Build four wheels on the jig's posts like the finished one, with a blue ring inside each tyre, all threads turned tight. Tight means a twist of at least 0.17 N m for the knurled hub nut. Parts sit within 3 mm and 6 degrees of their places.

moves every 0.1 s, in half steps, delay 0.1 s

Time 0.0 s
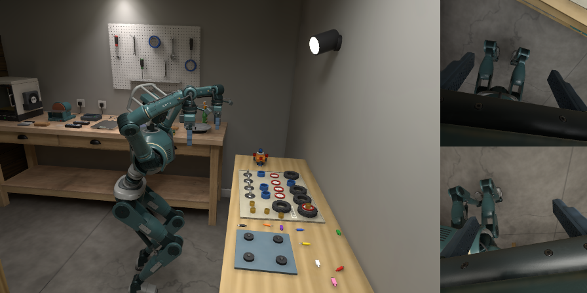C519 R468602551500600500508500400110e403582542 L497611654500600500508500400110e441576699

hold
R500498500 L500498500
R500490500e500490500 L500490500e500490500
R500480500e500478500 L500480500e500478500
R500470500e500470500 L500470500e500468500
R500462500e500464500 L500462500e500464500
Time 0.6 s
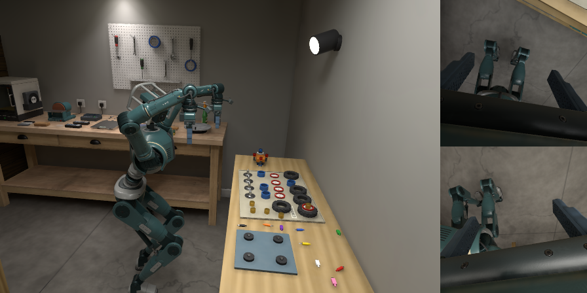C519 R468599551500600500508500400110e403580542 L497609654500600500508500400110e441574699

R500454500e502458502 L500454500e500460498
R500450500e502456504 L500452500e502460498
R500454500e502458502 L500454500e502460498
R500458500e500460500 L500458500e500460500
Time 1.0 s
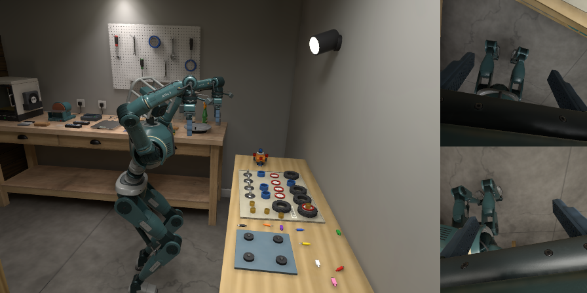C519 R468589551500600500508500400110e403571543 L497599654500600500508500400110e441566699

R500460500e500460500 L500460500e500460500
R500460500e500460500 L500460500e500460500
R500462500e498460500 L500462500e500460500
R500462500e500460500 L500462500e500460500
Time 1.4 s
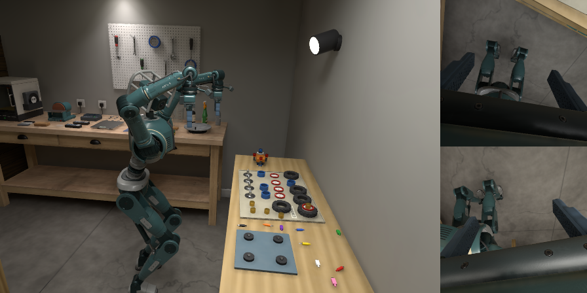C519 R468580551500600500508500400110e403562543 L497589654500600500508500400110e441557699

R500462500e500462498 L500462500e500460500
R500460500e500460500 L500460500e500460500
R500462500e500460500 L500460500e500460500
R500460500e500460500 L500460500e500460500
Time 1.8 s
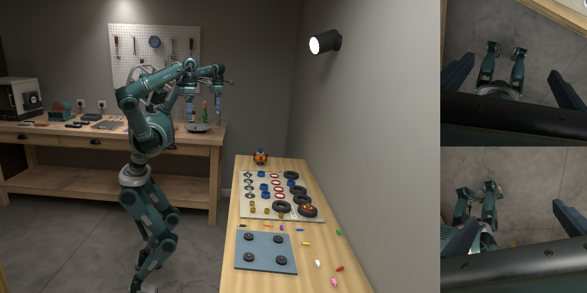C519 R468571551500600500508500400110e403553543 L497581654500600500508500400110e441548699

R500462500e500460498 L500462500e500460500
R500460500e500460500 L500462500e500460500
R500460500e500460500 L500460500e500460500
R500460500e500460500 L500460500e500460500
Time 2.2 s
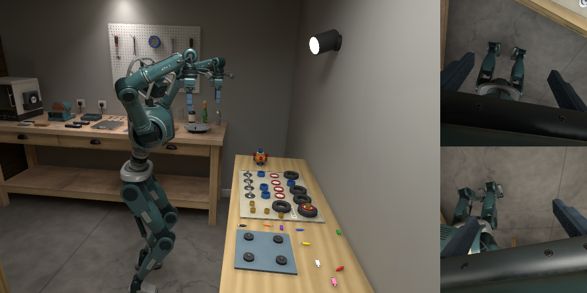C519 R468562551500600500508500400110e403544543 L497572654500600500508500400110e441539699

R500460500e500460500 L500460500e500460500
R500460500e500460500 L500460500e500460500
R500460500e500460500 L500460500e500460500
R500462500e498460500 L500462500e500460500
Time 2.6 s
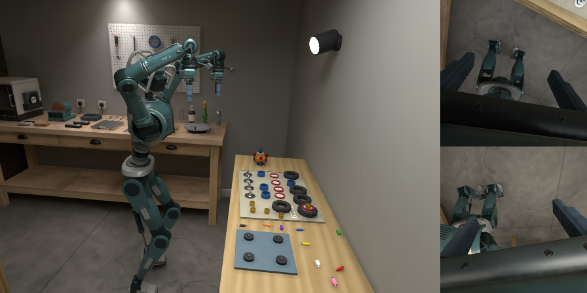C519 R468553551500600500508500400110e403535543 L497563654500600500508500400110e441530699

R500464500e498460498 L500462500e500460500
R500466500e498462496 L500466500e500460502
R500474500e496468496 L500476500e500462504
R500486500e496480498 L500486500e500476504
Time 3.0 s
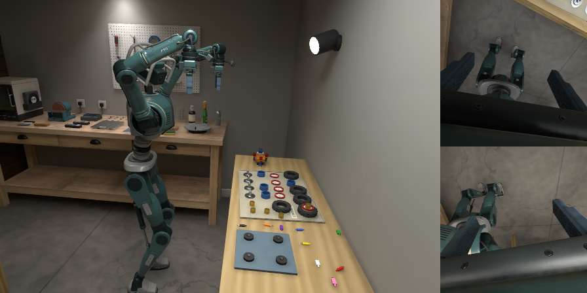C519 R468545551500600500508500400110e403526542 L497554654500600500508500400110e441521699

R500494500
hold
hold
hold
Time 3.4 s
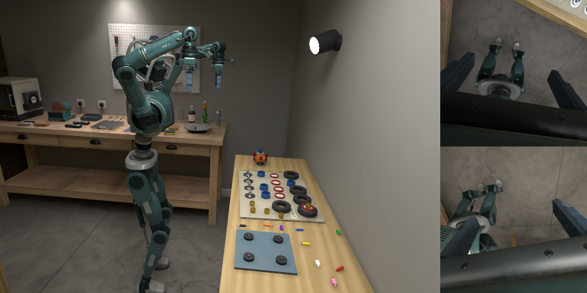C519 R468543551500600500508500400110e403524542 L497553654500600500508500400110e441518699

hold
B501497497
B503492492
B505487486
B507483482
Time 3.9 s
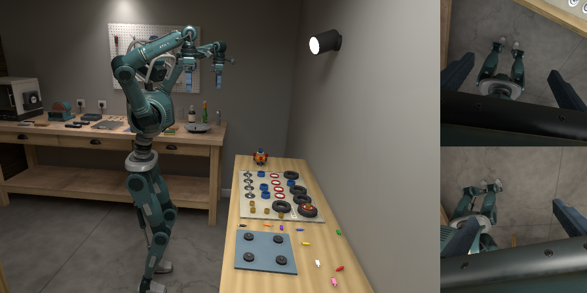C519 R467543549500600500507500400110e402523540 L498553650500600500506500400110e442518697

B508479477
B510474473
B511471469
B512468466
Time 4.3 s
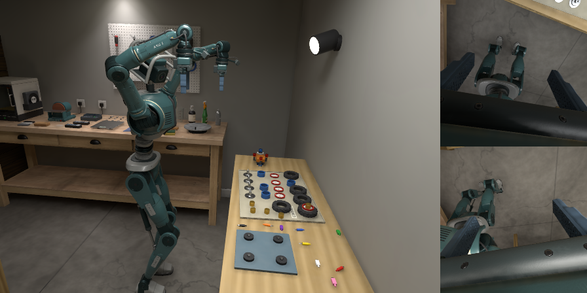C519 R465543536500600500500500400110e399524531 L502553636500600500500500400110e450518685

B512466464
B513464463
B513464462
B513464461
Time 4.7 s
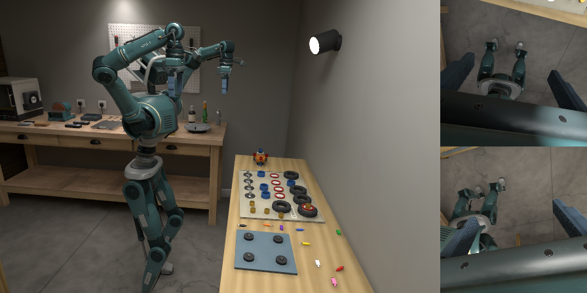C519 R458543511500600500488500401110e393524517 L507553605500600500488500401110e460518664

B513464462
B513465463
B512467465
B511470468
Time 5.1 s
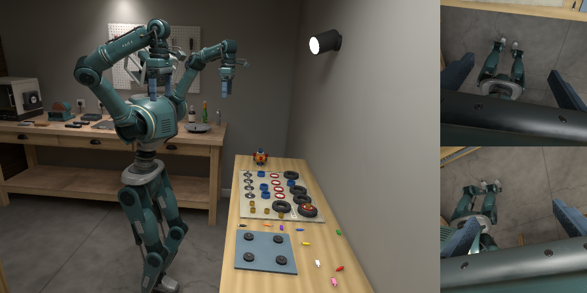C519 R448543489500600500476500403110e385524502 L508553576500600500476500403110e469518640

B510473471
B509476475
B508480479
B506485484
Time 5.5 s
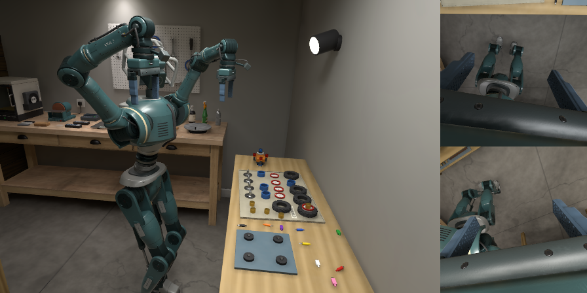C519 R441543475500600500469500405110e377524491 L507553558500600500469500405110e474518621

B504490489
B502495495
B502497497
B505495492
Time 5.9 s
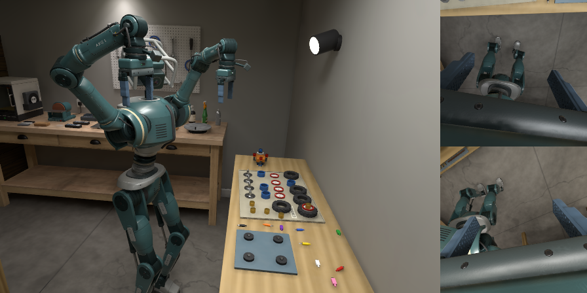C519 R437543468500600500465500406110e374524487 L506553549500600500465500406110e475518614

B511489484
B518482476
B524476469
B528472463
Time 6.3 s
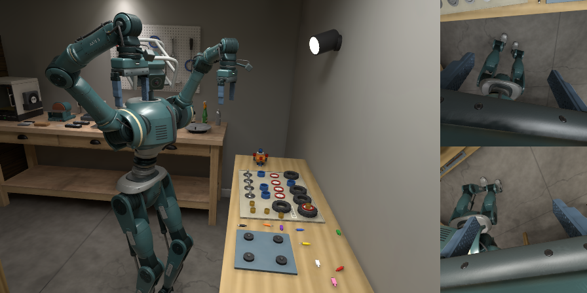C519 R433543460500600500460500408110e372523483 L508552536500600500460500408110e479518605

B531468458
B533466454
B534464452
L500500498 B535464452
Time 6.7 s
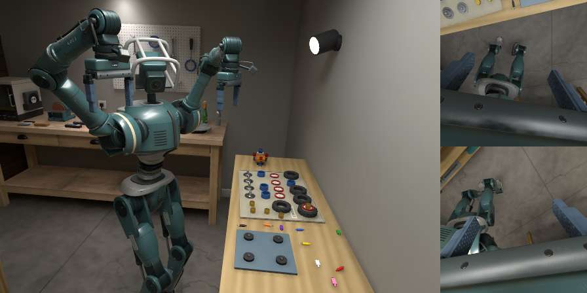C519 R424543439500600500448500415110e367524471 L508553505500600500448500415110e488518578

B534465453
B532467455
B529469459
B526473464
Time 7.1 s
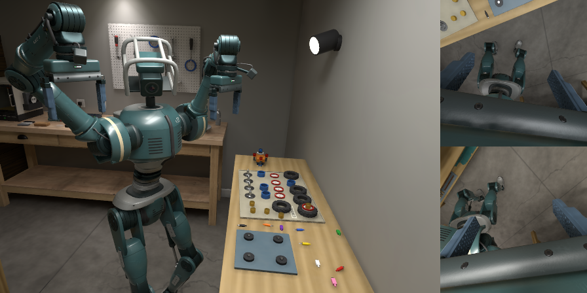C519 R412543418500600500436500423110e359524458 L504553471500600500436500423110e495518547

B521479471
B516484478
B510490486
B504496494
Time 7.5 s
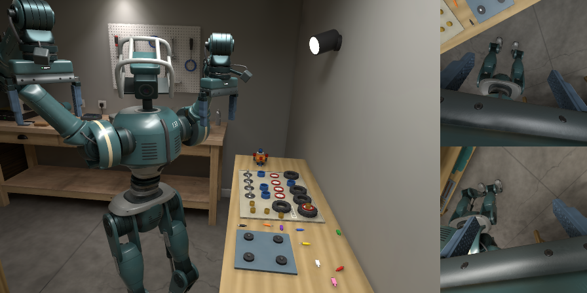C519 R403543407500600500430500428110e353524451 L499553452500600500430500428110e496518526

hold
hold
hold
hold
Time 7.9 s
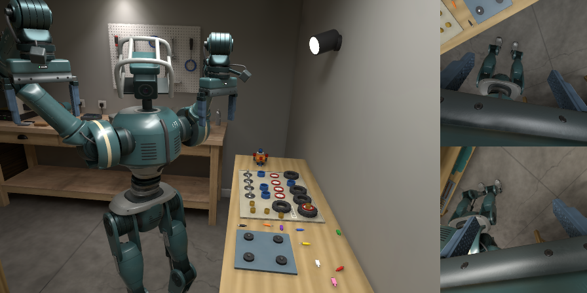C519 R402543407500600500430500429110e352523450 L499552452500600500430500429110e496518524

hold
hold
hold
hold
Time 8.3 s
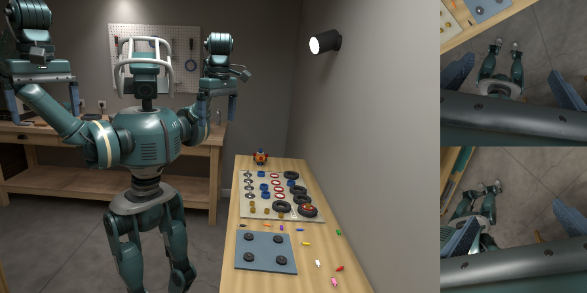C519 R402543407500600500430500429110e352523450 L499553452500600500430500429110e496518524

L498502498498500502500
L496504496495500506500
L497506494495498512500
L495508489492498517500
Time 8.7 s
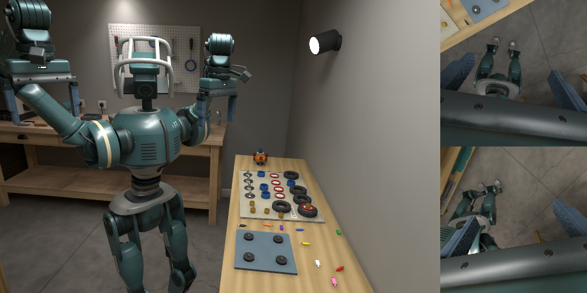C519 R402543407500600500430500429110e352523450 L498553451497600498430496429110e497518524

L492508483488496521500
L488508481483494524500e526504517
L484506480483492530500e530504521
L484502478480490536500e538508522
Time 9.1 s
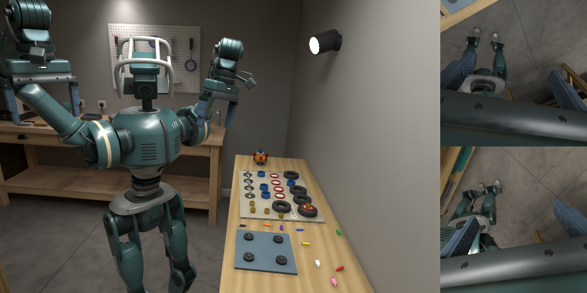C519 R402543407500600500430500429110e352524450 L496555447480597487435477428110e503519527

L484496476477486542500e545512527
L487490474477484546500e549516529
L489482475479480550500e553520532
L493472475478474556500e554524536
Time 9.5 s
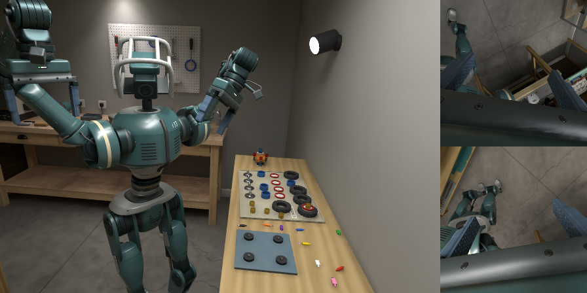C519 R402543407500600500430500429110e352523450 L493554442453582468456447428110e512522532

L503464476477470560500e556528542
L515456477479466564500e558534544
L530452479483462569500e557538548
L550452483488456573500
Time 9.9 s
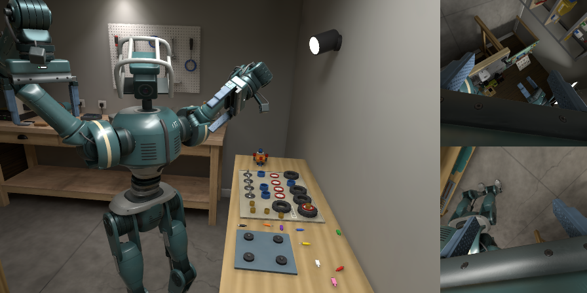C519 R402543407500600500430500429110e352523450 L494545437433547443504425434110e524528541

L568454489492454576500
L587464497496450578500
L606480505501448581500
L619498515505448583500e537558566
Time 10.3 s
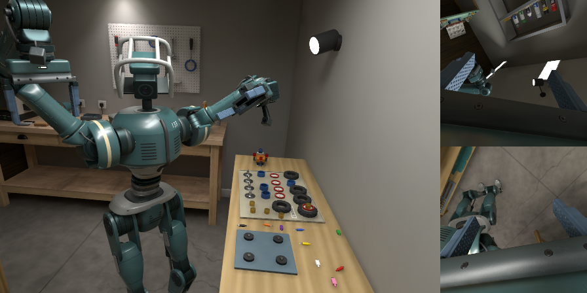C519 R402543407500600500430500429110e352523450 L511536435444505417567444451110e536538553

L628522526511446586500e529560569
L631552536519446587500
L623580550525448587500
L610606564529450586500
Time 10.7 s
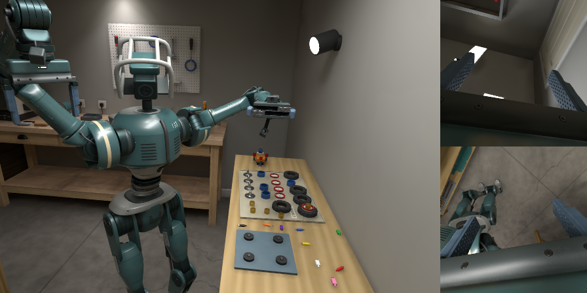C519 R402543407500600500430500429110e352524450 L539543442485490402599506484110e543552569

L590636578535452584500e502568577
L567706592548456594500e494568576
L537756603555460605500e486562571
L531712604541454603500e481554560
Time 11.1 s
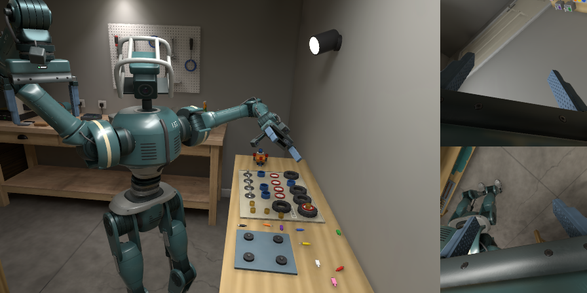C519 R402543407500600500430500429110e352523450 L557582461517524404568567528110e543567586

L539642601526444591500
L541608601519436581500
L535600604518434576500
L524596609516432572500
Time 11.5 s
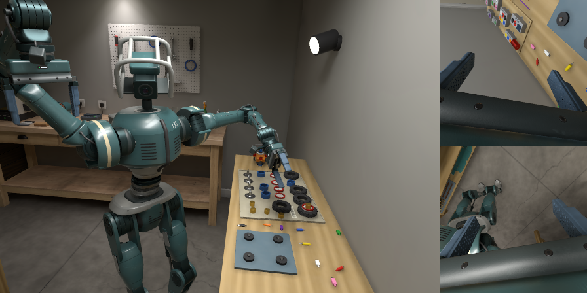C519 R402543407500600500430500429110e352523450 L565614483526556421493582556110e538578599

L512592612517430568500
L502584613517430562500
L494576614516430556500
L486568611517430550500
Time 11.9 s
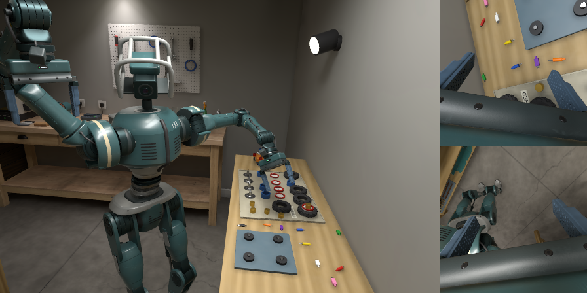C519 R402543407500600500430500429110e352523450 L567634508527578444428555542110e530586609

L480560609517432544500e462512536
L477552604518434540500e462506532
L471544599518438536500e463504530
L468534591519442532500
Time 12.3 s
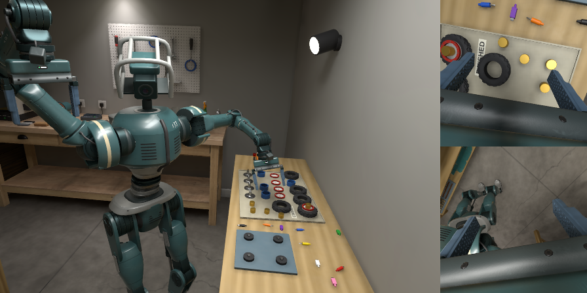C519 R402543407500600500430500429110e352523450 L562647532520592467402522501110e521589618

L467528585517446528500
L468524577516450522500
L468518569516456518500
L471514561516462516500
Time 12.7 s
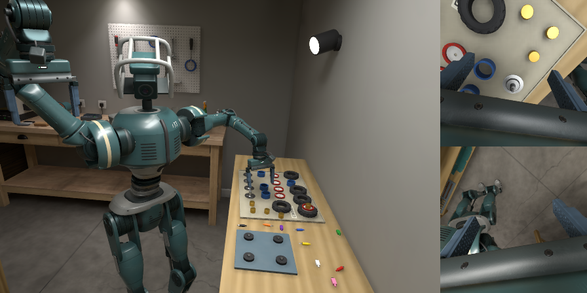C519 R402543407500600500430500429110e352523450 L554653551511598485407505464110e513590623

L474510552515466514500
L477508544511470511500
L480506536509476509500
L483502526507484507500
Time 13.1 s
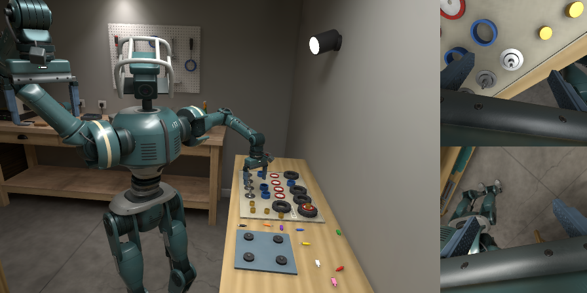C519 R402543407500600500430500429110e352523450 L548655562503600496419500442110e507589626

L490500517506490505500
L495502508504494502500
hold
L500500500
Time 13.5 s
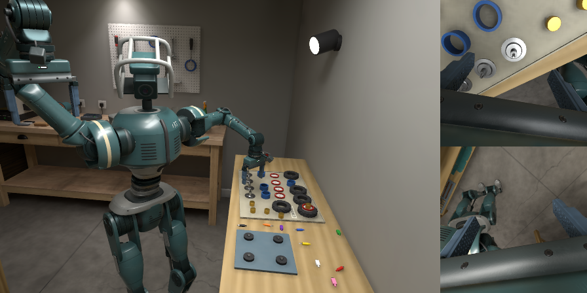C519 R402543407500600500430500429110e352523450 L546656565500600500423500436110e506589627

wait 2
L498508502500500500460
L494518503500500500460
L494530503498500500460
L496538502498500500460
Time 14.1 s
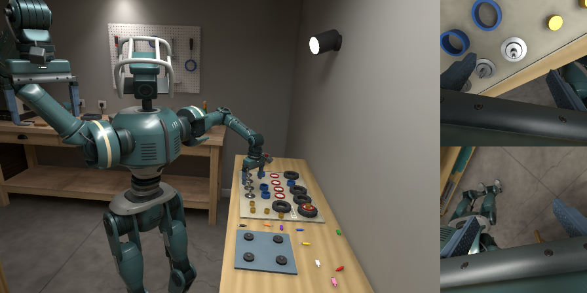C519 R402543407500600500430500429110e352523450 L546658565500600500423500436100e506589627

L500532502500500500460e504504498
L500522500500502500460
L500510500500502498463
L500504500
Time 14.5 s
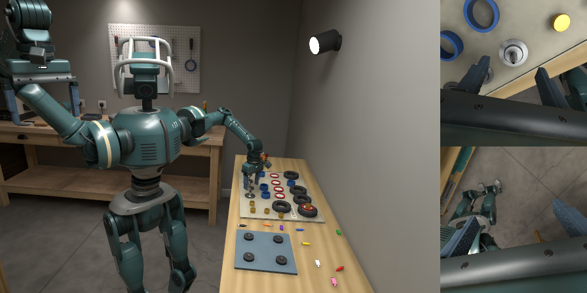C519 R402543407500600500430500429110e352524450 L545664565500600500423500436064e506589627

hold
hold
L500516502
L500532502
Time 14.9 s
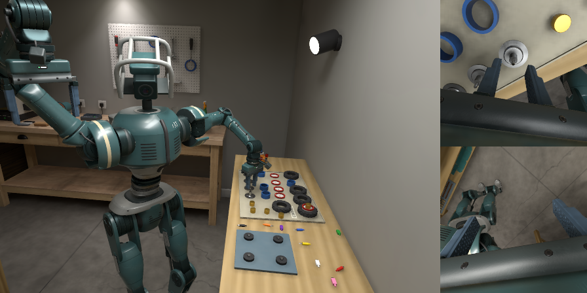C519 R402543407500600500430500429110e352524450 L545665565501600500423500437036e507589627

L500538500
L500536500500500500488
L500530500
L500520500
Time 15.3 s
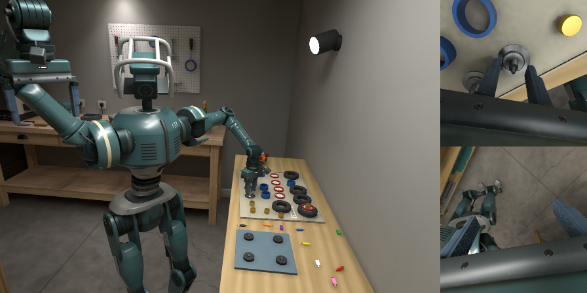C519 R402543407500600500430500429110e352524450 L545673566500600500423500437035e510588625

L500510500
hold
hold
L500500500500500500476
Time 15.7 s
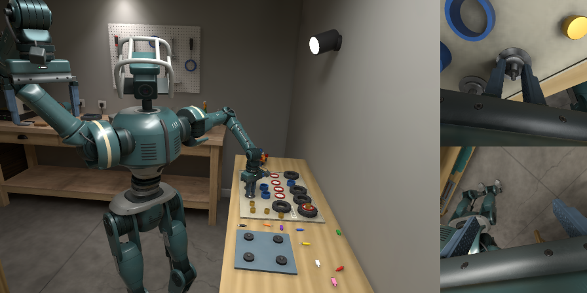C519 R402543407500600500430500429110e352524450 L545676566501600500423500437024e511588624

hold
hold
hold
hold
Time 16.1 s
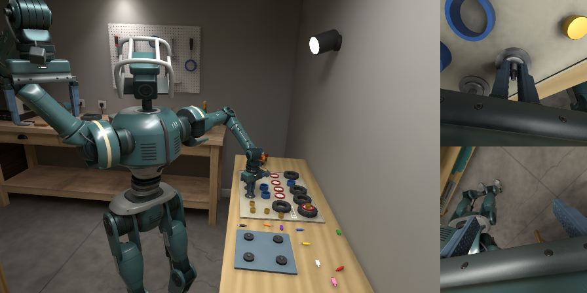C519 R402543407500600500430500429110e352524450 L545676566501600500423500437013e511588624

hold
L500484500
L501468494e487506507
L505456470500496500500
L510450443500494500500
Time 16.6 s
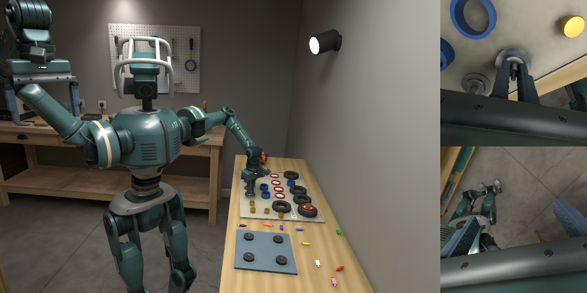C519 R402543407500600500430500429110e352524450 L545672565501600500423500436012e510588625

L515460419500492500500
L516476403500490500500
L517488397500490500500
L517494397500490500500
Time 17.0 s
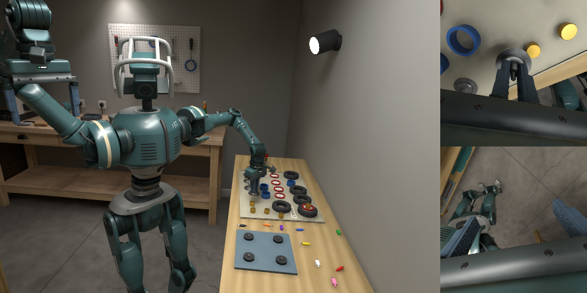C519 R402543407500600500430500429110e352524450 L548664549500600500427500432012e523588616

L517498397498488500500
L517500397498488500500
Re500500500 L517500397498488500500e557484400
L517498397500490500500
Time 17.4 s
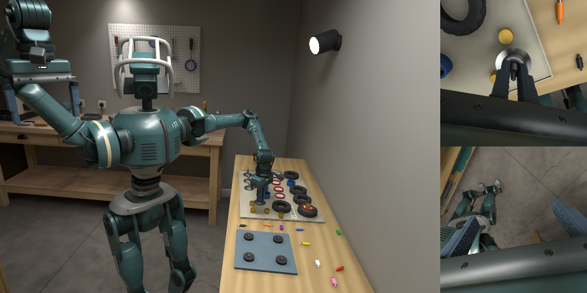C519 R402543407500600500430500429110e352524450 L552663526500600500433500426012e540585596

L519498397500490498500
L517500397498488500500
L517500397498488500500
L517500399500490498500e513496397
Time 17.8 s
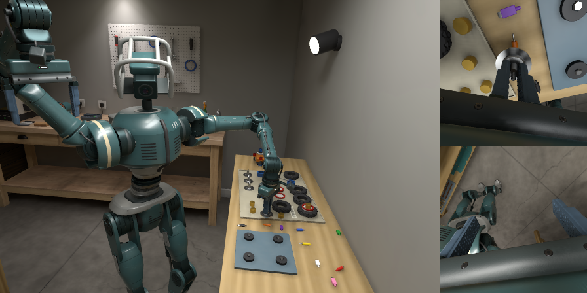C519 R402543407500600500430500429110e352523450 L556663503500600500440500420012e549583573

L517500399500490498500
L517498397498488500500
L517500397498488500500
L519500397498490500500
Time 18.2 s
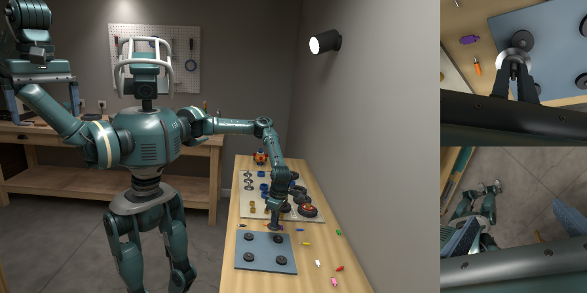C519 R402543407500600500430500429110e353524450 L560663480500600500447500415012e551584551

L517500399500490500500
L516500403500490498500
L515500415500492498500e460510407
L513500431498494498500e462512423
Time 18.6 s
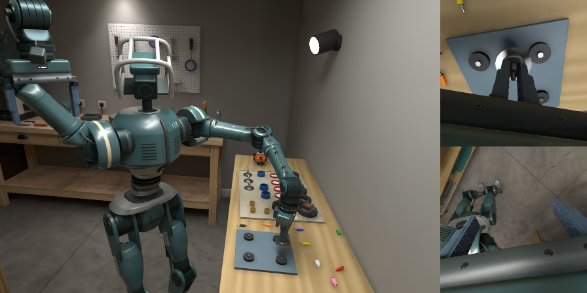C519 R402543407500600500430500429110e353524450 L564663458500600500454500411012e546588528

L511498453e470512444
L507500473
L503500488500500500500
L500502498
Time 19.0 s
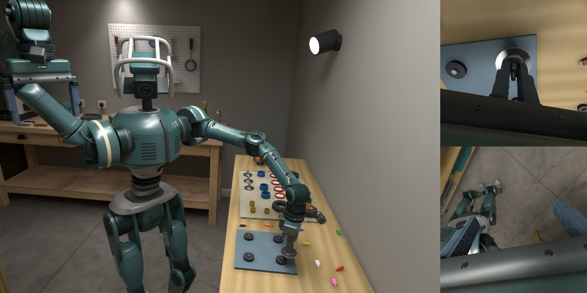C519 R402543407500600500430500429110e352523450 L566662446500600500457500410012e539590514

hold
hold
hold
L491510505
L481522510
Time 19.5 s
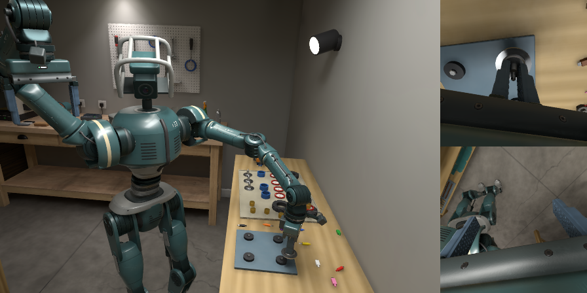C519 R402543407500600500430500429110e352523450 L566663446500600500457500410012e538591513

L478526514
L481524512
L487522507
L496518504
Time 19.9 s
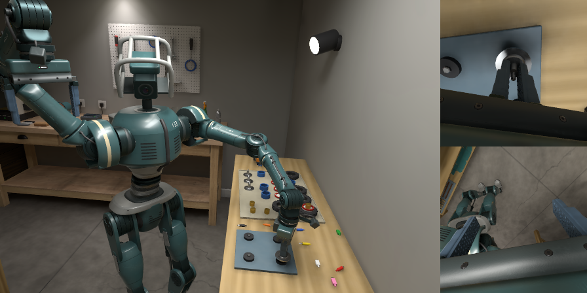C519 R402543407500600500430500429110e352523450 L561668448500600500457500410012e540592517

L500514500500510500500
L500510500500520500500
L502510500500528500500
L502512500500534500500
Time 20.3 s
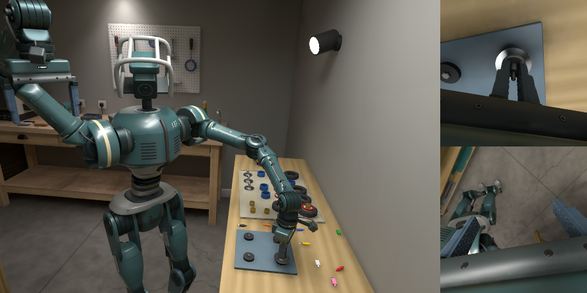C519 R402543407500600500430500429110e352523450 L561670449500600500448500415012e540594517

L502512500500544500500
L502512500500550500500
L502512500500540500500
L502506500500526500500
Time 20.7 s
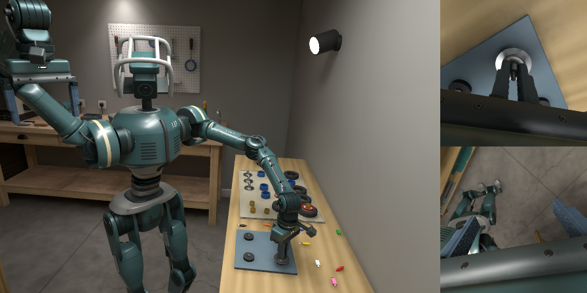C519 R402543407500600500430500429110e352523450 L561672449500600500423500436013e540595517

L502504500500520500500e500498498
L502502500500518500500
L502502500500518500500
L502502500500518500500
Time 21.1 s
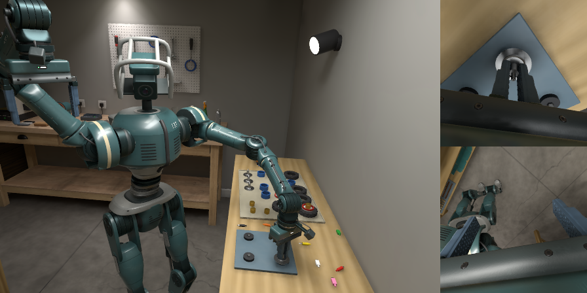C519 R402543407500600500430500429110e353524450 L561672449500600500415500448012e540595517

L502502500500518500500
L502502500500518500500
L500500500500494500500
hold
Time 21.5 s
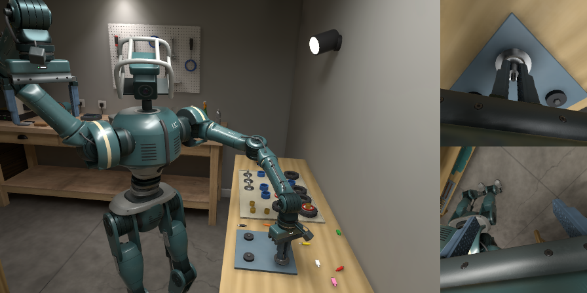C519 R402543407500600500430500429110e353524450 L561672448500600500409500458013e540595517

hold
hold
hold
L500500500500500500513
hold
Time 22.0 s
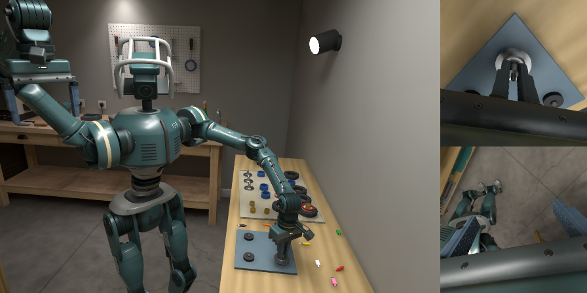C519 R402543407500600500430500429110e353524450 L561672448500600500412500453013e540595517

hold
hold
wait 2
L500484500
L500464502
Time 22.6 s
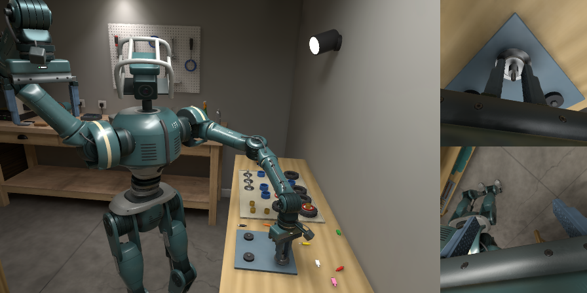C519 R402543407500600500430500429110e353524450 L561672448500600500412500453025e540595517

L500446514500498500500
L501440530
Re500500502 L503458565500496500500e534462572
L506484595500494500539e540468597
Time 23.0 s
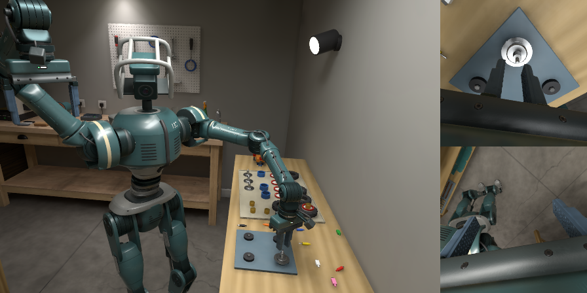C519 R402543407500600500430500429110e353524450 L561661452500600499412500452025e544589523

L506496609
L504498611502496500500
L502500609502494500500
L504502609500494502500
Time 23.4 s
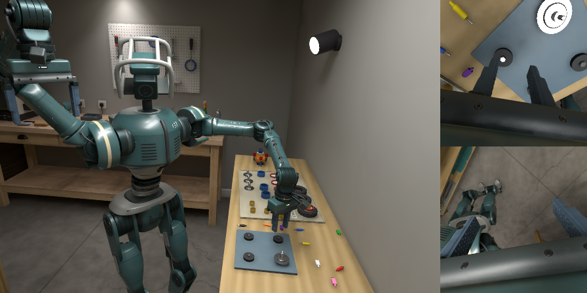C519 R402543407500600500430500429110e353524450 L562659474501600499414500449048e551584546

L504500609500494502500
L504500609502494500500
L504500609502496500500e481494599
L504500609502496502500
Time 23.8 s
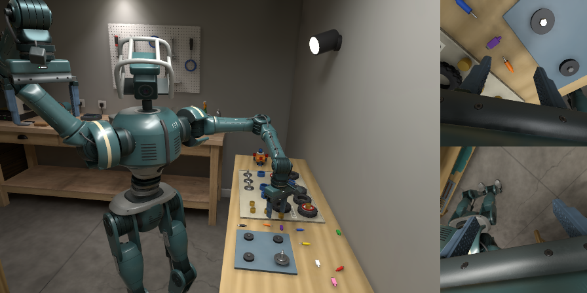C519 R402543407500600500430500429110e353524450 L563659499501600499417500445064e550583570

L504500609502494500500
L504500609502494500500
L505500607500496500500
L505500607500496500500
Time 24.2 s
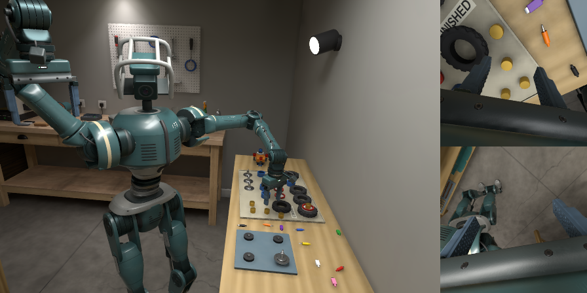C519 R402543407500600500430500429110e353524450 L564659523500600500419500442064e542584592

L504500609502494500500
L504500609502494500500
L503502607500494502500
L503506603
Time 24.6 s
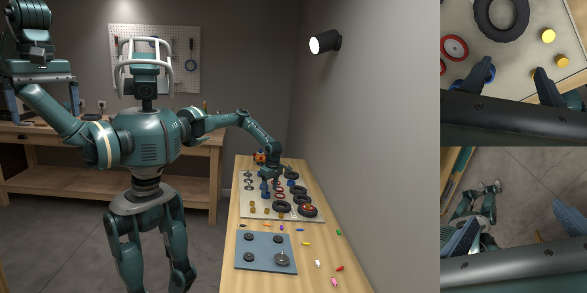C519 R402543407500600500430500429110e353524450 L564659547501600500421500439064e529587611

L504520575502496500500
L503536545e478510514
L502538520e496506504
L502528504
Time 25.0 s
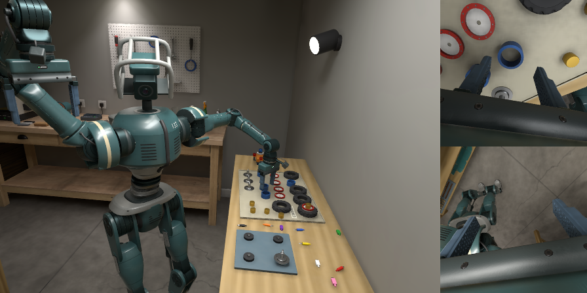C519 R402543407500600500430500429110e353524450 L565663564500600500423500437064e518589620

L498516500
hold
hold
hold
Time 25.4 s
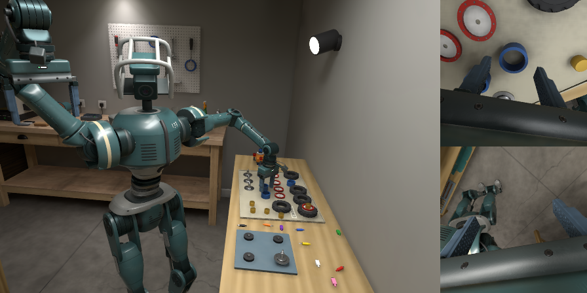C519 R402543407500600500430500429110e353524450 L565667565500600500423500436064e519589619

L502514498
L502528498
L500534500
L500532500500500500491
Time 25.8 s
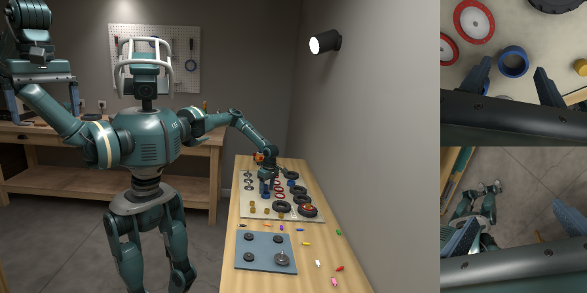C519 R402543407500600500430500429110e353524450 L565671565500600500423500436064e520588618

L500526500
L500518500
L500510502
hold
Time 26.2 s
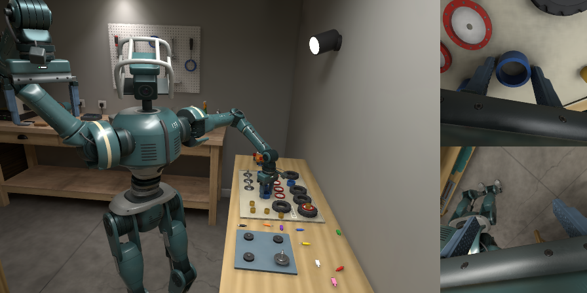C519 R402543407500600500430500429110e353524450 L565677565500600500423500436055e523588617

L500500500
L500500500498500500460
L500500498500500500460
L500500500500500500460
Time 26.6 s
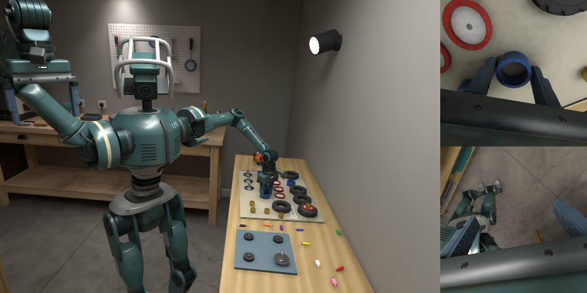C519 R402543407500600500430500429110e353524450 L565677565500600500423500436052e523588617

L500500500500500500460
L500500500500498500490
L500500500500500500490
L500500500500500500490
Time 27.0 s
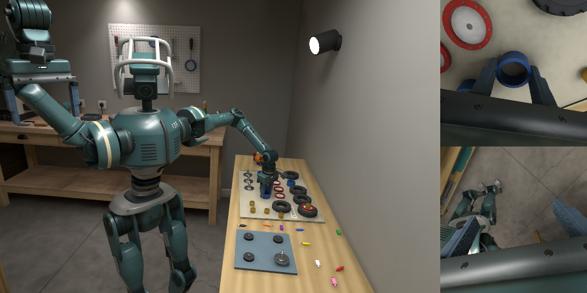C519 R402543407500600500430500429110e353524450 L565677565500600500423500436045e523588617

hold
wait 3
L500484500
L500464500
L500440496
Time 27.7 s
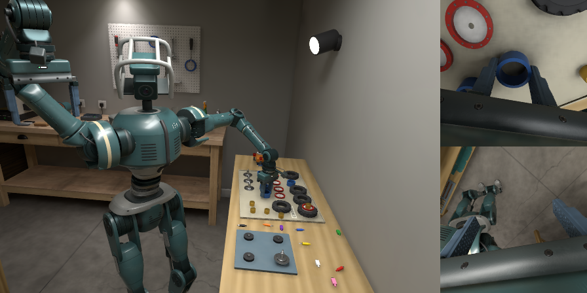C519 R402543407500600500430500429110e353524450 L565674565500600500423500436045e522588617

L499422490
L498424462
L498438429
L498460407
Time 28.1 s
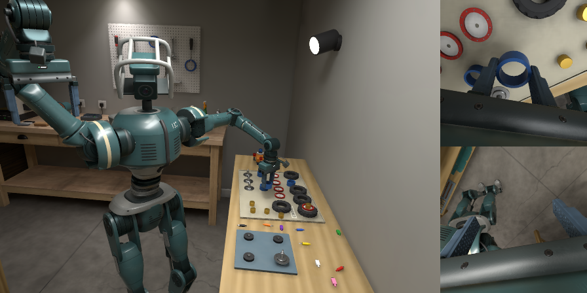C519 R402543407500600500430500429110e353524450 L565659559500600500423500436045e520588619

L497478399
L497490397
L497496395
Re500500498 L495500395e557480418
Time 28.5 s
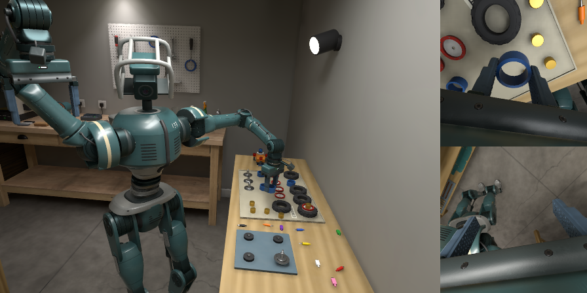C519 R402543407500600500430500429110e353524450 L564654537500600500423500436045e533586606

L495502395
L497498395498500498500
L495500395
L497500395
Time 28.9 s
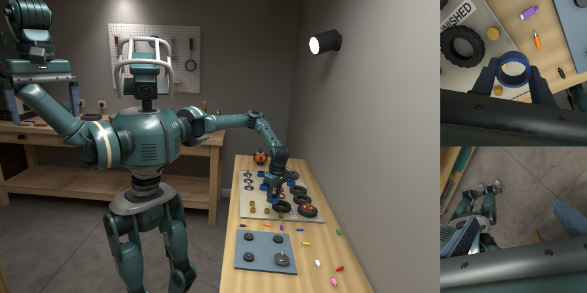C519 R402543407500600500430500429110e353524450 L563654513500600500423500436045e545582587

L497500395
L495500395
L495500395e509496398
L495502397e501494398
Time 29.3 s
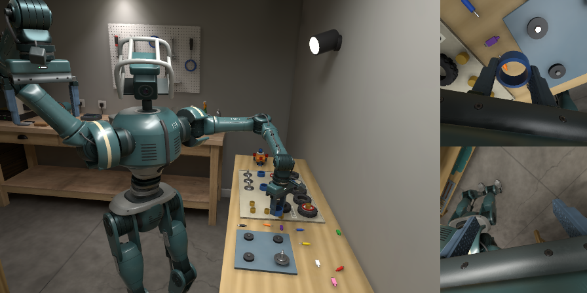C519 R402543407500600500430500429110e353524450 L563654489500600500423500436045e551582564

L497502397e493500397
Re500500500 L497502395e487510398
L497502395
L495510399
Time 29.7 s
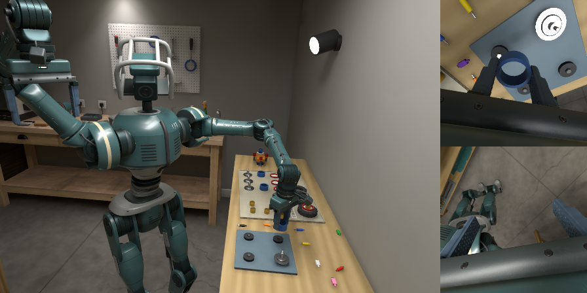C519 R402543407500600500430500429110e353524450 L562654466500600500423500436045e550582541

L496520407
L499536436
L499550468
L501546492
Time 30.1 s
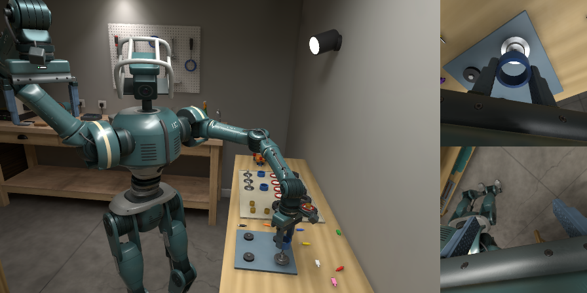C519 R402543407500600500430500429110e353524450 L561660449500600500423500436045e543588521

L502532500
L502516500
L500504500
hold
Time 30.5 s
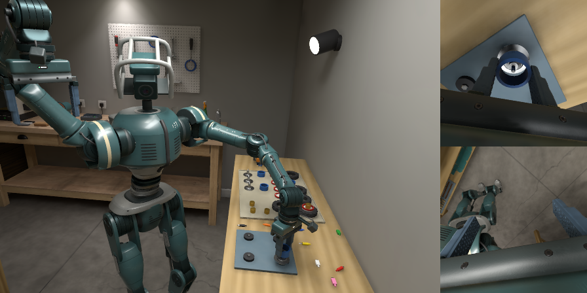C519 R402543407500600500430500429110e353524450 L561666448500600500423500436045e541592518

hold
L500510502
L500520502
L498522502
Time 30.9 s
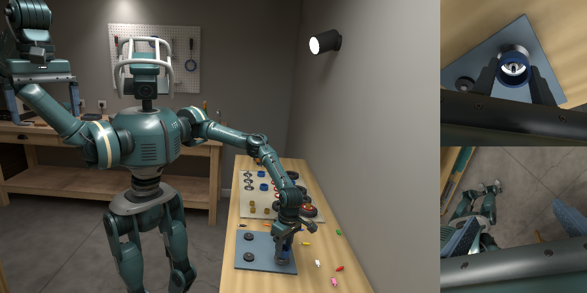C519 R402543407500600500430500429110e353524450 L561668449500600500423500436045e541593518

L500516500
L500510498
L500510500
L500510500
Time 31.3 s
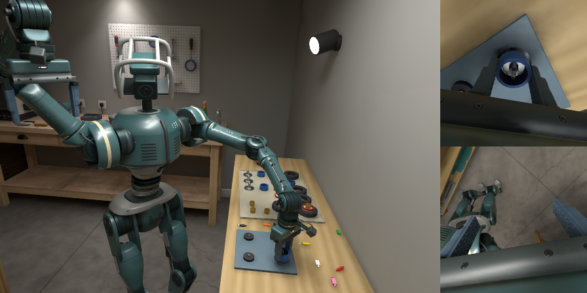C519 R402543407500600500430500429110e353524450 L561671448500600500423500436045e540595518

L500512500
L500508500
hold
hold
L500502502500500500512
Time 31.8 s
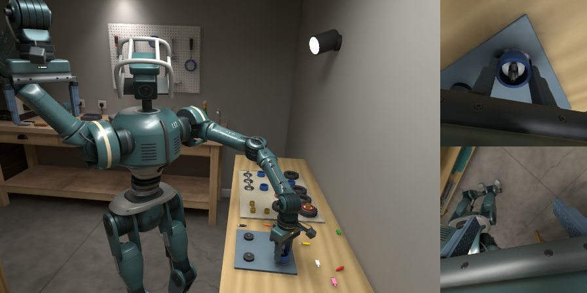C519 R402543407500600500430500429110e353524450 L561672448500600500423500436045e540596517

hold
L502500500
hold
hold
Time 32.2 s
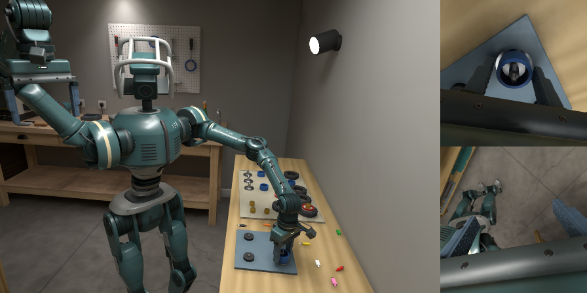C519 R402543407500600500430500429110e353524450 L561672449500600500423500436057e540596518

hold
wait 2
L500486500e502482496
L500468500e506474503
L500444504
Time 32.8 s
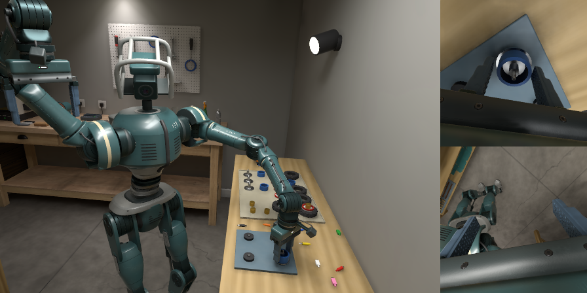C519 R402543407500600500430500429110e353524450 L561670449500600500423500436057e540594518

L502430514
L511440543
L518464578502500500540
Re502500500 L522482597502500500540e534474594
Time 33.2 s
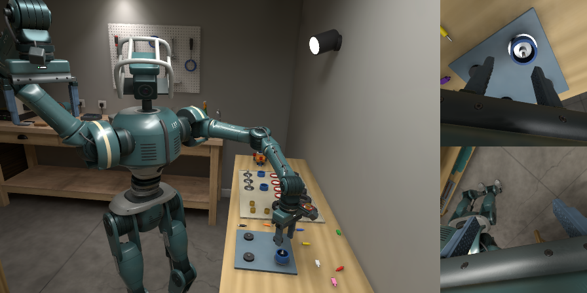C519 R402543407500600500430500429110e353524450 L563657456500600500423500436057e545587525

L522490599500500500540e528482598
L522496599500500500537e520490597
L522500599e512490592
L522500597
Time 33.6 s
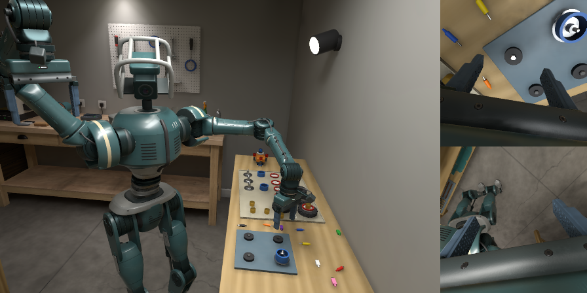C519 R402543407500600500430500429110e353523450 L567655478501600500423500436090e551583546

L522498597
L522500599
L520500599
L522500599
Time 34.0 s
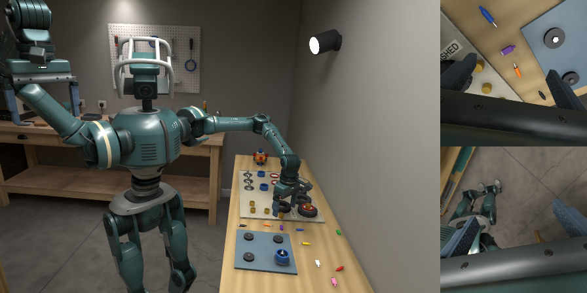C519 R402543407500600500430500429110e353524450 L572655500501600500423500436104e551582567

L522500599502500502500
L522502597
L522506597
L520512597500500500500
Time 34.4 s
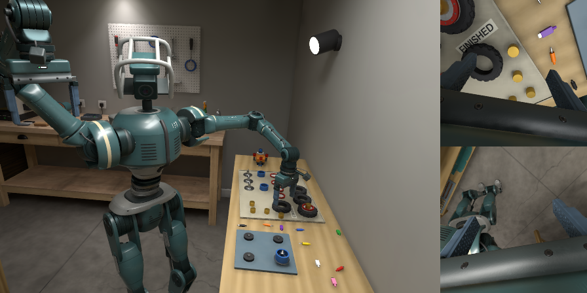C519 R402543407500600500430500429110e353524450 L577656521500600500423500436104e546583585

L517520588
L512536558
L507550525
L503544506
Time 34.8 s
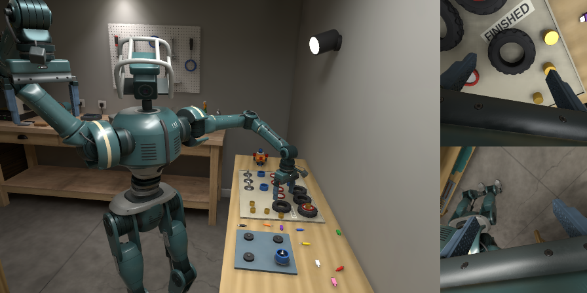C519 R402543407500600500430500429110e353524450 L580662537500600500423500436104e540586597

L500528502e507498493
L498514500
hold
hold
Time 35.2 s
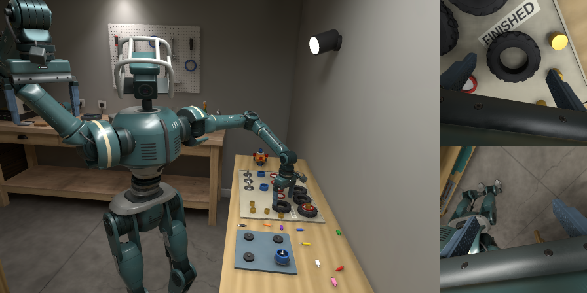C519 R402543407500600500430500429110e352523450 L580667537500600500423500436104e541586596

hold
L500514502
L500528502
L500532502
L500530500500500500493
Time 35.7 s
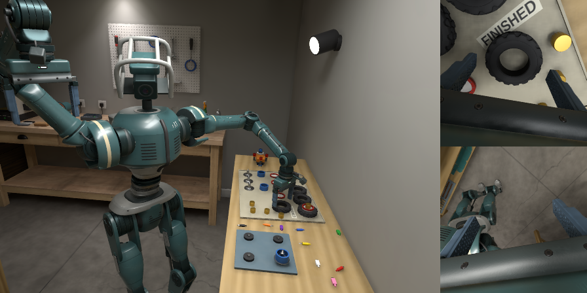C519 R402543407500600500430500429110e352523450 L580670538500600500423500436104e541587595

L500526500
L500520500
L500510500
hold
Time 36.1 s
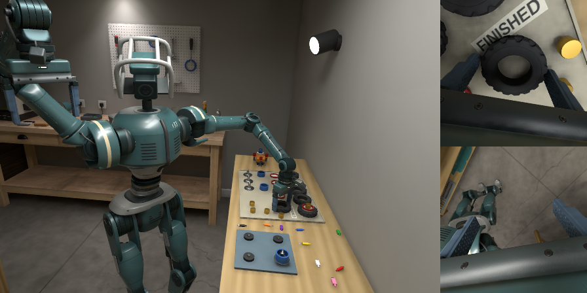C519 R402543407500600500430500429110e352523450 L580676538500600500423500436097e542588593

L500500500
L500500500500500500460
L500500500500500500460
L500500500500500500460
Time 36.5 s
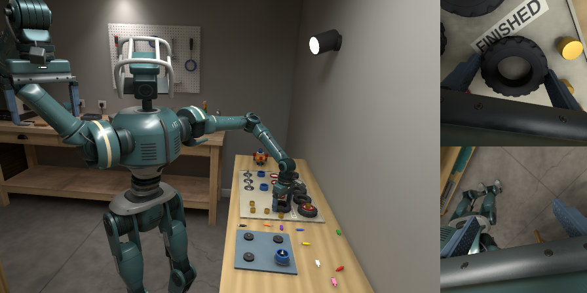C519 R402543407500600500430500429110e352523450 L580677538500600500423500436090e542588593

L500500500500500500460
L500500500500500500490
L500500500500500500490
L500500500500500500490
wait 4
L500484500
L500462498
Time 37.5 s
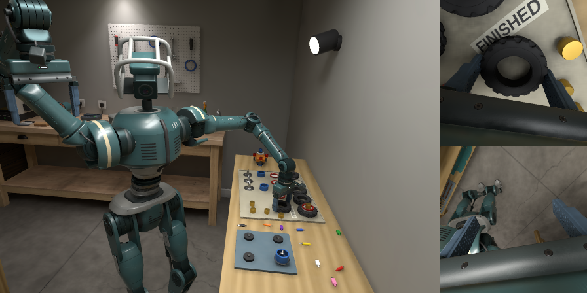C519 R402543407500600500430500429110e352523450 L580676538500600500423500436087e542588593

L499436492
L496420481
L490432447
Re500502500 L483456414e528484449
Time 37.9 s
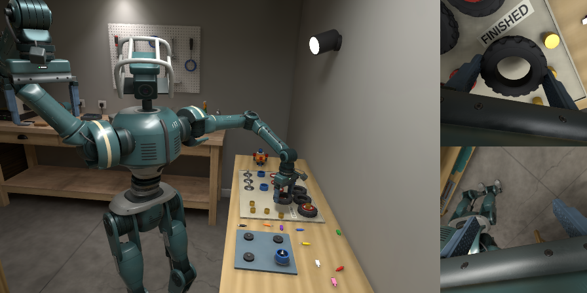C519 R402543407500600500430500429110e352523450 L579662535501600500423500436087e540586596

L479478395e534486427
L477488393e531486421
L475496393
L477498393
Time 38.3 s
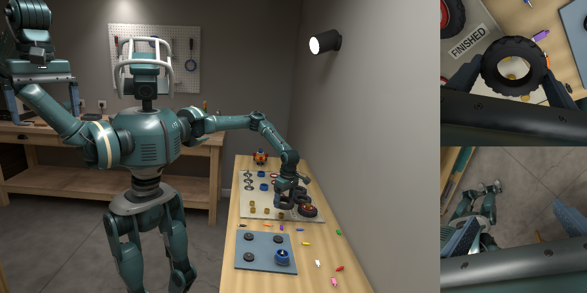C519 R402543407500600500430500429110e353524450 L575657512500600500423500436087e547583581

L477500393
L477502393
L475500393
L475500393e497502401
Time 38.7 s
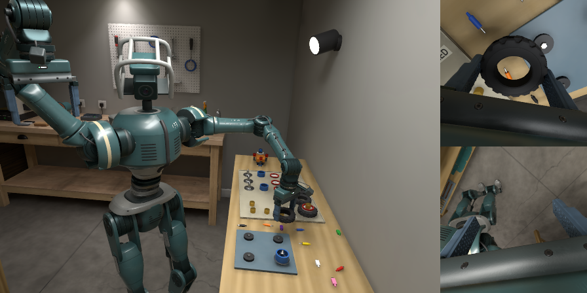C519 R402543407500600500430500429110e353524450 L569657488500600501423500436087e551583560

L477500393e489498400
L477500393
L477500393
L479502399
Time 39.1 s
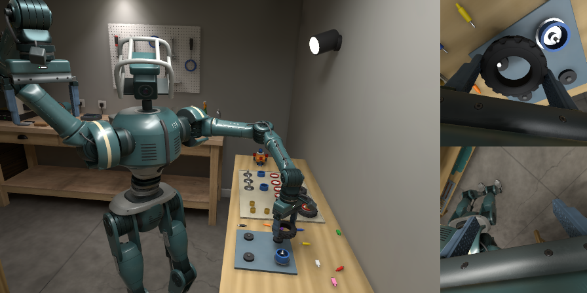C519 R402543407500600500430500429110e353524450 L564657464499600500423500436087e549584538

L482514424
L489528453
L496532477
L501528494
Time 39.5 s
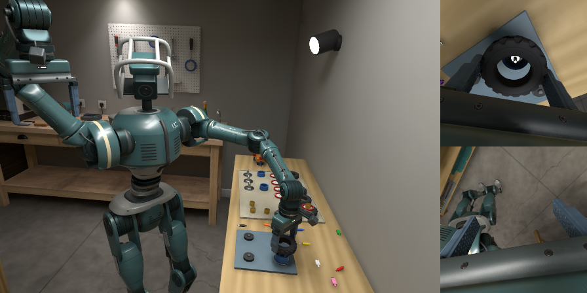C519 R402543407500600500430500429110e353524450 L561661449500600500423500436087e542589520

L502514500
L500504502
hold
hold
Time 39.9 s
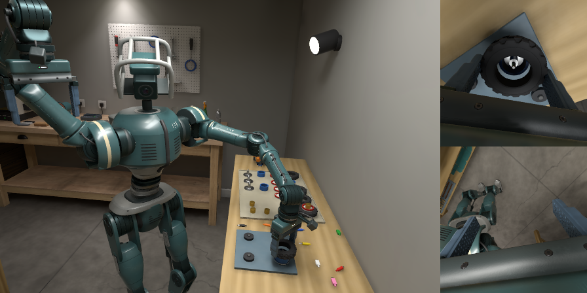C519 R402543407500600500430500429110e353524450 L561664449500600500423500436087e541591519

L502500500
L500504498
L498508498
L500510500
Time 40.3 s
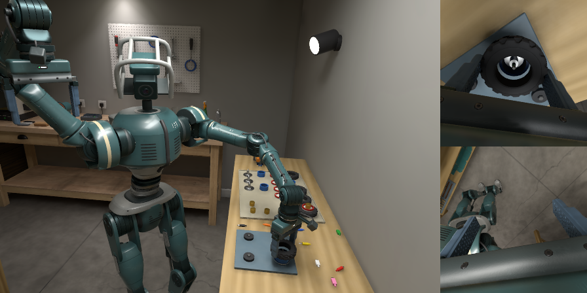C519 R402543407500600500430500429110e353524450 L561665449500600500423500436087e541591519

L500512500
L500512500
L500512500
L500510500
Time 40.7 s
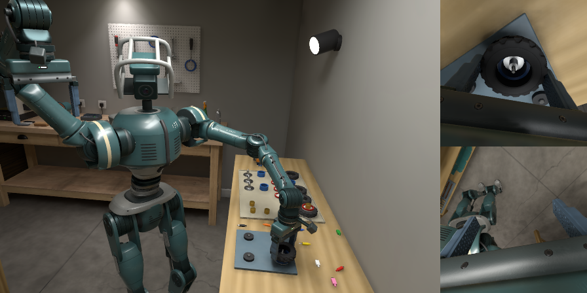C519 R402543407500600500430500429110e353524450 L561667449500600500423500436087e541593518

L500510500
L500510502
L500512502
L500512500
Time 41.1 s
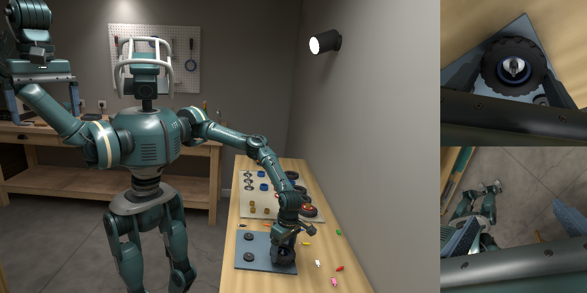C519 R402543407500600500430500429110e353524450 L561670449500600500423500436087e541594518

L498510500
L498510500e498500498
L500508502e499494494
L502504500e498498496
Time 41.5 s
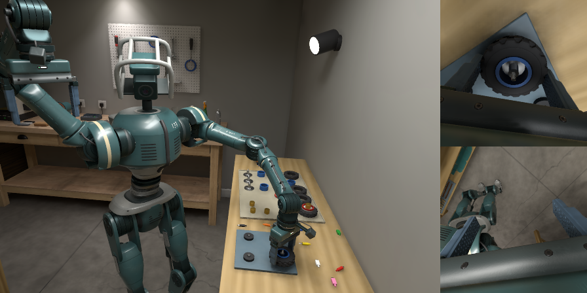C519 R402543407500600500430500429110e353524450 L561672449500600500423500436087e540595517

hold
L500500500
hold
hold
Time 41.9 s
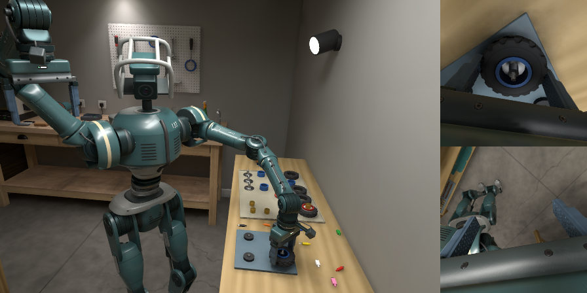C519 R402543407500600500430500429110e353524450 L561672449500600500423500436087e540595517

hold
hold
hold
L502500500500500500512
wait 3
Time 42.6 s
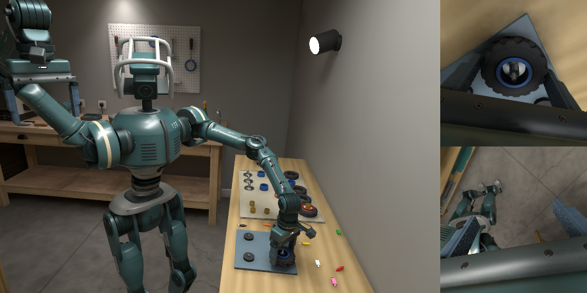C519 R402543407500600500430500429110e353524450 L561672449500600500423500436096e540595517

hold
hold
L500486500
L500468500
L503446508
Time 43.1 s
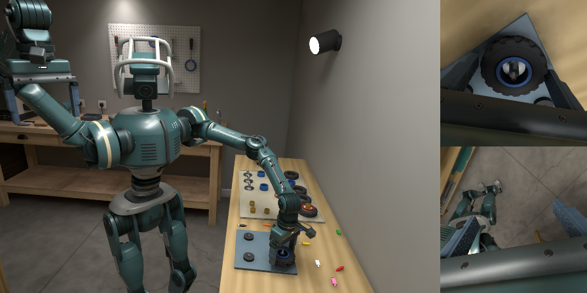C519 R402543407500600500430500429110e353524450 L561671449500600500423500436099e540594518

L504436523
L512454556
L519482589500500500471e538472591
L521496603e536478598
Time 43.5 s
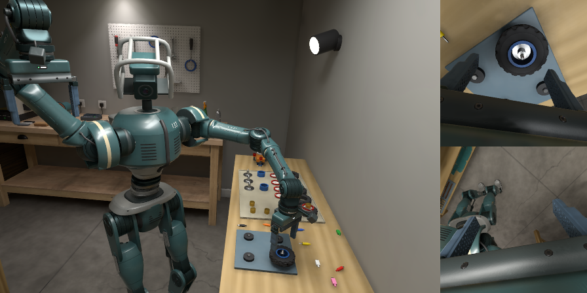C519 R402543407500600500430500429110e353524450 L562660455500600500423500436099e545587526

L519498603e524482597
L519498603
L519498601
L521500601
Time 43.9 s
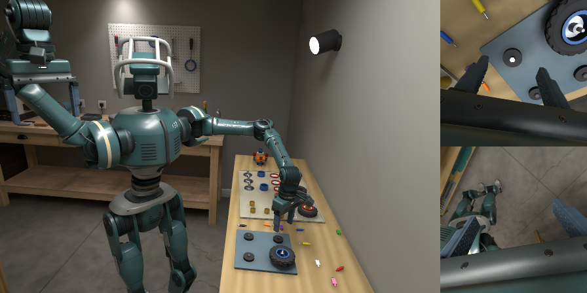C519 R402543407500600500430500429110e353524450 L567659478500600499423500436070e551583549

L521502603
L521500603
L521500601
L519500601e479496584
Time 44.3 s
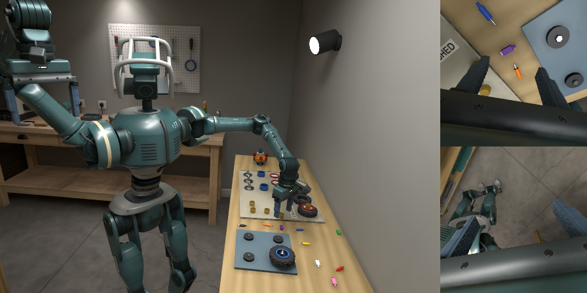C519 R402543407500600500430500429110e353524450 L571659501500600499423500436070e550583570

L519500603
L521500603
L521500601
L521498601
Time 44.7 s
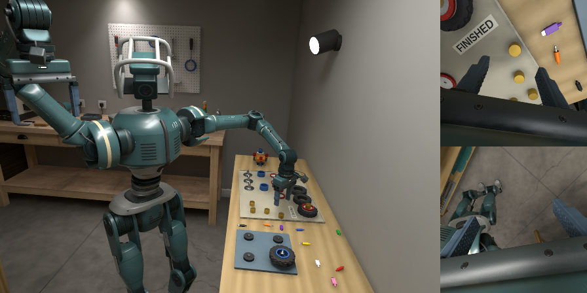C519 R402543407500600500430500429110e352524450 L575659523500600500423500436070e544584589

L519500601
L519502603
L521502603
L522504599
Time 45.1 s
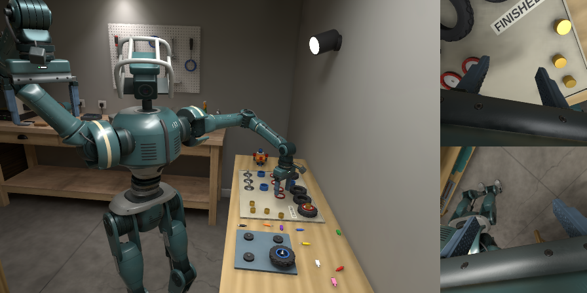C519 R402543407500600500430500429110e352524450 L580659546500600500423500436070e535585604

L518510592
L511526566
L506540535
L504540515
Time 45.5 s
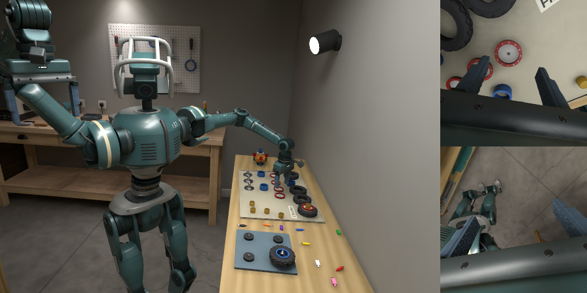C519 R402543407500600500430500429110e352524450 L584662565501600499423500436070e528586612

L502528502
L500514500
hold
hold
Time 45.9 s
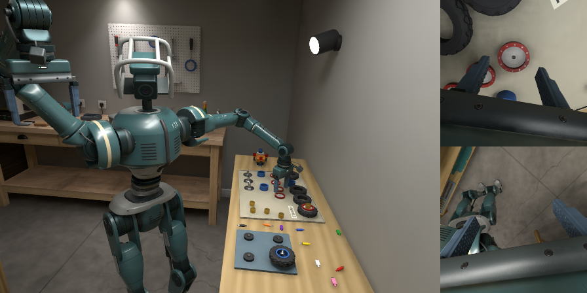C519 R402543407500600500430500429110e352524450 L584668567500600500423500436070e529587611

L500514498
L500528498
L500532500
L500530500500500500493
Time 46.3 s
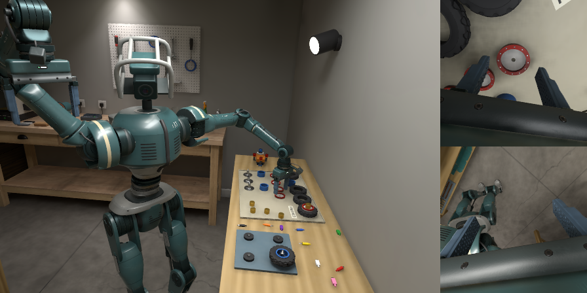C519 R402543407500600500430500429110e352524450 L584672567501600500423500436070e530587610

L500526500
L500520500
hold
hold
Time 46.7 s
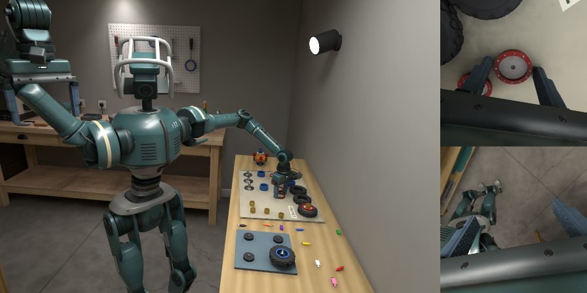C519 R402543407500600500430500429110e352524450 L584677567500600500423500436063e532587608

L500500500500500500460
L500500500500500500460
L500500500500500500460
L500500500500500500490
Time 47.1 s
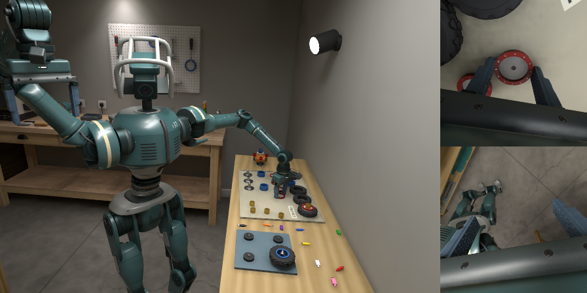C519 R402543407500600500430500429110e352524450 L584678567500600500423500436054e532587608

L500500500500500500490
L500500500500500500490
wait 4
L500484500
L498466496
L496446477
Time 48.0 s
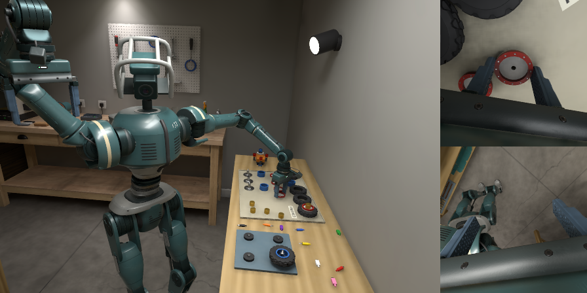C519 R402543407500600500430500429110e352524450 L584675567500600500423500436053e531587608

L493434455
L487442430
L482460410
L481476399
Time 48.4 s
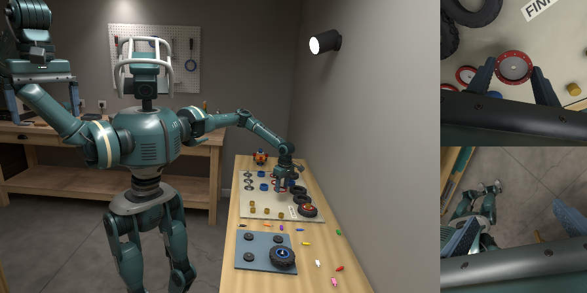C519 R402543407500600500430500429110e352524450 L582663555501600500423500436053e531586608

Re500500502 L481488397e542488442
L479496397e543484434
L481496395
L479502395
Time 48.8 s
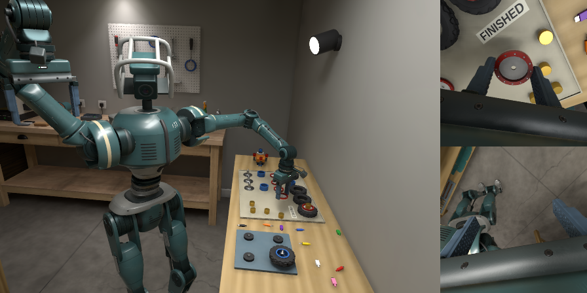C519 R402543407500600500430500429110e353523450 L577660532500600500423500436053e540584596

L479502395
L479500395
L479500397e523494414
L479500397e520496408
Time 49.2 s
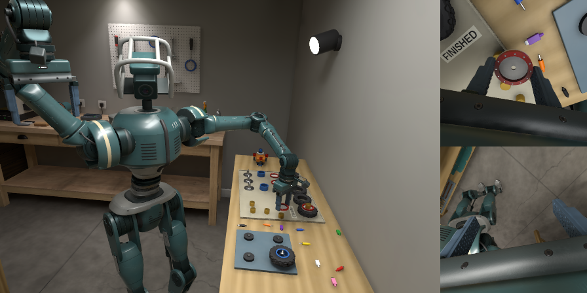C519 R402543407500600500430500429110e353523450 L573660509500600500423500436053e548583579

L479498395e514500405
L479500395e506498404
L479502397
L479500395
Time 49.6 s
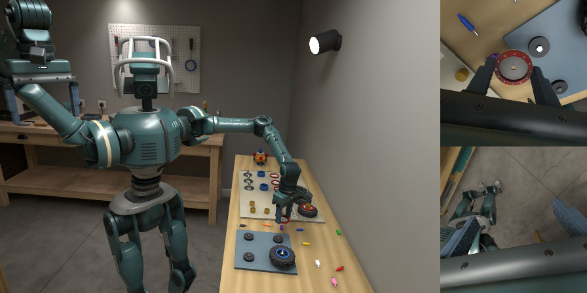C519 R402543407500600500430500429110e352523450 L568660485500600500423500436053e551583557

L479500395
L481500397
L480500401
L481500411
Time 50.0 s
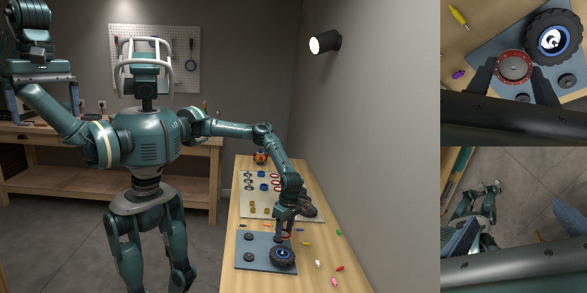C519 R402543407500600500430500429110e353524450 L564660462500600500423500436053e548585536

L485502430e470510428
L491506455e477506455
L496508477e487504474
L499508492e493500487
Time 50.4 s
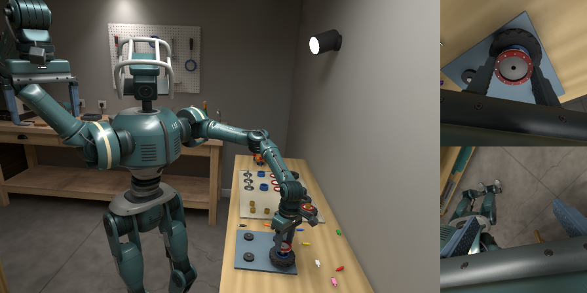C519 R402543407500600500430500429110e353524450 L561661449500600500423500436053e542588520

Le498502498
hold
hold
hold
L502502500
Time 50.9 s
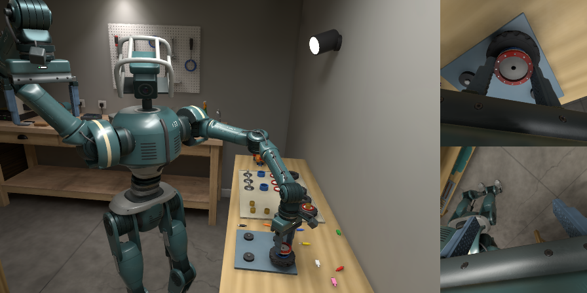C519 R402543407500600500430500429110e352523450 L561662448500600500423500436053e541588518

L502506500
L500510500
L498510500
L498510500
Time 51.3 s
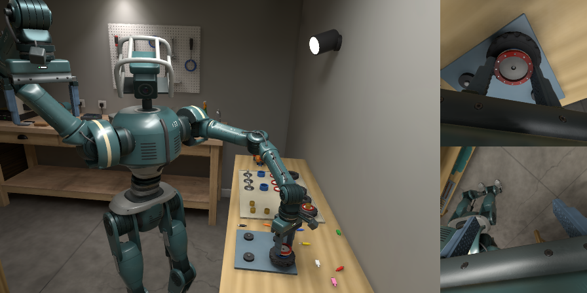C519 R402543407500600500430500429110e352523450 L561664448500600500423500436053e541589518

L500512500
L500512500
L500510500
L500510500
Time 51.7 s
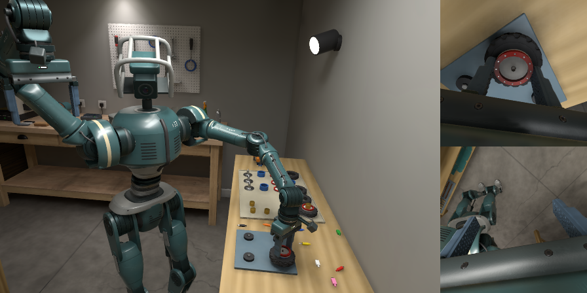C519 R402543407500600500430500429110e352523450 L561666448500600500423500436053e541591518

hold
hold
hold
L500500500500500500512
hold
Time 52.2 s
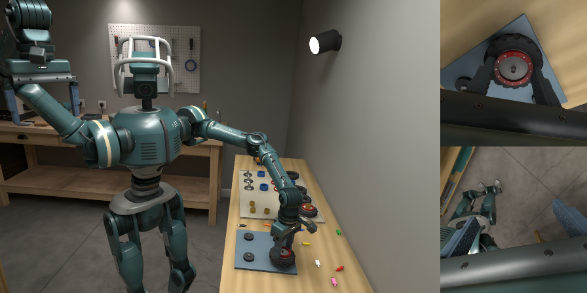C519 R402543407500600500430500429110e352523450 L561667448500600500423500436053e541591518

hold
L500498500
hold
hold
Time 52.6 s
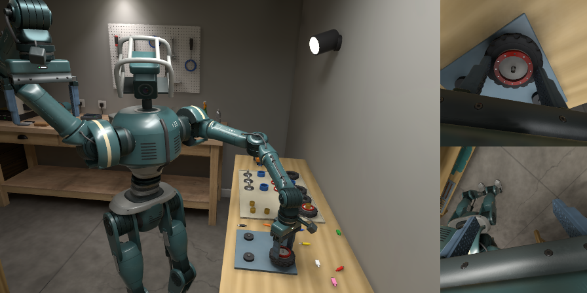C519 R402543407500600500430500429110e352523450 L561667448500600500423500436065e541591518

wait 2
L502484500
L501470506500496500500
L507470531500484500500
L512478560500472500500
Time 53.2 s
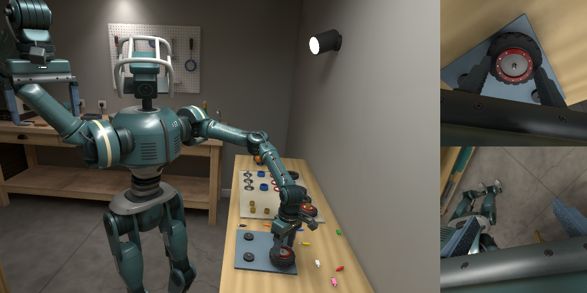C519 R402543407500600500430500429110e352523450 L561663449500600500424500435065e542589519

L519486585500466500500
L522496599500464500477e534480594
Re500502500 L523500603500464500500e526480595
L521500603502464500500
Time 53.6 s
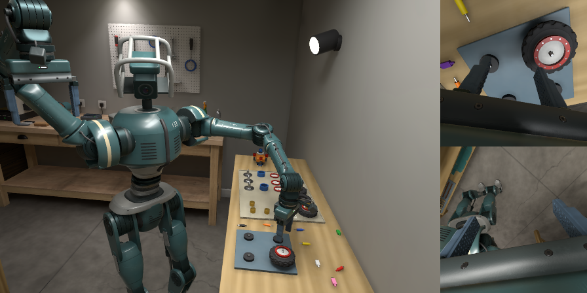C519 R402543407500600500430500429110e352523450 L565660466500600499442500419065e549585537

L521500603502466500500
L521500603500466500500
L523502605500464500500
L523502605502464500500e490494591
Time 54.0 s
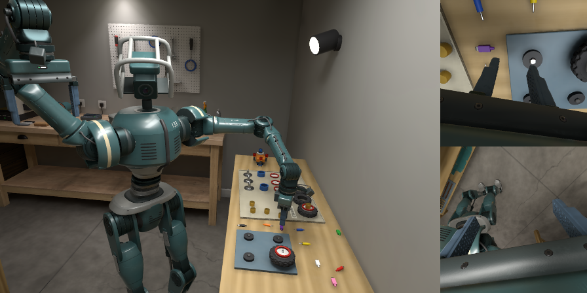C519 R402543407500600500430500429110e352523450 L570660489501600499466500406042e551583559

L521502603502466500500e487496583
L520504595500466500500e481500580
L516516578500464500500
L512526556502466500500
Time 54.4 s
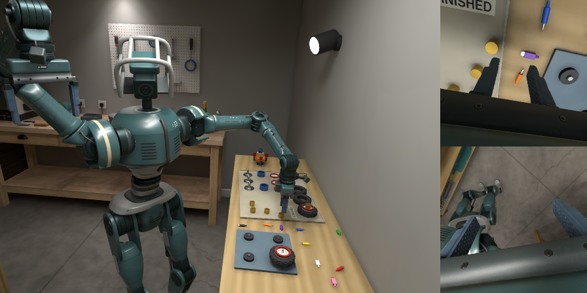C519 R402543407500600500430500429110e352523450 L574661512501600499492500400042e548582578

L507528527502480500500
L501524506
L500514500
hold
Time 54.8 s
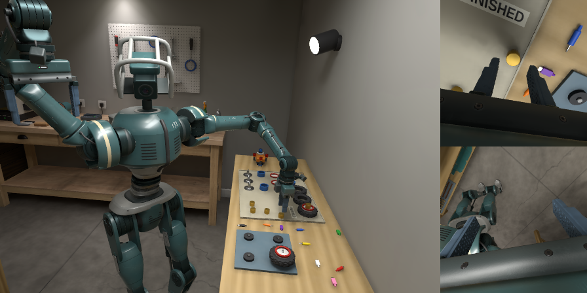C519 R402543407500600500430500429110e352523450 L576667519500600500509500400042e547584583

hold
hold
L498524500
L498548502500500500492
L500542502
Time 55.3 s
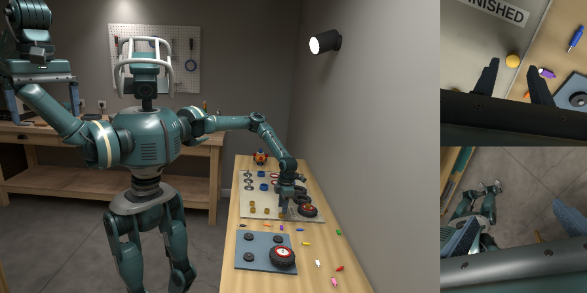C519 R402543407500600500430500429110e352523450 L576669519500600500508500400042e547585582

L500524500
L500510500
hold
hold
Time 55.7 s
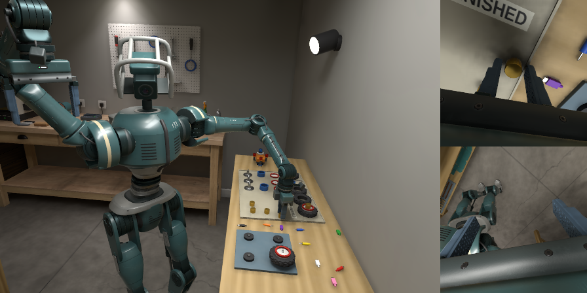C519 R402543407500600500430500429110e352523450 L576676519500600500508500400034e548587580

L500500500500500500466
hold
hold
hold
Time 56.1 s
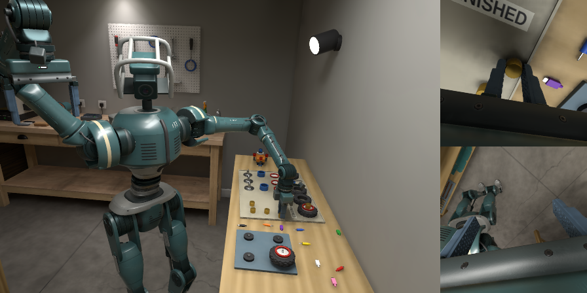C519 R402543407500600500430500429110e352523450 L576676519500600500508500400024e548587580

hold
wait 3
L500490500
L500476498500498500500
L499458492500484500500
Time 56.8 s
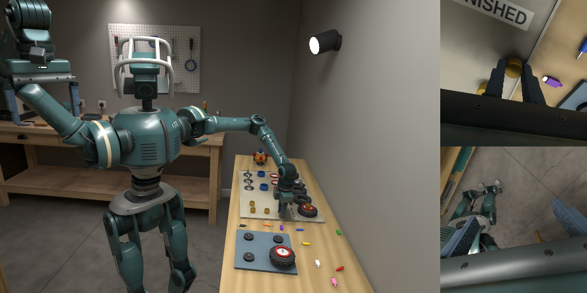C519 R402543407500600500430500429110e352523450 L576674519500600500509500400024e547587581

L496446481500470500500
L490444459500466500500e504476480
L487450438500464500500
L486464426500464500500
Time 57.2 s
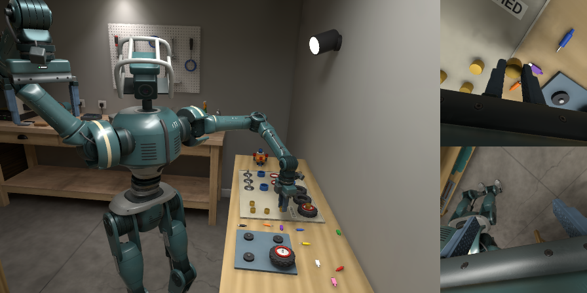C519 R402543407500600500430500429110e352523450 L574663513500600500530500405024e548583580

L485478420500464500500
L483488418500464500500
L483492416500464498500
L481496415500466498500e505498420
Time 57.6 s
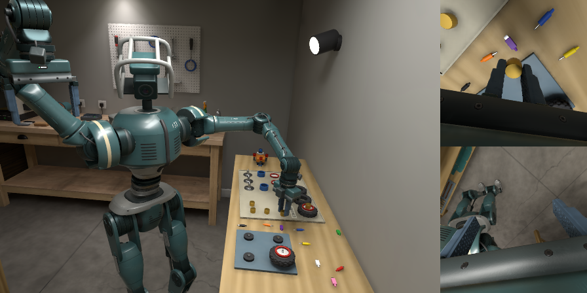C519 R402543407500600500430500429110e353523450 L571658495500600500555500417024e551581566

L481500415498466500500e500498424
L483502416498464500500e494498421
L483500416500464498500e491506419
L483498416500464498500e486510422
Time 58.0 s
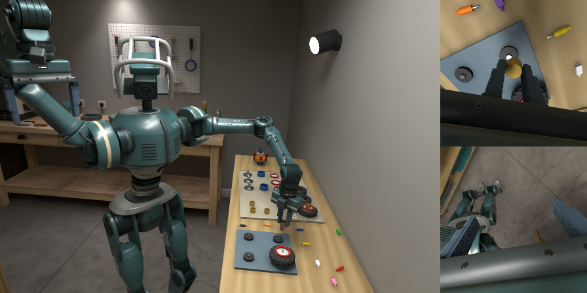C519 R402543407500600500430500429110e353524450 L567658478500600500573500432024e551581548

L483500418498464500500e483508420
L483502420498464500500e476506421
L484500424498464498500
L487500438500464498500
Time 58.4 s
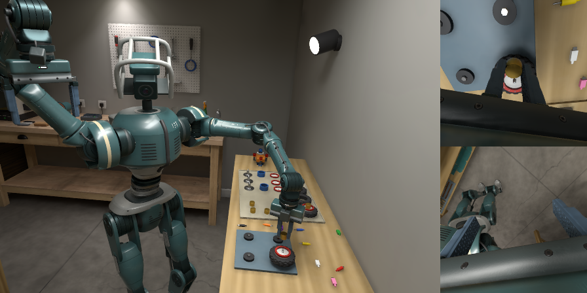C519 R402543407500600500430500429110e353524450 L563658458500600500591500458024e547583530

L489502453500468500500
L495506471500482500500
L497510488500494500500
hold
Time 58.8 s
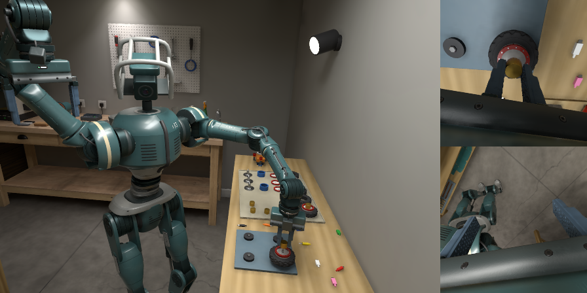C519 R402543407500600500430500429110e353524450 L561659449500600500597500476024e542585519

L500502500
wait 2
L500502500
L500508500
L500510500
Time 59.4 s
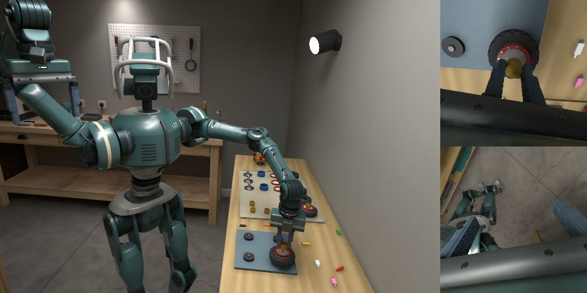C519 R402543407500600500430500429110e353524450 L561660449500600500597500476024e542586519

L500512500
L500512500
L500510500
L500510500
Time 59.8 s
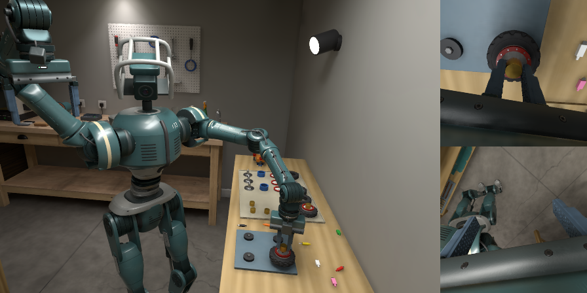C519 R402543407500600500430500429110e353524450 L561662449500600500597500476024e541588518

L500508500
hold
hold
L500504500500544500500
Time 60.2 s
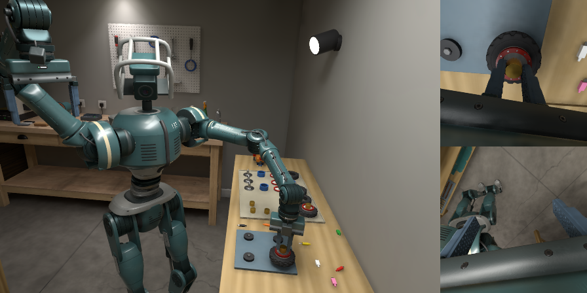C519 R402543407500600500430500429110e353524450 L561663449500600500597500476024e541588518

L500504500500588500500e500504502
L500504500500602500500
L500504500500604502500
L502504500500604502500e500502500
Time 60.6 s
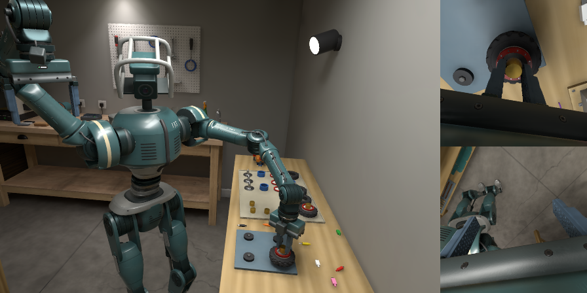C519 R402543407500600500430500429110e352523450 L561663449500600500572500431024e541589518

L500504500500604502500
L500504500500604502500
L500504500500604502500
L500504500500604502500e500502500
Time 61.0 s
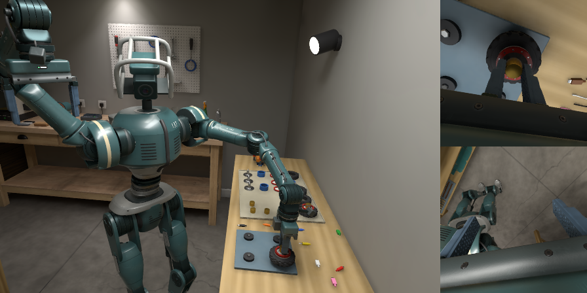C519 R402543407500600500430500429110e352524450 L561664449500600500492500400024e541590519

L500504500500604502500
L500504500500604502500
L500504500500604502500e500504498
L500504500500604502500
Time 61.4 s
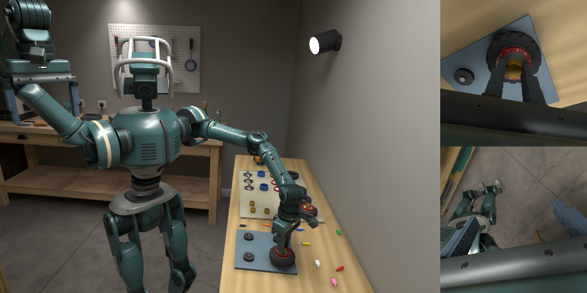C519 R402543407500600500430500429110e352523450 L561664449500600500424500435024e541591519

L500504500500604502500
L500504500500604502500e500502500
L500504500500604502500
L500504500500604502500
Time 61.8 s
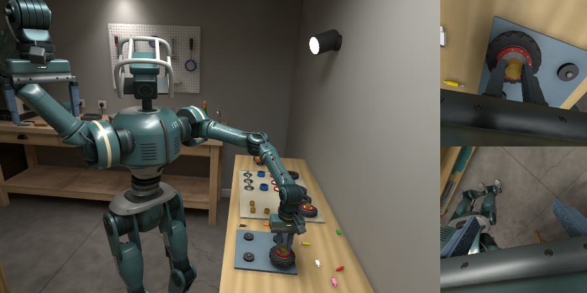C519 R402543407500600500430500429110e352524450 L561664449500600500400500509024e541591519

L500504500500604502500
L500504500500604502500e500502500
L500504502500604500500
L500504502500604500500
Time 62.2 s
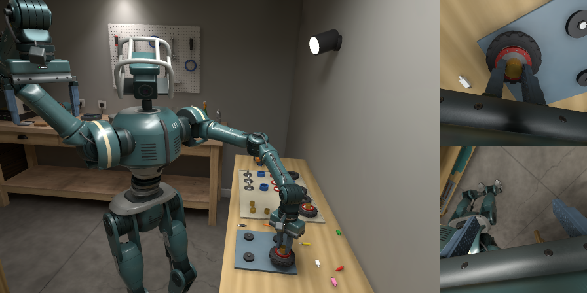C519 R402543407500600500430500429110e353524450 L561664449500600500436500577024e541592519

L500504500502604502500e496500496
L500504500502604502500
L500504502500602500500
L500504502500602502500
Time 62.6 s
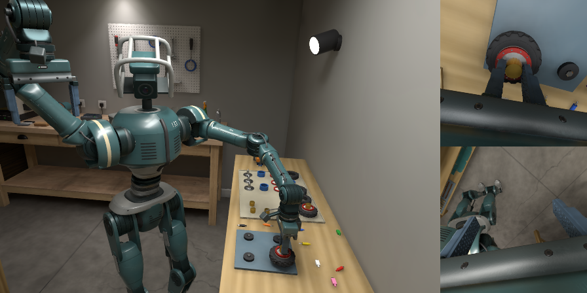C519 R402543407500600500430500429110e352523450 L561664448500600500510500599024e541592519

L502504502502604502500e498500496
L502504500502604500500
L502504500500596500510
L502504500500562500500
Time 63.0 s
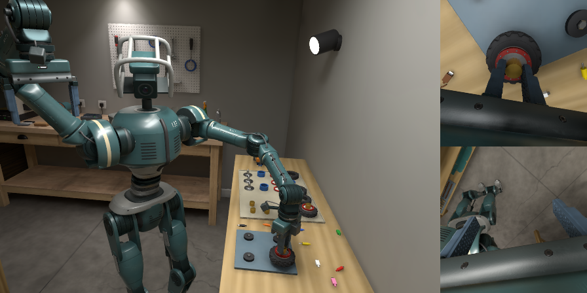C519 R402543407500600500430500429110e352523450 L561664449500600500577500564024e541592519

L502504500500524500500
L500500500500500500500
L500498500500490500500
L500498500500488500500
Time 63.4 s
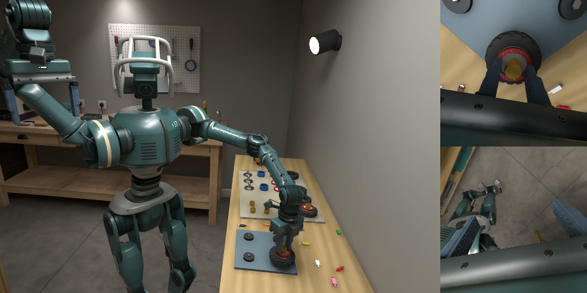C519 R402543407500600500430500429110e352523450 L561664449500600500587500550034e541593519

L500498500500488500500
L500498500500488500500
L500498500500480500500
L500500500500448498500e500492496
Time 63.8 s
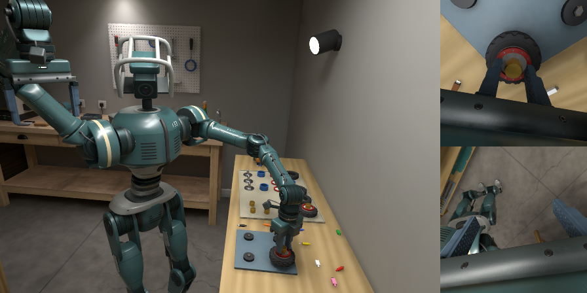C519 R402543407500600500430500429110e352523450 L561664449500600500581500558034e541593519

L500500500500412498500
L500500500500396498500
L500500502500392500500
L500500500500392500500e500498500
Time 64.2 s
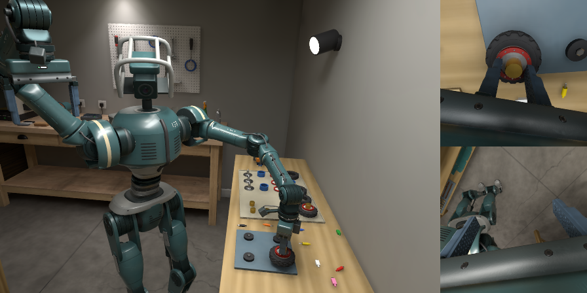C519 R402543407500600500430500429110e352523450 L561664449500600500529500596034e541592519

L500500500500392498500
L500500500500392498500e500494498
L500500500500392500500
L500500500500392500500
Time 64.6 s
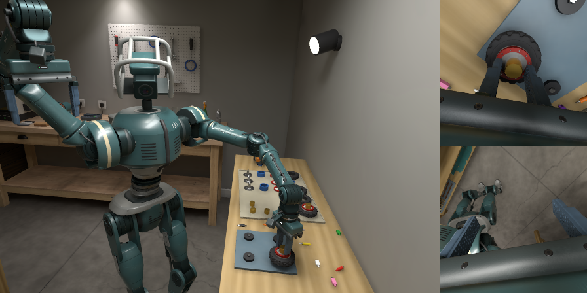C519 R402543407500600500430500429110e353523450 L561664449500600500458500591034e542592519

L500502500500394498500e500498498
L500500500500394498500
L500498500500392500500
L502500500500392500500e498494498
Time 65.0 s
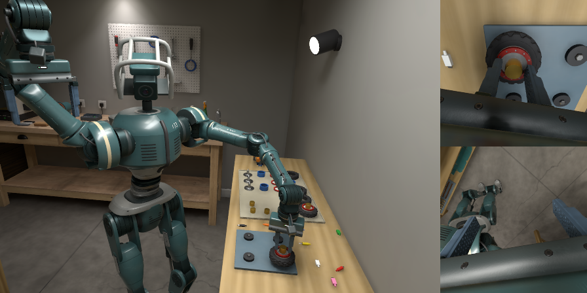C519 R402543407500600500430500429110e353524450 L561664449500600500402500522034e542592519

L500502500500392498500
L500498500500392498500
L498500500500394500500
L500500500500394500500e500494498
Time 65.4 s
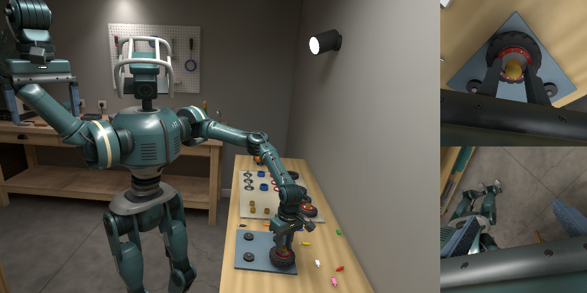C519 R402543407500600500430500429110e352523450 L561664449500600500418500443034e541591519

L500500500500392498500
L500498500500392498500
L500500500500392500500e498494498
L500502500500392500500
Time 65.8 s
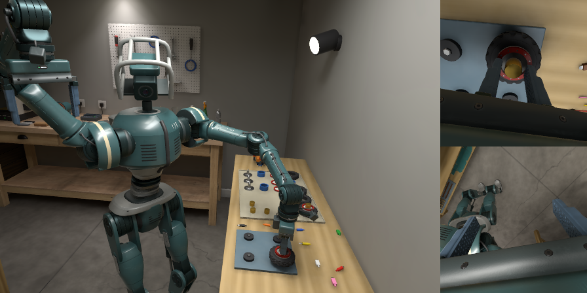C519 R402543407500600500430500429110e353524450 L561664449500600500486500401034e541590519

L500500500500392498500
L500502500500392498500
L500500500500394498500e500496500
L500500500500394498500
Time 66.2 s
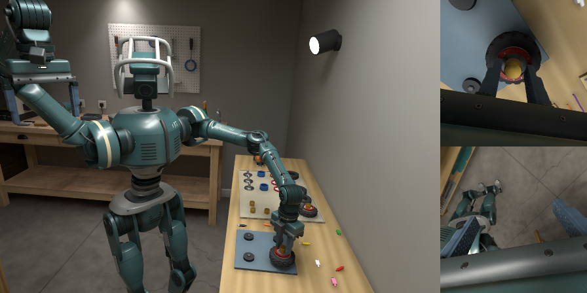C519 R402543407500600500430500429110e352523450 L561664449500600500563500422034e541590518

L500498500500396500500e498488498
L500498500498414500500
L500500500500438498466
L498504500500470500500
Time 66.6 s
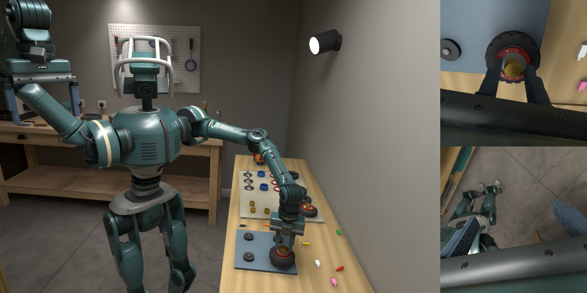C519 R402543407500600500430500429110e352523450 L561664449500600500598500481034e541588518

hold
hold
hold
hold
L500500500500546500500
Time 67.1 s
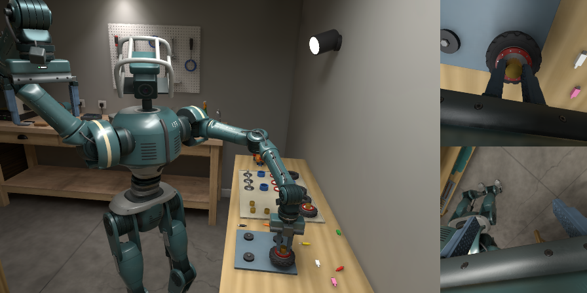C519 R402543407500600500430500429110e352523450 L561664449500600500599500489024e541588518

L500500500500590500500
L502500500500604500500
L502500500500606502500e500500502
L502500500500606502500
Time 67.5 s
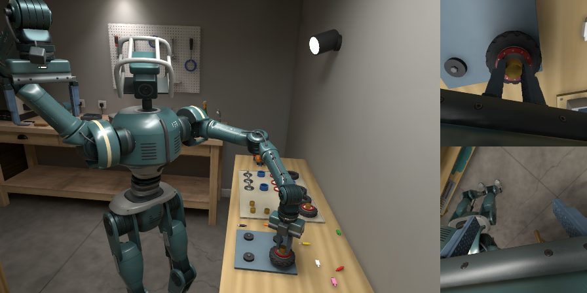C519 R402543407500600500430500429110e352523450 L561664449500600500580500439024e541589519

L500500500500606500500
L500500500500606500500
L502500500500606502500e498498496
L502500500502606502500
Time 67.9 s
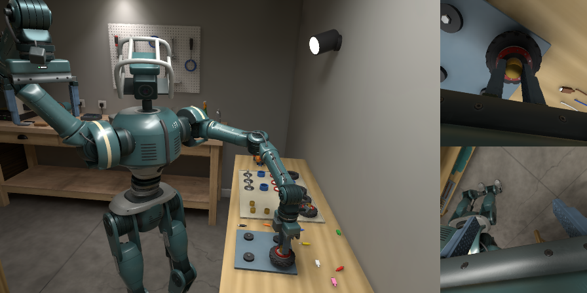C519 R402543407500600500430500429110e353524450 L561664449500600500511500401024e542590519

L500500500500606500500
L500500500500606500500
L500500500500606500500
L500500500500606500500e500498498
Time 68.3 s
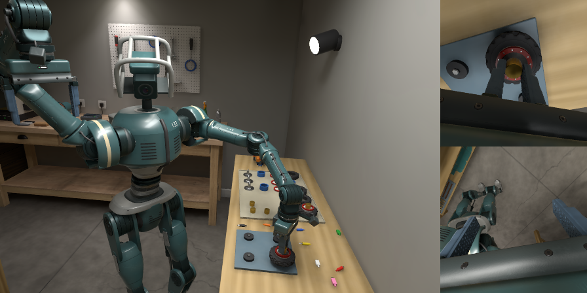C519 R402543407500600500430500429110e352523450 L561664449500600500436500423024e541591519

L500500500500606502500
L500500500500606502500
L500500500500606500500
L500500500500606500500e500498498
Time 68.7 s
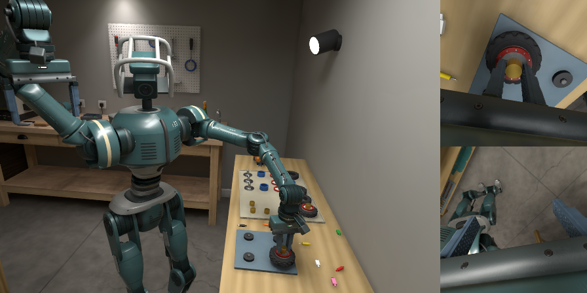C519 R402543407500600500430500429110e352523450 L561664449500600500400500494024e541591519

L500500500500606500500
L500500500500606500500
L500500500500606502500
L500500500500606502500e500500500
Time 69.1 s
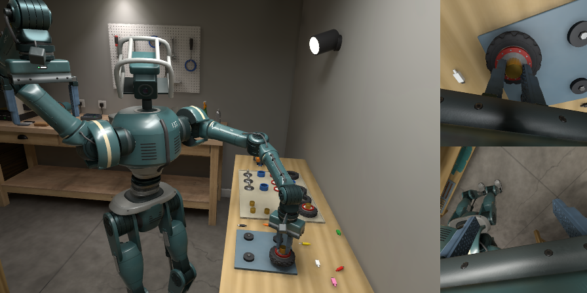C519 R402543407500600500430500429110e352523450 L561664449500600500427500568024e542592519

L500500500500606500500
L500500500500606500500
L500500500500606502500
L500500500500606502500e498496496
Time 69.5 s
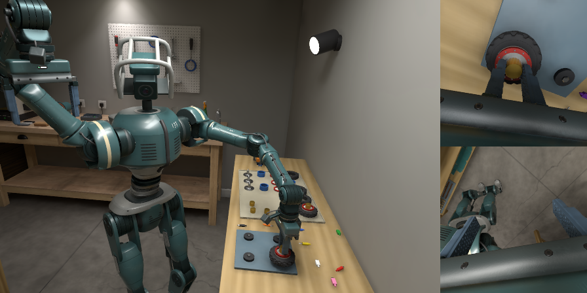C519 R402543407500600500430500429110e353524450 L561664449500600500499500600024e542593519

L500500500500606500500
L500500500500606500500
L500500502500598500510
L500500502500562500500
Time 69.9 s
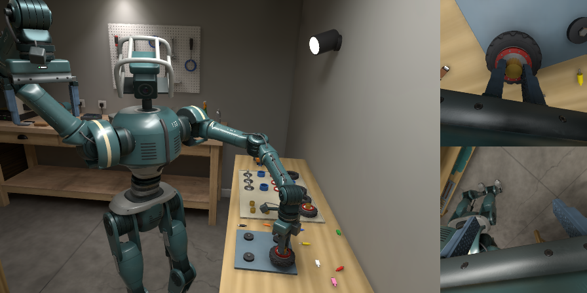C519 R402543407500600500430500429110e352523450 L561664449500600500571500570024e541593519

hold
L500500498500492500500
L500500498500468500500
L500500500500434500500e500494498
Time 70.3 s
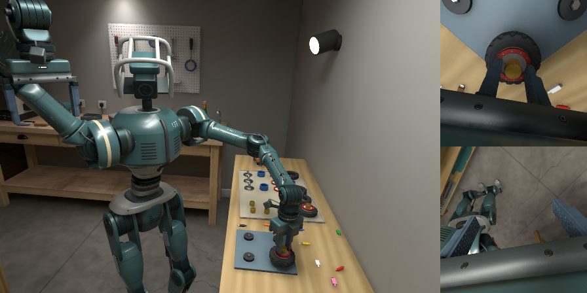C519 R402543407500600500430500429110e352523450 L561664449500600500586500551034e542593520

L500500500500406500500
L500498500500394498500
L500500500500392498500e500496498
L500500500500392500500
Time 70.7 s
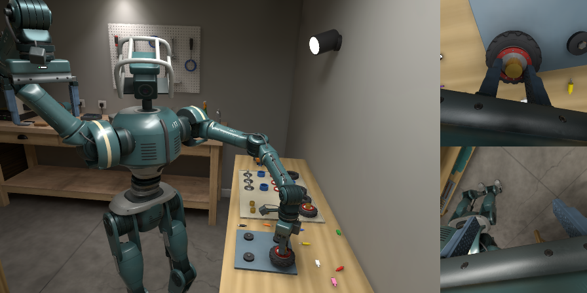C519 R402543407500600500430500429110e352523450 L561664449500600500539500592034e541593519

L500500500500392500500
L500502502500394498500e500494496
L500500500500394498500
L500498500500392500500
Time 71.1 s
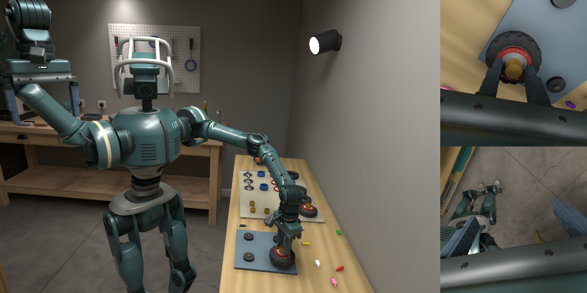C519 R402543407500600500430500429110e353523450 L561664449500600500459500591034e542592519

L500500500500392500500
L500500500500392498500e500496498
L500500500500392498500
L500500500500392500500
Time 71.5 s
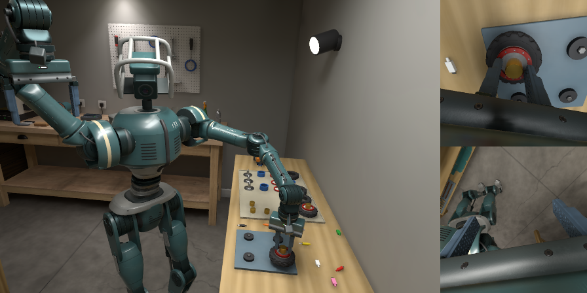C519 R402543407500600500430500429110e352524450 L561664449500600500405500532034e541591519

L500500500500392500500e498494496
L500500500500392498500
L500500500500394498500
L500502500500394500500
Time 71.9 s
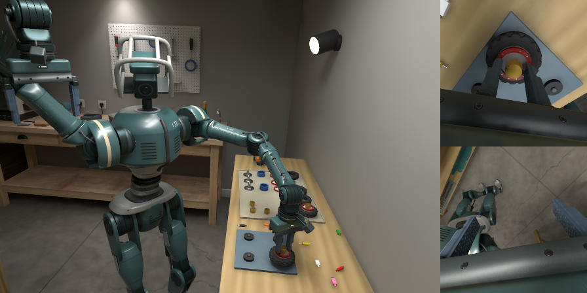C519 R402543407500600500430500429110e352523450 L561664449500600500412500452034e541590519

L502500500500392500500e500494498
L500500500500392498500
L498498500500394498500
L498498500500392500500
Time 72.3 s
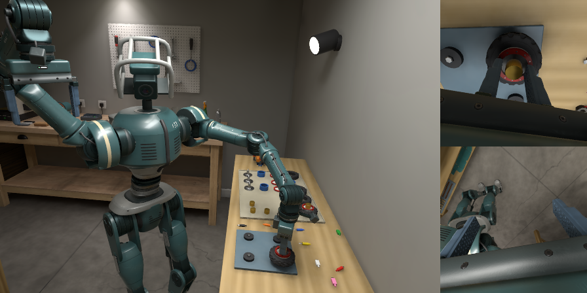C519 R402543407500600500430500429110e352524450 L561664449500600500475500403034e541590519

L500500500500392500500e498492498
L502502500500392498500
L500500500500392498500
L498502500500394498500
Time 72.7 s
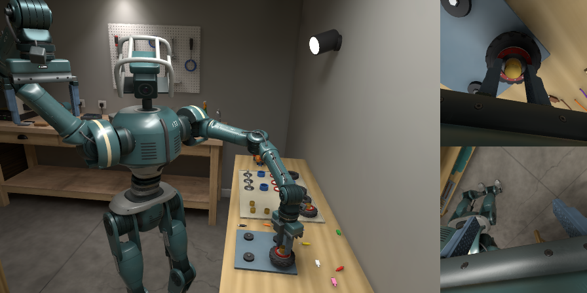C519 R402543407500600500430500429110e352523450 L561664449500600500554500416034e541589518

L500500500500398498500e500496500
L500500500500414500500
L500498500500438500466
L500498500500468500500
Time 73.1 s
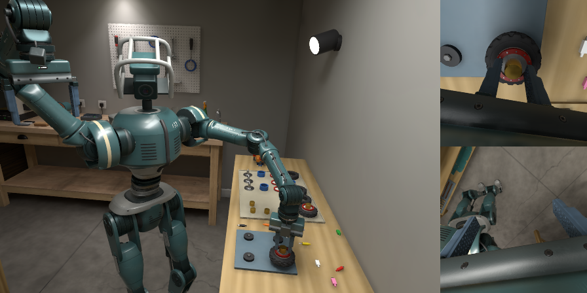C519 R402543407500600500430500429110e353524450 L561664449500600500597500475034e541589518

L500500500500494500500
hold
hold
hold
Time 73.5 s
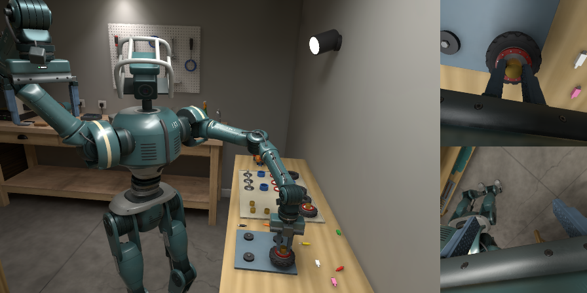C519 R402543407500600500430500429110e353524450 L561664449500600500599500488024e541589518

hold
L500502500500544500500e500498502
L500502500500590500500
L500502500500604502500e500502502
L500502500500606502500
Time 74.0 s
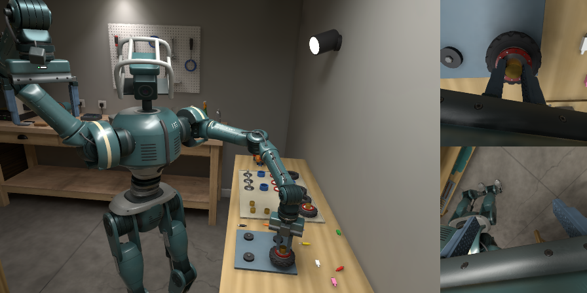C519 R402543407500600500430500429110e353524450 L561664449501600500590500456024e541589518

L500502500500606502500
L500502500500606502500e500502498
L500502500500606502500
L500502500500606502500
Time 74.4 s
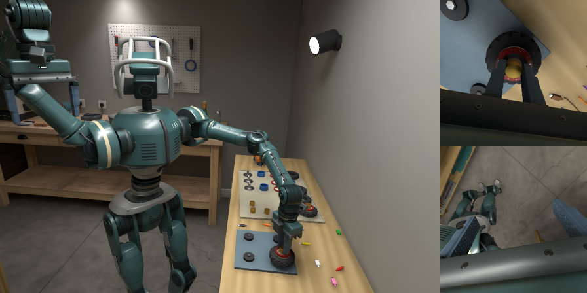C519 R402543407500600500430500429110e353524450 L561664449500600500530500405024e541590519

L500502500502604502500
L500502500502606502500e496500498
L500502500500606502500
L500502500500606500500
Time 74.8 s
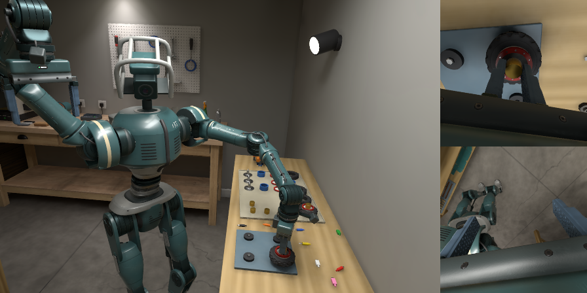C519 R402543407500600500430500429110e352523450 L561664449500600500452500412024e541590519

L500502500500606500500
L500502500500606502500e500500498
L500502500502606502500
L500502500502606500500
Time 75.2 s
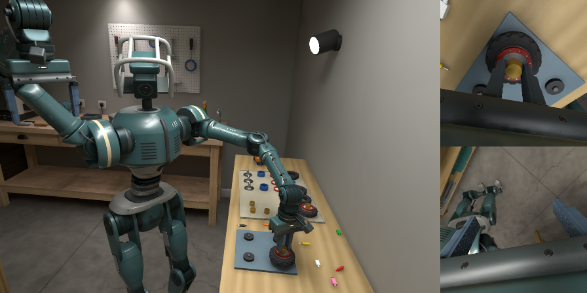C519 R402543407500600500430500429110e352523450 L561664449500600499403500474024e541591519

L500502500500606502500
L500502500500606502500
L500502500500606502500e500498500
L500502500500606502500
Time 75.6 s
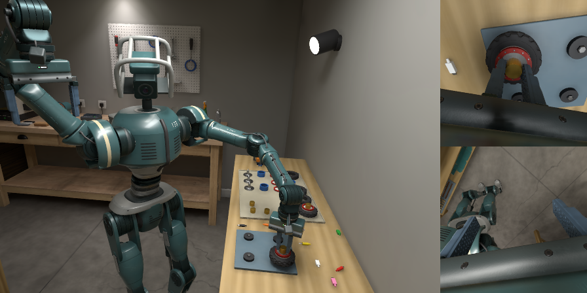C519 R402543407500600500430500429110e352523450 L561664449500600500415500552024e541592519

L500502500500606500500
L500502500500604500500
L500502500500606502500e500502500
L500502500500606502500
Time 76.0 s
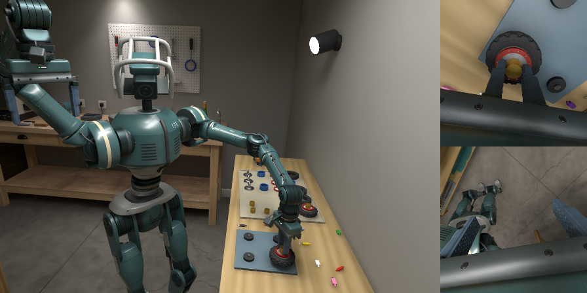C519 R402543407500600500430500429110e353524450 L561664449500600500478500598024e542593519

L500502500502606500500
L500502500500606500500e500498500
L502502500500606502500
L502502500500598502510
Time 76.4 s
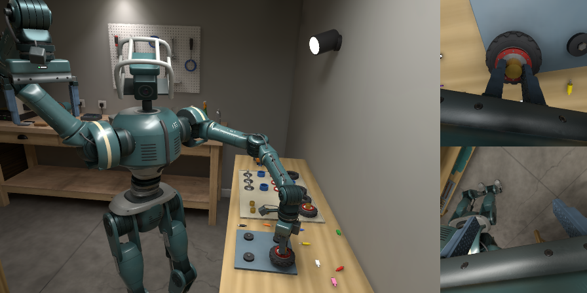C519 R402543407500600500430500429110e353524450 L561664449500600500556500583024e542593519

L500502500500562500500
hold
L502498500500490500500
L502498500500466500500
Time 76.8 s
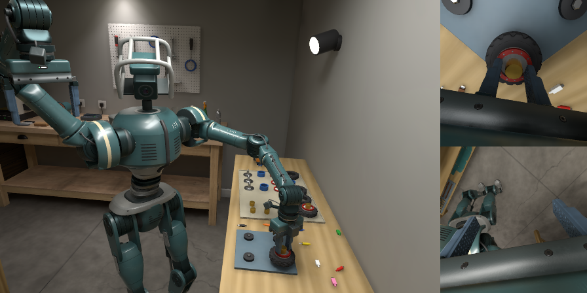C519 R402543407500600500430500429110e353524450 L561665449500600500588500548034e542593520

L500498500500434498500e500492500
L500500500500408498500
L500500500500396500500
L500500500500392500500e500496500
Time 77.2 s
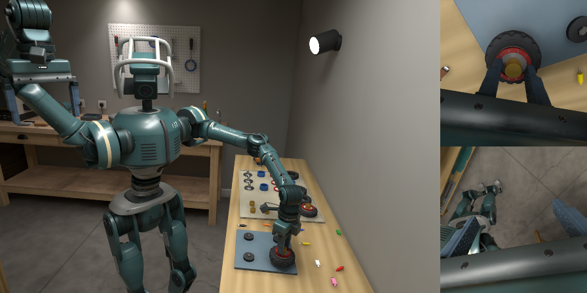C519 R402543407500600500430500429110e353524450 L561664449501600500557500582034e542593519

L500500500500392498500
L498500500500392498500
L500500500500392500500e498494496
L502500500500392500500
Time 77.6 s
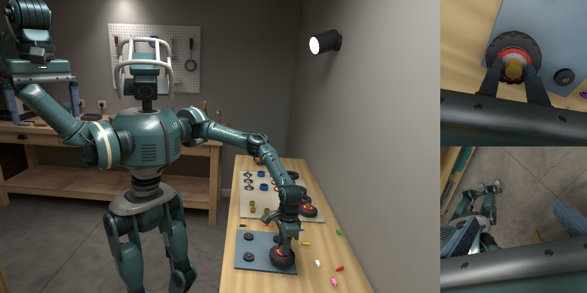C519 R402543407500600500430500429110e353524450 L561664449500600500478500598034e542593520

L500500500500392498500
L498502500500392498500
L500500500500394500500e500496498
L500500500500394500500
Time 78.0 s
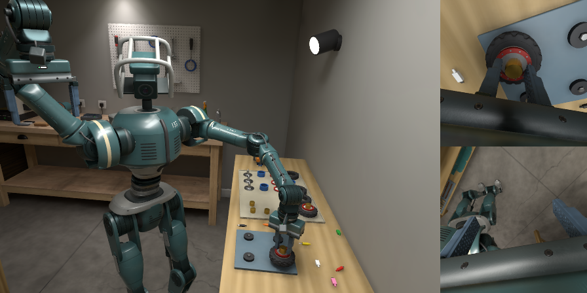C519 R402543407500600500430500429110e352523450 L561664449501600500414501550034e541592519

L500498500500392498500
L500498500500392498500
L500500500500392500500e498492496
L500500500500392500500
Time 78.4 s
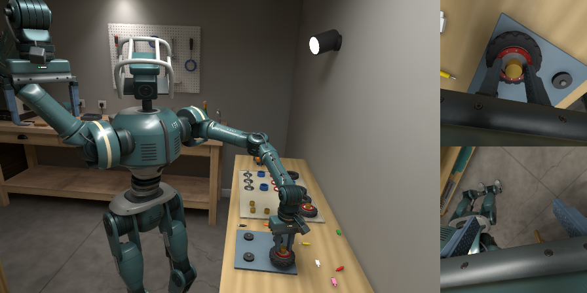C519 R402543407500600500430500429110e353524450 L561664449501600500404501471034e542592519

L500500500500392498500
L500502500500394498500
L500500500500394500500e500496500
L500500500500392500500
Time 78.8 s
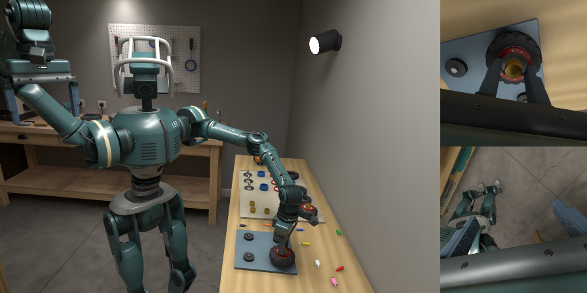C519 R402543407500600500430500429110e352523450 L561664449500600500456500410034e541591519

L500498500500392498500
L500500500500392498500e500496502
L500500500500392498500
L500500500500392498500e498490496
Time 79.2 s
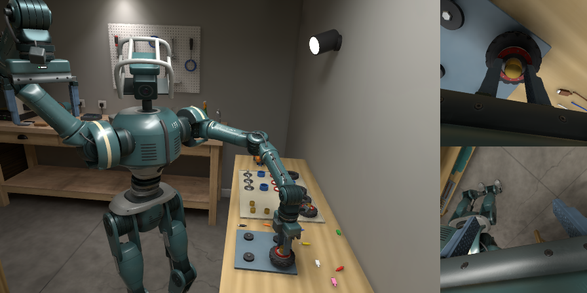C519 R402543407500600500430500429110e353524450 L561664449500600500536500407034e541590519

L500500500500392500500
L500500500498396500500
L500500500500416498500
L500500500500440498466
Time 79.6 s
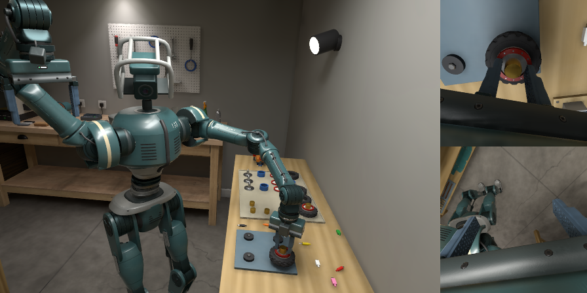C519 R402543407500600500430500429110e353524450 L561664449500600500592500462034e541589518

L500500500500470500500
L500500500
hold
hold
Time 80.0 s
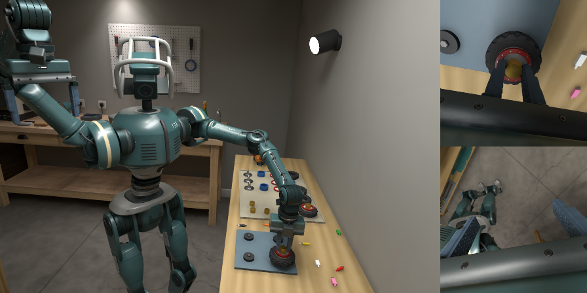C519 R402543407500600500430500429110e353524450 L561664449500600500599500489024e541589518

L500500500500546500500e500498500
L500502500500590500500
L500502500500606502500
L500500500500606502500e500500500
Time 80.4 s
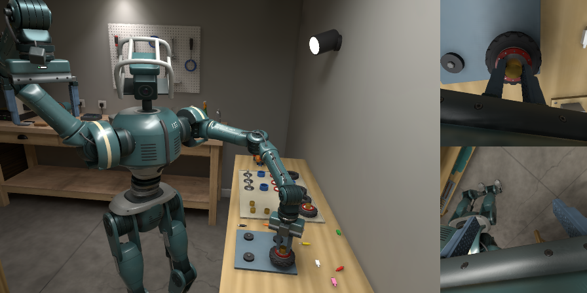C519 R402543407500600500430500429110e353524450 L561664449500600500585500447024e541589518

L500500500500606502500
L500502500500606502500
L500502500500606502500
L500502500500606502500e500502498
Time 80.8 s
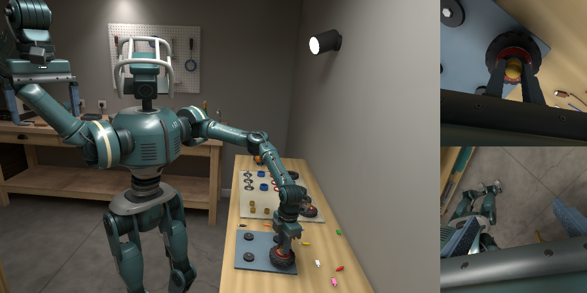C519 R402543407500600500430500429110e353524450 L561664449500600500520499402024e541590519

L500502500502606502500
L500502500502606500500
L500502500500606500500e500502502
L500502502500606502500
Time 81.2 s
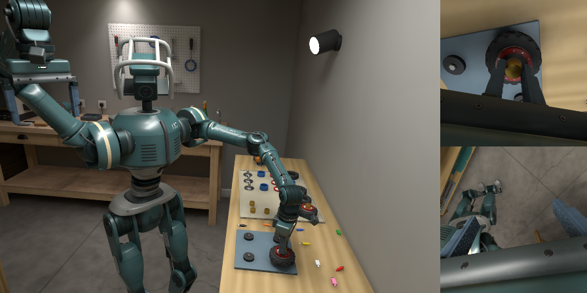C519 R402543407500600500430500429110e353524450 L561664449500600500443500418024e541591519

L500502502500606502500
L500502500500606500500e500500500
L500500500500606500500
L502500500502606500500
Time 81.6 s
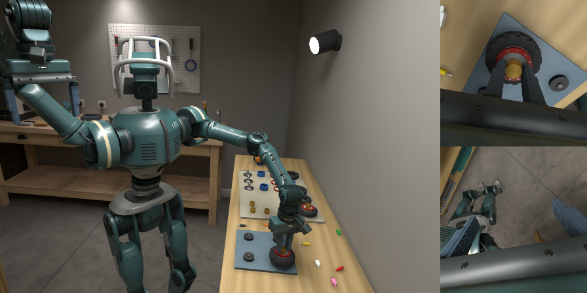C519 R402543407500600500430500429110e352523450 L561664449500600499401500484024e542591519

L502500500502606500500
L500500500500606502500e500498500
L500500500500606502500
L500500500500604500500
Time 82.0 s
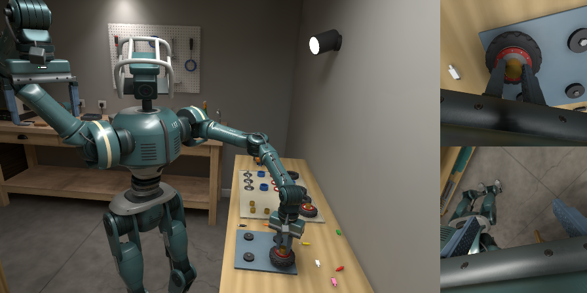C519 R402543407500600500430500429110e352524450 L561664449500600500420500561024e541592519

L500502500500606502500
L500502500500606502500e500500502
L500502500500606502500
L500502500500606502500
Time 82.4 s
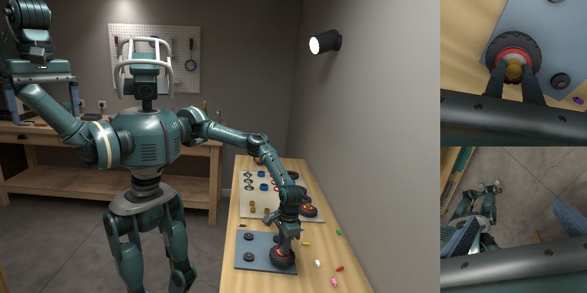C519 R402543407500600500430500429110e353524450 L561664449500600500488500599024e542593519

L500502500500606500500e500498500
L500502500500606500500
L500502500500606502500
L500502500500598502510
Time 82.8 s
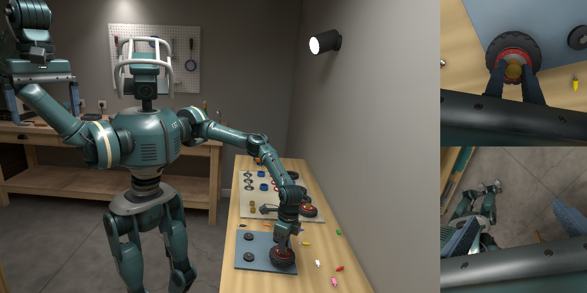C519 R402543407500600500430500429110e353524450 L561664449500600500564500577024e542593519

L500502500500562500500
L500500500500522500500
L500496500500490500500e500492500
L502496500500466500500e500490498
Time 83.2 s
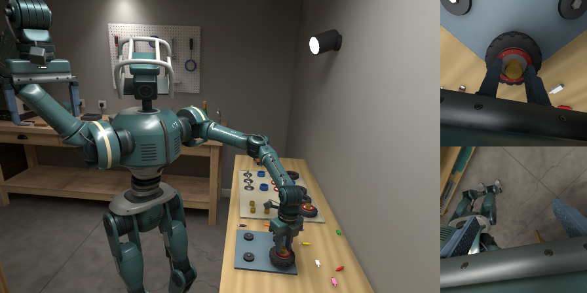C519 R402543407500600500430500429110e353524450 L561665449500600500587500549034e542594520

L500498498500434500500
L500500500500406500500
L500500500500396498500
L500500500500394498500e500494500
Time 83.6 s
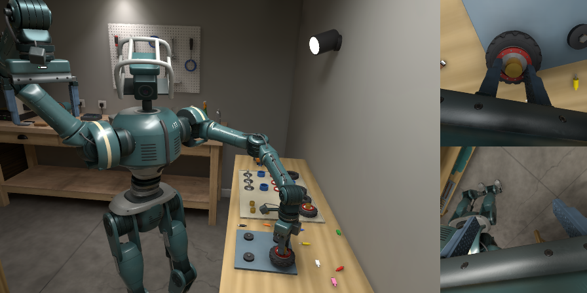C519 R402543407500600500430500429110e353524450 L561664449500600500548500588034e542593519

L498500500500392500500
L500500500500392500500
L502500500502392498500e496496498
L500500502502392498500
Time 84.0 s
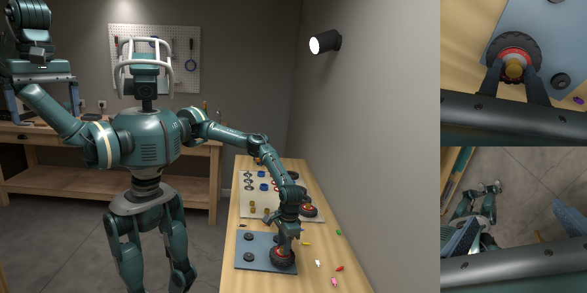C519 R402543407500600500430500429110e353524450 L561664449500600500469500595034e542593519

L498500500500394498500
L500502500500394500500e500498502
L502500500500392500500
L500498500500392498500
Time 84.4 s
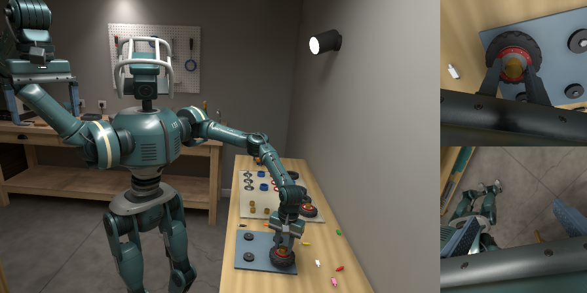C519 R402543407500600500430500429110e353524450 L561664449500600500409500542034e541592519

L500500500500392498500e500496502
L500500500500392498500
L500500498500392498500e498496500
L500500500500394500500
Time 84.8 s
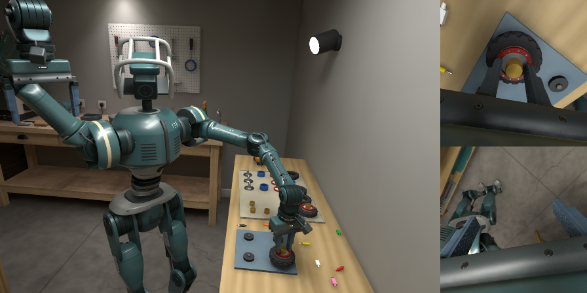C519 R402543407500600500430500429110e353524450 L561664449500600500408500462034e541591519

L500500500500394500500e500494502
L500500500500392498500
L500498500500392498500
L500500500500392498500e498494498
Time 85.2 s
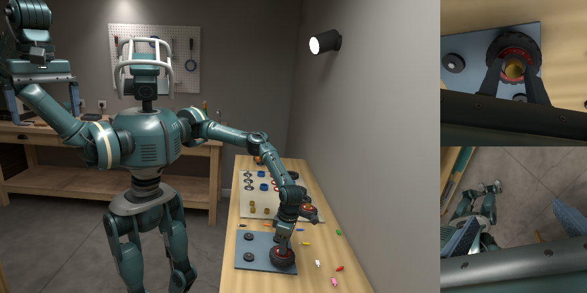C519 R402543407500600500430500429110e353524450 L561664449500600500465500406034e541591519

L500502500500392498500
L500500500500392500500
L498502500500394500500e500498502
L500500500500392498500
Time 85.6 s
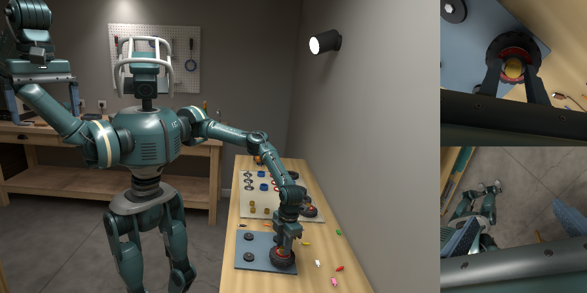C519 R402543407500600500430500429110e352523450 L561664449500600500545500411034e541590518

L500498500500392498500e500494500
L500498500500396498500
L500500500500416498500
L500500500500440500466e500496502
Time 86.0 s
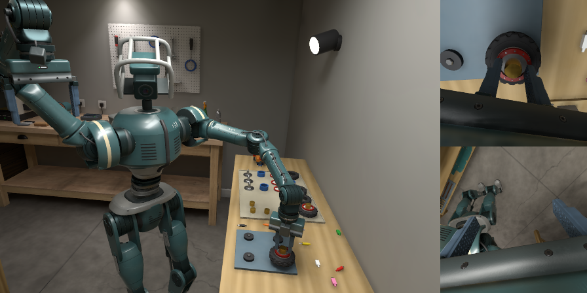C519 R402543407500600500430500429110e353524450 L561664449500600500595500469034e541589518

L500500500498468500500
L500500498500492500500
hold
L500502500500502500500
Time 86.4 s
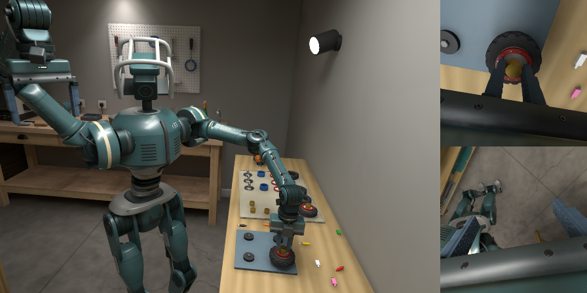C519 R402543407500600500430500429110e353524450 L561664449500600500599500488024e541589518

hold
hold
hold
hold
L500502500500544500500
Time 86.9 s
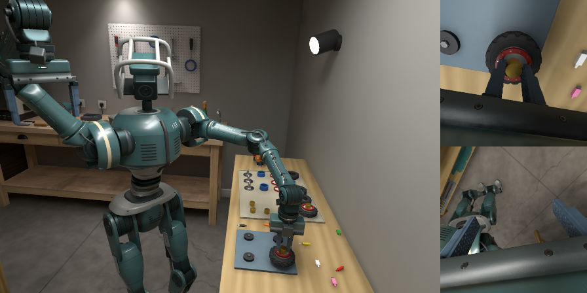C519 R402543407500600500430500429110e353524450 L561664449500600500599500488024e541589518

L500502500500590500500e500500500
L500502500500604502500
L500502500500604502500
L500502500500604502500
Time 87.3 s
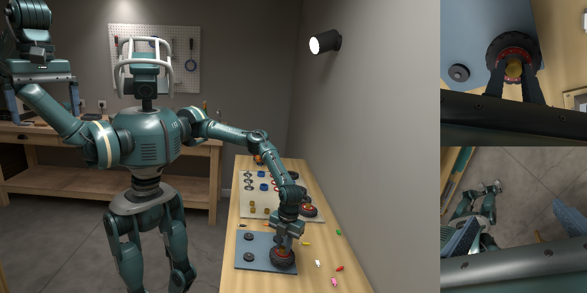C519 R402543407500600500430500429110e353524450 L561664449500600500573500431024e541589518

L500502500500604502500e500502500
L500502500500606502500
L500502500502606500500
L500502500502604500500e498502498
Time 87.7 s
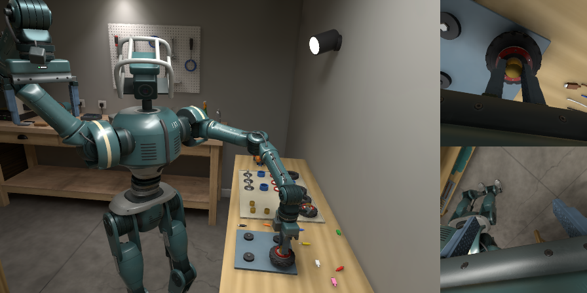C519 R402543407500600500430500429110e353524450 L561664449500600500501500400024e541590519

L502502500500604502500
L502502500500604502500
L500502500500604502500e500502500
L500502500500606500500
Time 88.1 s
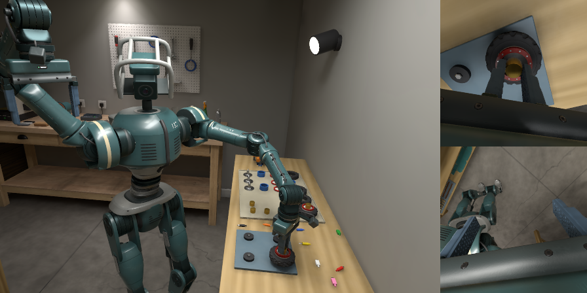C519 R402543407500600500430500429110e353524450 L561664449500600500429500429024e541591519

L500502500500606500500
L500502500502604502500e496502496
L500502500502600502500
L500502500500576500500
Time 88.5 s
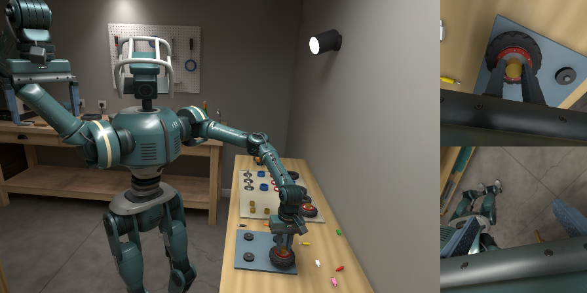C519 R402543407500600500430500429110e352523450 L561664449500600500400500501024e541591519

L500502500500548500500
L500502500500536500500
L500502500500534500500
L500502500500526500500
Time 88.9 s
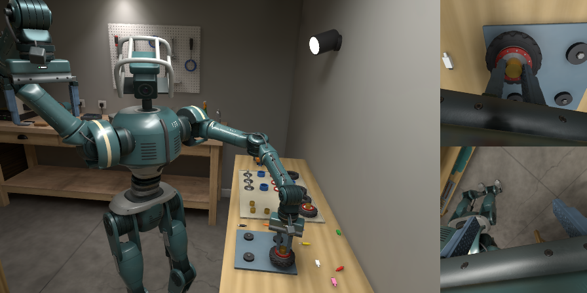C519 R402543407500600500430500429110e352523450 L561664449500600500407500537024e541592519

L500502500500516502500
L500502500500514502500
L500500500500498500500
hold
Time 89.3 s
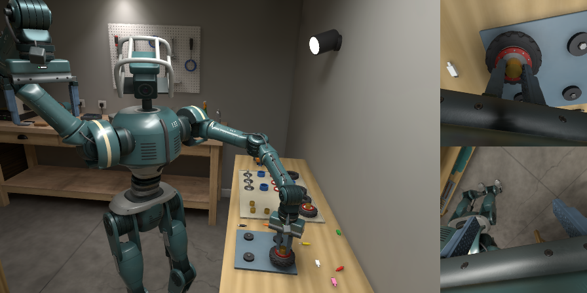C519 R402543407500600500430500429110e352523450 L561664449500600500412500548024e541592519

hold
hold
hold
L500500500500498500512
hold
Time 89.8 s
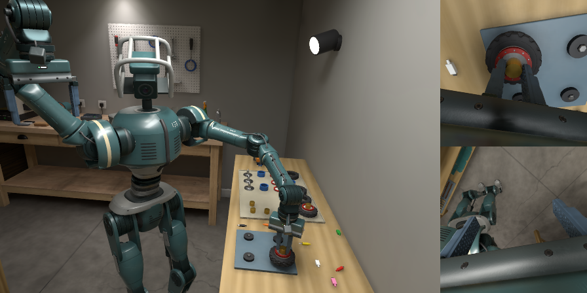C519 R402543407500600500430500429110e352523450 L561664449500600500411500545024e541592519

hold
hold
hold
hold
L500484500
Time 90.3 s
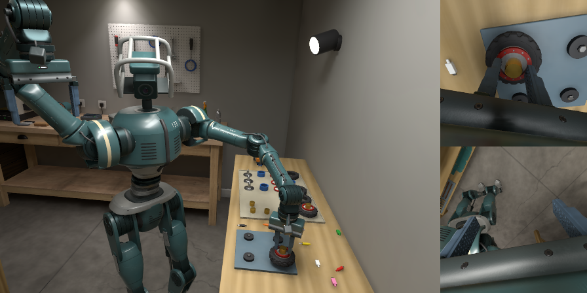C519 R402543407500600500430500429110e352523450 L561664449500600500410500544036e541592519

L500468504
L498460522500494500500
L495462548500488500500
L494476576500482500500
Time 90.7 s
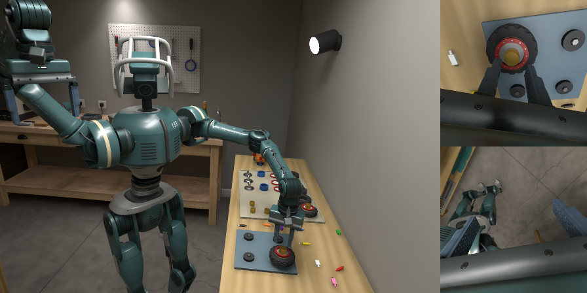C519 R402543407500600500430500429110e352523450 L560657452500600500409500541036e543589523

L492492596500478500500e534478598
L491500606500476500500
L489500605502476500500
L489500605502474500500
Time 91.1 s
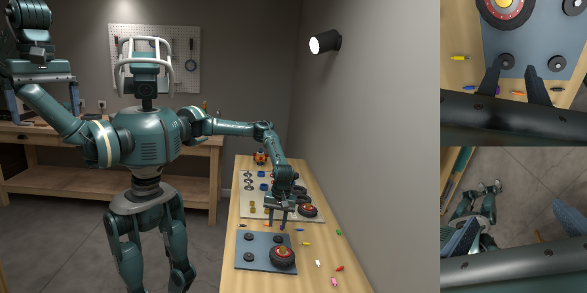C519 R402543407500600500430500429110e352523450 L559655470501600499404501528036e550585544

L491500606500474500500
L489500605500476502500
L489500605502476502500
L489500605502474500500e479496598
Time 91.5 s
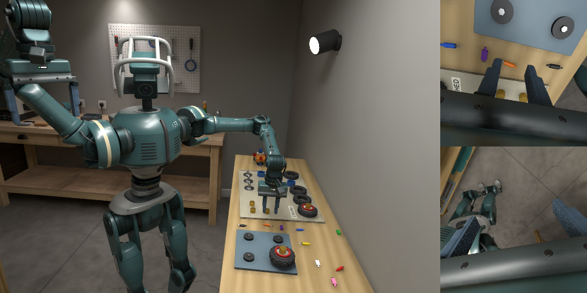C519 R402543407500600500430500429110e352523450 L556655497501600499400501506036e551584567

L489500603502476500500e473496600
L489500603500476500500e463502599
L491500606500476500500
L491500606502476502500
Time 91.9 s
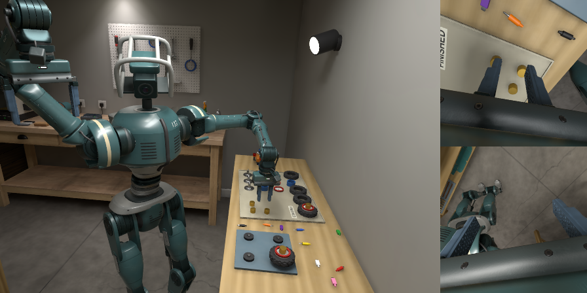C519 R402543407500600500430500429110e352523450 L553655520501600499401501487036e544584590

L489500603502476502500
L489500603502476500500
L489500605500474500500e417510584
L489500605500474500500e409514575
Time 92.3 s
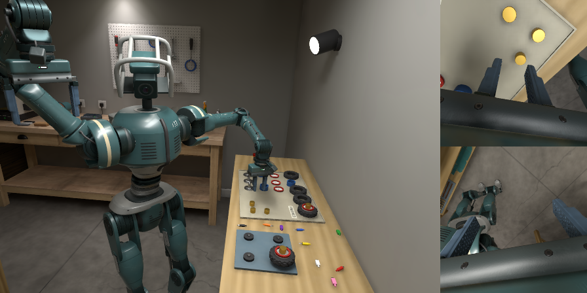C519 R402543407500600500430500429110e352523450 L551655543500600500405500469036e529585611

L489500603502476500500e408512567
L489500603502476500500
L489502603500476500500
L489506601500476500500
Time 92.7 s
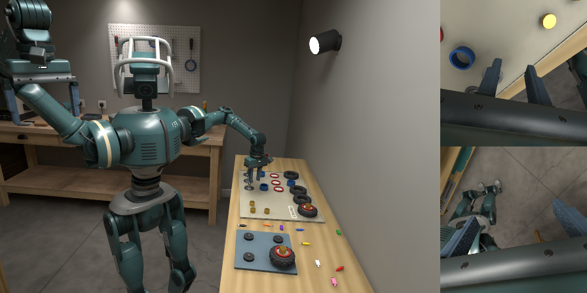C519 R402543407500600500430500429110e352523450 L548655566500600500413500451036e508587626

L489514597502476500500e419500527
L492526576502480500500e442506516
L497536548500486500500
L500536522
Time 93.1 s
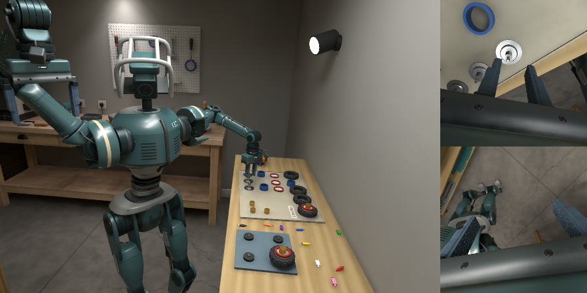C519 R402543407500600500430500429110e352523450 L546660585501600500422500438036e491588632

L499528506502498500500
L500514500
hold
L500500500
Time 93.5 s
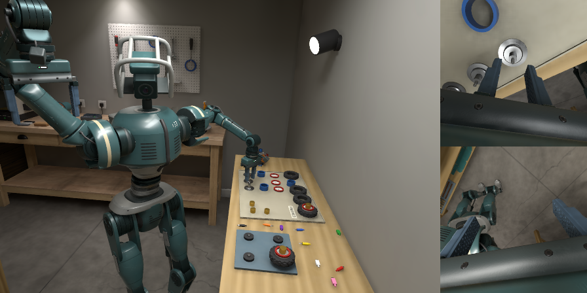C519 R402543407500600500430500429110e352523450 L546665587500600500423501436036e490588632

hold
L500502500
L502516500
L504532502
L502540502e508508499
L500538500500500500488
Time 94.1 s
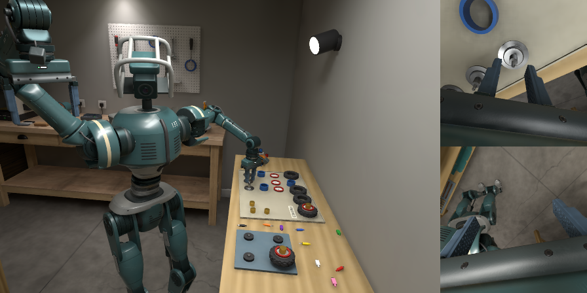C519 R402543407500600500430500429110e352523450 L546668587500600501423501436036e492588632

L500530500
L500520500
L500510500
hold
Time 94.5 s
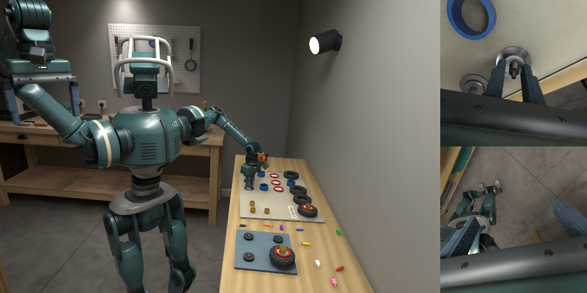C519 R402543407500600500430500429110e352523450 L546675587500600501423500436024e494589631

hold
L500500500500500500476
hold
hold
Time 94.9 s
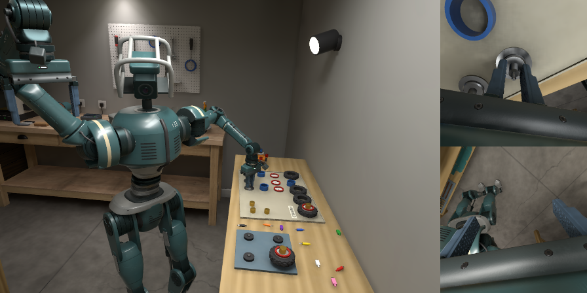C519 R402543407500600500430500429110e352523450 L546676587500600501423500436017e494589631

hold
hold
hold
L500484498
L501466492
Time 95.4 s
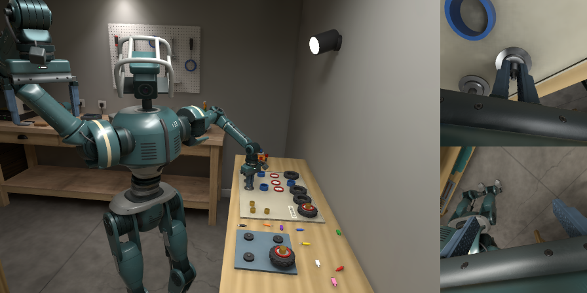C519 R402543407500600500430500429110e352523450 L546675587500600501423500436012e494589631

L499454468500498500500
L501450438500496500500e523504494
L501462414500492500500e550510483
L501478400500490500500
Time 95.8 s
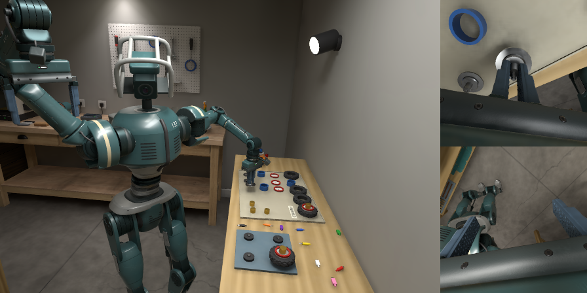C519 R402543407500600500430500429110e352523450 L547665577501600500425501434012e496588631

L501490394500490500500
L500496391500490500500
L498498391498490500500
L497500393498490500500
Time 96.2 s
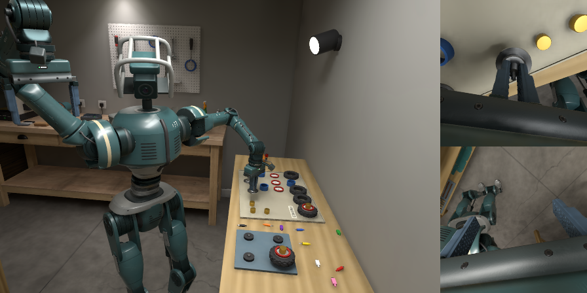C519 R402543407500600500430500429110e352523450 L547663554500600501430501429012e515588622

L497500393498490500500
L497500393500490500500
L495500393500488500500
Re500500500 L493500393498488500500e564484394
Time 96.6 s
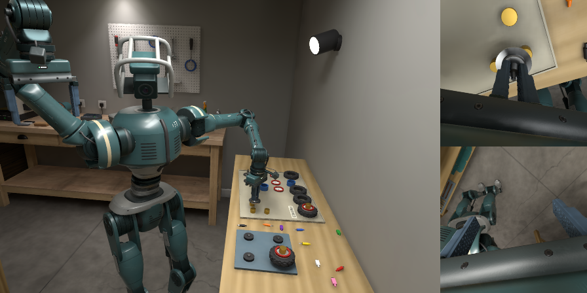C519 R402543407500600500430500429110e352523450 L546663530500600501436501423012e535585603

L493500393498490498500
L493498393498490498500
L489500392500490500500
L489500394500490500500
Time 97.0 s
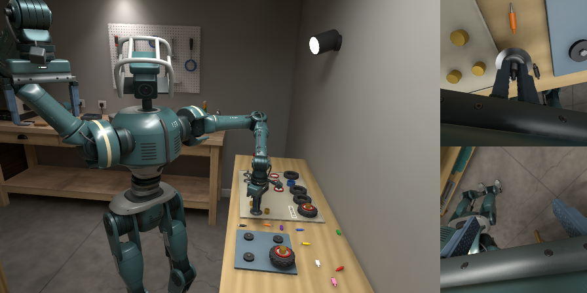C519 R402543407500600500430500429110e352523450 L544663506500600501443501418012e548583579

L487500394498490500500e513500395
L485500394498490500500e504498392
L485500394498490500500
L485500394498490500500
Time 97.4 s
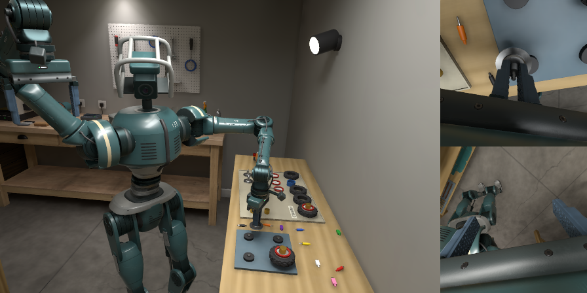C519 R402543407500600500430500429110e352523450 L542664482500600501449501414012e551583555

L485500394500490500500
L485500400500492498500
L485500412498494498500
L488500426498494500500e473506433
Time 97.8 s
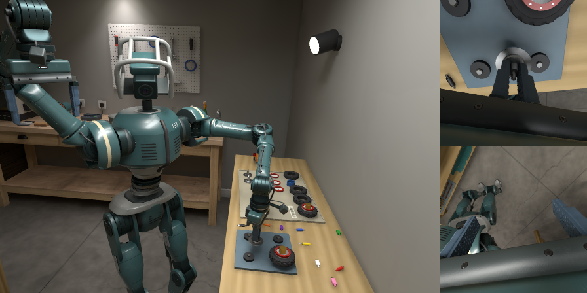C519 R402543407500600500430500429110e353524450 L538663459500600501455501410012e548586532

L493500449
L497500470
L498500486
hold
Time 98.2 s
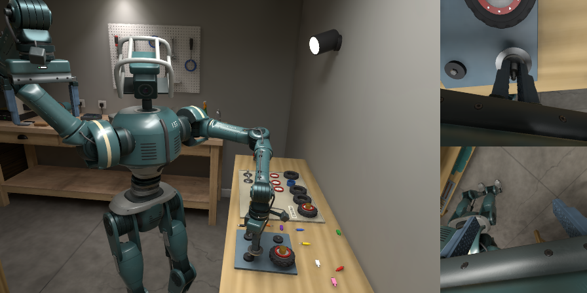C519 R402543407500600500430500429110e352523450 L537664449500600500457500410012e543587521

hold
hold
L483518510
L468536517
L476534514
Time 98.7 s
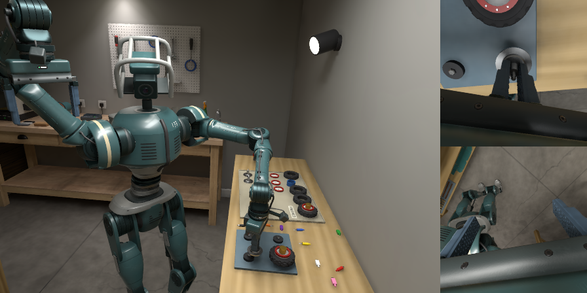C519 R402543407500600500430500429110e352523450 L535665450500600500457500410012e543588521

L491520505500502500500
L500514500500510500500
L500510500500520500500
L502508500500528500500
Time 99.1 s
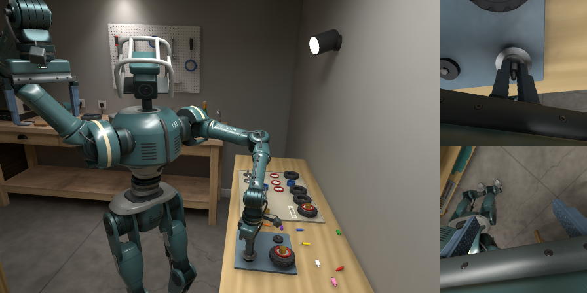C519 R402543407500600500430500429110e352523450 L532671451500600500454500411012e543590521

L502510500500534500500
L502510500500544500500e498500496
L502510500500552500500e498498496
L502510500500554500500e498502496
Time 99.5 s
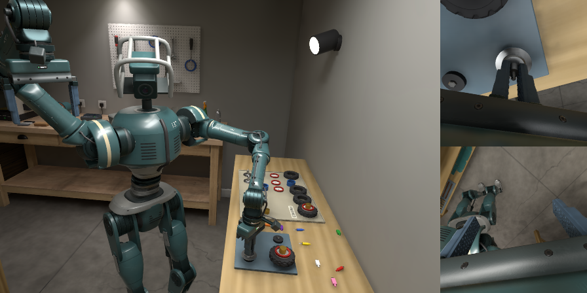C519 R402543407500600500430500429110e352523450 L532671451500600500433500426012e543590521

L502506500500554500500
L502502500500554500500
L502502500502552500500
L500500500500492500500
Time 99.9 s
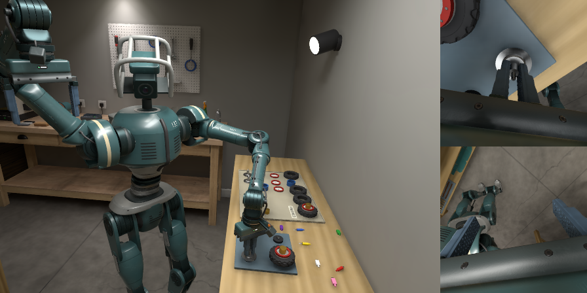C519 R402543407500600500430500429110e352523450 L532672451500600499409500459013e543591521

hold
hold
hold
hold
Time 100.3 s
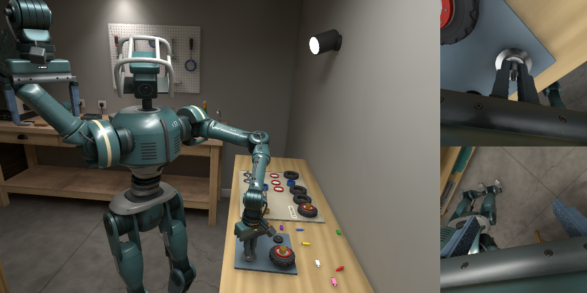C519 R402543407500600500430500429110e352523450 L532672451500600499410500456013e543591521

L500500500500498500513
hold
L500500500500500500500
hold
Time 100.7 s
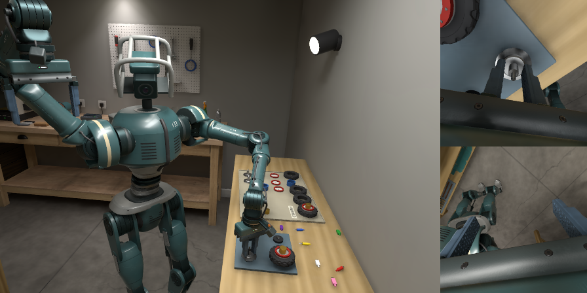C519 R402543407500600500430500429110e352523450 L532672451500600500411500455026e543591521

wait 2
L500484500
L502464502
L505442511e510462515
L505434527500498500500
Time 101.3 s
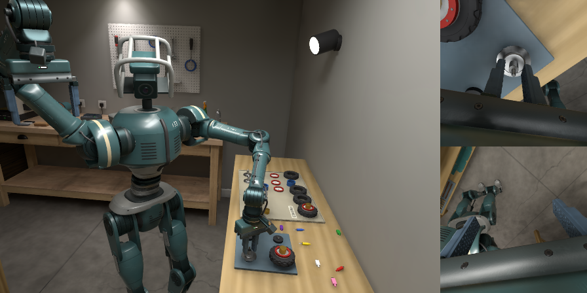C519 R402543407500600500430500429110e352523450 L532668452500600499411500455026e543589522

L516450558500496500500
L522478591500494500538
L527492605
L527496605502496502500e519486601
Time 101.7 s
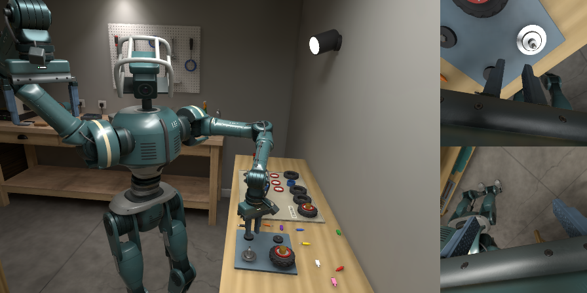C519 R402543407500600500430500429110e352523450 L535658464501600499412500453032e548582536

L527498603502494502500
L527500605502494500500
L527500605502496500500
L527500605502496500500
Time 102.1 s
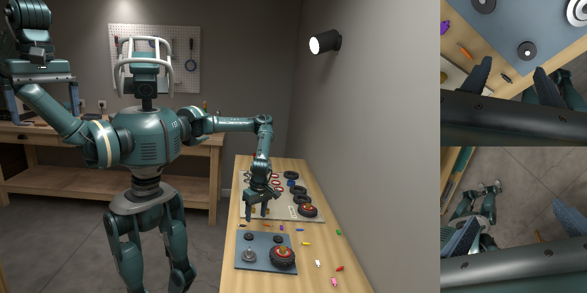C519 R402543407500600500430500429110e352523450 L541657488500600499414500449064e551581559

L527502605500494500500
L527500605500494500500e469502605
L527500603502496500500e463502601
L525500603502496500500
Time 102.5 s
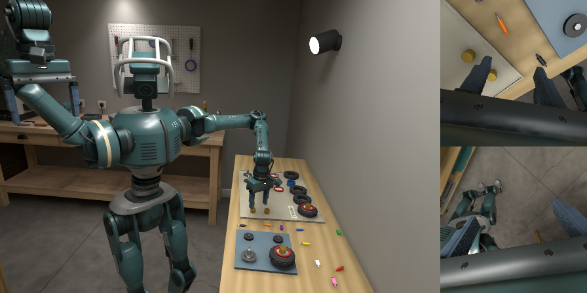C519 R402543407500600500430500429110e352523450 L547657511500600499416500446064e546582584

L527500605502494500500
L527500605
L527500605500496500500
L527500605502494500500
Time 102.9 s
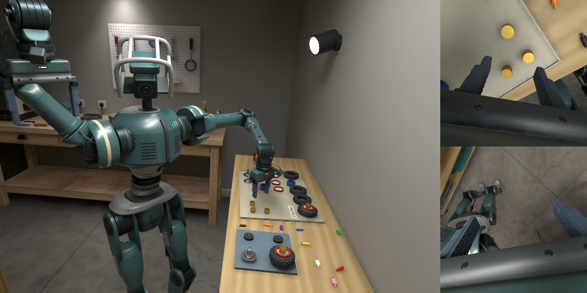C519 R402543407500600500430500429110e352523450 L553657534500600499418500443064e534585605

L527500603502494500500
L527500603500494500500e430518555
L527500605500494500500e433522545
L527502605502496500500
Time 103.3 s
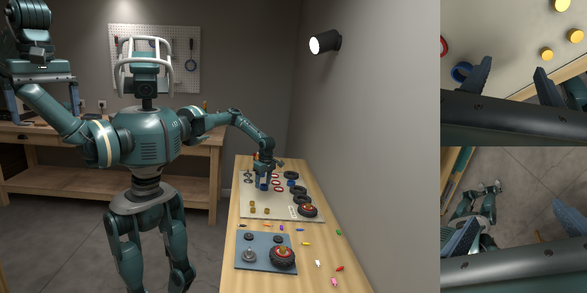C519 R402543407500600500430500429110e352523450 L559657558500600499420500440064e518588620

L525506603502496500500
L524512597500494500500
L519528570
L510542539502498500500e496504502
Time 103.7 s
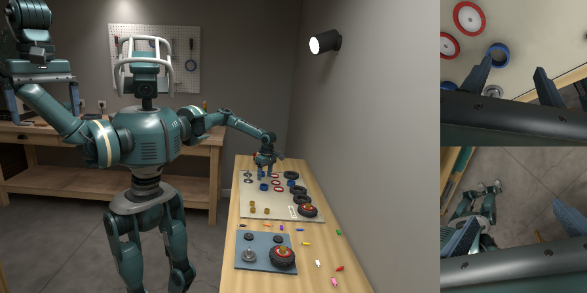C519 R402543407500600500430500429110e352523450 L564659581500600499423499437064e506590627

L504542517e502508498
L502530502e506504497
L500516498e504498498
hold
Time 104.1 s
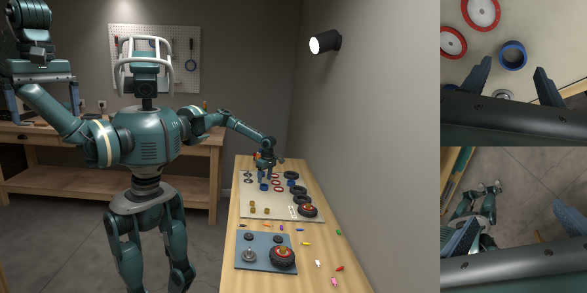C519 R402543407500600500430500429110e352523450 L566667586500600500423500436064e506591627

hold
hold
hold
L504514500
L506528501
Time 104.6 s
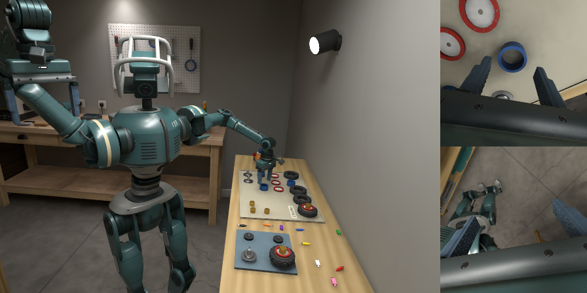C519 R402543407500600500430500429110e352523450 L566668586500600500423500436064e506591627

L504532500
L502530500500500498491
L500526500
L498520502
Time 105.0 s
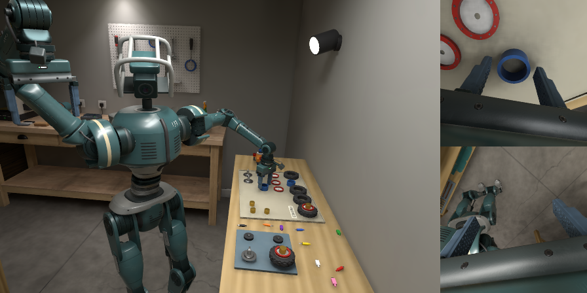C519 R402543407500600500430500429110e352523450 L566675586500600500423500436058e509590625

L500510502
L500504500
hold
L500500500500500500460
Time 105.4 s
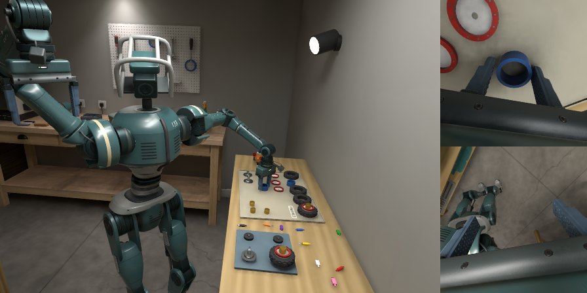C519 R402543407500600500430500429110e352523450 L566677586500600500423501436055e510590625

L500498500500500500460
L500500500500500500460
L500500500500500500490
L500500500500500500490
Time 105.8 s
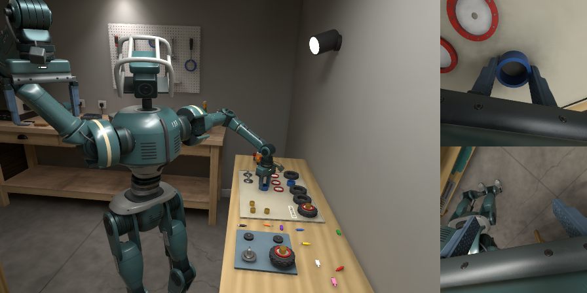C519 R402543407500600500430500429110e352523450 L566677586500600500423501436045e510590625

L500500500500500500490
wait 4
L500484500
L500466498
L500442498e479508510
L497422492
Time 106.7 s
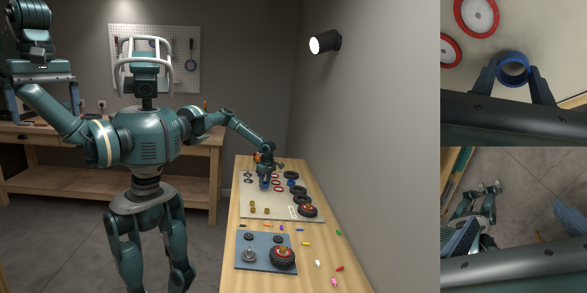C519 R402543407500600500430500429110e352523450 L566673586501600500423501436045e509590625

L492422463
L483438434500500502500
L479458411
L476476403
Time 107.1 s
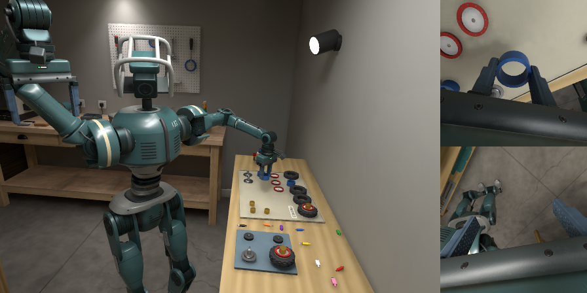C519 R402543407500600500430500429110e352523450 L564656576500600500423500436045e507590626

L475490399e556494466
L475496399e558494462
L475498399
L473500398
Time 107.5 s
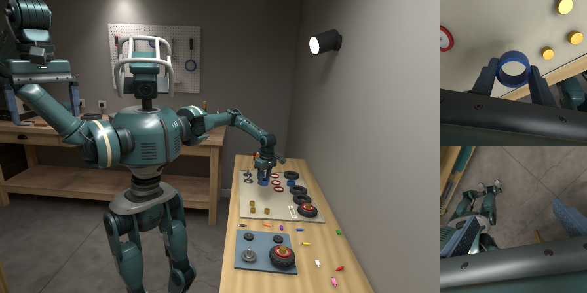C519 R402543407500600500430500429110e352523450 L558654553500600500423500436045e519588619

L473502398
L475500399
L475500399
L475500399e556478411
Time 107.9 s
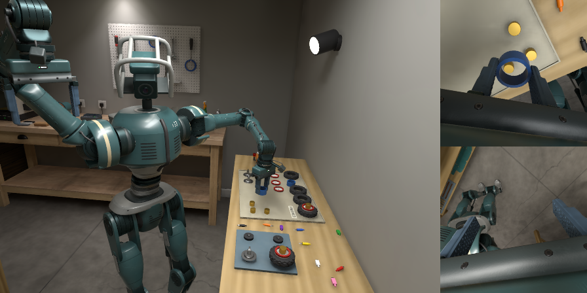C519 R402543407500600500430500429110e352523450 L552654531500600500423500436045e535584605

L475500399
L475500399500500498500
L475500399
L475500401
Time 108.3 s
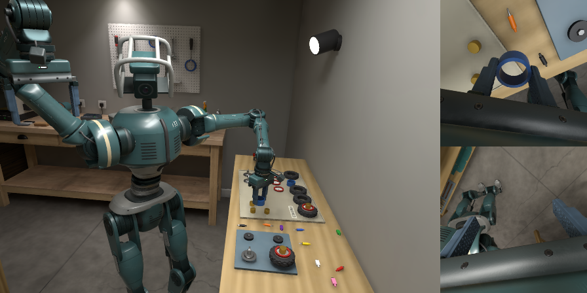C519 R402543407500600500430500429110e352523450 L547654508500600501423501436045e546580583

L475500399498500500500
L473500398e511492399
L475500399e503492398
L475500399
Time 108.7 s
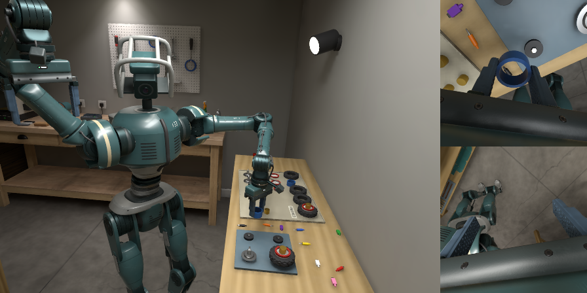C519 R402543407500600500430500429110e352523450 L541654486500600501423500436045e551579560

L475502399
L475504401
L474510403
L476520409e469516410
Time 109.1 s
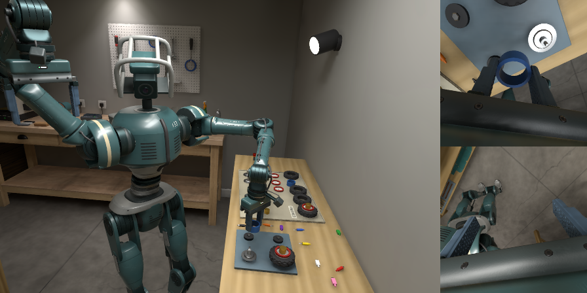C519 R402543407500600500430500429110e352523450 L535655463500600501423500436045e549581537

L485536438e475518437
L493550471
L499546492
L502530500
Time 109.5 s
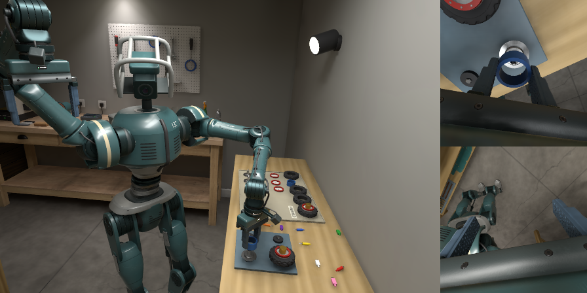C519 R402543407500600500430500429110e352523450 L532663451500600500423500436045e544585522

L502514502
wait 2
L500500500
L500502500
L498512500
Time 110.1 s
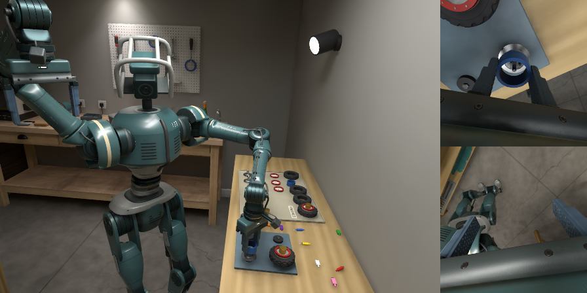C519 R402543407500600500430500429110e352523450 L532666451500600500423500436045e543588522

L498520500
L498520500
L500514500
L500512500
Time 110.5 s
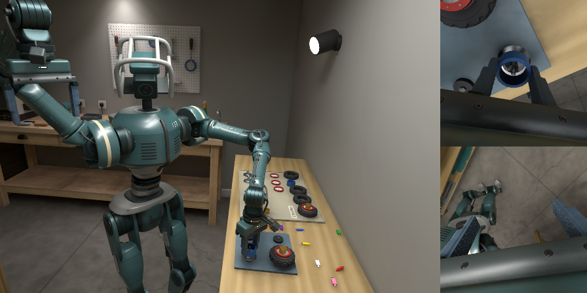C519 R402543407500600500430500429110e352523450 L532669451500600500423500436045e543590521

L500510500
L500510500
L500510500
hold
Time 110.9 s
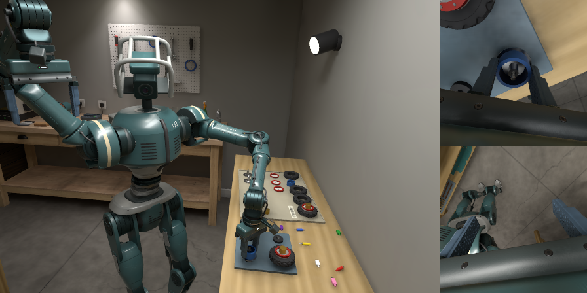C519 R402543407500600500430500429110e352523450 L532672451500600500423500436045e542591521

hold
hold
L500502500500500500512
hold
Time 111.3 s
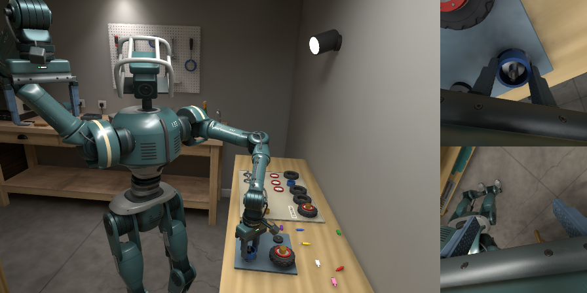C519 R402543407500600500430500429110e352523450 L532672451500600500423500436046e542591521

L500500500
L500498500
hold
hold
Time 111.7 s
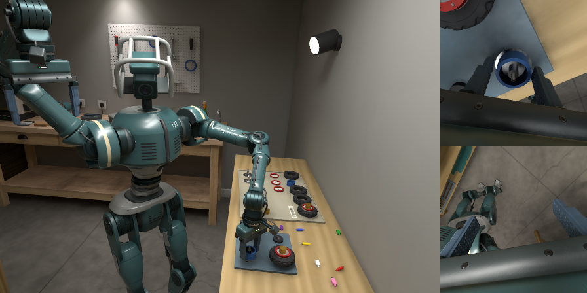C519 R402543407500600500430500429110e352523450 L532672451500600500423500436057e542592521

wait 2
L500486500
L500468500
L506444505e509466513
L512432515e514456524
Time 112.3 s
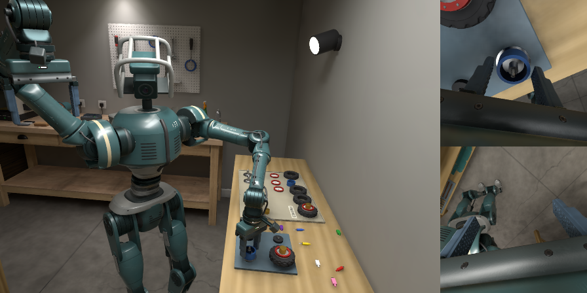C519 R402543407500600500430500429110e352523450 L532669451500600500423500436057e543590522

L532448542e521466547
L553474570500500500540e528482571
L562490581500500500540e527490583
L561496583500500500540e521490583
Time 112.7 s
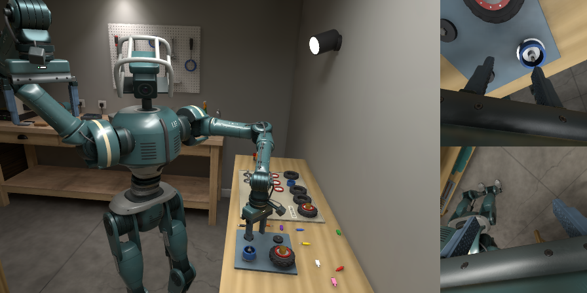C519 R402543407500600500430500429110e352523450 L539658460500600500423500436058e547583532

L561498583500500500537
L561498583
L561500583502500500500
L561500583
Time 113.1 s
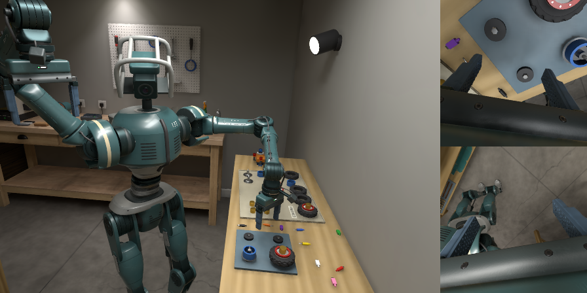C519 R402543407500600500430500429110e352523450 L553657479500600499423500436094e551581552

L562500581
L562500581e492496570
L563500583e491498561
L561500583e487498563
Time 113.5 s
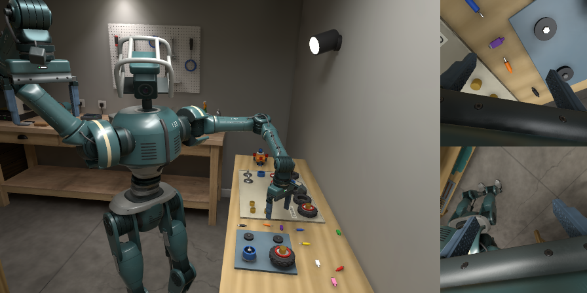C519 R402543407500600500430500429110e352523450 L566657497500600500423500436104e550582568

L561502583
L562500581
L562500581
L561500583
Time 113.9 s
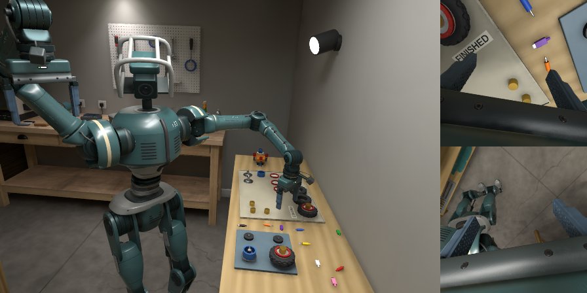C519 R402543407500600500430500429110e352523450 L580657516500600500423500436104e547582581

L561500583
L562500581
L562500581
L562502581e497500510
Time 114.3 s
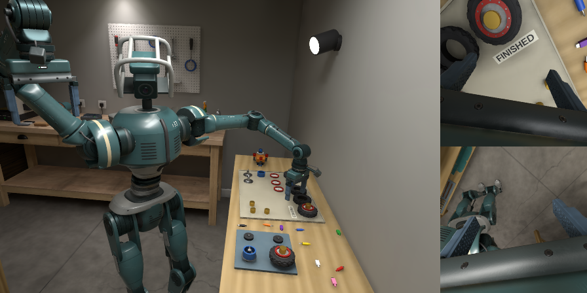C519 R402543407500600500430500429110e352523450 L594657534500600500423500436104e544584588

L562506581500500500500e500500502
L556512574e503506494
L539530552e507510487
L519544526
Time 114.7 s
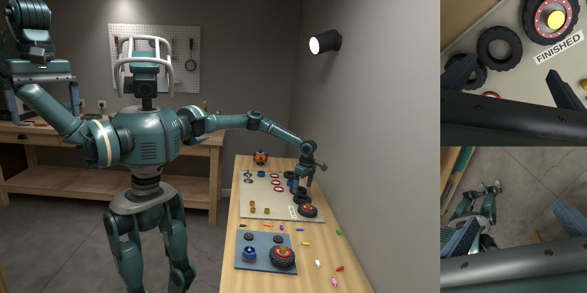C519 R402543407500600500430500429110e352523450 L607659552500600499423500436104e544585589

L507540509
L502528502
L500514498
hold
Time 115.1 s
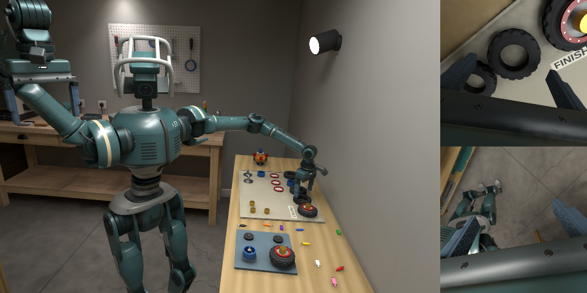C519 R402543407500600500430500429110e352523450 L610666556500600500423500436104e545587586

hold
hold
L502514500
L502528500
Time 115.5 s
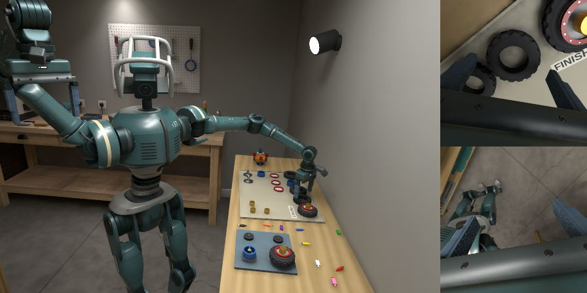C519 R402543407500600500430500429110e352523450 L610668556500600500423500436104e545587586

L500534500
L500532500500500500493
L500526500
L500518500
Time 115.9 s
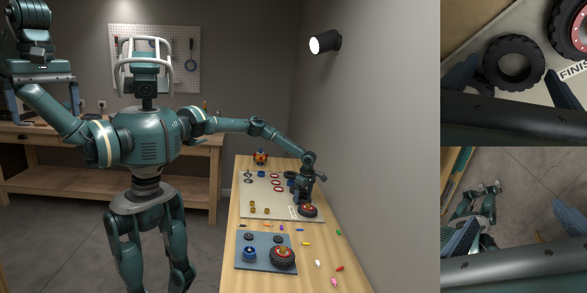C519 R402543407500600500430500429110e352523450 L610675556500600500423500436097e546590583

L500510500
hold
hold
L500500500500500500460
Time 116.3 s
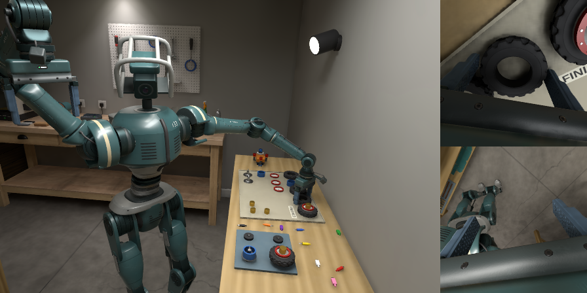C519 R402543407500600500430500429110e352523450 L610677556500600500423500436097e546591582

L500500500500500500460
L500500500500500500460
L500500500500500500490
L500500500500500500490
L500500500500500500490
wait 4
L500484500
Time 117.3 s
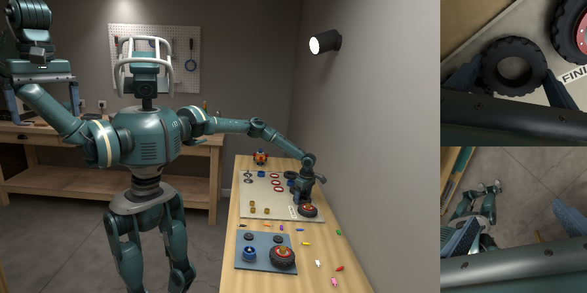C519 R402543407500600500430500429110e352523450 L610677556500600500423500436088e546591582

L500466500
L498440498
L493424489
L474432463
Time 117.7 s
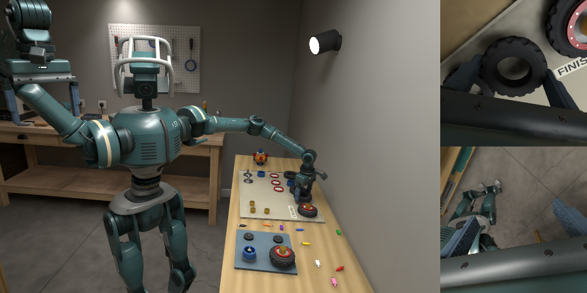C519 R402543407500600500430500429110e352523450 L610669555500600500423500436088e546588585

L453454437e494478515
Re496498500 L442472423e500482504
L438486419e501490494
L437496417e504494482
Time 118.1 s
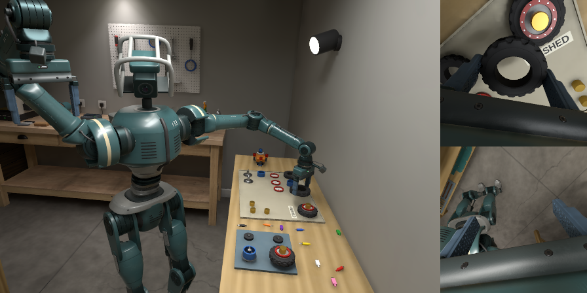C519 R402543407500600500430500429110e352523450 L601658543501600500423500436088e544584589

L439498417
L439498417
L439500417
L439502417500500500500
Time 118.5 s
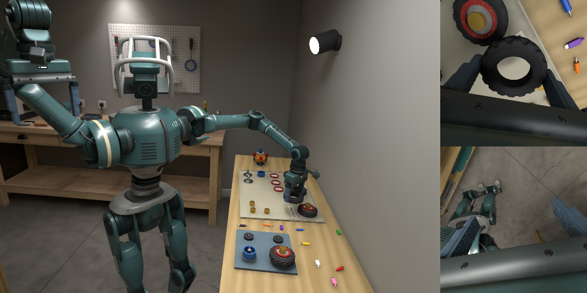C519 R402543407500600500430500429110e352523450 L587657525500600500423500436088e546583585

L437500417
L437500417e514492445
L439500417e512488441
L439498417
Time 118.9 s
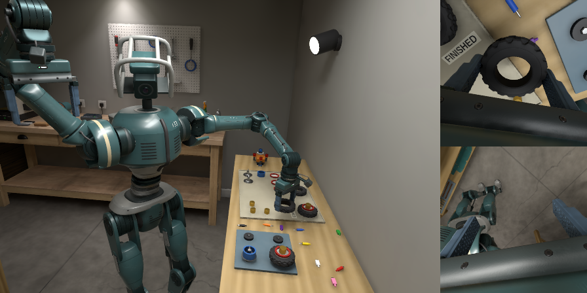C519 R402543407500600500430500429110e352523450 L573657506500600500423500436088e549582574

L439500417
L439500417
L437500417
L439500417e497496419
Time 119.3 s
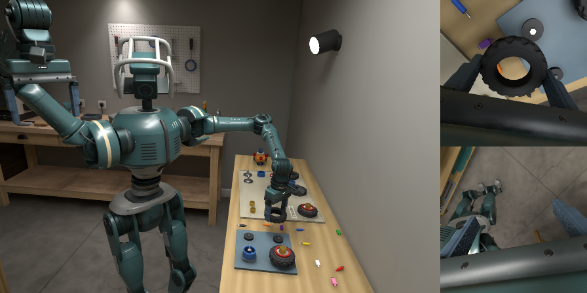C519 R402543407500600500430500429110e352523450 L561657490500600500423500436088e551582559

L439500417
L439498417
L439500417
L438500419
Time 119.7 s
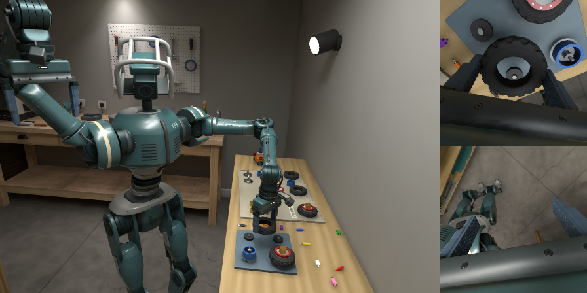C519 R402543407500600500430500429110e353524450 L546657469500600500423500436088e550582541

L442502423e474504425
L458516445e476506441
L475530467
L491534487
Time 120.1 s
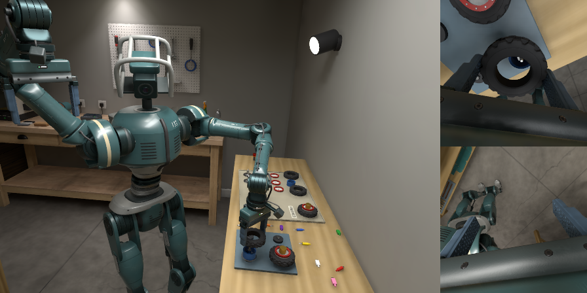C519 R402543407500600500430500429110e352523450 L534659453500600501423500436088e544583524

L498526498
L500514502
hold
hold
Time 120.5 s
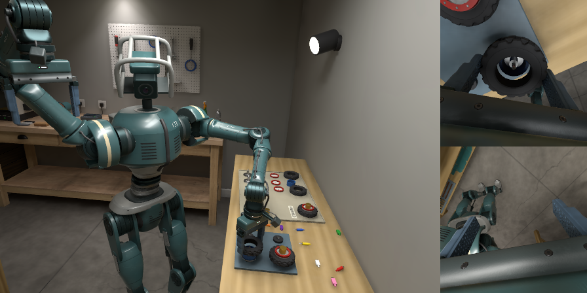C519 R402543407500600500430500429110e352523450 L532664451500600500423500436088e543587522

L500502500
L498506500
L498510500
L500510500
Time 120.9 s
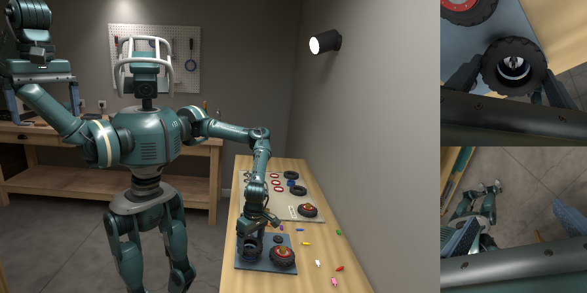C519 R402543407500600500430500429110e352523450 L532665451500600500423500436088e543587522

L500510502
L498512502
L500514502
L500500500
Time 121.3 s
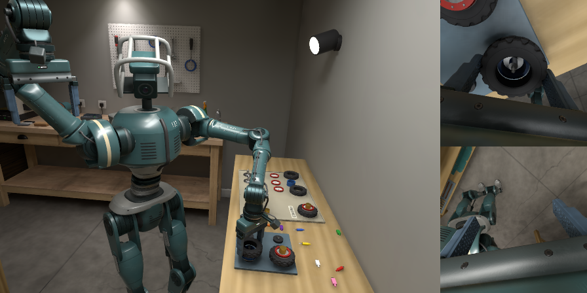C519 R402543407500600500430500429110e352523450 L532666451500600500423500436088e543588522

hold
L502500498
hold
hold
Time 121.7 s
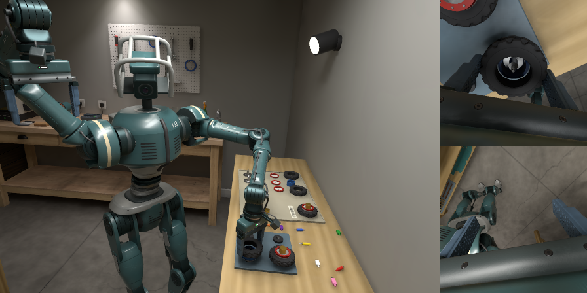C519 R402543407500600500430500429110e352523450 L532666451500600500423500436088e543588522

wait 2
L500498500
L500496500
hold
L498500500
L498506500
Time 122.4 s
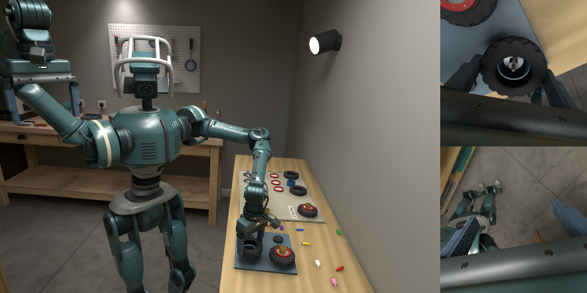C519 R402543407500600500430500429110e352523450 L532666451500600500423500436088e543588522

L500512500
L500512500
L500510502
L500510502
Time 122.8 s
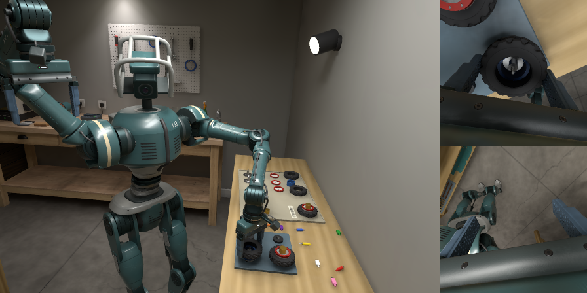C519 R402543407500600500430500429110e352523450 L532668451500600500423500436088e543589521

L500512500
L500512500
L500512500
L500510500
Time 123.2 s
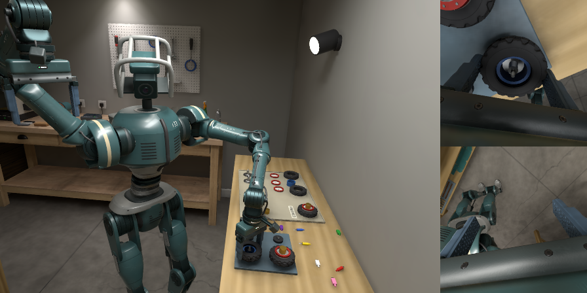C519 R402543407500600500430500429110e352523450 L532670451500600500423500436088e543590521

L500510500
L500508500
hold
L500500500
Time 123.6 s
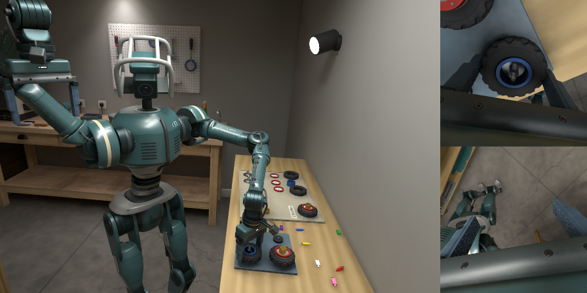C519 R402543407500600500430500429110e352523450 L532672451500600500423500436088e542591521

hold
hold
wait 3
L500500500500500500511
hold
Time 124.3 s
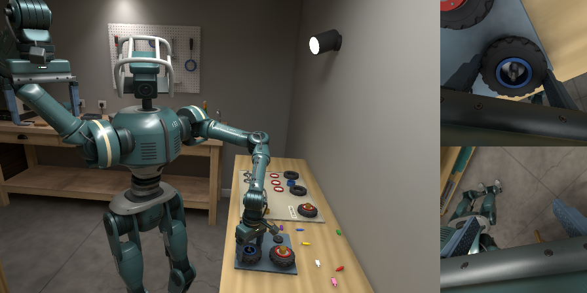C519 R402543407500600500430500429110e352523450 L532672451500600500423500436088e542592521

hold
hold
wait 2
L500484500
L500466502
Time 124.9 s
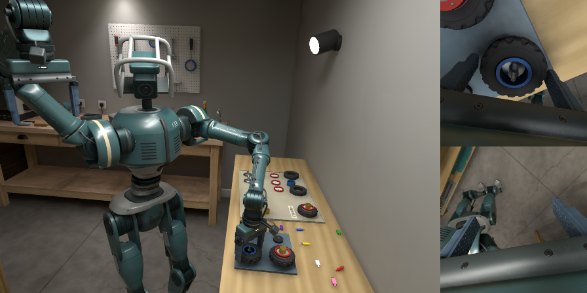C519 R402543407500600500430500429110e352523450 L532672452500600500423500436099e542592521

L503444508
L510432521
L523448549
L534474580500500500471e529476582
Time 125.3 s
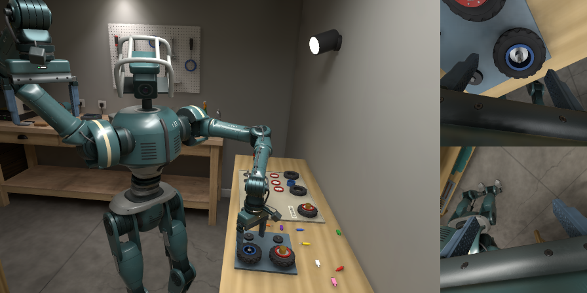C519 R402543407500600500430500429110e352523450 L533659455500600500423500436099e545586525

L540490597e528482596
L540494599e522490599
L540498597e514494596
L540500597e506492593
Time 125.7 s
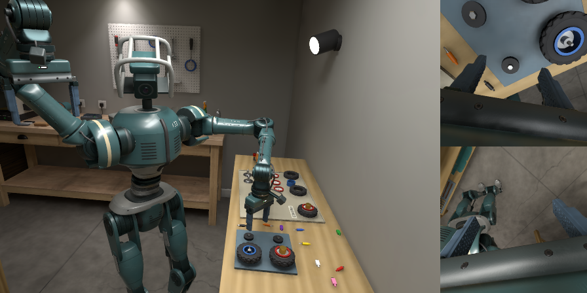C519 R402543407500600500430500429110e352523450 L542657476500600499423500436074e551582545

L540500597
L540500597
L540500597
L540500597
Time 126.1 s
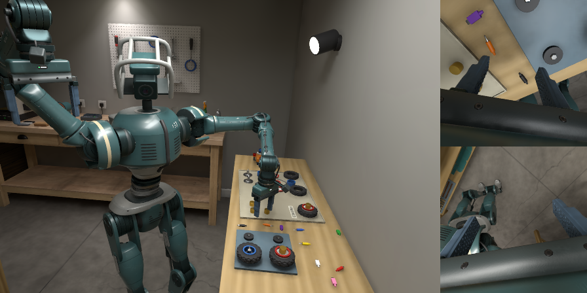C519 R402543407500600500430500429110e353524450 L551657498500600499423500436070e550581567

L540500597
L540500597e469500585
L540500597
L538500597
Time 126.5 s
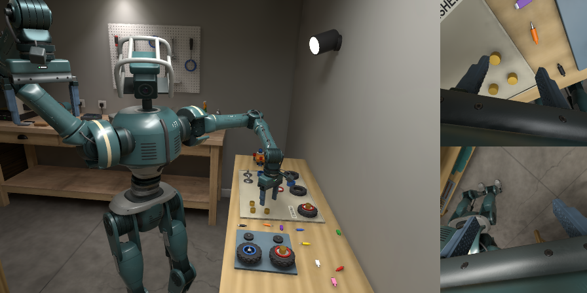C519 R402543407500600500430500429110e352523450 L559657519500600499423500436070e544583588

L538500599
L540500597
L540500597
L540500597
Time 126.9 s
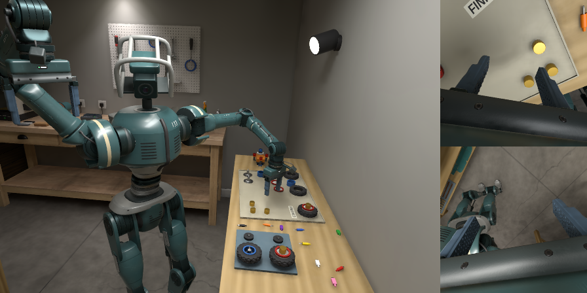C519 R402543407500600500430500429110e352523450 L568657541500600499423500436070e535584604

L540500595
L540500595
L540502597e467512527
L540504597
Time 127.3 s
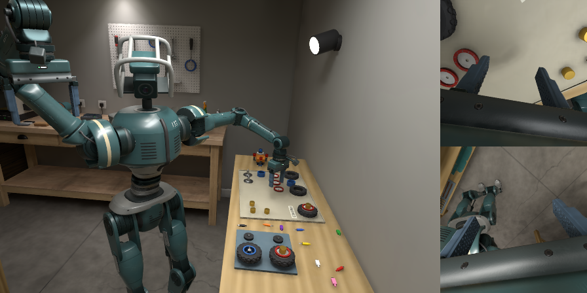C519 R402543407500600500430500429110e352523450 L577657563500600500423500436070e526586614

L538508595
L535514588502500500500
L526532561
L513548530
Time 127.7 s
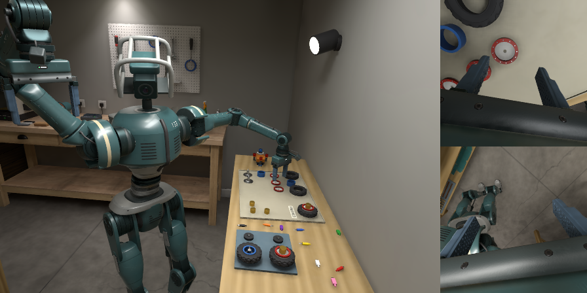C519 R402543407500600500430500429110e352523450 L585660583500600500423500436070e521587618

L505542511500500500500
L502528502
L500514500
hold
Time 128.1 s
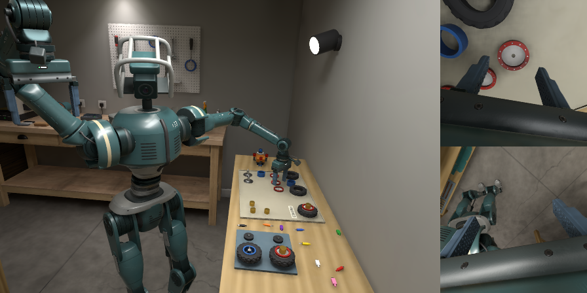C519 R402543407500600500430500429110e352523450 L586668585500600500423500436070e523587617

hold
hold
L502516498
L504530498
L502534498
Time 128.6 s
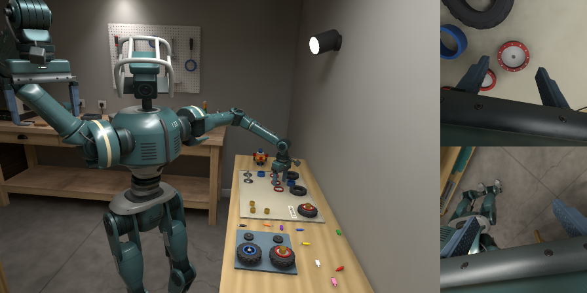C519 R402543407500600500430500429110e352523450 L586669585500600500423500436070e523587616

L500532498500500500493
L500528500
L500520500
L500510500
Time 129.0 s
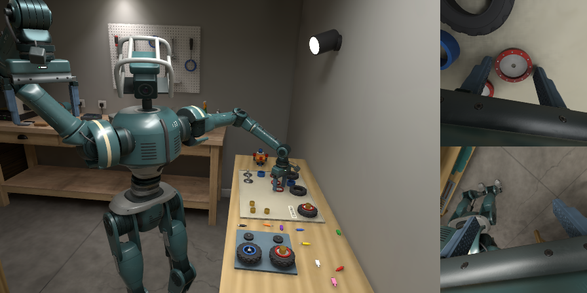C519 R402543407500600500430500429110e352523450 L586677585500600500423500436063e526587613

hold
hold
L500500500500500500460
L500500500500500500460
L500500500500500500460
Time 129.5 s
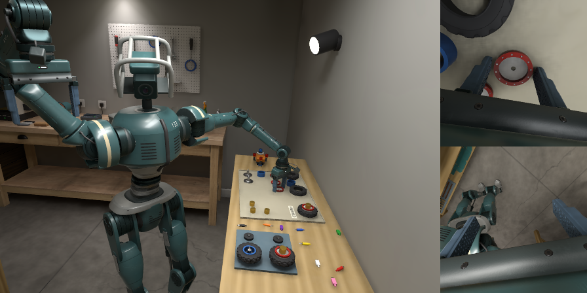C519 R402543407500600500430500429110e352523450 L586678585500600500423500436062e527587613

L500500500500500500460
L500500500500500500490
L500500500500500500490
L500500500500500500490
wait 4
L500484500
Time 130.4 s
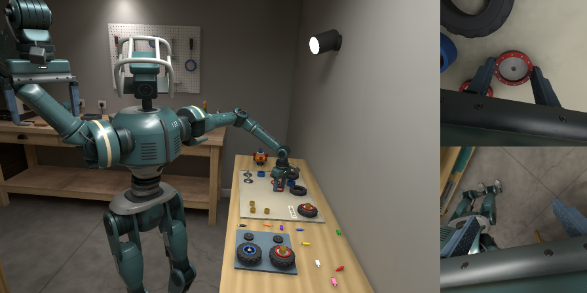C519 R402543407500600500430500429110e352523450 L586678585500600500423500436053e527587613

L498466496
L492446479
L484434458
L475442435e489506505
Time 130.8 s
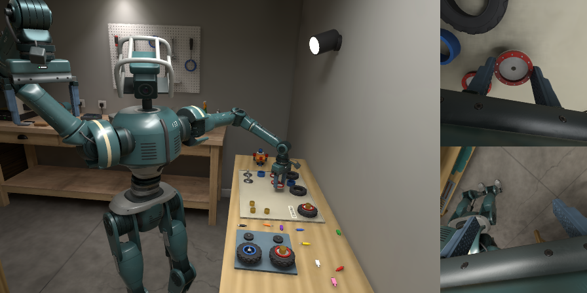C519 R402543407500600500430500429110e352523450 L585669582500600500423500436053e524586615

L465460416
L462476405
L460488403500500500500
L460496401
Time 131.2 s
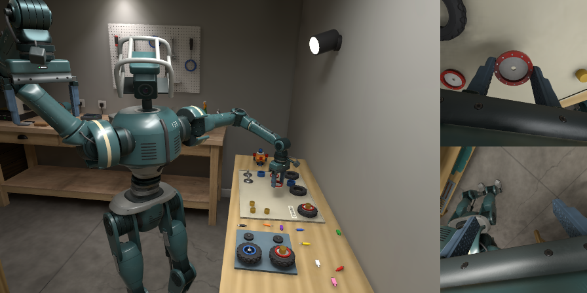C519 R402543407500600500430500429110e352523450 L578661563500600500423500436053e525587615

L460500401
L460500401
L460500403
Re500498500 L460500401e545486438
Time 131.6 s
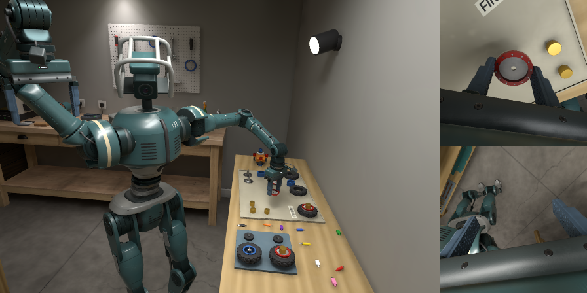C519 R402543407500600500430500429110e352523450 L569661541500600500423500436053e533585606

L460500401e546484431
L460500401e542488424
L458502403e539494418
L460500403e533494415
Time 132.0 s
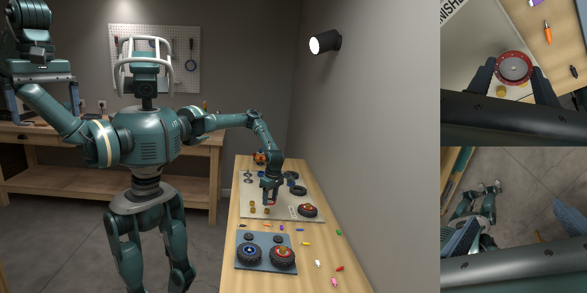C519 R402543407500600500430500429110e352523450 L560661519500600500423500436053e543583591

L460500401e530496411
Re502502500 L460500401e522496406
L460500401
L462498403
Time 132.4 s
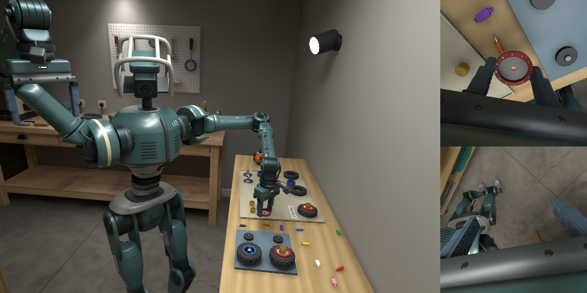C519 R402543407500600500430500429110e352523450 L551661497500600500423500436053e550582570

L460498403
L460500401
L460502401e489504400
L460500403e481498399
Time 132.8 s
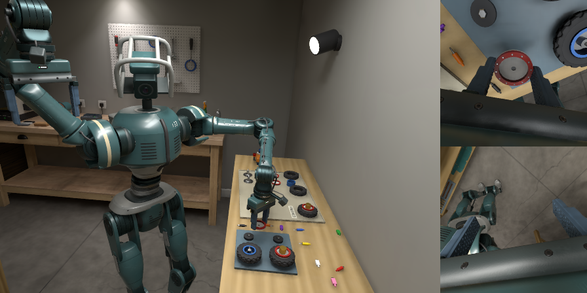C519 R402543407500600500430500429110e352523450 L542661475499600500423500436053e551583549

L462502407
L467500418498500498500
L473502433
L482506458
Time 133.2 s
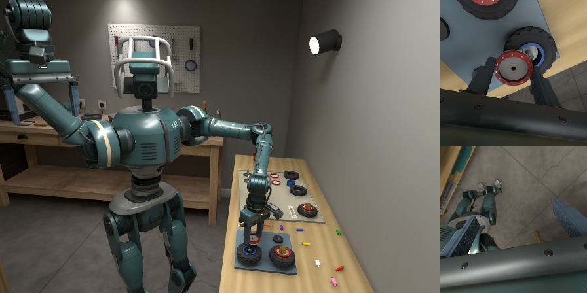C519 R402543407500600500430500429110e352523450 L535661457500600500423500436053e546584528

L490510479
hold
L500502498
hold
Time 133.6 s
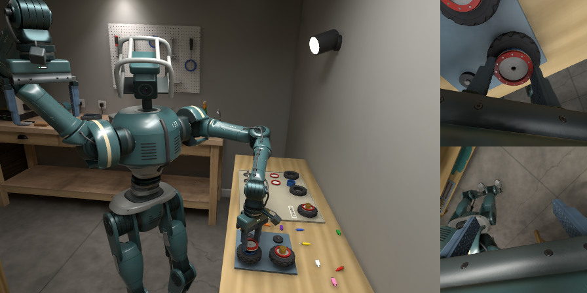C519 R402543407500600500430500429110e352523450 L532662451500600500423500436053e543586522

hold
hold
L498504502
L498508504
L498512502
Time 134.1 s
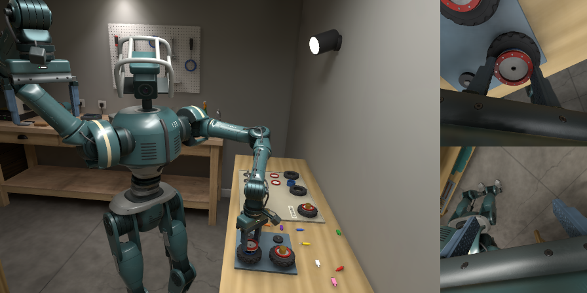C519 R402543407500600500430500429110e352523450 L532663451500600500423500436053e543586522

L500512500
L500510500
L500510500
L500512500
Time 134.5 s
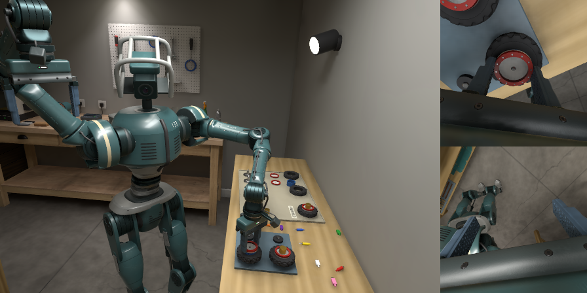C519 R402543407500600500430500429110e352523450 L532665451500600500423500436053e543587522

L500512500
L500510500
L500506500
hold
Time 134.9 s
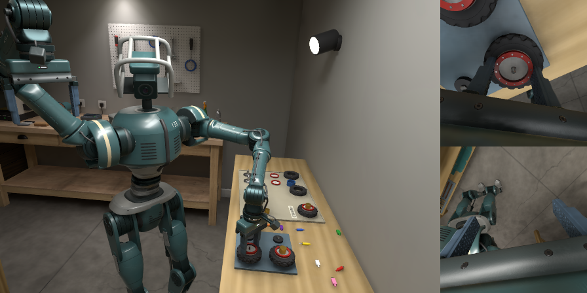C519 R402543407500600500430500429110e352523450 L532667451500600500423500436053e543589522

hold
L500500500
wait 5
L500500500500500500512
hold
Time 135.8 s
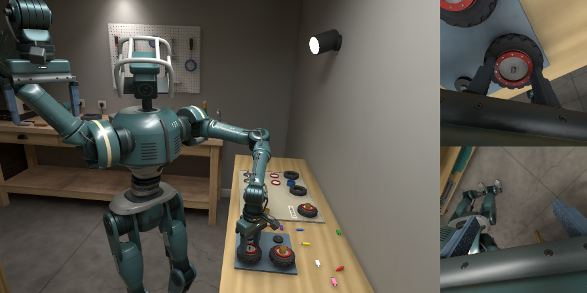C519 R402543407500600500430500429110e352523450 L532667451500600500423500436053e543589522

hold
hold
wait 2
L500484500
L501470506500498500500
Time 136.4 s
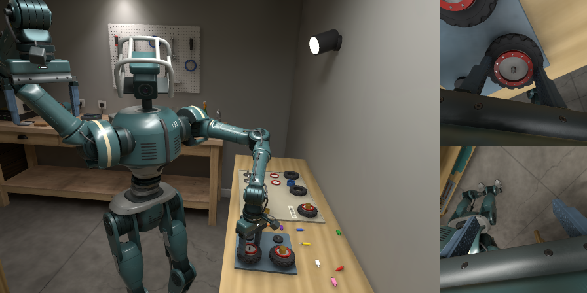C519 R402543407500600500430500429110e352523450 L532667451500600500423500436065e543589522

L506470537500484500500
L512478572500470500500
L518486594500466500500
L517496606502466500477e526486595
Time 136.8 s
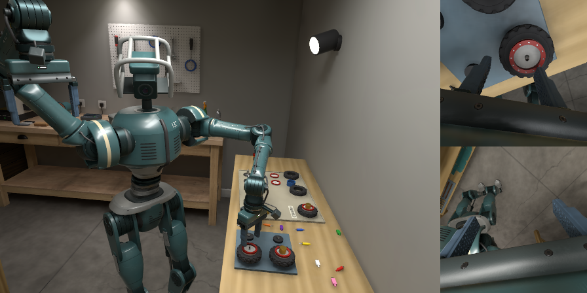C519 R402543407500600500430500429110e352523450 L533661459500600500431500427065e547585530

L516500608502464500500e519486601
L519500607500464500500e513490606
L519498607500466500500e504496609
L519500607502466500500e496498608
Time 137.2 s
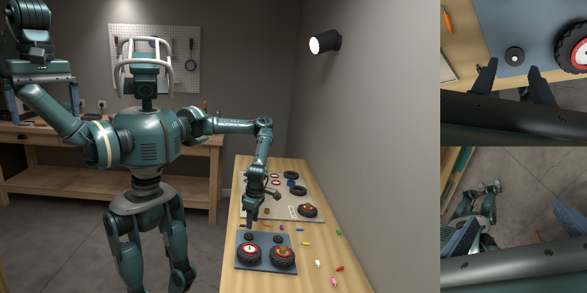C519 R402543407500600500430500429110e352523450 L537661480500600500451500413046e551582553

L516502608502464500500e486504607
L517500606500464500500e478502614
L517504606500464500500
L517508602502466500500
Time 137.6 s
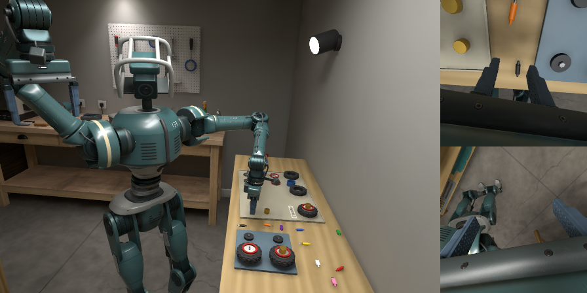C519 R402543407500600500430500429110e352523450 L541661507500600499479500402042e548582578

L515516588502466500500
L511522568502468500500
L506526539502480500500
L503524512500492500500
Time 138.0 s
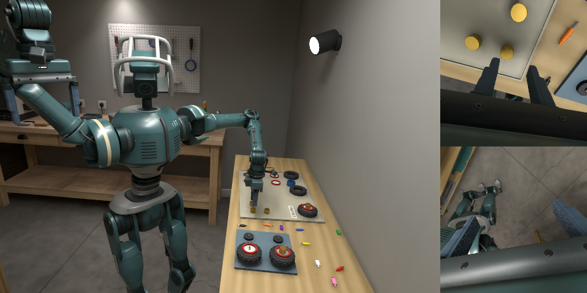C519 R402543407500600500430500429110e352523450 L544664526500600500505500400042e540585597

L502516500
hold
hold
hold
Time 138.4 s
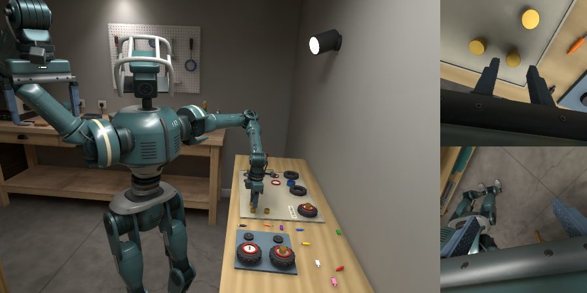C519 R402543407500600500430500429110e352523450 L544668528500600500509500400042e539585598

L500522500
L498544502500500500492
L498540502
L500524500
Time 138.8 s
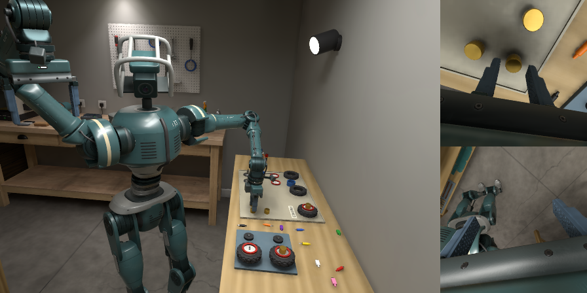C519 R402543407500600500430500429110e352523450 L544674528500600500509500400035e540586596

L500510500
hold
hold
L500500500500500500466
hold
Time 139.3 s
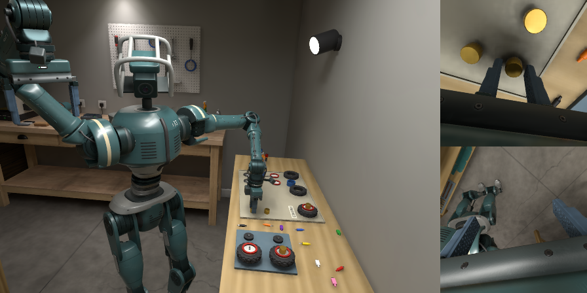C519 R402543407500600500430500429110e352523450 L544676528500600500509500400034e541587595

hold
hold
hold
hold
L500486500
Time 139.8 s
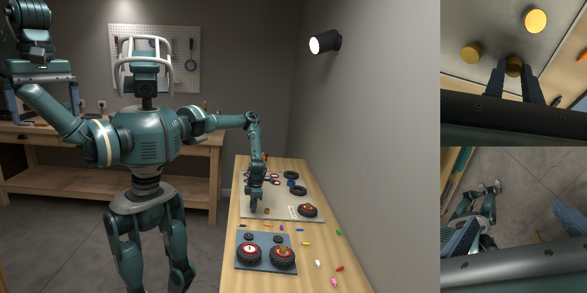C519 R402543407500600500430500429110e352523450 L544676528500600500509500400024e541587595

L500470496
L498448484500494500500
L495434467500486500500
Re500502500 L492440441500478500500e523482456
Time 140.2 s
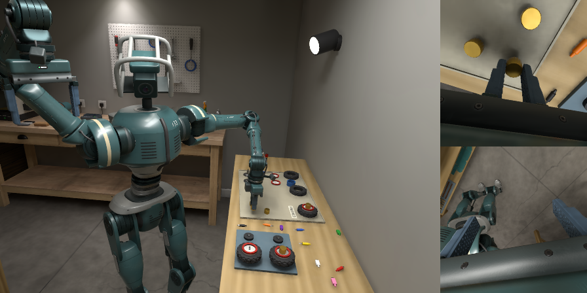C519 R402543407500600500430500429110e352523450 L544669527500600500511500401024e540586596

L487454418500474500500e534480423
L486470408502470500500
L484484404500468500500
L482494402498470500500
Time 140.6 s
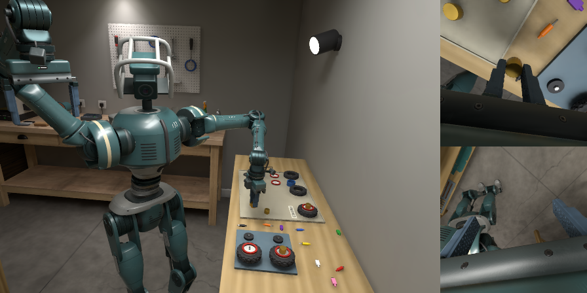C519 R402543407500600500430500429110e352524450 L542658510500600501530501405024e547582582

L482498402498470500500
L485500400500470498500
L482502402500470498500e501498394
L483500400498470500500e495496401
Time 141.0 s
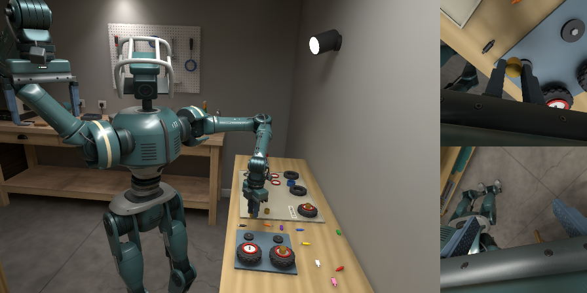C519 R402543407500600500430500429110e352524450 L538657488500600501551501414024e551582559

L484498402498470500500
L484500404498470500500
L484502408498470498500
L486502420500476498500
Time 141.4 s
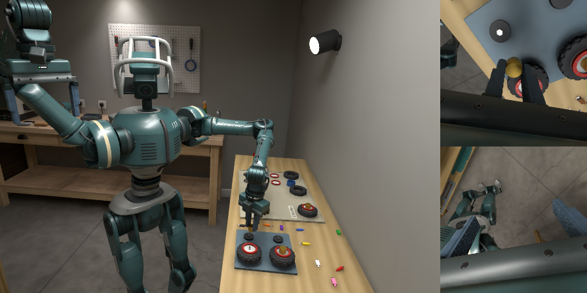C519 R402543407500600500430500429110e352523450 L534657466500600500570501428024e549582537

L489502436500484500500
L494506459498490500500
L498510480
hold
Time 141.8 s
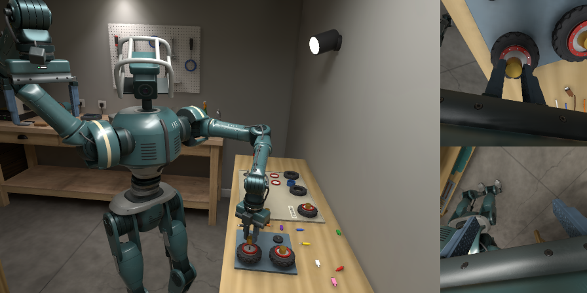C519 R402543407500600500430500429110e352523450 L532658452500600501579500439024e544585524

hold
hold
L500502500
L500508500
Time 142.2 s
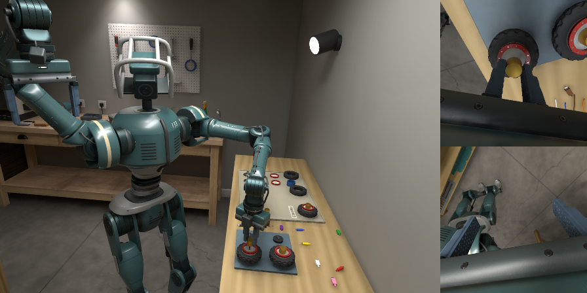C519 R402543407500600500430500429110e352523450 L532659451500600500579500439024e544585523

L500512502
L500512502
L500510500
L500510500
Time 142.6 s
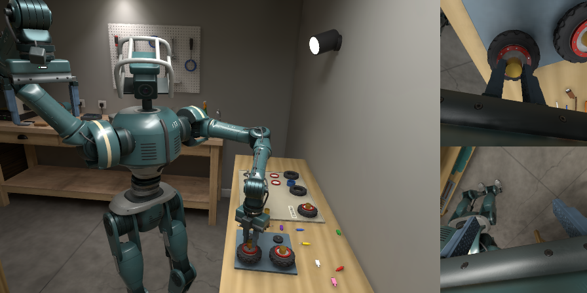C519 R402543407500600500430500429110e352523450 L532662452500600500579500439024e544587523

L498510500
L498510500
hold
hold
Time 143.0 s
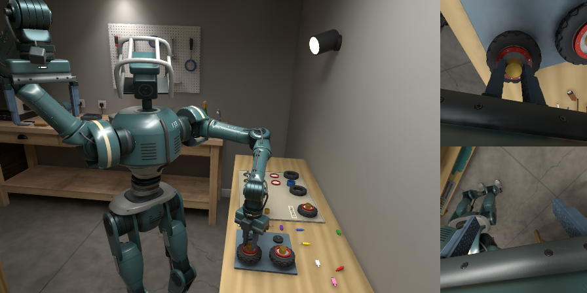C519 R402543407500600500430500429110e352523450 L532663451500600500579500439024e544588523

L500502500500544500500e498494496
L500502500500590502500
L500502500500604502500
L500502500500604500500
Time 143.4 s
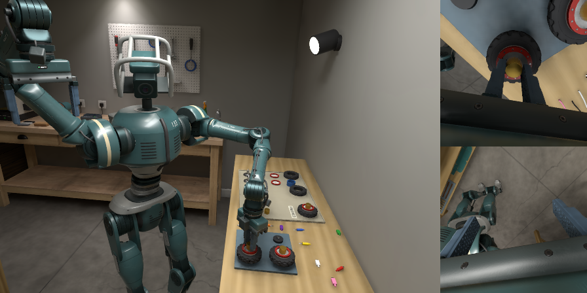C519 R402543407500600500430500429110e352523450 L532663451500600500546500411024e543587522

L500502500500604500500e500496500
L500502500500604502500
L500502500502604502500
L500504500502604502500
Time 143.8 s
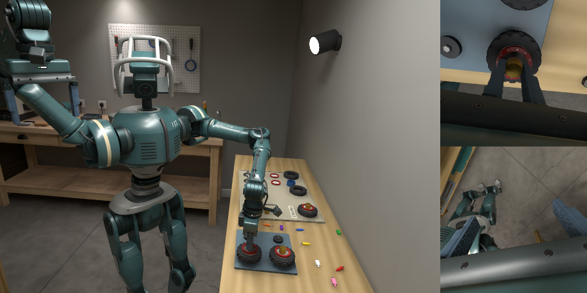C519 R402543407500600500430500429110e352523450 L532663452500600500470500405024e544587523

L500504500500604502500e500498500
L500502500500604502500
L500502498500604500500
L500504498500604502500
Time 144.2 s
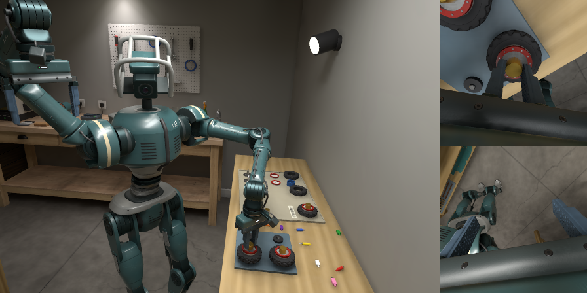C519 R402543407500600500430500429110e352523450 L532663452500600500411500455024e544588523

L500502498500606502500e500500500
L498502498500606502500
L498504498500604502500
L498504500500604502500e500500500
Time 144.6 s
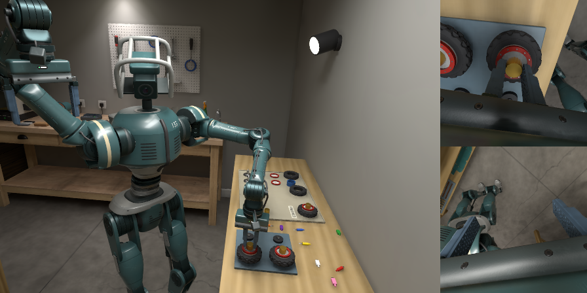C519 R402543407500600500430500429110e352523450 L532663452501600500405500533024e544588523

L498504500500604502500
L498504500502604502500
L498504500502604502500
L498504500500604502500e500500500
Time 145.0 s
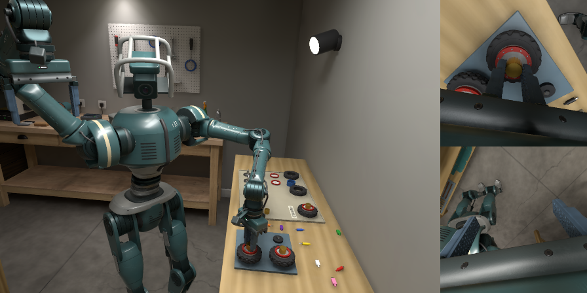C519 R402543407500600500430500429110e352523450 L532663451501600500457500590024e544588523

L498504500500604502500
L498504500502604502500
L498504500502604502500e498500496
L498504500502604502500
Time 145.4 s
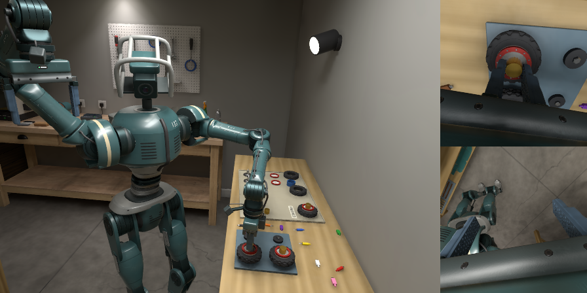C519 R402543407500600500430500429110e352523450 L532663451500600500534500594024e544589523

L498504502500604502500
L498504502500604502500
L498504500502606502500e498498498
L500504500502598500510
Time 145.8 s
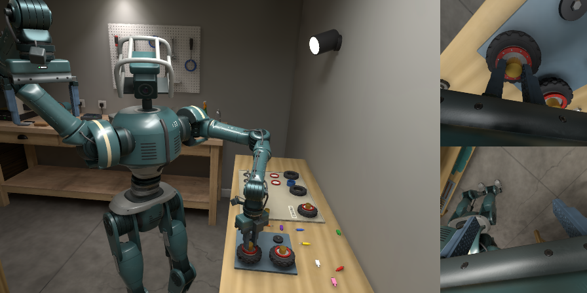C519 R402543407500600500430500429110e352523450 L532663451500600500591500542024e544589523

L500504500500562500500
L500502500
L500498502500490500500
L500498502500466500500
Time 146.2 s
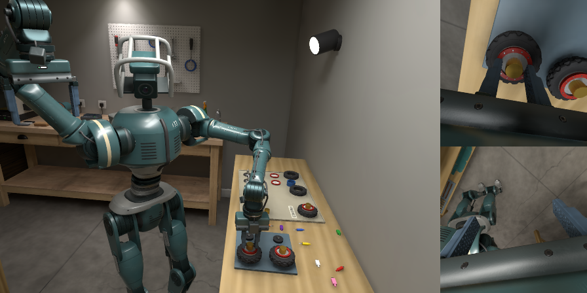C519 R402543407500600500430500429110e352523450 L532664451500600500600500506034e543589523

L502500500500434500500
L502500500500406500500e500496498
L500500500500394498500
L498500500500392498500
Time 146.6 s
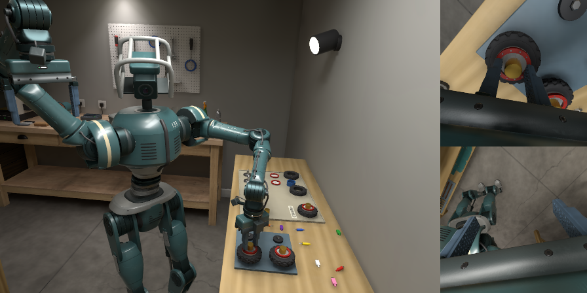C519 R402543407500600500430500429110e352523450 L532664452500600500587500550034e544589523

L500500500500392500500e500498500
L500500500500394500500
L500500500500394498500
L500500500500392498500e500498500
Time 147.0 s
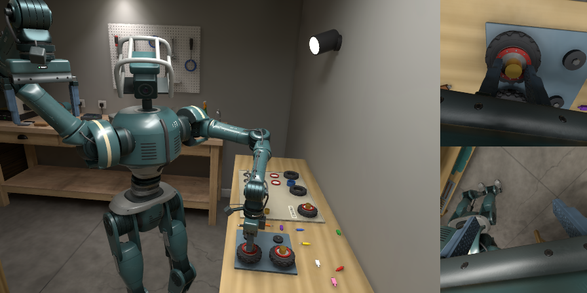C519 R402543407500600500430500429110e352523450 L532664452500600500513500599034e544589523

L500500500500392498500
L500500500500392498500
L500500500500392500500e500496500
L500500500500392500500
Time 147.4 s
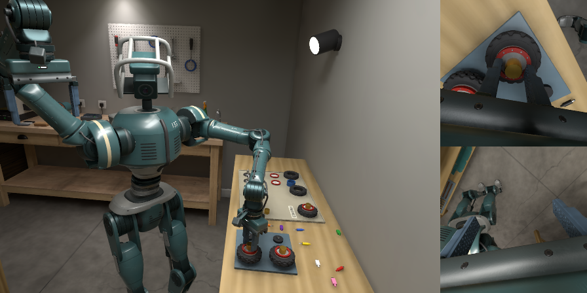C519 R402543407500600500430500429110e352523450 L532664452500600500436500577034e544589523

L500500500500394498500
L500500500500394498500e500500500
L500500500500392498500
L500500500500392500500e500496500
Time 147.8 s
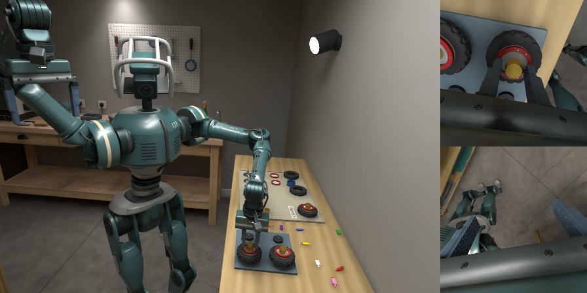C519 R402543407500600500430500429110e352523450 L532664452500600500400500506034e544588523

L500500500500392500500
L500500500500392498500
L500502500500392498500e500500500
L500500500498392498500
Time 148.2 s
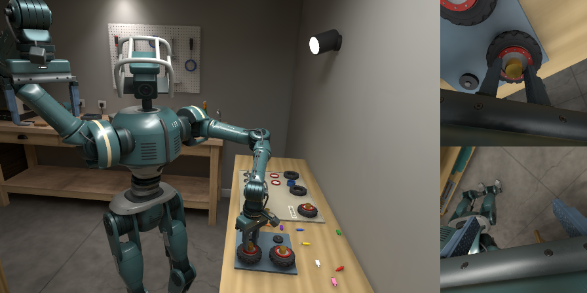C519 R402543407500600500430500429110e352523450 L532664452500600500428500431034e543588523

L500498500500394498500e500496500
L500500500500394500500
L500500500500392500500e500496500
L500500500500392498500
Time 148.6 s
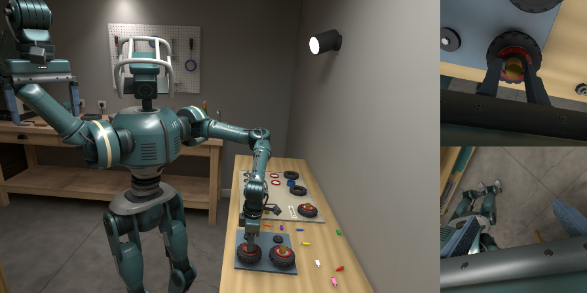C519 R402543407500600500430500429110e352523450 L532664452500600500502500400034e544588523

L500500500500392498500
L500502500500396498500e500496502
L500500500500416498500
L500498500500440500466
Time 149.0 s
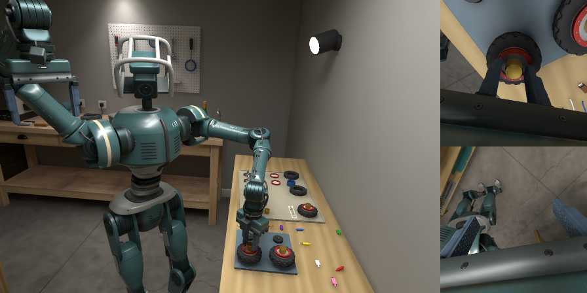C519 R402543407500600500430500429110e352523450 L532664452500600500572500431034e543587522

L500502500500468500500
L500502500500492500500
hold
hold
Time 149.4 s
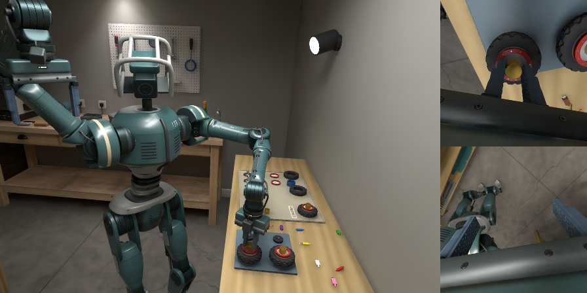C519 R402543407500600500430500429110e352523450 L532664452500600500585500447024e543587522

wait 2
L500500500500546500500
L500500500500590502500
L500500500500604502500e500500498
L498500500500606502500
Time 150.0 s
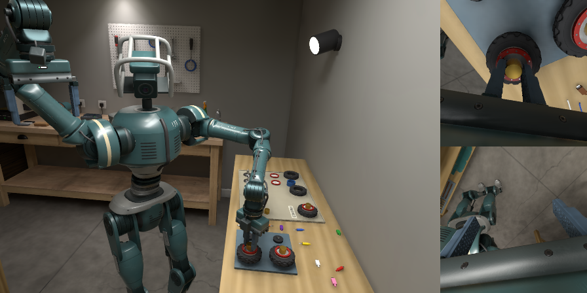C519 R402543407500600500430500429110e352523450 L532664452500600500562500421024e543588523

L498500500500606502500e500498500
L498500500500606502500
L498500500500606502500
L498500500502606502500e500502502
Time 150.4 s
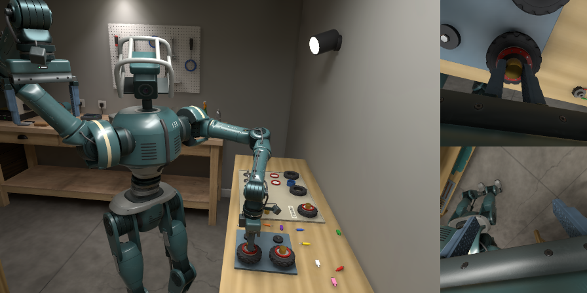C519 R402543407500600500430500429110e352523450 L532664451501600500486500401024e544588523

L498500500502606502500
L498500502502606502500e500498502
L500500502500606502500
L500500502500606502500
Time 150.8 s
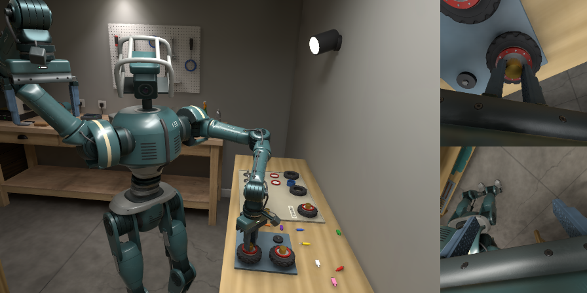C519 R402543407500600500430500429110e352523450 L532664451500600500419500442024e543588523

L500500502502606502500e500500500
L500500500502604500500
L500500500500604500500
L500500502500606502500e500500498
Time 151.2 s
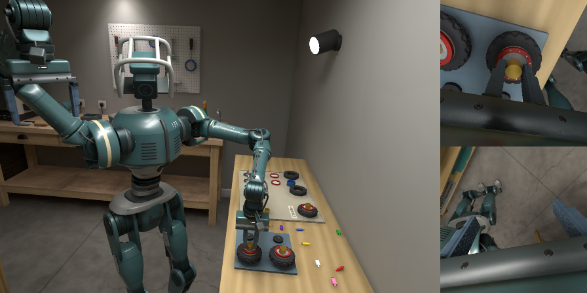C519 R402543407500600500430500429110e352523450 L532664451500600500402500518024e544588523

L500500502502606502500
L500500502502606502500
L500502502500606502500e500498500
L500502502500606502500
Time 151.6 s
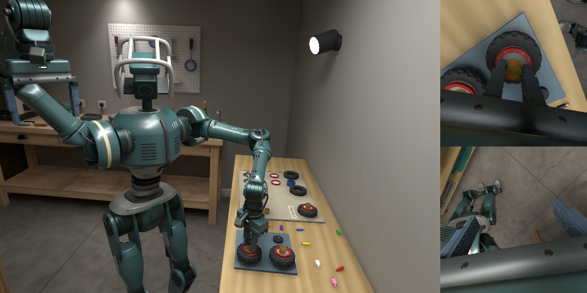C519 R402543407500600500430500429110e352524450 L532664451500600500445500584024e544589523

L500502502502606500500
L500502500502606500500
L500502500502606502500e498498496
L500502502502606502500
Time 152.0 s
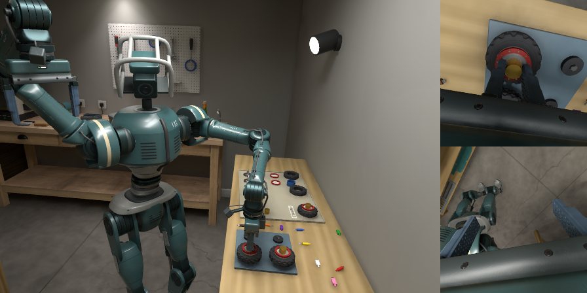C519 R402543407500600500430500429110e352523450 L532664451500600500523500597024e544589523

L500502502500606500500
L500502500500606500500e500500500
L500500500502606502500
L500500500502598502510
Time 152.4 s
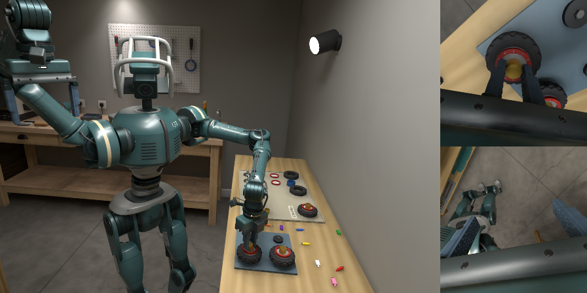C519 R402543407500600500430500429110e352523450 L532664452500600500586500551024e544589523

L500500500500562500500
L500500500500522500500
L500500500500490500500
L500500500500466500500e500494500
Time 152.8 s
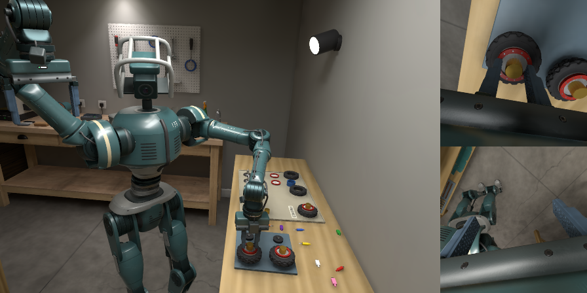C519 R402543407500600500430500429110e352523450 L532664452500600500600500505034e544589523

L502500500500434500500
L500500500500408498500
L500500500500396498500e500496500
L500500500500392498500
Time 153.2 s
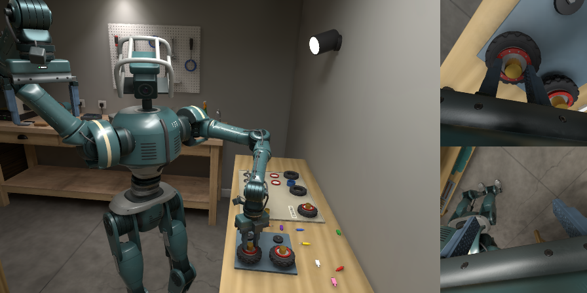C519 R402543407500600500430500429110e352523450 L532664452500600500587500550034e544589523

L500498498500392498500
L500500500498392500500e500498498
L500500500498392500500
L500500500500392498500
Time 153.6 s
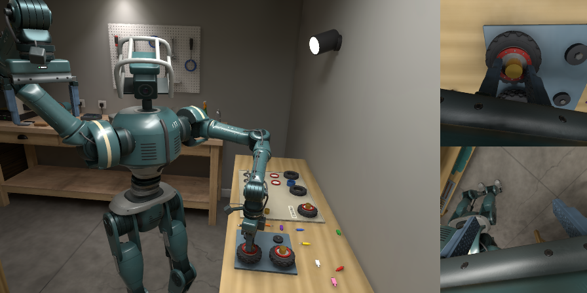C519 R402543407500600500430500429110e352523450 L532664452500600500523500597034e544589523

L500500500500392498500e500498500
L500500500500392500500
L500500500500394500500
L500500500500394498500e498496496
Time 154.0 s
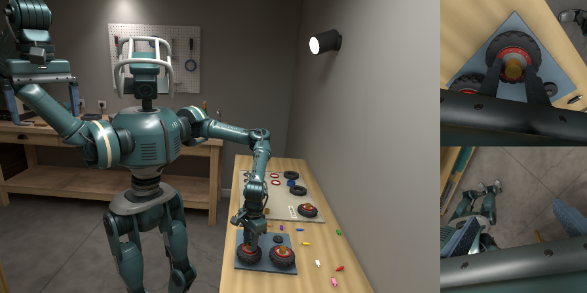C519 R402543407500600500430500429110e352524450 L532664452500600500444500583034e544589523

L500500500500392498500
L500500500500392500500
L500500500500392500500e500498500
L500500500500392498500
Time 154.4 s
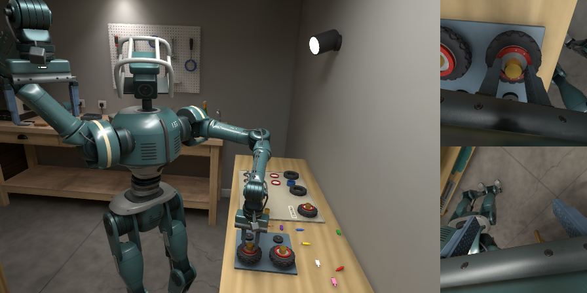C519 R402543407500600500430500429110e352523450 L532664452500600500401500515034e544589523

L500500500500394498500
L500500500500394500500e500496500
L500500500500392500500
L500500500500392498500
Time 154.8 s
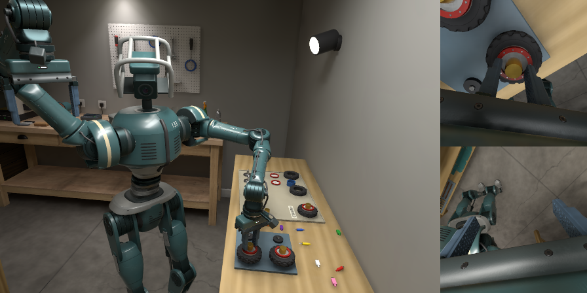C519 R402543407500600500430500429110e352523450 L532664452500600500421500438034e544588523

L500500500500392498500
L500500500500392498500e500496500
L500500500500392498500
L500500500498392498500
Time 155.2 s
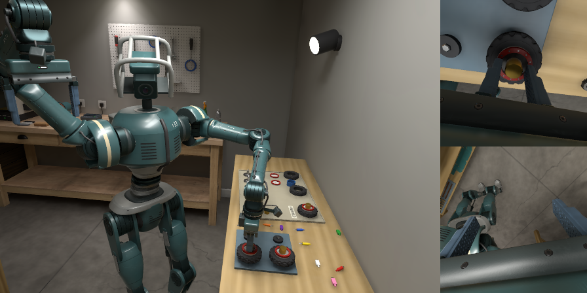C519 R402543407500600500430500429110e352523450 L532664452500600500492500400034e543588523

L500500500498394500500e500494498
L500500500500398500500
L500500500500414498500
L498502500500438500466
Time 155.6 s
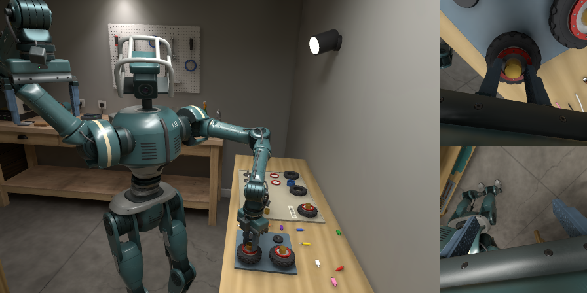C519 R402543407500600500430500429110e352523450 L532664452500600500566500425034e543587522

L500500500500468500500
L502500500500492500500
L500500500500502500500
hold
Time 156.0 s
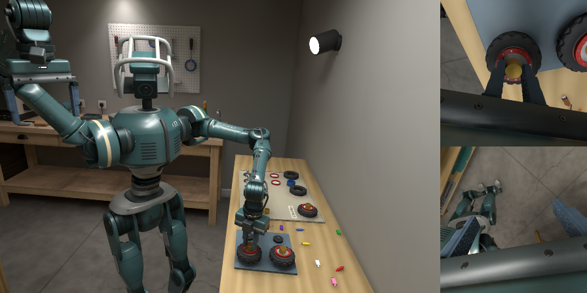C519 R402543407500600500430500429110e352523450 L532664451500600500585500447024e543588523

hold
hold
hold
L500500500500546500500
L500500500500590500500e500498500
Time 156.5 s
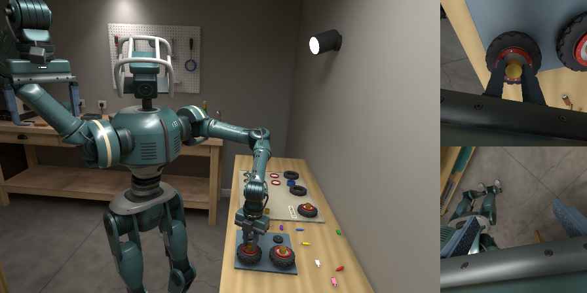C519 R402543407500600500430500429110e352523450 L532664451500600500582500443024e543588522

L500500500500604502500
L500500500500606502500
L500500500500606502500e500496500
L500500500500606502500
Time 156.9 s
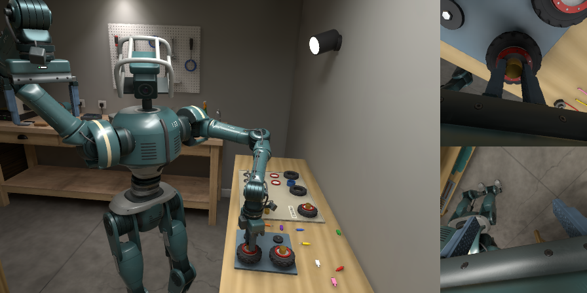C519 R402543407500600500430500429110e352523450 L532664451500600500516500401024e544588523

L500500500500606500500
L500500500500606500500
L500500500502606502500e498500496
L500500500502606502500
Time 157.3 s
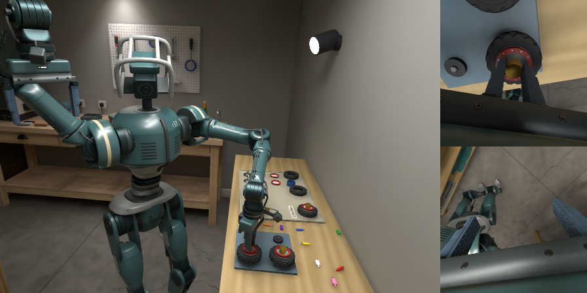C519 R402543407500600500430500429110e352523450 L532664452500600500440500420024e544588523

L500500500500606502500
L500500500500606502500e500498500
L500500500500606500500
L500500500500604500500
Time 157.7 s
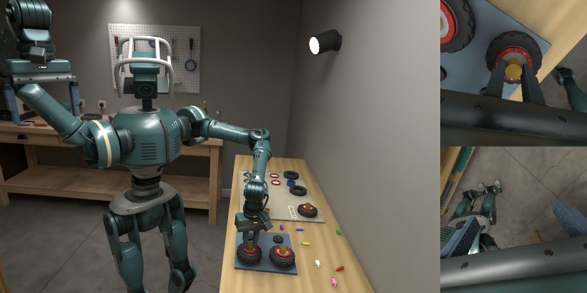C519 R402543407500600500430500429110e352523450 L532664452500600500401500488023e544588523

L500500500500604502500e500500500
L500500500500606502500
L498500500502606502500
L498500500502606500500e498500496
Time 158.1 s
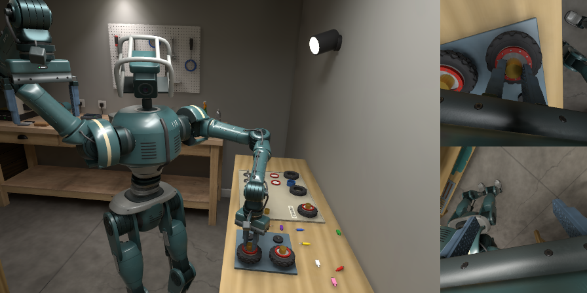C519 R402543407500600500430500429110e352523450 L532664451500600500423500563023e544588523

L498500502500606502500
L500500502500606502500
L500500502502606502500e498498496
L500500502502606502500
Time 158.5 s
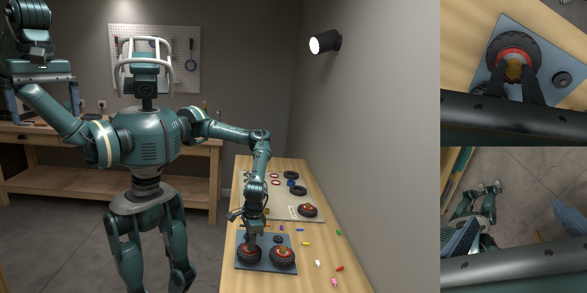C519 R402543407500600500430500429110e352523450 L532664451500600500492500600023e544589523

L500500502500606500500
L500500502500606500500e500500498
L500500502502606502500
L500500502502606502500
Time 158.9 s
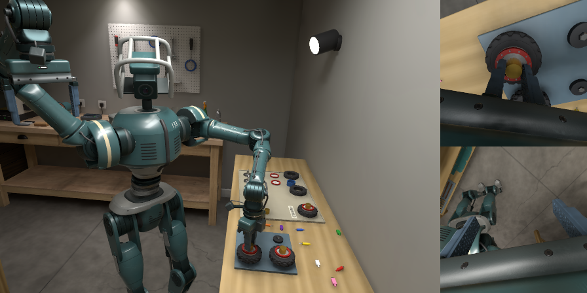C519 R402543407500600500430500429110e352523450 L532664451500600499559500581023e544589523

L500500500500606500500e498498496
L500500500500598500511
L500500500500562500500
hold
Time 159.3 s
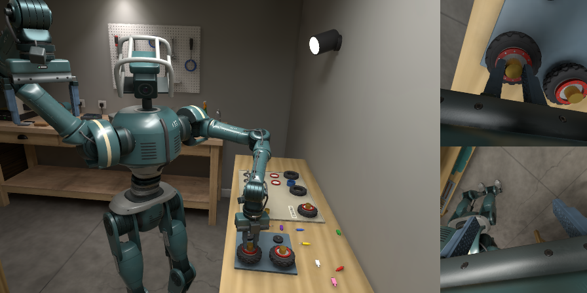C519 R402543407500600500430500429110e352523450 L532664452500600500600500510030e544589523

L500500500500490500500
L500498500500466500500
L500498500500434500500e500496500
L500500500500408500500
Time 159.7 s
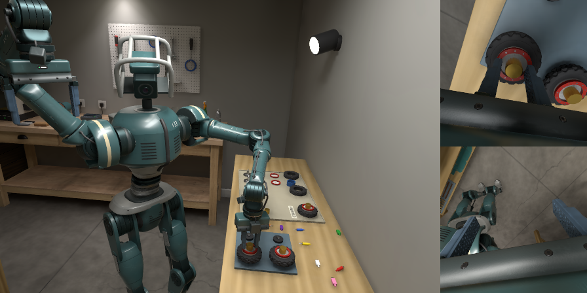C519 R402543407500600500430500429110e352523450 L532664451500600500597500524034e544589523

L500500500500396498500
L500500500500392498500e500496500
L500500500500392500500
L500500500500392500500
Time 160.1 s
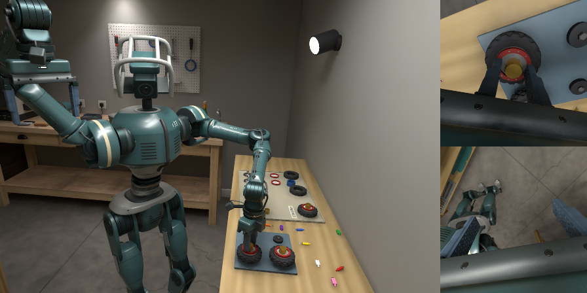C519 R402543407500600500430500429110e352523450 L532664452500600500551500586034e544589523

L500500500500392498500e498496496
L500500500500392498500
L500500500500392500500
L500502500500394500500e500498500
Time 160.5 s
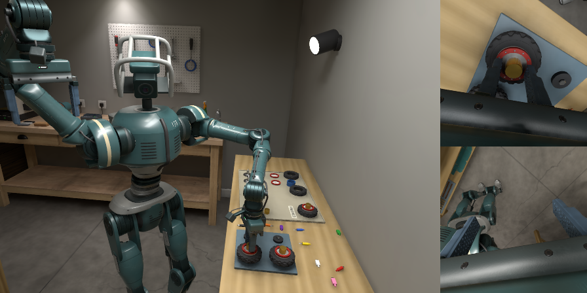C519 R402543407500600500430500429110e352523450 L532664451500600500471500596034e543588523

L500500500500394498500
L500498500500392498500
L500500500500392498500e500498500
L500500500500392500500
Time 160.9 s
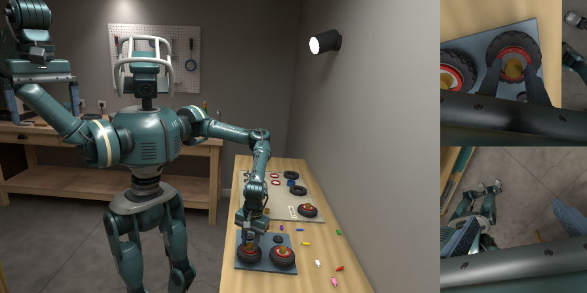C519 R402543407500600500430500429110e352523450 L532664452500600500410500544034e544589523

L500500500500392500500
L500500500500392498500e500496502
L500500500500394498500
L500500500500394498500
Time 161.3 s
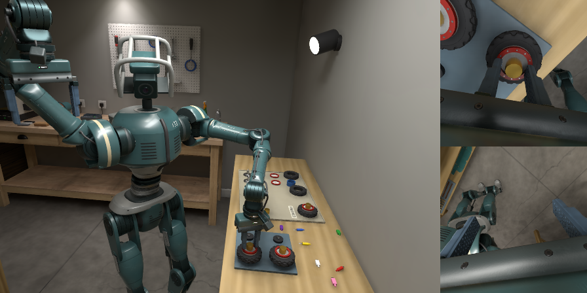C519 R402543407500600500430500429110e352523450 L532664452500600500406500465034e543588523

L500502500500392500500e500500498
L500500500498392500500
L500498500500392498500
L500498500500392498500e498496496
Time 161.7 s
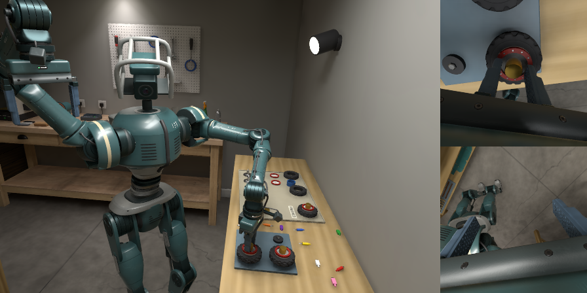C519 R402543407500600500430500429110e352524450 L532664452500600500462500407034e544588523

L500502500500392498500
L500500500500394498500e500494502
L500500500500394500500
L500500500498396500500
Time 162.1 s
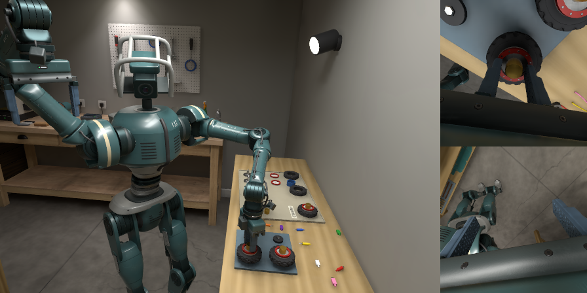C519 R402543407500600500430500429110e352523450 L532664452500600501533500405034e543588522

L500502500500414498500e500496500
L500500500500438498466
L500498500500470500500
hold
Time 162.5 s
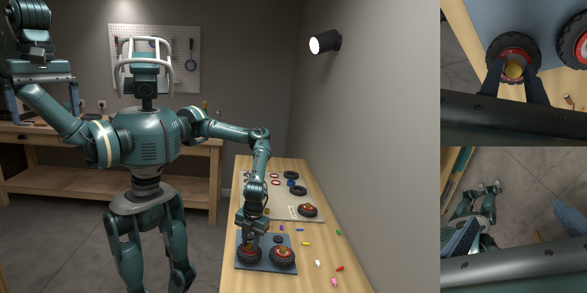C519 R402543407500600500430500429110e352523450 L532664452500600500584500446028e543587522

hold
hold
hold
L500502500500546500500
L500502500500590500500
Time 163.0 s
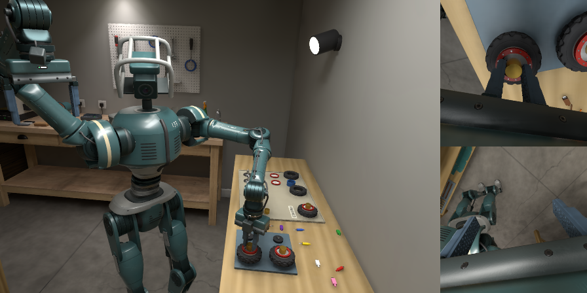C519 R402543407500600500430500429110e352523450 L532664452500600500582500443024e543587522

L500502500500604502500e500500500
L500502500502606502500
L500502500502606502500
L500502500500606502500e500500500
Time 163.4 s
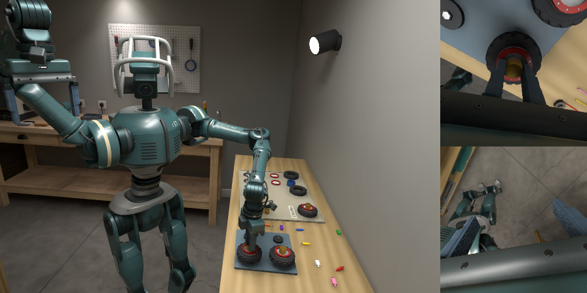C519 R402543407500600500430500429110e352523450 L532664451500600500517500401024e543588522

L500502500500606502500
L500502500500606502500
L500502500502606502500
L500502500502606500500e498498496
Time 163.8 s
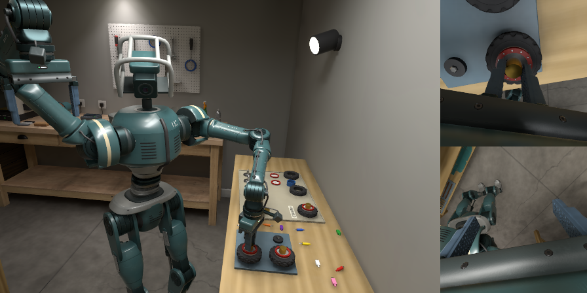C519 R402543407500600500430500429110e352523450 L532664451500600500449500414024e544588523

L500502500500606500500
L500502500500606502500
L500502500500606502500e500500500
L500502500500606502500
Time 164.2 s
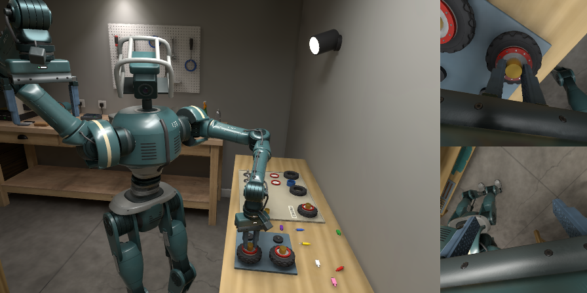C519 R402543407500600500430500429110e352523450 L532664451500600500401500488024e544589523

L500502500502606500500
L500502500502606500500e498500496
L500502500500606502500
L500502502500606502500
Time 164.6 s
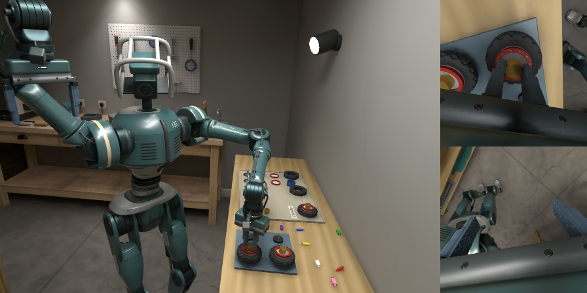C519 R402543407500600500430500429110e352523450 L532664451501600500423500564024e543589522

L500502502502606502500e500498502
L500502500502606502500
L500502500502606502500
L500502502500606502500e500500498
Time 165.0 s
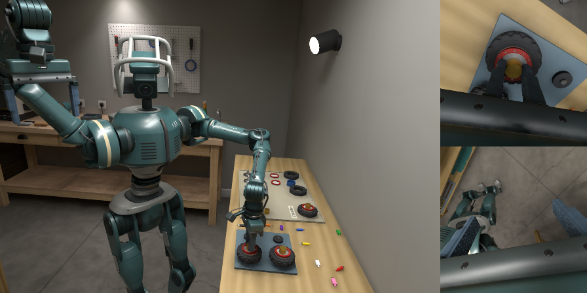C519 R402543407500600500430500429110e352523450 L532664451500600500493500600024e544589523

L500502502500604502500
L500502502502604500500
L500502502502606500500e498500496
L500502500502606502500
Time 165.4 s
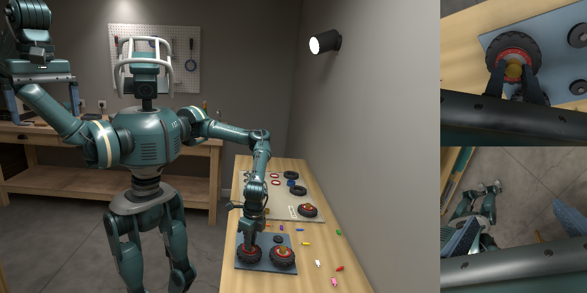C519 R402543407500600500430500429110e352523450 L532664451500600500559500581024e544589523

L500502500500606502500
L500502500500600500510e500498502
L500502500500564500500
L500500500
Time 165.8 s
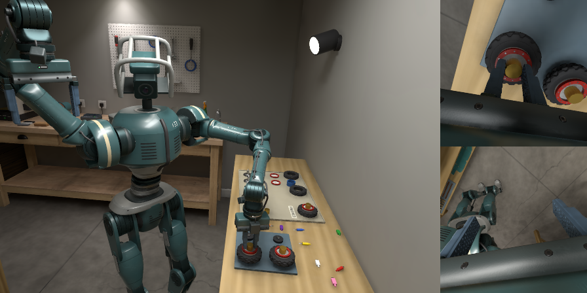C519 R402543407500600500430500429110e352523450 L532664452500600500599500515025e544589523

L500498500500490500500
L500496500500466500500
L500498500500434500500
L500500500500406498500e500496500
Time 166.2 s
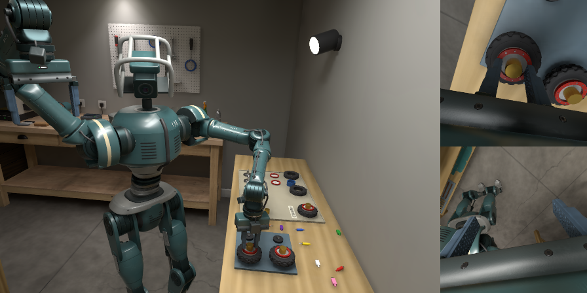C519 R402543407500600500430500429110e352523450 L532664452500600500597500524034e544589523

L500500500500394498500
L500498498500392500500
L500500500500392500500e500496500
L500502502500392498500
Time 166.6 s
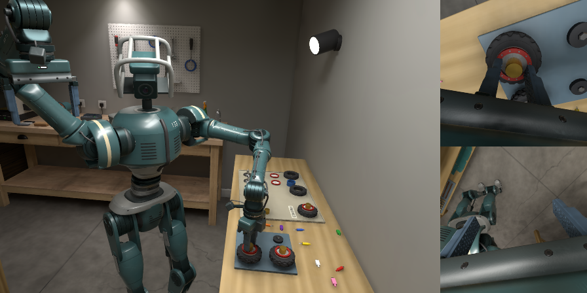C519 R402543407500600500430500429110e352523450 L532664451500600500551500586034e544589523

L500500500500394498500
L500500500500394498500e500498500
L500500500500392498500
L500498498500392500500
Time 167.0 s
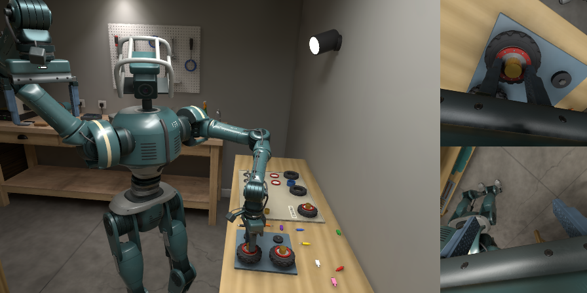C519 R402543407500600500430500429110e352523450 L532664452500600500472500596034e544589523

L500500500500392500500e500498500
L500500500500392498500
L500500500500392498500
L500500500500392498500e500498500
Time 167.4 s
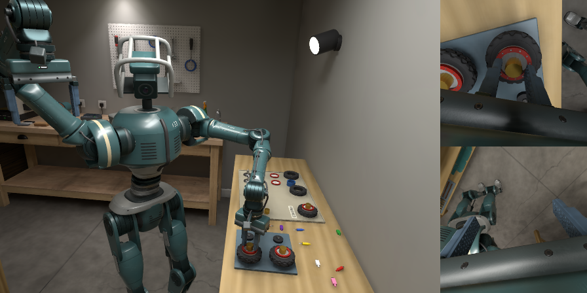C519 R402543407500600500430500429110e352523450 L532664452500600500410500545034e543588523

L500500500500392498500
L500500500500394500500e500496500
L500500500500394500500
L500500500500392498500
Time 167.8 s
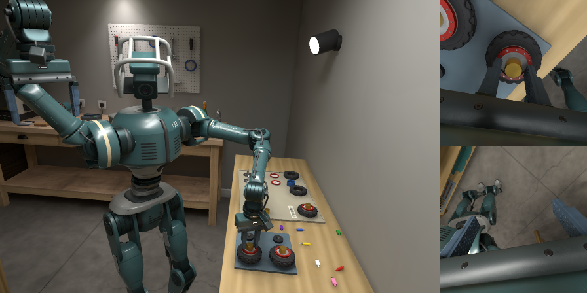C519 R402543407500600500430500429110e352523450 L532664452500600500406500465034e543588523

L500502500500392498500e500500500
L500500500498392498500
L500498500500392498500e500496500
L500500500500394500500
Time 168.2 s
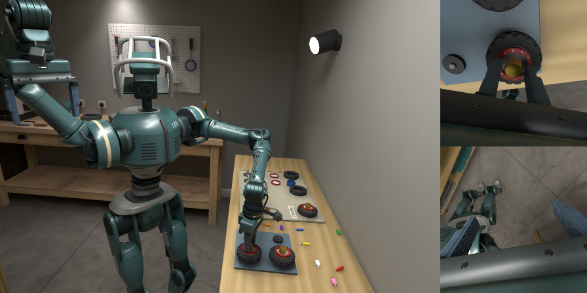C519 R402543407500600500430500429110e352523450 L532664452500600500462500407034e544588523

L500500500500394500500e500496500
L500500500500392498500
L500500500500392498500
L500502500500396498500e500500500
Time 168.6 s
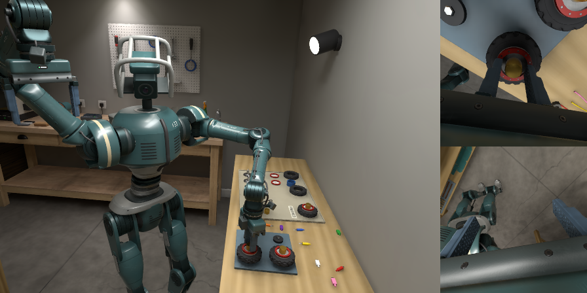C519 R402543407500600500430500429110e352523450 L532664451500600500542500409034e543588522

L500500500500414498500
L498498500500440500466
L500500500498470500500
hold
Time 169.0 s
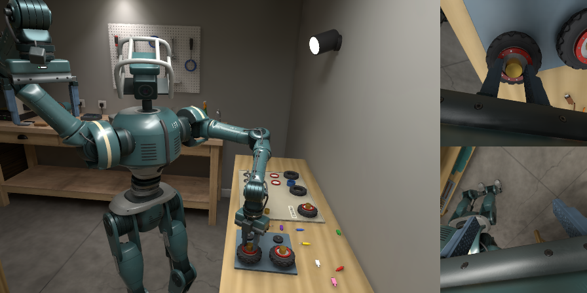C519 R402543407500600500430500429110e353524450 L532664452500600500583500444031e543588522

hold
hold
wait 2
L500502500502544500500e498498498
L500502500502586500500
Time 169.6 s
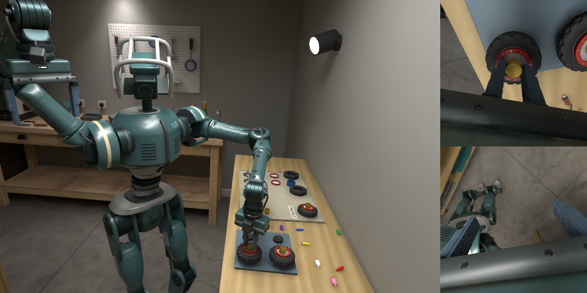C519 R402543407500600500430500429110e353524450 L532664452500600500585500447023e544588523

L500502500500598502500
L500502500500600502500e500496500
L500502500500600502500
L500502500502600502500
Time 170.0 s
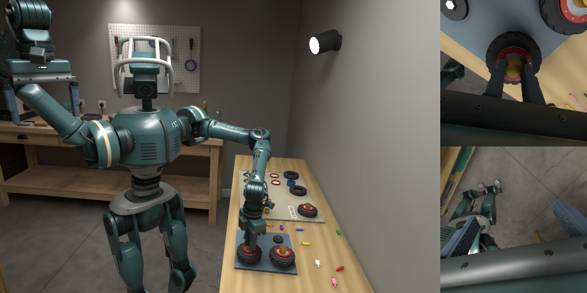C519 R402543407500600500430500429110e352523450 L532664451500600500530500405023e543588523

L500502500502600502500
L500502500500600500500e500500500
L500502502500600500500
L500502500502600502500
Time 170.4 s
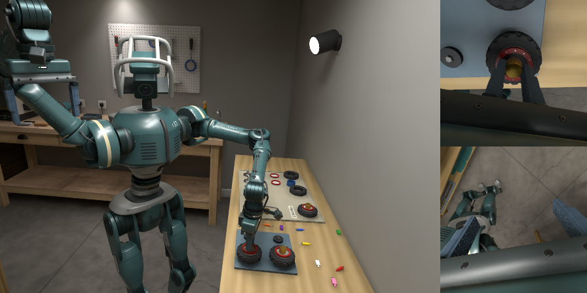C519 R402543407500600500430500429110e352523450 L532664451500600500456500410023e543588523

L500502500502600502500e498500496
L500502500500600502500
L500502500500600500500
L500502500500594500500
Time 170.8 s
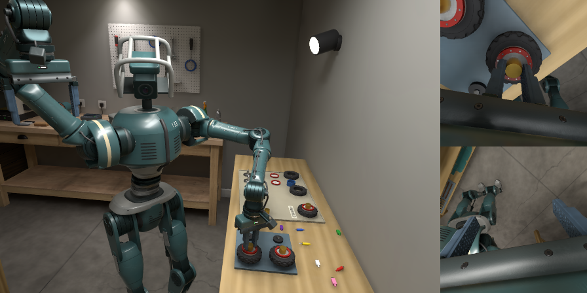C519 R402543407500600500430500429110e352523450 L532664451500600500406500466023e544588523

L500502500502572502500e498498496
L500502500502548502500
L500502500500536500500
L500502500500534500500
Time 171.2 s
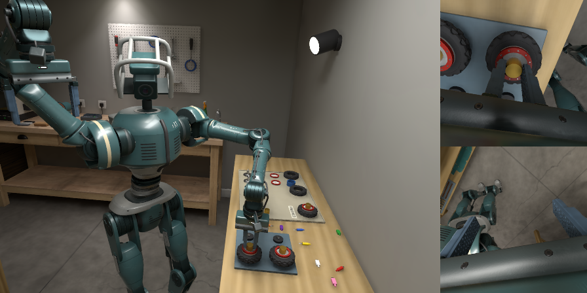C519 R402543407500600500430500429110e352524450 L532664451500600500402500520023e543588522

L500502500500532500500
L500502500500532500500
L500502500500534502500
L500502500500534502500
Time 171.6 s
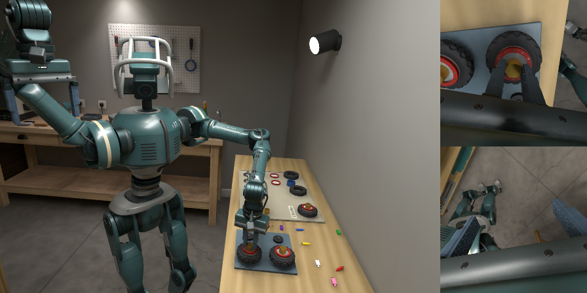C519 R402543407500600500430500429110e352524450 L532664451501600500410501544023e544589523

L500502500500534500500
L500502500500534500500e498492496
L500502500502526500500
L500502500502516500500
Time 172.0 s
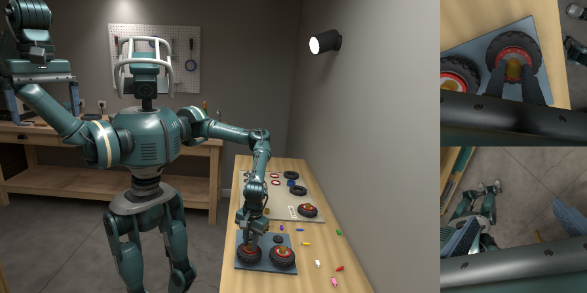C519 R402543407500600500430500429110e352523450 L532664451500600500425500566023e544588523

L500500500500512500500
L500500500500512502500
L500500500500512502500
L500500500500512500500
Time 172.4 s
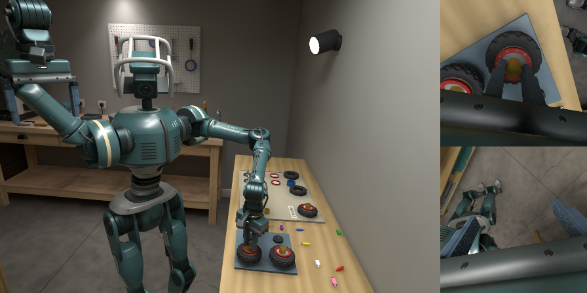C519 R402543407500600500430500429110e352523450 L532664451500600500432500573023e543588522

L500500500500512500500
L500500500500512500500
L500500500500514500500
L500500500500514500500
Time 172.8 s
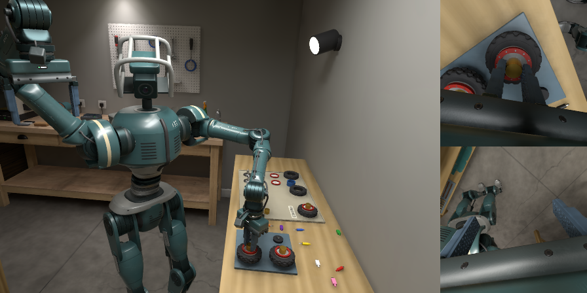C519 R402543407500600500430500429110e352523450 L532664451500600500438500578023e543588523

L500500500500512500500
L500500500500512500500
L500500500500496500500
hold
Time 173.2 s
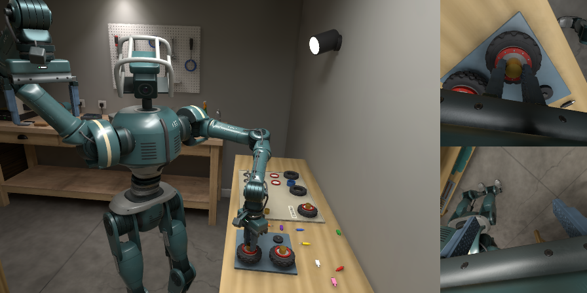C519 R402543407500600500430500429110e352523450 L532664451500600500445500583023e543588523

hold
hold
hold
L500500500500500500513
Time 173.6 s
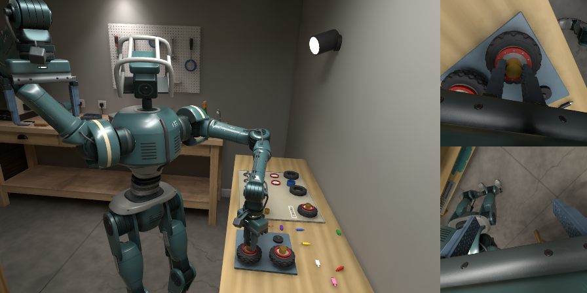C519 R402543407500600500430500429110e352523450 L532664451500600500441500581023e543588523

hold
hold
hold
L500498500500498500500
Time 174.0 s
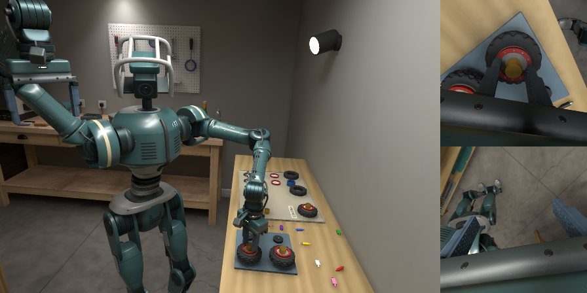C519 R402543407500600500430500429110e352523450 L532664452500600500441500581036e543588523

hold
L500500500
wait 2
L500488500
L500474500500498500500
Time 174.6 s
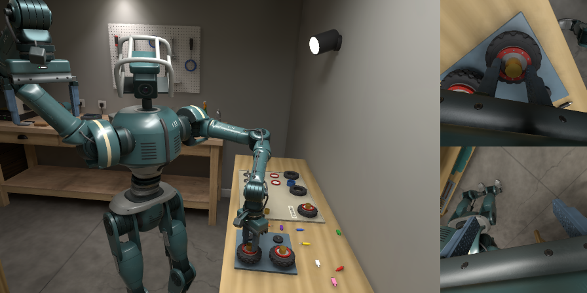C519 R402543407500600500430500429110e352523450 L532664452500600500441500581036e544588523

L500472500500486500500
L500478500500474500500
L500488500500480500500
hold
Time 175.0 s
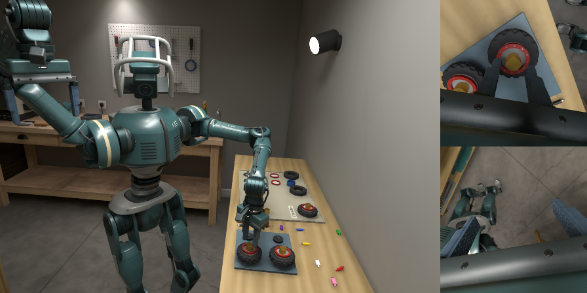C519 R402543407500600500430500429110e352523450 L532659452500600500433500574036e544586523

hold
hold
B496504500
B490512500
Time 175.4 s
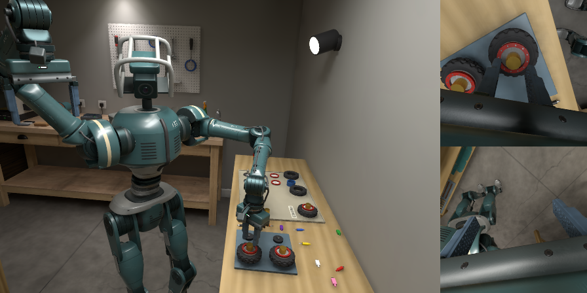C519 R402543407500600500430500429110e352523450 L532658452500600500431500572036e544586524

B483520500
B478526500
B474529500
B474530500
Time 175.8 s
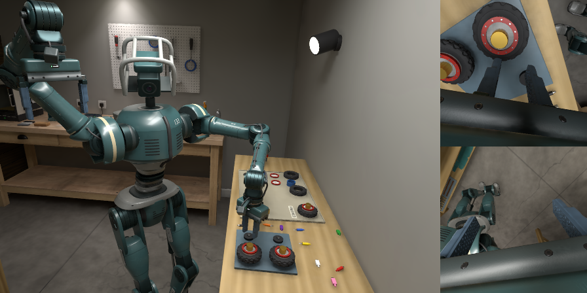C519 R403543417500600500430500429110e353523460 L533659462500600500431500572036e545586534

B476528500
B480523499
B485517499
B491510500
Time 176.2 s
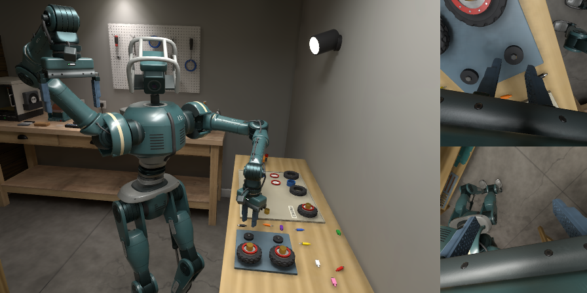C519 R404543435500600500430500429110e354523477 L533658479500600500431500572036e546586550

hold
hold
hold
hold
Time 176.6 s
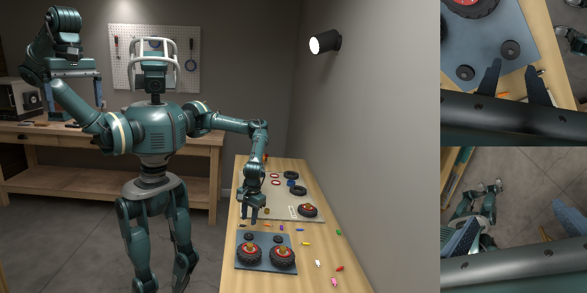C519 R404543437500600500430500429110e354523480 L533659481500600500431500572036e546586553

hold
hold
hold
L504500515
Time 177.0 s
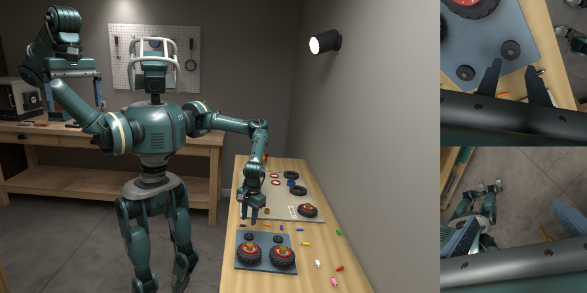C519 R404543437500600500430500429110e354523480 L533658481500600500431500572036e546586553

L508500533500498500500
L516500560500484500500
L523500583500472500500
L526500595500466500500
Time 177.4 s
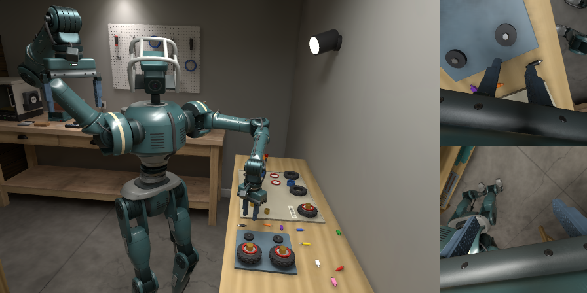C519 R404543437500600500430500429110e354523480 L536659491500600500425500566036e549585560

L525500601500464500500e522490597
L523500603502464500500e511486600
L523500603502466500500
L521500603500466500500
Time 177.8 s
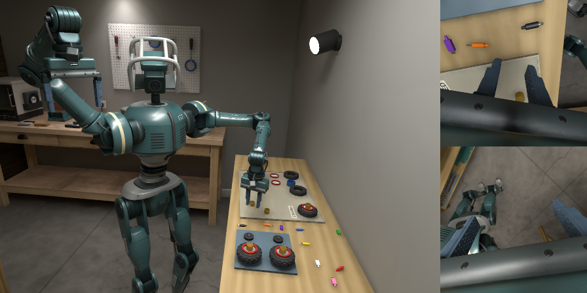C519 R404543437500600500430500429110e354523480 L541658514500600500410500544036e553583582

L519500605500464500500
L519500605502464500500
L517500604502466500500
L513498604502466500500
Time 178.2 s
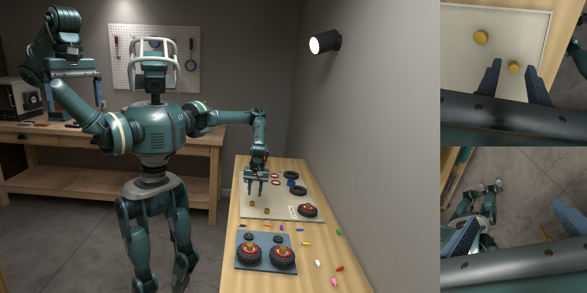C519 R404543437500600500430500429110e354523480 L546659537500600499402500517036e550584606

L511498606502466500500
L509500606500466500500
L507500605500464500500
L505500605502464500500
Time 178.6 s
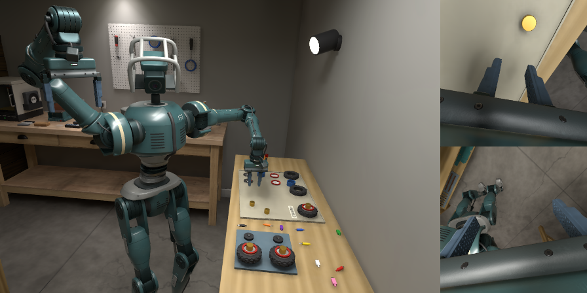C519 R404543437500600500430500429110e354523480 L548658560500600499400500491036e539585630

L503500605502466500500
L499500604502466500500e409510577
L499502606500464500500
L499506604500464500500
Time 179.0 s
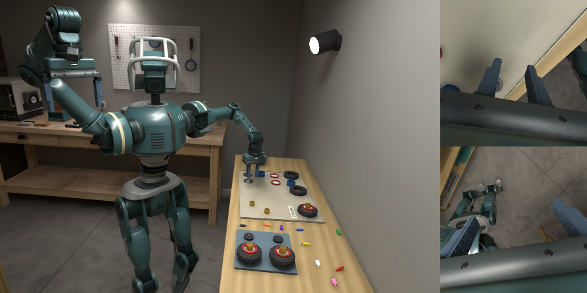C519 R404543437500600500430500429110e354523480 L548658584500600500407500464036e521586649

L497510602502466500500
L497514586502466500500e426502532
L497520568502468500500e446506520
L500524540500480500500
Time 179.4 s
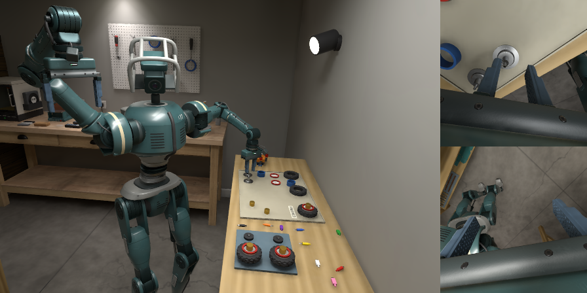C519 R403543437500600500430500429110e354523480 L547661603500600500418500443036e501587659

L500522516
L500512504
L500504500502500500500
hold
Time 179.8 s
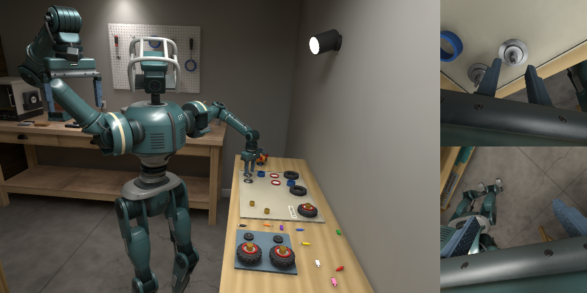C519 R404543437500600500430500429110e354523480 L547665608500600500423500436036e498588660

hold
L500516500
L500534500
L500540500
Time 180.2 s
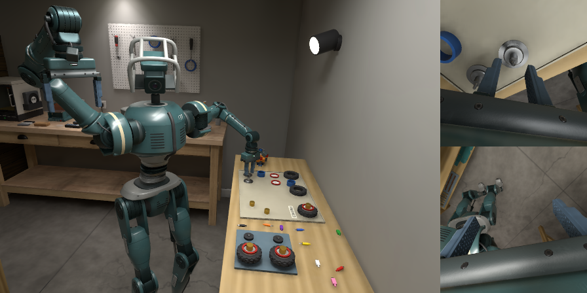C519 R403543437500600500430500429110e354523480 L547667608500600500423500436036e499587660

L500538502500500500488
L500528500
L500520500e504508498
L500510500e500506500
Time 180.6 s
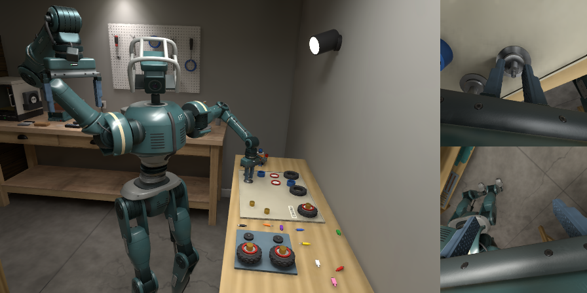C519 R404543437500600500430500429110e354523480 L547675608500600500423500436024e502587659

hold
hold
L500500500500500500476
hold
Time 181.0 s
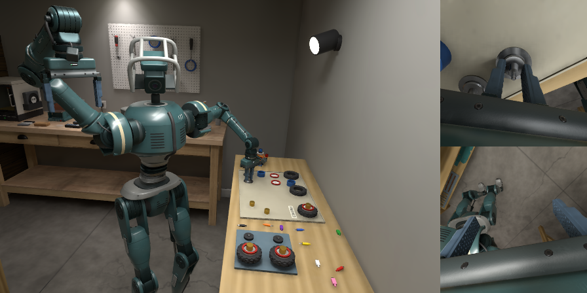C519 R404543437500600500430500429110e354523480 L547676608500600500423500436024e502588659

hold
hold
hold
hold
L500486500
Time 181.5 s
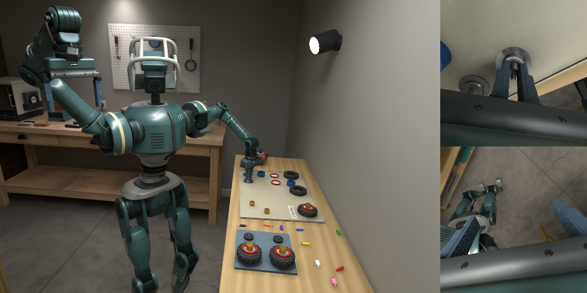C519 R404543437500600500430500429110e354523480 L547676608500600500423500436012e502588659

L501468494
L503454468500498500500
L508450443500494500500
L515462419500492500500e559506474
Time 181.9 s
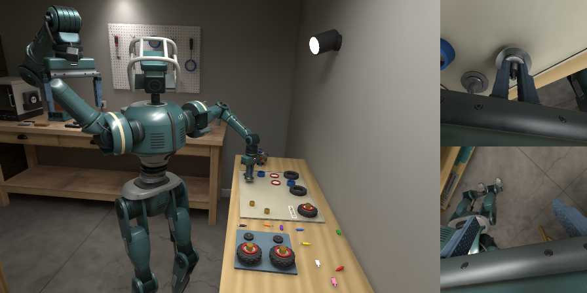C519 R403543437500600500430500429110e354523480 L548668604500600500424500435012e502587659

L516476403500492500500e583506457
L515488397500490500500
L515494397500490500500
L517498395498490498500
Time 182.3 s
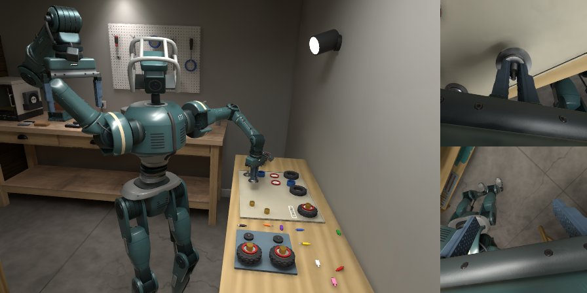C519 R404543437500600500430500429110e354523480 L551663583500600501429500430012e519588650

L517500395498490498500
L515500397500490500500
L515500397500490500500
L515500397498490500500e557488404
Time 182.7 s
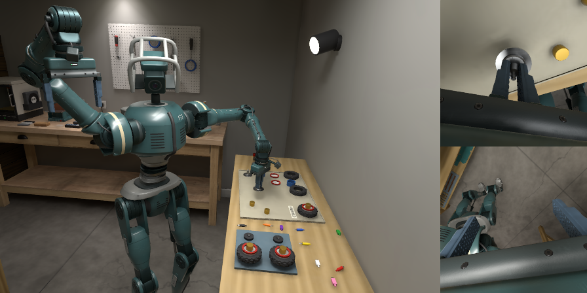C519 R404543437500600500430500429110e354523480 L555663559500600501434500425012e538585632

L515500397498490500500e545484398
L517500395500490498500e539488400
L517500395500490498500
L515500397498490500500
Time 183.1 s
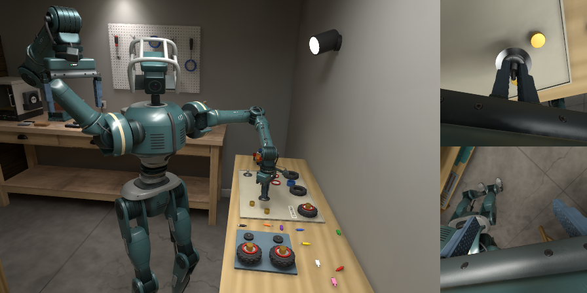C519 R403543437500600500430500429110e354524480 L559663536500600501440501420012e550582609

L515500397498490500500
L515500397500490500500
L515500397500490500500
L515500397498490498500e493504401
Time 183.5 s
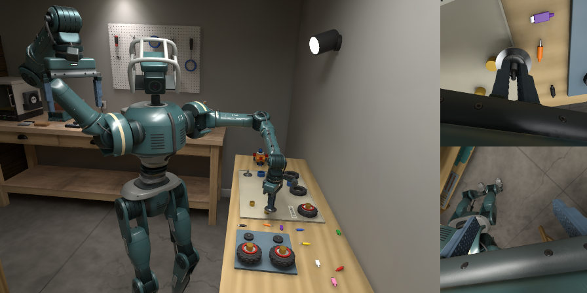C519 R404543437500600500430500429110e354524480 L562663513499600501447500415012e553584586

L515500397498490498500
L515498397500490498500
L514500403500490500500
L513500415498492500500
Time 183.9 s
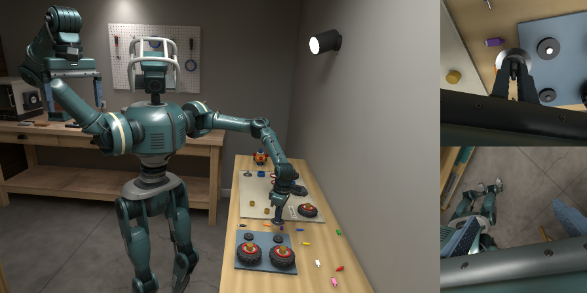C519 R404543437500600500430500429110e354523480 L565663490500600501454501411012e549586563

L513500431498494498500
L511498451
L507500471
L503500486
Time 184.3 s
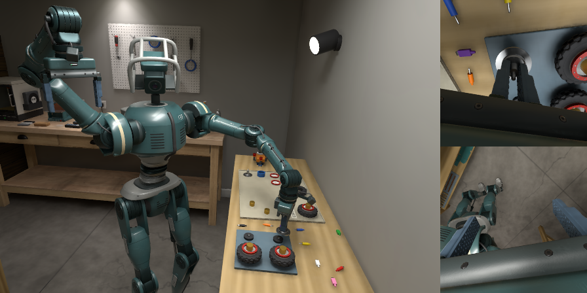C519 R403543437500600500430500429110e354523480 L568663476500600500457500410012e541591545

hold
hold
hold
L485518508
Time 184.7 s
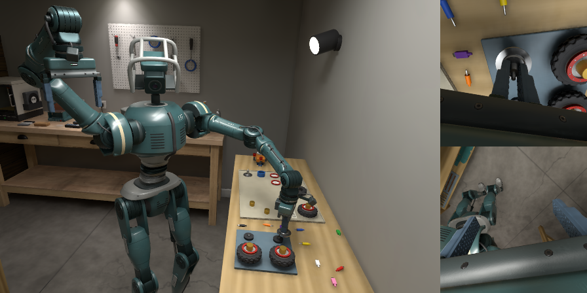C519 R404543437500600500430500429110e354523480 L568663476500600500457500410012e540592543

L472536513
L479534510
L493522505500502500500e500502500
L498514500500510502500
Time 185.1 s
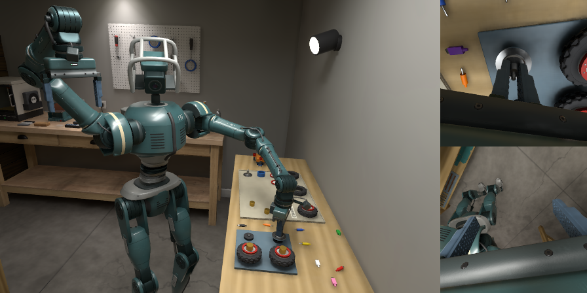C519 R404543437500600500430500429110e354523480 L564669477500600500457500410012e541593546

L500508498500520500500
L500508500500528500500
L502510500500534500500
L502510500500544500500
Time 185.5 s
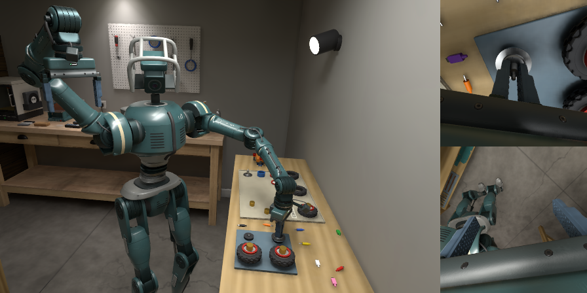C519 R403543437500600500430500429110e354523480 L564670478500600500443500418012e541594545

L502510500500552500500
L502510500500554502500
L502504498500554502500
L502502500500554500500
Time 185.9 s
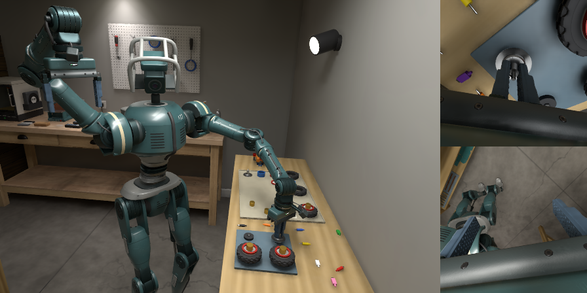C519 R404543437500600500430500429110e354523480 L564672477499600500416500446012e540595545

L502502498498552500500e500494498
L500500500500490500500
hold
hold
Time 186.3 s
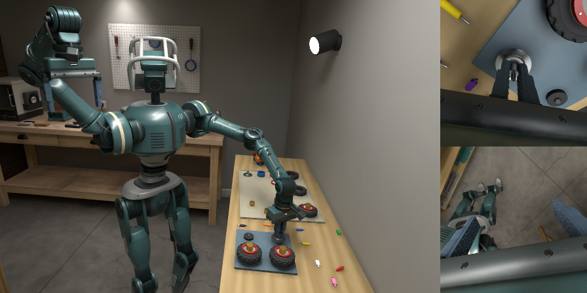C519 R404543437500600500430500429110e353523480 L564672477500600500410500456013e540595545

hold
hold
L500500500500500500513
hold
hold
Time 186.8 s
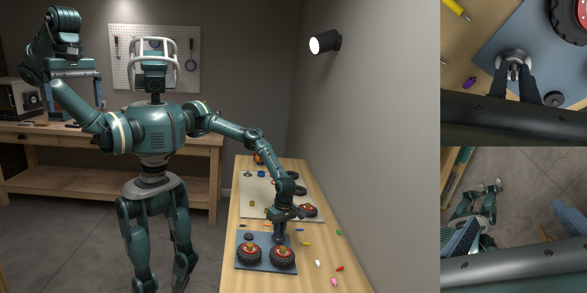C519 R404543437500600500430500429110e353523480 L564672477500600500411500455021e540595545

hold
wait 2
L500486500
L502468502
L505448509
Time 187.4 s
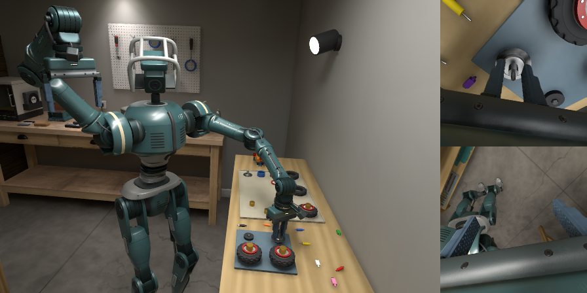C519 R404543437500600500430500429110e353523480 L564670477500600500411500455026e541594545

L508438521
L518456552500496500500
L529482582500494500538
L536496596502496502500
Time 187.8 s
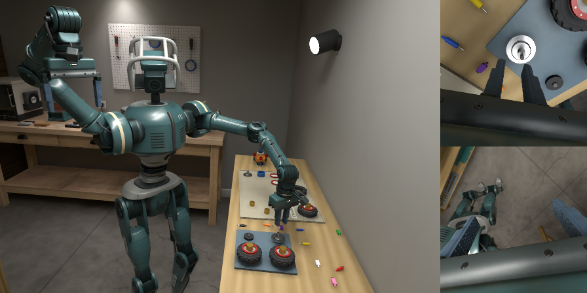C519 R403543437500600500430500429110e353523480 L566659483500600500411500454026e546587554

L536498598502496502500
L534500596500494500500
L534500596500494500500
L534500596500496500500e509490583
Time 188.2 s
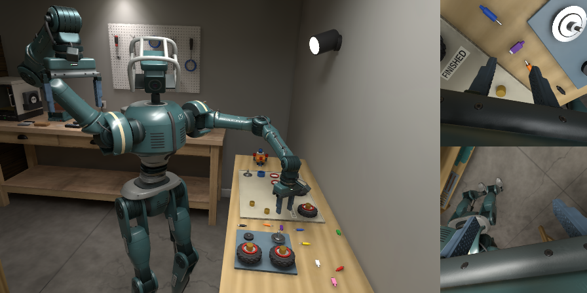C519 R404543437500600500430500429110e353523480 L574659505500600500413500450054e552586574

L534500596500496500500e504490579
L534500596502496500500e498494578
L536500596502494500500
L536500596
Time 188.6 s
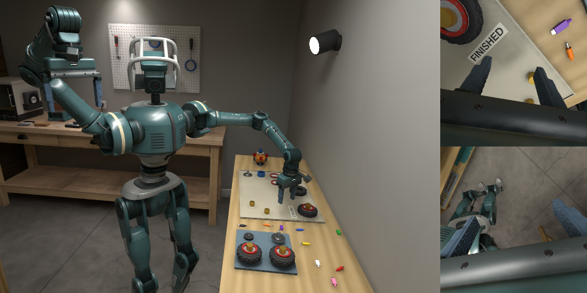C519 R404543437500600500430500429110e354523480 L581659526500600500415500448064e553584593

L534500598500496500500
L534500596500494500500
L534500596500494500500
L536500596502496500500
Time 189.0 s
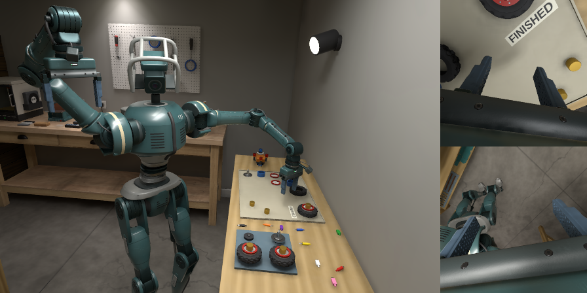C519 R404543437500600500430500429110e354523480 L589659548500600500417500444064e550585609

L536500596502496500500
L534498596500494500500
L534498596500494500500
L534500596500496500500
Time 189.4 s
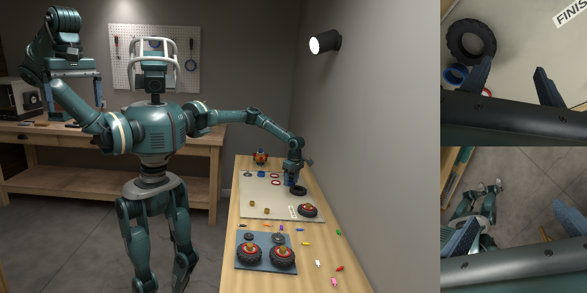C519 R404543437500600500430500429110e354523480 L596659570500600500419500441064e545585621

L534502596500496500500
L534502594500494500500
L533506588
L523522563502496500500e500498502
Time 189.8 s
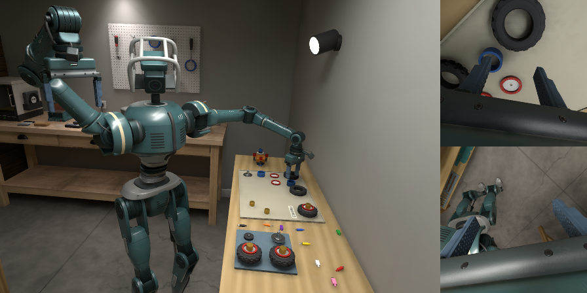C519 R404543437500600500430500429110e354523480 L604659591500600500421500438064e541586628

L512536534
L505536511500498498500
L500528502
L500514500500500500500
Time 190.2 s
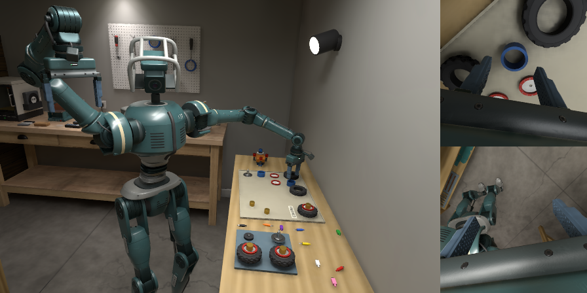C519 R404543437500600500430500429110e353523480 L607665600500600500423500436064e541586627

L500504500
hold
hold
L498514500
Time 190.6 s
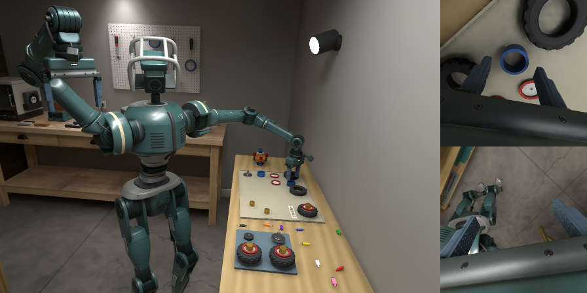C519 R404543437500600500430500429110e353523480 L607667600500600500423500436064e542587627

L496528500
L496534502
L498534502500500500491
L500528500
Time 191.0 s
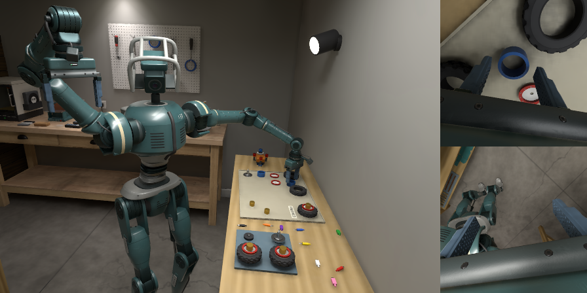C519 R404543437500600500430500429110e353523480 L607672600500600500423500436064e542588626

L500518500
L500510500
hold
hold
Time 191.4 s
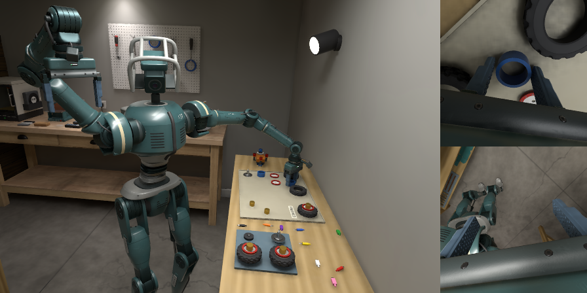C519 R404543437500600500430500429110e353523480 L607677600500600500423500436055e543590624

L500500500500500500460
L500500500500500500460
L500500500500500500460
L500500500500500500490
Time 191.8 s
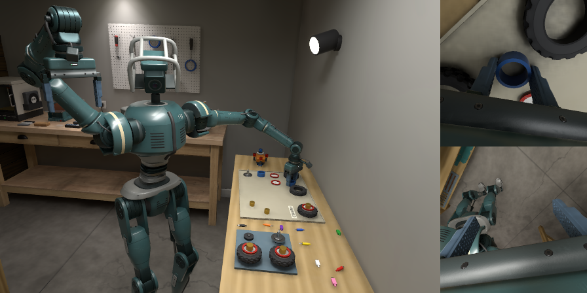C519 R404543437500600500430500429110e353523480 L607677600500600500423500436047e543590624

L500500500500500500490
L500500500500500500490
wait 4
L500484500
L500464500
L498438498
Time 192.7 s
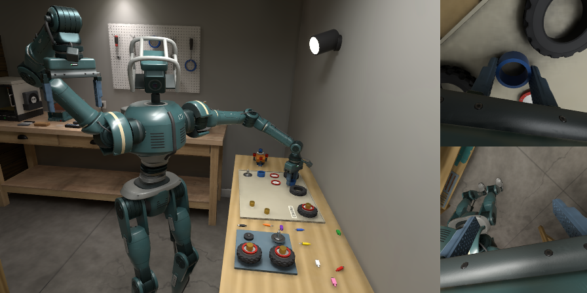C519 R404543437500600500430500429110e353523480 L607674600500600500423500436046e543589624

L495420489
L486424460
L477440431
L471460412
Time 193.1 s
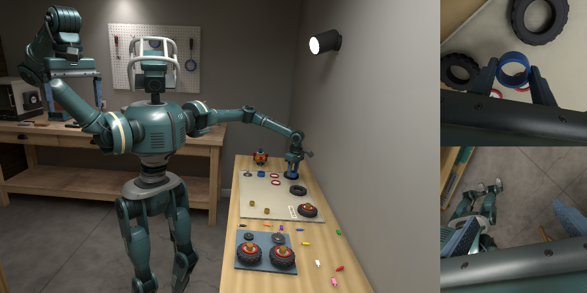C519 R403543437500600500430500429110e353523480 L604658594500600500423500436046e540586629

Re500502500 L466478404e515488477
L465492400
L465496400
L463500399500500500500
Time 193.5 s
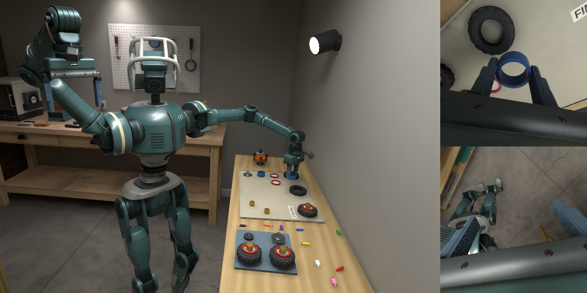C519 R403543437500600500430500429110e354523480 L597654573500600500423500436046e543584624

L465502400
L465502400
L465500400e523494438
L464500402e519492434
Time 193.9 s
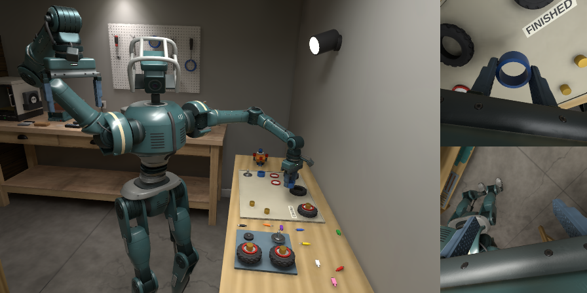C519 R404543437500600500430500429110e354523480 L589654551500600500423500436046e548584613

L464502402e516496429
L465502400e514500425
L465498400e510498423
L465498400
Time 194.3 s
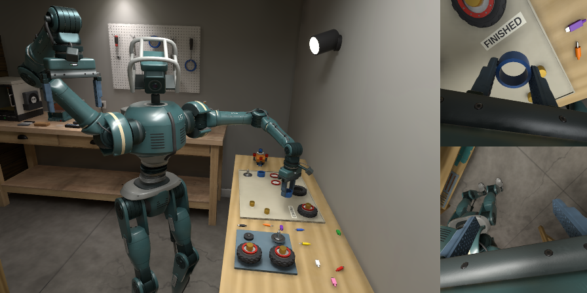C519 R404543437500600500430500429110e354523480 L581654528500600501423500436046e552583598

L465500400
L465500400
L464502402
L464502402
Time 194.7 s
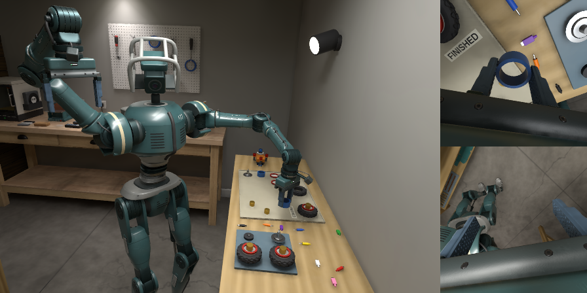C519 R404543437500600500430500429110e354523480 L574654509500600500423500436046e553583579

L464504402e478502405
L464510402
L468518408
L477536437
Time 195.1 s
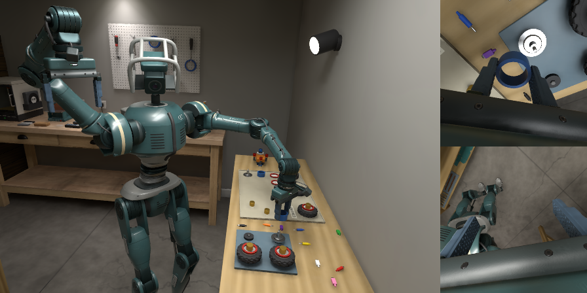C519 R403543437500600500430500429110e354523480 L566656484499600501423500436046e548585557

L489550469
L497546492
L500530498
L502514500
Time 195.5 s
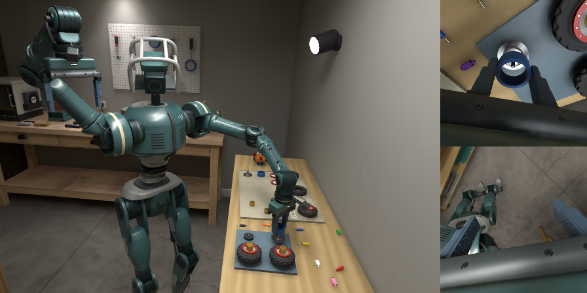C519 R404543437500600500430500429110e354523480 L563665478499600500423500436046e542592547

hold
hold
hold
L502510500
L502518498
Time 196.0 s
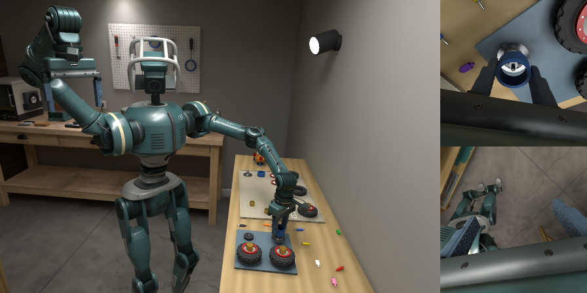C519 R404543437500600500430500429110e354523480 L563666478500600500423500436046e542593547

L502520498
L500516500
L498512500
L500508500
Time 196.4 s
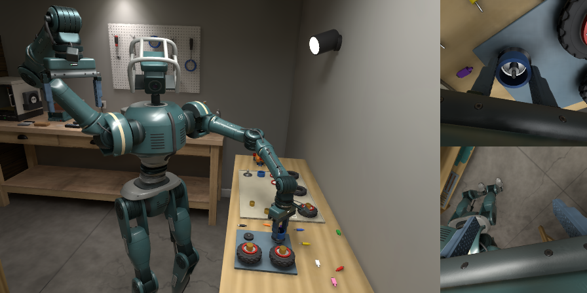C519 R404543437500600500430500429110e354523480 L564670477500600500423500436046e541595546

L500510500
L500510500
L500506500
hold
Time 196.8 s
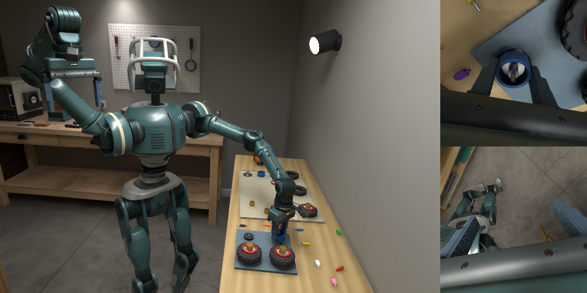C519 R404543437500600500430500429110e354523480 L564672477500600500423500436046e540597546

hold
L500502500500500498511
L500500500
L500498500500500500500
hold
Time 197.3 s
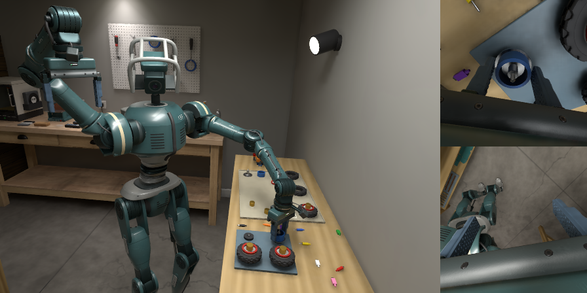C519 R404543437500600500430500429110e354523480 L564672477500600500423500436057e541597546

hold
L502500500
hold
hold
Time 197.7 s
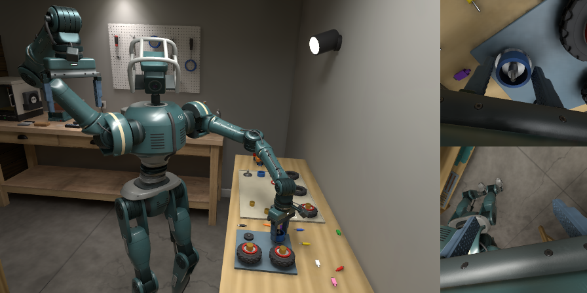C519 R404543437500600500430500429110e354523480 L564672477500600500423500436057e541596546

hold
L498484500
L500464502e509474509
L505440509e516460518
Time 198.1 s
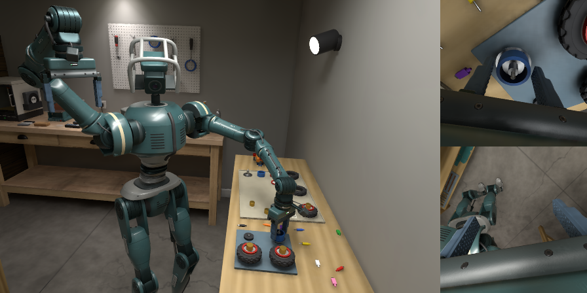C519 R404543437500600500430500429110e354523480 L564670477500600500423500436057e541596546

L510428519e521458530
L525442551e532464558
L539468583500500500540e540470581
Re498498500 L546486597500500500540
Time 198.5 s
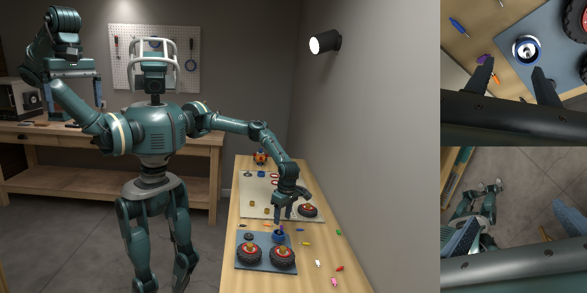C519 R403543437500600500430500429110e354523480 L568657486500600500423500436057e546587554

L546492597500500502540
L546496597502500502537
L546500597
L548500598
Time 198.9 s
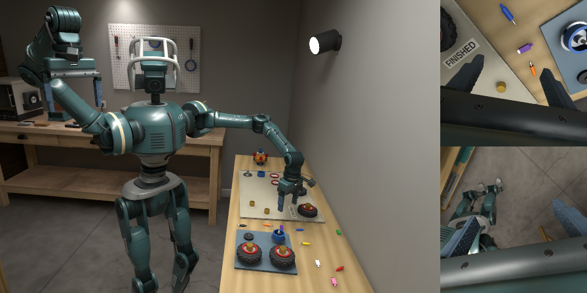C519 R403543437500600500430500429110e354523480 L578655508500600500423500437089e552584574

L546500597
L546500597
L546500597
L546500595
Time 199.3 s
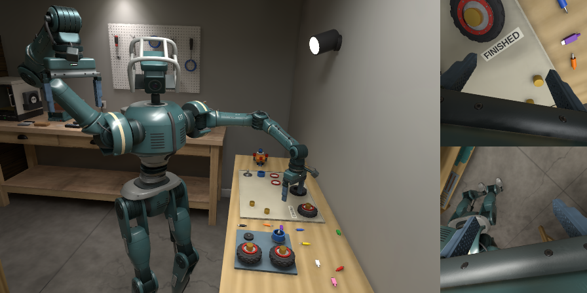C519 R404543437500600500430500429110e354523480 L588655529500600500423500436104e553584592

L546500597e492496559
L546500597e488496555
L546500597e489498549
L546502597
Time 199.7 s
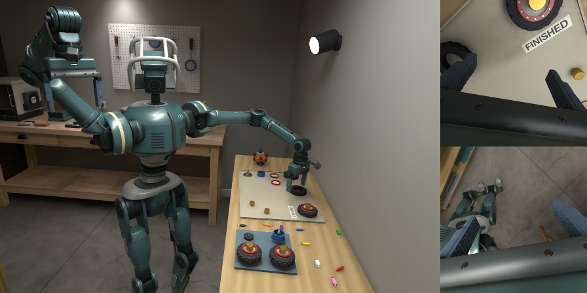C519 R404543437500600500430500429110e354523480 L598655551500600500423500437104e551584605

L546504595
L546508595
L543516589
L529536564
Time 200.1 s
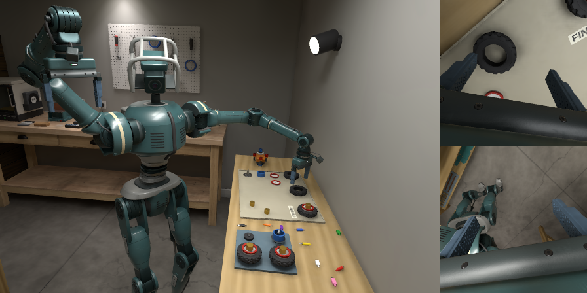C519 R404543437500600500430500429110e353523480 L607656570500600500423500437104e548585613

L514550534
L505544511
L502530502
L500516500
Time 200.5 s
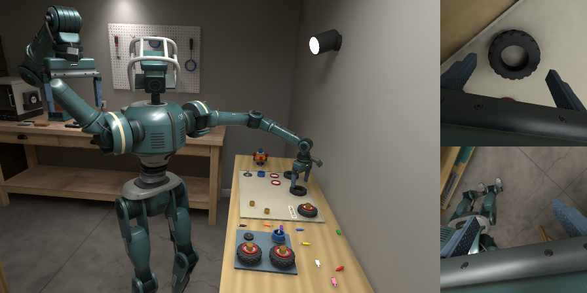C519 R404543437500600500430500429110e353523480 L611666579500600500423500437104e548589613

hold
hold
hold
L498514500
L498528500
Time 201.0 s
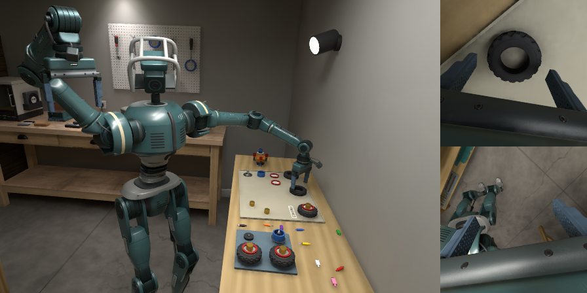C519 R404543437500600500430500429110e353523480 L611667580500600501423500437104e548589613

L498534500e503504488
L500532498498500500493
L500526498
L498520502
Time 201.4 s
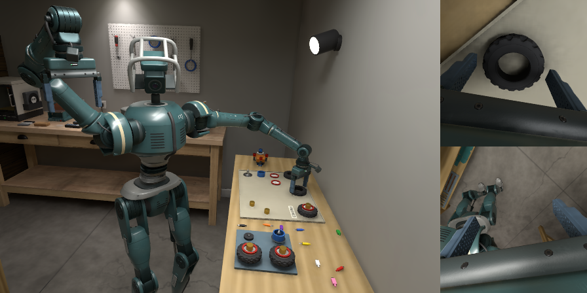C519 R404543437500600500430500429110e354523480 L611673579500600500423500436104e549591611

L500510502
hold
hold
L500500500502500500460
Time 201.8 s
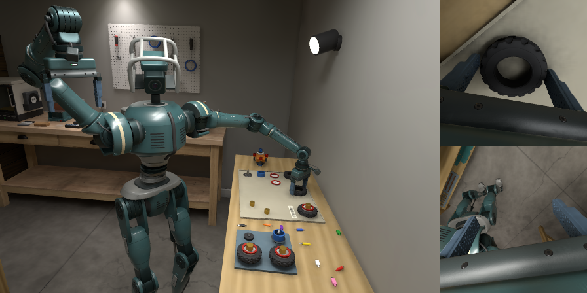C519 R404543437500600500430500429110e354523480 L611677580500600500423500436097e549592610

L500500500502500500460
L500500500500500500460
L500500500500500500490
L500500500500500500490
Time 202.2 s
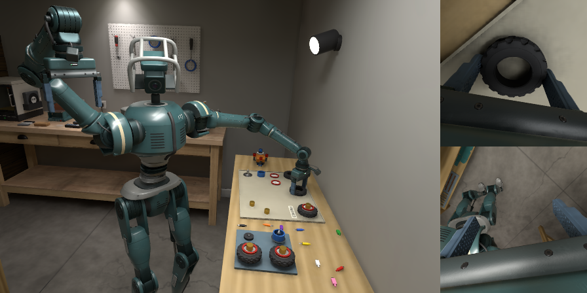C519 R404543437500600500430500429110e354523480 L611677580500600500423500436088e549592610

L500500500500500500490
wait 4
L500484500
L500464498
L499436494
L494420485
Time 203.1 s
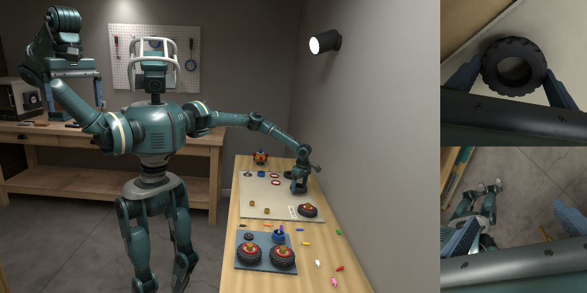C519 R404543437500600500430500429110e354523480 L611673579500600500423500436088e549591611

L479432453
L464456424
L456476407
L454488403e511490469
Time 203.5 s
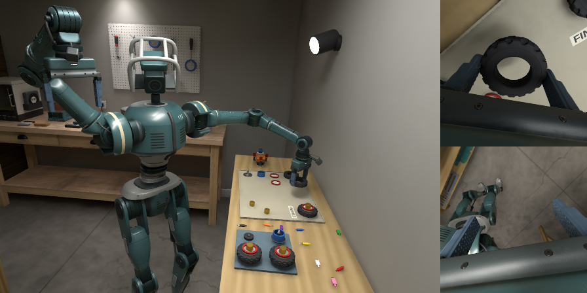C519 R404543437500600500430500429110e354523480 L605658567500600500423501436088e548586613

L454496403e512490459
L454498403e513494453
L454500403
L454500403
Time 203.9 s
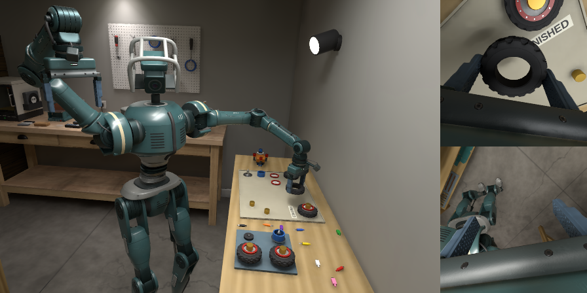C519 R404543437500600500430500429110e354523480 L595657545500600501423500436088e551584605

L454500403
L454500403
L454500403e504498428
L454502403e500494424
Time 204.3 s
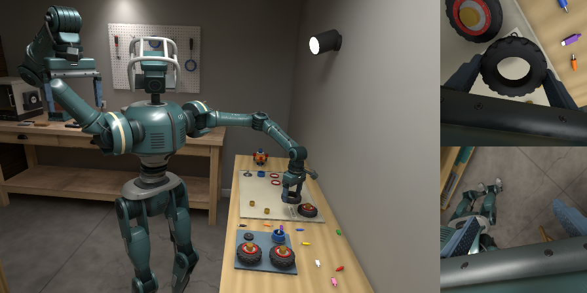C519 R404543437500600500430500429110e354523480 L585657523500600501423500436088e553585591

L454500403
L454500405
L454500405
L454500403
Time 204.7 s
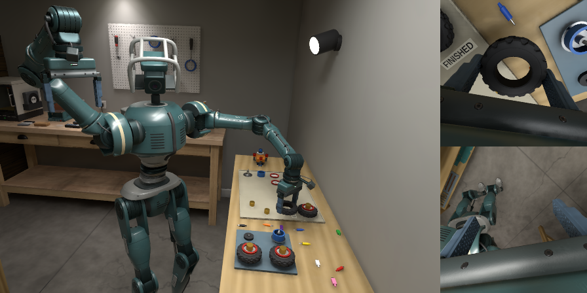C519 R404543437500600500430500429110e354523480 L575657502500600501423500436088e552585573

L454500403
L456502409e465502412
L467516432e467506434
L480528458498500498500e477516455
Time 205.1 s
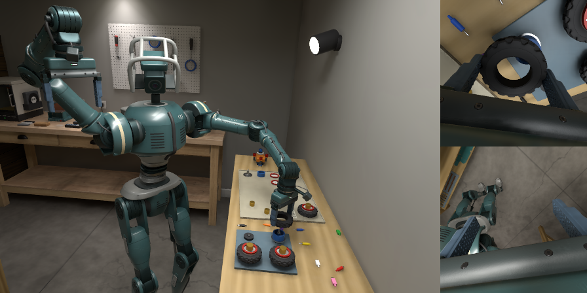C519 R404543437500600500430500429110e354523480 L566658483499600501423500436088e546587553

L492532481e488522481
L498526496
L500514500
hold
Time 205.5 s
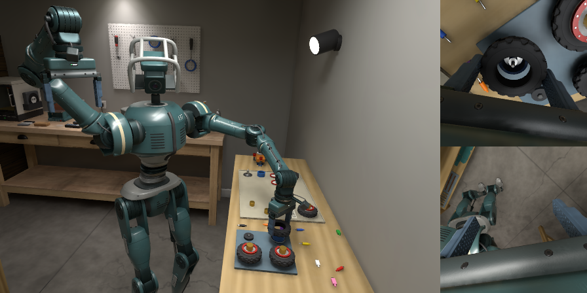C519 R404543437500600500430500429110e354523480 L563664478500600500423500436088e542591547

hold
hold
L502502502
L502504500
L502508498
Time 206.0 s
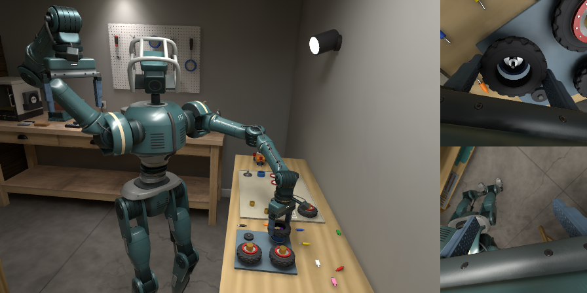C519 R404543437500600500430500429110e354523480 L563664478500600500423500436088e542591547

L502510498
L502512500
L500512502
L500510502
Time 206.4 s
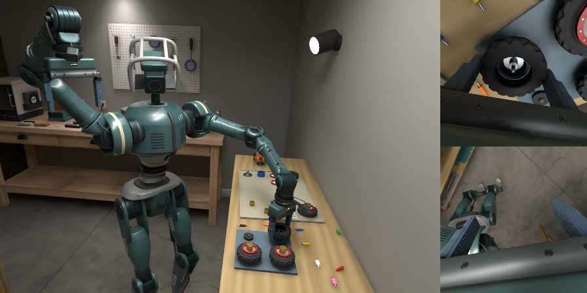C519 R404543437500600500430500429110e354523480 L564667477500600500423500436088e542593547

L500510500
L500510500
L500510500
L500512500
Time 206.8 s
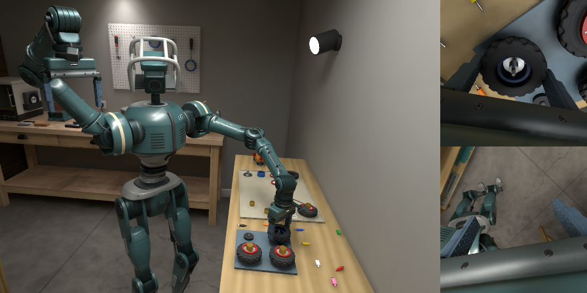C519 R404543437500600500430500429110e354523480 L564669478500600500423500436088e541594546

L498512500
L498510500
L500510500
L500508500
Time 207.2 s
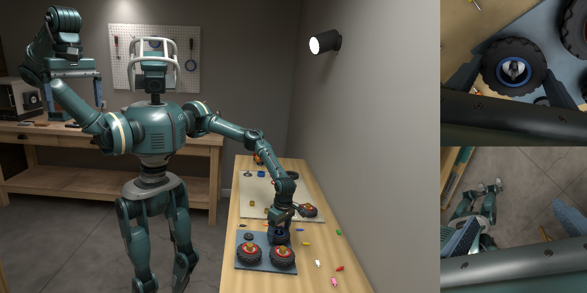C519 R404543437500600500430500429110e354523480 L564672478500600500423500436088e541596546

L500504500
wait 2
L500502500500500500511
hold
L500500500
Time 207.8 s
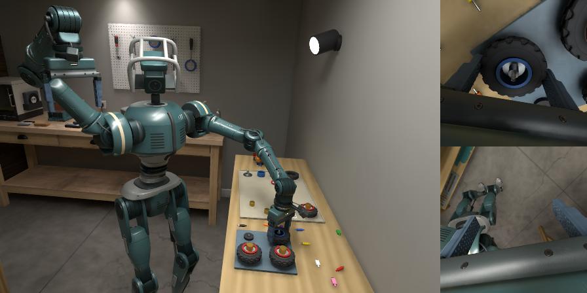C519 R403543437500600500430500429110e354523480 L564672478500600500423500436091e541596546

hold
hold
hold
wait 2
L500486500
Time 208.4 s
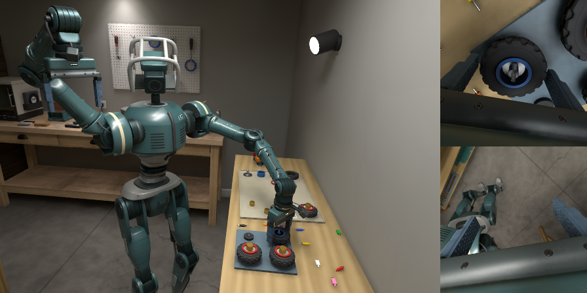C519 R404543437500600500430500429110e354523480 L564672478500600500423500436099e541596546

L500468502
L501444506
L504432517e521456530
L511448549e532456556
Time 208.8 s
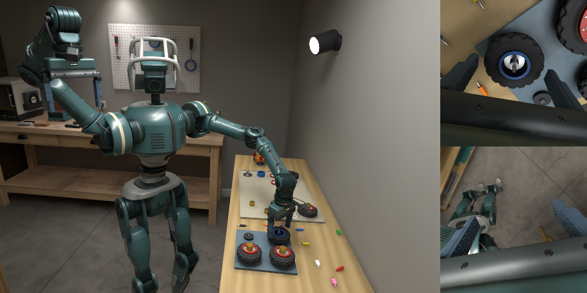C519 R404543437500600500430500429110e354523480 L564665478500600500423500436099e543592548

L517472586502500500471
L519488601
L519498603500500502500
L519498601
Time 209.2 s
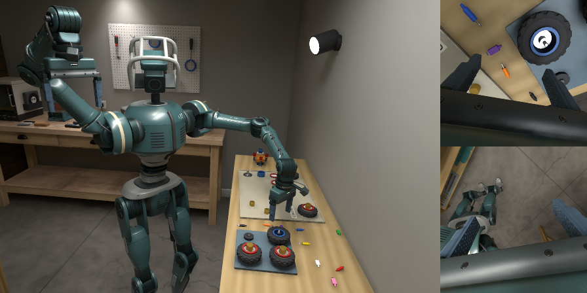C519 R404543437500600500430500429110e353523480 L567657494501600500423501436087e550585565

L517498600
L519498601e506490593
L519500601e498490590
L517500600e494496590
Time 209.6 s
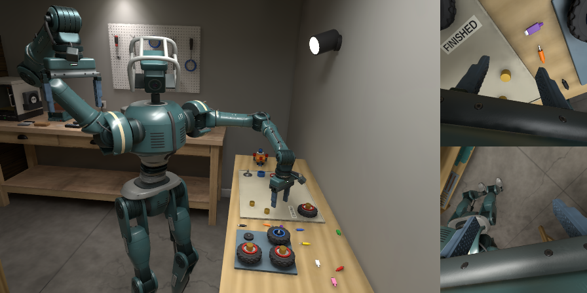C519 R404543437500600500430500429110e353523480 L571657517500600500423500436070e553584588

Re500502500 L519500601e487498587
L519500601
L519500601
L519500601
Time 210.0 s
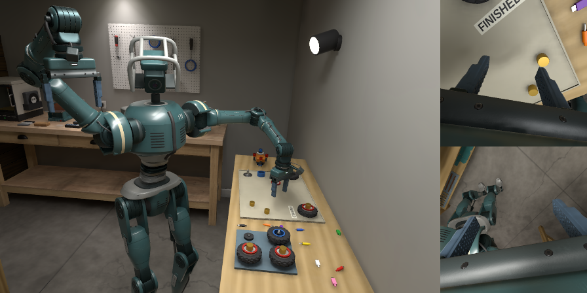C519 R404543437500600500430500429110e353523480 L575657539500600500423500436070e550583608

L517500600
L517500600
L519500601
L519500601
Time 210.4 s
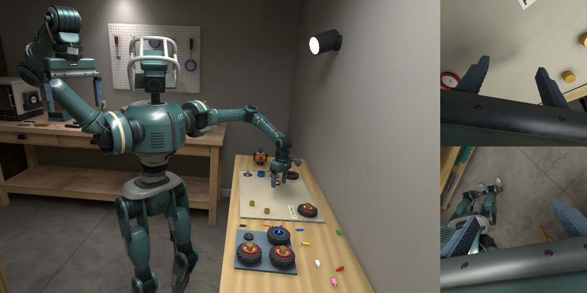C519 R404543437500600500430500429110e353523480 L579657562500600500423500437070e542584625

L517500600
L517502600
L519504601
L520508599e464508536
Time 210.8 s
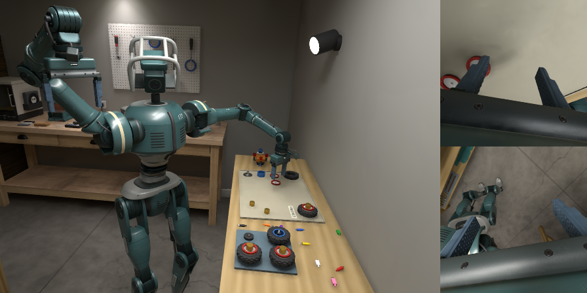C519 R404543437500600500430500429110e353523480 L583657584500600500423500437070e533584638

L516514590e469510527
L511532562e485506512
L507546529e502502498
L501542510
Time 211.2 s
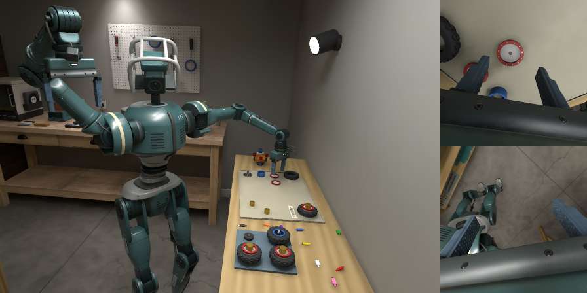C519 R403543437500600500430500429110e354523480 L586661603500600500423500436070e527586644

L500530502
L500514500
hold
hold
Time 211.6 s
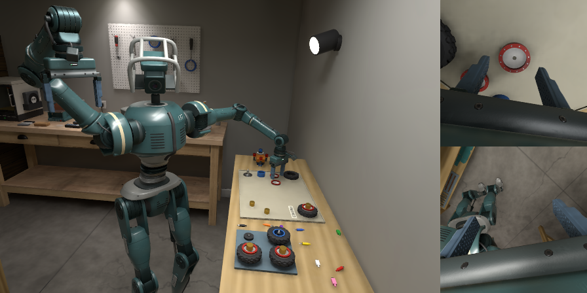C519 R404543437500600500430500429110e354523480 L587668604500600500423500437070e528586643

hold
L498516498
L496530498
L498534500
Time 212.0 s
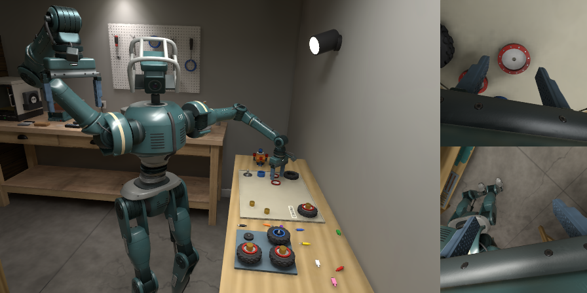C519 R403543437500600500430500429110e354523480 L586671604500600500423500436070e528586643

L500532502500500500493
L500526500
L500520500
L500510500
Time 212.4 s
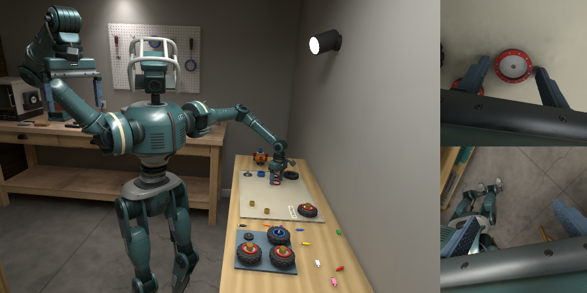C519 R404543437500600500430500429110e354523480 L586677604500600500423500436070e531586641

hold
hold
L500500500500500500460
L500500500500500500460
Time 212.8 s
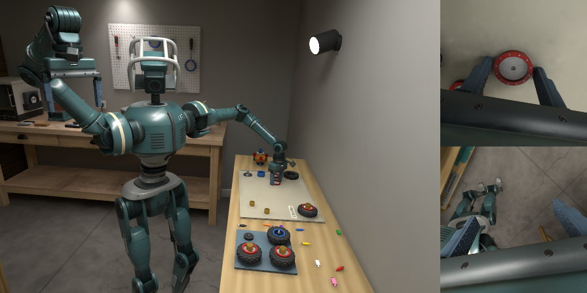C519 R404543437500600500430500429110e354523480 L586678604500600500423500436059e531586640

L500500500500500500460
L500500500500500500490
L500500500500500500490
L500500500500500500490
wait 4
L500486500
L500468496
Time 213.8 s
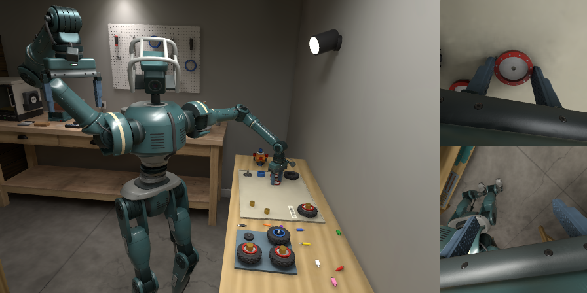C519 R404543437500600500430500429110e354523480 L586677604500600500423500436054e531586640

L496446479
L492434459
L489442434
L485458414
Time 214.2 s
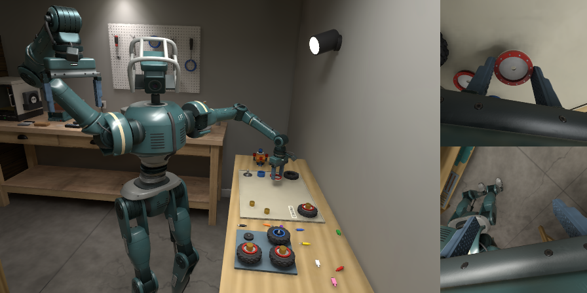C519 R403543437500600500430500429110e354523480 L585665598501600500423501436054e529586642

L482476402
L481488397
Re500498500 L481496397e542492444
L481498399
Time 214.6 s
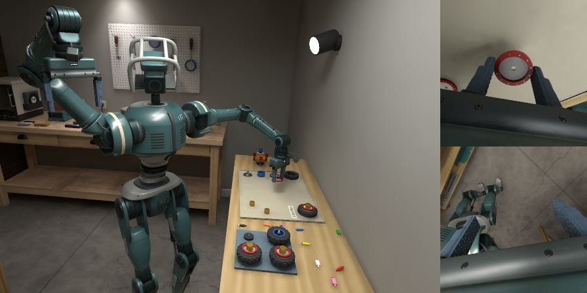C519 R404543437500600500430500429110e354523480 L581661576500600500423500436054e536586635

L483498398
L481502397
L481500397
L481500397e533496421
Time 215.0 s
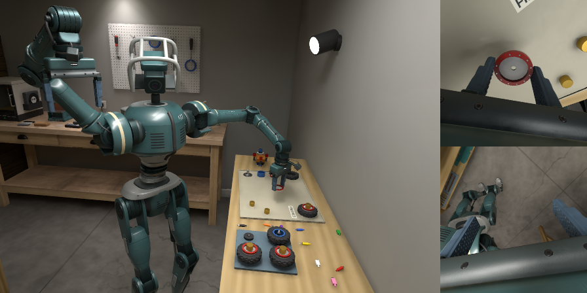C519 R404543437500600500430500429110e354523480 L577660553500600501423500437054e545584620

L481500399e525496414
L483500398e522494412
L483502398
L481500397
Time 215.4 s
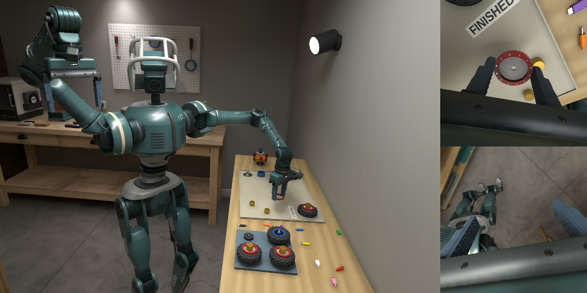C519 R404543437500600500430500429110e354523480 L573660530500600500423500436054e552583601

L481500399
L481500399
L481500397
L481500397e484508402
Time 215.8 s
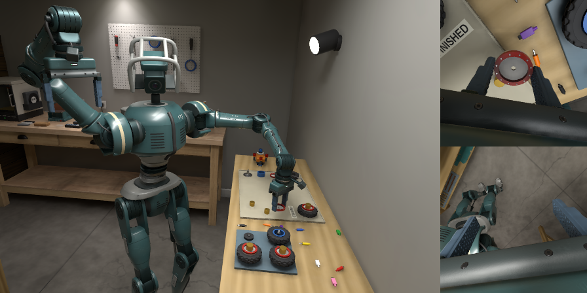C519 R404543437500600500430500429110e354523480 L569660508500600500423500437054e553585580

L481500399e476504401
L482500404
L485502416
L487504432
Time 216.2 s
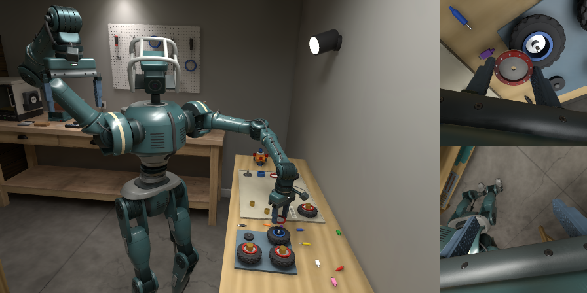C519 R404543437500600500430500429110e354523480 L565661486499600501423500436054e548587558

L493506457
L496508477
L499508492
hold
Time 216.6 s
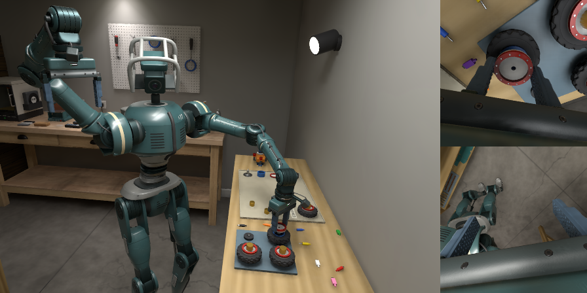C519 R404543437500600500430500429110e354523480 L563662477500600500423500436054e542590547

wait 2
L502500502
L504502502
L504506500
L502510500
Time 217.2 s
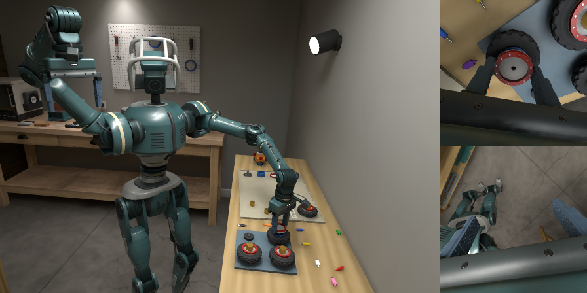C519 R404543437500600500430500429110e354523480 L564663478500600500423500436054e542590547

L500512500
L500512500
L500512500
L500510500
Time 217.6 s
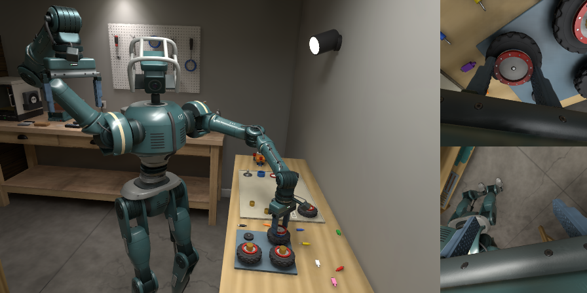C519 R404543437500600500430500429110e354523480 L564665478500600500423500436054e542592547

L500510500
L500508500
L500504500
hold
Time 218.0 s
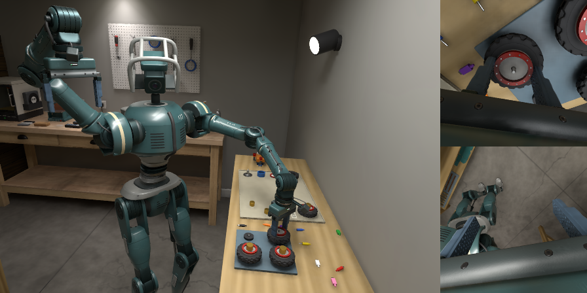C519 R404543437500600500430500429110e354523480 L564667478500600500423500436054e542593546

hold
L500500500500500500511
hold
L500498500
hold
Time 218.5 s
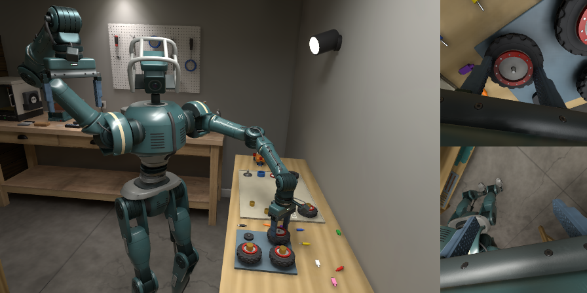C519 R404543437500600500430500429110e354523480 L564667478500600500423500437065e542593546

hold
hold
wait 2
L500490500
L500480502500498500500
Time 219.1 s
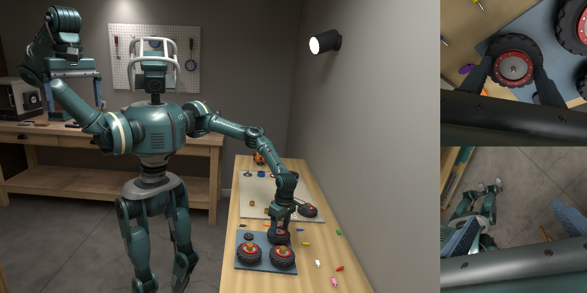C519 R404543437500600500430500429110e354523480 L564667478500600500423500437065e542593547

L501472512500484500500
L499470526500470498500e521472532
L499480550500466498500e530470556
L496494574500464500477e536478578
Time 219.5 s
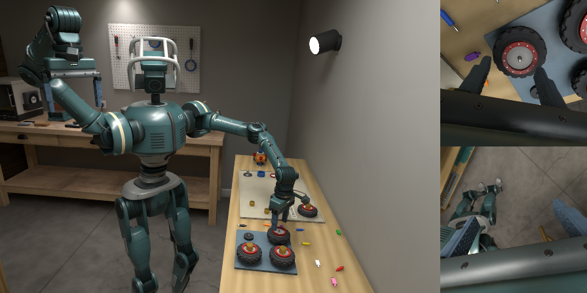C519 R404543437500600500430500429110e354523480 L564661482501600500433501426065e544589551

L495500584500464502500e533482586
L495498584500464502500e527484583
L495498584500464500500
L495500584502466500500
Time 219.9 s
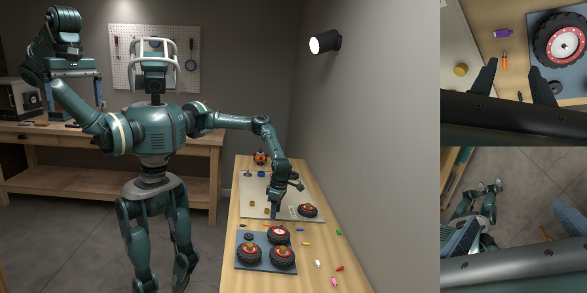C519 R404543437500600500430500429110e354523480 L563660500500600500456500410043e551584569

L497502584502466500500
L497502582500464500500
L496504578500464500500
L496508570502464500500
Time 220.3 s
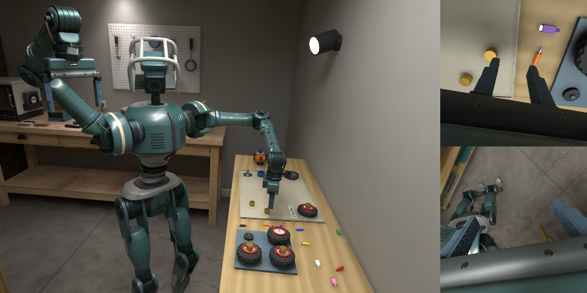C519 R404543437500600500430500429110e354523480 L561661519500600500482500402042e553583587

L497518546502464500500
L499528524500468500500
L501528510500480500500
L500520502
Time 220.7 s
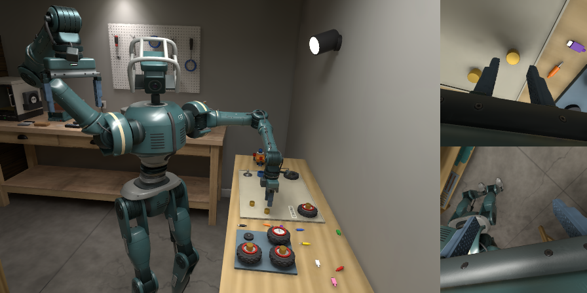C519 R404543437500600500430500429110e354523480 L561665528500600500507500400042e552584597

L500510498
hold
hold
hold
L498524500e501502490
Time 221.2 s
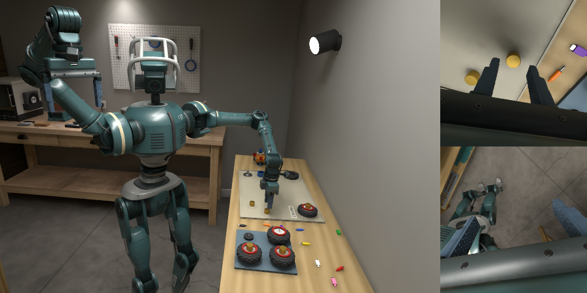C519 R404543437500600500430500429110e354523480 L561667527500600500508500400042e552585597

L496546502500500500492
L496542502
L500526500
hold
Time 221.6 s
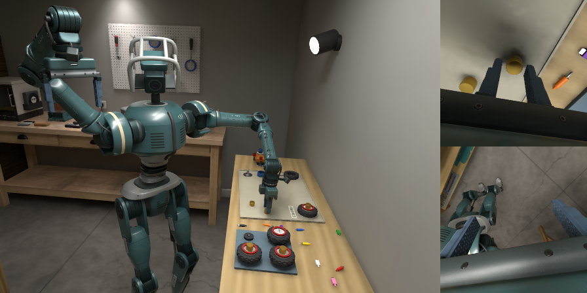C519 R404543437500600500430500429110e353523480 L560674528500600500508500400034e552587595

hold
L500500500500500500466
L500500500
hold
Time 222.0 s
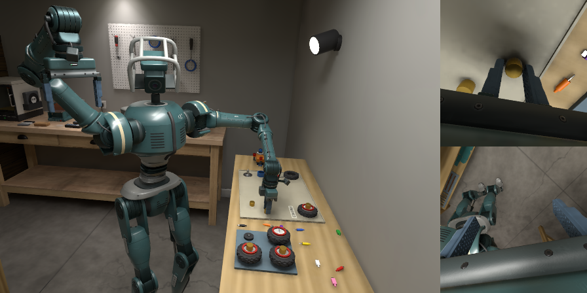C519 R404543437500600500430500429110e353523480 L561676527500600500508500400030e552588595

hold
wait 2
L500494500
L500484500500498500500
L500472498500486500500
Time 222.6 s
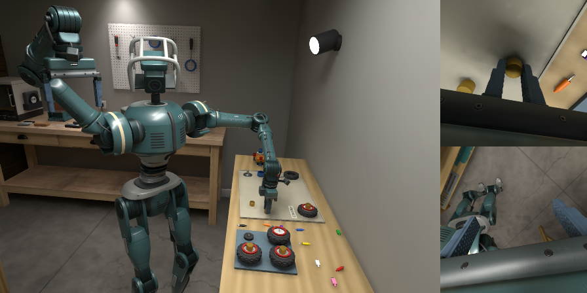C519 R404543437500600500430500429110e353523480 L561675527500600500508500400024e552588595

L501462494500470500500
L502452482500464500500
L501448470500464500500
Re502500500 L503454454500464500500e504480462
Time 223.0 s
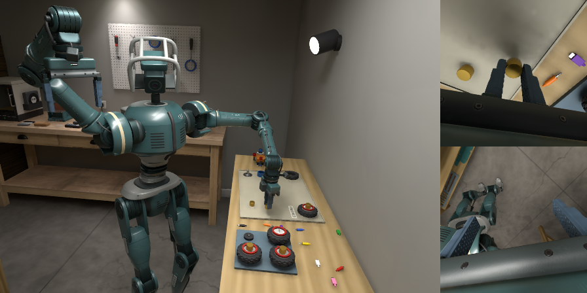C519 R404543437500600500430500429110e353523480 L561667526500600500526500404024e552585595

L502466444500462500500
L503476436502464498500
L503484432500464498500
L503492432500464500500
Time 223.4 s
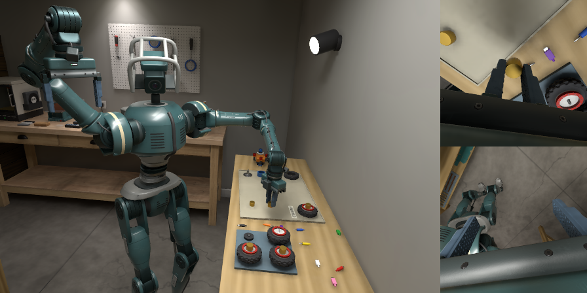C519 R404543437500600500430500429110e354523480 L561659514500600501552500415024e553582585

L503498432500464500500
L503500432498464498500
L503500434498464498500
L503500434500464498500e481502432
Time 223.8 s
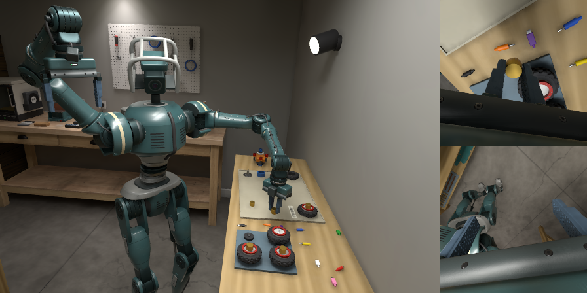C519 R404543437500600500430500429110e354523480 L562658499500600500574500433024e551584570

L503500434500464500500e477500431
L504500440498464500500e477506437
L503502450500464498500e475510449
Re500500500 L502502460500464498500
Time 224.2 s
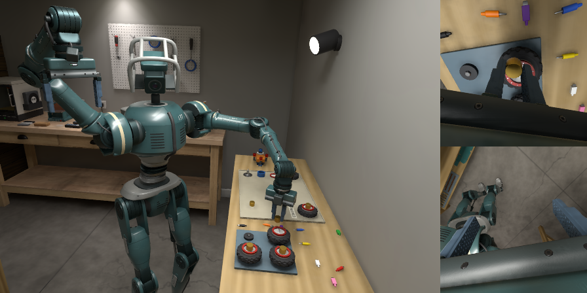C519 R403543437500600500430500429110e354523480 L563658485499600500590501456024e547585555

L501504470498466498500
L502506484500480500500
L501506494500494500500
L500508500
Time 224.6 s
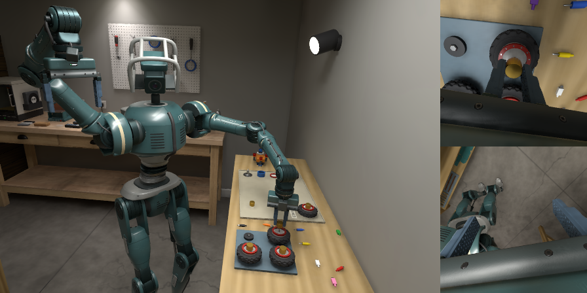C519 R404543437500600500430500429110e354523480 L563659478500600500598500478024e543587548

hold
L500500500
hold
hold
L500504500
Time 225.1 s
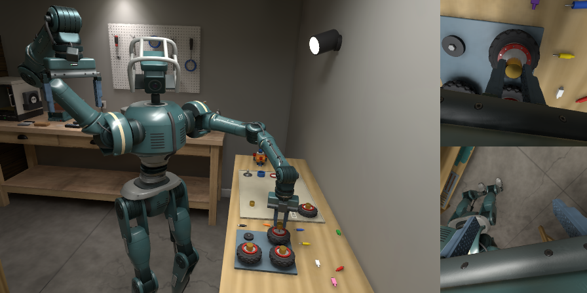C519 R404543437500600500430500429110e354523480 L563660478500600500598500478024e543588548

L502508500
L502512500
L500512500
L500512500
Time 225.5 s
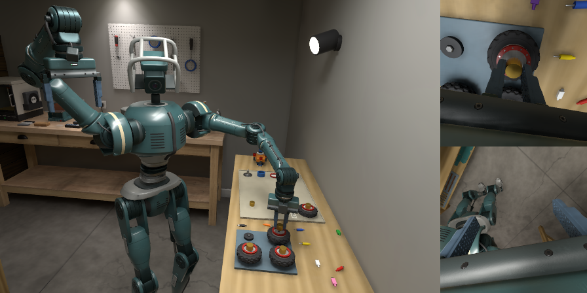C519 R404543437500600500430500429110e354523480 L564662478500600500598500478024e543589547

L500510500
L500508500
hold
L500502500
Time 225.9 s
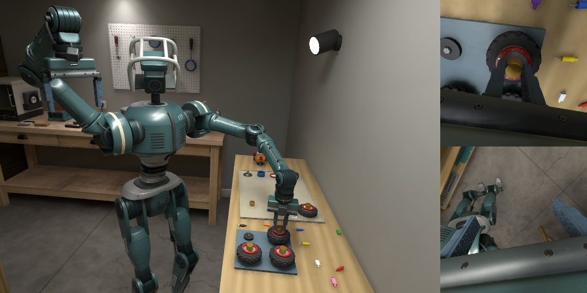C519 R403543437500600500430500429110e354523480 L564663478500600500598500478024e542590547

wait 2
L500502500500544500500e500498500
L500502500500588502500
L500502500500602502500
L500502500500602502500e500502500
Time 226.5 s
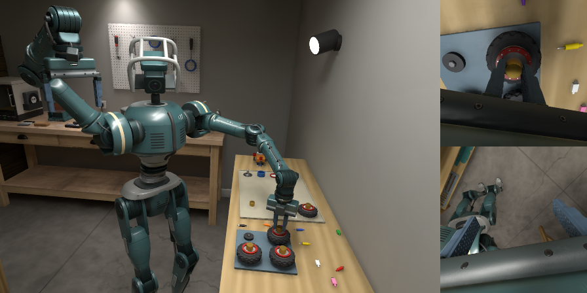C519 R403543437500600500430500429110e354523480 L564663478500600500590500456024e542590547

L500502500500604502500
L500502500500604502500
L500502500500604502500e500498498
L500502500500604502500
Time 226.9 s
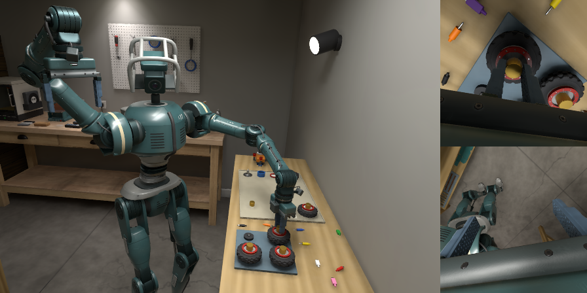C519 R403543437500600500430500429110e354523480 L564663478500600500523500403024e542591547

L500502500500604502500
L500502500500602502500
L500502500500602502500
L500502500500604502500e500502498
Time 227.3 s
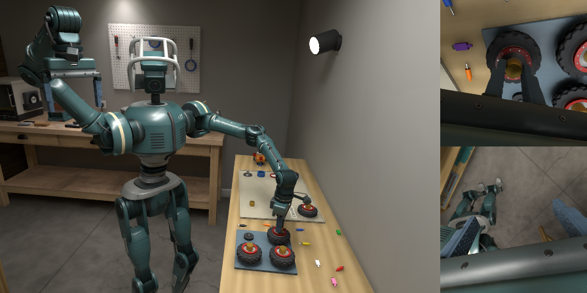C519 R403543437500600500430500429110e354523480 L564663478500600500456500410024e542591548

L498502500502604502500
L498502500500604502500
L498502500500604502500e500500500
L498502500500604502500
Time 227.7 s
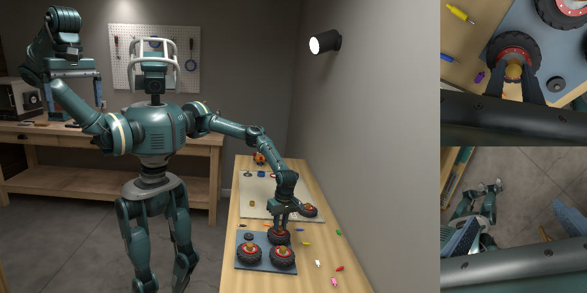C519 R404543437500600500430500429110e354523480 L564663478500600500403500478024e542592548

L500502500500604502500
L500502500500604502500e500500500
L498502500500604502500
L498502500502604502500
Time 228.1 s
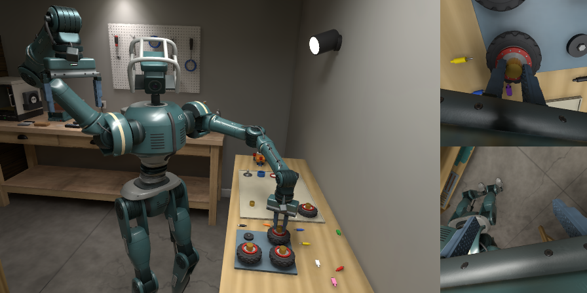C519 R403543437500600500430500429110e354523480 L564664478500600500411500545024e543592548

L500502500502604502500
L500502502500604502500e500496496
L500502502500604502500
L500502500500602502500
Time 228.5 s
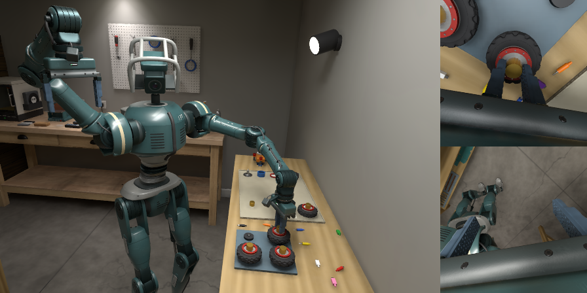C519 R403543437500600500430500429110e354523480 L564664477500600500479500598024e542592548

L500502500502602502500
L500502500502604500500
L500502500500604500500e500500498
L500502500500596502510
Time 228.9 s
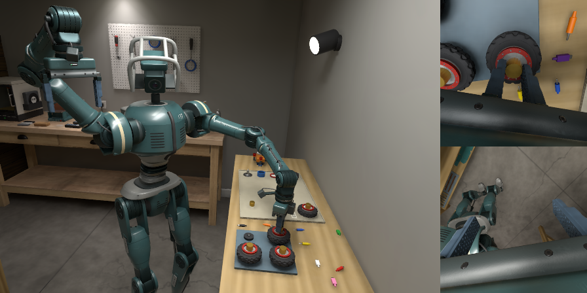C519 R403543437500600500430500429110e353523480 L564664478500600500555500584024e542593548

L500502500500562502500
hold
L502498500500490500500
L502498500500466500500
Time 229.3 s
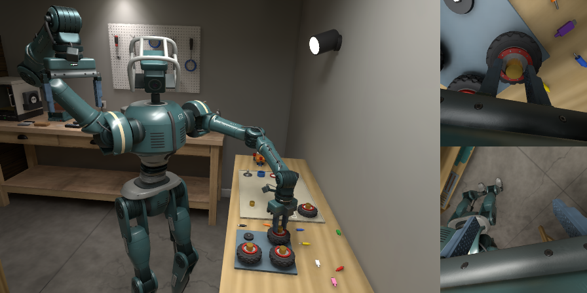C519 R404543437500600500430500429110e353523480 L563664477500600500587500550034e542593548

L500498500500434498500
L500498500500406498500e502494500
L500500500500396498500
L500500500500392498500
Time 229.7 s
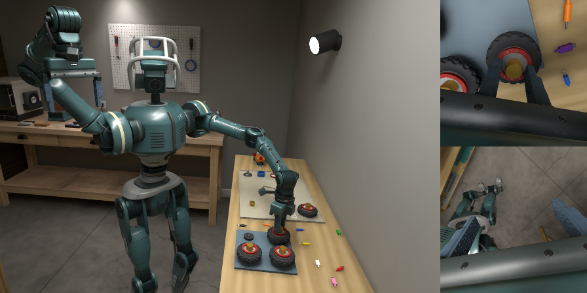C519 R404543437500600500430500429110e353523480 L564664478500600500555500584034e542593548

L500500500500392498500e500498502
L500500500500392500500
L500498500500392500500e500496500
L500500500500392498500
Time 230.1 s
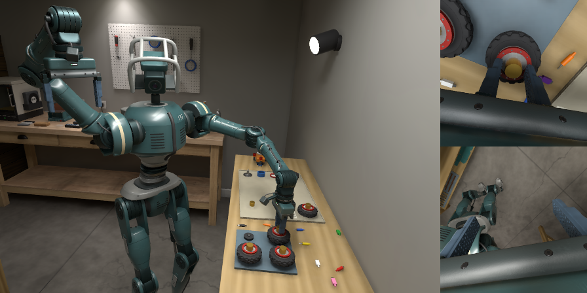C519 R404543437500600500430500429110e354523480 L564664478500600500476500597034e542593548

L500500500500394498500
L500500500500394498500e500494500
L500500500500392498500
L498500500500392500500
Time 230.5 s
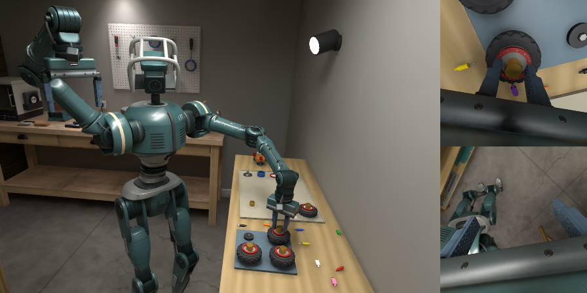C519 R404543437500600500430500429110e354523480 L564664478500600500413500549034e542592548

L500502500500392500500e498496496
L502500500500392498500
L500498500500392498500
L498500500500394500500
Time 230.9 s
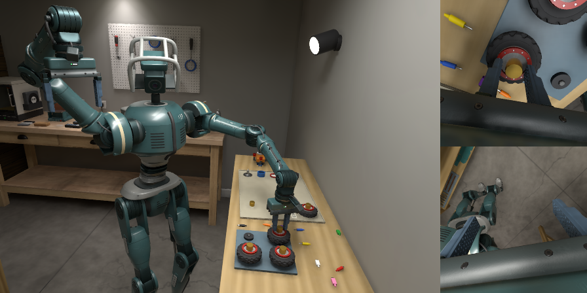C519 R404543437500600500430500429110e354523480 L564664477500600500405500469034e542591547

L500500500500394500500e500498498
L500502500500392498500
L500500500500392498500
L500500500500392500500e498492496
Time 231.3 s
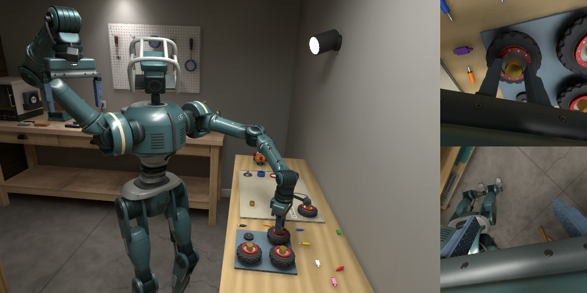C519 R404543437500600500430500429110e354523480 L564664478500600500458500409034e542591547

L500500500500392500500
L500498500500392498500
L500500500500392498500
L502500500500392498500
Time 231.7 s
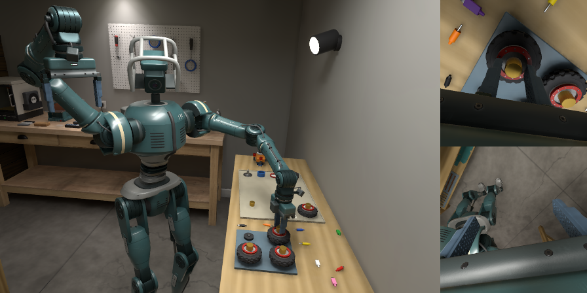C519 R403543437500600500430500429110e353523480 L564664478500600500538500407034e542590547

L500500500500394498500e500496498
L500500500500398498500
L500500500500414500500
L500500500500438500466e498492498
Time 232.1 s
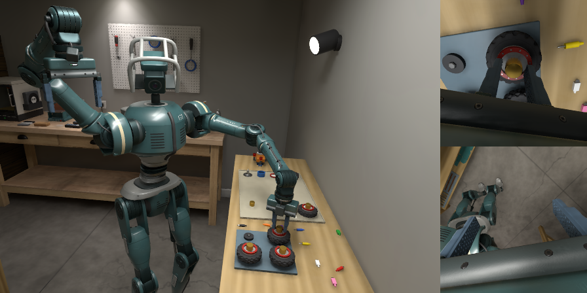C519 R403543437500600500430500429110e354523480 L564664477500600500593500463034e542590547

L500500500500470500500
L500500500
hold
hold
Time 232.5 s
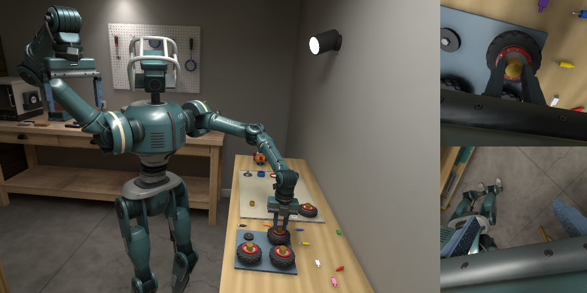C519 R403543437500600500430500429110e353523480 L564664477500600500600500491024e542589547

L500502500500546500500
L500502500500590500500
L500502500500604502500
L500502500500606502500
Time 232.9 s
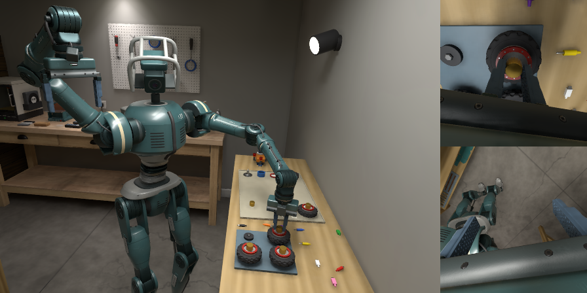C519 R403543437500600500430500429110e353523480 L564664477500600500591500458024e542590547

L500502500500606502500e500498498
L500502500500606502500
L500502500500606502500
L500502500500606502500
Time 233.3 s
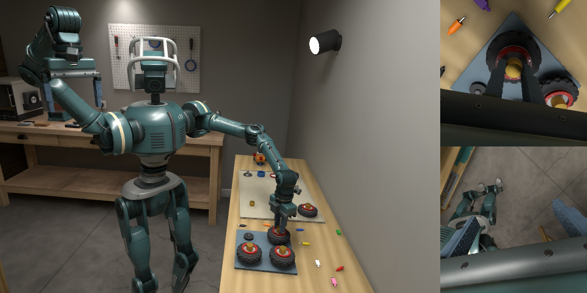C519 R403543437500600500430500429110e354523480 L564664478500600500533500405024e542590547

L500502500500606502500
L500502500502606502500e496500496
L500502500502606502500
L500502500500606502500
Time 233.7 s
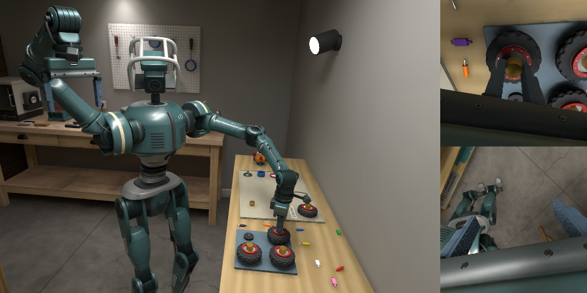C519 R403543437500600500430500429110e354523480 L564664478500600500454500411024e542591547

L500502500500606502500
L500502500500606502500e500500502
L500502500500606502500
L500502500500606502500
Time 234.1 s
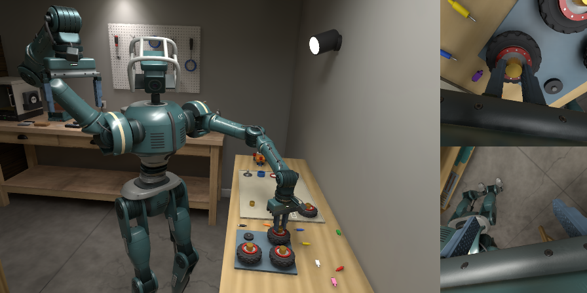C519 R403543437500600500430500429110e354523480 L564664478500600500404500472024e542592547

L500502500500606502500e498500498
L498502500500606502500
L498502500500606500500
L498502500500606502500
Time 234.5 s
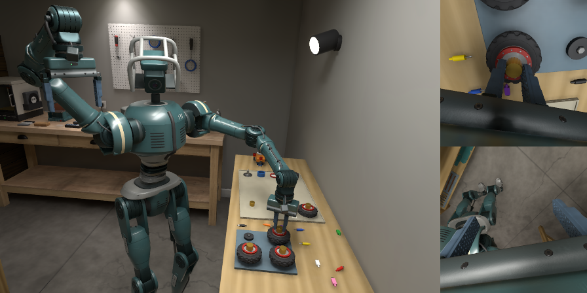C519 R404543437500600500430500429110e353523480 L564664478500600500413500550024e542592548

L498502500502606502500e498500496
L498502500502606502500
L498502500500606502500
L498502502500606502500e502500500
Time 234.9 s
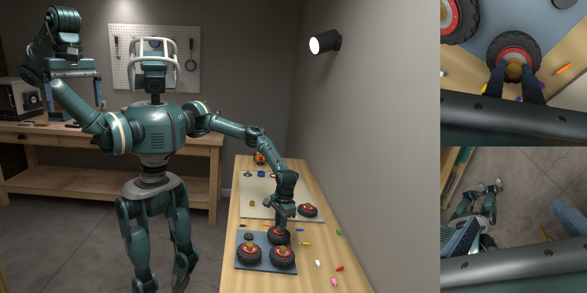C519 R403543437500600500430500429110e354523480 L564664477501600500467500594024e542593548

L500502502502606502500
L500502502502606502500
L500502502502606502500
L500502502500598502510e500498496
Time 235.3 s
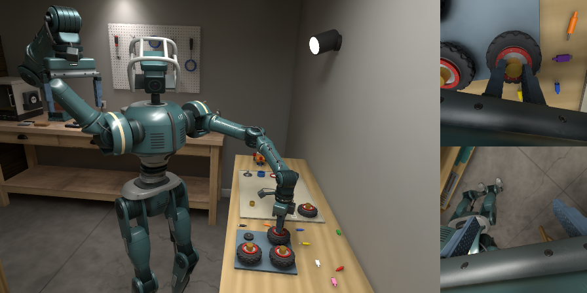C519 R403543437500600500430500429110e354523480 L564664477500600500554500584024e542593548

L500502502500562500500
L500500498500522500500
L500498498500492500500
L500498500500468500500
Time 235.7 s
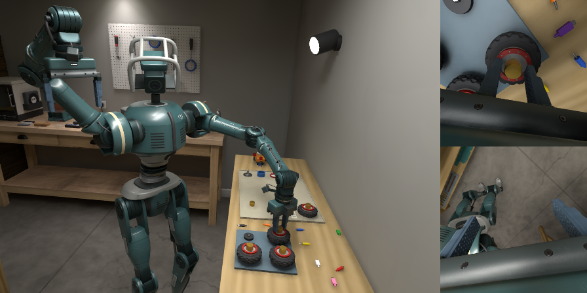C519 R404543437500600500430500429110e354523480 L564664478500600500587500550034e542593548

L500498500500434498500
L500500500500406498500
L500500500500394498500e500496498
L500500500500392500500
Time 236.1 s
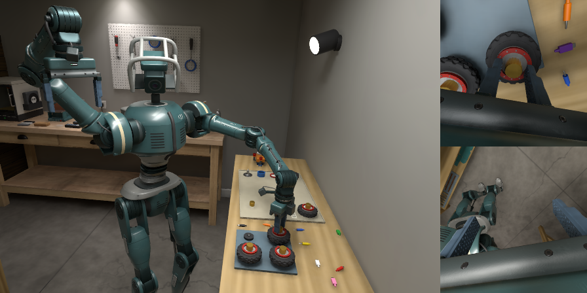C519 R404543437500600500430500429110e354523480 L564664478500600500555500583034e542593548

L500500498500392500500
L500500500500392498500e500496500
L500500500500392498500
L500500500500392498500
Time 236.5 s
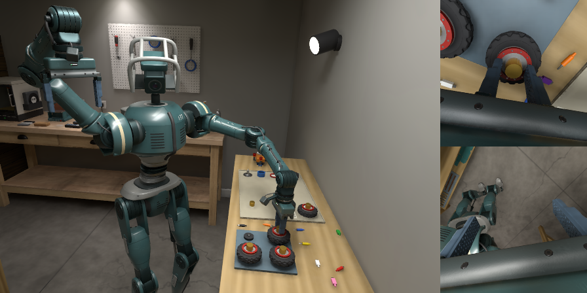C519 R404543437500600500430500429110e354523480 L564664478500600500476500597034e542593548

L500500500500394498500e500496500
L500500500500394500500
L500500500500392500500
L500502502502392498500e498498500
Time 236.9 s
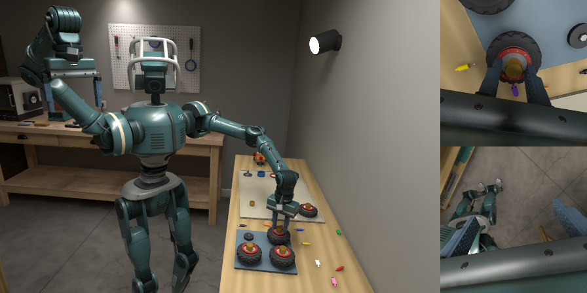C519 R404543437500600500430500429110e354523480 L564664477500600500413500549034e542592548

L500500500500392498500
L500498498500392498500
L500500500500392500500e498492496
L500500500500394500500
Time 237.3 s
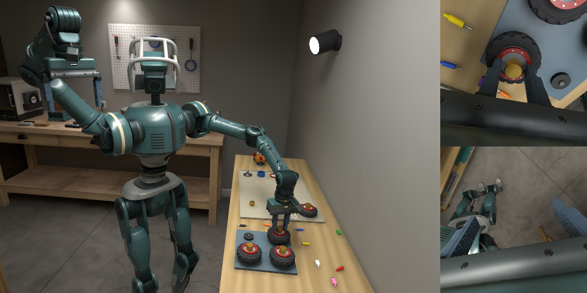C519 R404543437500600500430500429110e354523480 L564664478500600500405500469034e542592547

L500500502500394498500
L500502502500392498500
L500500500500392498500
L500500500500392500500e500494498
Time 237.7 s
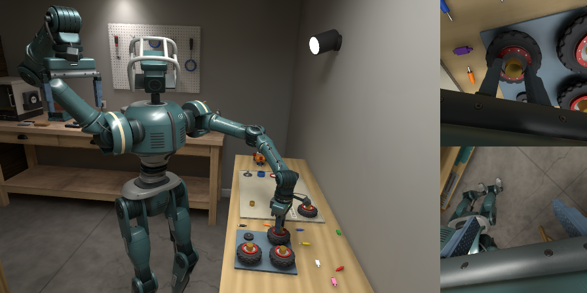C519 R403543437500600500430500429110e353523480 L564664478500600500448500414034e542591547

L500500500500392498500
L500498498500392498500
L500498498500392498500
L500500500500392498500e498492498
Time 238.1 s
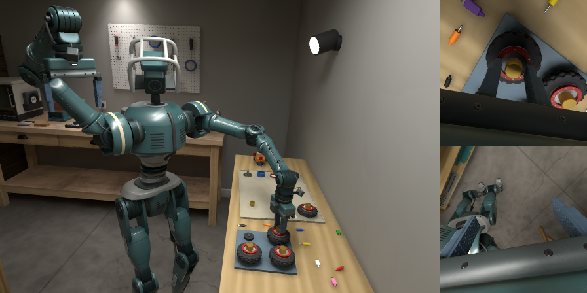C519 R404543437500600500430500429110e354523480 L564664477500600500538500407034e542591547

L500502500500394498500
L500500500500396498500
L500502502500414500500
L500500500498440500466
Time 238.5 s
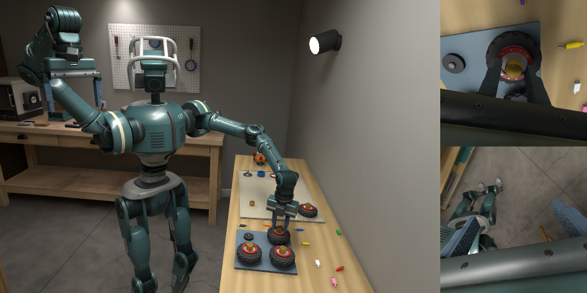C519 R403543437500600500430500429110e353523480 L564664478500600501593500464034e542590547

L500500500500470500500
hold
hold
hold
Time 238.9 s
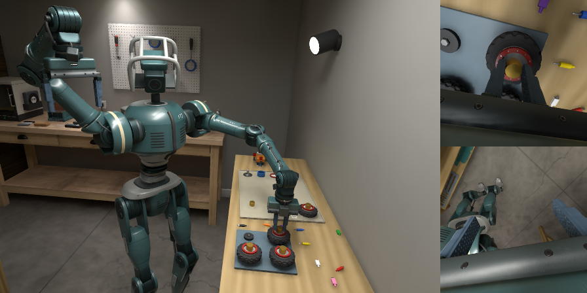C519 R404543437500600500430500429110e353523480 L564664478500600500600500491024e542591547

hold
L500500500500546500500e500492500
L500500500500590500500
L500500500500604502500
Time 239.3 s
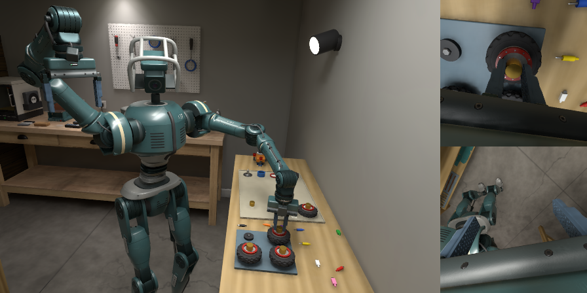C519 R403543437500600500430500429110e353523480 L564664478500600500594500467024e542590547

L500500500500606502500
L500500500500606502500
L500500500500606502500e500498500
L500500500500606502500
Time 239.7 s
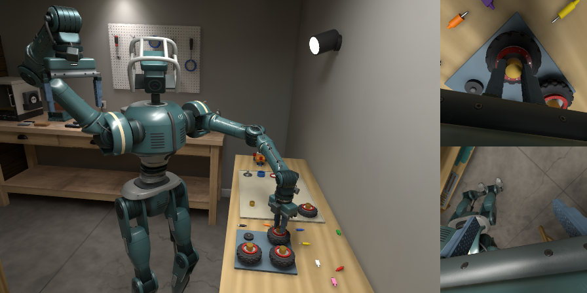C519 R404543437500600500430500429110e354523480 L564664478500600500542500409024e542591547

L500500500500606502500
L500500500500606502500
L500500500500606502500e500502498
L500500500500606502500
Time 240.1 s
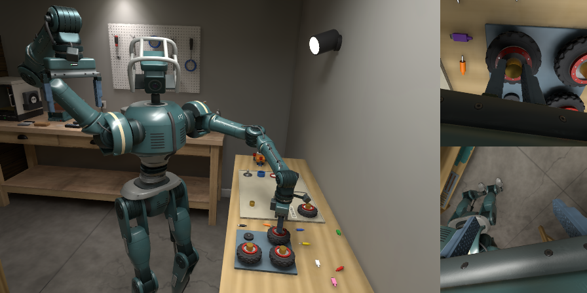C519 R404543437500600500430500429110e354523480 L564664478500600500463500407024e542592548

L500500500500606500500
L500500500500606500500e500498500
L500500500500606502500
L500500500502606502500
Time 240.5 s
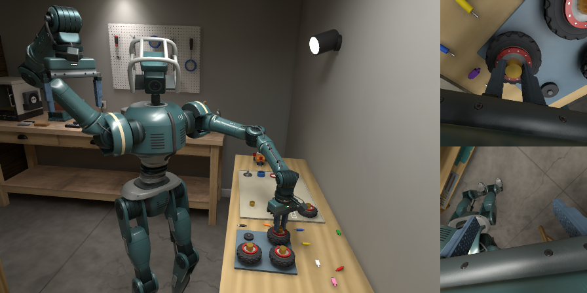C519 R404543437500600500430500429110e354523480 L564664478500600500407500463024e542592548

L498500500502606502500e496500498
L498502500500606502500
L500502500500606502500
L500502502500606502500
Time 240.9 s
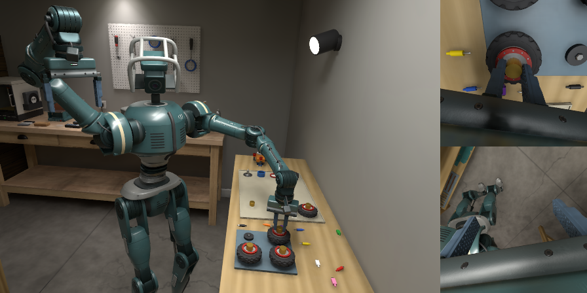C519 R404543437500600500430500429110e354523480 L564664477500600500409500541023e542592547

L500500502500606502500e502498500
L500502500500606502500
L500502500500606502500
L500502500502606502500e496500498
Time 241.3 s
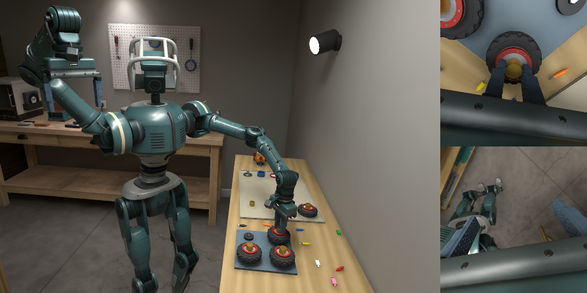C519 R403543437500600500430500429110e354523480 L564664477500600500467500594023e542593548

L500502502502604502500
L500502502500606500500
L500502502500606500500
L500502500500606502500e498498496
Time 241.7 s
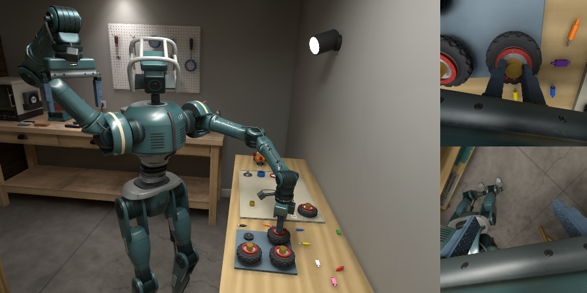C519 R403543437500600500430500429110e354523480 L564664477500600500545500589023e542593548

L500500500502598502511
L500500500500562500500
L500500500500522500500
L500500500500490500500
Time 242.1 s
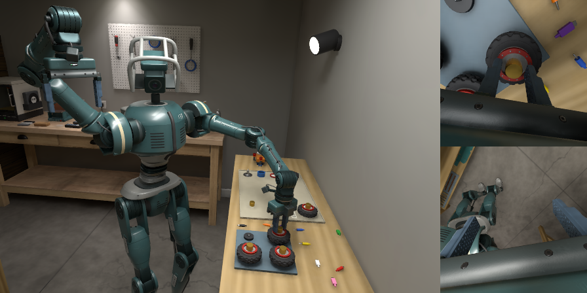C519 R404543437500600500430500429110e353523480 L564664478500600500587500550034e542593548

L500498500500466500500
L500498500500434498500
L500500500500408498500e500496496
L500500500500396500500
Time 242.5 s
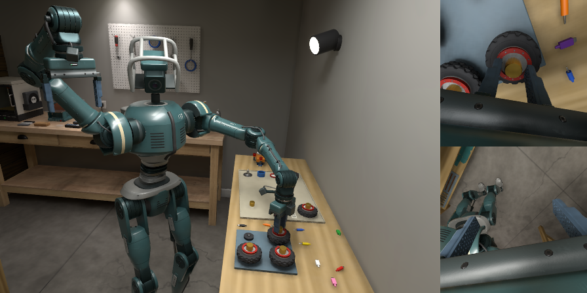C519 R404543437500600500430500429110e353523480 L564664478500600500563500578034e542593548

L500498498500392498500
L500500500500392498500e500498496
L500500500500392498500
L500500500500392498500
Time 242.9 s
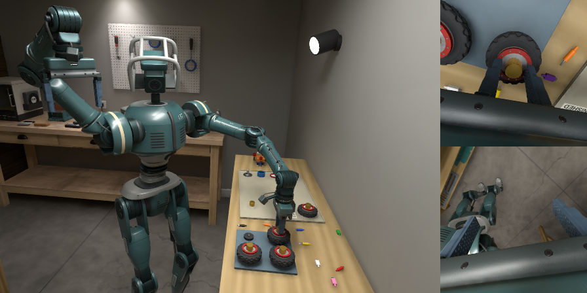C519 R404543437500600500430500429110e353523480 L564664477500600500487500599034e542593548

L500502500500392500500e500496500
L500500500500392500500
L500498500500392498500
L500500500500394498500
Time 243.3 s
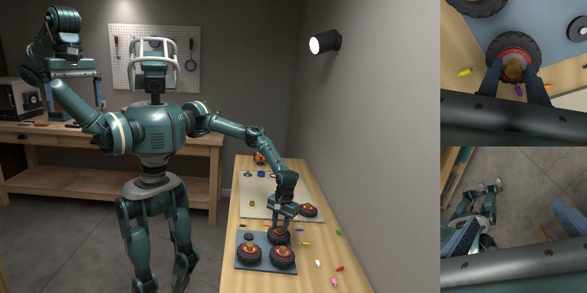C519 R404543437500600500430500429110e354523480 L564664477500600500418500557034e542592547

L500500502500394498500e500494496
L500500500500392500500
L500500498500392500500
L500502500500392498500
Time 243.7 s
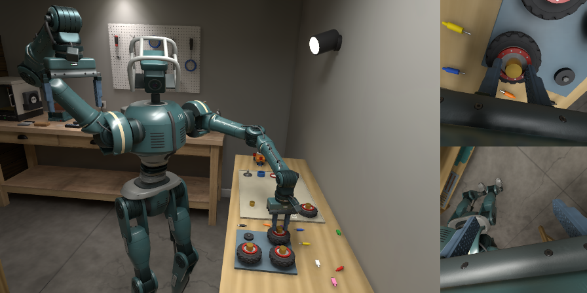C519 R404543437500600500430500429110e353523480 L564664478500600500402500479034e542592547

L500498500500392498500e502492500
L500500502500392500500
L500500500500394500500
L500500500500394498500
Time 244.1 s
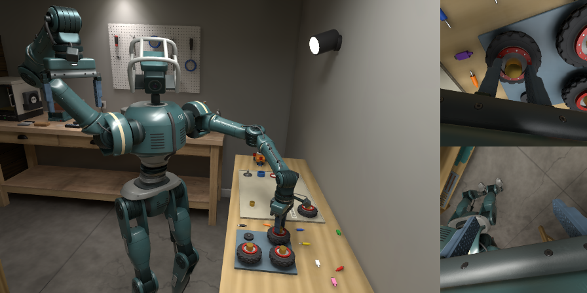C519 R403543437500600500430500429110e354523480 L564664478500600500449500414034e542591547

L500500500500392498500e500496498
L500500500500392498500
L500500500500392498500
L500500500500392500500e498492496
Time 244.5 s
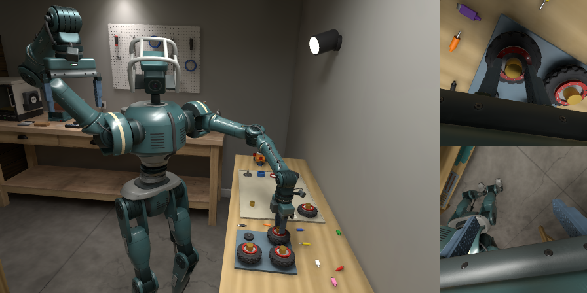C519 R404543437500600500430500429110e354523480 L564664478500600500528500404034e542591547

L500500500500392500500
L500498500500392498500
L500502502500396498500
L500500500500416498500
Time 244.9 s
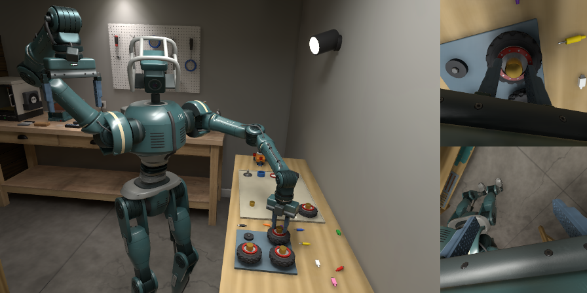C519 R403543437500600500430500429110e353523480 L564664478500600500589500455034e542590547

L500500500500440500466
L500500500500468500500
L500500500500492500500
hold
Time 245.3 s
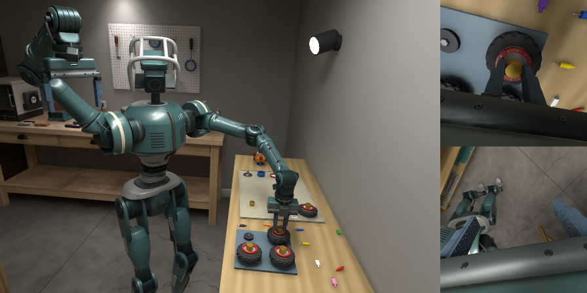C519 R404543437500600500430500429110e353523480 L564664478500600500600500491025e542591547

hold
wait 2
L500500500500546500500e500494498
L500500500500590502500
L500500500500604502500
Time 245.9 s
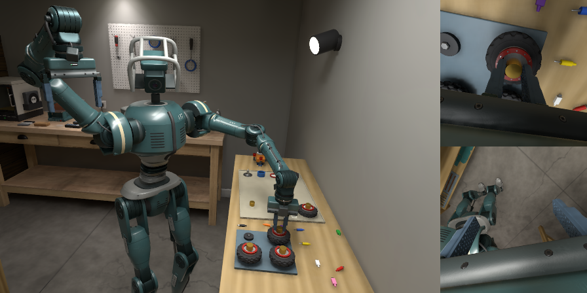C519 R404543437500600500430500429110e353523480 L564664478500600500597500477024e542590547

L500500500500606502500
L500500500500606502500e500502500
L500500500500606502500
L498502500500606502500
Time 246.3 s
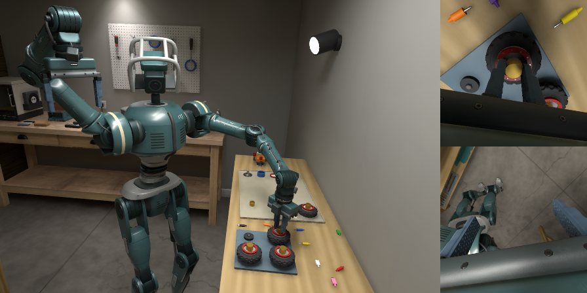C519 R404543437500600500430500429110e354523480 L564664478500600500551500414024e542591547

L498502500500606502500e500502500
L498502500500606502500
L498502500502606502500
L500502500502606502500e496500496
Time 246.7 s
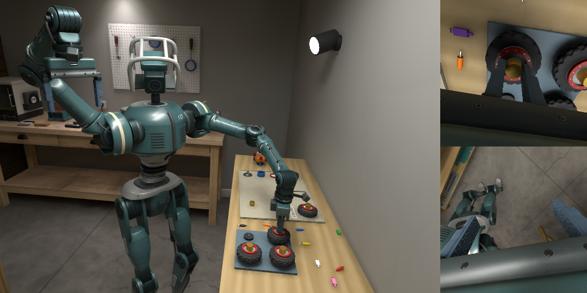C519 R404543437500600500430500429110e354523480 L564664478501600500473500404024e542592548

L500502500500606502500
L500502502500606502500
L500502500500606502500
L500500500502606502500e498498500
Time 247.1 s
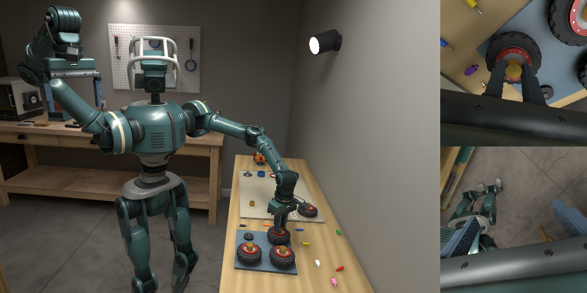C519 R403543437500600500430500429110e353523480 L564664478500600500412500453024e542592548

L500500500502606502500
L500500500500606502500
L500502500500606502500
L500502502500606502500e500498500
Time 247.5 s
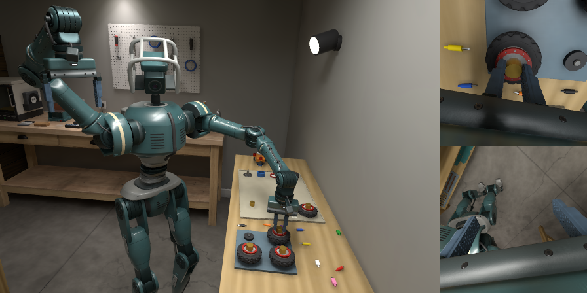C519 R404543437500600500430500429110e354523480 L564664477500600500405500532024e542593547

L500502500500606502500
L500502500500606502500
L500502502500604502500
L500502502500606502500e500498498
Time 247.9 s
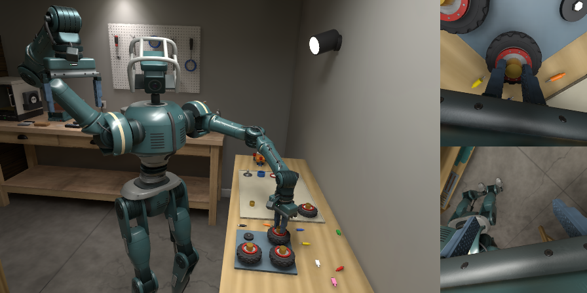C519 R403543437500600500430500429110e354523480 L564664477500600500458500591024e542593548

L500502500502606502500
L500502500502606500500
L500502502500606500500
L500502502500606502500
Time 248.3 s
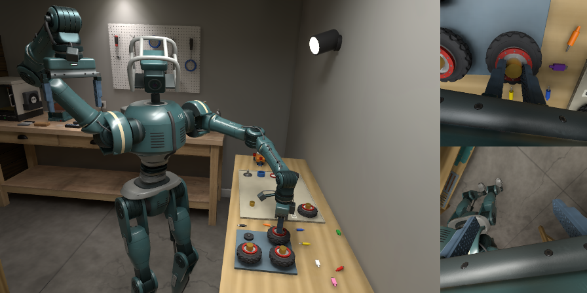C519 R403543437500600500430500429110e353523480 L564664477500600500536500593024e542593547

L500502500502598502510e498498500
L500502500502562500500
L500498498500522500500
L500496500500490500500
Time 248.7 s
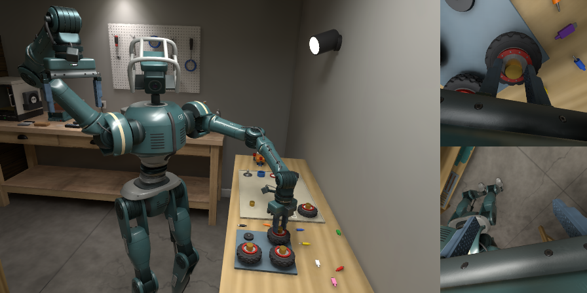C519 R403543437500600500430500429110e354523480 L564665478500600500586500551034e542593548

L500496500500466500500
L500498500500434500500
L500500500500408498500e500496500
L502500500500396498500
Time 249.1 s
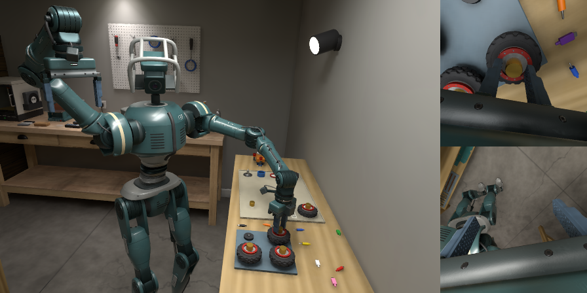C519 R404543437500600500430500429110e354523480 L564664478500600500570500571034e542593548

L500500500500392498500
L500500500500392498500e500496502
L500500500500392498500
L500500500500392500500
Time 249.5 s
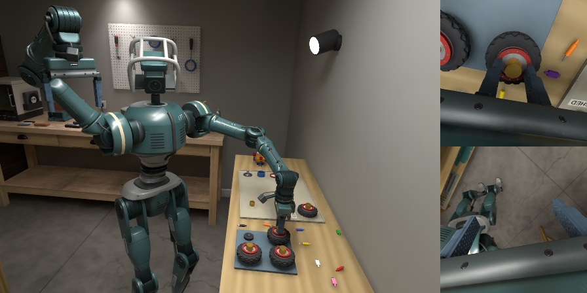C519 R404543437500600500430500429110e354523480 L564664478500600500497500600034e542593548

L498500500500392500500e500498500
L500500500500392498500
L500500500500394498500
L500500500500394498500e500496500
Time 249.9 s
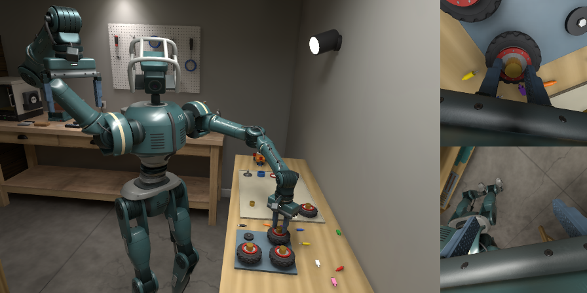C519 R404543437500600500430500429110e354523480 L564664478500600500424500565034e542593548

L500500500500392498500
L500498500500392500500
L500500500500392500500e498494496
L500502500500392498500
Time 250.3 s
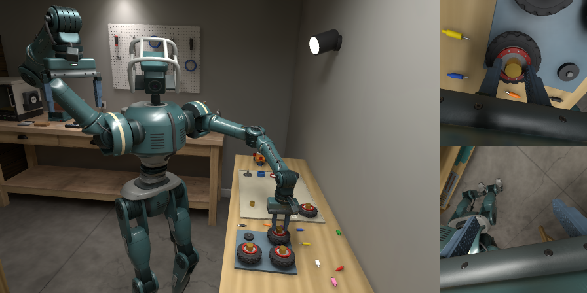C519 R403543437500600500430500429110e354523480 L564664478500600500401500490034e542592548

L500500500500394498500
L500502500500392500500
L500500500500392500500e500496498
L500500500500392498500
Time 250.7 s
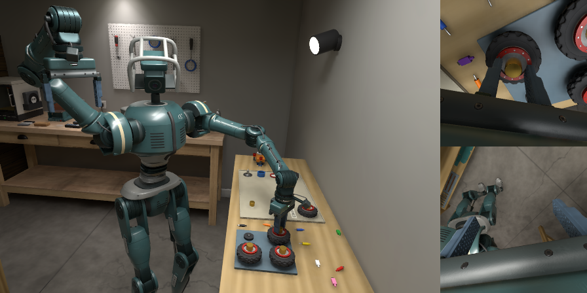C519 R403543437500600500430500429110e353523480 L564664477500600500440500420034e542592547

L500498500500392498500
L500500500500392498500
L500500500500394498500e498492496
L500500500500394500500
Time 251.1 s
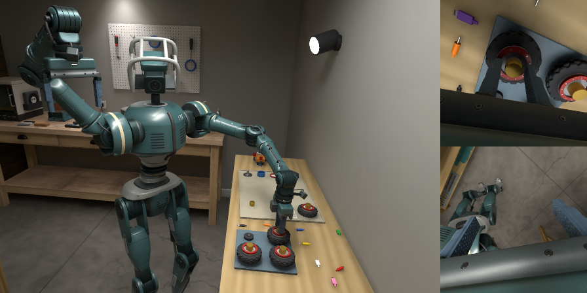C519 R403543437500600500430500429110e354523480 L564664478500600500518500402034e542592547

L500500500500392500500
L500502502500392498500
L502500500500396498500e500492500
L500500500500414498500
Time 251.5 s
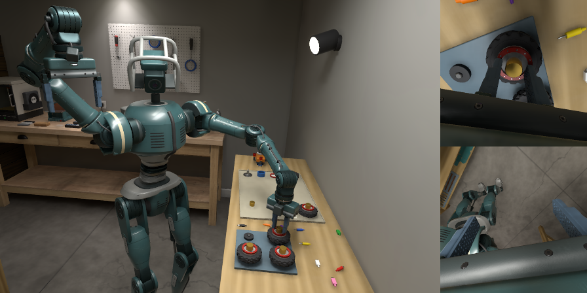C519 R404543437500600500430500429110e353523480 L564664478500600500584500446034e542591547

L500498500500438498466
L500500500500470500500
hold
hold
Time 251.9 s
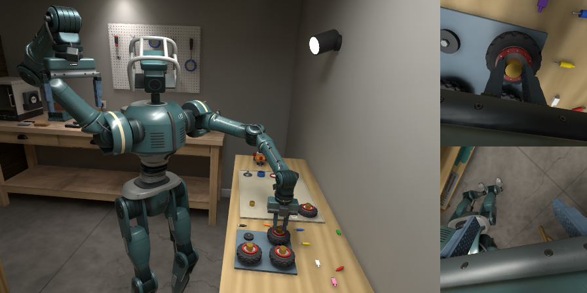C519 R403543437500600500430500429110e353523480 L564664478500600500600500490024e542590547

L500502500500546500500
L500502500500590502500
L500502500500602502500
L500502500500602502500e500498500
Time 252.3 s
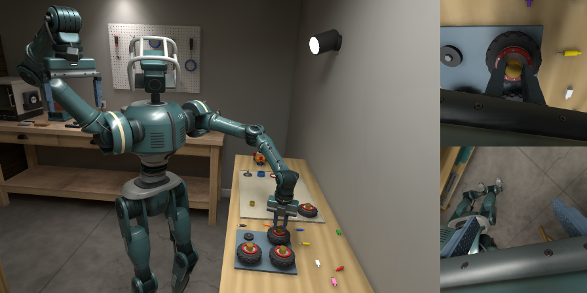C519 R403543437500600500430500429110e353523480 L564664478500600500591500458024e542591547

L500502500500604502500
L500502500500602502500
L500502500500602502500
L500502500500604502500e498500496
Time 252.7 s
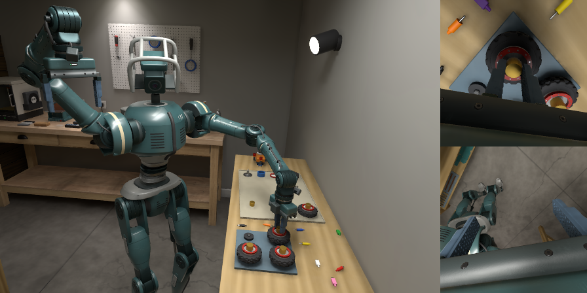C519 R403543437500600500430500429110e354523480 L564664478500600500535500406024e542591547

L500502500500604500500
L500502500500602500500
L500502500500602502500
L500502500502604502500
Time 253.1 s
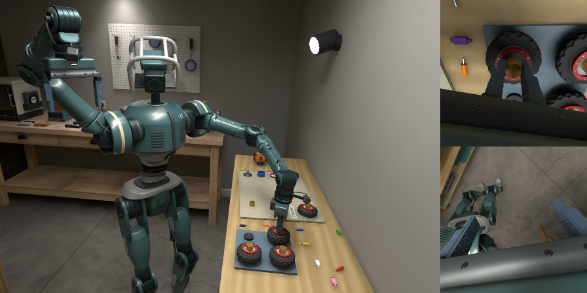C519 R403543437500600500430500429110e353523480 L564664478500600500458500409024e542592547

L500502500500604502500e500500500
L500502500500598502500
L500502500500574500500
L500502500500548500500
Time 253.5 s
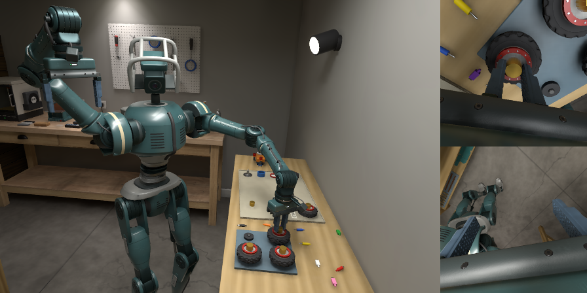C519 R403543437500600500430500429110e354523480 L564664478500600500407500464024e542592547

L500502500500536502500
L500502500500534502500
L500502500500534500500
L500502500500532500500e500492498
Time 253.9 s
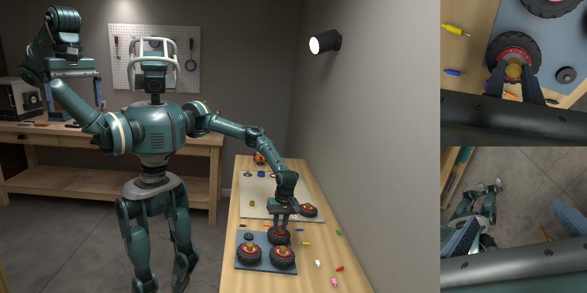C519 R403543437500600500430500429110e354523480 L564664478500600500400500496024e542593548

L500502500500532500500
L500502500500534500500
L500502500500534502500
L500502500500532502500
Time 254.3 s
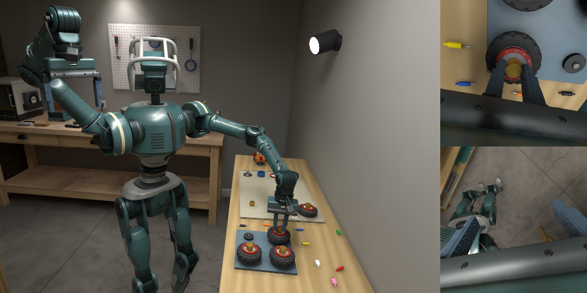C519 R403543437500600500430500429110e354523480 L564664478500600500402500521024e542592548

L500500500502524500500
L500500500502516500500
L500500500500514500500
L500500500500514500500
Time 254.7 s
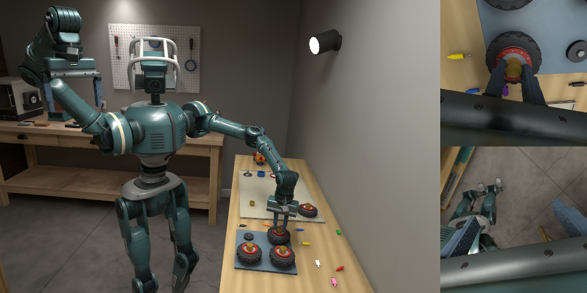C519 R404543437500600500430500429110e354523480 L564664478500600500407500537024e542592547

L500500500500512500500
L500500500500512500500
L500500500500520500500
L500500500500528500500
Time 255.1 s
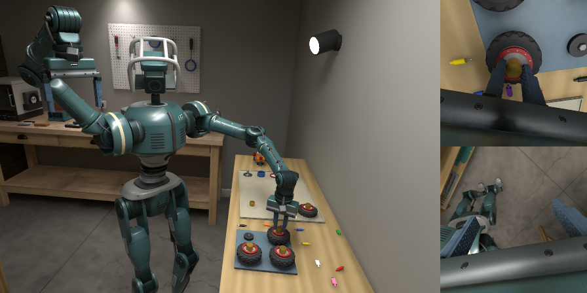C519 R404543437500600500430500429110e354523480 L564664478500600500412500547023e542592548

L500500500500532502500
L500500500500534502500
L500500500500534500500
L500500500500534500500
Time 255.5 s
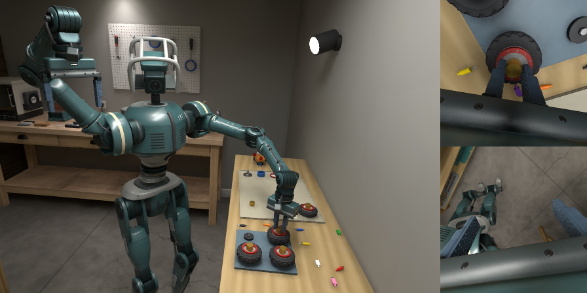C519 R404543437500600500430500429110e354523480 L564664478500600500426500567023e542593548

L500500500500534500500
L500500500500492500500
hold
hold
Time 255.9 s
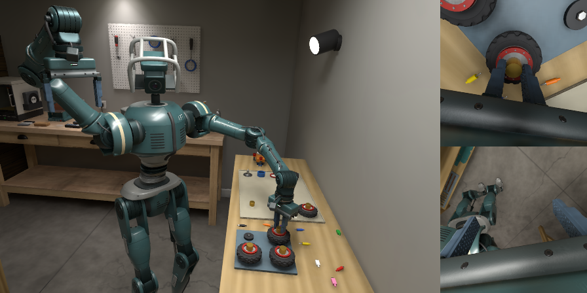C519 R404543437500600500430500429110e354523480 L564664478500600500438500579024e542593548

hold
hold
L500500500500498500512
hold
L500498500500498500500
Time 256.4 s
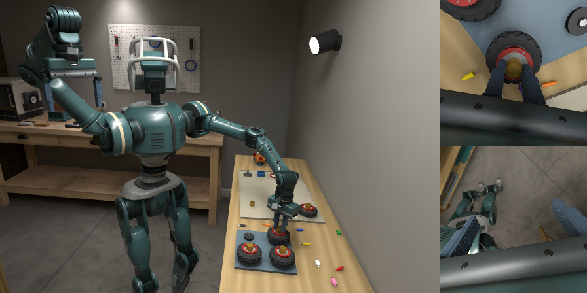C519 R404543437500600500430500429110e354523480 L564664478500600500431500573028e542594548

hold
L500500500
hold
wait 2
L500484500
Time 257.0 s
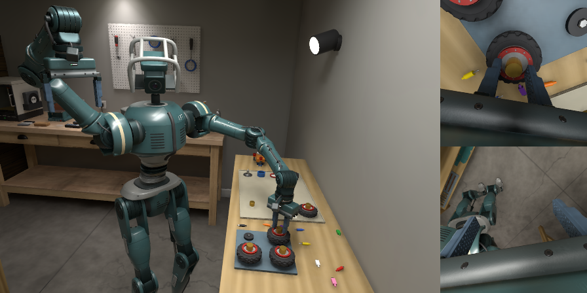C519 R404543437500600500430500429110e354523480 L564664478500600500431500572036e542593548

L500466502
L498452518500494500500
L496450538500486500500
L494468570500478500500e536466576
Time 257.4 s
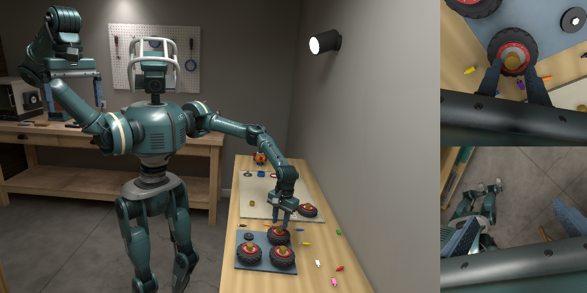C519 R403543437500600500430500429110e354523480 L563658479500600500429500571036e544590551

L492490596500472500500e537476601
L490500610500470500500
L488502611500470502500
L488500609502470502500
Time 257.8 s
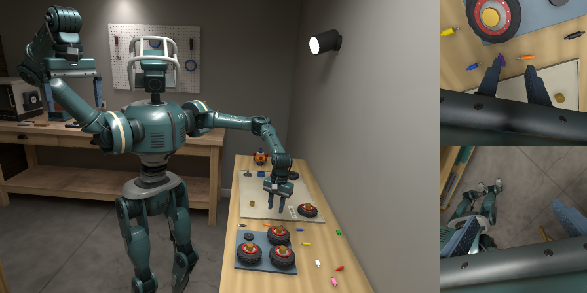C519 R404543437500600500430500429110e353523480 L562653498501600499417501556036e552585572

L490500608502470500500
L490502610502470500500
L488502609502470500500
L488500609500470500500
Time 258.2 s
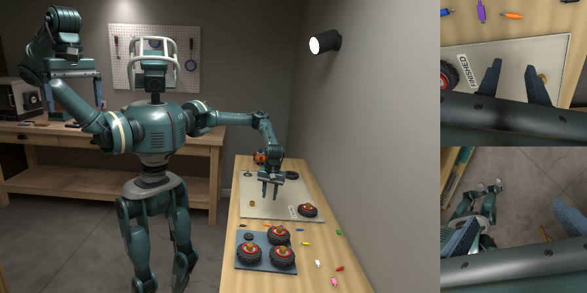C519 R404543437500600500430500429110e353523480 L559653519501600500407501538036e552585596

L488500609500470502500
L490500608502470502500
L490500608502472500500
L488500607502472500500
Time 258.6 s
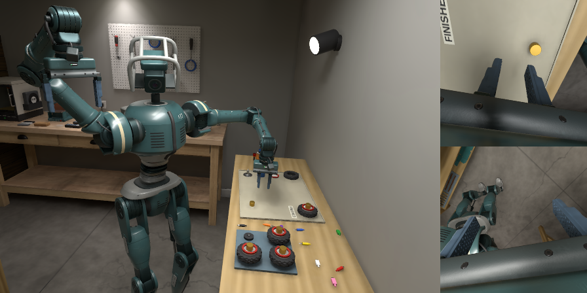C519 R404543437500600500430500429110e353523480 L556654546500600500401500513036e545585620

L488500607502470500500
L488500607500470500500e424506590
Re506504501 L488500607500470500500e414512585
L488498607502470500500
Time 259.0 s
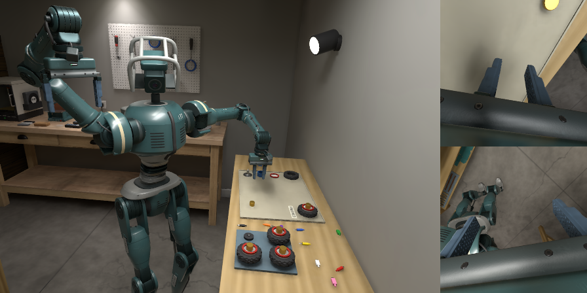C519 R403543437500600500430500429110e354523480 L554654570500600500401500490036e531585641

L488498607502470502500
L490500610500470502500
L490500610500472500500e400506548
L488502607502470500500
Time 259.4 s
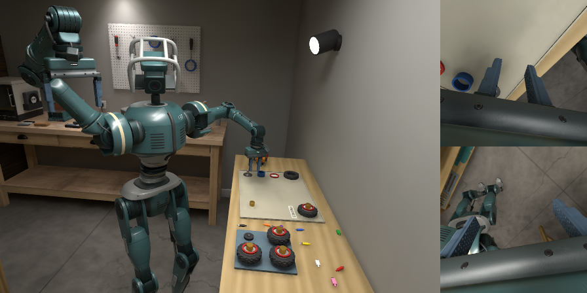C519 R404543437500600500430500429110e354523480 L551654595500600499406499467036e509586656

L488504607502470500500
L490508608502470500500e417500521
L489514599500472500500e430502513
L492532570500478500500e455506507
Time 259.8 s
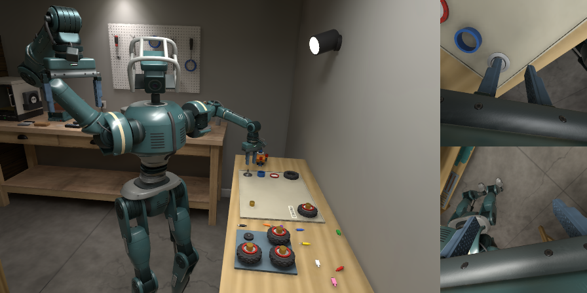C519 R403543437500600500430500429110e354523480 L549655619500600500416500446036e489586663

L496546540502484500500
L500544516502490498500
L500532504
L500516500500500500500
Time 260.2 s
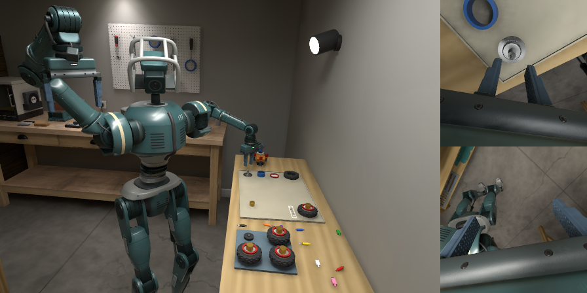C519 R404543437500600500430500429110e354523480 L548663629500600500423500436036e484588663

hold
L500500498
hold
hold
hold
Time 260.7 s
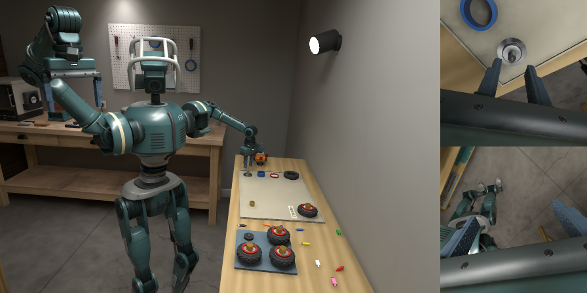C519 R404543437500600500430500429110e354523480 L548665629500600500423500436036e484588663

L504508500
L506518503
L506536503
L502548500500500500488e514512498
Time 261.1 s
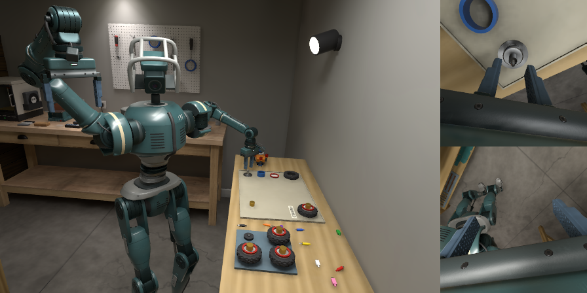C519 R404543437500600500430500429110e354523480 L548668629500600500423500436036e485588663

L500540500
L500524500
L500510500
hold
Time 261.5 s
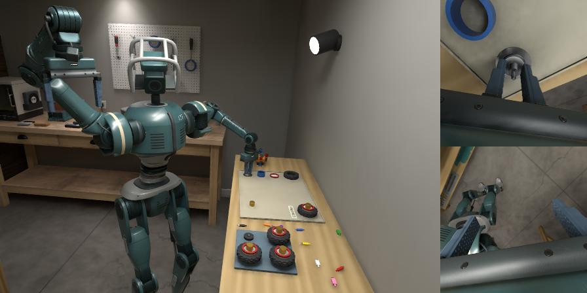C519 R404543437500600500430500429110e354523480 L548676629500600500423500436024e488590663

hold
L500500500500500500477
hold
hold
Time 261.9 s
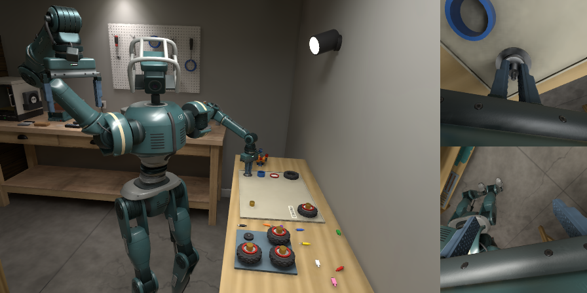C519 R404543437500600500430500429110e354523480 L549676629500600500423500436013e488590663

hold
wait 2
L500484500
L501466494
L499454468500498500500
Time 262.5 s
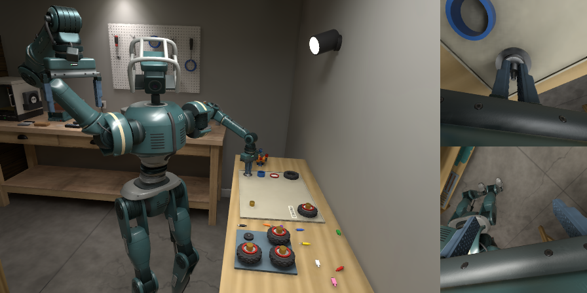C519 R404543437500600500430500429110e354523480 L549674629500600500423500436012e488589663

L501450436500496500500e519502496
L501460412500494500500e541506490
L503476398500492500500e562506485
L501490394500490500500e579506474
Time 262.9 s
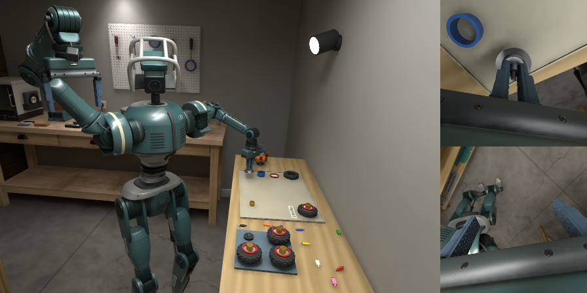C519 R403543437500600500430500429110e354523480 L549664617500600500425500434012e492589662

L502496392500490500500e588502467
L500498391500490500500
L500498391498490500500
L500500391498490500500
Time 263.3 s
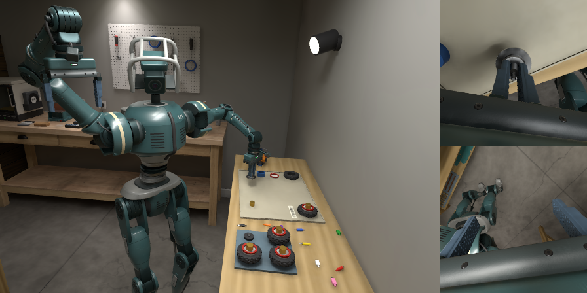C519 R404543437500600500430500429110e354523480 L549663593500600501430500428012e511589655

L497502393500490500500
L498500391500490500500
L498500391500490500500
L496500391498492498500
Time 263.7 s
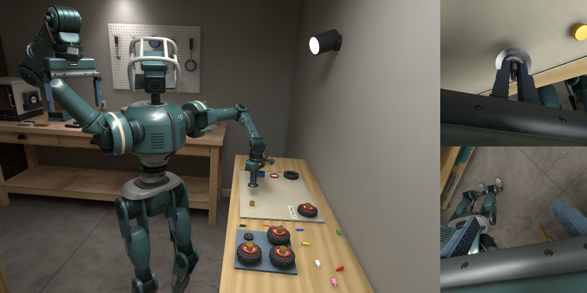C519 R404543437500600500430500429110e354523480 L549663569500600501436500423012e533586638

L493500393498492498500
L491498392498490500500e550486391
L494498391498490500500
L493498393500492500500
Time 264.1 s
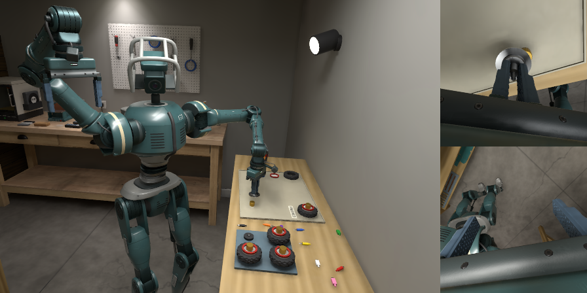C519 R404543437500600500430500429110e354523480 L547663545500600500442500419012e547583615

L489500392500492500500
L488500392498490500500
L488500392498490500500
L487500394500490500500
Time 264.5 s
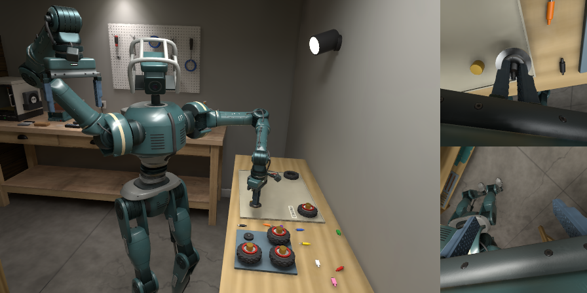C519 R404543437500600500430500429110e354523480 L546663523500600501447500415012e553582590

L487500394500490500500e489502398
L487500394498492498500e483506398
L487500396498492498500e474508403
L488500410498492500500
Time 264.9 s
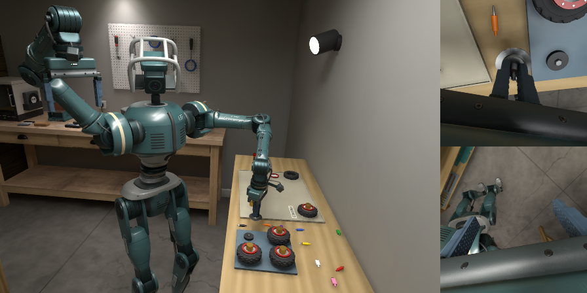C519 R404543437500600500430500429110e354523480 L543663497500600501454500411012e551584567

L490498424
L494500447500498500500
L495500467
L498500486
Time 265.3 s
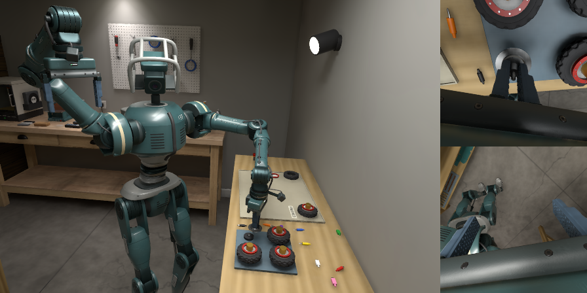C519 R404543437500600500430500429110e354523480 L540663480500600500458500409012e545586551

hold
hold
hold
hold
L491508505
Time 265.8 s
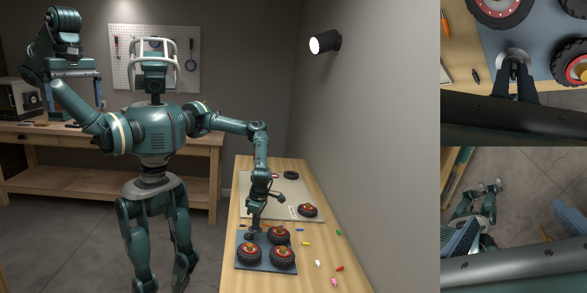C519 R404543437500600500430500429110e354523480 L540663478500600500458500409012e544587550

L481518508
L477524510
L477524510
L487520507
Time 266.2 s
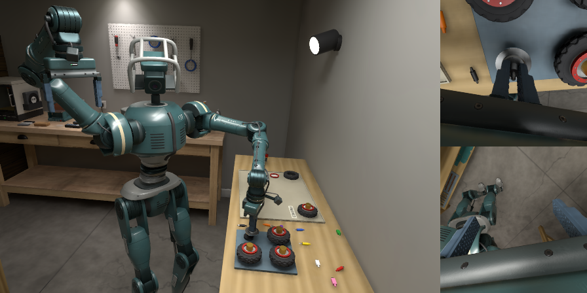C519 R404543437500600500430500429110e354523480 L537666479500600500458500409012e544588550

L496516502500502500500
L500514500500510500500
L500510500500520500500
L500508500498528500500e500498500
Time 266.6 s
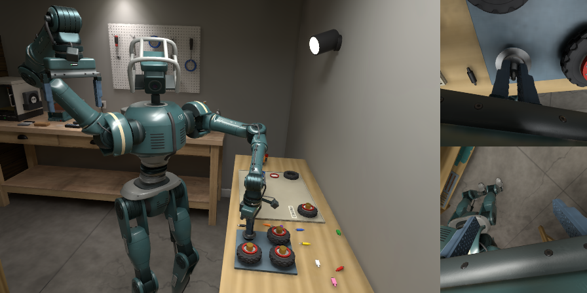C519 R404543437500600500430500429110e354523480 L535670480500600500455500411012e544590550

L502508500498534500500
L502510500500544500500
L502510500500552500500
L502508500500554500500
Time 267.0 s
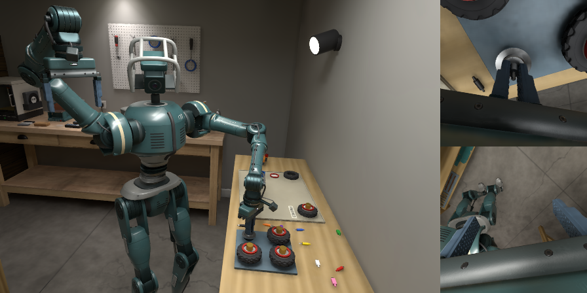C519 R403543437500600500430500429110e354523480 L535670480500600500437500423012e544590550

L502504498500554500500
L500500500500554500500e498494496
L502500498500552500500
L500500500500488500500
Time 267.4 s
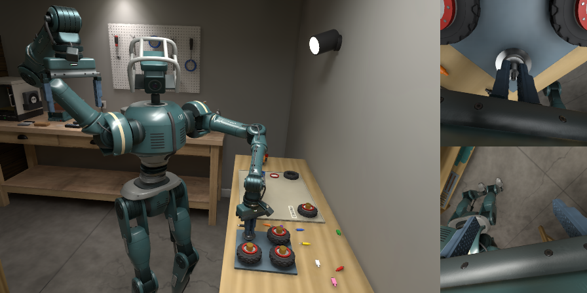C519 R403543437500600500430500429110e354523480 L535671480500600500409500459013e544591550

L500500500500466500500
hold
hold
hold
L500500500500500500513
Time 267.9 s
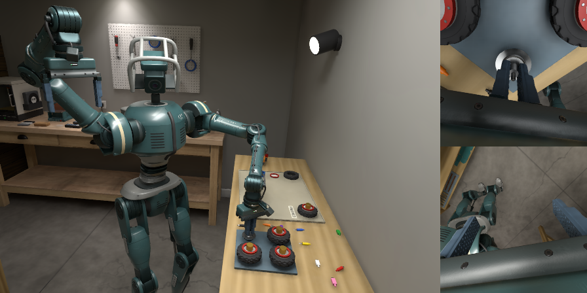C519 R404543437500600500430500429110e354523480 L535671480500600500411500454013e544591550

hold
hold
hold
hold
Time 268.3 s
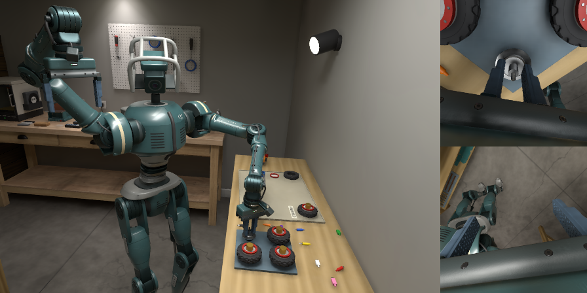C519 R404543437500600500430500429110e354523480 L535672480500600500411500454026e544591550

hold
L500484500
L500464502
L503442512
L507434529500498500500
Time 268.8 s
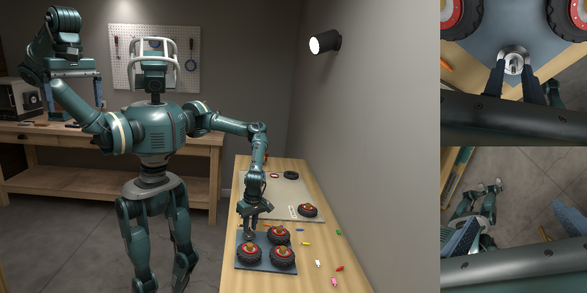C519 R404543437500600500430500429110e354523480 L535666481500600500411500454026e544589551

L516452560500496500500
L522478591500496500538
L525494605500496500500e528486598
L525498607502496500500e521488603
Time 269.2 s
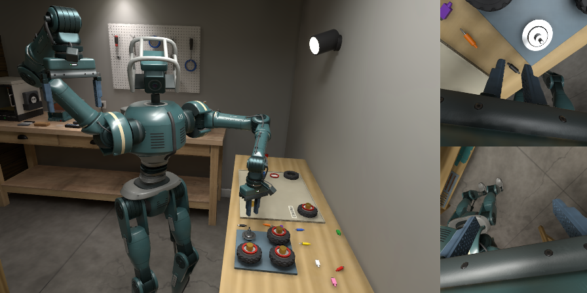C519 R404543437500600500430500429110e354523480 L539657496500600499412500452031e550583565

L525498607502496500500e513490606
L523500607502496500500e505494605
L523500607502496502500e497500606
L525500605500496502500e488500611
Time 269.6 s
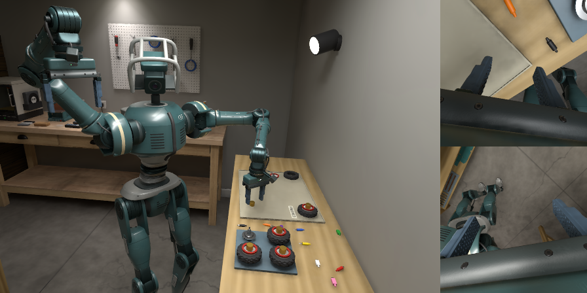C519 R403543437500600500430500429110e354523480 L544657520500600500414500449064e553581588

L525502605500496500500
L525500605502496500500
L525500605502494500500
L525500605
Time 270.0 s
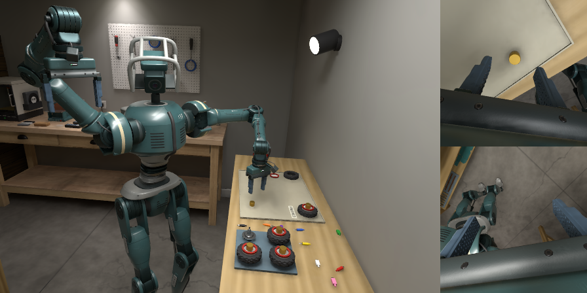C519 R404543437500600500430500429110e354523480 L549657543500600499416499446064e548582613

L525500607502496500500
L525500607502496500500
L525500605502496500500
L525500605500496500500e425518576
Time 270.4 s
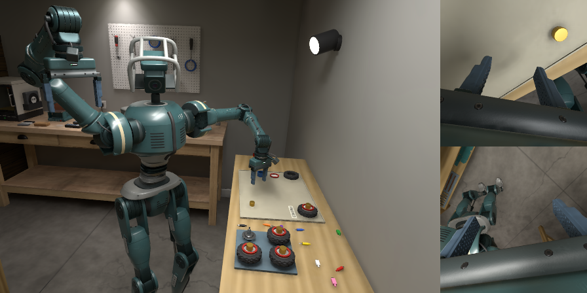C519 R404543437500600500430500429110e354523480 L555657567500600500417499444064e536584635

L525500605500496500500e424522568
L523500605502494500500
L525500605
L525500607502496500500
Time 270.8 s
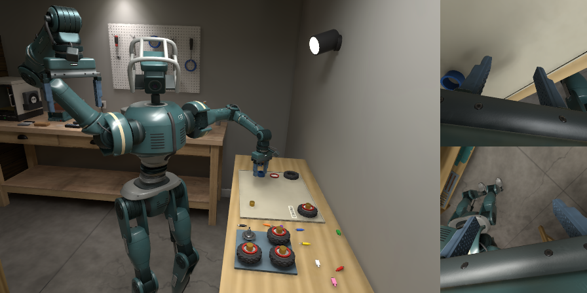C519 R404543437500600500430500429110e354523480 L560657591500600500420499441064e519588650

L525500607500496500500e440510532
L525502605500496498500e449514523
L523504603500496498500e456512517
L522510599502496500500
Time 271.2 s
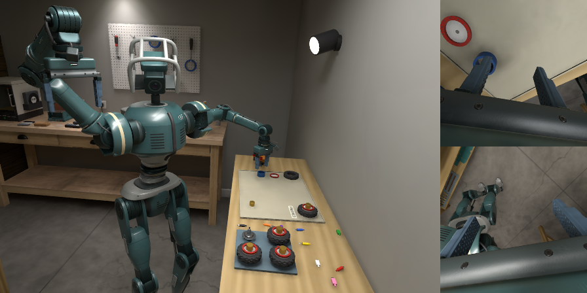C519 R404543437500600500430500429110e354523480 L565657615500600499421500438064e506591657

L516528572502496500500
L510544539
L504542517
L502530504
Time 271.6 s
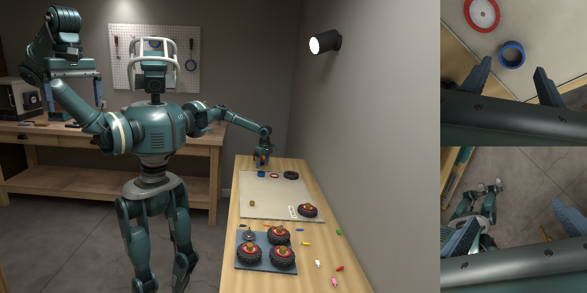C519 R404543437500600500430500429110e354523480 L568663628500600500423500437064e502591659

L500516500
hold
hold
hold
hold
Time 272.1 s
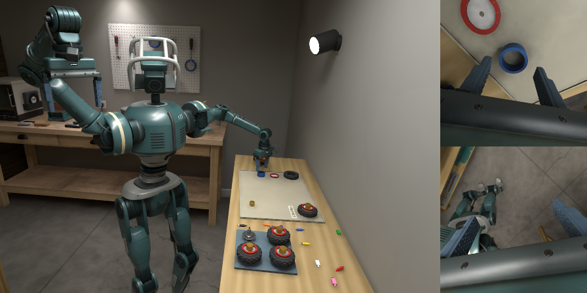C519 R404543437500600500430500429110e354523480 L568667628500600500423500437064e503591658

L500514500
L500530500e506508497
L502534500
L502532502500498500491
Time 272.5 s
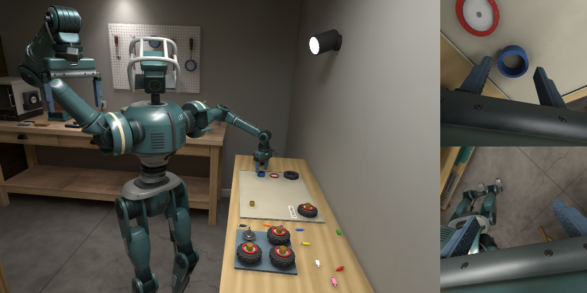C519 R403543437500600500430500429110e354523480 L568672628500600500423500437064e504592658

L500526502
L498518500
L500510500
hold
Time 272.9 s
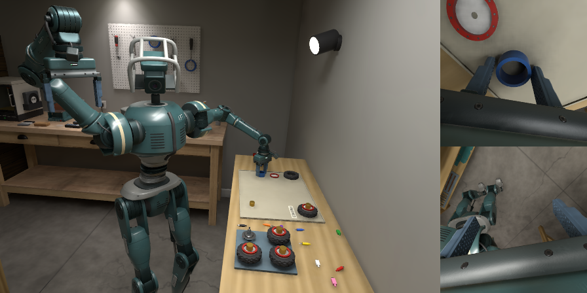C519 R404543437500600500430500429110e354523480 L568677629500600500423500436055e505592657

hold
L500498498500502500460
L500498500500502500460
L500500500500500500460
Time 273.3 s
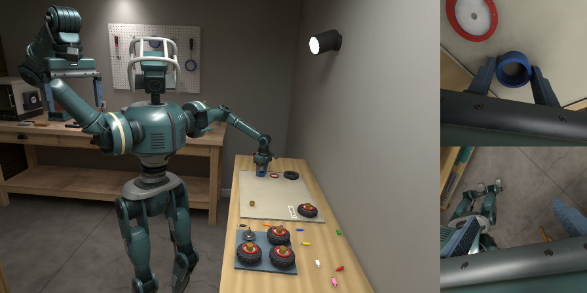C519 R404543437500600500430500429110e354523480 L568677628500600500423500437047e506592657

L500500500500498500490
L500500500500500500490
L500500500500500500490
hold
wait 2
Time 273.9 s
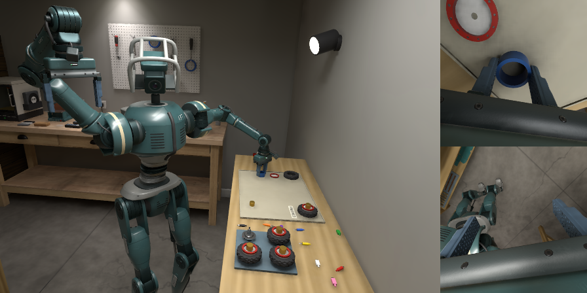C519 R404543437500600500430500429110e354523480 L568677628500600500423500436045e506592657

hold
L500486500
L500466500
L498440498e481498508
L497420490e479502508
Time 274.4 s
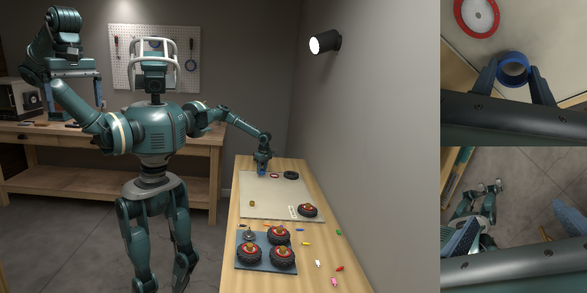C519 R404543437500600500430500429110e354523480 L568671628500600500423500436045e505591658

L492424463
L485438432
L480458409
L476476401
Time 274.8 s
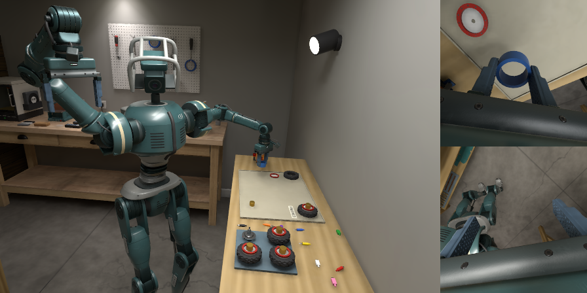C519 R403543437500600500430500429110e353523480 L566656618500600500423501436045e503591658

L477490399e544496481
L477498397e551500475
L477500397
L477500397
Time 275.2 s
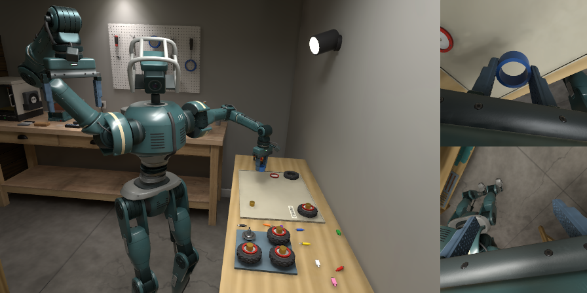C519 R404543437500600500430500429110e354523480 L561654595500600501423500436045e512590654

L475500399
L477500397
L477500397
L475500397
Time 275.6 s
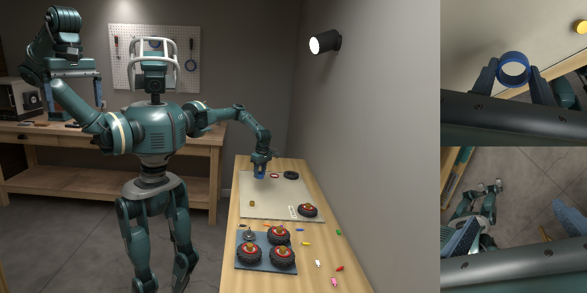C519 R404543437500600500430500429110e354523480 L556654572500600501423500436045e528586643

L477500397498500498500
L477500397
Re500500502 L477500399e553480403
L477500399
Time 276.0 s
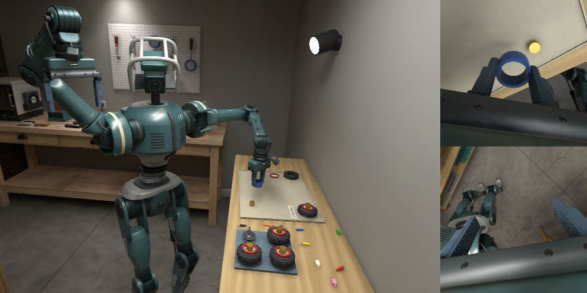C519 R404543437500600500430500429110e354523480 L550654549500600500423500436045e543583625

L477498397
L477500397
L477500397
L477502399
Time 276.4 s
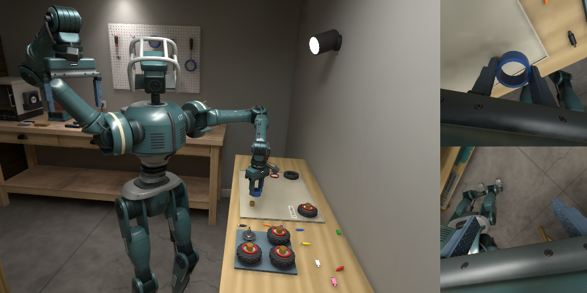C519 R404543437500600500430500429110e354523480 L545654526500600500423500436045e551580602

L475500399e503496396
L475500397e495498395
L477502397e487500396
L477506399
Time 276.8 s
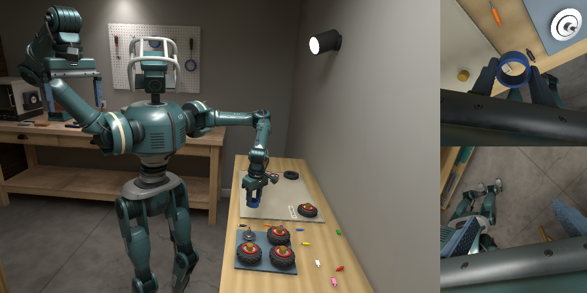C519 R404543437500600500430500429110e354523480 L540654504500600500423500436045e553580578

L476510401
L478518407
L485536436
L493550469
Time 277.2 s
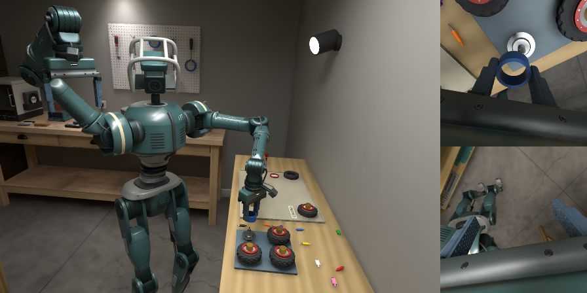C519 R403543437500600500430500429110e354523480 L535657482500600500423500436045e547583556

L501544492
L502530500
L500516502
hold
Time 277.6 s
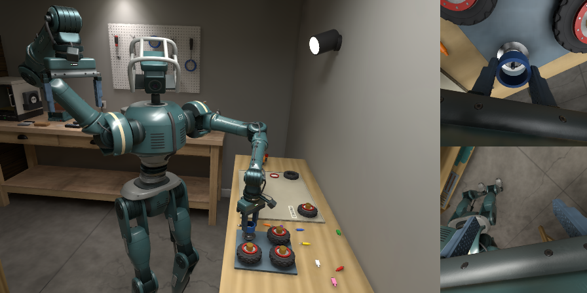C519 R404543437500600500430500429110e354523480 L534666480500600500423500436045e545589551

hold
L502500500
hold
L500502500
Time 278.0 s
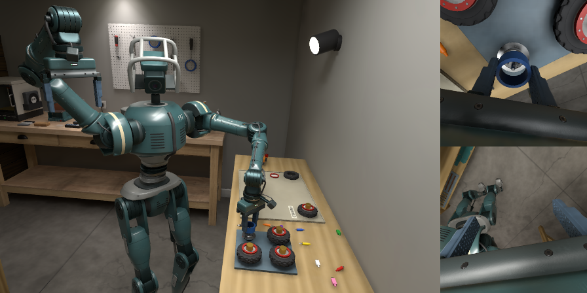C519 R404543437500600500430500429110e354523480 L535666480500600500423500436045e545589551

L500510500e498496498
L502520498
L502520498
L502516500
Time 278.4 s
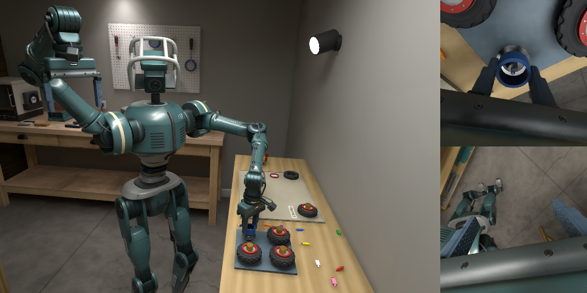C519 R403543437500600500430500429110e354523480 L535669480500600500423500436045e544589551

L502510500
L500510500
L498510500
L500512500
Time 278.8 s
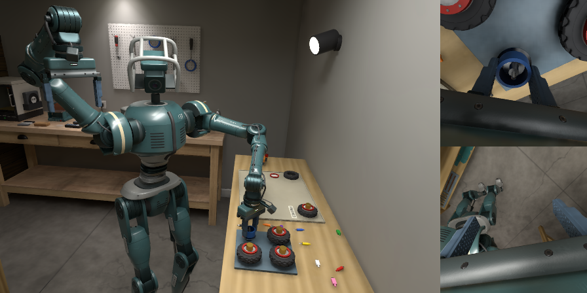C519 R403543437500600500430500429110e354523480 L535671480500600500423500436045e544591550

L500508500
L500504500
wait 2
L500502500500500500512
L500500500
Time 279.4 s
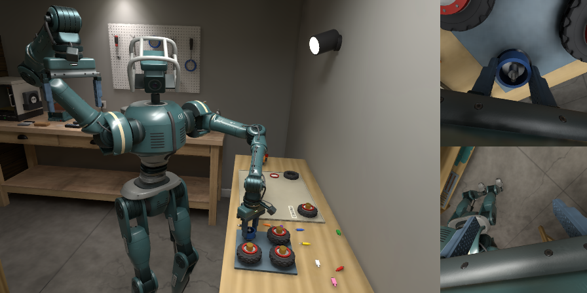C519 R403543437500600500430500429110e354523480 L535672480500600500423500436045e544592550

hold
hold
hold
hold
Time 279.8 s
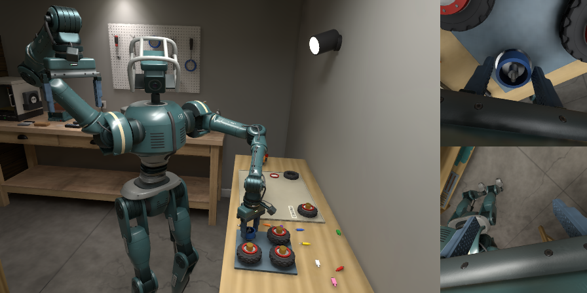C519 R404543437500600500430500429110e354523480 L535672480500600500423500436057e544592550

hold
L500486500
L500466500
L503444506
L512432519
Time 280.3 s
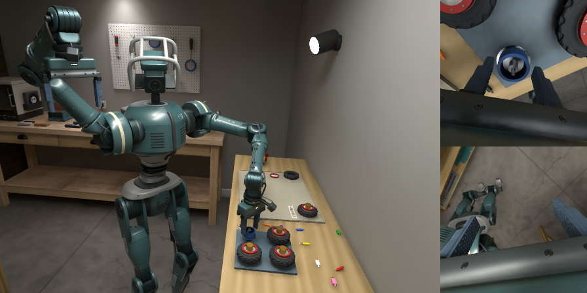C519 R404543437500600500430500429110e354523480 L535667480500600500423500436057e544590551

L527448549
Re500502500 L542474577500500500540e530474576
L551490590500500500540e527478585
L550496592502500500540
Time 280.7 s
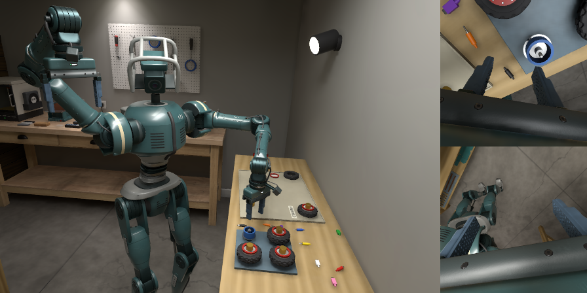C519 R404543437500600500430500429110e354523480 L542657493500600499423500436063e549583563

L548498592502500500537
L548500592
L548500592
L550500592
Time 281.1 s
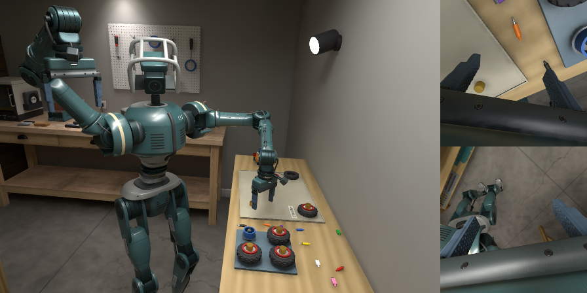C519 R404543437500600500430500429110e354523480 L553657514500600500423500436099e553582583

L550500592e493498586
L550500592e487496581
L550500592e481498580
L548502592e480504574
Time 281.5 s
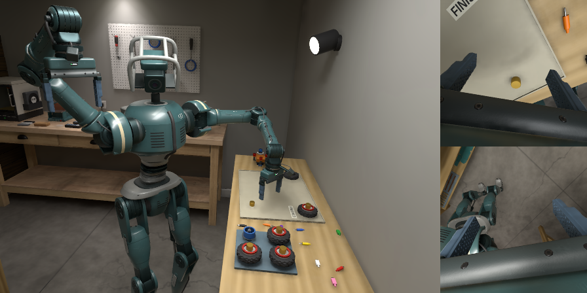C519 R403543437500600500430500429110e353522480 L564657534500600500423500436104e551581603

L549500590
L550500592
L548500594
L548498592
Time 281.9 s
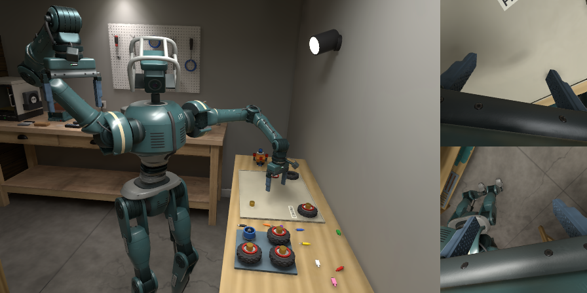C519 R404543437500600500430500429110e353523480 L575657555501600500423500436104e546583619

L551500590500500502500
L551500590
L550500592
L548500592
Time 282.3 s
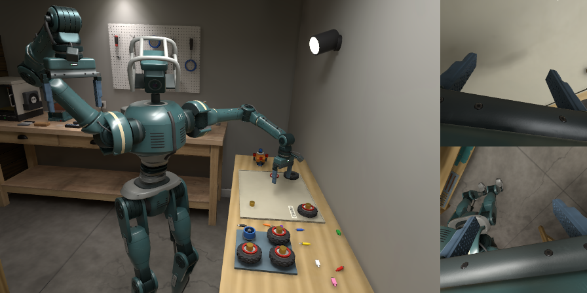C519 R404543437500600500430500429110e353523480 L586657575500600499423499436104e539584630

L548500592
L551500590
L549500590
L548500592
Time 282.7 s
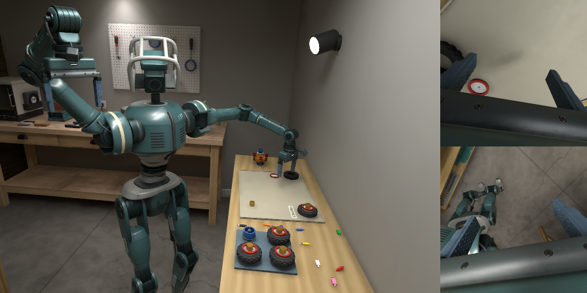C519 R404543437500600500430500429110e353523480 L597657596500600499423499436104e536584635

L550500592
L551502590
L549506590
L545512583
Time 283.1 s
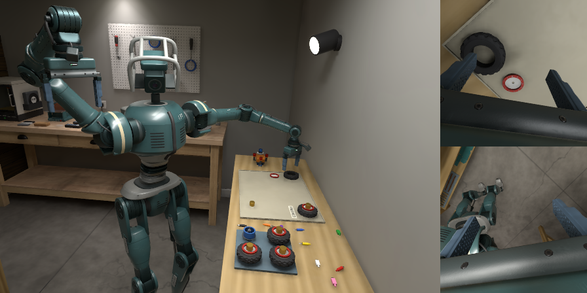C519 R404543437500600500430500429110e353523480 L608657616500600499423499436104e536585634

L532528558
Re500502500 L517542530e522510466
L507540513
L504528504
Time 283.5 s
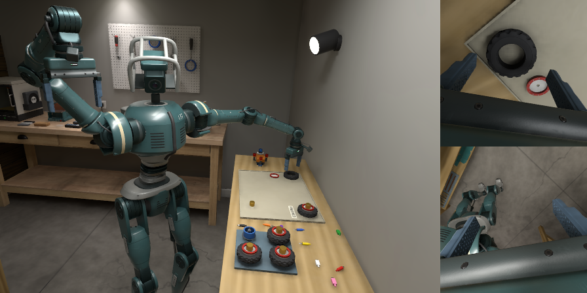C519 R404543437500600500430500429110e353523480 L613664627500600500423500436104e541587627

L500516502
hold
L500500498
hold
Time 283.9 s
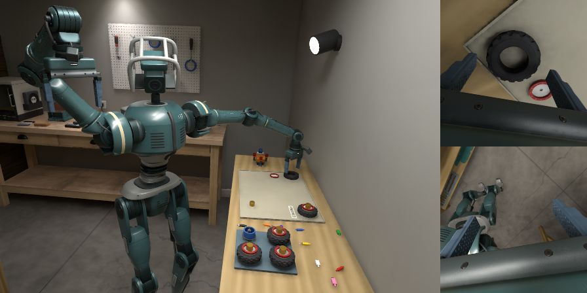C519 R404543437500600500430500429110e354523480 L613667627500600500423500436104e542588625

hold
hold
L500514502
L500528504
L500534502
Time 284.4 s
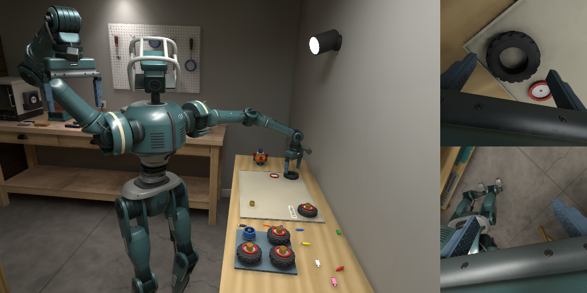C519 R403543437500600500430500429110e354523480 L613668627500600500423500436104e542589625

L500534500500500500493
L500528500
L500518502
L500510500
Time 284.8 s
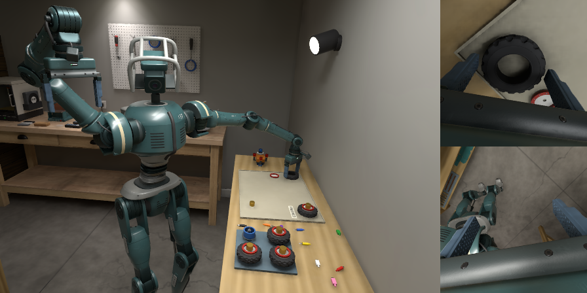C519 R404543437500600500430500429110e354523480 L613675628500600500423500436099e544593621

hold
hold
L500500500500500500460
L500500500500500500460
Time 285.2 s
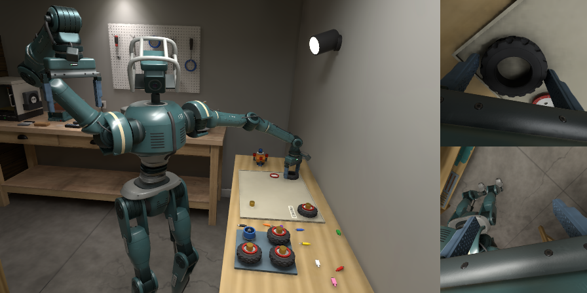C519 R404543437500600500430500429110e354523480 L613677628500600500423500436097e544593621

L500500500500500500460
L500500500500500500460
L500500500500500500490
L500500500500500500490
L500500500500500500490
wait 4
L500484500
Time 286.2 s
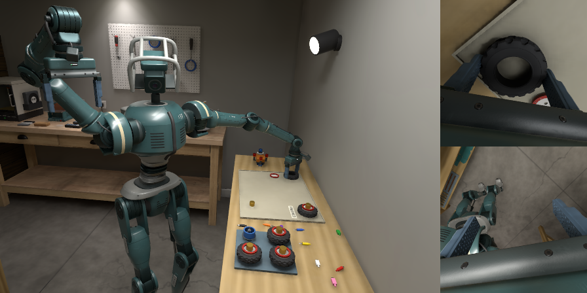C519 R404543437500600500430500429110e354523480 L613677628500600500423500436088e544594621

L500464500
L498440498
L493424487
L476432459
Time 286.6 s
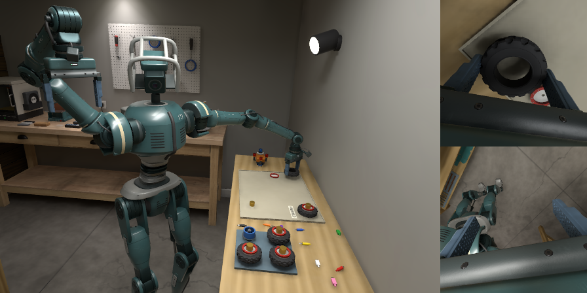C519 R404543437500600500430500429110e354523480 L613669627500600500423500436088e542589625

L461454429
L453474412
L452488408
L450494406
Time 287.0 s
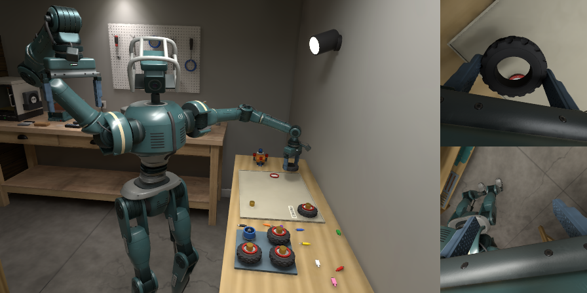C519 R403543437500600500430500429110e354523480 L606658614501600500423501436088e536585635

L450498406
L448502408
L450502408
L450500406
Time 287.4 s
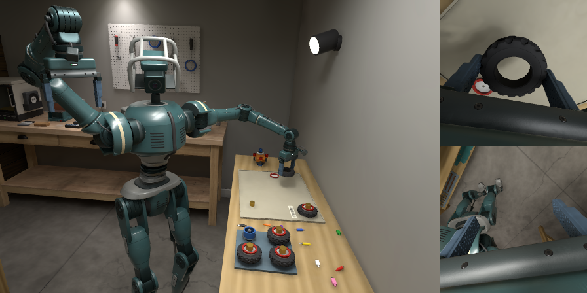C519 R404543437500600500430500429110e354523480 L595657593500600500423500436088e535585636

L450500406
Re500502500 L450500408500500500500e524490466
L452500408
L452498408
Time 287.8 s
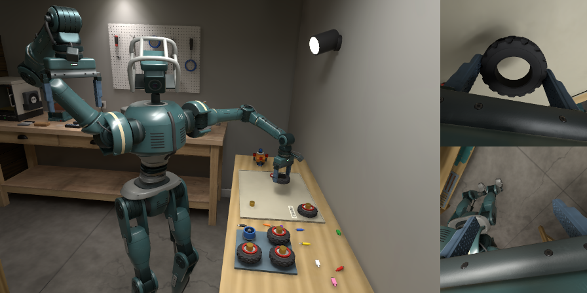C519 R404543437500600500430500429110e354523480 L584658573500600500423500436088e539584630

L450502408
L450500408
L450500408
L450500408e526490430
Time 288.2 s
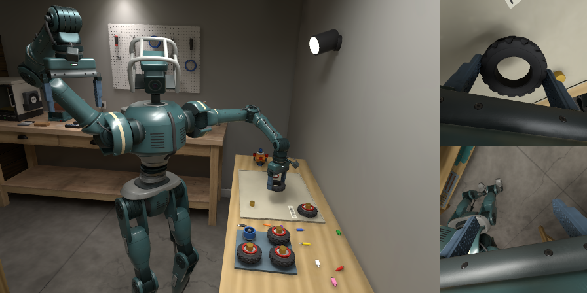C519 R404543437500600500430500429110e354523480 L573657552500600500423500436088e546583619

L450500406e524486422
L452498406
L452500408
L451500410
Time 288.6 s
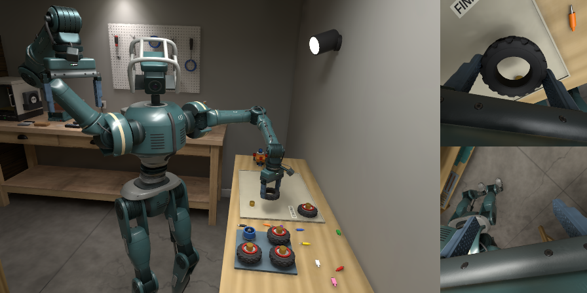C519 R404543437500600500430500429110e354523480 L562657531500600500423500436088e551581602

L450500408
L450500408
L452500406e494500405
L452500406e488500406
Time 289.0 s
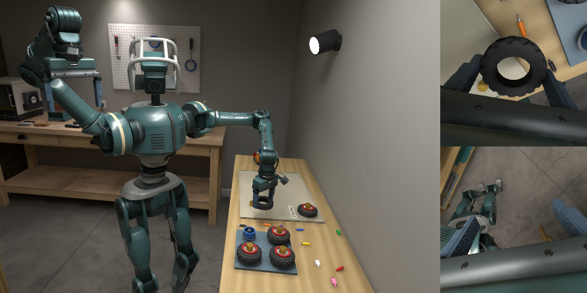C519 R404543437500600500430500429110e354523480 L551657511500600500423500436088e553582583

L450500408e482500410
L449500410
L455502415
L467516436
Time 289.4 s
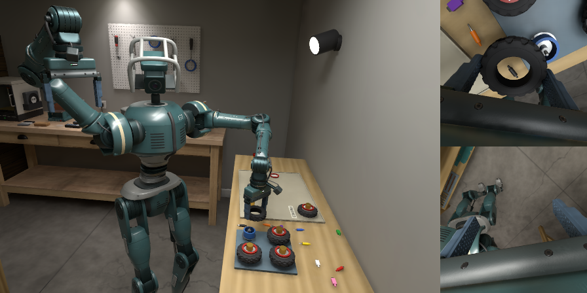C519 R404543437500600500430500429110e354523480 L540658490500600500423500436088e549582562

L480528464
L492530485
L498526498
L500514500
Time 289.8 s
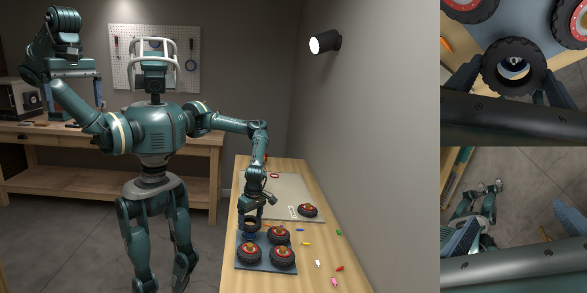C519 R404543437500600500430500429110e354523480 L535663480499600500423500436088e545586552

L500504500500500498500
hold
hold
L502502500
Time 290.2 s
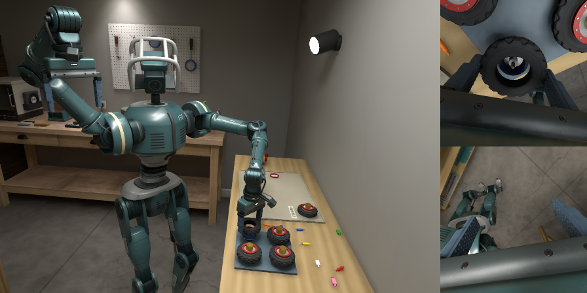C519 R404543437500600500430500429110e354523480 L535664480500600500423500436088e545587551

L502504500
L502508498
L502510498
L500510500
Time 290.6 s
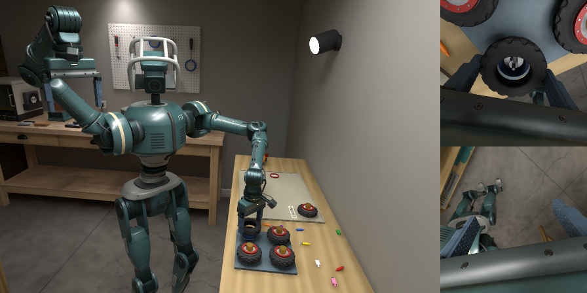C519 R404543437500600500430500429110e354523480 L535665480500600500423500436088e545588551

L498510500
L500514500
L500500500
hold
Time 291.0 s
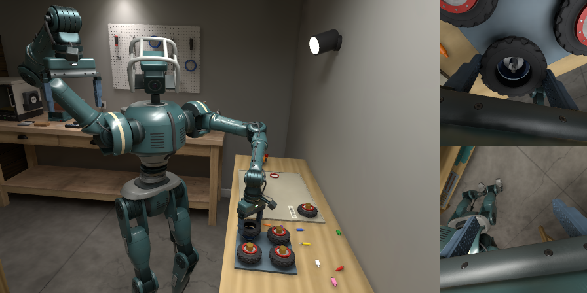C519 R403543437500600500430500429110e354523480 L535666480500600500423500436088e544589551

hold
hold
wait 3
L500498500
L500496500
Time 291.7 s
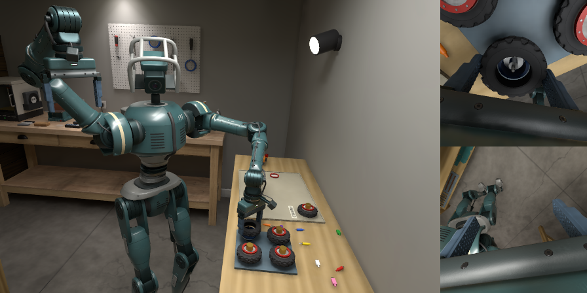C519 R404543437500600500430500429110e354523480 L535666480500600500423500436088e544589551

hold
L500500500
L500506500
L500510500
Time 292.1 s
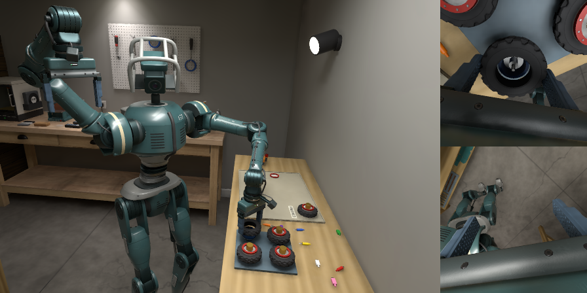C519 R404543437500600500430500429110e354523480 L535666480500600500423500436088e545588551

L500512500
L500500500
hold
hold
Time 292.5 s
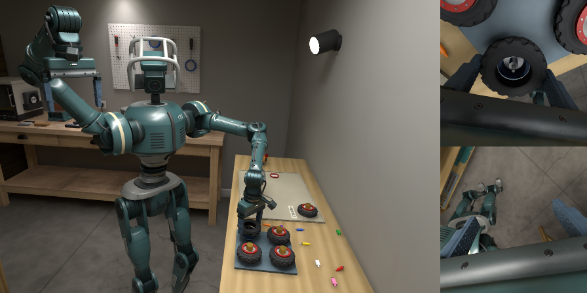C519 R403543437500600500430500429110e354523480 L535666480500600500423500436088e544589551

hold
hold
hold
hold
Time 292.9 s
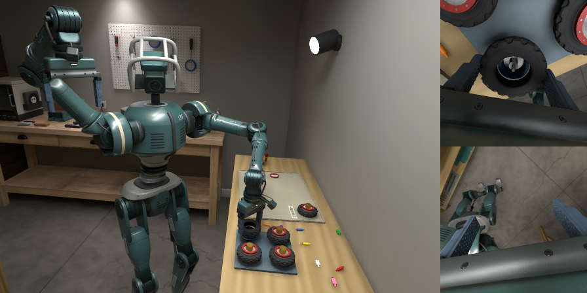C519 R403543437500600500430500429110e354523480 L535666480500600500423500436088e544589551

L500498500
hold
L498496500
hold
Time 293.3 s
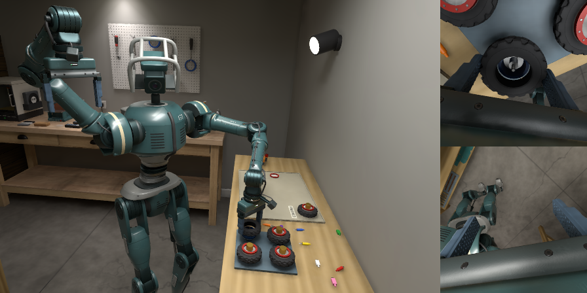C519 R404543437500600500430500429110e354523480 L535666480500600500423500436088e545589551

L500502500
L502510500
L500512500
L500512500
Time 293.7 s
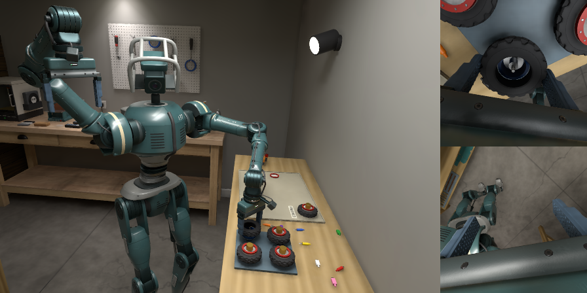C519 R404543437500600500430500429110e354523480 L535667480500600500423500436088e544589551

L500512500
L500512500
L500510500
L500510500
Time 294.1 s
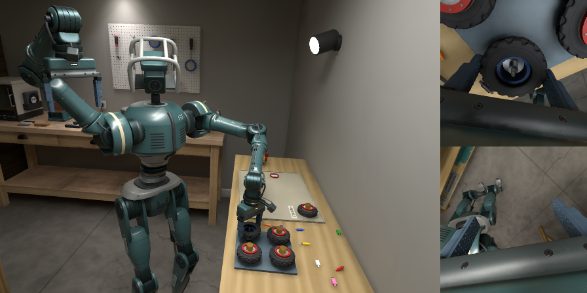C519 R404543437500600500430500429110e354523480 L535670480500600500423500436088e544591551

L500510500
L500510500
L500512500
hold
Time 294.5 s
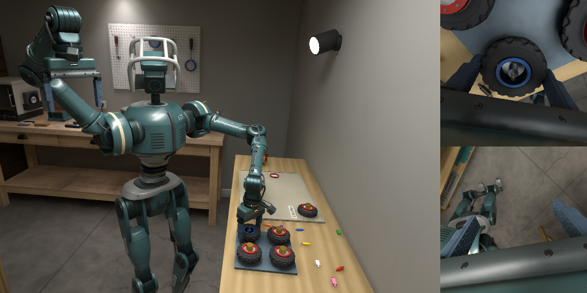C519 R404543437500600500430500429110e354523480 L535672480500600500423500436088e544592550

L500500500
hold
hold
hold
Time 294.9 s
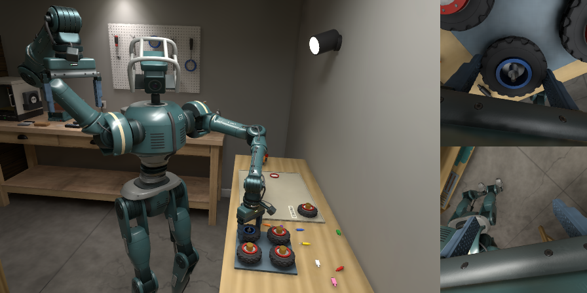C519 R404543437500600500430500429110e354523480 L535672480500600500423500436088e544592550

hold
hold
L500500500500500500511
hold
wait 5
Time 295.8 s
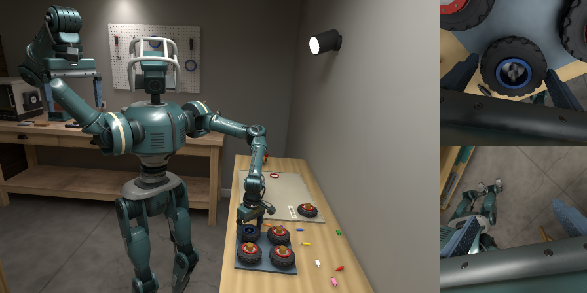C519 R404543437500600500430500429110e354523480 L535672480500600500423500436099e544592550

hold
L500484500
L502466502
L503444508
L508432521
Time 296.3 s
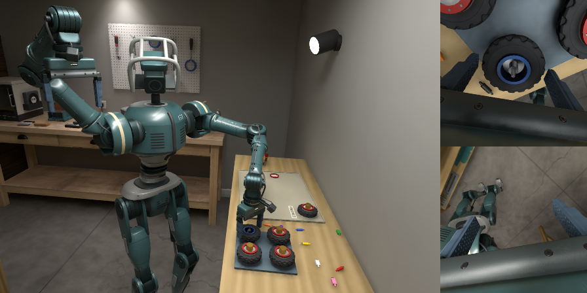C519 R404543437500600500430500429110e354523480 L535668480500600500423500436099e544590551

L520448553
L533474584500500500471e533476584
L538490597e528482596
L536496598e522488597
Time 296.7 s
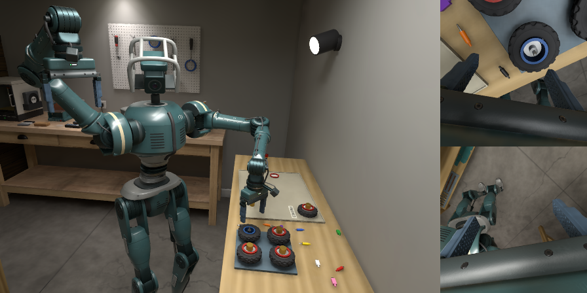C519 R403543437500600500430500429110e354523480 L539658491501600500423500436095e550584564

L535498600e515496600
L536500598e507496601
L538502599e500494595
L538500599
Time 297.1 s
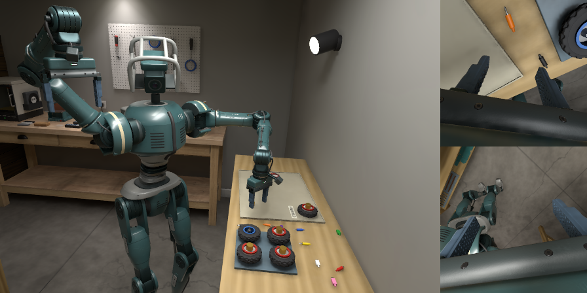C519 R403543437500600500430500429110e354523480 L547657514501600499423500436070e553582586

L536498598502500502500
L536500598
L538500599
L538500599
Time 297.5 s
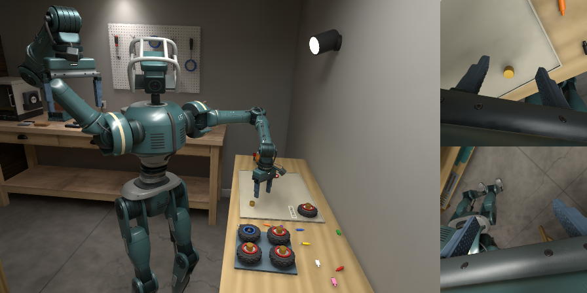C519 R404543437500600500430500429110e354523480 L555657536500600500423500436070e550582608

L536500598
L536500598
L536500598
L538500599
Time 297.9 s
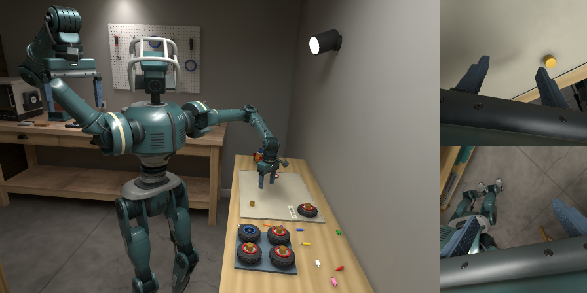C519 R404543437500600500430500429110e354523480 L563657558500600500423500436070e541584627

L538500599
L536500598
L536500598
L538500599
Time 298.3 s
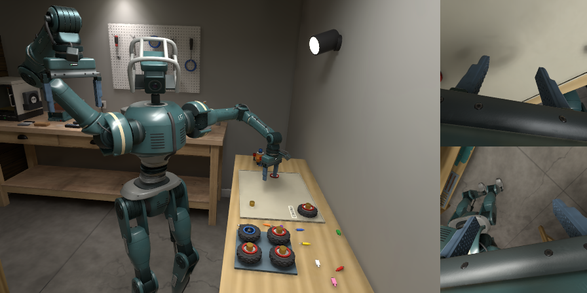C519 R404543437500600500430500429110e354523480 L571657580500600500423500436070e531586641

L538500599e463510530
L536500596e467512525
L536500596e474508519
L536504598500500500500e480504514
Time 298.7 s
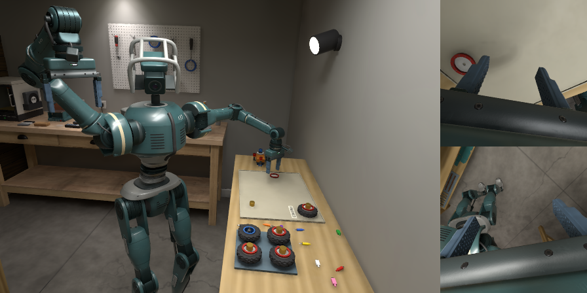C519 R404543437500600500430500429110e354523480 L579657602500600500423500436070e522587648

L536510596
L535514590
L523532563
L511546531
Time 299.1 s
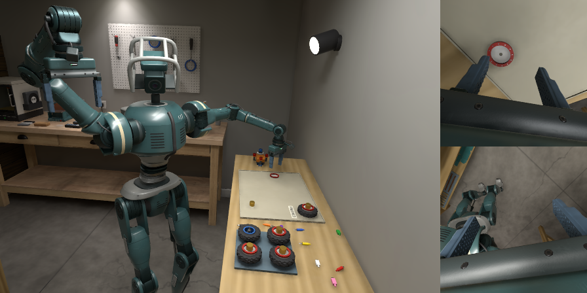C519 R404543437500600500430500429110e354523480 L587659623500600500423500436070e519588650

L505542511
L502530502
L500516500
hold
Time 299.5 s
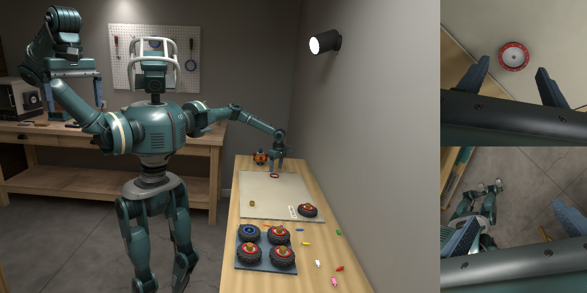C519 R404543437500600500430500429110e354523480 L589668627500600500423500436070e521587649

hold
hold
L498514500
L498528500
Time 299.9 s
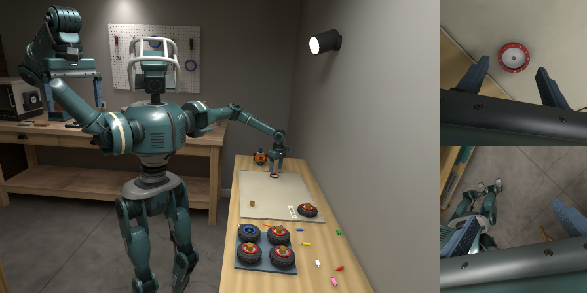C519 R404543437500600500430500429110e354523480 L589669627500600500423500436070e521587649

L498534500
L500532500500500500493
L500526500
L500518500
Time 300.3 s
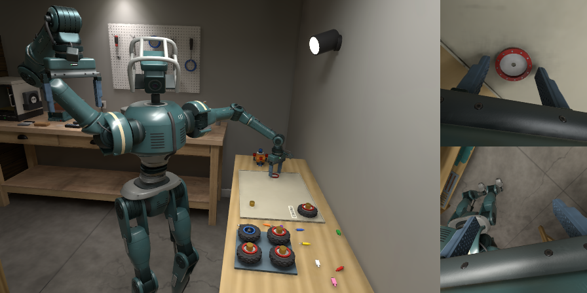C519 R404543437500600500430500429110e354523480 L588676627500600500423500436064e524587647

L500510500
hold
hold
L500498500500500500460
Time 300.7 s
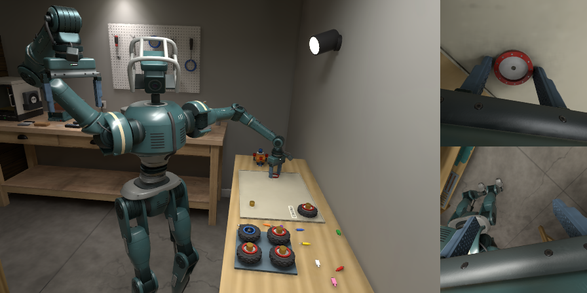C519 R404543437500600500430500429110e354523480 L588678627500600500423500436063e525587646

L500500500500500500460
L500500500500500500460
L500500500500500500490
L500500500500500500490
L500500500500500500490
hold
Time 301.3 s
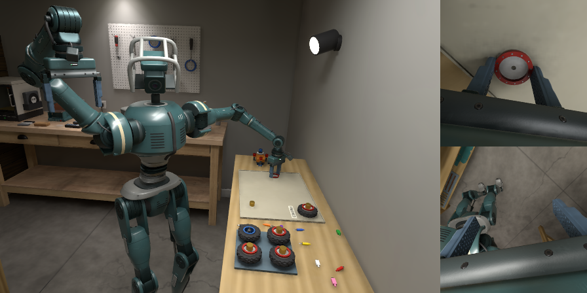C519 R404543437500600500430500429110e354523480 L588678627500600500423500436053e525587646

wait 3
L500484500
L498466496
L492446479e476506518
L484434458e474508519
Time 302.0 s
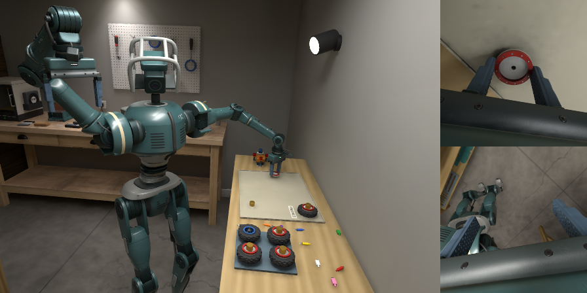C519 R404543437500600500430500429110e354523480 L588673627500600500423500436053e523587647

L477442435
L469460416
L464476404
L463488399
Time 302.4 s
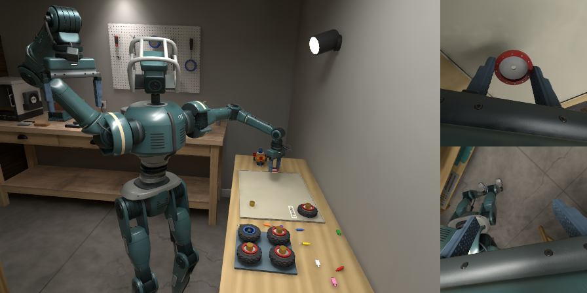C519 R404543437500600500430500429110e354523480 L582661611500600501423501436053e520588650

L463496399
L464500402
L464500402
L463500399
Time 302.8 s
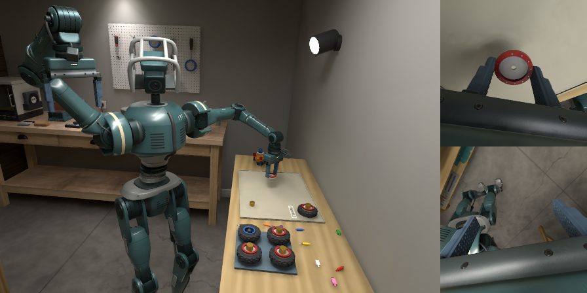C519 R404543437500600500430500429110e354523480 L574660589500600501423500436053e526586645

L463500399
L463500399
L463500399e549490439
Re496498500 L463500399e548488429
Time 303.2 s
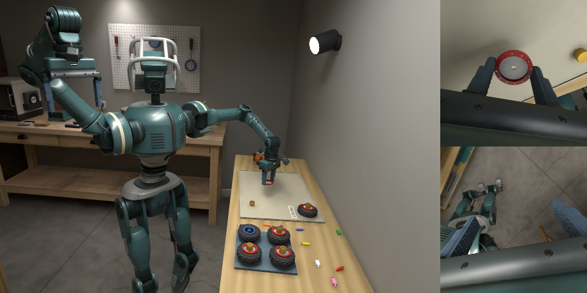C519 R404543437500600500430500429110e354523480 L566660566500600500423500436053e536585634

L465500400e544490424
L464500402e539494418
L462500401e536492411
L463500399498500498500
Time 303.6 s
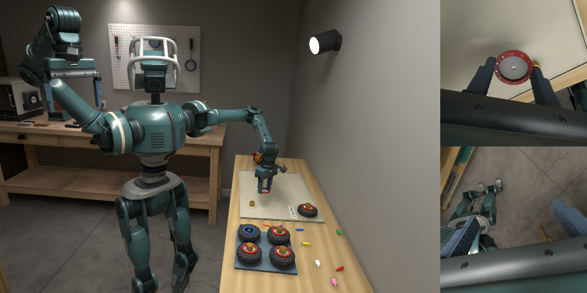C519 R404543437500600500430500429110e353523480 L558660544499600500423500436053e547583617

L465500400
L465500400
L462500401e511500401
L462500401e503496398
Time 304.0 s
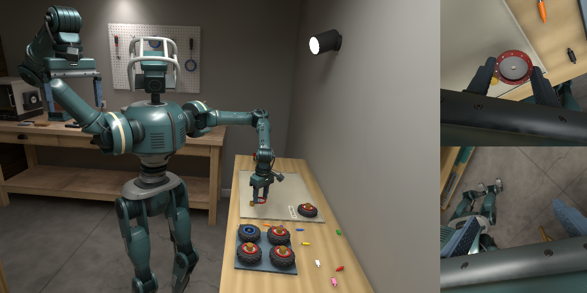C519 R404543437500600500430500429110e354523480 L550660521500600500423500436053e552583596

L463500399
L463498399
L462500401
L464502406
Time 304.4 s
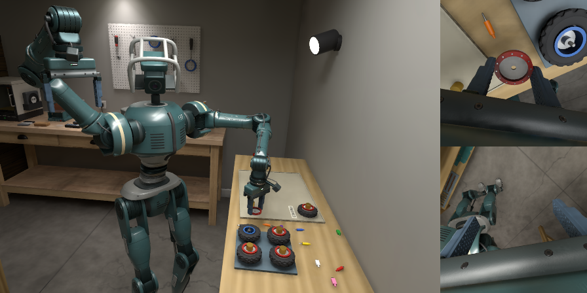C519 R404543437500600500430500429110e354523480 L541660499500600500423500436053e552583573

L469502416
L475502431e473504431
L485506456
L492508479
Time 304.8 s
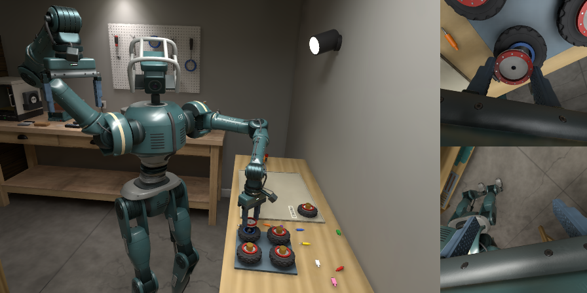C519 R404543437500600500430500429110e354523480 L535661482500600500423500436053e546586554

L497508494
L500502498
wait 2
L502502500
L504506500
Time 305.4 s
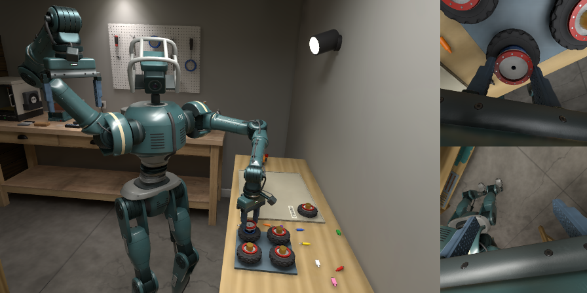C519 R404543437500600500430500429110e354523480 L534662480500600500423500436053e545586552

L502510500
L500510500
L500510500
L500512500
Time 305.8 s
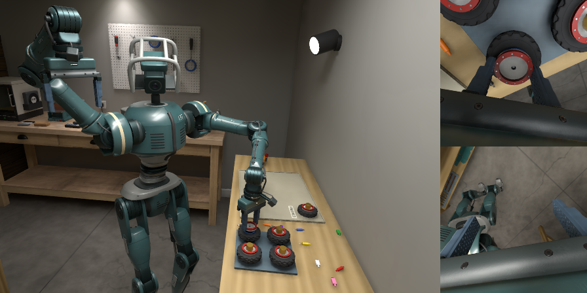C519 R404543437500600500430500429110e354523480 L535664480500600500423500436053e545587552

L500512500
L500510500
L500510500
L500508500
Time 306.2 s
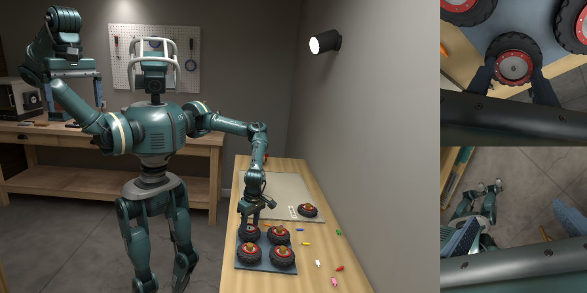C519 R404543437500600500430500429110e354523480 L535666480500600500423500436053e545589551

L500504500
hold
hold
L502502500500500500512
L502500500
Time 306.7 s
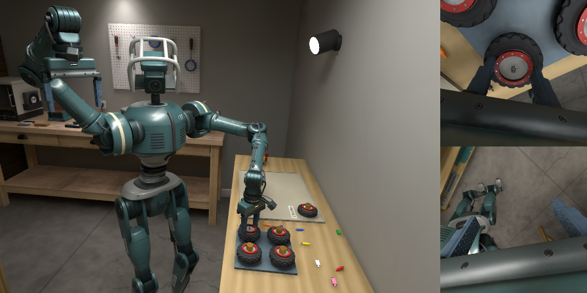C519 R403543437500600500430500429110e354523480 L535667480500600500423500436053e545589551

hold
hold
hold
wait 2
L500486500
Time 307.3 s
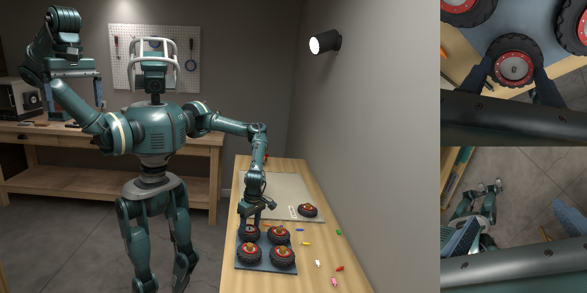C519 R404543437500600500430500429110e354523480 L535667480500600500423500436065e545589551

L500472504500498500500
L502462518500484500500
L506464539502472500500
L513478568502466500500e528476561
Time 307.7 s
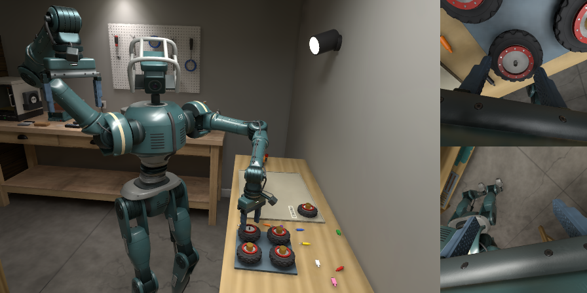C519 R403543437500600500430500429110e354523480 L535662482500600500426500432065e546587554

L516492590500464500477e527478581
L518500598500464500500
L518500598500464500500
L518498598500464500500
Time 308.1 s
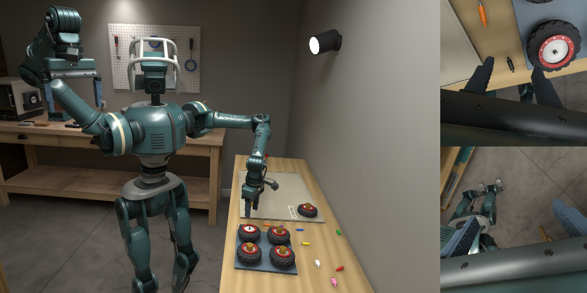C519 R403543437500600500430500429110e354524480 L538659500500600500447500415052e551582571

L516500598502466500500
L516502598502466500500
L518504598502464500500e492496596
L516506596502464500500
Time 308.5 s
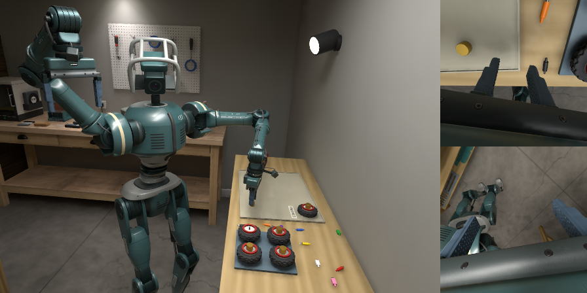C519 R404543437500600500430500429110e354523480 L542659522500600500472500404042e553582593

L514510590500466500500
L511524568500466500500
L508534541502468500500
L504532519502480500500
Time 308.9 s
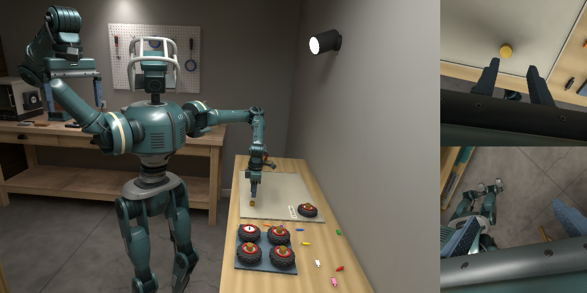C519 R403543437500600500430500429110e354523480 L545662541500600499499499400042e549583612

L501524506
L500514500
hold
hold
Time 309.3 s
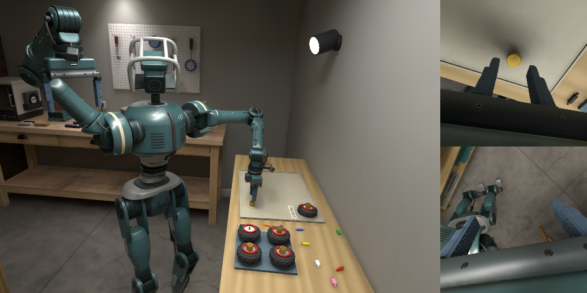C519 R404543437500600500430500429110e354523480 L545667543500600500508500400042e548585613

hold
L500524500
L500546500500500500492
L500542502
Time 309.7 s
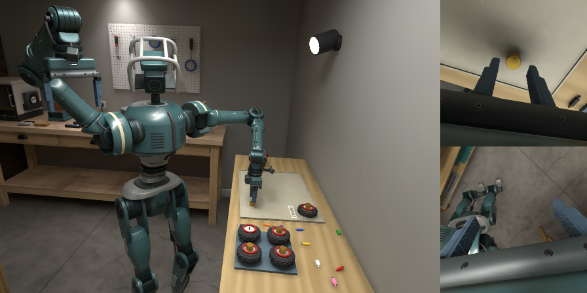C519 R403543437500600500430500429110e354523480 L545671543500600500508500400042e548586612

L500524500
L498510500
hold
L500500500
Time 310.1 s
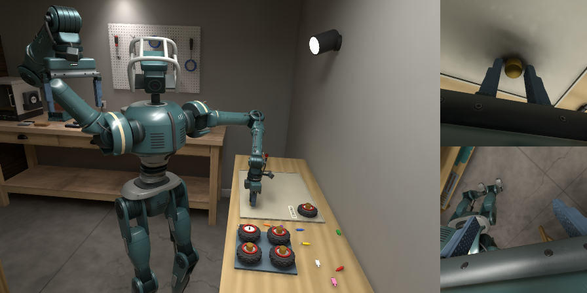C519 R403543437500600500430500429110e354523480 L545676543500600500508500400034e549588610

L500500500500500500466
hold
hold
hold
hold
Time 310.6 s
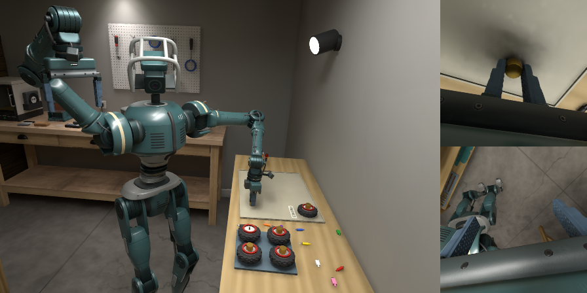C519 R404543437500600500430500429110e354523480 L545676543500600500508500400024e549588610

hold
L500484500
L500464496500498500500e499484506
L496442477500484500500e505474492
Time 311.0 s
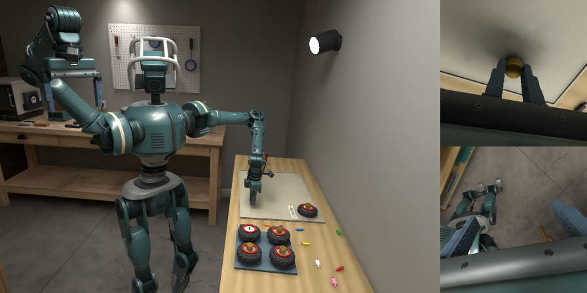C519 R404543437500600500430500429110e354523480 L545674543500600500508500400024e549588611

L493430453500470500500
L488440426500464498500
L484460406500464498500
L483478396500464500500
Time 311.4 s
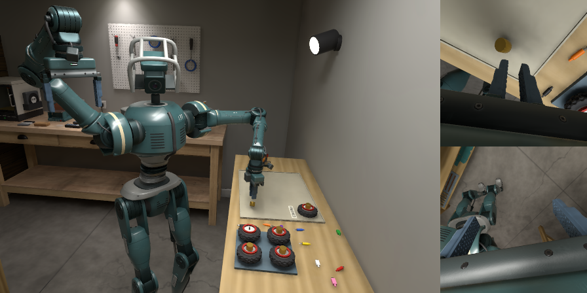C519 R403543437500600500430500429110e354523480 L543660531500600500530500405013e551583604

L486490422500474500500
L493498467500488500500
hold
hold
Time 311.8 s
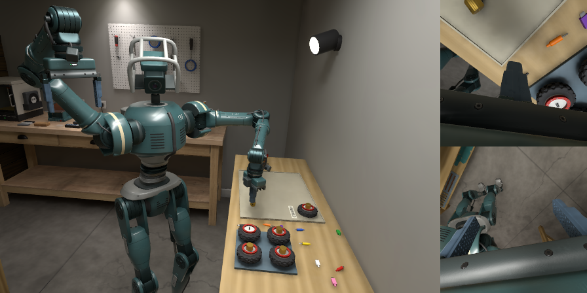C519 R403543437500600500430500429110e354523480 L541658518500600501545501411000e553582588

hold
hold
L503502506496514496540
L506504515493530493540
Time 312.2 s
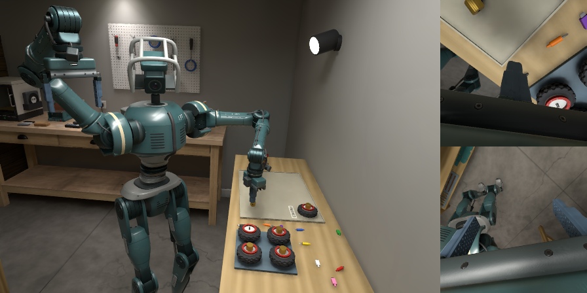C519 R404543437500600500430500429110e354523480 L541658518501600500543500410000e553582589

L506504517493534491540
L506504517493534491500
L506504517493534491500
L506504517493534493500
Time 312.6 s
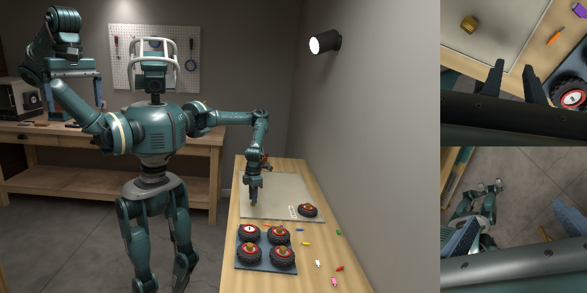C519 R404543437500600500430500429110e354523480 L542659522507600493518492402034e553583595

L506504517493534493500
L506504517493534491500
L504504515493534491500
L504504515491534491500e490498537
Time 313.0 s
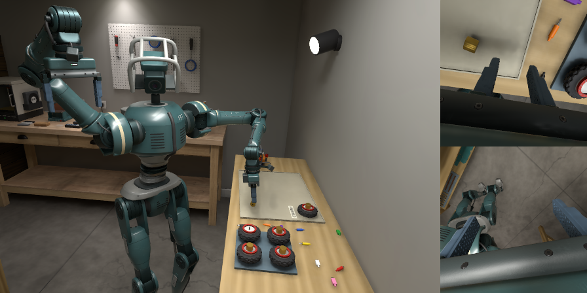C519 R404543437500600500430500429110e354523480 L544660525510598486491487401042e551584603

L506504517491534491500e490498539
L506504517493534493500e486500537
L504506517493534493500
L504504515493534491500
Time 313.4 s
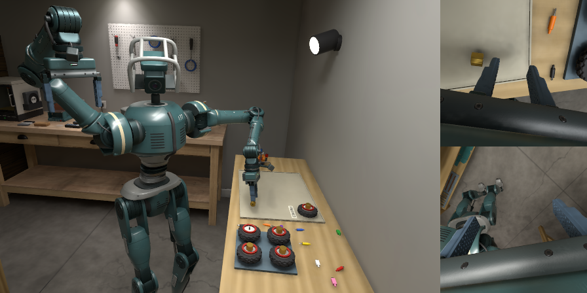C519 R403543437500600500430500429110e354523480 L545661529512596477465482408042e549584611

L504504517493534491500
L502504516493534491500
L504504517493534491500
L504504515493534493500
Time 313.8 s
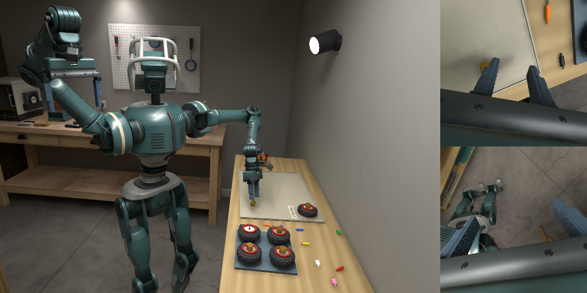C519 R404543437500600500430500429110e354523480 L546662532511594468441481422042e546585620

L502504516493534493500
L504502517493534491500
L502502516491534491500
L502504516491534491500
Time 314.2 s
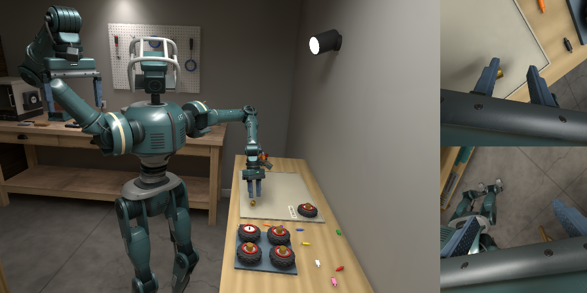C519 R404543437500600500430500429110e354523480 L547662536508591460421481441042e541586627

L502504516493534491500
L502504516493534493500
L502504516493534493500
L502504516493536491500
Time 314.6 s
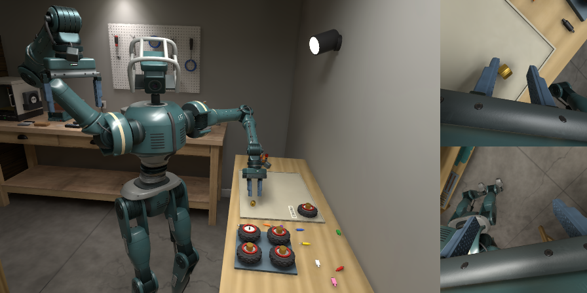C519 R404543437500600500430500429110e354523480 L547663540502588453408484465042e537586634

L502504516493536491500
L502502516491534491500
L502502518491534491500
L502504518493534491500
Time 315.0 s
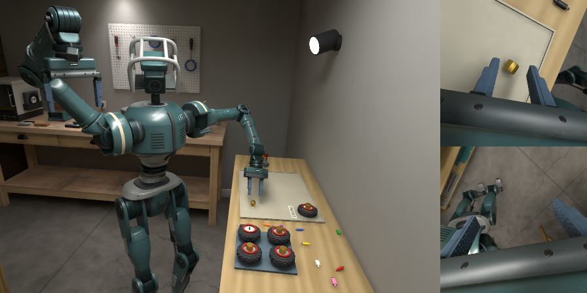C519 R404543437500600500430500429110e354523480 L547664543496585448401489491042e533586638

L502504518493536491500
L502504518493536491500
L502504518493534491500
L500504516493532493500
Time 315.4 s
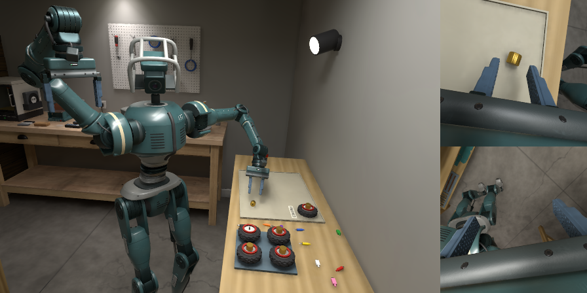C519 R404543437500600500430500429110e354523480 L548665547487583446402496517042e531586640

L499502510494522495500
hold
hold
hold
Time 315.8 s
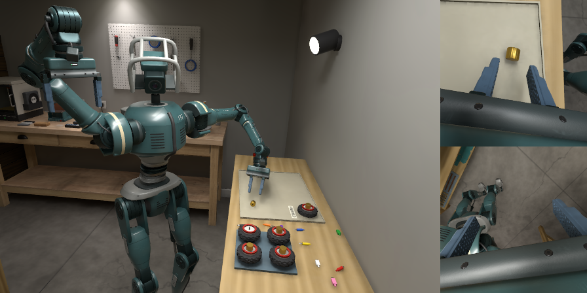C519 R404543437500600500430500429110e354523480 L548665549483582445405500530042e530586641

L497518490
L494536477500498500500
L493542473
L493540475500498500492
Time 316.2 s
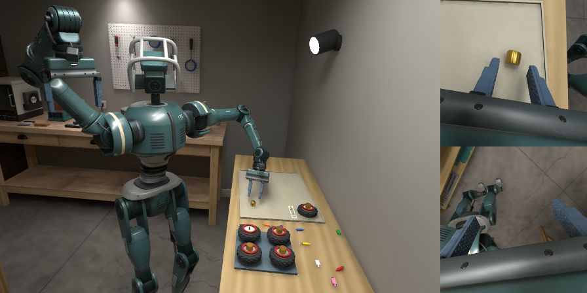C519 R404543437500600500430500429110e354523480 L547670546483582445404500529042e533587638

L494530481
L497518488
L499508494
hold
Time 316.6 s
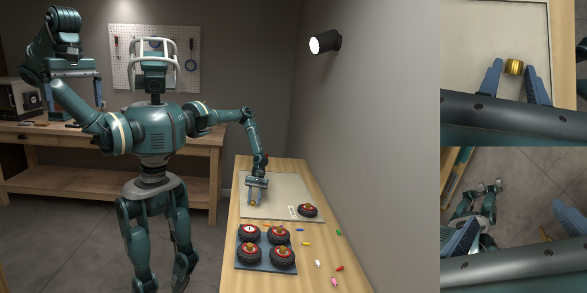C519 R404543437500600500430500429110e354523480 L546676542483582445404500528034e538588632

hold
L500500500500500500466
hold
hold
hold
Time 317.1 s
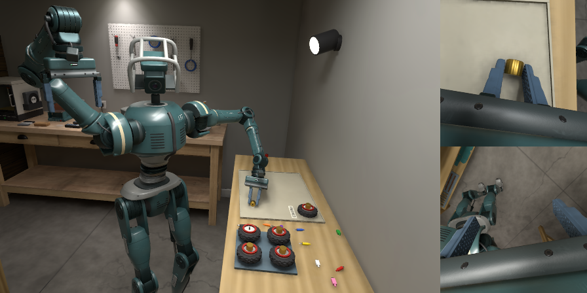C519 R404543437500600500430500429110e354523480 L546676542484582445404500528024e538588632

hold
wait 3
L500490500515498496500
L502480500529496491500
L504476500535494490500
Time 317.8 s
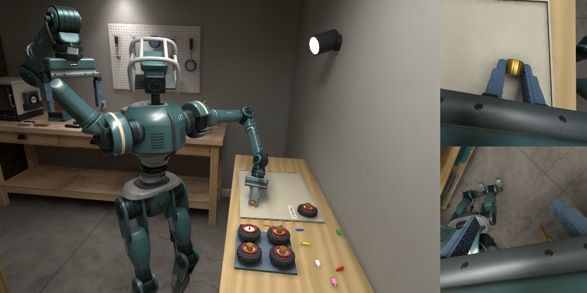C519 R404543437500600500430500429110e354523480 L546675542485584448404499528023e538588632

L504478502535494490500
L504480502533494490500e524488462
L504482502533494492500e527484455
L504484502535492494500
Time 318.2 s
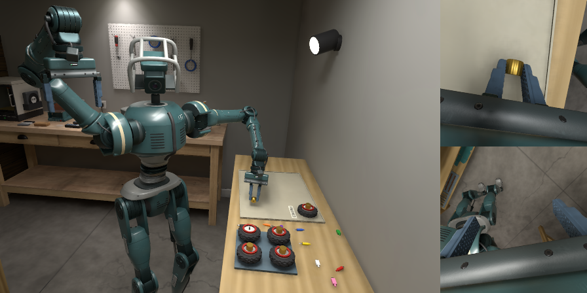C519 R404543437500600500430500429110e354523480 L547670543493596472403500524023e542586626

L504486502535492494500
L504488500533494492500
L502492502535494494500
L502494502535494494500
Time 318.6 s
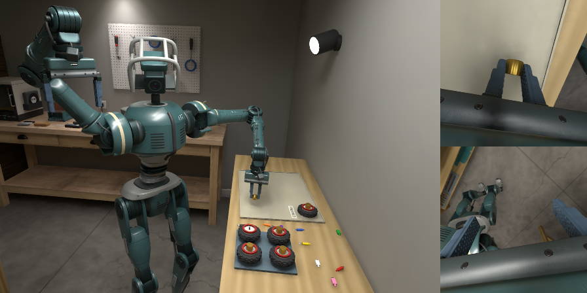C519 R404543437500600500430500429110e354523480 L548667543500600497402500518023e548583614

L502496500535494494500
L502500502535494494500
L502504502535494496500
L502508502535494496500e506498422
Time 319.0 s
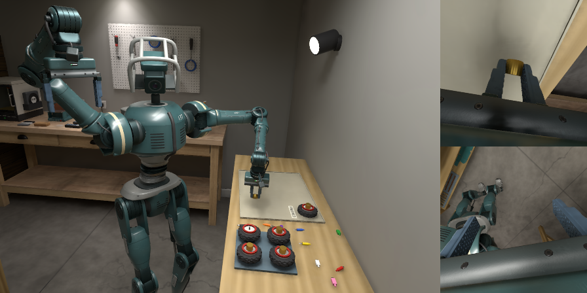C519 R404543437500600500430500429110e354523480 L548666544504597524401500513023e552581598

L502510502535494496500
L502510500535494496500
L502514502534494498500
L502516502534494498500
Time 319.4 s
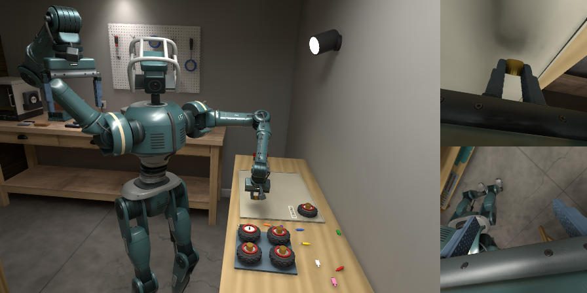C519 R404543437500600500430500429110e354523480 L548669544504587549400500509023e553583581

L502516502534496498500
L502518500534496498500
L502518500530494497500
L502510500518496498500
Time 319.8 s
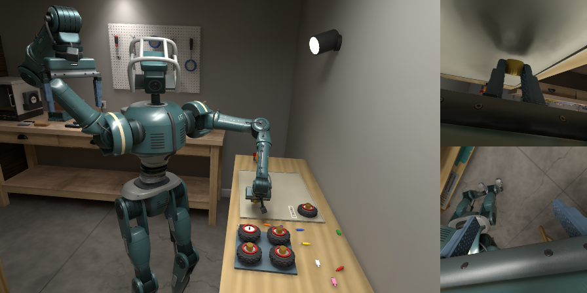C519 R404543437500600500430500429110e354523480 L549672544503570571400500504023e550589566

hold
L500500502
hold
hold
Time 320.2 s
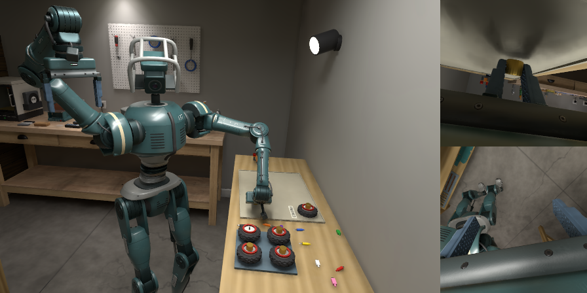C519 R404543437500600500430500429110e354523480 L549674545502564577400500502023e549592562

L500504498
L500510500
L498512500
L500512500
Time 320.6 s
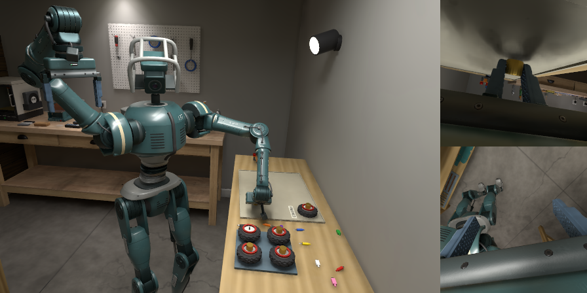C519 R404543437500600500430500429110e354523480 L549675545502564576400500502023e548593561

L500510500
L500500500
hold
hold
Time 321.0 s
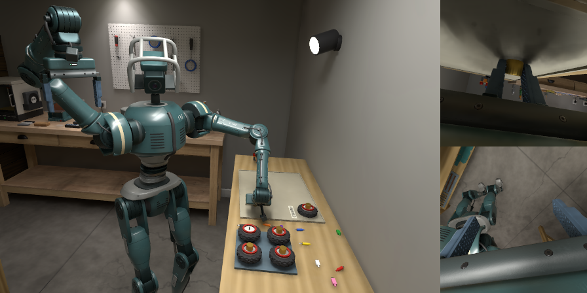C519 R403543437500600500430500429110e354523480 L549676545502564577400500503023e548594561

hold
hold
hold
L500500500500500500519
hold
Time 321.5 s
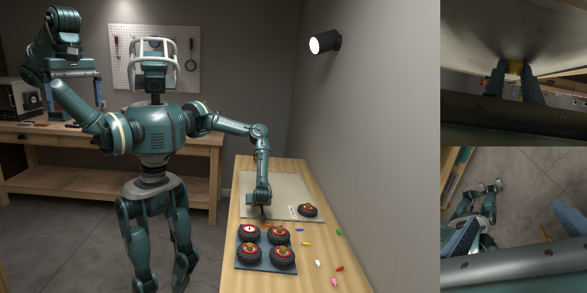C519 R404543437500600500430500429110e354523480 L549676545502564576400500502024e548594561

hold
hold
hold
L502492500496500500500
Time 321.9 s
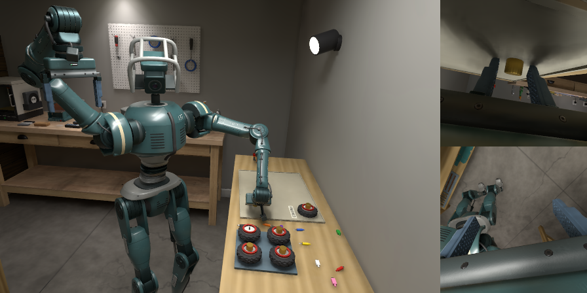C519 R404543437500600500430500429110e354523480 L549676545502564576400500502042e548594561

L502482500490500501500
L500474500482500502500
L498470500474500501500
L498478500476490495500
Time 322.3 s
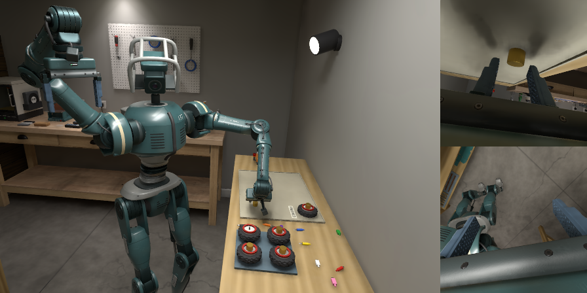C519 R404543437500600500430500429110e354523480 L549672545502572569400500503042e550590566

L498490500485476490500
L498498500489468489500
L498500500489468489500
L498500500489468489500
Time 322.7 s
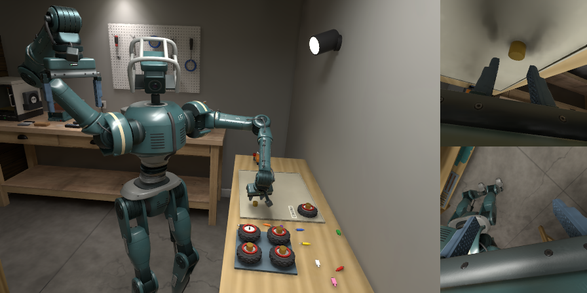C519 R404543437500600500430500429110e354523480 L549669544496580559401507484042e552586575

L496500500489468489500
L498500500489468489500e503488526
L498500500489468489500
L498498498489468489500
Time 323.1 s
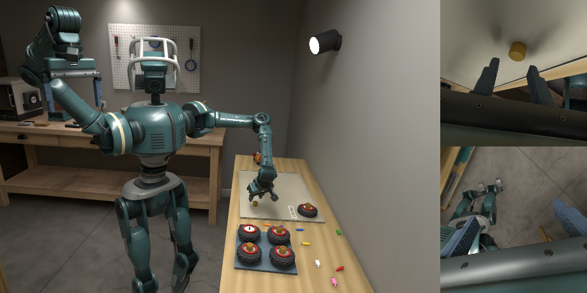C519 R404543437500600500430500429110e354523480 L548669544489586550409513460042e553585581

L498498500489468489500
L500498500489470489500
L500500500489470489500
L500500498489468489500
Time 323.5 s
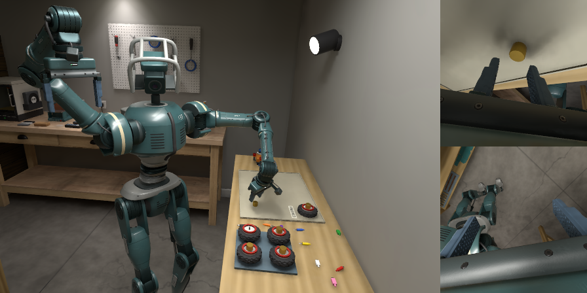C519 R404543437500600500430500429110e354523480 L548669544486591540423515438042e553584588

L500498498489468489500
L500498498489468489500
L500500498489470489500
L500500500489470489500
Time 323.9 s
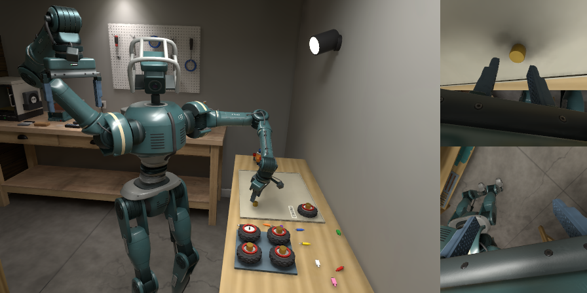C519 R404543437500600500430500429110e354523480 L548669544486595529442515420042e553584595

L500498500489468489500e495492528
L500498498489468489500
L502498498489468489500
L502498498489468489500
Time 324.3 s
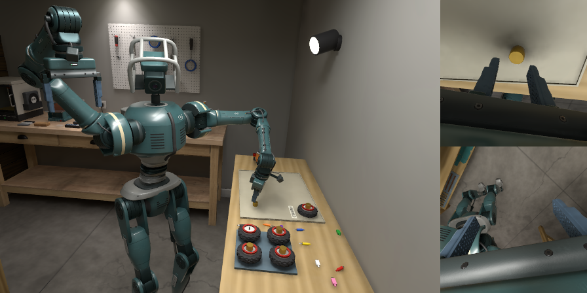C519 R403543437500600500430500429110e354523480 L548668543488598517465512407042e552583601

L502498498489468489500
L502498498489468489500
L502498500489468489500
L502498500489470489500
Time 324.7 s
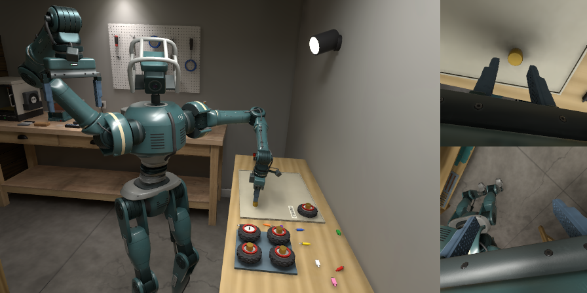C519 R404543437500600500430500429110e354523480 L548668543494600507490506401042e550583607

L502498500489470489500
L502498500495480491500
L500500500498492498500
hold
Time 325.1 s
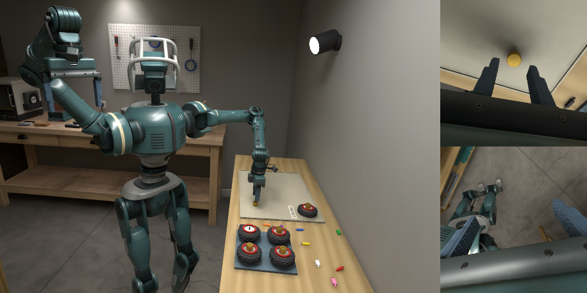C519 R403543437500600500430500429110e354523480 L549667543500600500508500400042e548584612

hold
L500524500
L500546500500500500492e506508481
L500542500
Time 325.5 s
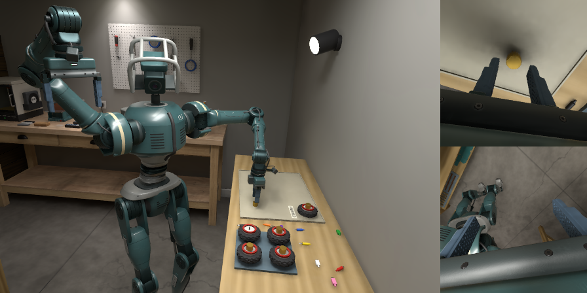C519 R403543437500600500430500429110e354523480 L549671543500600500508500400042e549584612

L500524500
L500510500
hold
hold
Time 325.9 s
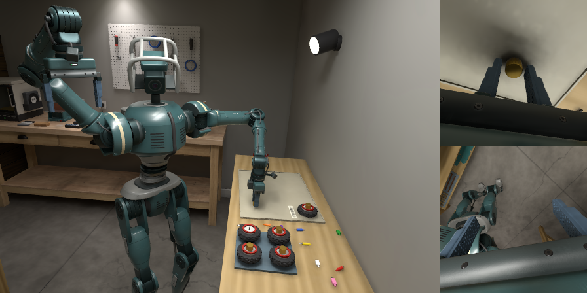C519 R403543437500600500430500429110e354523480 L549676543500600500509500400034e549585609

L500500500500502498466
hold
L500500500500500500500
hold
hold
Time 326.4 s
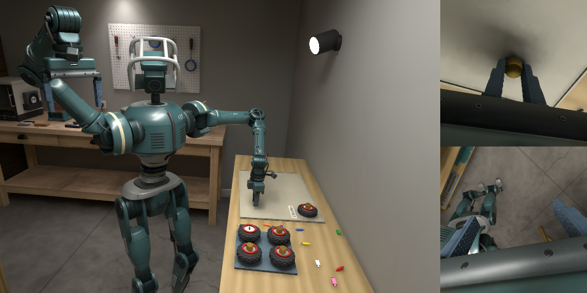C519 R403543437500600500430500429110e354523480 L549676543500600500508500400024e550585609

hold
L500486500
L500470498500498500500
L498450486500492500500
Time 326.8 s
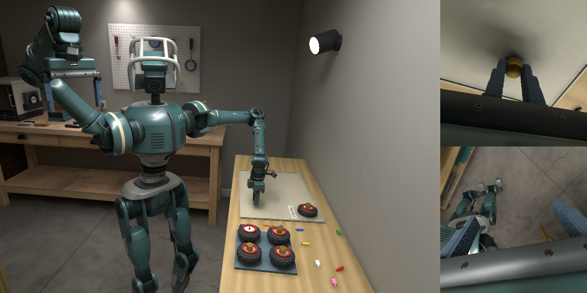C519 R404543437500600500430500429110e354523480 L549674543500600500508500400024e549585610

L491438469500484500500
L486442444500474500500
L482454422500468500500e516478427
L481470411502464500500
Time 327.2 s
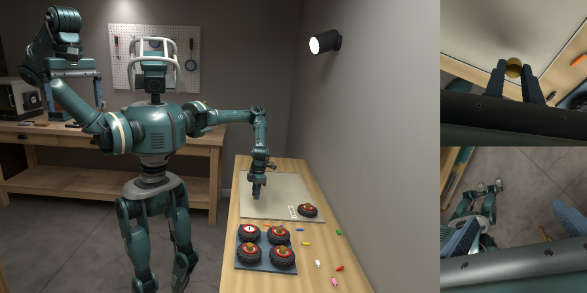C519 R403543437500600500430500429110e354523480 L547661534500600500523500403024e550582607

L480482407500464500500
L478492405498464500500
L476498405498464500500
L476500405500464500500e492498405
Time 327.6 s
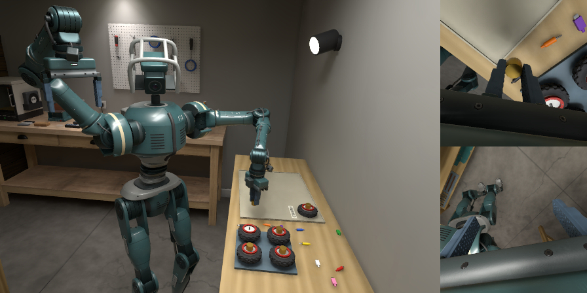C519 R404543437500600500430500429110e354524480 L542658513500600500549500413024e553580586

L478500403500464498500
L478502407498462498500
L479502413498464500500
L484500424498472500500
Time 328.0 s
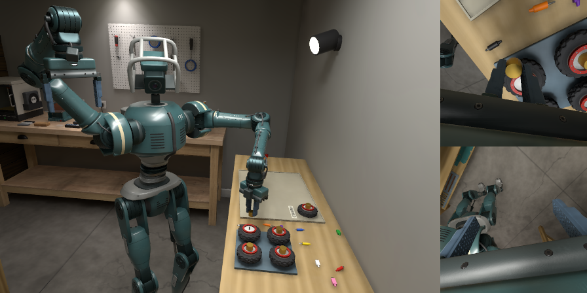C519 R403543437500600500430500429110e354523480 L537658492500600500572500430024e550580565

L486504440500480498500
L492506461
L496510481498498500500
hold
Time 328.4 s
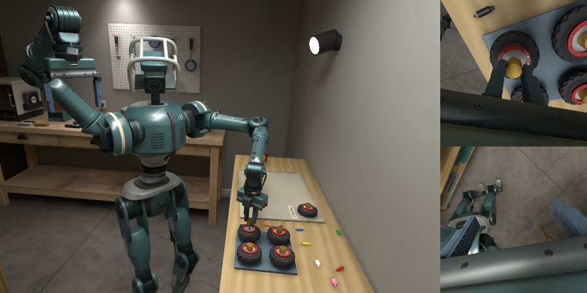C519 R403543437500600500430500429110e354523480 L535659481500600501580500440024e545583552

L500502500
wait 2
L500502500
L500506500
L500510498
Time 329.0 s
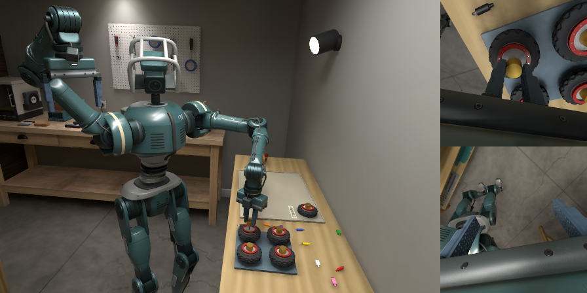C519 R404543437500600500430500429110e354523480 L534660480500600500580500440024e545584552

L500512498
L500512500
L500512502e499498494
L500510500e498500498
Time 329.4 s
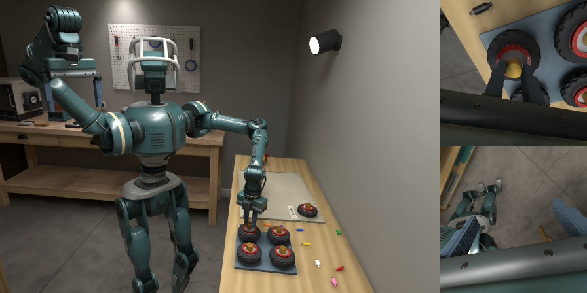C519 R404543437500600500430500429110e354523480 L535662480500600500580500440024e545585551

L500506500e500502500
hold
L500502500
hold
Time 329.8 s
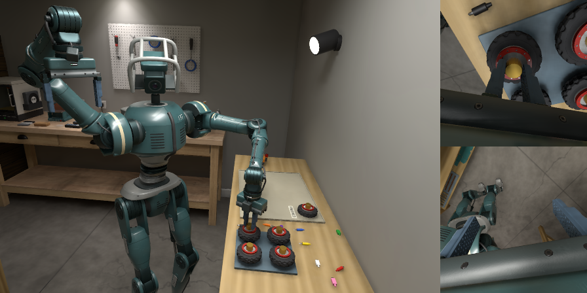C519 R403543437500600500430500429110e354523480 L535664480500600500580500440024e545585551

L500502500502504500500
L500502500500540500500
L500502500500580500500
L500502500500600502500e500500500
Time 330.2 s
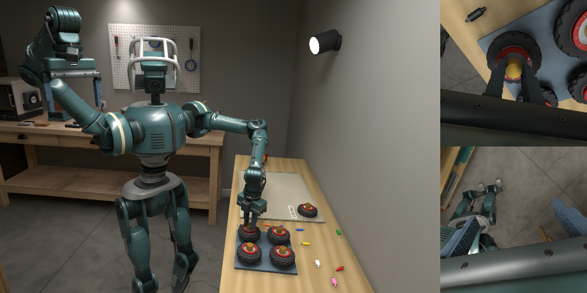C519 R403543437500600500430500429110e354523480 L535664480500600500565500424024e545585551

L500502498500604502500
L500502498500604500500
L500502498500604502500
L500502498500604502500e500500500
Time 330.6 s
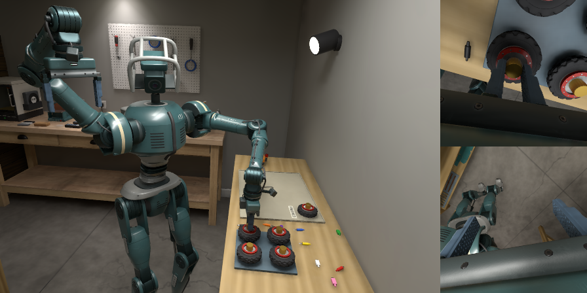C519 R403543437500600500430500429110e354523480 L535664480500600500492500400024e545586551

L500502498500604502500
L500502500500604500500
L500502500500604502500
L500502498500604502500e500504500
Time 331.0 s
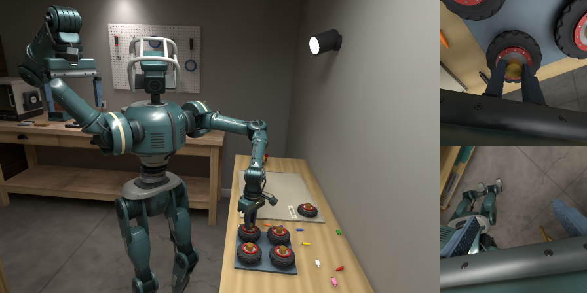C519 R403543437500600500430500429110e354523480 L535664480500600500424500436024e545587551

L500502498500604502500
L500502498500604500500e498500496
L500502498500604500500
L500502500500604502500
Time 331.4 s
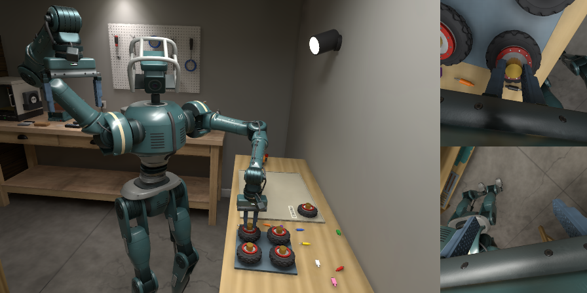C519 R403543437500600500430500429110e354523480 L535664480500600500400500509024e545587551

L500502500500602502500e500502498
L500502500500602502500
L498502498500604502500
L498502498500604502500e500500498
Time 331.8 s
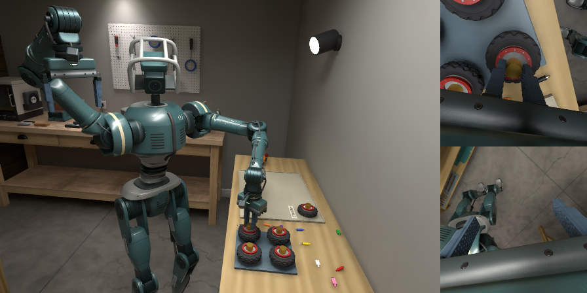C519 R403543437500600500430500429110e354523480 L535664480500600500436500577023e545588551

L500502500500604502500
L500502500500604502500
L500502500500604502500e500500500
L500502500500604500500
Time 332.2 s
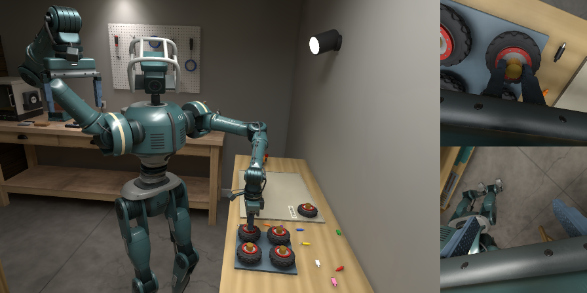C519 R403543437500600500430500429110e354523480 L535664480500600500510500599023e545588552

L500502500500604500500
L500502500500604502500e500500500
L500502498500604502500
L500502498500604500500
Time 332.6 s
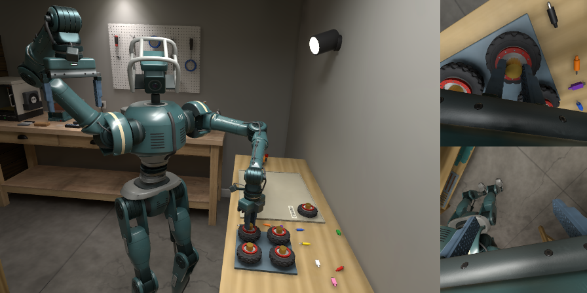C519 R404543437500600500430500429110e354523480 L535664480500600500578500562023e545588552

L500502498500600500511
L500502500500566502500
L500502500500526502500
L500498500500492500500e500492500
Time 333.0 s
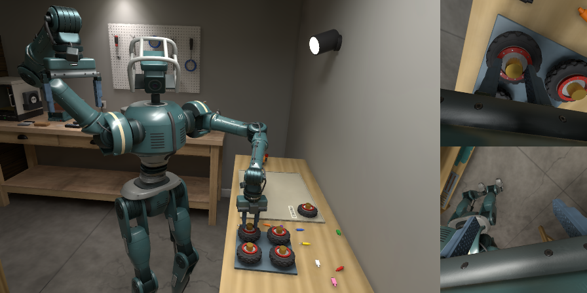C519 R404543437500600500430500429110e354523480 L535664480500600500600500508034e545589552

L500498500500468498500e499492494
L500498500500438498500
L500498500500410500500
L502498500500396500500e500494500
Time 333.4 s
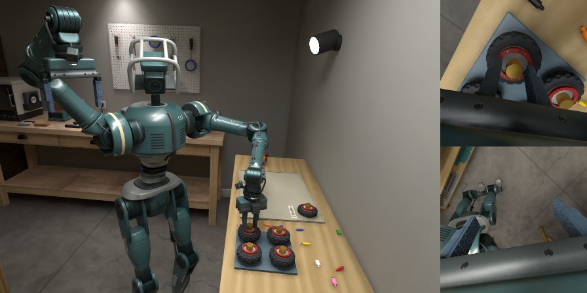C519 R403543437500600500430500429110e354523480 L535664480500600500591500541034e545588552

L500500500500392498500
L500500498500392498500
L500502500500392498500e500502500
L502500500500392498500
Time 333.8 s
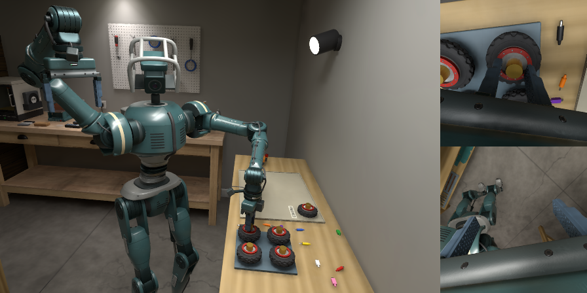C519 R403543437500600500430500429110e354523480 L535664480500600500532500595034e545588551

L500498500500392498500e500492502
L500500500500392500500
L498500500500392500500
L500502502500392498500e500500498
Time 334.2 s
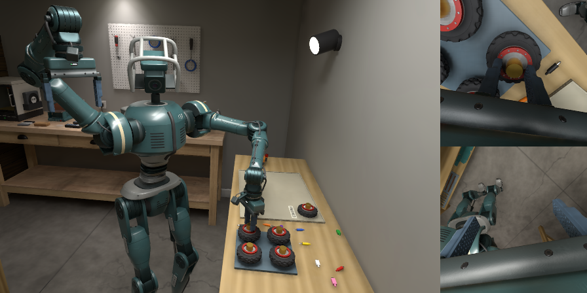C519 R403543437500600500430500429110e354523480 L535664480500600500452500588034e545588551

L500500500500394498500
L500500500500394498500e498494496
L500500500500392498500
L500500500500392500500
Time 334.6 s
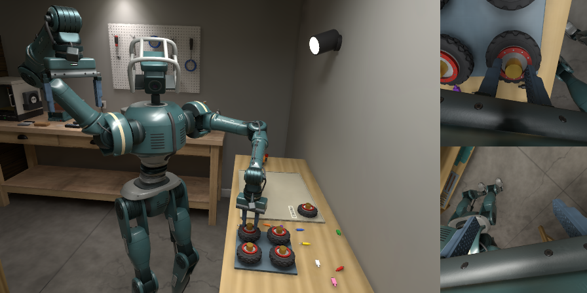C519 R404543437500600500430500429110e354523480 L535664480500600500403500525034e545587551

L500500500500392500500e500496500
L500500500500392498500
L500500500500392498500
L500500500500392498500e500500500
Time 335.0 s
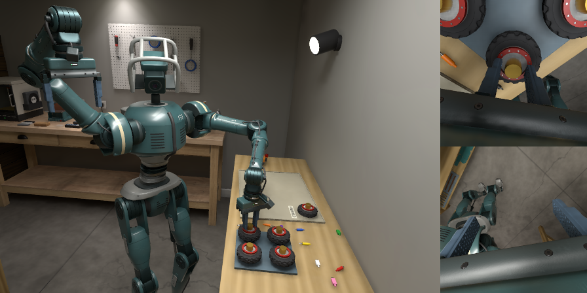C519 R404543437500600500430500429110e354523480 L535664480500600500416500446034e545587551

L502500500500392498500
L500500500498394498500e500496498
L500500500498394498500
L500500500500392500500e500492502
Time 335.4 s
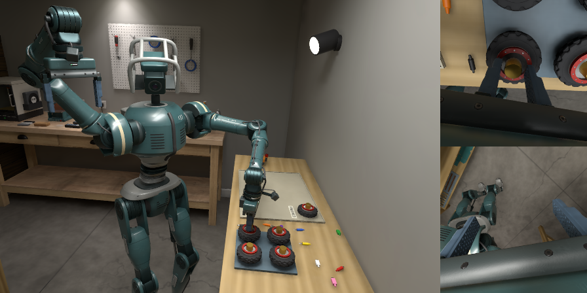C519 R404543437500600500430500429110e354523480 L535664480501600500482500402034e545586551

L500500500500392500500
L500500500500392498500
L500500500500396498500e500498500
L500498500498414500500
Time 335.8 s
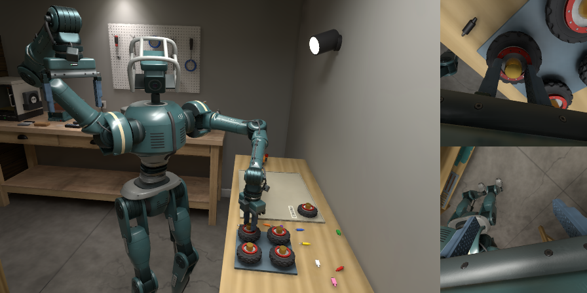C519 R404543437500600500430500429110e353523480 L535664480500600501560500420034e544586551

L498500500500436500466
L500502500500466500500
hold
hold
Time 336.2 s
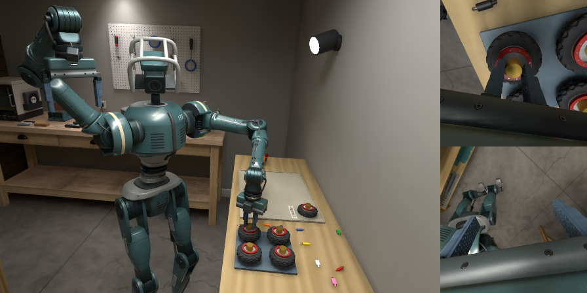C519 R404543437500600500430500429110e354523480 L535664480500600500586500449025e545586551

hold
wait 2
L500500500500546500500e500496500
L500500500500590500500
L500500500500604500500
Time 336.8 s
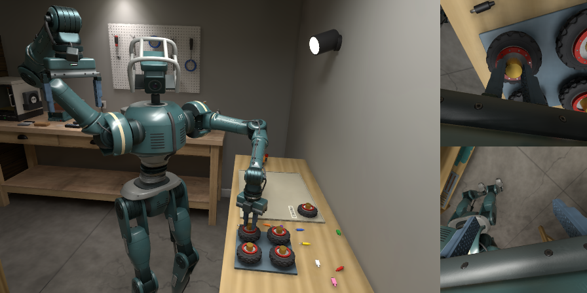C519 R403543437500600500430500429110e354523480 L535664480500600500578500437024e545585551

L500500498500606502500e500502500
L500500498500606502500
L500500498500606502500
L500500498500606502500e500502500
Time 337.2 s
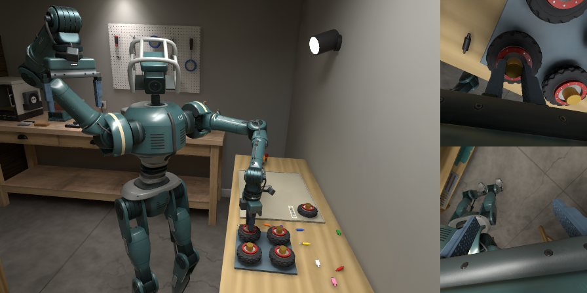C519 R403543437500600500430500429110e354524480 L535664480500600500509500400024e545586551

L500500498500606502500
L500500498500606502500e500498502
L500500498500606502500
L500500498500606502500
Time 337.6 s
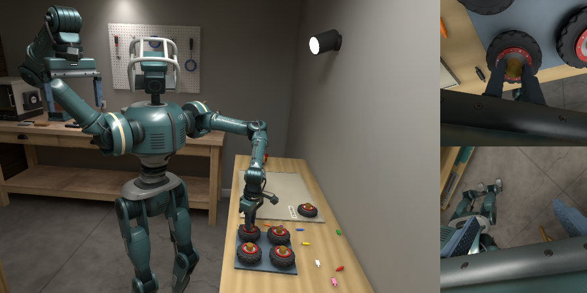C519 R404543437500600500430500429110e354523480 L535664480500600500434500425024e545587551

L500500500500606502500e502504504
L500500500500606502500
L500500500500604502500e500496500
L500500500500604502500
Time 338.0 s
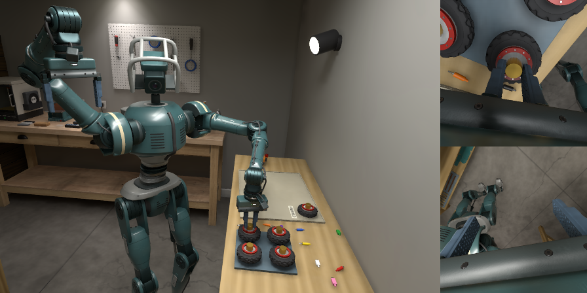C519 R403543437500600500430500429110e354523480 L535664480500600500400500496024e545588551

L498500500500606500500
L498500500500606500500
L500500500500606502500e500502498
L500500500500606502500
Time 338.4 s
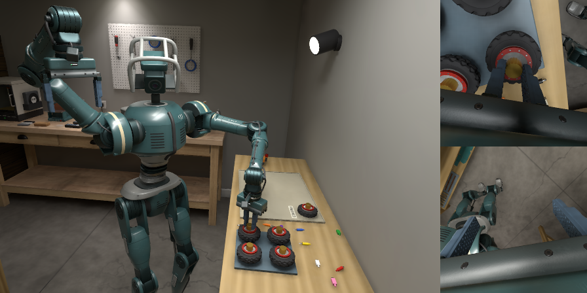C519 R404543437500600500430500429110e354523480 L535664480500600500427500569024e545588551

L500500500500606502500e500498500
L500500500500606502500
L500500500500606500500
L500500500500606500500e500502500
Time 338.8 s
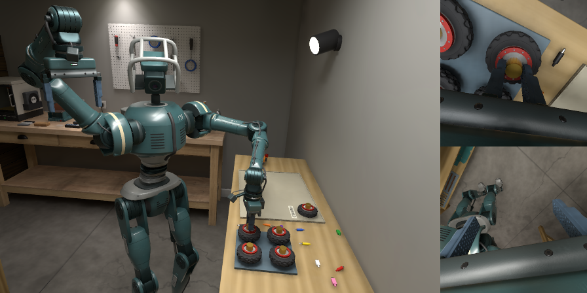C519 R404543437500600500430500429110e354523480 L535664480500600500500500600024e545588552

L500500500500606500500
L500500500500606502500e500500500
L500500500500606502500
L500500500500606500500
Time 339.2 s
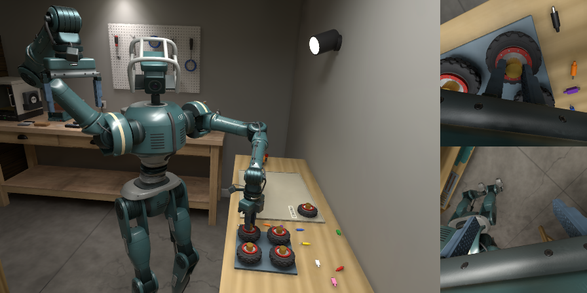C519 R404543437500600500430500429110e354523480 L535664480500600500572500569024e545588552

L500500500500598500510e500500500
L500500500500564500500
hold
L500500500500490500500
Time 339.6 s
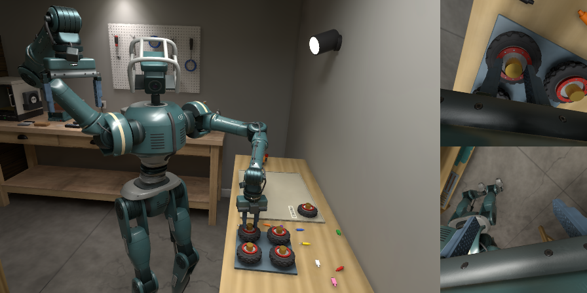C519 R403543437500600500430500429110e354523480 L535664480500600500600500509034e545589552

L500500500500466500500
L500500500500434500500e500496500
L500500500500406500500
L500500500500394498500
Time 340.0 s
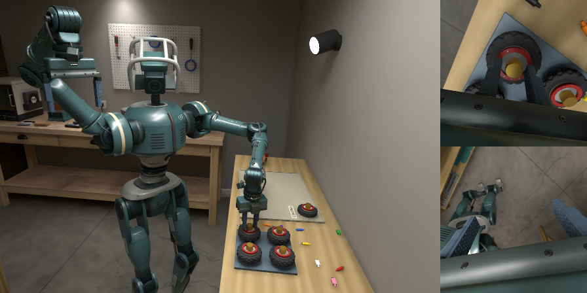C519 R404543437500600500430500429110e354523480 L535664480500600500594500534034e545589552

L500500500500392498500e498496496
L500500500500392498500
L500500500500392498500
L500500500500392500500e500500498
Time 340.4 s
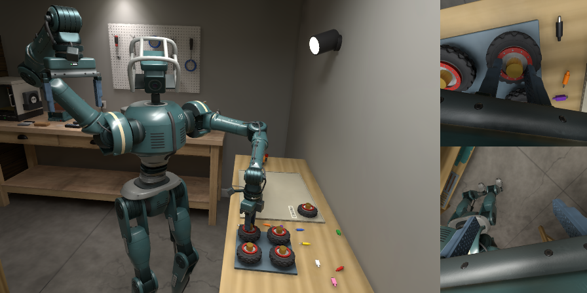C519 R404543437500600500430500429110e354523480 L535664480500600500539500592034e545588551

L502500500500394500500
L500500500500394498500e500496500
L500500500500392498500
L500500500500392498500e498496496
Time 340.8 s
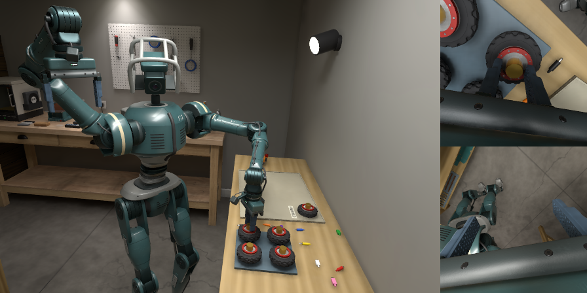C519 R404543437500600500430500429110e354524480 L535664480500600500460500592034e545588551

L500500500500392498500
L500500500500392498500
L500500500500394500500e500496500
L500500500500394500500
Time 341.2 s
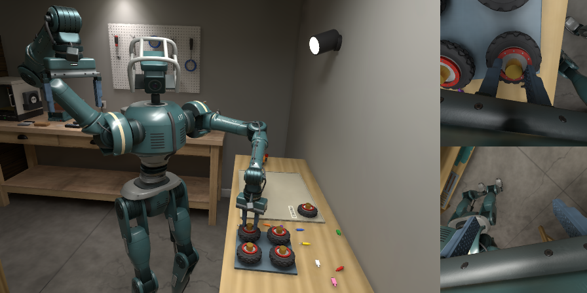C519 R404543437500600500430500429110e354523480 L535664480500600500405500533034e545588551

L500500500500392498500
L500500500500392498500e500498500
L500500500500392498500
L500500500500392498500e500492502
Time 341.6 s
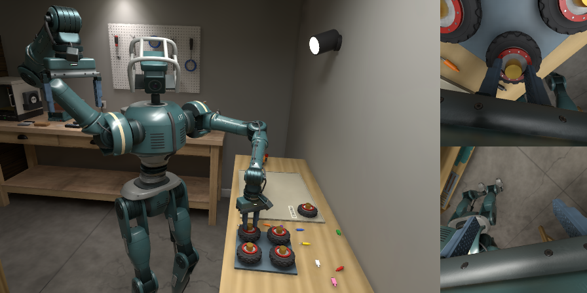C519 R404543437500600500430500429110e354523480 L535664480500600500412500453034e545587551

L500500500498392498500
L500500500498394498500
L500500500500394500500e500496500
L500500500500392500500
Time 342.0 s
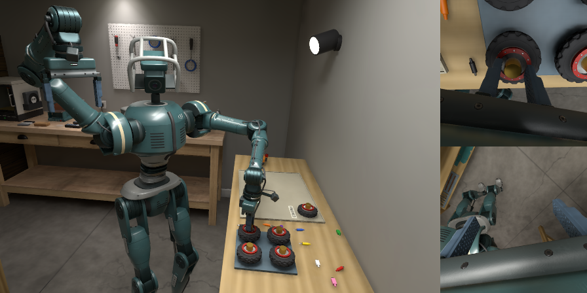C519 R404543437500600500430500429110e353523480 L535664480501600500474500403034e545587551

L500500500500392498500
L500500500500392498500e500498500
L500500500500396500500
L500498500498416500500
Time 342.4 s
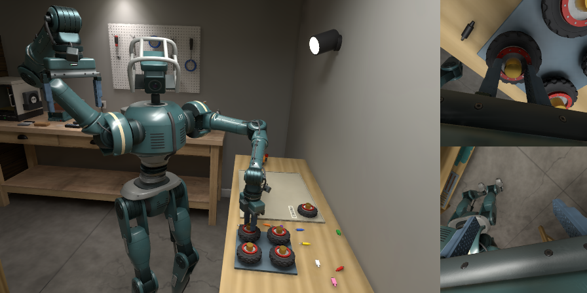C519 R403543437500600500430500429110e354523480 L535664480500600500553500415034e544586551

L500500500500438498466e500494502
L500500500500468500500
L500500500500494500500
L500502500
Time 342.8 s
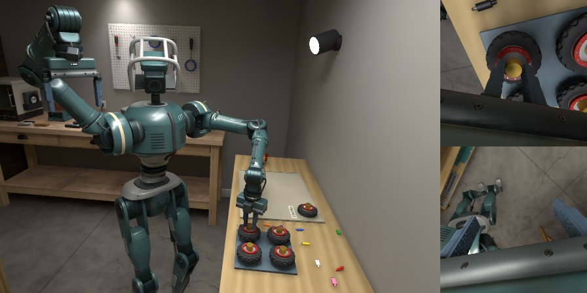C519 R404543437500600500430500429110e354523480 L535664480500600500586500449024e544585551

hold
hold
L500502500500546500500
L500502500500590502500e500498500
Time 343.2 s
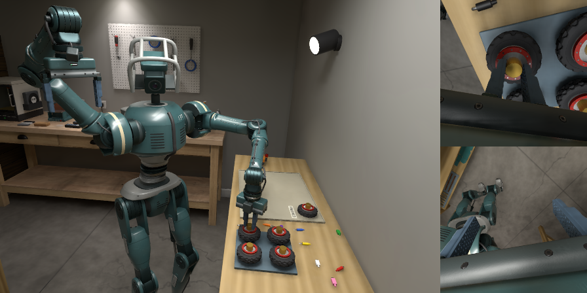C519 R403543437500600500430500429110e354523480 L535664480500600500583500444023e544585551

L502502500500604502500
L500502500500606502500
L500502500500606500500
L502502500500606500500e500504498
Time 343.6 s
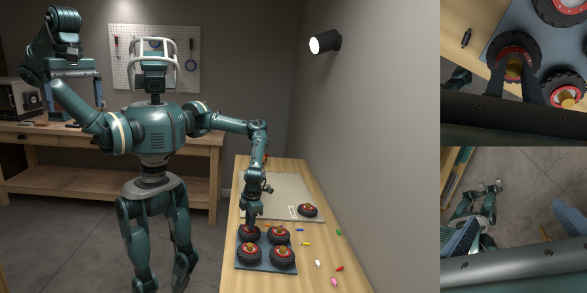C519 R403543437500600500430500429110e354523480 L535664480500600500519500402023e545586551

L502502500502606502500
L502502498502606502500e498502498
L502502498500606500500
L500502500500606500500
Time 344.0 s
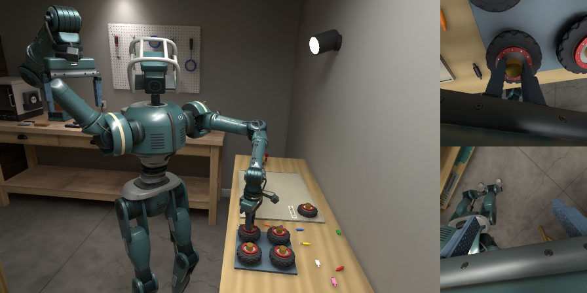C519 R404543437500600500430500429110e354523480 L535664480500600501442500419023e545587551

L500502498500606502500e500498502
L500502498500606502500
L500502498500606500500
L500502498500606500500
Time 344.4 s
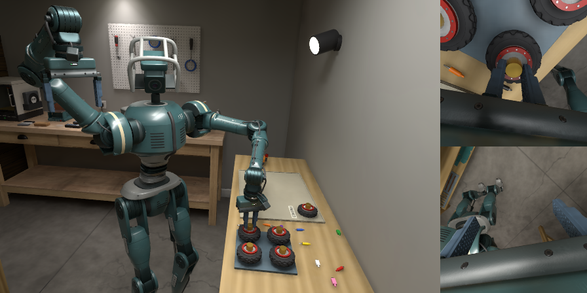C519 R404543437500600500430500429110e354523480 L535664480500600500403500476023e545587551

L500502498500606502500e500498500
L500502498500606502500
L500502498500606502500
L500502498500606502500
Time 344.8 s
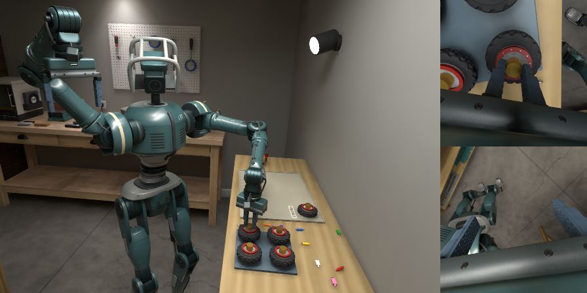C519 R403543437500600500430500429110e354523480 L535664480500600501421500562023e545587551

L500502500498604502500e502500502
L500502500498606502500
L500502498500606502500
L498502498500606500500e498502496
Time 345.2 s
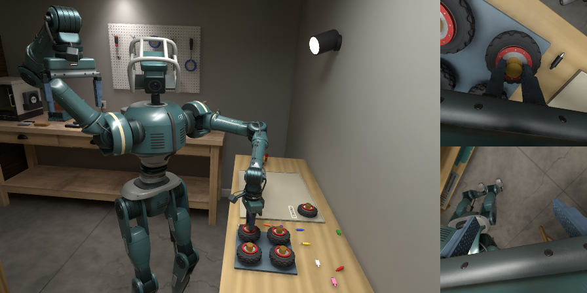C519 R403543437500600500430500429110e354523480 L535664480500600500490500600023e545588552

L498502500500606500500
L498502500500606502500
L500502500500606502500e500498500
L500502500500606502500
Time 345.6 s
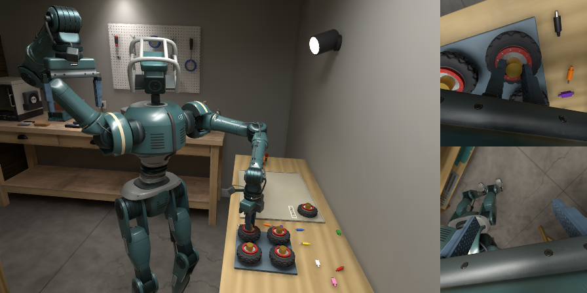C519 R404543437500600500430500429110e354523480 L535664480500600500565500576023e545589552

L500502500500606500500
L500502500500598500511
L500502500500564500500
Le500494500
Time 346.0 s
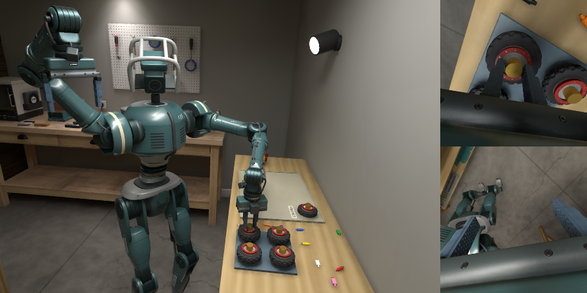C519 R403543437500600500430500429110e354523480 L535664480500600500599500512031e545589552

L500498500500490500500
L498498500500466500500
L500498500500434500500
L500500500500406500500e500496500
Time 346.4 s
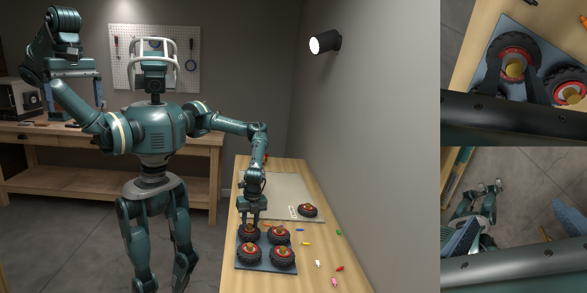C519 R403543437500600500430500429110e354523480 L535664480500600500597500526034e545589552

L500500500500394498500
L500500498500392498500
L500500500500392500500e500496500
L502500500500392500500
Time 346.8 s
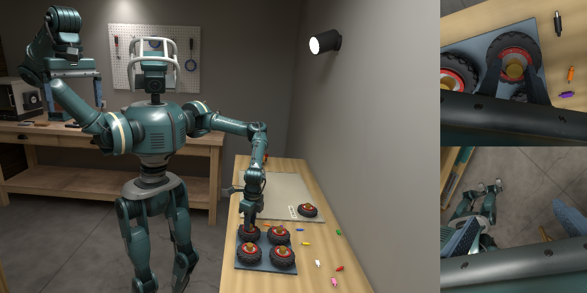C519 R403543437500600500430500429110e354523480 L535664480500600500557500582034e545589552

L500500500500394498500
L500500500500394498500
L500500500500392498500e500498500
L500500500500392498500
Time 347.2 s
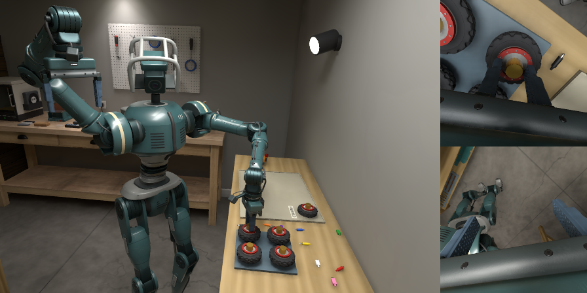C519 R403543437500600500430500429110e354523480 L535664480500600500470500595034e545588552

L500500500500394500500e500494500
L500500500500392500500
L500500500500392498500
L500500500500392498500e500498500
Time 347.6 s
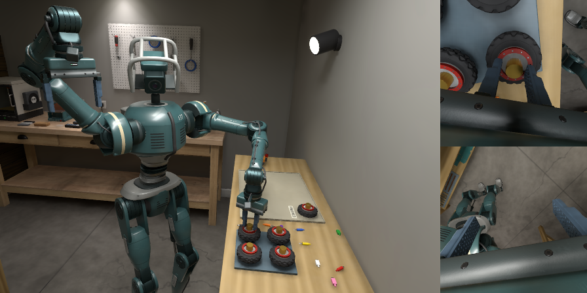C519 R404543437500600500430500429110e354523480 L535664480500600500409500542034e545588551

L500500500500392500500
L500500500500394500500e500496500
L500500500500392498500
L500500500500392498500
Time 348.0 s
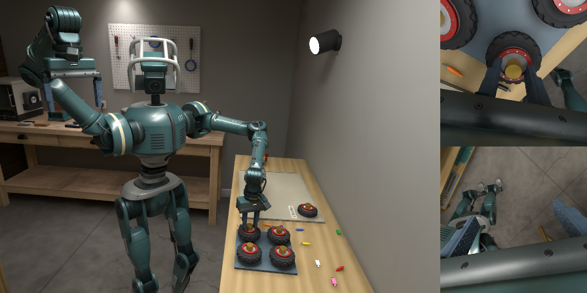C519 R404543437500600500430500429110e354524480 L535664480500600500407500463034e545587551

L500500500500394500500e500498500
L500500500500392500500
L500500500500392498500e498492496
L500500502500392498500
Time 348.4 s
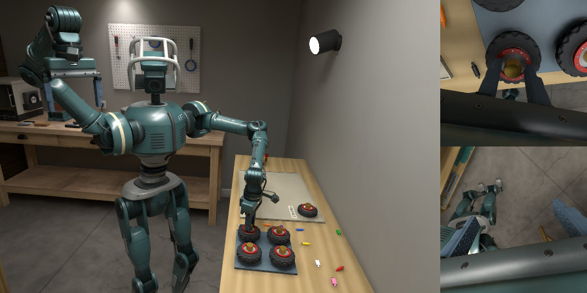C519 R404543437500600500430500429110e354523480 L535664480500600500464500407034e545587551

L500498500500392498500
L500500500500392498500e500498500
L500500500498394498500
L500500498498398498500e500496500
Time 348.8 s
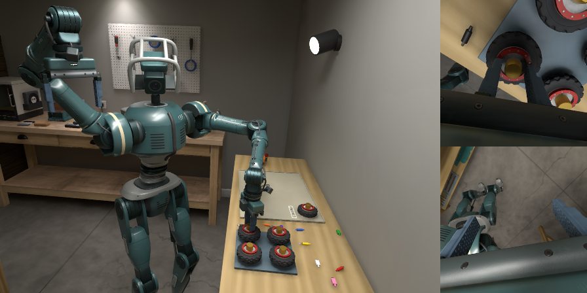C519 R403543437500600500430500429110e354523480 L535664480500600500544500410034e544586551

L500500500500414500500
L500500500500438500466
L500502500500468500500
L500502500500492500500
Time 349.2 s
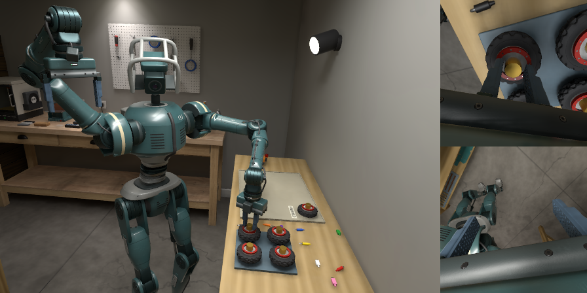C519 R404543437500600500430500429110e354523480 L535664480500600500586500448027e544586551

L500502500500502500500
hold
hold
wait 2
L500502500500546500500e498496496
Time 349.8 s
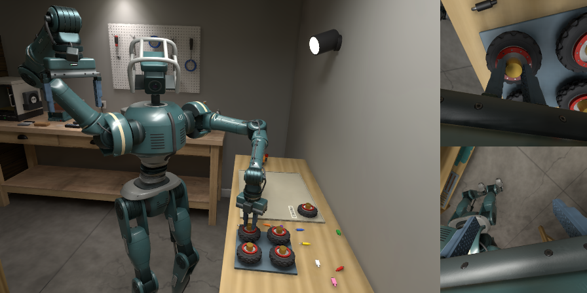C519 R403543437500600500430500429110e354523480 L535664480500600500586500449024e544586551

L500502500500590502500
L500502500500604502500
L500502500500606502500e500504498
L500502500502606502500
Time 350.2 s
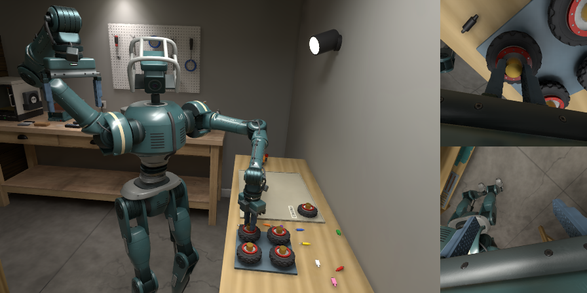C519 R403543437500600500430500429110e354523480 L535664480500600500548500412024e545586551

L500502500502606502500
L500502500500606502500e500500500
L502502500500606502500
L500502500500606500500
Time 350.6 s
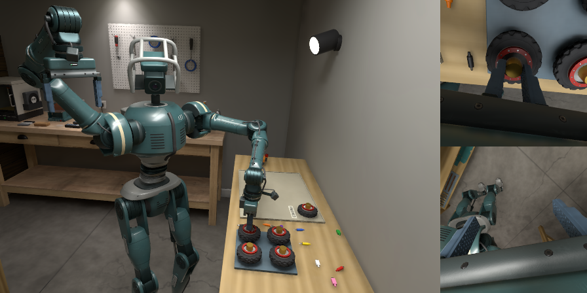C519 R404543437500600500430500429110e354523480 L535664480500600500469500405024e545586551

L500502498500606500500
L500502498500606502500e498498496
L502502498500606502500
L500502498500606500500
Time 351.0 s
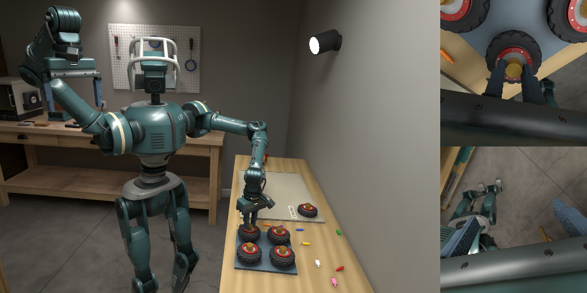C519 R404543437500600500430500429110e354523480 L535664480500600500410500457024e545587551

L500502498500606500500
L500502498500606502500e500502500
L500502498500606502500
L500502498500606500500
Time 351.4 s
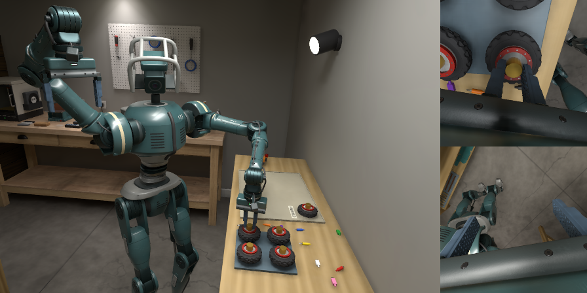C519 R403543437500600500430500429110e354523480 L535664480500600500407500535024e545588551

L500502498500606500500e500498502
L500502498500606502500
L500502498500606502500
L500502500500606502500e500500500
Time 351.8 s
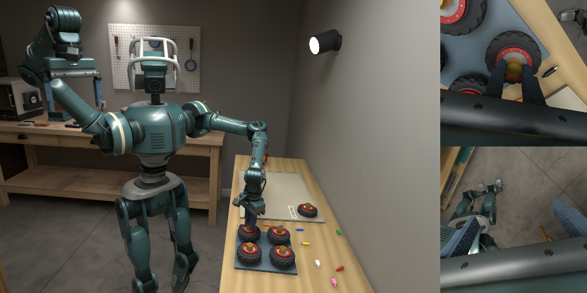C519 R403543437500600500430500429110e354523480 L535664480500600501461500592024e545588551

L500502500500606502500
L498502500500606502500
L498502500500606502500
L500502500500606502500e500496500
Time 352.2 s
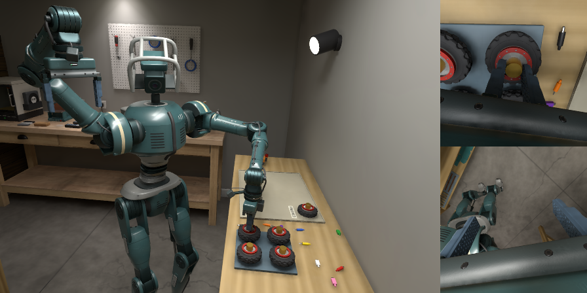C519 R403543437500600500430500429110e354523480 L535664480500600500540500592024e545588551

L500502500500606502500
L500502500500606502500
L500502500500598502510
L500502500500562500500
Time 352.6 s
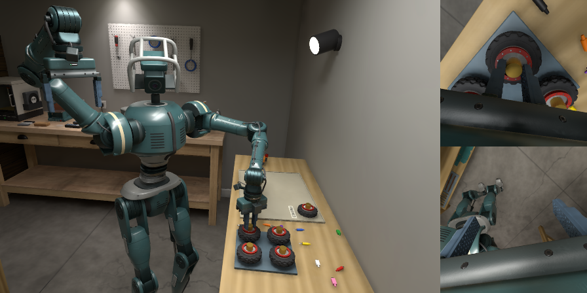C519 R403543437500600500430500429110e354523480 L535664480500600500594500535024e545589551

L500500500
L498498500500490500500
L500496500500466500500e500490498
L500498500500434500500
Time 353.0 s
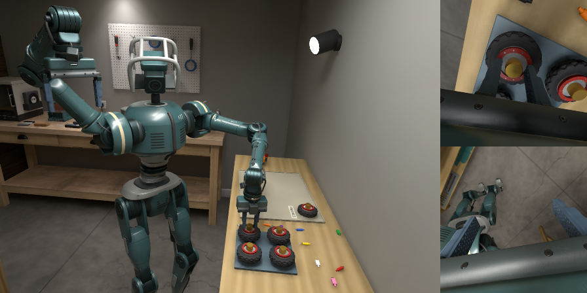C519 R403543437500600500430500429110e354523480 L535664480500600500599500511034e545589552

L500498500500408498500
L500500500500396498500
L500500500500392498500e500494502
L502500500500392500500
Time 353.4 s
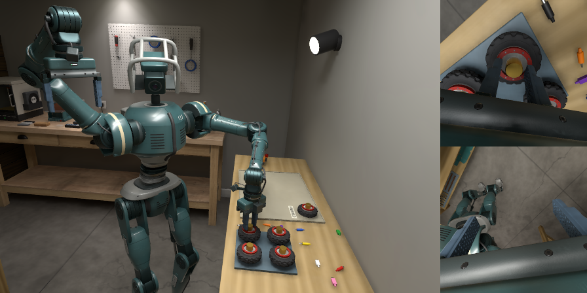C519 R404543437500600500430500429110e354523480 L535664480500600500573500568034e545589552

L500500498500392498500
L500502500500392498500e500500500
L500500500498392498500
L500498500500392498500e500496500
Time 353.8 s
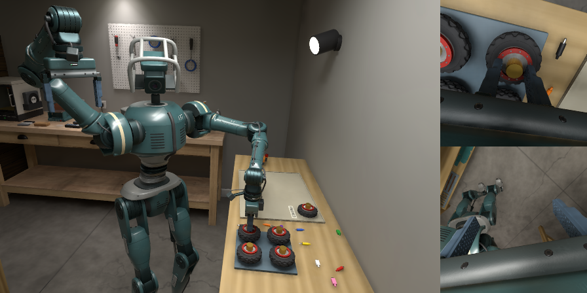C519 R404543437500600500430500429110e354523480 L535664480500600500500500600034e545588551

L500500500500394500500
L500500500500394500500e500498500
L500500502500392498500
L500500500500392498500e498492496
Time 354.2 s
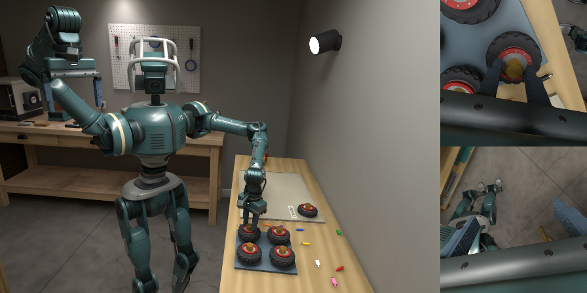C519 R404543437500600500430500429110e354523480 L535664480500600500427500568034e545588551

L498502500500392500500
L500500500500392500500
L502500500500392498500
L500500500500392498500e498494496
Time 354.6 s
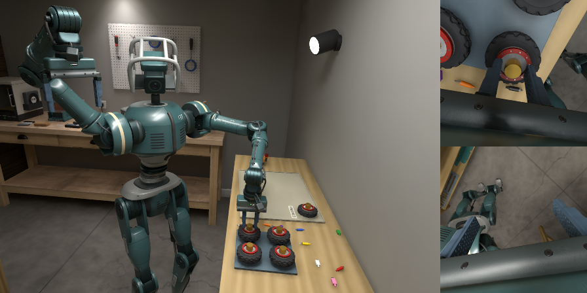C519 R403543437500600500430500429110e354523480 L534664480500600500400500503034e545588551

L498500500500394498500
L500498500500394498500
L500500500500392500500e500496500
L502500500498392500500
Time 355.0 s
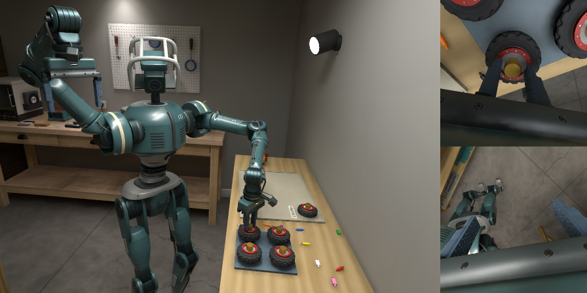C519 R403543437500600500430500429110e353523480 L535664480500600500437501422034e544587551

L500500500500392498500
L500500500500392498500e500498500
L500500500500392498500
L500500500500392498500e500492502
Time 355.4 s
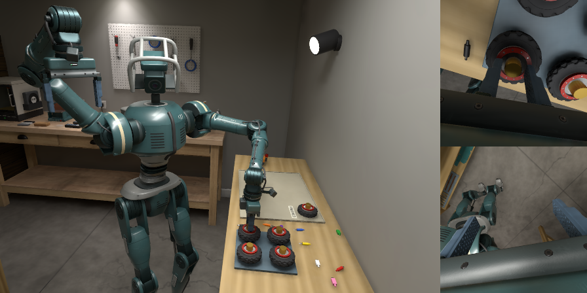C519 R403543437500600500430500429110e354523480 L535664480500600500515500401034e544586551

L500500500498396500500
L500500500498416500500
L500500500500440500466
L500500500500468498500
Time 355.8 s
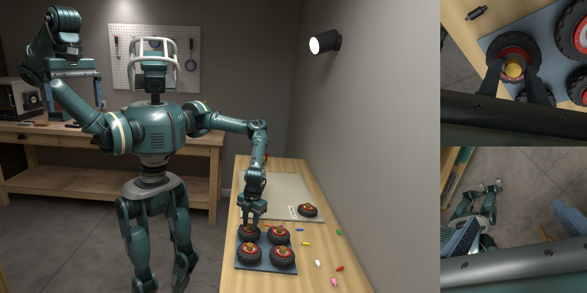C519 R404543437500600500430500429110e354523480 L535664480500600500578500437034e545586551

L500502500500492500500
L500500500500502500500
hold
hold
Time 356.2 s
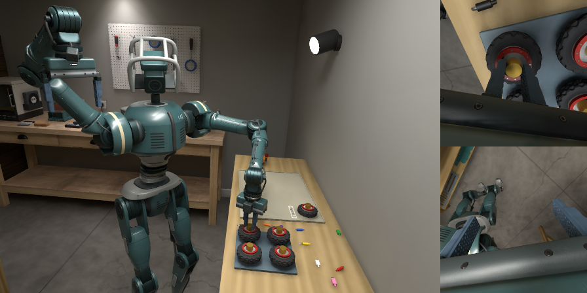C519 R403543437500600500430500429110e354523480 L535664480500600500586500449023e545586551

hold
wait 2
L500502500502542500500e498494498
L500502500502586502500
L500502500500600502500
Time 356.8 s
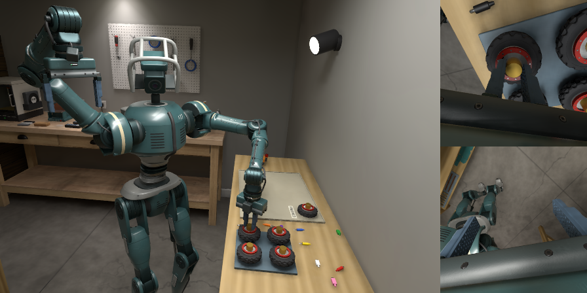C519 R404543437500600500430500429110e354523480 L535664480500600500578500438023e544585551

L500502500500600502500
L500502500500600502500e500498500
L500502500500600502500
L500502500500600500500
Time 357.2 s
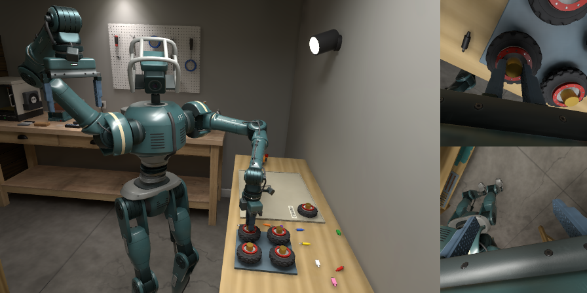C519 R404543437500600500430500429110e354523480 L535664480500600500513500401023e545586551

L500502500500600500500
L500502500502600502500e498502496
L500502498502600502500
L500502498500600500500
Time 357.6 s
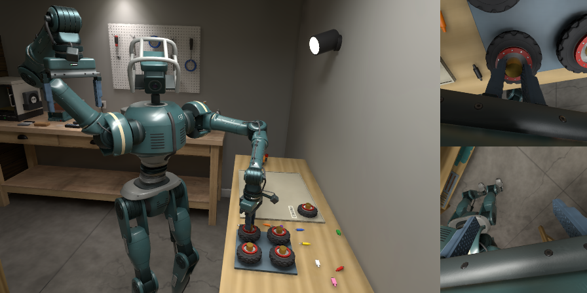C519 R403543437500600500430500429110e354523480 L535664480500600500441500419023e545587551

L500502500500600500500e500500500
L500502500500600502500
L500502498500600502500
L500502498500600502500e498500496
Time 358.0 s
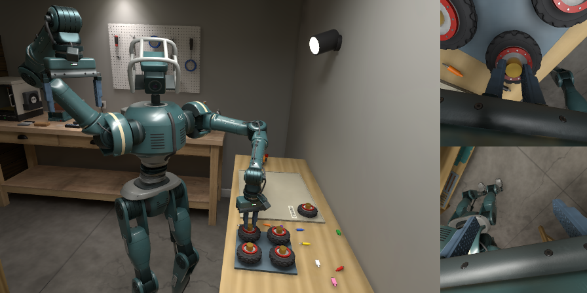C519 R404543437500600500430500429110e354523480 L535664480500600500402500482023e545587551

L500502498500596500500
L500502498500572500500
L500502498500546500500
L500502500500536500500
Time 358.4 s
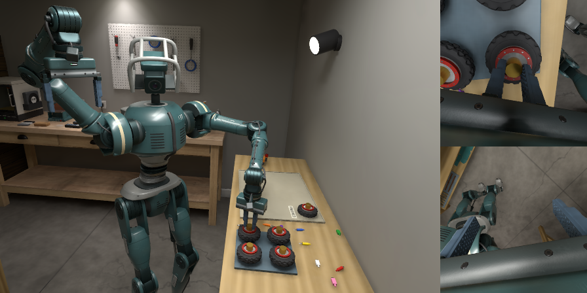C519 R403543437500600500430500429110e354523480 L535664480500600500412500548023e545588551

L500502500500534500500
L500502498500534502500
L500502498500534502500
L500502498500534500500
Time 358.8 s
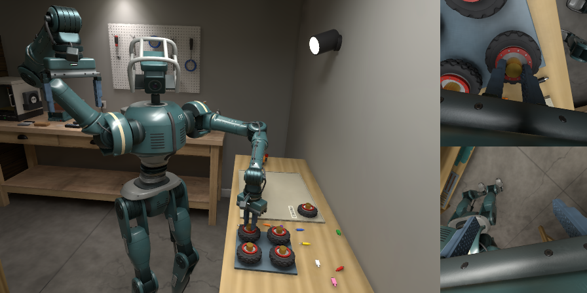C519 R403543437500600500430500429110e354523480 L535664480500600500428500569023e545588551

L500502500500532500500e500496500
L500502500498524500500
L500502500500516500500
L500502498500514500500
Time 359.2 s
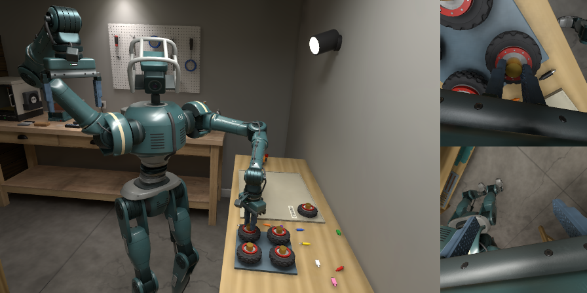C519 R403543437500600500430500429110e354523480 L535664480500600500445500583023e545588551

L500502498500512500500
L500502500500512500500
L500500500500514500500
L500500500500520502500
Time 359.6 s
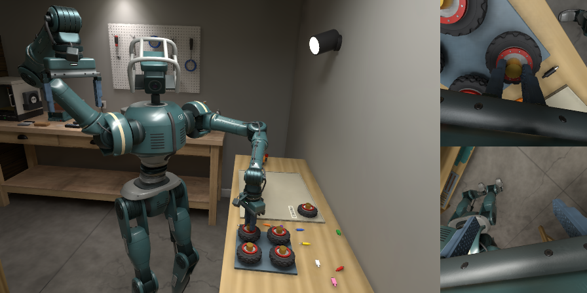C519 R403543437500600500430500429110e354523480 L535664480500600500453500588023e545588551

L500500500500528502500
L500502500500532500500
L500502500500534500500
L500502500500534500500e498492496
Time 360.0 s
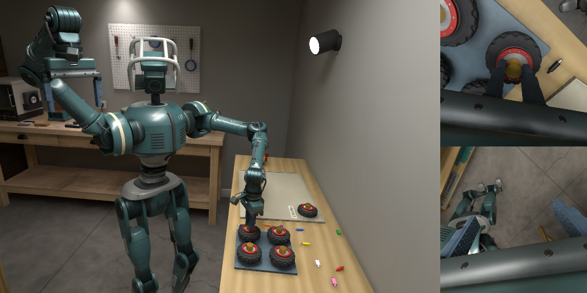C519 R403543437500600500430500429110e354523480 L535664480500600500471500596023e545589552

L500500500500534500500
L500500500500492500500
hold
hold
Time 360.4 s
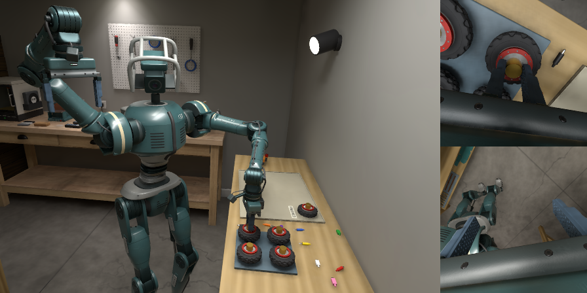C519 R404543437500600500430500429110e353523480 L535664480500600500483500599023e545588551

hold
hold
L500500500500498500513
hold
hold
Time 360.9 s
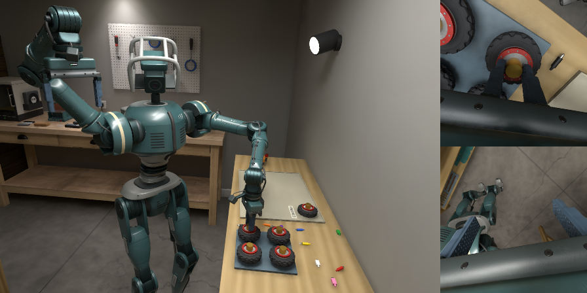C519 R404543437500600500430500429110e353523480 L535664480500600500479500598030e545588551

hold
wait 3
L500486500
L500470500
L498450504
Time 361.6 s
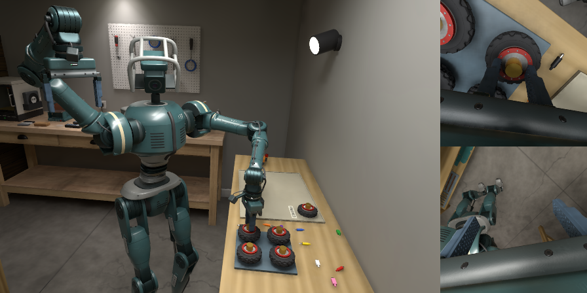C519 R404543437500600500430500429110e353523480 L535664480500600500479500598036e545587552

L495434510500500500540
L493422513500500500540
L490424519500500500540
L488434521500500500539
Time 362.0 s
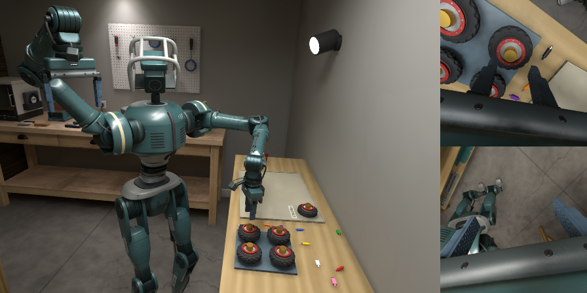C519 R404543437500600500430500429110e353523480 L534649482500600500479500598051e546581555

L490450519
L493466513
L497482508
L498492502
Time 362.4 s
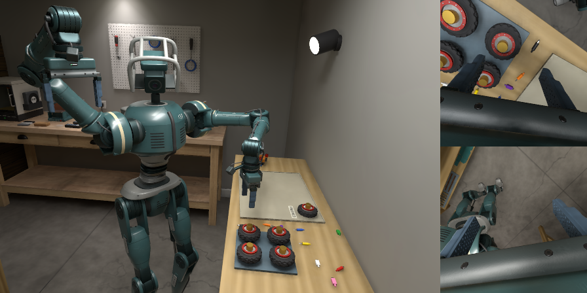C519 R403543437500600500430500429110e353523480 L531638486501600499479501598087e548575559

L500498500
hold
hold
hold
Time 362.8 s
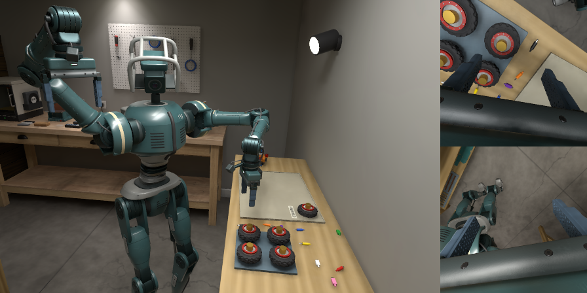C519 R404543437500600500430500429110e353523480 L531637486500600500479500598090e548575560

hold
hold
hold
hold
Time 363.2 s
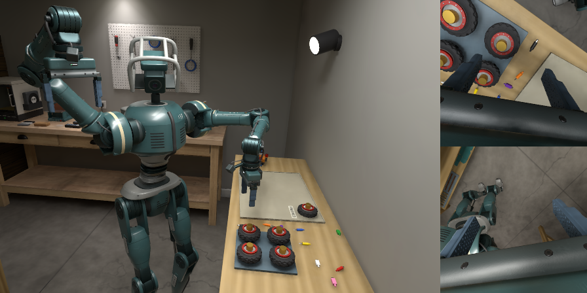C519 R404543437500600500430500429110e353523480 L531637487500600500479500598090e548575560

hold
hold
hold
hold
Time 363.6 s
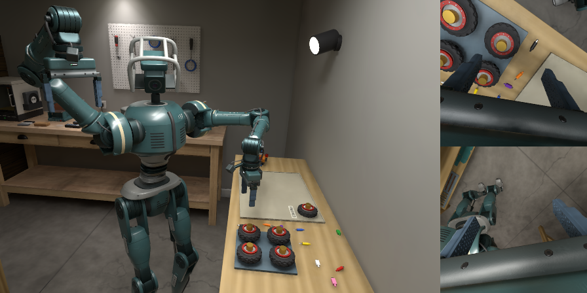C519 R404543437500600500430500429110e353523480 L531637487500600500479500598090e548575560

done
